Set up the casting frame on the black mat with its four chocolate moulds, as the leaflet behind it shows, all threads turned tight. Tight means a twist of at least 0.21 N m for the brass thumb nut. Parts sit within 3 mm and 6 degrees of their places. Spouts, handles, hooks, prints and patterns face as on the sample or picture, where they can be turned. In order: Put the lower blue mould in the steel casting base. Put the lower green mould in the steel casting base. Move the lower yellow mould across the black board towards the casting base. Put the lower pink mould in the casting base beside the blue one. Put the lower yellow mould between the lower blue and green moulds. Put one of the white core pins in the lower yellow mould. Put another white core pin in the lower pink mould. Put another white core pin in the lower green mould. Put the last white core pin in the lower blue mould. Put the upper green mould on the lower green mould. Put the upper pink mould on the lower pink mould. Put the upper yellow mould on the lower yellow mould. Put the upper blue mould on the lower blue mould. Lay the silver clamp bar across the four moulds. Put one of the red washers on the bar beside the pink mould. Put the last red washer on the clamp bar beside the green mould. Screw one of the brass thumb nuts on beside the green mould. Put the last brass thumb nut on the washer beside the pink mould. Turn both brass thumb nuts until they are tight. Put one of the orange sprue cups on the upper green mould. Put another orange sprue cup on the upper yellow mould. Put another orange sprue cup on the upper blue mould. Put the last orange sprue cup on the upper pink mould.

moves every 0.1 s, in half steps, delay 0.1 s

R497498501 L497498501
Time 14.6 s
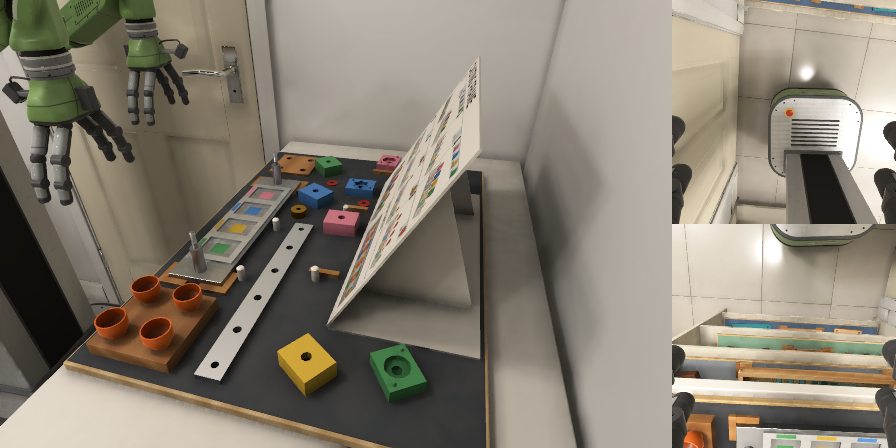C533 R401570398500600500519500598126t518426647i518574647m482574647r482426647e329533407 L399569482500600500481500402126t518574647i518426647m482426647r482574647e331532506

R497494501 L497494501
R497480501e500482500 L497480501e500482500
R498462499e500466500 L498464499e500466500
R498452499e500456500 L498454499e500456500
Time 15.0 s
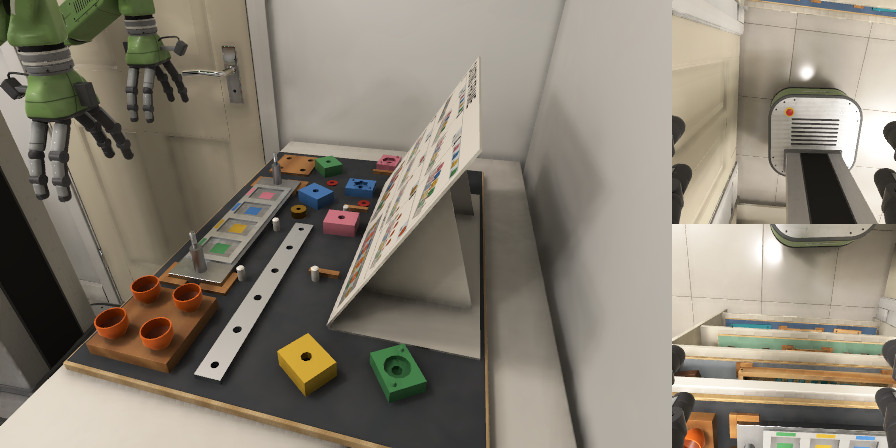C533 R401567398500600500519500598126t518426647i518574647m482574647r482426647e329531407 L399567482500600500481500402126t518574647i518426647m482426647r482574647e331531506

R497458501e500458500 L497460501e500460500
R497474501e500472500 L497472501e500472500
hold
hold
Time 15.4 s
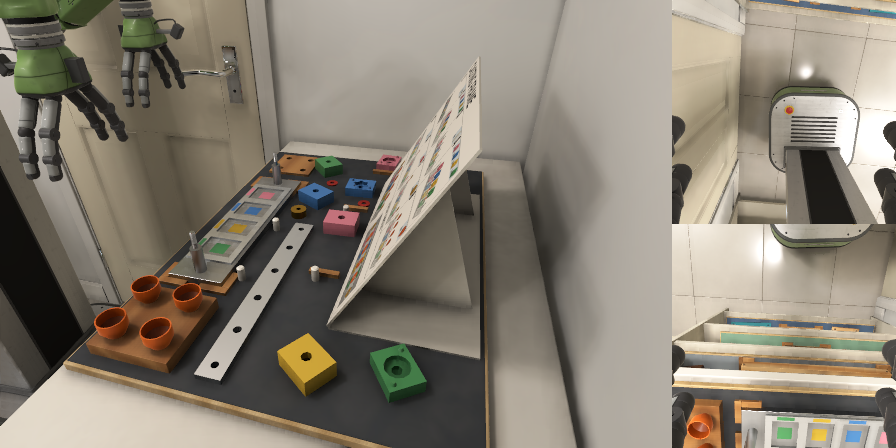C533 R401560398500600500519500598126t518426647i518574647m482574647r482426647e329523407 L399560482500600500481500402126t518574647i518426647m482426647r482574647e331523506

R500498500
hold
hold
B502500500
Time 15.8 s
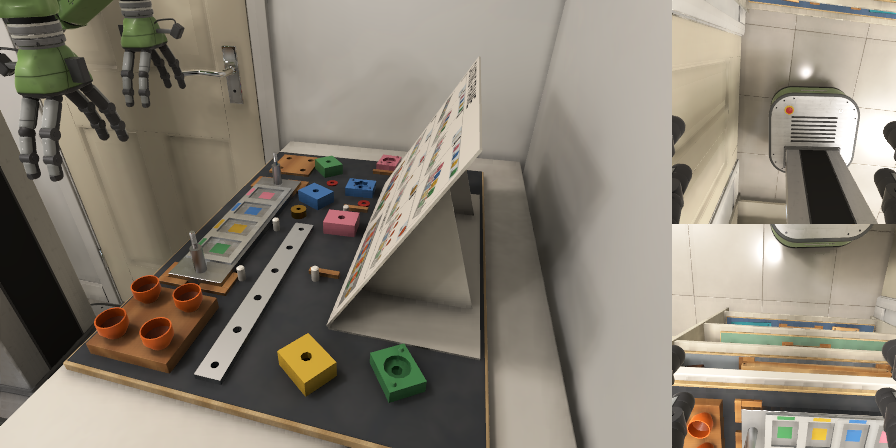C533 R401560398500600500519500598126t518426647i518574647m482574647r482426647e329523407 L399560482500600500481500402126t518574647i518426647m482426647r482574647e331523506

B508499499
B517497497
B528495496
B538494495
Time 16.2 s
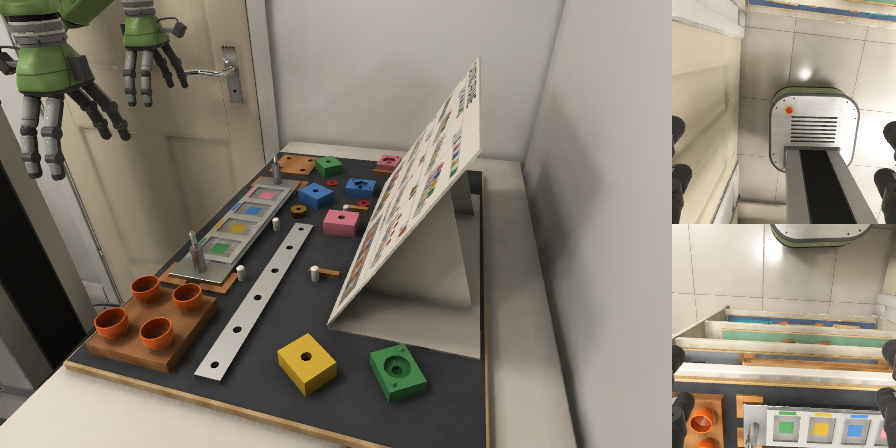C533 R404559397500600500520500598126t518426647i518574647m482574647r482426647e332523406 L402559481500600500480500402126t518574647i518426647m482426647r482574647e334523505

B546493494
B552492492
B556491492
B559491492
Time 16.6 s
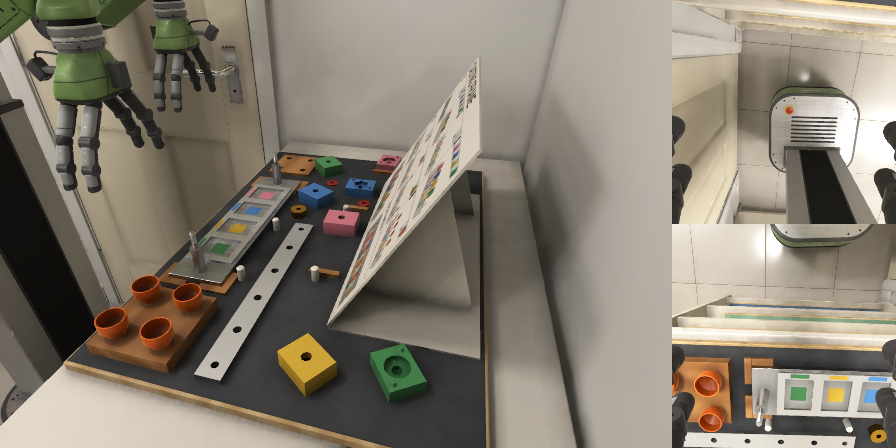C533 R422560388500600500522500598126t518426647i518574647m482574647r482426647e348523399 L422560472500600500478500402126t518574647i518426647m482426647r482574647e352523498

B560491492
B559491491
B557491491
B552491492
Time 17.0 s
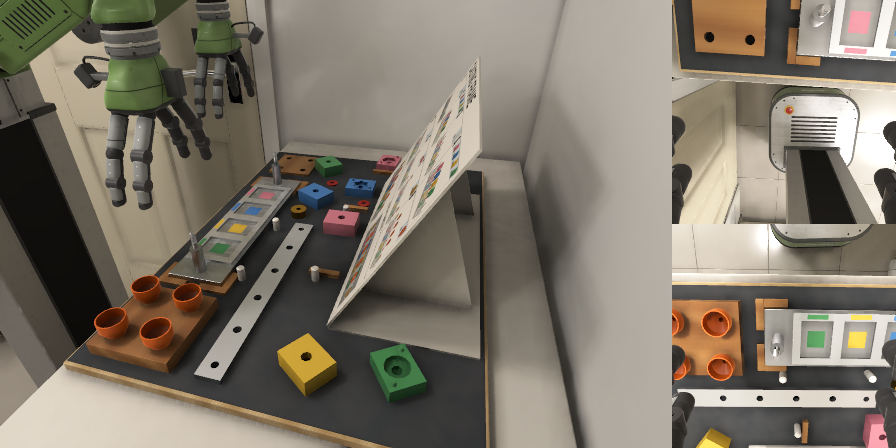C533 R444560376500600500524500597126t518426647i518574647m482574647r482426647e370523389 L446560460500600500476500403126t518574647i518426647m482426647r482574647e376523489

B547492494
B540494495
B531496496
B521497497
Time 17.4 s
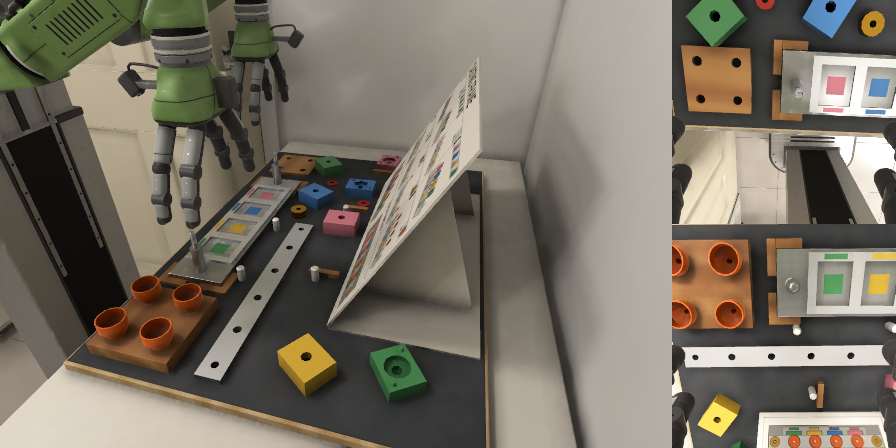C533 R460560367499600500526500597126t518426647i518574647m482574647r482426647e387523381 L464560450500600500474500403126t518574647i518426647m482426647r482574647e395523480

B511498498
hold
hold
hold
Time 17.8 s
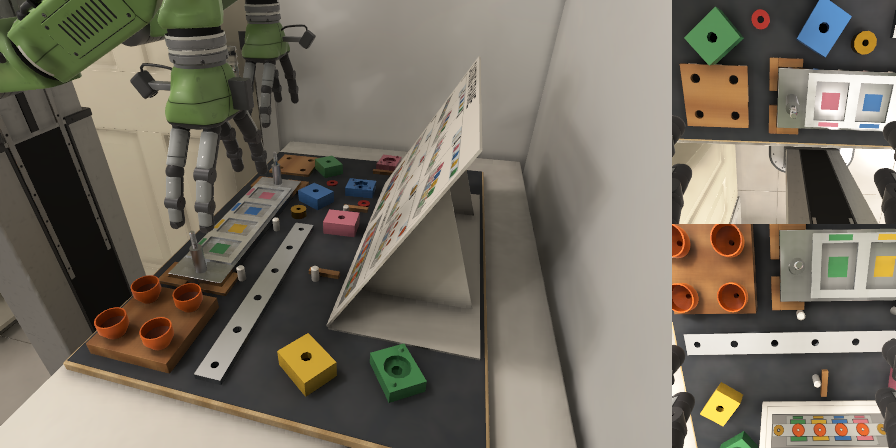C533 R463560365500600500526500596126t518426647i518574647m482574647r482426647e391523378 L467560449500600500474500404126t518574647i518426647m482426647r482574647e400522478

hold
hold
hold
hold
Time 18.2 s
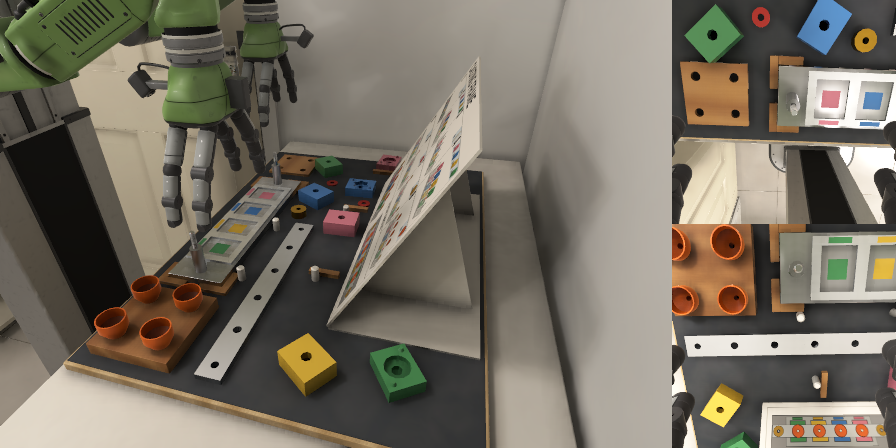C533 R463560365500600500526500596126t518426647i518574647m482574647r482426647e392523378 L467560449500600500474500404126t518574647i518426647m482426647r482574647e401523478

hold
R495498502
hold
R498500499500498500500t500503500i500497500m500497500r500503500 L500500500t500497500i500504500m500504500r500496500
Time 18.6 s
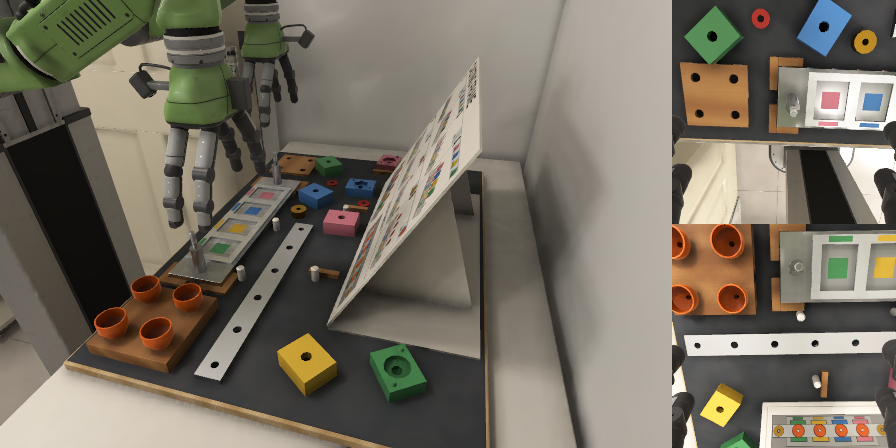C533 R463560365500600500526500596126t518426647i518574647m482574647r482426647e392523378 L467560449500600500474500404126t518574647i518426647m482426647r482574647e401523478

R503502493500494500500t500509500i500491500m500491500r500509500 L507506499t500491500i500509500m500509500r500491500
R508506486500486500500t500512500i500488500m500488500r500512500 L515512496t500488500i500512500m500512500r500488500
R513512477500476500500t500510500i500489500m500489500r500511500 L527522493t500490500i500511500m500511500r500489500
R517516468500468500500t500507500i500489500m500489500r500511500 L542532490t500492500i500511500m500511500r500489500
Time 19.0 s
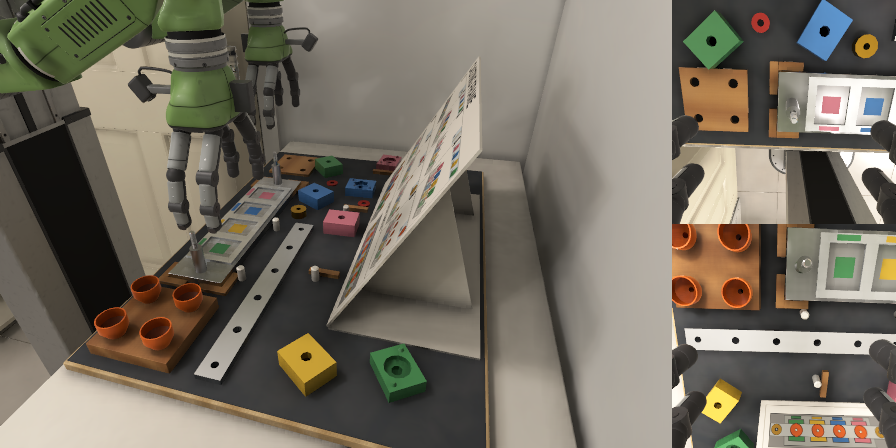C533 R464561363500600500520500598111t518437647i518563647m482563647r482437647e393523378 L469561448500600500474500404111t518564647i518437647m482437647r482563647e402523477

R518518464501462498500t500506500i500489500m500489500r500511500 L558544489t500494500i500511500m500511500r500489500
R519518463501462498500t500505500i500489500m500489500r500511500 L568554485t500495500i500511500m500511500r500489500
R519520463499462497500t500506500i500489500m500489500r500511500 L575560484499498497500t500494500i500511500m500511500r500489500e561526477
R519518463498462499500t500507500i500489500m500489500r500511500 L578562483t500493500i500511500m500511500r500489500
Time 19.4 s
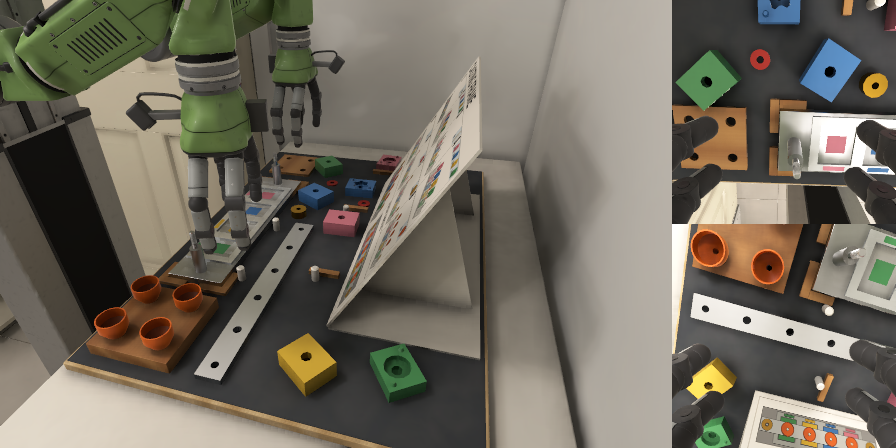C533 R468564357500600501497499600092t518444647i518552647m482552647r482448647e397524376 L480570446499600500474500404092t518556647i518448647m482448647r482552647e412529473

R518516464498462499500t500508500i500489500m500489500r500511500 L578560483499498497500t500492500i500511500m500511500r500489500
R518516464499462497500t500509500i500489500m500489500r500511500 L575556484499498497500t500492500i500512500m500512500r500488500
R518518464499462497500t500509500i500495500m500495500r500505500 L568552485t500491500i500505500m500505500r500495500
R520518465501460498500t500509500i500495500m500495500r500505500 L559546487t500491500i500505500m500505500r500495500
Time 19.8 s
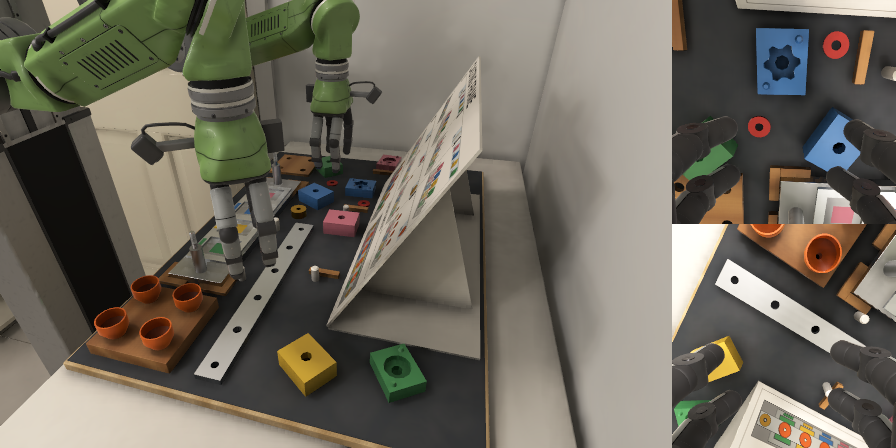C533 R473569348500600501466500594067t518454647i518538647m482538647r482462647e401524373 L498584442499600500475500403067t518546647i518463647m482463647r482537647e426533468

R522518466498460499500t500509500i500497500m500497500r500503500 L546538490t500491500i500503500m500503500r500497500
R524518467498462499500t500503499i500493499m500493499r500507499 L536528492t500497499i500507499m500507499r500493499
R525518470499462497500t500514497i500477494m500477494r500523494 L524518496499498497500t500486497i500523494m500523494r500477494
R527518470499462497500t500503500i500499500m500499500r500501500 L514510498t500496500i500500499m500500499r500500499
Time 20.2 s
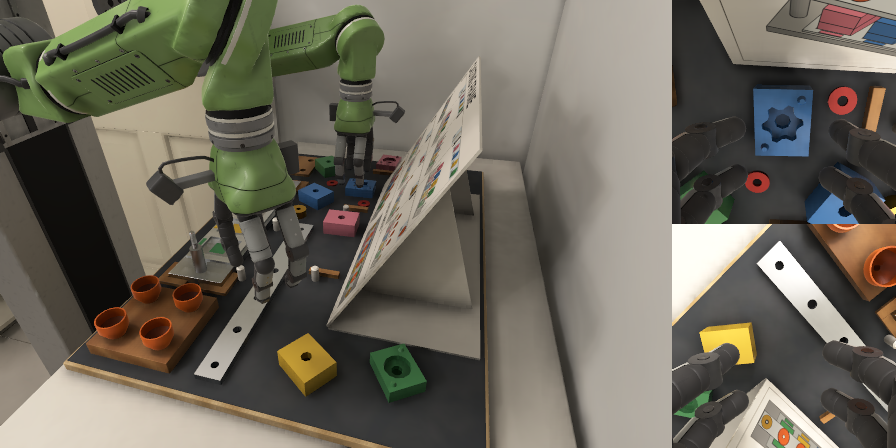C533 R478573341500600501441500581053t518463647i518532647m482532647r482468647e407524370 L508591440499600500475500403053t518537646i518468646m482468646r482532646e435535466

R528520473499462497500i500505501m500505501r500495501 Lt500488499i500511498m500511498r500489498
R530518476499462497500 Lt500504502i500488503m500488503r500512503
R532518477499462497500t500499500 Lt500504501i500492502m500492502r500508502
R535518481498462499500 L497500501
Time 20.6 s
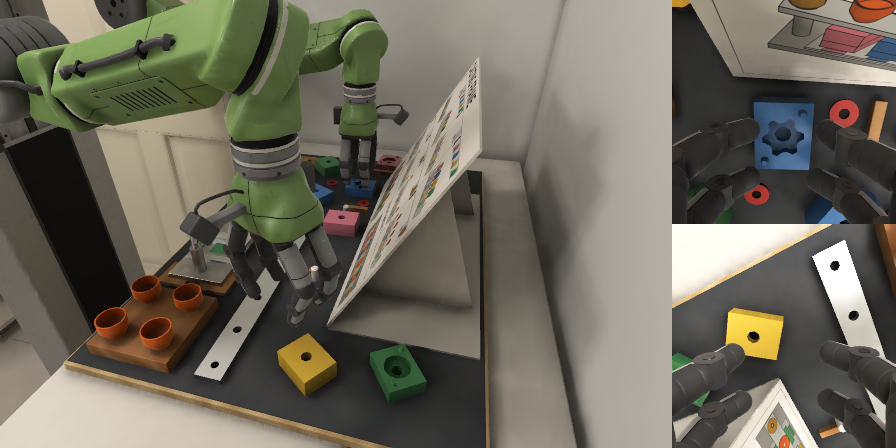C533 R485577336501600501422500562049t518467647i518532647m482532647r482468647e413523366 L509592440500600500476500403040t518530646i518473646m482473646r482527646e436535465

R536520483498462499500
R538520484499462497500
R537518486499462497500e535484485
R538516489499462497500
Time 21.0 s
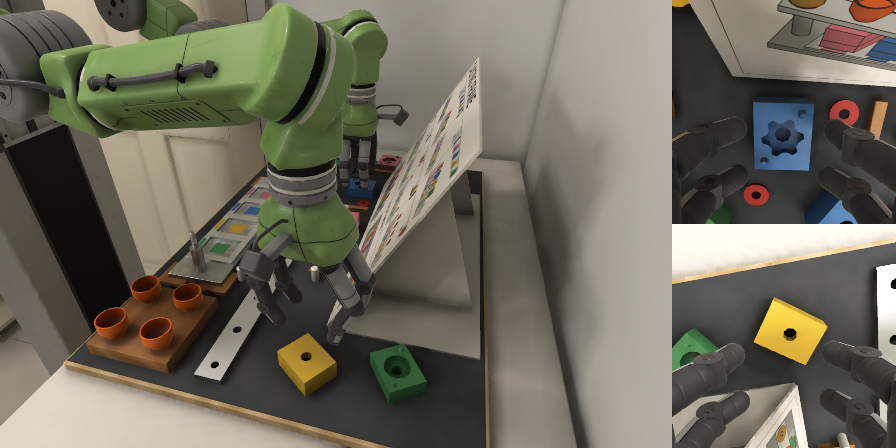C533 R493582332501600501408500538050t518467646i518533647m482533647r482467647e420522362 L509593440500600500476500403051t518534647i518467647m482467647r482533647e436535465

R539518491499462497500
R538520493499462497500
R538518493499462497500
R539516491499462497500
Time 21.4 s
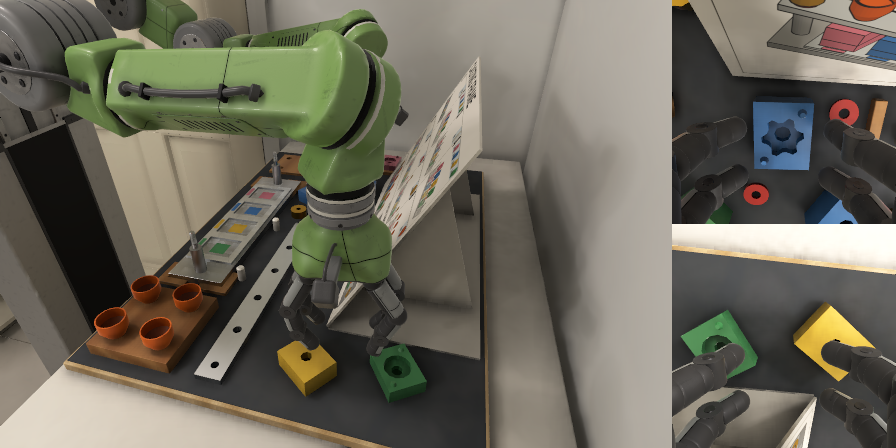C533 R501586330501600501401501512050t518467646i518533647m482533647r482467647e428518360 L509592440500600500476500403051t518534647i518467647m482467647r482533647e436535465

R539516491499462497500
R539516491499462497500
R536516492499464497500
R532514493499468497500
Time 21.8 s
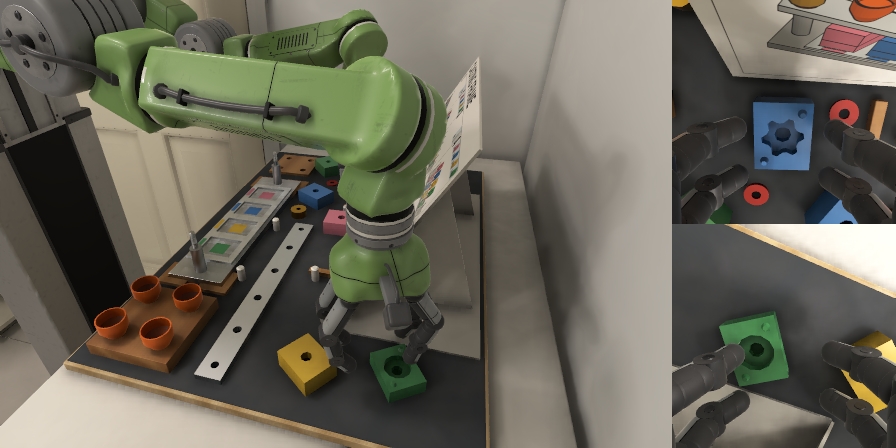C533 R510590328501600502401502484050t518467646i518533647m482533647r482467647e437514356 L509592440500600500476500403051t518534647i518467647m482467647r482533647e436535465

R522510495499476497500
R513504500499486497500e513490495 Le505508498
R504500502498494499500
hold
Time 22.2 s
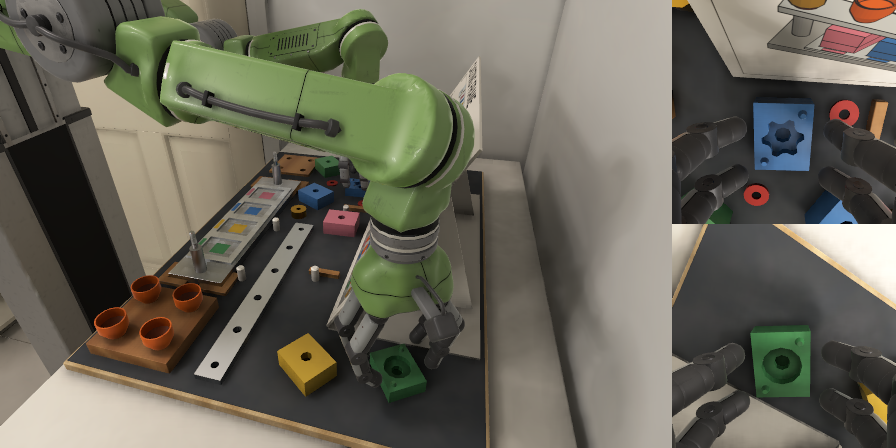C533 R515593327502600502405503470050t518467646i518533647m482533647r482467647e443510354 L509593440500600500476500403051t518534647i518467647m482467647r482533647e436535465

R497496501
hold
hold
hold
R495498502 L497498501
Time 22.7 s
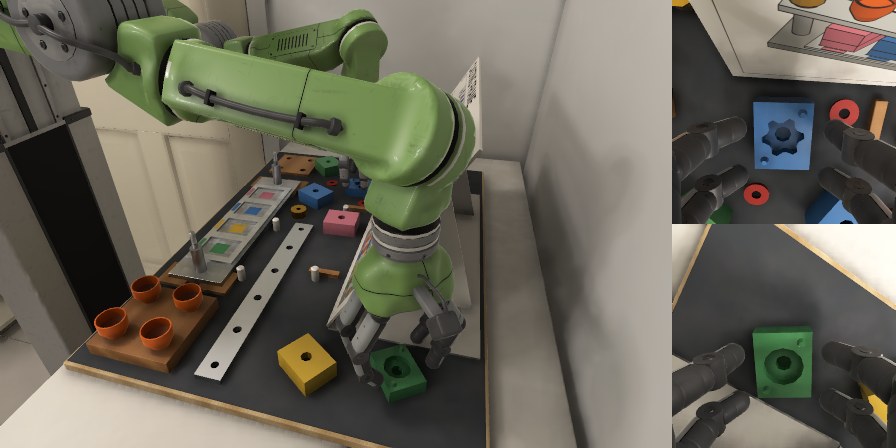C533 R515592327502600501405502469050t518467646i518533647m482533647r482467647e444510354 L509592440500600500476500403051t518534647i518467647m482467647r482533647e436536465

hold
R495496502
hold
hold
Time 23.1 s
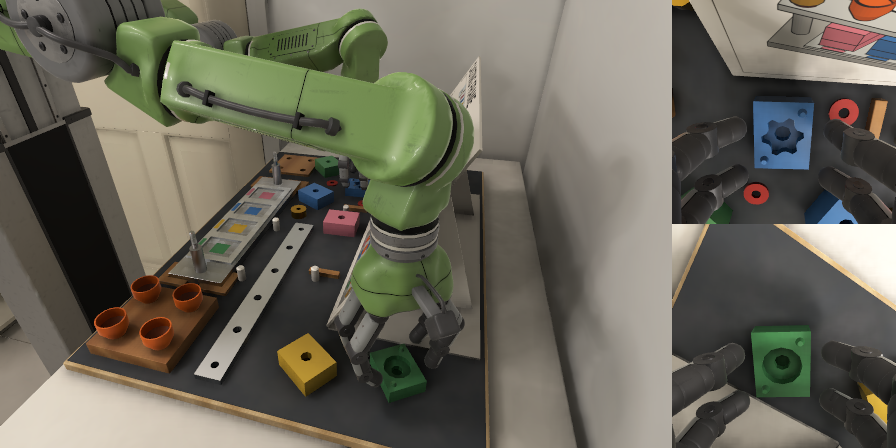C533 R515592327502600501405502470050t518467646i518533647m482533647r482467647e443510355 L509592440500600500476500403051t518534647i518467647m482467647r482533647e436536465

hold
L497504501
L497510501
L497516501
L497520501
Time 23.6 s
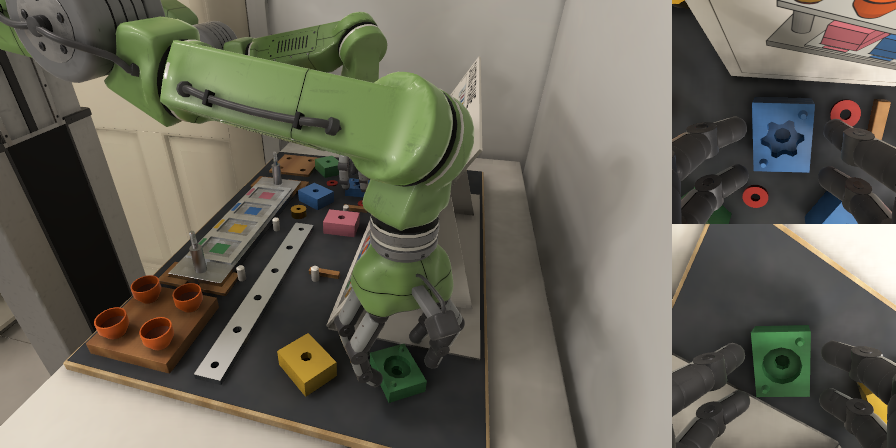C533 R515592327502600501405502470050t518467646i518533647m482533647r482467647e443510355 L509594440500600500476500403051t518534647i518467647m482467647r482533647e436536465

L498518504
L499510502
L499504502
hold
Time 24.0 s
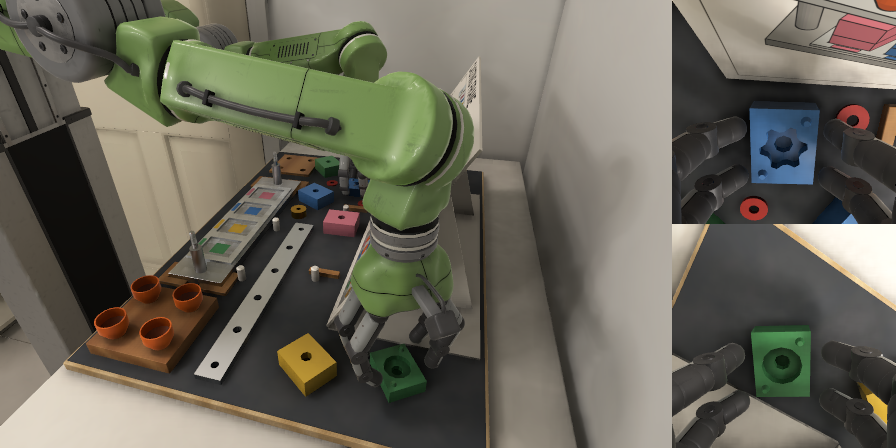C533 R515592327502600501405502470050t518467646i518533647m482533647r482467647e443510355 L509597440500600500476500403051t518534647i518467647m482467647r482533647e436537465

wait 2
L497498501500502500500t500494500i500505500m500505500r500495500
hold
Lt500494500i500505500m500505500r500495500
Lt500495500i500505500m500505500r500495500
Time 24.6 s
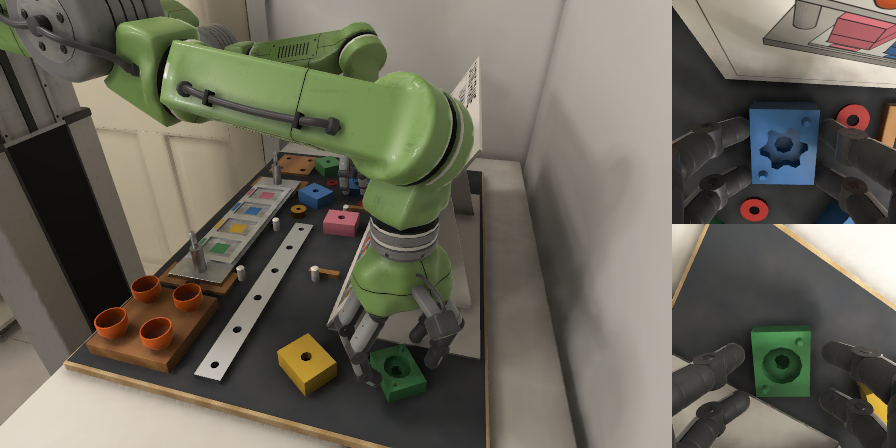C533 R515592327502600501405502470050t518467646i518533647m482533647r482467647e443510355 L509597440500600500475500403043t518529647i518470647m482471647r482529647e436537465

Lt500488496i500517495m500517495r500483495
Lt500476491i500534486m500534486r500466486
L497490501t500468485i500544477m500544477r500457477
L494478499t500470487i500542479m500542479r500459480
L481462494t500471487i500541480m500541480r500460481
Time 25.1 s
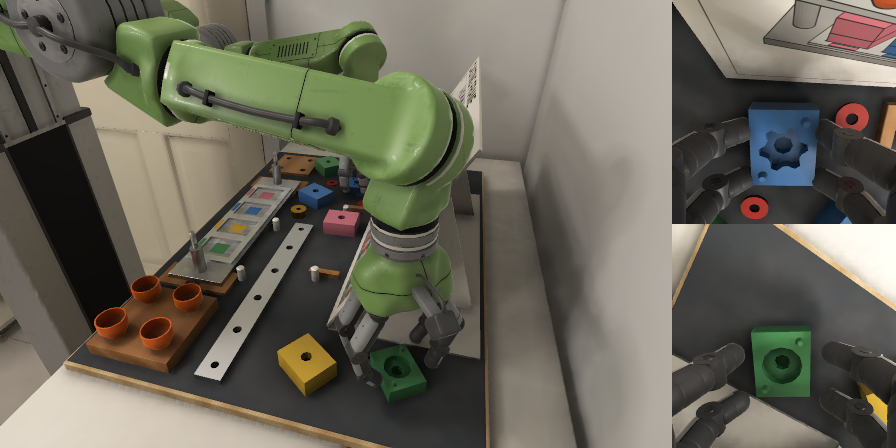C533 R515592327502600501405502470050t518467646i518533647m482533647r482467647e443510355 L509596440500600500475500403037t518526646i518473646m482473646r482526646e436537465

L462452487
L435460475
L411476464500502500500
L396490459i500542479m500542479r500460480
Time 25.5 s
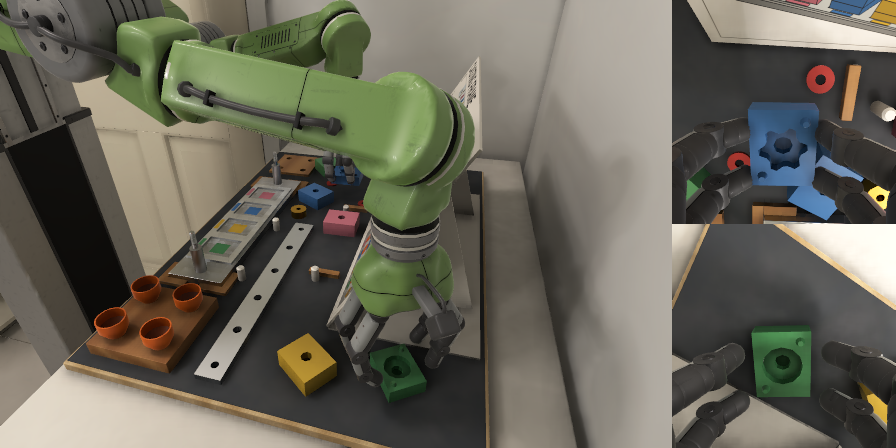C533 R515592327502600501405502470050t518467646i518533647m482533647r482467647e443510355 L500588436501600500475500403037t518526646i518472646m482473646r482526646e430536466

L392498457
L390504457499502502500
L392508457
L399508461499502502500
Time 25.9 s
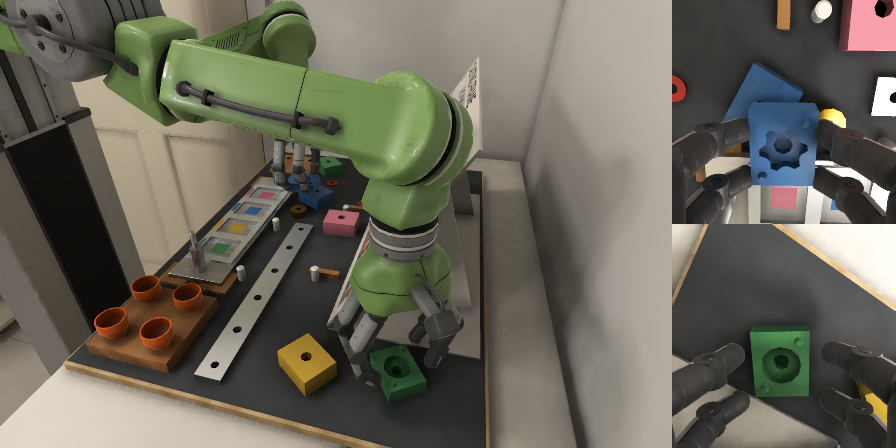C533 R514592327502600501405502470050t518467646i518533647m482533647r482467647e443510355 L478588427501600500474500404037t518526646i518473646m482473646r482526646e416539469

L408508465
L424508470501502503500
L442510478
L465512486
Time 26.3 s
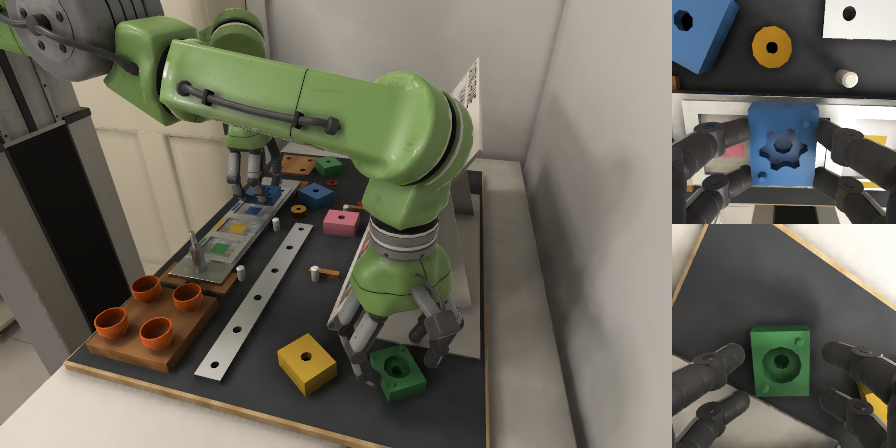C533 R514592327502600501405502470050t518467646i518533647m482533647r482467647e444510355 L461590419500600501473501404037t518526646i518473646m482473646r482526646e407540473

L481510494
L492506499498500499500
L496504500
hold
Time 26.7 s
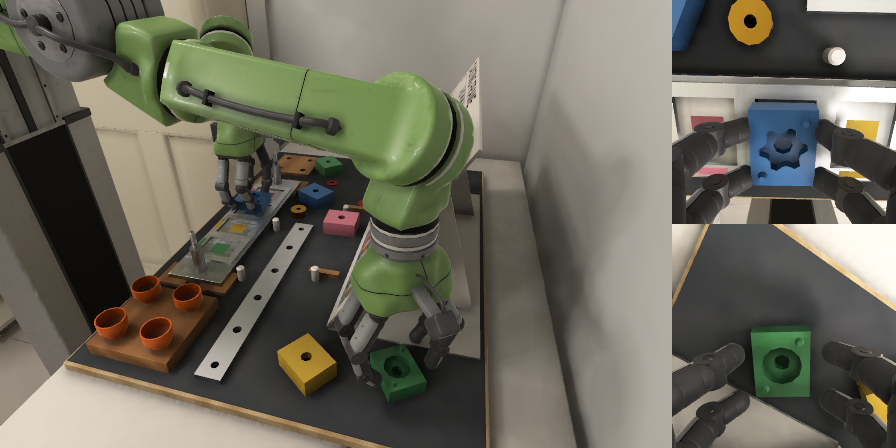C533 R515592327502600501405502470050t518467646i518533647m482533647r482467647e444510355 L457592418500600500472500404037t518526646i518473646m482473646r482526646e406541474

L497498501
hold
hold
R497504501 L500502500500502500500
R499512502 L500506500
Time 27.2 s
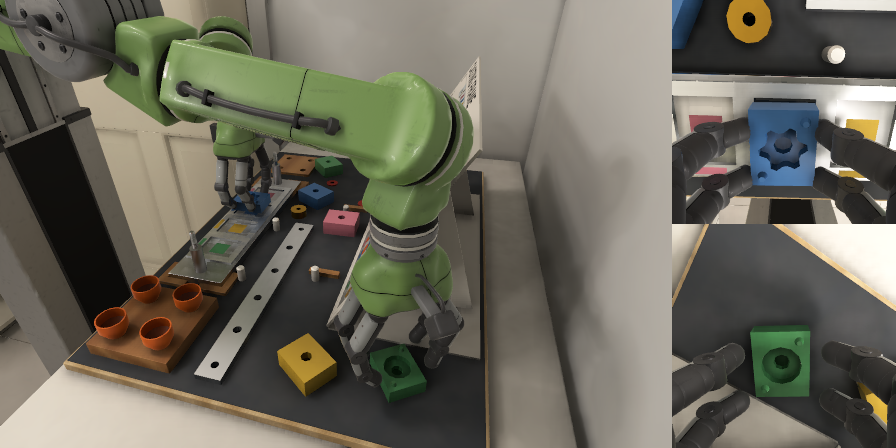C533 R515592327502600501405502470050t518467646i518533647m482533647r482467647e443510355 L457592418500600500472500404037t518526646i518473646m482473646r482526646e405541474

R499518502 L497510501500502500500
R498520504 L497510501
R497516501 L497508501
R497510503 L499506502
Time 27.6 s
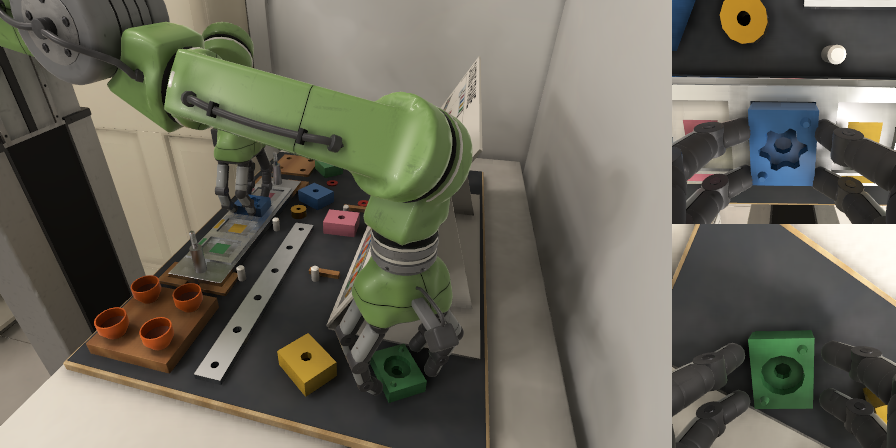C533 R515596327502600501405502470050t518467646i518533647m482533647r482467647e445511354 L457594417500600500471500404037t518526646i518473646m482473646r482526646e405542474

R499502502
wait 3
Rt500503500i500497500m500497500r500503500 Lt500477491i500534486m500533486r500468487
Rt500505500i500495500m500495500r500505500 Lt500492498i500512497m500512497r500488497
Ri500495500m500495500r500505500 Lt500501500i500500501m500500501r500501500
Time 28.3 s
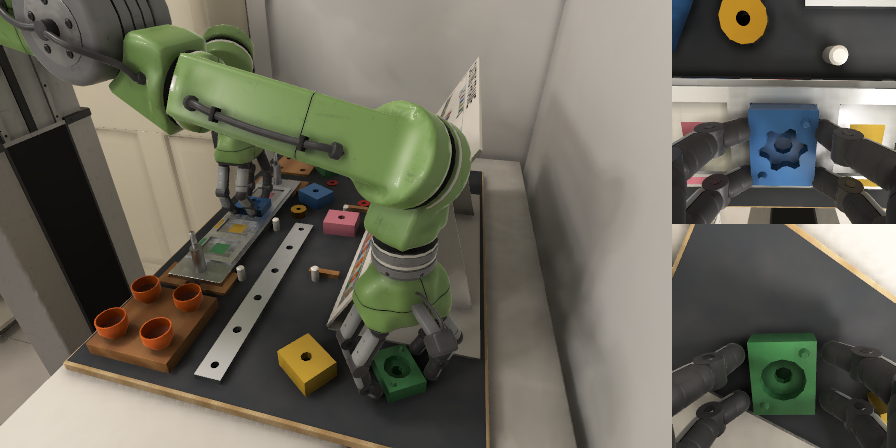C533 R515597327502600501405502470049t518467646i518533647m482533647r482467647e445511354 L457595418500600500471500404037t518526646i518472646m482473646r482526646e405542474

Rt500505500i500495500m500495500r500505500 Lt500501500i500499500m500499500r500501500
Rt500501500i500498500m500498500r500502500 Lt500501500i500499500m500499500r500501500
Rt500512497i500482495m500482495r500518495 Lt500502500i500498500m500498500r500501500
R495490502t500524491i500465485m500465485r500535485e490512502 L497492501t500506500i500495500m500495500r500505500
R489480500t500533485i500455476m500455476r500545476e483518503 L499480502t500512500i500489500m500489500r500512500
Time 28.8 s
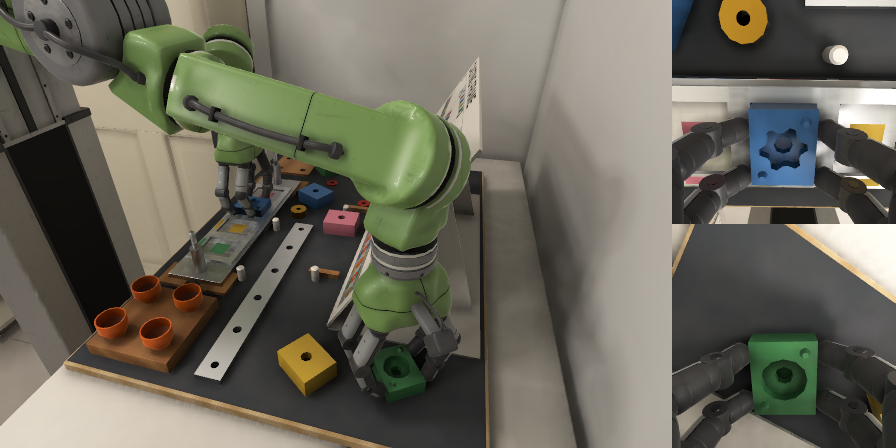C533 R515597327502600501405502470040t518472647i518528647m482528647r482472647e445511354 L457594418500600500471500404043t518529646i518470647m482470647r482529646e405542474

R472470494500508500500e466524507 L504460506t500510500i500491500m500491500e503492497
R453466492500518500500t500531486 L511446514501498498500t500506500r500507500
R441468491500528500500 L530444527502494496500
R436472491500536500500 L546452543502488495500
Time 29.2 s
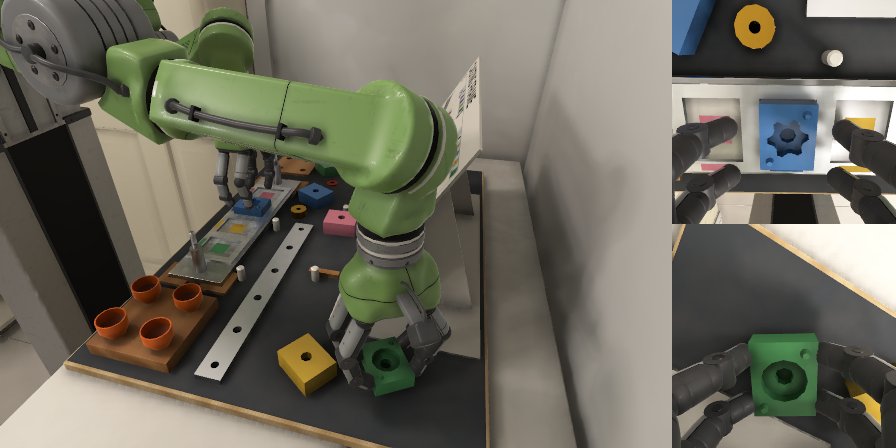C533 R510593326502600501403503475037t518474646i518527646m482527646r482474646e438517355 L459587419501600500472500404063t518540646i518461647m482461647r482540646e406540474

R435474488499540502500 L565470556503484493500
R437476489501540503500 L576490565503482493500
R437474489501538503500 L582502570503482493500
R436476491501538503500 L583506573504482491500
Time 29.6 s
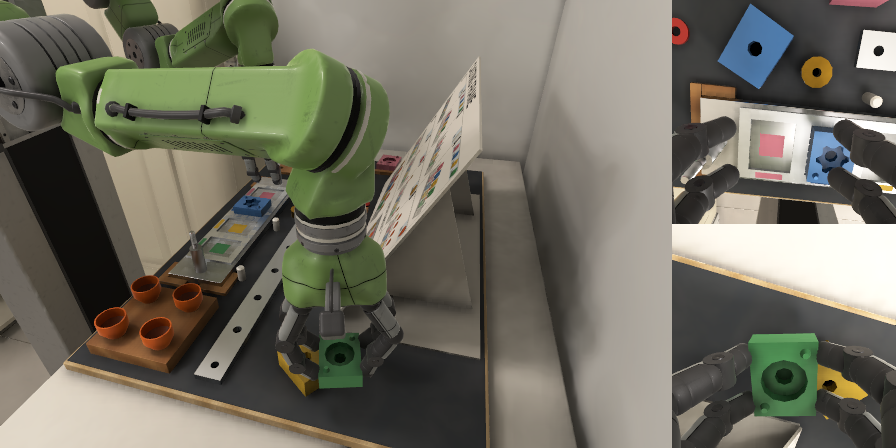C533 R497587323503600500400503501037t518474646i518527646m482527646r482474646e426523357 L471581429505600502482503402064t518540646i518460647m482460647r482540646e408538473

R438476500501540503500 L582506570505482489500
R441478515501540503500 L580506570503484488500
R449480536499540502500 L582506570502484490500
R459486552499540502500 L581506572502482490500
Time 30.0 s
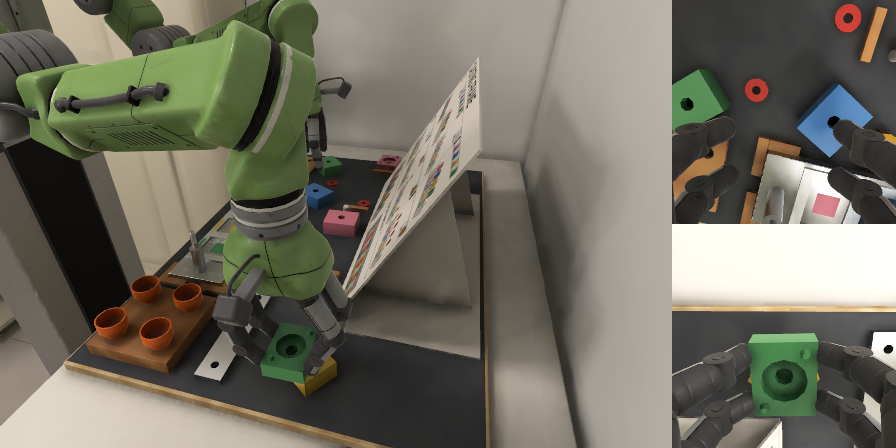C533 R485582323502600500404502528037t518474646i518527646m482527646r482474646e416526360 L488582444510599505494505400064t518540646i518460647m482460647r482540646e413538472

R466488561501538503500e465506534 L581506572501482487500
R469490563501538503500e465506533 L584508571501482487500
R469488563502540501500e466506531 L587508564500482489500
R469490563502540501500 L591508557500482489500
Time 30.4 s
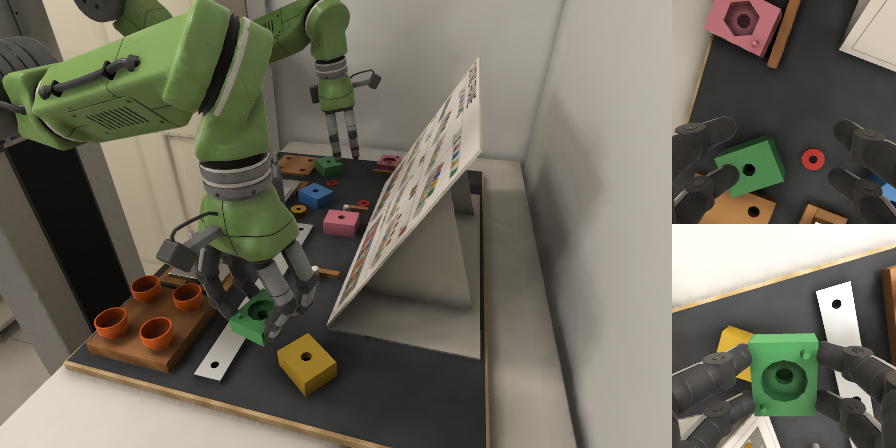C533 R477580334502600499415502553037t518474646i518527646m482527646r482474646e407529367 L505584459515599507507506400064t518540646i518460647m482460647r482540646e422539472

R470488561501538503500 L596508541501482487500
R470490561501538503500 L601510524501482487500
R470490561500540500500 L604510503500484487500
R469492563500540500500 L605510486499484488500
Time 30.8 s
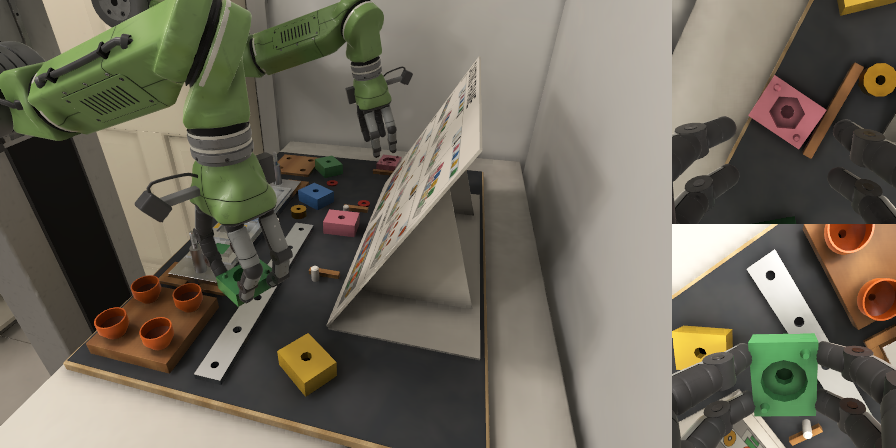C533 R471577346501600499433502575037t518474646i518527646m482527646r482474646e399531373 L525586469521597510520506402064t518540646i518460647m482460647r482540646e436538472

R467490562502538501500 L602512474499484488500
R468490560501538503500 L601510467500484487500
R468490560501538503500 L593510465500484487500
R467490562500540500500 L582508469497486488500
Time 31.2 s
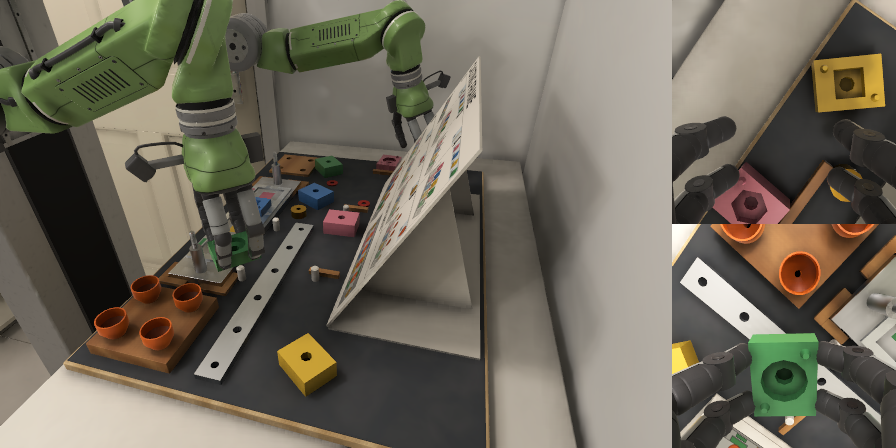C533 R465575359501600498457502590037t518474646i518527646m482527646r482474646e391533378 L546589466526596513532504405064t518540646i518460647m482460647r482540646e453533469

R468490560500540500500 L564506474498490490500
R467490562502538501500 L549504478497492492500
R467490562502538501500e473490507 L532502484498494495500
R468490560502538501500e471480506 L518500489498496495500e516482494
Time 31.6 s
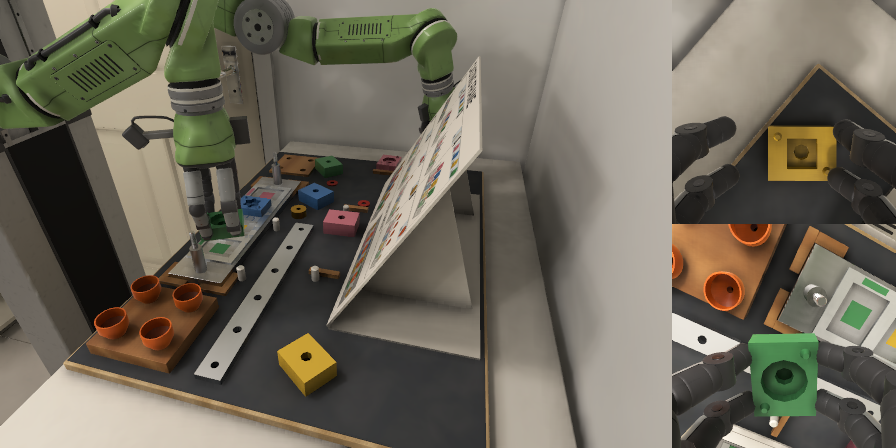C533 R458573371501600498483502599037t518474646i518527646m482527646r482474646e384534380 L561591461530594514540501408064t518540646i518460647m482460647r482540646e466524465

R468490560500538500500e474488504 L508498493
R469496558500538500500e479498502
R476514548500536500500e483506499
R482534534502534501500
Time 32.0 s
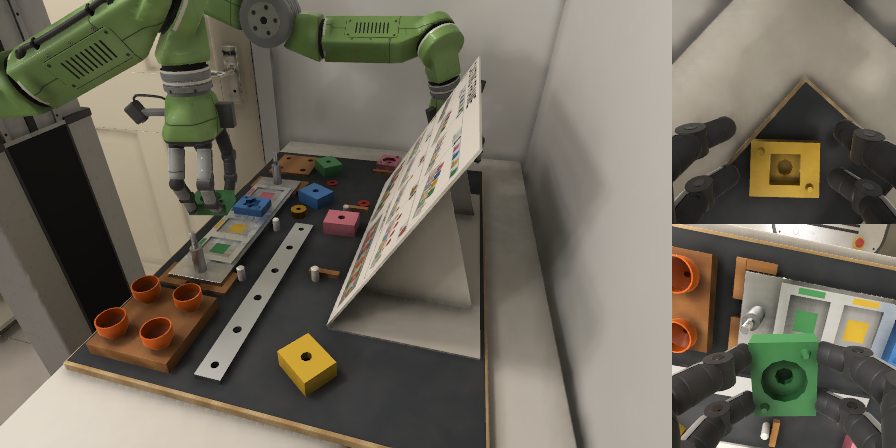C533 R453572382500600497507503600037t518474646i518527646m482527646r482474646e378532381 L564591460531594514542500409064t518540646i518460647m482460647r482540646e468522465

R490558517502522501500
R498568505500510500500
R498568499500504500500
R498556499
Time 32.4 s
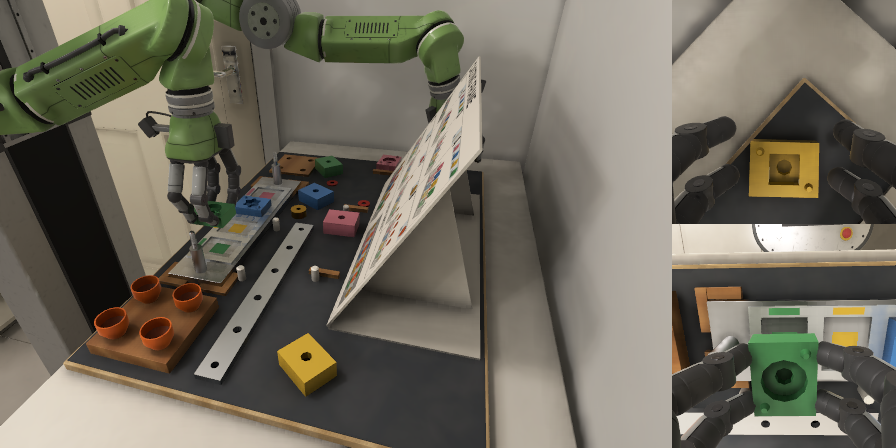C533 R450582388499600497527503596037t518474646i518527646m482527646r482474646e376538381 L564591460532594514542500409064t518540646i518460647m482460647r482540646e468523465

R497538501
R497520501
R496508500
R498504499
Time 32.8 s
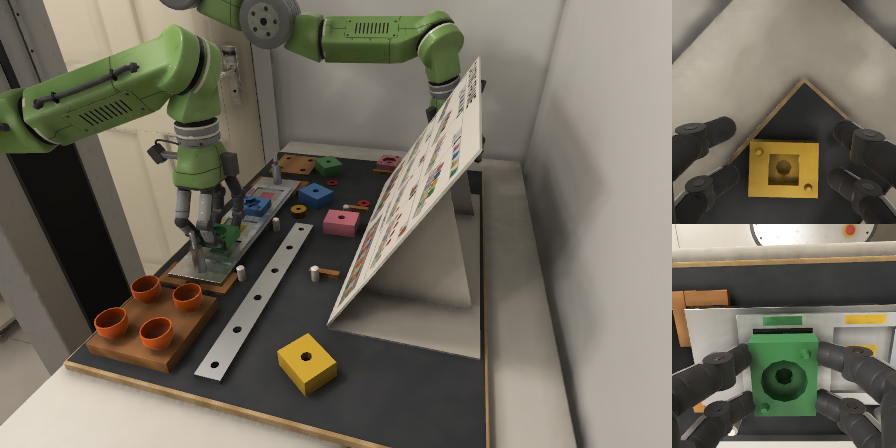C533 R450591388499600497528503596037t518474646i518527646m482527646r482474646e375542381 L564591460532594514542500409064t518540646i518460647m482460647r482540646e468523465

hold
hold
hold
R498504499503500499500 L497504501
R496510498 L497512501
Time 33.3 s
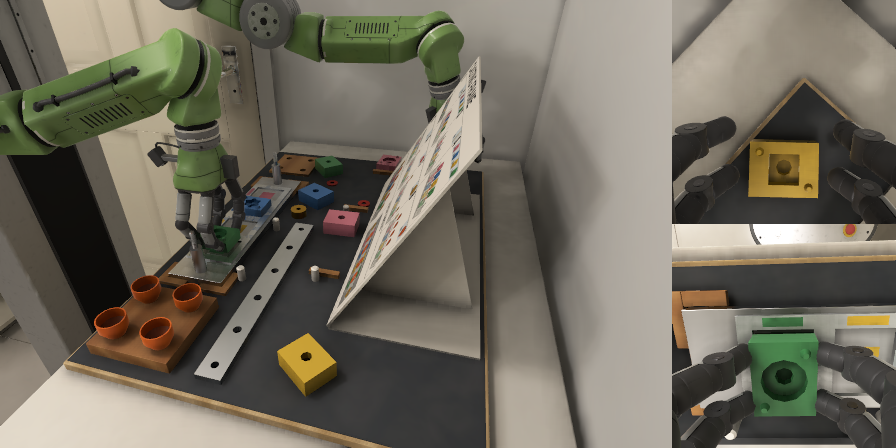C533 R450592388499600497528503596037t518474646i518527646m482527646r482474646e375542381 L564591460532594514542500409064t518540646i518460647m482460647r482540646e468523465

R496512498 L498518499
R498510499 L500518500
L498516499
L498512499
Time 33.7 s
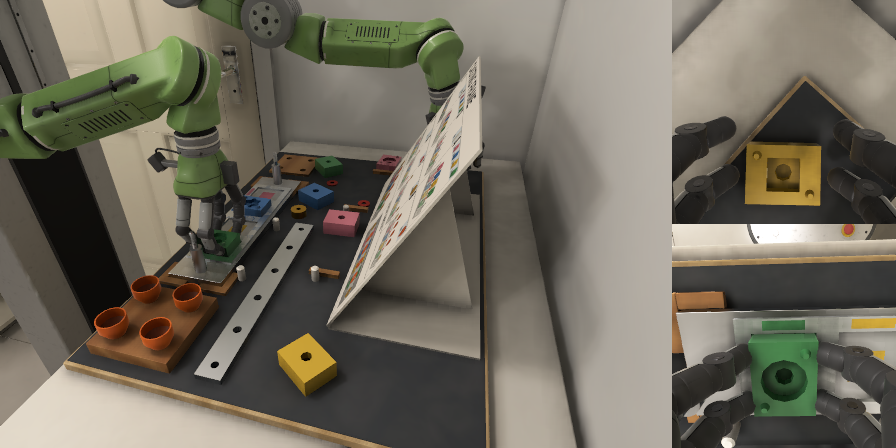C533 R450594388499600498528502596037t518474646i518527646m482527646r482474646e374543381 L564594460531594514542500409064t518540646i518460647m482460647r482540646e469522464

hold
hold
hold
hold
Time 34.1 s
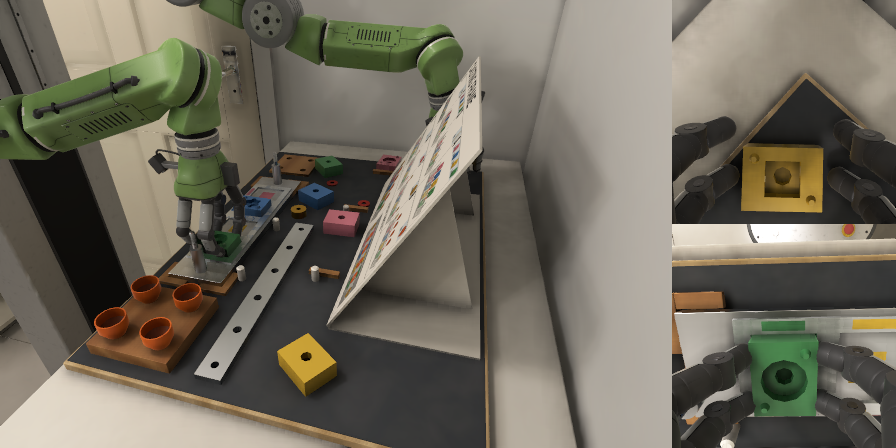C533 R450595388499600498528502596037t518474646i518527646m482527646r482474646e374543381 L564596460532594514542500409064t518540646i518460647m482460647r482540646e470522464

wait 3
Rt500516495i500475492m500476492r500524492 L496496500t500495500i500505500m500505500r500495500
Rt500499500i500499500m500499500r500501500 L496496500502502501500
Ri500501500m500501500r500499500 Lt500495500i500505500m500505500
Rt500499500i500501500m500501500r500499500 Lt500495500i500505500m500505500r500495500
Rt500499500i500501500m500501500r500499500 Lt500495500i500505500m500505500r500495500
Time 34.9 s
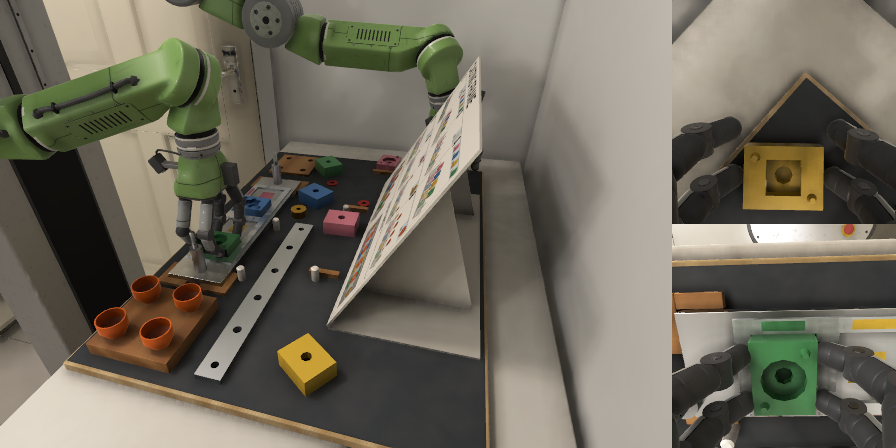C533 R450594388500600498528502596041t518471646i518528646m482529646r482472646e374543381 L564596460531594515541500409055t518535646i518464647m482464647r482536646e470522464

Rt500498500i500502500m500502500r500498500 Lt500499500i500502500m500502500r500499500
R498490499t500497500i500503500m500503500r500497500 L497488501t500493498i500512497m500513497r500487498
R497476501 L495478502498498499500t500483495i500526492m500528492r500473493
R497454501i500502500m500502500r500498500 L482462505498496499500t500475492i500535486m500539485r500461486
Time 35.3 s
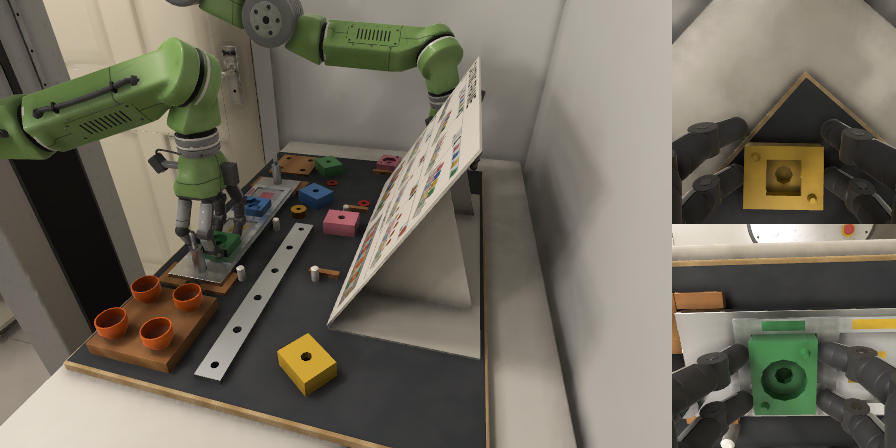C533 R450594388500600498528502596045t518469646i518531646m482531646r482470646e374543381 L564595460531594515541501409046t518531646i518470646m482466647r482535646e469522464

R498434499t500499500i500502500r500498500 L463452509500494500500t500506502i500492502m500503500r500496500
R497424497m500501500e511484500 L434456519499488502500e442532511
R498426490502504501500t500499500m500501500 L411468527499482502500t500517505i500476508r500496500
R502444472502514501500 L396482532499480502500m500505500r500494500
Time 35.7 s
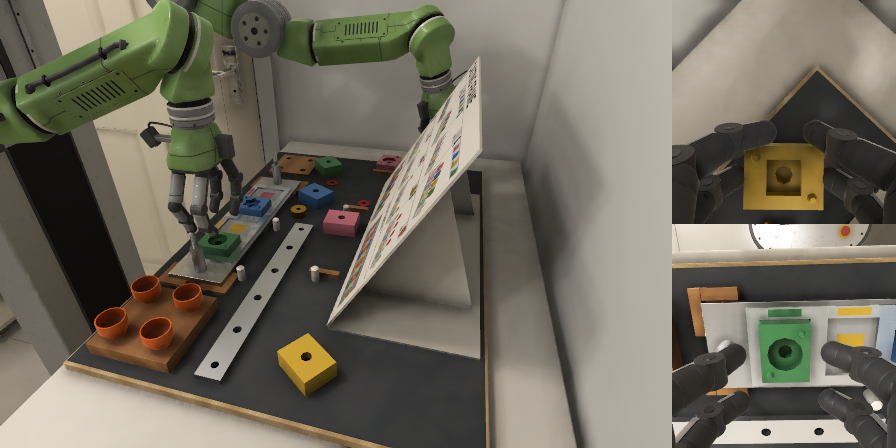C533 R450582387500600498528502596049t518468646i518533646m482532646r482467646e375539381 L557587461531594515545500411029t518525645i518480644m482466647r482534647e461528466

R504468452499524502500 L391494532499480502500m500506500r500493500
R506490428500532500500 L389498526500478504500m500507499
R507504411500536500500 L388500519500478504500m500508499r500492499
R509508403500538500500 L389500498501478503500
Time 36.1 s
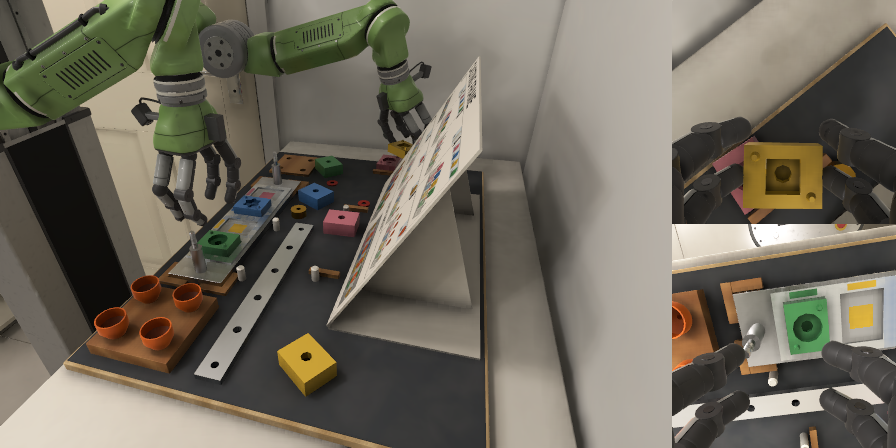C533 R451574378499600500542501591050t518467646i518533646m482533646r482467646e378536381 L535585467528594518557499418045t518531647i518470646m482466647r482534648e443537469

R510508401498540499500 L389500478501478503500m500509499r500491498
R509508403498540499500 L396500453501478503500m500510499r500490498
R508508409498536499500 L404500436500478504500m500510498
R507506422499530497500 L410500426501478503500m500511498r500490498
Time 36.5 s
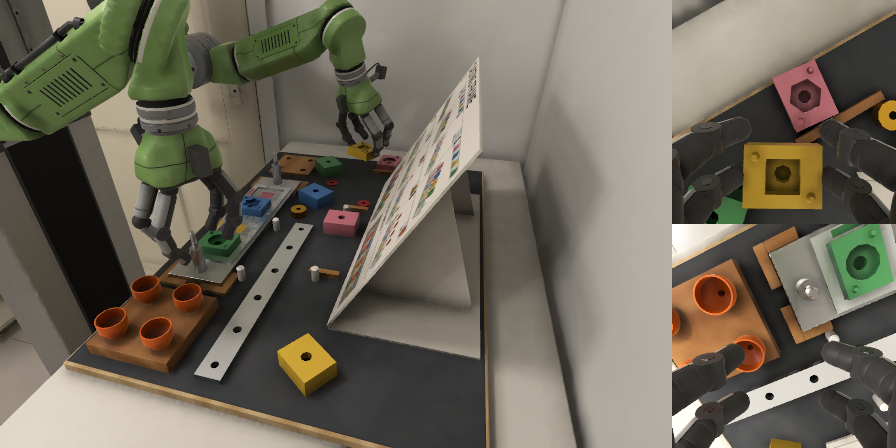C533 R453576359499600500565500576050t518467646i518533646m482533646r482467646e384537379 L513585463524595522569499428045t518531647i518470646m482466647r482533647e426542470

R504506438498526499500 L417500423499478502500m500512497r500489497
R503504460498518499500 L418500419499480502500m500512497
R502500477498510499500 L416500420501480503500m500513497r500488497
R500498489498504499500 L416500420501478503500r500487497
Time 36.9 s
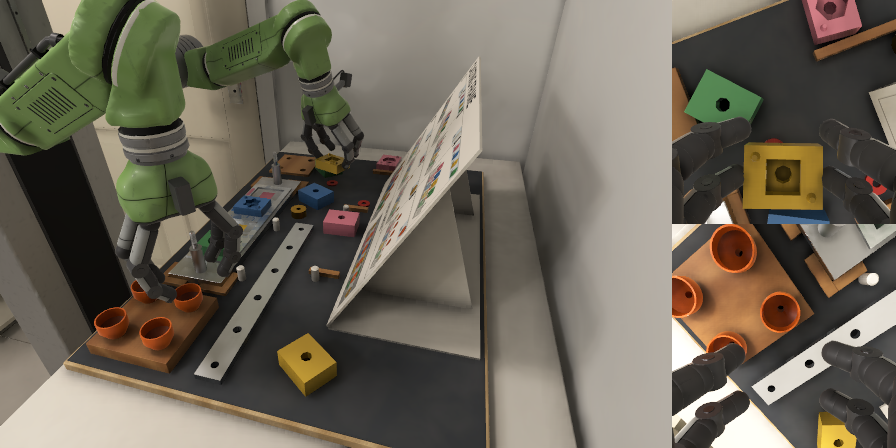C533 R455577345500600500578500562050t518467646i518533646m482533646r482467646e389538376 L496585448520595525579500439045t518531647i518470646m482466647r482534647e418543468

R497498497 L416500420500478500500m500514497
L416500418500478500500r500486497
L418500419500480500500m500515497
L418500419502480501500r500485497
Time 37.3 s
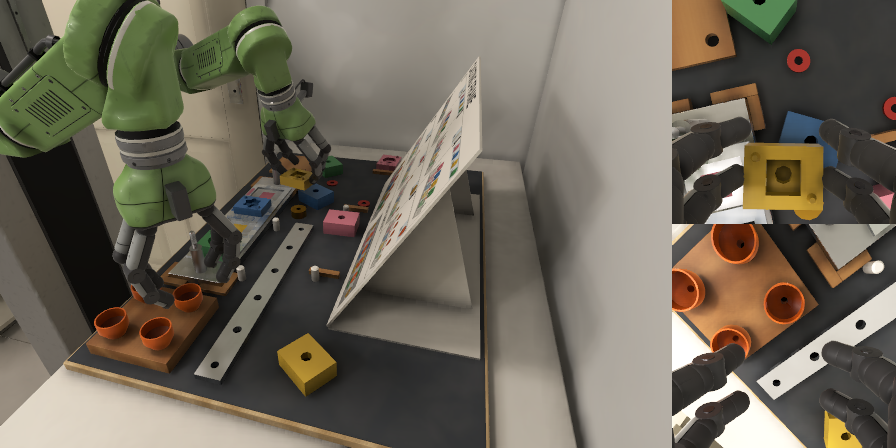C533 R455577344500600500579500561050t518467646i518533646m482533646r482467646e389539375 L480585431516594529587500451045t518531647i518470647m482466647r482534647e415541465

L419500422502480501500m500516497r500484497
L424504426500480500500
L430508435500482500500m500517497r500483497
L444516448500486500500
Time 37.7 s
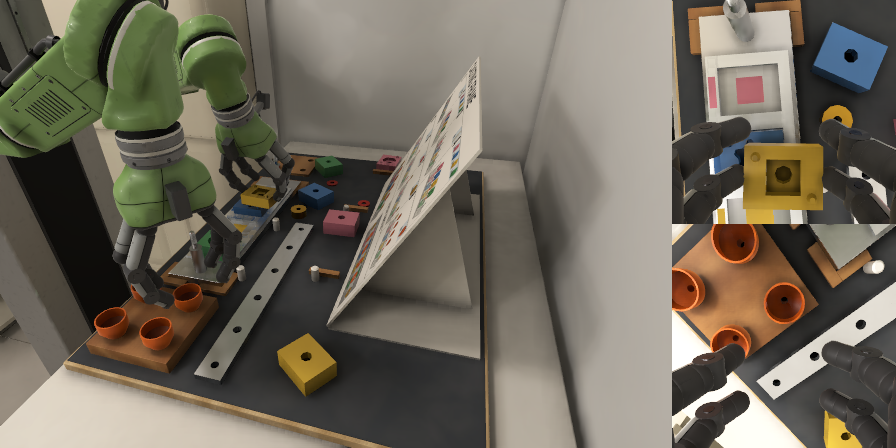C533 R455577344500600500579500561050t518467646i518533646m482533646r482467646e389539376 L464585415513594532593500464045t518531647i518470646m482467647r482533647e415539459

L459520464500488500500m500518496r500482496
L478520481m500519496
L490516493499496502500r500481496
Lm500520496
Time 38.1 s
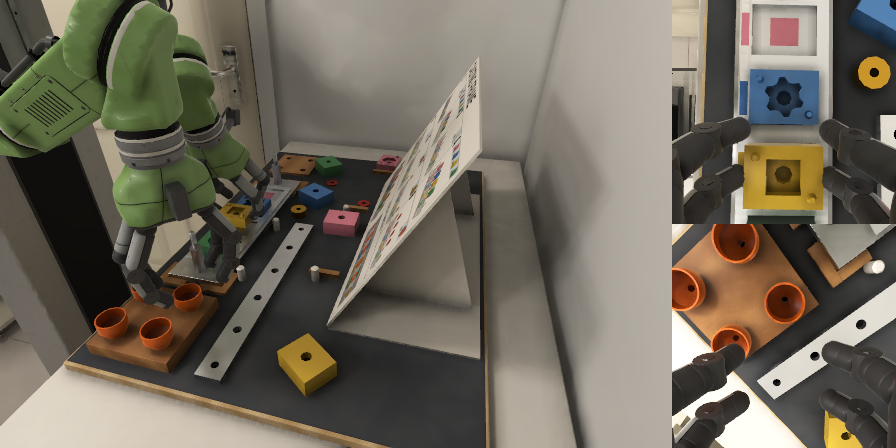C533 R455577343500600500579500561050t518467646i518533646m482533646r482467646e389539376 L455589406510594534596499472045t518531647i518470646m482467647r482533647e415540454

L499504502r500480495
Lm500520495
Lm500521495r500479495
hold
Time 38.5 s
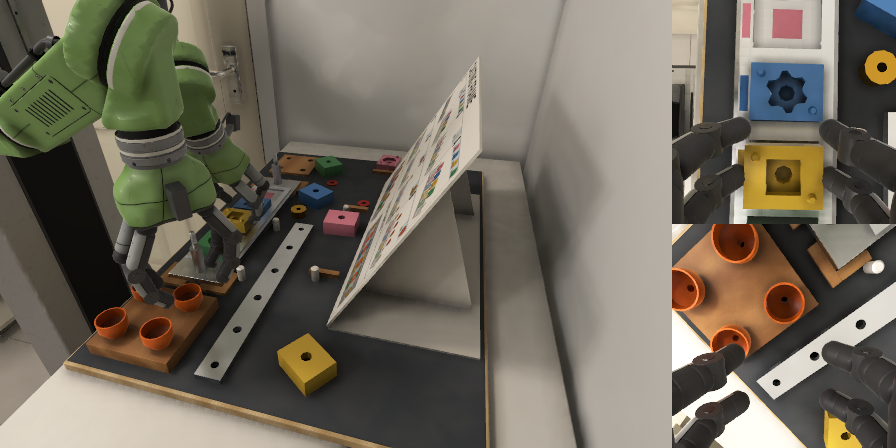C533 R455577344500600500579500561050t518467646i518533646m482533646r482467646e389539376 L455591406509594533596500472045t518531647i518470646m482467647r482533647e415540454

Lm500522495r500478495
Lm500522494
Lm500523494r500477494
R501498503
L498500504r500476494
Lm500524494
Lm500524493r500475494
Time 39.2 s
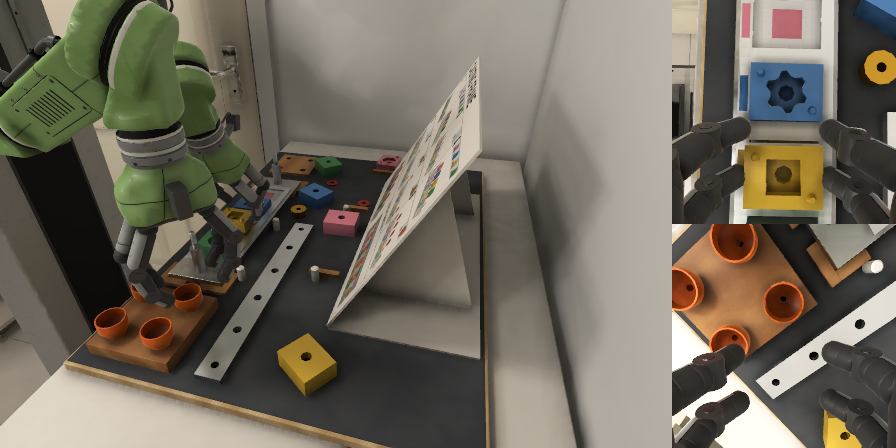C533 R456577344500600500579500561050t518467646i518533646m482533646r482467646e389539375 L455591406509594533596500472045t518531647i518470646m482467647r482533647e415541454

L499498502m500525493
hold
L499500502r500474493
L500506500503502499500m500526492
L500508500r500473493
L497510501m500527492
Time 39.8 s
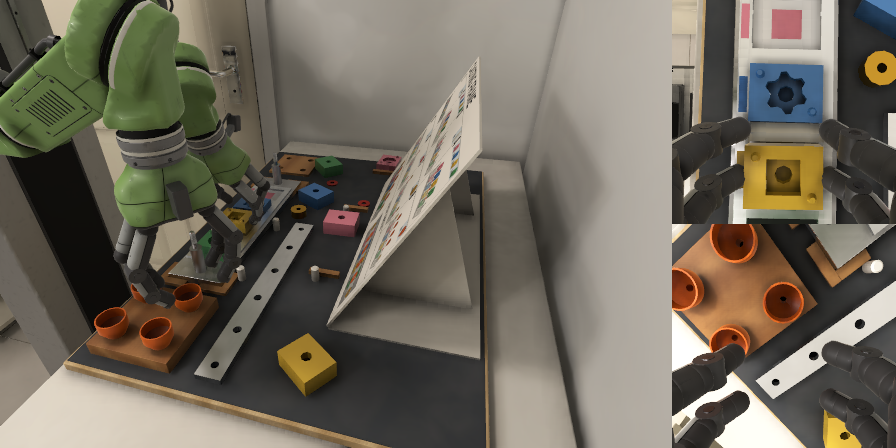C533 R456577344500600500579500561050t518467646i518533646m482533646r482467646e389539375 L455591406510594534596500472045t518531647i518470646m482467647r482533647e415541454

L497506501r500472492e500500500
Lm500527492e500496500
Lm500528492r500471492
R498500504
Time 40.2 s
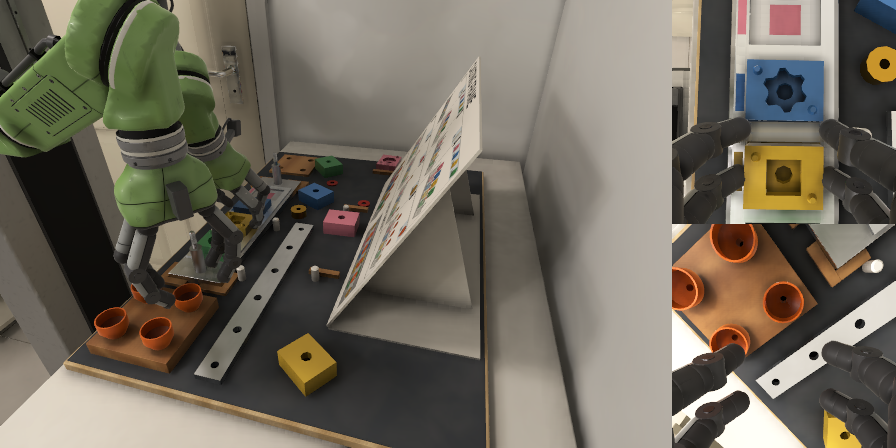C533 R456577344500600500579500561050t518467646i518533646m482533646r482467646e389538375 L455593406510593534596500472045t518531647i518470646m482467647r482533647e415541453

Lm500528491r500471491
Lt500504500i500496500m500525492r500474492
Lt500509500i500491500m500519494r500479494
Li500491500m500518494r500481494
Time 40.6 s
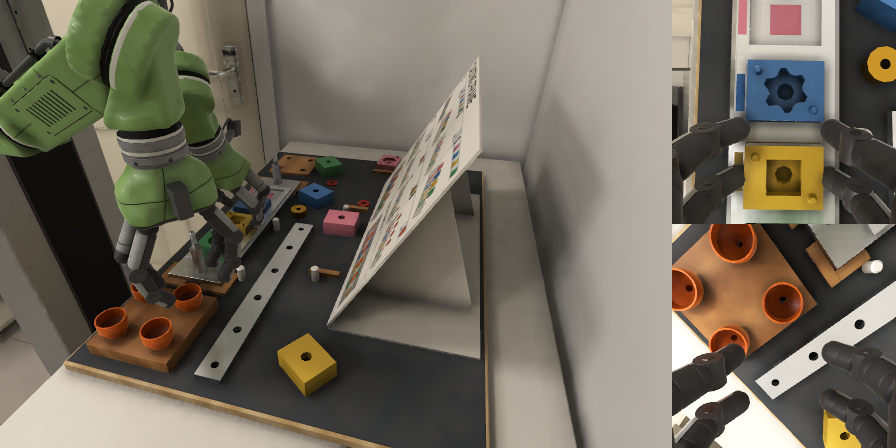C533 R456578344500600500579500561050t518467646i518533646m482533646r482467646e389538376 L455593406510593534596500471048t518533647i518468647m482467647r482533647e415541453

L499500502m500517495r500482495
Lm500517495r500483495
Lm500516496r500485496
L499496502m500515496r500486496
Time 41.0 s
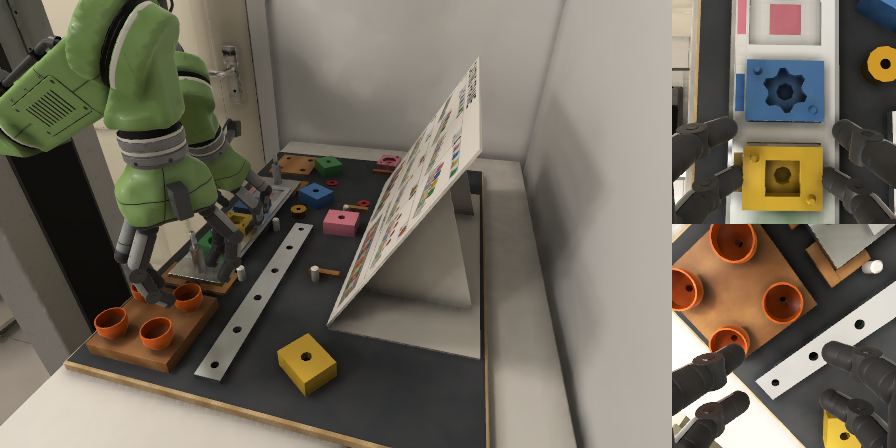C533 R456578344500600500579500561050t518467646i518533646m482533646r482467646e389538376 L455593406510593534596500471062t518539647i518461646m482466646r482533646e415541453

L499488502m500513497r500487497
L504480506m500512497r500488497
L518472519497500501500m500511498r500489497
L535470534495500502500m500510498r500490498
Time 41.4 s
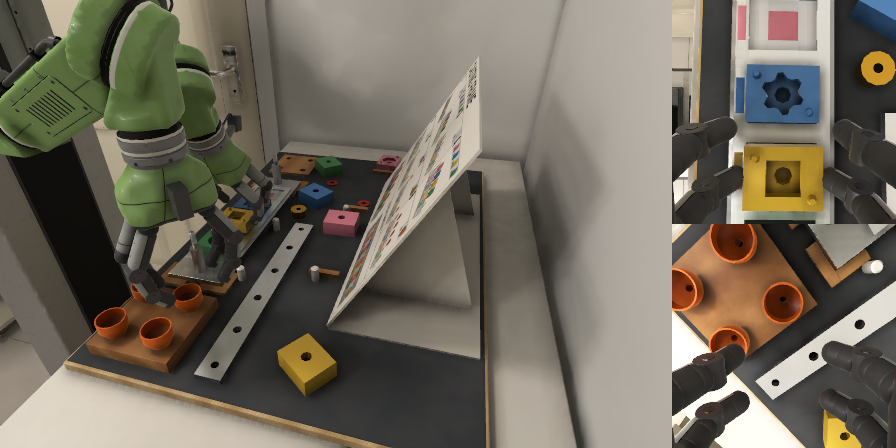C533 R456578344500600500579500561050t518467646i518533646m482533646r482467646e389538376 L456590407510593534596500471063t518539647i518461646m482466645r482533646e415540453

L556474550492502503500m500509499r500491498
L572484564492502503500m500508499r500492499
L580494571489502504500m500507499r500493499
L581498574489502504500m500506500r500494500
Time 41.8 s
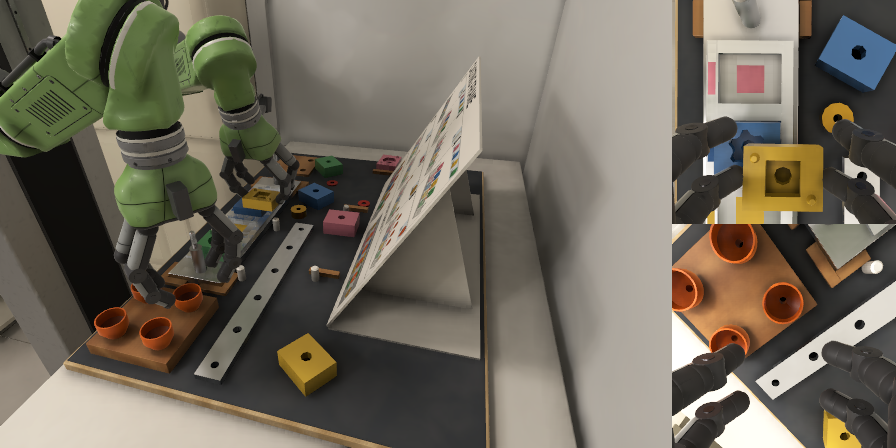C533 R455578344500600500579500561050t518467646i518533646m482533646r482467646e389538375 L468586417508595529596501471063t518539647i518461646m482466646r482534646e416539459

L581500574490504502500m500505500r500495500
L581498572490504502500m500504500r500496500
L581500572490504502500m500503500r500497500
L583498573490502502500r500498500
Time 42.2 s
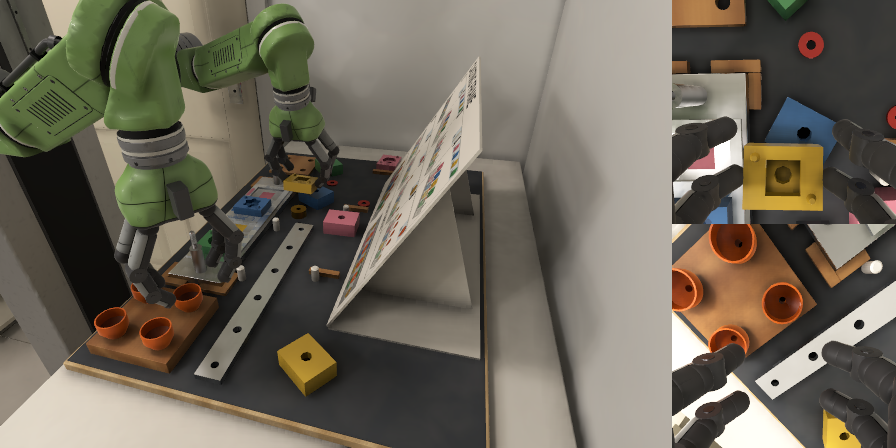C533 R456577344500600500579500561050t518467646i518533646m482533646r482467646e389538376 L485586432505598521595501468063t518539647i518461646m482465646r482534646e420541463

L581500572490502502500m500502500r500499500
L582498570488502501500m500501500r500500499
L581500572488504501500m500500499r500501500
L581498572490504502500m500499500r500501500
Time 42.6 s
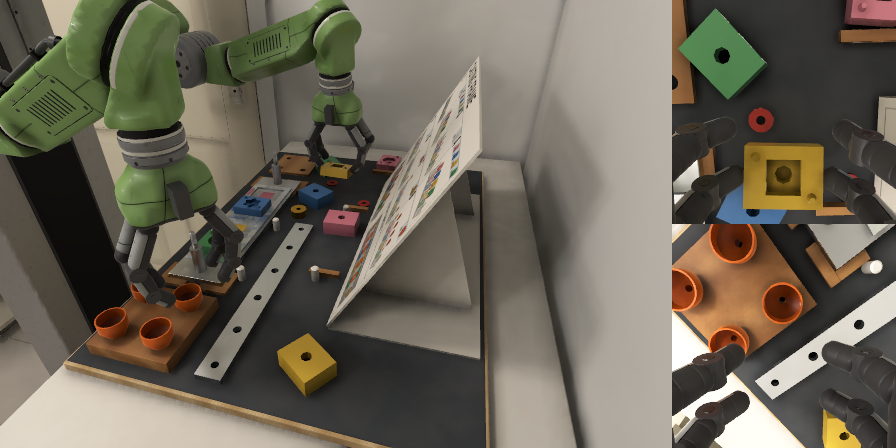C533 R456577344500600500579500561050t518467646i518533646m482533646r482467646e389538376 L502587447503599513594501467063t518539647i518461646m482465647r482535646e428540466

L580500571490502502500m500498500r500502500
L579500569490502502500m500497500r500502500
L572504564490502502500m500496500r500503500
L561508554491502500500
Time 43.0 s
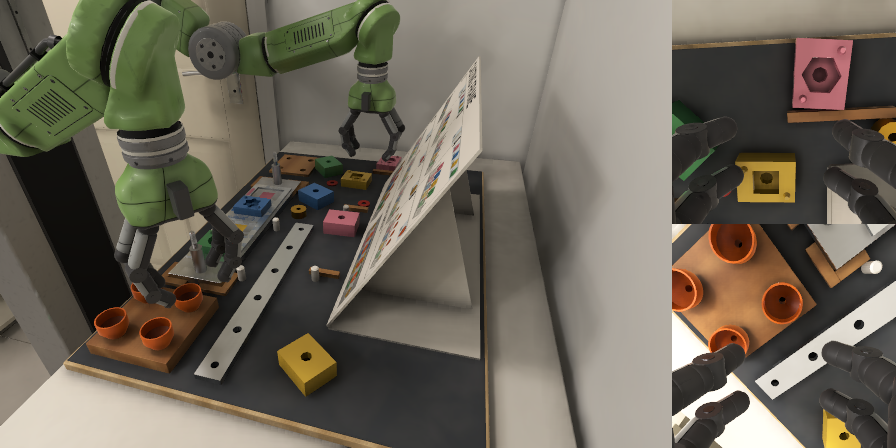C533 R456577344500600500579500561050t518467646i518533646m482533646r482467646e389538376 L519587461501600505594501465063t518539647i518461646m482463646r482537646e441537470

L547516541493502501500
L531520529496502500500
L515518516
L503514503
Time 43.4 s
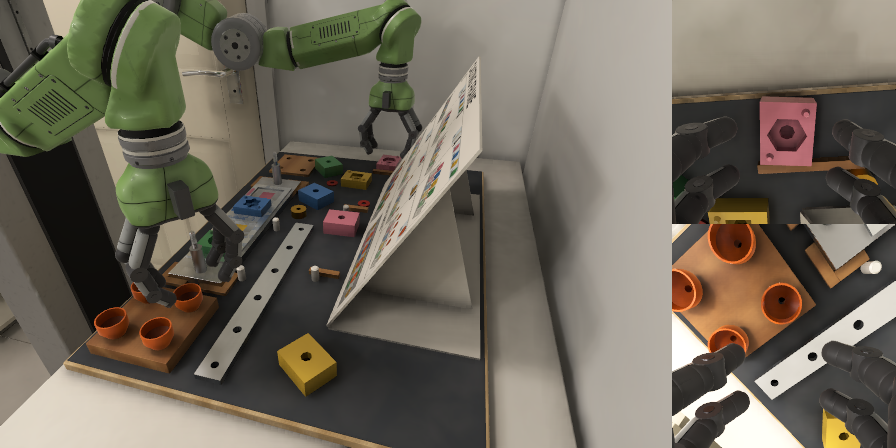C533 R456577344500600500579500561050t518467646i518533646m482533646r482467646e389538376 L528591469499600500593501463063t518539647i518461646m482461646r482539646e451534473

L498508499
L496502498498500499500
hold
L499498502
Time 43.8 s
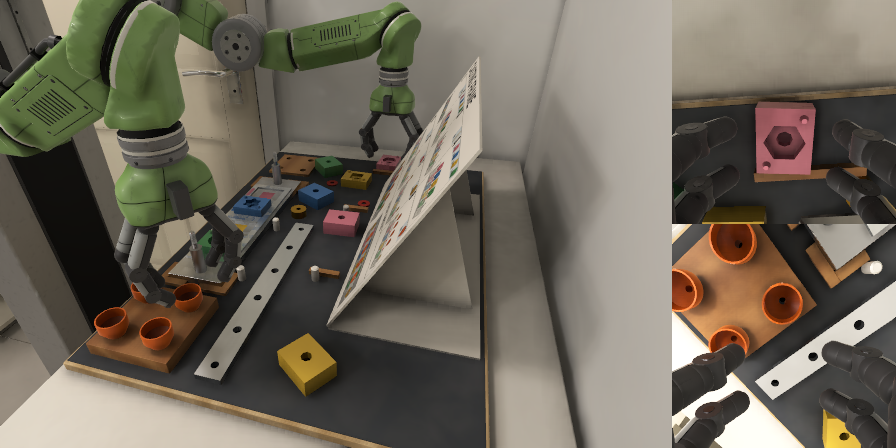C533 R456577344500600500579500561050t518467646i518533646m482533646r482467646e389538376 L528592469500600500593500463063t518539647i518461646m482461646r482539646e451534474

L499500502t500497500i500503500m500503500r500497500
L497506501t500495500i500505500m500505500r500495500
L498512499t500495500
L498516499t500496500i500506500m500506500r500494500
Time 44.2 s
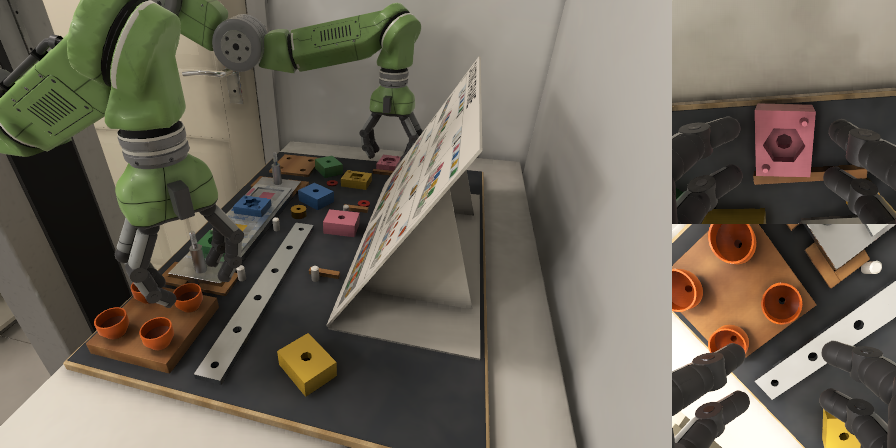C533 R456577344500600500579500561050t518467646i518533646m482533646r482467646e389538376 L528593470500600500593500463057t518536647i518464647m482464646r482536646e451534474

L498518499t500485497i500521496m500521496r500479496
L498516499t500495499i500507499m500507499r500493499
L498510499t500503501i500496501m500496501r500504501
L497508501i500492501m500493501r500508501
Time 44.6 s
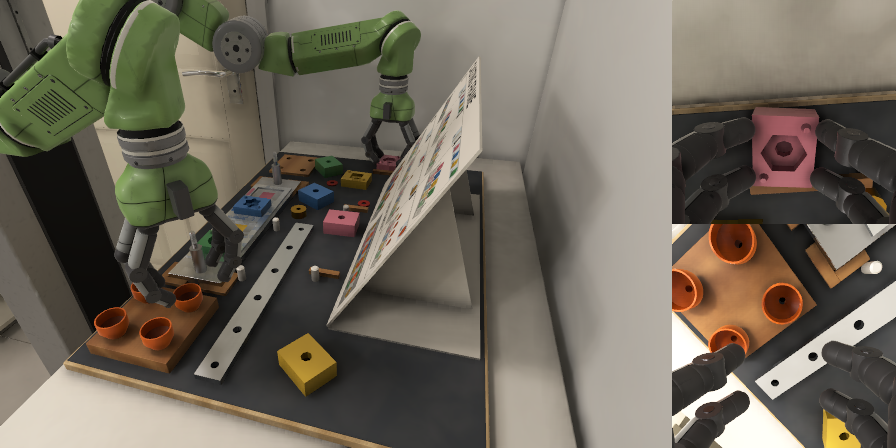C533 R455577344500600500579500561050t518467646i518533646m482533646r482467646e389538376 L528596469500600500593500463041t518529646i518472646m482472645r482527645e451535474

Lt500505501i500493501m500493501r500507501
Lt500501500i500498500m500498500r500503500
hold
Lr500499500
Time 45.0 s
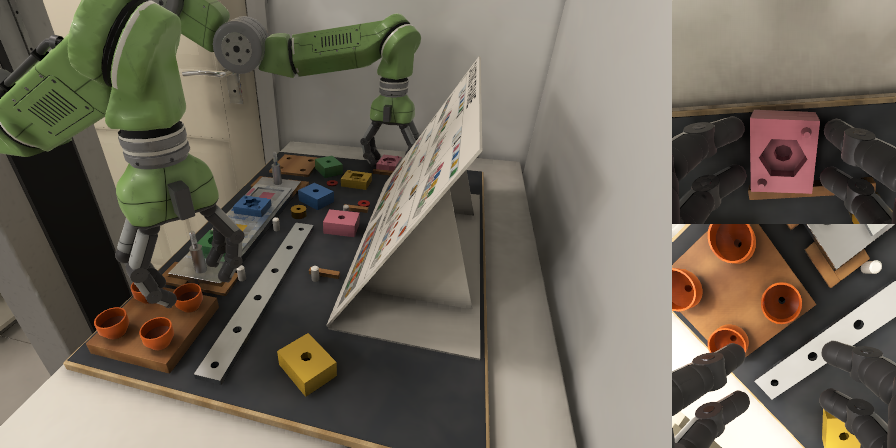C533 R456578344500600500579500561050t518467646i518533646m482533646r482467646e389538376 L528597470500600500593500463053t518534647i518465647m482466647r482534647e451535474

Li500501500
L496498498
L496498498
hold
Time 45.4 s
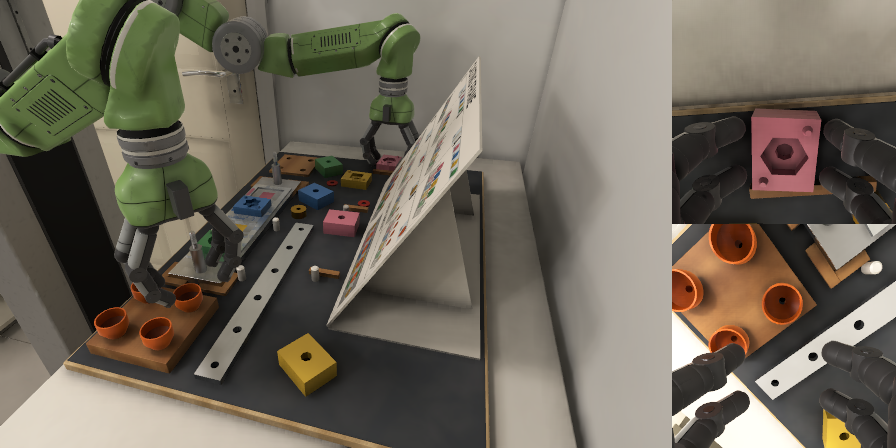C533 R456577344500600500579500561050t518467646i518533646m482533646r482467646e389538376 L528597469500600500593500463052t518534647i518466647m482466646r482534647e451536474

hold
Lt500496500i500503500m500503500r500497500
L497498501500502500500t500495500i500505500m500505500r500495500
Lt500494500i500505500r500495500
Lt500494500i500505500m500505500r500495500
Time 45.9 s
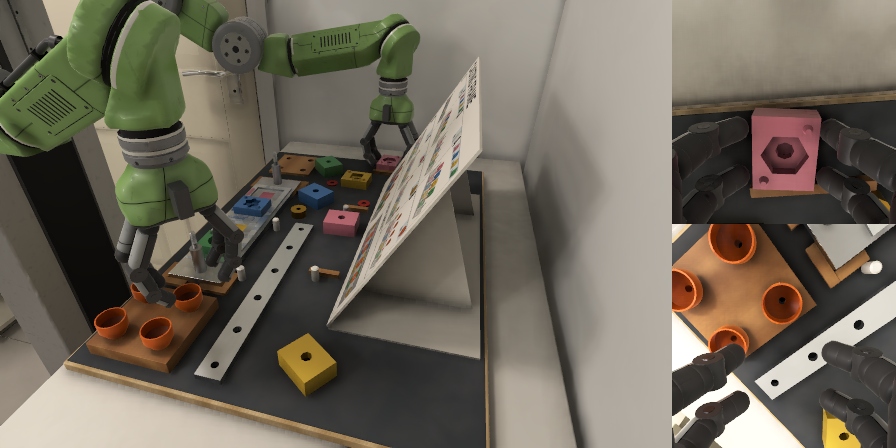C533 R456577344500600500579500561050t518467646i518533646m482533646r482467646e389538376 L528597469500600500593500463045t518530647i518469647m482469647r482531647e451536474

L498498499i500505500m500505500r500495500
L498496499t500499500i500501500m500501500r500499500
L498490499t500487496i500519495m500518495r500483495
L496480498501498498500t500475490i500535485m500534486r500466486
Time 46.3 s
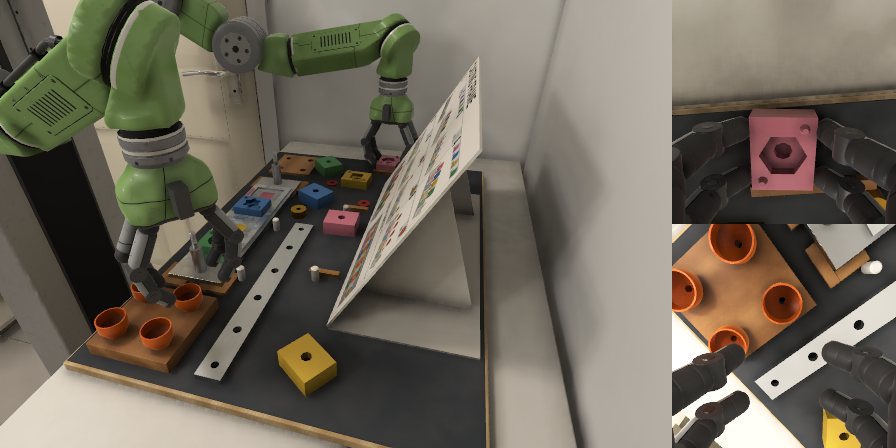C533 R456577344500600500579500561050t518467646i518533646m482533646r482467646e389538376 L528597469500600500593500463041t518528647i518471647m482471647r482528647e451535474

L492470494501490498500t500468485i500544478m500543479r500458479
L483466488500482500500t500470487i500542480m500540481r500460481
L478472481500472500500i500541481r500461482
L475482478500466500500t500472488i500540481m500539482r500462482
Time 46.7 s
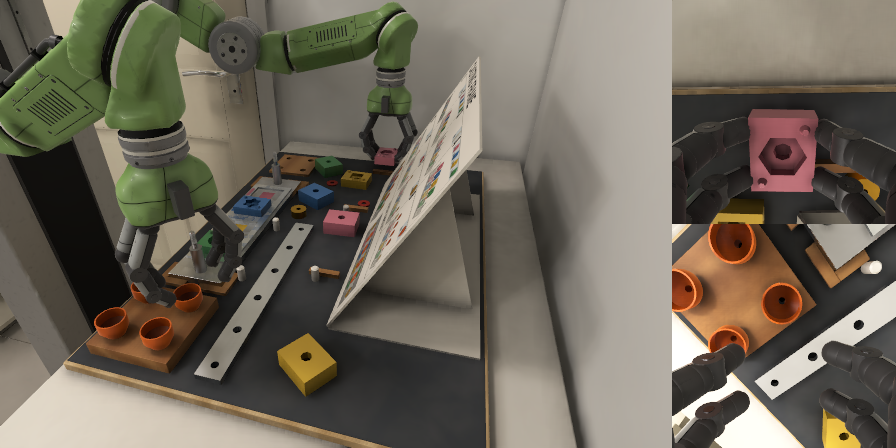C533 R456577344500600500579500561050t518467646i518533646m482533646r482467646e389538376 L526591468501600500596499471037t518525646i518472646m482473646r482526646e449535473

L471492476499464502500
L471498476499464502500i500539482m500538483r500463483
L472502474500464500500
L472506474500464500500t500473489
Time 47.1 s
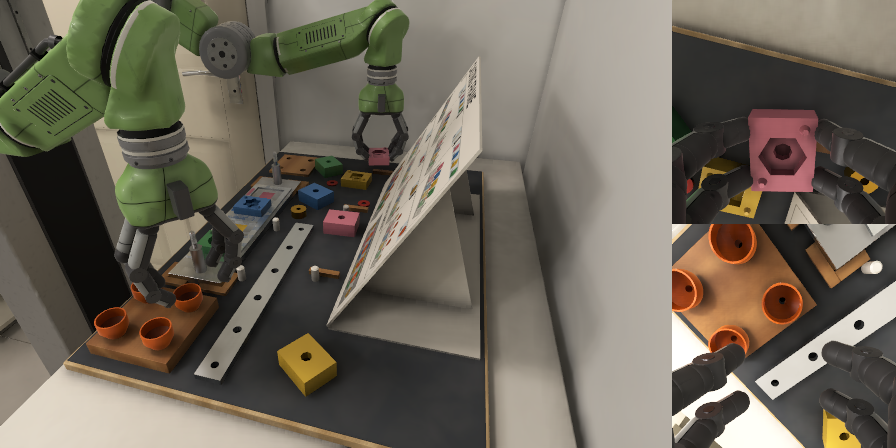C533 R456577344500600500579500561050t518467646i518533646m482533646r482467646e389538376 L521590462500600500600500496037t518525646i518472646m482473646r482526646e445537472

L471506476500462500500
L471508476499462502500
L471508476499464502500
L471510476499464502500
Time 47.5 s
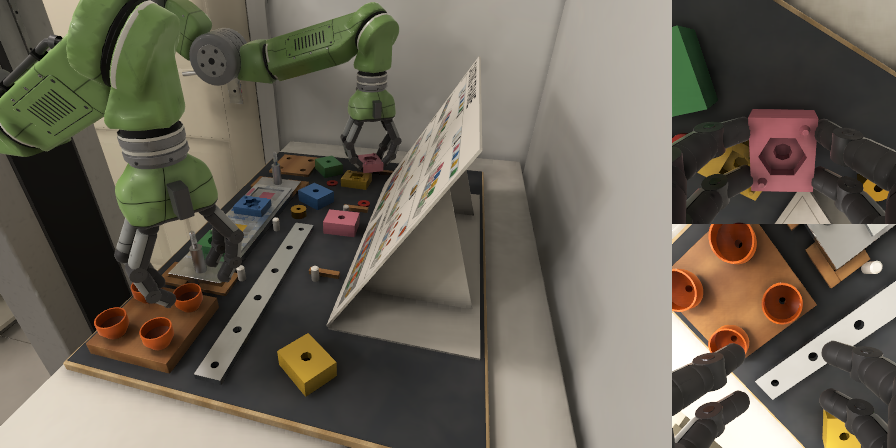C533 R456577344500600500579500561050t518467646i518533646m482533646r482467646e389538376 L516592457500600500597500523037t518526646i518472646m482473646r482526646e440540470

L475508478500466500500
L478508481500470500500
L482506485500480500500
L486506492500488500500
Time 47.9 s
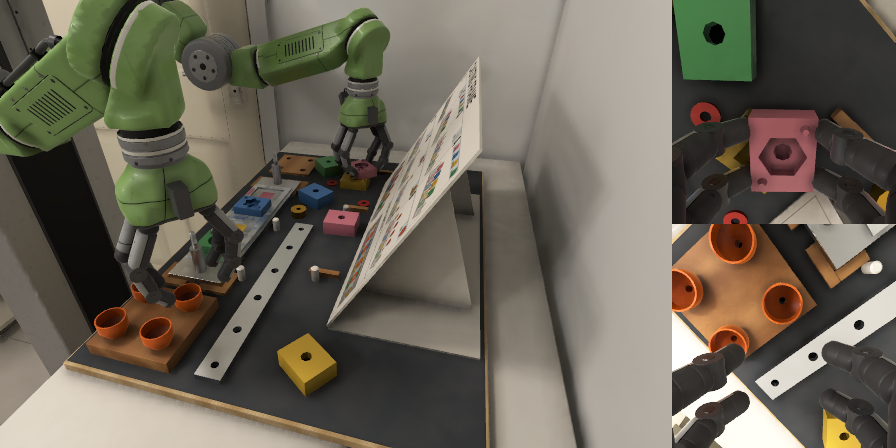C533 R456577344500600500579500561050t518467646i518533646m482533646r482467646e389538376 L512593453500600500590500543037t518526646i518472646m482473646r482526646e437542469

L491508496499494502500
L495508498499496502500
hold
hold
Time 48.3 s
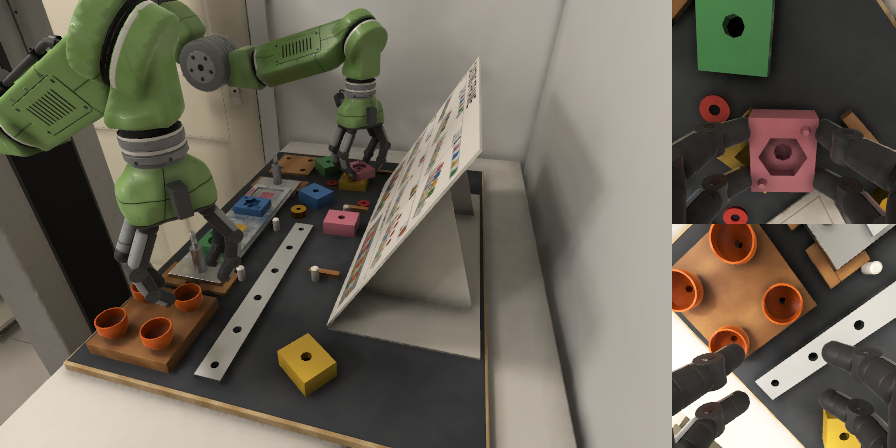C533 R456577344500600500579500561050t518467646i518533646m482533646r482467646e389538376 L510593452500600500587500549037t518526646i518473646m482473646r482526646e436543469

Lt500472488i500540481m500539482
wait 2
L496512500500502500500r500462482
L496518500500504500500
L496524500
L496528500t500471487i500541481m500540482r500460481
L496532500t500470487i500542480m500541481r500459480
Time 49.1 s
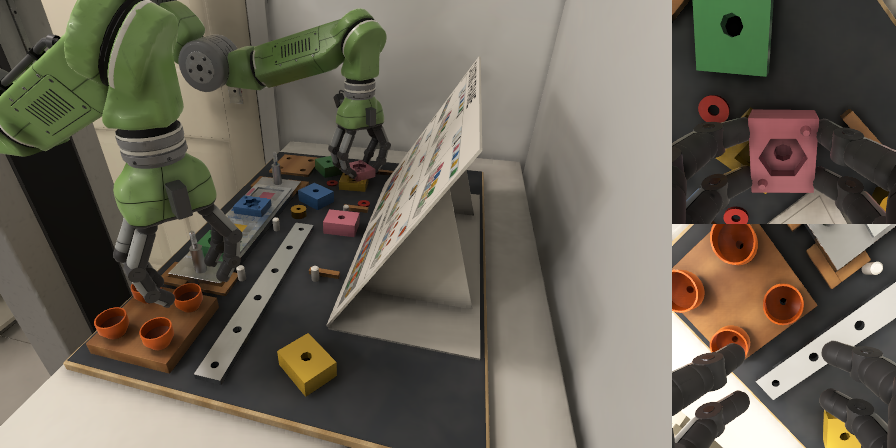C533 R455577344500600500579500561050t518467646i518533646m482533646r482467646e389538376 L510593452501600500588499548037t519526646i518473646m482473645r482526646e436543469

L496534500t500469486i500543479m500542480r500458479
Lt500468485i500544478m500543479r500457478
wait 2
L495530502
L495528502
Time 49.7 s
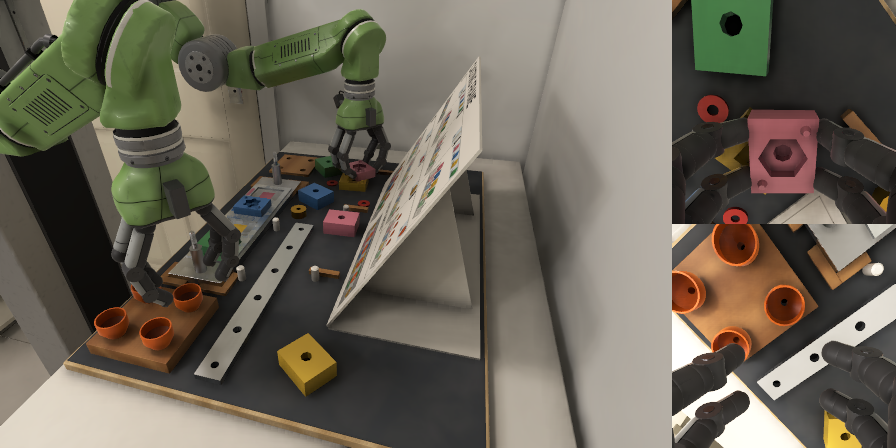C533 R455577344500600500579500561050t518467646i518533646m482533646r482467646e389539375 L510594452501600500588499548037t519525646i518473645m482473645r482526645e436543469

L496526500
L496524500
hold
hold
L495528502502502501500
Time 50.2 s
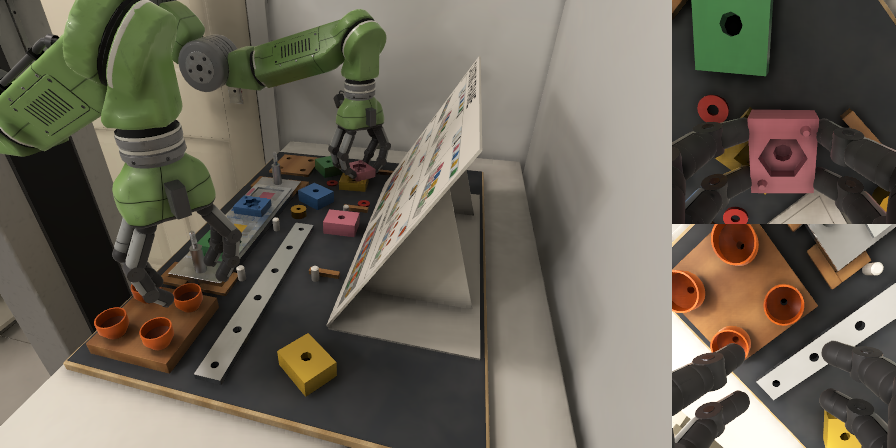C533 R455577344500600500579500561050t518467646i518533646m482533646r482467646e389538375 L510594452501600500588499548037t519525646i518473645m482473645r482526645e436543469

L495532502
L495536502500502500500
L495538502
hold
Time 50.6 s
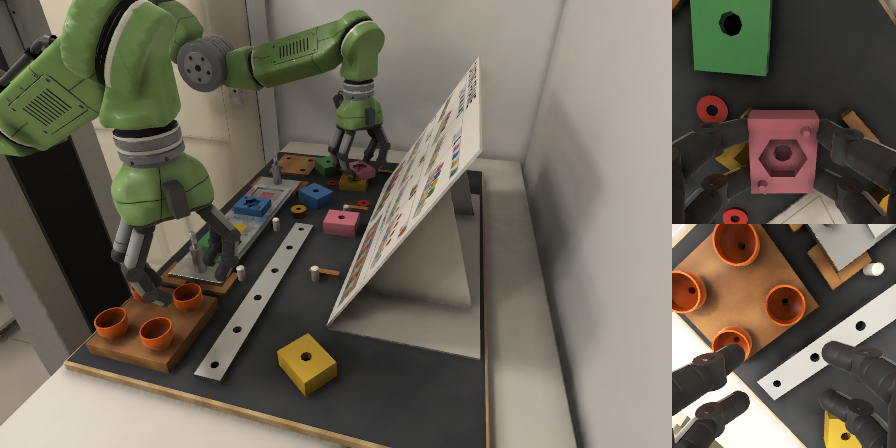C533 R455577344500600500579500561050t518467646i518533646m482533646r482467646e389538375 L510594452503600500588498548037t519525646i518473645m482473645r482526646e436543469

hold
L495536502
L495534502
L495530502
hold
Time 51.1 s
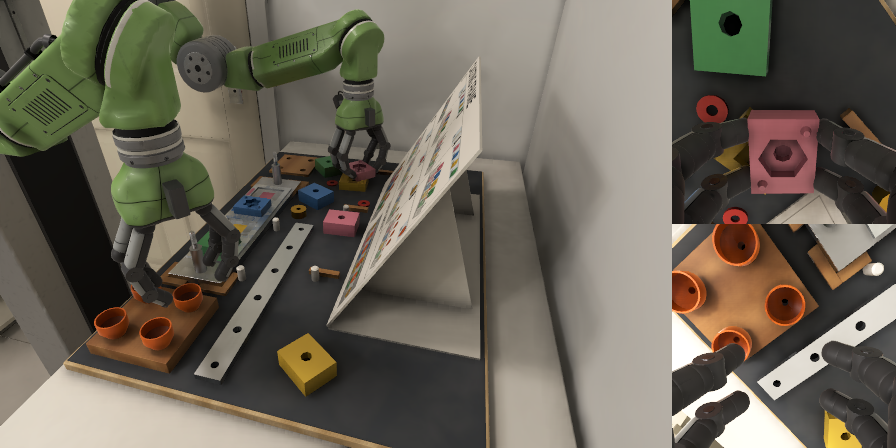C533 R455577344500600500579500561050t518467646i518533646m482533646r482467646e389538375 L510594452503600500588498548037t519525646i518473645m482473645r482526645e435543469

L495528502
hold
hold
L495532502502504501500
L495534502
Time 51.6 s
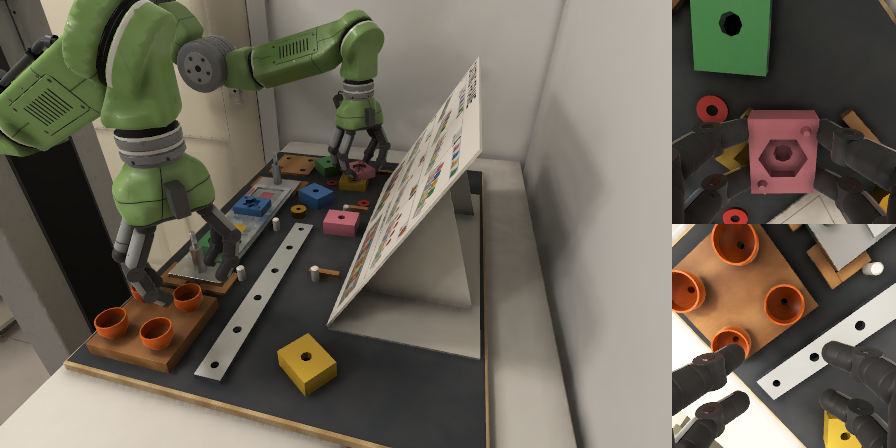C533 R455577344500600500579500561050t518467646i518533646m482533646r482467646e389538375 L510594452503600500588498548037t519525646i518473645m482473645r482526646e435543469

L495536502500502500500
L495538502
hold
hold
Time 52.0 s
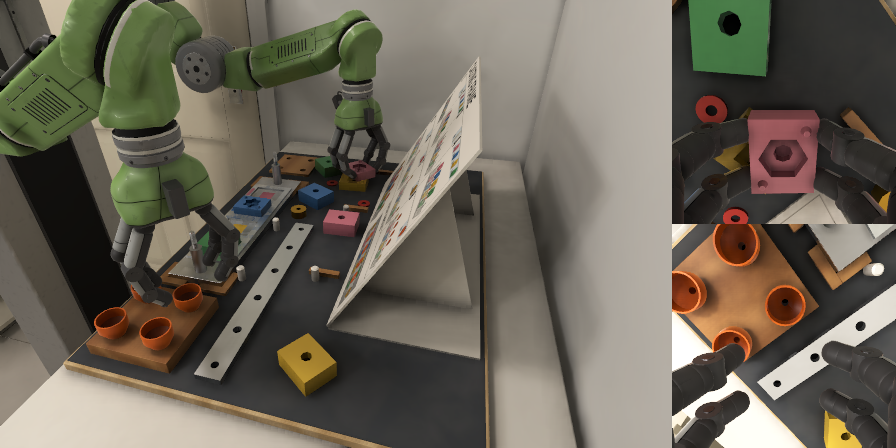C533 R455577344500600500579500561050t518467646i518533646m482533646r482467646e389538375 L510594452504600500588497548037t519526646i518473644m482473645r482526646e435544469

L495522502
L495506502
L495494502
L495484502
L497478507501496498500
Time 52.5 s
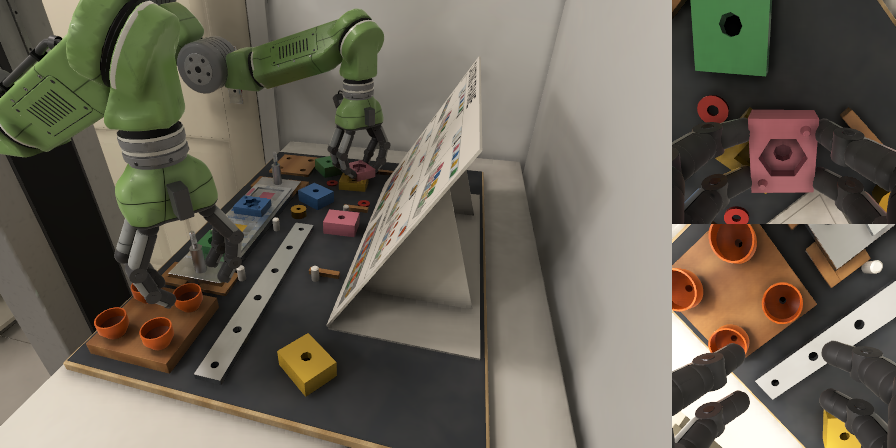C533 R456578344500600500579500561050t518467646i518533646m482533646r482467646e389539375 L510593452502600500588498548037t519525646i518473645m482473645r482526646e434544469

L498480514501488498500
L501492527500476500500
L503500537500468500500
L508504541500462500500
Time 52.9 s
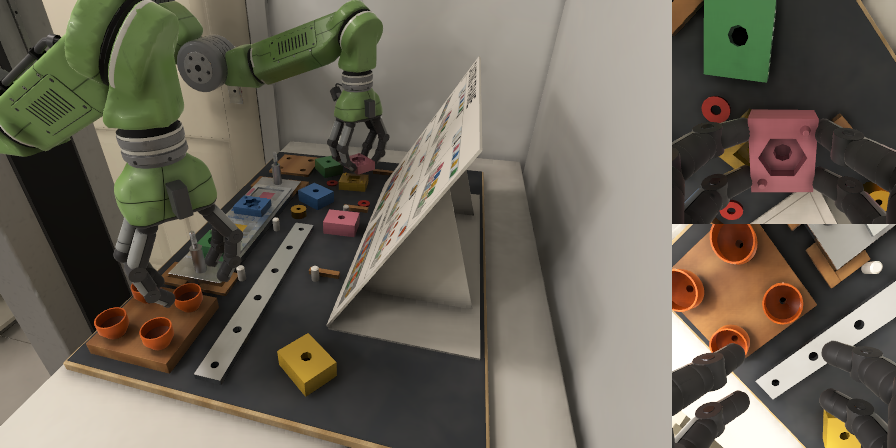C533 R455577344500600500579500561050t518467646i518533646m482533646r482467646e389538376 L510590454503600501584497555037t519525646i518472645m482473646r482526646e434543470

L508506541501460498500
L505506542501460498500
L503506541501462498500
L506504540501462498500
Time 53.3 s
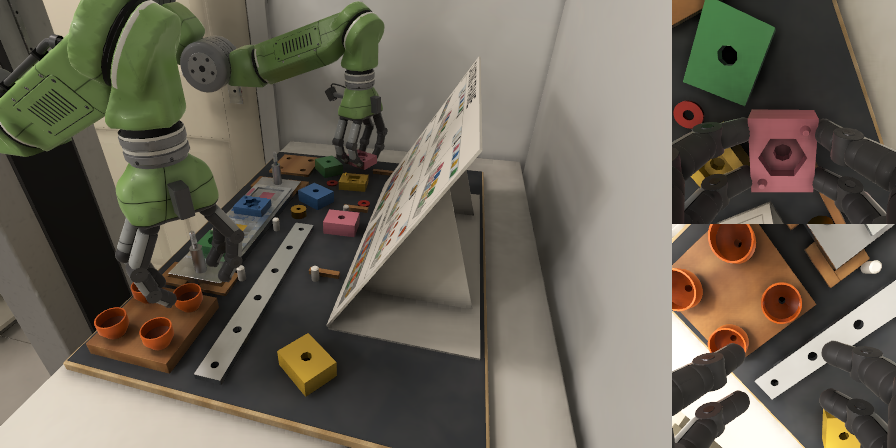C533 R456577344500600500579500561050t518467646i518533646m482533646r482467646e389538376 L512591463503600501565497576037t519525646i518472645m482473646r482526646e434544472

L506506540500460500500
L503508537500462500500
L503510532501466498500
L503510523501478498500
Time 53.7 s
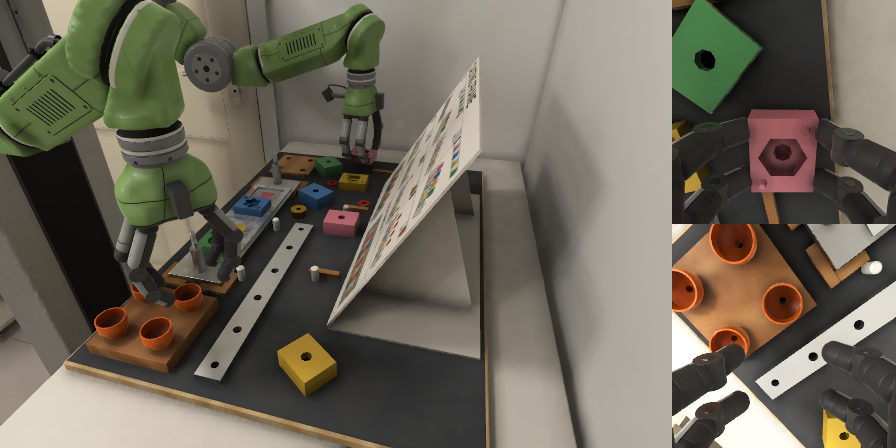C533 R456577344500600500579500561050t518467646i518533646m482533646r482467646e389538376 L513593471503600502542497591037t519525646i518472645m482473646r482526646e435544474

L500508513501488498500
L498504504500494500500
L497502501
hold
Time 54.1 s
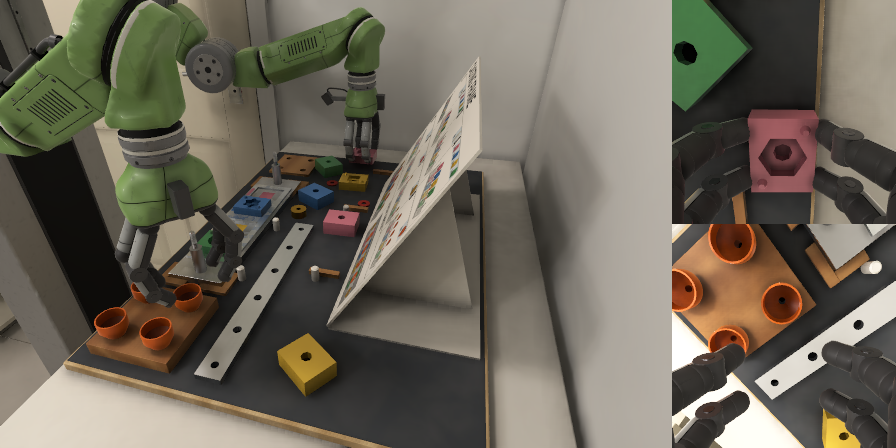C533 R456577344500600500579500561050t518467646i518533646m482533646r482467646e389538376 L513595474503600503531496595037t519525646i518472645m482473646r482526646e435545475

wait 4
L498500499
hold
hold
hold
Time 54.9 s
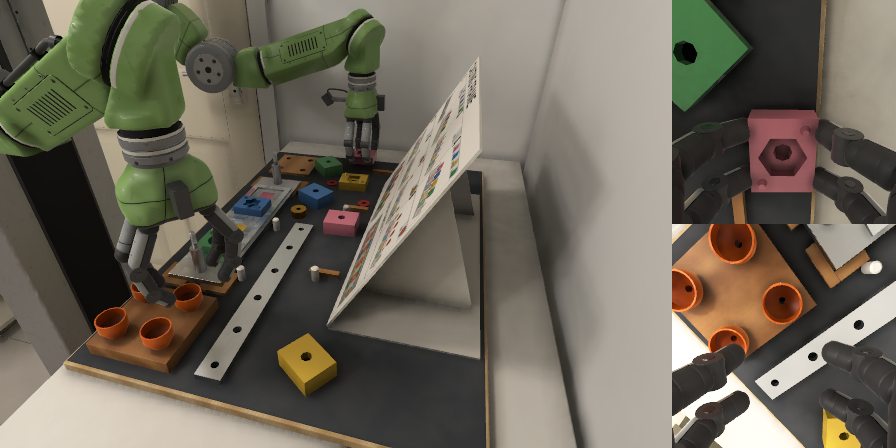C533 R456577344500600500579500561050t518467646i518533646m482533646r482467646e389538376 L513595474503600503531496595037t519525646i518472645m482473646r482526646e435545475

L499506502499498502500
L499510502497498503500
L499512502
L499510502
hold
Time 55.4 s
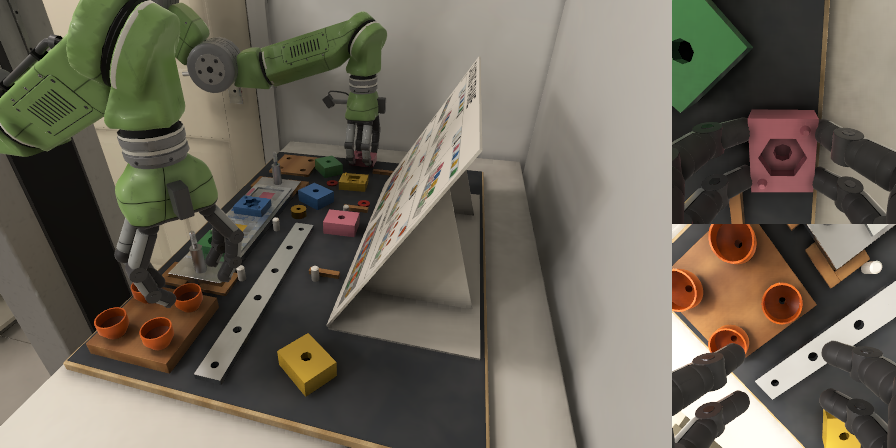C533 R456577344500600500579500561050t518467646i518533646m482533646r482467646e389538376 L514597474502600501530498595037t519525646i518472645m482473646r482526646e436545476

hold
L497500501
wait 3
Lt500483495i500525492m500524492r500476492
Lt500501500i500501500m500501500r500499500
Li500499500m500499500r500501500
Lt500501500i500499500m500499500r500501500
Lt500501500i500499500m500499500r500501500
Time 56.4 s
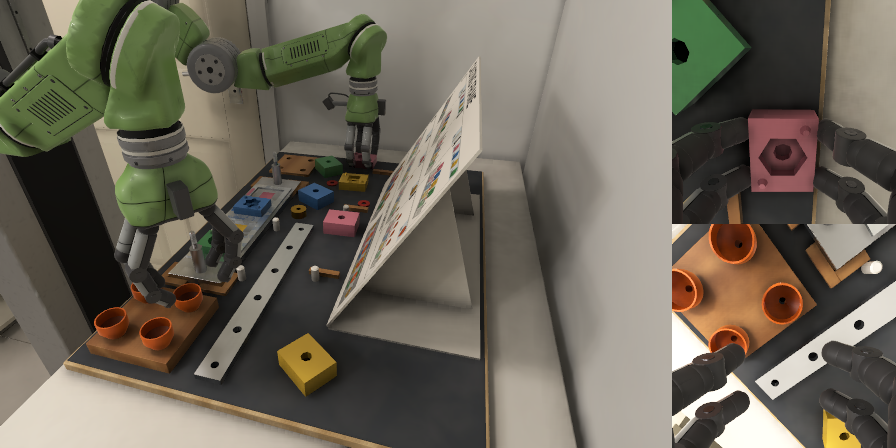C533 R456577344500600500579500561050t518467646i518533646m482533646r482467646e389538376 L513598474502600501530498595042t519528646i518470646m482471646r482528646e436545476

Lt500502500i500498500m500498500r500502500
L497494501500504500500t500510500i500491500m500492500r500510500
L498488499500508500500t500512500i500488501m500489500r500512500
L500486500500518500500i500492501m500491500
L498492499500528500500r500505500
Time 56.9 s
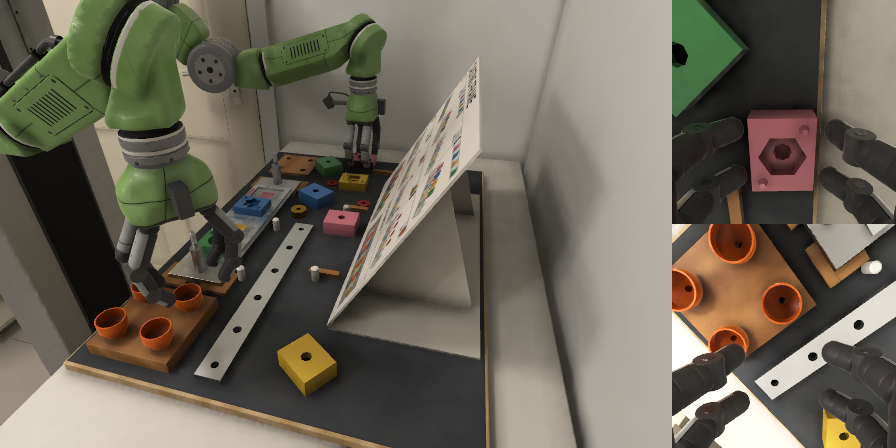C533 R456577344500600500579500561050t518467646i518533646m482533646r482467646e389538376 L513597474502600501533498594057t519536646i518463646m482464646r482536646e436545476

L497494501502536501500
L497496501502538501500
L498496499500538500500
L498496499500538500500
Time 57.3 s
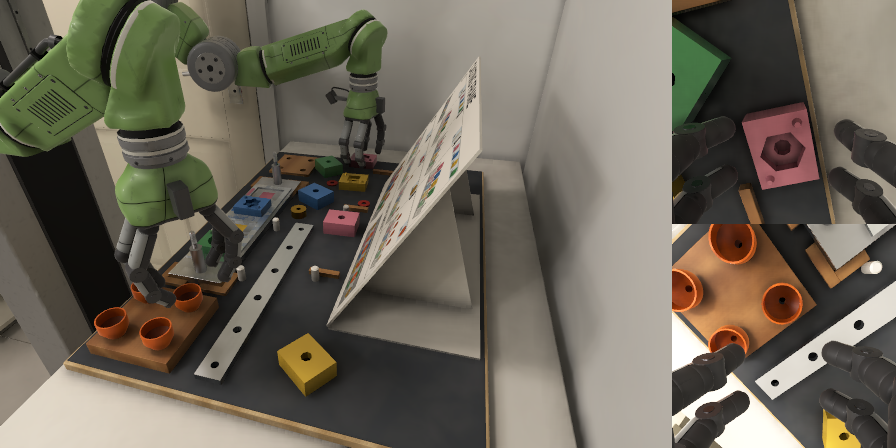C533 R456577344500600500579500561050t518467646i518533646m482533646r482467646e389538376 L513596474501600502554498584065t519541646i518459646m482460646r482540646e436544475

L499494502499538502500
L497494501499540502500
L499494502500538500500
L498496499500538500500
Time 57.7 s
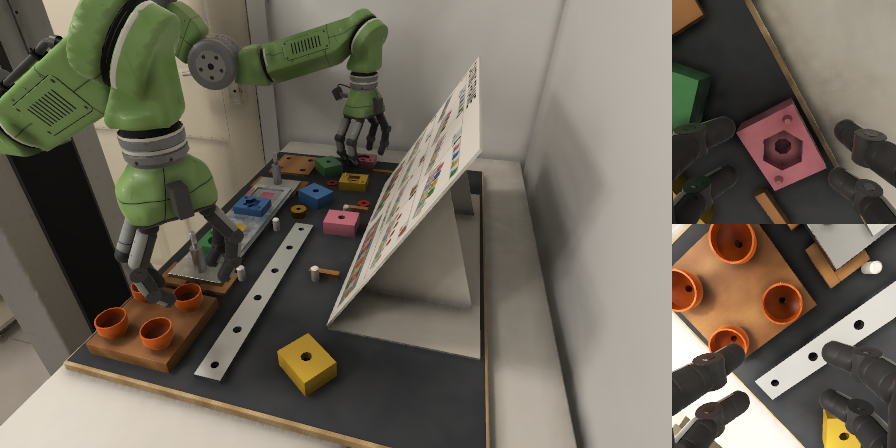C533 R456577344500600500579500561050t518467646i518533646m482533646r482467646e389538376 L513595474501600501575499566065t519541646i518459646m482459646r482540646e436544476

L498496499500538500500
L498496499500538500500
L497494501500538500500
L497496501502538501500
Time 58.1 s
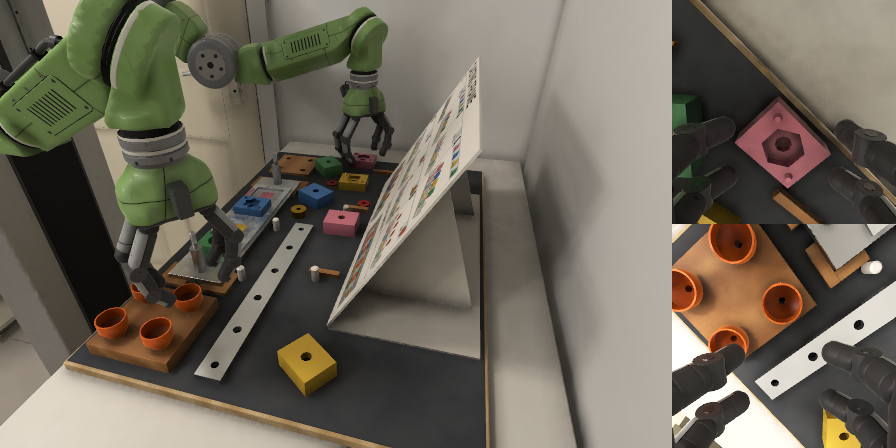C533 R456577344500600500579500561050t518467646i518533646m482533646r482467646e389538376 L514594474501600501590499544065t519541646i518459646m482459646r482540646e436543476

L497496501502538501500
L498496499500540500500
L498496499500538500500
L498494499500538500500
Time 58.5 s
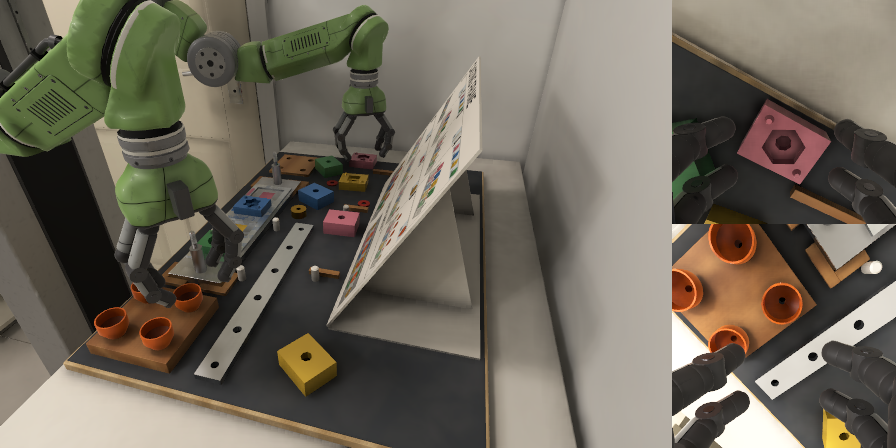C533 R456577344500600500579500561050t518467646i518533646m482533646r482467646e389538376 L513594474501600501599499517065t519541646i518459646m482459646r482540646e436542476

L498494499500538500500
L497496501499538502500
L497496501499536502500
L500494500500532500500
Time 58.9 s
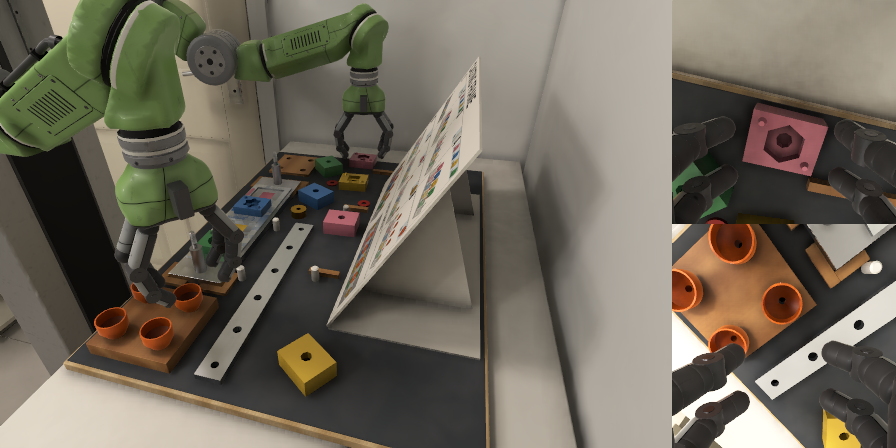C533 R456577344500600500579500561050t518467646i518533646m482533646r482467646e389538376 L513593474500600501599500490065t519541646i518459646m482459646r482540646e437541476

L498496499500524500500
L498498499500516500500
L497498501
hold
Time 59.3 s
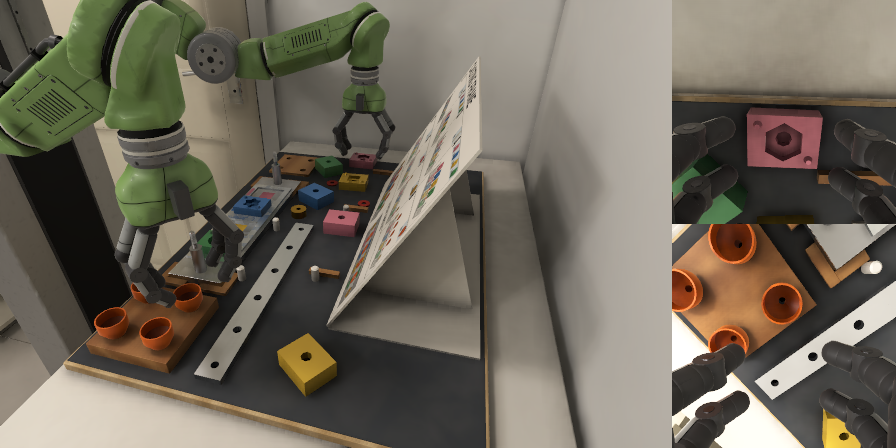C533 R456577344500600500579500561050t518467646i518533646m482533646r482467646e389538376 L513593474500600500596500472065t519541646i518459646m482459646r482540646e437540476

hold
hold
L498506499
L498512499
L497518501
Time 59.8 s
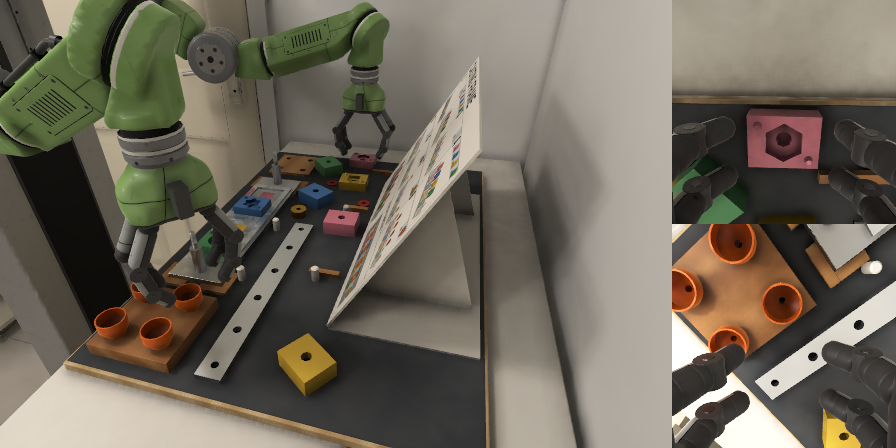C533 R456577344500600500579500561050t518467646i518533646m482533646r482467646e389538376 L513593474500600500596500471065t519541646i518459646m482459646r482540646e437540476

L497518501498500499500
L497516501
L498510499
hold
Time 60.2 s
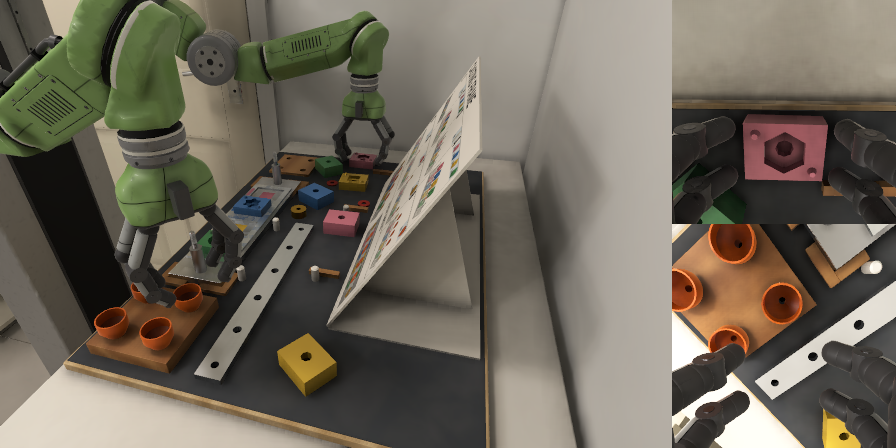C533 R456577344500600500579500561050t518467646i518533646m482533646r482467646e389538376 L513597474500600500596500471065t519541646i518459646m482459646r482540646e436542476

hold
hold
Lt500495500i500505500m500505500r500495500
hold
Li500505500r500495500
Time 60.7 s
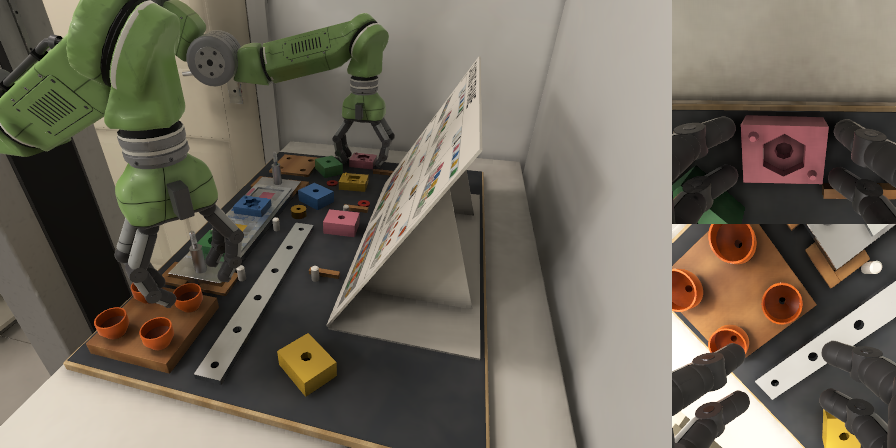C533 R456577344500600500579500561050t518467646i518533646m482533646r482467646e389538376 L513597474500600500596500471064t519540646i518460647m482460646r482540646e436542476

Lt500496500i500505500m500505500r500495500
Lt500496500i500505500m500505500r500495500
Lt500496500i500505500r500495500
L497490501t500494500i500510499m500509499r500491499
L496480500t500481496i500528492m500527493r500472492
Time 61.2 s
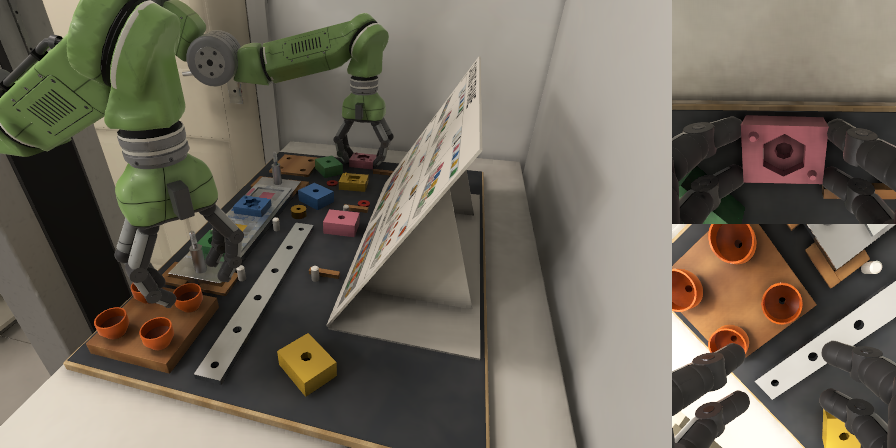C533 R456577344500600500579500561050t518467646i518533646m482533646r482467646e389538376 L513597474500600500596500471053t519535646i518465647m482465646r482535646e436542476

L490462493t500469489i500543481m500543482r500457482
L477450483t500467487i500546478m500546479r500454479
L458444468t500469488i500545480m500544481r500456480
L438448452t499470489i500543482m500542483r500457482
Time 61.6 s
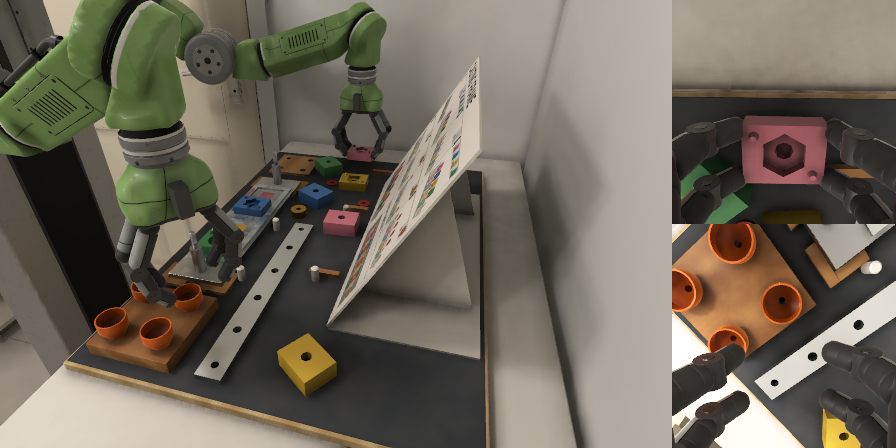C533 R456577344500600500579500561050t518467646i518533646m482533646r482467646e389538376 L511591473500600500596499471049t519533646i518467646m482467646r482533646e435541475

L426458440t499471490i500542483r500459483
L419466437t500472490i500541483m500541484
L415472435m500540484
L416474433r500460484
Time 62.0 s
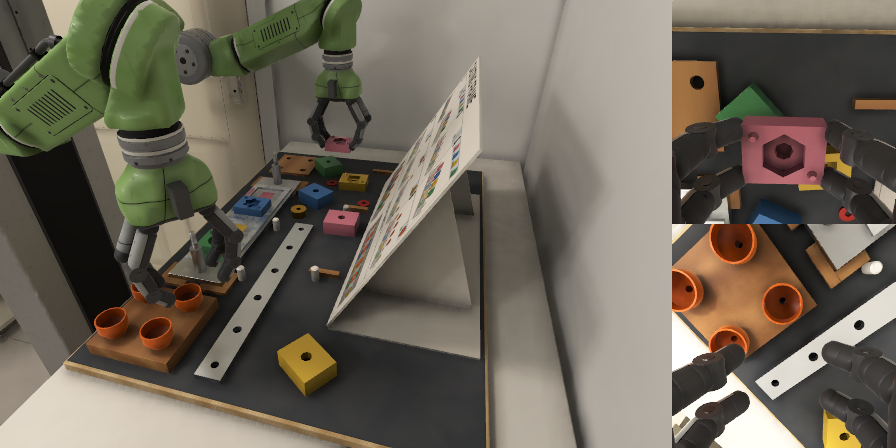C533 R455577344500600500579500561050t518467646i518533646m482533646r482467646e389538376 L498582461501600500596499471049t518532646i518467646m482467646r482532646e424540473

L416474433499498502500
L416474433
L415478435
L417486436
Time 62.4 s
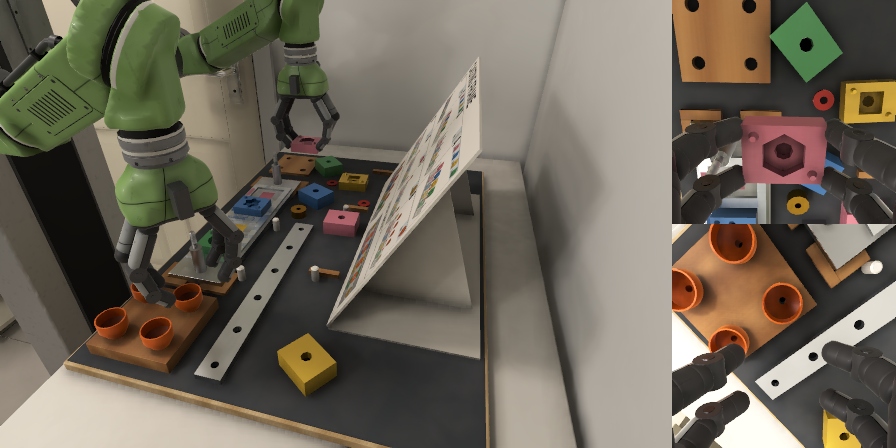C533 R456578344500600500579500561050t518467646i518533646m482533646r482467646e389538375 L481576447501600500596499472049t519532646i518467646m482467646r482532646e412539473

L425504442
L436526451
L454550466
L471562478
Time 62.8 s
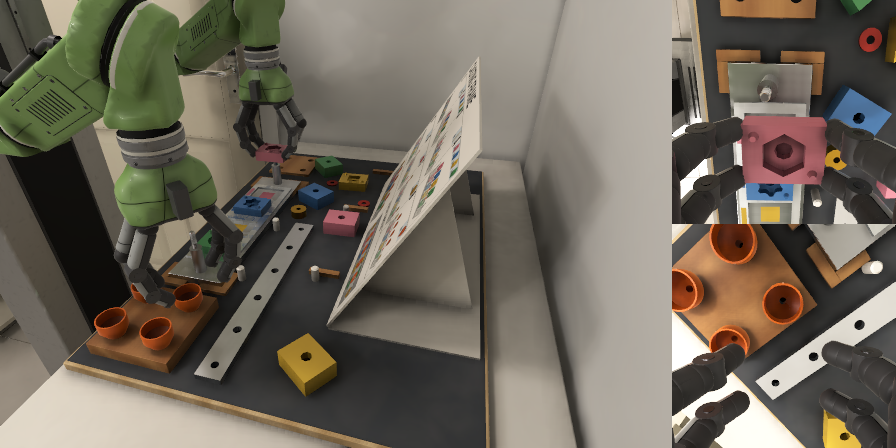C533 R455577344500600500579500561050t518467646i518533646m482533646r482467646e389538375 L466577435501600500596499472049t519532646i518467646m482467646r482532646e406541475

L485560489
L493552497
L497534501
L497520501
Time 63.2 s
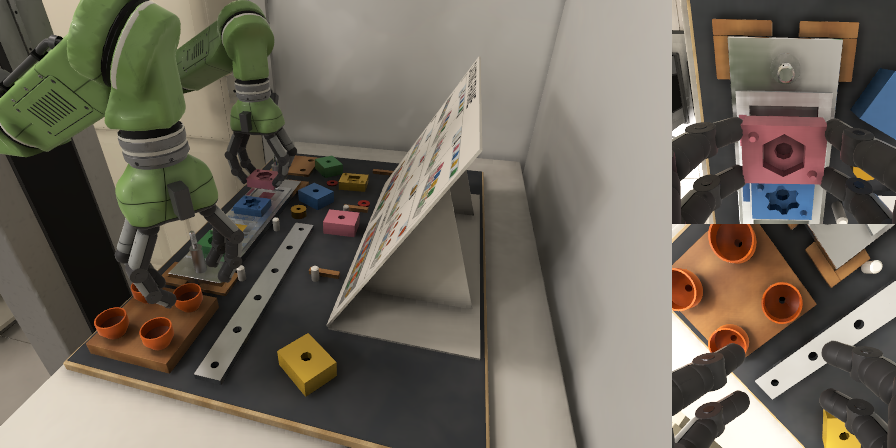C533 R456578344500600500579500561050t518467646i518533646m482533646r482467646e389538375 L463589432500600500596500472049t519532646i518467646m482467646r482532646e403547477

L499508502
L499502502
L499500502
hold
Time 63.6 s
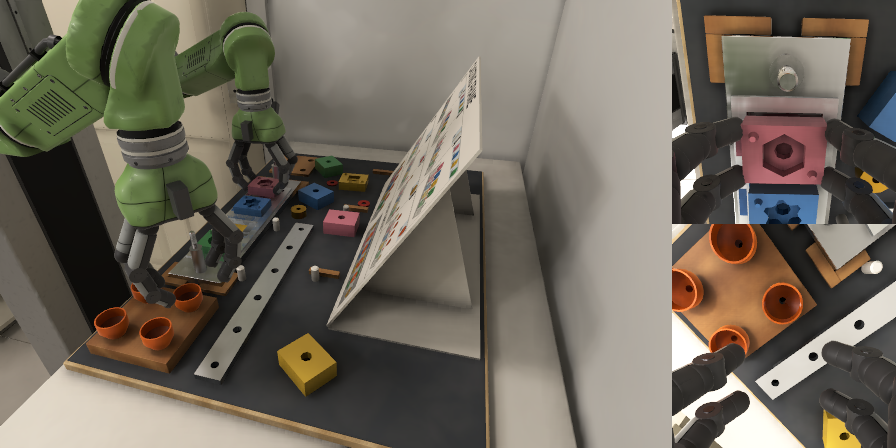C533 R456577344500600500579500561050t518467646i518533646m482533646r482467646e389538375 L463592432500600500596500472049t519532646i518467646m482467646r482532646e403548477

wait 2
L498504499
L498510499501498498500
L498512499
L497510501
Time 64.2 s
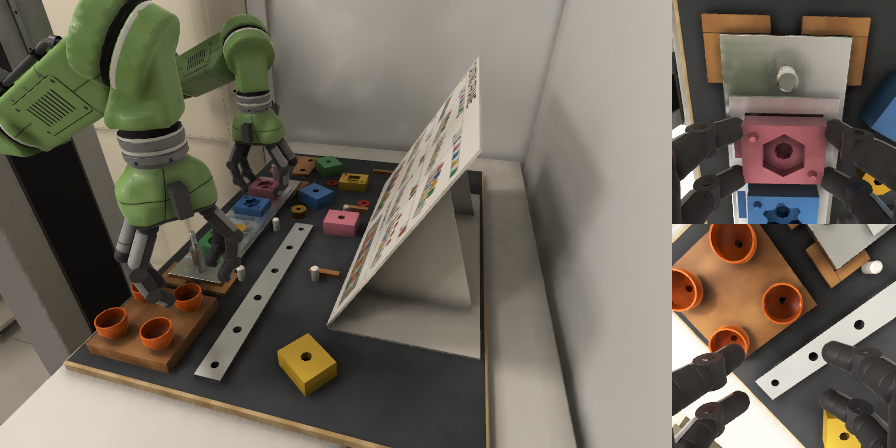C533 R456577344500600500579500561050t518467646i518533646m482533646r482467646e389538375 L463593432501600500596500472049t519532646i518467646m482467646r482532646e403549477

hold
hold
hold
Rt500502500i500497500m500498500r500502500 L499500502t500478494i500532490m500531490r500469490
Rt500507500i500492500m500492500r500508500 L499500502500502500500t500493498i500511498m500511498r500489498
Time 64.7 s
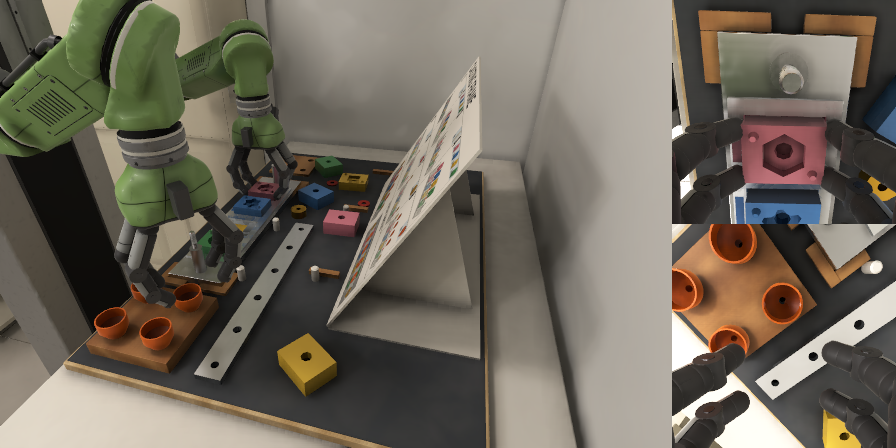C533 R456577344500600500579500561050t518467646i518533646m482533646r482467646e389538375 L463594432501600500596499473049t519532646i518467646m482467646r482532646e402549477

Rt500511500i500488500m500488500r500511500 Lt500501500i500499500m500499500r500501500
Rt500511500i500488500m500488500r500511500e500492500 Lt500501500i500499500m500499500r500501500
Rt500503500i500494499m500495499r500505499 Lt500501500i500499500m500499500r500501500
Rt500513496i500480493m500480493r500520493 L497498501t500502500i500499500m500499500r500501500
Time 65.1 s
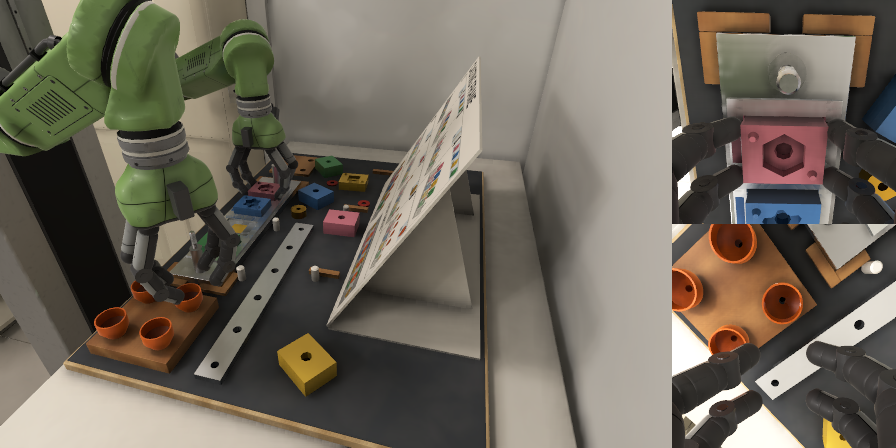C533 R456577344500600500579500561027t518478646i518522647m482522646r482478646e389538375 L463594432501600500596499472054t519535646i518465646m482465646r482535646e402549477

Rt500502500i500498500m500498500r500503500 L497492501t500505500i500495500m500495500r500505500
Rt500509497i500488496m500488496r500512496 L499478502500498500500t500506500i500494500m500494500r500506500
Rt500496503i500507504m500507504r500493504 L501458503t500504500i500496500m500496500
Rt500497502 L505442502r500502500
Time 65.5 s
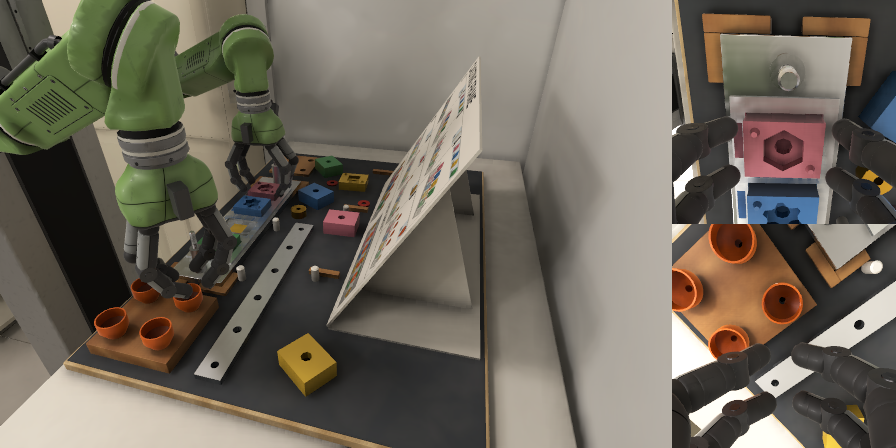C533 R456578344500600500579500561010t518485644i518511644m482512643r482488643e389538376 L463592432501600500596499473064t519540646i518460646m482460646r482539646e403548477

Ri500508503 L519432506
Rr500497501 L536432512
L561450521500498500500
Rm500501500 L581474526500496500500
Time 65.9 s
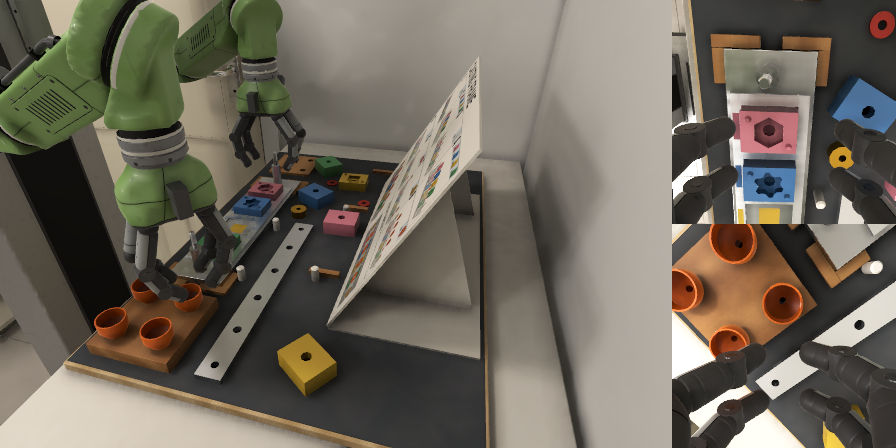C533 R455577344500600500579500561021t518481647i518519647m482518647r482481647e389538376 L468578434501600500596499473065t519541646i518460646m482460646r482540646e406543474

L594496530500496500500
L600512532500496500500
L601522535500496500500
L597526533501496498500
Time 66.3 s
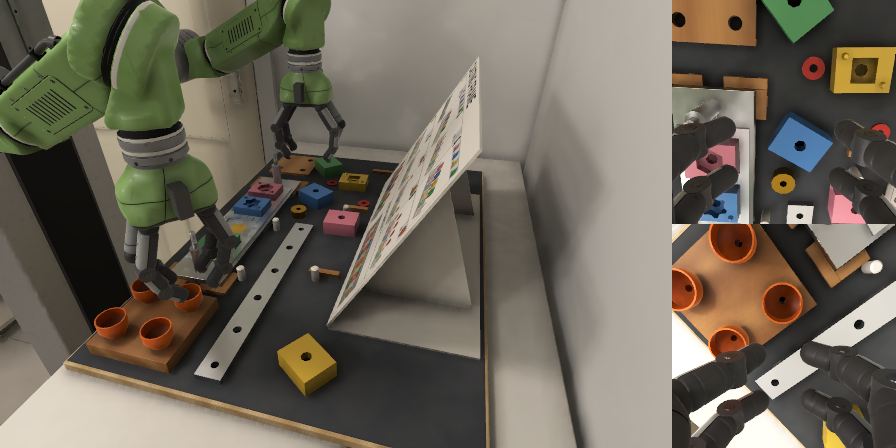C533 R456578344500600500579500561022t518481647i518519647m482519647r482481647e389538376 L485578439500600500597500475065t519541646i518460646m482460646r482540646e419540470

L585532530
L571540523501498498500
L546544514499498497500
L524544509
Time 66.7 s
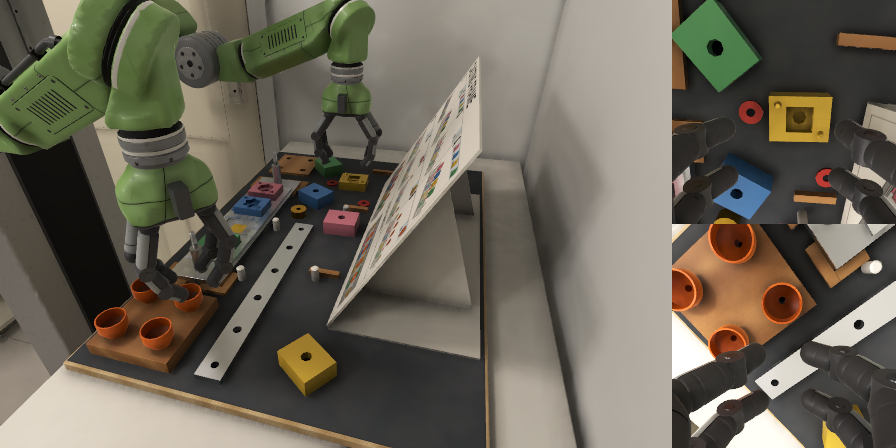C533 R456577344500600500579500561022t518481647i518519647m482519647r482481647e389538376 L505586446499600500597501478065t519541646i518460646m482460646r482540646e432541468

L509536504499498497500
L502522501
hold
L498502499501500498500
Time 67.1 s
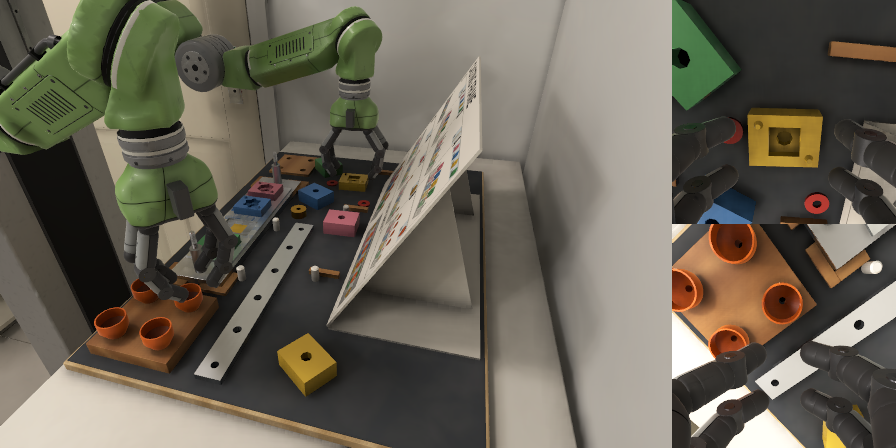C533 R456577344500600500579500561022t518481647i518519647m482519647r482481647e389538376 L507592447499600500598500479065t519541646i518460646m482460646r482540646e434543468

hold
hold
L497504501
L497510501
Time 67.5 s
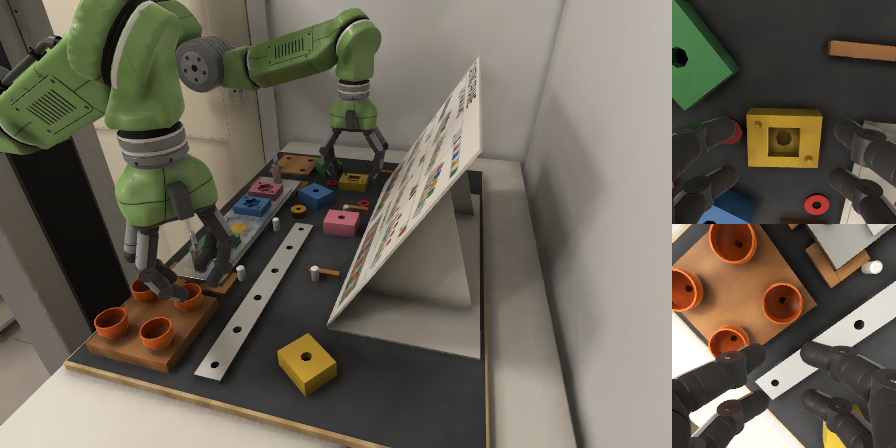C533 R456578344500600500579500561022t518481647i518519647m482519647r482481647e389538376 L507592447500600500598500479065t519541646i518460646m482460646r482540646e434543468

L497518501
L500520500
L499516502
L497510501
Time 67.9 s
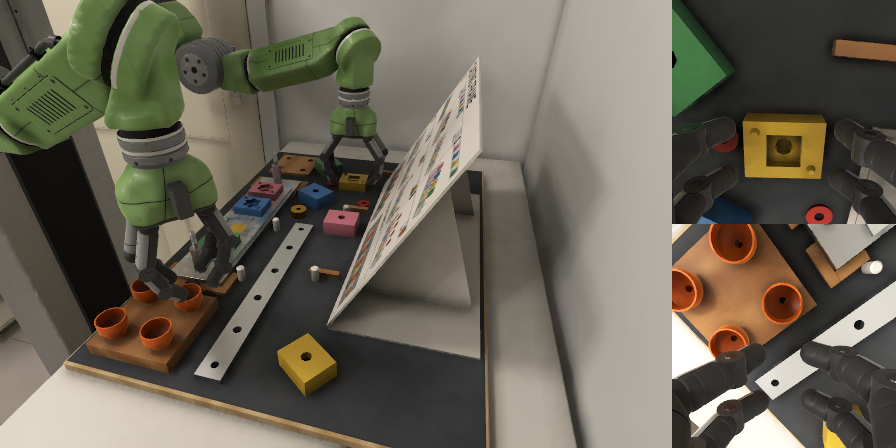C533 R456577344500600500579500561022t518481647i518519647m482519647r482481647e389538376 L507596447500600500598500479065t519541646i518460646m482460646r482540646e433544468

L497504501
hold
hold
Lt499495500i500505500m500505500r500495500
hold
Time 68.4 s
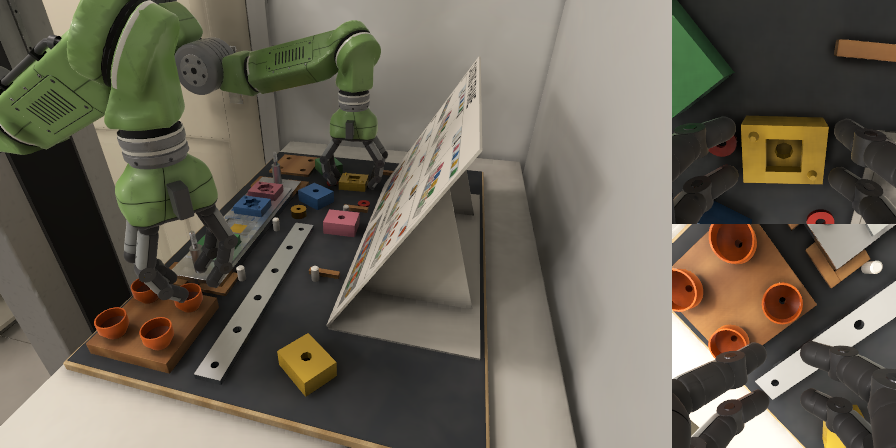C533 R456577344500600500579500561022t518481647i518519647m482519647r482481647e389538376 L507597447500600500598500479065t519541646i518460646m482460646r482540646e433544468

Lt500495500i500505500r500495500
Lt500495500i500505500m500505500r500495500
Lt500495500i500505500m500505500r500495500
Lt500501500i500501500m500500501r500495500
L497492501t500489498i500517496m500517497r500483497
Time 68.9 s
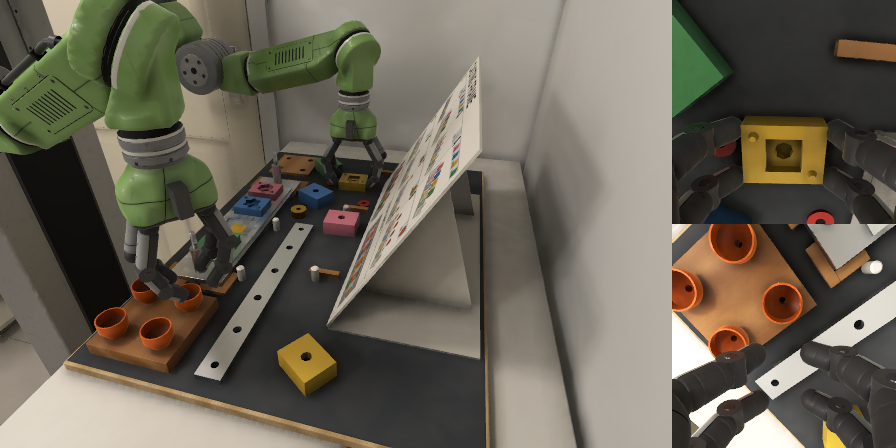C533 R456577344500600500579500561022t518481647i518519647m482519647r482481647e389538376 L507597447500600500598500479053t518534646i518465647m482465646r482534646e433544468

L496480498t500476493i500535488m500535489r500466489
L488464492t500466487i500547478m500548478r500454479
L477454483i500546479m500546479
L456458467500502500500t500468488i500545480m500545480
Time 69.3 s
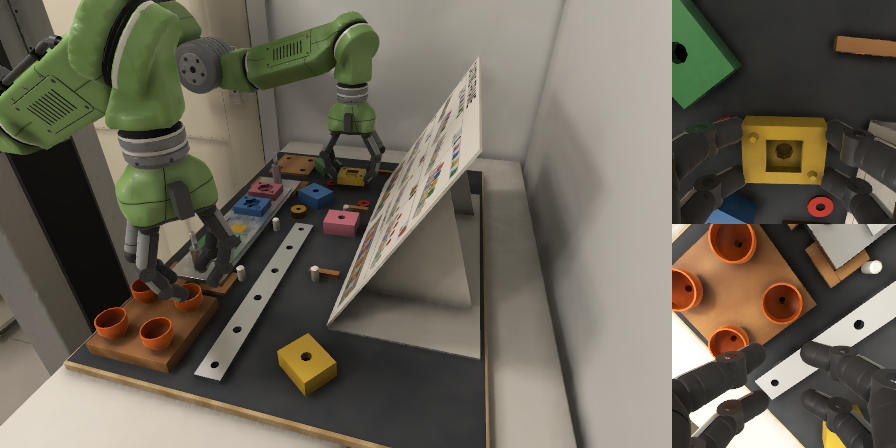C533 R456578344500600500579500561022t518481647i518519647m482519647r482481647e389538376 L506594446500600500598500479050t518533646i518467646m482467646r482533646e433543468

L437466450i500544481m500544481r500456481
L423480438500504500500t500469489m500543481r500457481
L418490434t500472491i500540484m500534486r500466486
L416498433499502502500t500474492i500538486m500531488r500469488
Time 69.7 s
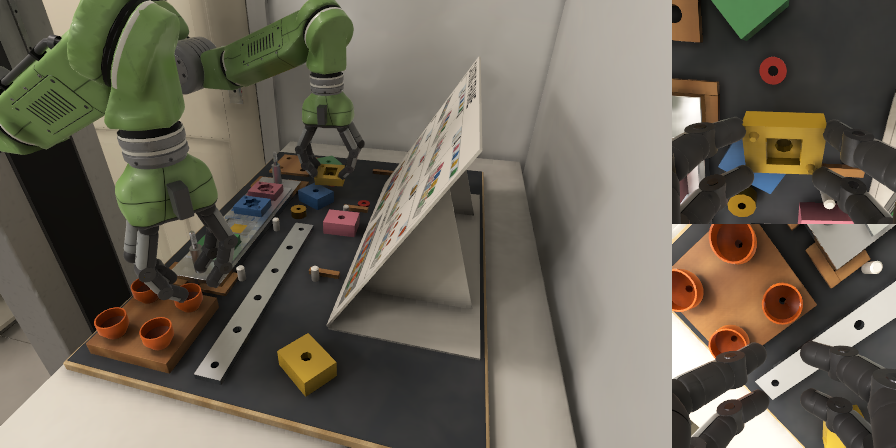C533 R455577344500600500579500561022t518481647i518519647m482519647r482481647e389538376 L493587435501600500597499477049t518532646i518467646m482471646r482528646e426543467

L416500433499502502500t500476492i500536487m500529489r500471489
L416500433499504502500t500477493i500534489m500528490r500472490
L415498435i500533489m500527490r500473490
L415498435499502502500m500527491r500474491
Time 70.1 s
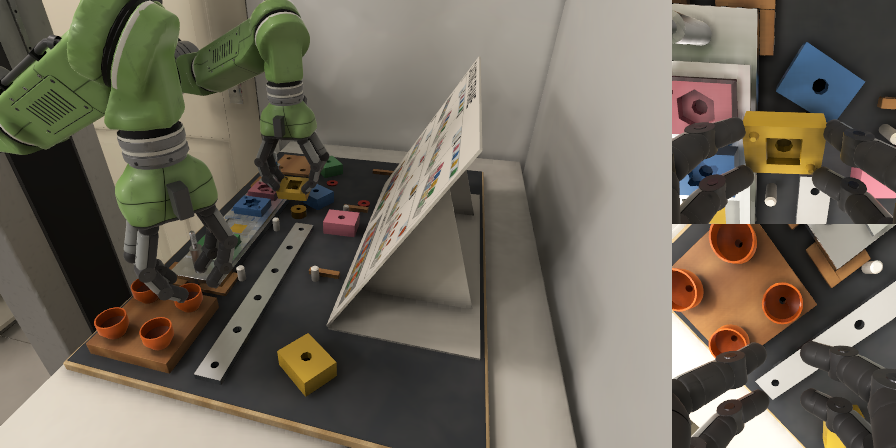C533 R456578344500600500579500561022t518481647i518519647m482519647r482481647e389538376 L476587421501600501597499475050t518533646i518467646m482471646r482528646e418545466

L419500437499502502500t500478494
L425504442499504502500m500526491
L429514448
L451516458t500476493
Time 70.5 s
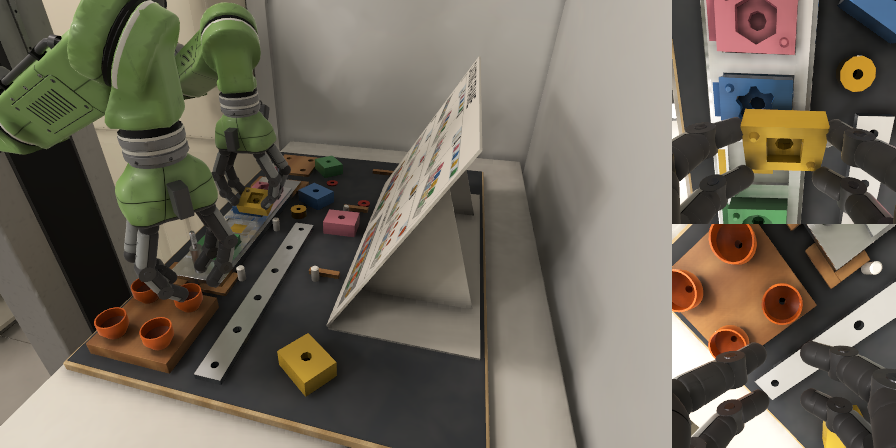C533 R456577344500600500579500561022t518481647i518519647m482519647r482481647e389538376 L460587408501600501596500473050t519533646i518468646m482471646r482528646e413546465

L465520471
L480520486
L492514499
L497508501
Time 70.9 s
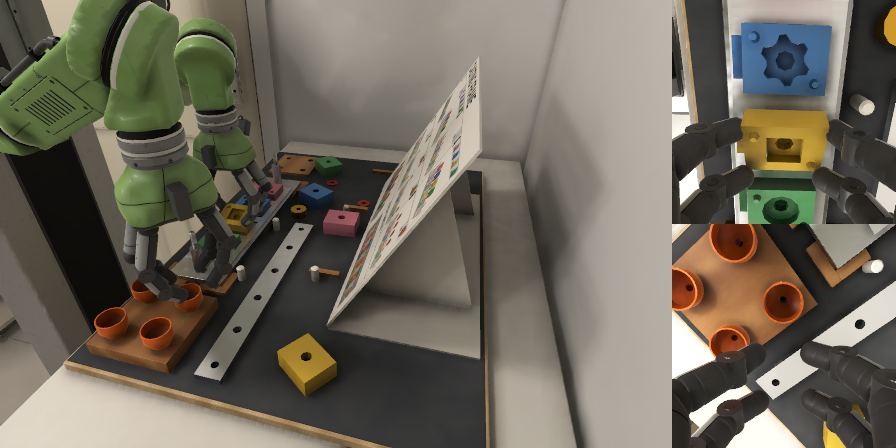C533 R456578344500600500579500561022t518481647i518519647m482519647r482481647e389538376 L454591402500600501596500473050t519533646i518468646m482471646r482528646e412547464

L499502502
hold
hold
L499502502500502500500
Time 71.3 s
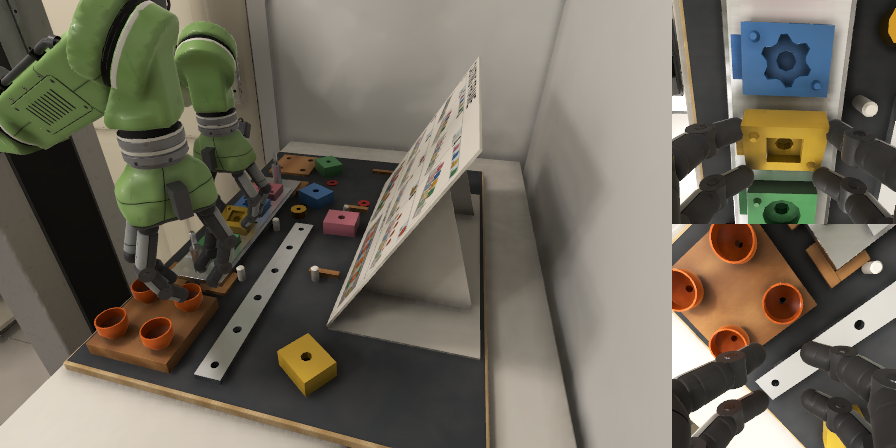C533 R455577344500600500579500561022t518481647i518519647m482519647r482481647e389538376 L454592402500600500596500473050t519533646i518468646m482471646r482528646e412548464

hold
hold
L499498502495500502500
L499496502490498502500
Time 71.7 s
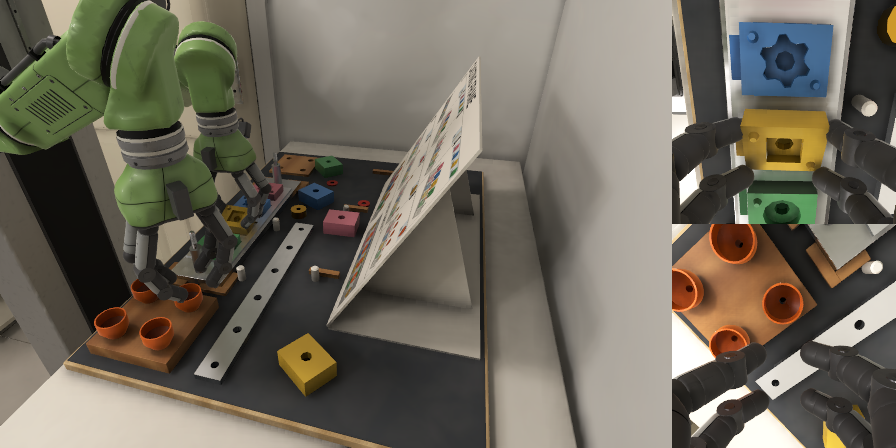C533 R455577344500600500579500561022t518481647i518519647m482519647r482481647e389538376 L454592402500600500596500472050t519533646i518467646m482471646r482528646e412548464

L498496504485498504500
L498494504480500506500
L499496506474500508500
L499498506472500509500
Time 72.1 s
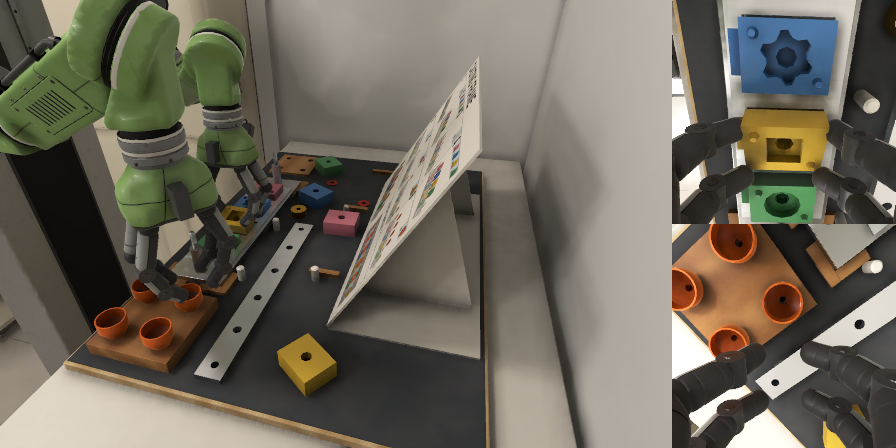C533 R456578344500600500579500561022t518481647i518519647m482519647r482481647e389538376 L454591402497599488596500473050t519533646i518467646m482471646r482528646e410549468

L499500506474498508500
L500500504478498505500
L499500502485500504500
L499502502490500502500
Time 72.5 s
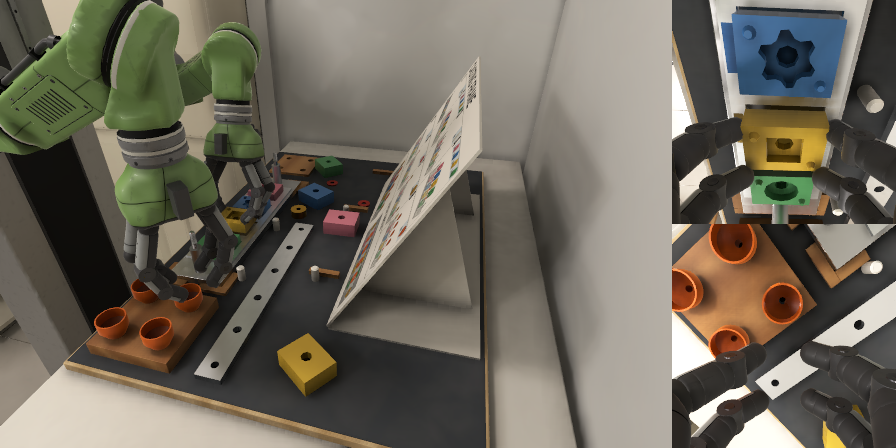C533 R456577344500600500579500561022t518481647i518519647m482519647r482481647e389538376 L454591403492595471596500474050t519533646i518467646m482471646r482528646e407551473

L499500502
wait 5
L499500502
hold
hold
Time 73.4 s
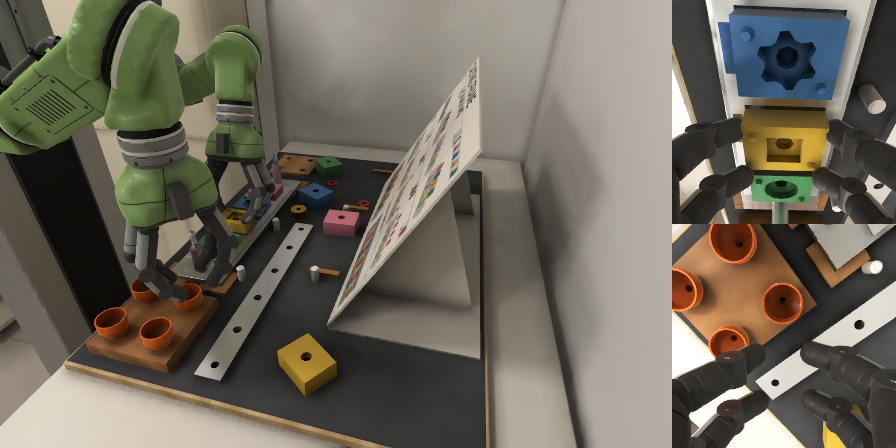C533 R456578344500600500579500561022t518481647i518519647m482519647r482481647e389538376 L454591403492594468596500474050t519533646i518467646m482471646r482528646e406551474

hold
R506502507500496500500 L497502501
R516504514500492500500 L497506501
R535512525500484500500 L497508501
R550518534500476500500 L499508502
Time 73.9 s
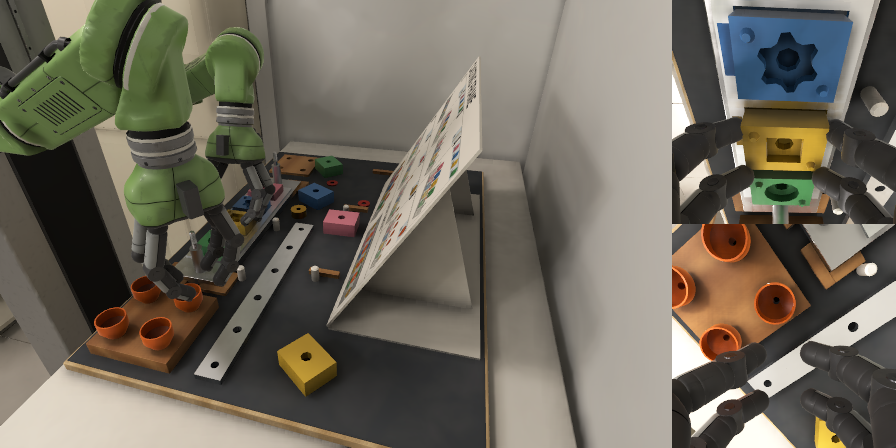C533 R458578345500600500577500564022t518481647i518519647m482519647r482481647e390538375 L454592403492594468596500474050t519533646i518467646m482471646r482528646e405552475

R568524544500468500500
R576526550501464498500
R581528554501462498500
R580528556501462498500
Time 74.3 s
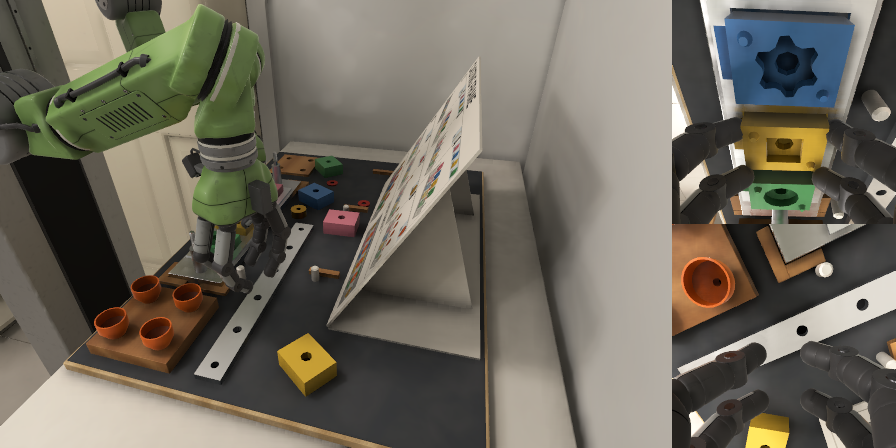C533 R472584355499600500560500580022t518481647i518519647m482519647r482481647e399539375 L454593403492594468596500474050t519533646i518467646m482471646r482528646e405552475

R579528553501462498500 L497500501
R572526548501464498500
R561520541499470497500
R547516532499478497500
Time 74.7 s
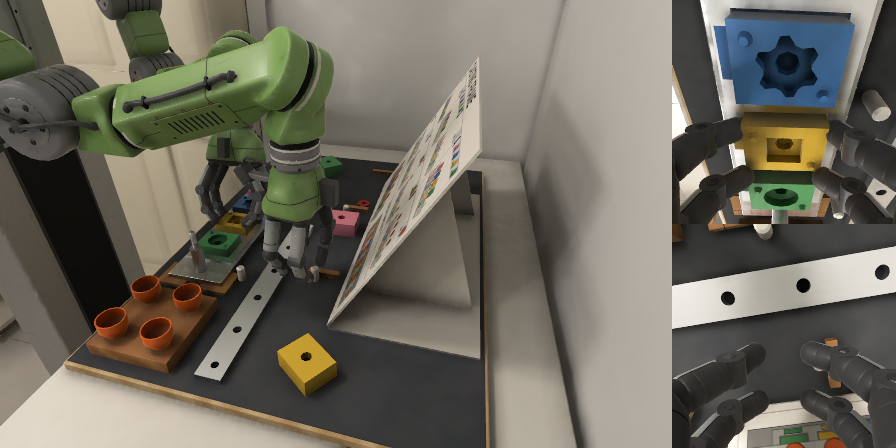C533 R488590365499600500538500593022t518481647i518519647m482519647r482481647e412538376 L454593403492594468596500474050t519533646i518468646m482471646r482528646e405552475

R531510523501484498500
R518506515501490498500
hold
R499500502
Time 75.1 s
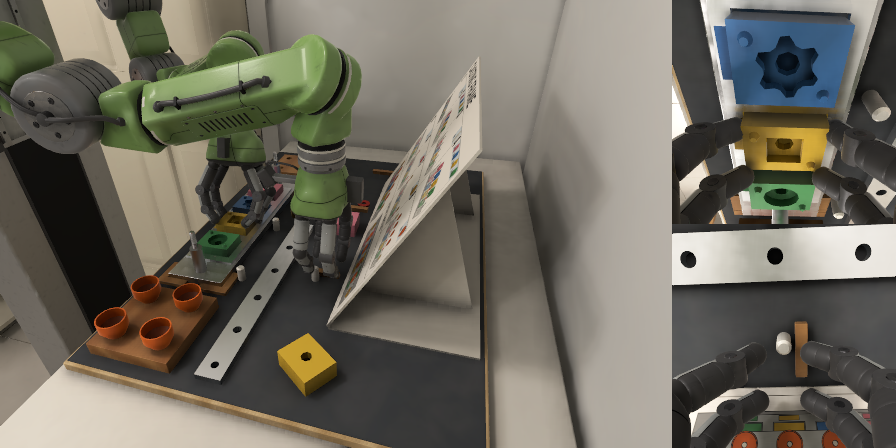C533 R494592370499600500528501596022t518481647i518519647m482519647r482481647e418537377 L454593403492594468596500474050t519533646i518468646m482471646r482528646e405552475

R498498499501500498500
hold
hold
R499498502
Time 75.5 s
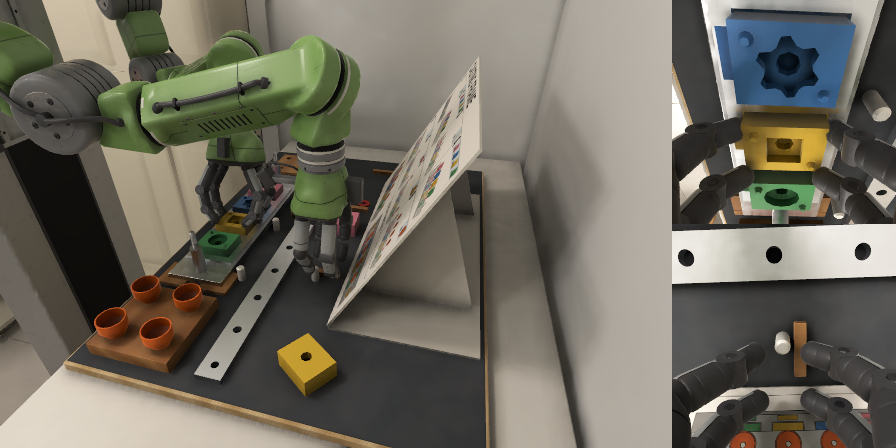C533 R494592370500600500528500596022t518481647i518519647m482519647r482481647e418537377 L454593403492594468596500474050t519533646i518468646m482471646r482528646e405552475

hold
Lt500488497i500517496m500514496r500487496
Lt500501500i500501500m500501500r500499500
Li500499500m500499500r500501500
Lt500501500i500499500m500498500r500502500
Lt500501500i500498500m500497500r500503500
Lt500502500i500498500m500496500r500504500
Lt500509500i500491500m500488500r500512500
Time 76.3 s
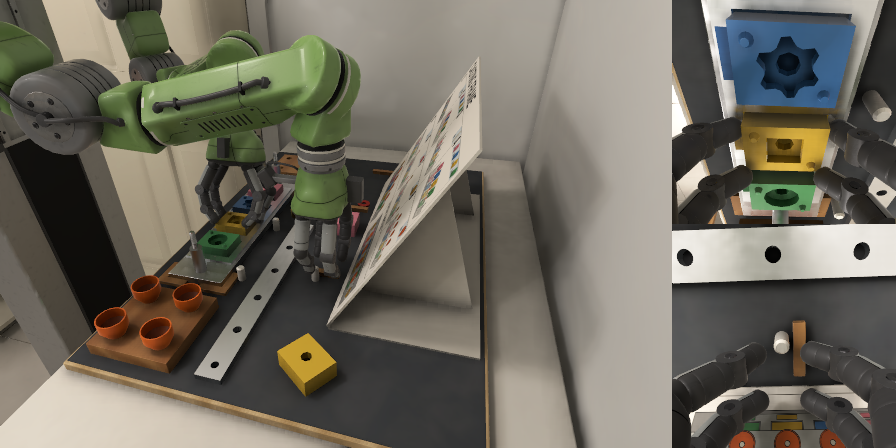C533 R494592370500600500528500596022t518481647i518519647m482519647r482481647e418537377 L454593403492594468596500474055t519536646i518465646m482470646r482530646e405552475

Li500488501m500488501r500512501
Lt500506501i500488501
Lt500501500i500494500
Li500501500
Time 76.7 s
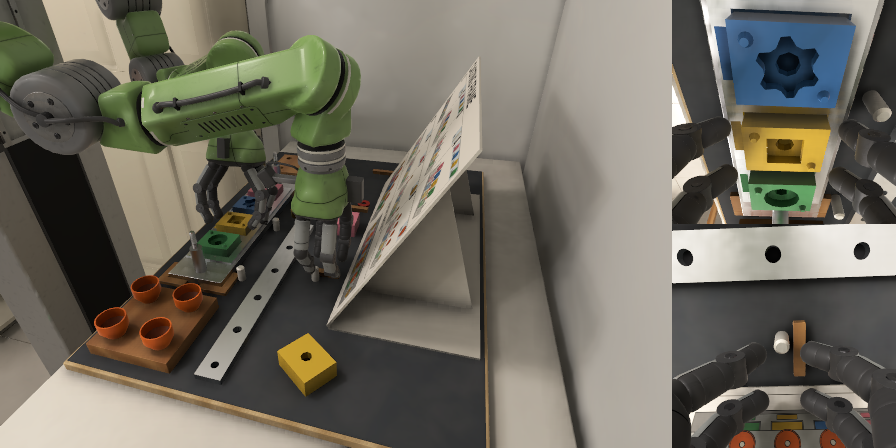C533 R494592370500600500528500596022t518481647i518519647m482519647r482481647e418537377 L454593403492594468596500474073t519544646i518455647m482458647r482542647e405552475

Lt500499500i500503500
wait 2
R498504499 L499490502
R498508499 L503482503
R497512501 L519474506503500499500
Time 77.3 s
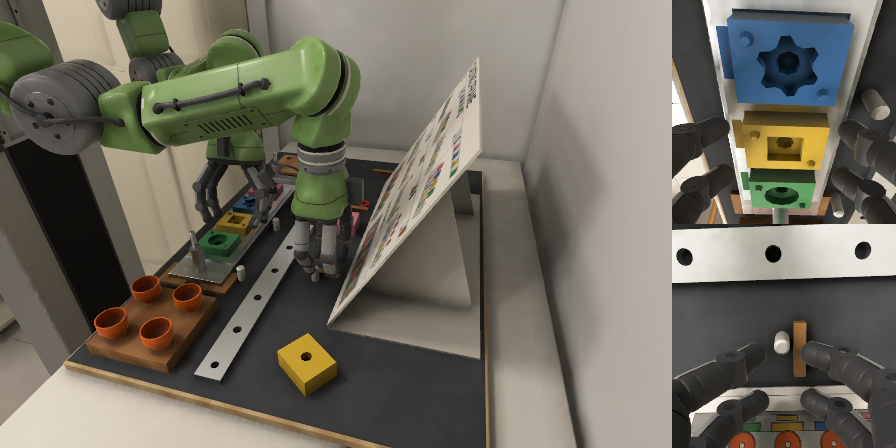C533 R494593370500600500528500596022t518481647i518519647m482519647r482481647e418537377 L454592403492594468596500474072t519543647i518456647m482457647r482543647e405552475

R497514501 L538474513507500499500
R499514502 L563480520512502497500
R500510500 L582492526516502494500
L594502530519500493500
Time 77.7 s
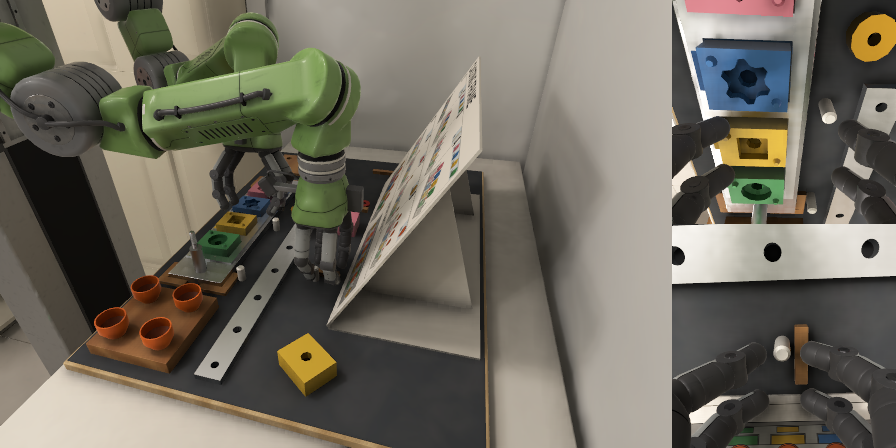C533 R494595370500600500528500596022t518481647i518519647m482519647r482481647e418538377 L464588406493596474596500473072t519543647i518456647m482457647r482543647e410550471

L598508531520500494500
L597510533520500494500
L595508532520500494500
L588508529519500493500
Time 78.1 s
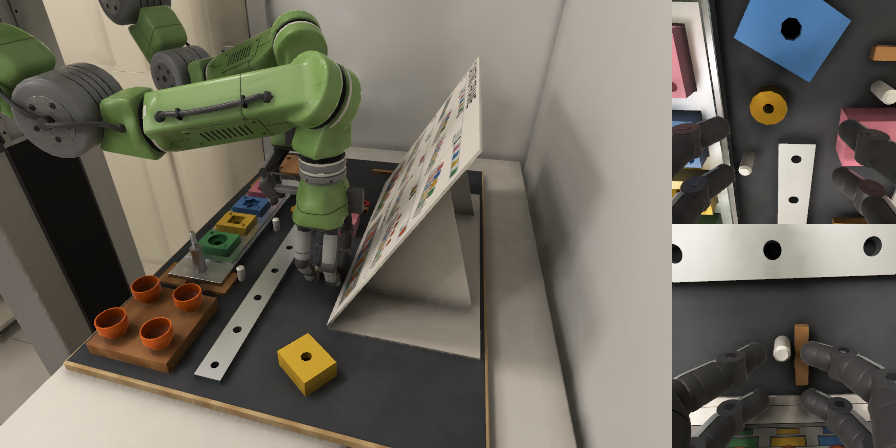C533 R494596370500600500528500596022t518481647i518519647m482519647r482481647e417538377 L484590413496599487596501473072t519543647i518456647m482457647r482543647e423547464

R497500501 L579506525516500494500
L561506521511500494500
L547504517510500493500
L530502511507500494500
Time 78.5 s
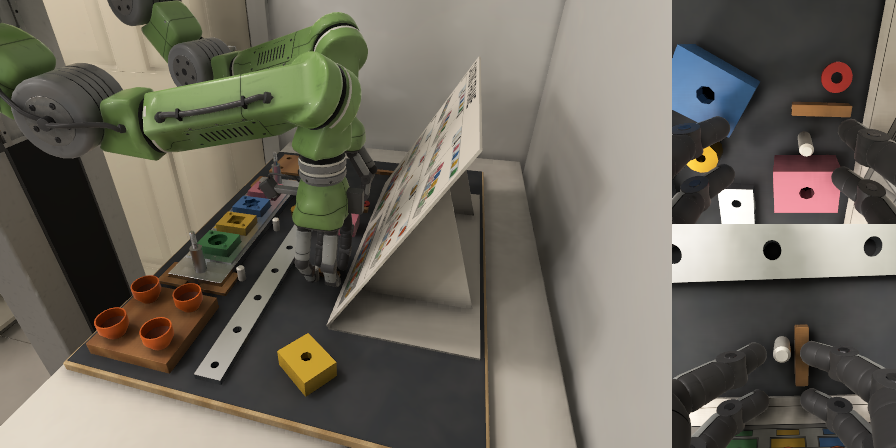C533 R494596370500600500528500596022t518481647i518519647m482519647r482481647e417538377 L500592419498600497596501472072t519543647i518456647m482457647r482543647e434543459

L518500508
L507500503503500499500
hold
L498498499
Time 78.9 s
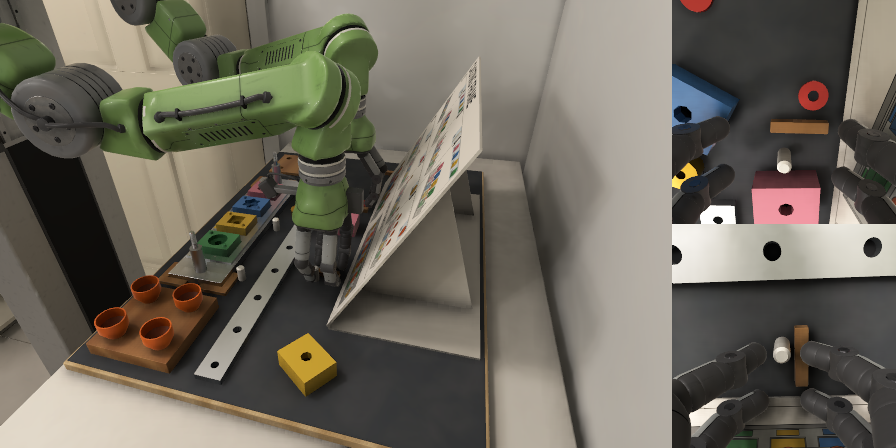C533 R494596370500600500528500596022t518481647i518519647m482519647r482481647e417538377 L504592420500600500596500472072t519543647i518456647m482457647r482543647e437541458

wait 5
R498498499
hold
hold
R497498501
Rt500505500i500495500m500494500r500505500 Lt500494500i500506500m500505500r500495500
Lt500489500i500511500m500511500r500489500
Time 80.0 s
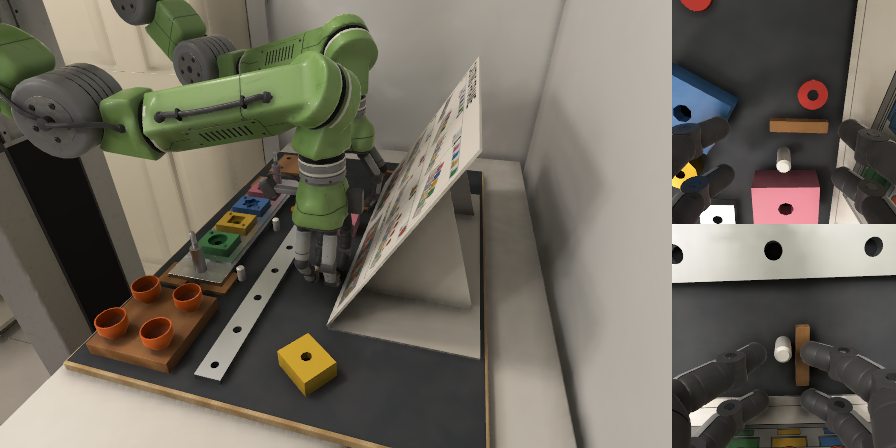C533 R494596369500600500528500596022t518481647i518519647m482519647r482481647e417538377 L503592420500600500596500472071t519543647i518456647m482457647r482543647e437541457

Rt500505500i500495500m500494500r500505500 Lt500488500i500512500m500512500r500488500
Rt500505500i500494500m500494500r500506500 Lt500488500i500512500m500512500r500488500
Rt500505500i500495500m500494500r500505500 Lt500488500i500512500m500512500r500488500
Rt500505500i500494500m500494500r500506500 Lt500488500i500512500m500512500r500488500
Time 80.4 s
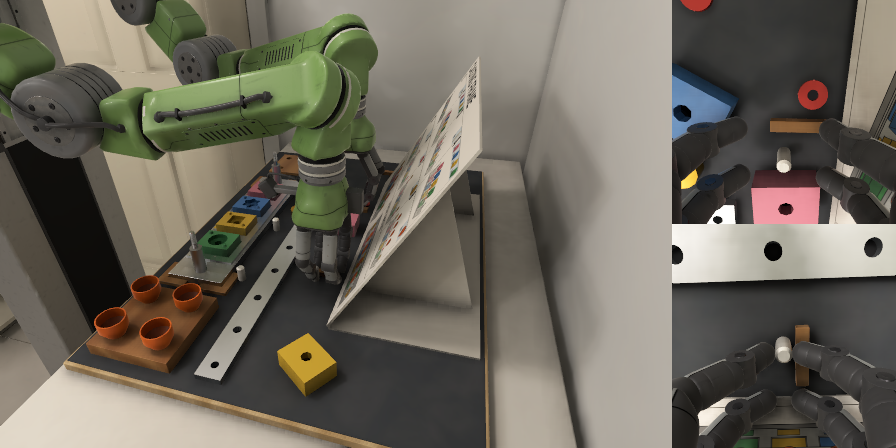C533 R494596369500600500528500596009t518488647i518513647m482512647r482488647e417538377 L503592420500600500596500472044t519529647i518469647m482470647r482530647e437541457

R497494501t500500499i500500499m500494499r500506499 Lt500498499i500504499m500504499r500496499
R497486501t500499499m500495499r500506500 Lt500493498i500510497m500511497r500489497
R493474506t500506498i500492497m500495498r500504498 Lt500498500i500504500m500503500r500497500
R485460513t500512496i500484494m500488494r500511494 Lt500496499i500506499m500506499r500494499
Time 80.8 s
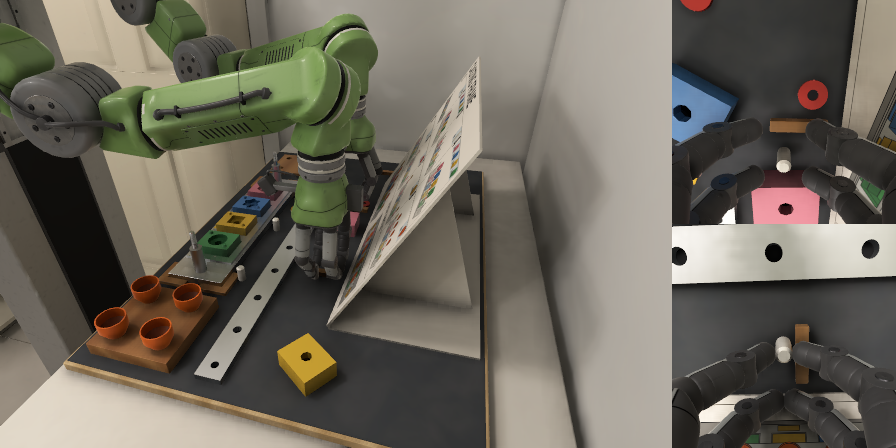C533 R494594369500600500528500596010t518487647i518513647m482507647r482493647e417538377 L503592420500600500596500472024t519520645i518480645m482481645r482519645e437541457

R467456529t500516494i500478491m500482490r500517490 Lt500501501i500498501m500499501r500501501
R448460547t500516493i500477489m500481489r500518490 L497496501t500499500i500502500m500503500r500497500
R432472562t500515493m500482490r500517491 Lt500494498i500509497m500509497r500491497
R425486569 Lt500499500i500502500m500502500r500498500
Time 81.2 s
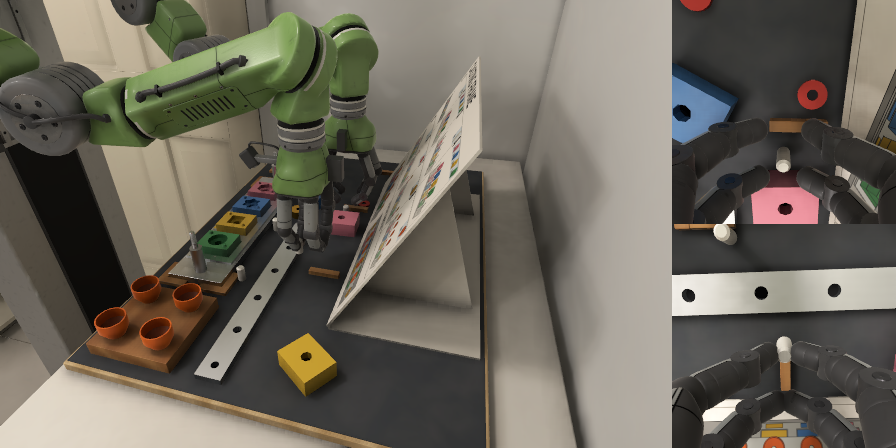C533 R487586376501600500528500596006t518490647i518512647m482505646r482494645e412538379 L504592420500600500596500472020t519518646i518482646m482483646r482517646e437541457

R421496572i500478490 Lt500502501i500497501m500496501r500504501
R423500573
R427500568 L498500499
R432502562
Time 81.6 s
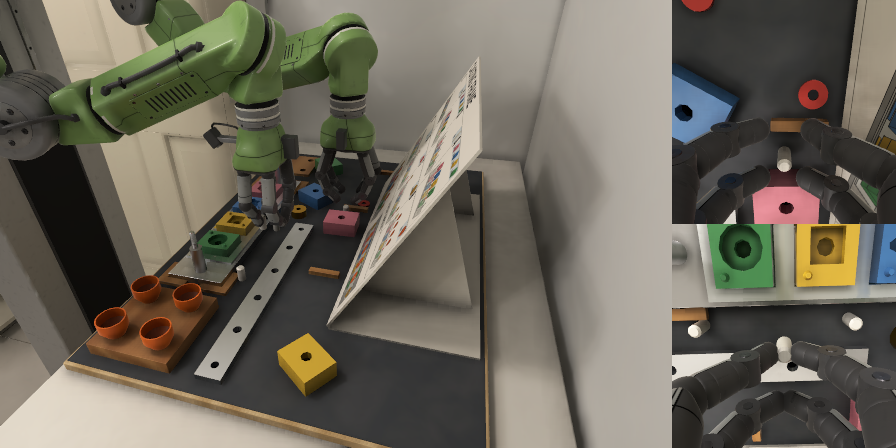C533 R471585390501600500528500596006t518490647i518512647m482505646r482494645e397541383 L503592420500600500596500472021t519518646i518482646m482482646r482518646e437541457

R444504551
R455506541
R468508527
R482510516
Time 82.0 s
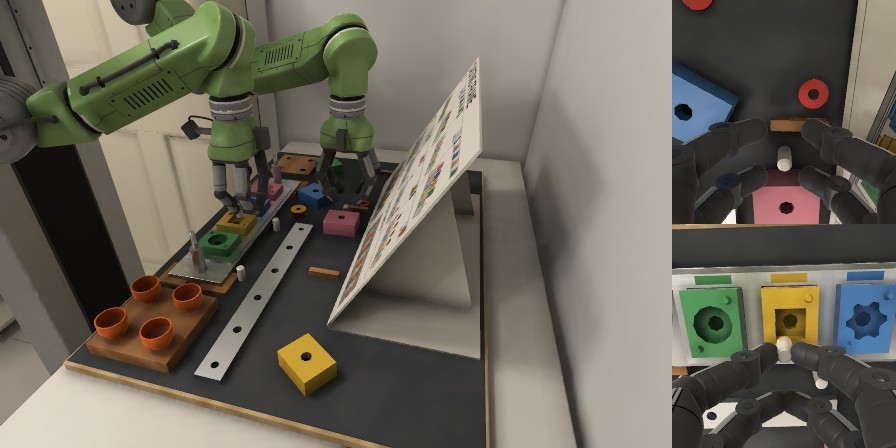C533 R460586400501600500528500596006t518490647i518512647m482505646r482494645e388543383 L503592420500600500596500472022t519519646i518481646m482481646r482519646e437541457

R492508507
R497504503
hold
R497500501
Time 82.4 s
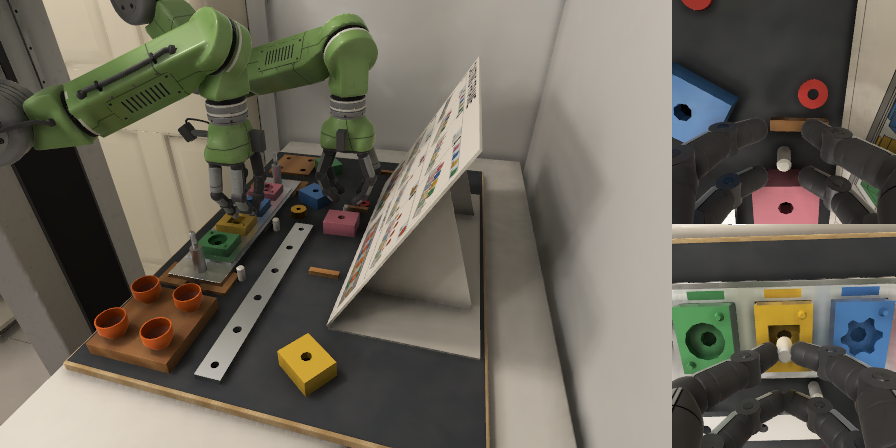C533 R459587401500600500528500596006t518490647i518512647m482505646r482494645e386543383 L503592420500600500596500472022t519519646i518481646m482481646r482519646e437541457

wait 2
R497504501501500498500 L497504501
R497508501502500496500 L497508501
R498512499 L498512499
R498514499 L498514499
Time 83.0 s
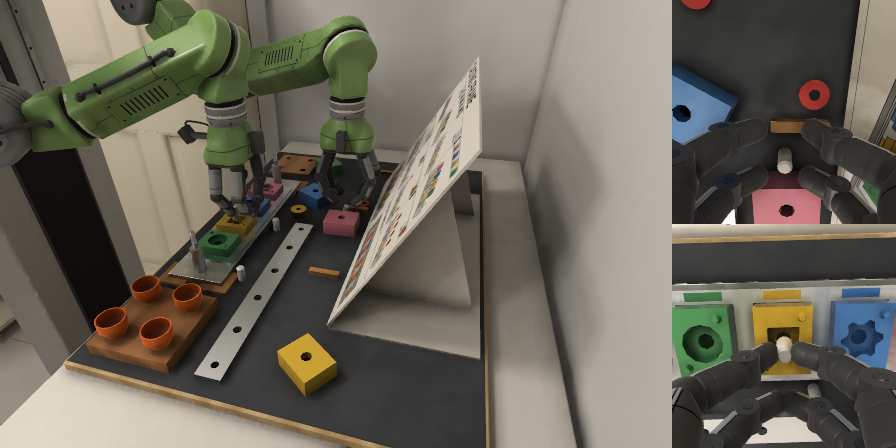C533 R458588401501600501528499596006t518490647i518512647m482505646r482494645e385544383 L503593420500600500596500472022t519519646i518481646m482481646r482519646e437541457

R498514499 L497514501
R497510501 L499508502
L500502500
L498500499
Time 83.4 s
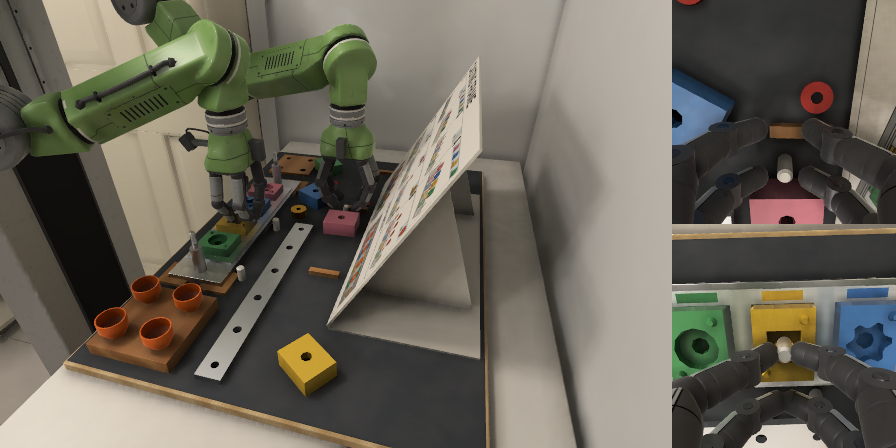C533 R459591401501600501528499596006t518490647i518512647m482505646r482494645e384545383 L503596420500600500596500472022t519519646i518481646m482481646r482519646e437542458

hold
hold
Rt500511495i500483493m500486493r500513494 Lt500498500i500502500m500502500r500498500
Rt500504498i500494498m500495498r500505498 L499498502500502500500t500495500i500504500m500504500r500496500
Rt500499500i500501500m500501500r500499500 Lm500504500r500496500
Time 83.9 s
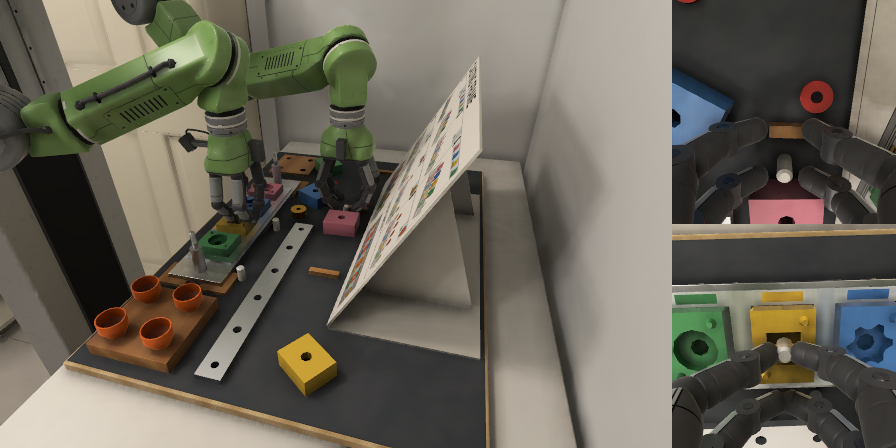C533 R458591401502600501528499596006t518490647i518512647m482505646r482494645e384545383 L503596420500600500596500472021t519518646i518481646m482481646r482518646e437542457

Rt500499500i500501500m500501500r500499500 Lt500495500i500504500m500504500r500496500
Rt500498500i500502500m500502500r500498500 Lt500496500i500504500m500504500r500496500
Rt500498500i500502500m500502500r500498500 L497498501t500496500i500504500m500504500r500496500
R499490497t500495500i500505500m500507500r500494500 L497490501t500496500i500504500m500504500r500496500
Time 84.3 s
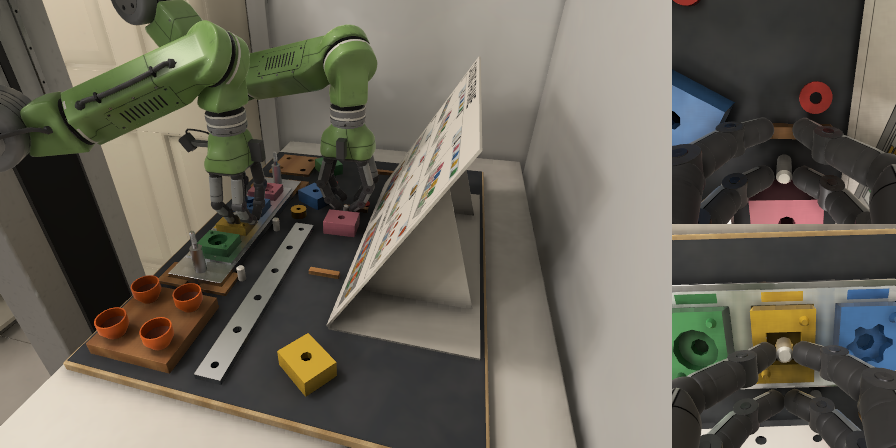C533 R458591401502600501528499596010t518488647i518514647m482507646r482492646e384545383 L503596420500600500596500472011t519512646i518486646m482486646r482514646e437542458

R501482494498498499500t500493499i500509499m500510500r500490500 L492480503t500496500i500504500m500500501r500500501
R504478476498488499500t500495499i500505499m500510500 L476470509498498499500t500496500i500504500m500499500r500501500
R509480456500478500500i500502500 L457466518t500496500i500504500m500500499r500500499
R513492438500468500500i500499500 L431468530500500500500t500497500i500504500m500500499r500500499
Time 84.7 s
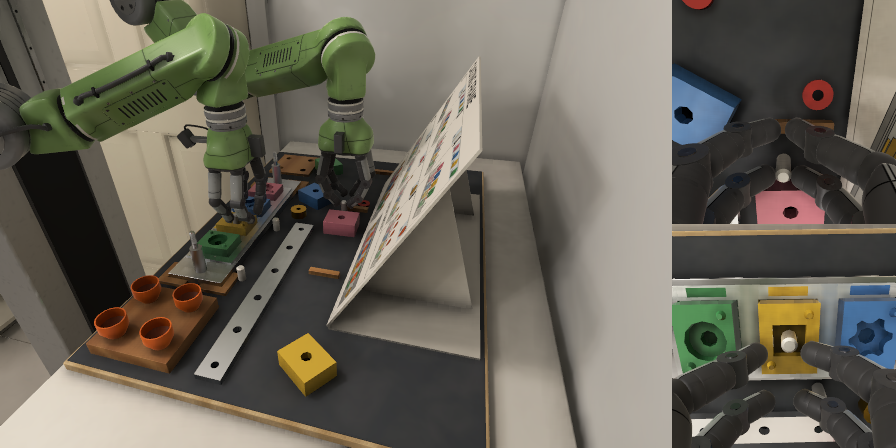C533 R459588399502600500525499597023t518481646i518520647m482516646r482484646e385544383 L502592421500600500596500472001t519507646i518490646m482487647r482513647e435542458

R515504432499462502500 L412474539i500504500
R517512429497460501500r500499501 L401482543t500498499i500503499m500504499r500496499
R517514429497462501500e515488491 L403488544t500497498i500504497m500506498r500494498e455508526
R516516435497466501500e509492495 L408492542e425508545
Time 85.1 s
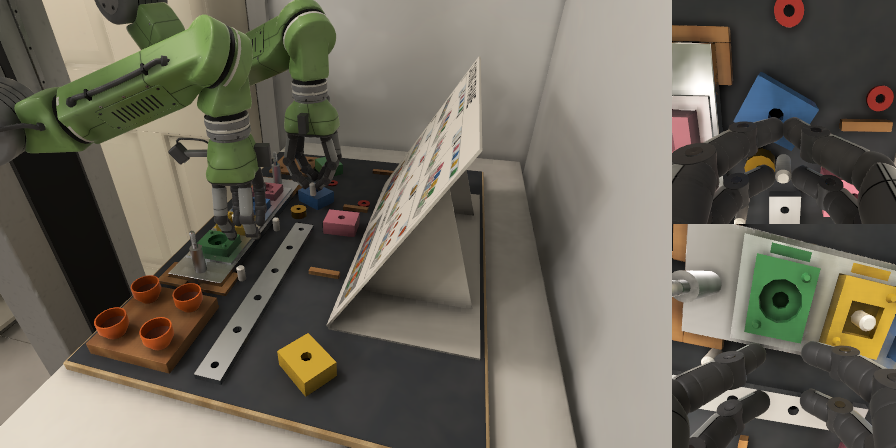C533 R463589386501600501500499600023t518481646i518520647m482519646r482482646e387542381 L486587427501600499596499472000t519506647i518492647m482487646r482513646e421545466

R513514447498470499500 L417496537t500496498i500505498r500494498
R508510462498478499500 L430502532t500497499
R504506477500486500500 L445504524
R502500490 L466506513
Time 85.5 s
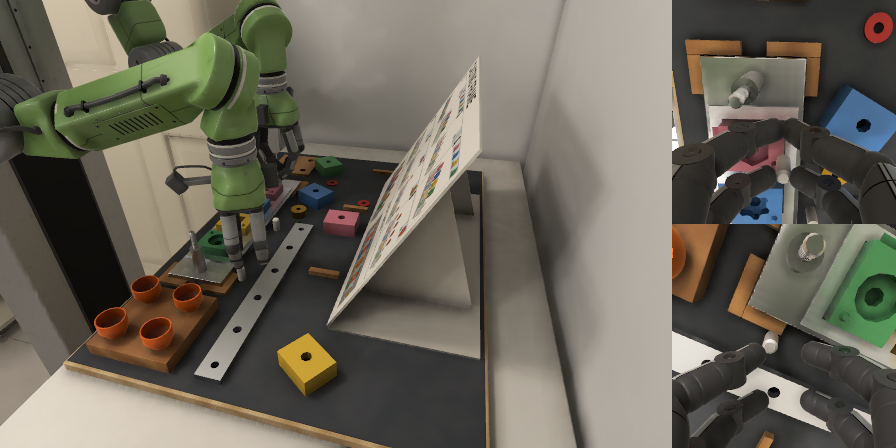C533 R466592374500600500479500598023t518481646i518520647m482519646r482481647e390541380 L469586435501600500596499472000t519505646i518492646m482488646r482512646e406546475

L481508507i500504498
R498500499498500499500
L497504503
hold
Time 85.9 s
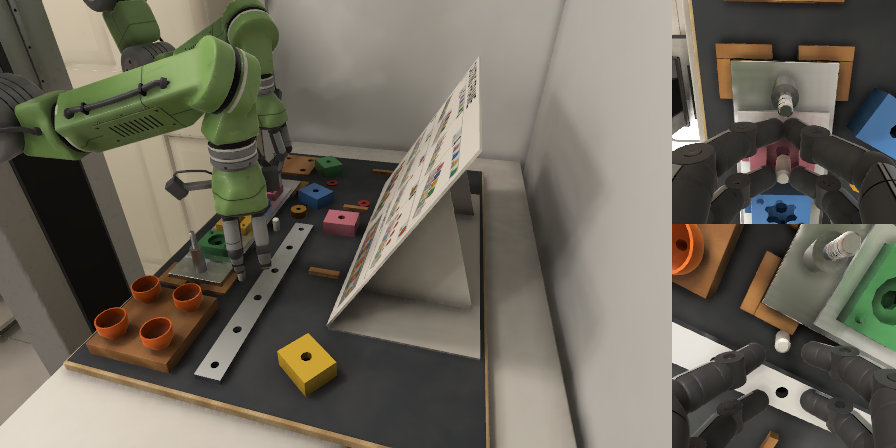C533 R466592373500600500476500597023t518481646i518520647m482519646r482481647e390541380 L464587436500600500596500472000t519505646i518493646m482488646r482512646e402547477

hold
hold
R499502502 L498504499499500502500
R499508502 L498510499
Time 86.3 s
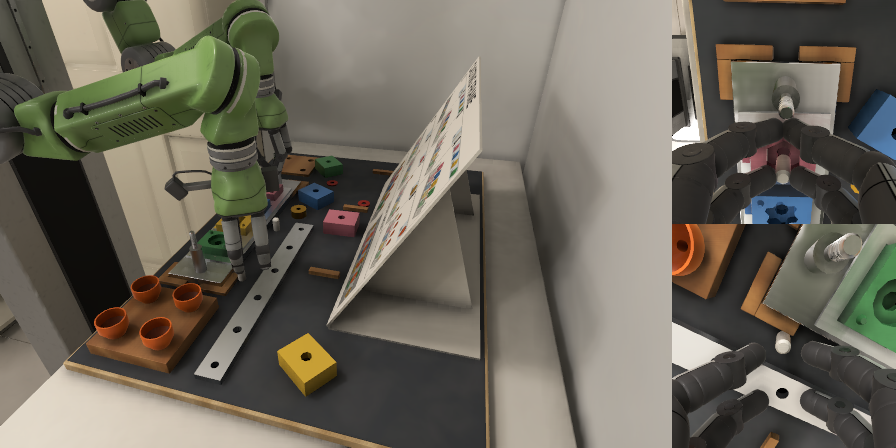C533 R466592373500600500476500597023t518481646i518520647m482519646r482481647e390541380 L464587437500600500596500472000t519505646i518492646m482488646r482512646e402547477

R499514502 L498512499
R497516501 L498512499
R497512501 L497512501
R498508499 L497512501
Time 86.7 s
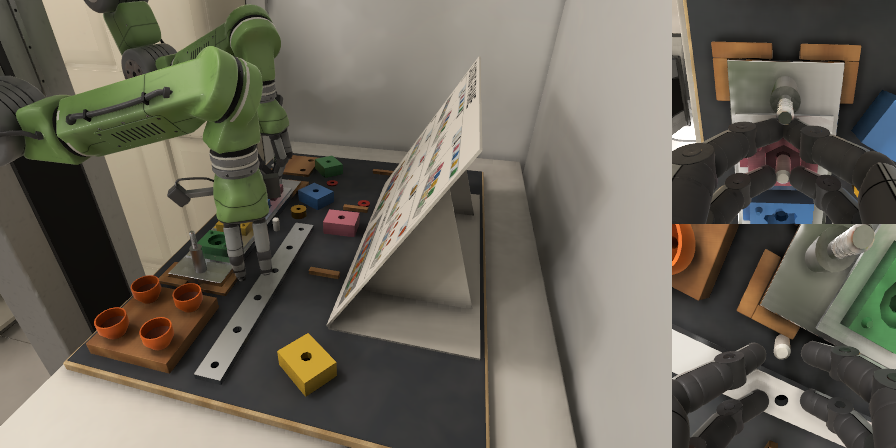C533 R466595373500600500476500597023t518481646i518520647m482519646r482481647e390542380 L464590436499600500596501472000t519505646i518492646m482488646r482512646e402548477

hold
Lt500498499
Li500503499
hold
Rt500502501i500497500m500498501r500504500
Rt500504501i500495500m500496501r500506500 Lt500501499i500500499m500503499r500498499
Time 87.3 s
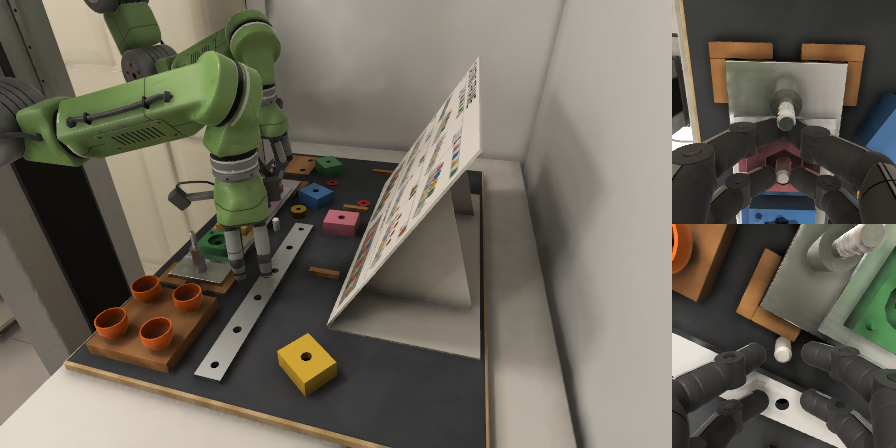C533 R466596373500600500476500597023t518481646i518520647m482519646r482481647e390542380 L464591436499600500596501472000t519505646i518492646m482488646r482512646e402548477

Rt500504500i500495500 Lt500508500i500494500m500498500r500502500
Rt500506500i500495500m500494500r500506500 Lt500512500i500490500m500495500r500505500
Rt500506500i500495500m500494500r500506500 Lm500495500r500505500
Rt500505500i500495500m500494500r500506500
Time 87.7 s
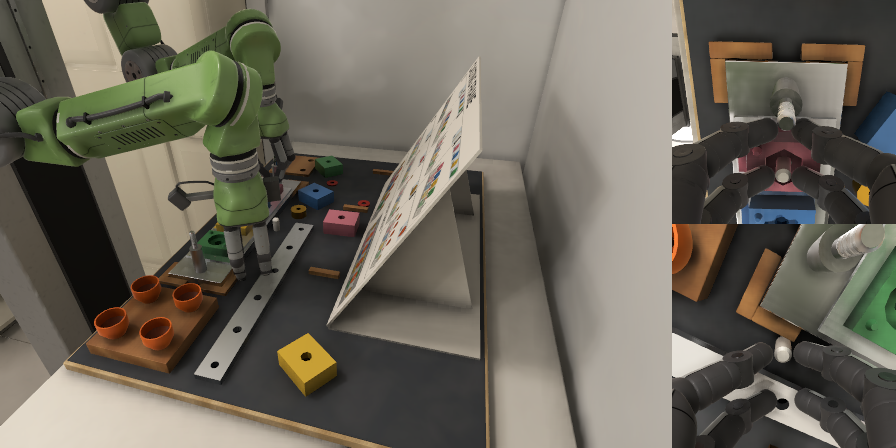C533 R466596373500600500476500597011t518487647i518514647m482514647r482488647e390542380 L464591436499600500596501472012t519514646i518486646m482485646r482515646e402548477

Rt500501500i500499500m500494500r500506500 L497498501
R497492501m500493499r500506499 L497490501
R497484503t500505498i500494498m500495498r500504498 L498478499
R495468506500502500500t500510496i500486494m500489494r500510494 L498458499
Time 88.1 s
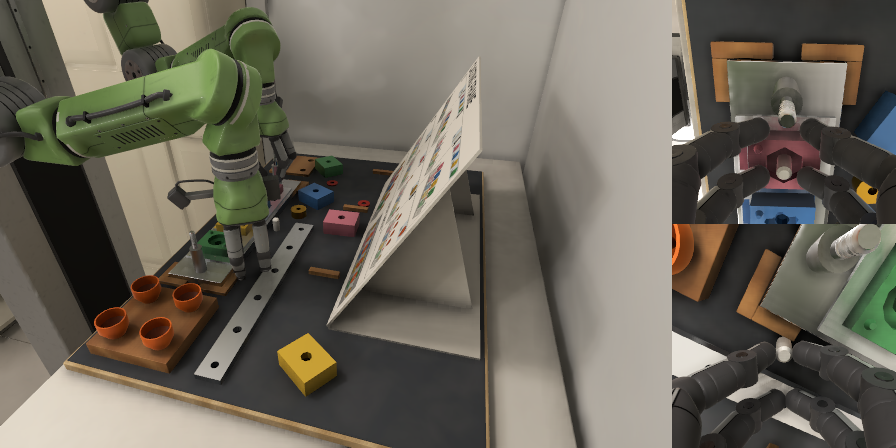C533 R466595373500600500476500597010t518488647i518513647m482507647r482494647e390542380 L464590436499600499596500472019t519518646i518482646m482483646r482518646e402548477

R491456511500506500500t500515493i500479490m500483490r500517490 L499442502
R479456526500510500500t500515493i500478489m500482490r500518490 L501440503500496500500
R468464541500514500500i500479490m500483491 L506448507500492500500
R460478550499516502500 L520468520502486501500
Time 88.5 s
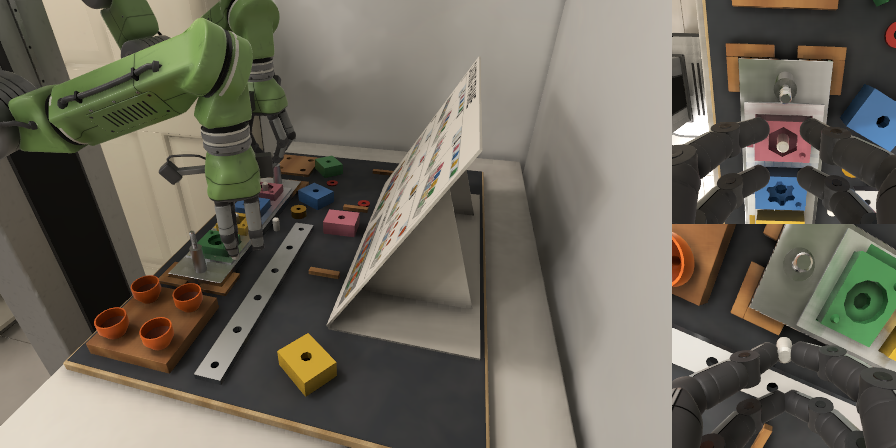C533 R463587376501600500481500598006t518490646i518512646m482506645r482495645e388540380 L464579437499600499597500474020t519518646i518482646m482483646r482518646e403544476

R459490552500514500500 L534488535502480501500
R466502546502512501500 L555500553500472500500
R473508536502510501500 L568502564501468498500
R484510521501506503500 L573502566501466498500
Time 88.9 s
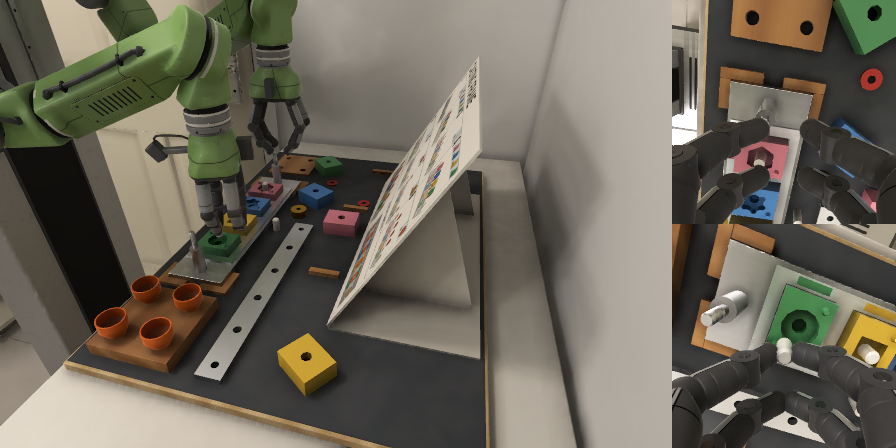C533 R456585386501600500491500600006t518490646i518512647m482506645r482495645e381541381 L473577445499600499599501490020t519518646i518482646m482483646r482518646e407541475

R493508510500504500500 L566502563501466498500
R497506503 L555500553501472498500
R497502503 L543500541501478498500
R497500501502500501500 L527500528501486498500
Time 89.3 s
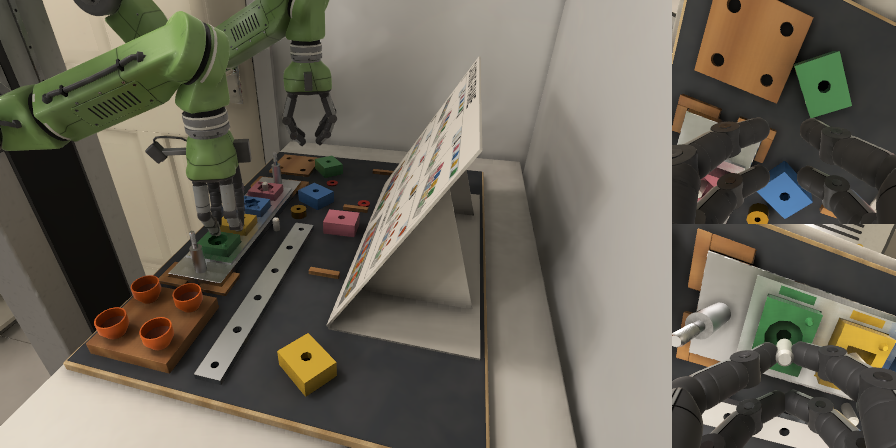C533 R455587388500600500493500600006t518490646i518512647m482506645r482495645e379542381 L486577457499600499599501511020t519518646i518482646m482483646r482518646e415541474

L517498516503492499500
R498498499500500500500 L507498508503496499500
L501498503
hold
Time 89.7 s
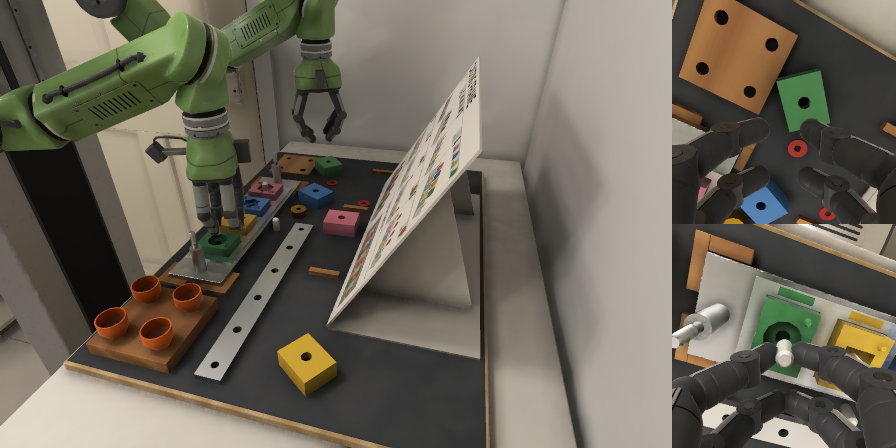C533 R454587388500600500493500600006t518490646i518512647m482506645r482495645e380542381 L489577460500600500599500517020t519518646i518482646m482483646r482518646e418541474

hold
R507500499500502500500
R519500498500504500500
R537500497501508498500
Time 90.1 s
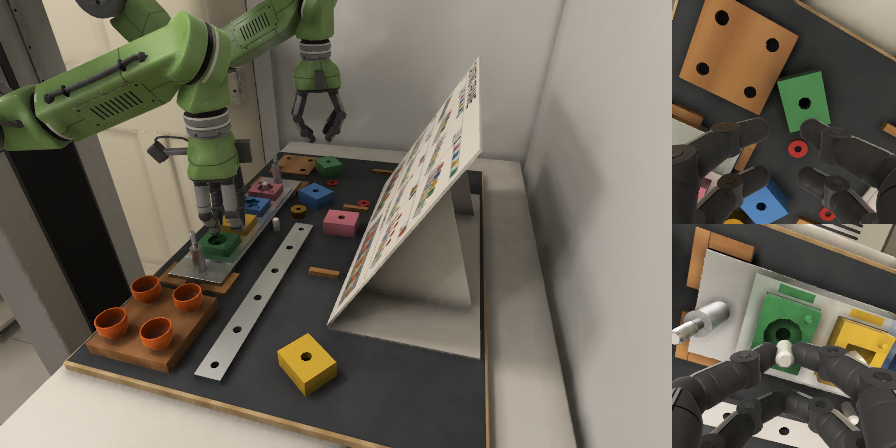C533 R456587388500600500494500600006t518490646i518512647m482506645r482495645e380542381 L489577460500600500599500517020t519518646i518482646m482483646r482518646e418541474

R555500494501514498500
R576500493501518498500
R592498491500522496500
R601500491500524496500
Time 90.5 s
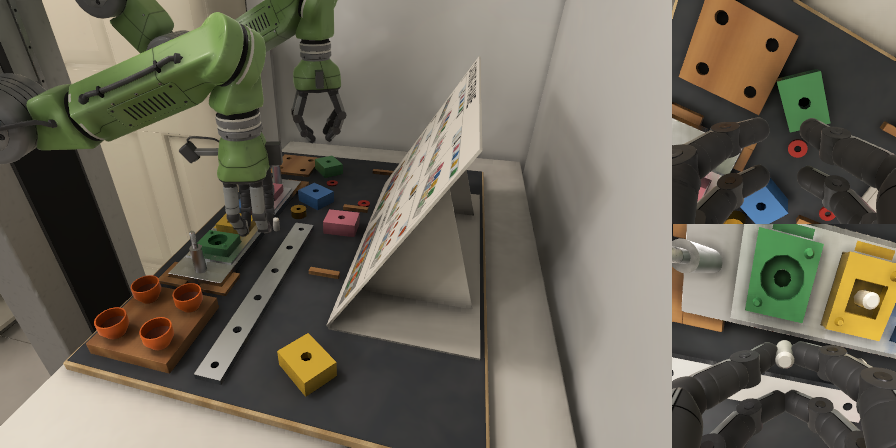C533 R469588387501600501504499600006t518490646i518512647m482506645r482495645e391542382 L489577460500600500599500517020t519518646i518482646m482483646r482518646e418541474

R601500491502524496500
R594504492502522496500
R580508493502518496500
R562516493502516496500
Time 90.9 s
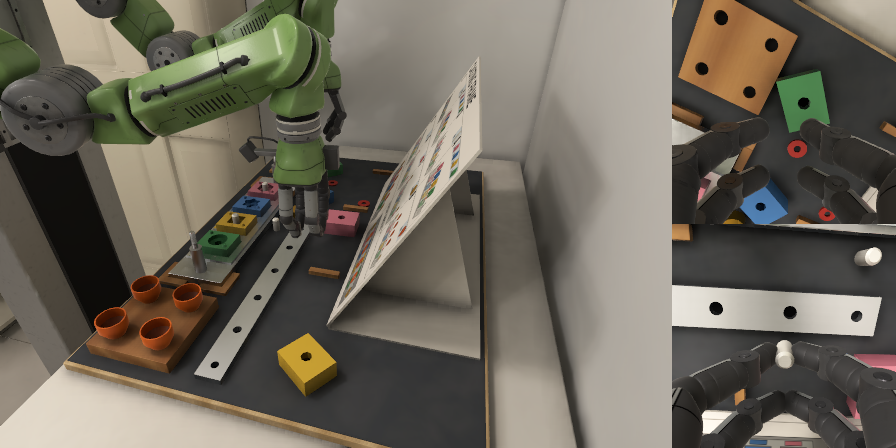C533 R489589385502600501520499598006t518490646i518512647m482506645r482495645e410539382 L489577460500600500599500517020t519518646i518482646m482483646r482518646e418541474

R544520496502512496500
R521520497500508496500
R505514498
R498508499
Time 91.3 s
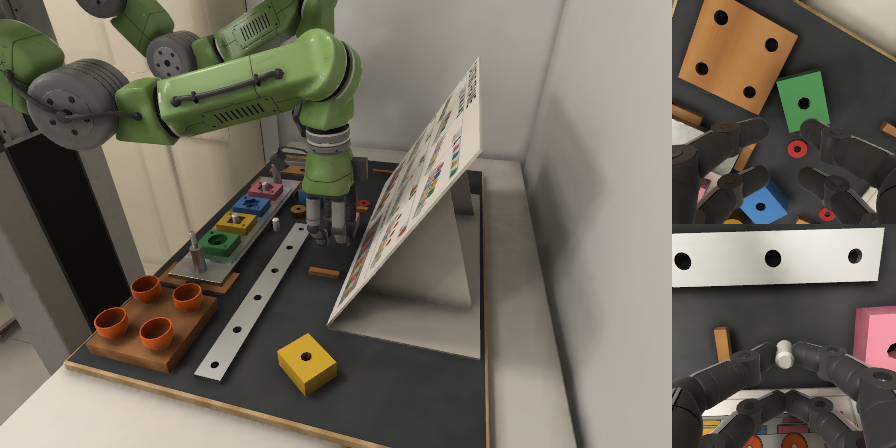C533 R497593385504600501528498596006t518490646i518512647m482506645r482495645e418538382 L489577460500600500599500517020t519518646i518482646m482483646r482518646e418541474

R497504501
hold
hold
hold
R498506499501500503500
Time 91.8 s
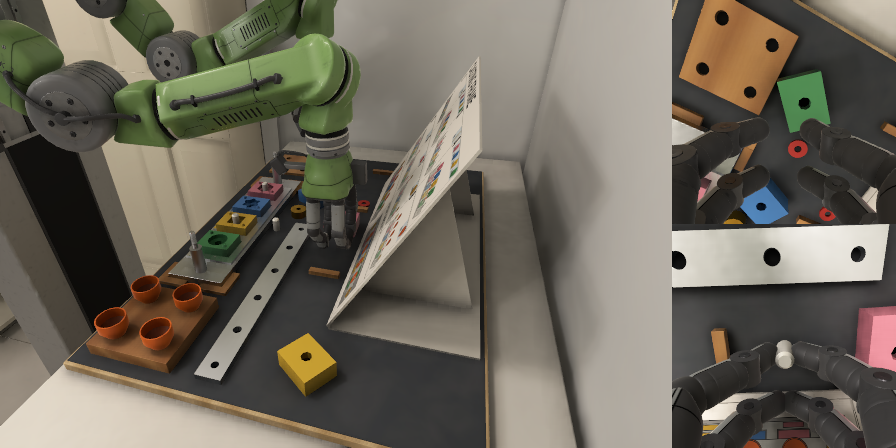C533 R498593385504600501528498596006t518490646i518512647m482506645r482495645e418538382 L489577460500600500599500517020t519518646i518482646m482483646r482518646e418541474

R501512498500500504500
R501516498499500506500
R503516499
R500514500499500502500
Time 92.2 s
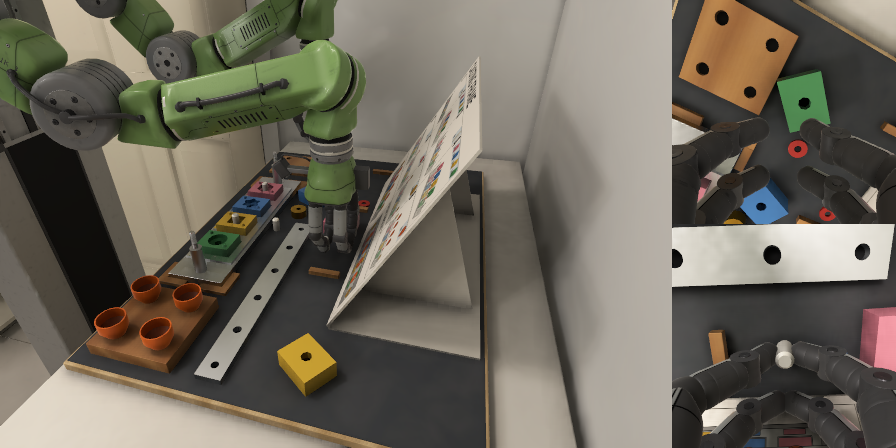C533 R498596385501600501528499596006t518490646i518512647m482506645r482495645e420537382 L489577460500600500599500517020t519518646i518482646m482483646r482518646e418541474

R500508500
hold
hold
hold
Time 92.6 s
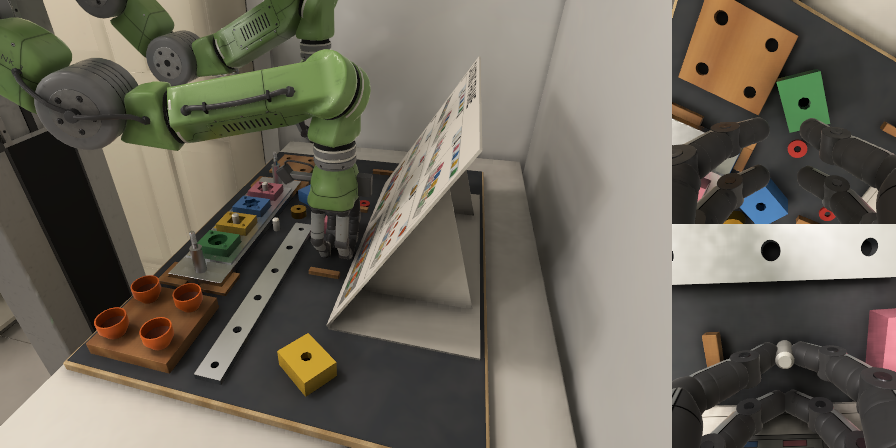C533 R498598385501600501528499596006t518490646i518512647m482506645r482495645e421537382 L489577460500600500599500517020t519518646i518482646m482483646r482518646e418541474

Rt500507497i500489496m500491496r500509496
Rt500499500i500499500m500499500r500501500
Ri500501500m500501500r500499500
Rt500499500i500502500m500501500r500498500
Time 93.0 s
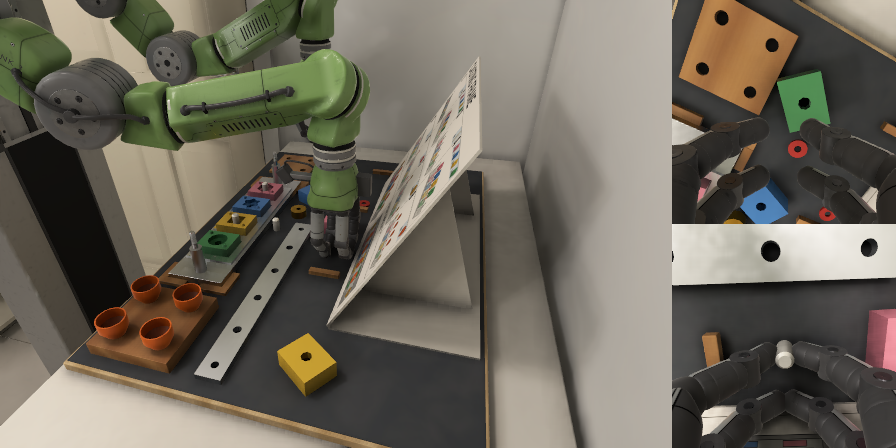C533 R498598385501600501528499596007t518489647i518512647m482506646r482494646e421537382 L489577460500600500599500517020t519518646i518482646m482483646r482518646e418541474

R496500498t500498499i500502499m500502499r500498499
Rt500497500i500502500m500502500r500498500
R497492501500498500500t500493500i500507500m500510500r500490500
R499482502500494500500i500505500m500510501r500490501
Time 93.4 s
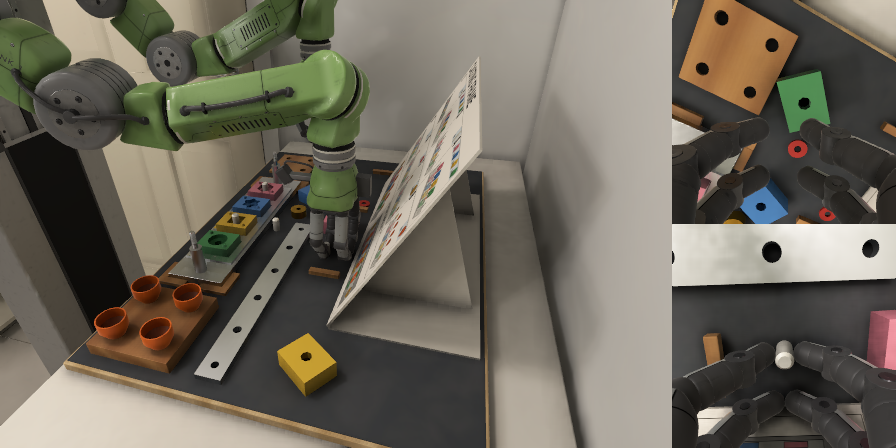C533 R498598384501600501528499596012t518487646i518515647m482508646r482492645e420538382 L489577460500600500599500517020t519518646i518482646m482483646r482518646e418541474

R498474504500484500500i500503500r500491501
R500472504498476499500t500499500
R500476504499478502500m500502500
R500484504499484502500
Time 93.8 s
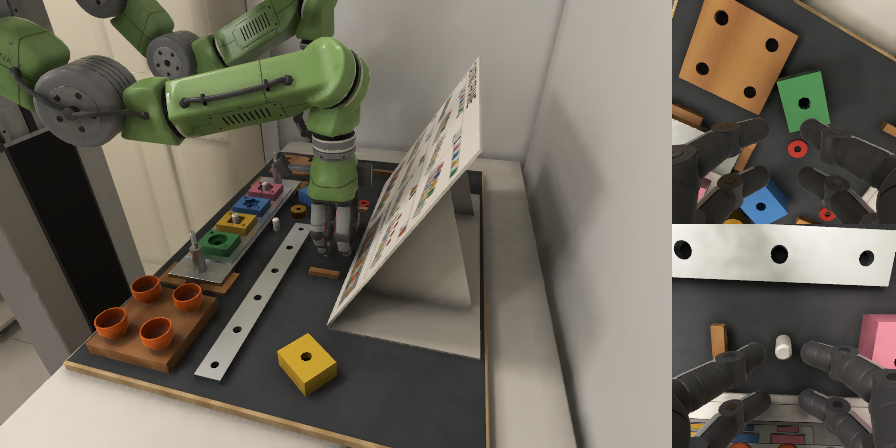C533 R498594385501600500518499598022t518481647i518519647m482518646r482482647e421537382 L489577460500600500599500517020t519518646i518482646m482483646r482518646e418541474

R499492502
hold
hold
R497504501
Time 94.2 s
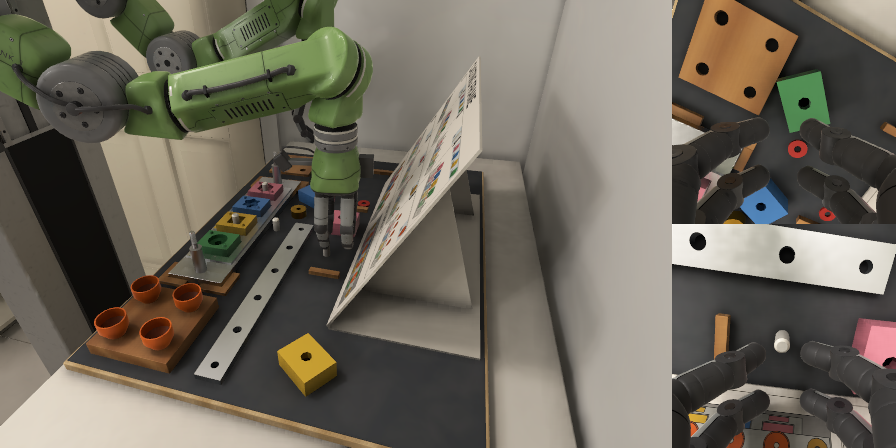C533 R498592386500600500511500599022t518481647i518519647m482519646r482481647e422535383 L489577460500600500599500517020t519518646i518482646m482483646r482518646e418541474

R497508501
R496512500
R496514498
R496514498
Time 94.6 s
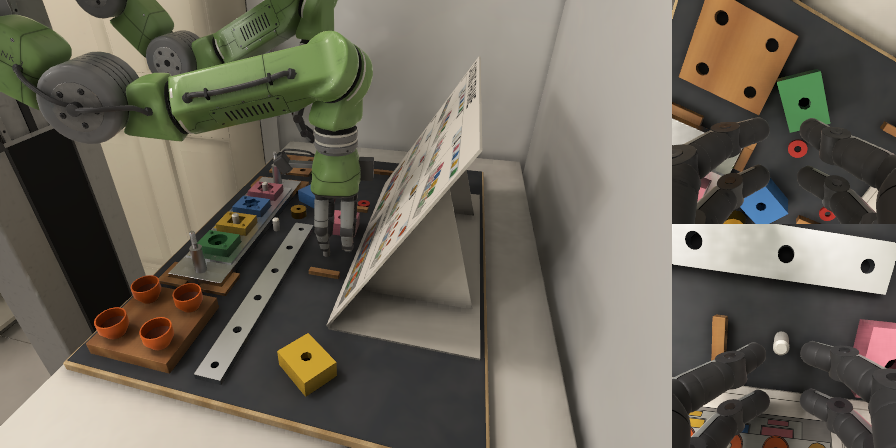C533 R498594386500600500511500599022t518481647i518519647m482519646r482481647e421536383 L489577460500600500599500517020t519518646i518482646m482483646r482518646e418541474

R498508499
R498504499
hold
hold
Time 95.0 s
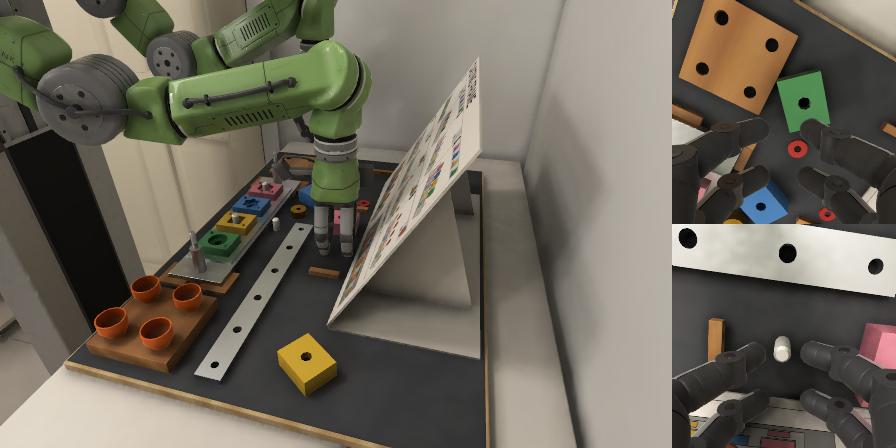C533 R498596386500600500511500599022t518481647i518519647m482519646r482481647e421536383 L489577460500600500599500517020t519518646i518482646m482483646r482518646e418541474

hold
Rt500505500i500495500m500496500r500505500
hold
Rt500505500i500495500m500496500r500505500
Rt500505500i500495500m500495500r500505500
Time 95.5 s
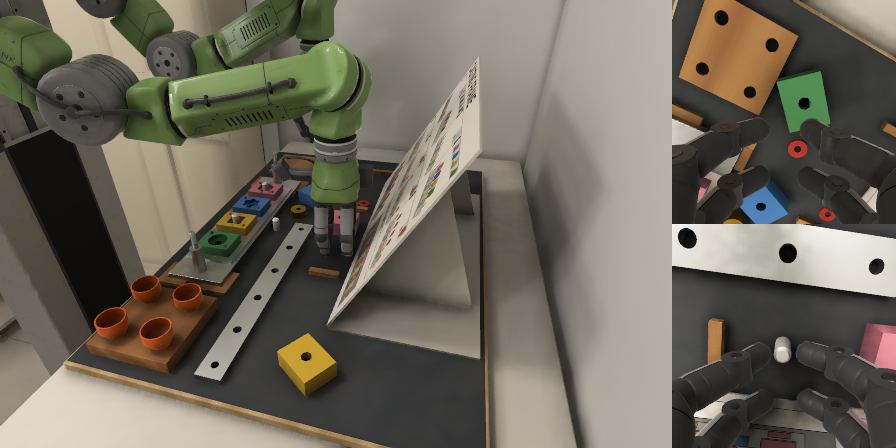C533 R498596386500600500511500599014t518485647i518515647m482516646r482485647e421536383 L489577460500600500599500517020t519518646i518482646m482483646r482518646e418541474

Rt500505500i500495500r500505500
R497496501t500505500i500495500m500495500r500505500
R493490501t500500499i500499500m500495500r500505500
R487484500501498498500m500495500r500505500
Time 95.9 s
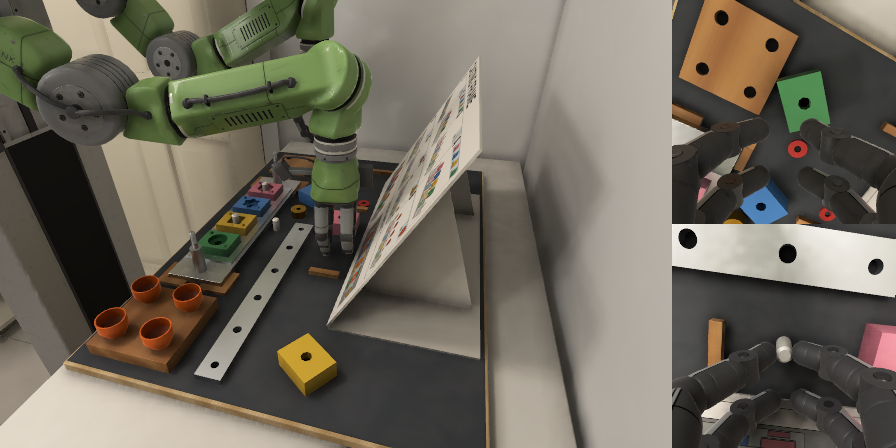C533 R498596386500600500511500599009t518489647i518513648m482511646r482490647e421536383 L489577460500600500599500517020t519518646i518482646m482483646r482518646e418541474

R467480500501496498500i500499499m500495500r500505500
R446476504500494500500i500497499m500497500r500501500
R421476506500492500500t500506498i500490496m500493497r500507496
R404476507500488500500t500511496i500483493m500486493r500515492
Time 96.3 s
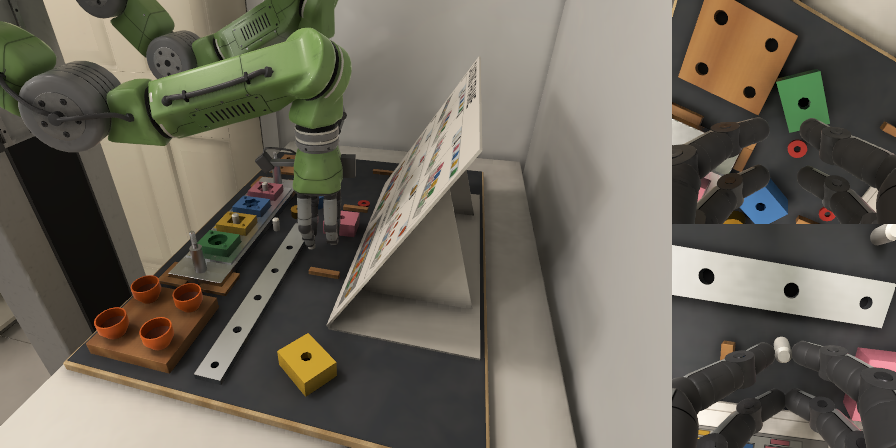C533 R490591386501600500508500600010t518487646i518513647m482507647r482493647e415538383 L489577460500600500599500517020t519518646i518482646m482483646r482518646e418541474

R394480507499488502500t500515494i500479490m500482490r500519489
R394482507499488502500
R401486505499488502500r500518490
R412488506499490502500
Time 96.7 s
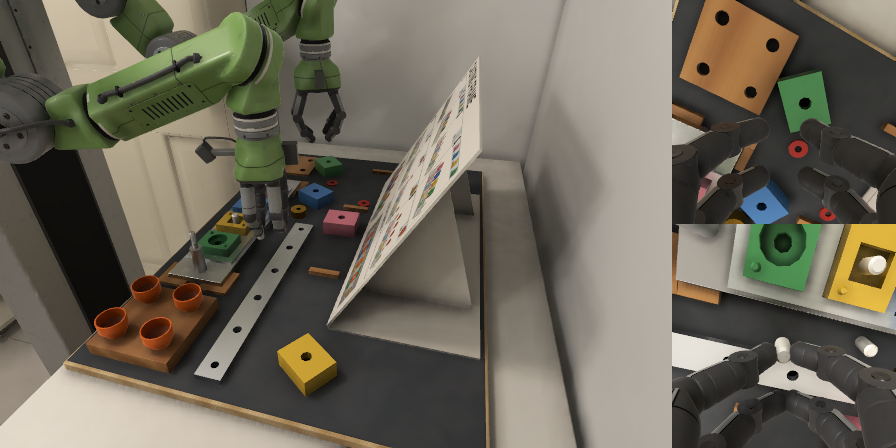C533 R469587387501600500500500600006t518489646i518511647m482506646r482495646e396542382 L489577460500600500599500517020t519518646i518482646m482483646r482518646e418541474

R428494504499492502500
R443500505501494503500
R463504503501494503500
R481506502
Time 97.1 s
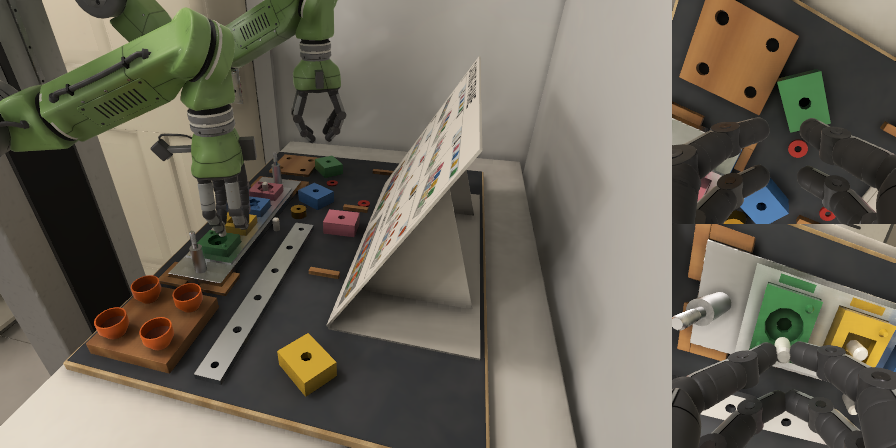C533 R456586388501600500494500600006t518489646i518511647m482506646r482495646e382542381 L489577460500600500599500517020t519518646i518482646m482483646r482518646e418541474

R493506501
R496504500
hold
hold
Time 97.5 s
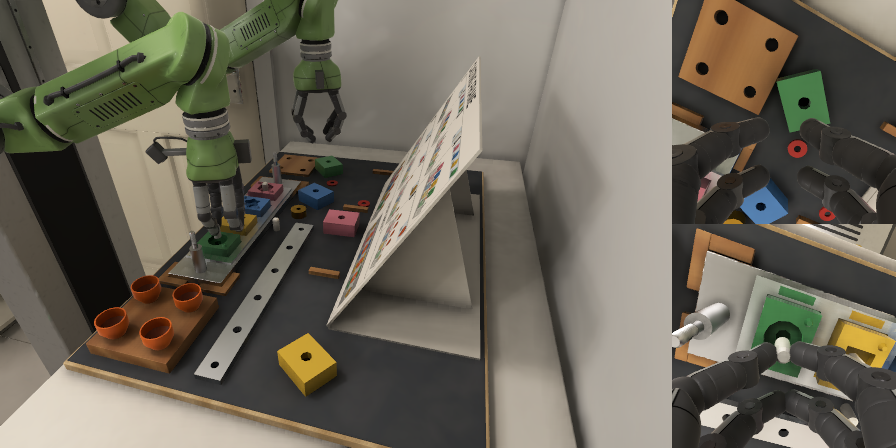C533 R454587388500600500493500600006t518489646i518511647m482506646r482495646e380543381 L489577460500600500599500517020t519518646i518482646m482483646r482518646e418541474

hold
R498502499503500499500
R499506497507500499500
R499510497507500499500
R498512499
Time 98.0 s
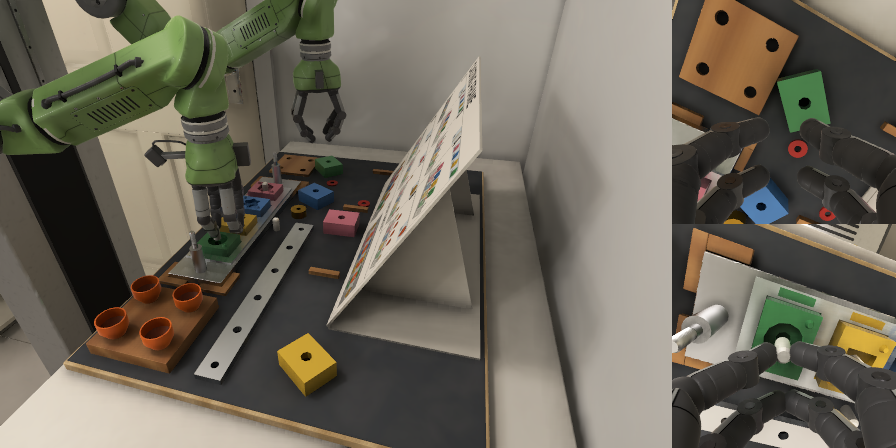C533 R454588388500600503493497600006t518489646i518511647m482506646r482495646e379543381 L489577460500600500599500517020t519518646i518482646m482483646r482518646e418541474

R497514501
R497512501
R498506499501500498500
R498502499
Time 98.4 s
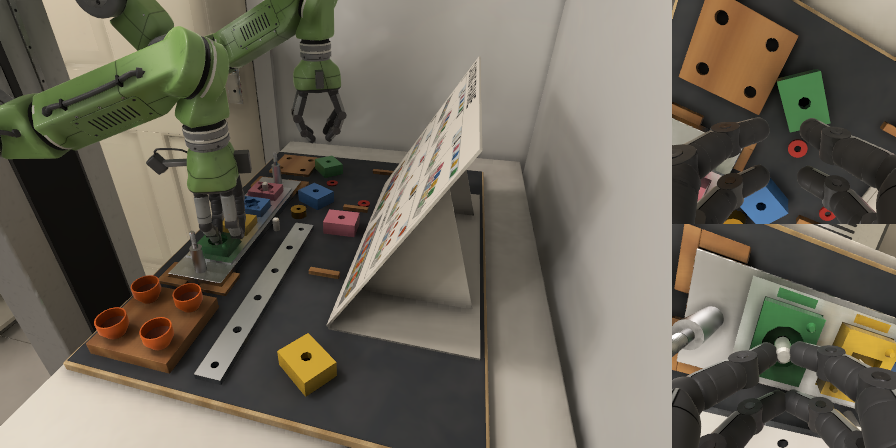C533 R454591388501600504493496600006t518489646i518511647m482506646r482495646e379544381 L489577460500600500599500517020t519518646i518482646m482483646r482518646e418541474

hold
hold
Rt500510495i500484493m500487493r500514493 L499502502500506500500t500504500i500497500m500496500r500504500
Rt500503499i500495498m500495498r500505498 L499504502500514500500t500509500i500491500m500491500r500509500
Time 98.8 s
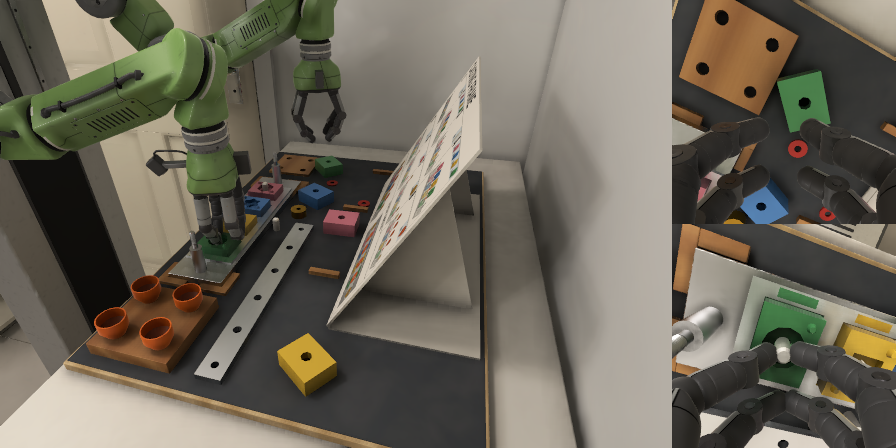C533 R454591388501600505493495600006t518489646i518511647m482506646r482495646e378544381 L489577460500600500599500517020t519518646i518482646m482482646r482518646e418541474

Rt500499500i500501500m500501500r500499500 L501508503499524502500t500514500i500486500m500486500r500514500e501494503
Rt500499500m500501500e500498500 L502510505497532501500t500517500i500482500m500483500r500517500e499488502
Rt500498500i500502500m500502500r500498500 L504512506497536501500t500514500i500484500m500484500r500515500
Rt500498500i500502500m500502500r500498500 L502514505499538502500i500490500
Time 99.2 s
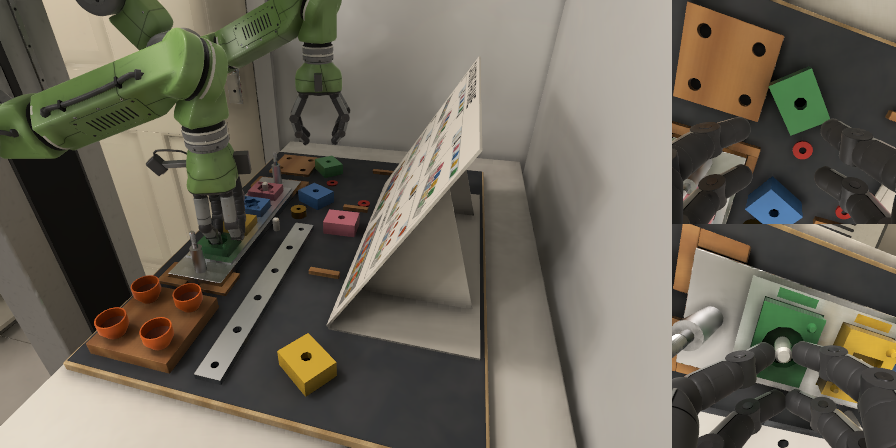C533 R454591388501600505493495600010t518487647i518513647m482508646r482493646e378544381 L490579461499600499600501498051t519534646i518467646m482467647r482533647e418540474

R501492503t500494500i500505500m500507500r500493500 L502512505499538502500
R506486507t500493500i500506500m500510500r500489500 L504512506497538501500m500498500
R519486517t500495500i500504499 L504512506497538501500
R532488530497500501500t500499500 L504514506497538501500r500501500
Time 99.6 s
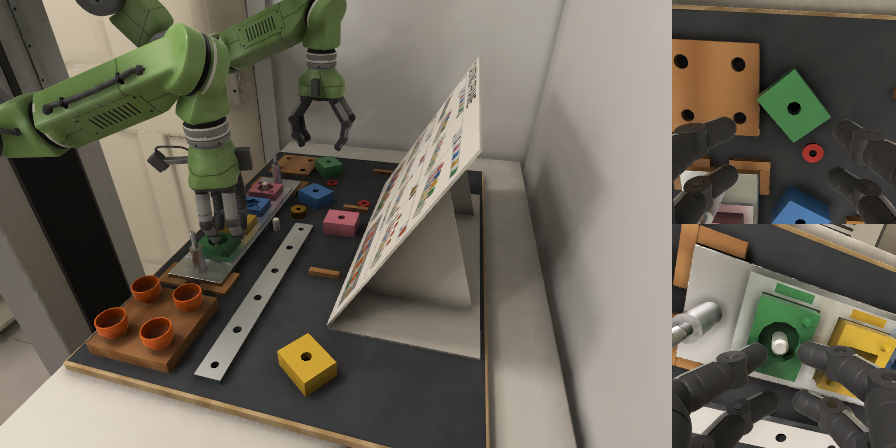C533 R456590389501600505493496600021t518481647i518518647m482515646r482486646e379544381 L491582462497600499596502471064t519540646i518460646m482460646r482540646e419540474

R549494542i500501500 L502514505497538501500
R560498551496500500500 L502514505497538501500
R560502551r500499500 L504512506497538501500
R554504546497500501500 L504512506497538501500
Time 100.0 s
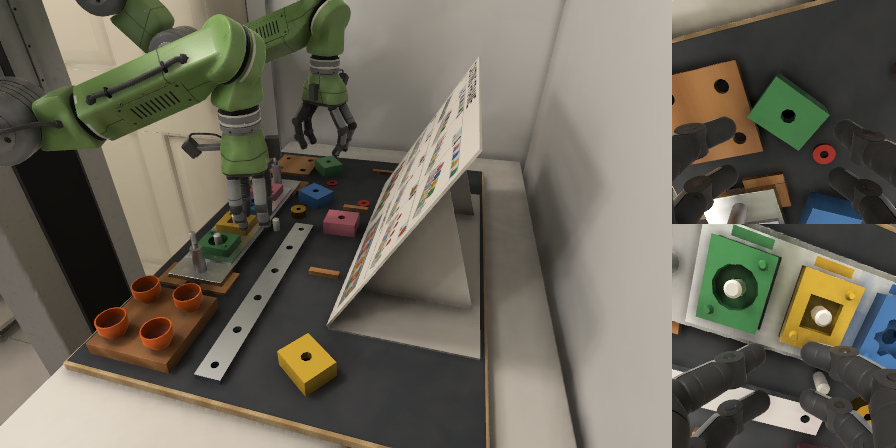C533 R466589398500600502493498600023t518481647i518519647m482519646r482482646e390543383 L491585463495600498584503446064t519540646i518460646m482460646r482540646e419539474

R543508537498500499500 L502512505497538501500
R533508528498500499500 L502512505497538501500
R519510517 L502512505497538501500
R507510508 L502512505496538500500
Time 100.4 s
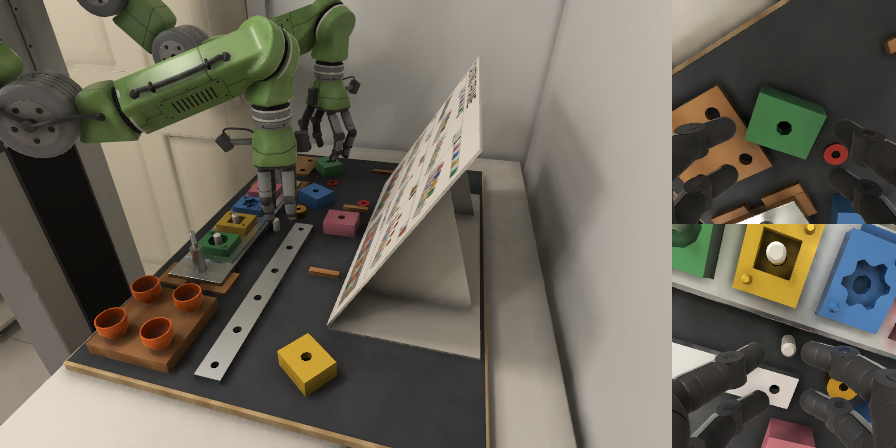C533 R475591405499600500493500600023t518481647i518520647m482519646r482481646e400542387 L493588465494600497566502425064t519540646i518460646m482460646r482540646e421539474

L501512503496536500500
R498500499 L501512503497532501500
L501508503497522501500
L501504503498514499500
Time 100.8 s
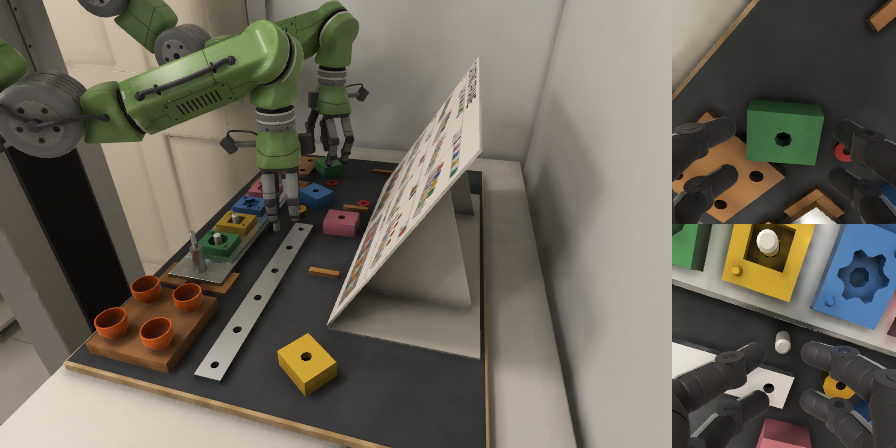C533 R475592406500600500493500600023t518481647i518520647m482519646r482481646e402542387 L493591465492600496546501411064t519540646i518460646m482460646r482540646e422538475

hold
L498500499500502500500
L496498498
hold
hold
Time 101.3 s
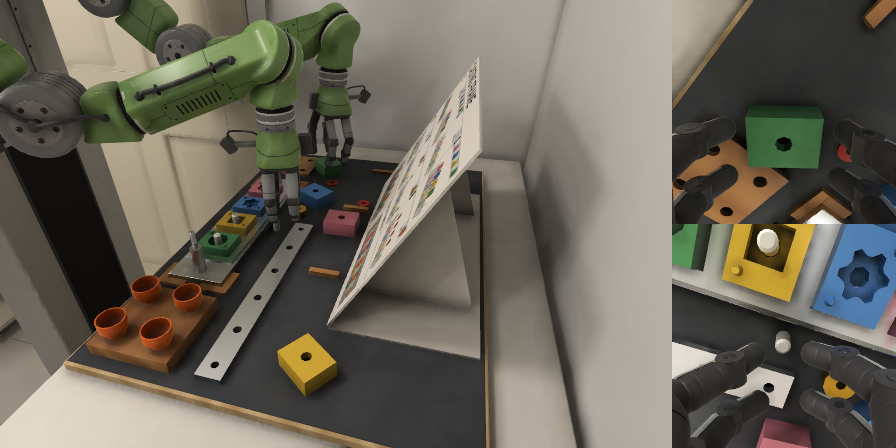C533 R475592406500600500493500600023t518481647i518520647m482519646r482481646e402542387 L493592466492600496542500409064t519540646i518460646m482460646r482540646e422538475

hold
R498504499
R498510499
R497514501
R497514501
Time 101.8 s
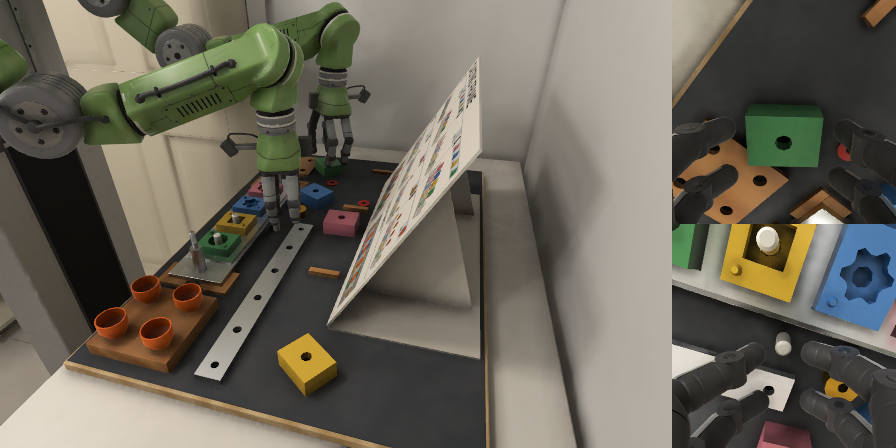C533 R475593406500600500493500600023t518481647i518520647m482519646r482481646e402542387 L493592466492600496543500409064t519540646i518460646m482460646r482540646e422538475

R498512499
R498510499
hold
hold
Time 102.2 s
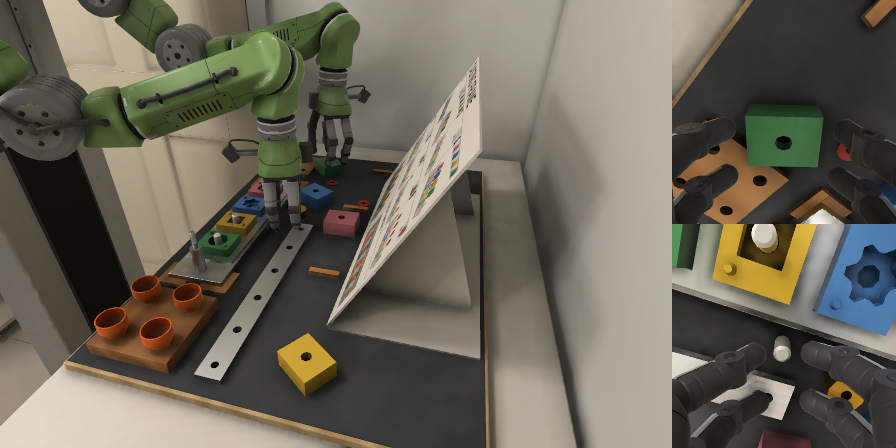C533 R475596406500600500493500600023t518481647i518520647m482519646r482481646e401543387 L493592466492600496543500409064t519540646i518460646m482460646r482540646e422538475

hold
Rt500505500i500495500m500496500r500504500
hold
Rt500505500i500494500m500496500
Rt500505500i500494500m500496500r500504500
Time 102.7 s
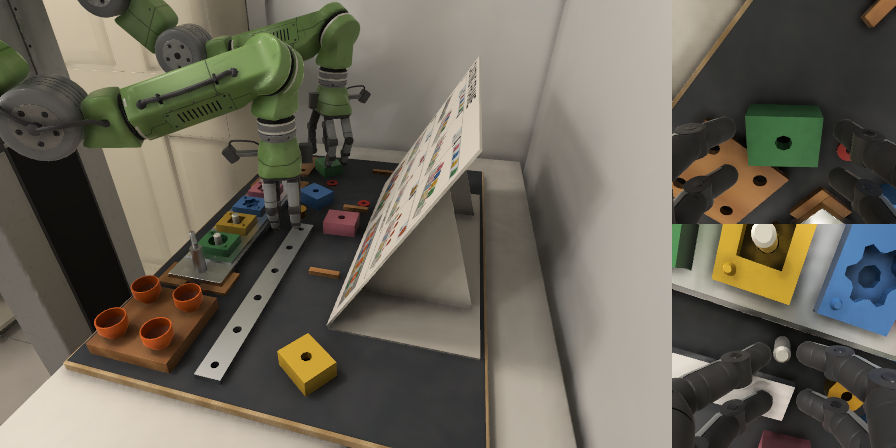C533 R475596406500600500493500600015t518485647i518516647m482516646r482484646e401543387 L493592466492600496543500409064t519540646i518460646m482460646r482540646e422538475

Rt500505500i500494500m500496500r500504500
R498498499t500505500i500494499m500496500r500504500
R498490499t500500499i500499499m500496500r500504500
R496478500t500499499m500496500r500504500
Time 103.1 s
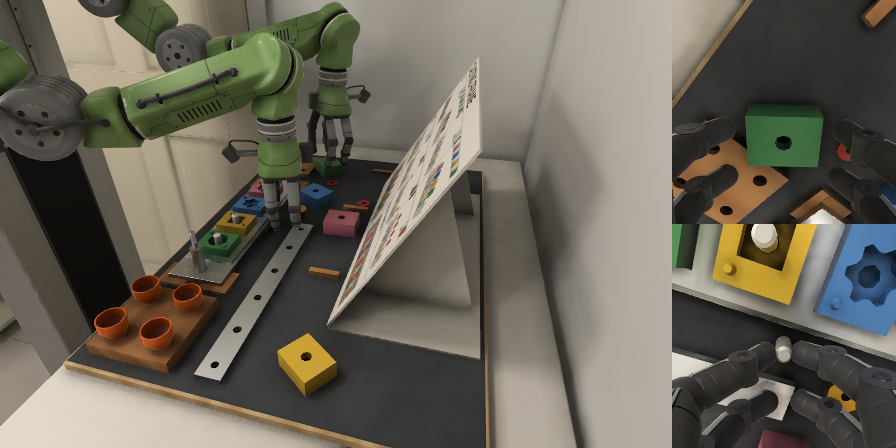C533 R475596406500600500493500600008t518488647i518513648m482511646r482488646e401543387 L493592466492600496543500409064t519540646i518460646m482460646r482540646e422538475

R490460507500504500500m500496500r500504500
R482448516500510500500m500496500r500504500
R466454531500514500500m500496500r500504500
R452472542500518500500t500502499i500496499m500497499r500502499
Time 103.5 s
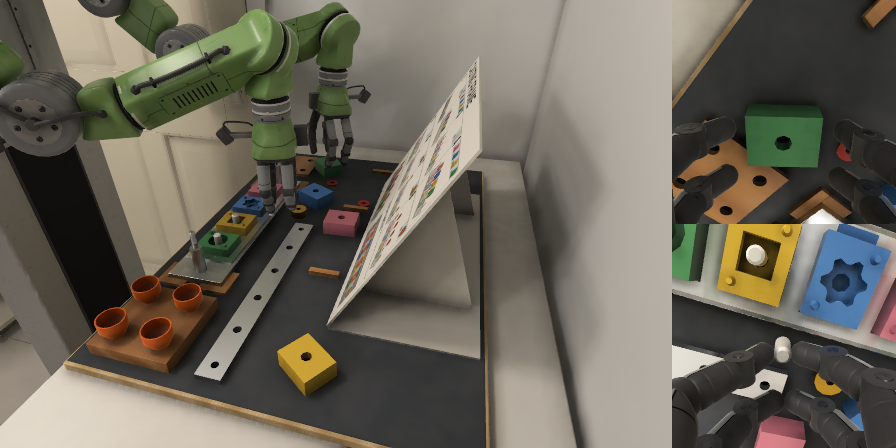C533 R473587408500600500498500600010t518487647i518513647m482507647r482492646e401542387 L493592466492600496543500409064t519540646i518460646m482460646r482540646e422538475

R450490543500518500500t500508497i500489495m500491495r500509495
R457502537500516500500t500512495i500482492m500484491r500516491
R473508525t500513494i500481491m500483490r500518490
R486510511500504500500t500513494m500483491r500517491
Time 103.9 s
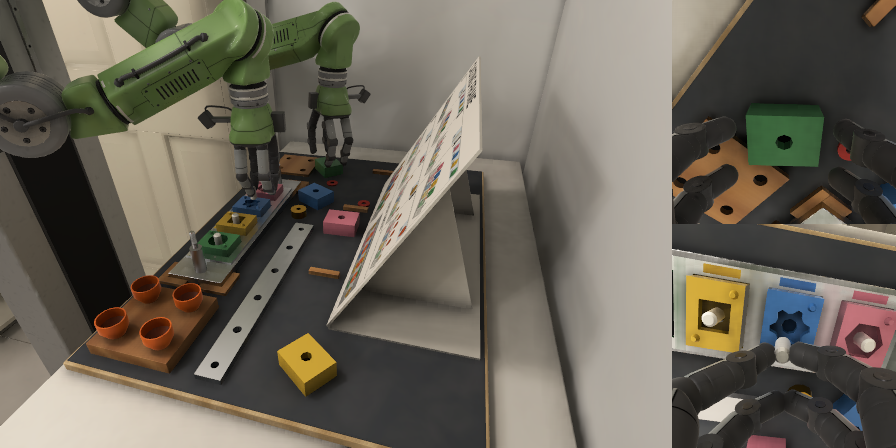C533 R464586416501600500509500600006t518488646i518511646m482505645r482494645e395542388 L493591466492600496543500409064t519540646i518460646m482460646r482540646e422538475

R495508502
R497504501502502501500
hold
hold
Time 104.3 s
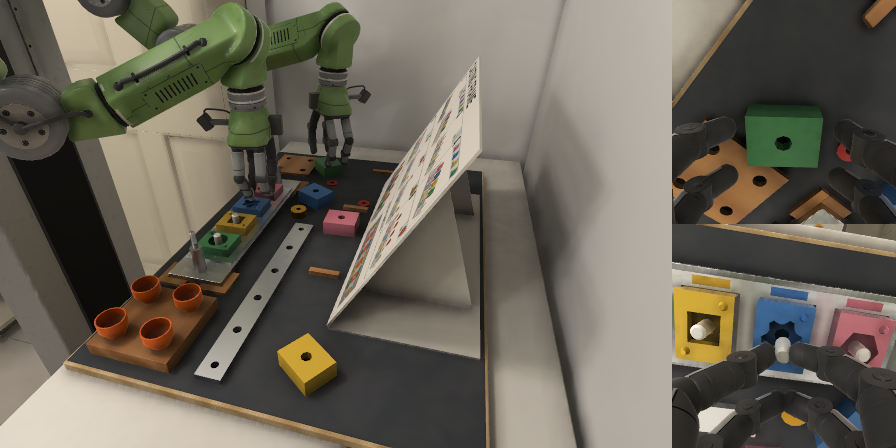C533 R463587417500600500511500599006t518489646i518511646m482505645r482494645e394543388 L494592466492600496543500409064t519540646i518460646m482460646r482540646e422538475

R496500498
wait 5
R498500499
hold
hold
hold
R496504498498500499500
R496508498497500497500
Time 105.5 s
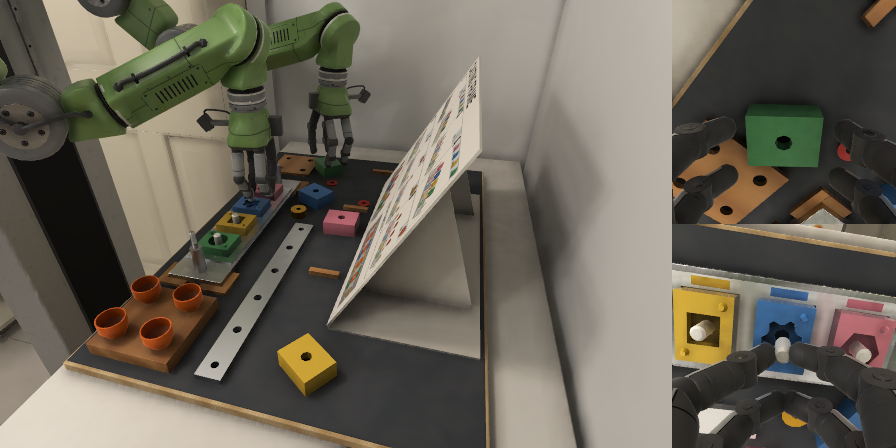C533 R463588417500600500511500599006t518489646i518511646m482505645r482494645e394543388 L493592466492600496543500409064t519540646i518460646m482460646r482540646e422538475

R496512498
R496512498
R498512499
R498510499
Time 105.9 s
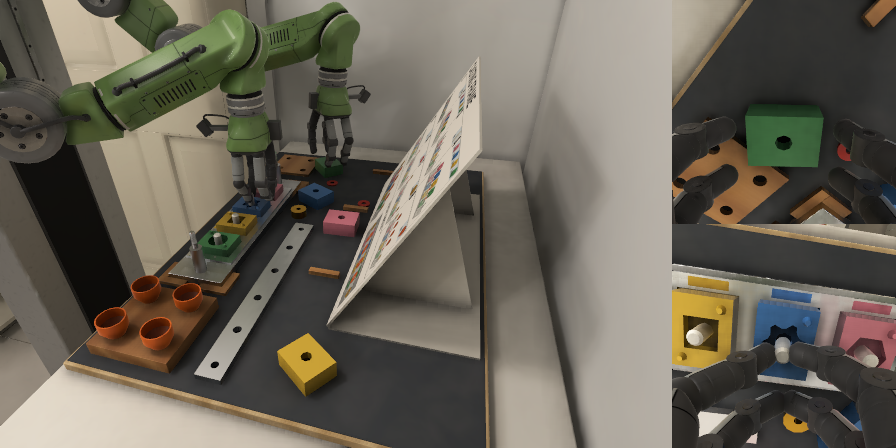C533 R463590417502600499511501599006t518489646i518511646m482505645r482494645e393544388 L493591466492600496543500409064t519540646i518460646m482460646r482540646e422538475

hold
hold
hold
Rt500506497i500491496m500491496r500509496 L497506501
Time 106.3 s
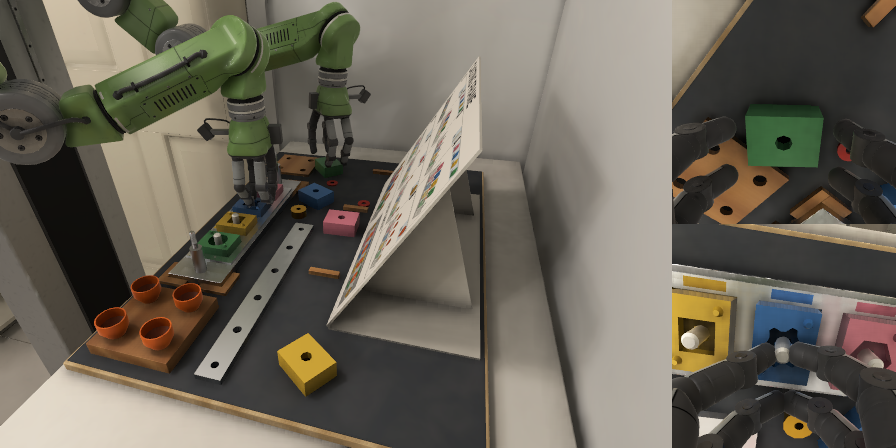C533 R463591417502600499511501599006t518489646i518511646m482505645r482494645e393545387 L493592466492600496543500409064t519540646i518460646m482460646r482540646e422538475

R498500499t500501500i500499500m500499500r500501500 L497514501
Rt500499500i500501500m500501500r500499500 L498520499
Rt500498500i500501500m500501500r500499500 L500522500
Ri500502499m500502499r500498499 L498518499
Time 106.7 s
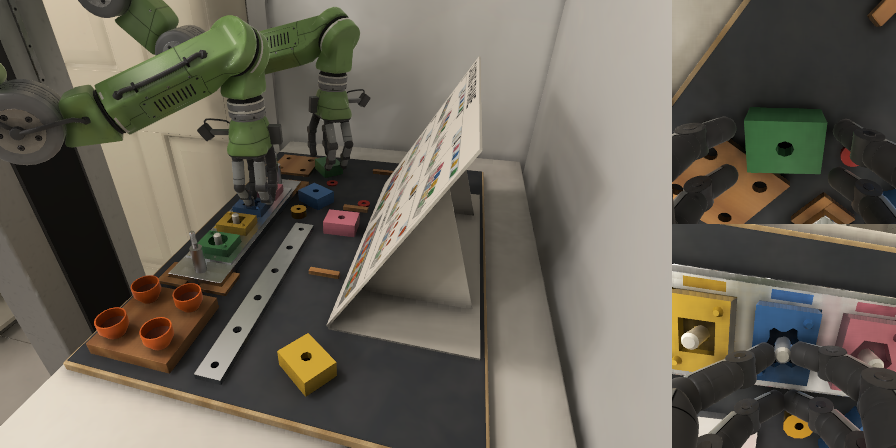C533 R463591417502600499511501599009t518487646i518512646m482506646r482493646e393545387 L493594466492600496543500410064t519540646i518460646m482460646r482540646e422539475

R498498499t500497500i500502500m500502500r500498500 L498512499
R496490498t500490500i500509500m500512500r500488500 L498506499
R496482494t500485500i500514500m500518501r500482501
R497470479500504500500t500483500i500518500m500522501r500478501
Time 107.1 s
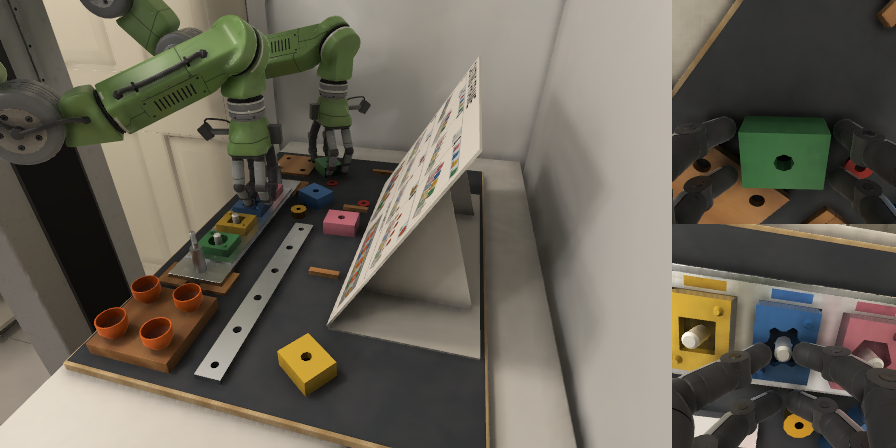C533 R463591417502600499511501599016t518483646i518515646m482510646r482489646e393545387 L494597466492600496542500409064t519540646i518460646m482460646r482540646e422540475

R495464458500510500500m500517501r500484501
R491466432500520500500t500495500
R490474412500526500500m500505500r500496500
R489480398499530502500r500498500
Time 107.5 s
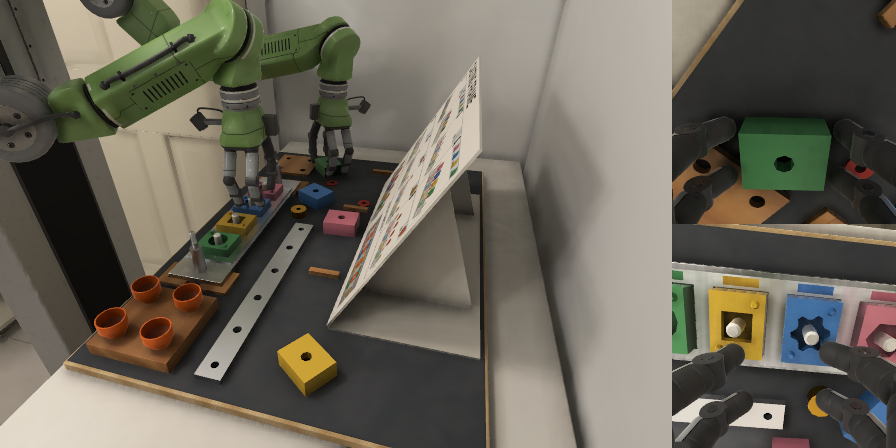C533 R462584409502600499518500598049t518466646i518532646m482531647r482469647e391543385 L494597466492600496543500409064t519540646i518460646m482460646r482540646e422540475

R489486394499532502500
R489488394499532502500
R490490392500532500500
R489488394500530500500
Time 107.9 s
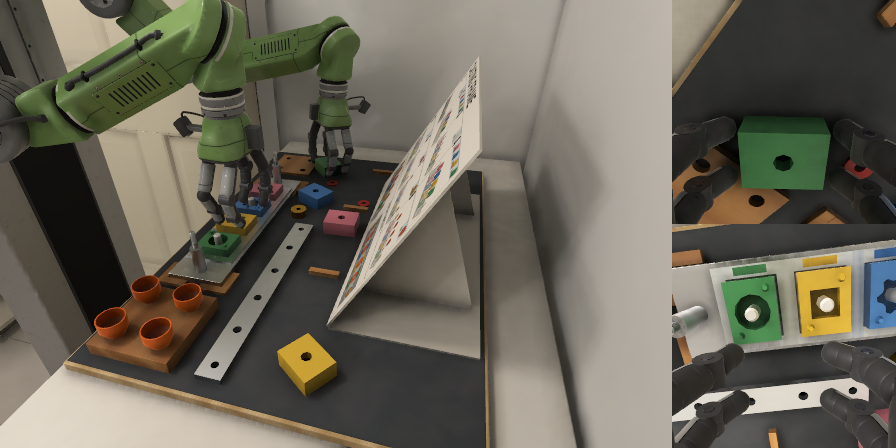C533 R461581387501600500539500592050t518466646i518533646m482533647r482467647e387542382 L494597466492600496543500409064t519540646i518460646m482460646r482540646e422540475

R488488396499530502500
R488488405497528501500
R491490414497526501500
R494492431497520501500
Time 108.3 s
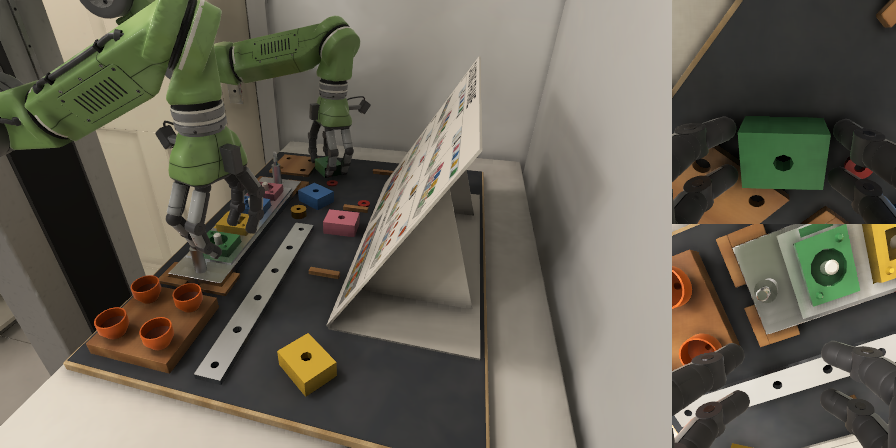C533 R459579366500600500557499582050t518466646i518533646m482533647r482467647e387541379 L494597466492600496543500410064t519540646i518460646m482460646r482540646e422540475

R495494447499516502500
R496496465500510500500
R497496479498506499500
R496498489
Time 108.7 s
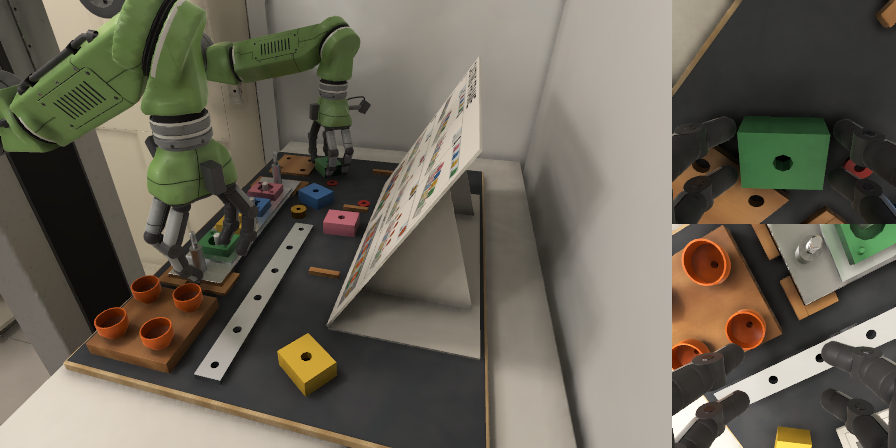C533 R459578355500600501567500574050t518466646i518533646m482533647r482467647e389540377 L494597466492600496543500409064t519540646i518460646m482460646r482540646e422540475

hold
hold
hold
hold
hold
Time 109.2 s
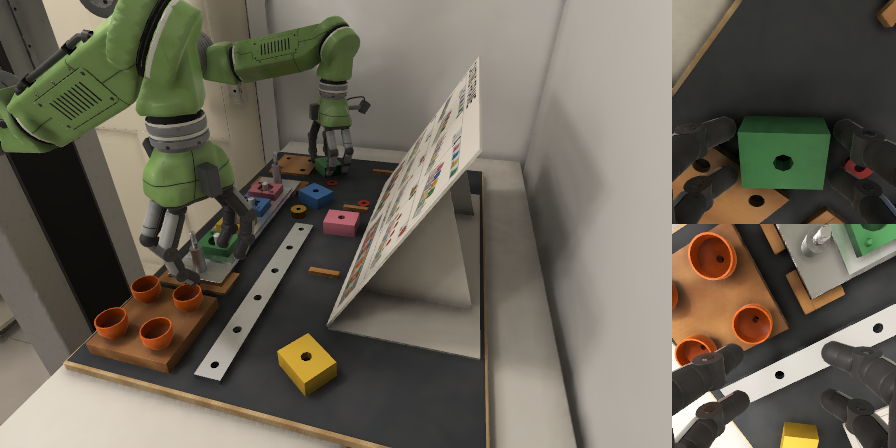C533 R458578353500600500568500574050t518466646i518533646m482533647r482467647e389540377 L494597466492600496543500409064t519540646i518460646m482460646r482540646e422540475

R499498502
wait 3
Lt500495500i500505500m500505500r500495500
L497498501500502500500
Lt500495500i500505500m500505500r500495500
Lt500495500i500505500m500505500r500495500
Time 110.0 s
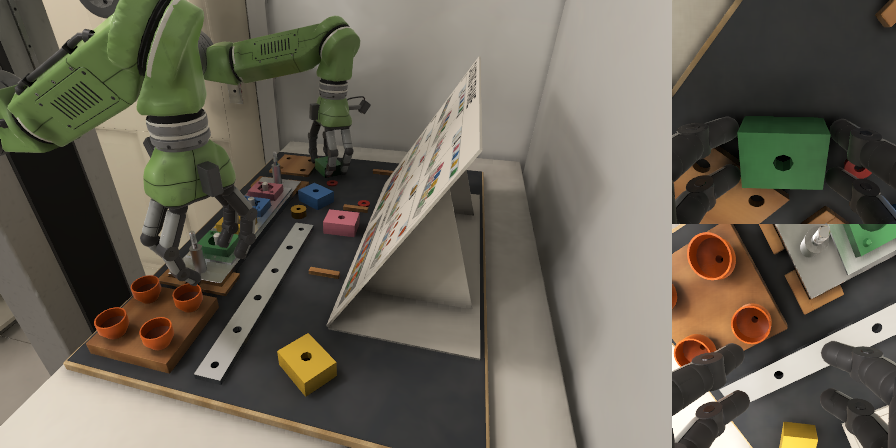C533 R458577354500600500568500574050t518466646i518533646m482533647r482467647e389540377 L493597466492600496542500409058t519537646i518463646m482463647r482537646e422540475

Lt500495500i500505500m500505500r500495500
L498498499t500499500i500501500m500501500r500499500
L498490499500498500500t500488497i500519496m500519496r500482496
L502482496t500475492i500537487m500536487r500465487
L512470488500494500500t500466487i500547479m500547479r500453479
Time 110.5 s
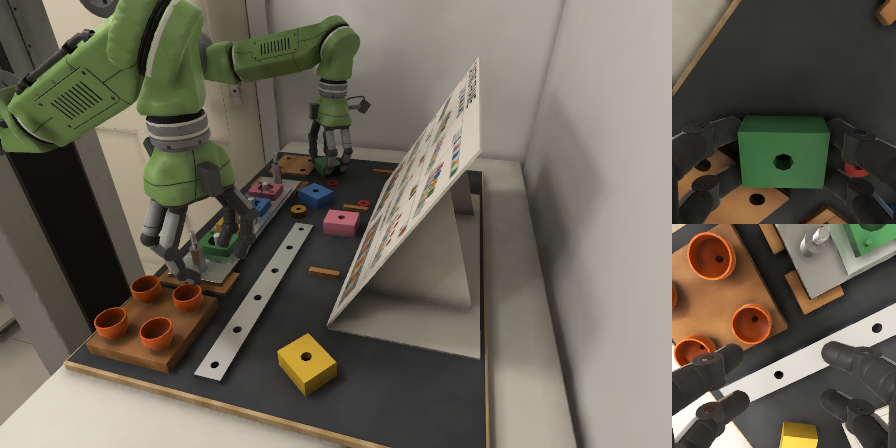C533 R458577354500600500568500574050t518466646i518533646m482533647r482467647e389540377 L493597465491600496542500409052t519534646i518466647m482466647r482534646e422540475

L519464478500488500500
L514466465500486500500m500545480r500455480
L498474451500484500500t500469488i500545480m500544480r500457481
L474482431501480498500t500470489i500544481m500543481r500457482
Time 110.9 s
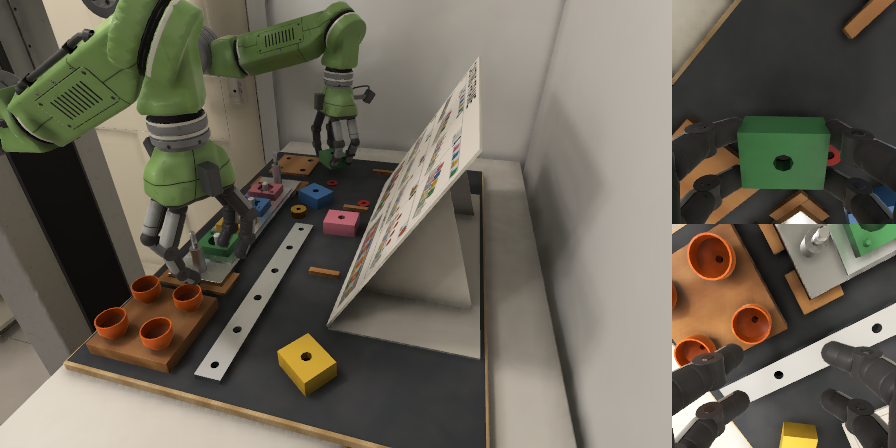C533 R458577354500600500568500574050t518466646i518533646m482533647r482467647e389540377 L497590461492600496548500412049t519532646i518467646m482467646r482532646e426538474

L456486418501476498500
L440490414500474500500
L435490411498472499500i500543482m500543482r500458483
L433492410498472499500
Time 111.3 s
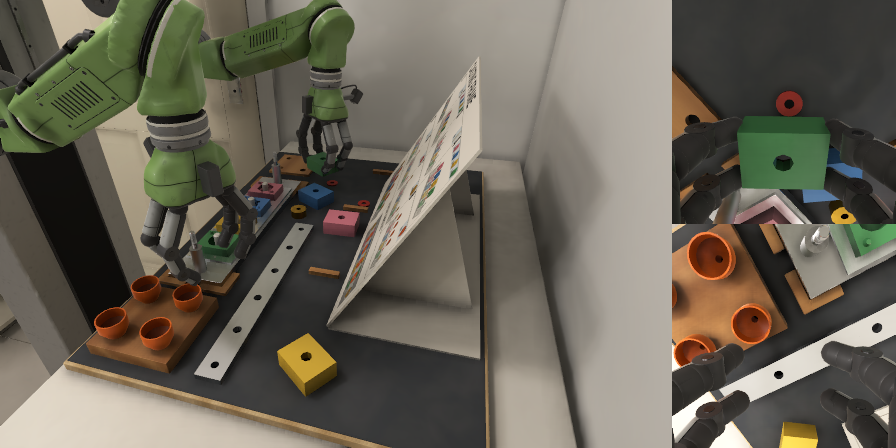C533 R458577354500600500568500574050t518466646i518533646m482533647r482467647e389540377 L490588445493600496562500421049t519532646i518467646m482467646r482532646e421539471

L433492410499472502500
L434492408499472502500
L434494408497470501500
L436492409497470501500
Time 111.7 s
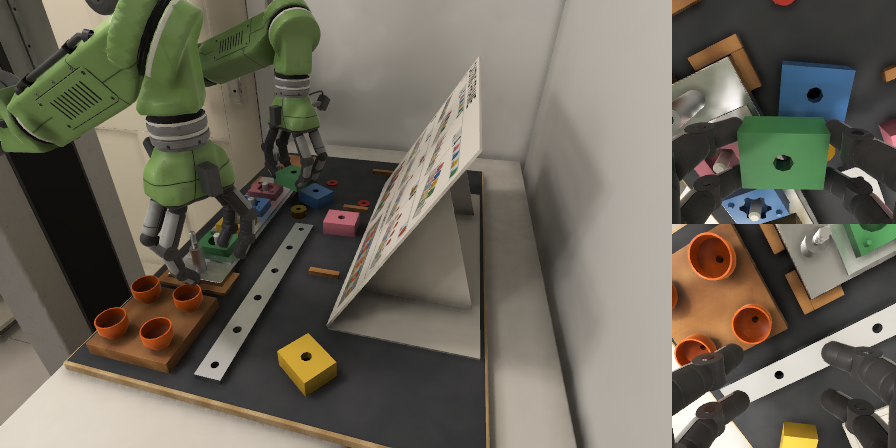C533 R458577354500600500568500574050t518466646i518533646m482533647r482467647e389540377 L476586426495600495576501435049t519532646i518467646m482467646r482532646e416541469

L433492410497472501500
L433492410497472501500
L435492411497472501500
L441494418497474501500
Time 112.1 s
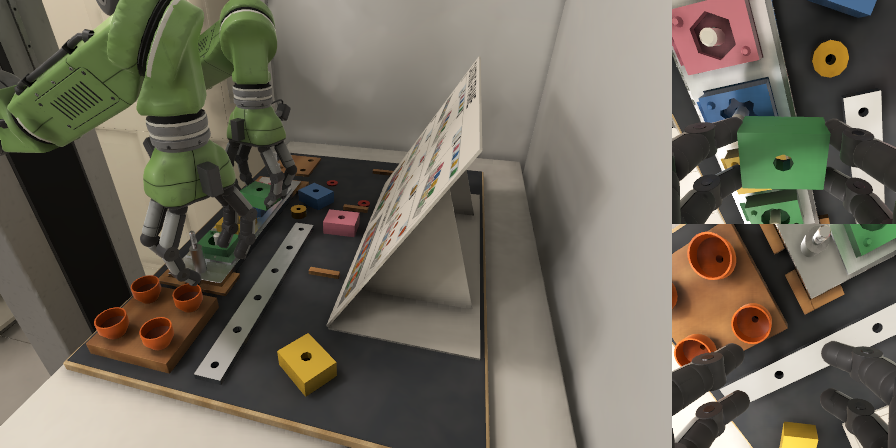C533 R458578353500600500568500574050t518466646i518533646m482533647r482467647e389540377 L463585407496600493588500452049t519532646i518467646m482467646r482532646e414543465

L447496428497478501500
L457500441499482502500
L466502454499486502500
L479504473498490499500
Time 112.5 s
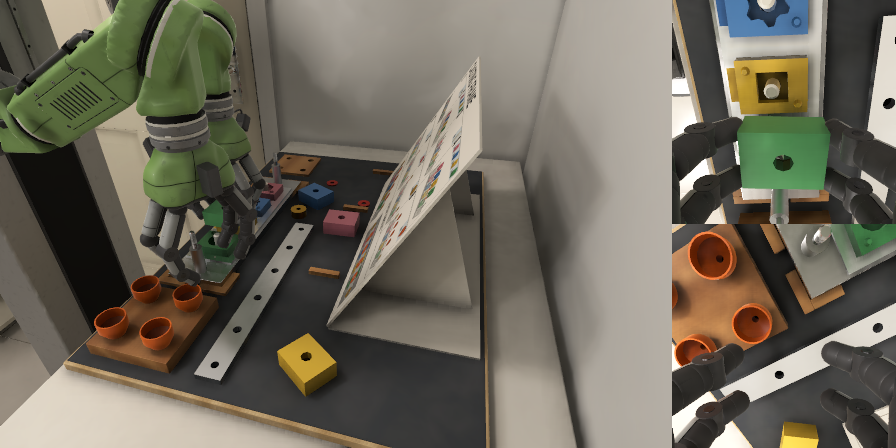C533 R458578353500600500568500574050t518466646i518533646m482533647r482467647e389540377 L453584392497600492595500467049t519532646i518467646m482467646r482532646e415544459

L490506489
L495506498
hold
L499500502499500502500t499471490m500542483r500459483
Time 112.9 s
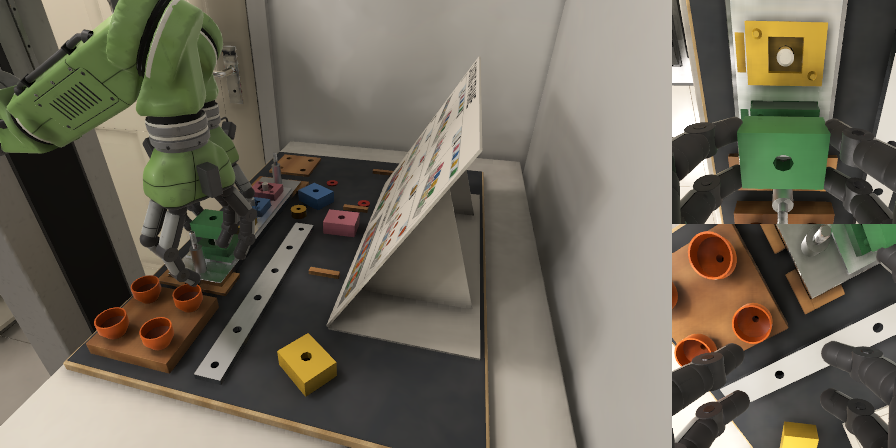C533 R458578353500600500568500574050t518466646i518533646m482533647r482467647e389540377 L450586388498600492596499472049t519532646i518467646m482467646r482532646e414544457

hold
hold
L497498501
hold
L497502501
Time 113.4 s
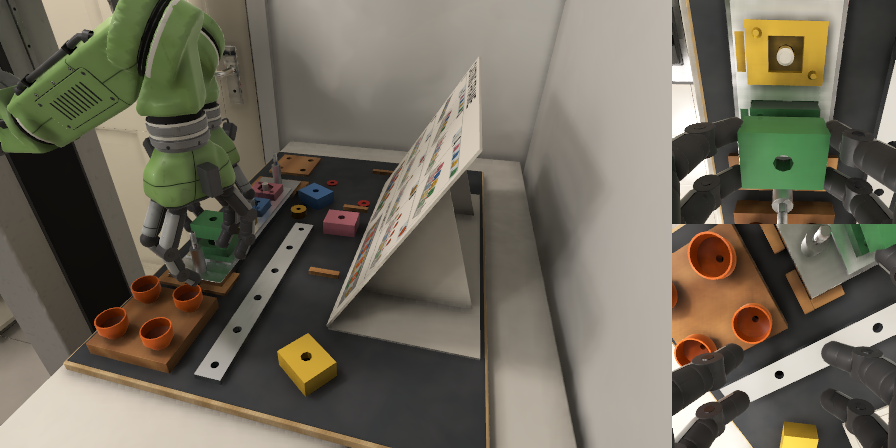C533 R458578353500600500568500574050t518466646i518533646m482533647r482467647e389540377 L450586388497600491596500472049t518532646i518467646m482467646r482532646e414544457

L499506502
L499508502
L499508502
L499510502
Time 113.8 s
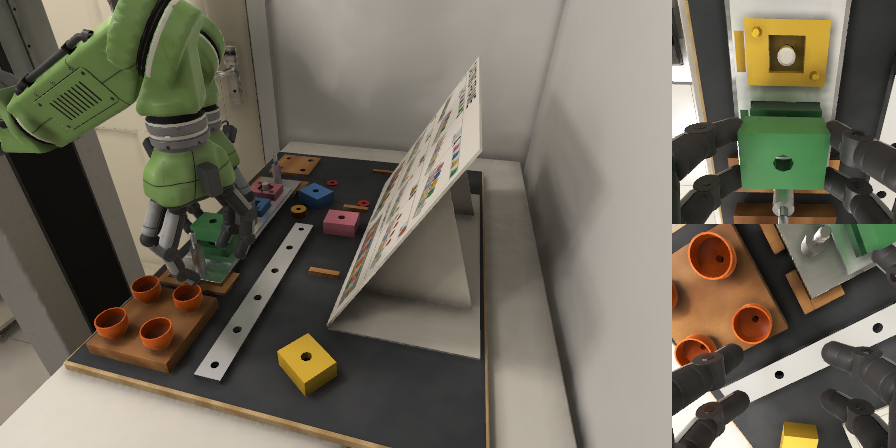C533 R458578353500600500568500574050t518466646i518533646m482533647r482467647e389540377 L450587388497600491596500472049t518532646i518467646m482467646r482532646e414545458

L499510502
L499508502
L499506502
hold
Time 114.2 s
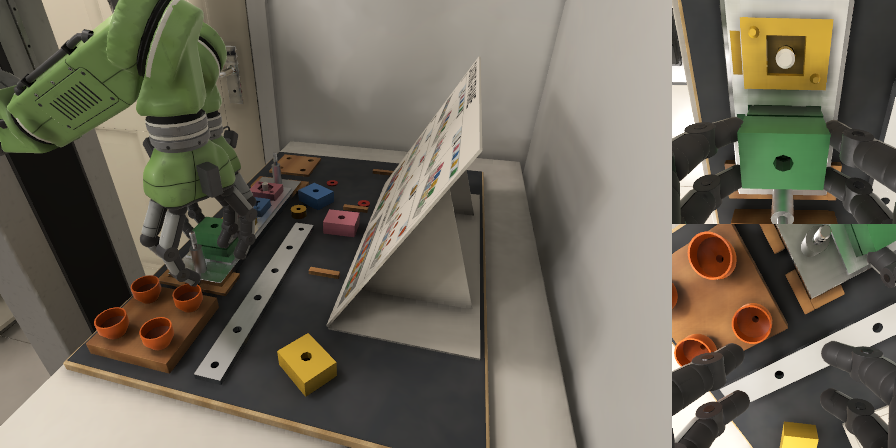C533 R458578353500600500568500574050t518466646i518533646m482533647r482467647e389540377 L450589388497600491596500472049t518532646i518467646m482467646r482532646e414545458

hold
L497500501
hold
Lt500477493i500534488m500533488r500467489
Lt500492499i500512498m500512498r500488498
Lt500501500i500499500m500499500r500501500
L498500504501500498500t500501500i500499500m500499500r500501500
Lt500501500i500499500m500499500r500501500
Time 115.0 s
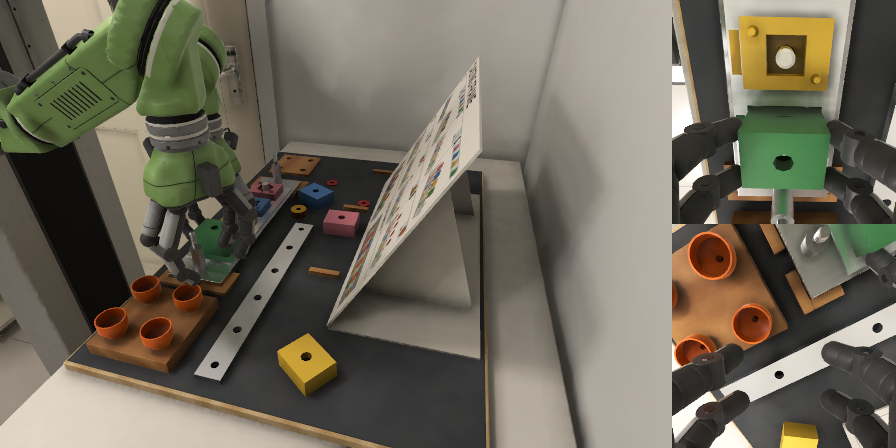C533 R458578353500600500568500574050t518466646i518533646m482533647r482467647e389540377 L450590387497600491596500472052t518533646i518466646m482466646r482534646e414545458

Lt500502500i500498500m500498500r500501500
R498500504 L499498502t500503500i500497500m500497500r500503500
R505500509 L499490502
R511502518500496500500 L500478504
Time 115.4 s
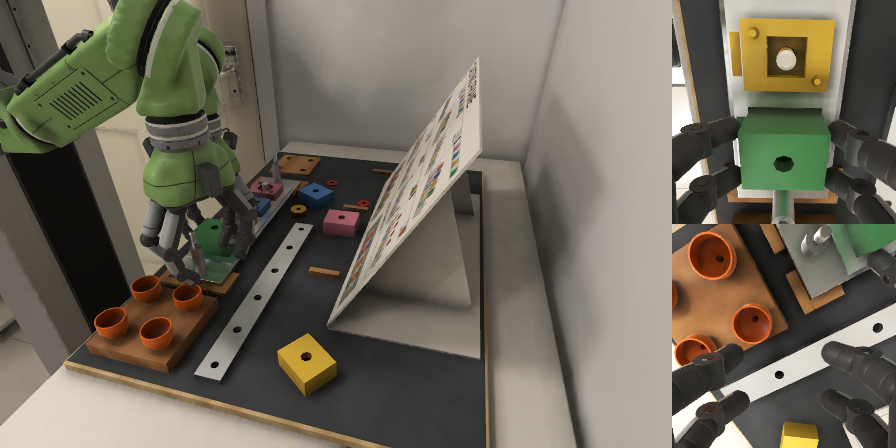C533 R458578353500600500568500574050t518466646i518533646m482533647r482467647e389540377 L450590388498600492596500472057t518536646i518463646m482464646r482536646e414545458

R524506530500492500500e513494501 L508460517e501498498
R534512546500488500500 L516450533
R547516561500484500500 L530454560502498501500t500501500
R556518574501480498500 L543468583
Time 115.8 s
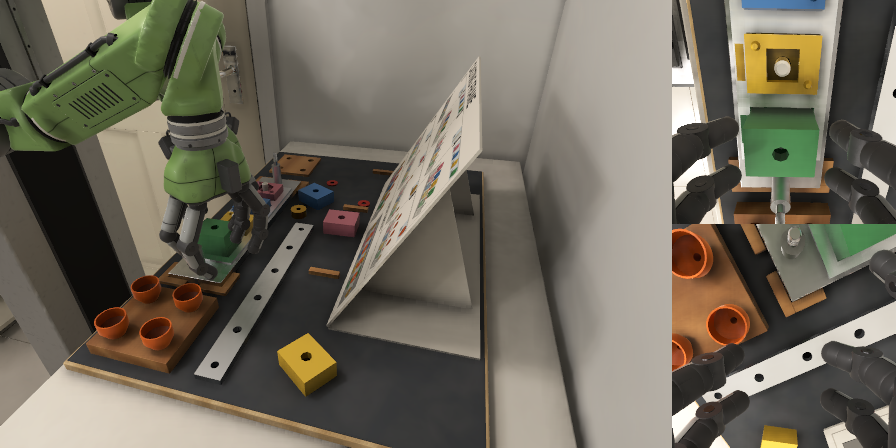C533 R463579359500600500564500577050t518466646i518533646m482533647r482467647e392539378 L451583391498600491596499472060t518538646i518462646m482462646r482538646e414545459

R564520582501478498500 L552480598503500499500
R568520583501476498500 L554488604505500498500
R568520583501476498500 L553494605
R566520583501478498500 L552496603505500498500
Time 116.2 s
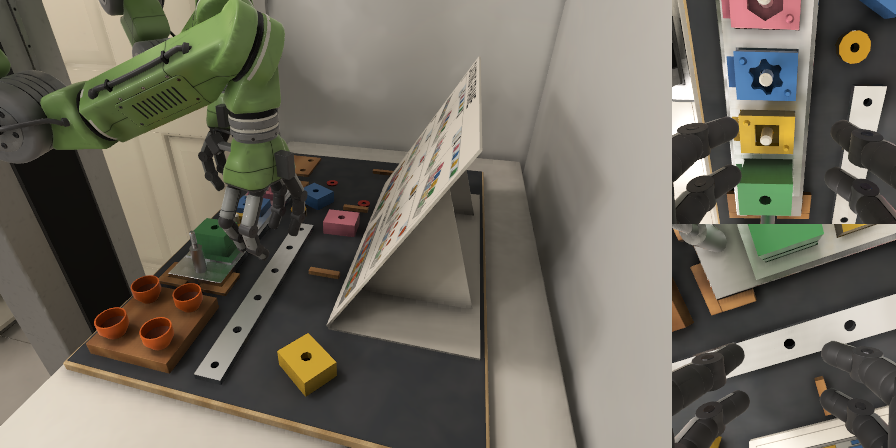C533 R476584375500600500551501586050t518466646i518533646m482533647r482467647e401540380 L461578409498600493596500472060t518538646i518462646m482462646r482538646e413543466

R564520582501478498500e534500513 L552496603e488472527
R563520579501478498500e559486525 L552494603505500498500e493478516
R559518573501480498500e537490515 L552494603505498498500e498478514
R552516565501482498500 L552496603505498498500
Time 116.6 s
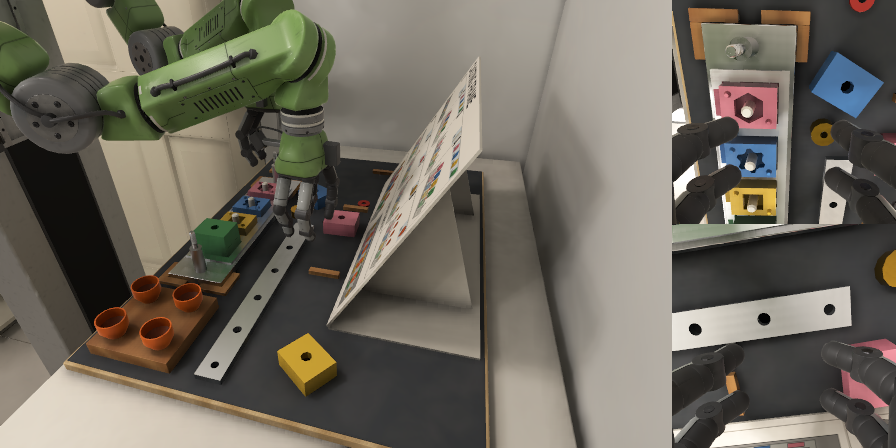C533 R489588392500600499537501593050t518466646i518533646m482533647r482467647e413538385 L472577430499600495596500472061t518538646i518462646m482462646r482538646e410539472

R542512552501484498500 L552494603505500498500
R533510539500488500500 L551494600505500498500
R522506525501492498500 L549494595
R511502514 L543496585505500498500
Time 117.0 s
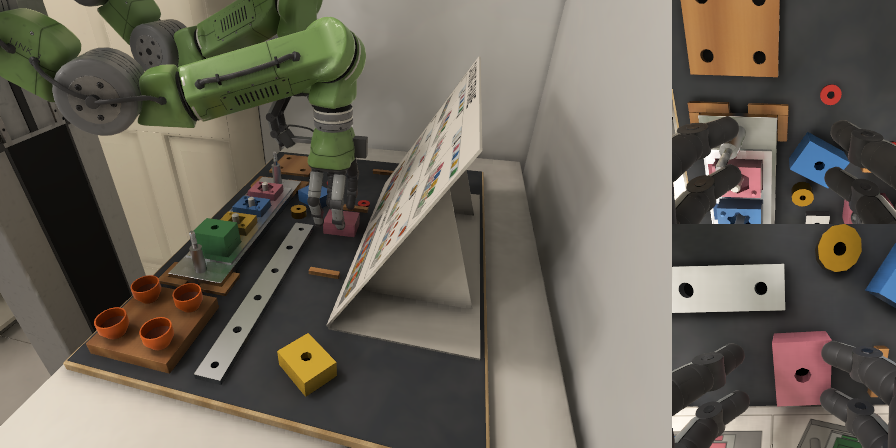C533 R498591404500600499526501596050t518466646i518533646m482533647r482467647e423535390 L483576452499600497596500473061t518538646i518462646m482462646r482538646e412536474

R504500506503498499500 L535500569
L526504554
L517506534
L508508517503500499500
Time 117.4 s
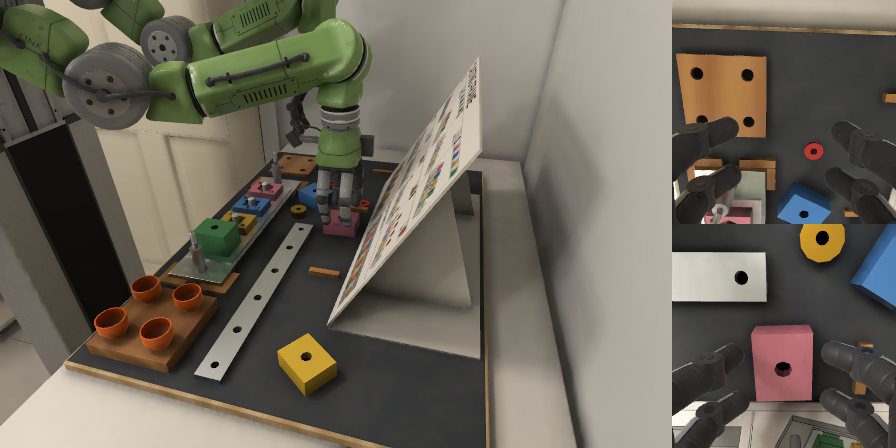C533 R500592406500600500524500597050t518466646i518533646m482533647r482467647e425534390 L490576467500600499596500473061t518538646i518462646m482462646r482538646e416534475

L502506505
hold
hold
hold
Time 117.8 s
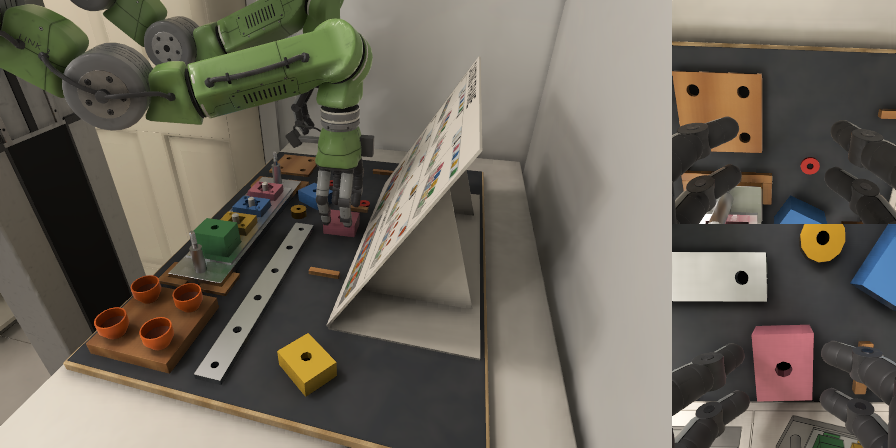C533 R500592406500600500524500597050t518466646i518533646m482533647r482467647e424534390 L492577469500600500596500473061t518538646i518462646m482462646r482538646e417535475

hold
hold
hold
R496498498
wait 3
R498506499
R498512499
R498518499
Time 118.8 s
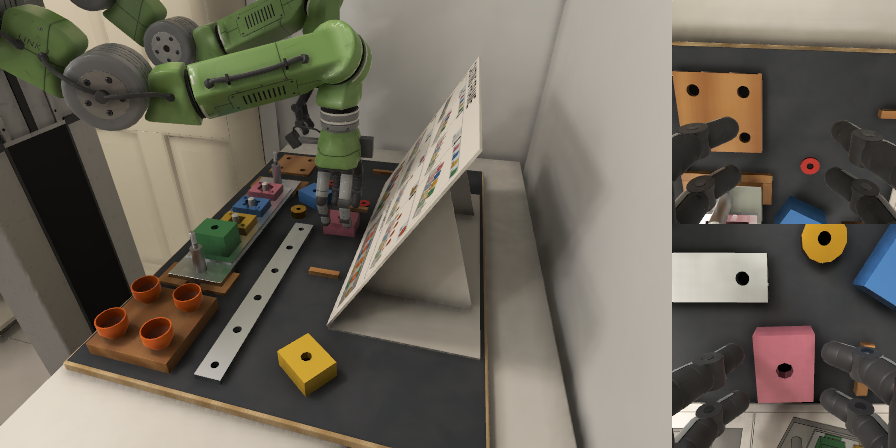C533 R500593405500600500524500597050t518466646i518533646m482533647r482467647e424534390 L492577469500600500596500473061t518538646i518462646m482462646r482538646e417535475

R498520499
R496518498
R496512498
R498506499
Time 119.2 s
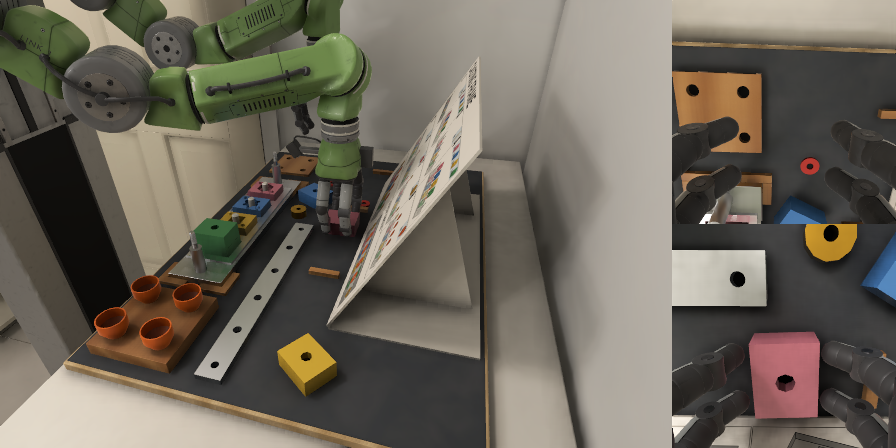C533 R500597405500600500524500597050t518466646i518533646m482533647r482467647e424535390 L492577469500600500596500473061t518538646i518462646m482462646r482538646e417535475

hold
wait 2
Rt500504500i500496500m500495500r500505500
hold
Rt500504500m500495500r500505500
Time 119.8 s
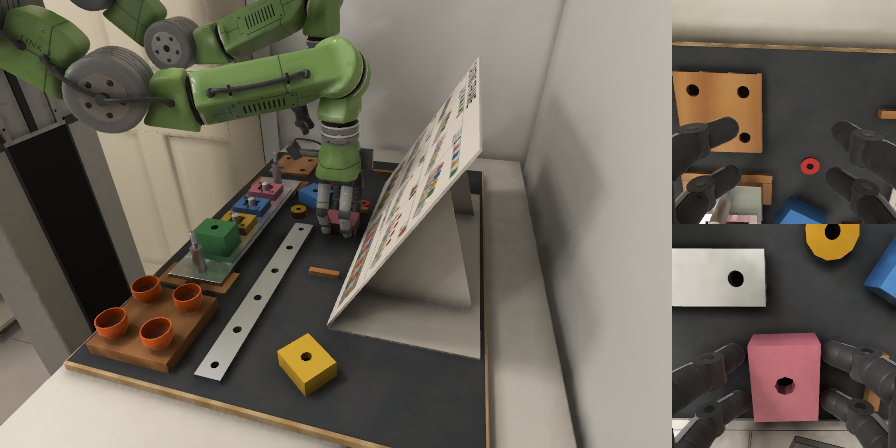C533 R500597405500600500524500597049t518467646i518533646m482533647r482467647e424535390 L492577469500600500596500473061t518538646i518462646m482462646r482538646e417535475

Rt500504500i500496500m500495500r500505500
Rt500504500i500496500m500499500r500501500
R498496499t500500501i500500501
R495490502t500511497i500483496m500481495r500519495
R488482508t500524491i500466486m500464485r500536485
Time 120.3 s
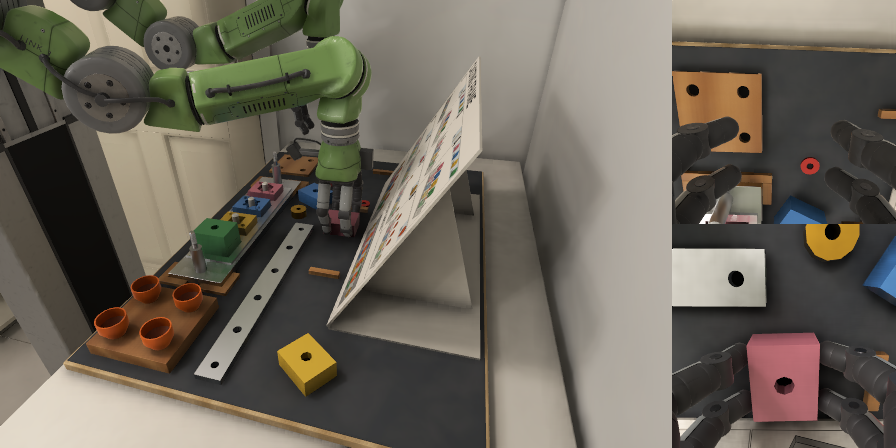C533 R500597405500600500524500597042t518471647i518529647m482529647r482471647e424535390 L492577469500600500596500473061t518538646i518462646m482462646r482538646e417535475

R471472520t500533485i500455476m500454475r500546475
R452466533t500531486i500456477m500455476r500545476
R432464548500502500500i500457478
R418466559
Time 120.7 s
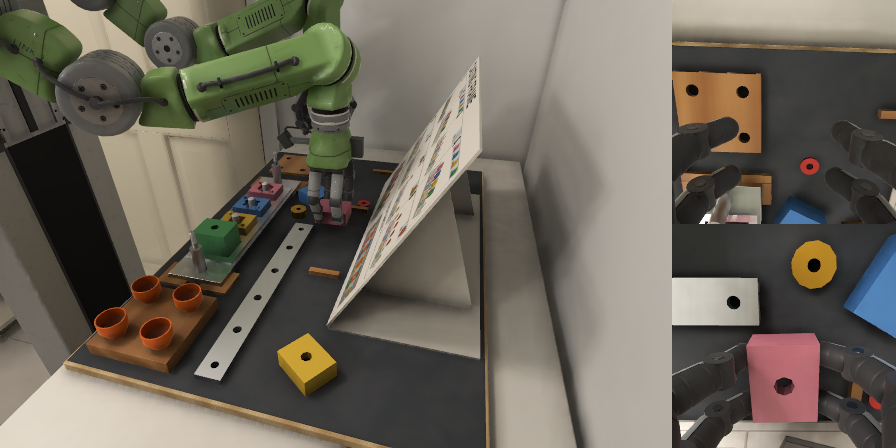C533 R495593409500600500524500597037t518474646i518527646m482527646r482474646e420537391 L492578469500600500596500473061t518538646i518462646m482462646r482538646e417535475

R411466565500504500500
R409468564
R415472560499502502500
R422480555499502502500
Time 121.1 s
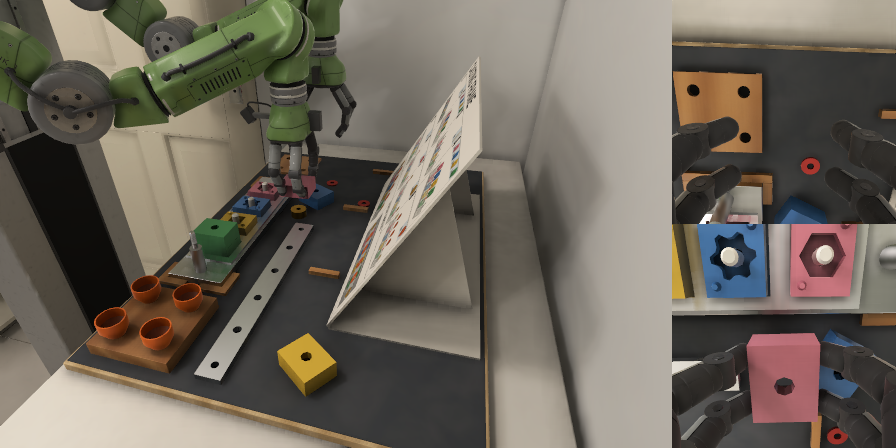C533 R478586422501600500526500596037t518474646i518527646m482527646r482474646e407540393 L492577469500600500596500473061t518538646i518462646m482462646r482538646e417535475

R437492546
R451504535501502503500
R471510520
R485512509
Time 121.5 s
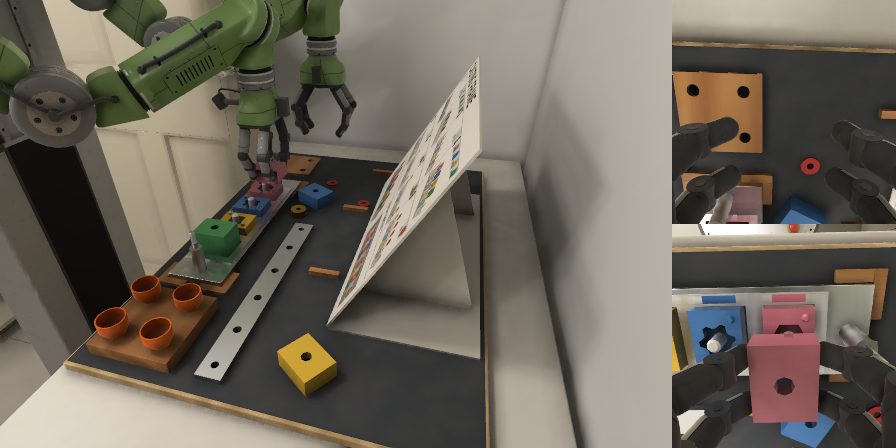C533 R464584431501600499527500596037t518474646i518527646m482527646r482474646e400542394 L492577469500600500596500473061t518538646i518462646m482462646r482538646e417535475

R495510502
hold
hold
hold
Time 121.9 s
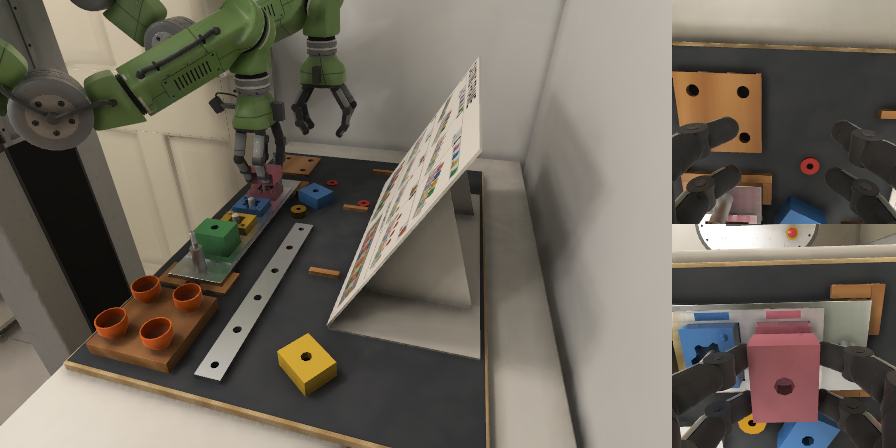C533 R463586432500600500528500596037t518474646i518527646m482527646r482474646e399542394 L492577469500600500596500473061t518538646i518462646m482462646r482538646e417535475

R496504498502500501500
R496508498
R498510499
R501510498
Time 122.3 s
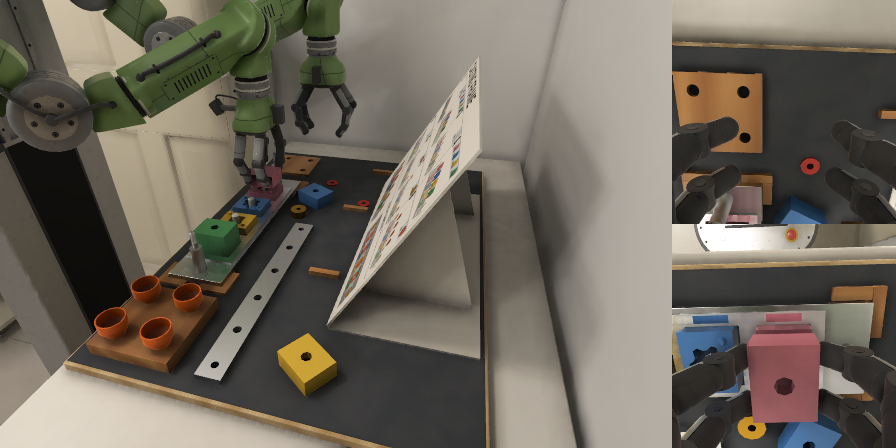C533 R463587432499600501528500596037t518474646i518527646m482527646r482474646e399543394 L492577469500600500596500473061t518538646i518462646m482462646r482538646e417535475

R498510499
R496510498
R498508499
R498508499
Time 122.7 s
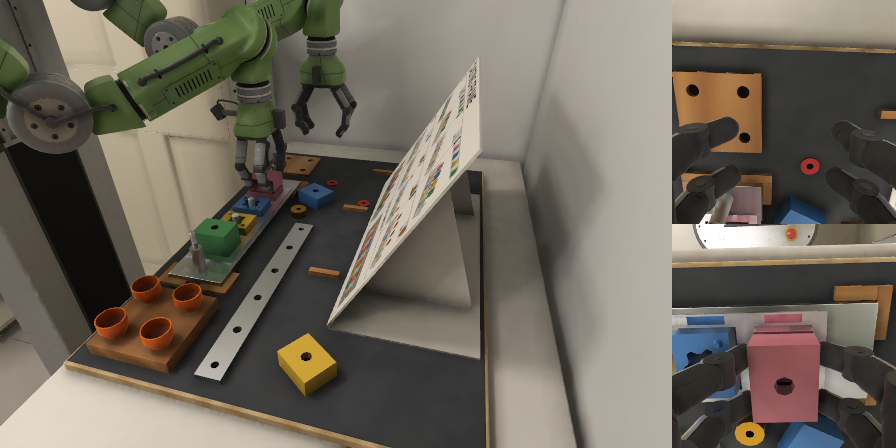C533 R463589432499600500528500596037t518474646i518527646m482527646r482474646e398543393 L492577469500600500596500473061t518538646i518462646m482462646r482538646e417535475

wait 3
Rt500516495i500476492m500475492r500524492
R496500498500502500500t500499500i500499500m500499500r500501500
Ri500501500m500501500r500499500
Rt500499500i500501500m500501500r500499500
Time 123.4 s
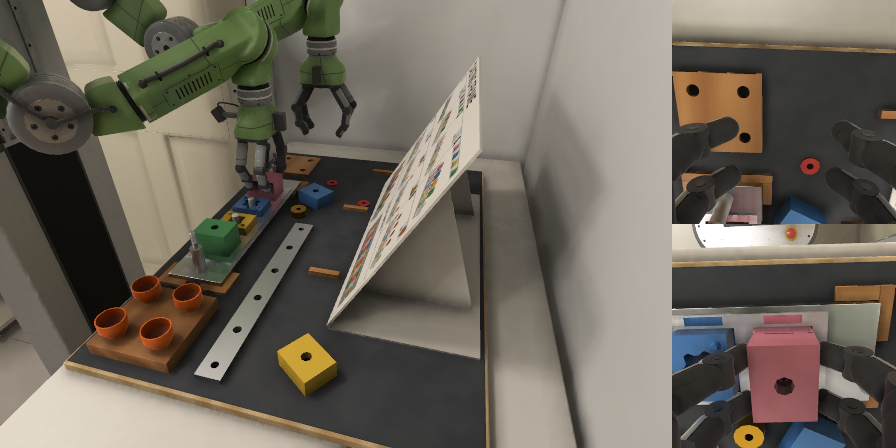C533 R463590432499600501528500596039t518473646i518528646m482528646r482473646e398544393 L492577469500600500596500473061t518538646i518462646m482462646r482538646e417535475

Rt500499500i500501500m500501500r500499500
R498500499t500498500i500502500m500502500r500498500
R498492499t500491500i500509500m500509500r500491500
R499480497500498500500t500488500i500512500m500512500r500488500
R502466486t500491500i500509500m500509500r500491500
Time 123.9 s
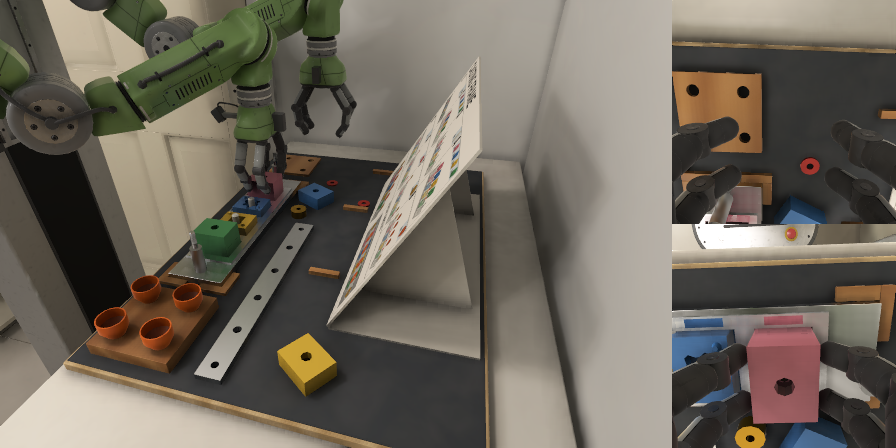C533 R463590432499600500529500596047t518468646i518532646m482532647r482469647e398544393 L492577469500600500596500473061t518538646i518462646m482462646r482538646e417535475

R505458469500494500500r500495500
R512464444500486500500
R516478422500480500500
R522494404500476500500
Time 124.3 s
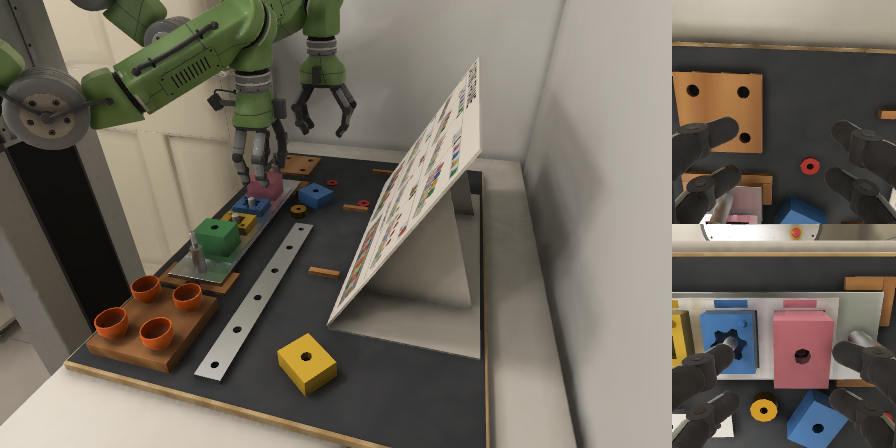C533 R464583426499600501524499597065t518460646i518540646m482540647r482460647e399541392 L492577469500600500596500473061t518538646i518462646m482462646r482538646e417535475

R523504396500472500500
R524510394498472499500
R524512394498472499500
R523512396498472499500
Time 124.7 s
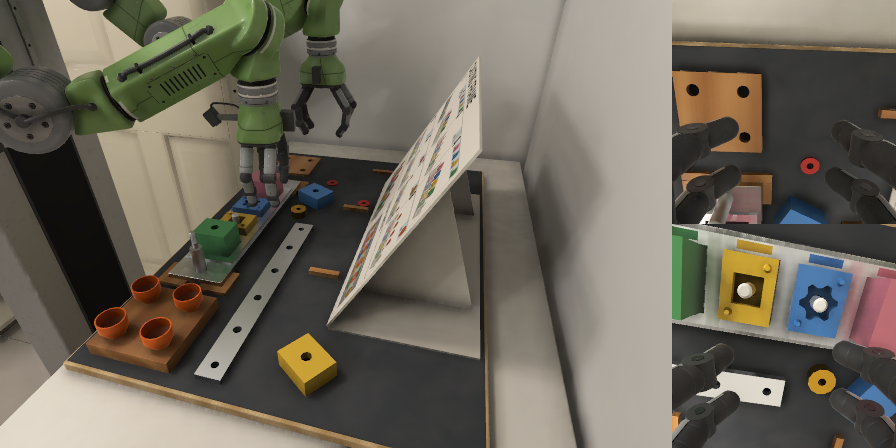C533 R470583406499600501505499600065t518460646i518540646m482540647r482460647e398541386 L492577469500600500596500473061t518538646i518462646m482462646r482538646e417535475

R523512396498472499500
R525510397499472497500
R525512397499472497500
R525512397498472499500
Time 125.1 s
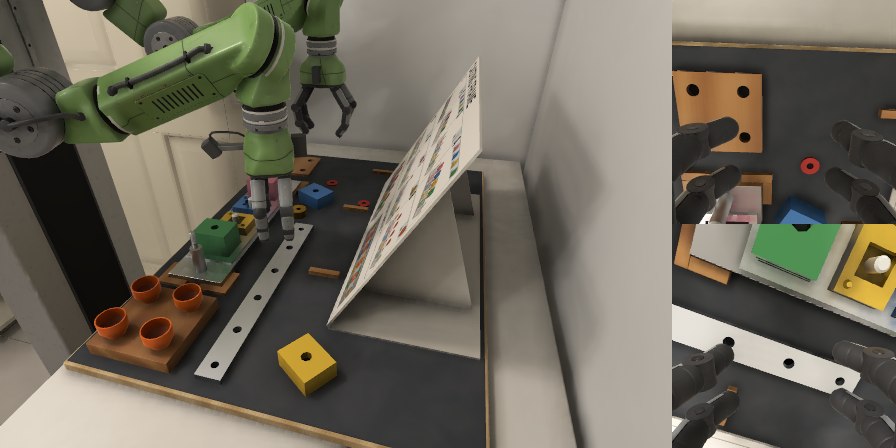C533 R475585385499600501485498599065t518460646i518540646m482540647r482460647e401540382 L492577469500600500596500473061t518538646i518462646m482462646r482538646e417535475

R524510394496472498500
R523510396496472498500
R523512396498472499500
R525510397498472499500
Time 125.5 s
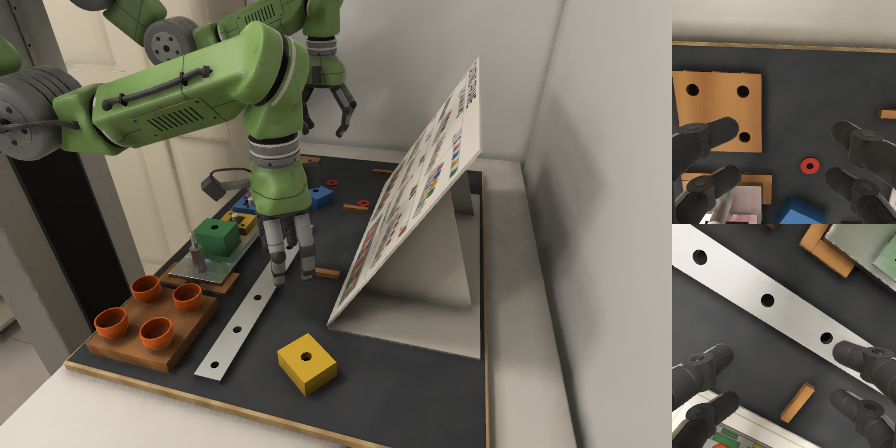C533 R481588363499600501466499594065t518460646i518540646m482540647r482460647e406538376 L492577469500600500596500473061t518538646i518462646m482462646r482538646e417535475

R523510401499472497500
R522508409499474497500
R519508421498478499500
R515504439498484499500
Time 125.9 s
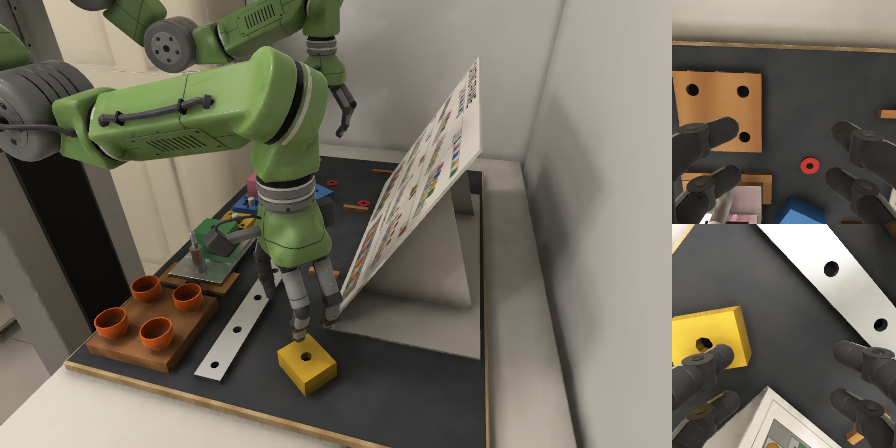C533 R486591343500600501448499585065t518460646i518540646m482540647r482460647e414535368 L492577469500600500596500473061t518538646i518462646m482462646r482538646e417535475

R510504454498488499500
R506502468498492499500
R504500477499494497500
R501500487499496497500
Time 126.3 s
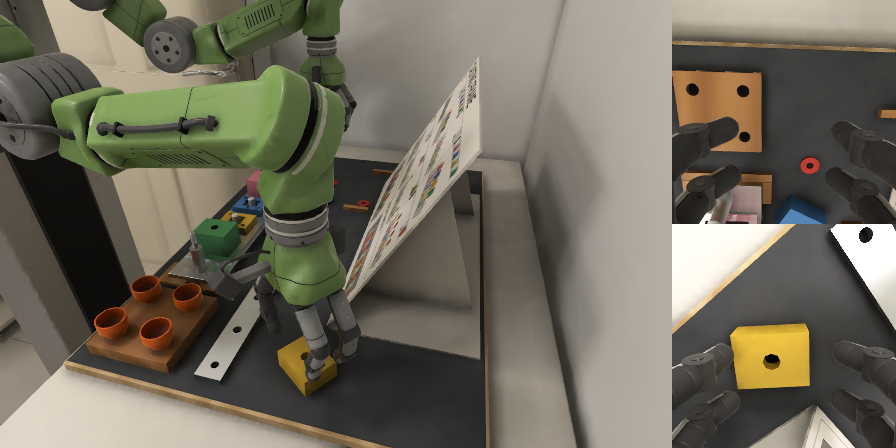C533 R489592332499600501440499580065t518460646i518540646m482540647r482460647e419532363 L492577469500600500596500473061t518538646i518462646m482462646r482538646e417535475

hold
hold
hold
hold
hold
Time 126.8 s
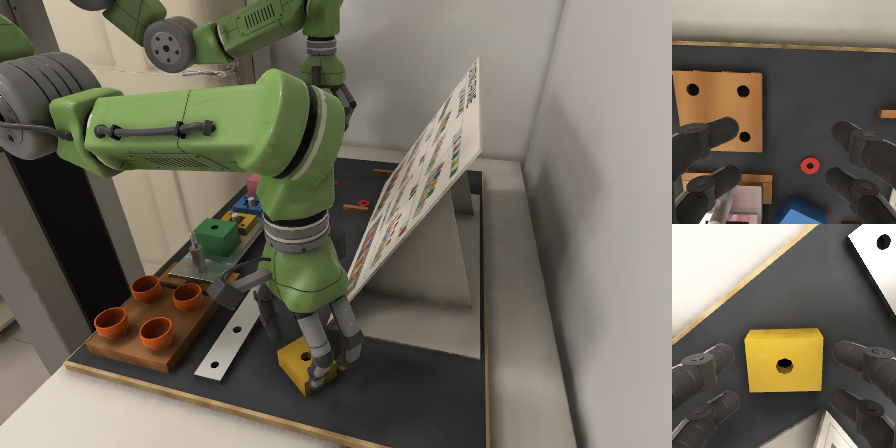C533 R490592330501600500438500579065t518460646i518540646m482540647r482460647e419532362 L492577469500600500596500473061t518538646i518462646m482462646r482538646e417535475

R498498504
hold
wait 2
R497504501 L496502494500502500500
R497512501 L496506485500506500500
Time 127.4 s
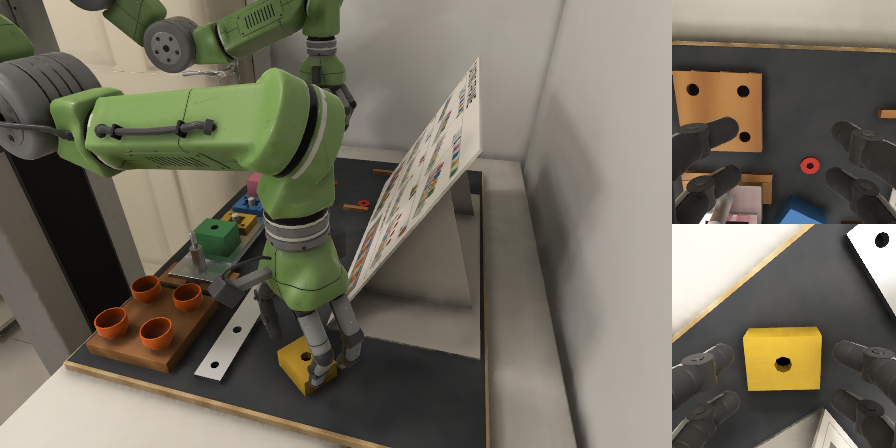C533 R490592331501600500438500579065t518460646i518540646m482540647r482460647e419532362 L492577469500600500596500473061t518538646i518462646m482462646r482538646e417535475

R497518501 L495512467500512500500
R500520500 L492516450500518500500
R500518500 L489524433500526500500
R498512499 L487528422498530499500
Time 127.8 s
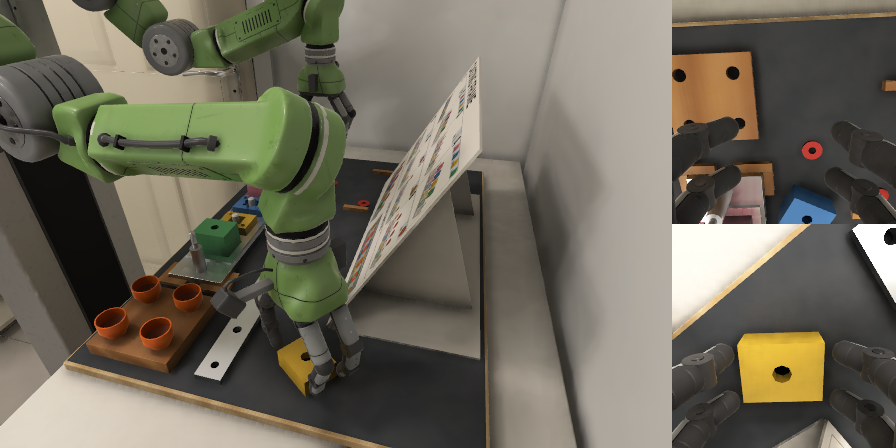C533 R490596331500600500438500579065t518460646i518540646m482540647r482460647e419533362 L491580461500600500593500464061t518538646i518462646m482462646r482538646e417536474

L488530415498532499500
L488532415498534499500
R499498502 L487530422498532499500
L488526431498528499500
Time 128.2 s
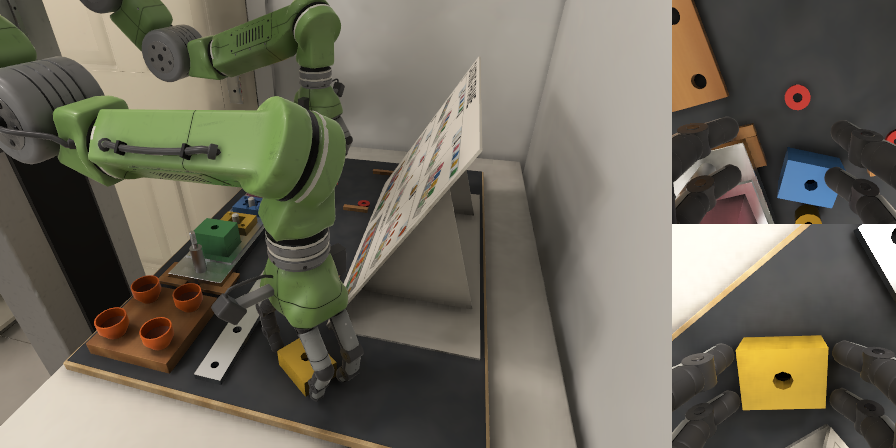C533 R490597331500600500438500579065t518460646i518540646m482540647r482460647e419533362 L489587444500600500582500443061t518538646i518462646m482462646r482538646e418538471

L491520443498522499500
L494516455498518499500
L495510472498512499500
R497498501 L495506482500506500500
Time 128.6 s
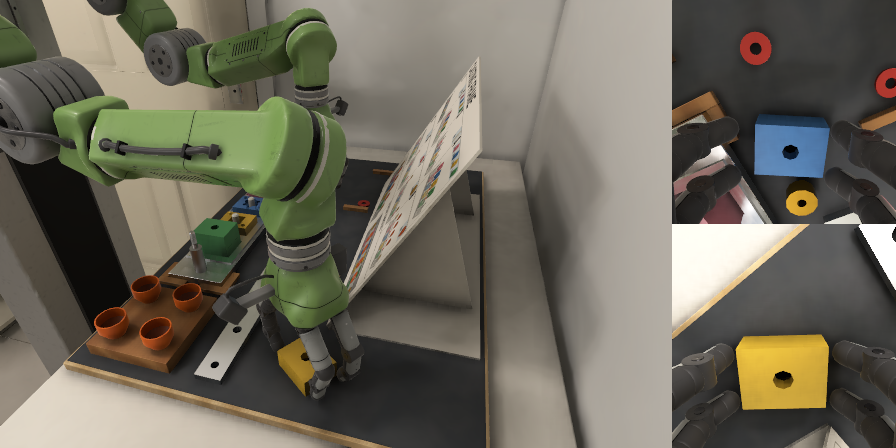C533 R490597331500600500438500579065t518460646i518540646m482540647r482460647e419533362 L488591433500600500573500432061t518538646i518462646m482462646r482538646e420539468

hold
hold
hold
hold
hold
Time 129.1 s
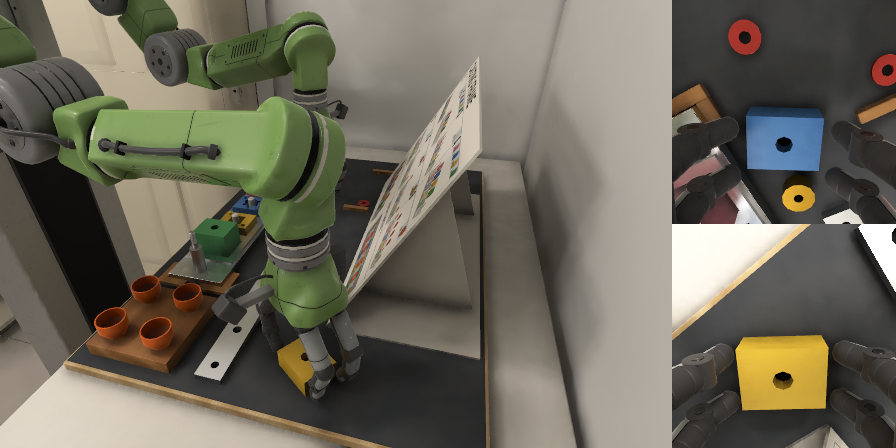C533 R490597331501600500438500579065t518460646i518540646m482540647r482460647e419533362 L487592431500600500571500430061t518538646i518462646m482462646r482538646e420540467

L501498503
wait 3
Rt500505500i500495500m500495500r500505500
hold
Rm500495500r500505500
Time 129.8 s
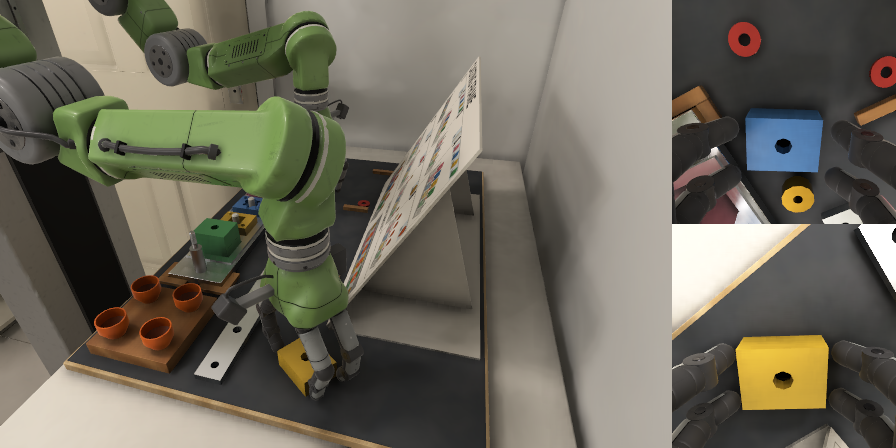C533 R490597331501600500438500579061t518462646i518539646m482539647r482462647e419533362 L488592431500600500571500430061t518538646i518462646m482462646r482538646e420540467

Rt500504500i500495500m500495500r500505500
Rt500504500i500495500m500495500r500505500
Rt500504500m500499500r500501500
R497490501t500506499i500491498m500490498r500510498
R497480503t500519495i500472492m500471491r500528491
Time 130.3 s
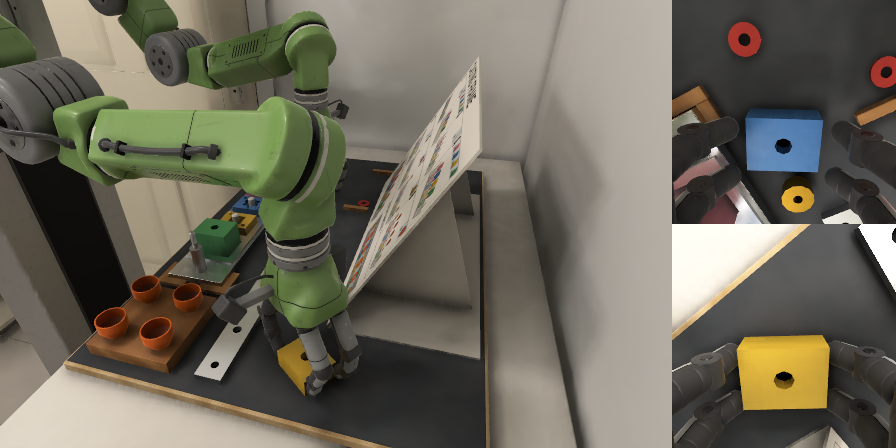C533 R490597331500600500438500579053t518466646i518535646m482535647r482465647e419533362 L488592431500600500571500430061t518538646i518462646m482462646r482538646e420540467

R494462513500498500500t500530490i500457483m500456482r500544482
R488452527499496502500t500533488i500454480m500454479r500546479
R474452552499488502500m500455480
R462460575500482500500
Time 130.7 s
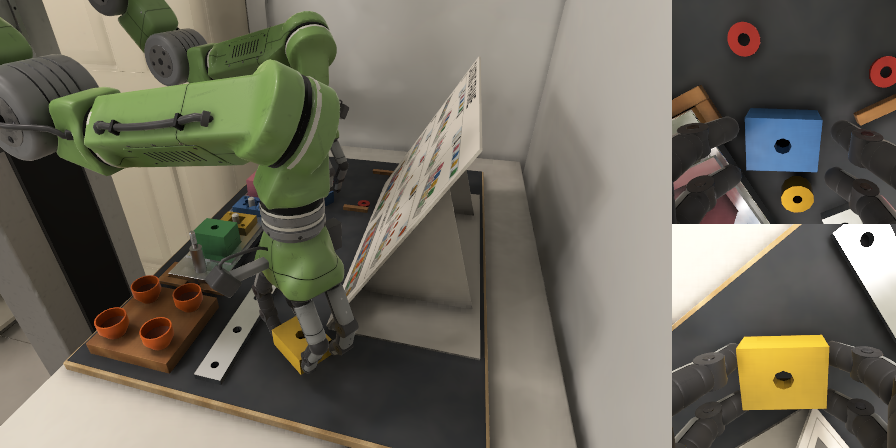C533 R489591333500600500437500578049t519467646i518532646m482532646r482467646e418533364 L488592431500600500571500430061t518538646i518462646m482462646r482538646e420540467

R456474592500478500500i500456480r500545480
R453484597502476501500t500531489i500456481m500456481
R453490599501476503500
R453490597501476503500r500544481
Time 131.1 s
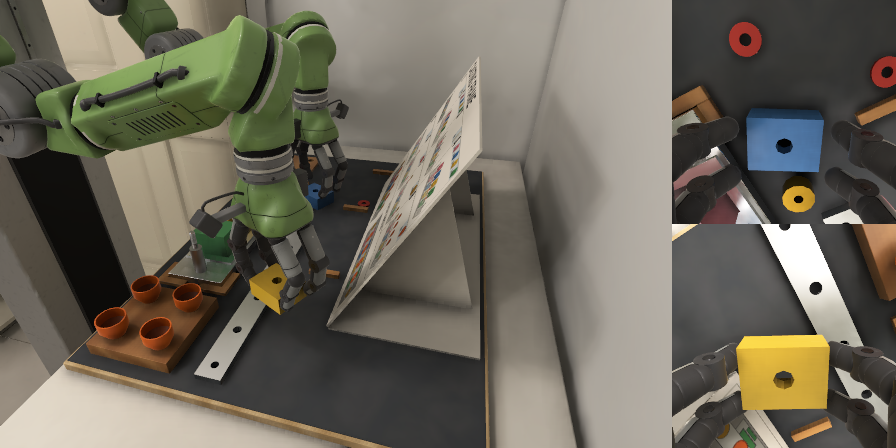C533 R479585352501600500425501567049t519467646i518533646m482532646r482468646e407535372 L488592431500600500571500430061t518538646i518462646m482462646r482538646e420540467

R453492597502476501500
R451492598502476501500
R451492598502476501500
R453492599502476501500
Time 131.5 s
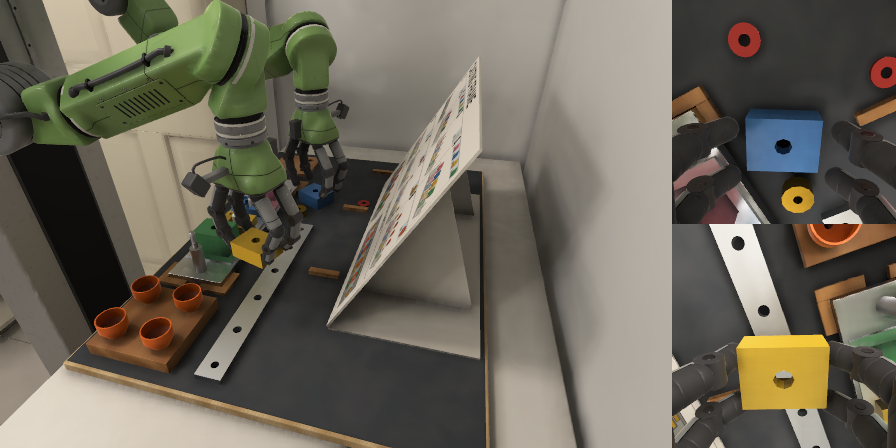C533 R470583372501600500415501553049t519467646i518533646m482532646r482467646e396537379 L488592431500600500571500430061t518538646i518462646m482462646r482538646e420540467

R453492597502476501500
R452494595501476503500
R457498586499478502500e468492507 Le500502500
R463504576502482501500i500457482m500457482
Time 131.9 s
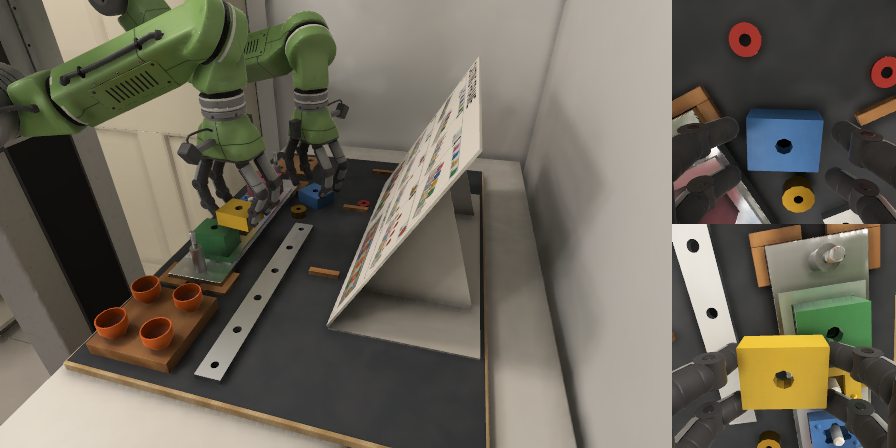C533 R460581391500600499407500538049t519467646i518533646m482532646r482467646e386538382 L488592431500600500571500430061t518538646i518462646m482462646r482538646e420539467

R471512559502486501500
R478518543502488501500
R487516525
R493512510
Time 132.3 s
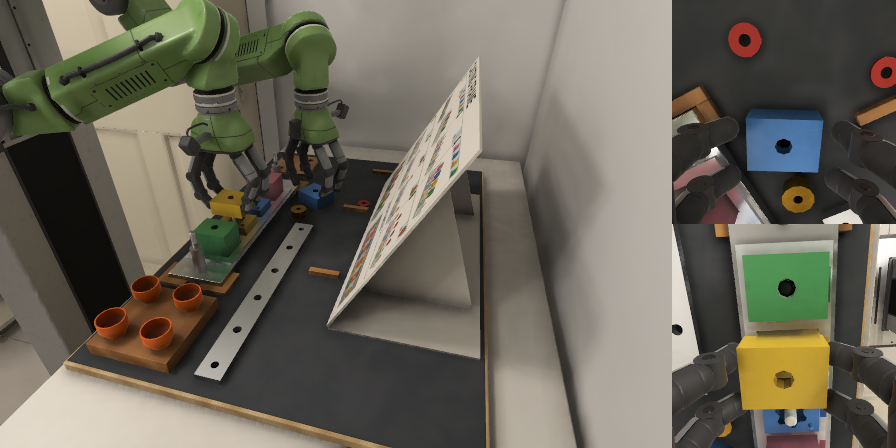C533 R455584402500600500404500529049t519467646i518533646m482532646r482468646e382538382 L488592431500600500571500430061t518538646i518462646m482462646r482538646e421540467

R497508503
R497504501500498500500
hold
hold
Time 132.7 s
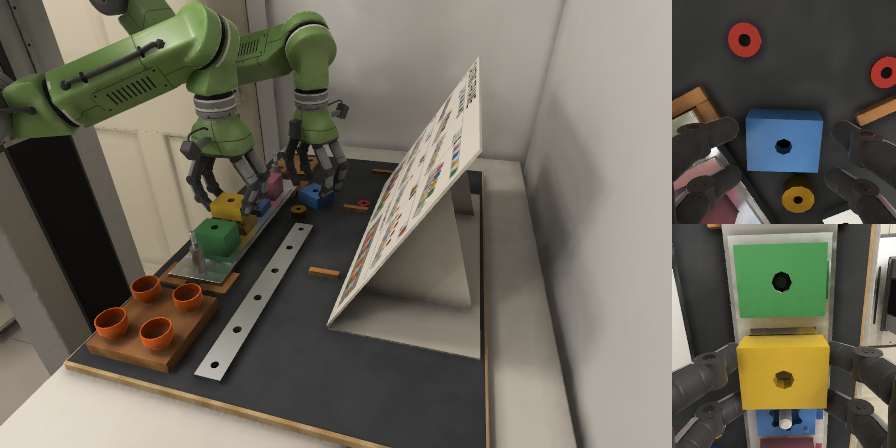C533 R454586403500600500404500528049t519467646i518533646m482532646r482468646e382539382 L488592431500600500571500430061t518538646i518462646m482462646r482538646e421540467

hold
hold
R498500499
Rt499530489r501543482
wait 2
R500502504t500531488i501456481m501456481r501544481 L497506501
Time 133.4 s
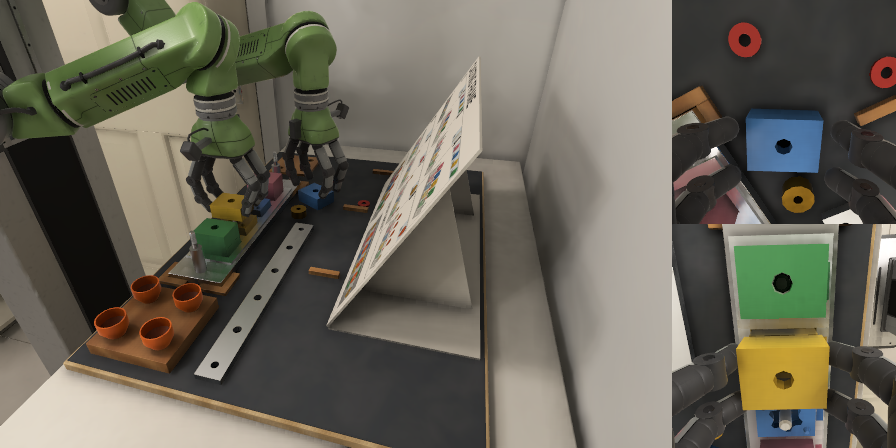C533 R454586403500600500404500528049t518467646i518533646m482532646r482468646e382539382 L488592431500600500571500430061t518538646i518462646m482462646r482538646e421540467

R502504510498500499500 L497514501500502500500
R500508509 L497520501
R500510504 L498520499
R499510502 L498516499
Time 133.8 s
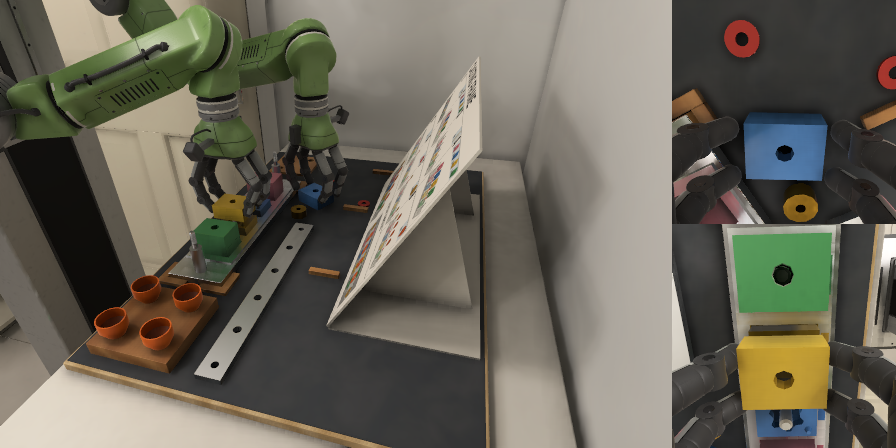C533 R455587404500600499404500528049t519468646i518533646m482532646r482468646e382539382 L488595431500600500571500429061t518538646i518462646m482462646r482538646e420540467

R498510499 L498512499
R497510501 L497506501
R497508501
hold
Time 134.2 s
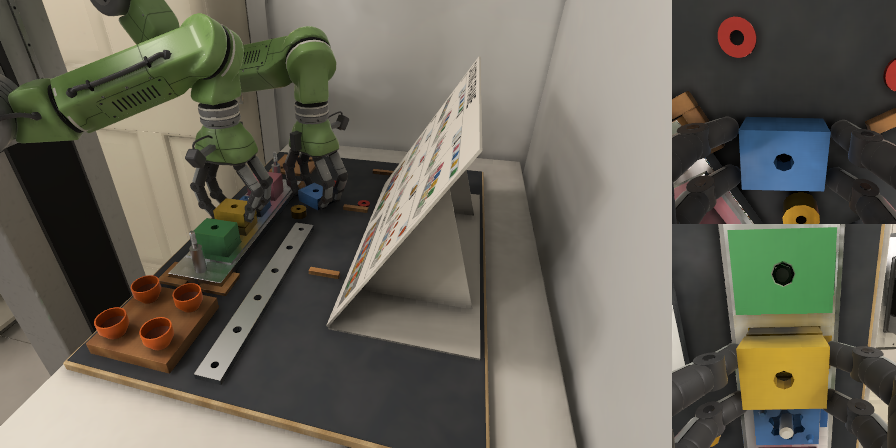C533 R455589404500600499404500528049t519468646i518533646m482532646r482468646e382540382 L488597431500600500571500429061t518538646i518462646m482462646r482538646e420541467

R498500499
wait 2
Rt500517496i500475494m500476494r500525494 Lt500495500i500505500m500505500r500495500
Rt500499500i500499500m500499500r500501500
Ri500501500m500501500r500499500
Rt500499500i500501500m500501500r500499500 Lt500500501i500500501m500500501r500500501
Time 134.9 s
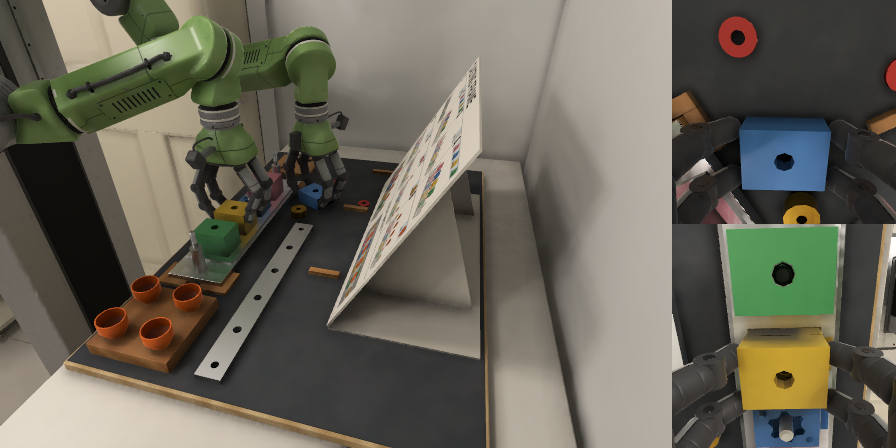C533 R455590404500600499404500528051t519467646i518534646m482533646r482467646e382540382 L488597431500600500571500429055t518535646i518465646m482465646r482535646e420541467

Rt500499500i500501500m500501500r500499500 Lt500488498i500518497m500518497r500482497
Rt500498500i500502500m500502500r500498500 Lt500475493i500536488m500536488r500465488
R497492501t500495500i500504500m500504500r500495500 L500490500t500466487i500547478m500547478r500453478
R498480499i500504500m500504500 L500478500i500545479m500545479r500454479
R501462494t500498500r500497500 L498456499t500469489i500544481m500544481r500456481
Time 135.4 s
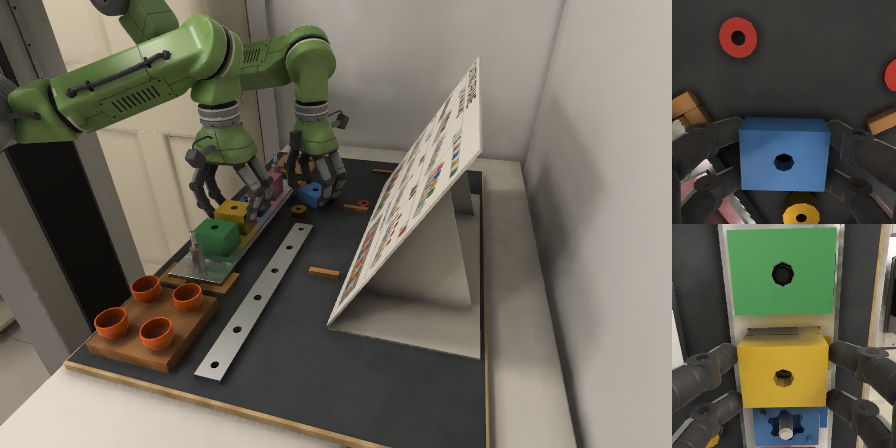C533 R455589404500600499404501528060t519462646i518538646m482537646r482462646e382540382 L488596431500600500571500429049t518533646i518467646m482467646r482533646e420541467

R504452486 L494442499t500470489i500542482m500542482r500458482
R513454471 L485436495500492500500t500471490i500541483m500541483
R521468450 L470446489500484500500r500459483
R530490430 L451464478500474500500t500472490
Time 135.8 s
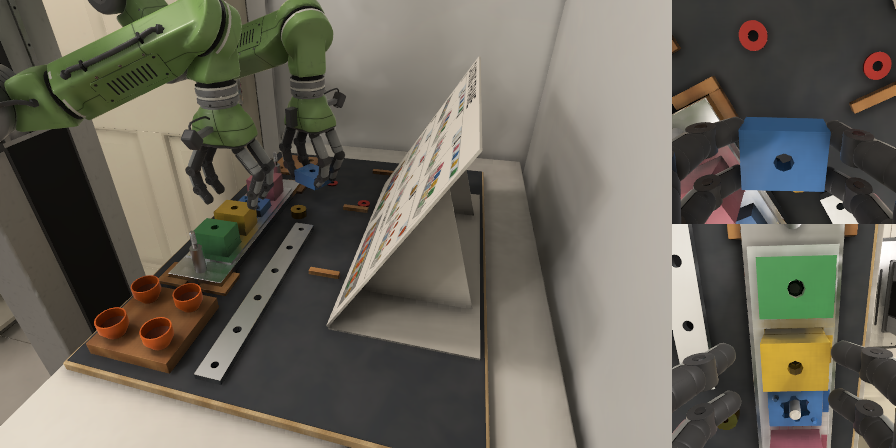C533 R457580400500600499404501528063t519461646i518539646m482539646r482461646e383537383 L486585430500600500573500432049t518533646i518467646m482467646r482533646e420538467

R535510417 L436482471500468500500
R539524410500500500500 L426492469500464500500i500540484m500540484r500460484
R539528410 L425494468499462502500
R535528419 L425496468499462502500
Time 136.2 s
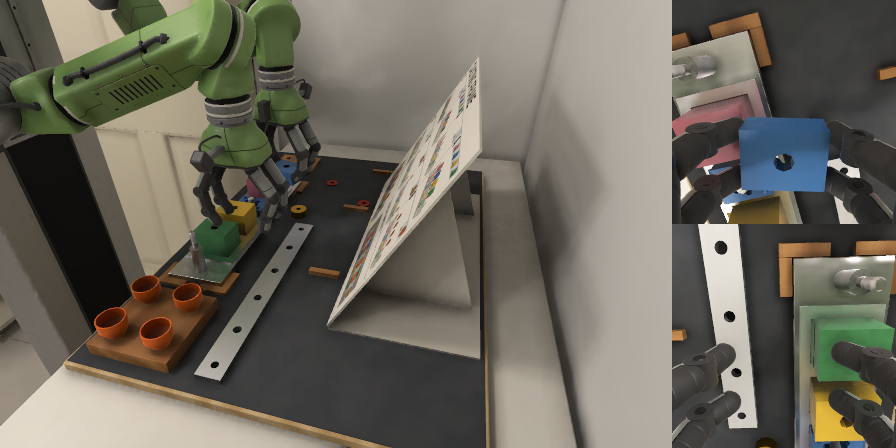C533 R465583383500600500404500528063t519461646i518539646m482539646r482461646e389536382 L473581424501600500587499451049t518533646i518467646m482467646r482533646e414539469

R531528431 L428500470499464502500
R525526445 L443510476500474500500
R516522459 L459522484499486502500
R509516476 L477522492499494502500
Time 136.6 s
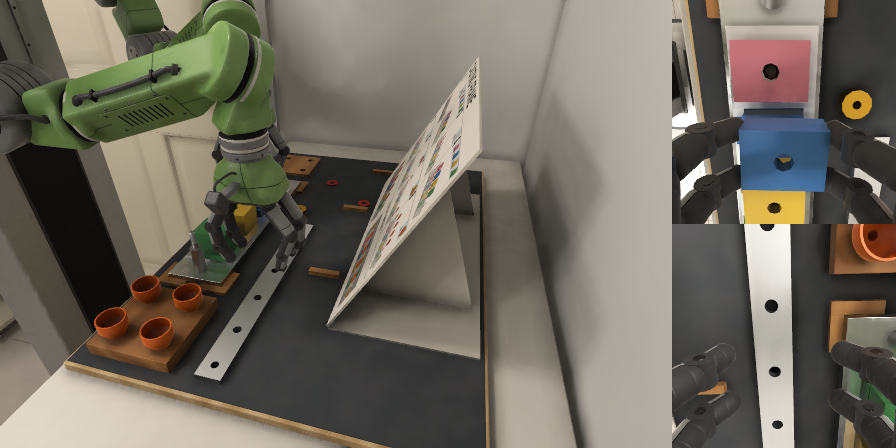C533 R471589369500600500404500528063t519461646i518539646m482539646r482461646e395537379 L460582418501600500596499471049t518533646i518467646m482467646r482533646e408541471

R505512489501500498500 L490516498
R502506496 L497508501
L499504502
hold
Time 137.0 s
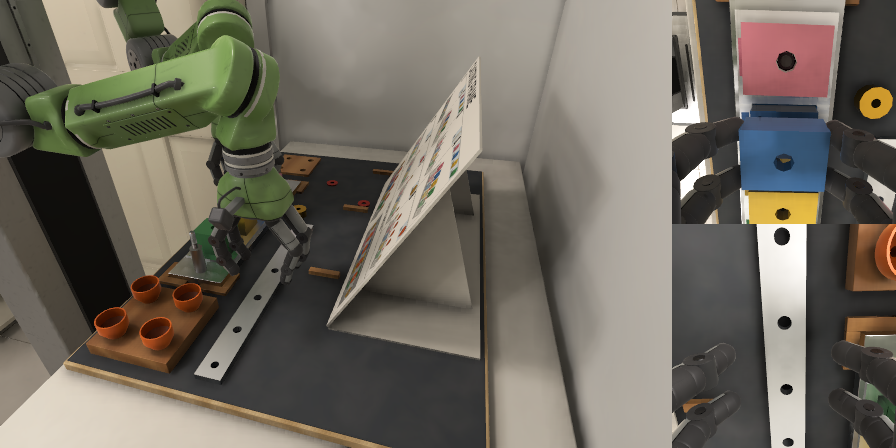C533 R472591366500600501404500527063t519461646i518539646m482539646r482461646e397538378 L459586417500600500596500472049t518533646i518467646m482467646r482533646e407542472

L497500501
hold
R499500502
Rt500499500
Rt500495502i500505501m500505501r500495501
R497498501t500484504i500516503m500516503r500484503
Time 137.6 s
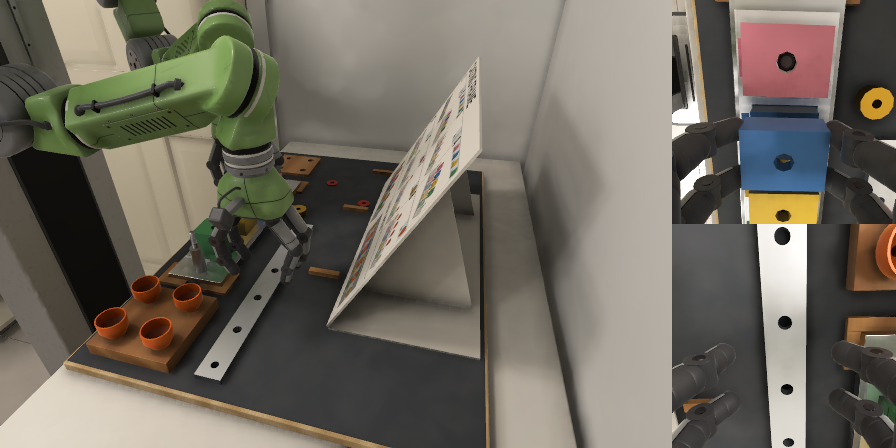C533 R472591367500600500404500528063t519460646i518540646m482539646r482461646e397538378 L458586418500600500596500472049t518533646i518467646m482467646r482533646e407543472

Rt500473502i500527502m500527502r500473502
Rt500475499i500528499m500529499r500471499
Rt500482497i500520497
Rt500490498
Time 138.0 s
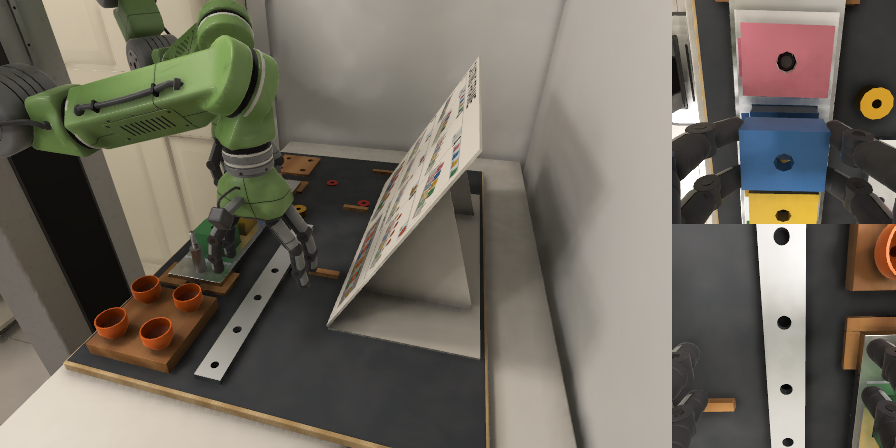C533 R472591367500600500404500528113t519435649i518564649m482564649r482436649e396538378 L458586418500600500596500472049t518533646i518467646m482467646r482533646e407543472

hold
Rt500499500
Rt500506500i500497500m500498500r500502500
Rt500513500i500491500m500492500r500508500 L498502499
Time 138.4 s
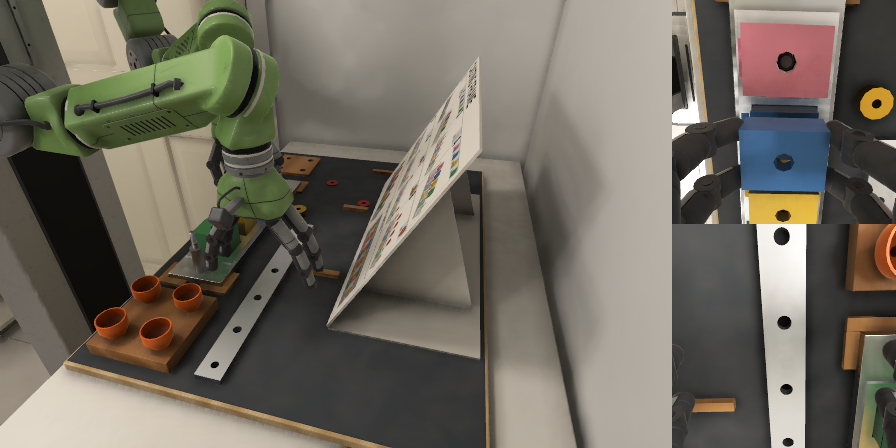C533 R472591367500600500404500528126t519426647i518574646m482573647r482426647e396538378 L458586418500600500596500472049t518533646i518467646m482467646r482533646e407543472

Ri500488500m500489499r500511499 L499506497502500501500
Rt500509499i500489499m500490499r500510499 L498510499
Rt500506499i500489499m500490499r500510499 L498510499
Rt500505500i500488500m500488500r500512500 L497510501
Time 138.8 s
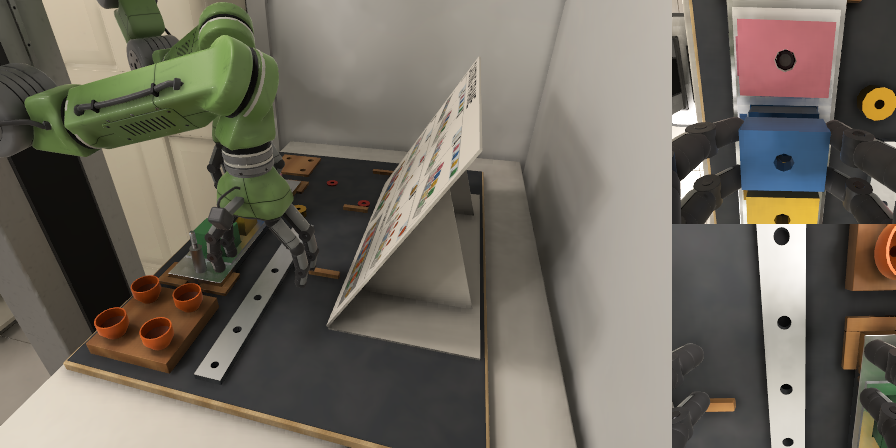C533 R472591367500600500404500528104t519440647i518560646m482561647r482439647e396538378 L459588417500600501596500472049t518533646i518467646m482467646r482533646e408543472

Rt500505500i500487500m500488500r500512500 L497510501
Rt500505500i500487498m500487500r500513500 L499508502
Rt500507500i500487493m500488495r500512495 L499506502
Rt500508500i500487487m500488490r500512490 L499504502
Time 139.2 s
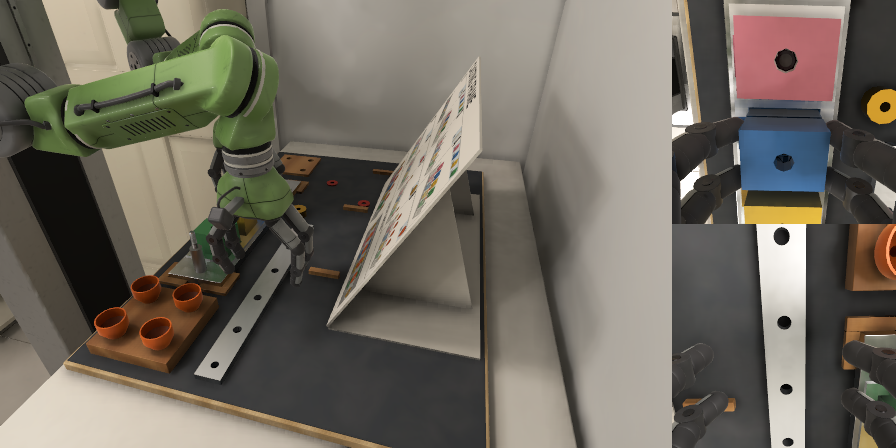C533 R472591367500600500404500528082t519447647i518545645m482547646r482453646e396538378 L459590417500600501596500472049t518533646i518467646m482467646r482533646e408544472

Rt500509500i500489487m500487485r500513485
Rt500509496i500496494m500495493r500505493
Rt500509492i500497496m500496494r500504494 L497500501
Rt500509488m500498497r500502497
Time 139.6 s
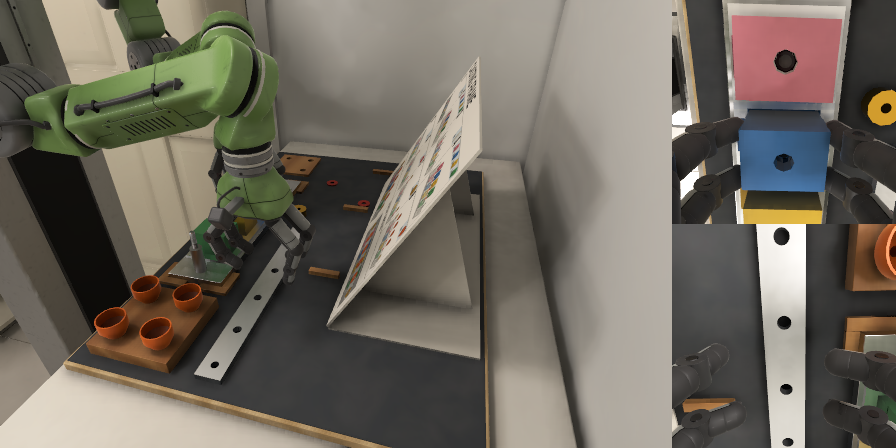C533 R472591367500600500404500528058t519458645i518532633m482533634r482467634e396538378 L459590417500600501596500472049t518533646i518467646m482467646r482533646e407544472

Rt500510490i500500499m500500499r500500499
Rt500510498i500492497m500492497r500508497
Rt500497502i500500499m500500499r500500499
Rt500499498i500501500m500500499r500500499
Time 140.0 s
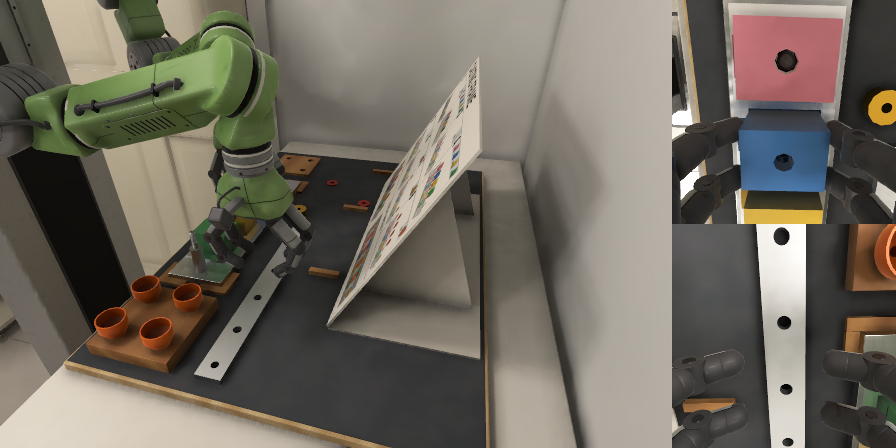C533 R472591367500600500404500528042t519470635i518528630m482529631r482471631e397538378 L458590417500600501596500472049t518533646i518467646m482467646r482533646e407544472

Rt500500494
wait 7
Li500541483m500541483r500459483
hold
R499500502
R499508502
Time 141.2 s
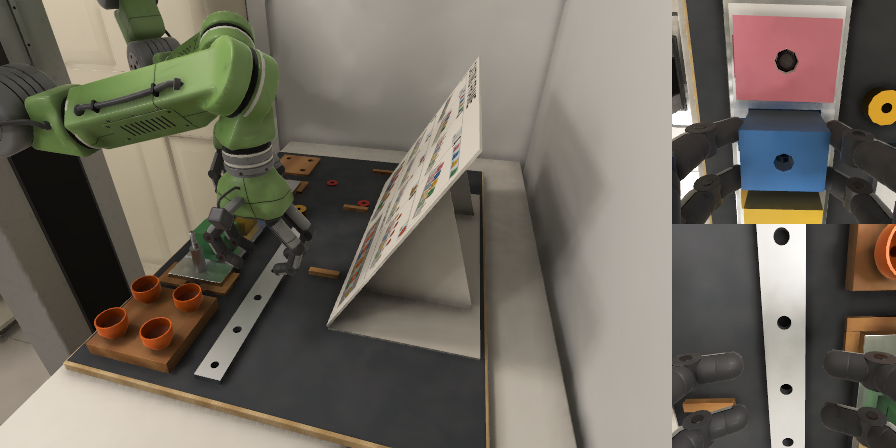C533 R472591367500600500404500528046t519469630i518531631m482531630r482469630e397538378 L458590417500600501596500472049t518533646i518467646m482467646r482533646e407544472

R497518501
R497532501
R497542501
R499542502
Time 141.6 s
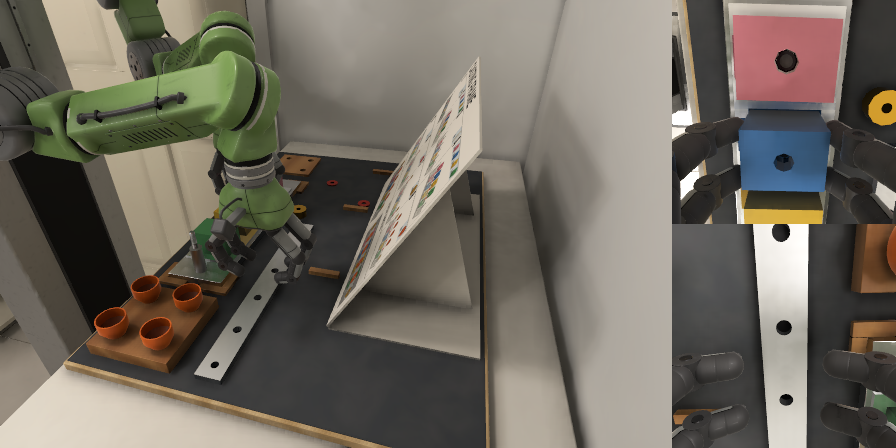C533 R472596367500600500404500528046t519469630i518531631m482531630r482469630e396539378 L458590417500600501596500472049t518533646i518467646m482467646r482533646e407544472

R499534502
R497524501
R497514501
R498506499
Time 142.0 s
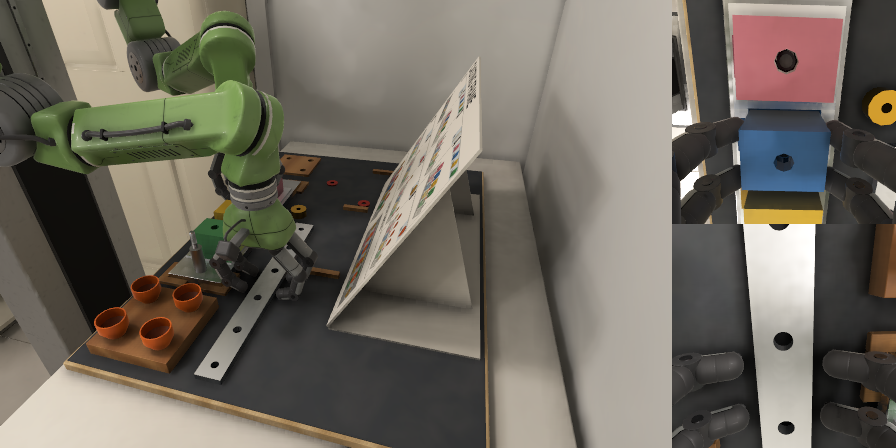C533 R472603367500600500404500528046t519469630i518531631m482531630r482469630e396541378 L458590417500600501596500472049t518533646i518467646m482467646r482533646e407544472

hold
hold
Rt500507500i500495500m500495500r500505500 Lt500485496i500522494m500522494r500478494
Ri500489500m500489500r500511500 Lt500501500i500501500m500501500r500499500
Ri500489500 L500500500500502500500i500499500m500499500r500501500
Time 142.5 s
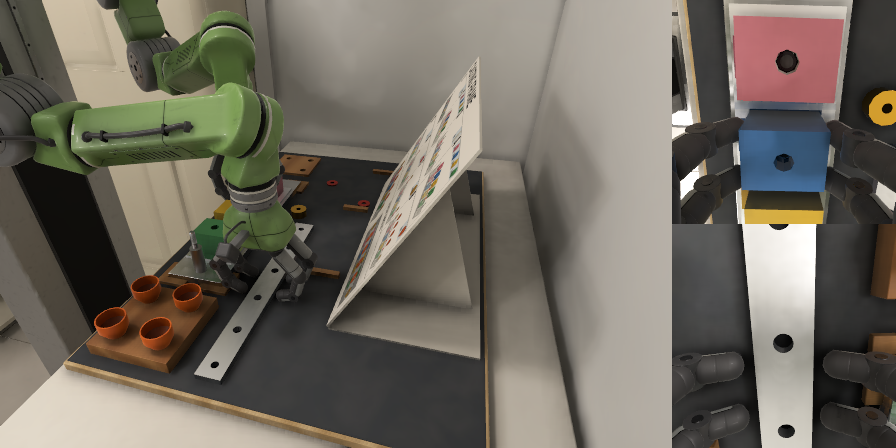C533 R472603367500600500404500528044t519471630i518531630m482530630r482470630e396541378 L458590417500600500596500472050t518533646i518467646m482467646r482533646e407544472

Ri500495500m500495500r500505500 Lt500501500i500499500m500499500r500501500
Rt500497500i500500501m500499500r500501500 Lt500501500i500499500m500499500r500501500
Rt500501498i500493497m500493497r500508497 Lt500502500i500498500m500498500r500502500
Rt500507496i500486493m500486493r500515493 L497490501t500505500i500495500m500495500r500505500
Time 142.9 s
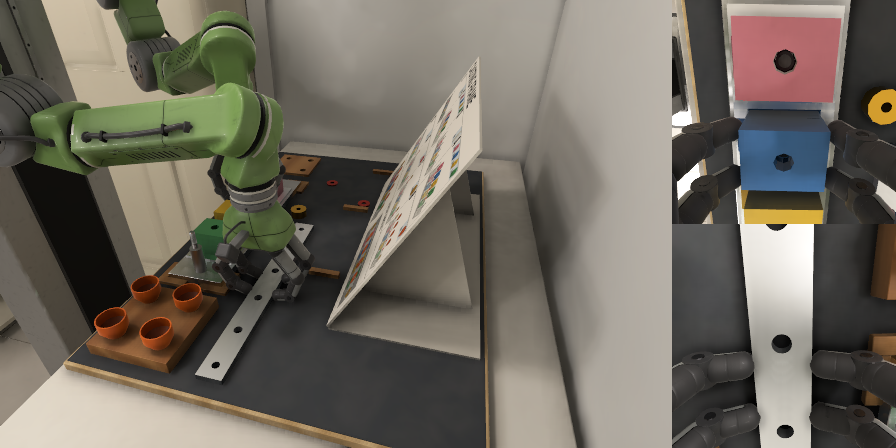C533 R472603367500600501404500528032t519475631i518523631m482524631r482477631e396541378 L459590417500600501596500471055t518535646i518465646m482465646r482535646e408544472

Rt500511495i500481490m500481490r500520490 L499478502500498500500
L505460504t500502500i500497500m500497500r500503500
Ri500484493m500483492 L514446508500494500500
L536444518500486500500
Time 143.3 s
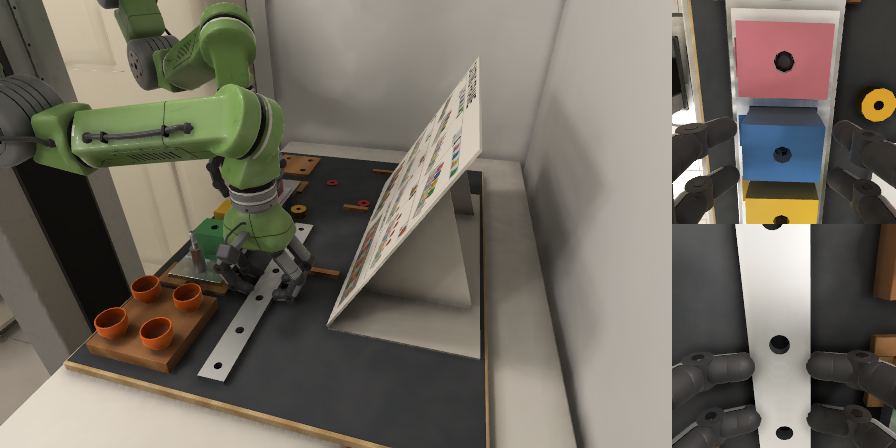C533 R472603367500600501404500528029t519476629i518521629m482522629r482477630e396541378 L459586417500600501596500472063t518539646i518461646m482460646r482539646e408542472

R499498502 L558452531500476500500
R499490502i500484492 L578470540500470500500
R498476504 L591486546501466498500
R497456516 L596498550501464498500
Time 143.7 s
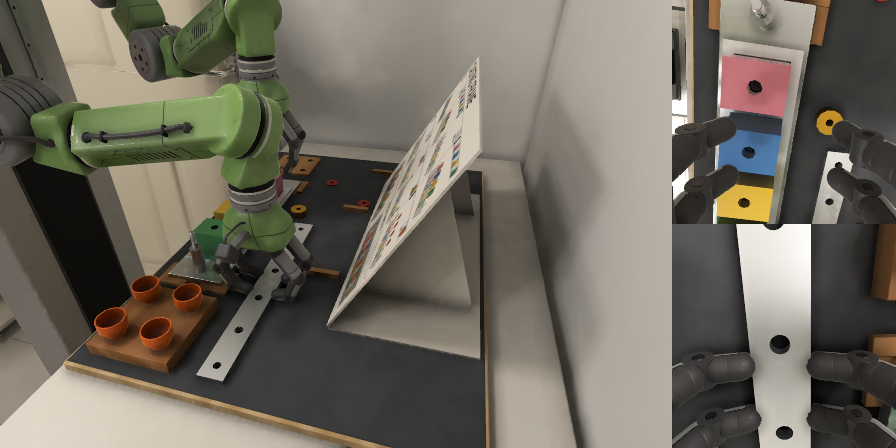C533 R472603367500600500404500528029t519476629i518521629m482522630r482477630e396541378 L470576423500600500599500487063t518539646i518460646m482460646r482539646e413538469

R493444534 L594502549501466498500
R487440562 L587504546501468498500
R482442584 L576504541501472498500
R479452600 L560502532501476498500
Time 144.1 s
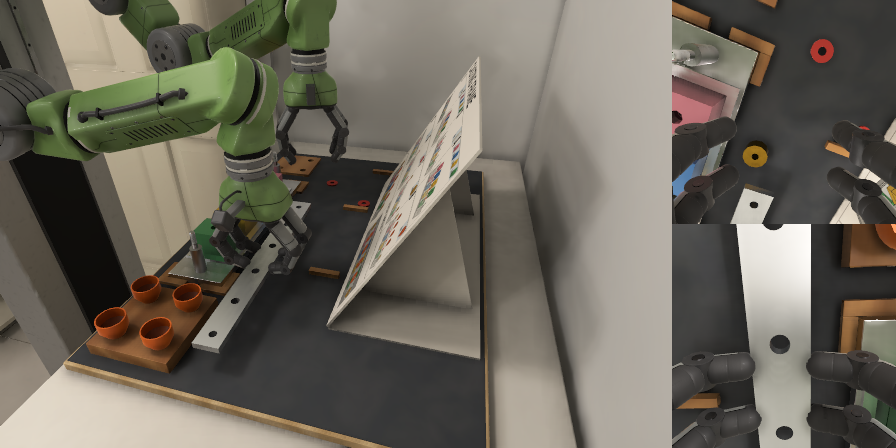C533 R471593373501600500404501528029t519476629i518521629m482522630r482477630e394539380 L489577433499600500599501511063t518539646i518460646m482460646r482539646e424537466

R478462606 L548500526501482498500
R480468603 L532500517499488497500
R480472592 L519500511499492497500
R483478576
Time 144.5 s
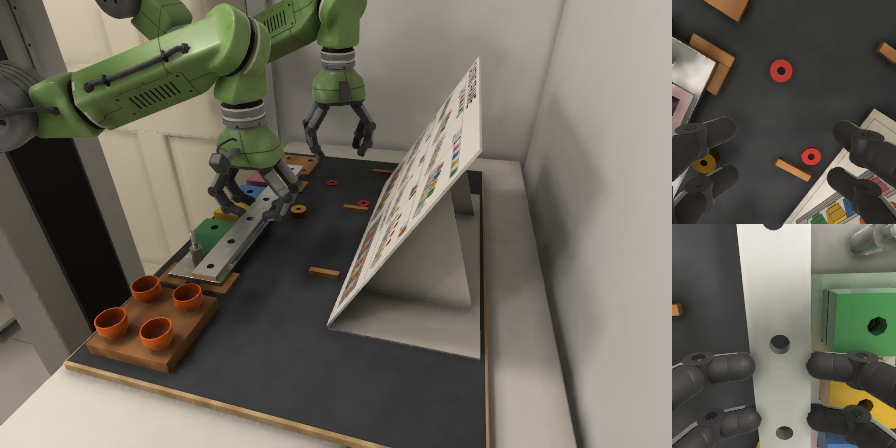C533 R467585394501600500404501528029t519476629i518521629m482522630r482477630e391538383 L500577439499600500597500524063t518539646i518460646m482460646r482539646e431536466

R486482560 L502498501
R492488538 L498498499
R495492522
R497494512
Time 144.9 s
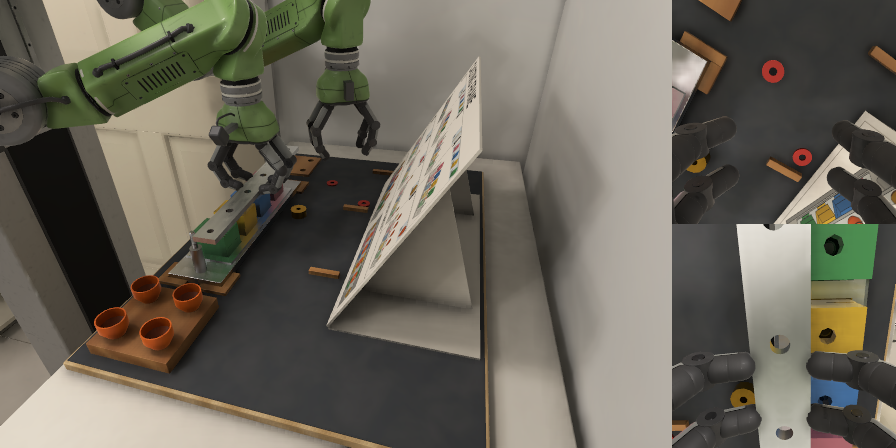C533 R464582406501600500404501528029t519476629i518521629m482522630r482477630e392537385 L501577439500600500597500526063t518539646i518460646m482460646r482539646e432537466

hold
hold
hold
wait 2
L496498498
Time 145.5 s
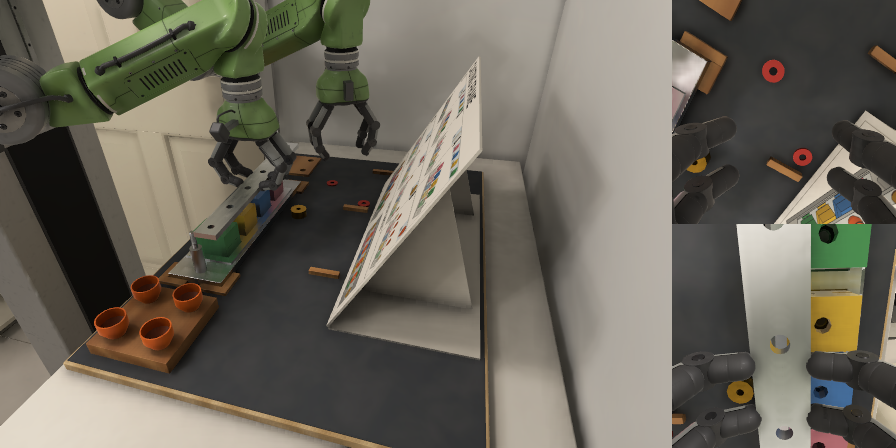C533 R464581408500600500404500528029t519476629i518521629m482522630r482477630e392537386 L501577439500600500597500526063t518539646i518460646m482460646r482539646e432537466

R497498501
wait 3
Lt500502501i500498501m500498501r500502501
Lt500511503i500490503m500490503r500510503
Lt500522503i500478503m500478503r500522503
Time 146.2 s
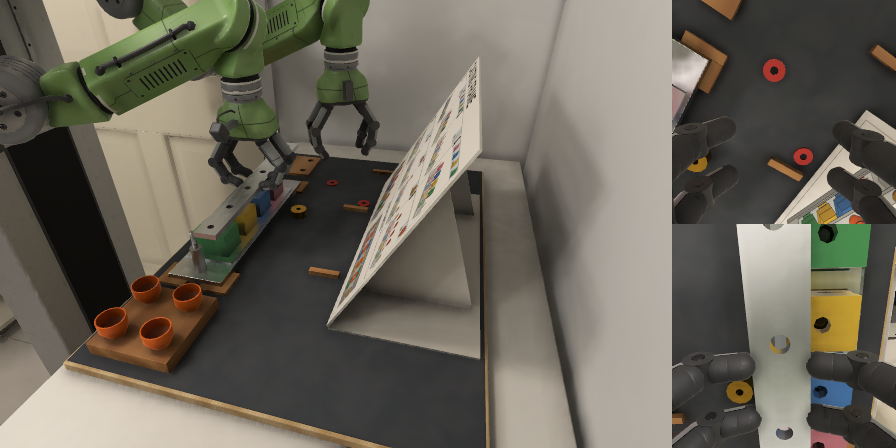C533 R464581408500600500404500528029t519476629i518521629m482522630r482477630e392537385 L501577439500600500597500526064t518540646i518460647m482460646r482540646e432537466

Lt500527501i500471500m500472500r500529500
Lt501523498i500476498m500476498r500524498
Li500486497m500486497r500514497
Lt500506498
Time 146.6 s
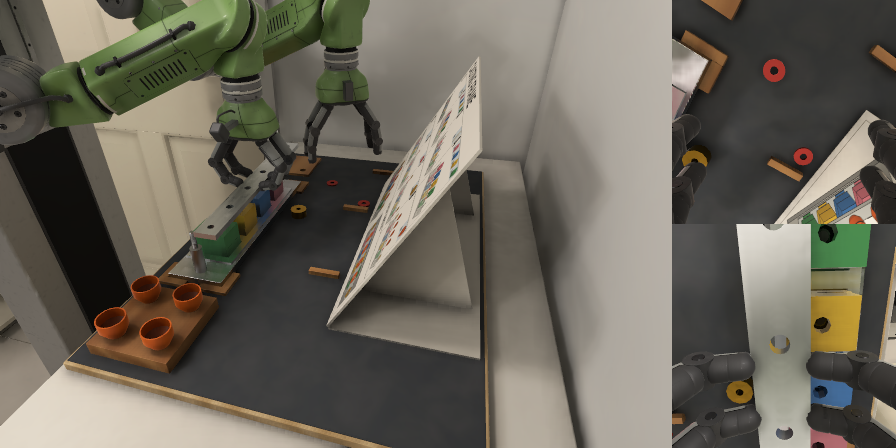C533 R464581408500600500404500528029t519476629i518521629m482522630r482477630e392537385 L501577439500600500597500526121t518568649i518432649m482432648r482568648e432537466

Lr500502499
hold
R495498502 L497494501t500490500i500505500m500505500r500495500
R488498503499502502500 L498486499t500487500i500511500m500511500r500489500
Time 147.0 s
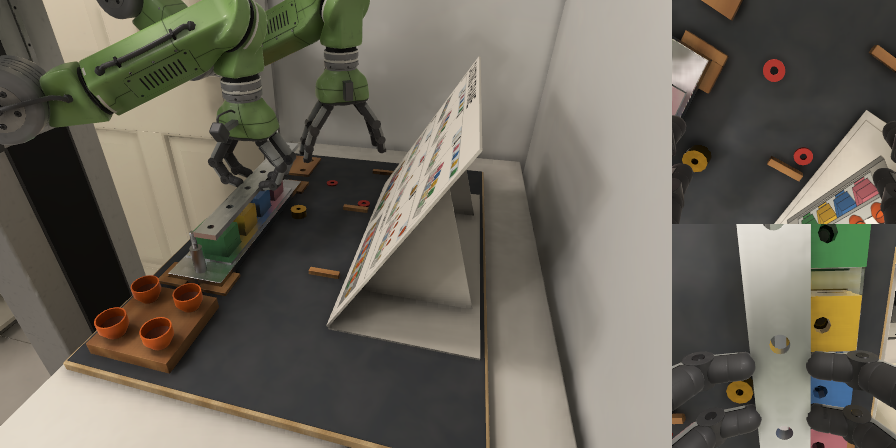C533 R464581408500600500404500528029t519476629i518521629m482522630r482477630e392537385 L501577439500600500597500526126t518574647i518426647m482426647r482574647e432537466

R475498506501502503500 L498474499t500489500i500511500m500511500r500489500
R467498509501502503500 L497462501t500493499i500510499m500511499r500489499
R465500510501502503500 L495462502t500495500i500510500m500511500r500489500
R473500507 L495474502t500495500i500511500m500511500r500489500
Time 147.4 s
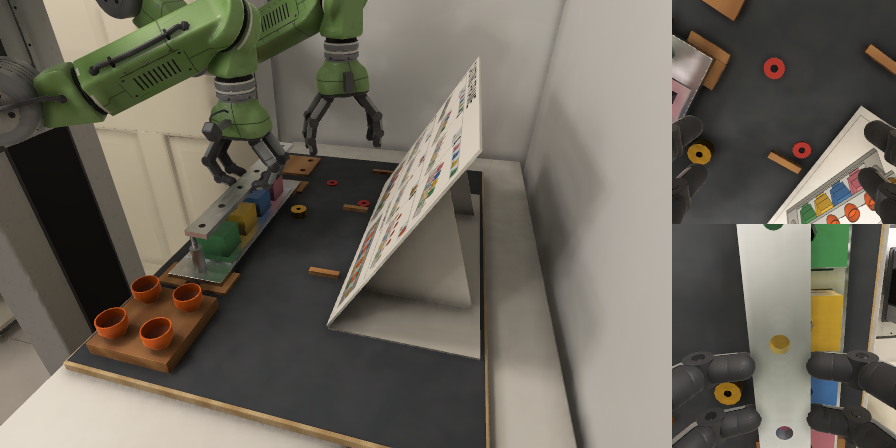C533 R460581409499600501404499529029t519476629i518521629m482522630r482477630e389537385 L501573439500600500597500526106t518560647i518439647m482439647r482561647e432534465

R485502504 L493504506t500495500i500512500m500512500r500488500
R495506502 L491534509t500494500i500511500m500511498r500489498
R497512501 L490562513500502500500t500493500i500511495m500512494r500489494
R497514501 L488580517t500492500i500512490m500512488r500488488
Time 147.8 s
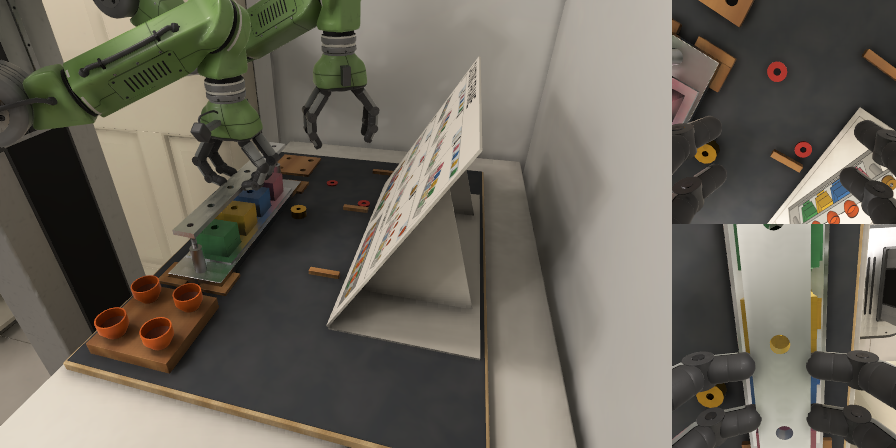C533 R456582410498600501404498529029t519476629i518521629m482522630r482477630e387537384 L500573440500600500597500526085t518554647i518452647m482453646r482547646e431534466

R497514501 L485586518500502500500t500491498i500512485m500512486r500488486
R497514501 L484580515t500491494i500511488m500511489r500489489
R498514499 L487568514t500491491i500510493m500509495r500491495
R498516499 L488556512t500491488i500503498m500503499r500497499
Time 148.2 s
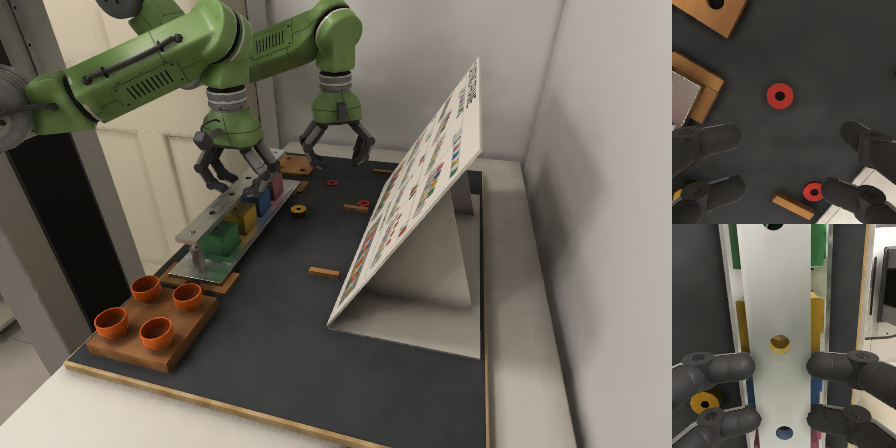C533 R456586410498600501404498529029t519476629i518521629m482522630r482477630e386539384 L498590443500600500597500525058t518542645i518468633m482469632r482531632e427542468

R498514499 L491540509t500489489i500504499m500503500r500496500
R498512499 L493526506t500491493m500502500
R500506500 L497514503500502500500t500492497
R497502501 Lt500502502i500506498m500506498r500494498
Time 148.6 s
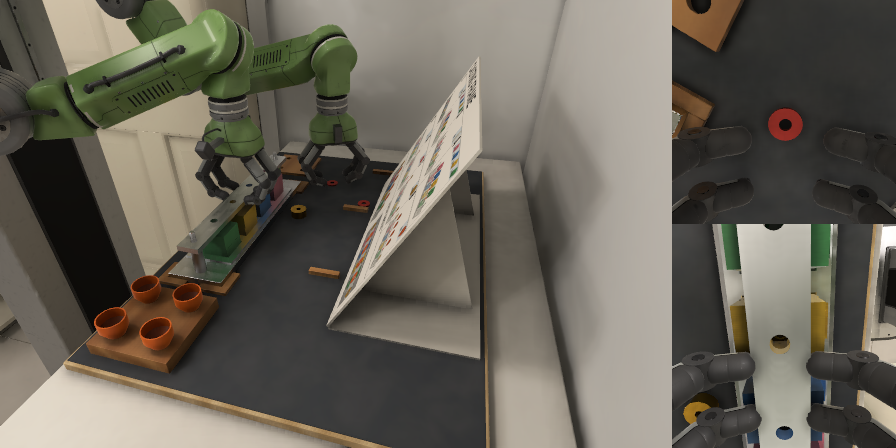C533 R456589410498600501404498529029t519476629i518521629m482522630r482477630e386540384 L496599445500600500597500525040t518530631i518474631m482474631r482526631e424545470

Lt500497500i500501500m500501500r500499500
Lt500498499r500501500
Lm500498501
R498500499t500505498i500492497m500491497r500510496 L498502499
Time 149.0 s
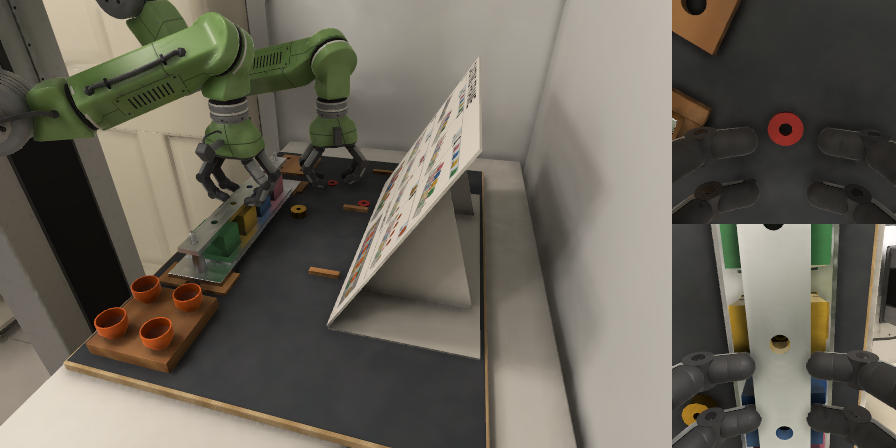C533 R456590410498600501404498529029t519476629i518521629m482522630r482477630e386540384 L496600445500600500597500524034t518526631i518476630m482477630r482523630e424545470

Rt500501500i500499500m500499500r500501500 L498510499
Rt500499500i500501500m500501500r500499500 L498514499
Rt500498500i500501500m500501500r500499500 L498514499
Rt500497500i500501499m500501499r500498500 L498510499
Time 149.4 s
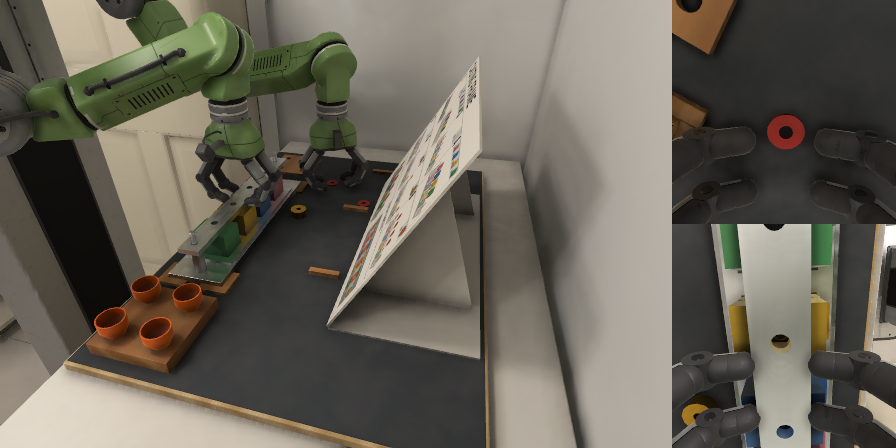C533 R456590410498600501404498529031t519476630i518523630m482523631r482476630e386540384 L496602445500600500597500524034t518525630i518475630m482476631r482525630e424545470

Rt500497500i500502499m500502499r500498500
R499494497t500497500i500503499m500503499r500496500 L497500501
R498488495r500496500 Lm500499500
R498482481500504500500i500503500m500503500
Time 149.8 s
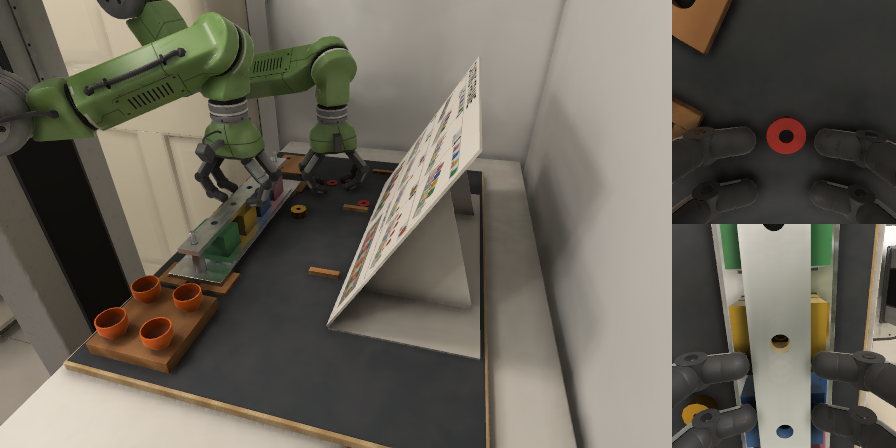C533 R456589410498600501404498529036t519472629i518525629m482525630r482474630e386540384 L496603445500600500597500524034t518525630i518475630m482476631r482525630e423545470

R498480462500514500500t500500501i500502501m500502501r500499500
R498478437500524500500i500502501
R497480420498530499500t499500501
R499482411498534499500
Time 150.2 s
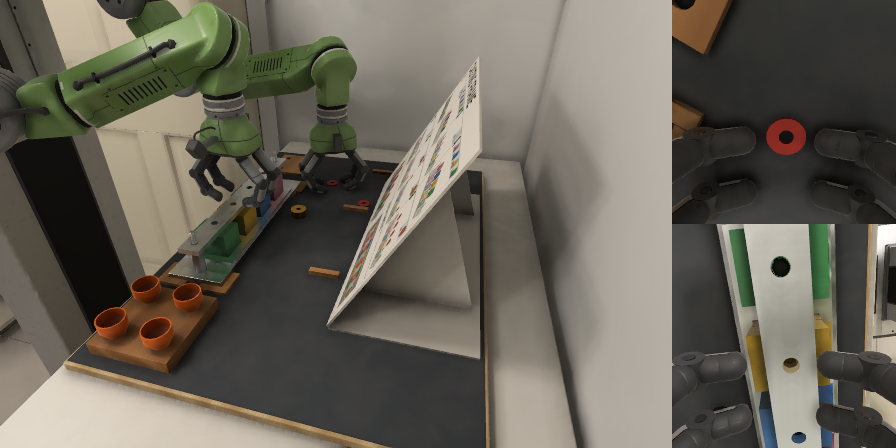C533 R456585403498600501407498538040t519471630i518527630m482528630r482471630e384539383 L496603445500600500597500524034t518525630i518475630m482475630r482525630e423546470

R498486407498536499500
R498486407498536499500
R498488407497536501500
R498486407497536501500 Lm500499501r500500501
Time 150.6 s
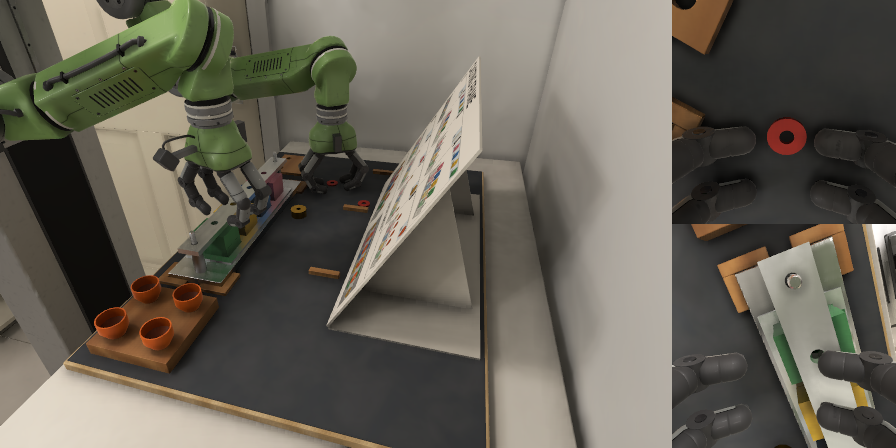C533 R457582384499600502419499559041t518471631i518528630m482528630r482471630e382538381 L496603445500600500597500524034t518525630i518475630m482475630r482525630e423546470

R498486407498538499500
R499486411498536499500
R499488416496534498500
R498488427496528500500
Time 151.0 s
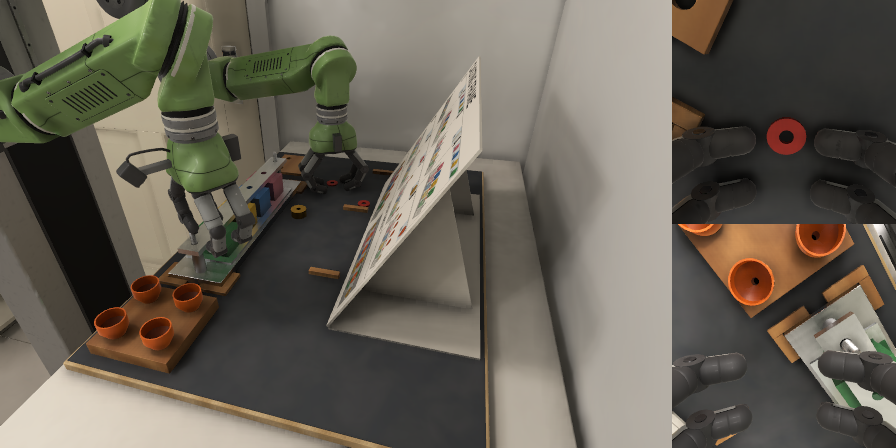C533 R457580365500600502438499578041t518471631i518528630m482528630r482471630e384537380 L496603445500600500597500524034t518525630i518475630m482475631r482525631e423545470

R499490440498522499500
R500492456498516499500
R500496471498512499500
R498496486 Lm500499500
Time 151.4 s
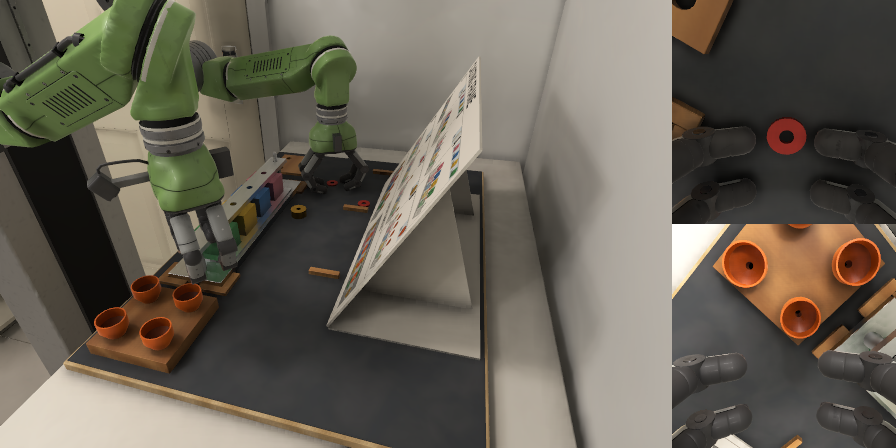C533 R457578352500600501452500588041t518471631i518528630m482528630r482471630e388536377 L496603445500600500597500524034t518525630i518475630m482475631r482525631e423546470

R498498495
hold
hold
Lm500501500
R497498501500502500500 Lt500494500i500505500m500506500r500494500
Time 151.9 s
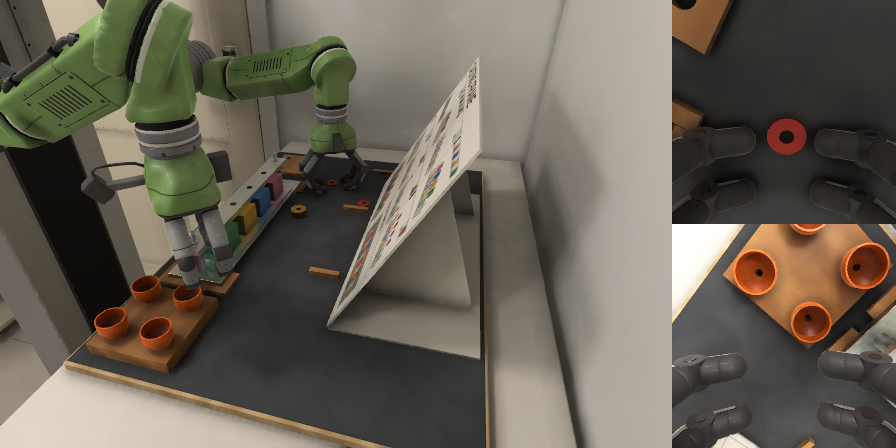C533 R457578350500600500454500589041t518471631i518528630m482528630r482471630e388536377 L496603445500600500597500524034t518525630i518475630m482474631r482525631e423546470

Lt500489500i500510500m500511500r500490500
R499498502500500500500 Lt500499499i500503499m500502499r500497499
Lt500499499i500504498m500504498r500495498
Lt500499499i500503498m500503498r500496498
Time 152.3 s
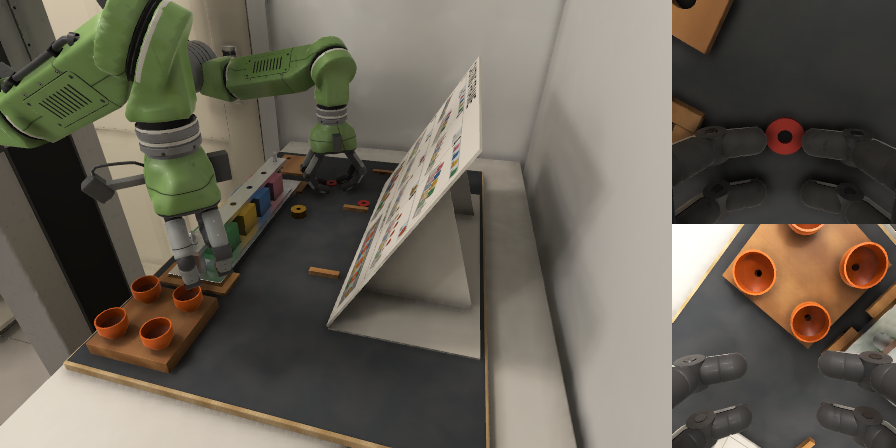C533 R457578350500600500454500589041t518471631i518528630m482528630r482471630e388536377 L496603445500600500597500524022t518519630i518481630m482481630r482519630e423546470

Li500504499
Lm500503499r500497499
Lt500498501i500502502m500502502r500499502
Lt500500501i500500501m500500501r500500501
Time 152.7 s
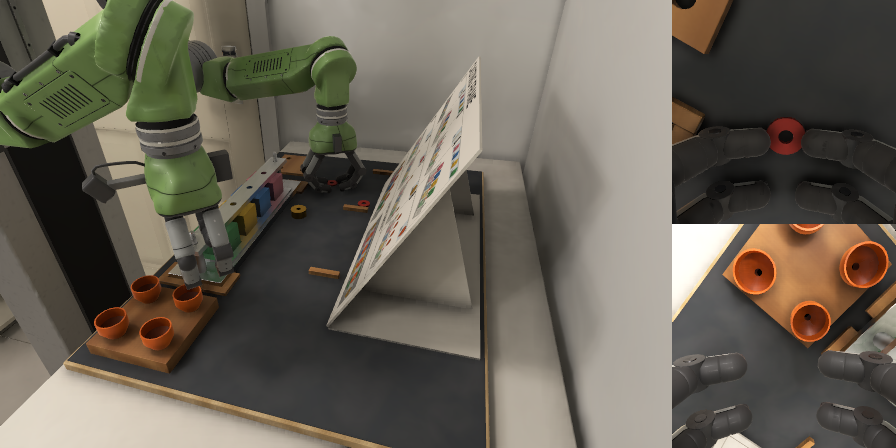C533 R457578350500600500454500589041t518471631i518528630m482528630r482471630e388536377 L496603445500600500597500524017t518517630i518484630m482485630r482515630e423546470

Lt500498499i500503498m500502499r500497499
R498500499 L499496502i500504498
L499488502t500496499i500505498m500504499r500496499
L497472501
R497498501 L492454499501498498500i500506498r500498500
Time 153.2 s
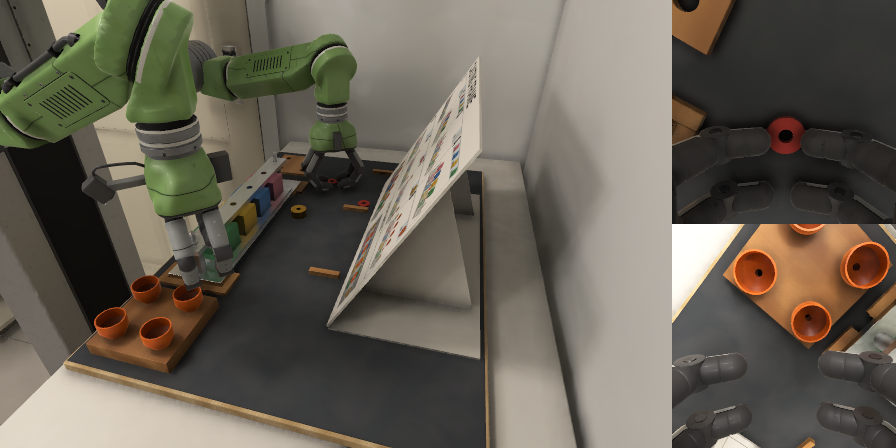C533 R457578350500600500454500589041t518471631i518528630m482528630r482471630e388536377 L496602445500600500597500524017t518517630i518484630m482487628r482512628e423545470

L479436497500496500500
L460426497500490500500m500501500
L439428494500486500500
L420438492502486501500
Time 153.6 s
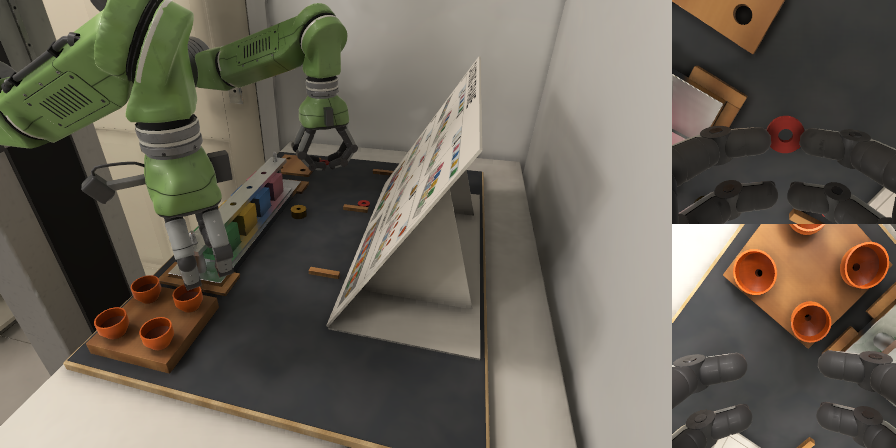C533 R457578350500600500454500589041t518471631i518528630m482528630r482471630e388536377 L491588445501600500596499528016t518517631i518484630m482489628r482510628e421544470

L416452492501486503500t500497498i500505498m500499500r500501500
Re503502499 L420466492499488502500i500504499m500498501r500501501e444480521
L431482493499490502500t500498499i500503499r500502501
L445498495501492503500m500498501r500502501
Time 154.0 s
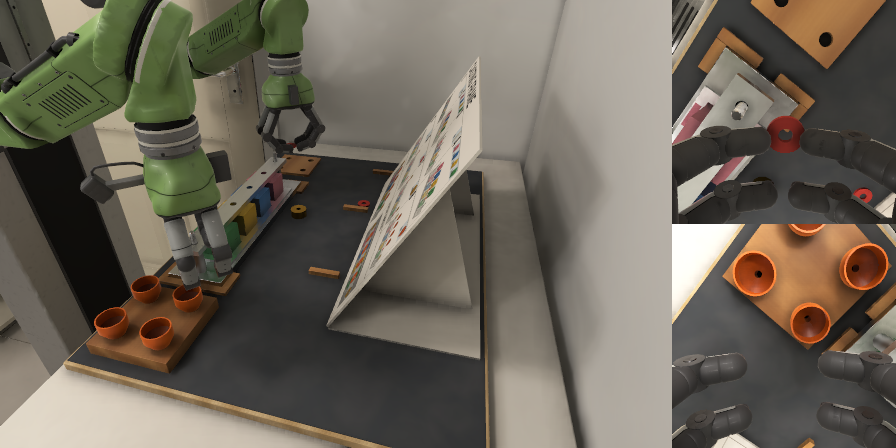C533 R457577350500600500454500589041t518471631i518528630m482528630r482471630e388536377 L475579442501600500593499537016t518516631i518484631m482488629r482511629e410541474

L463510499501494503500
L480512500t500499499i500502499
L494510499t500498499i500503498
L497506501i500504498r500499500
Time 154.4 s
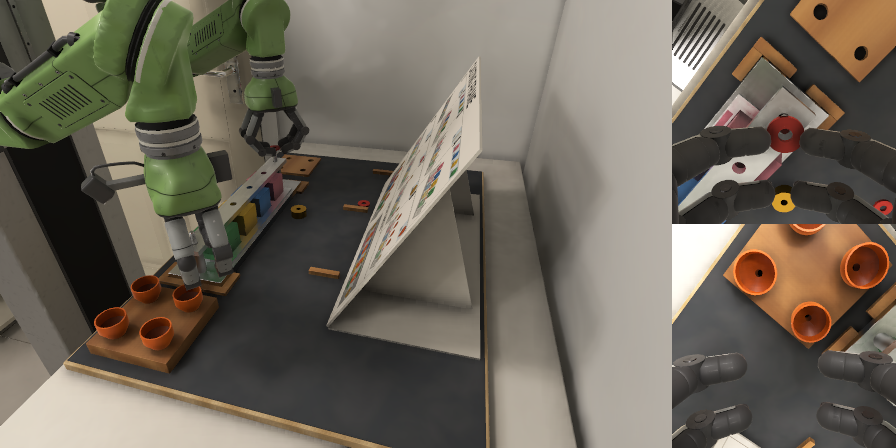C533 R457578350500600500454500589041t518471631i518528630m482528630r482471630e388536377 L469581442500600501592500540016t518516631i518484631m482487629r482512629e404541476

L497502501t500497498i500505497m500502499r500498499
Lt500496498i500506497
Lt500495498i500507497m500504499r500497499
Lm500502499
Lm500501500
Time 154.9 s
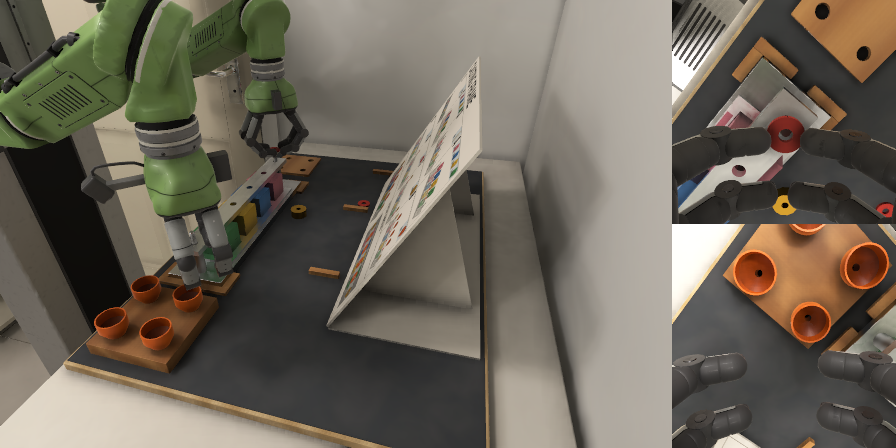C533 R457578350500600500454500589041t518471631i518528630m482528630r482471630e388536377 L468581442500600501592500540016t518516631i518484630m482489628r482510628e404541476

L500500500499498497500t500497498i500505498m500499501r500501501
L498502499501498494500i500504498m500498501r500502501
L497506501501500492500r500503501
L497512501t500498499i500503499m500498501r500502501
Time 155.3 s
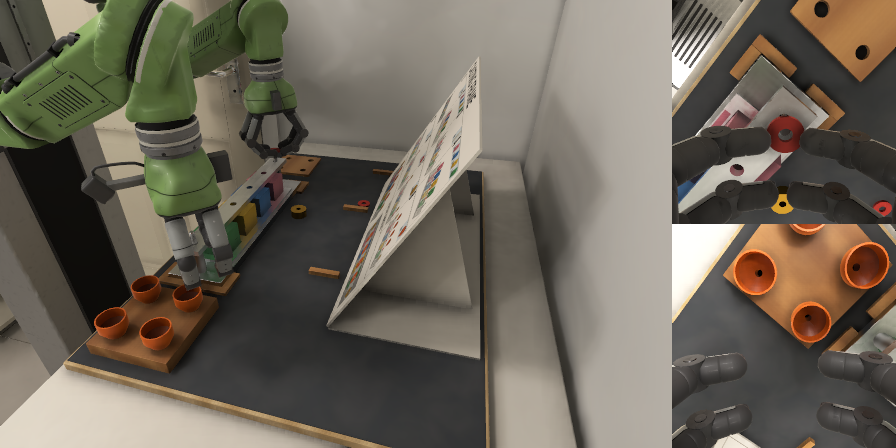C533 R457578350500600500454500589041t518471631i518528630m482528630r482471630e388536377 L469582442503600501591497541016t518516631i518484630m482489629r482510629e403542477

L497516501m500498501r500502501
L497518501
L497516501501500498500i500502499
L500514500
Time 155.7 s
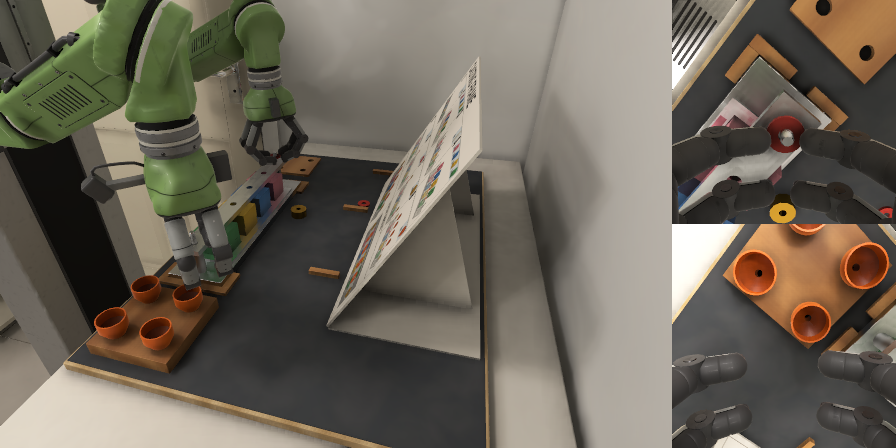C533 R457578350500600500454500589041t518471631i518528630m482528630r482471630e388536377 L468585442504600501591496541016t518516631i518484631m482487630r482512630e402543477

L500510500
hold
Li500503499
L497498501
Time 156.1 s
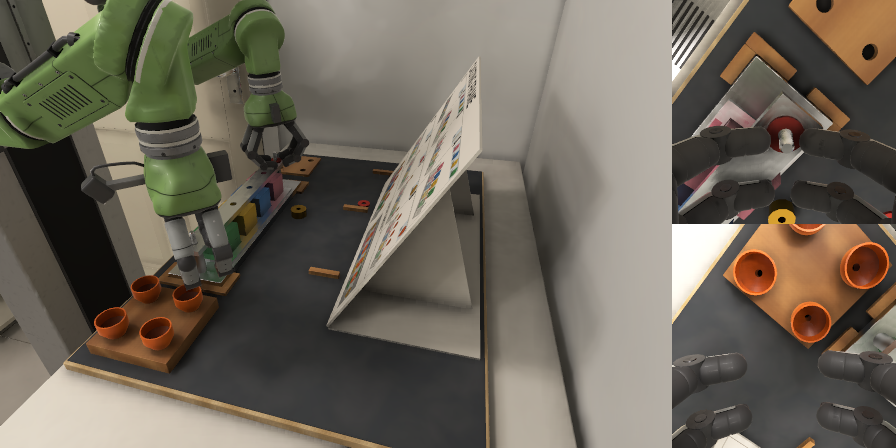C533 R457578350500600500454500589041t518471631i518528630m482528630r482471630e388536377 L469587442505600502591495541016t518516631i518484631m482487630r482512630e401544478

hold
Lt500499499i500502499
Lt500499500i500500499
Lt500501500i500499500m500499500r500501500
Lt500502500i500498500m500498500r500502500
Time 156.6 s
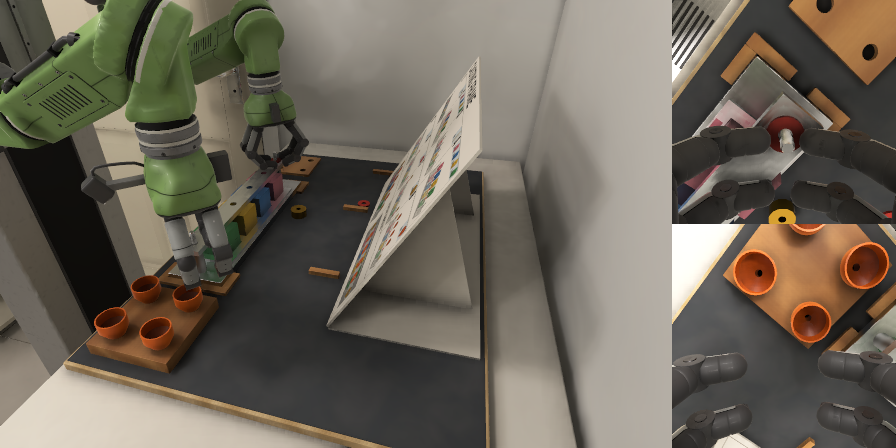C533 R457578350500600500454500589041t518471631i518528630m482528630r482471630e388536377 L469587442505600502591495541017t518516631i518484630m482487630r482512630e401544478

Lt500503500i500497500m500497500r500503500
Lt500507499i500492500m500491500r500509500
L497496501i500494500r500509500
L499488502t500504500r500507501
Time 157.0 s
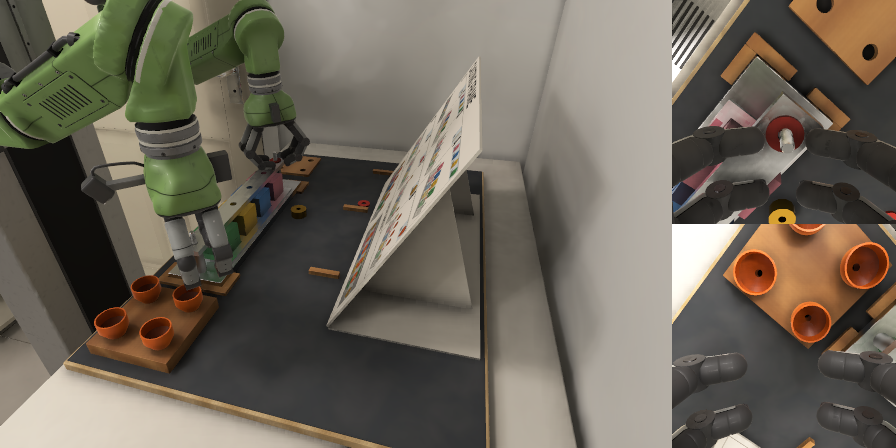C533 R457578350500600500454500589041t518471631i518528630m482528630r482471630e388536377 L469587442505600502591495541026t518521631i518479631m482481630r482518630e401544478

L510478498501502503500m500497501
L526470492503506503500
L549468483506512507500r500501500
L570476477510520511500
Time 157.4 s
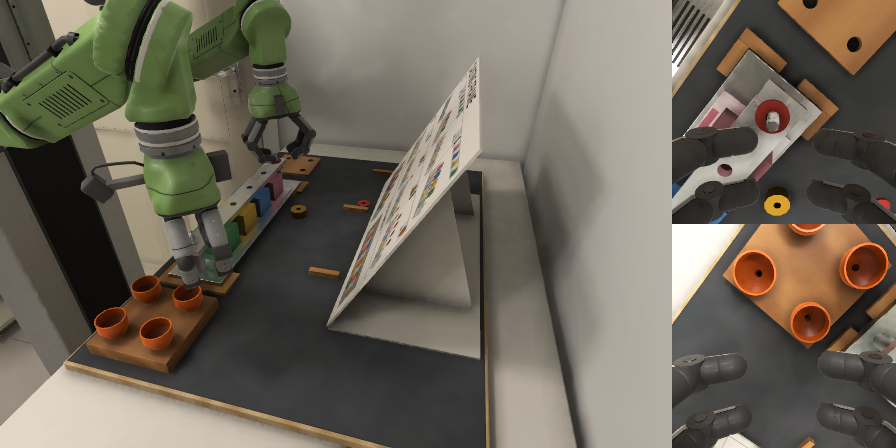C533 R457578350500600500454500589041t518471631i518528630m482528630r482471630e388536377 L472582441503600503592496538031t518524631i518477631m482477631r482523631e405543476

L586484471511524514500
L593492470510526516500
L589494473509524515500
L580496475507522514500
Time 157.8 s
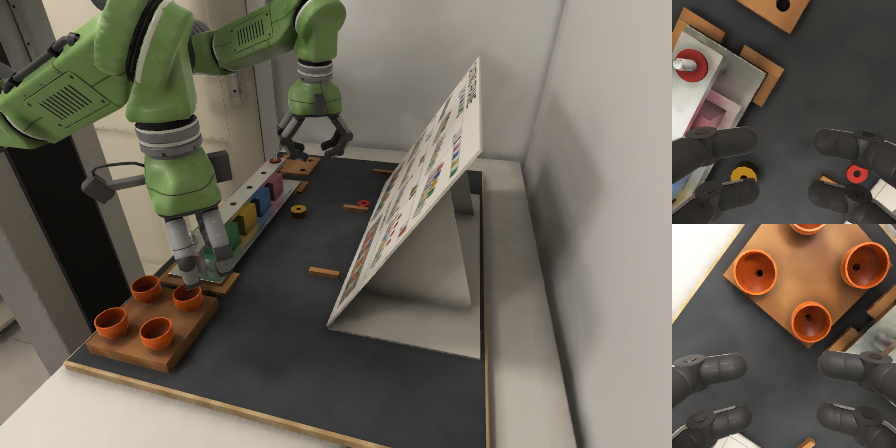C533 R457578350500600500454500589041t518471631i518528630m482528630r482471630e388537377 L490580435493599511597505522031t518524631i518477631m482477631r482523631e425535465

L565498479504518511500
L551498484503514508500
L535498490503510503500
L522498495502506501500
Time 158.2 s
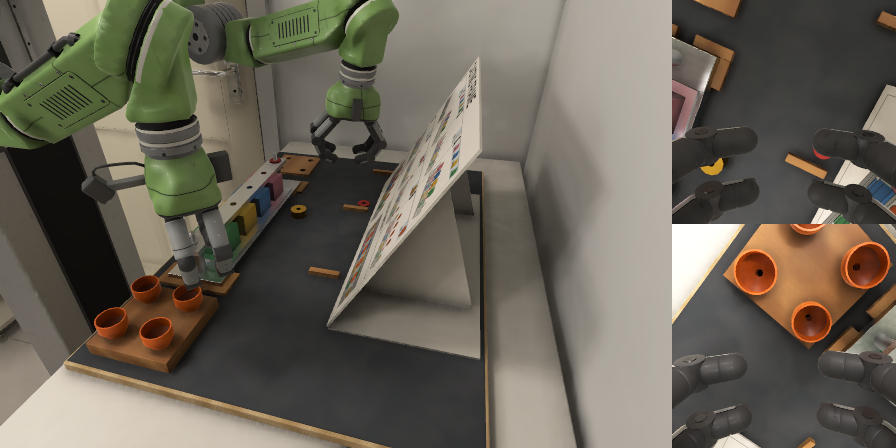C533 R457578350500600500454500589041t518471631i518528630m482528630r482471630e388537377 L503580431486598515599513510031t518524631i518477631m482477631r482523631e442528457

L511500496502504501500
hold
hold
L497498501498500499500
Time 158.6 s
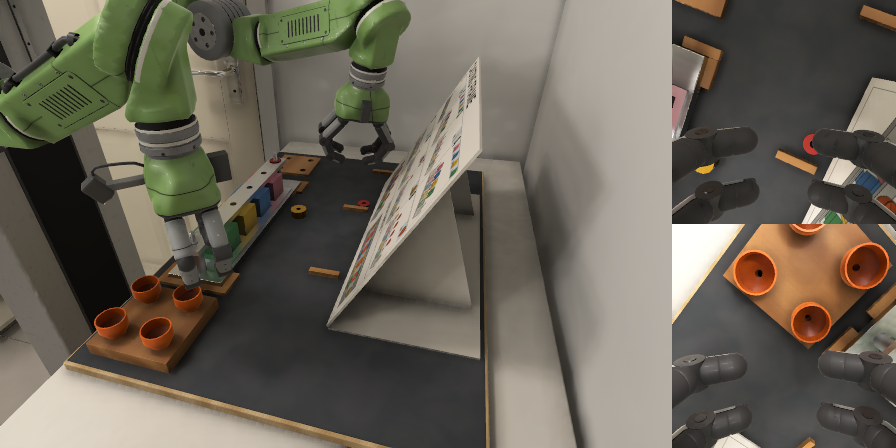C533 R457578350500600500454500589041t518471631i518528630m482528630r482471630e388536377 L505580430485597517599514508031t518524631i518477631m482477631r482523631e446525455

hold
hold
Lt500501502i500498502m500498502r500502502
Lt500511510i500487511m500487511r500513511
Lt500527516i500469517m500469517r500531517
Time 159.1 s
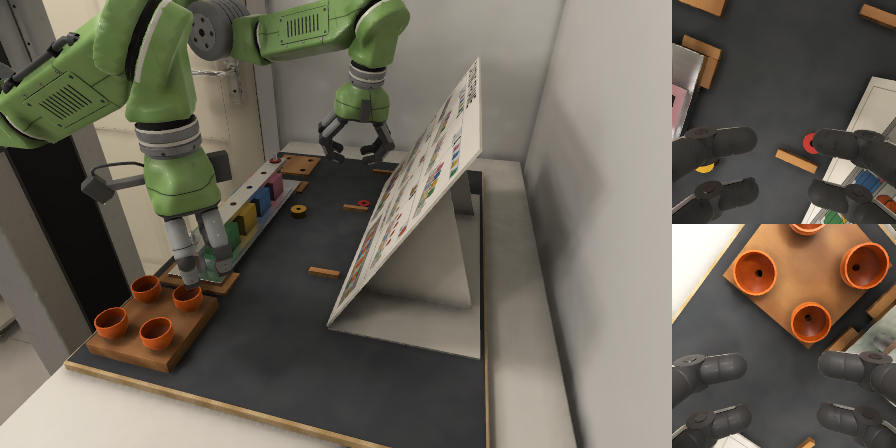C533 R457578350500600500454500589041t518471631i518528630m482528630r482471630e388536377 L505580430485598516599514508033t518525632i518476632m482476632r482524632e446526455

Lt500542513i500461514m500461514r500539514
Li500467506m500467506r500533506
Lt500523500i500478499m500477499r500523499
hold
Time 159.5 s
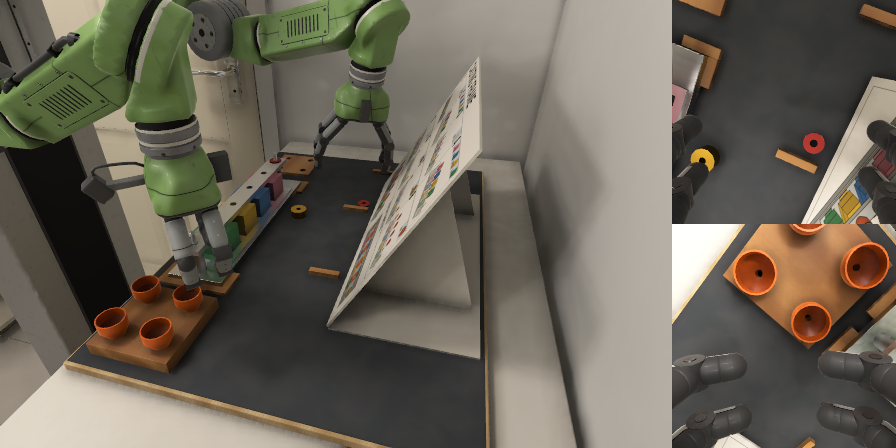C533 R457578350500600500454500589041t518471631i518528630m482528630r482471630e388536377 L505580430485598516599514508117t518566648i518434648m482434648r482566648e446526455

Lt500505499r500505499
hold
Lt500492500i500506500m500505500r500494500
Lt500487500i500512500m500511500r500488500
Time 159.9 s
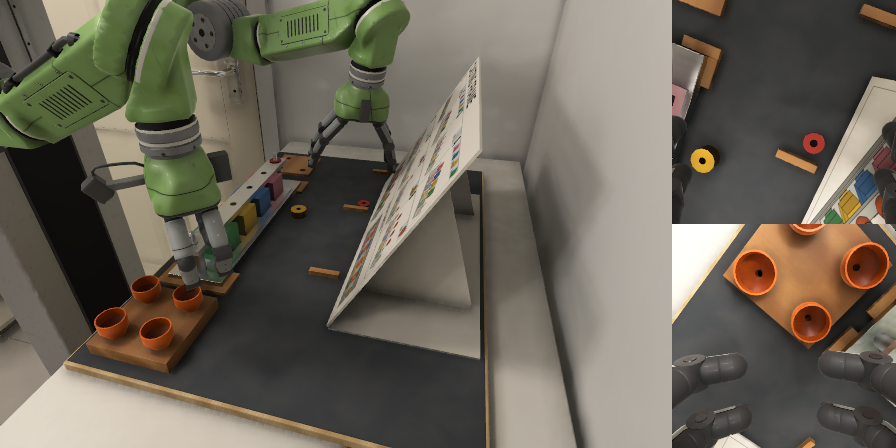C533 R457578350500600500454500589041t518471631i518528630m482528630r482471630e388536377 L505580430485598516599514508126t518573647i518427646m482426647r482574647e446526455

Li500512500m500511500r500488500
Lt500492499i500511499m500510499r500489499
Lt500495500i500511500m500510500r500489500
Lt500496500i500512500m500511500r500489500
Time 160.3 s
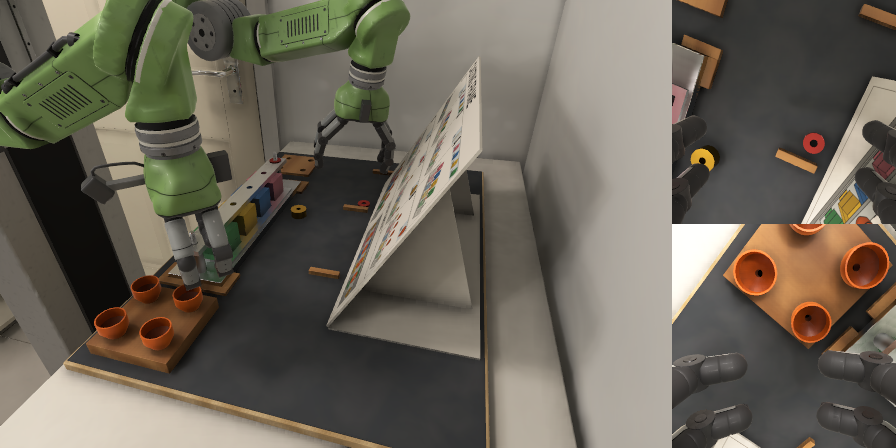C533 R457578350500600500454500589041t518471631i518528630m482528630r482471630e388536377 L505580430485598516599514508101t518559647i518442646m482440647r482558647e446526455

Lt500495500i500513500m500512500r500488500
Lt500494500i500512500m500511500r500488500
Lt500492500i500512500m500511500r500488500
Lt500492500i500512500m500512500r500488500
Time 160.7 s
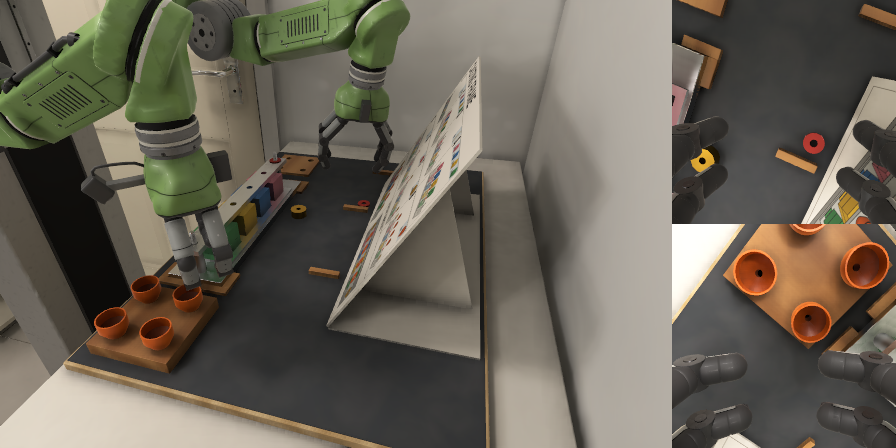C533 R457578350500600500454500589041t518471631i518528630m482528630r482471630e388536377 L505580430485598516599514508080t518552647i518457646m482453647r482545647e446526455

Lt500491500i500512500m500512500r500488500
Lt500491500i500512500m500512500r500488500
Lt500491500i500512500m500512500r500488500
Lt500489500i500505500m500511500r500495500
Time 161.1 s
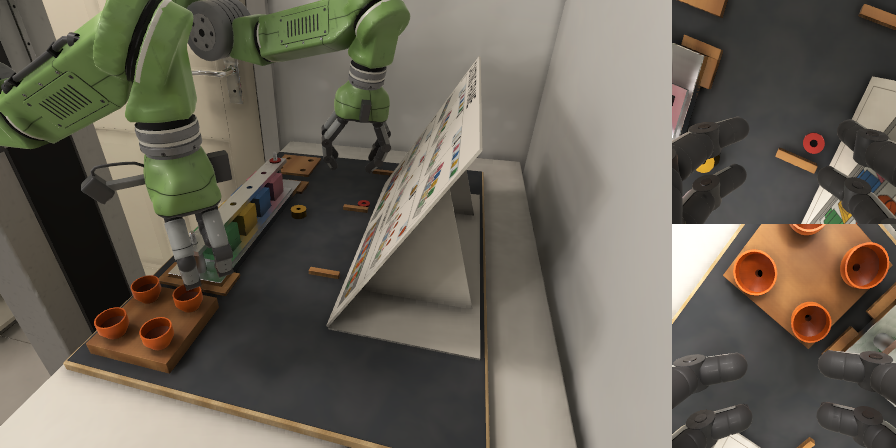C533 R457578350500600500454500589041t518471631i518528630m482528630r482471630e388536377 L505580430485598516599514508055t518541647i518471647m482467647r482531647e446526455

Lt500488500i500505500m500506500r500495500
Lt500488500m500505500r500497500
Lt500496499i500507499m500507499r500493499
Lt500487496i500521493m500522493r500478493
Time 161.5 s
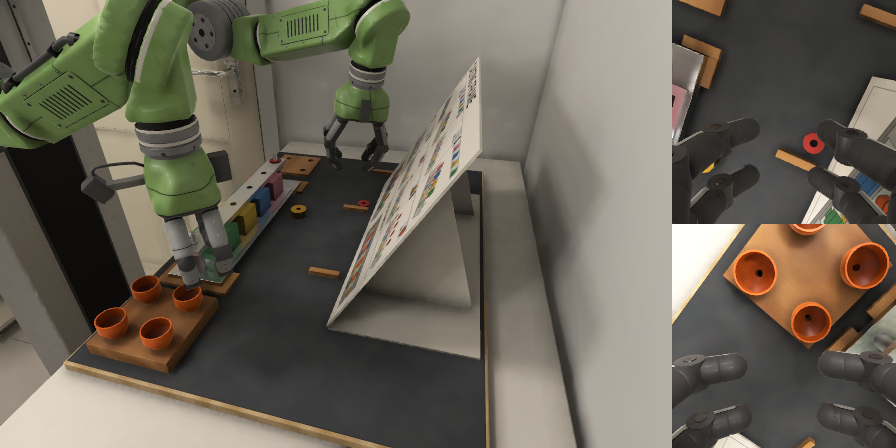C533 R457578350500600500454500589041t518471631i518528630m482528630r482471630e388536377 L505580430485598516599514508035t518527647i518477647m482476647r482524647e446526455

Lt500496500i500499500m500500499r500499500
Lt500490498i500509497m500509497r500490497
Lt500502502i500489503m500489503r500511503
hold
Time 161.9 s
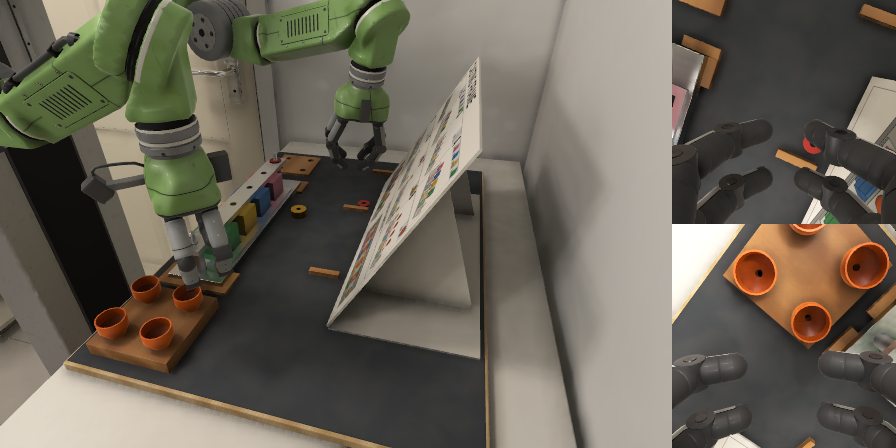C533 R457578350500600500454500589041t518471631i518528630m482528630r482471630e388536377 L505580430485598516599514508017t518519645i518486644m482486644r482514644e446526455

hold
hold
Lt500501500
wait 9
L499504502
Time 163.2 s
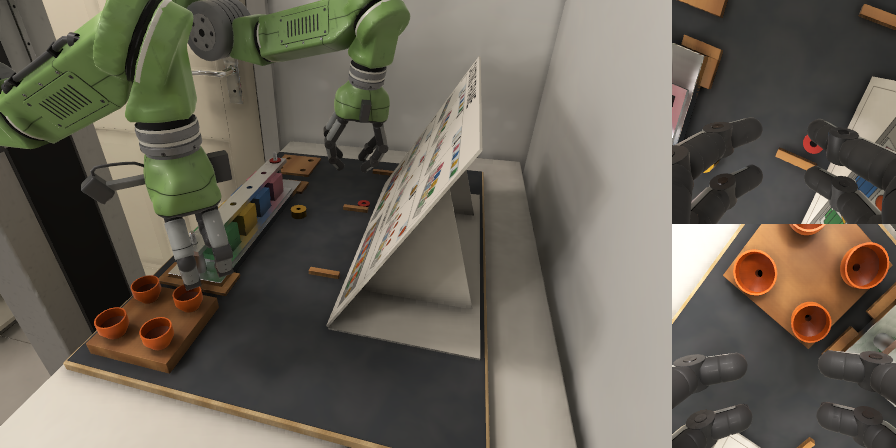C533 R457578350500600500454500589041t518471631i518528630m482528630r482471630e388536377 L505580430485598516599514508029t518523647i518478646m482478646r482523646e446526455

L499510502
L499524502
L498540504
L497552503
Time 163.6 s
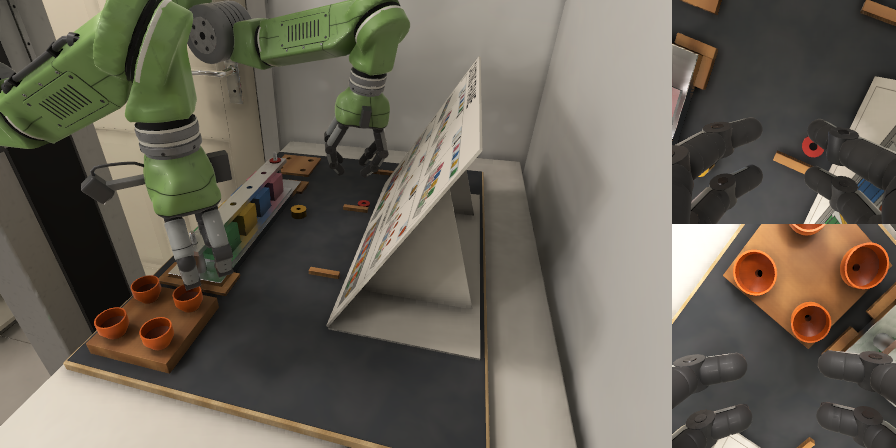C533 R457578350500600500454500589041t518471631i518528630m482528630r482471630e388536377 L506583430485598516599514508029t518523647i518478646m482478646r482523646e446527455

L497556501
L498550499
L497540501
L499526502
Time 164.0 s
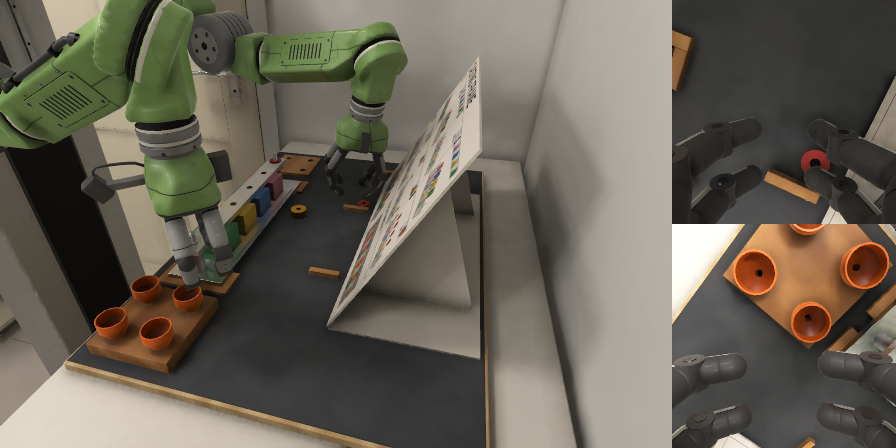C533 R457578350500600500454500589041t518471631i518528630m482528630r482471630e388537377 L505594430485597517599514508030t518523647i518477646m482477646r482523646e446531455

L498518504
L497510501
hold
hold
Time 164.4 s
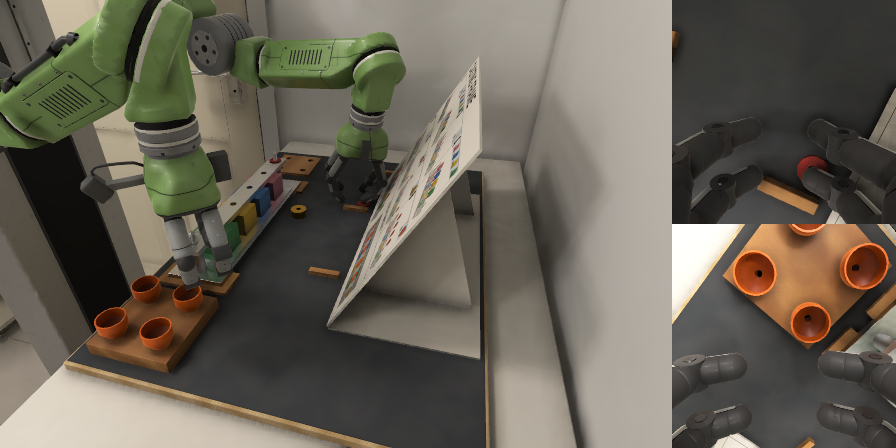C533 R457578350500600500454500589041t518471631i518528630m482528630r482471630e388536377 L506597430486598516599513508030t518523647i518477646m482477646r482520645e446532455

L494506504r500504502
L491506505r500505503
L489504506
L483506508r500506503
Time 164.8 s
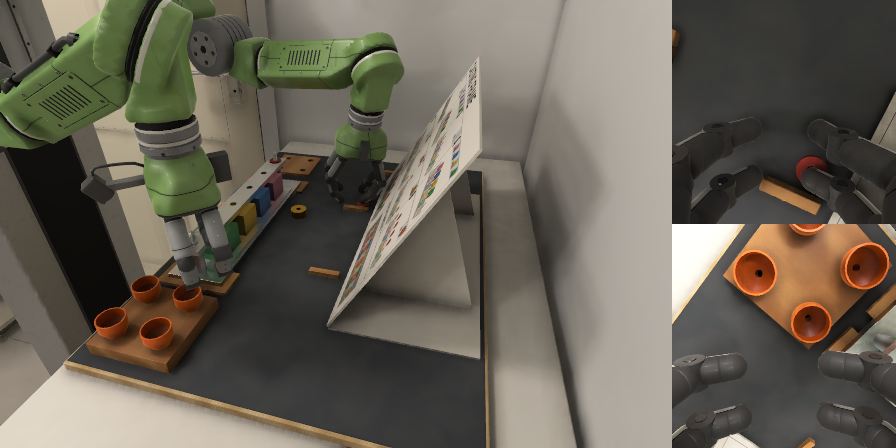C533 R457578350500600500454500589041t518471631i518528630m482528630r482471630e388537377 L505597430486598516599513508030t518523647i518477646m482477646r482521645e445533455

L481506509
L479506508
L479506508r500505502
L479506508
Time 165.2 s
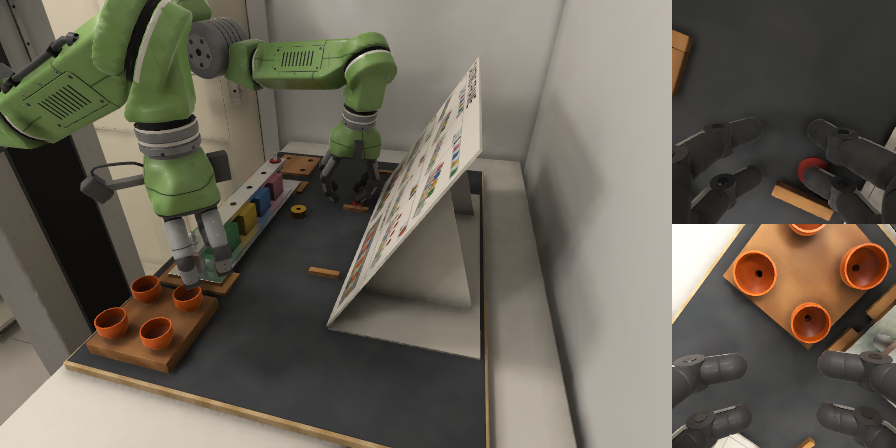C533 R457578350500600500454500589041t518471631i518528630m482528630r482471630e388537377 L502597431486598516599512508030t518523647i518477646m482477646r482522646e443534456

L479506508r500505502
L481506509r500506502
L483506508
L486506507
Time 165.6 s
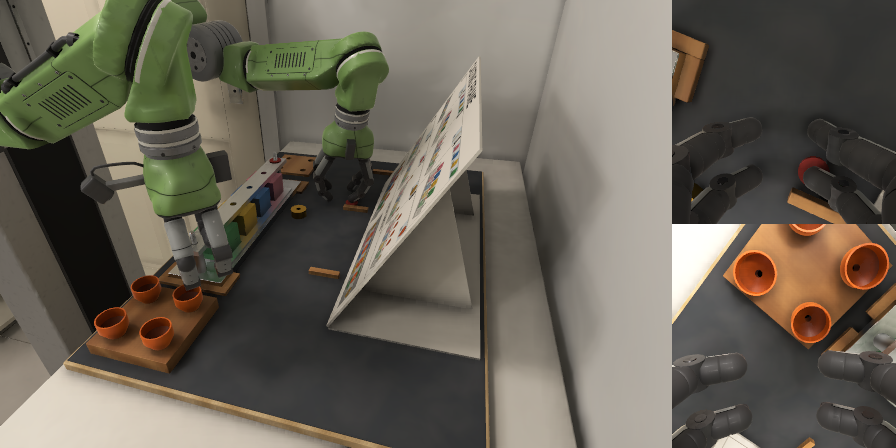C533 R457578350500600500454500589041t518471631i518528630m482528630r482471630e388537377 L499597432486598516599512508030t518523647i518477646m482477646r482522646e440535458

L487506505
L489504504
L494500504
L497492503r500505502
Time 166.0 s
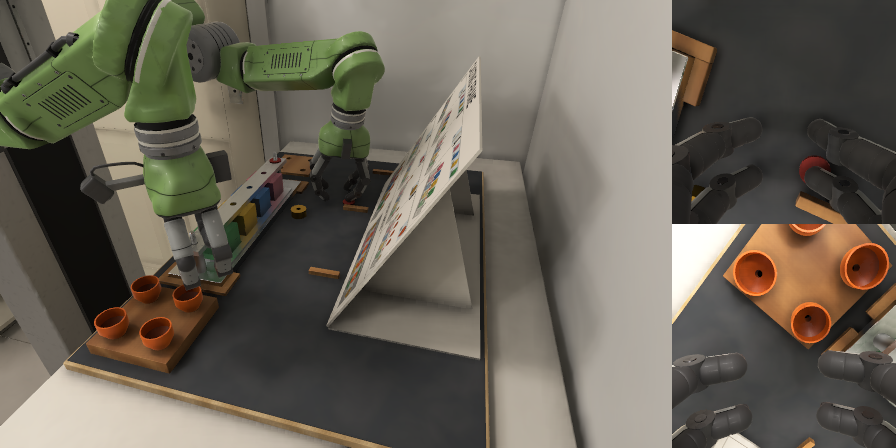C533 R457578350500600500454500589041t518471631i518528630m482528630r482471630e388537377 L498597433486598516599513508030t518523647i518477646m482477646r482523646e438536458

L497482503r500505502
L497478501r500501501
L497480501r500497499
L497488501r500496498
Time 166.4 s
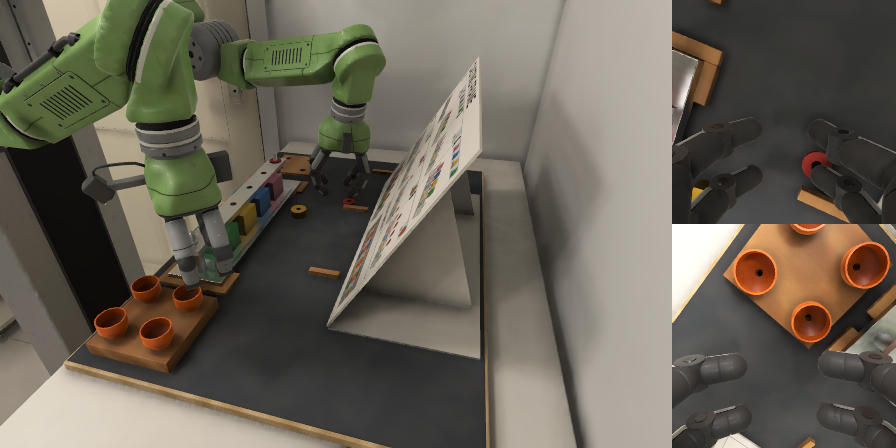C533 R457578350500600500454500589041t518471631i518528630m482528630r482471630e388537377 L498594433485598516599513508030t518523647i518477646m482477646r482527648e438535458

Lr500496498
Lr500498499
hold
hold
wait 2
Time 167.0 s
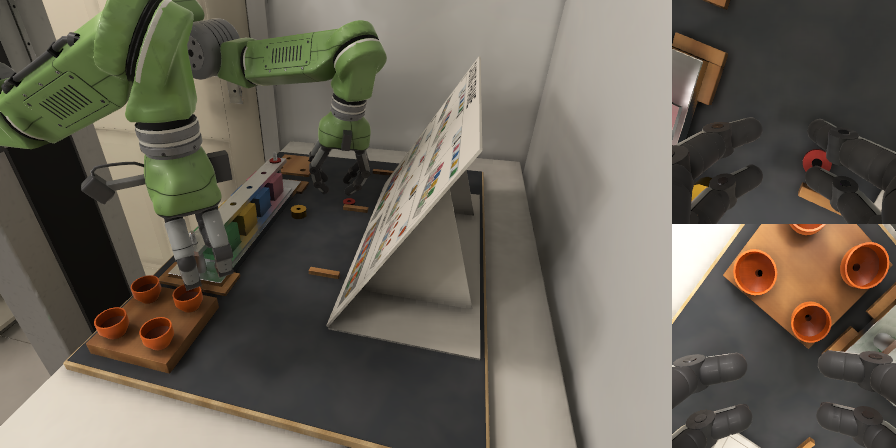C533 R457578350500600500454500589041t518471631i518528630m482528630r482471630e388536377 L498593433485598516599514508030t518523647i518477646m482477646r482523647e438534458

Lt500507502i500492502m500492502r500507502
Lt500524505i500476505m500476505r500523505
Lt500541503i500460503m500460503r500540503
Lt500539498i500458498m500458498r500542498
Lt500526495i500470495m500470495r500530495
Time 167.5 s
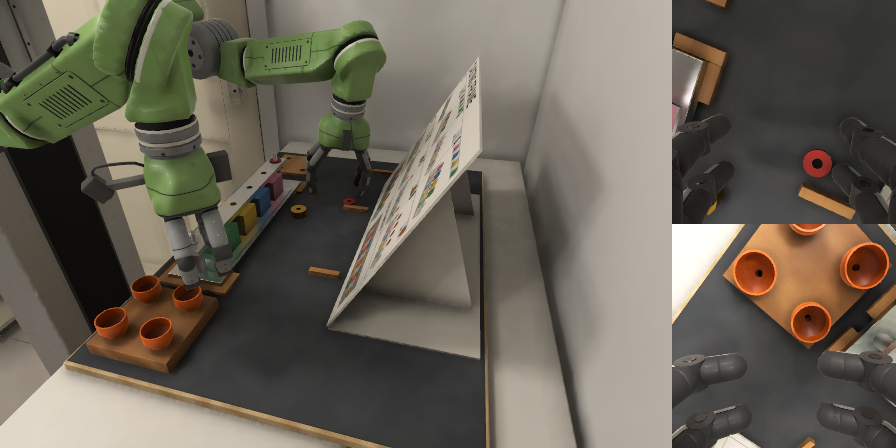C533 R457578350500600500454500589041t518471631i518528630m482528630r482471630e388536377 L498593433485598516599514508090t518554652i518448651m482448651r482552652e438534458

Lt500515496
Li500494498
hold
Rt500502500i500499500m500499500r500501500 Lt500497500i500501500m500501500r500499500
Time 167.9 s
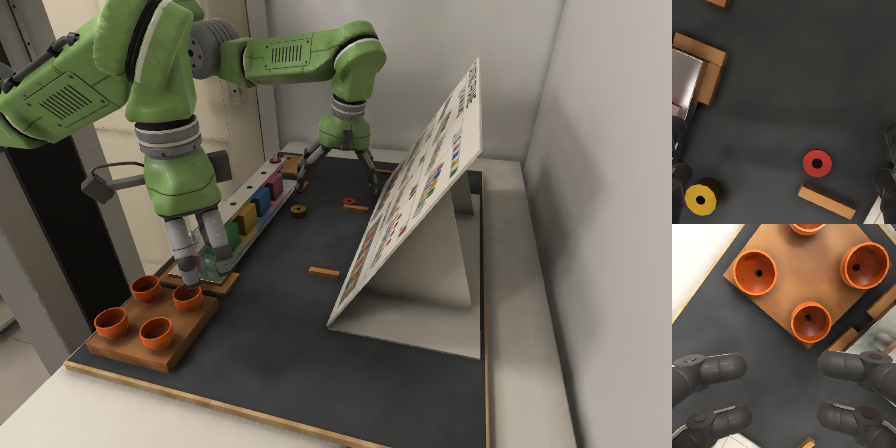C533 R457578350500600500454500589041t518471631i518528630m482528630r482471630e388536377 L498593433485598516599514508126t518575647i518427647m482427647r482573647e438534458

R497498497500502500500t500506500i500495500m500495500r500505500 L497492501t500491500i500507500m500507500r500494500
R494498489500504500500 L497484501t500487500i500512500m500512500r500488500
R489498471500508500500i500495500m500495500r500505500 L499466502t500489500i500511500m500511500r500489500
R485500456500512500500t500502500i500496500m500495500r500505500 L499450502t500491500i500511500m500511500r500490500
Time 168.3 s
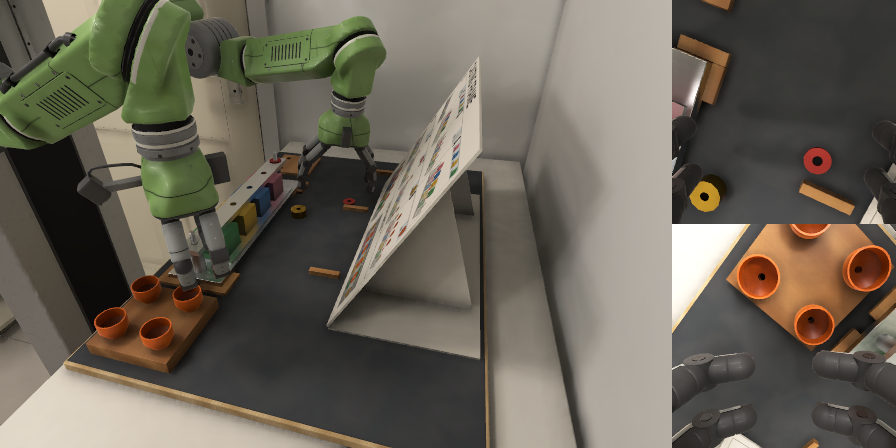C533 R457578349500600500456500590033t518476631i518525630m482525630r482475630e388536377 L498591433485598516599514508117t518567647i518433647m482434647r482567647e438534458

R480500443500516500500 L497430501t500494500i500511500m500511500r500490500
R477498435500520500500t500502500m500498500 L497418501t500496500i500511500m500511500r500489500
R478498437498518499500t500500499i500498499m500498499r500502499 L497418501t500495500i500511500m500511500r500490500
R481498450497516501500t500499500i500500501m500500501r500500501 L499426502498502499500t500493500i500511497m500511497r500489499
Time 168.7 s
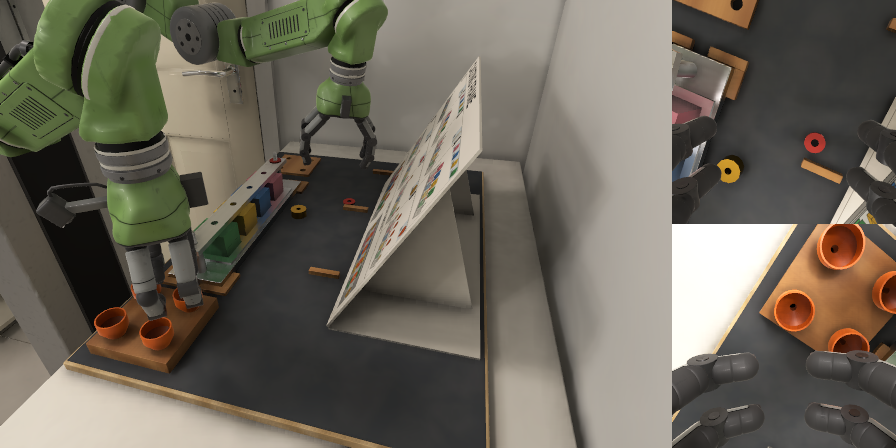C533 R453578336500600501467499594027t518478631i518521630m482520630r482479630e389536374 L498576433486598516599513508092t518556647i518449647m482449647r482552647e439528458

R487498466497510501500t500501499i500498499m500497499r500503499 L499442502495504498500t500492499i500511492m500511492r500489494
R492498479500506500500t500506498i500491497m500491497r500509497 L503458503493506497500t500492499i500512487m500512487r500489490
R495498491500504500500t500502500i500500501m500501500r500499500 L511488505491508496500t500492497i500512487m500512487r500488485
Ri500502501m500503501r500497501 L524514506490510493500t500491494i500511491m500511491r500489489
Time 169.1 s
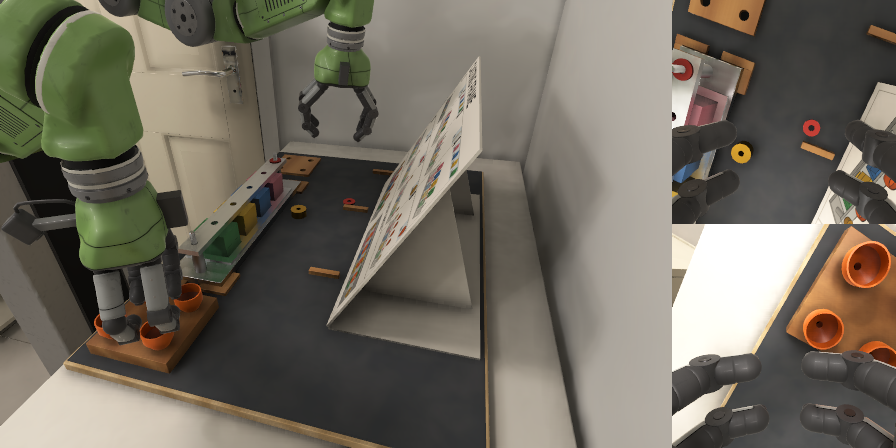C533 R451578329500600501474499596019t518481629i518516629m482515629r482484629e391536372 L498566433489599512599511504067t518547646i518464637m482464637r482538640e438520459

Rr500495502 L526538505489512491500t500491491i500509496m500509496r500489494
L522554505485514489500t500490488i500502499m500502499r500497498
L511572505485514489500t500489490i500503500m500503500r500496499
L503584503487512490500t500491494
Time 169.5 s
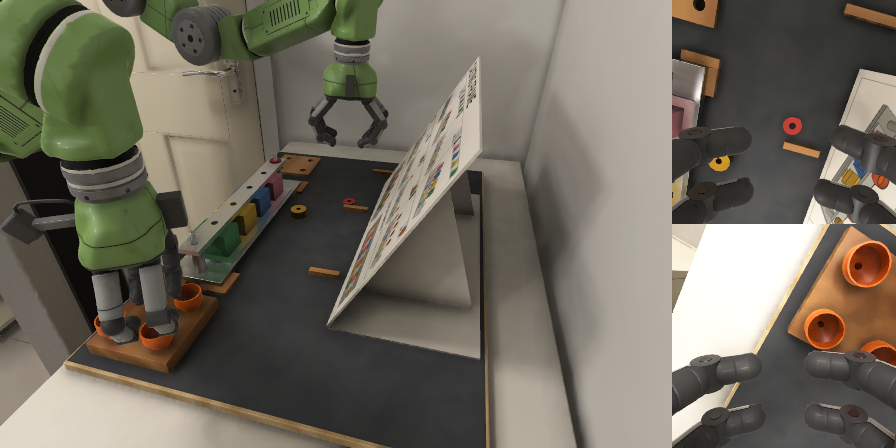C533 R451578329500600500474500597024t518480630i518520630m482520630r482480630e391536372 L504575433495600505600505494045t518534635i518473631m482473631r482527631e438529461

L497588503493508492500t500494498i500501500r500499500
L497582501t500499501i500510496m500510496r500490496
L499570502t500498500i500501500m500500499r500499500
R500500500 L499556502t500498499m500499500
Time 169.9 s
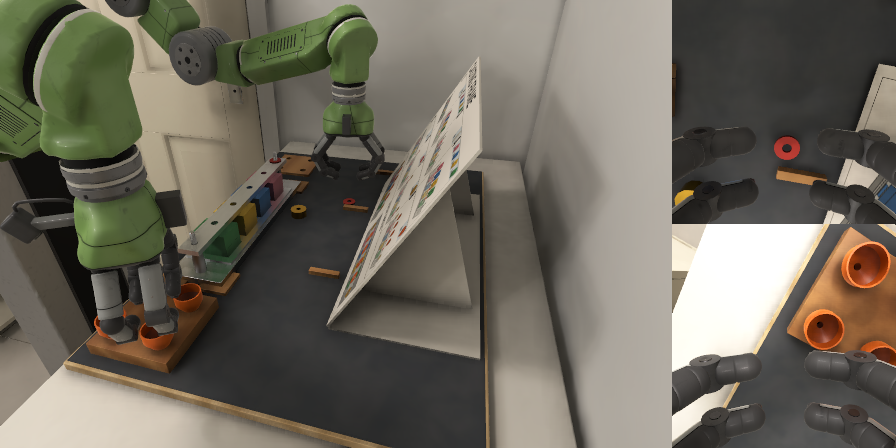C533 R451577329500600500474500597024t518480630i518520630m482520630r482480631e391536372 L504592433499600501599501490033t518527632i518478629m482479629r482522629e434538463

L499538502499500497500
L497524501m500498501
L497512501i500499500
hold
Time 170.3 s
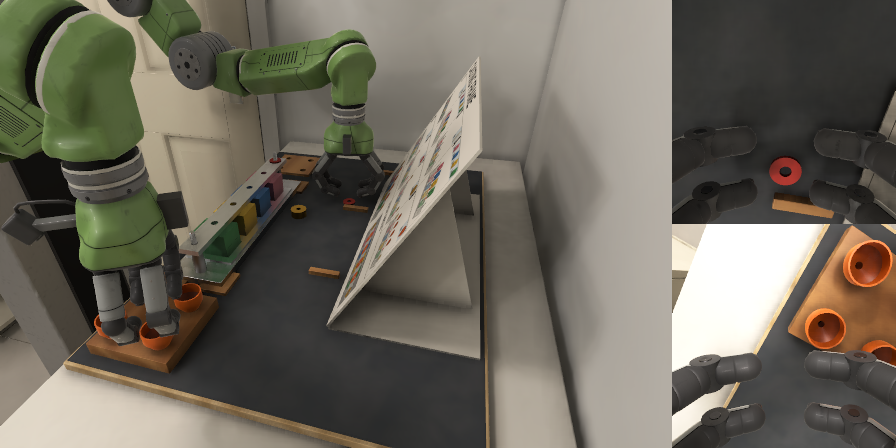C533 R451578329500600500474500597024t518480630i518520630m482520630r482480631e391536372 L504600433500600500599500490033t518525631i518476631m482476630r482525631e433540464

hold
hold
hold
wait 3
L501506503
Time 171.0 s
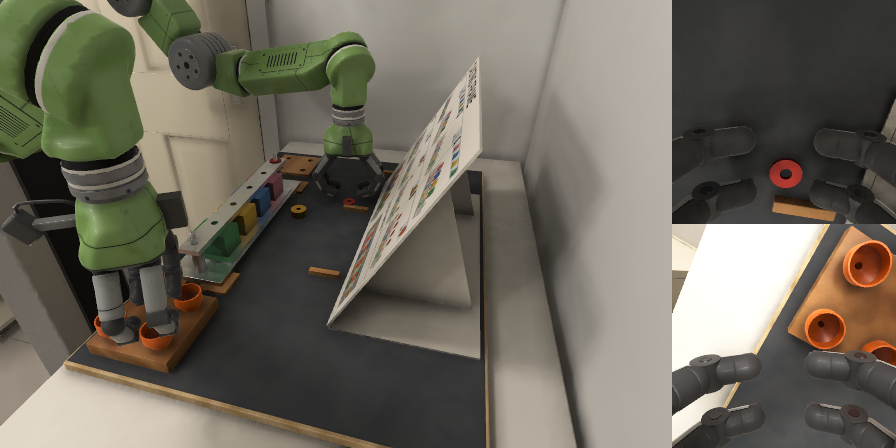C533 R451578329500600500474500597024t518480630i518520630m482520630r482480631e391536372 L504600433500600500599500490034t518525631i518475631m482475630r482525631e433541464

L503514503
L502516501
L500514500
hold
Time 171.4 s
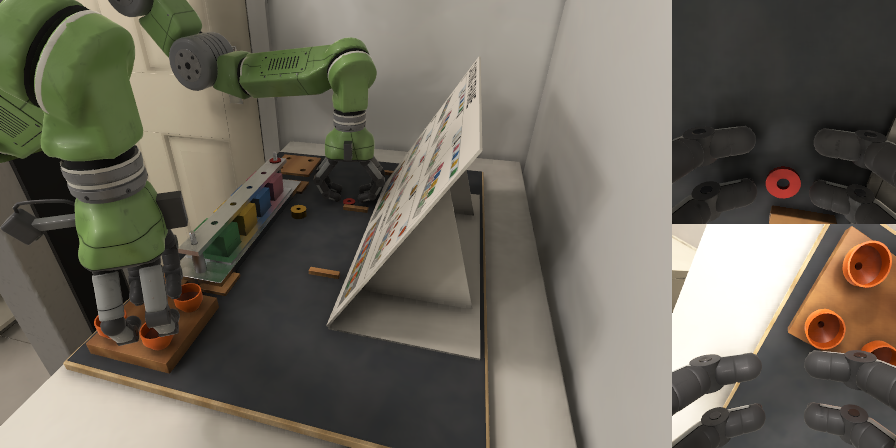C533 R451578329500600500474500597024t518480630i518520630m482520630r482480631e391536372 L505603434500600500599500490034t518525631i518475631m482475630r482525631e433541464

hold
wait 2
Lt500497500i500503500m500502500r500497500
Lt500495500i500508500m500508500r500492500
Lt500495500i500510500m500510500r500490500
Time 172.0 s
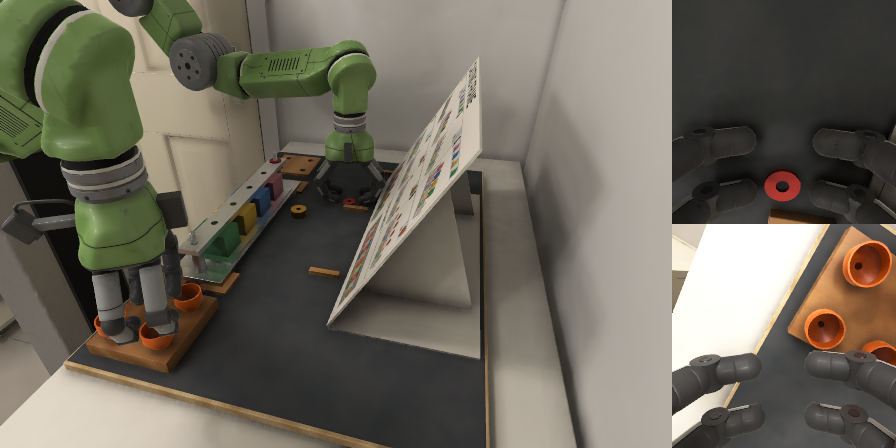C533 R451578329500600500474500597024t518480630i518520630m482520630r482480631e391536372 L505603434500600500599500490031t518523631i518476630m482476630r482524630e433541464

L499500502i500505500m500505500r500495500
Lt500498500i500504500m500504500r500496500
Lt500498500m500499500r500501500
Lt500497500
Lt500496500m500499500r500501500
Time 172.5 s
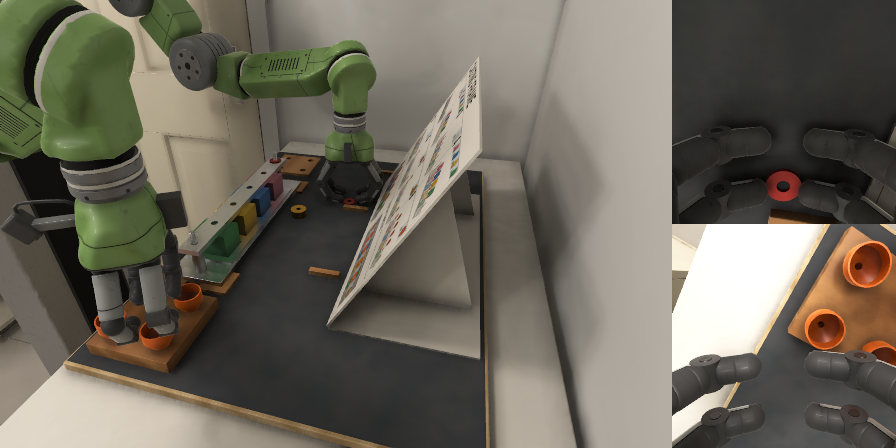C533 R451578329500600500474500597024t518480630i518520630m482520630r482480631e391536372 L505603434500600500599500490018t518518631i518485630m482482630r482517631e433541464

Lt500499499i500503499m500504499r500496499
Lt500498499i500506498m500507498r500493498
L497490501
L495480498t500498499
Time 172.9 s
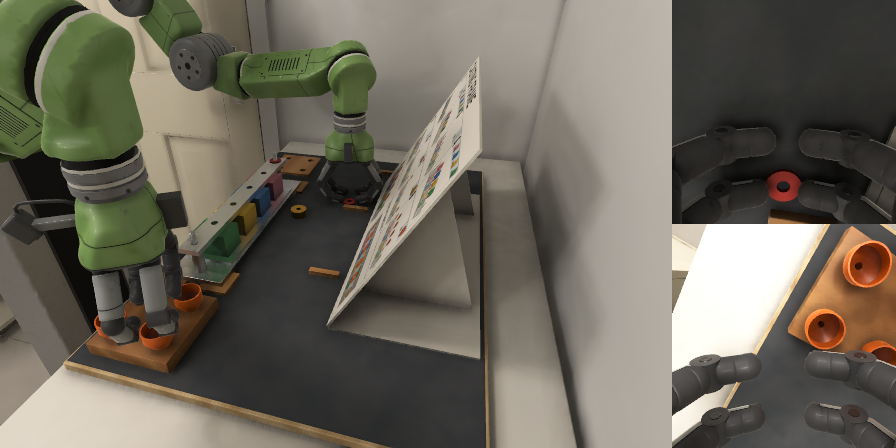C533 R451578329500600500474500597024t518480630i518520630m482520630r482480631e391536372 L505603434500600500599500490011t518516630i518488629m482483630r482517631e433541464

L481466485500502500500t500499499r500494497
L466458469500506500500r500494497
L444458448500510500500t500500502i500495502m500502500r500498500
L429462435500512500500
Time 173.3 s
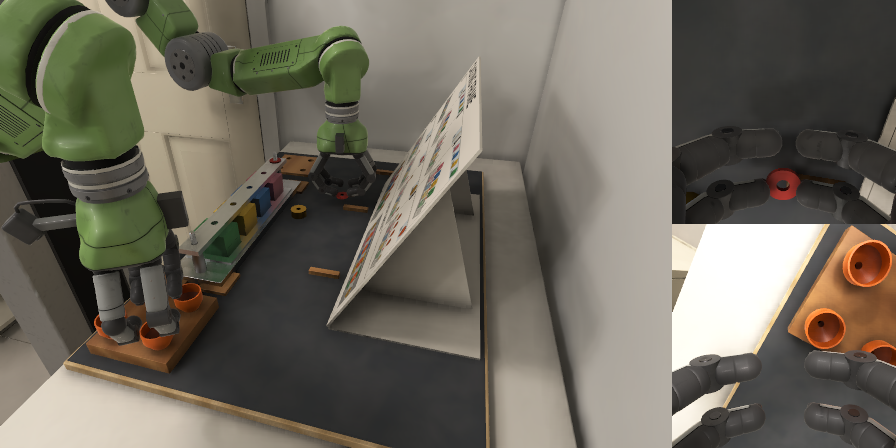C533 R451578329500600500474500597024t518480630i518520630m482520630r482480631e391536372 L500596429501600500599499487008t518514629i518491629m482484631r482516631e431541463

L427472434499512502500m500503500
L455484460499508502500r500497499
Lm500503499
hold
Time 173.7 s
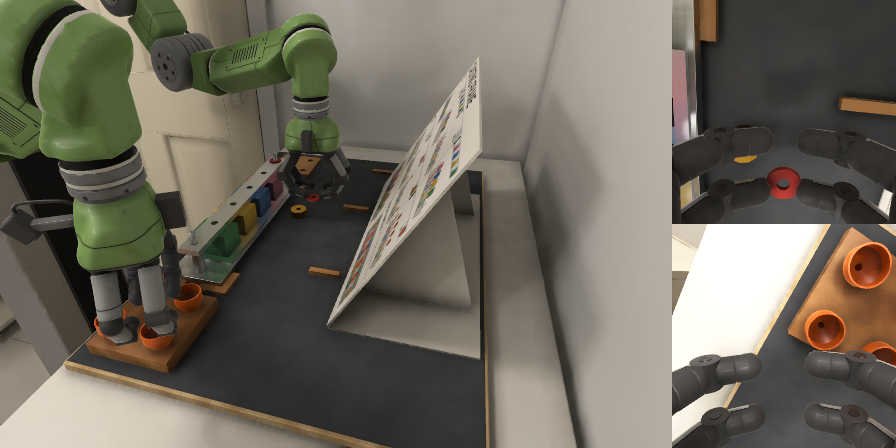C533 R451578328500600500474500597024t518480630i518520630m482520630r482480631e391536372 L489591418501600500598499480013t518514631i518486630m482484632r482516631e426541461

Lm500504498
L499498502500500500500r500496499
L497498501r500496498
hold
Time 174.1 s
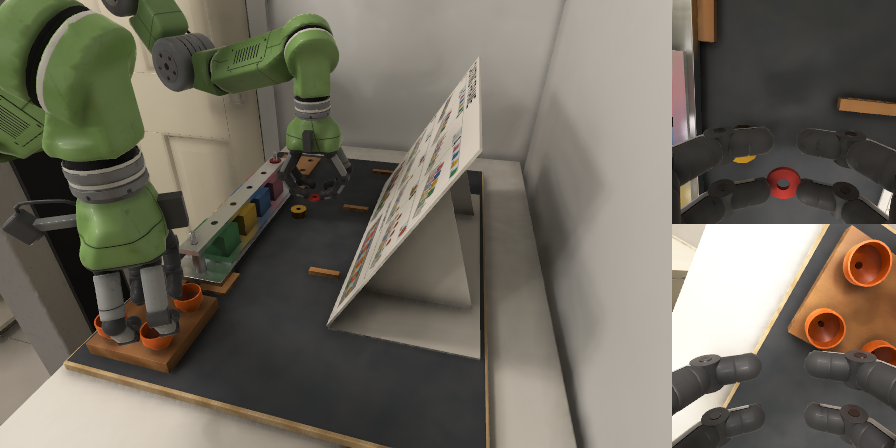C533 R451578329500600500474500597024t518480630i518520630m482520630r482480631e391536372 L489591418500600500598500480013t518514631i518486630m482484632r482516632e426541461

Lm500505497r500495497
hold
L497498501
L491496496500504500500m500506497r500494497
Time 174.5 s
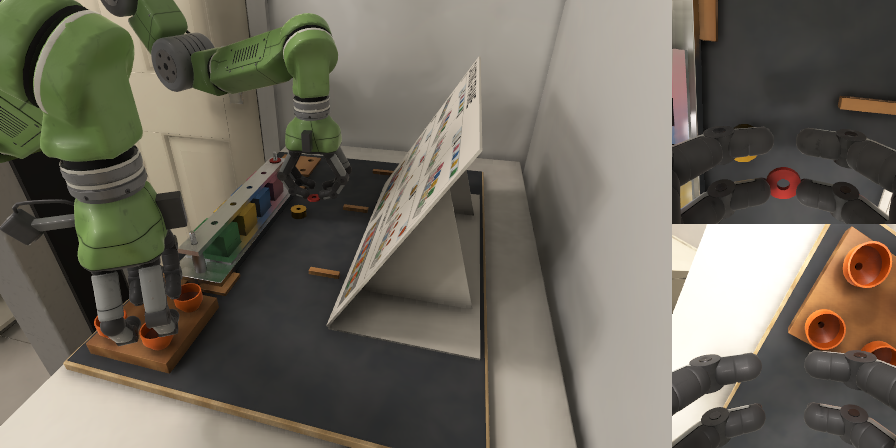C533 R451578329500600500474500597024t518480630i518520630m482520630r482480631e391536372 L489591418500600500598500480013t518514631i518486630m482484631r482516631e426541461

L482494485500508500500
L469490471500512500500
L455484458500518500500r500493497
L440480444500524500500m500507496
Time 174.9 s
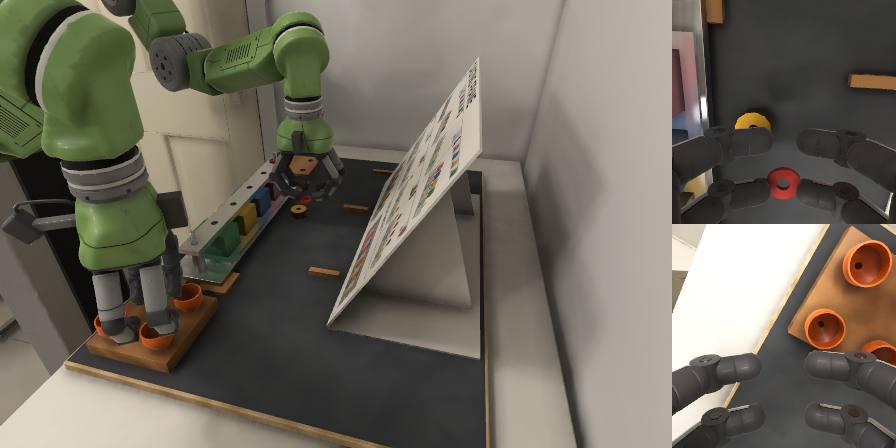C533 R451578329500600500474500597024t518480630i518520630m482520630r482480631e391536372 L485590414500600500597500474013t518514631i518486630m482484631r482516631e425541460

L431478434500530500500
L426476427499532502500r500493496
L423476428499532502500r500492496
L424474426497532501500m500508496
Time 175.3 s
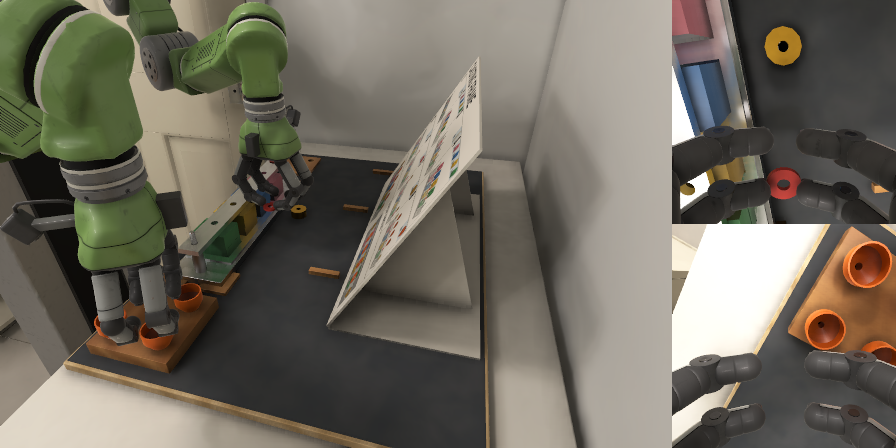C533 R451578329500600500474500597024t518480630i518520630m482520630r482480631e391536372 L473586401500600501590500457013t518514631i518486630m482484631r482516631e422539457

L425474428497532501500
L429476433499530502500r500491495
L439482441499526502500
L451488453499520502500
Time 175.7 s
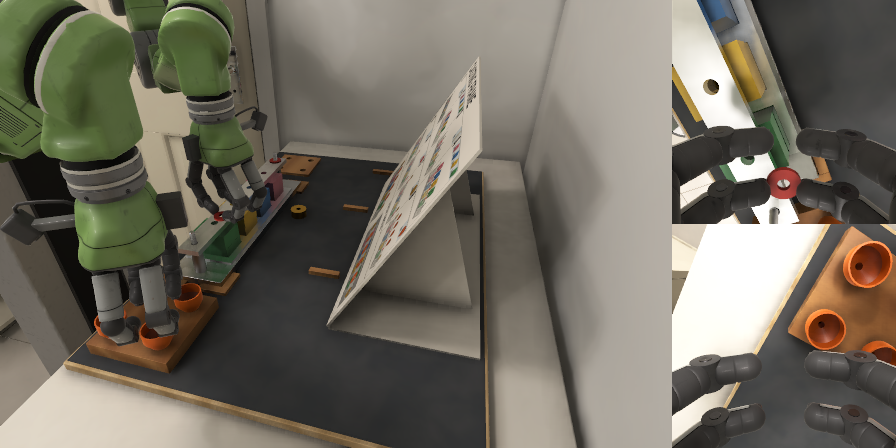C533 R451578328500600500474500597024t518480630i518520630m482520630r482480631e391536372 L456581384500600501577500436013t518514631i518486630m482484631r482516631e419537450

L461494465497516501500m500509495r500490495
L476500480497510501500
L488504492499506502500
L496504500r500490494
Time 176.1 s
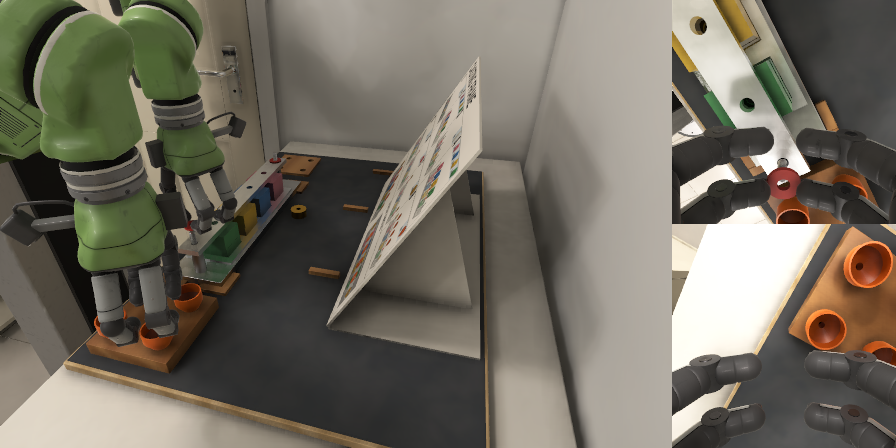C533 R451578328500600500474500597024t518480630i518520630m482520630r482480631e391536372 L450580377500600500570500429013t518514631i518486630m482484631r482516631e418536446

L497502501m500510495r500489494
L497500501498500499500
hold
hold
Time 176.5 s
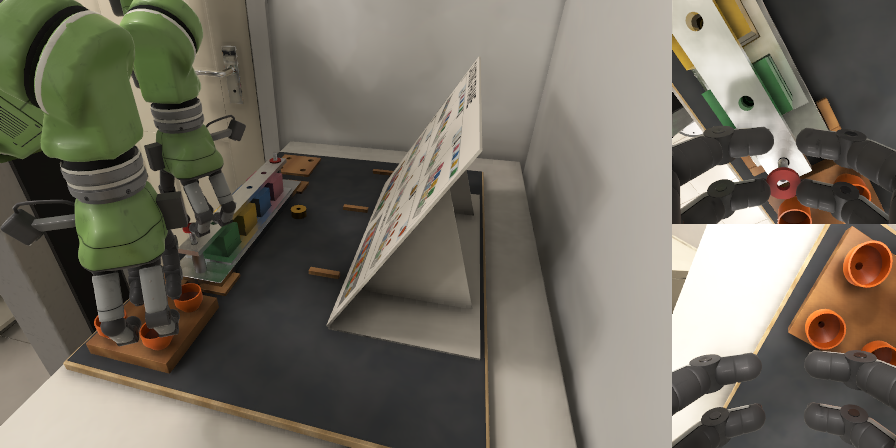C533 R451578328500600500474500597024t518480630i518520630m482520630r482480631e391536372 L449581377499600500569500428013t518514631i518486630m482484631r482516631e418536445

L499498502m500511494r500488493
hold
L499500502
L499504502m500512494
L499510502r500487493
L499512502
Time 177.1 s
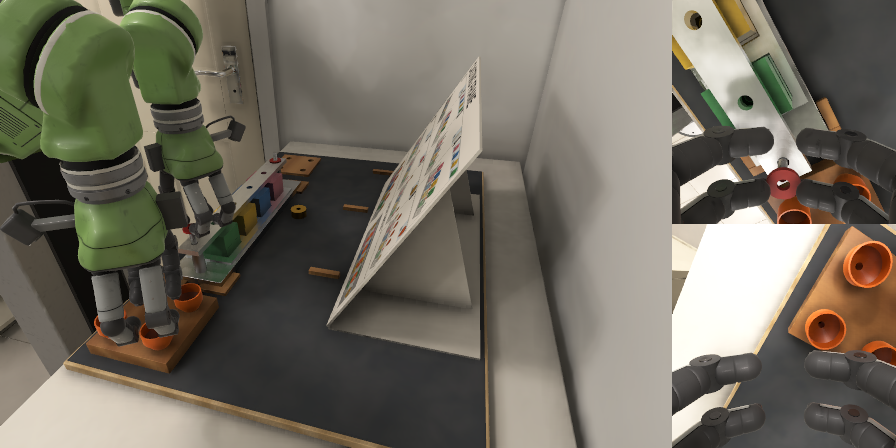C533 R451578328500600500474500597024t518480630i518520630m482520630r482480631e391536372 L449581377499600500569500428013t518514631i518486630m482484631r482516631e418536445

L498514504m500512493
L498516504m500513493r500487492
L499516502500500500500
L499514502r500486492
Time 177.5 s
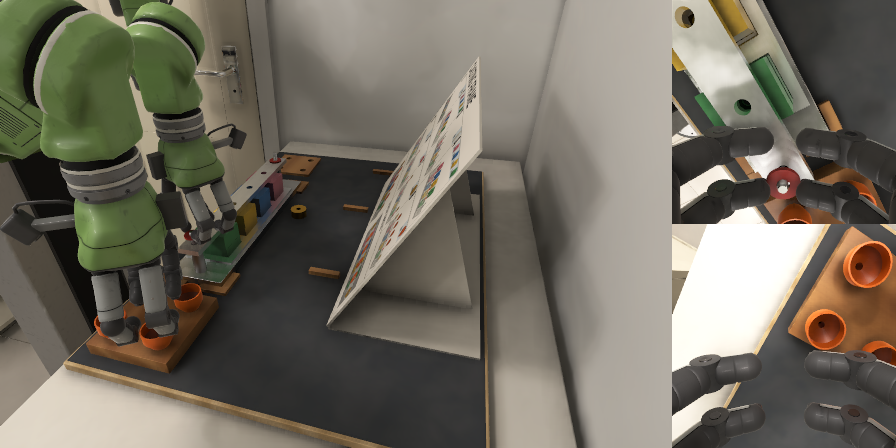C533 R451578328500600500474500597024t518480630i518520630m482520630r482480631e391536372 L449584377499600500569500428013t518514631i518486630m482484631r482516631e418537446

L499510502
Lm500514492
hold
Lr500485492
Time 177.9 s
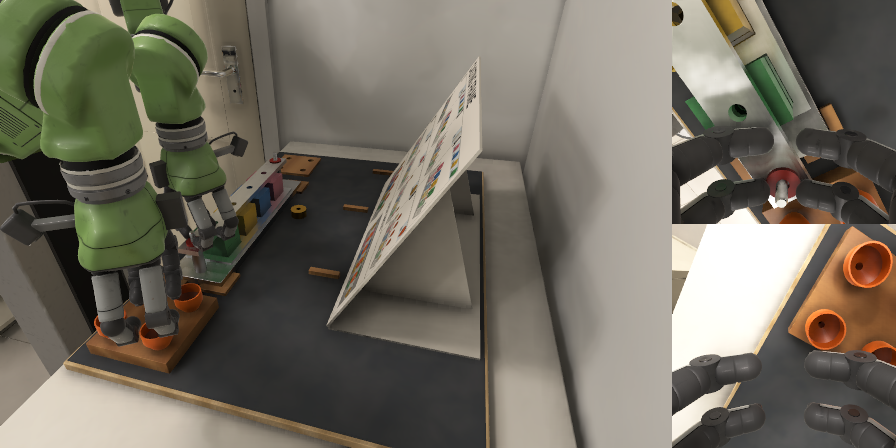C533 R451578328500600500474500597024t518480630i518520630m482520630r482480631e391536372 L449587377499600500569500428013t518514631i518486630m482484631r482516631e418538446

hold
Lt500504499i500496500m500511492r500489492
Lt500509500i500491500m500505493r500495493
Lt500513501i500488500m500500494r500500494
Li500490500m500498495r500502495
Lt500505500m500496497r500504498
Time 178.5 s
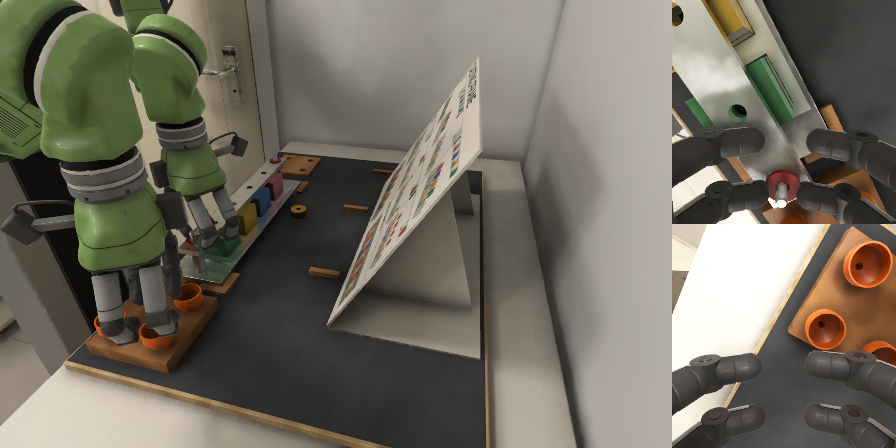C533 R451578328500600500474500597024t518480630i518520630m482520630r482480631e391536372 L449587377499600500569500428028t518523631i518479631m482483628r482516628e418538446

Lm500495499r500506500
L498498504t500500499m500492504r500508504
L501492507m500493505r500507505
L508486517r500505504
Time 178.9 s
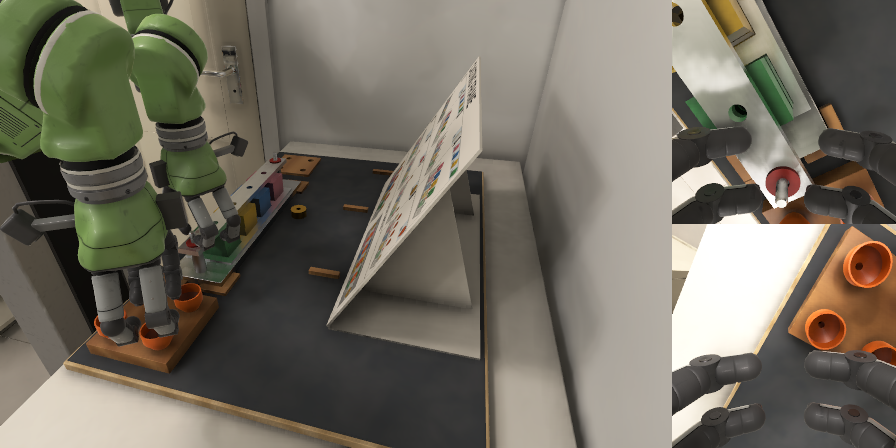C533 R451578328500600500474500597024t518480630i518520630m482520630r482480631e391536372 L449587377499600500569500428039t518528631i518473631m482478626r482522626e418538446

L520486533500498500500r500503502
L535490553500496500500m500499501
L547496574500494500500
L557500587500492500500
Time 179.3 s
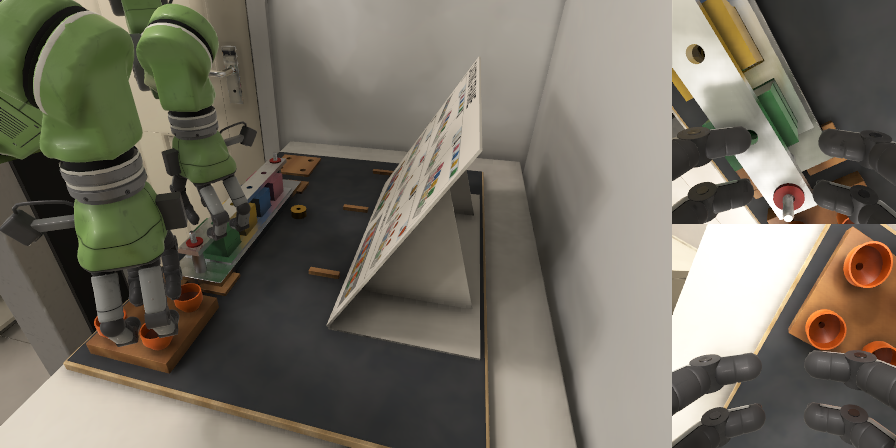C533 R451578328500600500474500597024t518480630i518520630m482520630r482480631e391536372 L453585383499600500570500429039t518528631i518473631m482473630r482527630e418538450

L561504594500492500500
L564506597501492498500
L564508597503492499500
L562508596503492499500
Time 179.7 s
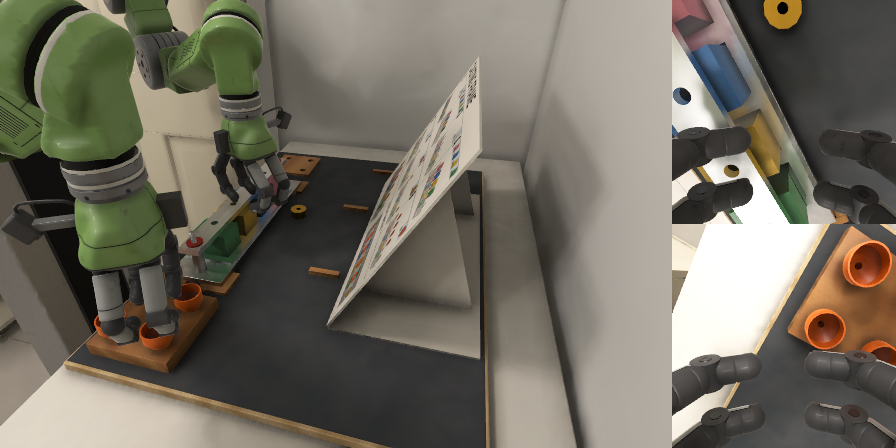C533 R451578329500600500474500597024t518480630i518520630m482520630r482480631e391536372 L466585402499600499574500433039t518527631i518473631m482473631r482527630e418539460

L563506594501492498500
L564508595501492498500
L564508595503492499500
L564508595503492499500
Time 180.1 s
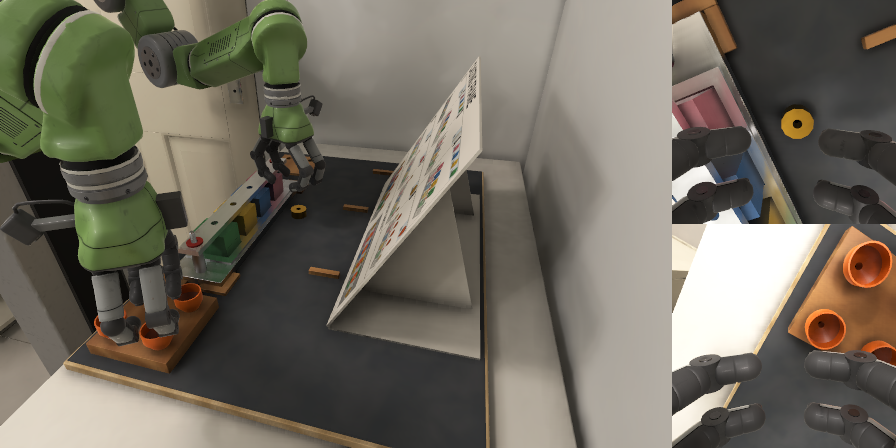C533 R451578328500600500474500597024t518480630i518520630m482520630r482480631e391536372 L477587419499600499577500437039t518527631i518473631m482473631r482527630e418540466

L563506594501492498500
L563506594501492498500
L563506594501492498500
L564506595503492499500
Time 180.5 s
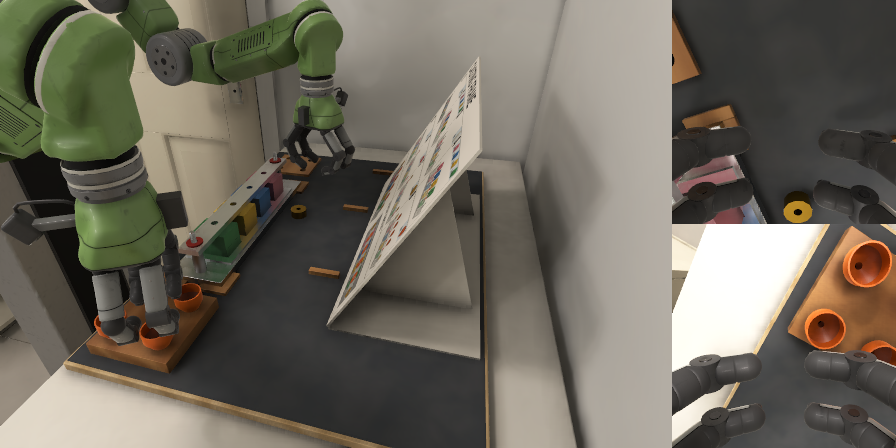C533 R451578329500600500474500597024t518480630i518520630m482520630r482480631e391536372 L491589441499600499581500442039t518527631i518473631m482473631r482527630e421540469

L565506593503492499500
L570508587501492498500
L582512566501492498500
L594516540501492498500
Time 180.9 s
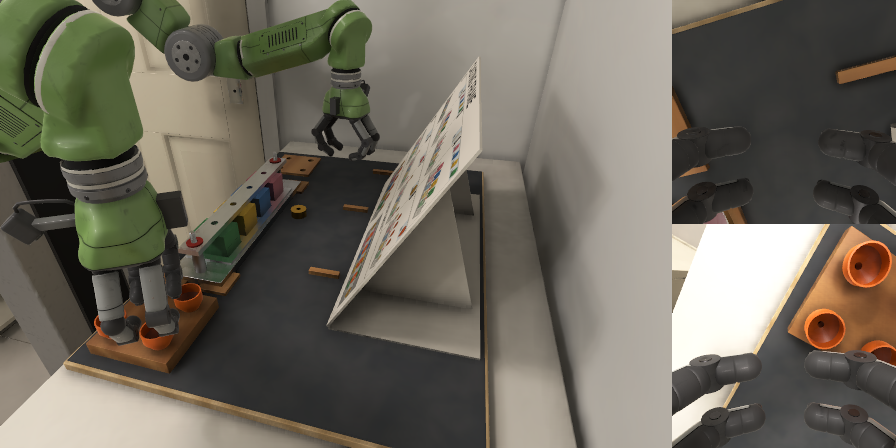C533 R451578329500600500474500597024t518480630i518520630m482520630r482480631e391536372 L505590460499600499585500447039t518527631i518473631m482473631r482527630e430538472

L602518507501492498500
L602520478501492498500
L593520461502492496500
L578516454502492496500
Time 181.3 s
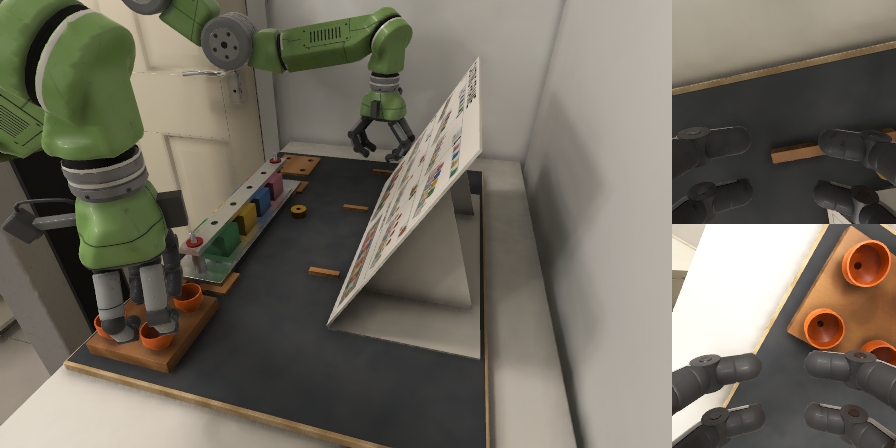C533 R451578329500600500474500597024t518480630i518520630m482520630r482480631e391536372 L525595464498600499587501452039t518527631i518473631m482473631r482527630e449532472

L563512458
L548508467499496497500
L530506476
L517502486499498497500
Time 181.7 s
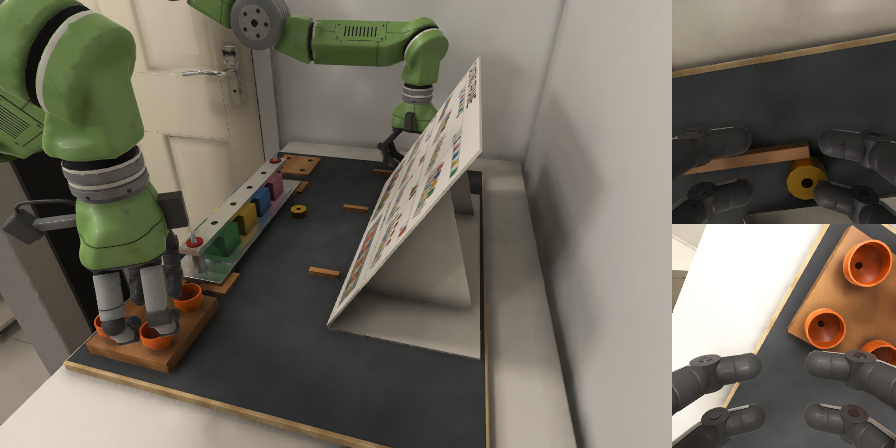C533 R451578329500600500474500597024t518480630i518520630m482520630r482480631e391536372 L539598457499600500589501455039t518527631i518473631m482473631r482527630e464523468

L505500494
hold
hold
hold
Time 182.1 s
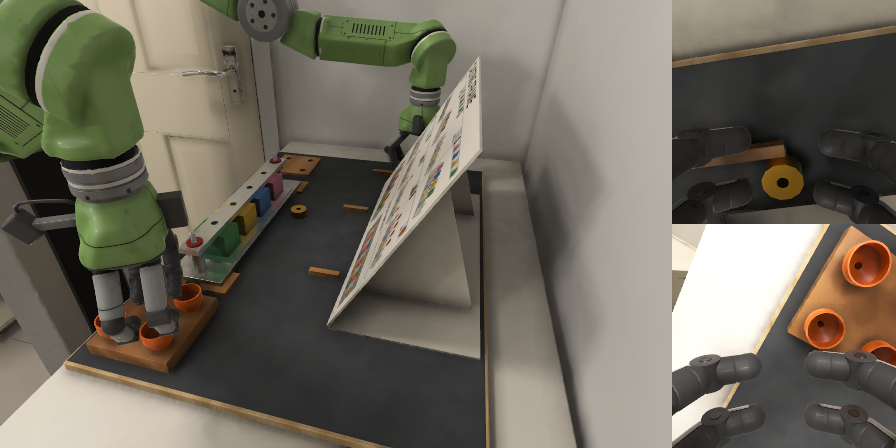C533 R451578329500600500474500597024t518480630i518520630m482520630r482480631e391536372 L542599455500600500590500456039t518527631i518473631m482473631r482527630e467520467

R502500510500492500500 L498502499
R505502522500484500500 L498508499
R508504535500476500500 L498514499
R510506540500470500500 L497516501
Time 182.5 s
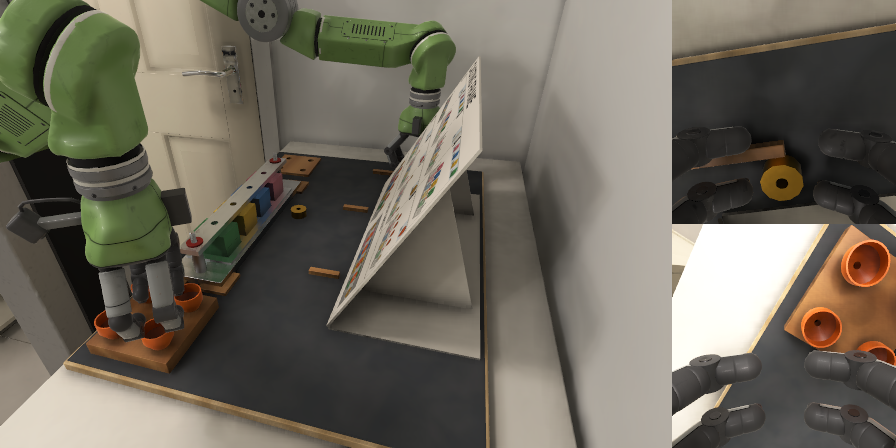C533 R452578331500600500469500595024t518480630i518520630m482520630r482480631e390536372 L542599455500600500590500456039t518527631i518473631m482473631r482527630e467520467

R513508548500464500500 L497512501
R516508551500462500500 L497508501
R516508551501462498500
R514508550501462498500
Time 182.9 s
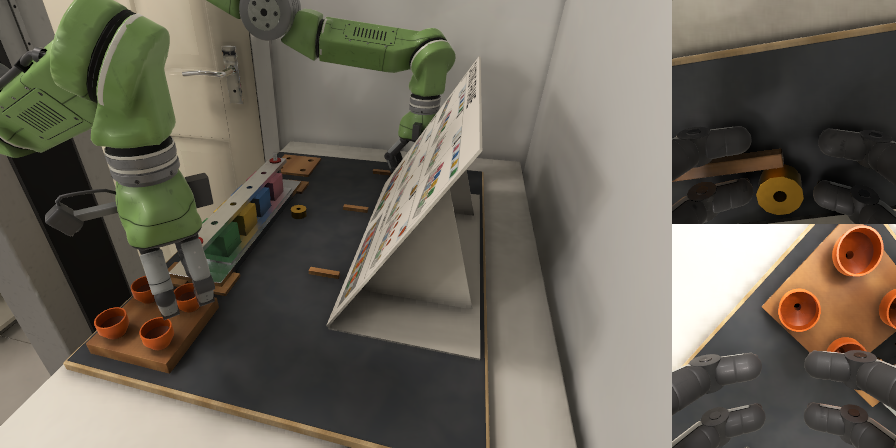C533 R455579340499600500447500585024t518480630i518520630m482520630r482480631e389536375 L542602455500600500590500456039t518527631i518473631m482473631r482527630e468519466

R514508550500460500500
R514508550500460500500
R514508550502462501500
R514508550503462499500
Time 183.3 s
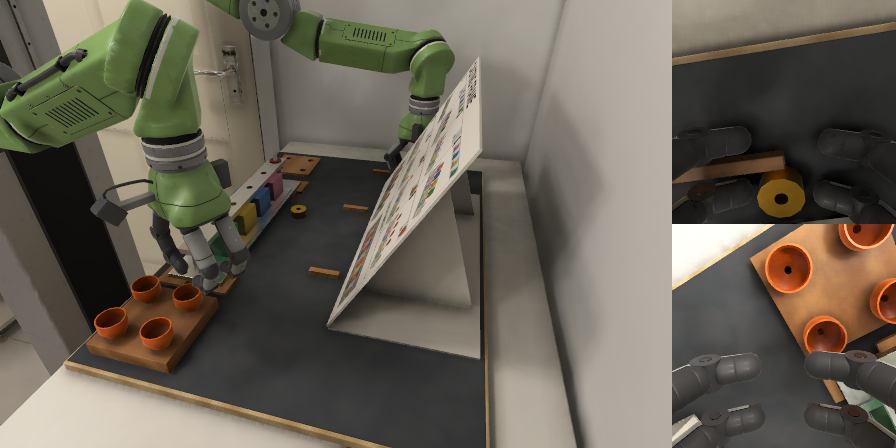C533 R458581350500600499426500567024t518480630i518520630m482520630r482480631e388537377 L542603455500600500590500456039t518527631i518473631m482473631r482527630e468519466

R516506551501462498500
R516508551501462498500
R514508550500462500500
R514506550500460500500
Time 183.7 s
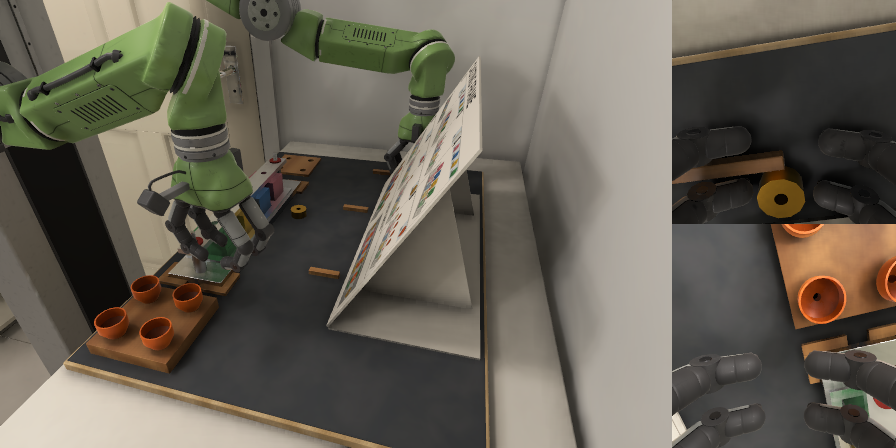C533 R462583361500600500410500544024t518480630i518520630m482520630r482480631e388537378 L542603455500600500590500456039t518527631i518473631m482473631r482527630e468519466

R514506550501460498500
R516508551501462498500
R516508551501462498500
R514506550500462500500
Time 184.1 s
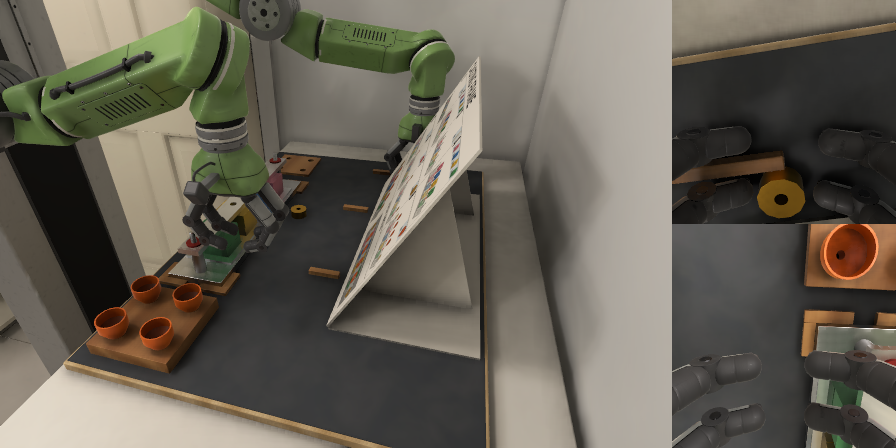C533 R465585371500600500402500518024t518480630i518520630m482520630r482480631e390537380 L542603455500600500590500456039t518527631i518473631m482473631r482527630e468519466

R514508550502460501500
R514508550502460501500
R514506550501462498500
R514508550501462498500
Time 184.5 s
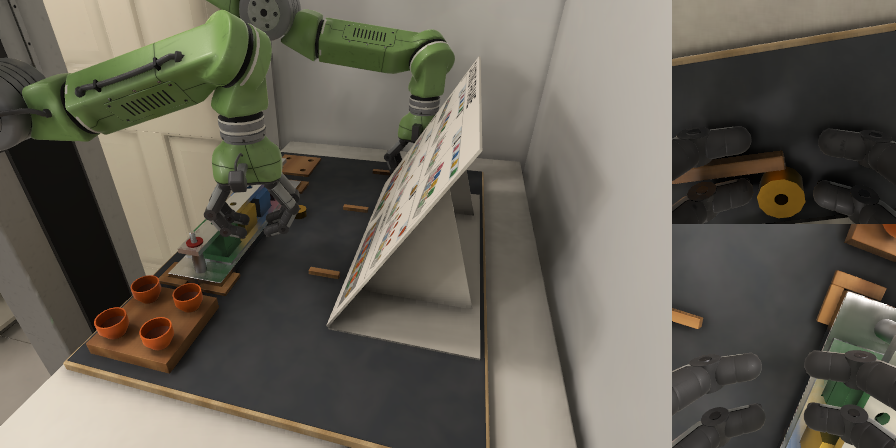C533 R468587382499600500401499489024t518480630i518520630m482520630r482480631e393537381 L542603455500600500590500456039t518527631i518473631m482473631r482527630e468519466

R514508550501462498500
R515506549500462500500
R515506549500462500500
R515508549503462499500
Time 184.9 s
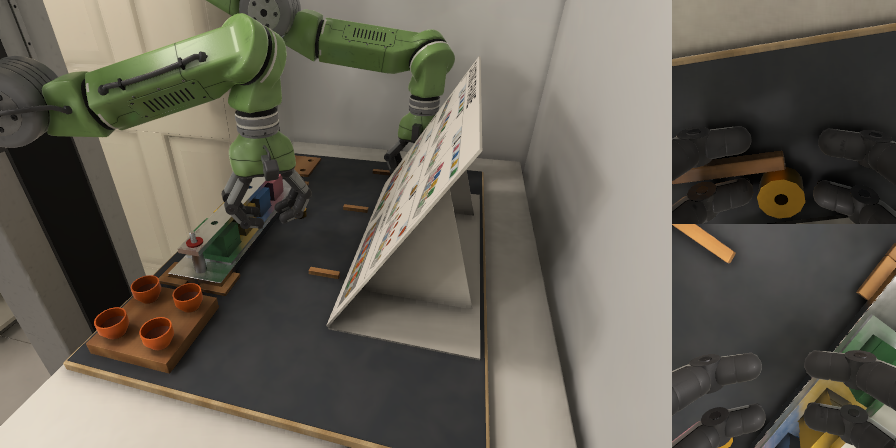C533 R472589392500600499407499463024t518480630i518520630m482520630r482480631e396536383 L542603455500600500590500456039t518527631i518473631m482473631r482527630e468519466

R514508550503460499500
R514508550501460498500
R514508550501462498500
R515510549500462500500
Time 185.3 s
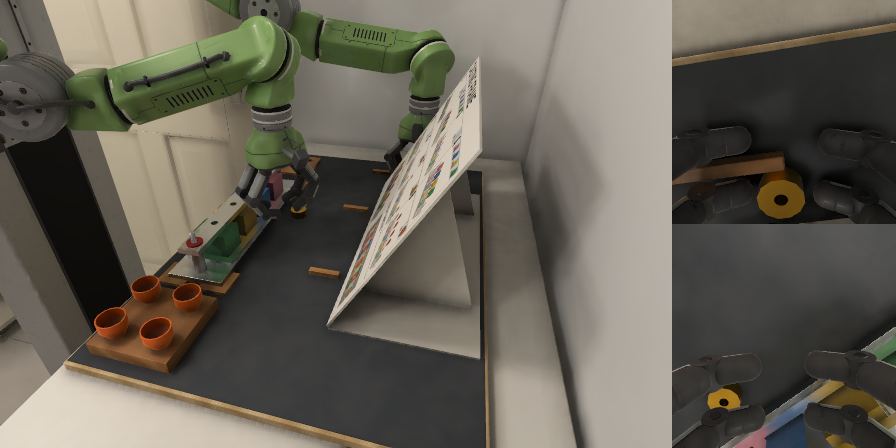C533 R475591403500600500421500438024t518480630i518520630m482520630r482480631e400536386 L542603455500600500590500456039t518527631i518473631m482473631r482527630e468519466

R515512549500462500500
R513514548501462498500
R512520541503464499500
R509524533501468498500
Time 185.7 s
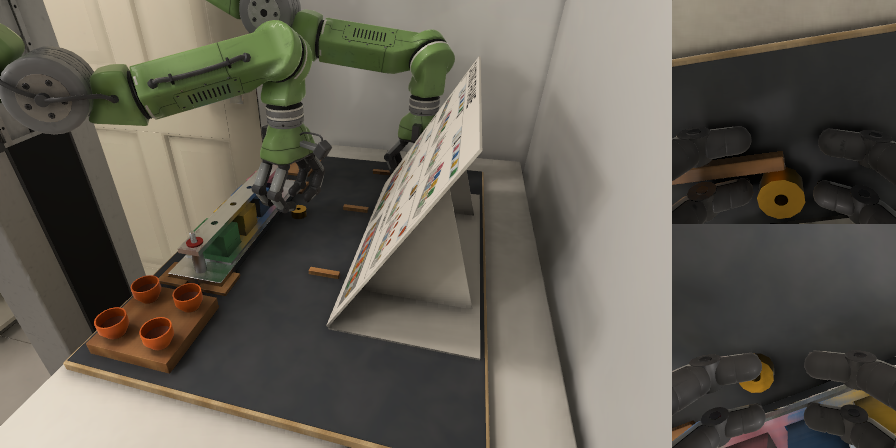C533 R478593413500600499441499419024t518480630i518520630m482520630r482480631e405535390 L542603455500600500590500456039t518527631i518473631m482473631r482527630e468519466

R504522520501478498500
R501518507501488498500
R497510501
hold
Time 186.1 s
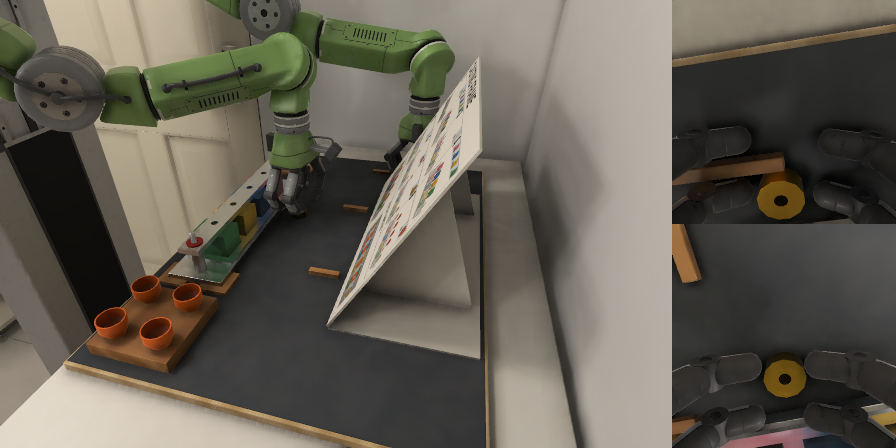C533 R480598418500600499455500411024t518480630i518520630m482520630r482480631e407535392 L542603455500600500590500456039t518527631i518473631m482473631r482527630e468520466

R496498498500500500500
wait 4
R498498499
L495496498
hold
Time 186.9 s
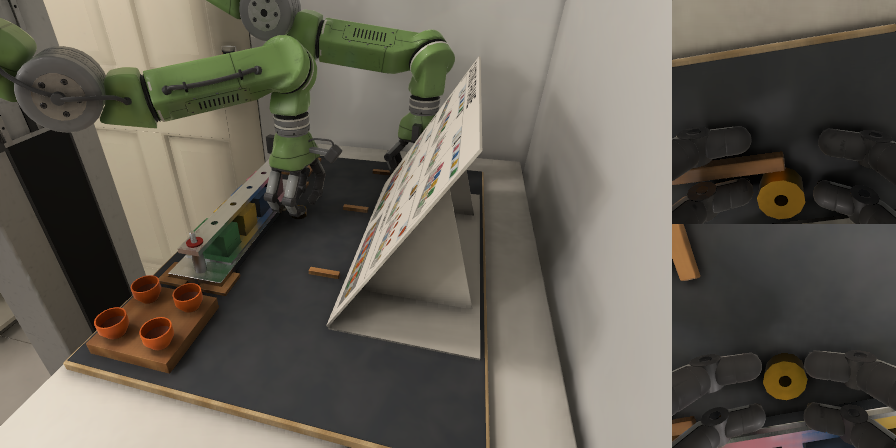C533 R480598418500600500456500410024t518480630i518520630m482520630r482480631e407535392 L542603455500600500590500456039t518527631i518473631m482473631r482527630e468519466

hold
hold
Lt500497500i500503500m500503500r500497500
Lt500494500i500508500m500505500r500492500
Li500505500m500505500r500495500
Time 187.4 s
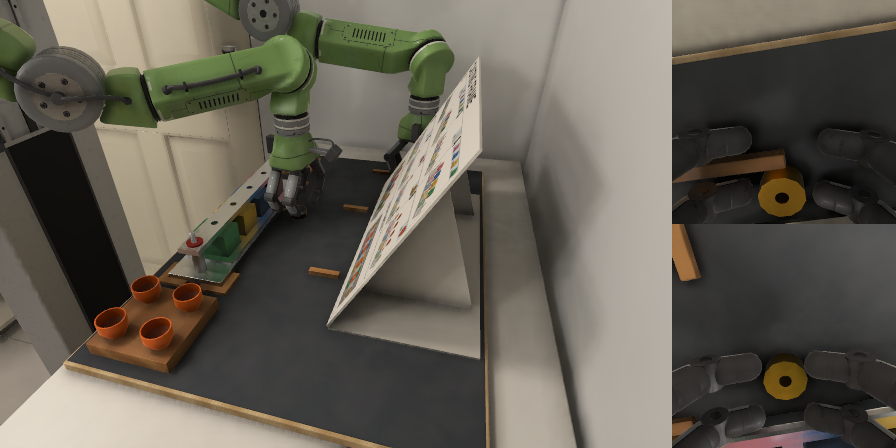C533 R480598418500600500456500410024t518480630i518520630m482520630r482480631e407535392 L542603455500600500590500456036t518526631i518474631m482474631r482526630e468520466

Li500505500m500505500r500495500
Lt500498500i500505500m500505500r500495500
L496496500m500500499r500499500
L493490501t500497500m500499500r500501500
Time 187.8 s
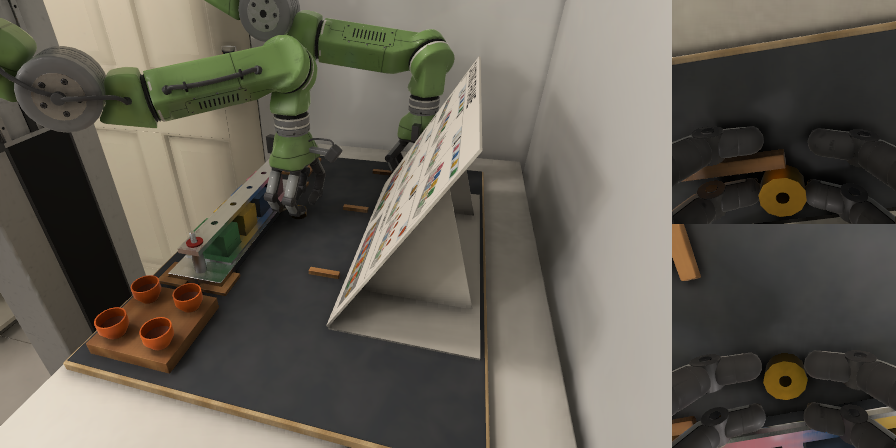C533 R480598418500600500456500410024t518480630i518520630m482520630r482480631e407535392 L542603455500600500590500456024t518521631i518481631m482478631r482521631e468520466

L488480503t500497500
L472468509501494498500t500500499i500503499m500505499r500495498
L450462519500488500500t500498498i500507497m500510497r500490496
L426460528500484500500t500494497i500512494m500514494r500485494
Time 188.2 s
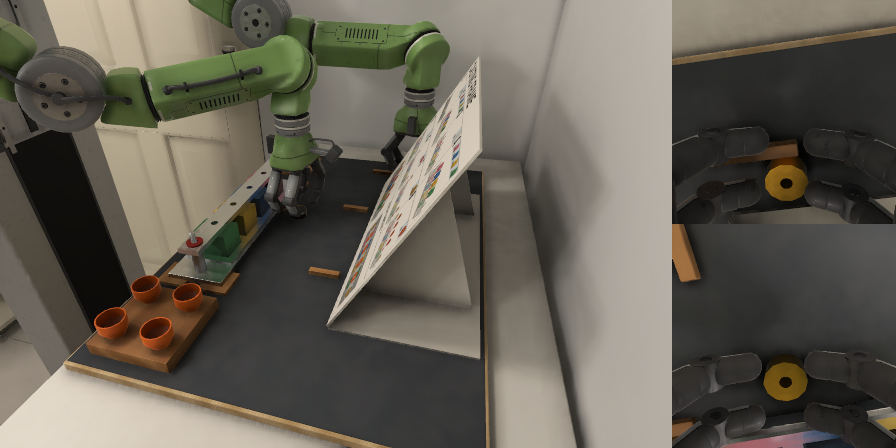C533 R480599418500600500456500410024t518480630i518520630m482520630r482480631e407535392 L538598456501600500591499458019t518519630i518484630m482479630r482520630e464523467

L411458532500482500500t500493497m500512495r500488495
L399460524499480502500t500501502i500494503m500497503r500504503
L395462514501478503500t500503503
L390468500501478503500
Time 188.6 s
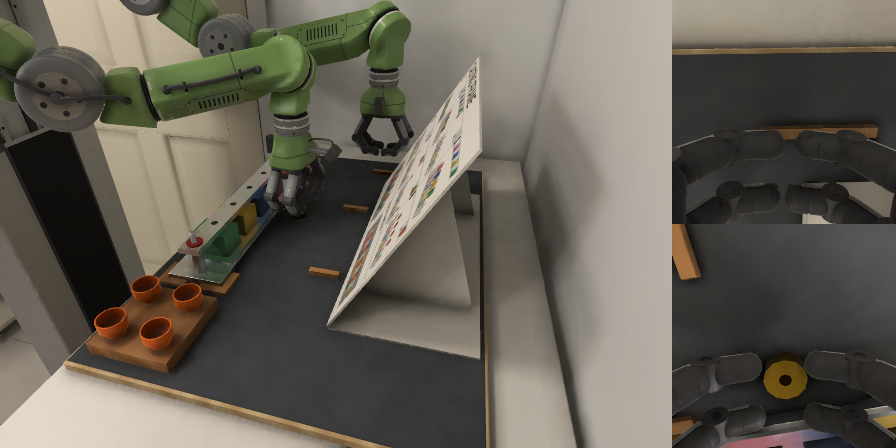C533 R480598418500600500456500410024t518480630i518520630m482520630r482480631e407535392 L520590461501600499596498471010t518515629i518490628m482488628r482511628e445534471

L389474489501480503500m500497501
L388476480501480503500
L390478476501478503500
L389478474501478503500
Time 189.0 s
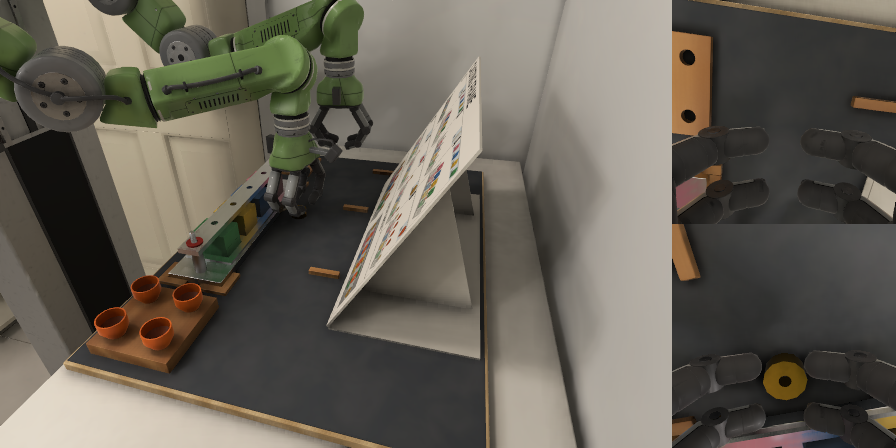C533 R480598418500600500456500410024t518480630i518520630m482520630r482480631e407535392 L498584459502600500599498485018t518517631i518483631m482483631r482517631e425539472

L392480473501480503500
L400482474499482502500
L409486478498482504500
L425492481498486504500
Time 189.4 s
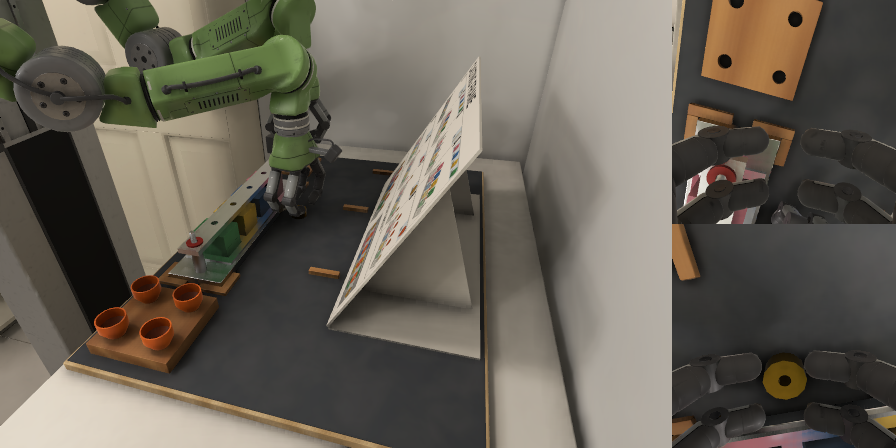C533 R480598418500600500456500410024t518480630i518520630m482520630r482480631e407535392 L477580453502600500600498499018t518517631i518483631m482483631r482517631e408540475

L443498485501488503500
L463504490
L478506495
L490506498499498502500
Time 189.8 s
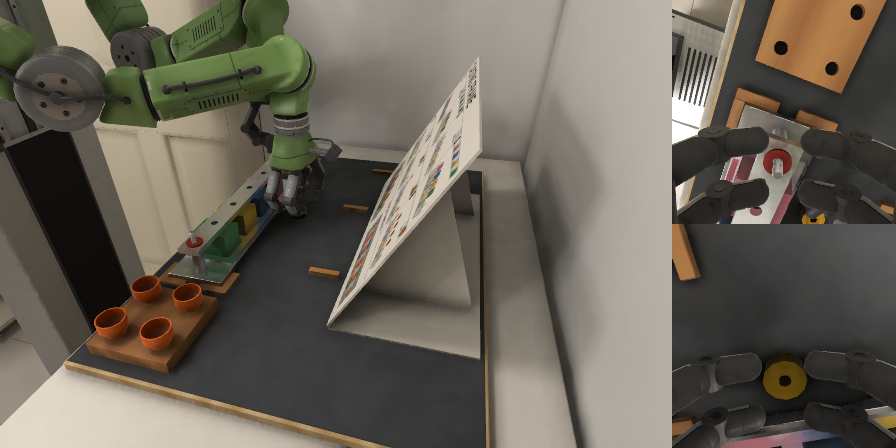C533 R480598418500600500456500410024t518480630i518520630m482520630r482480631e407535392 L467580451501600500600499506018t518517631i518483631m482483631r482517631e399540478

hold
hold
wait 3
L498500499
hold
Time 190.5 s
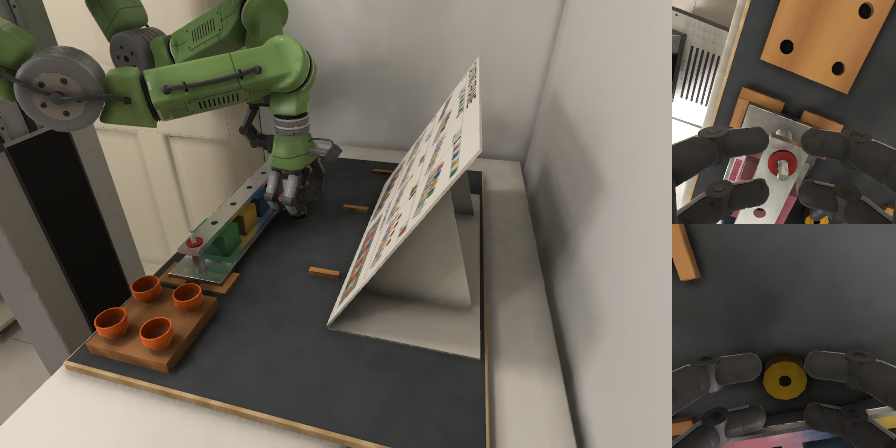C533 R480598418500600500456500410024t518480630i518520630m482520630r482480631e407535392 L467581451500600500600500507018t518517631i518483631m482483631r482517631e398540479

L498500499
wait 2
R498492499500498500500
R498488499500492500500
R498490499500482500500
R498498499500476500500
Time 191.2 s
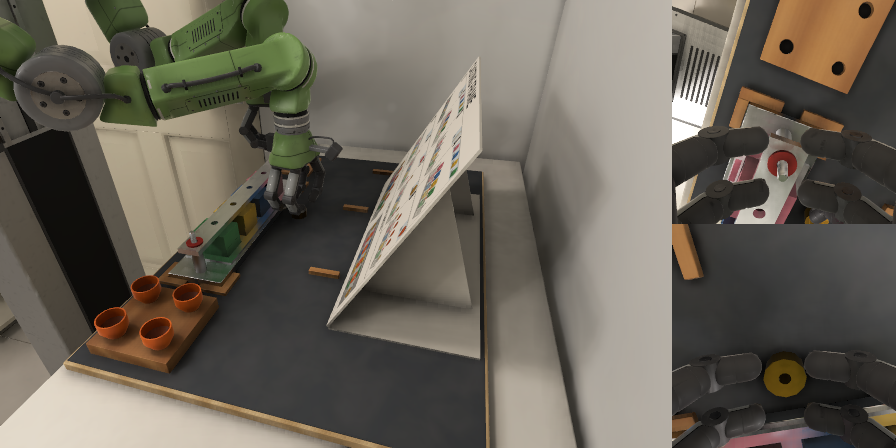C533 R480597418500600500458500409024t518480630i518520630m482520630r482480631e407535392 L467581451500600500600500507018t518517631i518483631m482483631r482517631e398540479

R498502499500478500500
R498502499500486500500
hold
R498500499500498500500
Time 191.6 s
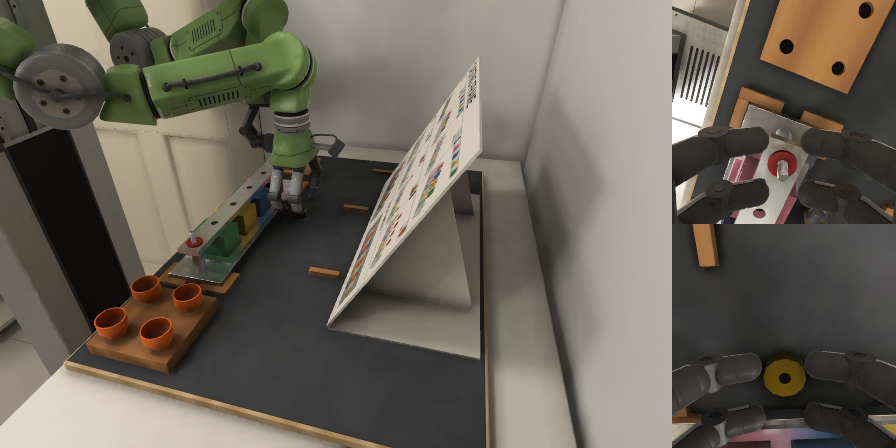C533 R480597418500600500471500404024t518480630i518520630m482520630r482480631e408534392 L467581451500600500600500507018t518517631i518483631m482483631r482517631e398540479

hold
hold
R496506498
R496512498
R498518499
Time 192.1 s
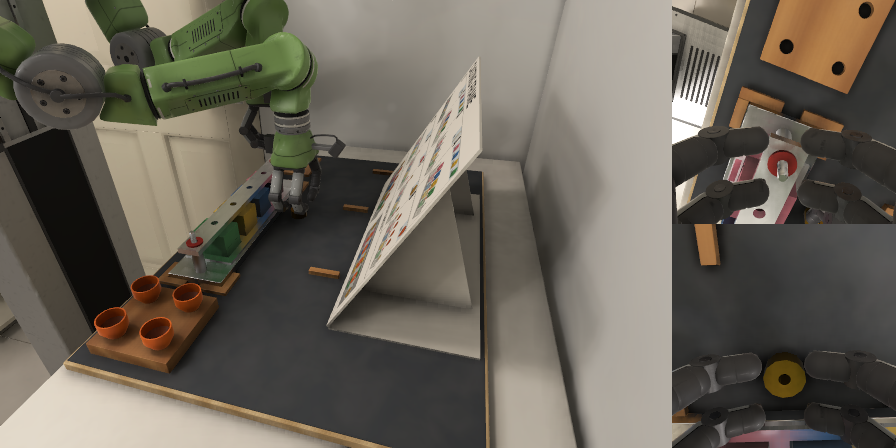C533 R480598418500600500472500404024t518480630i518520630m482520630r482480631e408534392 L467581451500600500600500507018t518517631i518483631m482483631r482517631e398540479

R497520501
R497518501
R498512499
R500504500501500498500
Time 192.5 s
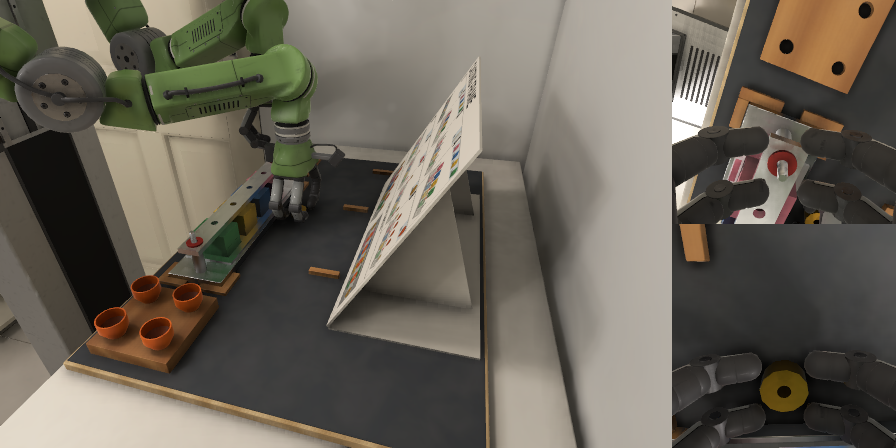C533 R480602418500600499472499404024t518480630i518520630m482520630r482480631e408535392 L467581451500600500600500507018t518517631i518483631m482483631r482517631e398540479

R498500499
hold
hold
Rt500504500i500498500m500497500r500503500
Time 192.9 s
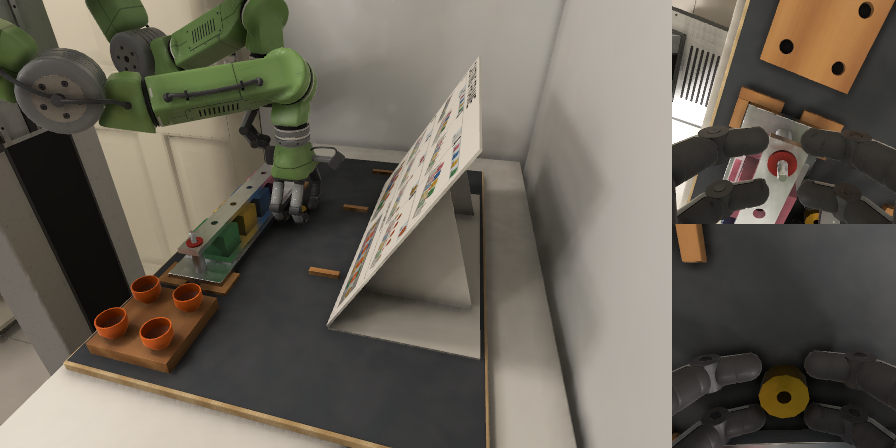C533 R480603418500600500472500404024t518480630i518520630m482520630r482480631e407536392 L467581451500600500600500507018t518517631i518483631m482483631r482517631e398540479

Rt500506500i500495500m500495500r500505500
hold
Rt500503500i500495500m500495500r500505500
Rt500502500i500495500m500495500r500505500
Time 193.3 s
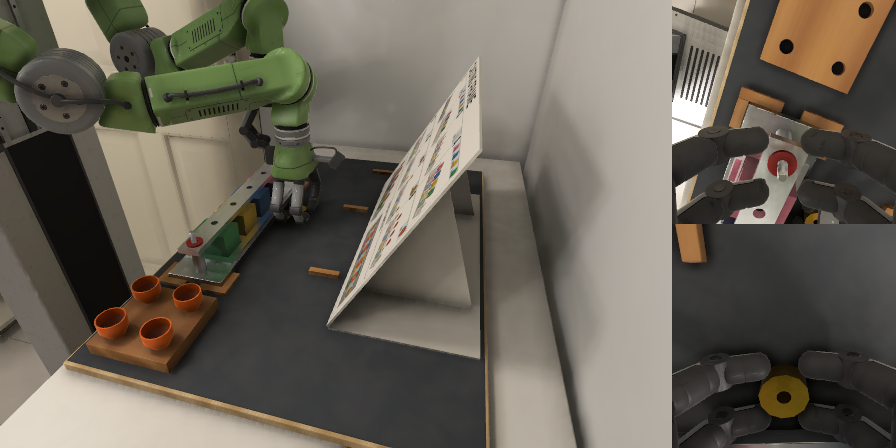C533 R480603418500600500472500404015t518485630i518516630m482516630r482484631e407536392 L467581451500600500600500507018t518517631i518483631m482483631r482517631e398540479

Rt500502500i500495500m500495500r500505500
Rt500503500
R498498499t500500499i500498499m500498499r500502499
R498490499t500504497i500491494m500490494r500510494
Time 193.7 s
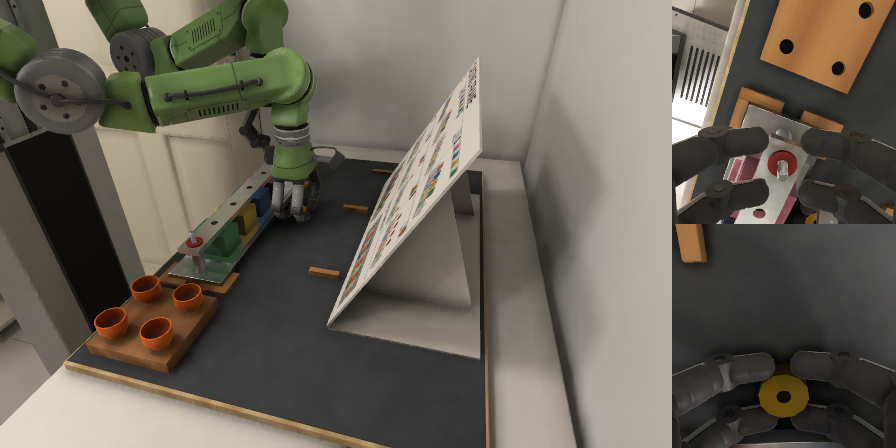C533 R480603418500600500472500404008t518488630i518512631m482511631r482488631e407536392 L467581451500600500600500507018t518517631i518483631m482483631r482517631e398540479

R496480498t500508494i500485490m500485490r500516490
R493464492i500487492r500514491
R484452482t500509495i500487493m500486492r500514492
R469446462t500510495i500486493m500485491r500515491
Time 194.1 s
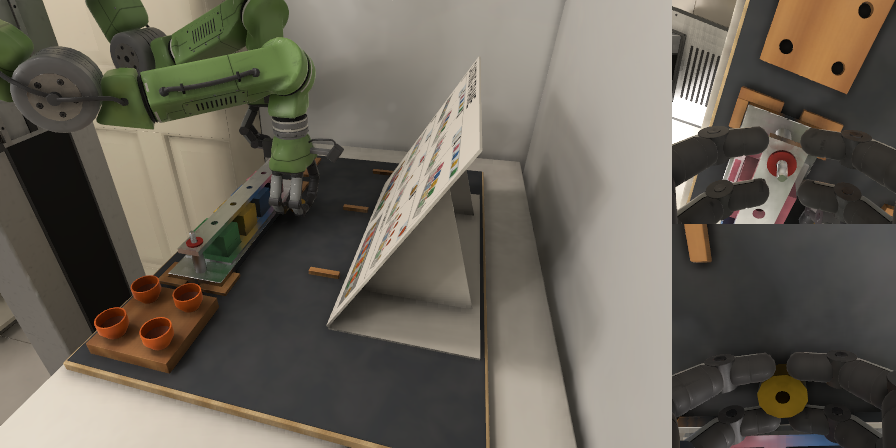C533 R480599417500600500472500404006t518488629i518510629m482510630r482490630e407535391 L467581451500600500600500507018t518517631i518483631m482483631r482517631e398540479

R453450444i500486492r500516491
R442458430
R436466423t500508495i500488493m500487492r500513492
R433472419t500506496i500491495m500490494r500510494
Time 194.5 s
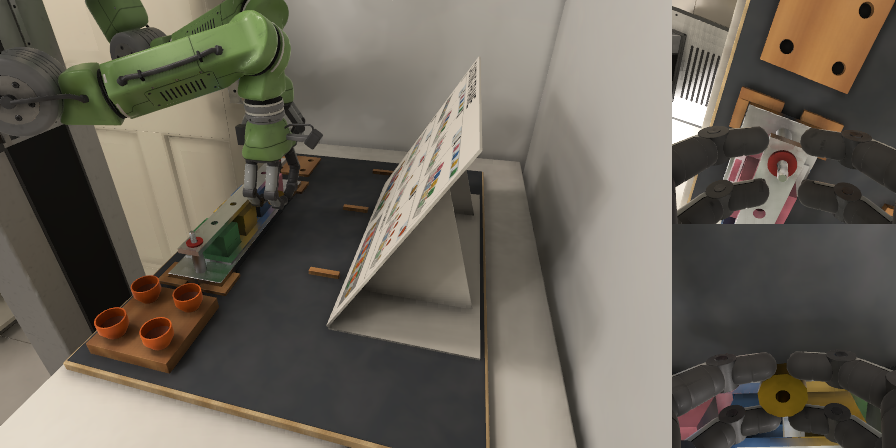C533 R470588405501600500472501404005t518488630i518510630m482510630r482490630e397534386 L467581451500600500600500507018t518517631i518483631m482483631r482517631e398540479

R433476419t500504497i500493496m500492495r500508495
R435476420i500494497m500493496r500507496
R436476423t500503498i500496498m500494497r500506497
R441480431t500502498m500495497r500505497
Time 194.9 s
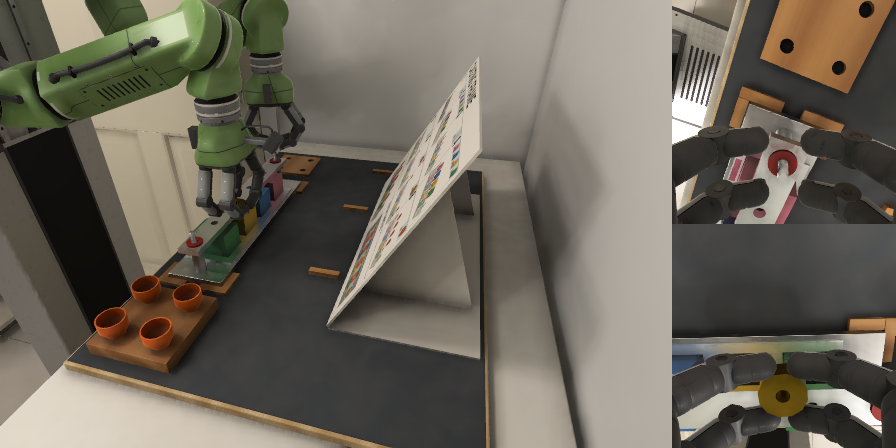C533 R457583388501600501472501404006t518488630i518510630m482510630r482490630e383533382 L467581450500600500600500507018t518517631i518483631m482483631r482517631e398540478

R449484439
R457490450i500497499m500496498
R467496461t500503498i500496498m500495497
R478502475i500495498m500494497r500506497
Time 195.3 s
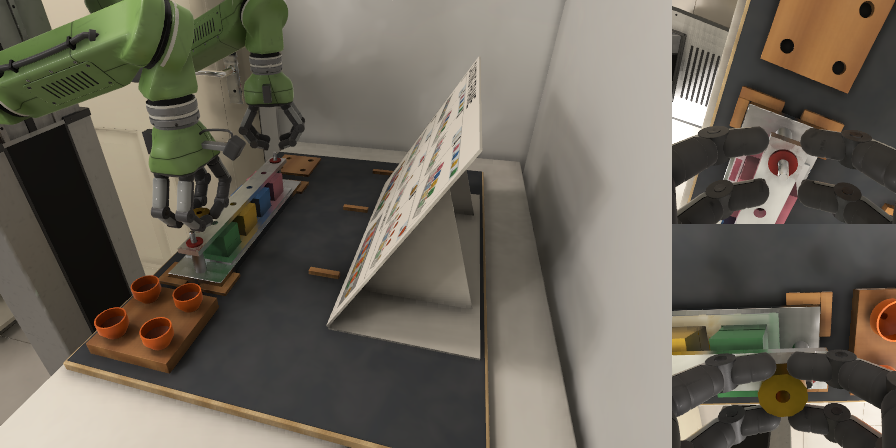C533 R448580377501600501472501404006t518488630i518510630m482510630r482490630e373531381 L466581450500600500600500507018t518517631i518483631m482483631r482517631e398540479

R488504488
R495504496
R498504499
R498502499
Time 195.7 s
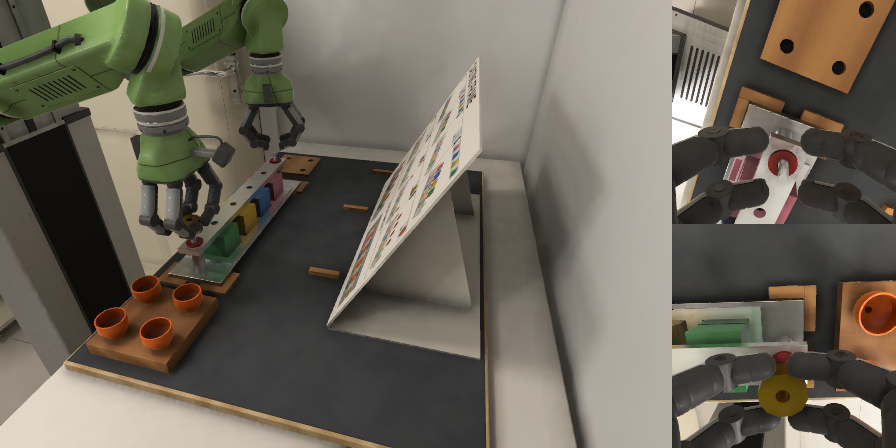C533 R446581374500600500472500404006t518488630i518510630m482510630r482490630e370530382 L466581450500600500600500507018t518517631i518483631m482483631r482517631e398540479

hold
hold
R498504499
R498508499i500496499
R498512499
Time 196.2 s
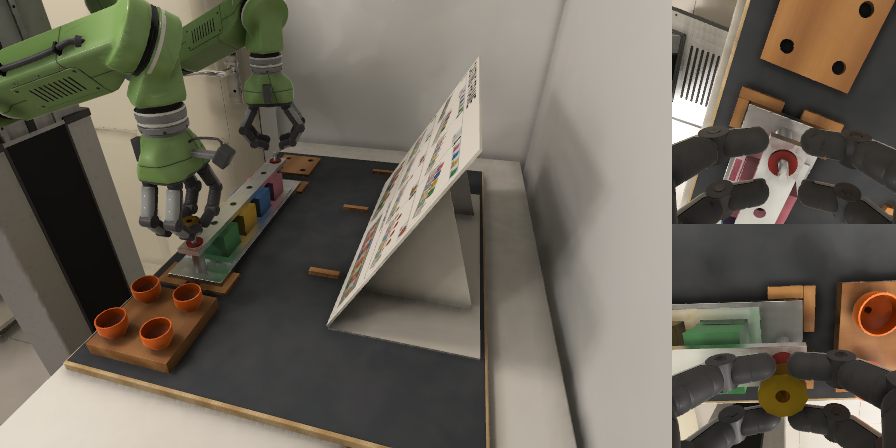C533 R446581374500600500472500404006t518488630i518510630m482510630r482490630e370531382 L466581450500600500600500507018t518517631i518483631m482483631r482517631e398540479

R500514500m500495497
R500514500
R498512499
R498506499
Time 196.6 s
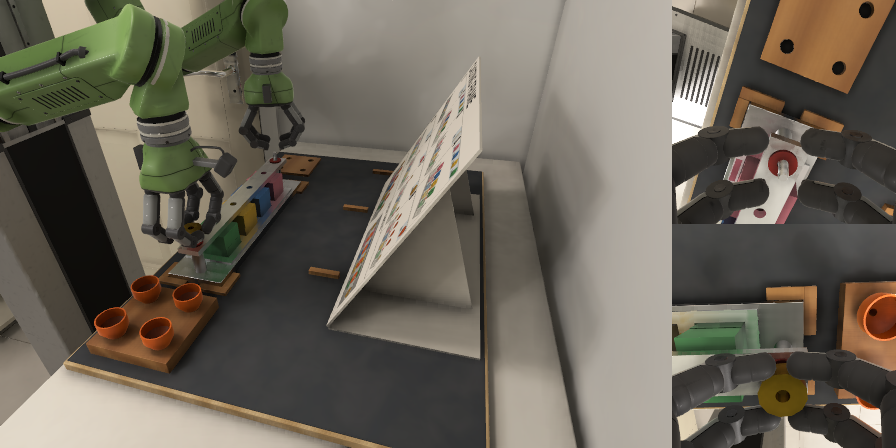C533 R446584374500600500472500404006t518488630i518510630m482510630r482490630e370532382 L466581451500600500600500507018t518517631i518483631m482483631r482517631e398540479

Ri500497499r500505497
Rm500496497
hold
L500500500t500502500i500498500m500498500r500502500
L504500506500496500500t500508500i500492500m500492500r500508500
L507502514500488500500
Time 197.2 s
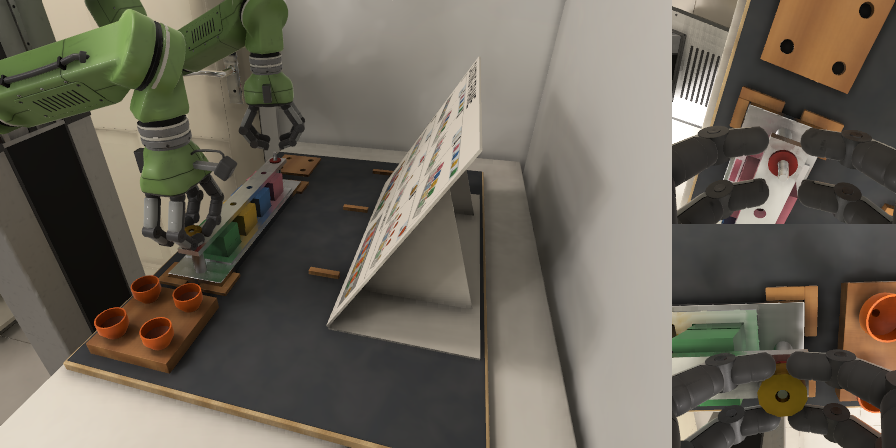C533 R446585374500600500472500404006t518488630i518510630m482510630r482490630e370532382 L466581451500600500600500507019t518517631i518483631m482483631r482517631e398540479

L515502524501478498500
L524502535501470498500
L527504541500466500500
L528506544500464500500
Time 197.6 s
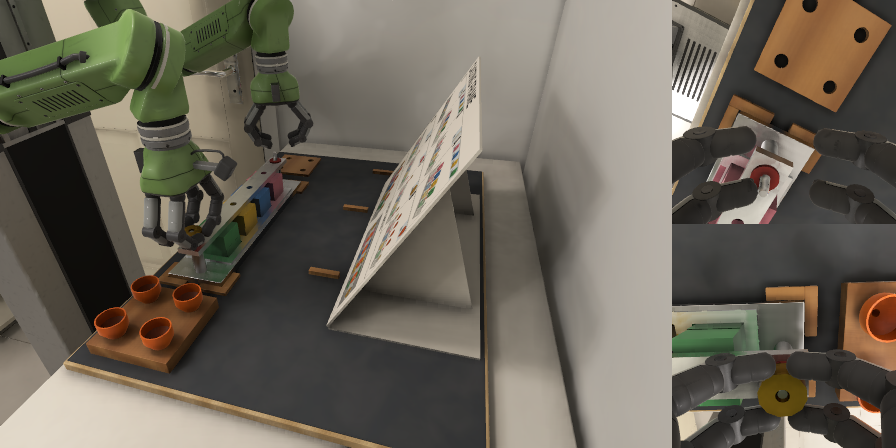C533 R446585374500600500472500404006t518488630i518510630m482510630r482490630e370532382 L470581455500600500598499521034t518525631i518475631m482476631r482525631e399541478

L529504542500464500500
L529502542501464498500
L527504541501464498500
L527504541500464500500
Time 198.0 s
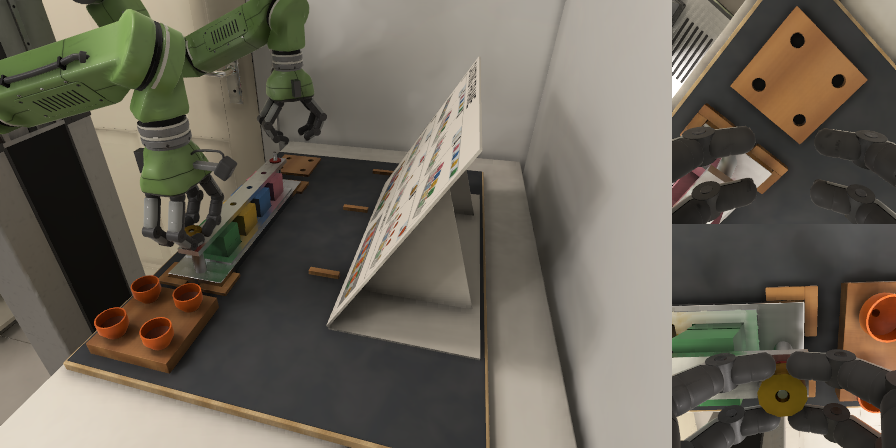C533 R446585374500600500472500404006t518488630i518510630m482510630r482490630e370532382 L476583464500600500589500545034t518525631i518475631m482475631r482525631e403542476

L526504540502468501500
L524502535503472499500
L517502525501478498500
L509500515500486500500
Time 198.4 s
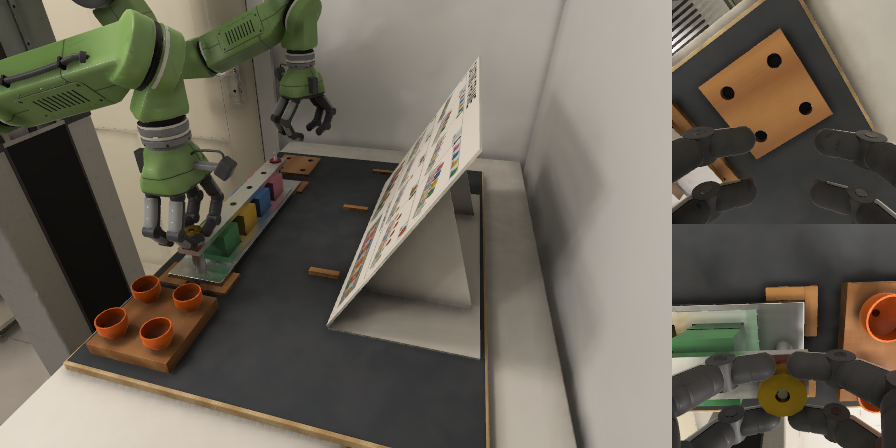C533 R446585374500600500472500404006t518488630i518510630m482510630r482490630e370532382 L481584473500600500577500564034t518525631i518475631m482475631r482525631e407543476

L504500506500494500500
hold
hold
hold
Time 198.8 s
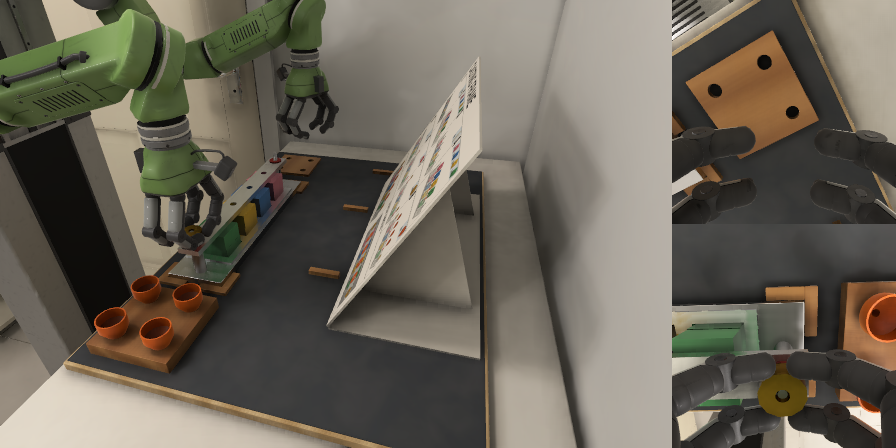C533 R446585374500600500472500404006t518488630i518510630m482510630r482490630e370532382 L483584475500600500572500569034t518525631i518475631m482475631r482525631e409543476

L506500496500504500500t500502500i500498500m500497500r500502500
L516504494500510500500
L534508487500518500500m500498500
L548512482501526498500
L559514476501532498500
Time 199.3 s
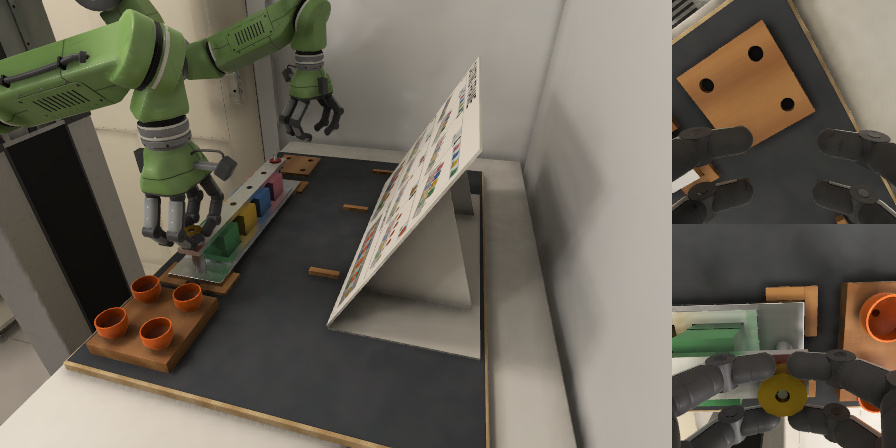C533 R446585374500600500472500404006t518488630i518510630m482510630r482490630e370532382 L486585474500600500577500564037t518527631i518473631m482473631r482527631e412543476

L564514476500536500500
L568514476500538500500
L568516476501538498500
L566516475499536497500
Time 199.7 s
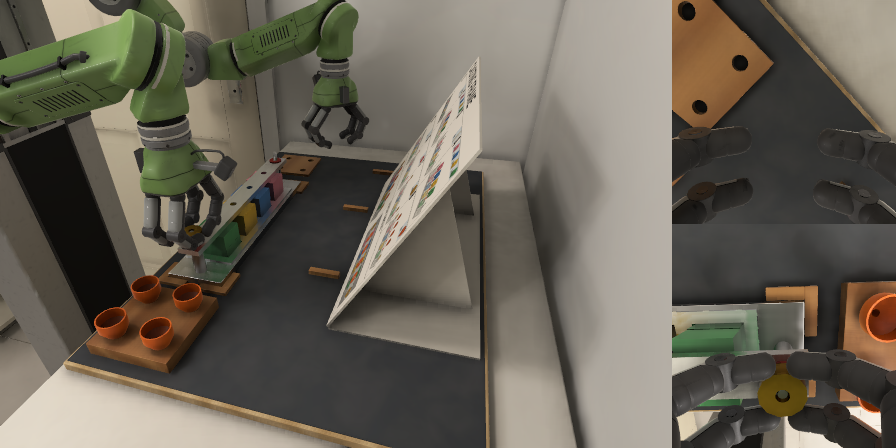C533 R446585374500600500472500404006t518488630i518510630m482510630r482490630e370532382 L500588469499600500590500544038t518527631i518473631m482473631r482527631e425542475

L566514475499536497500
L566514475499536497500
L566516475499536497500
L566516475499536497500
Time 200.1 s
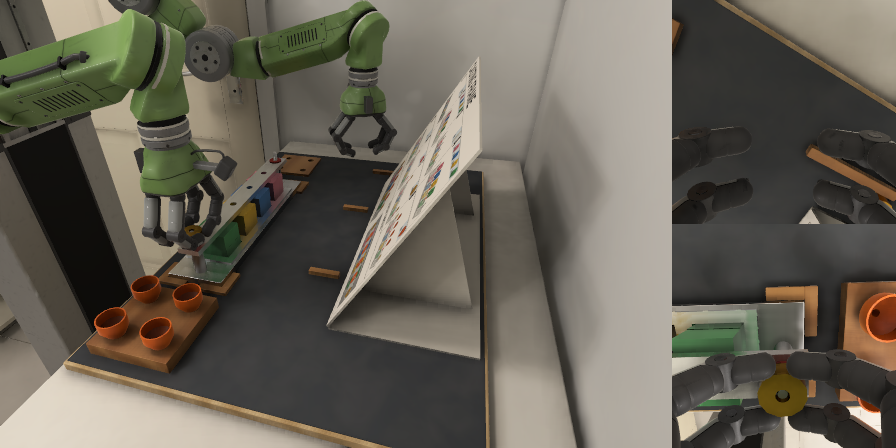C533 R446585374500600500472500404006t518488630i518510630m482510630r482490630e370532382 L514592464500600500598500519038t518527631i518473631m482473631r482527631e438539472

Rm500495497 L566514475501536498500
L566514475501536498500
L564514476499536497500
L556512479499532497500
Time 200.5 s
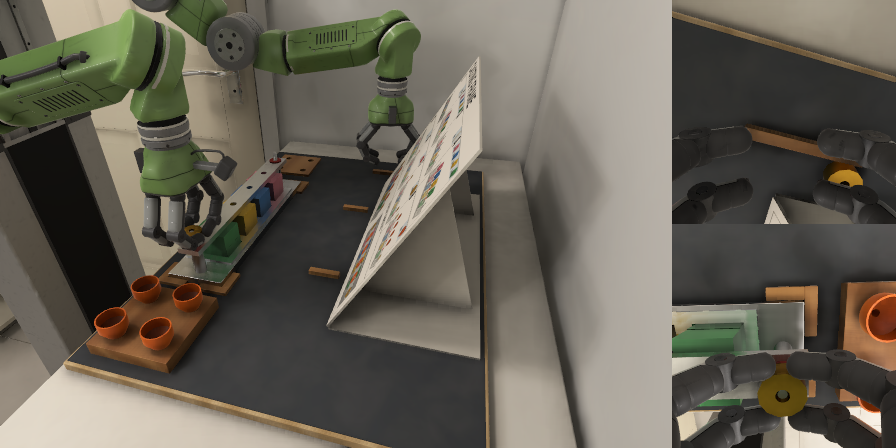C533 R446585374500600500472500404006t518488630i518510630m482510630r482490630e370532382 L528595459500600501600500493038t518527631i518473631m482473631r482527631e452532470

L545510483499526497500
L532506488499518497500
L519504493500510500500
L508500497500504500500
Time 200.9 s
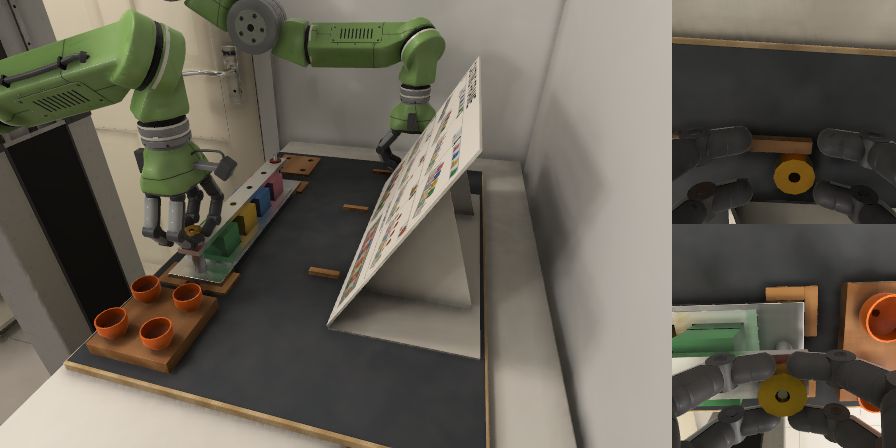C533 R446585374500600500472500404006t518488630i518510630m482510630r482490630e369532382 L538598456500600500597500474038t518527631i518473631m482473631r482527631e462525467

hold
Rr501506497
hold
Ri501497499 L498500499
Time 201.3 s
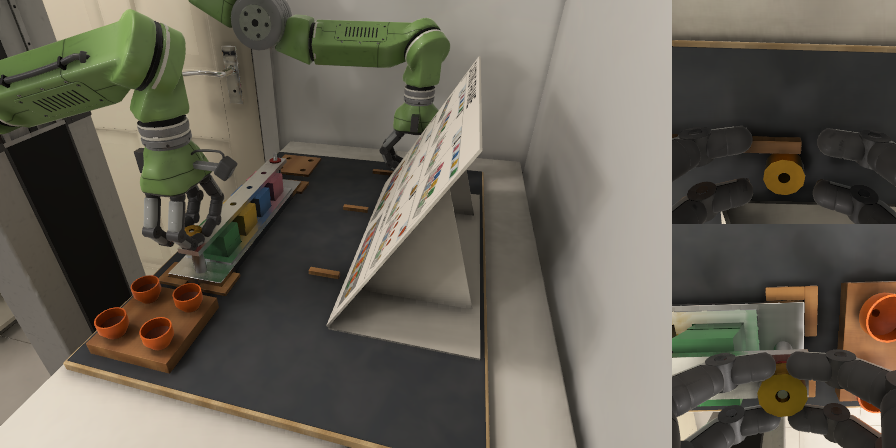C533 R446585374500600500472500404006t518488630i518510630m482510630r482490630e369532382 L539598456500600500596500472038t518527631i518473631m482473631r482527631e464524467

Ri501497499 L498506499
L498514499
L498516499
L497514501501502498500
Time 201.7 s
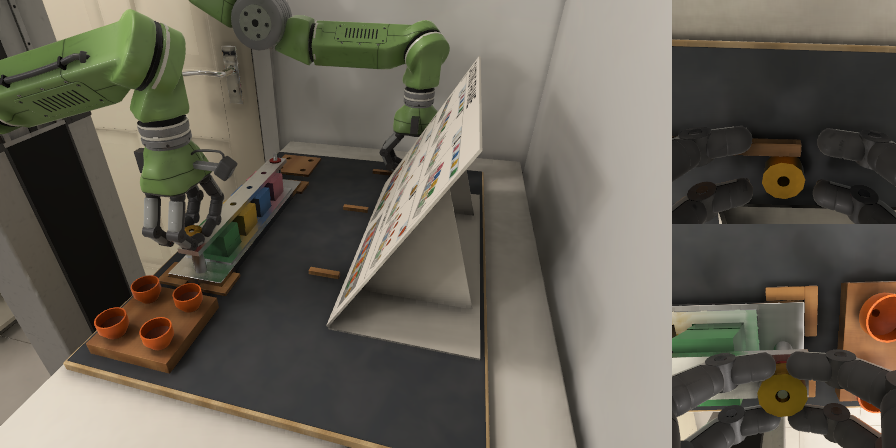C533 R446585374500600500472500404006t518488630i518510630m482510630r482490630e369532382 L539599456500600500596500473038t518527631i518473631m482473631r482527631e464524467

hold
L498502499
hold
hold
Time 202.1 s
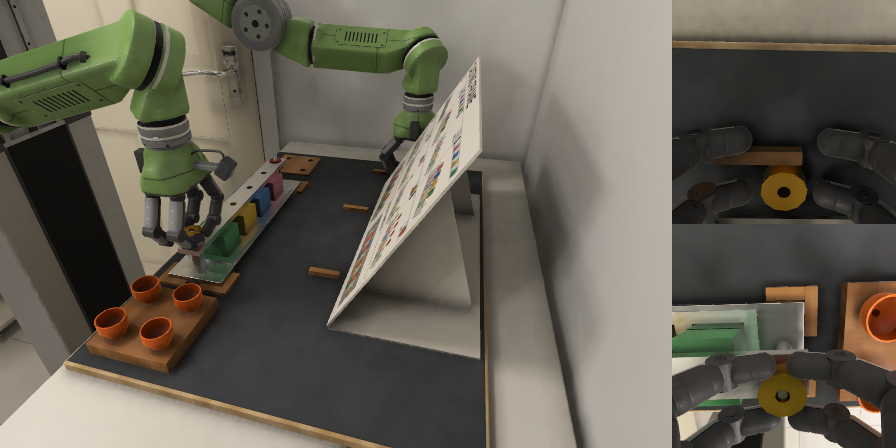C533 R446585374500600500472500404006t518488630i518510630m482510630r482490630e369532382 L539601456501600500596499472038t518527631i518473631m482473631r482527631e464524467

Lt500496500i500503500m500503500r500497500
Lt500490500i500509500m500509500r500491500
Lt500494500i500506500m500506500r500494500
Lt500498499i500504498m500504498r500497498
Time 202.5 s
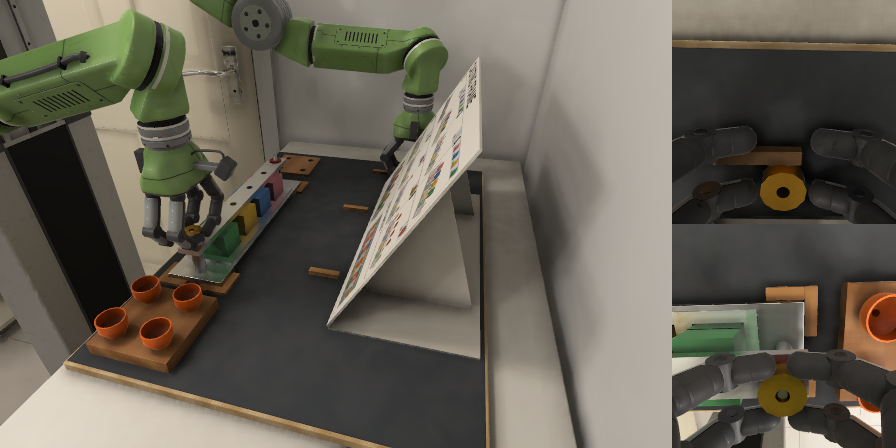C533 R446585374500600500472500404006t518488630i518510630m482510630r482490630e369532382 L539602456501600500596499472027t518521631i518478631m482477631r482522631e464524467

Lt500498497i500506496m500506496r500494496
Lt500495496i500510494m500511494r500489494
hold
Lt500495499i500507498m500511496r500488496
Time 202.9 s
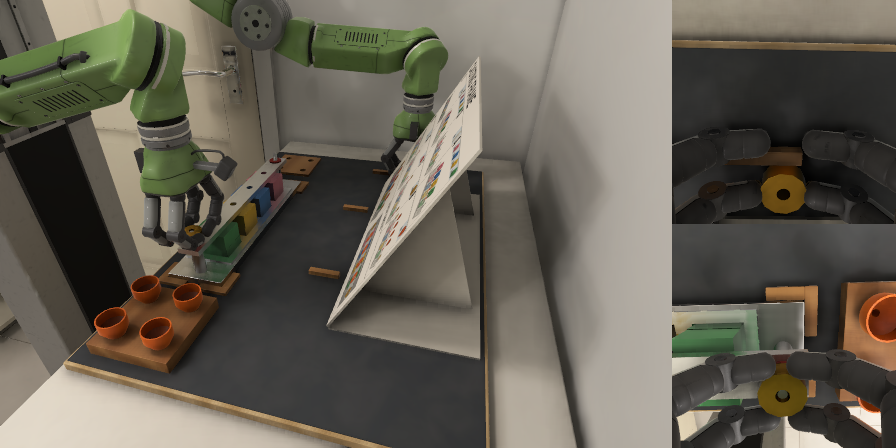C533 R446585374500600500472500404006t518488630i518510630m482510630r482490630e369532382 L539602456501600500596500472015t518517627i518486626m482480629r482520629e464524467

Li500503500r500489496
hold
hold
Lm500511495r500489495
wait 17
Ri501497499m501494496r501506497
hold
hold
hold
hold
hold
hold
hold
hold
Ri501498499m501494496r501506497
Ri501498499m501494496r501506497
Ri501497500m501494497r501506497
Ri501497500m501494496r501506497
hold
hold
hold
hold
hold
hold
hold
Ri501498499m501495496r501505497
hold
hold
Ri501497500m501494496r501506497 L495490502
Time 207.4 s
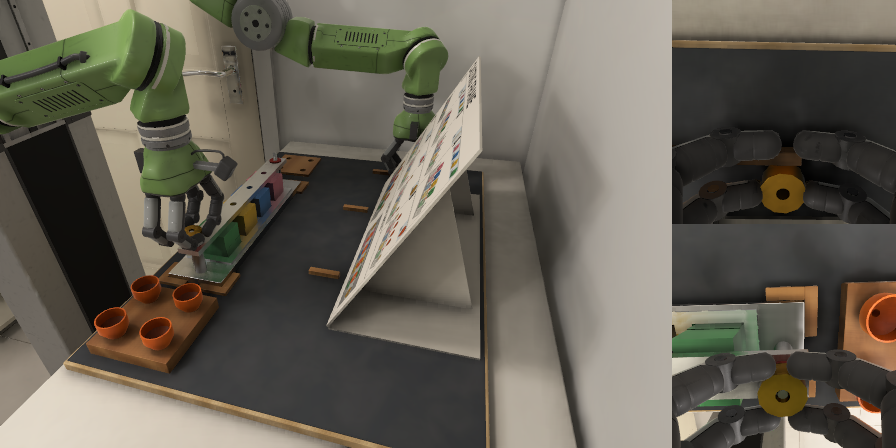C533 R446585374500600500472500404006t518488630i518510630m482510630r482490630e369532382 L539602456501600500596499472007t518513627i518490626m482480629r482520629e464524467

Rt500504497i501496499m501493495r501507496 L489480504500498500500
Ri501496499m501493495r501507496 L474470510500496500500
Ri501496499m501493495r501507496 L455462517500492500500
Ri501496499m501493495r501507496 L432458524500490500500
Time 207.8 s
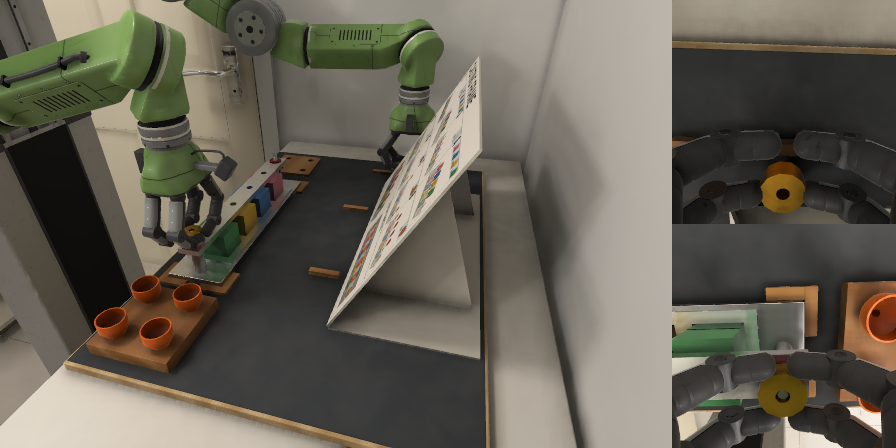C533 R446585374500600500472500404006t518488630i518510630m482510630r482490630e369532382 L536597457501600500596499474007t518513627i518490626m482480629r482520629e461526468

Ri501496499m501493495r501507496 L417454528500488500500
Ri501496499m501493495r501507496 L402458522499486502500
Ri501496499m501493495r501507496 L397464510501486503500
Ri501496499m501493495r501507496 L393470498501486503500
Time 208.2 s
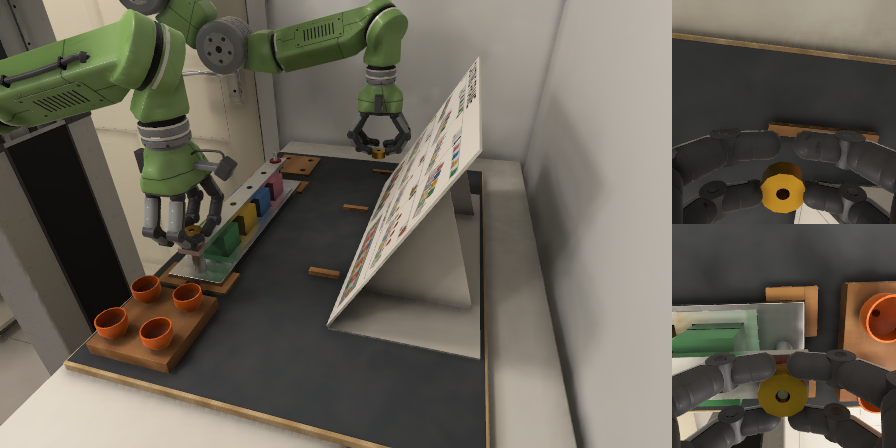C533 R446585374500600500472500404006t518488630i518510630m482510630r482490630e369532382 L519589461502600499598498483006t518513627i518490626m482480629r482520629e444535471

Ri501496499m501493495r501507496 L391472488501486503500
Ri501496499m501493495r501507496 L391476479501486503500
Ri501496499m501493495r501507496 L393478475501486503500
Ri501496499m501493495r501507496 L393480474501486503500
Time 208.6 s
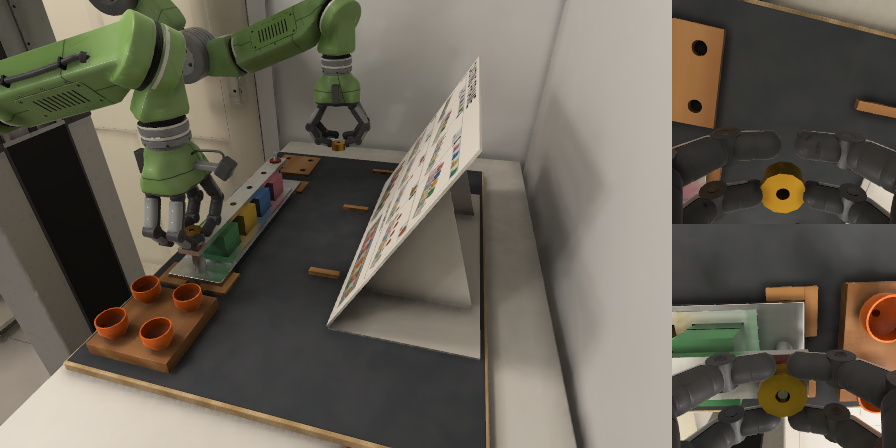C533 R446585374500600500472500404006t518488630i518510630m482510630r482490630e370532382 L497583458502600500600498492006t518513627i518490626m482480629r482520629e425540472

Ri501496499m501493495r501507496 L395480474500486504500
Ri501496499m501493495r501507496 L403484476498488504500
Ri501496499m501493495r501507496 L413486478499488502500
Ri501496499m501493495r501507496 L427492482501490503500
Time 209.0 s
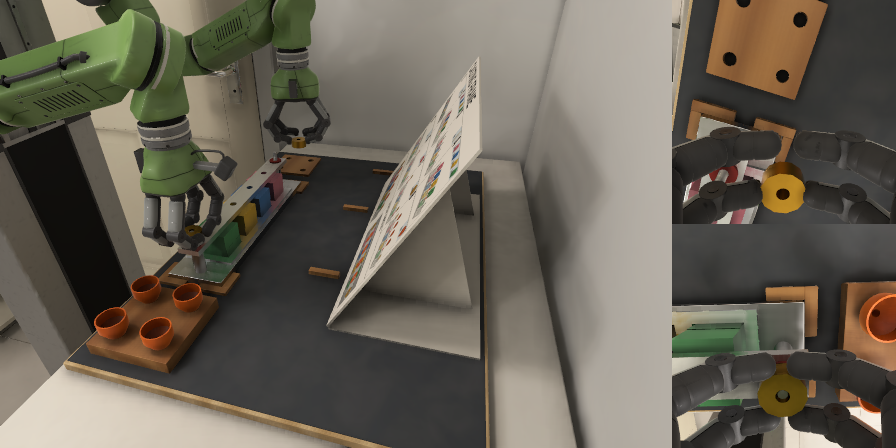C533 R446585374500600500472500404006t518488630i518510630m482510630r482490630e370532382 L477579453501600500600499502006t518513627i518490626m482480629r482520629e408540475

Ri501496499m501493495r501507496 L442498487501492503500
Ri501496499m501493495r501507496 L465504491
Ri501496499m501493495r501507496 L483506494
Ri501496499m501493495r501507496 L493506497
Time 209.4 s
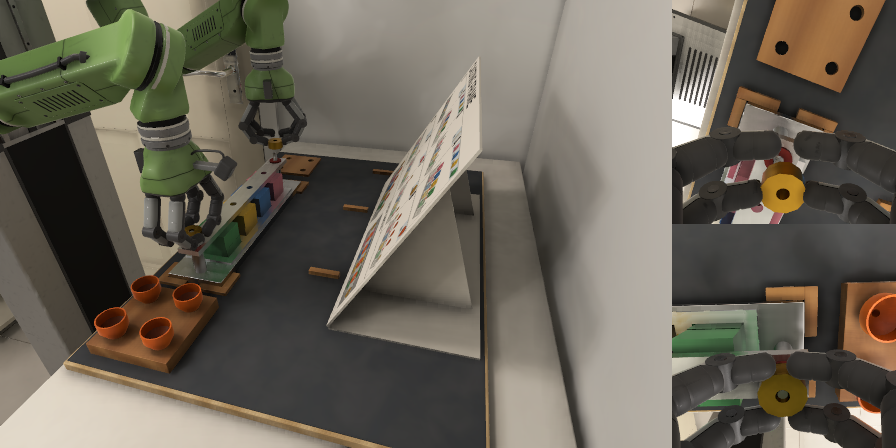C533 R446585374500600500472500404006t518488630i518510630m482510630r482490630e370532382 L467579451501600501600499506006t518513627i518490626m482480629r482520629e399540478

Ri501496499m501493495r501507496 L495502498
Ri501496499m501493495r501507496
Ri501497499m501493495r501507496 L497500501
Ri501497499m501493495r501507496
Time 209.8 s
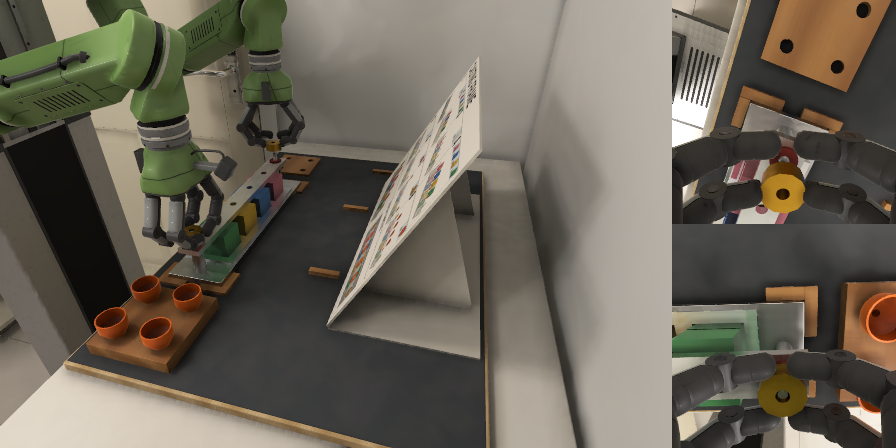C533 R446585374500600500472500404006t518488630i518510630m482510630r482490630e370532382 L466580450500600501600500506006t518513627i518490626m482480629r482520629e399541478

Ri501497499m501493495r501507496
Ri501496499m501493495r501507496
Ri501496499m501493495r501507496 L501504498503498499500
Ri501496499m501493495r501507496 L501510498505498498500
Ri501496499m501493495r501507496 L500516500
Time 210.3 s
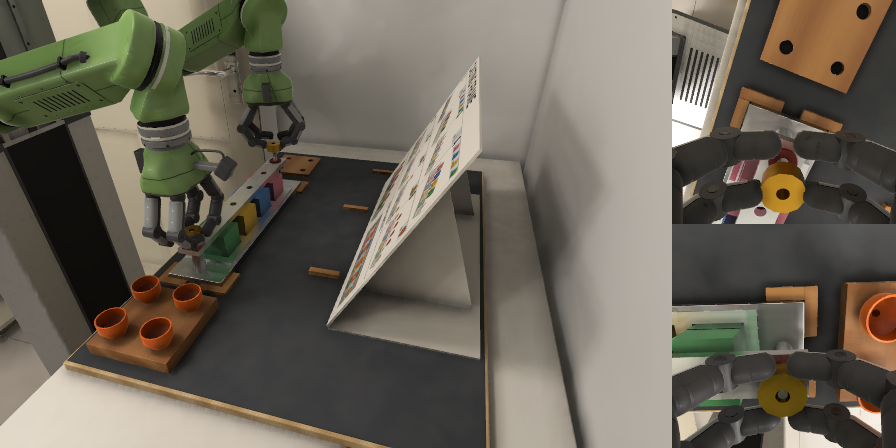C533 R446585374500600500472500404006t518488630i518510630m482510630r482490630e370532382 L467581450500600502600499507006t518513627i518490626m482480629r482520629e399541478

Ri501496499m501493495r501507496 L498516499
Ri501496499m501493495r501507496 L498514499
Ri501496499m501493495r501507496 L498512499
Ri501497499m501493495r501507496
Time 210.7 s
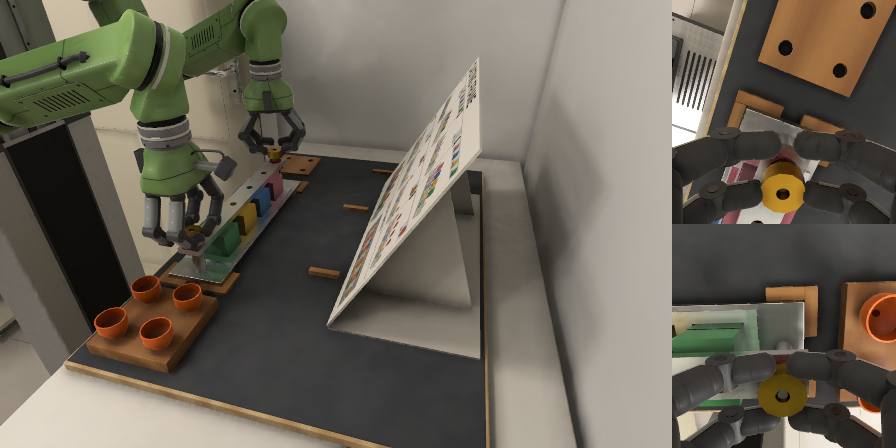C533 R446585374500600500472500404006t518488630i518510630m482510630r482490630e370532382 L467584450501600503600499507006t518513627i518490626m482480629r482520629e398542479

Ri501497499m501493495r501507496
Ri501497499m501493495r501507496
Ri501496499m501493495r501507496
Ri501496499m501493495r502507496
Ri502496499m501493495r502507496 Lt500503501i500496502m500507497r500493497
Ri502496499m502493495r502507496 L500500500502502501500t500509503i500489504m500499500r500501500
Ri502496499m502493495r502507496 Lt500513504i500484505m500495501r500506501e497490501
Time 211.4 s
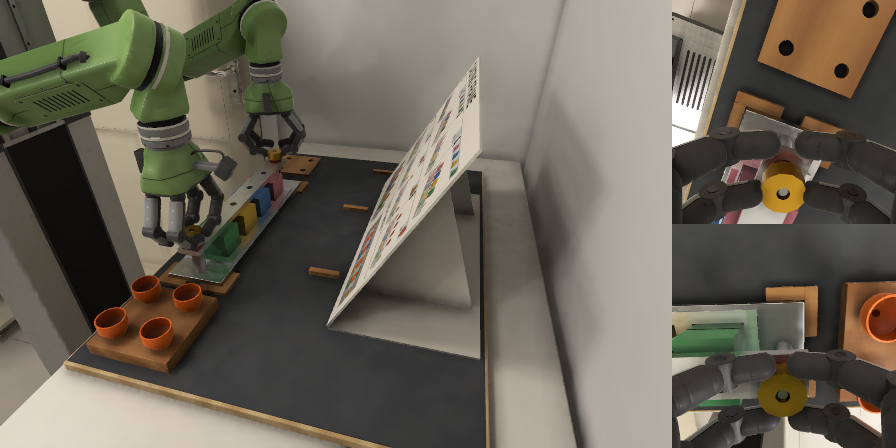C533 R446585374500600500472500404006t518488630i518510630m482510630r482490630e370532382 L467584450501600503600499507010t518514628i518489627m482480629r482520630e398543479

Ri502496499m502493495r502507496 Lm500494501r500506501
Ri502497499m502493495r502507496 Lt500506501m500494501r500506501
Ri502497499m502493495r502507496 L498498499m500497501r500503501
Ri502497499m502493495r502507496 L498492499498498499500m500499500r500501500
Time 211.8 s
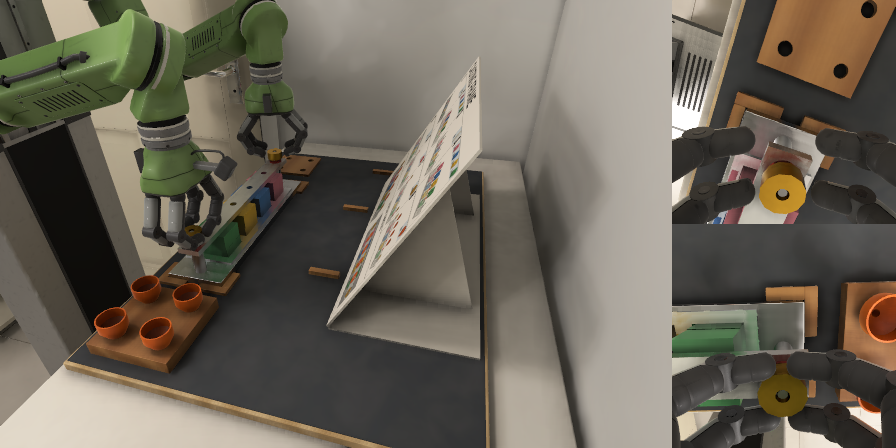C533 R446585374500600500472500404006t518488630i518510630m482510630r482490630e370532382 L467585450500600503600499506035t518526631i518475631m482474630r482525630e398542479

Ri502497499m502493495r502507496 L499486497498494499500
Ri502496499m502493495r502507496 L499484493498484499500m500501500
Ri502496499m502493495r502507496 L500484487498476499500
Ri502496499m502493495r502507496 L499488482496472500500
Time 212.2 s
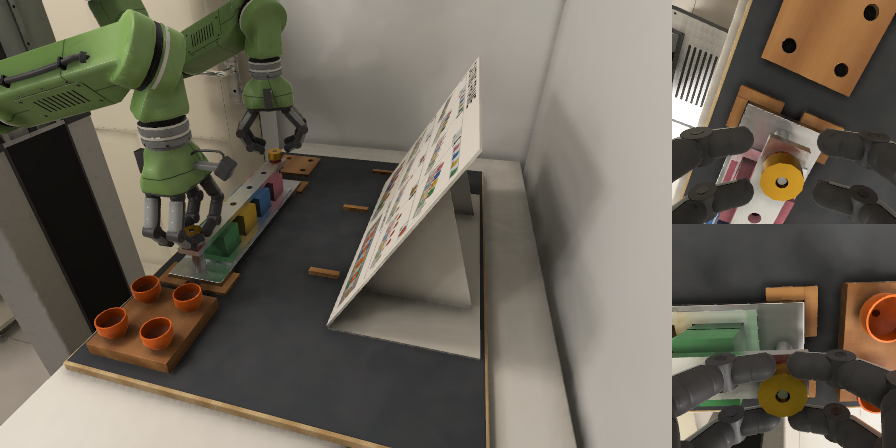C533 R446585374500600500472500404006t518488630i518510630m482510630r482490630e370532382 L467582449501600502599499514037t518527631i518474631m482473631r482526631e399541479

Ri502496499m502493495r502507496 L499492482496474500500
Ri502497499m502493495r502507496 L498498486497480501500
Ri502497499m502493495r502507496 L500500491500488500500
Ri502497499m502493495r502507496 L500500496500494500500
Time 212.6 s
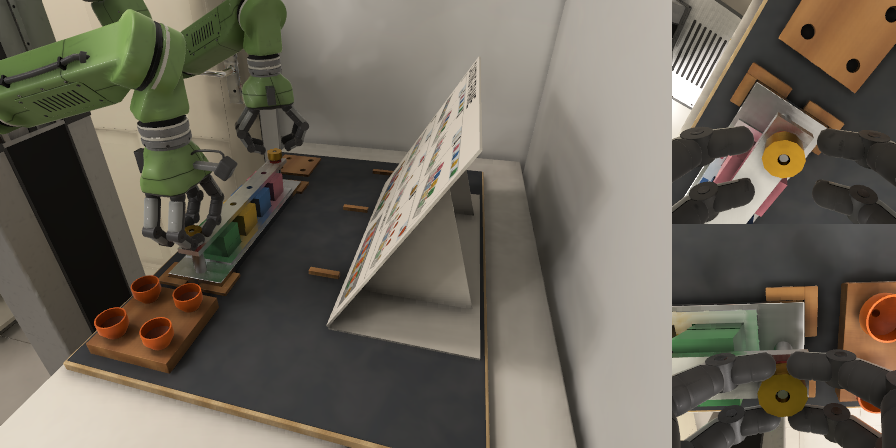C533 R446585374500600500472500404006t518488630i518510630m482510630r482490630e370532382 L467581446500600500595499530037t518527631i518474631m482474631r482526631e400542478

Ri502496499m502493495r502507496
Ri502496499m502493495r502507496
Ri502496499m502493495r502507496
Ri502496499m502493495r502507496 Lt500497500i500503500m500503500r500497500
Ri502497499m502493495r502507496 L498504499t500495500i500505500m500505500r500495500
Ri502497499m502493495r502507496 L498510499500502500500i500505500m500505500
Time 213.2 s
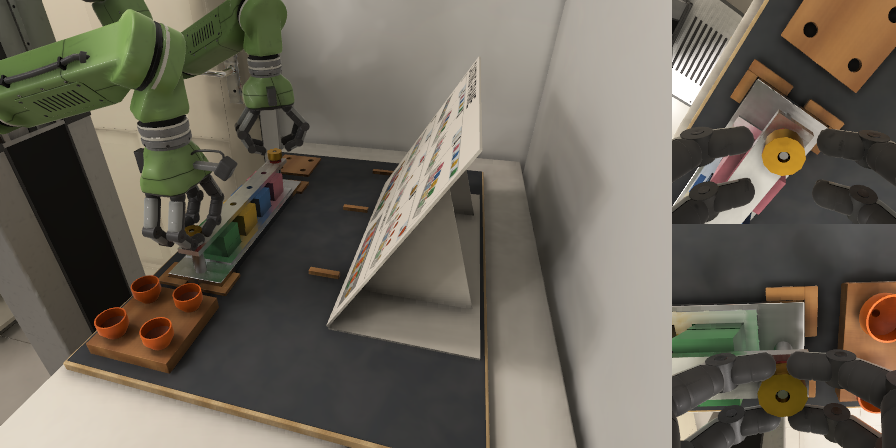C533 R446585374500600500472500404006t518488630i518510630m482510630r482490630e370532382 L467581446500600500595499531036t518526631i518474631m482474631r482526631e401542478

Ri502497499m502493495r502507496 L498516499500504500500t500497500i500504500m500504500r500496500
Ri502496499m502493495r502507496 L500518500500504500500t500498500
Ri502496499m502493495r502507496 L500514500500504500500t500500499i500503499m500503499r500497499
Ri502496499m502493495r502507496 L500510500i500501500m500501500r500499500
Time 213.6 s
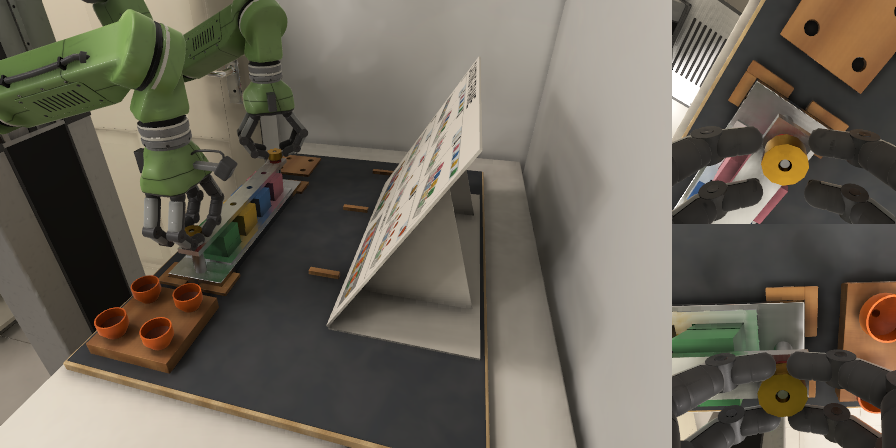C533 R446585374500600500472500404006t518488630i518510630m482510630r482490630e370532382 L467584446500600500596500529026t518521631i518480631m482479631r482521630e400543478

Ri502496499m502493495r502507496 Lt500499499i500503499m500503499r500497499
Ri502497499m502493495r502507496 Lt500498500i500499500m500499500r500500501
Ri502497499m502493495r502507496
Ri502497499m502493495r502507496
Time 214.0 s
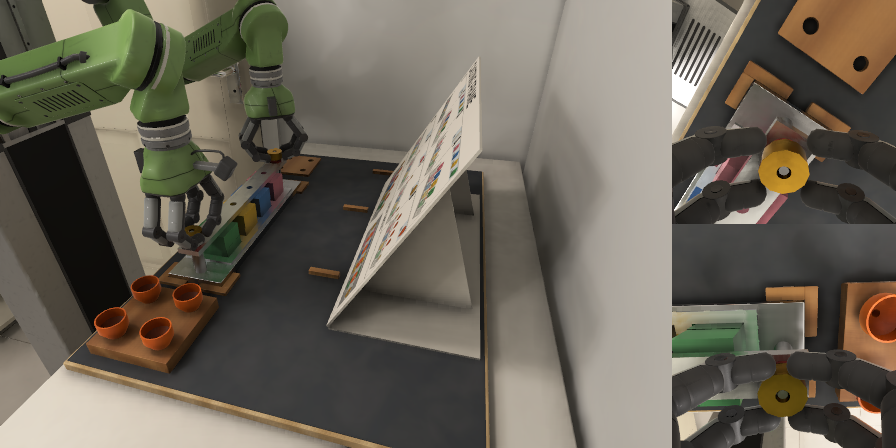C533 R446585374500600500472500404006t518488630i518510630m482510630r482490630e370532382 L467585446500600500596500528023t518520630i518481630m482481630r482519631e400544478

R498498499500504500500i502496499m502493495r502507496 Lt500498500i500503500m500503500r500497500
R498498499500524500500i502496499m502493495r502507496 L498500499500502500500t500496500i500505500m500505500r500495499
R498500499500552500500i502496499m502493495r502507496
R498500499501580498500i502497499m502493495r502507496 L497498501500504500500t500496500i500505500m500505500r500495500
R498500499501598498500i502497499m502493495r502507496 Li500505500m500505500r500495500
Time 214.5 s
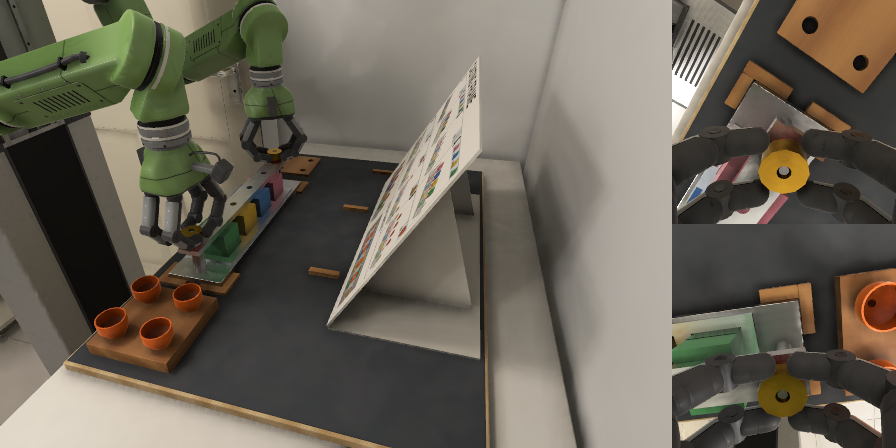C533 R446585374500600500456500410006t518488630i518510630m482510630r482490630e370533382 L467585446500600500596500527016t518516630i518484630m482484630r482516630e400544478

R498500499502608501500i502497499m502493495r502507496 L498500499500502500500t500497500
R498500499502610501500i502497499m502493495r502507496 L498500499500506500500t500497500m500503500
R498500499500608500500i502496499m502492495r502507496 L500500500500528500500t500499500i500501500m500500501r500499500
R498498499500608500500i502496499m502492495r502508496 L500500500500552500500t500495496i500510494m500510494r500490494
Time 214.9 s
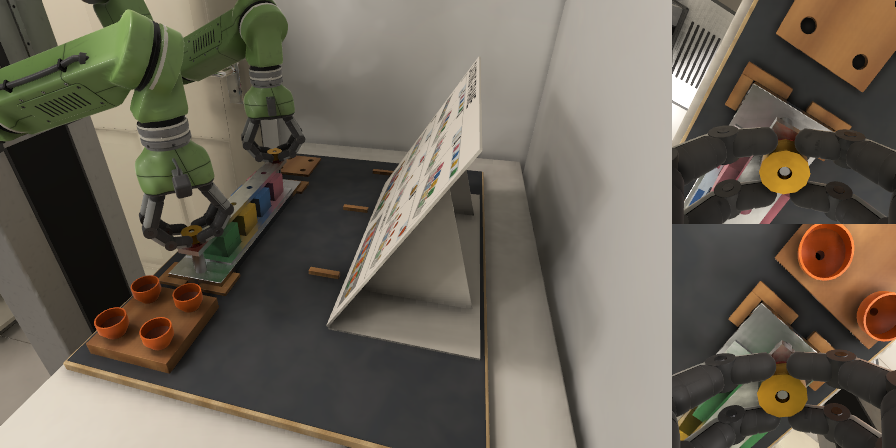C533 R446585374501600500408501462006t518488630i518510630m482510630r482490630e370536382 L467585446500600500597500525009t518513630i518488631m482488630r482512631e400544478

R496498498500610500500i502496499m502492495r502508496 L498500499500578500500t500490493i500518488m500517488r500482488
R496500498500610500500i502496499m502492495r502508496 L498498499500596500500m500517489
R496500498500610500500i502496499m502492495r502508496 L498498499498606499500t500490495i500517490m500516491r500484491
R496500498500608500500i502497499m502492495r502507496 L498496499498608499500i500518490
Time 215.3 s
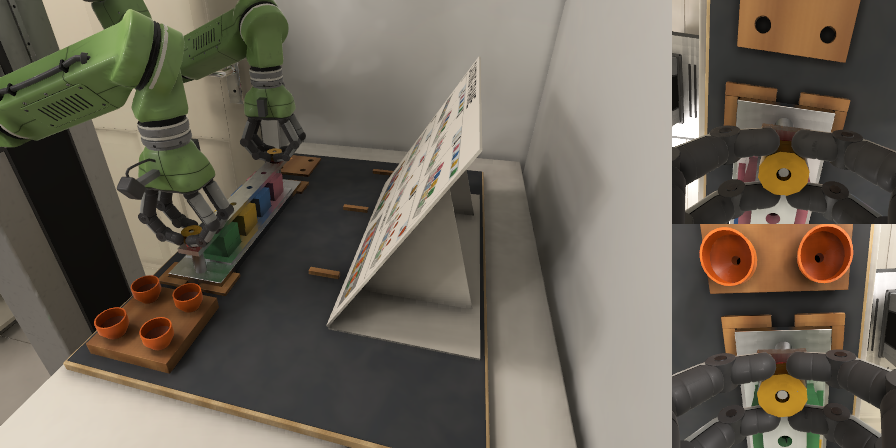C533 R446585374500600499407501537006t518488630i518510630m482510630r482490630e371539382 L467586446500600500597500475007t518512629i518489630m482491629r482509629e400542478

R496500498500610500500i502497499m502493495r502507496 L498498499500608500500
R496500498502610501500i502497499m502493495r502507496 L498498499500606500500t500492495i500516490m500513491r500486491
R496500498503608499500i502497499m502493495r502507496 L498498499500606500500t500494497i500512493m500510494r500490494
R496500498500608500500i502497499m502493495r502507496 L498500499498606499500t500496498i500509495m500507496r500493496
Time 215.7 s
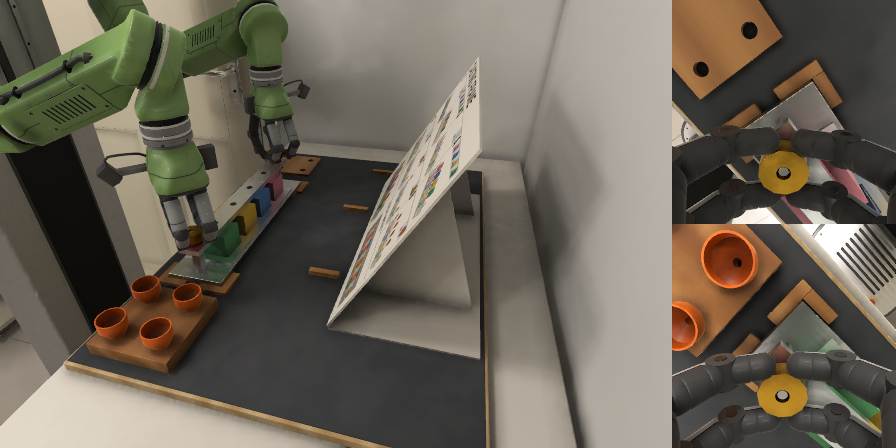C533 R446585374500600499460501591006t518488630i518510630m482510630r482490630e372542382 L467585446500600500553500415006t518511630i518489631m482491630r482509630e399539479

R496500500500610500500i502496499m502492495r502507496 L498498499498608499500t500498498i500507496m500505497r500495497
R496500500500610500500i502496499m502492495r502507496 L500500500500608500500t500499499i500506497m500503498r500496498
R496500500500608500500i502496499m502492495r502507496 L498500499500608500500i500504498m500502499r500497499
R496500500500608500500i502496499m502492495r502507496 L498498499500604500500t500499500m500501499r500498499
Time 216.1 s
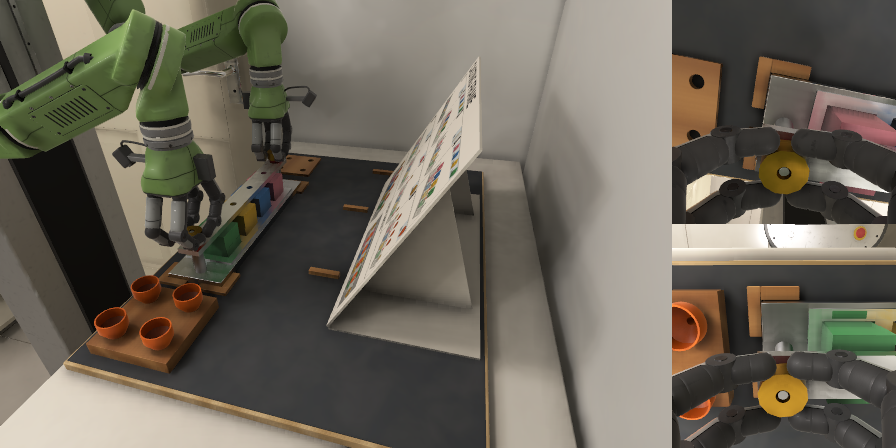C533 R446585374500600499535501594006t518488630i518510630m482510630r482490630e373545382 L467586446500600500480500402006t518512630i518489630m482491630r482510630e398536479

R496500500500610500500i502496499m502492495r502507496 L498498499500584500500i500505498m500502499r500497499
R496500500501610498500i502496499m502492495r502507496 L498498499500560500500t500499499r500497498
R497500501501610498500i502496499m502492495r502507496 L498498499500532500500
R497500501500608500500i502496499m502492495r502507496
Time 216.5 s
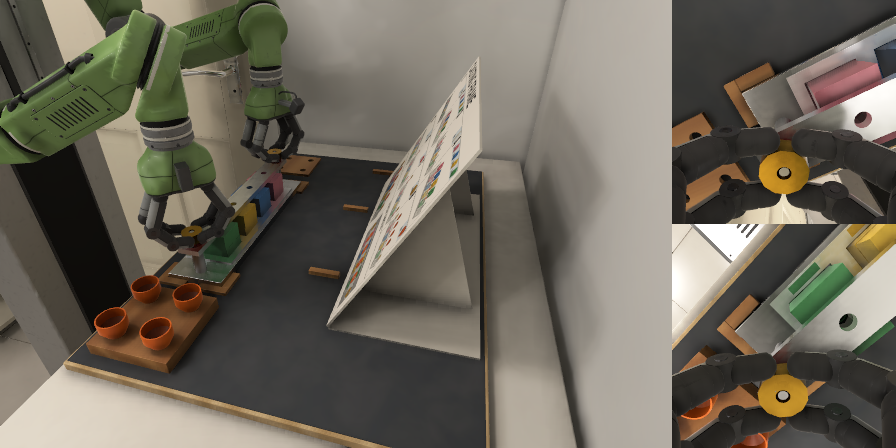C533 R446585374500600500590500543006t518488629i518510630m482510630r482490630e374547381 L467586446500600500428500431006t518512630i518489631m482491630r482510630e398533479

R497500501500608500500i502496499m502492495r502507496
R497500501500608500500i502496499m502492495r502507496
R497500501500610500500i502496499m502492495r502507496
R497498501500606500500t500504498i502496499m502492495r502507496
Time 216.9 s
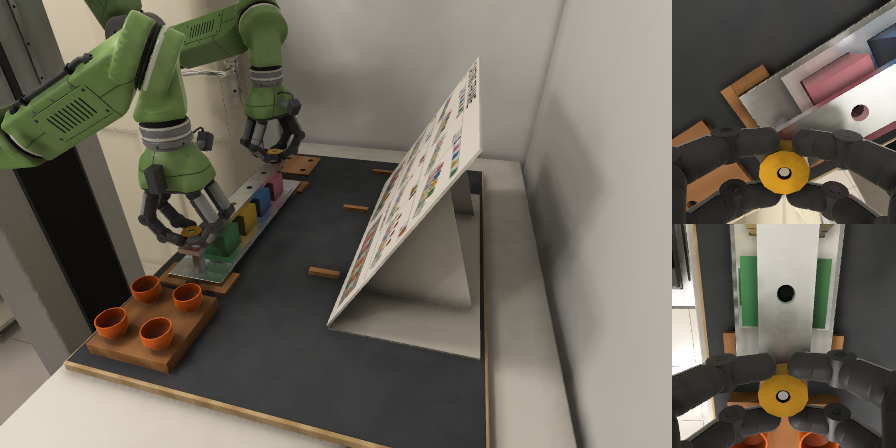C533 R446586374500600500595500468006t518488629i518510630m482510630r482490630e374549381 L467586446500600500424500435006t518512630i518490631m482491630r482510630e398533479

R498500499500584500500i502496499m502492495r502507496
R498500499501560498500i502496499m502492495r502507496
R498500499500532500500i502496499m502492495r502507496
Ri502496499m502492495r502507496 Li500504498m500501499r500497499
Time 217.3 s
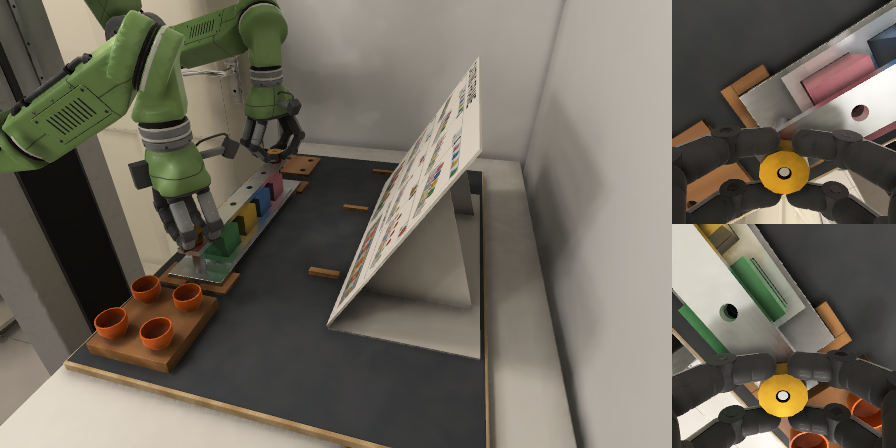C533 R446586374500600501559500419006t518488630i518510630m482510630r482490630e374550381 L467586446500600500424500435006t518512630i518490631m482491630r482510630e398533479

Rt500503498i502496499m502492495r502507496 Lt500499500r500498499
R497500501500500500500i502496499m502493495r502507496
Ri502496499m502493495r502506496
Ri502496499m502493495r502506496
Rt500502499i501497500m502494497r502505498 Li500503498
R497500501500498500500t500501499i500499500m501498499r501502499 Li500501500m500501500r500499500
Rt500499500i500501500m500501500r500499500 L498498499500498500500t500501500i500499500m500499500r500501500
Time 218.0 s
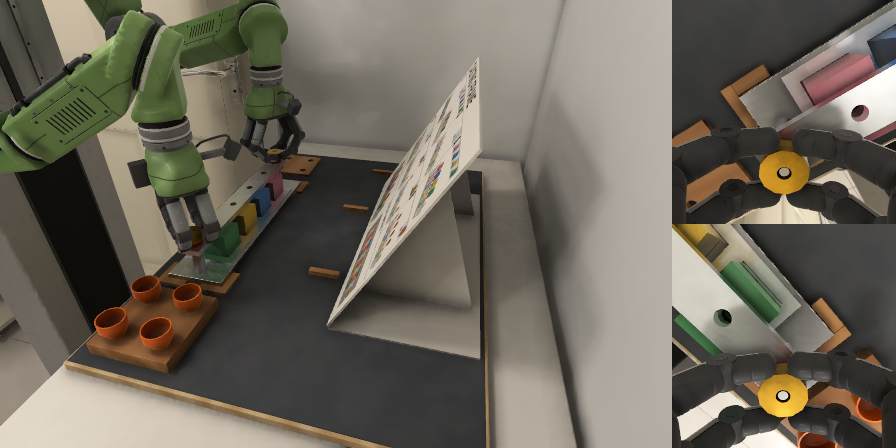C533 R446585374500600501555500417006t518488630i518510630m482510630r482490630e375550381 L467586446500600500424499434006t518512630i518490631m482491630r482510630e398533479

R498500499500498500500t500498500m500502500 Lt500502500m500498500r500502500
R500500500500492500500t500497500i500502500m500503500r500497500 L498500499500492500500t500503500i500498500m500498500r500503500
R500500500500472500500t500497500i500503500m500504500r500497500 L498500499501472498500t500503500i500497500m500497500r500503500
R497500501500446500500t500497500i500505500m500504500r500495500 L500500500501446498500t500504500i500495500m500496500r500505500
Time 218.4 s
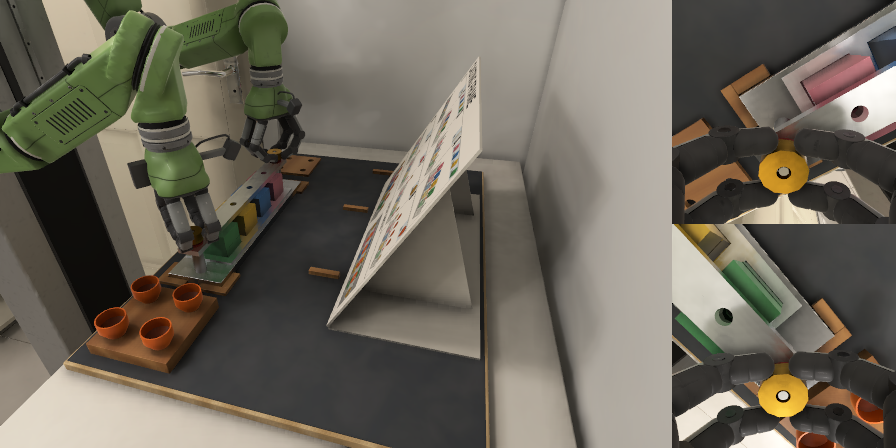C533 R446586374500600501557501418009t518487630i518511630m482511630r482489630e375550381 L467585446499600500426499433009t518514630i518488631m482489631r482511630e398533479

R497498501500418500500 L500500500500418500500t500502500i500495500m500496500
R499498502500400500500m500503500r500497500 L498498499500398500500
R499500502500392500500 L497498501500388500500i500499500r500501500
R497500501500390500500 L497498501500386500500m500498500r500501500
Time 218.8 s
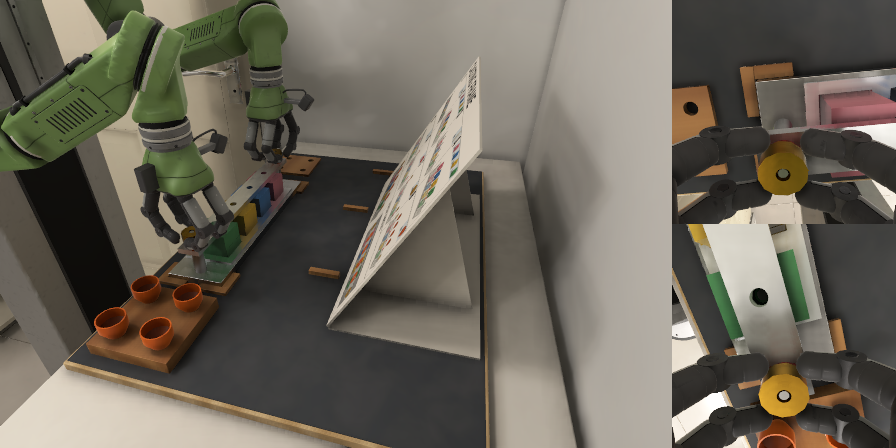C533 R446586374499600501591501458016t518484630i518516630m482515630r482484630e375549381 L467586446500600500470500405018t518517630i518483631m482485631r482516630e398535479

R498498499500388500500t500500501 L499500502500386500500
R498498499500388500500 L498500499500388500500
R497498501501388498500 L498500499500388500500
R497500501501388498500 L498498499500386500500
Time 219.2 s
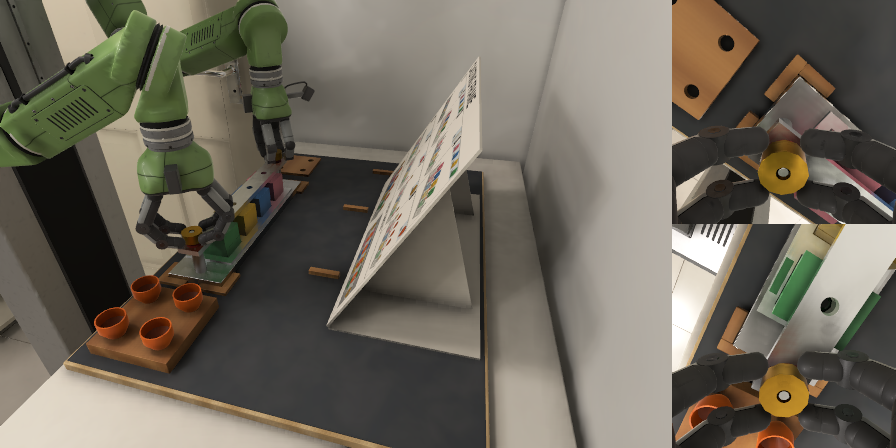C533 R446586374499600500594501535016t519484630i518516630m482517630r482484630e374547381 L467586446500600500548500412018t518517630i518483631m482483631r482516630e399539479

R497500501500388500500 L497498501500386500500
R498500499498390499500 L499498502500386500500
R498498499498390499500 L497500501500386500500
R497498501500390500500 L500500500500388500500
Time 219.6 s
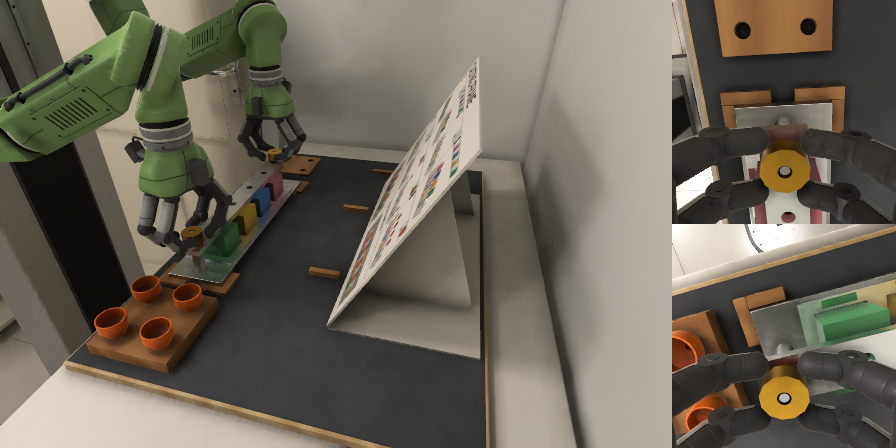C533 R446586374499600500541500591016t519484631i518516630m482517630r482483630e373545382 L467585446500600500597500474018t518517630i518483631m482483631r482517630e399542478

R497498501500388500500 L500500500500388500500
R498500499500388500500 L497500501500388500500
R498500499500388500500 L497500501500386500500
R498498499500390500500 L498498499500386500500
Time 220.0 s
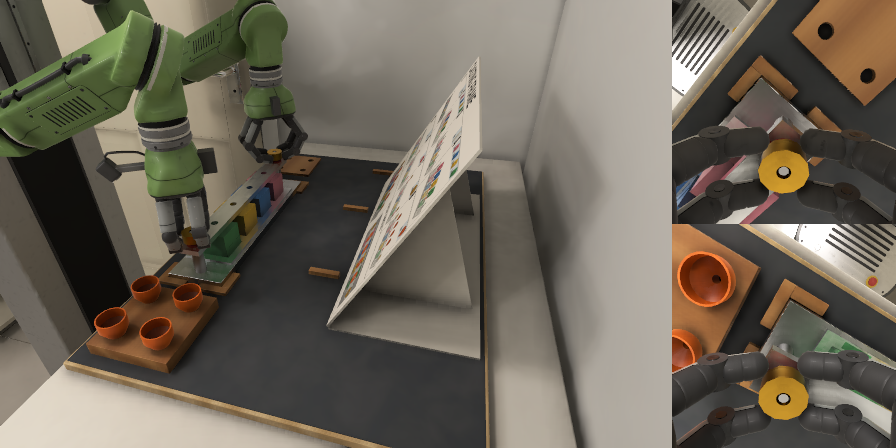C533 R446586374500600499464500593016t519484631i518516630m482517630r482483630e372543382 L467586446501600500586499551018t518517630i518483631m482483631r482517630e400544478

R498498499500390500500 L498498499500386500500
R498500499500388500500 L498500499500388500500
R498500499500388500500 L499500502500388500500
R499498502501388498500 L499500502500388500500
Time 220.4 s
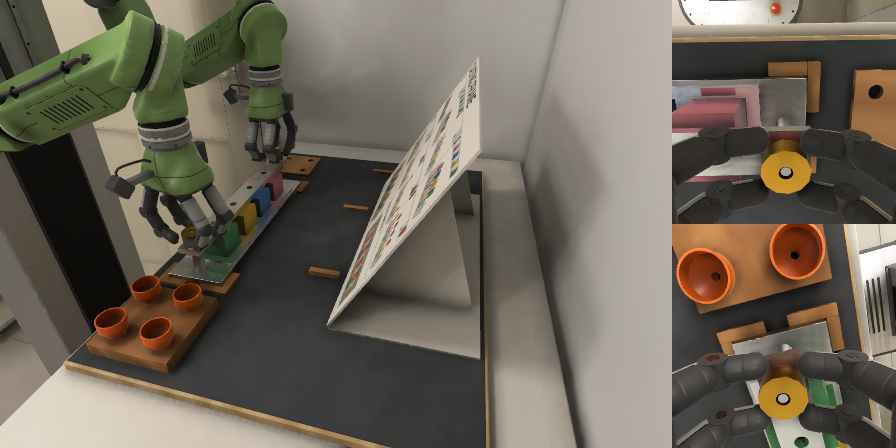C533 R446586374500600500408500540016t519484631i518516630m482517630r482483630e371540382 L467585446500600501522499598018t518517630i518483631m482483631r482517630e401547478

R499498502499390497500 L499500502500386500500
R499500502498390499500 L500498500500388500500
R500500500500390500500 L498498499498388499500
R498500499500388500500 L497500501498388499500
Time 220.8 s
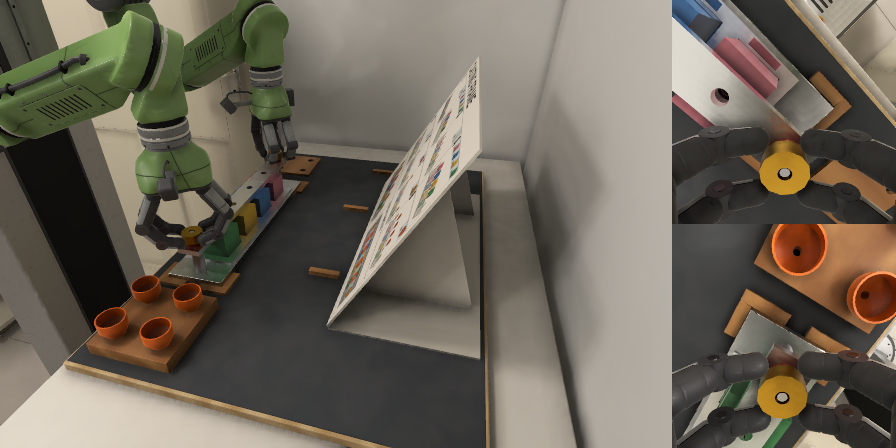C533 R446586374501600499407500463016t519484631i518516630m482517630r482483630e370537382 L467585446500600501445499584018t518517630i518483631m482483631r482517630e402549477

R498498499500388500500 L497500501500386500500
R497498501500388500500 L499498502500386500500
R499498502500390500500 L498498499500386500500
R499498502500394500500 L497500501500392500500
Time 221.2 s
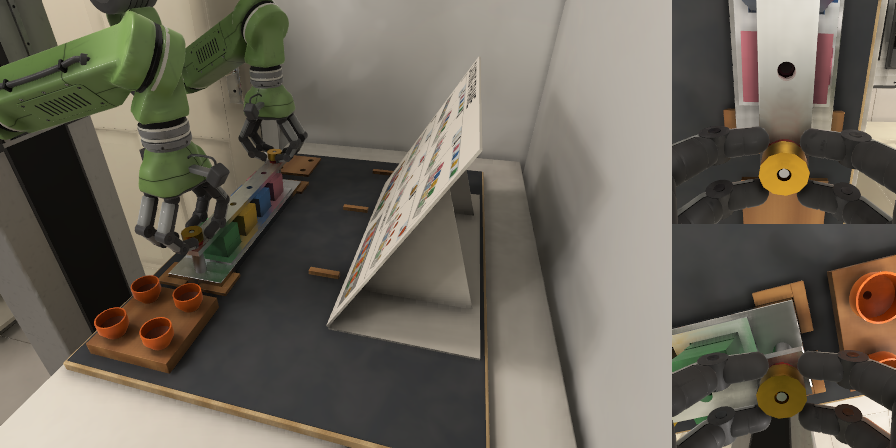C533 R446586374500600500462500408016t519484631i518516630m482517630r482483630e370534382 L467585446500600500402500518018t518517630i518483631m482483631r482517630e402550477

R499500502500412500500 L497500501500412500500
R497500501500438500500 L497500501500438500500
R497500501500468500500 L498498499500468500500
hold
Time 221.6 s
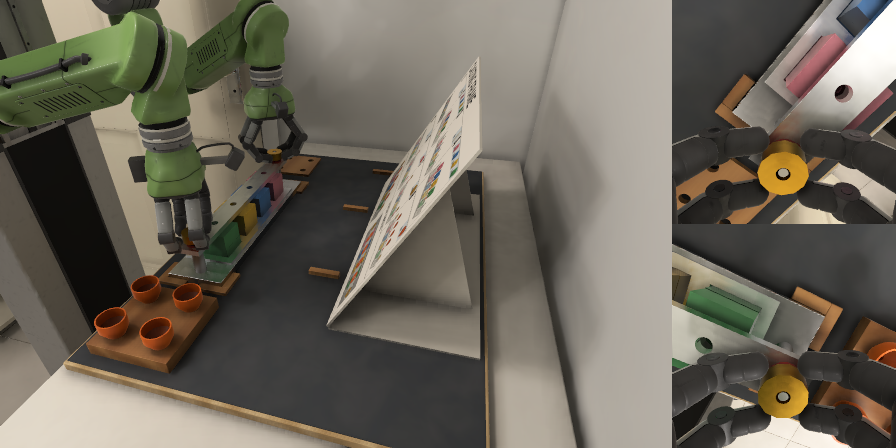C533 R446586374500600500522500403016t519484631i518516630m482517630r482483630e370531382 L467586446500600500410500457018t518517630i518483631m482483631r482517630e402551477

R500498500 L497500501
hold
Re496480500 Le497490501
hold
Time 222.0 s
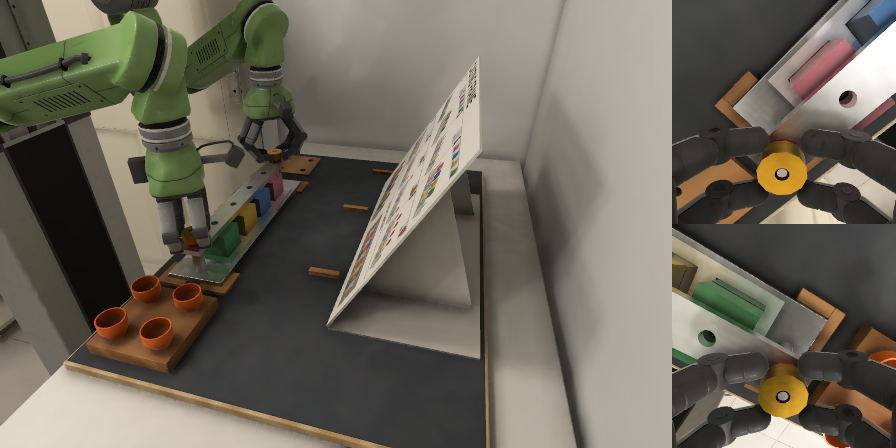C533 R446586374500600500527500404016t519484631i518516630m482517630r482483630e370531382 L467586446499600500412500452018t518517630i518483631m482483631r482517630e402551477

hold
Re496490500
hold
hold
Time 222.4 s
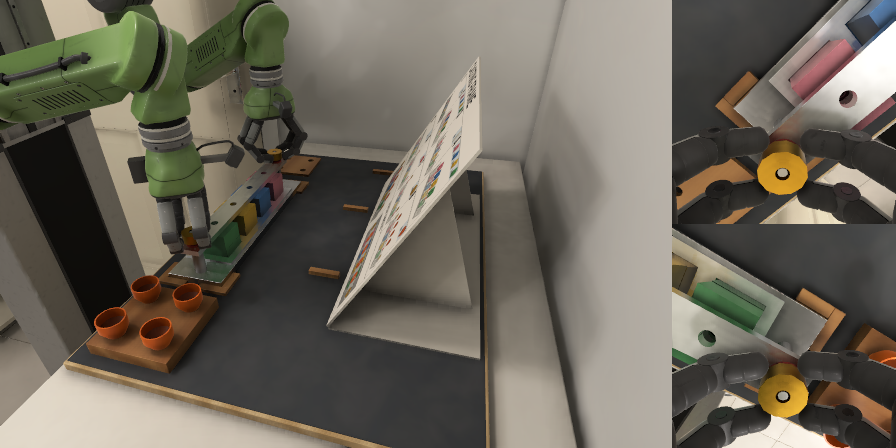C533 R446586374500600500527500404016t519484631i518516630m482517630r482483630e370530382 L467585446500600500412500453018t518517630i518483631m482483631r482517630e402549477

Rt500503500i500498500m500498500r500503500 Lt500497501i500503500m500503500r500497500
R497498501500502500500t500505500i500496500m500496500r500505500 L500498500500502500500t500495501i500505500m500505500r500495500
Rt500505500m500496500 Li500505500m500505500
R497500501500508500500t500501500i500496501m500496501r500504500 L497500501500508500500t500500499i500501499m500501499r500499499
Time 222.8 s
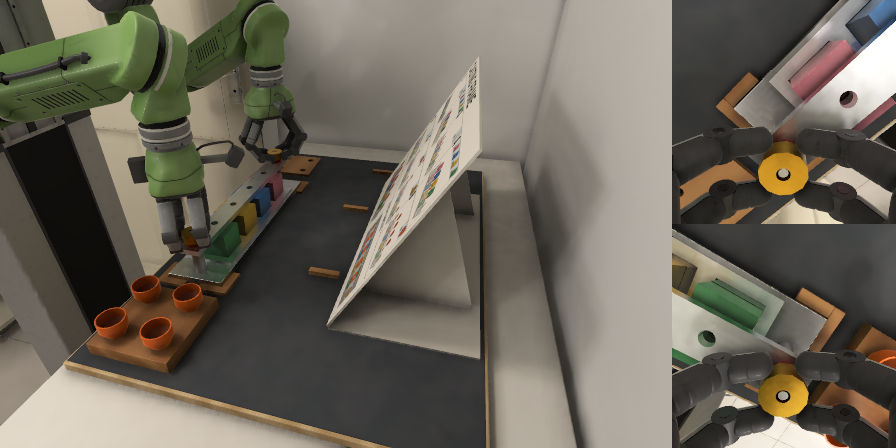C533 R446586374500600500526500403011t519487631i518514630m482514630r482486631e370529382 L467585446499600500412500453011t518513631i518486631m482486631r482514631e402549477

R498500499500528500500t500502498i500496498m500495498r500505498 L497500501500530500500t500497497i500507496m500507496r500493496
R498500499500554500500t500507495i500489493m500489493r500511493 L497500501500556500500t500492494i500513491m500514491r500486491
R498500499500580500500t500508494i500488492m500488492r500512492 L498498499500582500500t500491494i500515491m500515490r500485491
R498498499500600500500t500508495i500488492r500512492 L498498499498600499500t500491494i500515490m500515490r500485490
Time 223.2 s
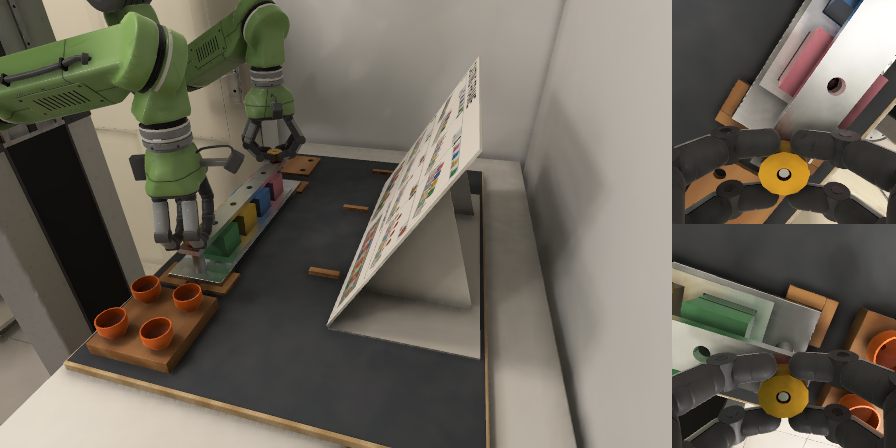C533 R446586374500600500500500400006t519489629i518511629m482510629r482490630e370530382 L467586446499600500402499479005t518511629i518490629m482490629r482510629e402549477

R498498499500610500500t500508495i500487492m500488493r500513492 L498498499498612499500t500492495i500514491m500514491r500486491
R498498499498612499500t500510495i500485491m500486492r500515491 L498498499500614500500t500489494i500517490m500517490r500483490
R498498499498612499500 L498498499501614498500
R498498499500612500500 L498498499500614500500
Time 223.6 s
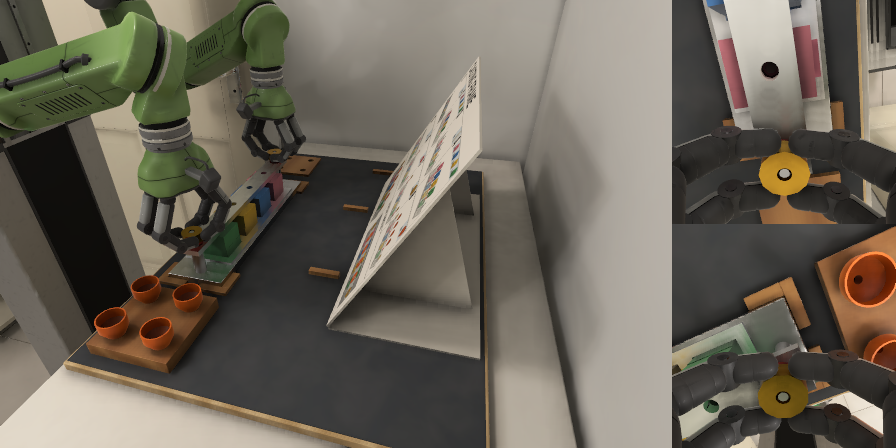C533 R446586374500600500430500428005t519490630i518511630m482510629r482490630e370533382 L467586446500600500416499554003t519510629i518490629m482491629r482510629e401547477

R498498499501612498500t500508496i500487493m500489494r500513493 L497498501500614500500t500491495i500515492m500514492r500485492
R498500499500612500500t499506496i500490494m500492495r500510494 L497498501500614500500t500493496i500511494m500511494r500488494
R498500499500610500500t499504498i500492496m500494497r500508496 L498500499500612500500t500495498i500508496m500508496r500491496
R498500499500612500500t499503498i500495497m500496498r500506497 L500500500500614500500t500497499i500506497m500506497r500494497
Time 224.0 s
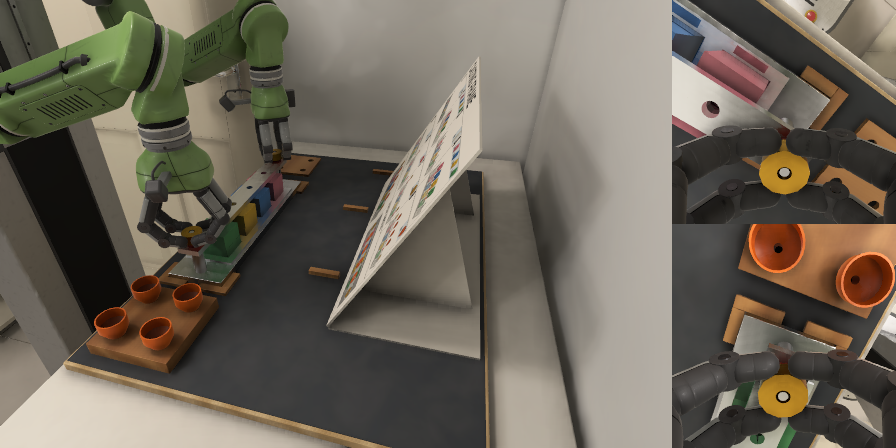C533 R446586374500600500400500499005t519490630i518511630m482510630r482490630e370537382 L467586446500600500481500598002t519508629i518490630m482491630r482510630e400545478

R498500499500612500500t500502499i500496498m500497499r500504498 L500500500500614500500t500499499i500504498m500504498r500495498
R498500499500612500500t500501499i500497498m500499499r500503498 L500500500500614500500t500499500i500503499m500503499r500497499
R498500499500610500500i500498499r500502499 L500500500500614500500t499500500i500502499m500502499
R496500498502610501500i500499499m501500500 L500500500500612500500i500502500m500501500r500498500
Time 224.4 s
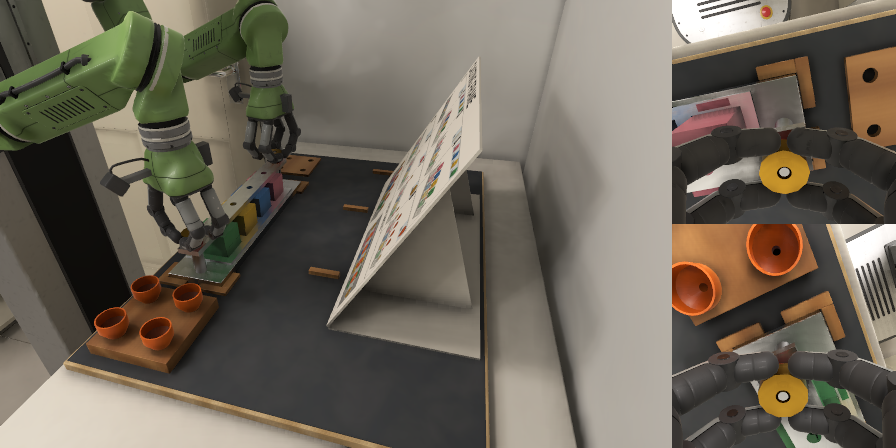C533 R446586374501600500429501570005t519489630i518510630m482510630r482490630e371540382 L467586446500600500558500582003t519509630i518490630m482491630r482510630e400542478

R496500498502612501500r500501499 L500500500501614498500r500499500
R496500498500612500500r500502499 L498500499501614498500i500501500m500501500
R496500498500612500500i500498499m500499500 L498500499500614500500t500501500m500501500
R496500500500612500500i500497498m500498499r500503498 L498500499500614500500
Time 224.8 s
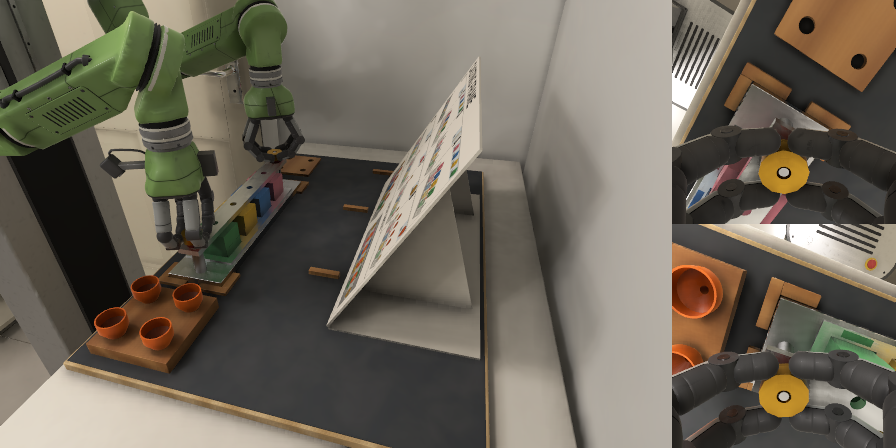C533 R446586374500600500500500600005t519490630i518511630m482511630r482490630e372543382 L467586446500600500599499515004t518509630i518490630m482490630r482509630e399540479

R497500501502612501500 L498500499500614500500
R497500501502612501500t500502499i500496498m500497499r500503498 L498500499500614500500
R497500501500612500500r500504498 L498500499500614500500r500499500e499478502
R497500501500612500500i500495498m500496499 L498500499500614500500
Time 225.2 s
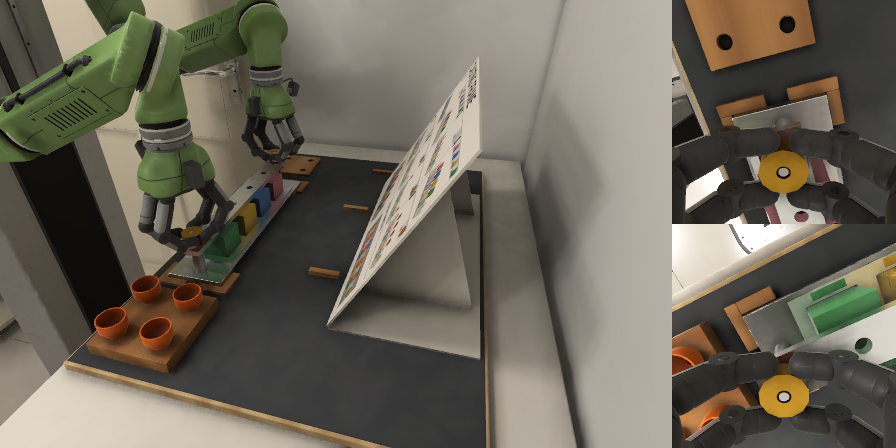C533 R446586374500600500564500577005t519490630i518511630m482511630r482490630e373546382 L467586446500600500585500447005t519510630i518489630m482490631r482510630e398537479

R497500501500612500500 L498500499500614500500
R497500501500610500500i500496498m500497499 L498500499500614500500
R497500501500610500500r500503498 L498500499500614500500
R497500501501612498500i500497498m500498499 L498500499500614500500
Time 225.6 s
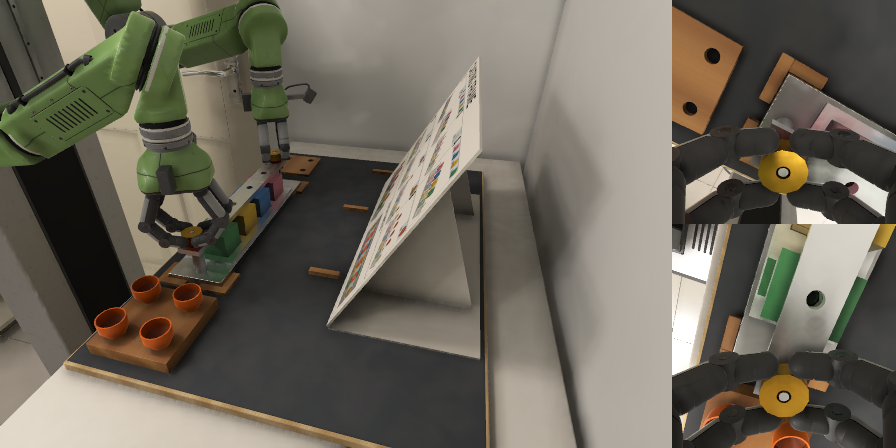C533 R446586374500600500600500499005t519490630i518511630m482510630r482490630e374548381 L467586446500600500511500401005t518510630i518489631m482490631r482510630e398532479

R498500499501612498500t500501500i500497499r500502499 L498500499500614500500t500499500
R498500499502608501500i500498499m500499500 L498500499498608499500
R498500499502586501500 L500500500498588499500
R498500499500560500500 L500500500500562500500
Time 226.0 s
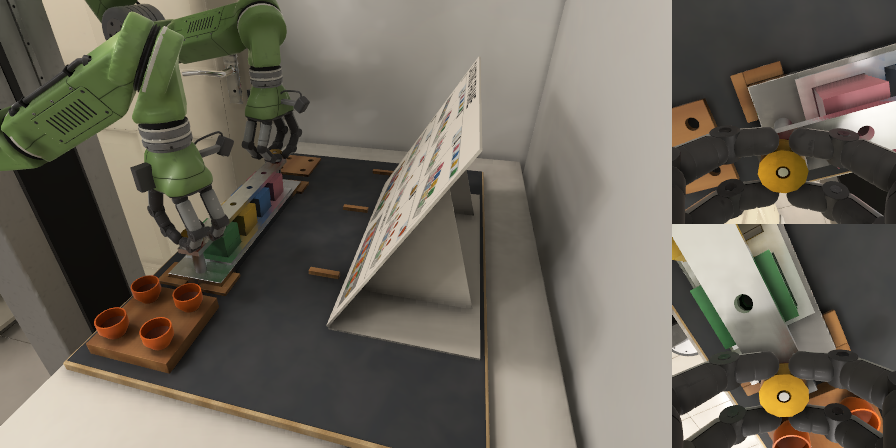C533 R446586374500600500571500429005t519490630i518511630m482510630r482490630e374550381 L467586446500600500438500422005t519510630i518489631m482490631r482510630e398529479

R498500499500532500500t499500500r500501499 L498500499500532500500
hold
R498500499500502500500m501500500r500501500
hold
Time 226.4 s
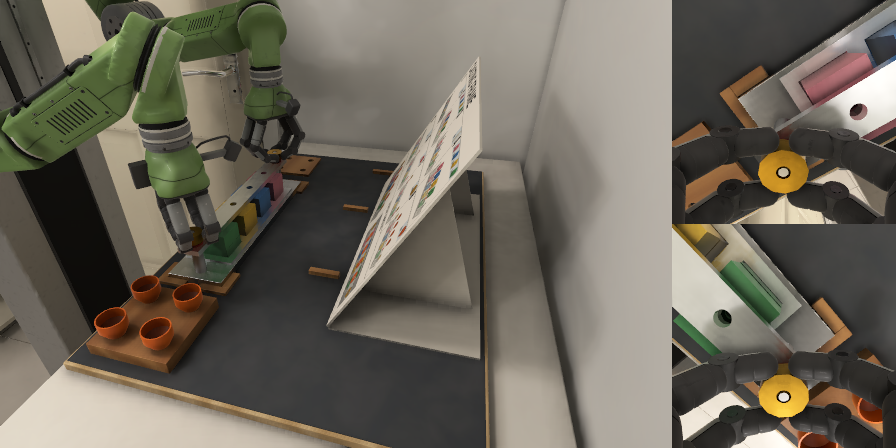C533 R446586374500600500555500416006t518489631i518511630m482511630r482490630e374550381 L467586446500600499423500436005t519510630i518489631m482490631r482510630e397528479

Rt500501499m500499499r500502499
Rr500501499 Lm500501500
R498500499500498500500t500501500i500499500m500499500r500501500 Li500501500r500499500
Rt500499500i500501500m500501500r500499500 L500500500500498500500t500501500i500499500m500499500r500501500
R498500499500496500500t500498500i500502500m500502500r500498500 Lt500502500i500498500r500502500
R498500499500492500500t500497500i500503500m500503500r500497500 L498500499500492500500t500503500i500497500m500497500r500503500
R498500499500472500500t500497500i500503500m500503500r500497500 L498500499502472501500t500503500i500497500m500497500r500503500
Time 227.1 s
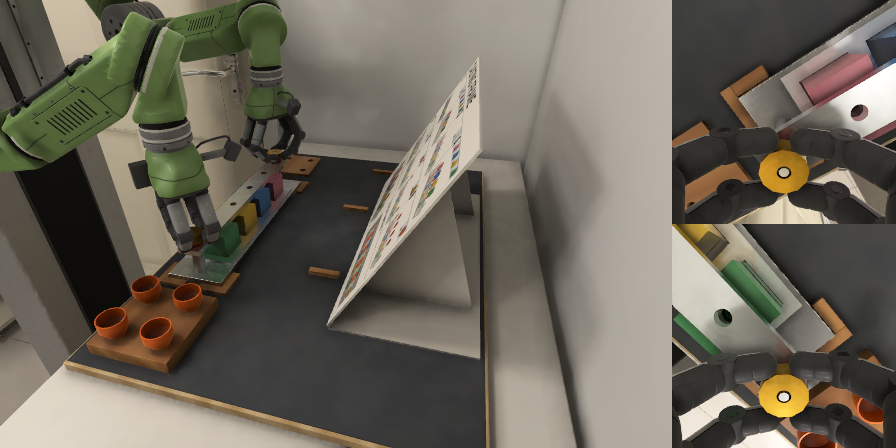C533 R446586374500600500556500417007t518488631i518511630m482511630r482490630e374550381 L467586446500600499424499435007t519511631i518488631m482489631r482511630e398528479

R497498501500446500500t500495500i500505500m500504500r500495500 L498500499500446500500t500505500i500495500m500494500r500506500
R497498501500418500500 L498500499500418500500m500494500
R499498502501400498500i500502500m500503500 L498500499500400500500i500498500r500503500
R499500502501392498500 L499500502500390500500m500499500
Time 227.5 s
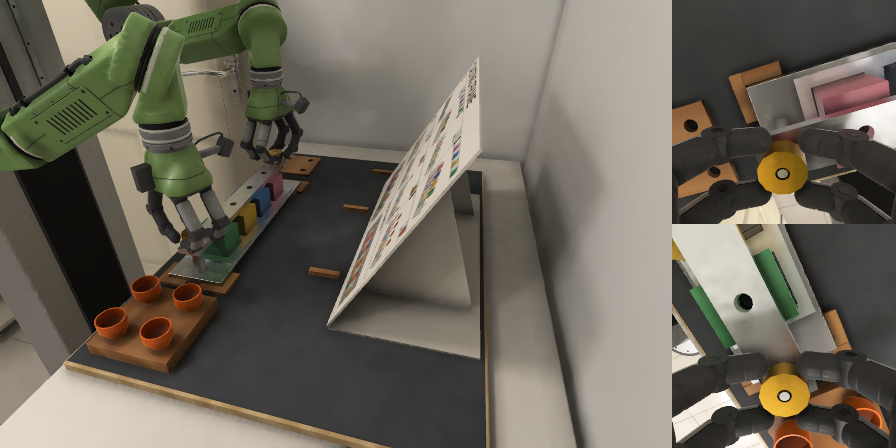C533 R446586374499600500581500442017t518483631i518516630m482515630r482485630e374549381 L467586446500600500451499413017t519516631i518484631m482484631r482516630e398530479

R498500499500388500500t500501500 L499498502501388498500
R498500499500388500500t500501500 L497498501500388500500
R498498499500388500500 L498500499500388500500m500501500
R497498501498388499500 L497500501500388500500
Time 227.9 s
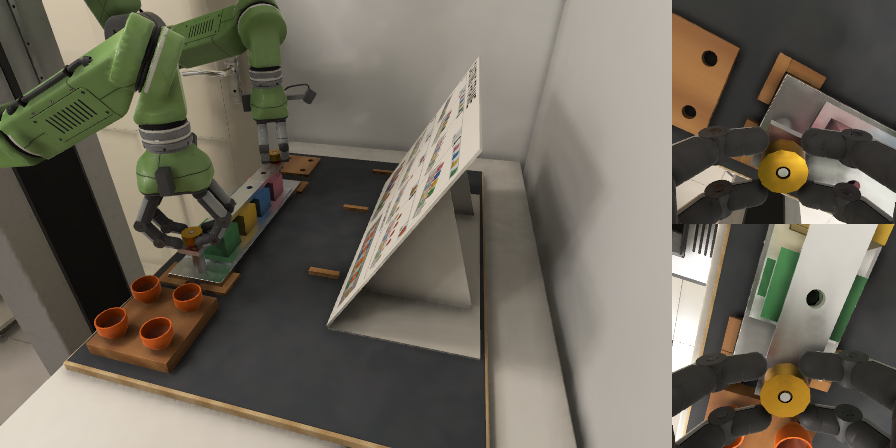C533 R446586374500600500599500516017t518483631i518517630m482517630r482484630e374548381 L467586446500600500527499404018t519517631i518483631m482483631r482517630e398533479

R497500501498388499500 L498500499500388500500
R499500502500388500500 L498498499500388500500
R500498500500388500500 L499500502500388500500
R498498499500388500500 L499500502500388500500
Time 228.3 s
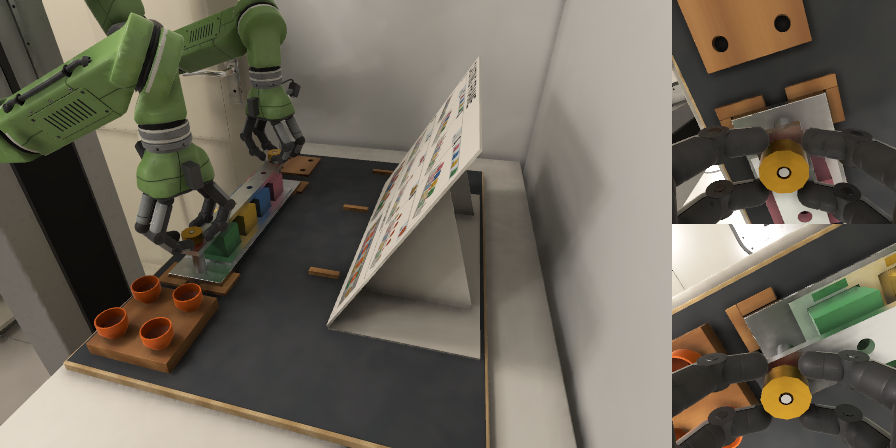C533 R446586374500600500557500582017t518483631i518517630m482517630r482484630e373546382 L467586446500600500588499452018t519517631i518483631m482483631r482517630e398537479

R498500499500388500500 L497500501500388500500
R497500501500388500500 L498498499500388500500
R499498502500388500500 L498498499500388500500
R500498500500388500500 L500500500499388502500
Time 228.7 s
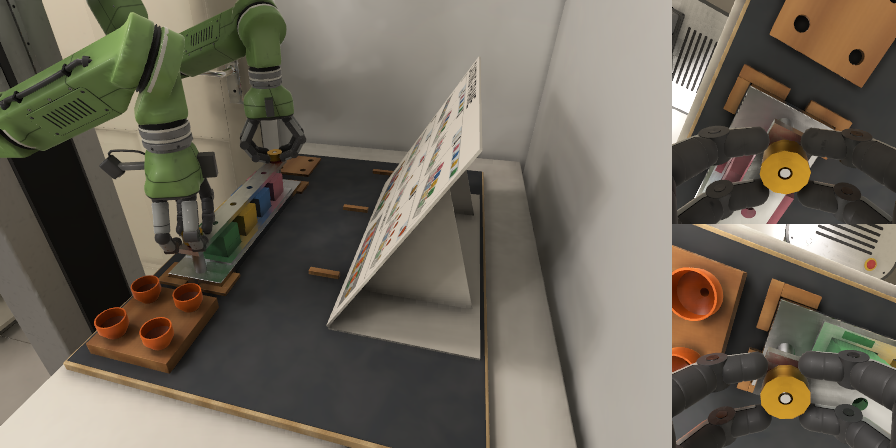C533 R446586374500600500481500598017t518483631i518517630m482517630r482484630e372543382 L467586446501600500596499529018t519517631i518483631m482483631r482517630e399540479

R498500499500388500500 L500500500500388500500
R498500499500388500500 L500500500500388500500
R497498501501388498500 L497500501500388500500
R497498501501388498500 L497500501500390500500
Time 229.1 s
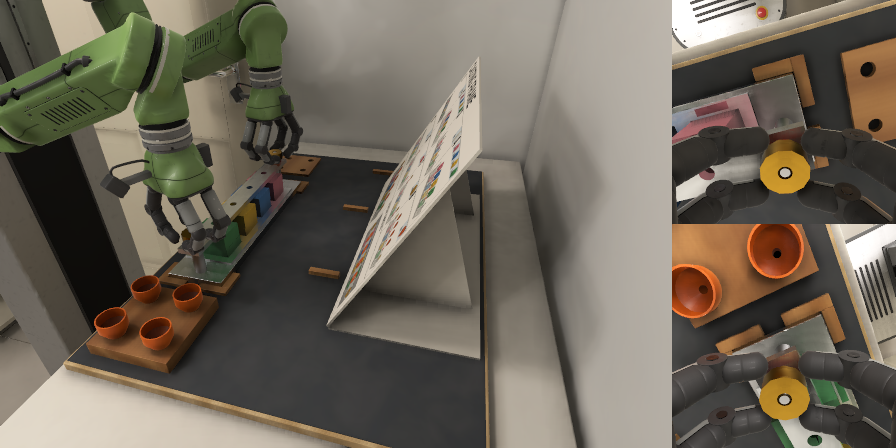C533 R446586374500600500416500555017t518483631i518517630m482517630r482484630e372540382 L467586446500600500546500589018t519517631i518483631m482483631r482517630e400543478

R497500501498388499500 L497498501500388500500
R500500500498388499500 L497498501500388500500
R499500502500388500500 L499500502500388500500
R498498499500388500500 L500500500500388500500
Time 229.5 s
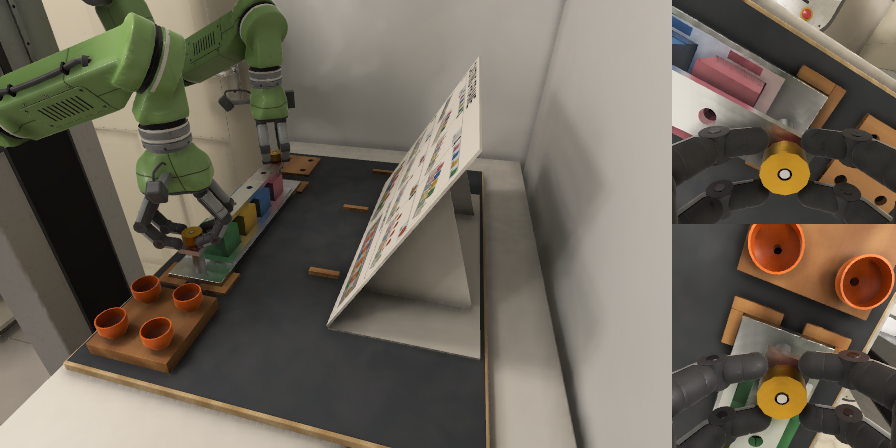C533 R446586374500600500402500479017t518483631i518517630m482517630r482484630e371537382 L467586446500600501469500595018t519517631i518483631m482483631r482517630e400545478

R497498501500388500500 L500498500500388500500
R497500501500388500500e496470500 L498498499498388499500
R499500502500388500500 L497500501500388500500
R497498501501388498500 L497500501500388500500
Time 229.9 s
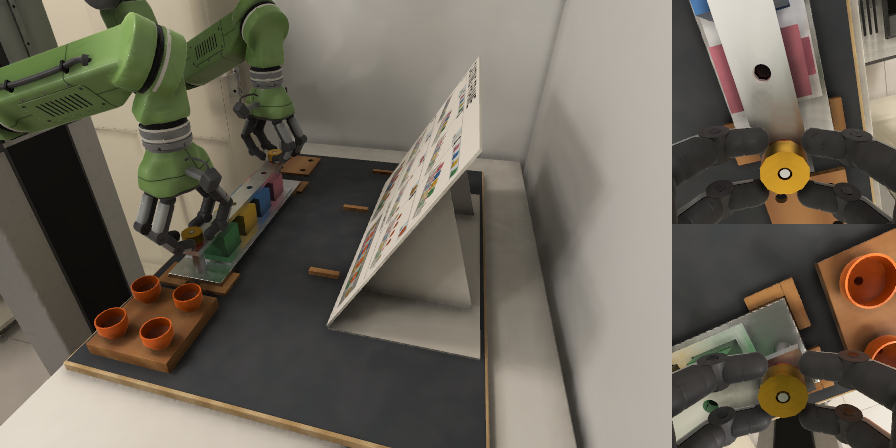C533 R446586374500600500447500415017t518483631i518517630m482517630r482484630e370533382 L467586446500600500410500544018t519517631i518483631m482483631r482517630e401548478

R498498499501392498500 L499500502500392500500
R498500499500414500500 L499498502500414500500
R499500502500440500500 L498498499500440500500
R499498502500468500500 L498500499500468500500
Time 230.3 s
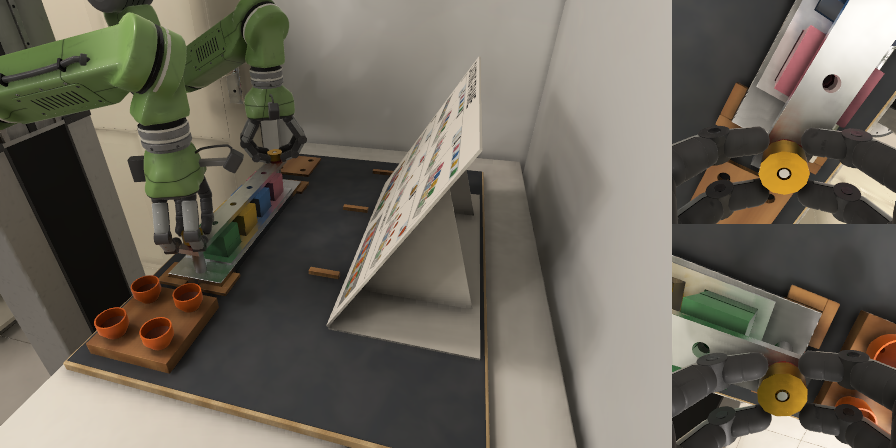C533 R446586374500600500517500401017t518483631i518517630m482517630r482484630e370529382 L467586446500600500404500473018t519517631i518483631m482483631r482517630e402549477

hold
hold
hold
Rt500505500i500495500m500496500r500505500 Lt500495500i500505500m500505500r500495500
R498500499500502500500 L497498501500502500500
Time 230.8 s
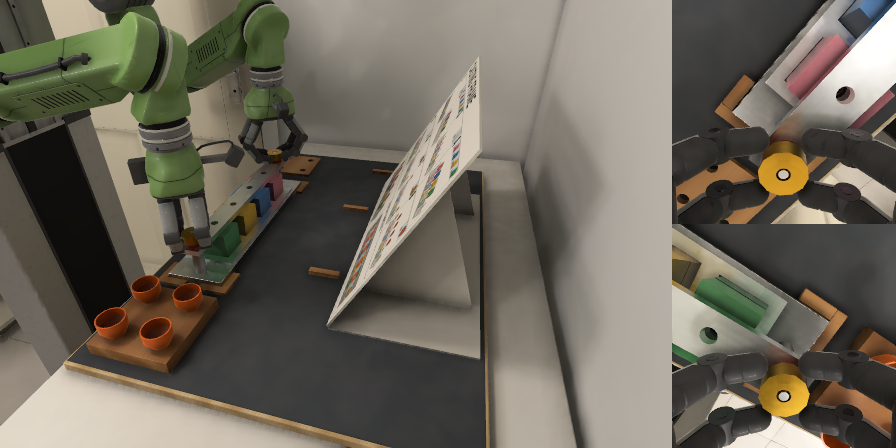C533 R446586374500600500531500405017t518483631i518517630m482517630r482484630e370529382 L467586446499600500409500459018t519517631i518483631m482483631r482517630e402550477

Ri500495500m500496500 L497498501500504500500i500505500m500505500r500495500
R500500500500508500500t500499500i500499500m500499500r500501500 L500498500500508500500t500501500i500501500m500501500r500499500
R497500501500528500500t500504497i500492496m500493496r500507496 L500500500500528500500t500496497i500508495m500508495r500493496
R497500501500554500500t500507494i500488492m500488493r500512492 L498500499500554500500t500491495i500514491m500515491r500486492
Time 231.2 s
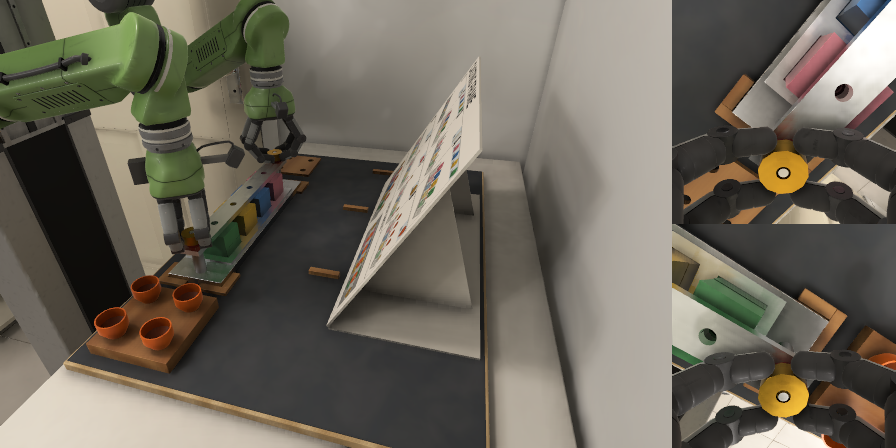C533 R446586374500600500528500404009t518487631i518512631m482513630r482488630e370529382 L467586446499600500408499462009t519513631i518488631m482488631r482512630e402549477

R498498499500582500500t500507495i500489493m500490494r500511493 L498500499500582500500t500493496i500511493m500512493r500488493
R497498501500602500500t500506496i500488492m500491494r500511493 L496498498498600499500t500494496i500511493m500511493r500488493
R497498501498610499500t500507496i500487492m500490494r500512493 L496498500498610499500i500512493
R497498501498612499500t500507495i500486490m500489493r500513491 L497498501500612500500t500493496i500514493m500513493r500486493
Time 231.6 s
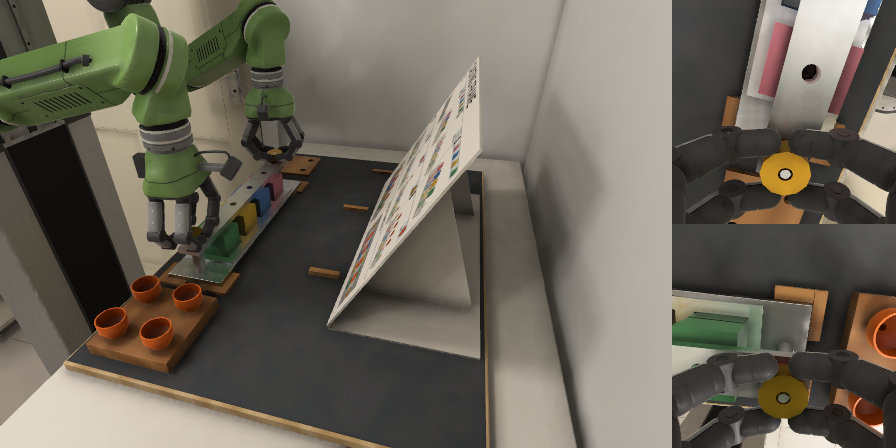C533 R446586374499600500476500403006t519489629i518511630m482510628r482490629e370531382 L467586446499600500401499513004t519510629i518490629m482491629r482510629e402549477

R497498501501612498500t500508495m500488493r500514491 L497498501501612498500
R498498499501612498500i500485490 L497498501500612500500
R498498499500612500500t500507495 L497498501500612500500t500495497i500511494m500510494r500488494
R498498499500614500500t500506496i500487492m500490494r500512493 L497498501500612500500t499496499i500509496m500508496r500491496
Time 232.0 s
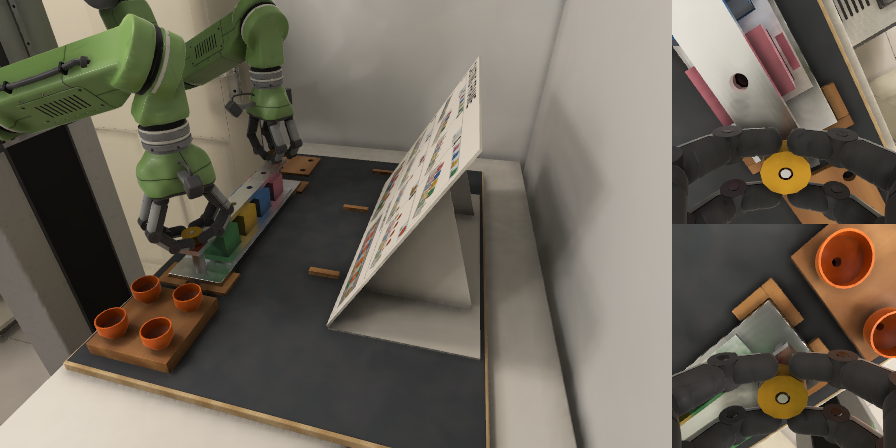C533 R446586374500600500414500448005t519490629i518511630m482509628r482490629e370535382 L467586446500600500440500580002t519509629i518491630m482492630r482510630e401547478

R498498499500614500500i500488492m500491494r500511493 L497500501500612500500t499498499i500507497m500506497r500493497
R498498499500612500500t499505497i500489493m500492495r500510494 L497500501500612500500t500499500i500505498m500504498r500495498
R498498499500612500500i500490493 L499500502500612500500i500504499m500503499r500496499
R498498499500612500500i500490494m500493496r500509495 L499500502500612500500t499500500i500503499m500502499r500497499
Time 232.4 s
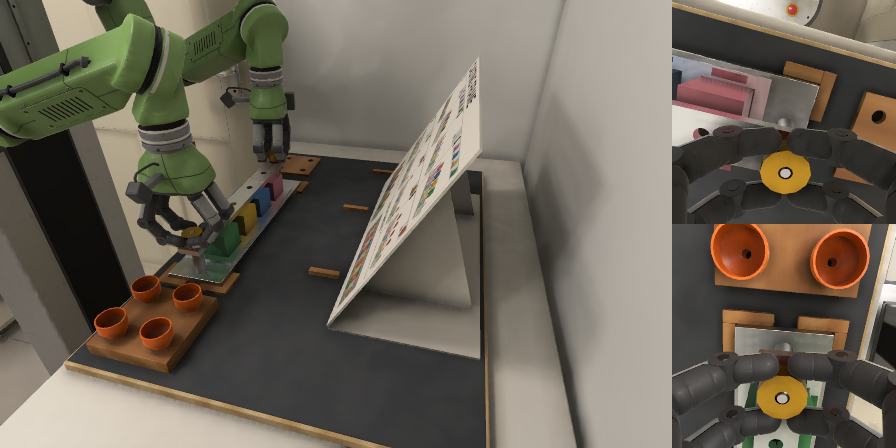C533 R446586374500600500403500526005t519490629i518510630m482509628r482490629e370538382 L467586446500600500515500599002t519509629i518491630m482491630r482510630e400544478

R498498499500612500500t500504497i500491494 L499500502500612500500i500503499
R498498499500612500500m500494496 L499500502501612498500i500502499m500501499r500498499
R498498499500612500500r500508495 L499500502501612498500t500501500
R498498499500612500500 L499500502500612500500m500501500
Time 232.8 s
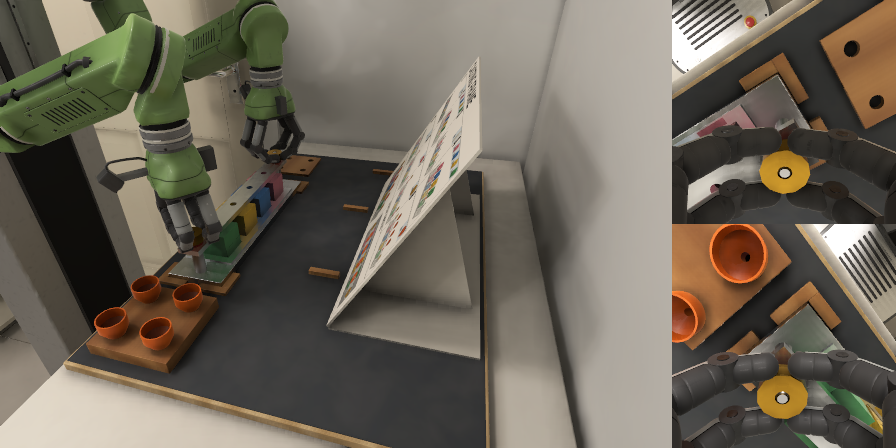C533 R446586374500600500451500587005t519490629i518510630m482509628r482490629e371541382 L467586446500600500581500558003t519509630i518490631m482491630r482510630e399542478

R496498498500612500500t500503498m500494497 L500500500500614500500r500499500
R496498498500612500500i500492495 L500500500500614500500i500502500
R496498498500612500500 L500500500500612500500
R496498498500614500500m500495497 L500500500500612500500
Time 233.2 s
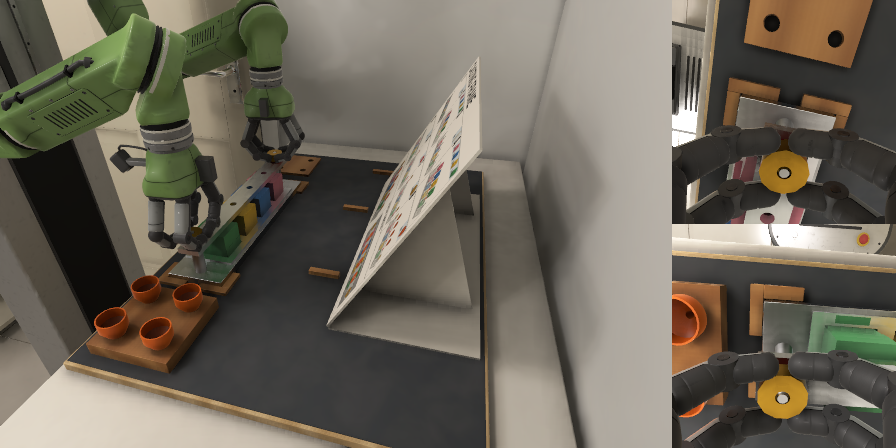C533 R446586374500600500527500596005t519490629i518511630m482509628r482490629e372544382 L467586446500600500598500482004t519510630i518490631m482490630r482510631e399539479

R496498500500612500500r500507496 L500500500500612500500
R496498500500612500500 L498500499498612499500
R496498500500612500500 L498500499498612499500
R497498501500612500500 L498502499500612500500
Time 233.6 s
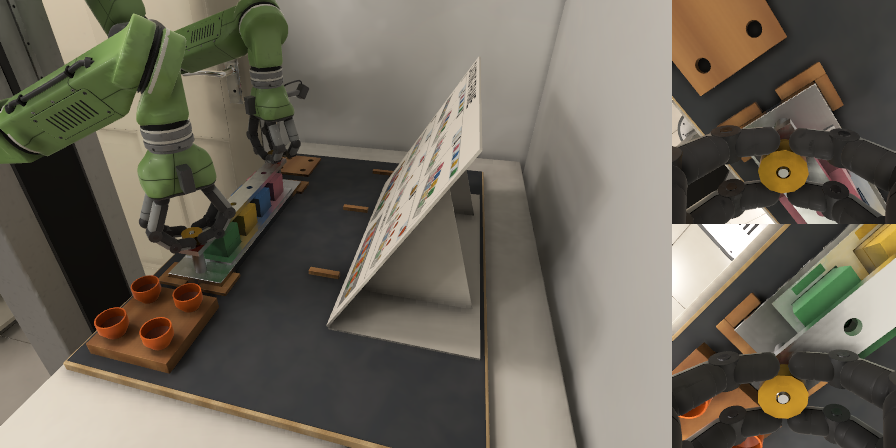C533 R446586374500600500588500548005t519490628i518511630m482509628r482491629e373546382 L467586446500600500556500417005t519510630i518490631m482490631r482510631e398536479

R497498501500612500500 L498502499500612500500
R497498501501614498500i500492495 L498500499500612500500e497466501
R497498501501614498500 L498500499500612500500
R497498501500608500500 L498502499500608500500i500502499
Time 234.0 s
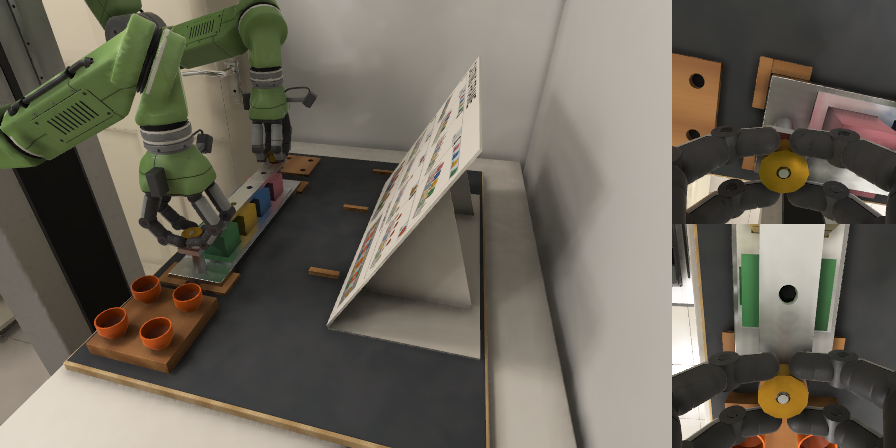C533 R446586374500600500595500470005t519490628i518511630m482509628r482491629e374549381 L467586446500600500481500402005t519510630i518490631m482490631r482510631e398532479

R497498501500586500500 L498500499500588500500
R497498501500562500500 L498500499500562500500
R497498501500532500500 L498500499498532499500
R497498501500512500500t499500500i500495497m500498499r500503498 L498500499498512499500
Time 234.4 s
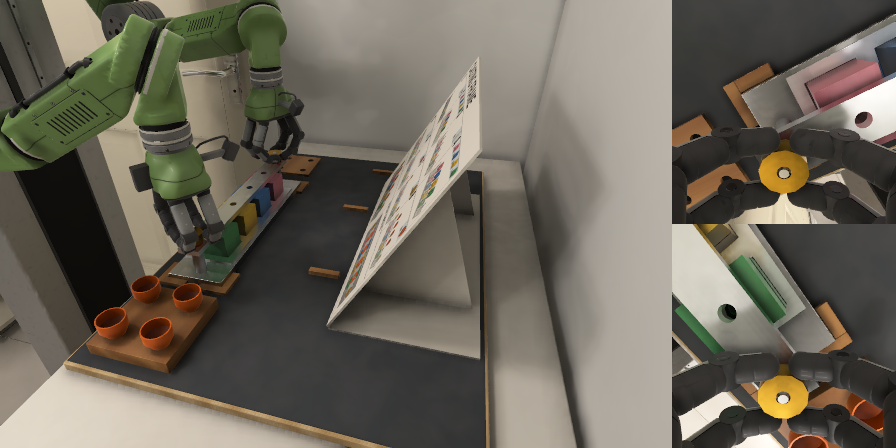C533 R446586374500600500560500420005t519490628i518511630m482509628r482491629e374550381 L467586446500600501427500432005t519510630i518490631m482490631r482510631e398528479

Rt499501499i500494496m500497498r500504497 L498500499500502500500
Ri500493496m500496498r500505497
Rt500503498i500492495m500495497r500507496
Lm500501500
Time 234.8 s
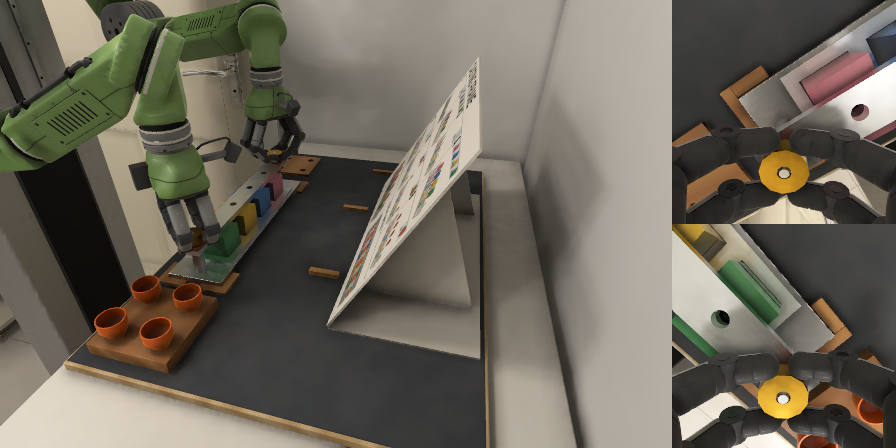C533 R446586374500600500555500417005t519490629i518511630m482509628r482491629e374550381 L467586446500600500423500437005t519510630i518490631m482490631r482510631e397528479

R497498501500498500500t500501499i500495496m500498498r500503497 L498500499500498500500t500501501i500500499m500499500r500501500
Rt500496501i500501499m500503501r500497500 L498500499500496500500t500504501i500496500m500496500r500504500
R497498501500496500500t500494502i500505501m500507503r500493502 Lt500506501i500494500m500494500r500506500
R497498501500492500500t500493502i500506501m500508503r500492502 L498500499500492500500t500506500i500494500m500494500r500506500
R498498499500472500500i500506501m500507502 L500500500500470500500t500503500m500495500
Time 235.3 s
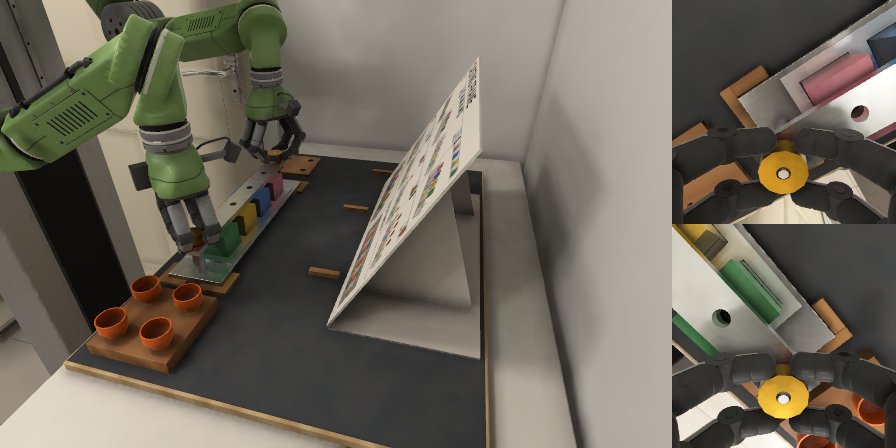C533 R446586374500600500557500418009t519487629i518512630m482512629r482488629e374550381 L467586446500600500424500435011t519514631i518487631m482487631r482513631e398528479

R498500499500446500500i500503500m500503500 L499500502500444500500r500502500
R500500500500418500500t499500500i500501500r500499500 L499498502500418500500m500499500
R499498502500398500500m500499500 L497498501500400500500
R497498501500388500500t500501500 L498498499500390500500i500501500m500501500
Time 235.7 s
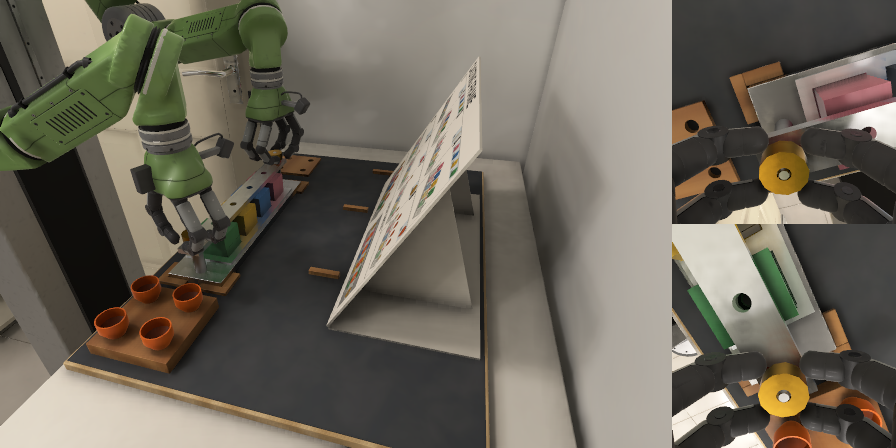C533 R446586374500600500581500442019t519483631i518517630m482518631r482483631e374549381 L467586446500600500451500413018t519517631i518483631m482482631r482517631e398529479

R497498501500388500500 L498500499500388500500
R497500501500388500500 L498500499501388498500
R499500502500388500500 L497500501500388500500
R500500500500386500500 L499498502500388500500
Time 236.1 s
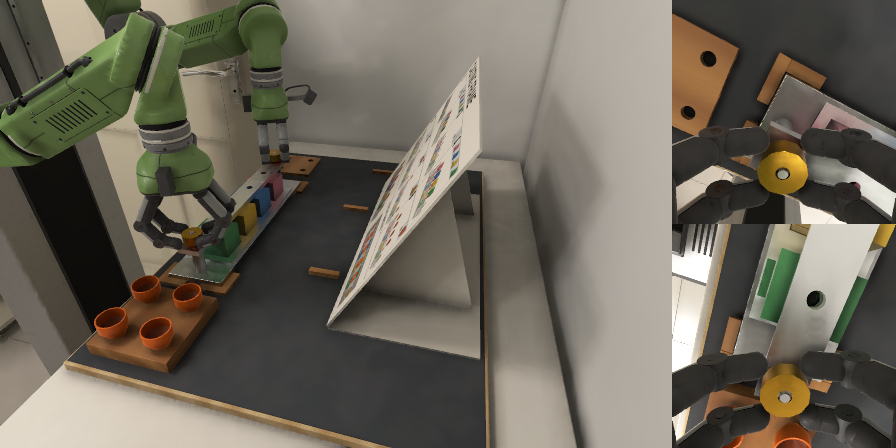C533 R446586374500600500598500517018t519483631i518517630m482517631r482483631e373547382 L467586446500600500527500404018t519517631i518483631m482483631r482517631e398533479

R498500499500386500500 L500498500500388500500
R498498499500388500500 L498500499500388500500
R497498501500388500500 L497500501500388500500
R497500501500388500500 L497498501500388500500
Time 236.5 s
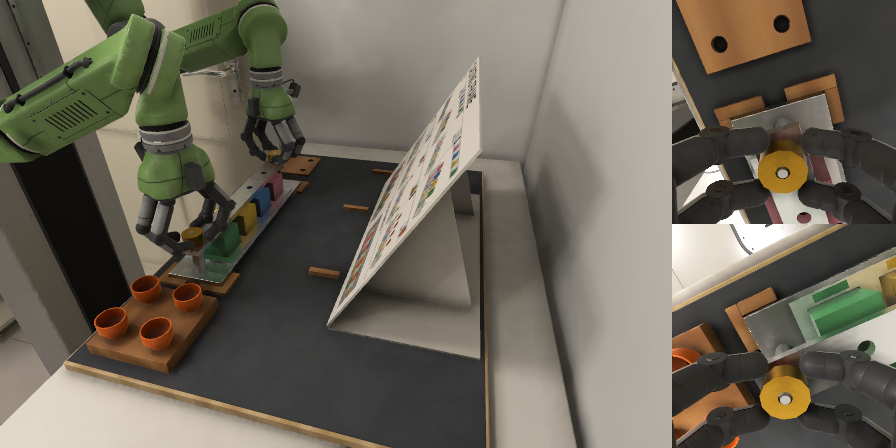C533 R446586374500600500556500583018t519483631i518517630m482517631r482483631e373545382 L467586446500600500588500452018t519517631i518484631m482483631r482517631e398536479

R497500501501386498500 L499498502500388500500
R498498499501386498500 L500500500500388500500
R498498499498388499500 L498500499500388500500
R499498502498388499500 L498500499500388500500
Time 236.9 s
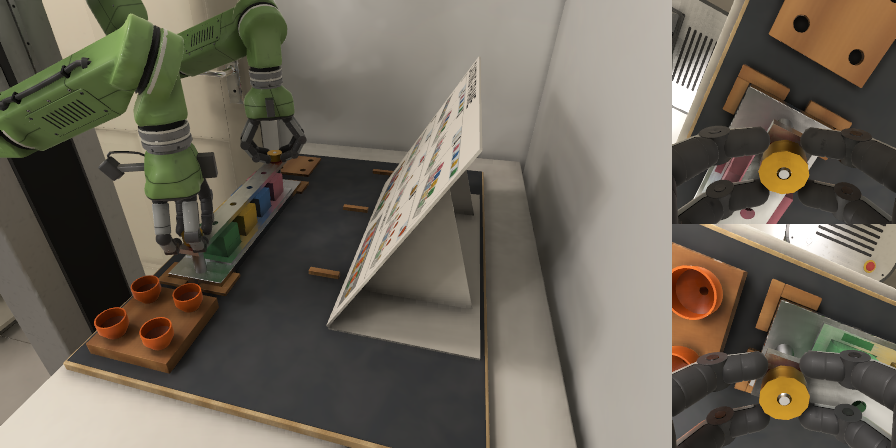C533 R446586374500600500479499598018t519483631i518517630m482517631r482483631e372543382 L467586446501600500596500529018t519517631i518484631m482483631r482517631e399539479

R499500502500386500500 L497498501500388500500
R498500499500386500500 L499500502500388500500
R498498499500388500500 L499500502500388500500
R497498501500388500500 L498500499499388502500
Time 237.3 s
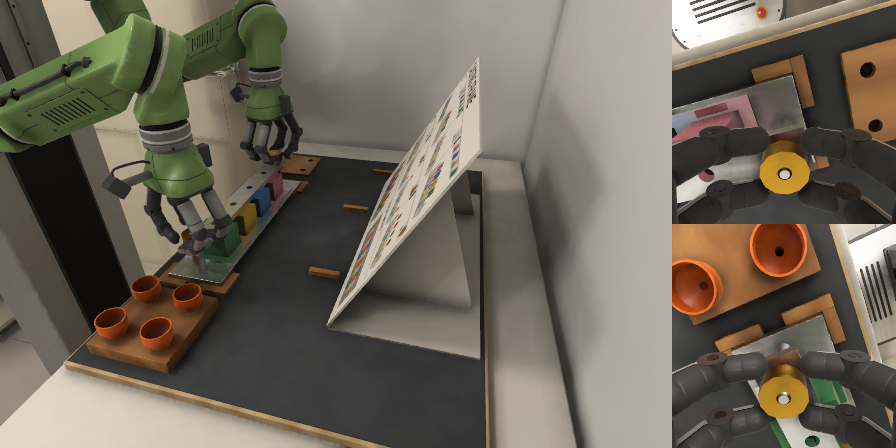C533 R446586374500600500415500553018t519483631i518517630m482517631r482483631e371540382 L467586446501600500546499589018t519517631i518484631m482483631r482517631e399542478

R499500502500388500500 L498498499500390500500
R500500500501386498500 L498498499500388500500
R498500499501388498500 L499500502500388500500
R498498499500388500500 L499500502500388500500
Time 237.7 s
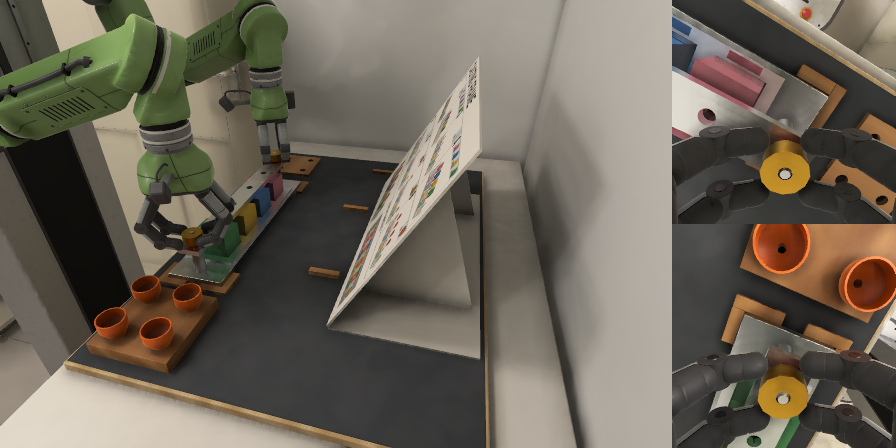C533 R446586374500600500403500476018t519483631i518517630m482517631r482483631e371537382 L467586446500600501469500595018t519517631i518484631m482483631r482517631e400545478

R497498501498388499500 L497500501500388500500
R499498502500386500500 L498498499500388500500
R499500502501386498500 L498498499500388500500
R497500501500388500500e496470500 L499500502500390500500
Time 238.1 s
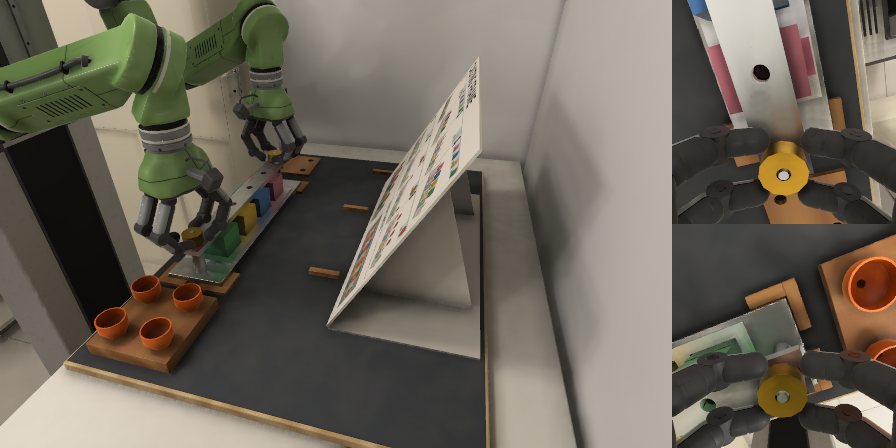C533 R446586374500600500450500413018t519483631i518517630m482517631r482483631e370534382 L467586446500600500410500544018t519517631i518484631m482483631r482517631e401547478

R498500499500392500500 L499500502500392500500
R498498499500412500500 L498498499500412500500
R497498501501438498500 L498498499501440498500
R499498502501468498500 L497500501501470498500
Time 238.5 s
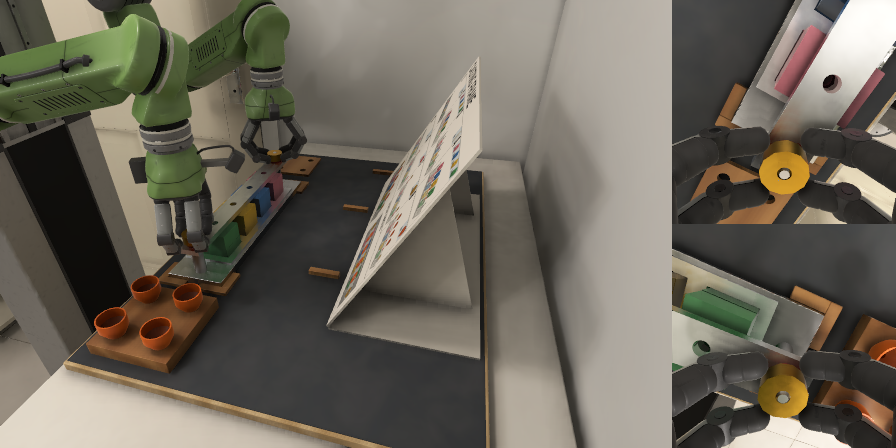C533 R446586374499600500522500402018t519483631i518517630m482517631r482483631e370529382 L467586446499600500404499472018t519517631i518484631m482483631r482517631e402549477

L499500502500488500500
hold
hold
Rt500502500i500497500m500497500r500503500 L498500499500502500500t500497500i500503500m500503500r500497500
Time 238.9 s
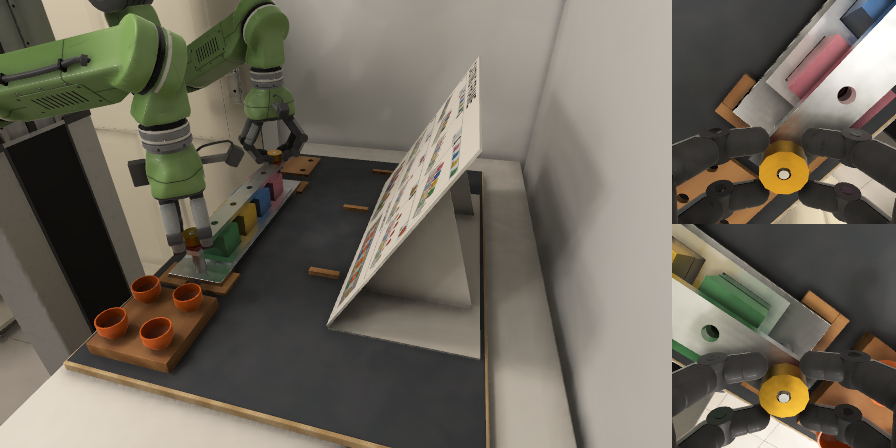C533 R446586374500600501535500406018t519483631i518517630m482517631r482483631e369529382 L467586446500600500409500459018t519517631i518484631m482483631r482517631e402549477

R498500499500502500500t500505500i500495500m500495500r500505500 L498500499500504500500t500495500i500505500m500505500r500495500
R498500499500504500500m500495500r500505500 Li500505500m500505500r500495500
R497500501500508500500t500504500i500495500m500496500r500505500 L497498501500508500500t500496500i500504500m500504500r500495500
R497498501500528500500t500500499i500497498m500497498r500503498 L497498501500528500500t500498497i500506496m500506496r500494496
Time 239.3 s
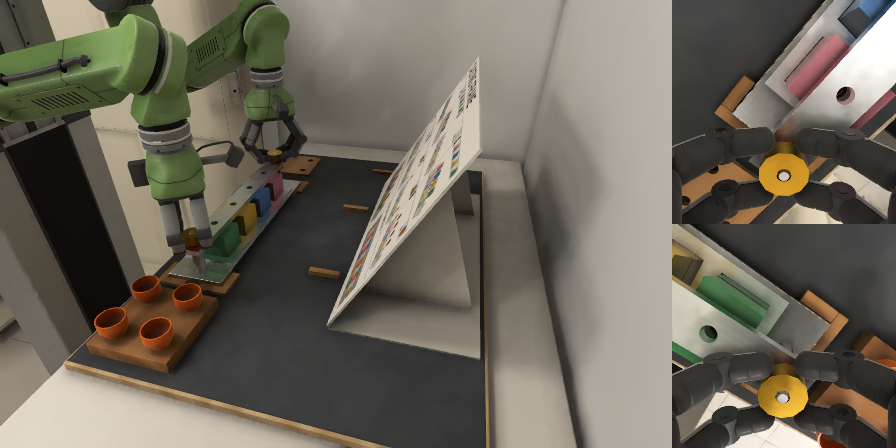C533 R446586374500600501534501406010t519487631i518514631m482513631r482487631e370529382 L467586446499600500408500460009t519513631i518487631m482487631r482514631e402549477

R497498501500554500500t500505495i500489493m500489493r500510493 L497500501498554499500t500492494i500514491m500514490r500485490
R498500499500582500500t500506495i500489493r500510493 L500500500498582499500t500495495i500511492m500511492r500489492
R497498501500602500500t500506496i500489493m500490494 L498498499500602500500t500496498i500509494m500509495r500490494
R497498501500612500500t500505497i500489493m500489494r500511494 L497498501501612498500t500496497i500510493m500510494
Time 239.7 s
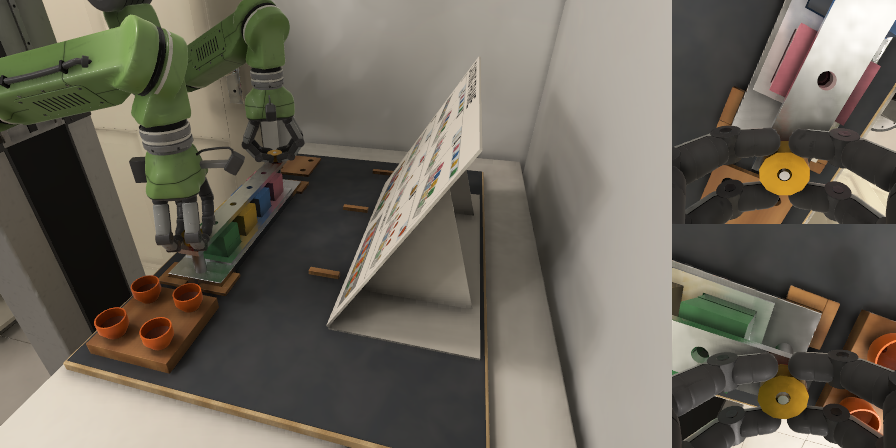C533 R446587374500600501500501400005t519490628i518510629m482509629r482490629e370530382 L467586446499600500400499494004t519510628i518490630m482490629r482511630e401549477

R497498501500612500500t500506497i500488492m500489493r500512493 L497498501500612500500i500511493m500511494r500488493
R497498501500612500500t500508496i500485491m500486492r500515492 L497498501500612500500t500495497i500512492m500511493r500488492
R499498502500612500500 L497498501500612500500
R499498502500614500500i500485492m500487493r500514493 L497498501500612500500i500511493r500488493
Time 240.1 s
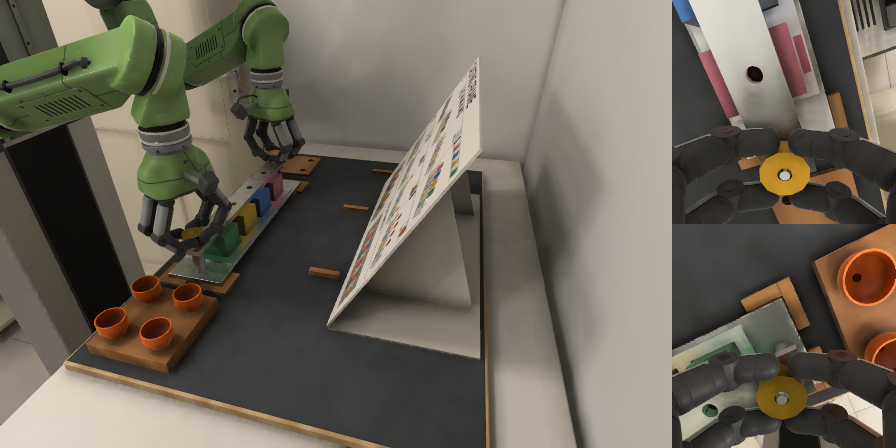C533 R446587374500600500429500430004t519491628i518510629m482508629r482491629e370534382 L467586446500600500426499567004t519510628i518490630m482490629r482511630e401547478

R500498500500614500500t499506497i500487493m500490494r500511494 L499498502500612500500t500496497r500489493
R500498500500614500500t499504498i500490495m500493496r500508496 L499498502500614500500t500497498i500510494m500509495
R498498499500612500500t499503499i500492496m500495497r500506497 L499498502500612500500r500490494
R498500499500612500500t499502499i500494497m500496498r500504498 L500498500500612500500i500509494
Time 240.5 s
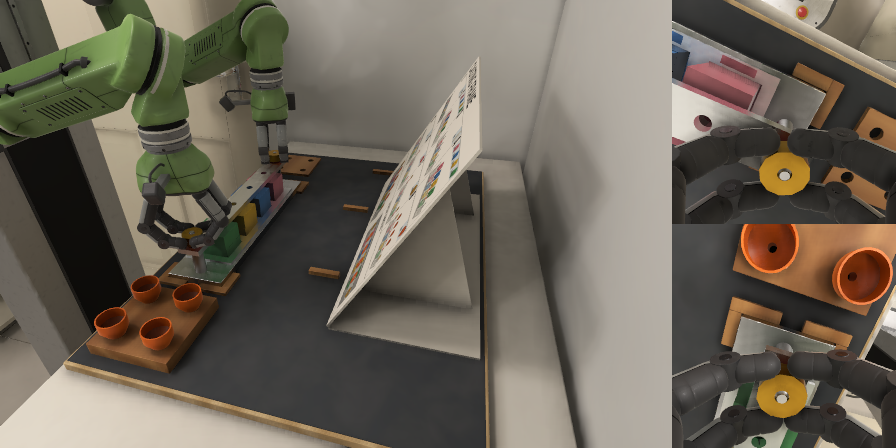C533 R446586374500600500400500503004t519491629i518510630m482507629r482491629e370537382 L467586446500600500497500600004t519509628i518490630m482490629r482511630e400545478

R498500499500614500500t499502500i500495498m500498499r500503499 L500498500500614500500t499498498m500508495r500491494
R498500499500614500500t500501500i500496498 L500498500500614500500
R499500497502612501500i500497499m500499500r500502500 L500498500500612500500i500508495r500491495
R498500499502612501500t499500500i500498499r500501500 L500498500500612500500
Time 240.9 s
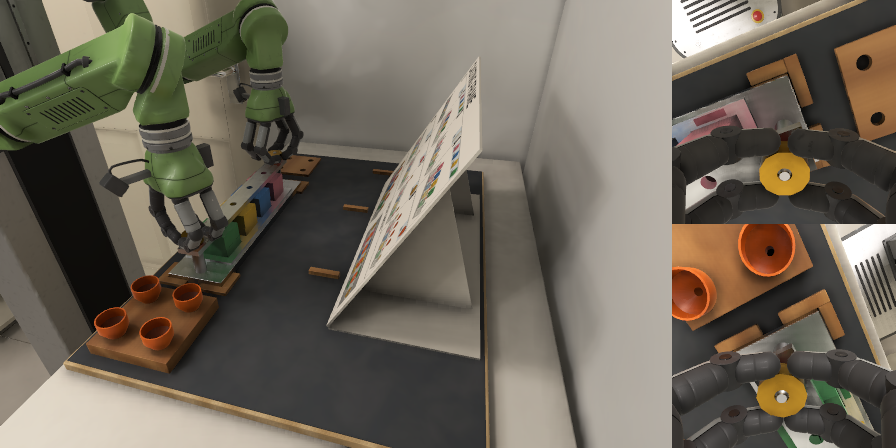C533 R446586374500600499433501574004t519491630i518510631m482507630r482491630e371540382 L467586446500600500570500572004t519509628i518490630m482490629r482511630e400542478

R496500498500614500500m500499500 L500498500500612500500
R496500498500614500500m500500499 L500498500500614500500i500509494m500509495
R496500498500614500500m500501500 L500498500500614500500
R496500498500614500500r500499500 L500498500501612498500
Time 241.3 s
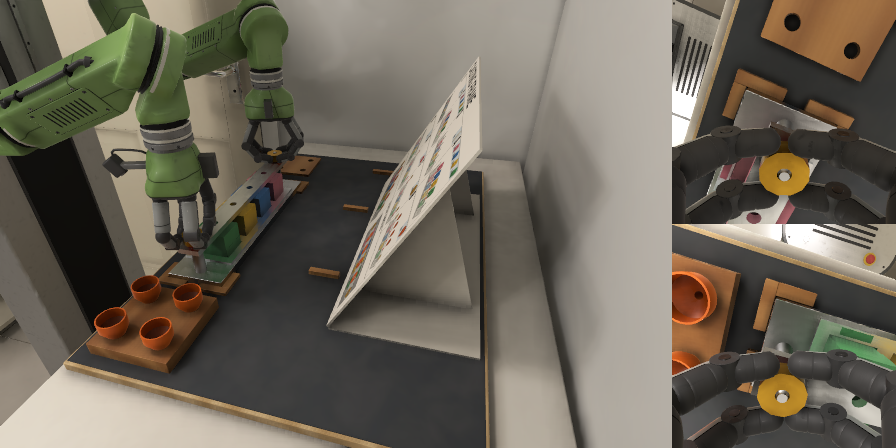C533 R446586374500600500506500600004t519490630i518510631m482508630r482492630e372543382 L467586446500600500600500500004t519509628i518490630m482490629r482511630e399540479

R496500498500612500500i500498499 L500498500501612498500
R496500500500612500500m500499500r500499500 L501498498500612500500
R496500500500614500500i500498499 L501498498500612500500
R496500500500614500500 L498498499501614498500
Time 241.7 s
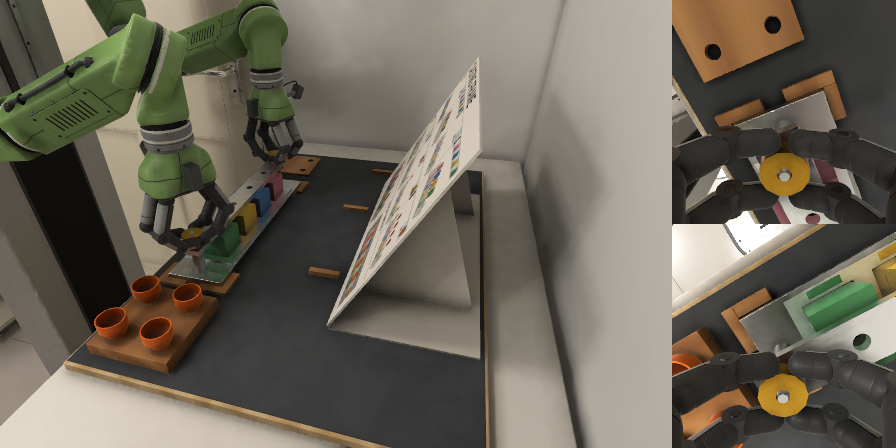C533 R446586374500600500576500565004t519490630i518511631m482509630r482492630e373545382 L467587446500600500570500429004t519509628i518490630m482490629r482511630e398537479

R496500500500614500500 L498498499501614498500
R496500500500612500500 L498498499500612500500
R496500500500612500500 L498498499500612500500
R496500500500612500500 L498498499498614499500
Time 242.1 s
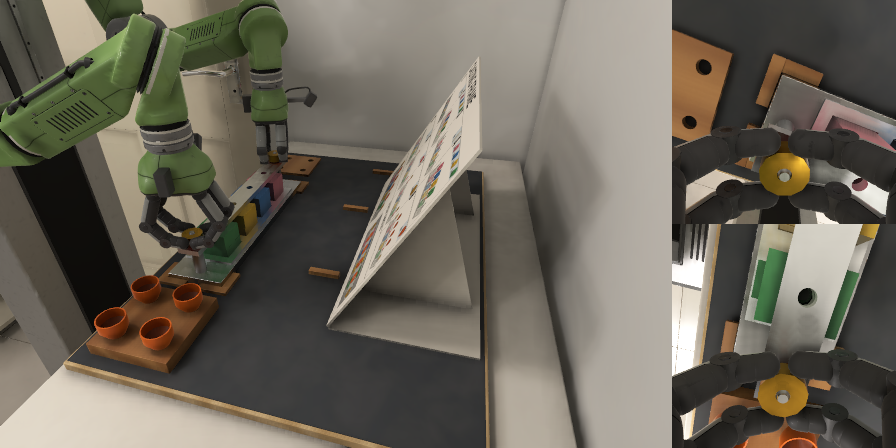C533 R446586374500600500599500490004t519490630i518511631m482509630r482492630e373548381 L467587446500600500497500400004t519510628i518490629m482490629r482511630e398534479

R497500501500610500500 L498498499498610499500
R497500501500588500500 L498498499500588500500t500497498m500509494r500490494
R497500501500562500500t500500501 L498498499500562500500
R497500501500532500500 L498498499500532500500
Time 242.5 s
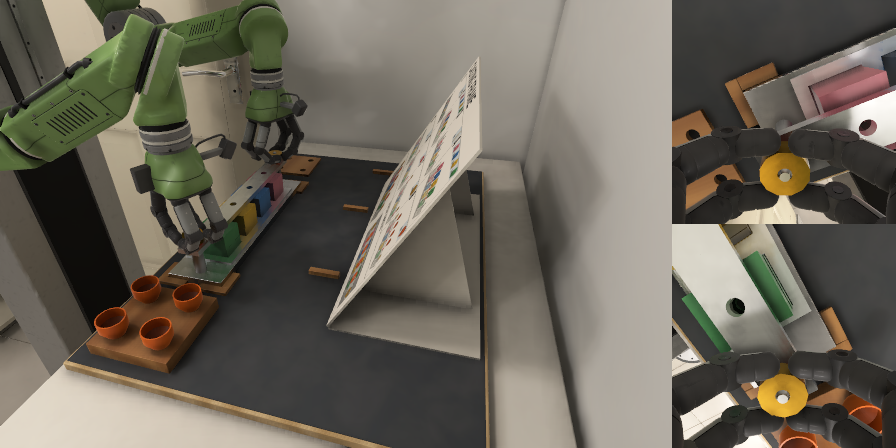C533 R446586374500600501567500426004t519490630i518511631m482509630r482492630e374549381 L467587446499600500431500428004t519510628i518490629m482490629r482511630e398531479

hold
Le497482503
hold
Le497484503
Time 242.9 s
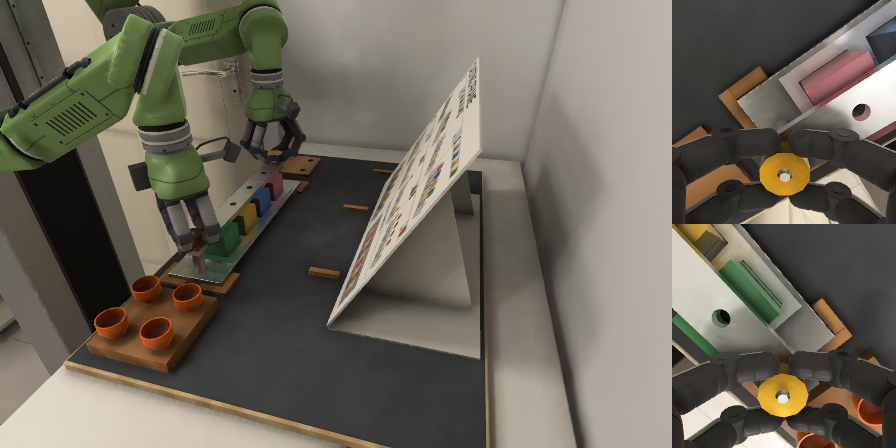C533 R446586374500600501556500417005t519490630i518511631m482509630r482491630e374550381 L467587446499600500421500438004t519510628i518490629m482490629r482511630e398530479

Ri500498499
hold
Lt500498499i500507496m500507496r500492496
Rt500498500i500500499m500502500r500498500 Lt500499500i500502499m500503499r500497499
R497500501500498500500t500495500i500503499m500505500r500495500 L498496499500498500500t500501500i500499500m500499500r500501500
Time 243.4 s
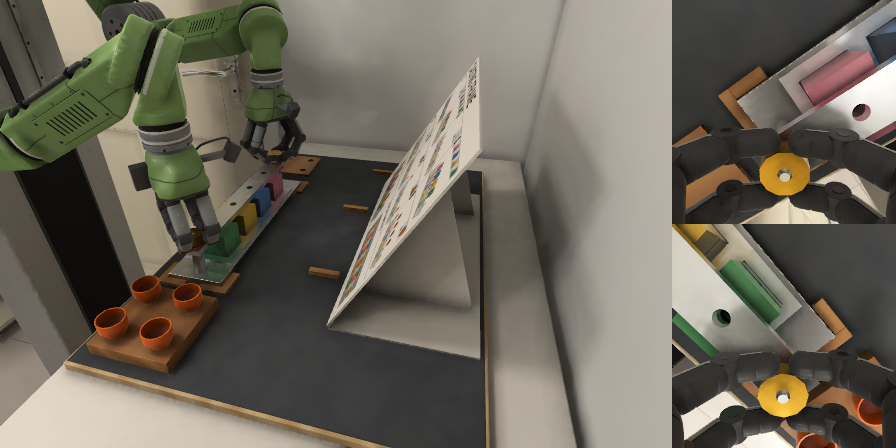C533 R446586374500600501556500417005t519490630i518511631m482509630r482491630e374550381 L467587446499600500421500438004t519510628i518490629m482490629r482511630e398528479

Rt500493501i500505500m500508501r500493501 Lt500502500
R498500499498492499500i500505500m500508501r500494501 L498498499501492498500t500503500i500498500m500498500r500503500
R498500499498472499500t500497500i500504500 L498498499501472498500t500503500i500497500m500497500r500503500
R498498499500448500500i500502500m500502500 L497500501500446500500t500503500i500496500m500496500r500504500
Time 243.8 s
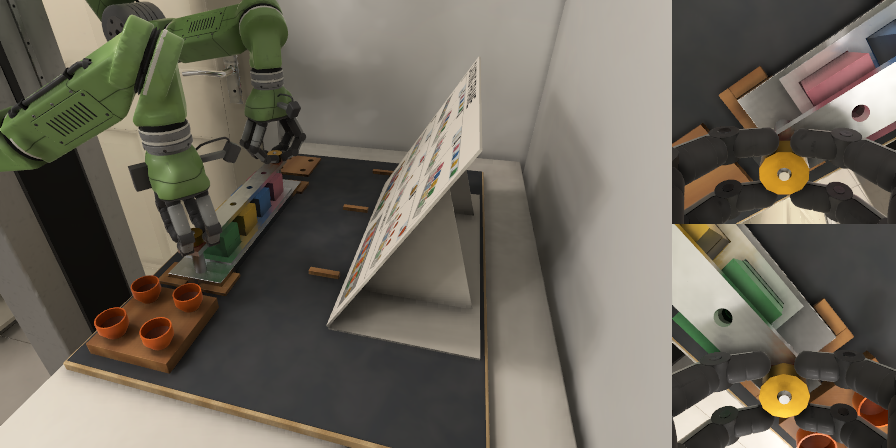C533 R446587374500600500558500419015t519484631i518515631m482515631r482485631e374550381 L467586446500600500423500436007t519511628i518489630m482488630r482512630e398528479

R500498500500424500500 L497500501500418500500i500497500
R500498500500404500500 L498500499500398500500i500498500r500501500
R497500501500394500500 L500498500500390500500t500502501i500498500r500501500
R497500501500394500500 L499498502500388500500t500502502m500499501
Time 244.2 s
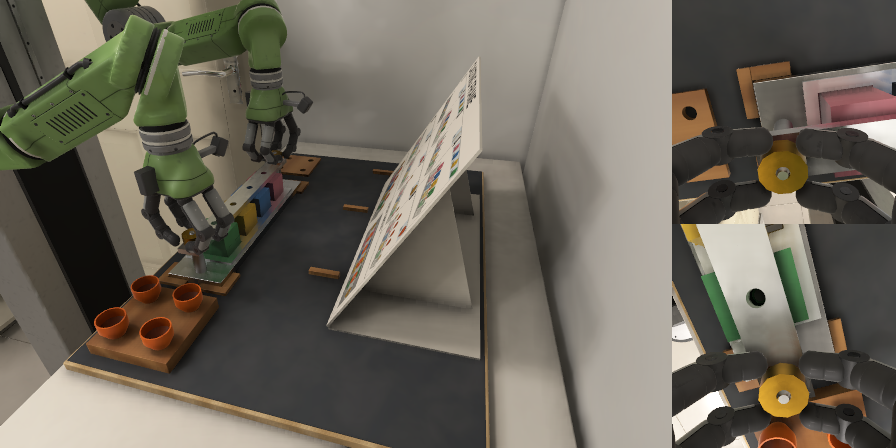C533 R446587374500600500590500456018t519483631i518517631m482517631r482483631e374549381 L467586446500600500465500406013t519514628i518485630m482485630r482516630e398531479

R497500501500394500500 L497500501500388500500i500499501r500501501
R499498502500392500500 L497500501500386500500
R500498500500392500500 L498500499500386500500
R498500499500394500500 L498500499500386500500
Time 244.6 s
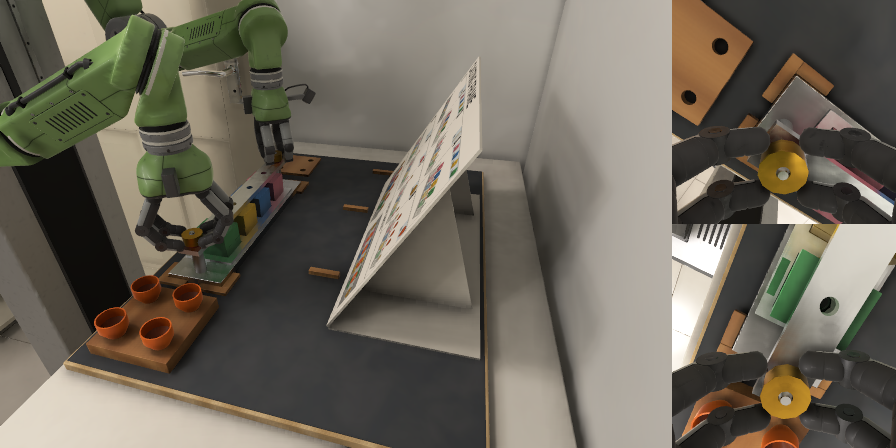C533 R446587374500600500595500530018t519483631i518517631m482517631r482483631e373547382 L467586446500600500543500410017t519516630i518484631m482484630r482517631e398534479

R498500499500394500500 L498500499500388500500
R497498501500392500500 L499498502500388500500
R499498502499392497500 L499498502500388500500
R497500501501394498500 L499498502500388500500
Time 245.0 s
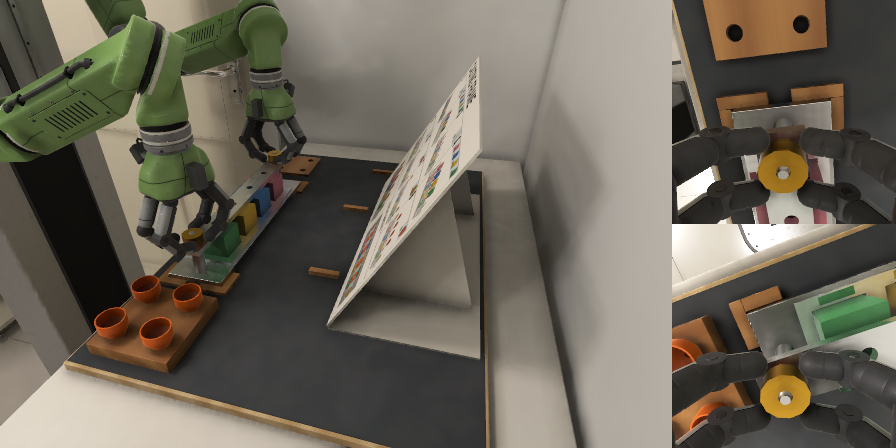C533 R446587374499600500556500583018t519483631i518517631m482517631r482483631e373545382 L467586446500600500591500459017t519516630i518484631m482484630r482517631e398537479

R498500499500394500500 L497500501500388500500
R498498499500394500500 L498500499500386500500
R499498502500392500500 L498500499500386500500
R499498502498392499500 L498500499500388500500
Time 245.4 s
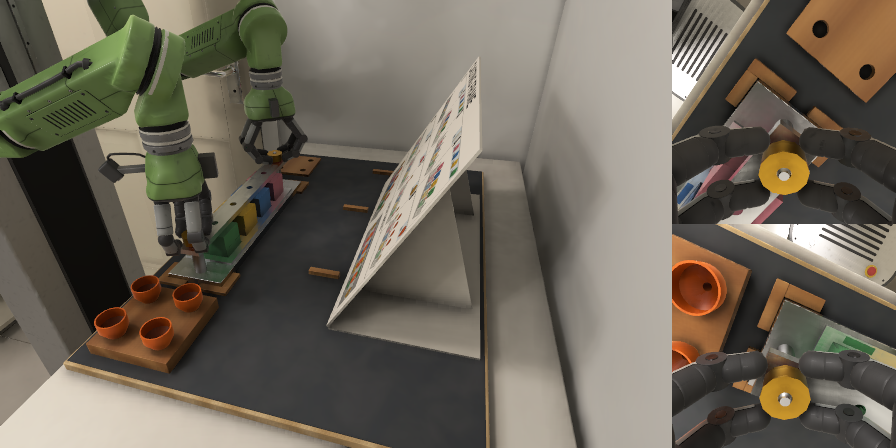C533 R446587374500600500475500597018t519483631i518517631m482517631r482483631e372543382 L467586446501600500589500546017t519516630i518484631m482484630r482517631e399540479

R498500499498394499500 L499498502500388500500
R498500499500394500500 L499498502500388500500
R498498499500394500500 L497500501499388502500
R497498501500394500500 L498500499500388500500
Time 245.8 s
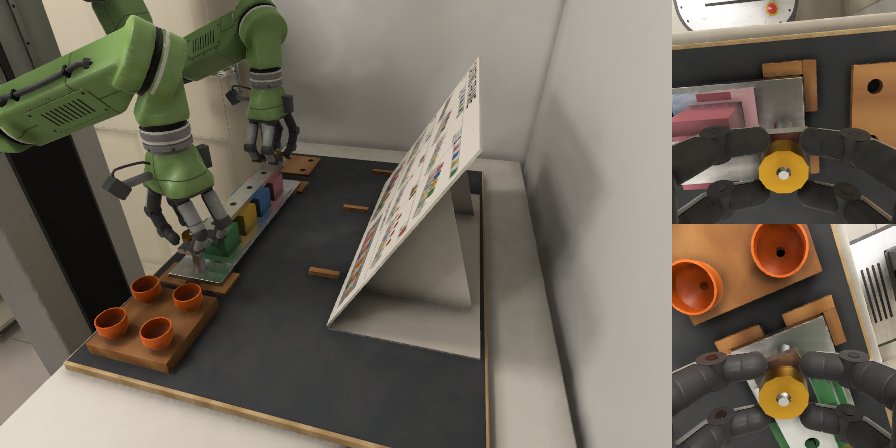C533 R446587374500600500415500552018t519483631i518517631m482517631r482483631e371540382 L467586446501600500529500596017t519516630i518484631m482484630r482517631e399543478

R499500502501392498500 L498500499500386500500
R500500500501392498500 L498500499500388500500
R498498499500394500500 L499500502500388500500
R497498501500398500500 L499498502500388500500
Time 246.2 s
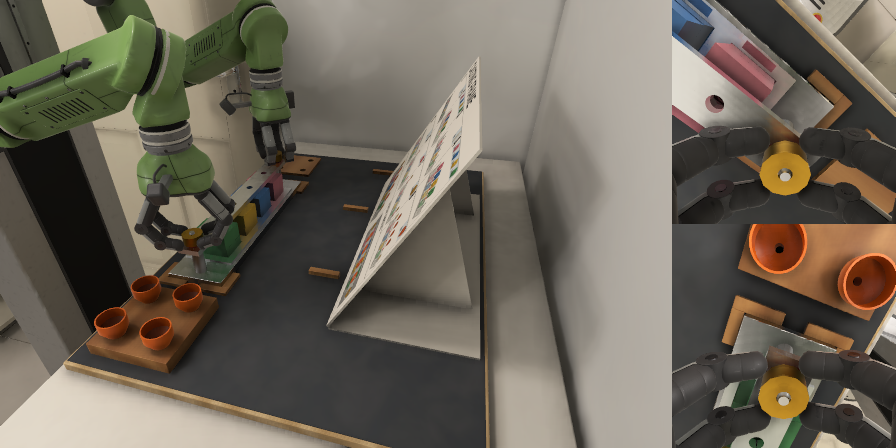C533 R446587374500600500402500479018t519483631i518517631m482517631r482483631e370538382 L467586446500600500451500587017t519516630i518484631m482484630r482517631e400546478

R497500501500416500500 L497498501500388500500
R499500502500440500500e496478500 L497498501500388500500
R498498499500468500500 L500500500500388500500
L500500500500392500500
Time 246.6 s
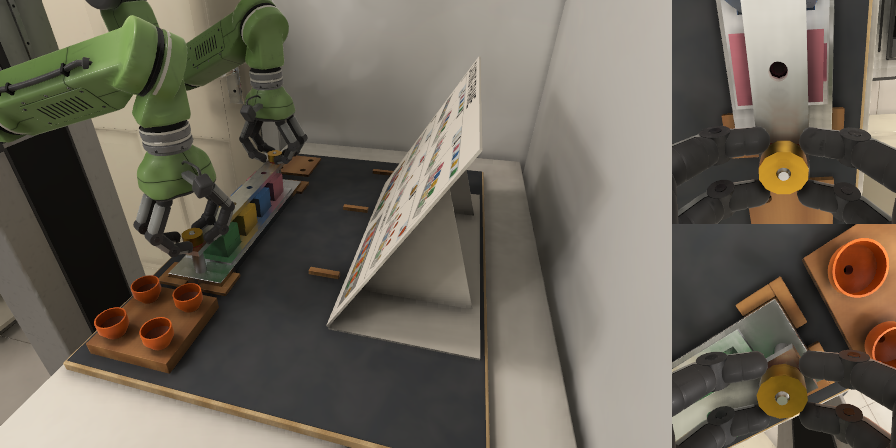C533 R446587374500600500431500428018t519483631i518517631m482517631r482483631e370534382 L467586446500600501403500526017t519516630i518484631m482484630r482517631e401548478

L498500499500412500500
R499500502 L497498501500438500500
L497498501500468500500
hold
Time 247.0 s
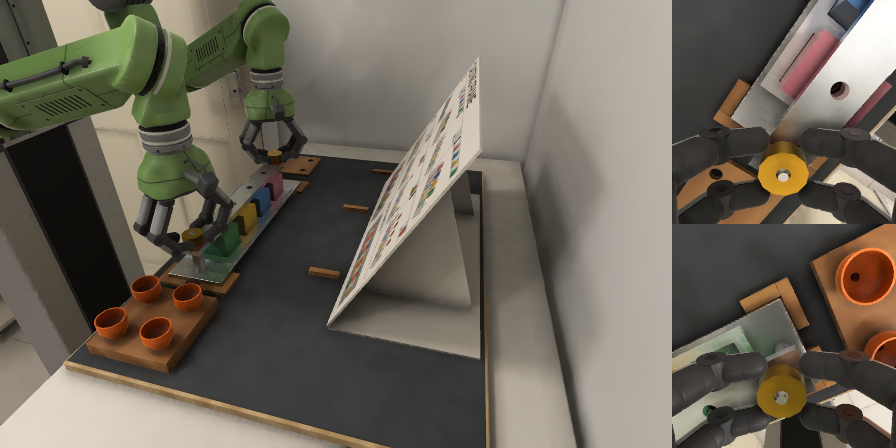C533 R446587374500600500435500424018t519483631i518517631m482517631r482483631e370533382 L467586446499600500407499464017t519516630i518484631m482484630r482517631e402549477

hold
Rt500504500i500497500m500497500r500503500 Lt500497500i500503500m500503500r500497500
R498498499500502500500t500506500i500495500m500494500r500505500 Lt500495500i500505500m500505500r500495500
Ri500495500r500505500 L500500500500504500500i500505500r500495500
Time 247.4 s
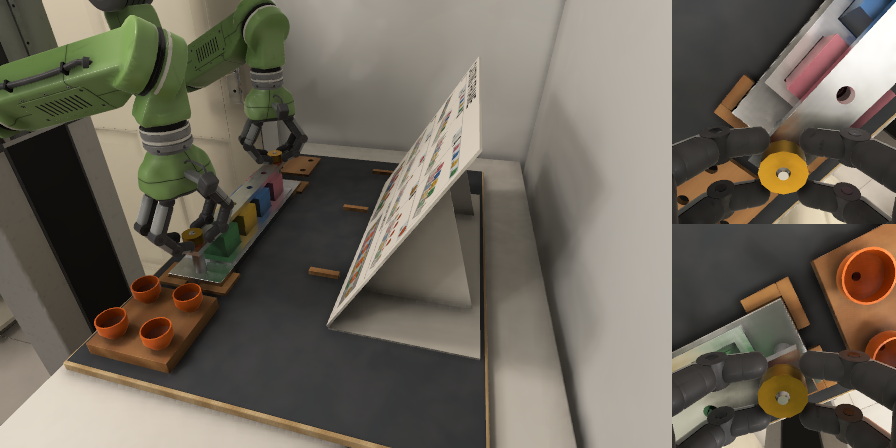C533 R446587374500600500435500424017t519484631i518517631m482517631r482484631e370533382 L467586446499600500408499460016t519516630i518484631m482484631r482516631e402549477

R499500502499504497500t500504500i500495500m500495500r500505500 Lt500496500i500504500m500504500r500495500
R499500502t500503497i500493496m500493495r500508495 L497500501499504497500t500500499i500503498m500503498r500497498
R497500501500508500500t500509493i500484490m500484489r500516489 L497500501499508497500t499494495i500512492m500513492r500487491
R498498499500528500500t500509492i500484488m500484488r500516488 L498500499500528500500t499491492i500518487m500518487r500482487
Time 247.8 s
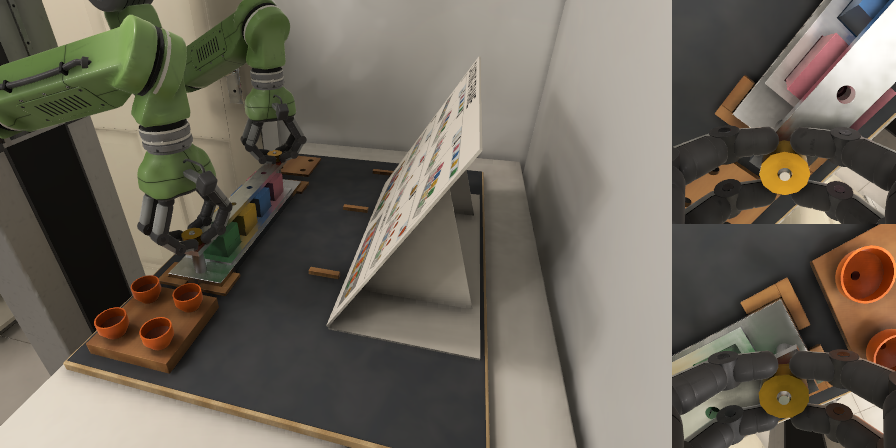C533 R446587374501600500433500426005t519490630i518511630m482511631r482490630e370533382 L467586446500600500408500462006t519511630i518489631m482488631r482512631e401549477

R498498499500554500500t499509495i500484491m500484491r500516491 L498498499500554500500t500491494i500517489m500516489r500485490
R500496500500582500500i500486491m500485491r500515491 L498496499500582500500t500490494i500517489m500517489r500483490
R500496500500602500500t499507497i500486492m500487493r500515492 L498496499500602500500i500516490m500516490r500485491
R498498499500612500500 L498496499500610500500t500490494i500518489m500518489r500482489
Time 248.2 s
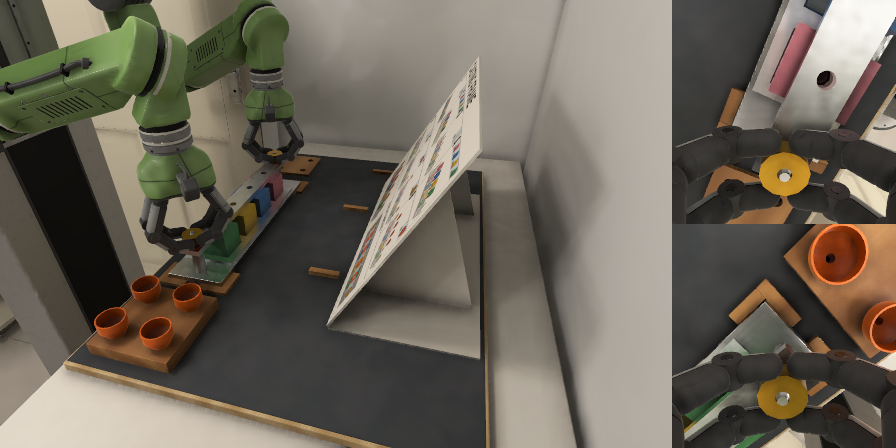C533 R446587374500600500412500453002t519492628i518510630m482509629r482490630e370535382 L467587446500600500400500496003t519509628i518491629m482490629r482510629e401549478

R498498499500614500500i500487492r500514492 L498498499500612500500
R498498499498614499500t500505498i500489494m500490495r500512494 L498498499500612500500t500490495i500517490m500517490r500483490
R498498499498614499500t500503499i500491496m500492496r500509496 L496498500500612500500t500493496i500514492m500514492r500485492
R498500499498614499500t500502499i500493497m500494497r500507497 L496498500500612500500t499496498i500511494m500511494r500488494
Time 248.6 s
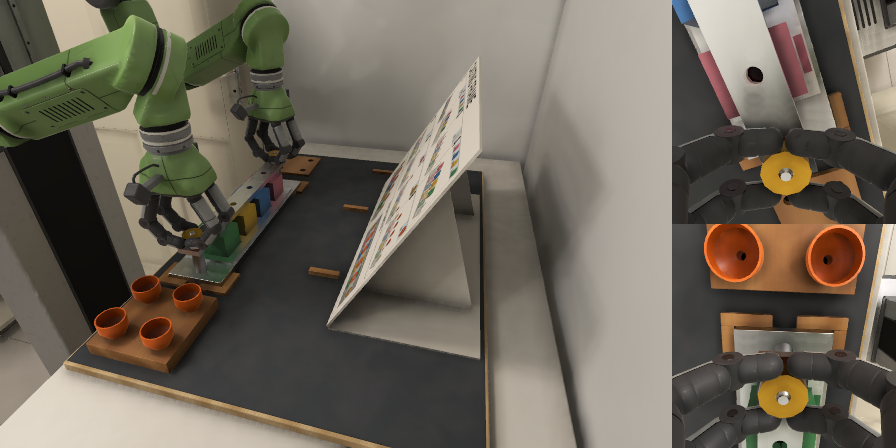C533 R446587374500600500405500531002t519492629i518510630m482509630r482490630e371538382 L467587446500600500427500568000t519508629i518491630m482491630r482511630e401547478

R498500499500614500500t499501499i500494497m500495498r500505497 L497498501500612500500t499497499i500508496m500508496r500490496
R498500499500614500500t499501500i500495498m500496499r500504498 L497500501500614500500t499499499i500506497m500506497r500492497
R498500499500614500500i500496499m500497499 L497500501500614500500t500499500i500505498m500505498r500494498
R498500499500614500500t500501500i500497499m500498499r500503499 L497500501500614500500t499500500i500504498m500504498r500495498
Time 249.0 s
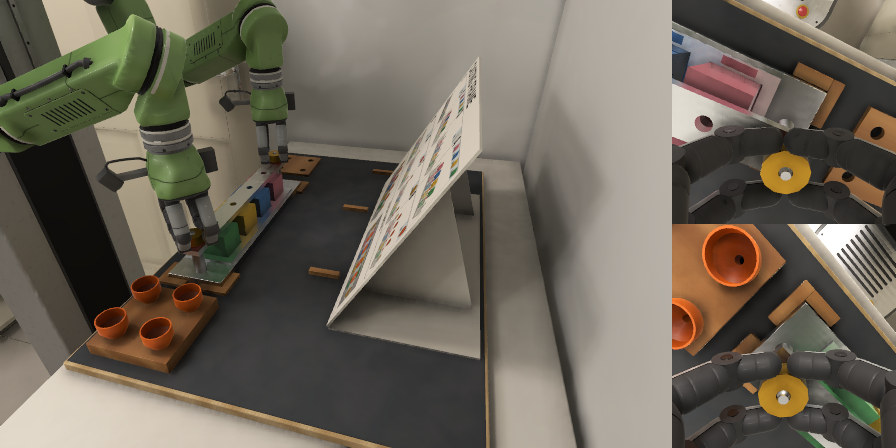C533 R446587374500600500456500590003t519491630i518510631m482509630r482490631e371541382 L467586446500600500497500600000t519507629i518491631m482491631r482510630e400545478

R498500499500614500500i500498499r500502499 L497500501502612501500i500503499m500503499r500496499
R498500499500614500500 L499500502502612501500t500501500i500502499
R498500499500614500500t499500500m500499499r500501499 L499500502500612500500m500502499r500497499
R498500499500614500500 L499500502500612500500
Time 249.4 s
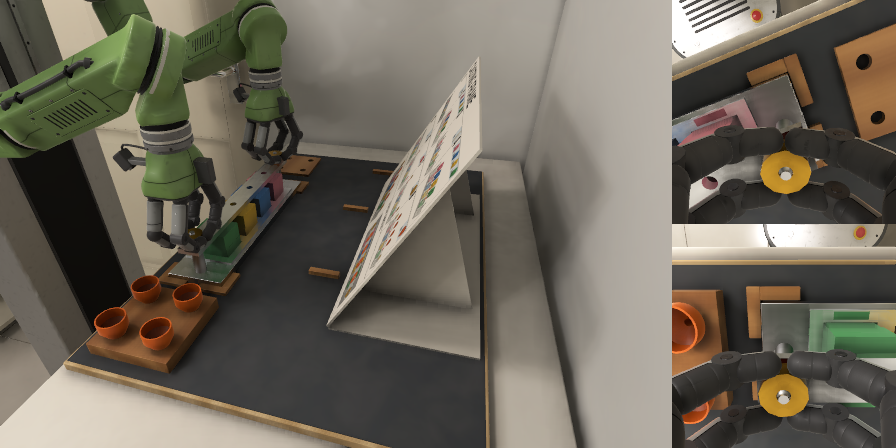C533 R446587374500600500535500594003t519491630i518510631m482509631r482491631e372544382 L467586446500600500570500571000t519508630i518491631m482491631r482510631e399542478

R498500499500612500500i500499499 L499500502500612500500i500502499
R498500499500592500500m500498500 L500500500500612500500
R498500499500570500500 L500500500500612500500t499501500m500501499
R498500499500552500500 L498500499500612500500i500502499
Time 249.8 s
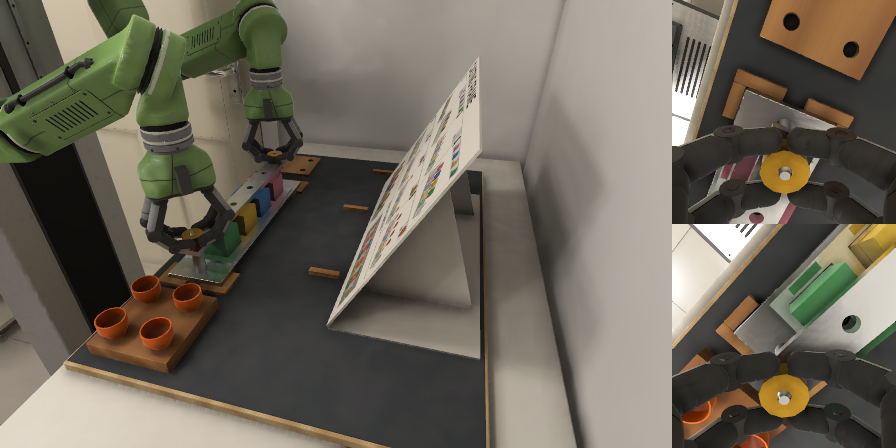C533 R446587374500600500589500546003t519491630i518510631m482510630r482491631e373546382 L467586446500600500600500500002t519509630i518491631m482491631r482510631e399540479

R498500499501542498500i500499500 L500500500500614500500
R498500499501532498500 L498500499500614500500r500498500
R498500499500526500500 L498500499501612498500
R498500499500520500500m500498499 L498500499501612498500i500501500
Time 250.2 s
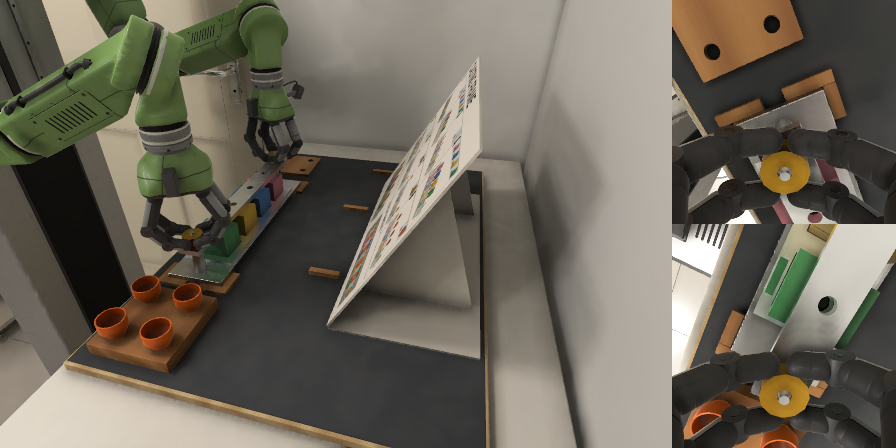C533 R446587374500600500598500519003t519490630i518510631m482510631r482492631e373547382 L467586446500600499569500428002t519509630i518491631m482491631r482510631e398537479

R498500499500514500500 L498500499500612500500
L498500499500614500500
L498500499500614500500
L498500499501614498500
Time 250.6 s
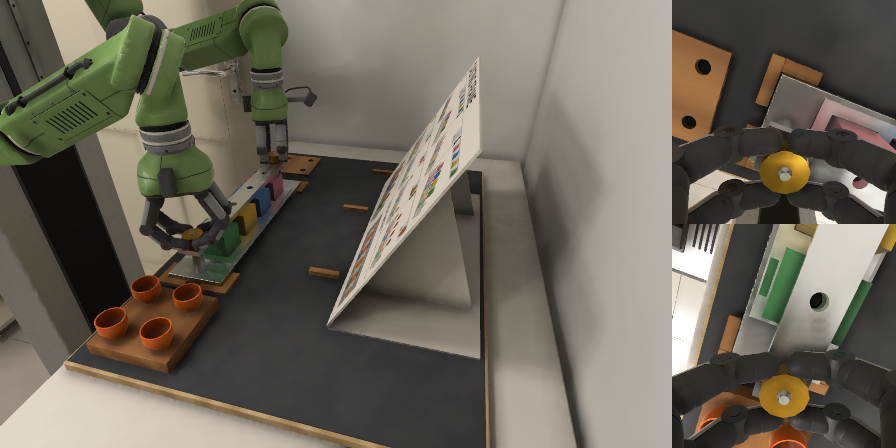C533 R446587374500600500599500511003t519490630i518510631m482510631r482491631e373547382 L467587446500600500497500400002t519509630i518491631m482490631r482510631e398534479

L498500499501608498500
L498500499500588500500
L498500499500562500500
L498498499500534500500
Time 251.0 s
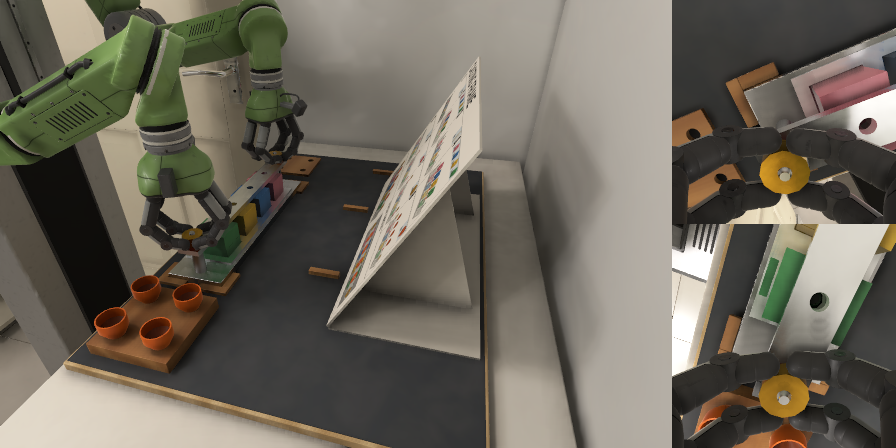C533 R446587374500600500599500511003t519490630i518510631m482510631r482491631e373547382 L467587446500600500431500428002t519508629i518490631m482492630r482510631e398531479

Le495476502
Le495478502
hold
hold
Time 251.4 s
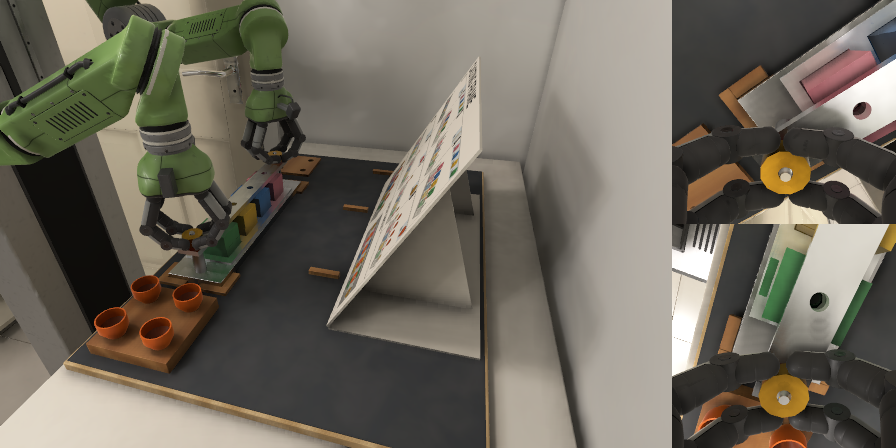C533 R446587374500600500599500511003t519490630i518510631m482510631r482491631e373547382 L467587446499600500422500438001t519507629i518490631m482493630r482511632e398529479

Lt500503502
Rt500501500m500499500 Lt500506502i500498499m500495501r500502499
Rt500499500i500501500m500501500r500499500 Lt500513503i500491500m500488501r500509500
Rt500498500i500502500m500502500r500498500 Lt499516502i500487499m500483501r500513499
Rt500497500i500503500m500502500r500497500 Lt500516502i500487500m500483501r500512500
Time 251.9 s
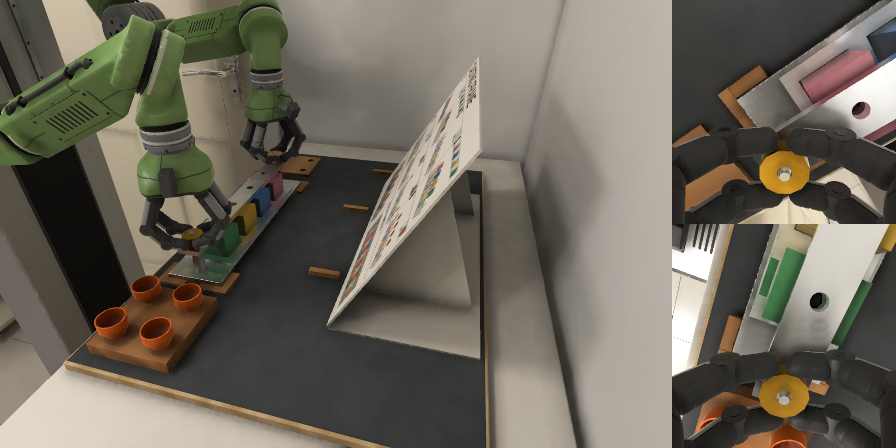C533 R446587374500600500599500511003t519490630i518510631m482510631r482491631e373547382 L467587446499600500422500438006t519510629i518487631m482492630r482513631e398528479

Rt500497500i500504500m500503500r500496500 Lt499508500i500492500
Rt500494501i500508501m500506500r500491501 Lt500502500i500497500m500496500
Rt500489501i500515501m500511500r500483501
Rt500489501i500520501m500511500r500478501
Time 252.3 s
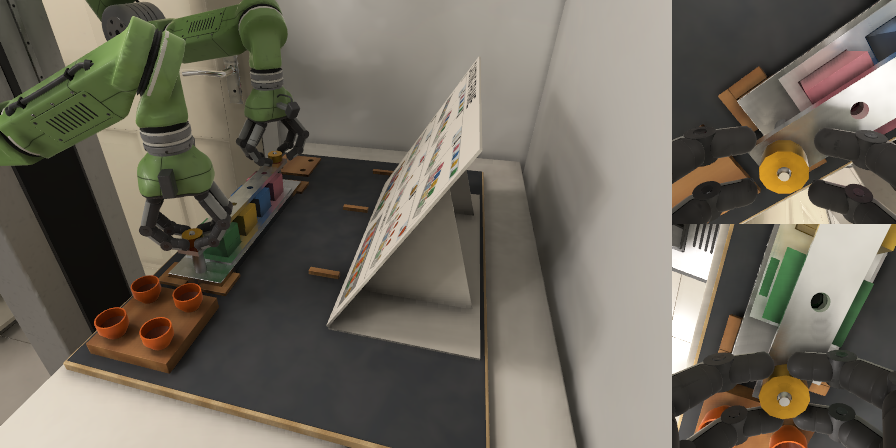C533 R446587374500600500599500511008t519486630i518510629m482514631r482491629e373547382 L467587446500600500421500439034t518525631i518475631m482475631r482524631e398528479

R497498501i500513500r500487500
Ri500503500r500497500
Ri500498500r500502500
Rt500500499
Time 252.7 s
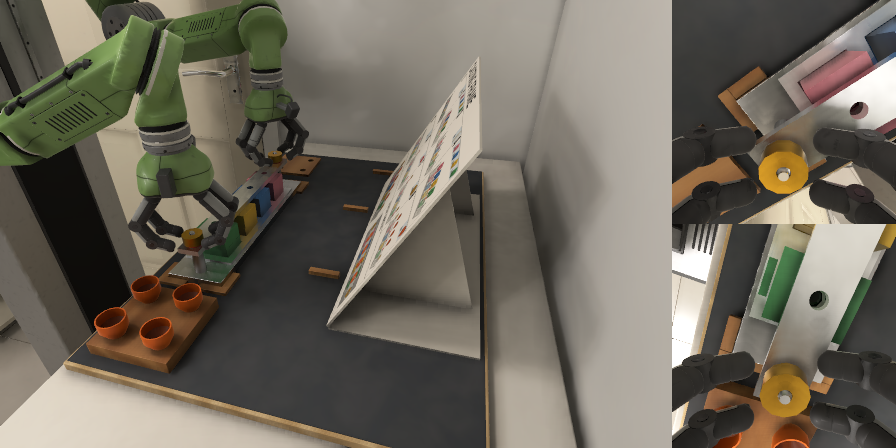C533 R446587374500600500600500509036t519475631i518528631m482524631r482473631e373547382 L467586446499600500421500439033t519524631i518476631m482475631r482524631e398528479

hold
Ri500499500r500501500
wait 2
L498500499500476500500t500495500i500505500m500505500r500495500
L498500499500446500500
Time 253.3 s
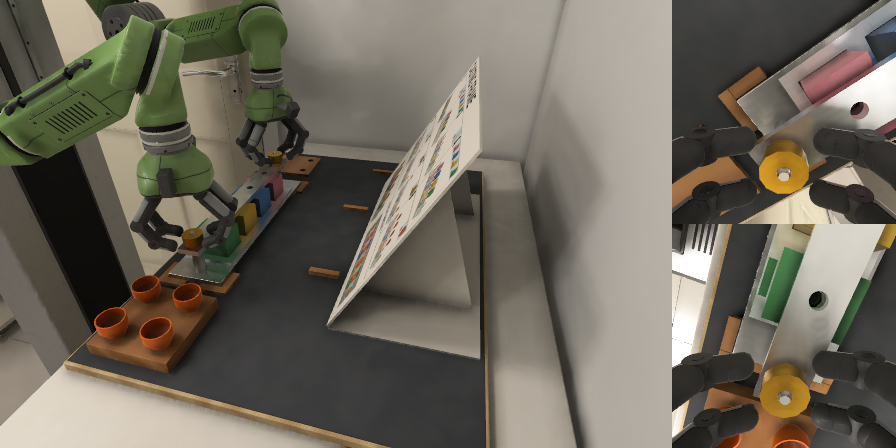C533 R446587374500600500600500509033t519475630i518525631m482525631r482475631e373547382 L467587446499600500422500438033t519524631i518476631m482475631r482524631e398528479

L497500501500418500500t500498499i500502499m500502499r500498499
L497500501500402500500t500495497i500507496m500507496r500493496
L500498500501394498500t500500499i500501500m500502500r500498500
L497498501501390498500t500498499i500506498m500506498r500494498
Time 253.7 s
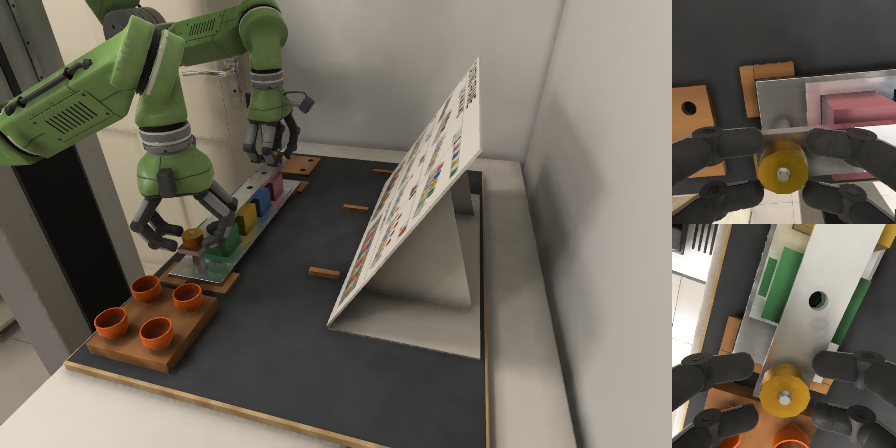C533 R446587374500600500600500509033t519475630i518525631m482525631r482475631e373547382 L467587446499600500471500404021t519518630i518482629m482481629r482518629e398531479

L497500501500390500500t500493496i500514494m500514494r500486494
L497500501500390500500t500500501i500499501m500498501r500502501
L500500500500392500500m500495503
L498498499500396500500i500490505m500491505r500510505
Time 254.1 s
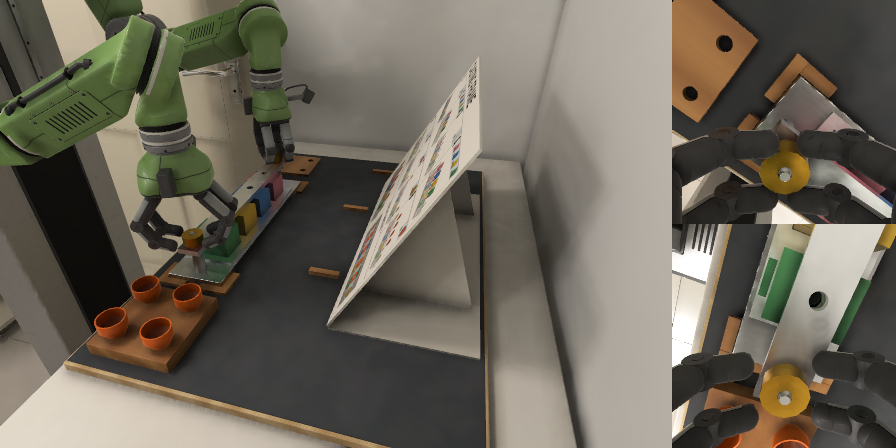C533 R446587374500600500600500509033t519475630i518525631m482525631r482475631e373547382 L467587446500600500546500411012t519516629i518487628m482487628r482512628e398534479

L498498499500414500500i500495502m500496502r500505502
L498500499500438500500
L500500500500468500500r500500499
Li500501500r500499500
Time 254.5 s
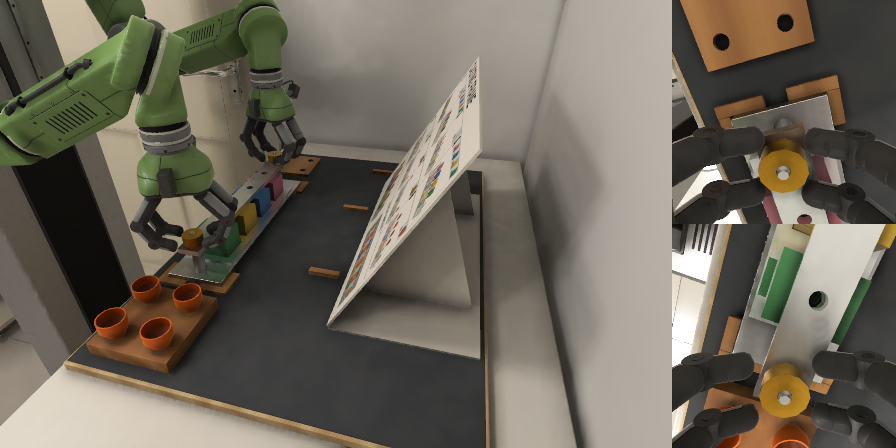C533 R446587374500600500600500509033t519475630i518525631m482525631r482475631e373547382 L467587446500600500586500448023t519519631i518480631m482481631r482520631e398536479

hold
hold
Lt500497500i500503500m500503500r500497500
L497500501500502500500t500495500i500505500m500505500r500495500
L497500501500504500500i500505500m500505500r500495500
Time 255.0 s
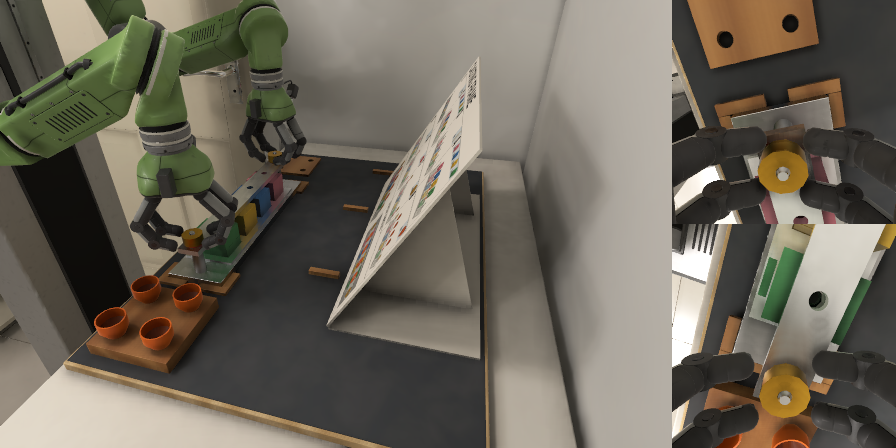C533 R446587374500600500600500509033t519475630i518525631m482525631r482475631e373547382 L467587446500600500586500450019t519517631i518482631m482482631r482518631e398537479

Lt500496500i500505500m500505500r500495500
L498498499500502500500t500497500i500505500m500505500r500495500
L498498499500504500500t500497500
L497498501500512500500t500499500i500501500m500501500r500499500
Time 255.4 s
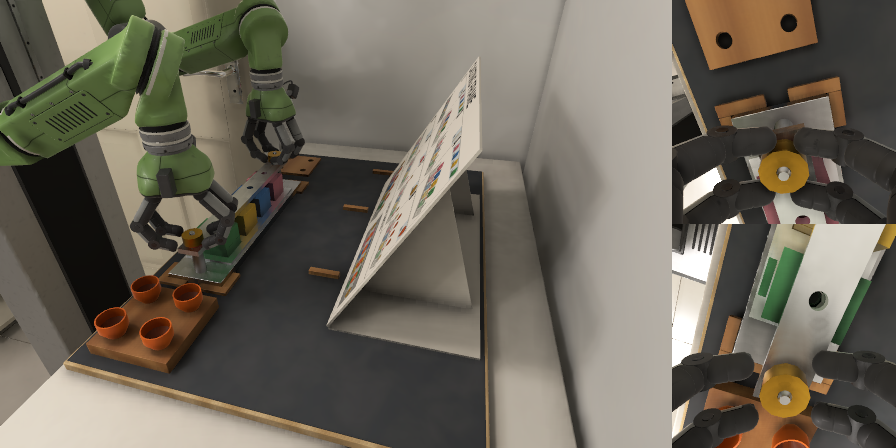C533 R446587374500600500600500509033t519475630i518525631m482525631r482475631e373547382 L467587446500600500585500448009t519513631i518487631m482488631r482512631e398537479

L497500501500522500500t500495496i500511493m500510494r500490494
L498500499501532498500t500490492i500519487m500517488r500483488
L500498500501540498500t500491493i500517489m500515490r500485490
L500496500498546499500t500491495i500517490m500513492r500485491
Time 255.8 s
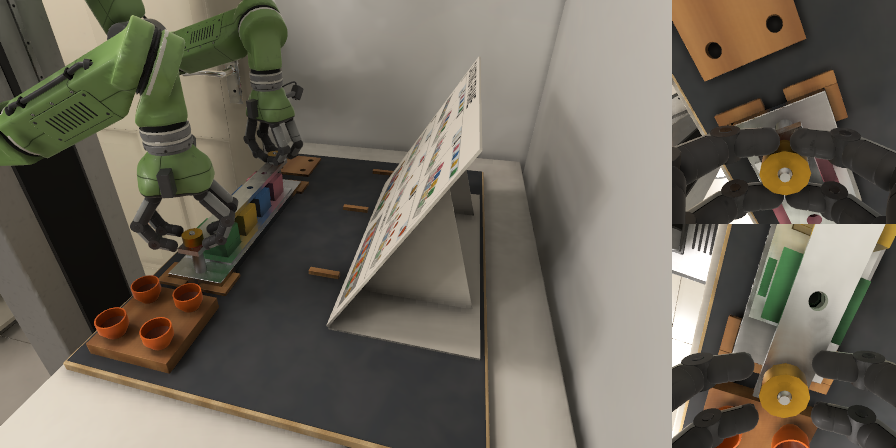C533 R446587374500600500600500509033t519475630i518525631m482525631r482475631e373547382 L467587446500600500575500434005t519510629i518489630m482493628r482509629e398536479

L500496500498546499500
L500496500500530500500i500517491m500511494r500485492
Lt499494497i500515493m500508496r500487494
Lt499497498i500512495m500505498r500490496
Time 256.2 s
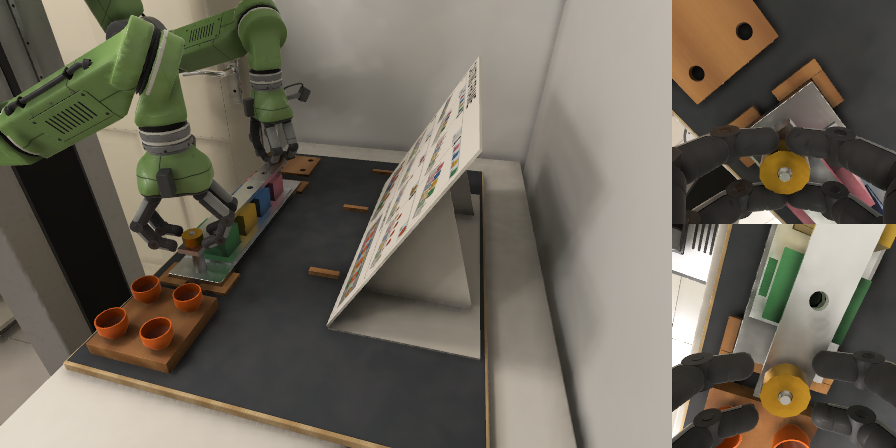C533 R446587374500600500600500509033t519475630i518525631m482525631r482475631e373547382 L467587446500600500556500417003t519508629i518489631m482496628r482509630e398535479

Lt499499498i500510495m500503498r500492496
Lt499499499i500507497m500501499r500495498
Lt500500499i500502499r500498499
Lt500501500i500499500m500500499r500501500
Li500498500m500499500
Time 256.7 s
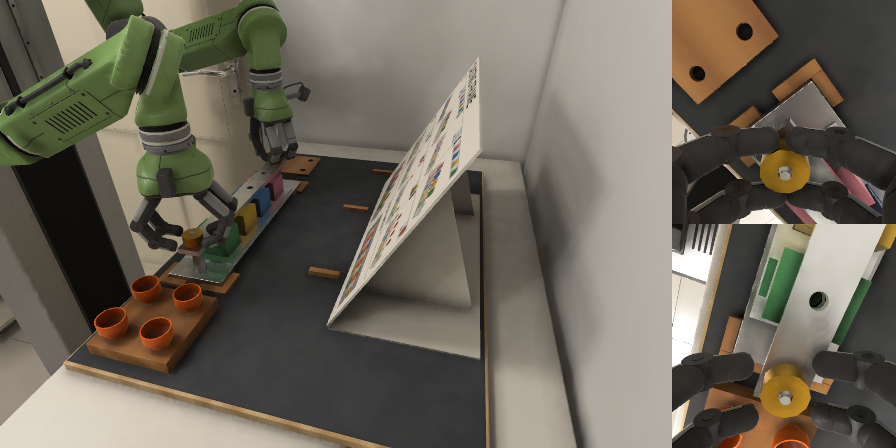C533 R446587374500600500600500509033t519475630i518525631m482525631r482475631e373547382 L467587446500600500557500417003t519508630i518489631m482494630r482510630e398535479

Lt500502500i500498500m500499500r500502500
Lt500503500i500497500m500498500r500503500
Lt500507500i500494500m500493500r500506500
Lt499513501i500488499m500484500r500511500
Lt499516501i500486499m500479500r500512500
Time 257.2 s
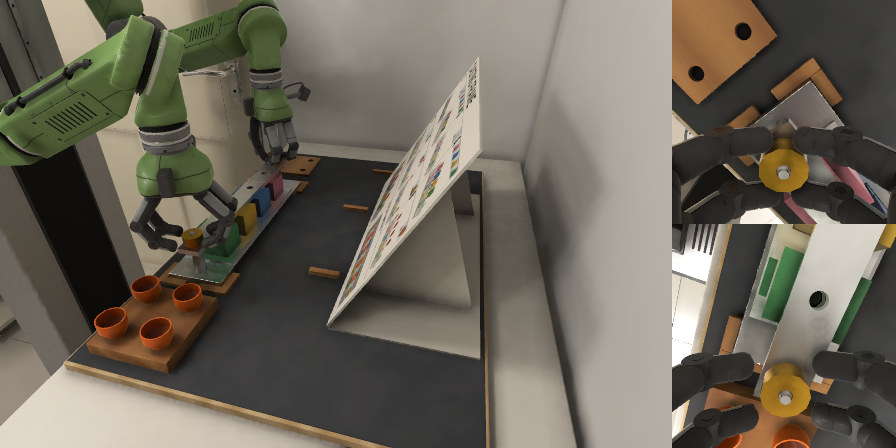C533 R446587374500600500600500509033t519475630i518525631m482525631r482475631e373547382 L467586446500600500556500417014t519514630i518484632m482490630r482514630e398535479

Lt499510501i500492499m500485500
Lt500503500i500498500m500495500
Lt500499499
Lm500502501
hold
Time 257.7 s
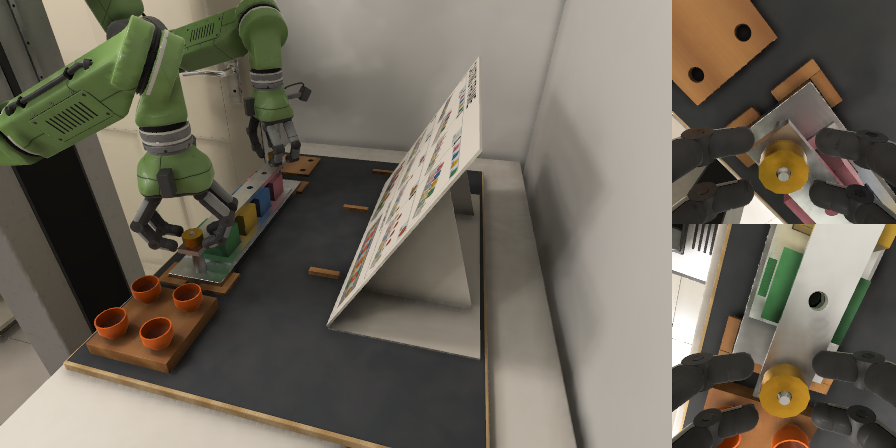C533 R446587374500600500600500509033t519475630i518525631m482525631r482475631e373547382 L467587446500600500556500417034t519525631i518475631m482474630r482525631e398535479

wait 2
L498500499500478500500t500496500i500505500m500505500r500495500
L498500499500456500500
L497498501500450500500t500496500i500505500m500505500r500495500
L499498502500458500500t500497500
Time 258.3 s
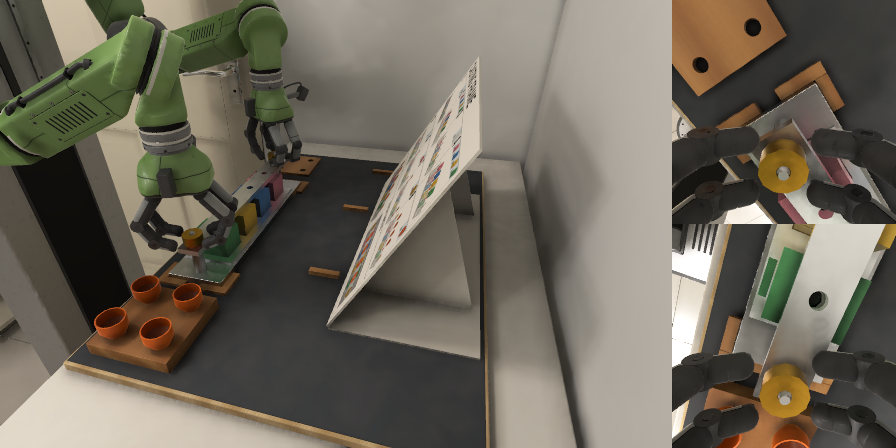C533 R446587374500600500600500509033t519475630i518525631m482525631r482475631e373547382 L467587446500600500568500426028t518522630i518479631m482478631r482522631e398536479

L500500500500476500500t500500499i500504498m500504498r500496498
Lt500494497i500512494m500512494r500488494
L497498501500498500500t500501500i500501500m500502500r500499500
L497498501t500500501i500497502m500497502r500503502
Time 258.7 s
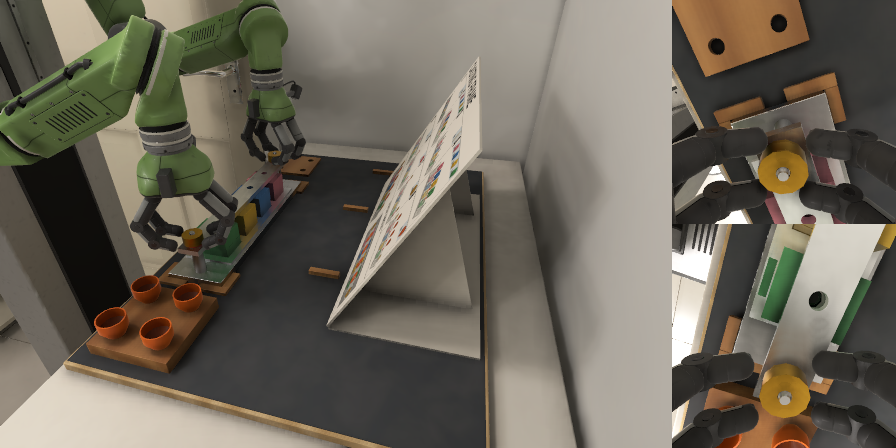C533 R446587374500600500600500509033t519475630i518525631m482525631r482475631e373547382 L467587446500600500581500441019t518519629i518484629m482484629r482516629e398536479

Li500493503
Lt500498501i500502501m500502501r500499501
L498500499500502500500t500494500r500496500
Lt500493500i500505500m500505500r500495500
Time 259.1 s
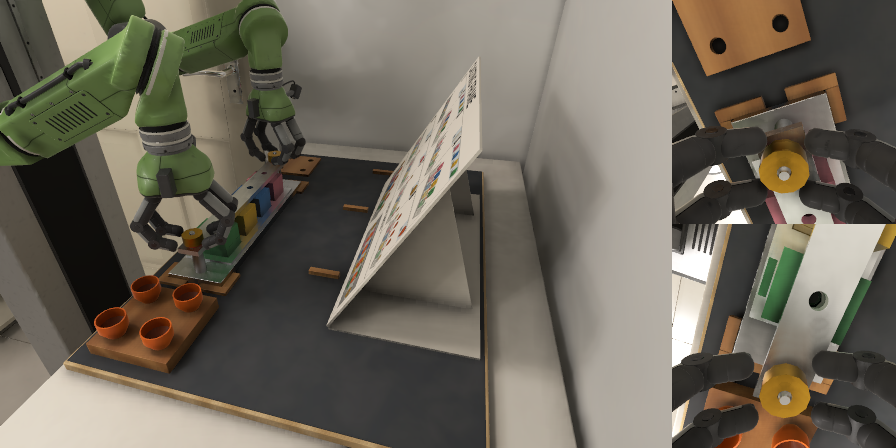C533 R446587374500600500600500509033t519475630i518525631m482525631r482475631e373547382 L467587446500600500581500441021t518519630i518482630m482482631r482518630e398536479

L499500502500504500500i500505500m500505500r500495500
L499498502t500497500i500504500m500504500r500496500
L497498501500504500500t500499499i500504498m500504498r500496498
L498498499501504498500t500495495i500511493m500511493r500490493
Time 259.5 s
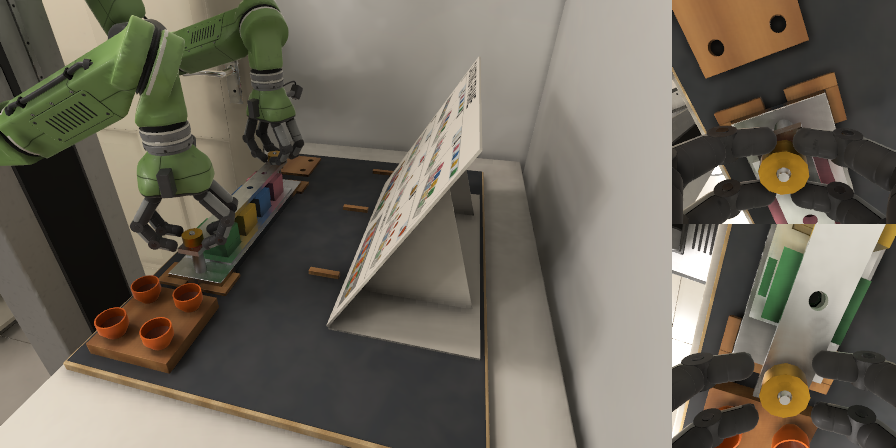C533 R446587374500600500600500509033t519475630i518525631m482525631r482475631e373547382 L467587446499600500580500440008t519512631i518488631m482488631r482512630e398536479

L498498499499512497500t500490492i500517488m500517488r500484489
L498498499498522499500
L500496500500532500500t500490494i500518488m500515490r500484490
L500496500500540500500t500493495i500515490m500512491r500487492
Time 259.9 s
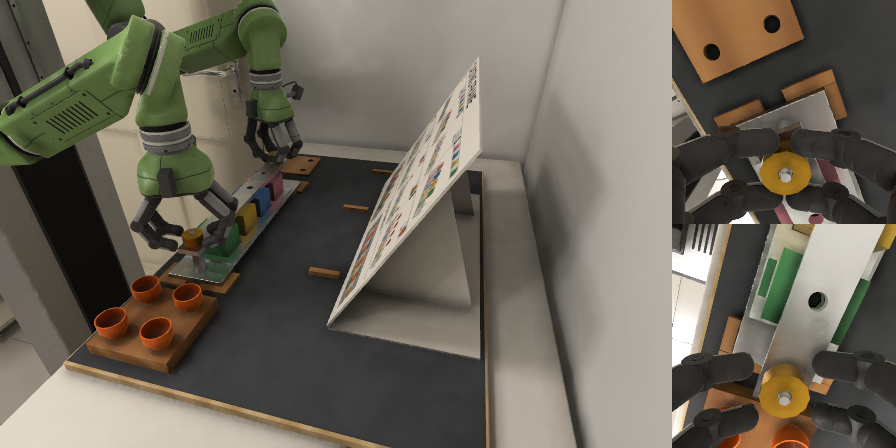C533 R446587374500600500600500509033t519475630i518525631m482525631r482475631e373547382 L467587446500600500574500433005t519510628i518490629m482493628r482509628e398536479

L500496500500546500500t500491496i500517491m500513492r500485493
L500496500500544500500r500485492
L500496500500530500500i500517491r500485492
Lt499495497i500515493m500509495r500487494
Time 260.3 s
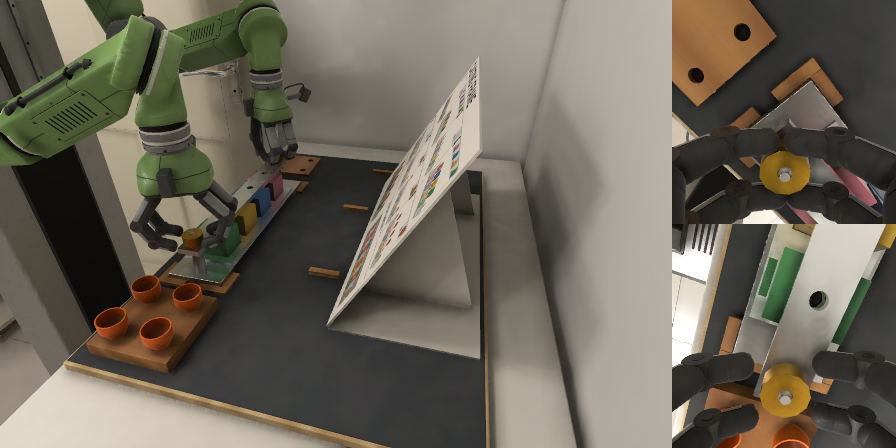C533 R446587374500600500600500509033t519475630i518525631m482525631r482475631e373547382 L467587446500600500552500415002t519507629i518489630m482496629r482510629e398535479

Lt499497498i500512495m500506497r500490496
Lt499498499i500508496m500501498r500494498
Lt499499499i500507496m500500498r500496498
Lt499503500i500502498m500495500r500500499
Lt499512502i500493499m500487501r500509501
Lt499517503i500487500m500481502r500516502
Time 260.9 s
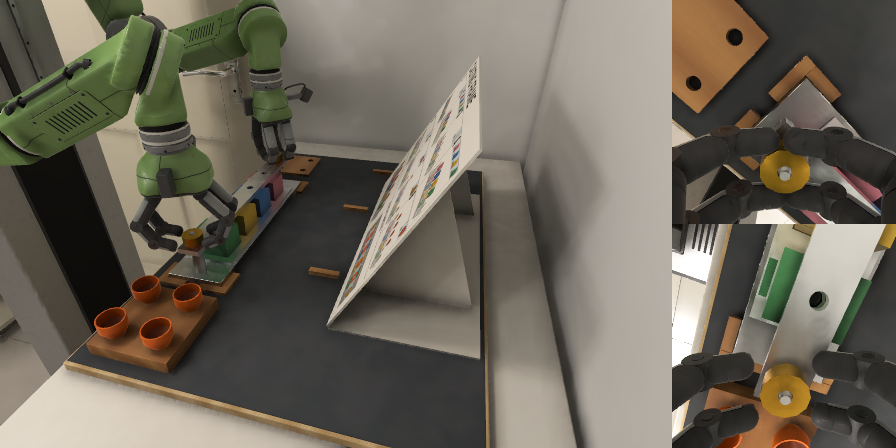C533 R446587374500600500600500509033t519475630i518525631m482525631r482475631e373547382 L467587446500600500548500412002t519507629i518489631m482495629r482508629e398535479

Lt500519503i500486500m500480502r500517502
L500496496498502499500t499520504i500491501m500484503r500518503
Lt499519504m500494500r500517502
Lt499518504m500499500r500516503
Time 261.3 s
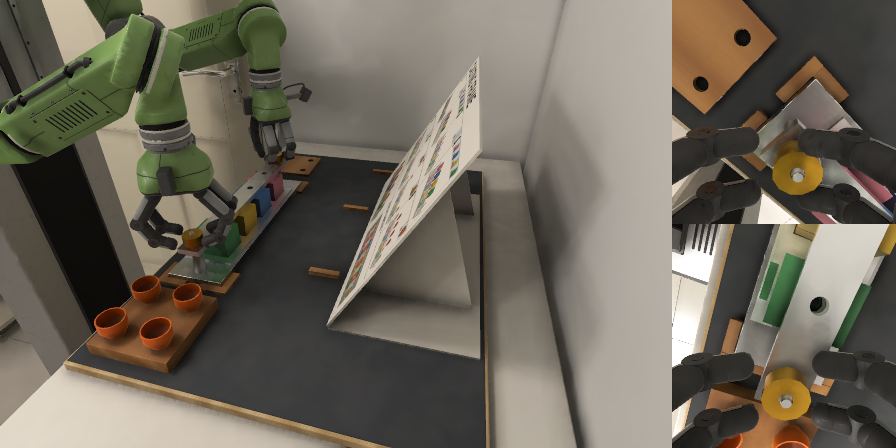C533 R446586375500600500600500509033t519475630i518525631m482525631r482475631e373547382 L466587448500600500547500412024t519516629i518476630m482476630r482517628e397535479

Lt499518504r500516503
Lt499518504r500516504
Lt498519503r500517504
Lt498519503r500517504
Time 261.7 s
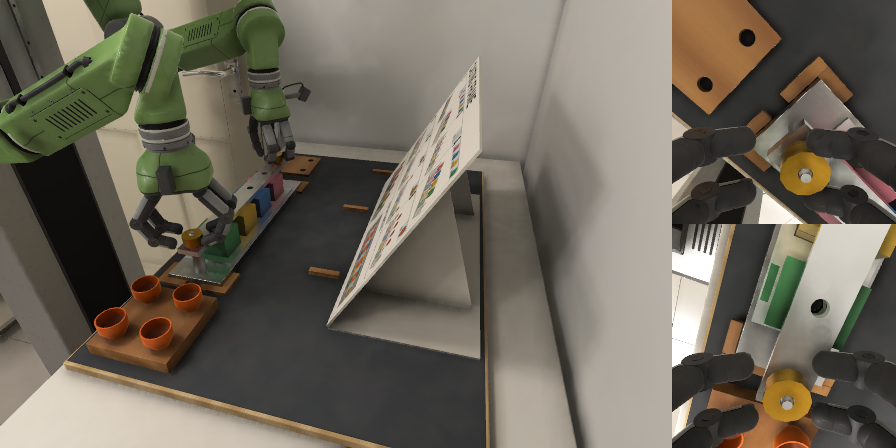C533 R445586375500600500600500509033t519475630i518525631m482525631r482475631e373547382 L465587448500600500547500412029t519520629i518476631m482475630r482520628e397535480

Lt498519504r500518505
Lt498520504r500518505
Lr500518505
Lt498520504r500519506
hold
L510498478500498500500t498511503i500503500m500503500r500509505
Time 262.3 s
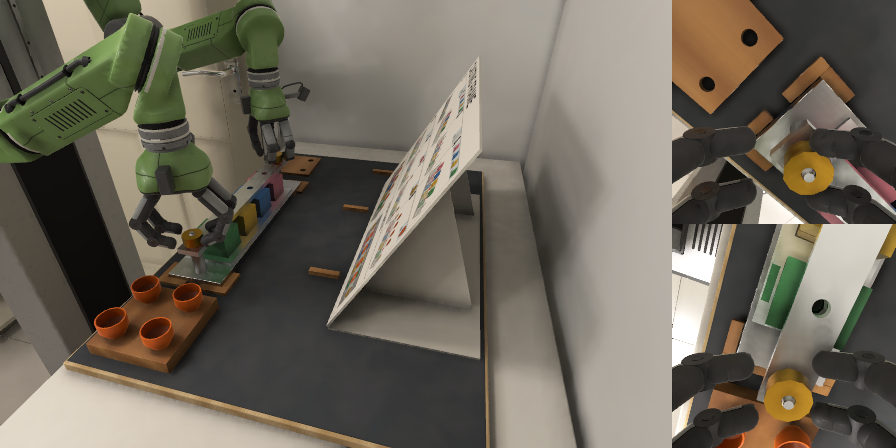C533 R445586375500600500600500509033t519475630i518525631m482525631r482475631e373547382 L465587449500600500548500412030t519522629i518476631m482475630r482522628e397535480

L511498476500478500500t499504502i500505500m500505500r500500503
L511498476500456500500t499502502i500505500r500498503
L511498481500450500500t499499500i500505497m500504498r500499500
L510496487500456500500t499494497i500514492m500514492r500493495
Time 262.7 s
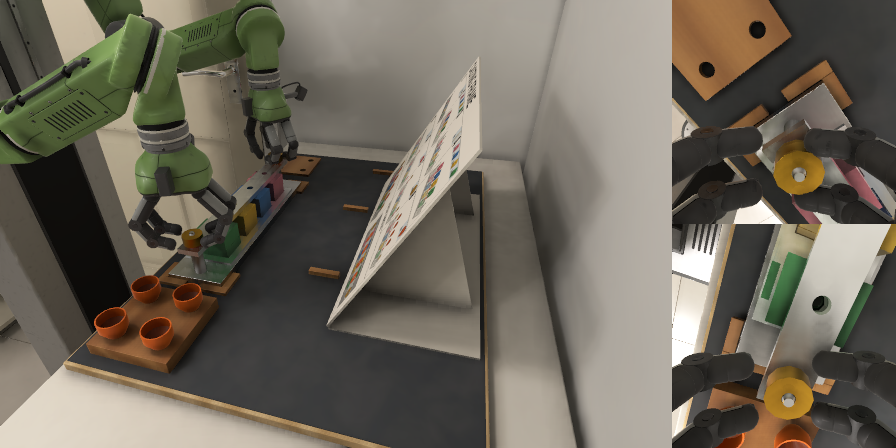C533 R445586374500600500600500509033t519475630i518525631m482525631r482475631e373547382 L466587447500600500564500423022t519518629i518480631m482479630r482513628e397535479

L509496491500472500500t500488494i500521486m500522486r500487490
Lt500487494i500518490m500519490r500485491
Lt500506505i500494506m500491507r500511507
Lt500510506i500491506m500488508r500513508
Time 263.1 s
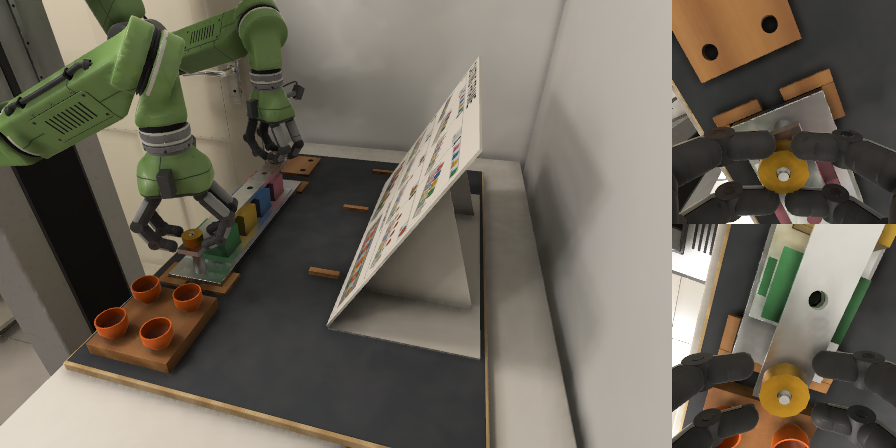C533 R446587374500600500600500509033t519475630i518525631m482525631r482475631e373547381 L467587446500600500576500435008t518511626i518487626m482490625r482509624e398536479

Lt500511506i500490506m500486508r500515508
Lt500505502i500495502m500492503r500507503
Lt500500499i500500499m500500499r500500499
Lt500498499
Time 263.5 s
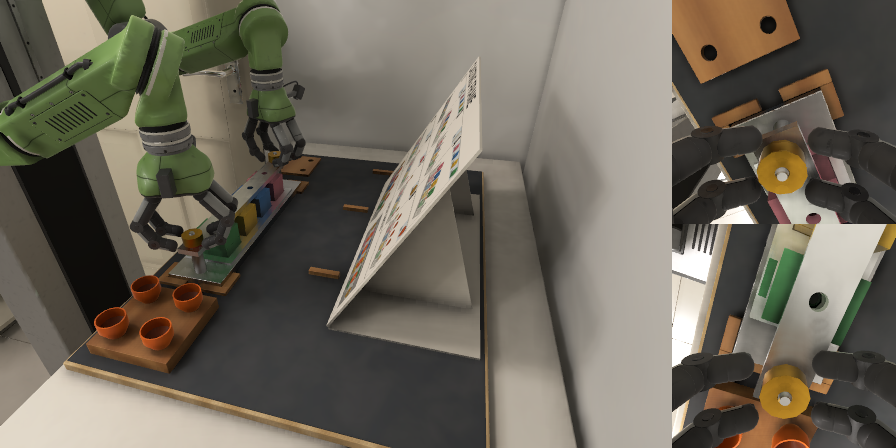C533 R446587374500600500600500509033t519475630i518525631m482525631r482475631e373547382 L467587446500600500576500435026t518521632i518479632m482478632r482522632e399536479

Rt500501500i500498500m500498499r500502500 L497498501t500497499i500502499m500503499r500497499
R497492501t500504500i500495500m500495499r500505500 L497490501
R499482502t500501500i500498499m500497499r500502499 L497482501m500502500
R503468512500496500500t500506497i500490495m500489495r500510495 L500470504500498500500
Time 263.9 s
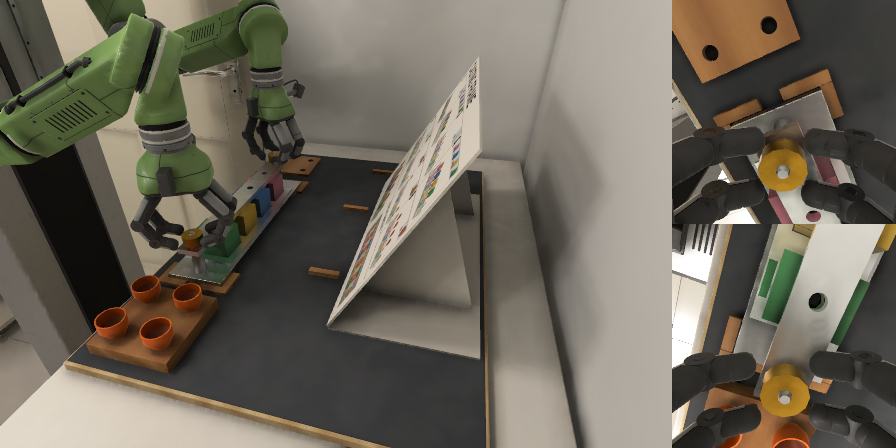C533 R446586374500600500600500509028t519478630i518522631m482522630r482478631e373547382 L467585446500600500576500435022t518518631i518481631m482481631r482519631e399536479

R507458527500490500500t500502500i500499500m500498500r500501500 L504464511500496500500
R514460550500480500500t500504499i500492498m500493498r500508498 L514470526500488500500
R521472571500470500500t500498502i500503503m500503503r500497503 L525484547500480500500
R524488583500464500500t500499501m500503502 L537492568500472500500
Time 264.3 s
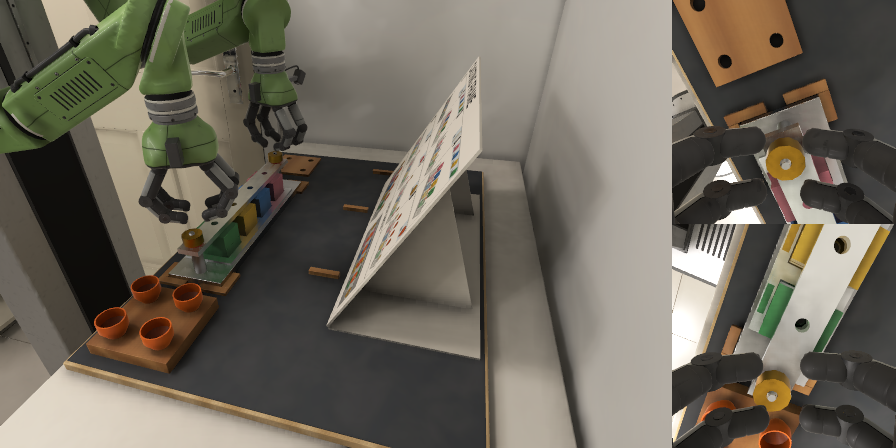C533 R448578381500600500598500519019t519481629i518516629m482516629r482484629e376544381 L469580449500600500579500439021t518518631i518481631m482482631r482519631e399534478

R525498586500462500500t500499501i500504502r500496502 L545494584500466500500
R525504586502462501500 L549496590500462500500
R525506586503462499500 L551494591501462498500
R525506584503462499500 L548494588503462499500
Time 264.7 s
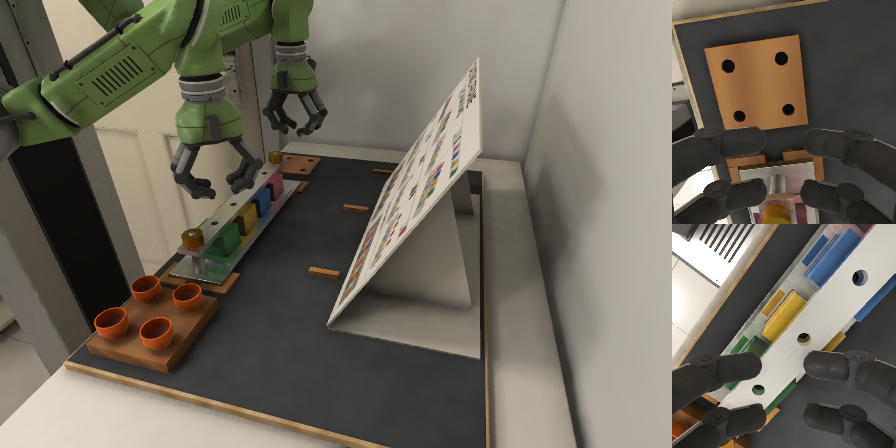C533 R453578399499600499590501544024t519480631i518520631m482520631r482480631e382543382 L478579466500600499592500460021t518518631i518481631m482482631r482519631e403533476

R525506584503462499500 L543494583503464499500
R525506586502462501500 L536494571503470499500
R525506586500462500500 L529496557501476498500
R523504585501462498500 L519496540500482500500
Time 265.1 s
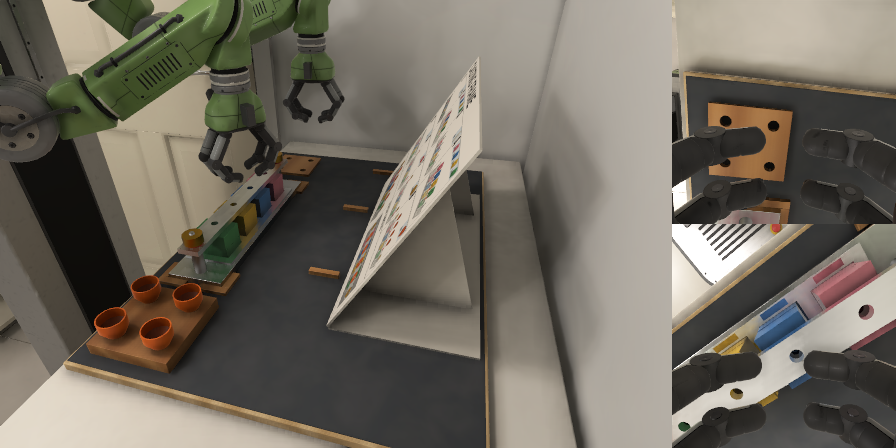C533 R458580417499600499574501567024t519480631i518520631m482520631r482480631e391543387 L487578482500600500598500483021t518518631i518481631m482482631r482519631e411533477

R524504583503462499500 L513496524500490500500
R523504581503464499500 L504496511503496499500
R522504578503464499500 L499498502
R520504568503470499500
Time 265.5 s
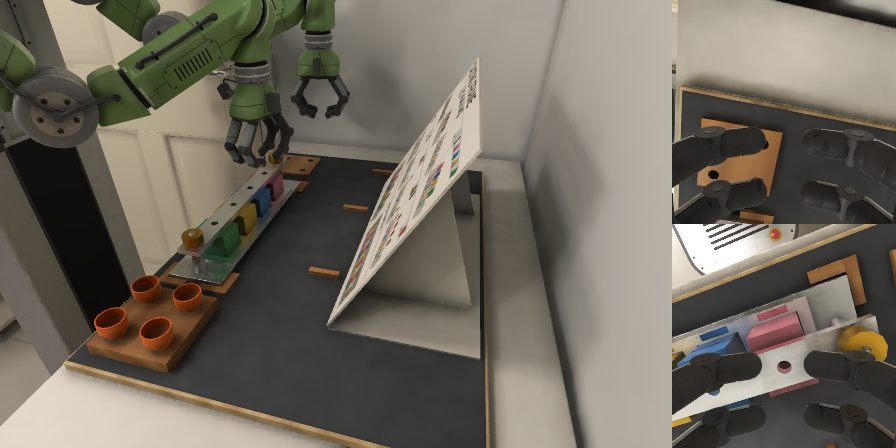C533 R463581434499600499554501584024t519480631i518520631m482520631r482480631e400542395 L489577487500600500599500490021t518518631i518481631m482482631r482519631e415533478

R515502553501476498500 L498498499500500500500
R509502537501482498500
R506500525503488499500
R504500511503494499500
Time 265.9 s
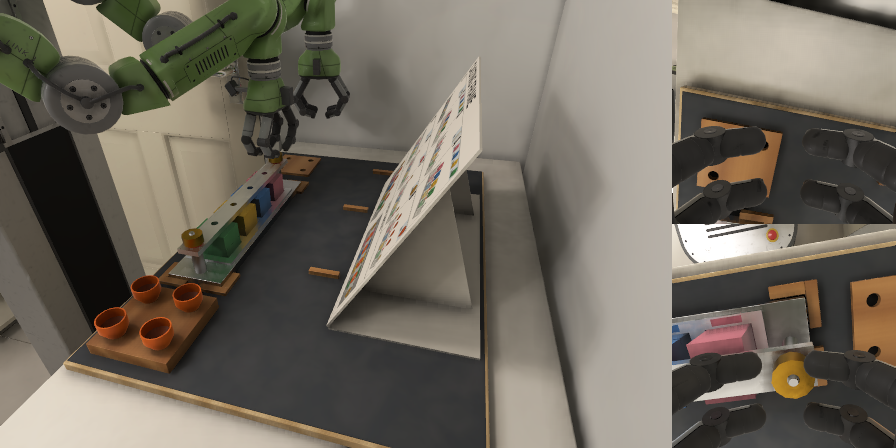C533 R467582445500600499539501592024t519480631i518520631m482520631r482480631e406540401 L490577488500600500599500490021t518518631i518481631m482482631r482519631e415533478

R499498502
hold
hold
hold
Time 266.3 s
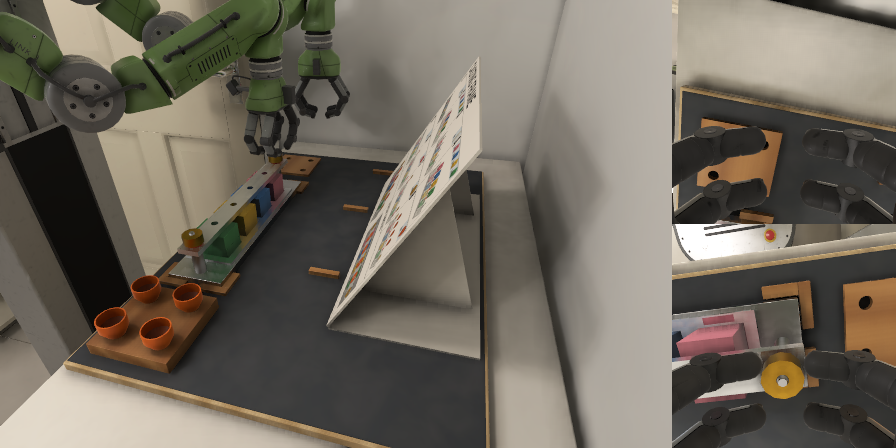C533 R467582446500600500538500593024t519480631i518520631m482520631r482480631e407540402 L489577487500600500599500490021t518518631i518481631m482482631r482519631e415533478

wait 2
R497500497
hold
Re496468498
hold
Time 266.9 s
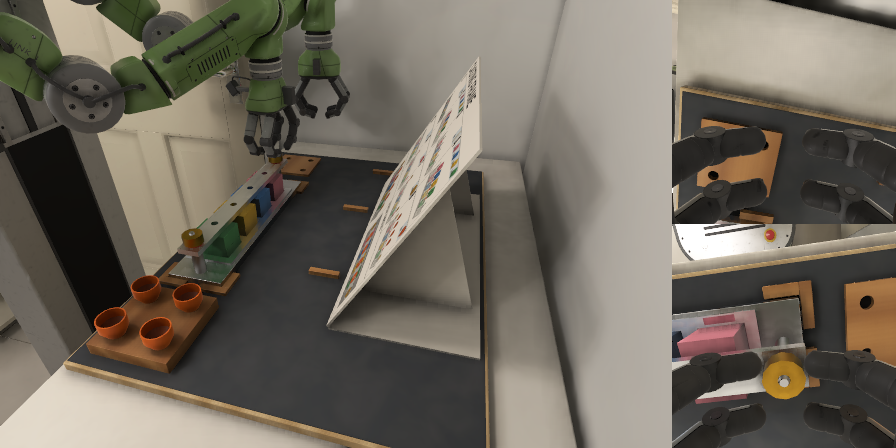C533 R467582446500600500538500593024t519480631i518520631m482520631r482480631e406540402 L489577487500600500599500490021t518518631i518481631m482482631r482519631e415533478

hold
R498504499
R498510499
R496514498
R496516498
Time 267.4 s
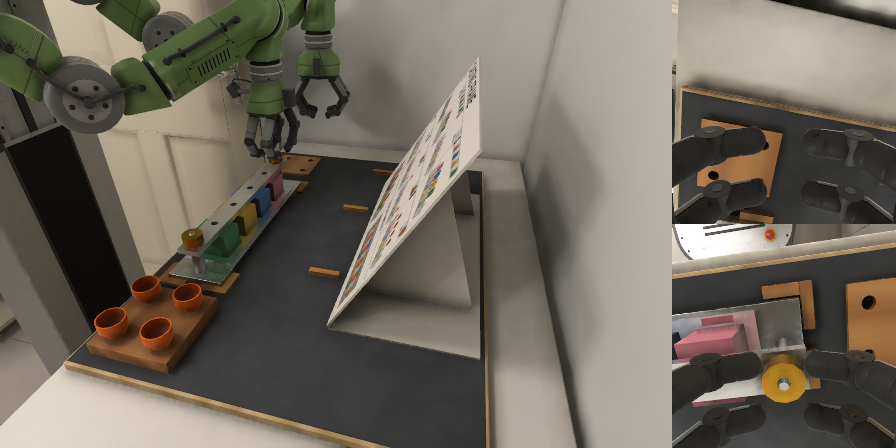C533 R467584446500600500538500593024t519480631i518520631m482520631r482480631e406540402 L489577487500600500599500490021t518518631i518481631m482482631r482519631e415533478

R496514498
R498510499
hold
hold
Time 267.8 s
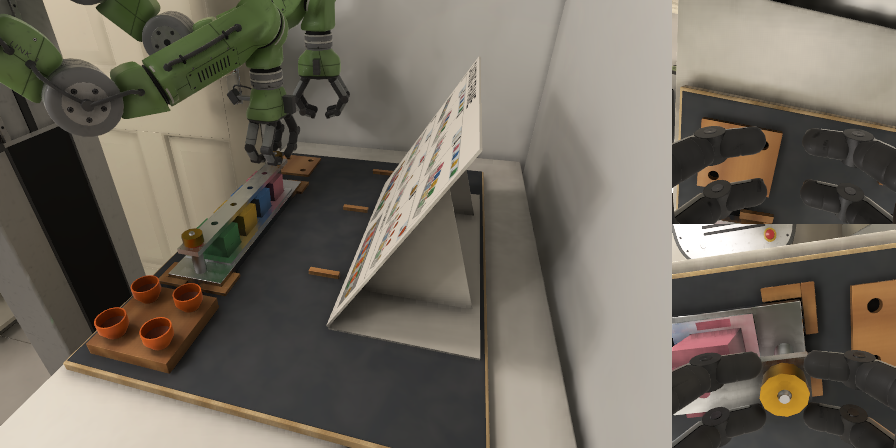C533 R467587446500600500538500593024t519480631i518520631m482520631r482480631e406541401 L489577487500600500599500490021t518518631i518481631m482482631r482519631e415533478

hold
Rt500507500i500495500m500495500r500505500
R498500499500502500500
R498500499500504500500i500495500m500495500r500505500
Rt500503500i500495500m500495500r500505500
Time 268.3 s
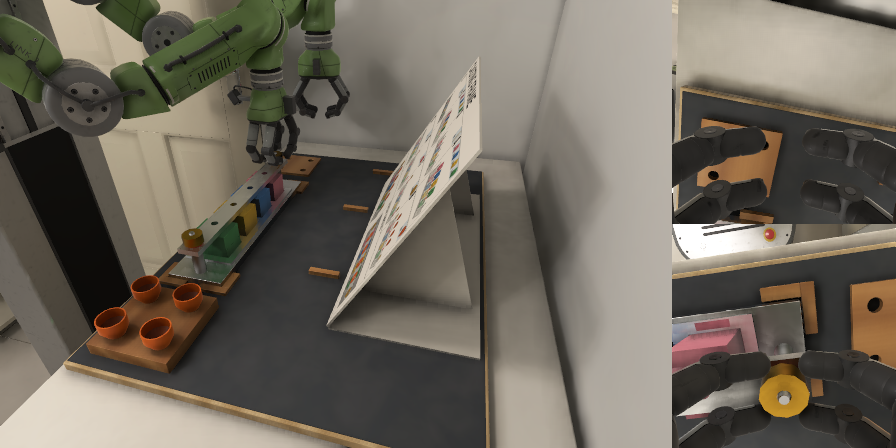C533 R467587446500600500539500592014t519486631i518516631m482516631r482484631e406541401 L489577487500600500599500490021t518518631i518481631m482482631r482519631e415533478

R496498498500502500500t500502500i500495500m500495500r500505500
R496498498500506500500t500502500m500495500
R499498497500524500500t500499499i500499499m500499499r500501499
R499498497500542500500t500505496i500490494m500490494r500510494
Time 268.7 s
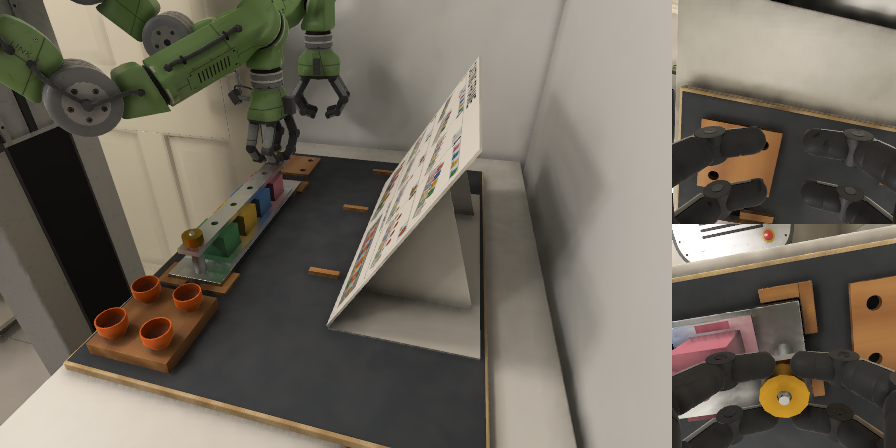C533 R467587446500600500542500591008t519488631i518512631m482511631r482489631e406541401 L489577487500600500599500490021t518518631i518481631m482482631r482519631e415533478

R496498498500546500500t500511491i500481486m500481486r500519486
R496498498500540500500t500513491i500479484m500479485r500520485
R496498498500530500500i500479484m500478484r500521485
R497498497500524500500t499510495i500479485m500478486r500522486
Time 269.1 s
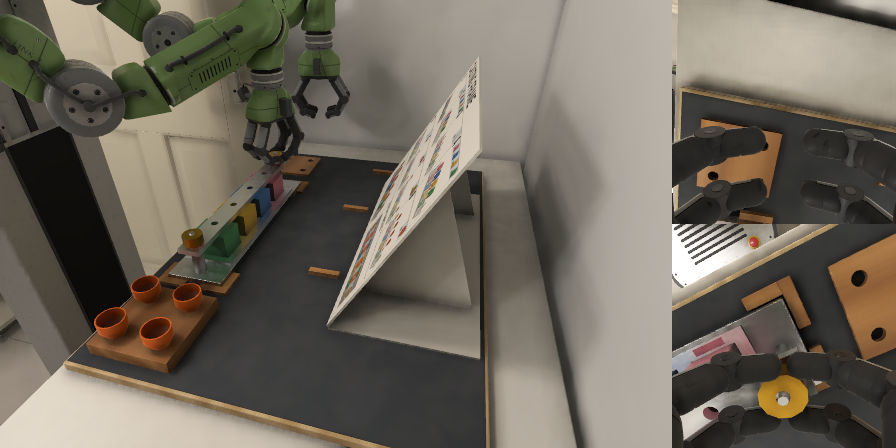C533 R467587446500600500567500575002t519492627i518510630m482510630r482490629e406541402 L490577488500600500599500490021t518518631i518481631m482482631r482519631e415533478

R497496497500518500500i500481488m500480488r500520488
R497498497500512500500t499507496i500482489m500482489r500518489
Rt500506497i500485491m500484491r500516491
Rt500504498i500488493m500488493r500512493
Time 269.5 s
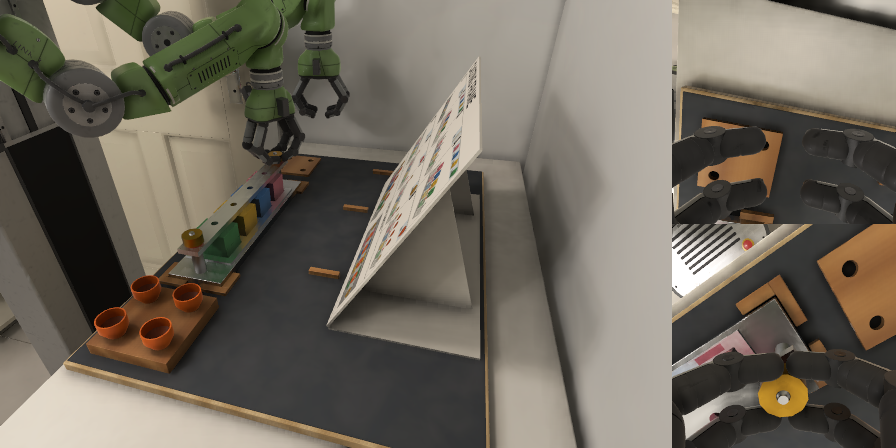C533 R467587446501600500573500568001t519493628i518510631m482510631r482490630e406541402 L489577488500600500599500490021t518518631i518481631m482482631r482519631e415533478

Rt500502499i500491495m500490495r500509495
Rt499501500i500493496m500493496r500507497
Rt499500500i500494497m500494497r500506497
Rt500497500i500499498m500499498r500501498
Rt500489501i500508499m500508499r500492499
Rt500484503i500514500m500514500r500486500
Rt500486502i500516501m500515501r500485501
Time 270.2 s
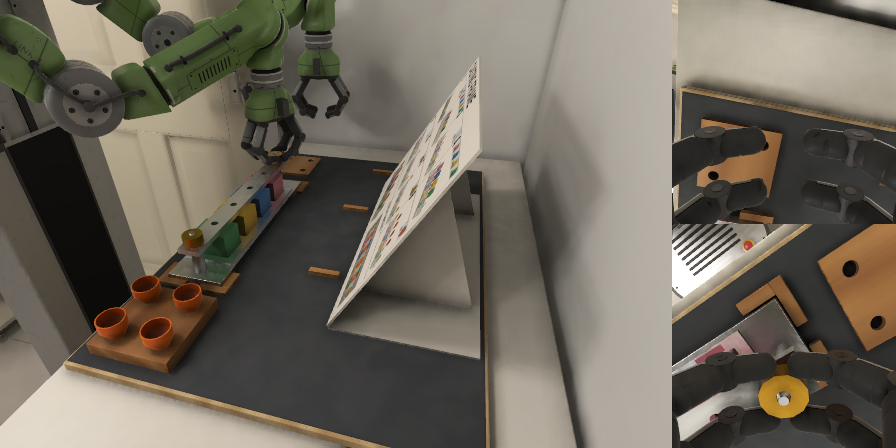C533 R467587446500600500574500568011t519485630i518512630m482513630r482487629e406541402 L490577487500600500599500490021t518518631i518481631m482482631r482519631e415533478

Rt500493501m500509501
Rt500498499i500505500
R497498501i500501500r500499500
hold
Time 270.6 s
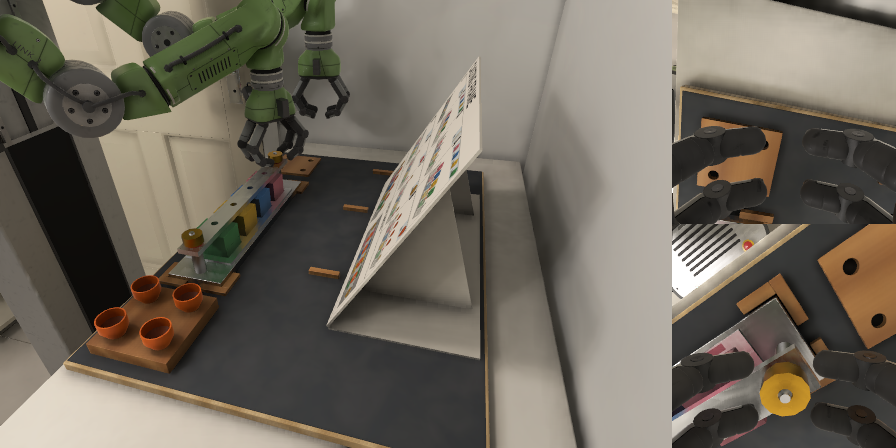C533 R467587445500600500574500567034t519475631i518525631m482524631r482475630e406541402 L489577487500600500599500490021t518518631i518481631m482482631r482519631e415533478

Ri500499500
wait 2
R496490498t500501500i500498499m500498499r500502499
R495478496500502500500t500506498i500492496m500491496r500508497
R496464485500504500500t500502500i500497499m500497499r500503499
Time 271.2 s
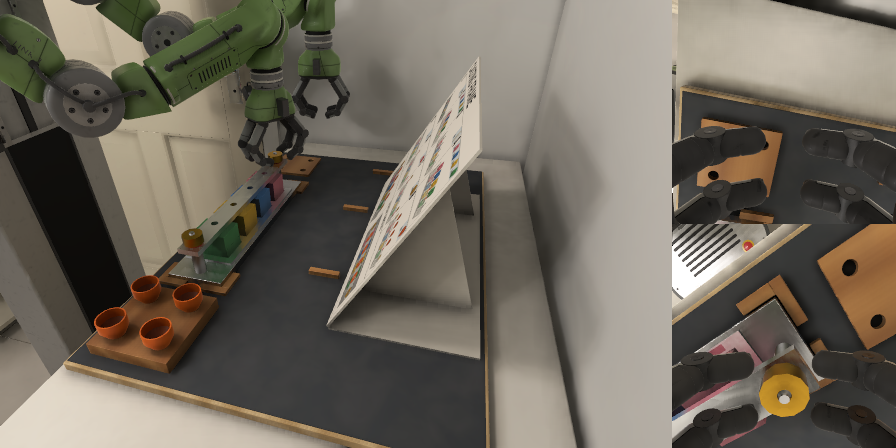C533 R467586446500600500574500567033t519476630i518524631m482524631r482476630e406541402 L489577487500600500599500490021t518518631i518481631m482482631r482519631e415533478

R494456469500508500500t500506498i500491497m500491497r500509497
R492460441500518500500t500498501i500503502m500503502r500497502
R487472417500528500500m500504502
R483486402500536500500 L497498497
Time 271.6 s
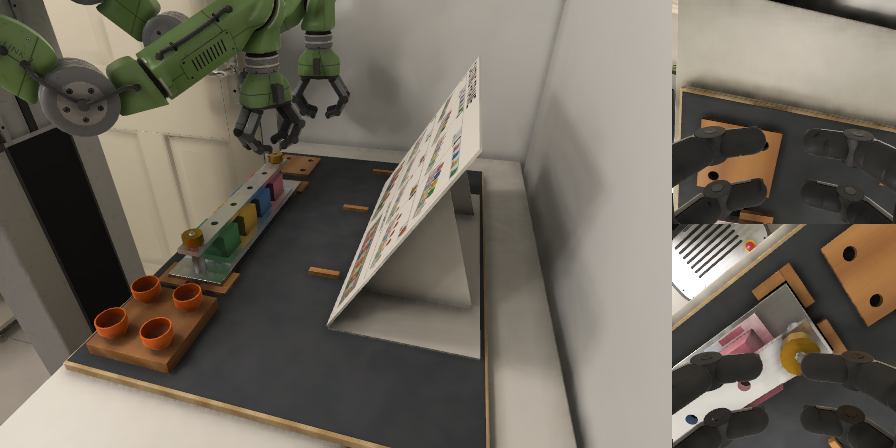C533 R466578440500600500578500562021t519481629i518517628m482517628r482482628e405540399 L490577488500600500599500490021t518518631i518481631m482482631r482519631e415533478

R483496398500538500500
R484502396497538501500
R484504396497538501500
R485506399499536502500
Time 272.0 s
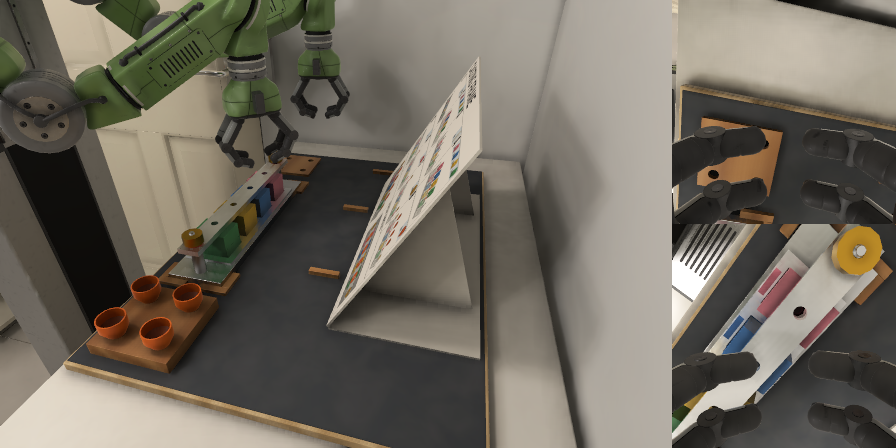C533 R464577419500600501592499540029t519477630i518522630m482523630r482477631e398542390 L489577487500600500599500490021t518518631i518481631m482482631r482519631e415533478

R485506399500536500500
R484504396498538499500
R484504396497538501500
R484504396497538501500
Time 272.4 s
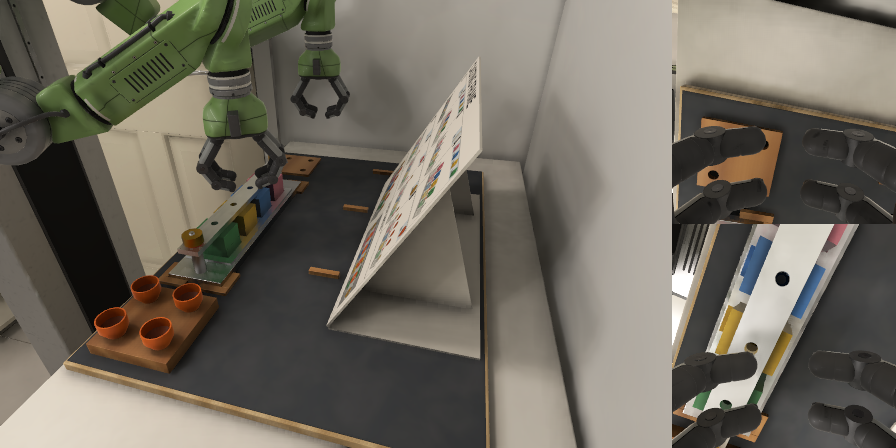C533 R461577398500600501599499515029t519477630i518522630m482523630r482477631e391543384 L489577487500600500599500490021t518518631i518481631m482482631r482519631e415533478

R485504399497536501500
R484502405497534501500
R486502415497530501500
R489502431498524499500
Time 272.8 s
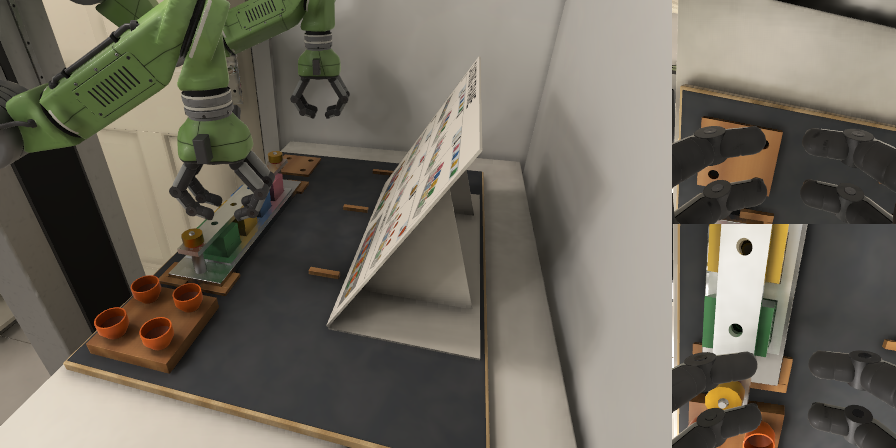C533 R459578377500600501599500489029t519477630i518522630m482523630r482477631e387543381 L489577487500600500599500490021t518518631i518481631m482482631r482519631e415533478

R491502448498520499500
R492500464498514499500
R494500475497508501500
R497500488499504502500
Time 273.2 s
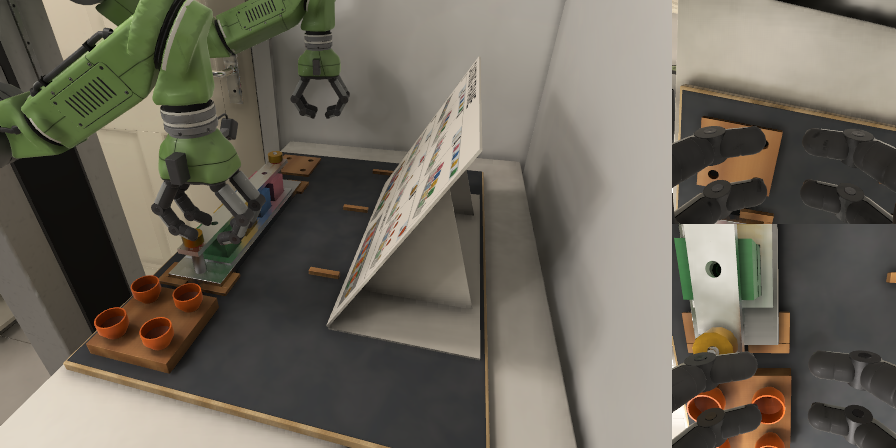C533 R457579366500600501597500474029t519477630i518522630m482523630r482477631e387544379 L489577487500600500599500490021t518518631i518481631m482482631r482519631e415533478

R497500497500502500500
Re490464502
Re490464502
hold
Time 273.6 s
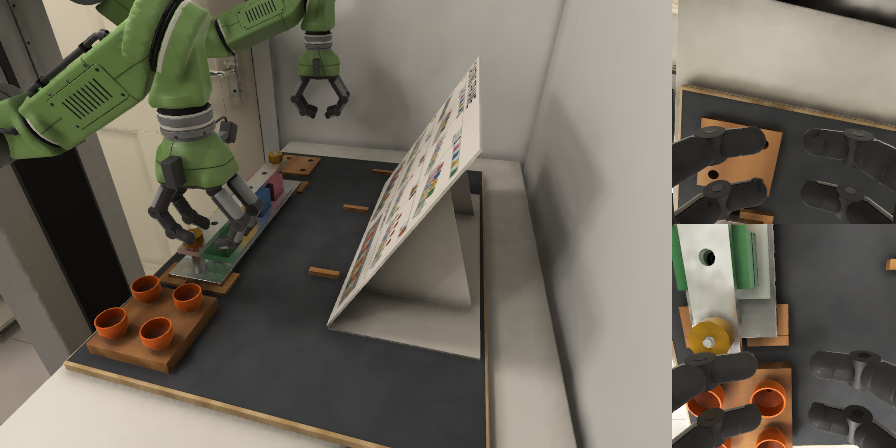C533 R457579364500600500596500472029t519477630i518522630m482523630r482477631e387544379 L489577487500600500599500490021t518518631i518481631m482482631r482519631e415533478

hold
hold
R499500502
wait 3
B496498500
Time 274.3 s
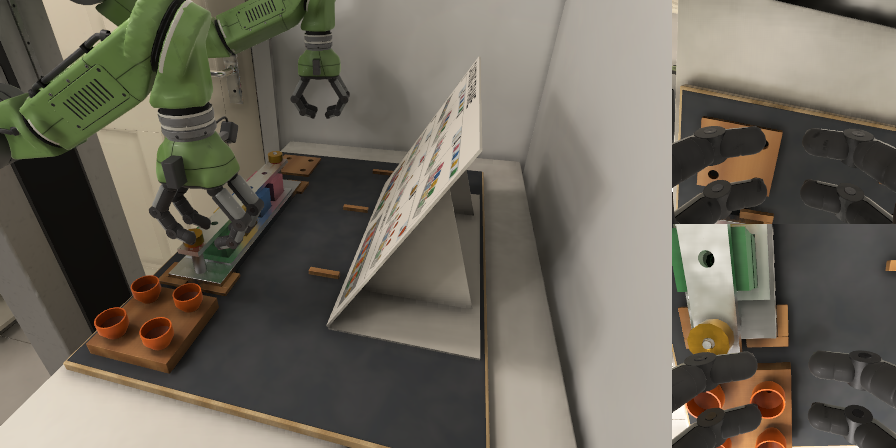C533 R457579364500600500596500472029t519477630i518522630m482523630r482477631e387544379 L489577487500600500599500490021t518518631i518481631m482482631r482519631e415533478

B486491500
B472482500
R488496497 B461475500
B457473501
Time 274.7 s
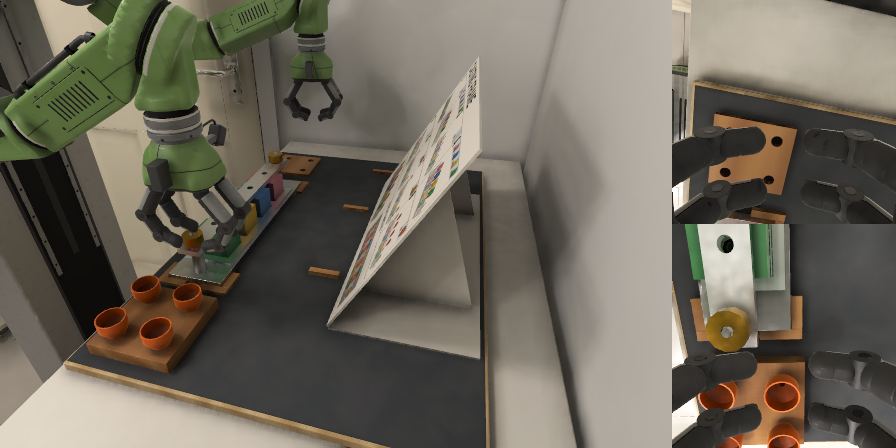C533 R451579363499600500596501472029t519477630i518522630m482523630r482477631e380544377 L483578485499600500599501490021t518518631i518481631m482482631r482519631e409533476

B461475501
B472482500
hold
hold
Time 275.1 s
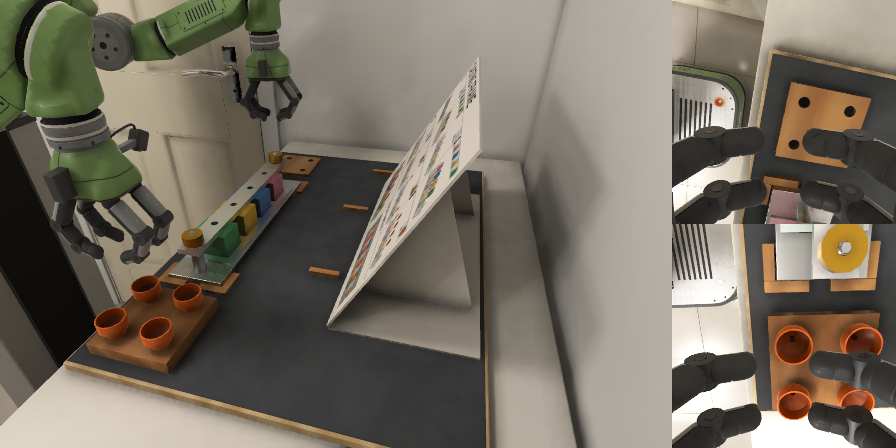C533 R430578356501600501596499472029t519477630i518522630m482523630r482477631e363544372 L462576479501600500599499490021t518518630i518481631m482482631r482519631e391533470

hold
hold
hold
hold
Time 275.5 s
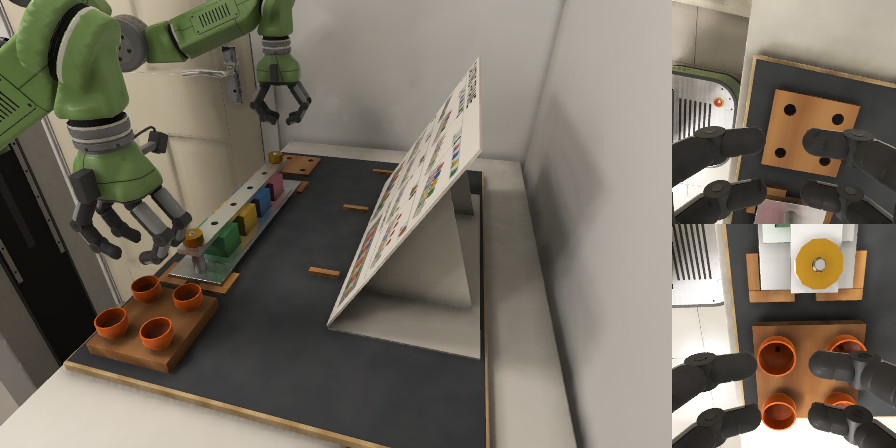C533 R436579358499600500596501473029t519477630i518522630m482523630r482477631e363544372 L468578480499600500599501490021t518518630i518481631m482482631r482519631e392533470

hold
hold
hold
hold
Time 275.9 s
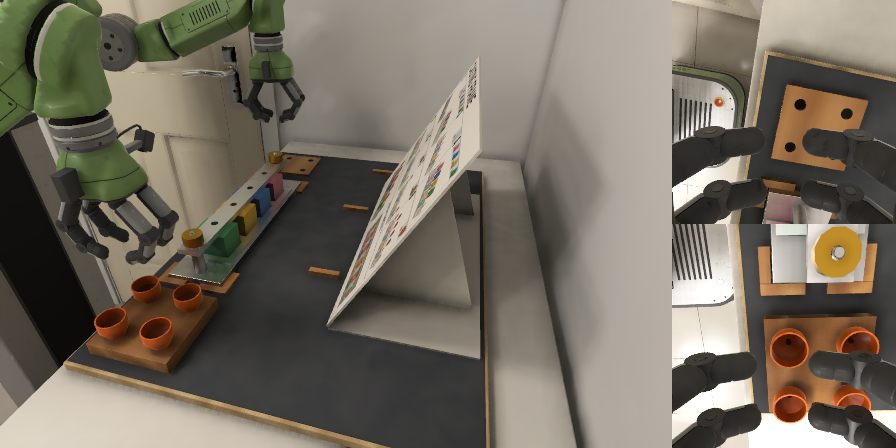C533 R432578357500600500596500472029t519477630i518522630m482523630r482477631e363544372 L464577480500600500599500490021t518518630i518481631m482482631r482519631e391533470

hold
R497504501 L497504501
R494514499e500516500 L494512499e500516500
R494526499e500530500 L494524499e500530500
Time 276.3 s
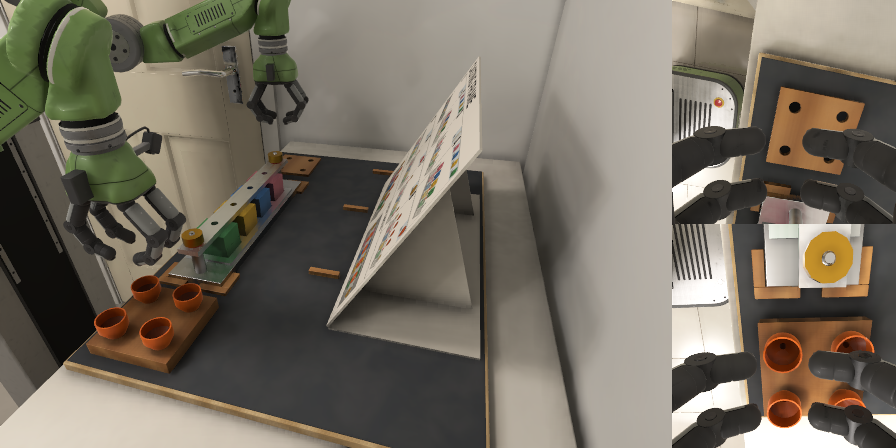C533 R433580357500600500596500472029t519477630i518522630m482523630r482477631e363544372 L466578480500600500599500490021t518518630i518481631m482482631r482519631e391533470

R498530499e503534499 L498530499e502534501
R500520500 L500520500e502522501
hold
hold
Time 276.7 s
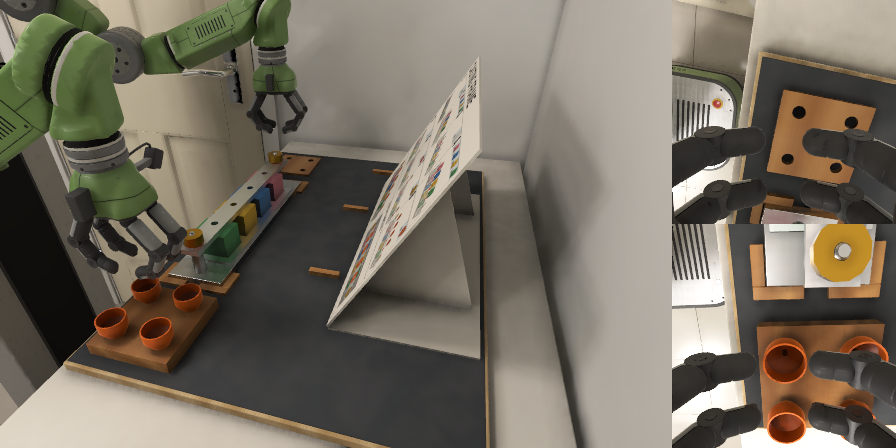C533 R433585357500600500596500472029t519477630i518522630m482523630r482477631e363550372 L465583480500600500599500490021t518518630i518481631m482482631r482519631e391539470

hold
hold
R498500499
R498506499
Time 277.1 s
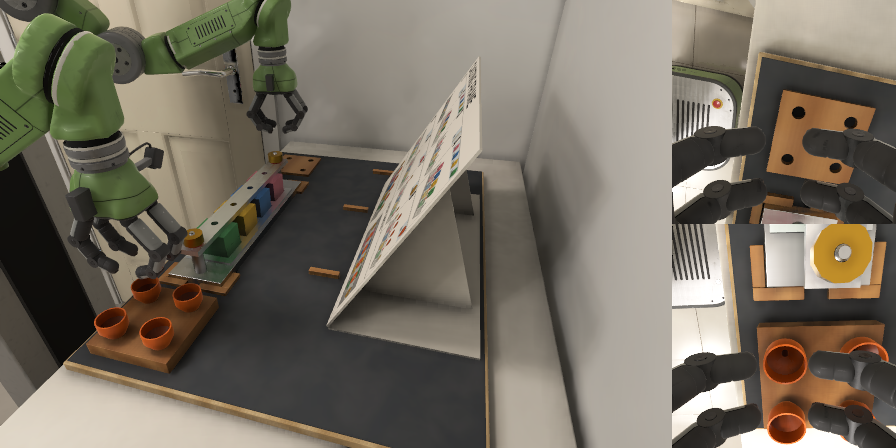C533 R433584357500600500596500472029t519477630i518522630m482523630r482477631e363550372 L465583480500600500599500490021t518518630i518481631m482482631r482519631e391539470

R498516499
R498530499
R498540499e492514503
R499538497e488508501
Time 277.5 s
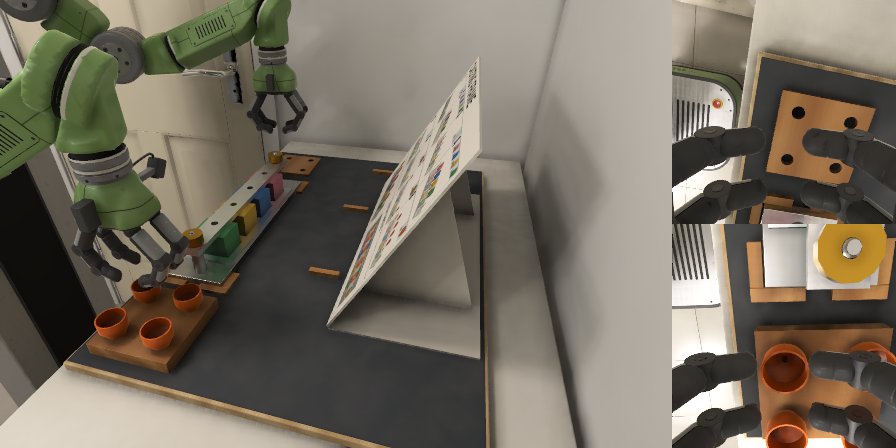C533 R433589357500600500596500472029t519477630i518522630m482523630r482477631e362552372 L465583480500600500599500490021t518518630i518481631m482482631r482519631e391539470

R498532499
R496522500
R498514499
R498506499
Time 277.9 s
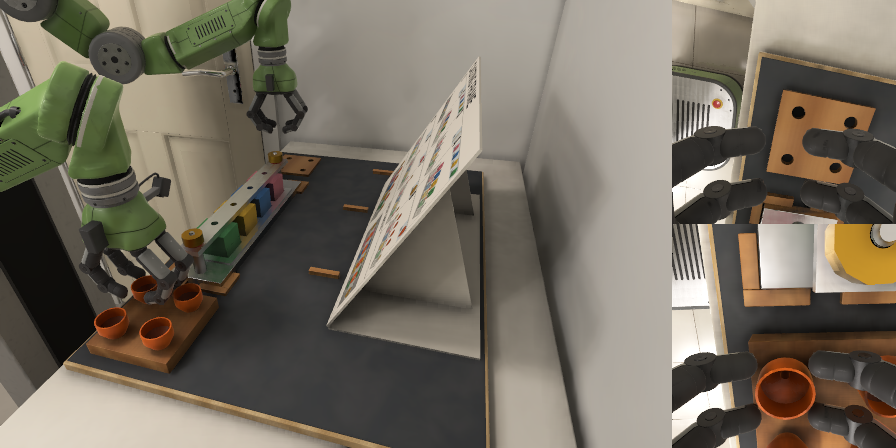C533 R433595357500600500596500472029t519477630i518522630m482523630r482477631e361553372 L465583480500600500599500490021t518518630i518481631m482482631r482519631e391539470

hold
hold
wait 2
Rt500504500i500498500m500497500r500503500
R498500499500502500500t500507500i500495500m500495500r500505500
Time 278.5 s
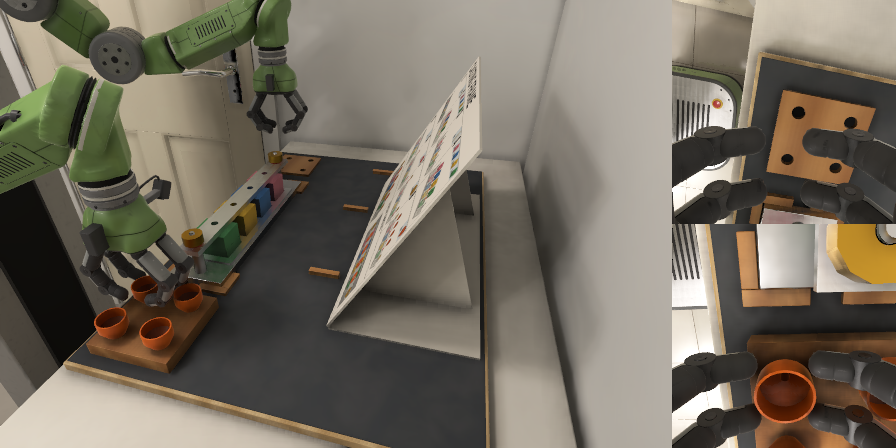C533 R433596357500600500596500472029t519477630i518522630m482523630r482477631e360553372 L465583480500600500599500490021t518518630i518481631m482482631r482519631e391539470

hold
Ri500495500m500495500r500505500
Ri500495500m500495500r500505500
R497498501t500501500i500495500r500505500
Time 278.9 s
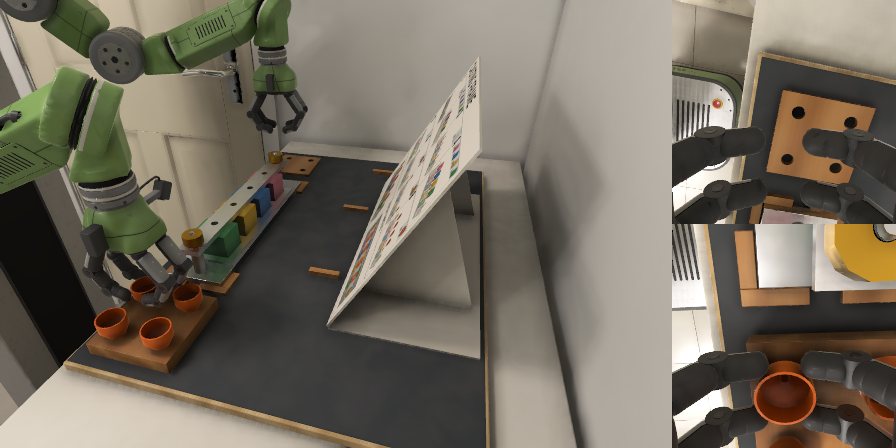C533 R433596357500600500596500472017t519484630i518517630m482517631r482483631e360553372 L465583480500600500599500490021t518518630i518481631m482482631r482519631e391539470

R497490501t500499500i500499500m500499500r500501500
R497480501t500500499i500498498m500497498r500503498
R499464502t500502498i500495497m500494497r500506496
R502448505500498500500i500493496m500493496r500507496
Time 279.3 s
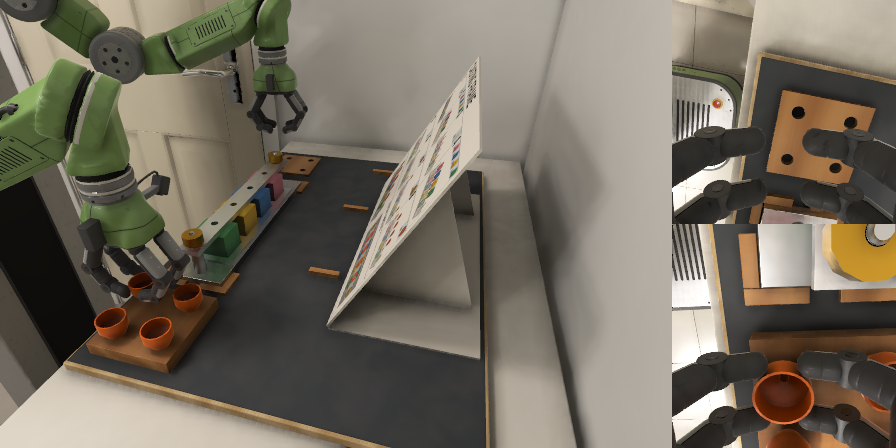C533 R433593357500600500596500472016t519483630i518516630m482516630r482484631e361553372 L465583480500600500599500490021t518518630i518481631m482482631r482519631e391539470

R509432515500496500500i500495498m500495498r500506497
R515424529500492500500
R527432547500490500500i500495497
R534450566500488500500i500494497m500495497
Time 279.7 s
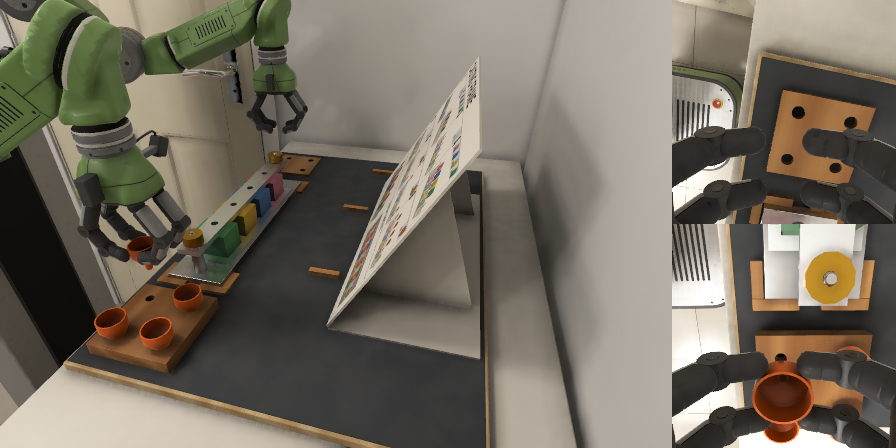C533 R435580361500600500597500475016t519484630i518515630m482515630r482484630e364547372 L465583480500600500599500490021t518518630i518481631m482482631r482519631e391539470

R543470579501488498500m500494497
R548488583501488498500r500507497
R546500578501488498500t499503499i500493497
R537506568501490498500t499504498i500493496m500493496r500508496
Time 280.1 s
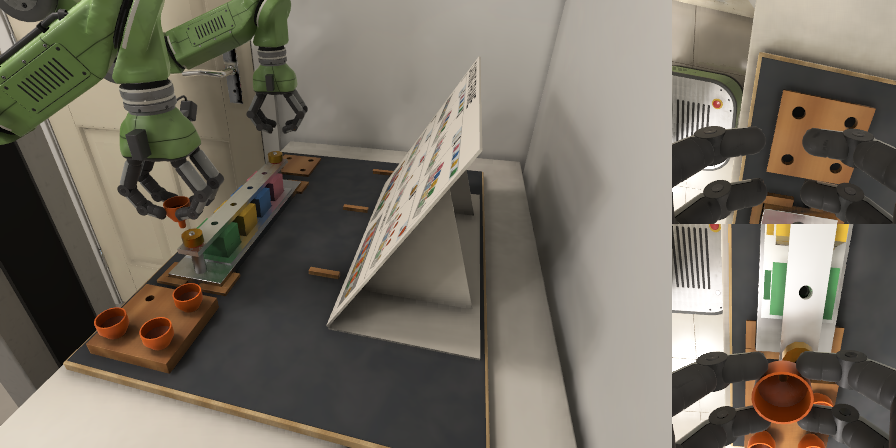C533 R444575377500600499599500484016t519484630i518515630m482515630r482484630e371540374 L465583480500600500599500490021t518518630i518481631m482482631r482519631e391539470

R527514552503492499500
R517518534
R508518517501498498500
R502512505501498498500
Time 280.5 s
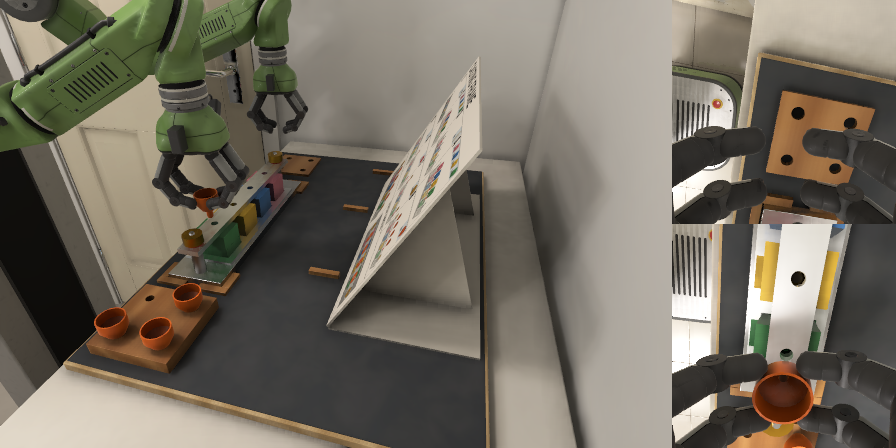C533 R450578387500600500599500488016t518483630i518515630m482515630r482484630e378542377 L466583480500600500599500490021t518518630i518481631m482482631r482519631e391539470

R499506502
R498504499
Re490462498
hold
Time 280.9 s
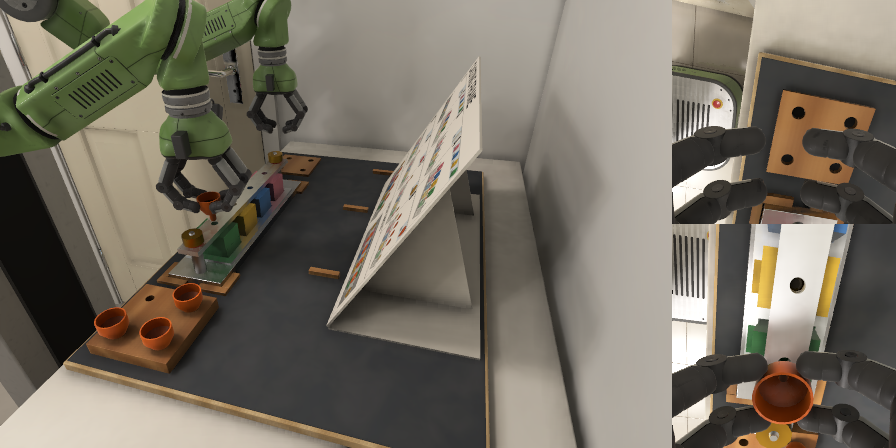C533 R450580387500600500599500489016t518483630i518515630m482515630r482484631e378544377 L465583480500600500599500490021t518518630i518481631m482482631r482519631e391539470

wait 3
R496498500
Re490460498
hold
R498498499
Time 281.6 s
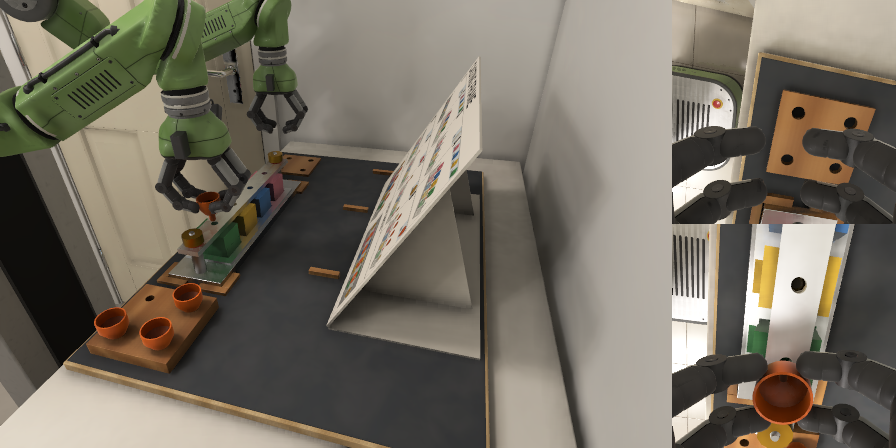C533 R450580387500600500599500489016t518483630i518515630m482515630r482484631e378544377 L465583480500600500599500490021t518518630i518481631m482482631r482519631e391539470

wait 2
R500502500500500504500
R502504501499500506500
R502508501499500506500
R498512499e504498502
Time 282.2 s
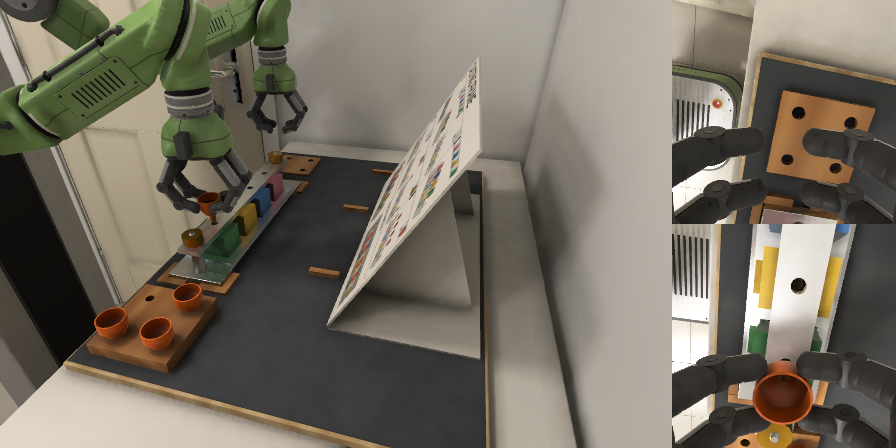C533 R450580387498600500599502489016t518483630i518515630m482515630r482484631e379543377 L465583480500600500599500490021t518518630i518481631m482482631r482519631e391539470

R498514499e498500499
R496514498e496502500 L498498499
R496512500e497504501
R497510501e497502501
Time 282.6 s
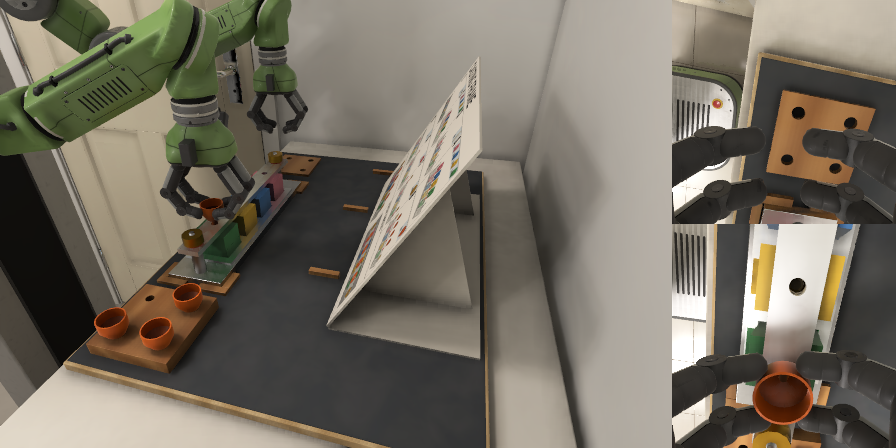C533 R450583387496600500599504489016t518483630i518515630m482515630r482484630e379543377 L465583480500600500599500490021t518518630i518481631m482482631r482519631e391538470

R498506499e500500500
R498502499e500500500
Re502500501
Rt501505497i499493497m499493497r499508496
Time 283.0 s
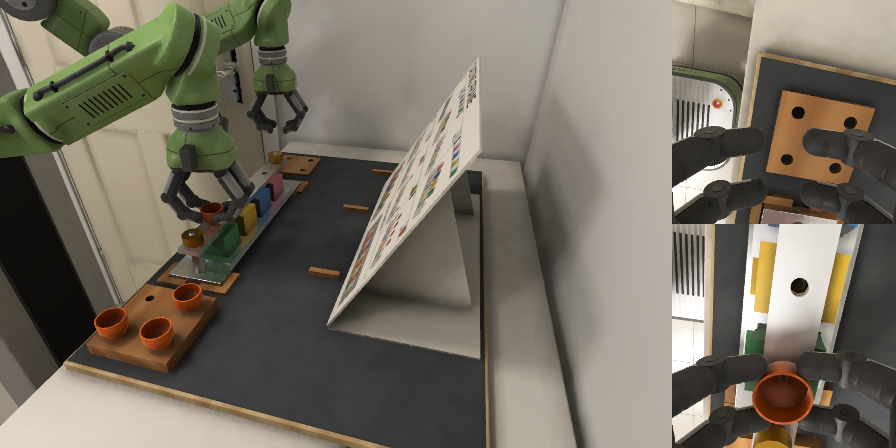C533 R450585387496600500599504489016t518483630i518515630m482515630r482484630e379543377 L466583480500600500599500490021t518518630i518481631m482482631r482519631e391538470

Rt500504498i499495498m499495498r499506498
Rt500501499i500498499m500498499r500502499
Rt500499500i500501500m500501500r500499500
Rt500498500
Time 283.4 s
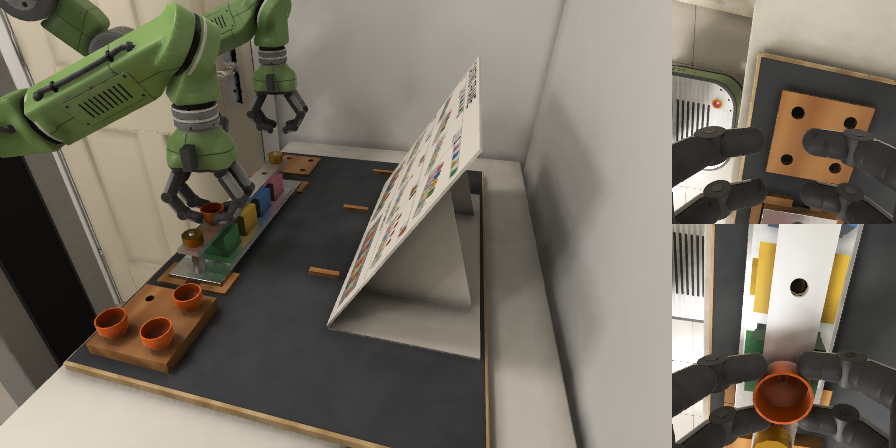C533 R450585388496600500599504489016t518483630i518515630m482515630r482484631e379543377 L466583480500600500599500490021t518518630i518481631m482482631r482519631e391538470

Rt500497500i500502500m500503500r500498500
Rt500497500i500503500m500503500r500497500
R498498499t500494500i500507500m500507500r500493500
R498490499i500507500m500507500r500493500
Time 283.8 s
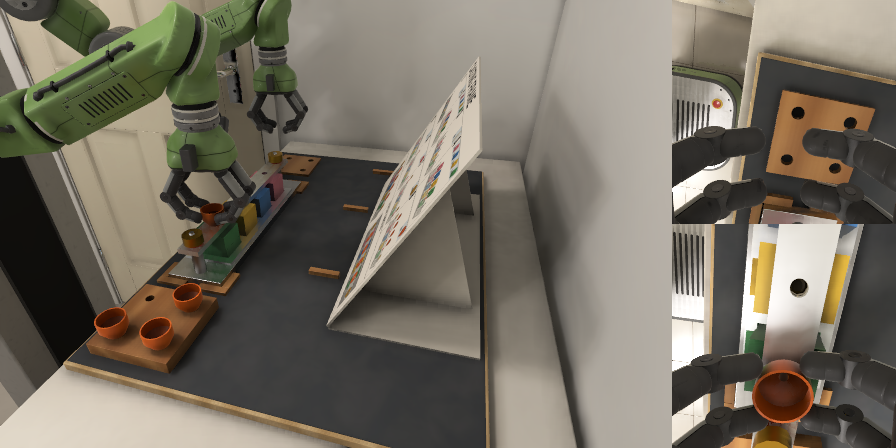C533 R450585388496600500599504489022t518480630i518518630m482518630r482482631e379543377 L466583480500600500599500490021t518518630i518481631m482482631r482519631e391538470

R498482495
R498474475500494500500
R500474452501488498500t500499501
R501484426501482498500
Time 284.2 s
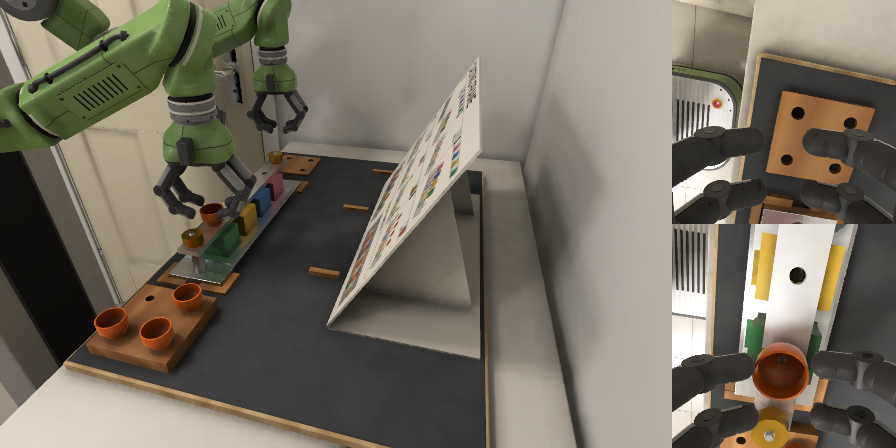C533 R450581384497600500600503492032t518476630i518524630m482524630r482476631e379542377 L466583480500600500599500490021t518518630i518481631m482482631r482519631e391538470

R501496406501476498500i500501500
R501504395500470500500
R503510392500468500500
R503512392499470497500
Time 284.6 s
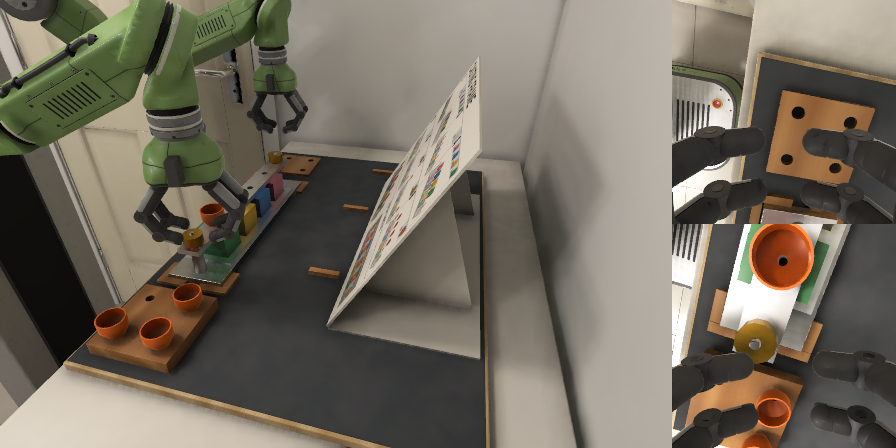C533 R451580365497600501599502510034t518475631i518525630m482524630r482475631e379540372 L465583480500600500599500490021t518518630i518481631m482482631r482519631e391538470

R501514393499470497500
R491514399499472497500
R478516413498474499500
R455520440498476499500
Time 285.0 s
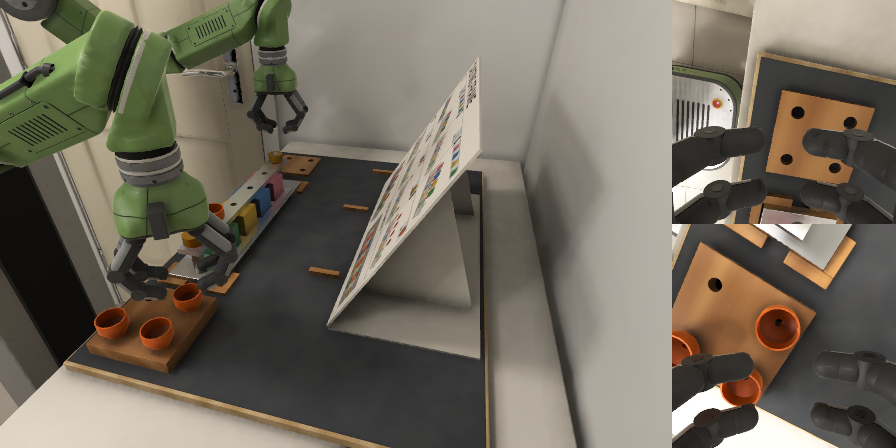C533 R451583344499600501595501530034t518475631i518525630m482524630r482475631e381539366 L466583480500600500599500490021t518518630i518481631m482482631r482519631e391538470

R436522467499476497500
R424522494499476497500
R423520511498478499500
R433518518498480499500
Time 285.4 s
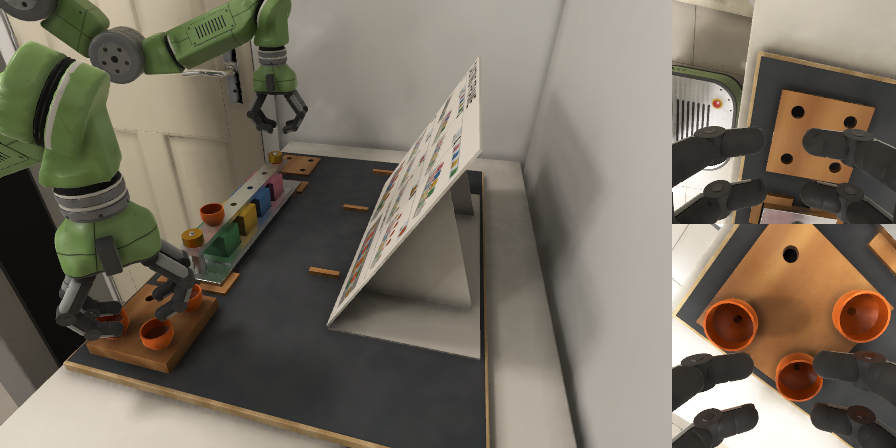C533 R439588338500600501589500546034t518475631i518525630m482524630r482475631e371542366 L465583480500600500599500490021t518518630i518481631m482482631r482519631e391538470

R448514518500484500500
R466510513500490500500
R479506508499494502500
hold
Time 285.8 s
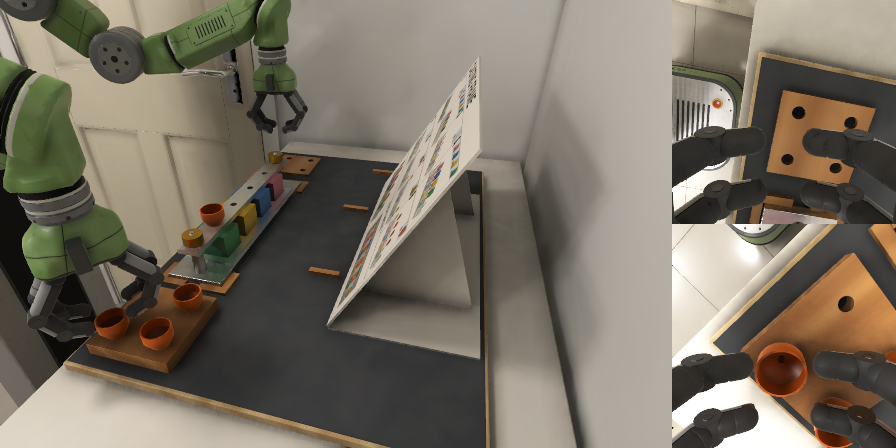C533 R429591341501600500583499555034t518475631i518525630m482524630r482475631e360544371 L465583480500600500599500490021t518518630i518481631m482482631r482519631e391538470

R496500500
hold
hold
R497504501
R497510501
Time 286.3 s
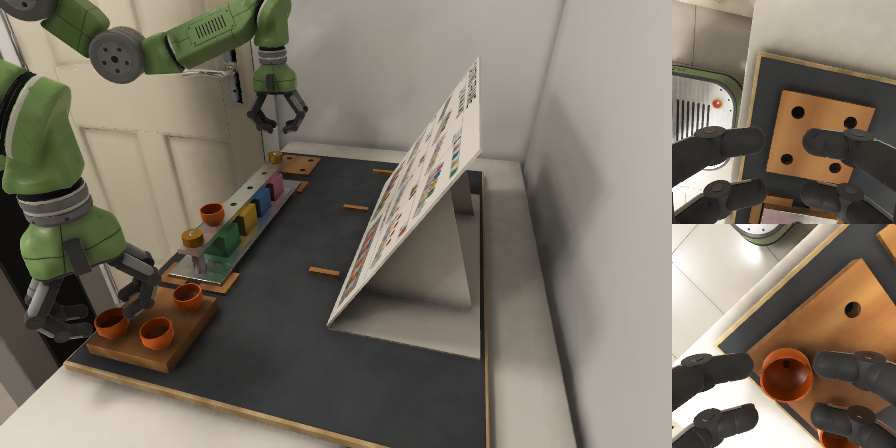C533 R428591341500600500583500556034t518475631i518525630m482524630r482475631e359544371 L466583480500600500599500490021t518518630i518481631m482482631r482519631e391538470

R500516500
R500518500
R499516502
R497512501
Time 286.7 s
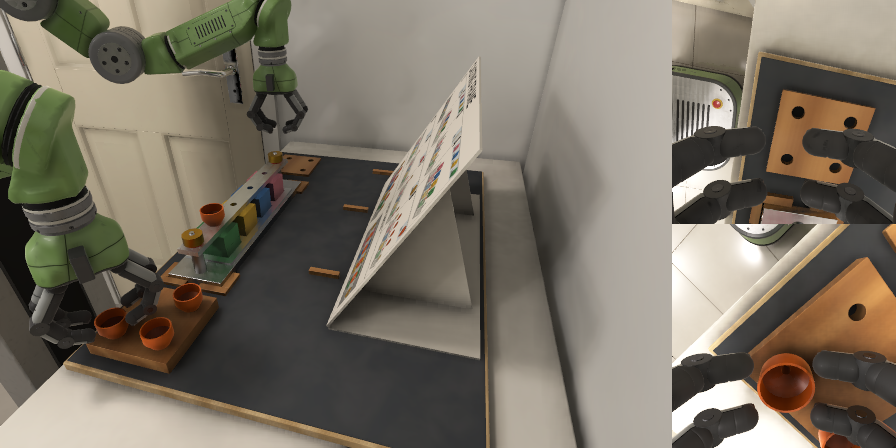C533 R429594341500600500583500556034t518475631i518525630m482524630r482475631e359545371 L465583480500600500599500490021t518518630i518481631m482482631r482519631e391538470

hold
hold
hold
Rt500506500i500495500m500495500r500506500
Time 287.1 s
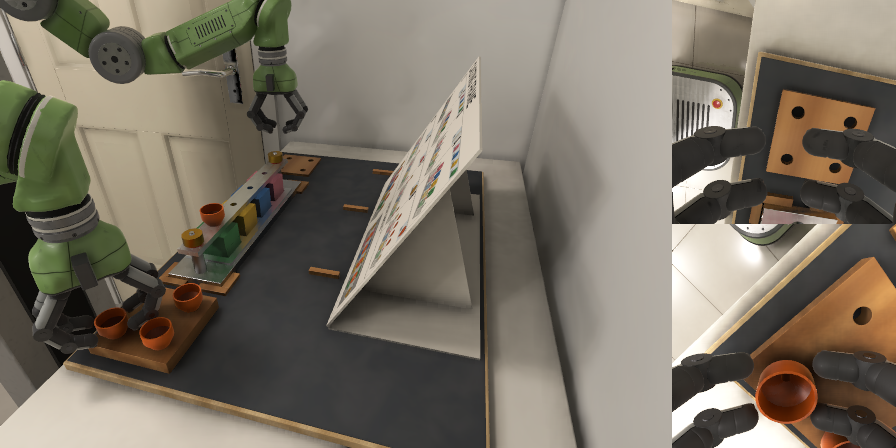C533 R428596341500600500583500556034t518475631i518525630m482524630r482475631e359546371 L465583480500600500599500490021t518518630i518481631m482482631r482519631e391538470

Rt500512500i500489500m500489500r500511500
Rt500502499i500498499m500498499r500503499
Rt500502498i500495498m500495498r500505497
Rt500499500i500497500m500497500r500504500
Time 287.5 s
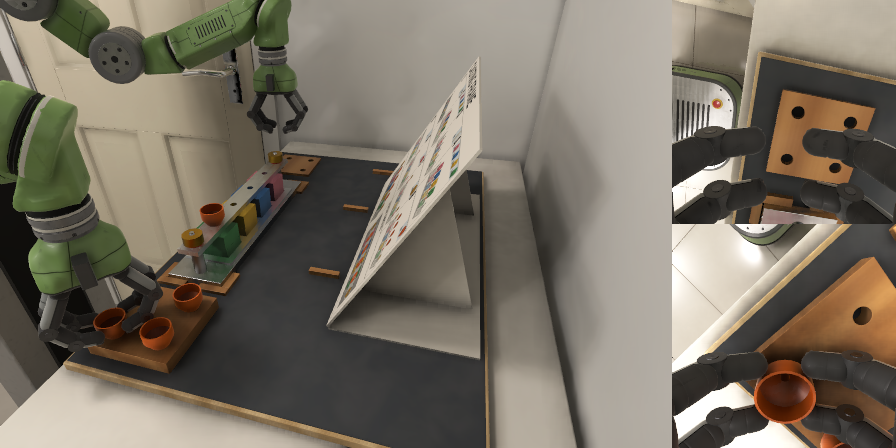C533 R428596341500600500583500556021t518482631i518519630m482518630r482482630e359546371 L466583480500600500599500490021t518518630i518481631m482482631r482519631e391538470

Rt500502500r500504501
Rt500503500i500497501m500497501r500503501
Rt500504500i500501500m500501500r500498500
R497490501t500501500i500498499m500498499r500503499
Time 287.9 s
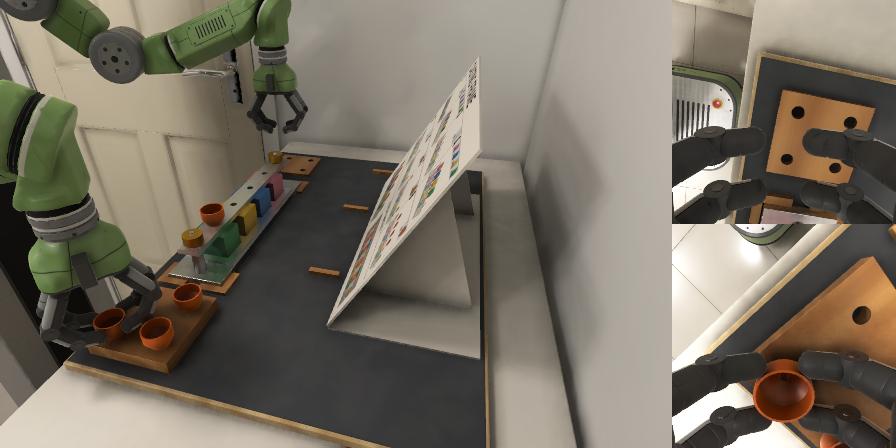C533 R429596341500600500583500556017t518483630i518516631m482516631r482485631e359546371 L466583480500600500599500490021t518518630i518481631m482482631r482519631e391538470

R497478501t500502498i500494497m500494497r500506497
R499454502i500493497m500493497
R503436508
R511420525500506500500t500503498r500506497
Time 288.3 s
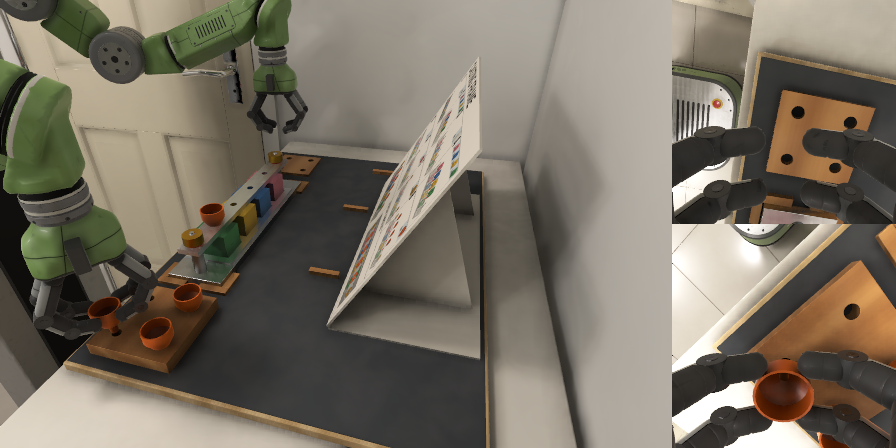C533 R429589341500600500583500556017t518483630i518516630m482515630r482485630e359544371 L466583480500600500599500490021t518518630i518481631m482482631r482519631e391538470

R518418548500510500500t500504498i500494497m500494497r500507497
R530434573502514501500i500493497m500493497r500508496
R540456591502516501500t500505498i500492496
R544476601502516501500
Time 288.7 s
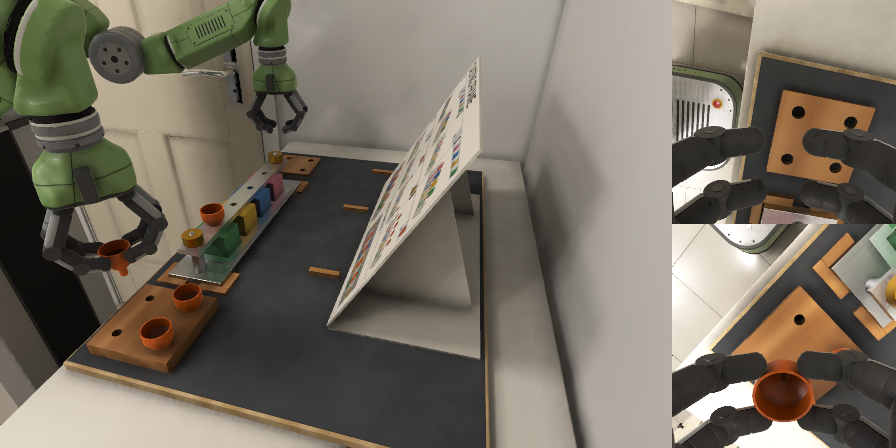C533 R433575353500600500587500549017t518483630i518516630m482515630r482485630e362538371 L465583480500600500599500490021t518518630i518481631m482482631r482519631e391538470

R544486606501516498500
R544490606501516498500
R544492606503516499500
R544492606503516499500
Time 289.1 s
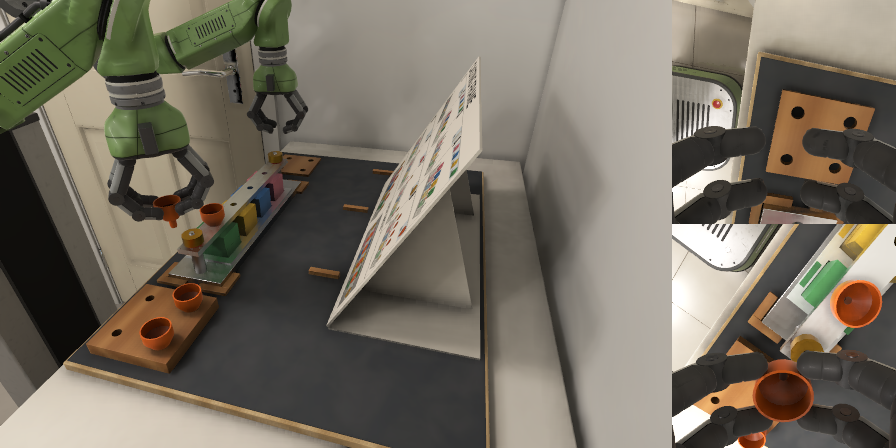C533 R442572374500600499592500539016t519483630i518516630m482515630r482485630e369537373 L466583480500600500599500490021t518518630i518481631m482482631r482519631e391538470

R544494606503514499500
R539504597501514498500
R534516584501514498500
R525530560503512499500
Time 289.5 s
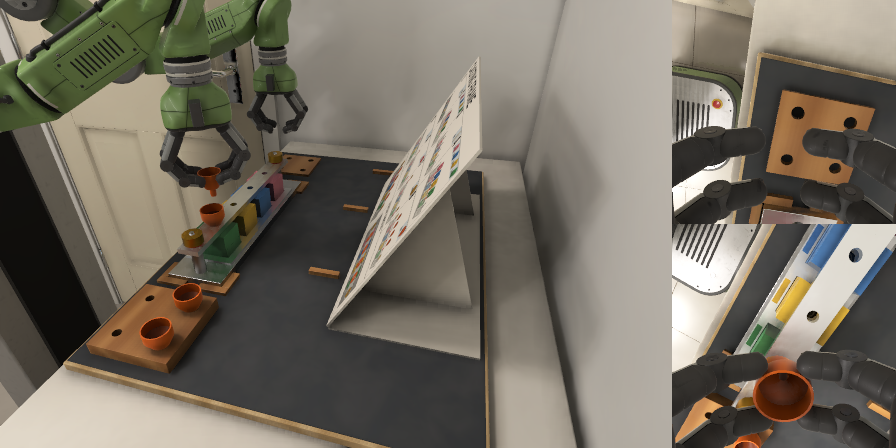C533 R451572395500600499596500529016t519483630i518516630m482515630r482485630e380537379 L466583480500600500599500490021t518518630i518481631m482482631r482519631e391538470

R516536538503508499500
R506532516
R499520502
R497510497t500503498i500495497m500495497r500506497
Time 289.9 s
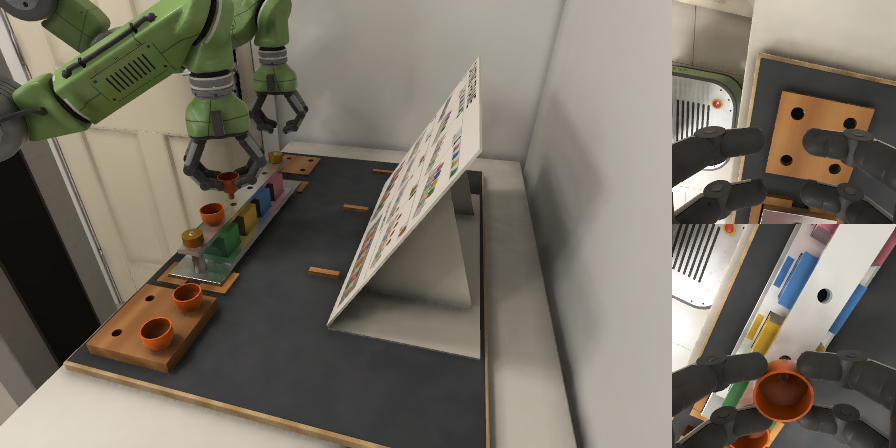C533 R454579403500600500597500524016t519483630i518516630m482515630r482485630e384542383 L466583480500600500599500490021t518518630i518481631m482482631r482519631e391538470

hold
hold
R498500499i500495498
hold
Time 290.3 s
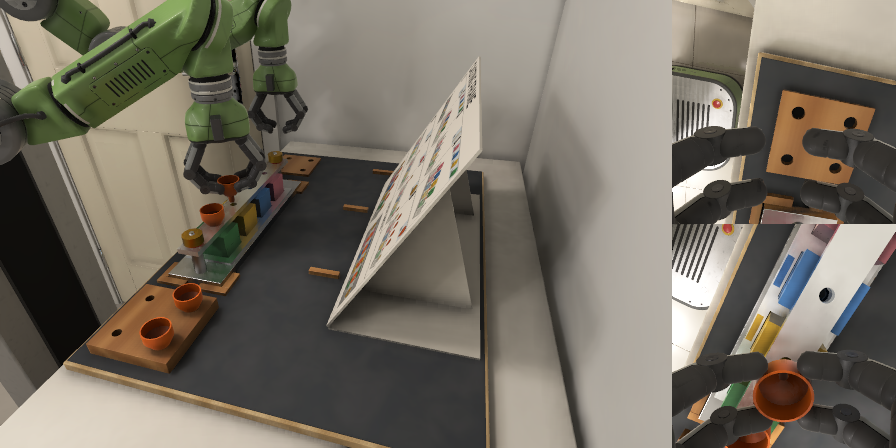C533 R454580402500600500597500524016t519483630i518516630m482515630r482485630e384543382 L465583480500600500599500490021t518518630i518481631m482482631r482519631e391538470

hold
R498504499499500502500
R499510497
R501514498497500501500
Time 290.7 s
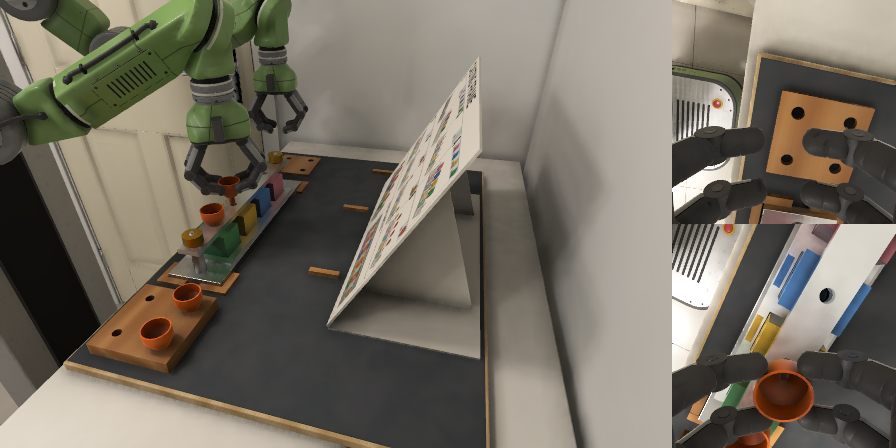C533 R454581402499600500597501524016t519483630i518516630m482515630r482485630e384543382 L466583480500600500599500490021t518518630i518481631m482482631r482519631e391538470

R500516500
R498514499e498500499
R496512498e496500498
R496506498e500500500
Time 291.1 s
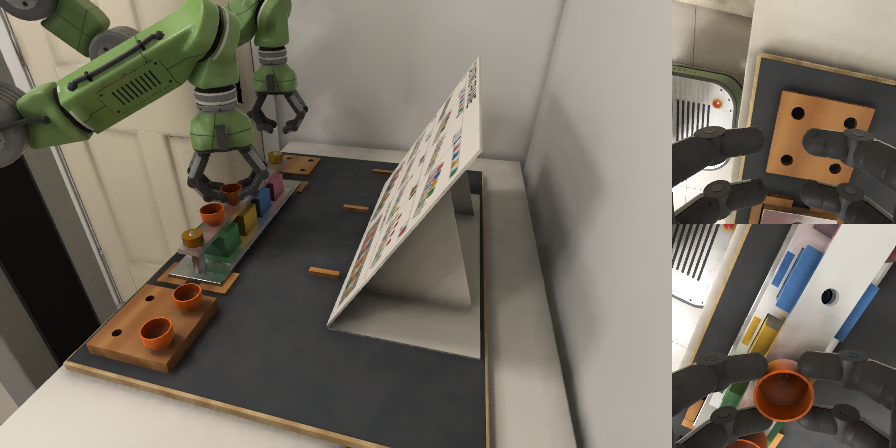C533 R455584402499600499597501524016t519484630i518516630m482515630r482485630e384544383 L466583480500600500599500490021t518518630i518481631m482482631r482519631e391538470

hold
hold
hold
Rt500501500i500497499m500497499r500503499
R498500499500502500500t500501500i500499500m500499500r500501500
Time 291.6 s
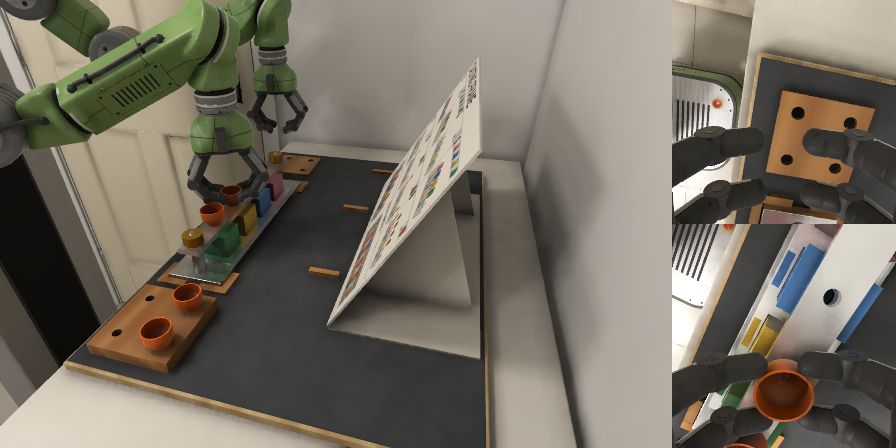C533 R454584402499600499597501524017t519483630i518516630m482515630r482485630e384544382 L466583480500600500599500490021t518518630i518481631m482482631r482519631e391538470

Rt500499500i500501500m500501500r500499500
Rt500498500i500502500m500502500r500498500
Rt500497500i500503500m500503500r500497500
R496496498t500497500i500504500m500504500r500497500
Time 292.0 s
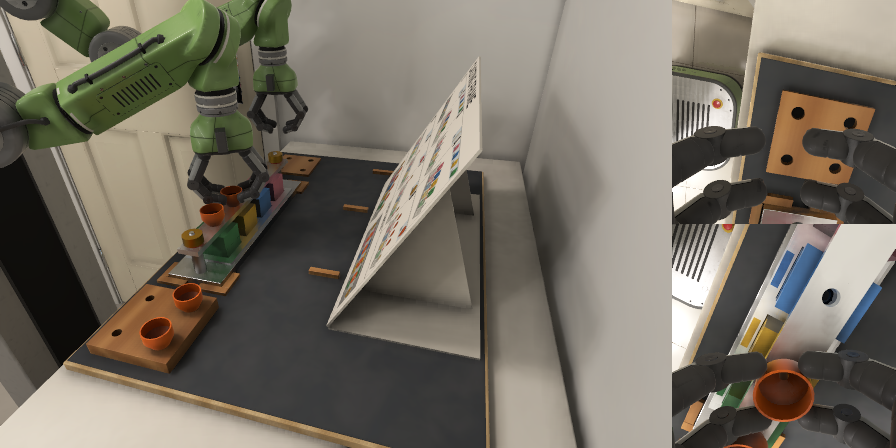C533 R454585402499600499597501523018t519482630i518517630m482516630r482484631e384544382 L466583480500600500599500490021t518518630i518481631m482482631r482519631e391538470

R496488498t500494500i500507500m500507500r500492500
R497478497500498500500
R495466482m500505500
R491462461500498500500
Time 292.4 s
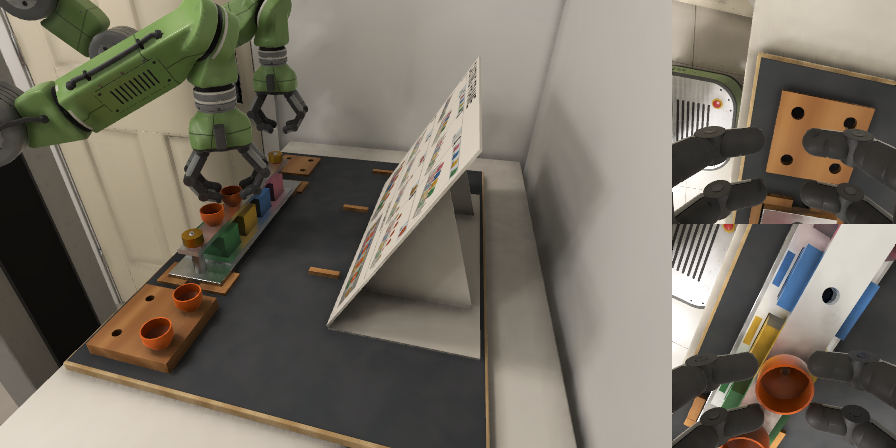C533 R454582402499600499597501524030t519477630i518523631m482522630r482478631e384543382 L466583480500600500599500490021t518518630i518481631m482482631r482519631e391538470

R487474432500496500500
R481490410500492500500
R480508394502492501500
R481518388500492500500
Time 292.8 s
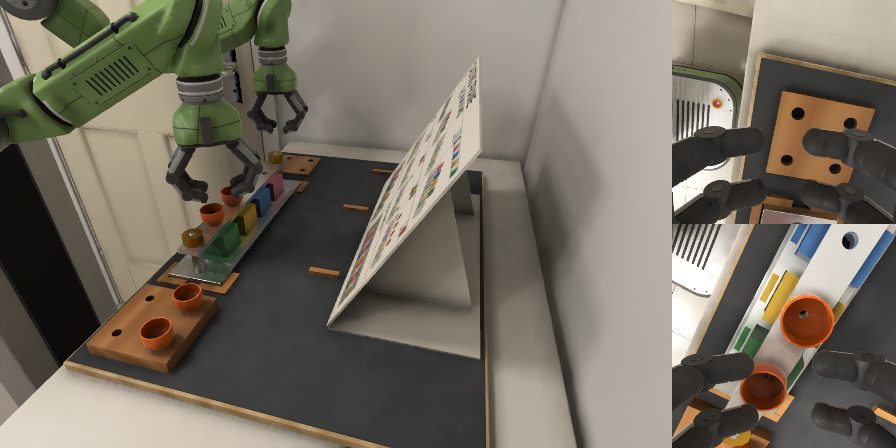C533 R452577390499600499596501527033t519475630i518525631m482525630r482475631e381541378 L466583480500600500599500490021t518518630i518481631m482482631r482519631e391538470

R479524387500492500500
R478526389498492499500
R478524389498492499500
R478524389498492499500
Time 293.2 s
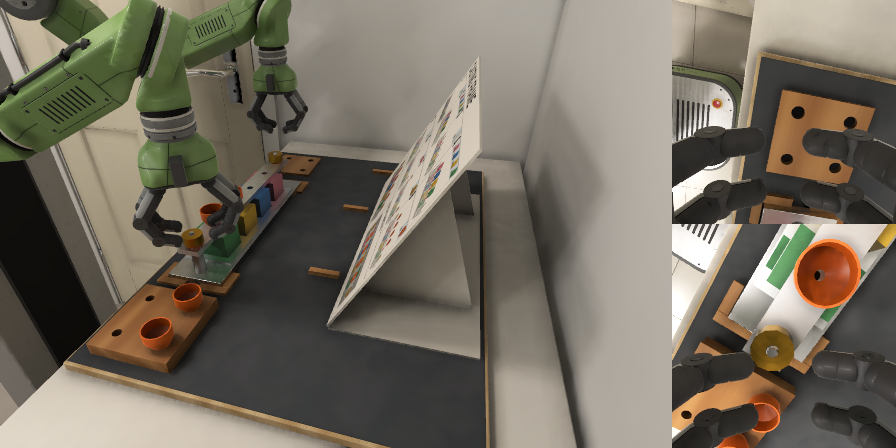C533 R449582367500600500595500532033t519475630i518525631m482525630r482475631e376543372 L466583480500600500599500490021t518518630i518481631m482482631r482519631e391538470

R481524397500492500500
R483524407500492500500
R486520425498494499500
R488520444498496499500
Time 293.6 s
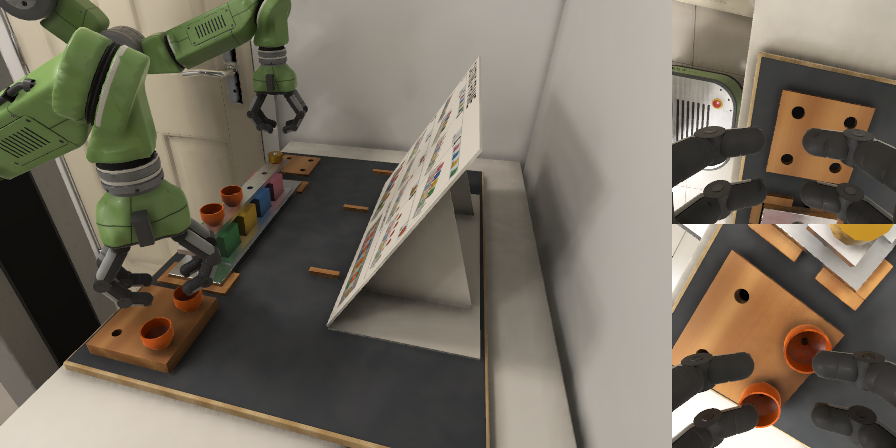C533 R446587345500600501593500538033t519475630i518525631m482525630r482475631e375545367 L465583480500600500599500490021t518518630i518481631m482482631r482519631e391538470

R492516465498496499500
R495512482
R496506494
R498502499
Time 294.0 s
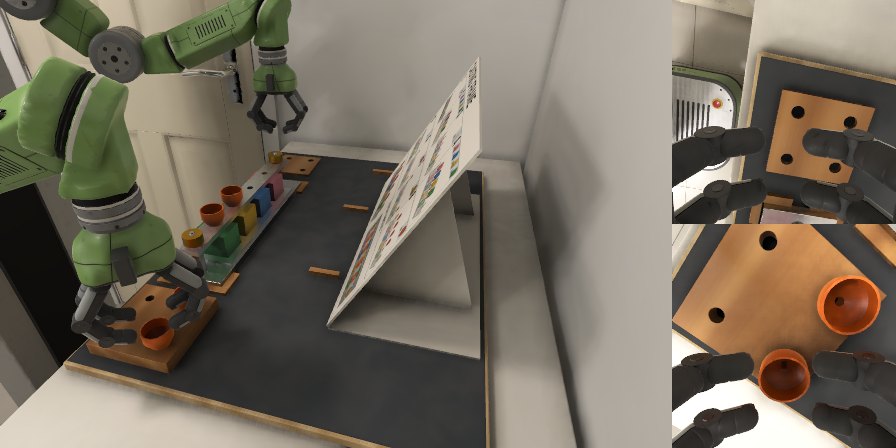C533 R444591337500600500591500540033t519475630i518525631m482525630r482475631e375545365 L466583480500600500599500490021t518518630i518481631m482482631r482519631e391538470

hold
hold
hold
R497504501
R497510501
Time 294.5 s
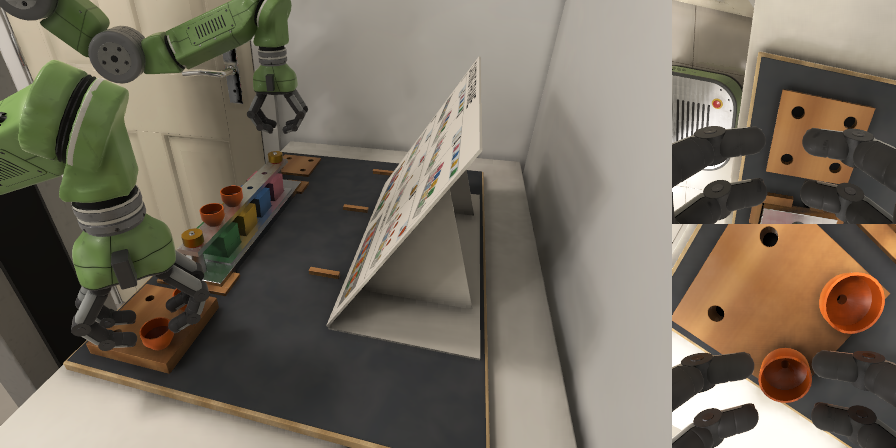C533 R444591337500600500591500540033t519475630i518525631m482525630r482475631e375546365 L466583480500600500599500490021t518518630i518481631m482482631r482519631e391538470

R497516501
R500518500
R500516500
R500512500
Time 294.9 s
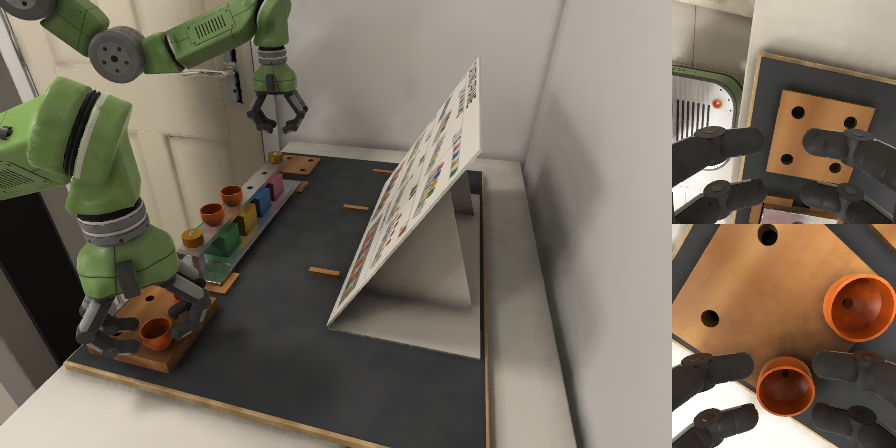C533 R444595337500600500592500540033t519475630i518525631m482525630r482475631e374547365 L465583480500600500599500490021t518518630i518481631m482482631r482519631e391538470

R497506501
hold
hold
Rt500507500i500494500m500495500r500506500
Rt500511500i500489500m500489500r500511500
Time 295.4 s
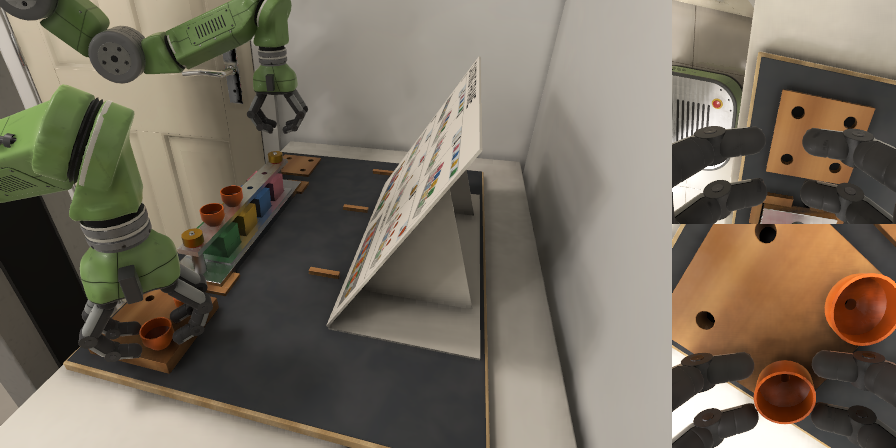C533 R444596337500600500591500540033t519475630i518525631m482525630r482475631e374547365 L466583480500600500599500490021t518518630i518481631m482482631r482519631e391538470

Rt500502499i500498499m500498499r500503499
Rt500502499i500496498m500496498r500504498
Rt500499500i500496500m500497500r500504500
Rt500502501i500496501
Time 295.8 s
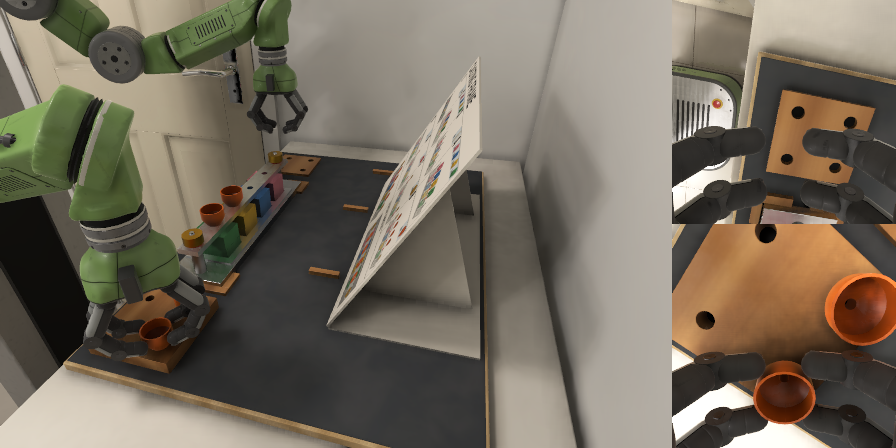C533 R444596337500600500591500540021t519481630i518519630m482519630r482482630e374547365 L466583480500600500599500490021t518518630i518481631m482482631r482519631e391538470

Rt500503501i500496501m500497501
Rt500504501i500502500m500500501r500499500
R498492499t500500499i500497498m500498499r500503498
R498480499t500501498i500493496m500494497r500507496
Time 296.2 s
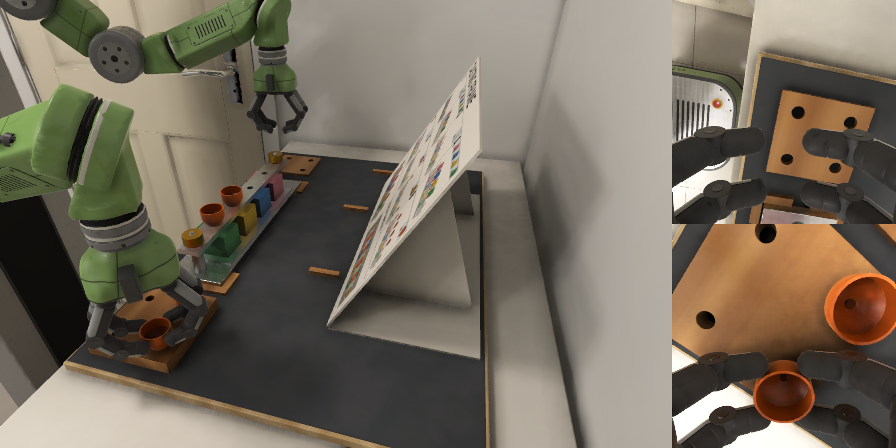C533 R444596337500600500592500540016t519484631i518516631m482516631r482484631e374547365 L465583480500600500599500490021t518518630i518481631m482482631r482519631e391538470

R499458502t500501498
R499440508i500494498
R503426523500502500500
R506422540500504500500t500503498i500494497r500508496
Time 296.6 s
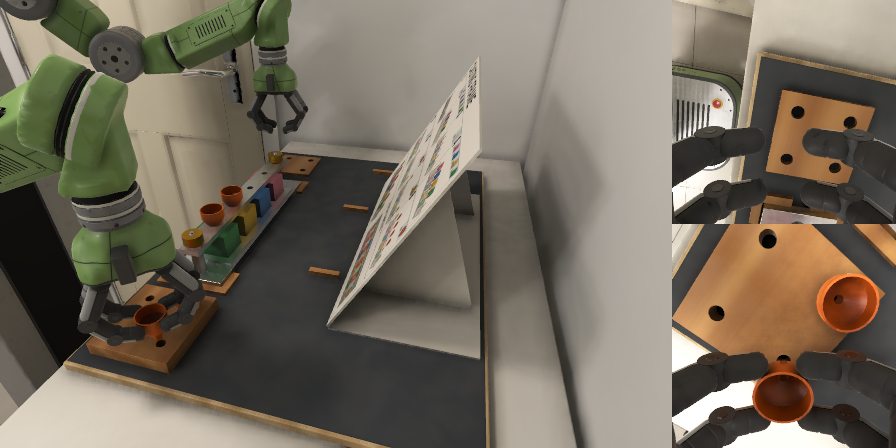C533 R444588337500600500591500540015t519484630i518515630m482515630r482484631e375545365 L466583480500600500599500490021t518518630i518481631m482482631r482519631e391538470

R510432564500504500500i500493497m500494497r500509496
R516450586502506501500t500504498m500493497
R518472600502506501500i500492496m500493496
R519486603500506500500
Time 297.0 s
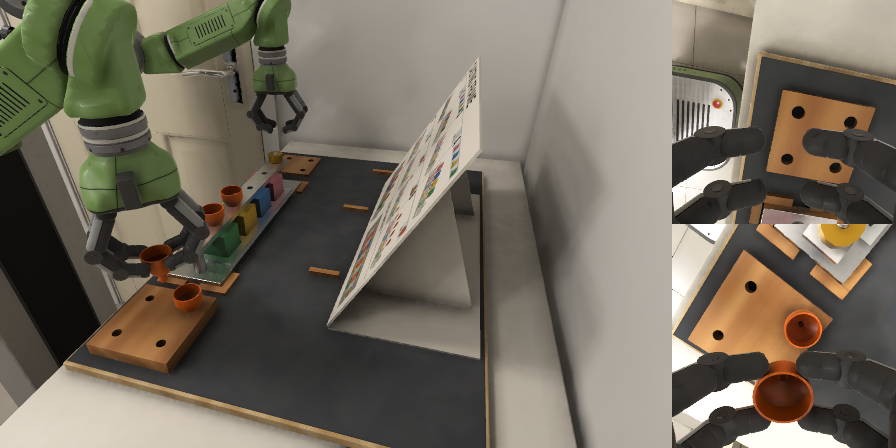C533 R446575349500600500593500537015t519484630i518515630m482515630r482484631e376539368 L465583480500600500599500490021t518518630i518481631m482482631r482519631e391538470

R520492606500506500500
R520492606502506501500
R519492608502506501500
R517492607503506499500
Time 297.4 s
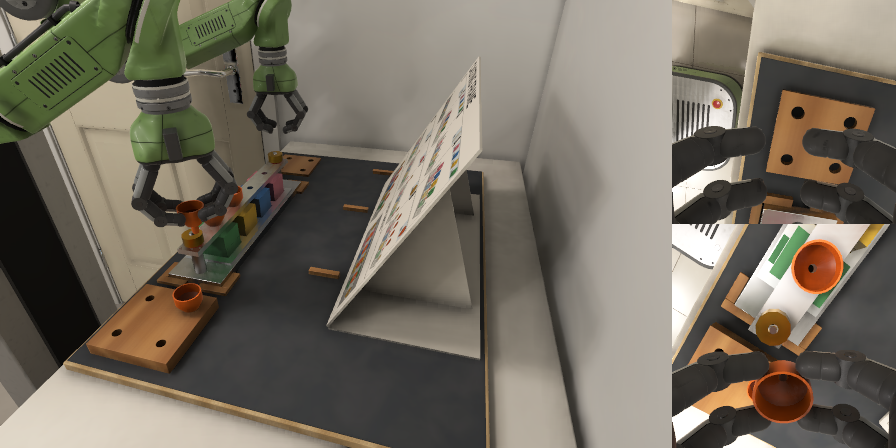C533 R451572371500600499594500533015t519484630i518515630m482515630r482484631e379538373 L466583480500600500599500490021t518518630i518481631m482482631r482519631e391538470

R517492607503506499500
R518494605503506499500
R518496605500506500500
R519498603501506498500
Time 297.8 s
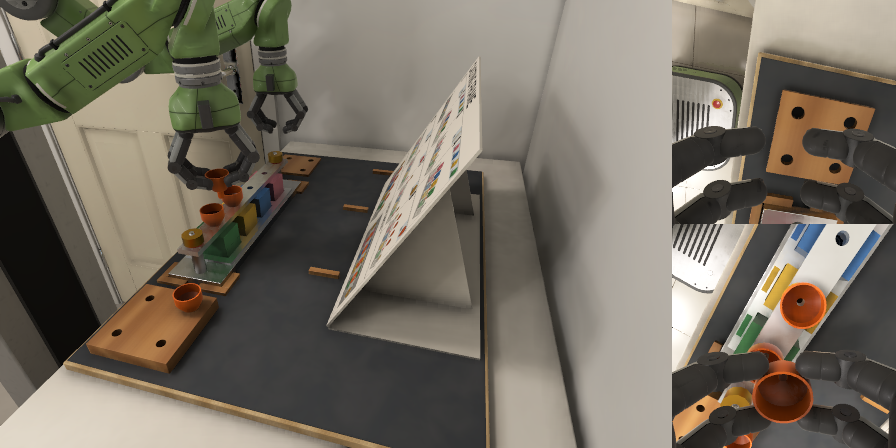C533 R454571393500600499596500529015t519484630i518515630m482515630r482484631e384536380 L466583480500600500599500490021t518518630i518481631m482482631r482519631e391538470

R517506593503506499500
R514518576503504499500
R507530552503504499500
R504536530
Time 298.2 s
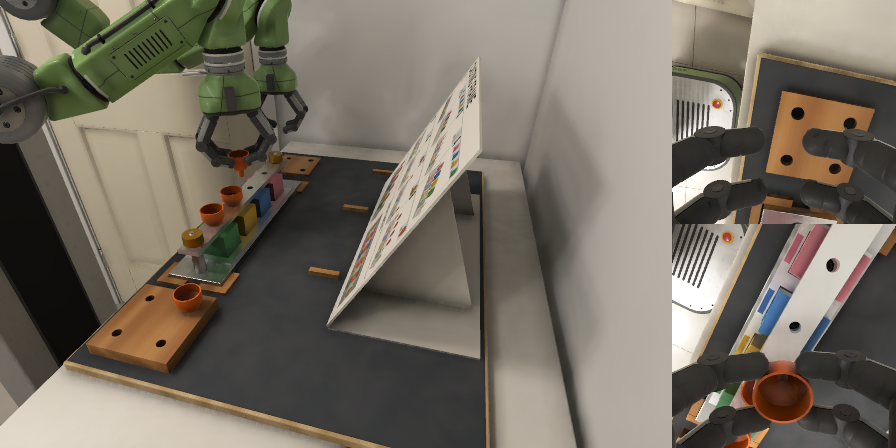C533 R458573413500600499597501525015t519484630i518515630m482515630r482484631e390537388 L466583480500600500599500490021t518518630i518481631m482482631r482519631e391538470

R500530511
R497518501
R496508498
R499502497
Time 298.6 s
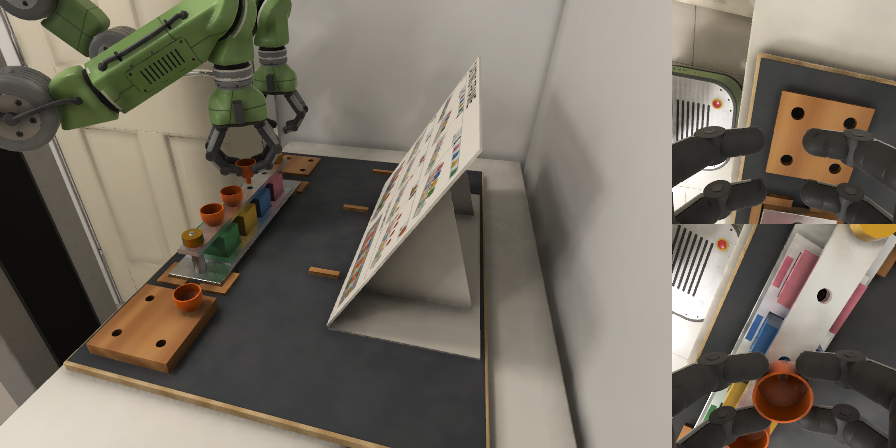C533 R459579417500600500597500524015t519484630i518515630m482515630r482484631e391541389 L466583480500600500599500490021t518518630i518481631m482482631r482519631e391538470

hold
hold
hold
R498504499497500501500
R498510499497500503500
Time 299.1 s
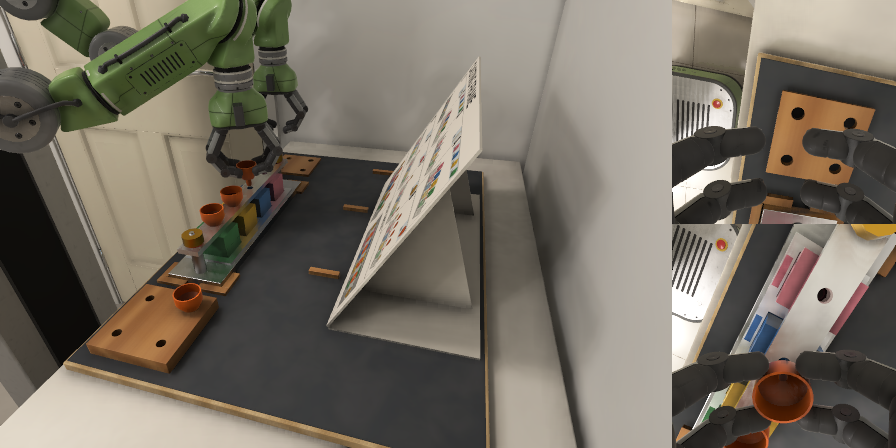C533 R459580417500600500597500524015t519484630i518515630m482515630r482484631e391541389 L466583480500600500599500490021t518518630i518481631m482482631r482519631e391538470

R498514499497500503500
R498516499
R496516498
R496514498
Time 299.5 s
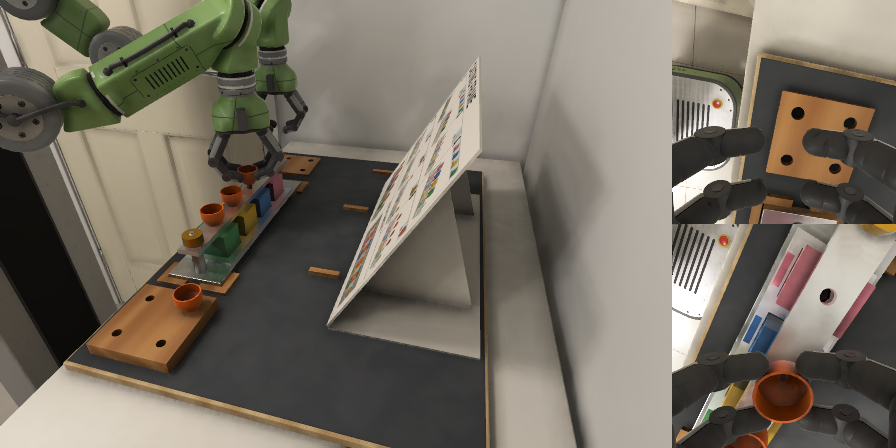C533 R459583417498600498597502524015t519484630i518515630m482515630r482484631e391541390 L466583480500600500599500490021t518518630i518481631m482482631r482519631e391538470

hold
hold
hold
Rt500502499i500496498m500496498r500505498
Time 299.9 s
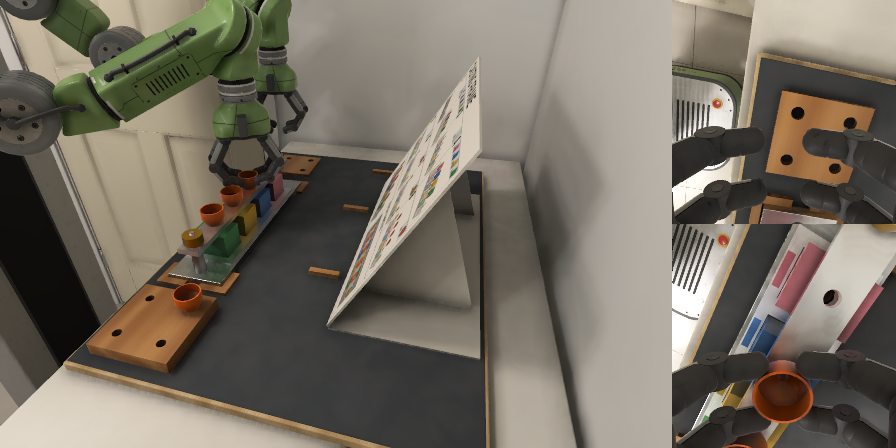C533 R459585417498600498597502524015t519484630i518515630m482515630r482484631e391542389 L466583480500600500599500490021t518518630i518481631m482482631r482519631e391538470

R498498499500502500500t500500499i500499500m500499500r500501500
Rt500499500i500501500m500501500r500499500
Rt500498500i500502500m500502500r500498500
Rt500497500i500503500m500503500r500497500
R496498498t500497500i500503500m500504500r500497500
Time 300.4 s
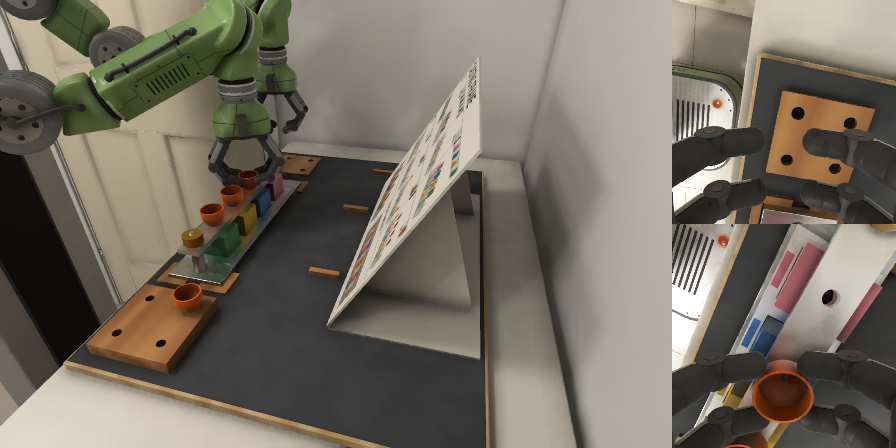C533 R459585417498600498597502523018t519483630i518516631m482516630r482483631e391542390 L466583480500600500599500490021t518518630i518481631m482482631r482519631e391538470

R496490498t500493500i500508500m500507500r500492499
R498478495501498498500m500507500r500494499
R496464480501494498500
R492458459500490500500r500498500
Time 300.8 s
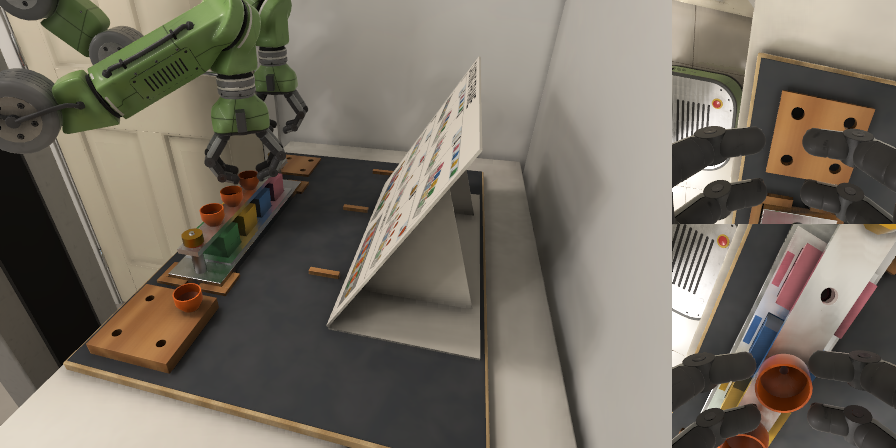C533 R459583417499600498597502524030t519477630i518522631m482522630r482477630e391542389 L466583480500600500599500490021t518518630i518481631m482482631r482519631e391538470

R488468431500482500500
R486486406500474500500
R483502391502468501500
R483510387502466501500
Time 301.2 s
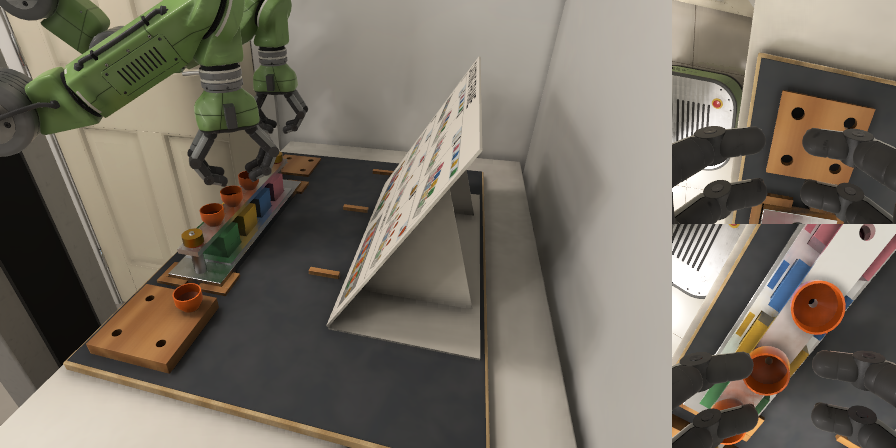C533 R457577402500600499593501538034t519475630i518525631m482525630r482475630e388540384 L466583480500600500599500490021t518518630i518481631m482482631r482519631e391538470

R481516386500466500500
R481516386498466499500
R481518386498466499500
R482522389500466500500
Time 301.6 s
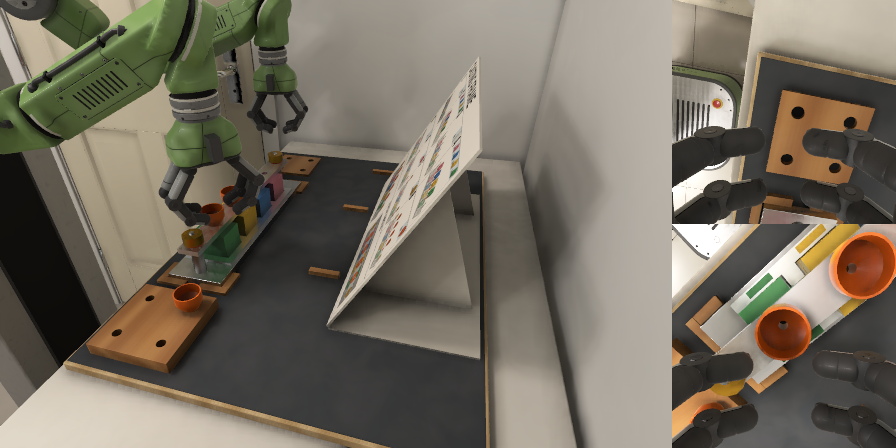C533 R454580378500600500580500559034t519475630i518525631m482525630r482475630e382542376 L466583480500600500599500490021t518518630i518481631m482482631r482519631e391538470

R480528399500468500500
R479534411498472499500
R480536432498476499500
R485532451498482499500
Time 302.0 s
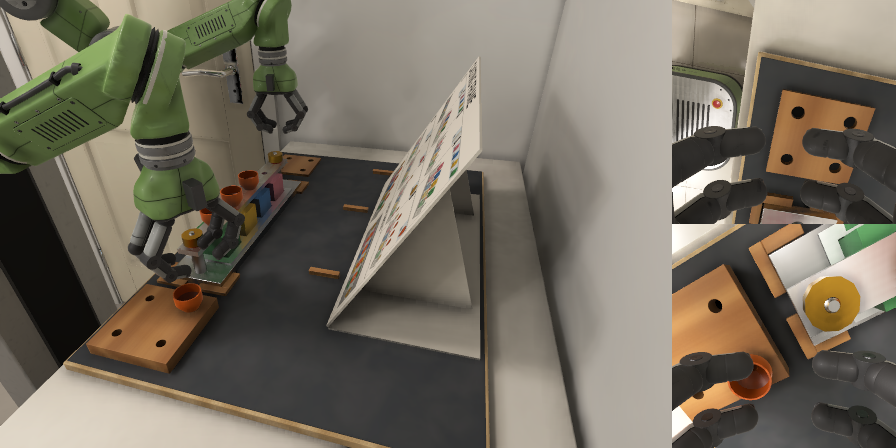C533 R451586358500600500566500575034t519475630i518525631m482525630r482475630e378544370 L466583480500600500599500490021t518518630i518481631m482482631r482519631e391538470

R487524470498488499500
R491516485498492499500
R494508493
Re497468501
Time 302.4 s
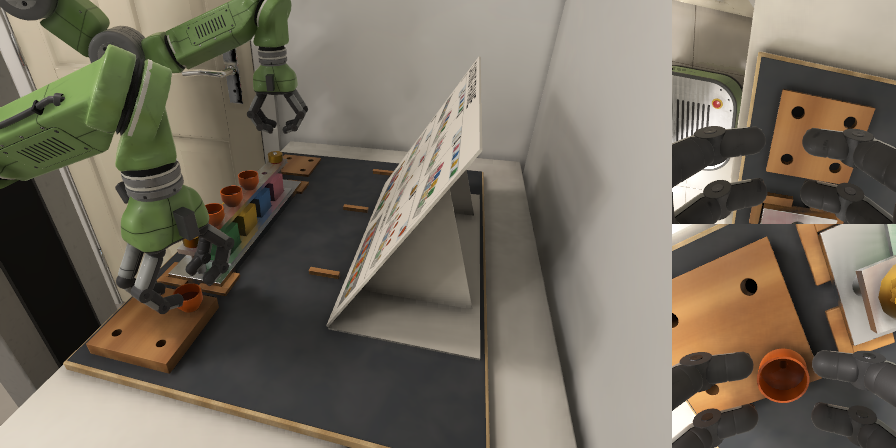C533 R449591352500600500559500581034t519475630i518525631m482525630r482475630e375545369 L466583480500600500599500490021t518518630i518481631m482482631r482519631e391538470

hold
hold
R497504501
R497510501
R499516502
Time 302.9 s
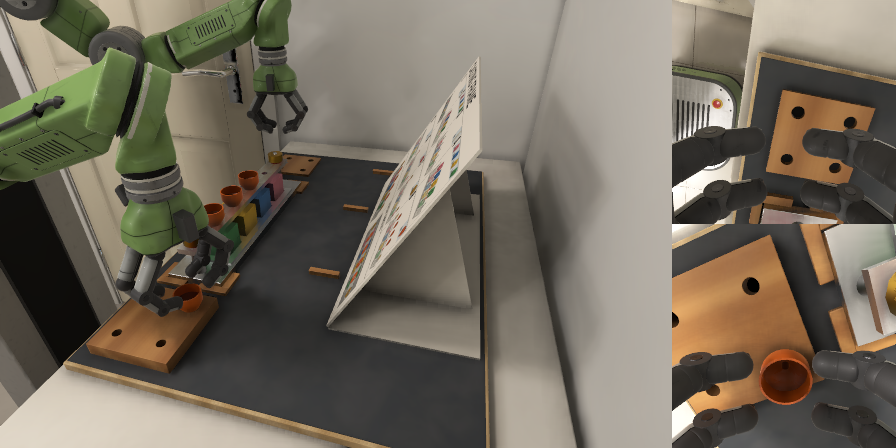C533 R449591352500600500559500581034t519475630i518525631m482525630r482475630e375546369 L466583480500600500599500490021t518518630i518481631m482482631r482519631e391538470

R499520502
R498516499
R496512498
R498504499500500500500
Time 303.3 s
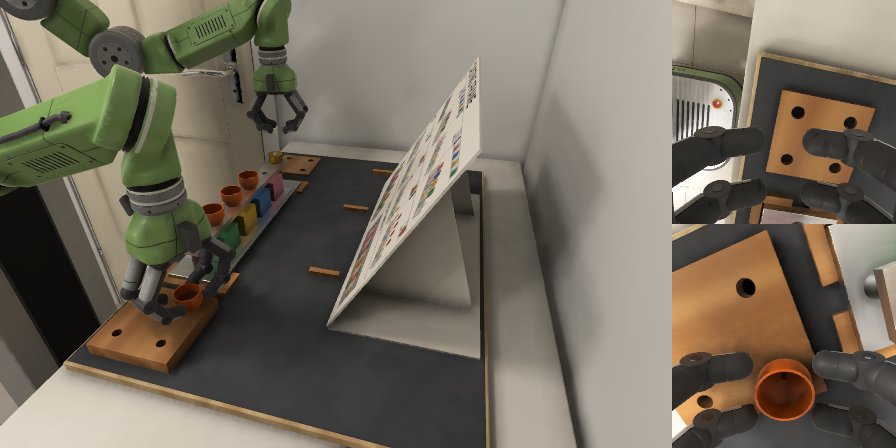C533 R449595352500600500559500581034t519475630i518525631m482525630r482475630e375547369 L466583480500600500599500490021t518518630i518481631m482482631r482519631e391538470

hold
hold
Rt499507500i500494500m500495500r500505500
Rt499512500i500489500m500489500r500511500
R497500501500502500500t500502500i500498499m500498500r500502499
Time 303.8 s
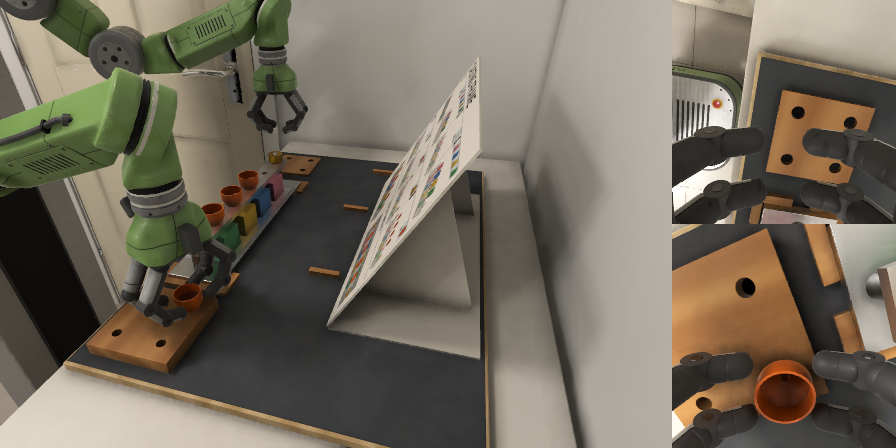C533 R449596352500600500559500581032t519476630i518524631m482524630r482476630e375547369 L466583480500600500599500490021t518518630i518481631m482482631r482519631e391538470

Rt500502499i500496498m500496498r500504498
Rt500499500i500496500m500497500r500503500
R498498499i500496501
Rt500503501i500496501m500497501r500503501
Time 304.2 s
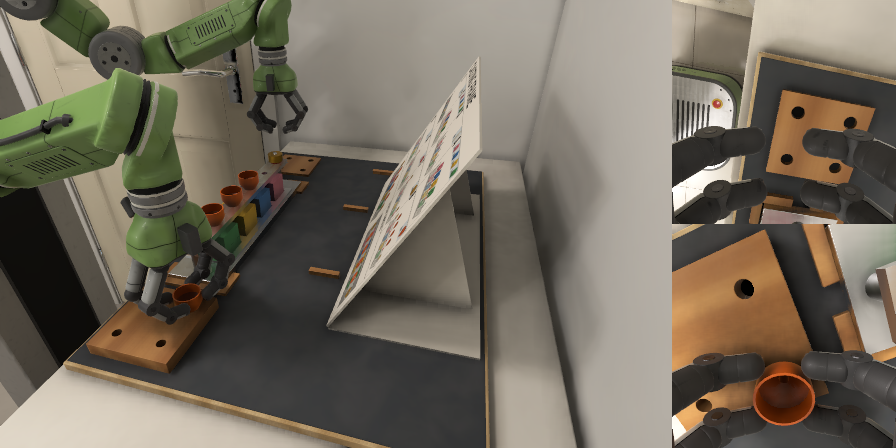C533 R449596352500600500560500580019t518482630i518517630m482518629r482482629e375547369 L466583480500600500599500490021t518518630i518481631m482482631r482519631e391538470

R498498499t500504500i500501500m500497500r500498500
R498490499t500501500i500499500m500499500r500501500
R497480501500498500500t500500499i500496498m500497498r500504498
R499460502t500502498i500492497m500494497r500508497
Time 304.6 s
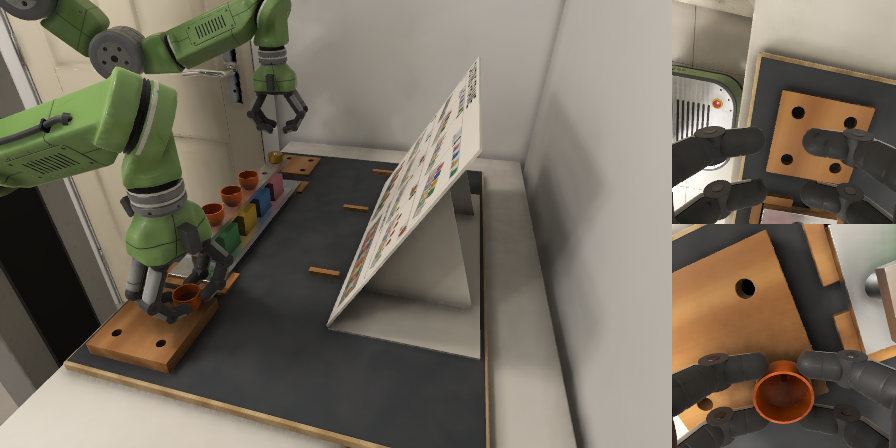C533 R449595352500600500560500580016t518484631i518516631m482516631r482483630e375547369 L466583480500600500599500490021t518518630i518481631m482482631r482519631e391538470

R499442506500498500500t500504497i500491495m500492496r500509496
R502426519500490500500
R506424536500480500500i500492496
R509434557500470500500
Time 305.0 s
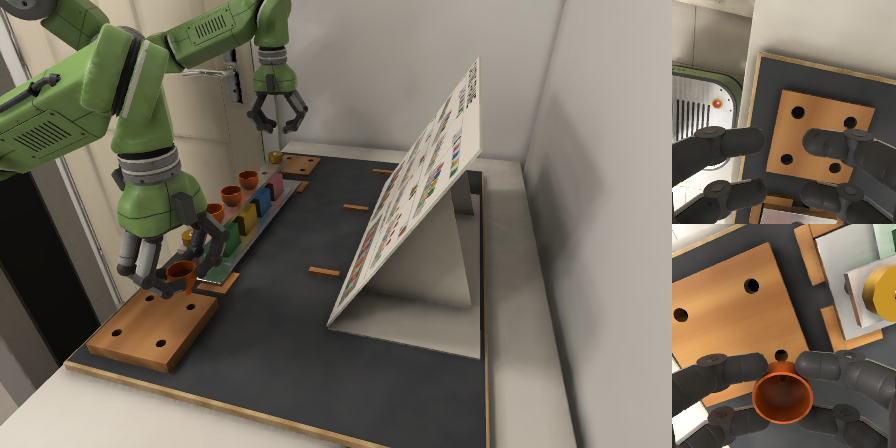C533 R449584354500600500557500582015t518483630i518515630m482515630r482484630e376543369 L466583480500600500599500490021t518518630i518481631m482482631r482519631e391538470

R513450574502464501500
R514470585502462501500
R517484589500462500500
R516492591500464500500
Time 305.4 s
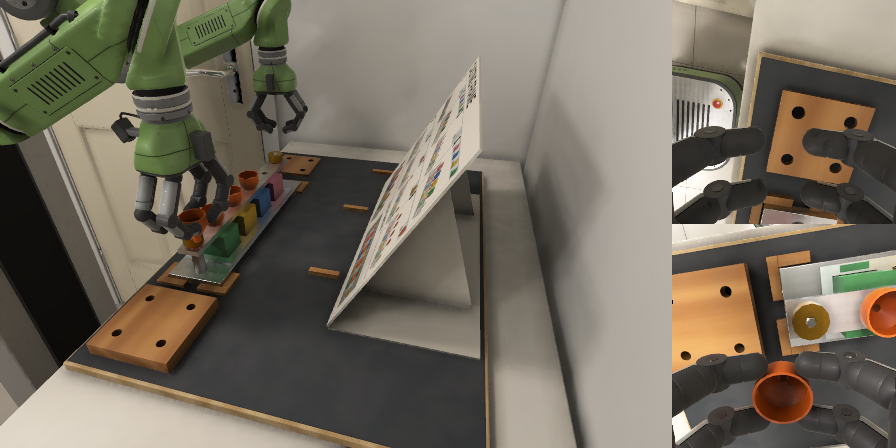C533 R451574368500600500536500593015t518483630i518515630m482515630r482484630e379537372 L465583480500600500599500490021t518518630i518481631m482482631r482519631e391538470

R516494591500464500500
R514494590502462501500
R514492590503462499500
R514492590503462499500
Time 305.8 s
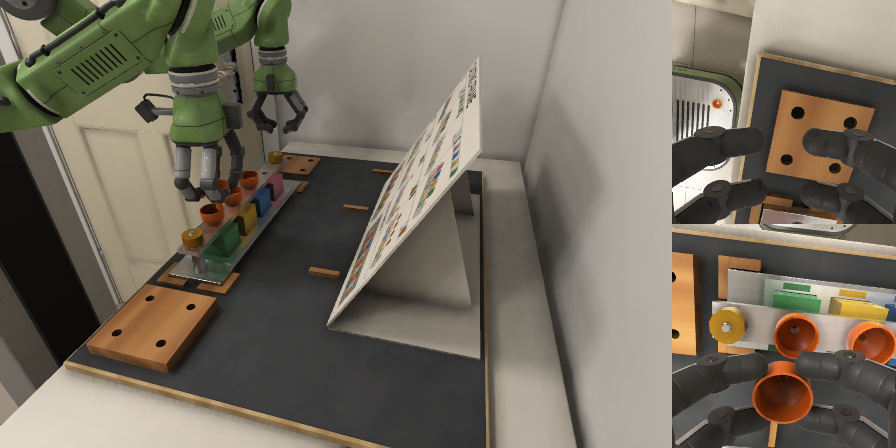C533 R455573387500600499510501599015t518483630i518515630m482515630r482484630e383535378 L466583480500600500599500490021t518518630i518481631m482482631r482519631e391538470

R514494590500464500500
R517494589501464498500
R517494589503464499500
R517494589503462499500
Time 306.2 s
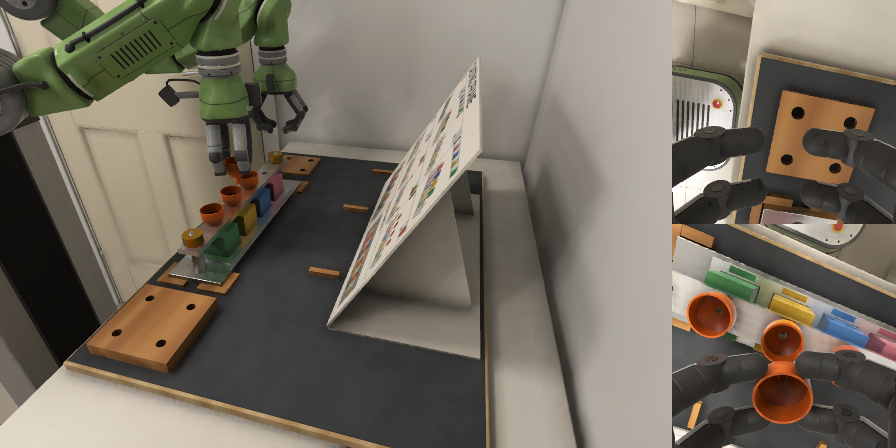C533 R458571406500600499484501599015t518483630i518515630m482515630r482484630e388533384 L466583480500600500599500490021t518518630i518481631m482482631r482519631e391538470

R515496588501462498500
R513508583501464498500
R510520575501468498500
R507532552503472499500
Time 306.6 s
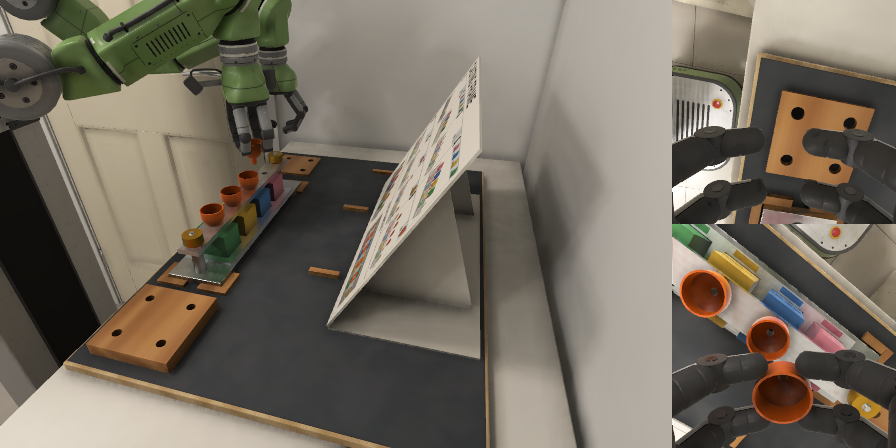C533 R462572424500600499458501591015t518483630i518515630m482515630r482484630e394531393 L466583480500600500599500490021t518518630i518481631m482482631r482519631e391538470

R504536530503478499500
R501530512
R499518502501496498500
R497508497
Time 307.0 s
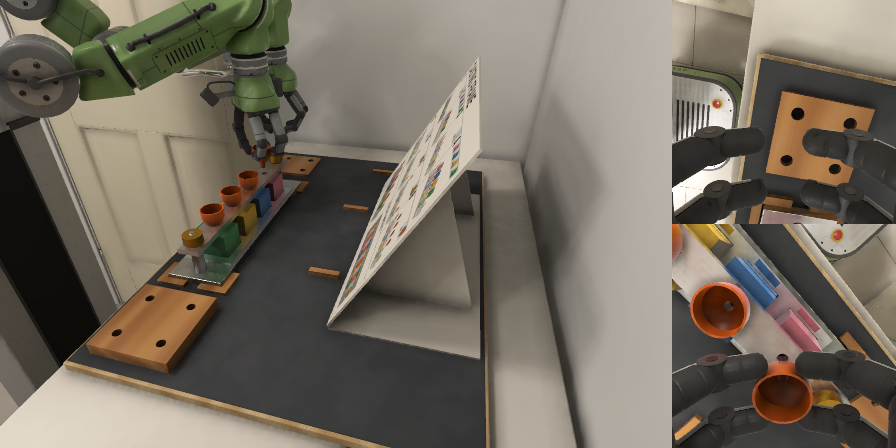C533 R463578432500600500445500583015t518483630i518515630m482515630r482484630e396532396 L466583480500600500599500490021t518518630i518481631m482482631r482519631e391538470

hold
hold
hold
R496502498499500497500
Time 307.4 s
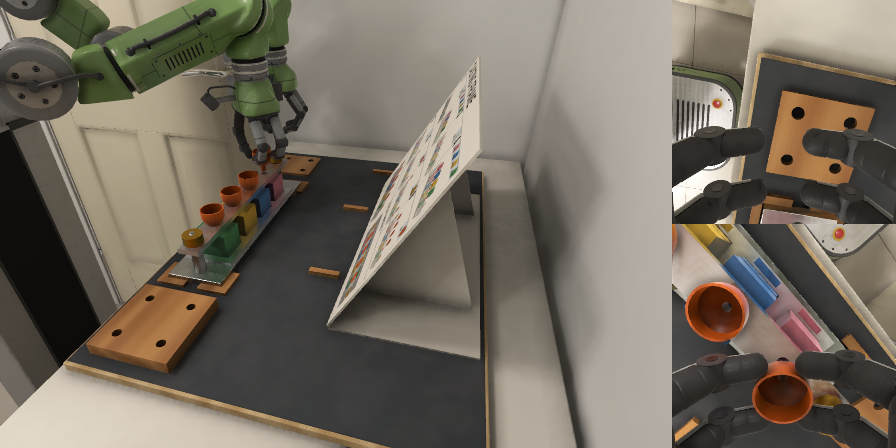C533 R463580432500600500444500583015t518483630i518515630m482515630r482484630e396533396 L466583480500600500599500490021t518518630i518481631m482482631r482519631e391538470

R496506498498500495500
R496510498
R496510498
R496512498
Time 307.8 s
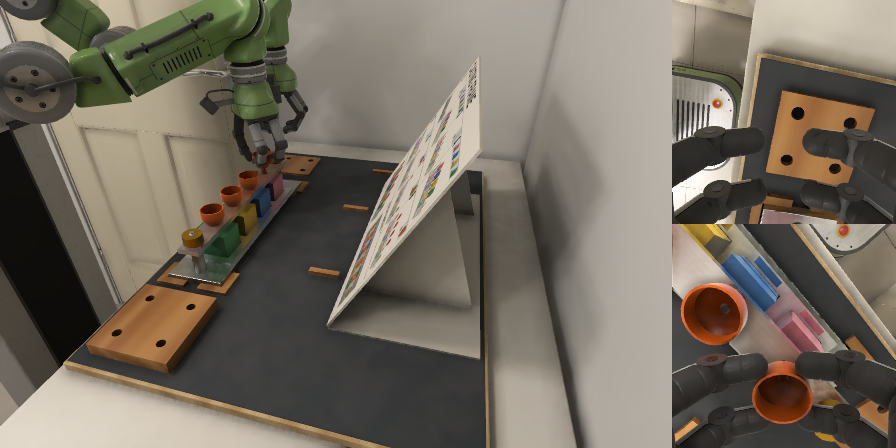C533 R463581432503600499444502583015t518483630i518515630m482515630r482484630e395534396 L466583480500600500599500490021t518518630i518481631m482482631r482519631e391538470

R498512499
R498512499
R499508497
R497504497
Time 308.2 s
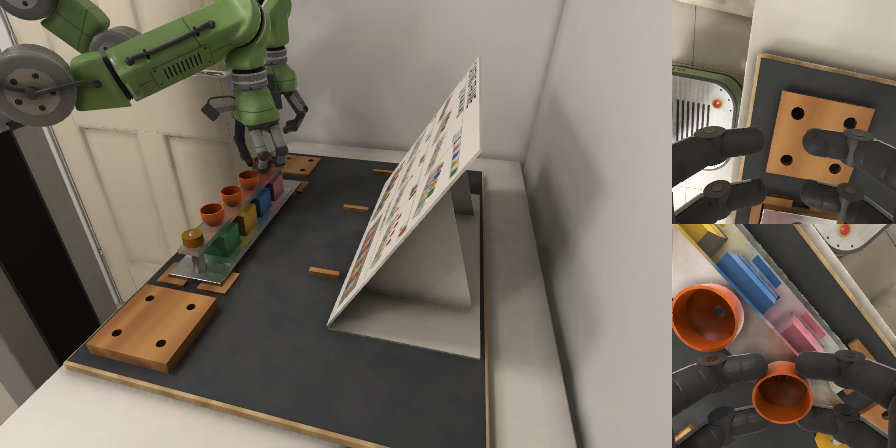C533 R463584432502600499444502583015t518483630i518515630m482515630r482484630e394535396 L466583480500600500599500490021t518518630i518481631m482482631r482519631e391538470

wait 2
Rt500502499i500496498m500496498r500505498
Rt500500499i500499500m500499500r500501500
R498500499501502498500t500499500i500501500m500501500r500499500
Rt500498500i500502500m500502500r500498500
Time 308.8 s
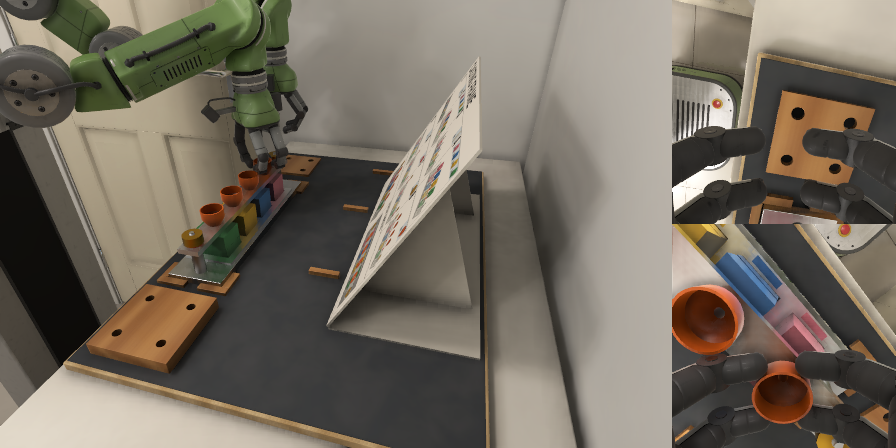C533 R463584432503600499445502583016t518483630i518515631m482515630r482483631e394535396 L466583480500600500599500490021t518518630i518481631m482482631r482519631e391538470

R496498498500500500500t500497500i500503500m500503500r500497500
R496496498t500497500i500504500m500504500r500497500
R498490499t500492501i500510500m500509500r500492500
R498480495
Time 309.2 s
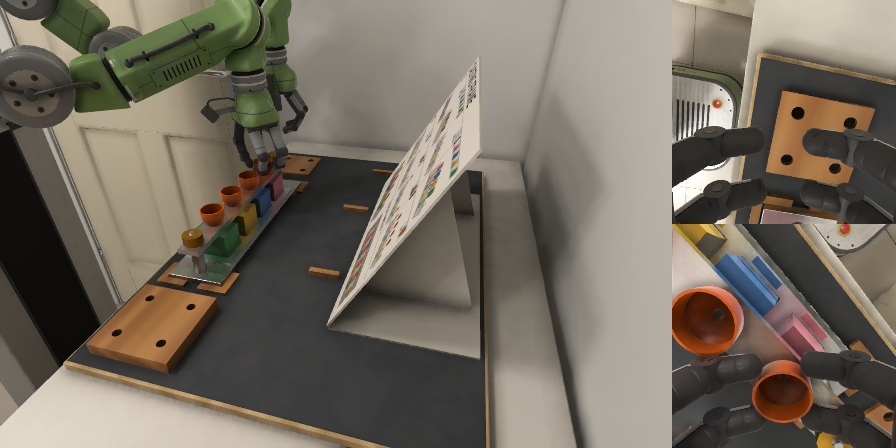C533 R463584432503600499445502583022t518480630i518518631m482519630r482480631e394535396 L466583480500600500599500490021t518518630i518481631m482482631r482519631e391538470

R496468480
R492458464
R488454440
R486454419
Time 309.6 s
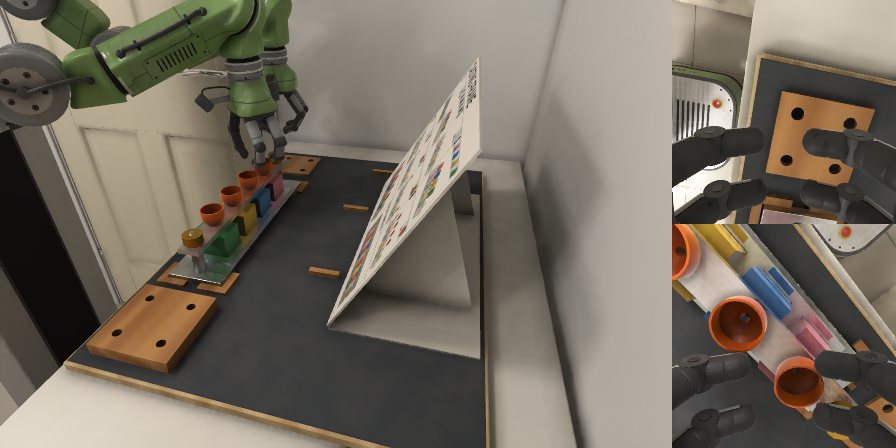C533 R462577427503600500445502583037t518473631i518526631m482526630r482474631e394534394 L466583480500600500599500490021t518518630i518481631m482482631r482519631e391538470

R484460405
R485466403
R486470410
R487474422
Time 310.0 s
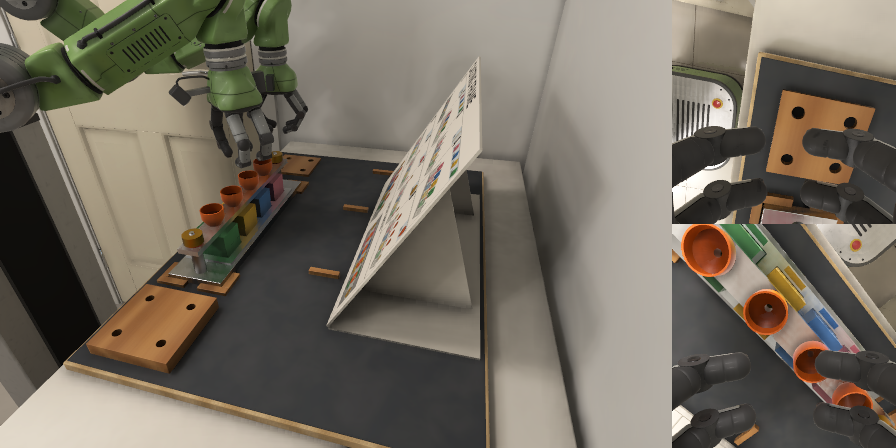C533 R460570408503600500445502583037t518473631i518526631m482526630r482474631e389533386 L465583480500600500599500490021t518518630i518481631m482482631r482519631e391538470

R490478436
R491484448
R492488464
R495494478
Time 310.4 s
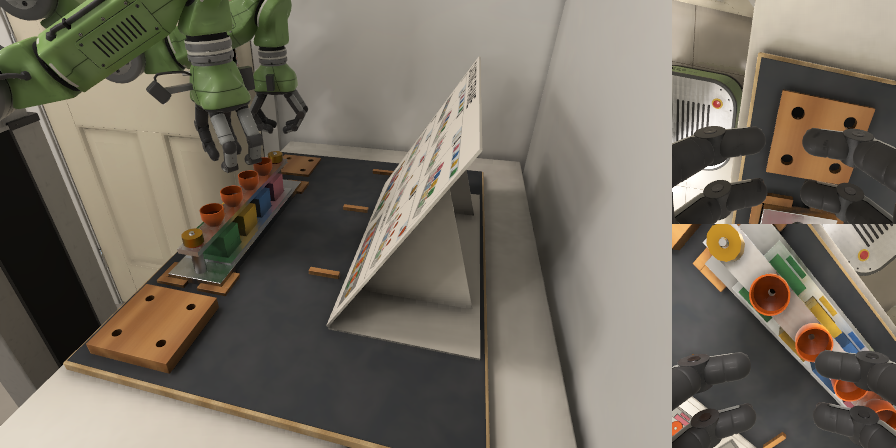C533 R459566397503600500445502583037t518473631i518526631m482526630r482474631e386530381 L466583480500600500599500490021t518518630i518481631m482482631r482519631e391538470

hold
R497498497
hold
hold
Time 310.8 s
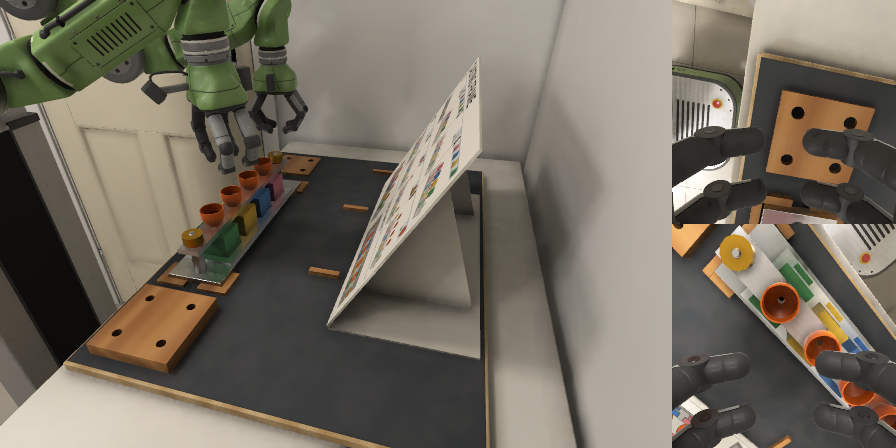C533 R458565394503600499445502583037t518473631i518526631m482526630r482474631e386530380 L466583480500600500599500490021t518518630i518481631m482482631r482519631e391538470

hold
hold
hold
hold
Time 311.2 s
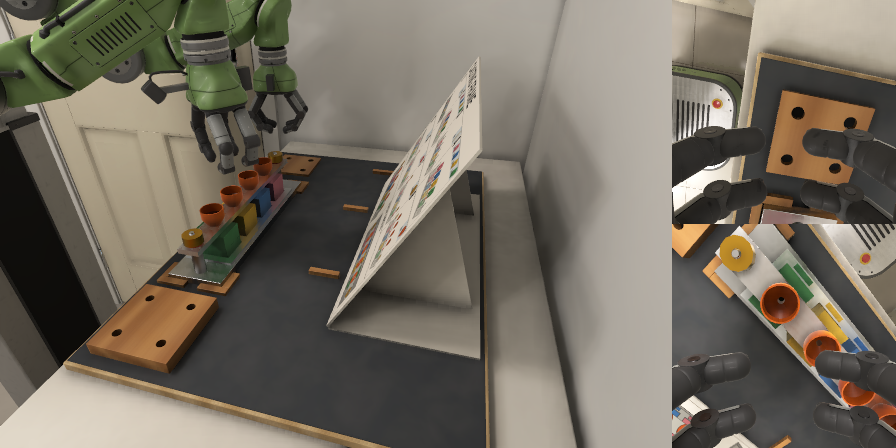C533 R458565394503600499445502583037t518473631i518526631m482526630r482474631e386530380 L466583480500600500599500490021t518518630i518481631m482482631r482519631e391538470

hold
hold
hold
hold
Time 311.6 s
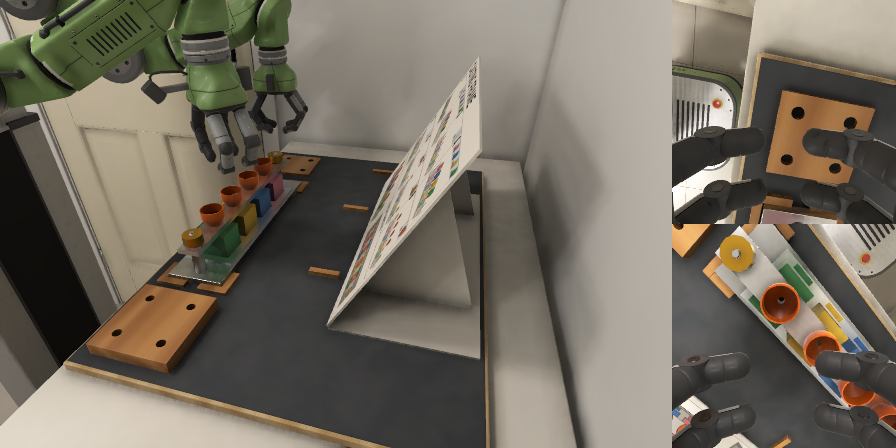C533 R458565394503600499445502583037t518473631i518526631m482526630r482474631e386530380 L466583480500600500599500490021t518518630i518481631m482482631r482519631e391538470

done
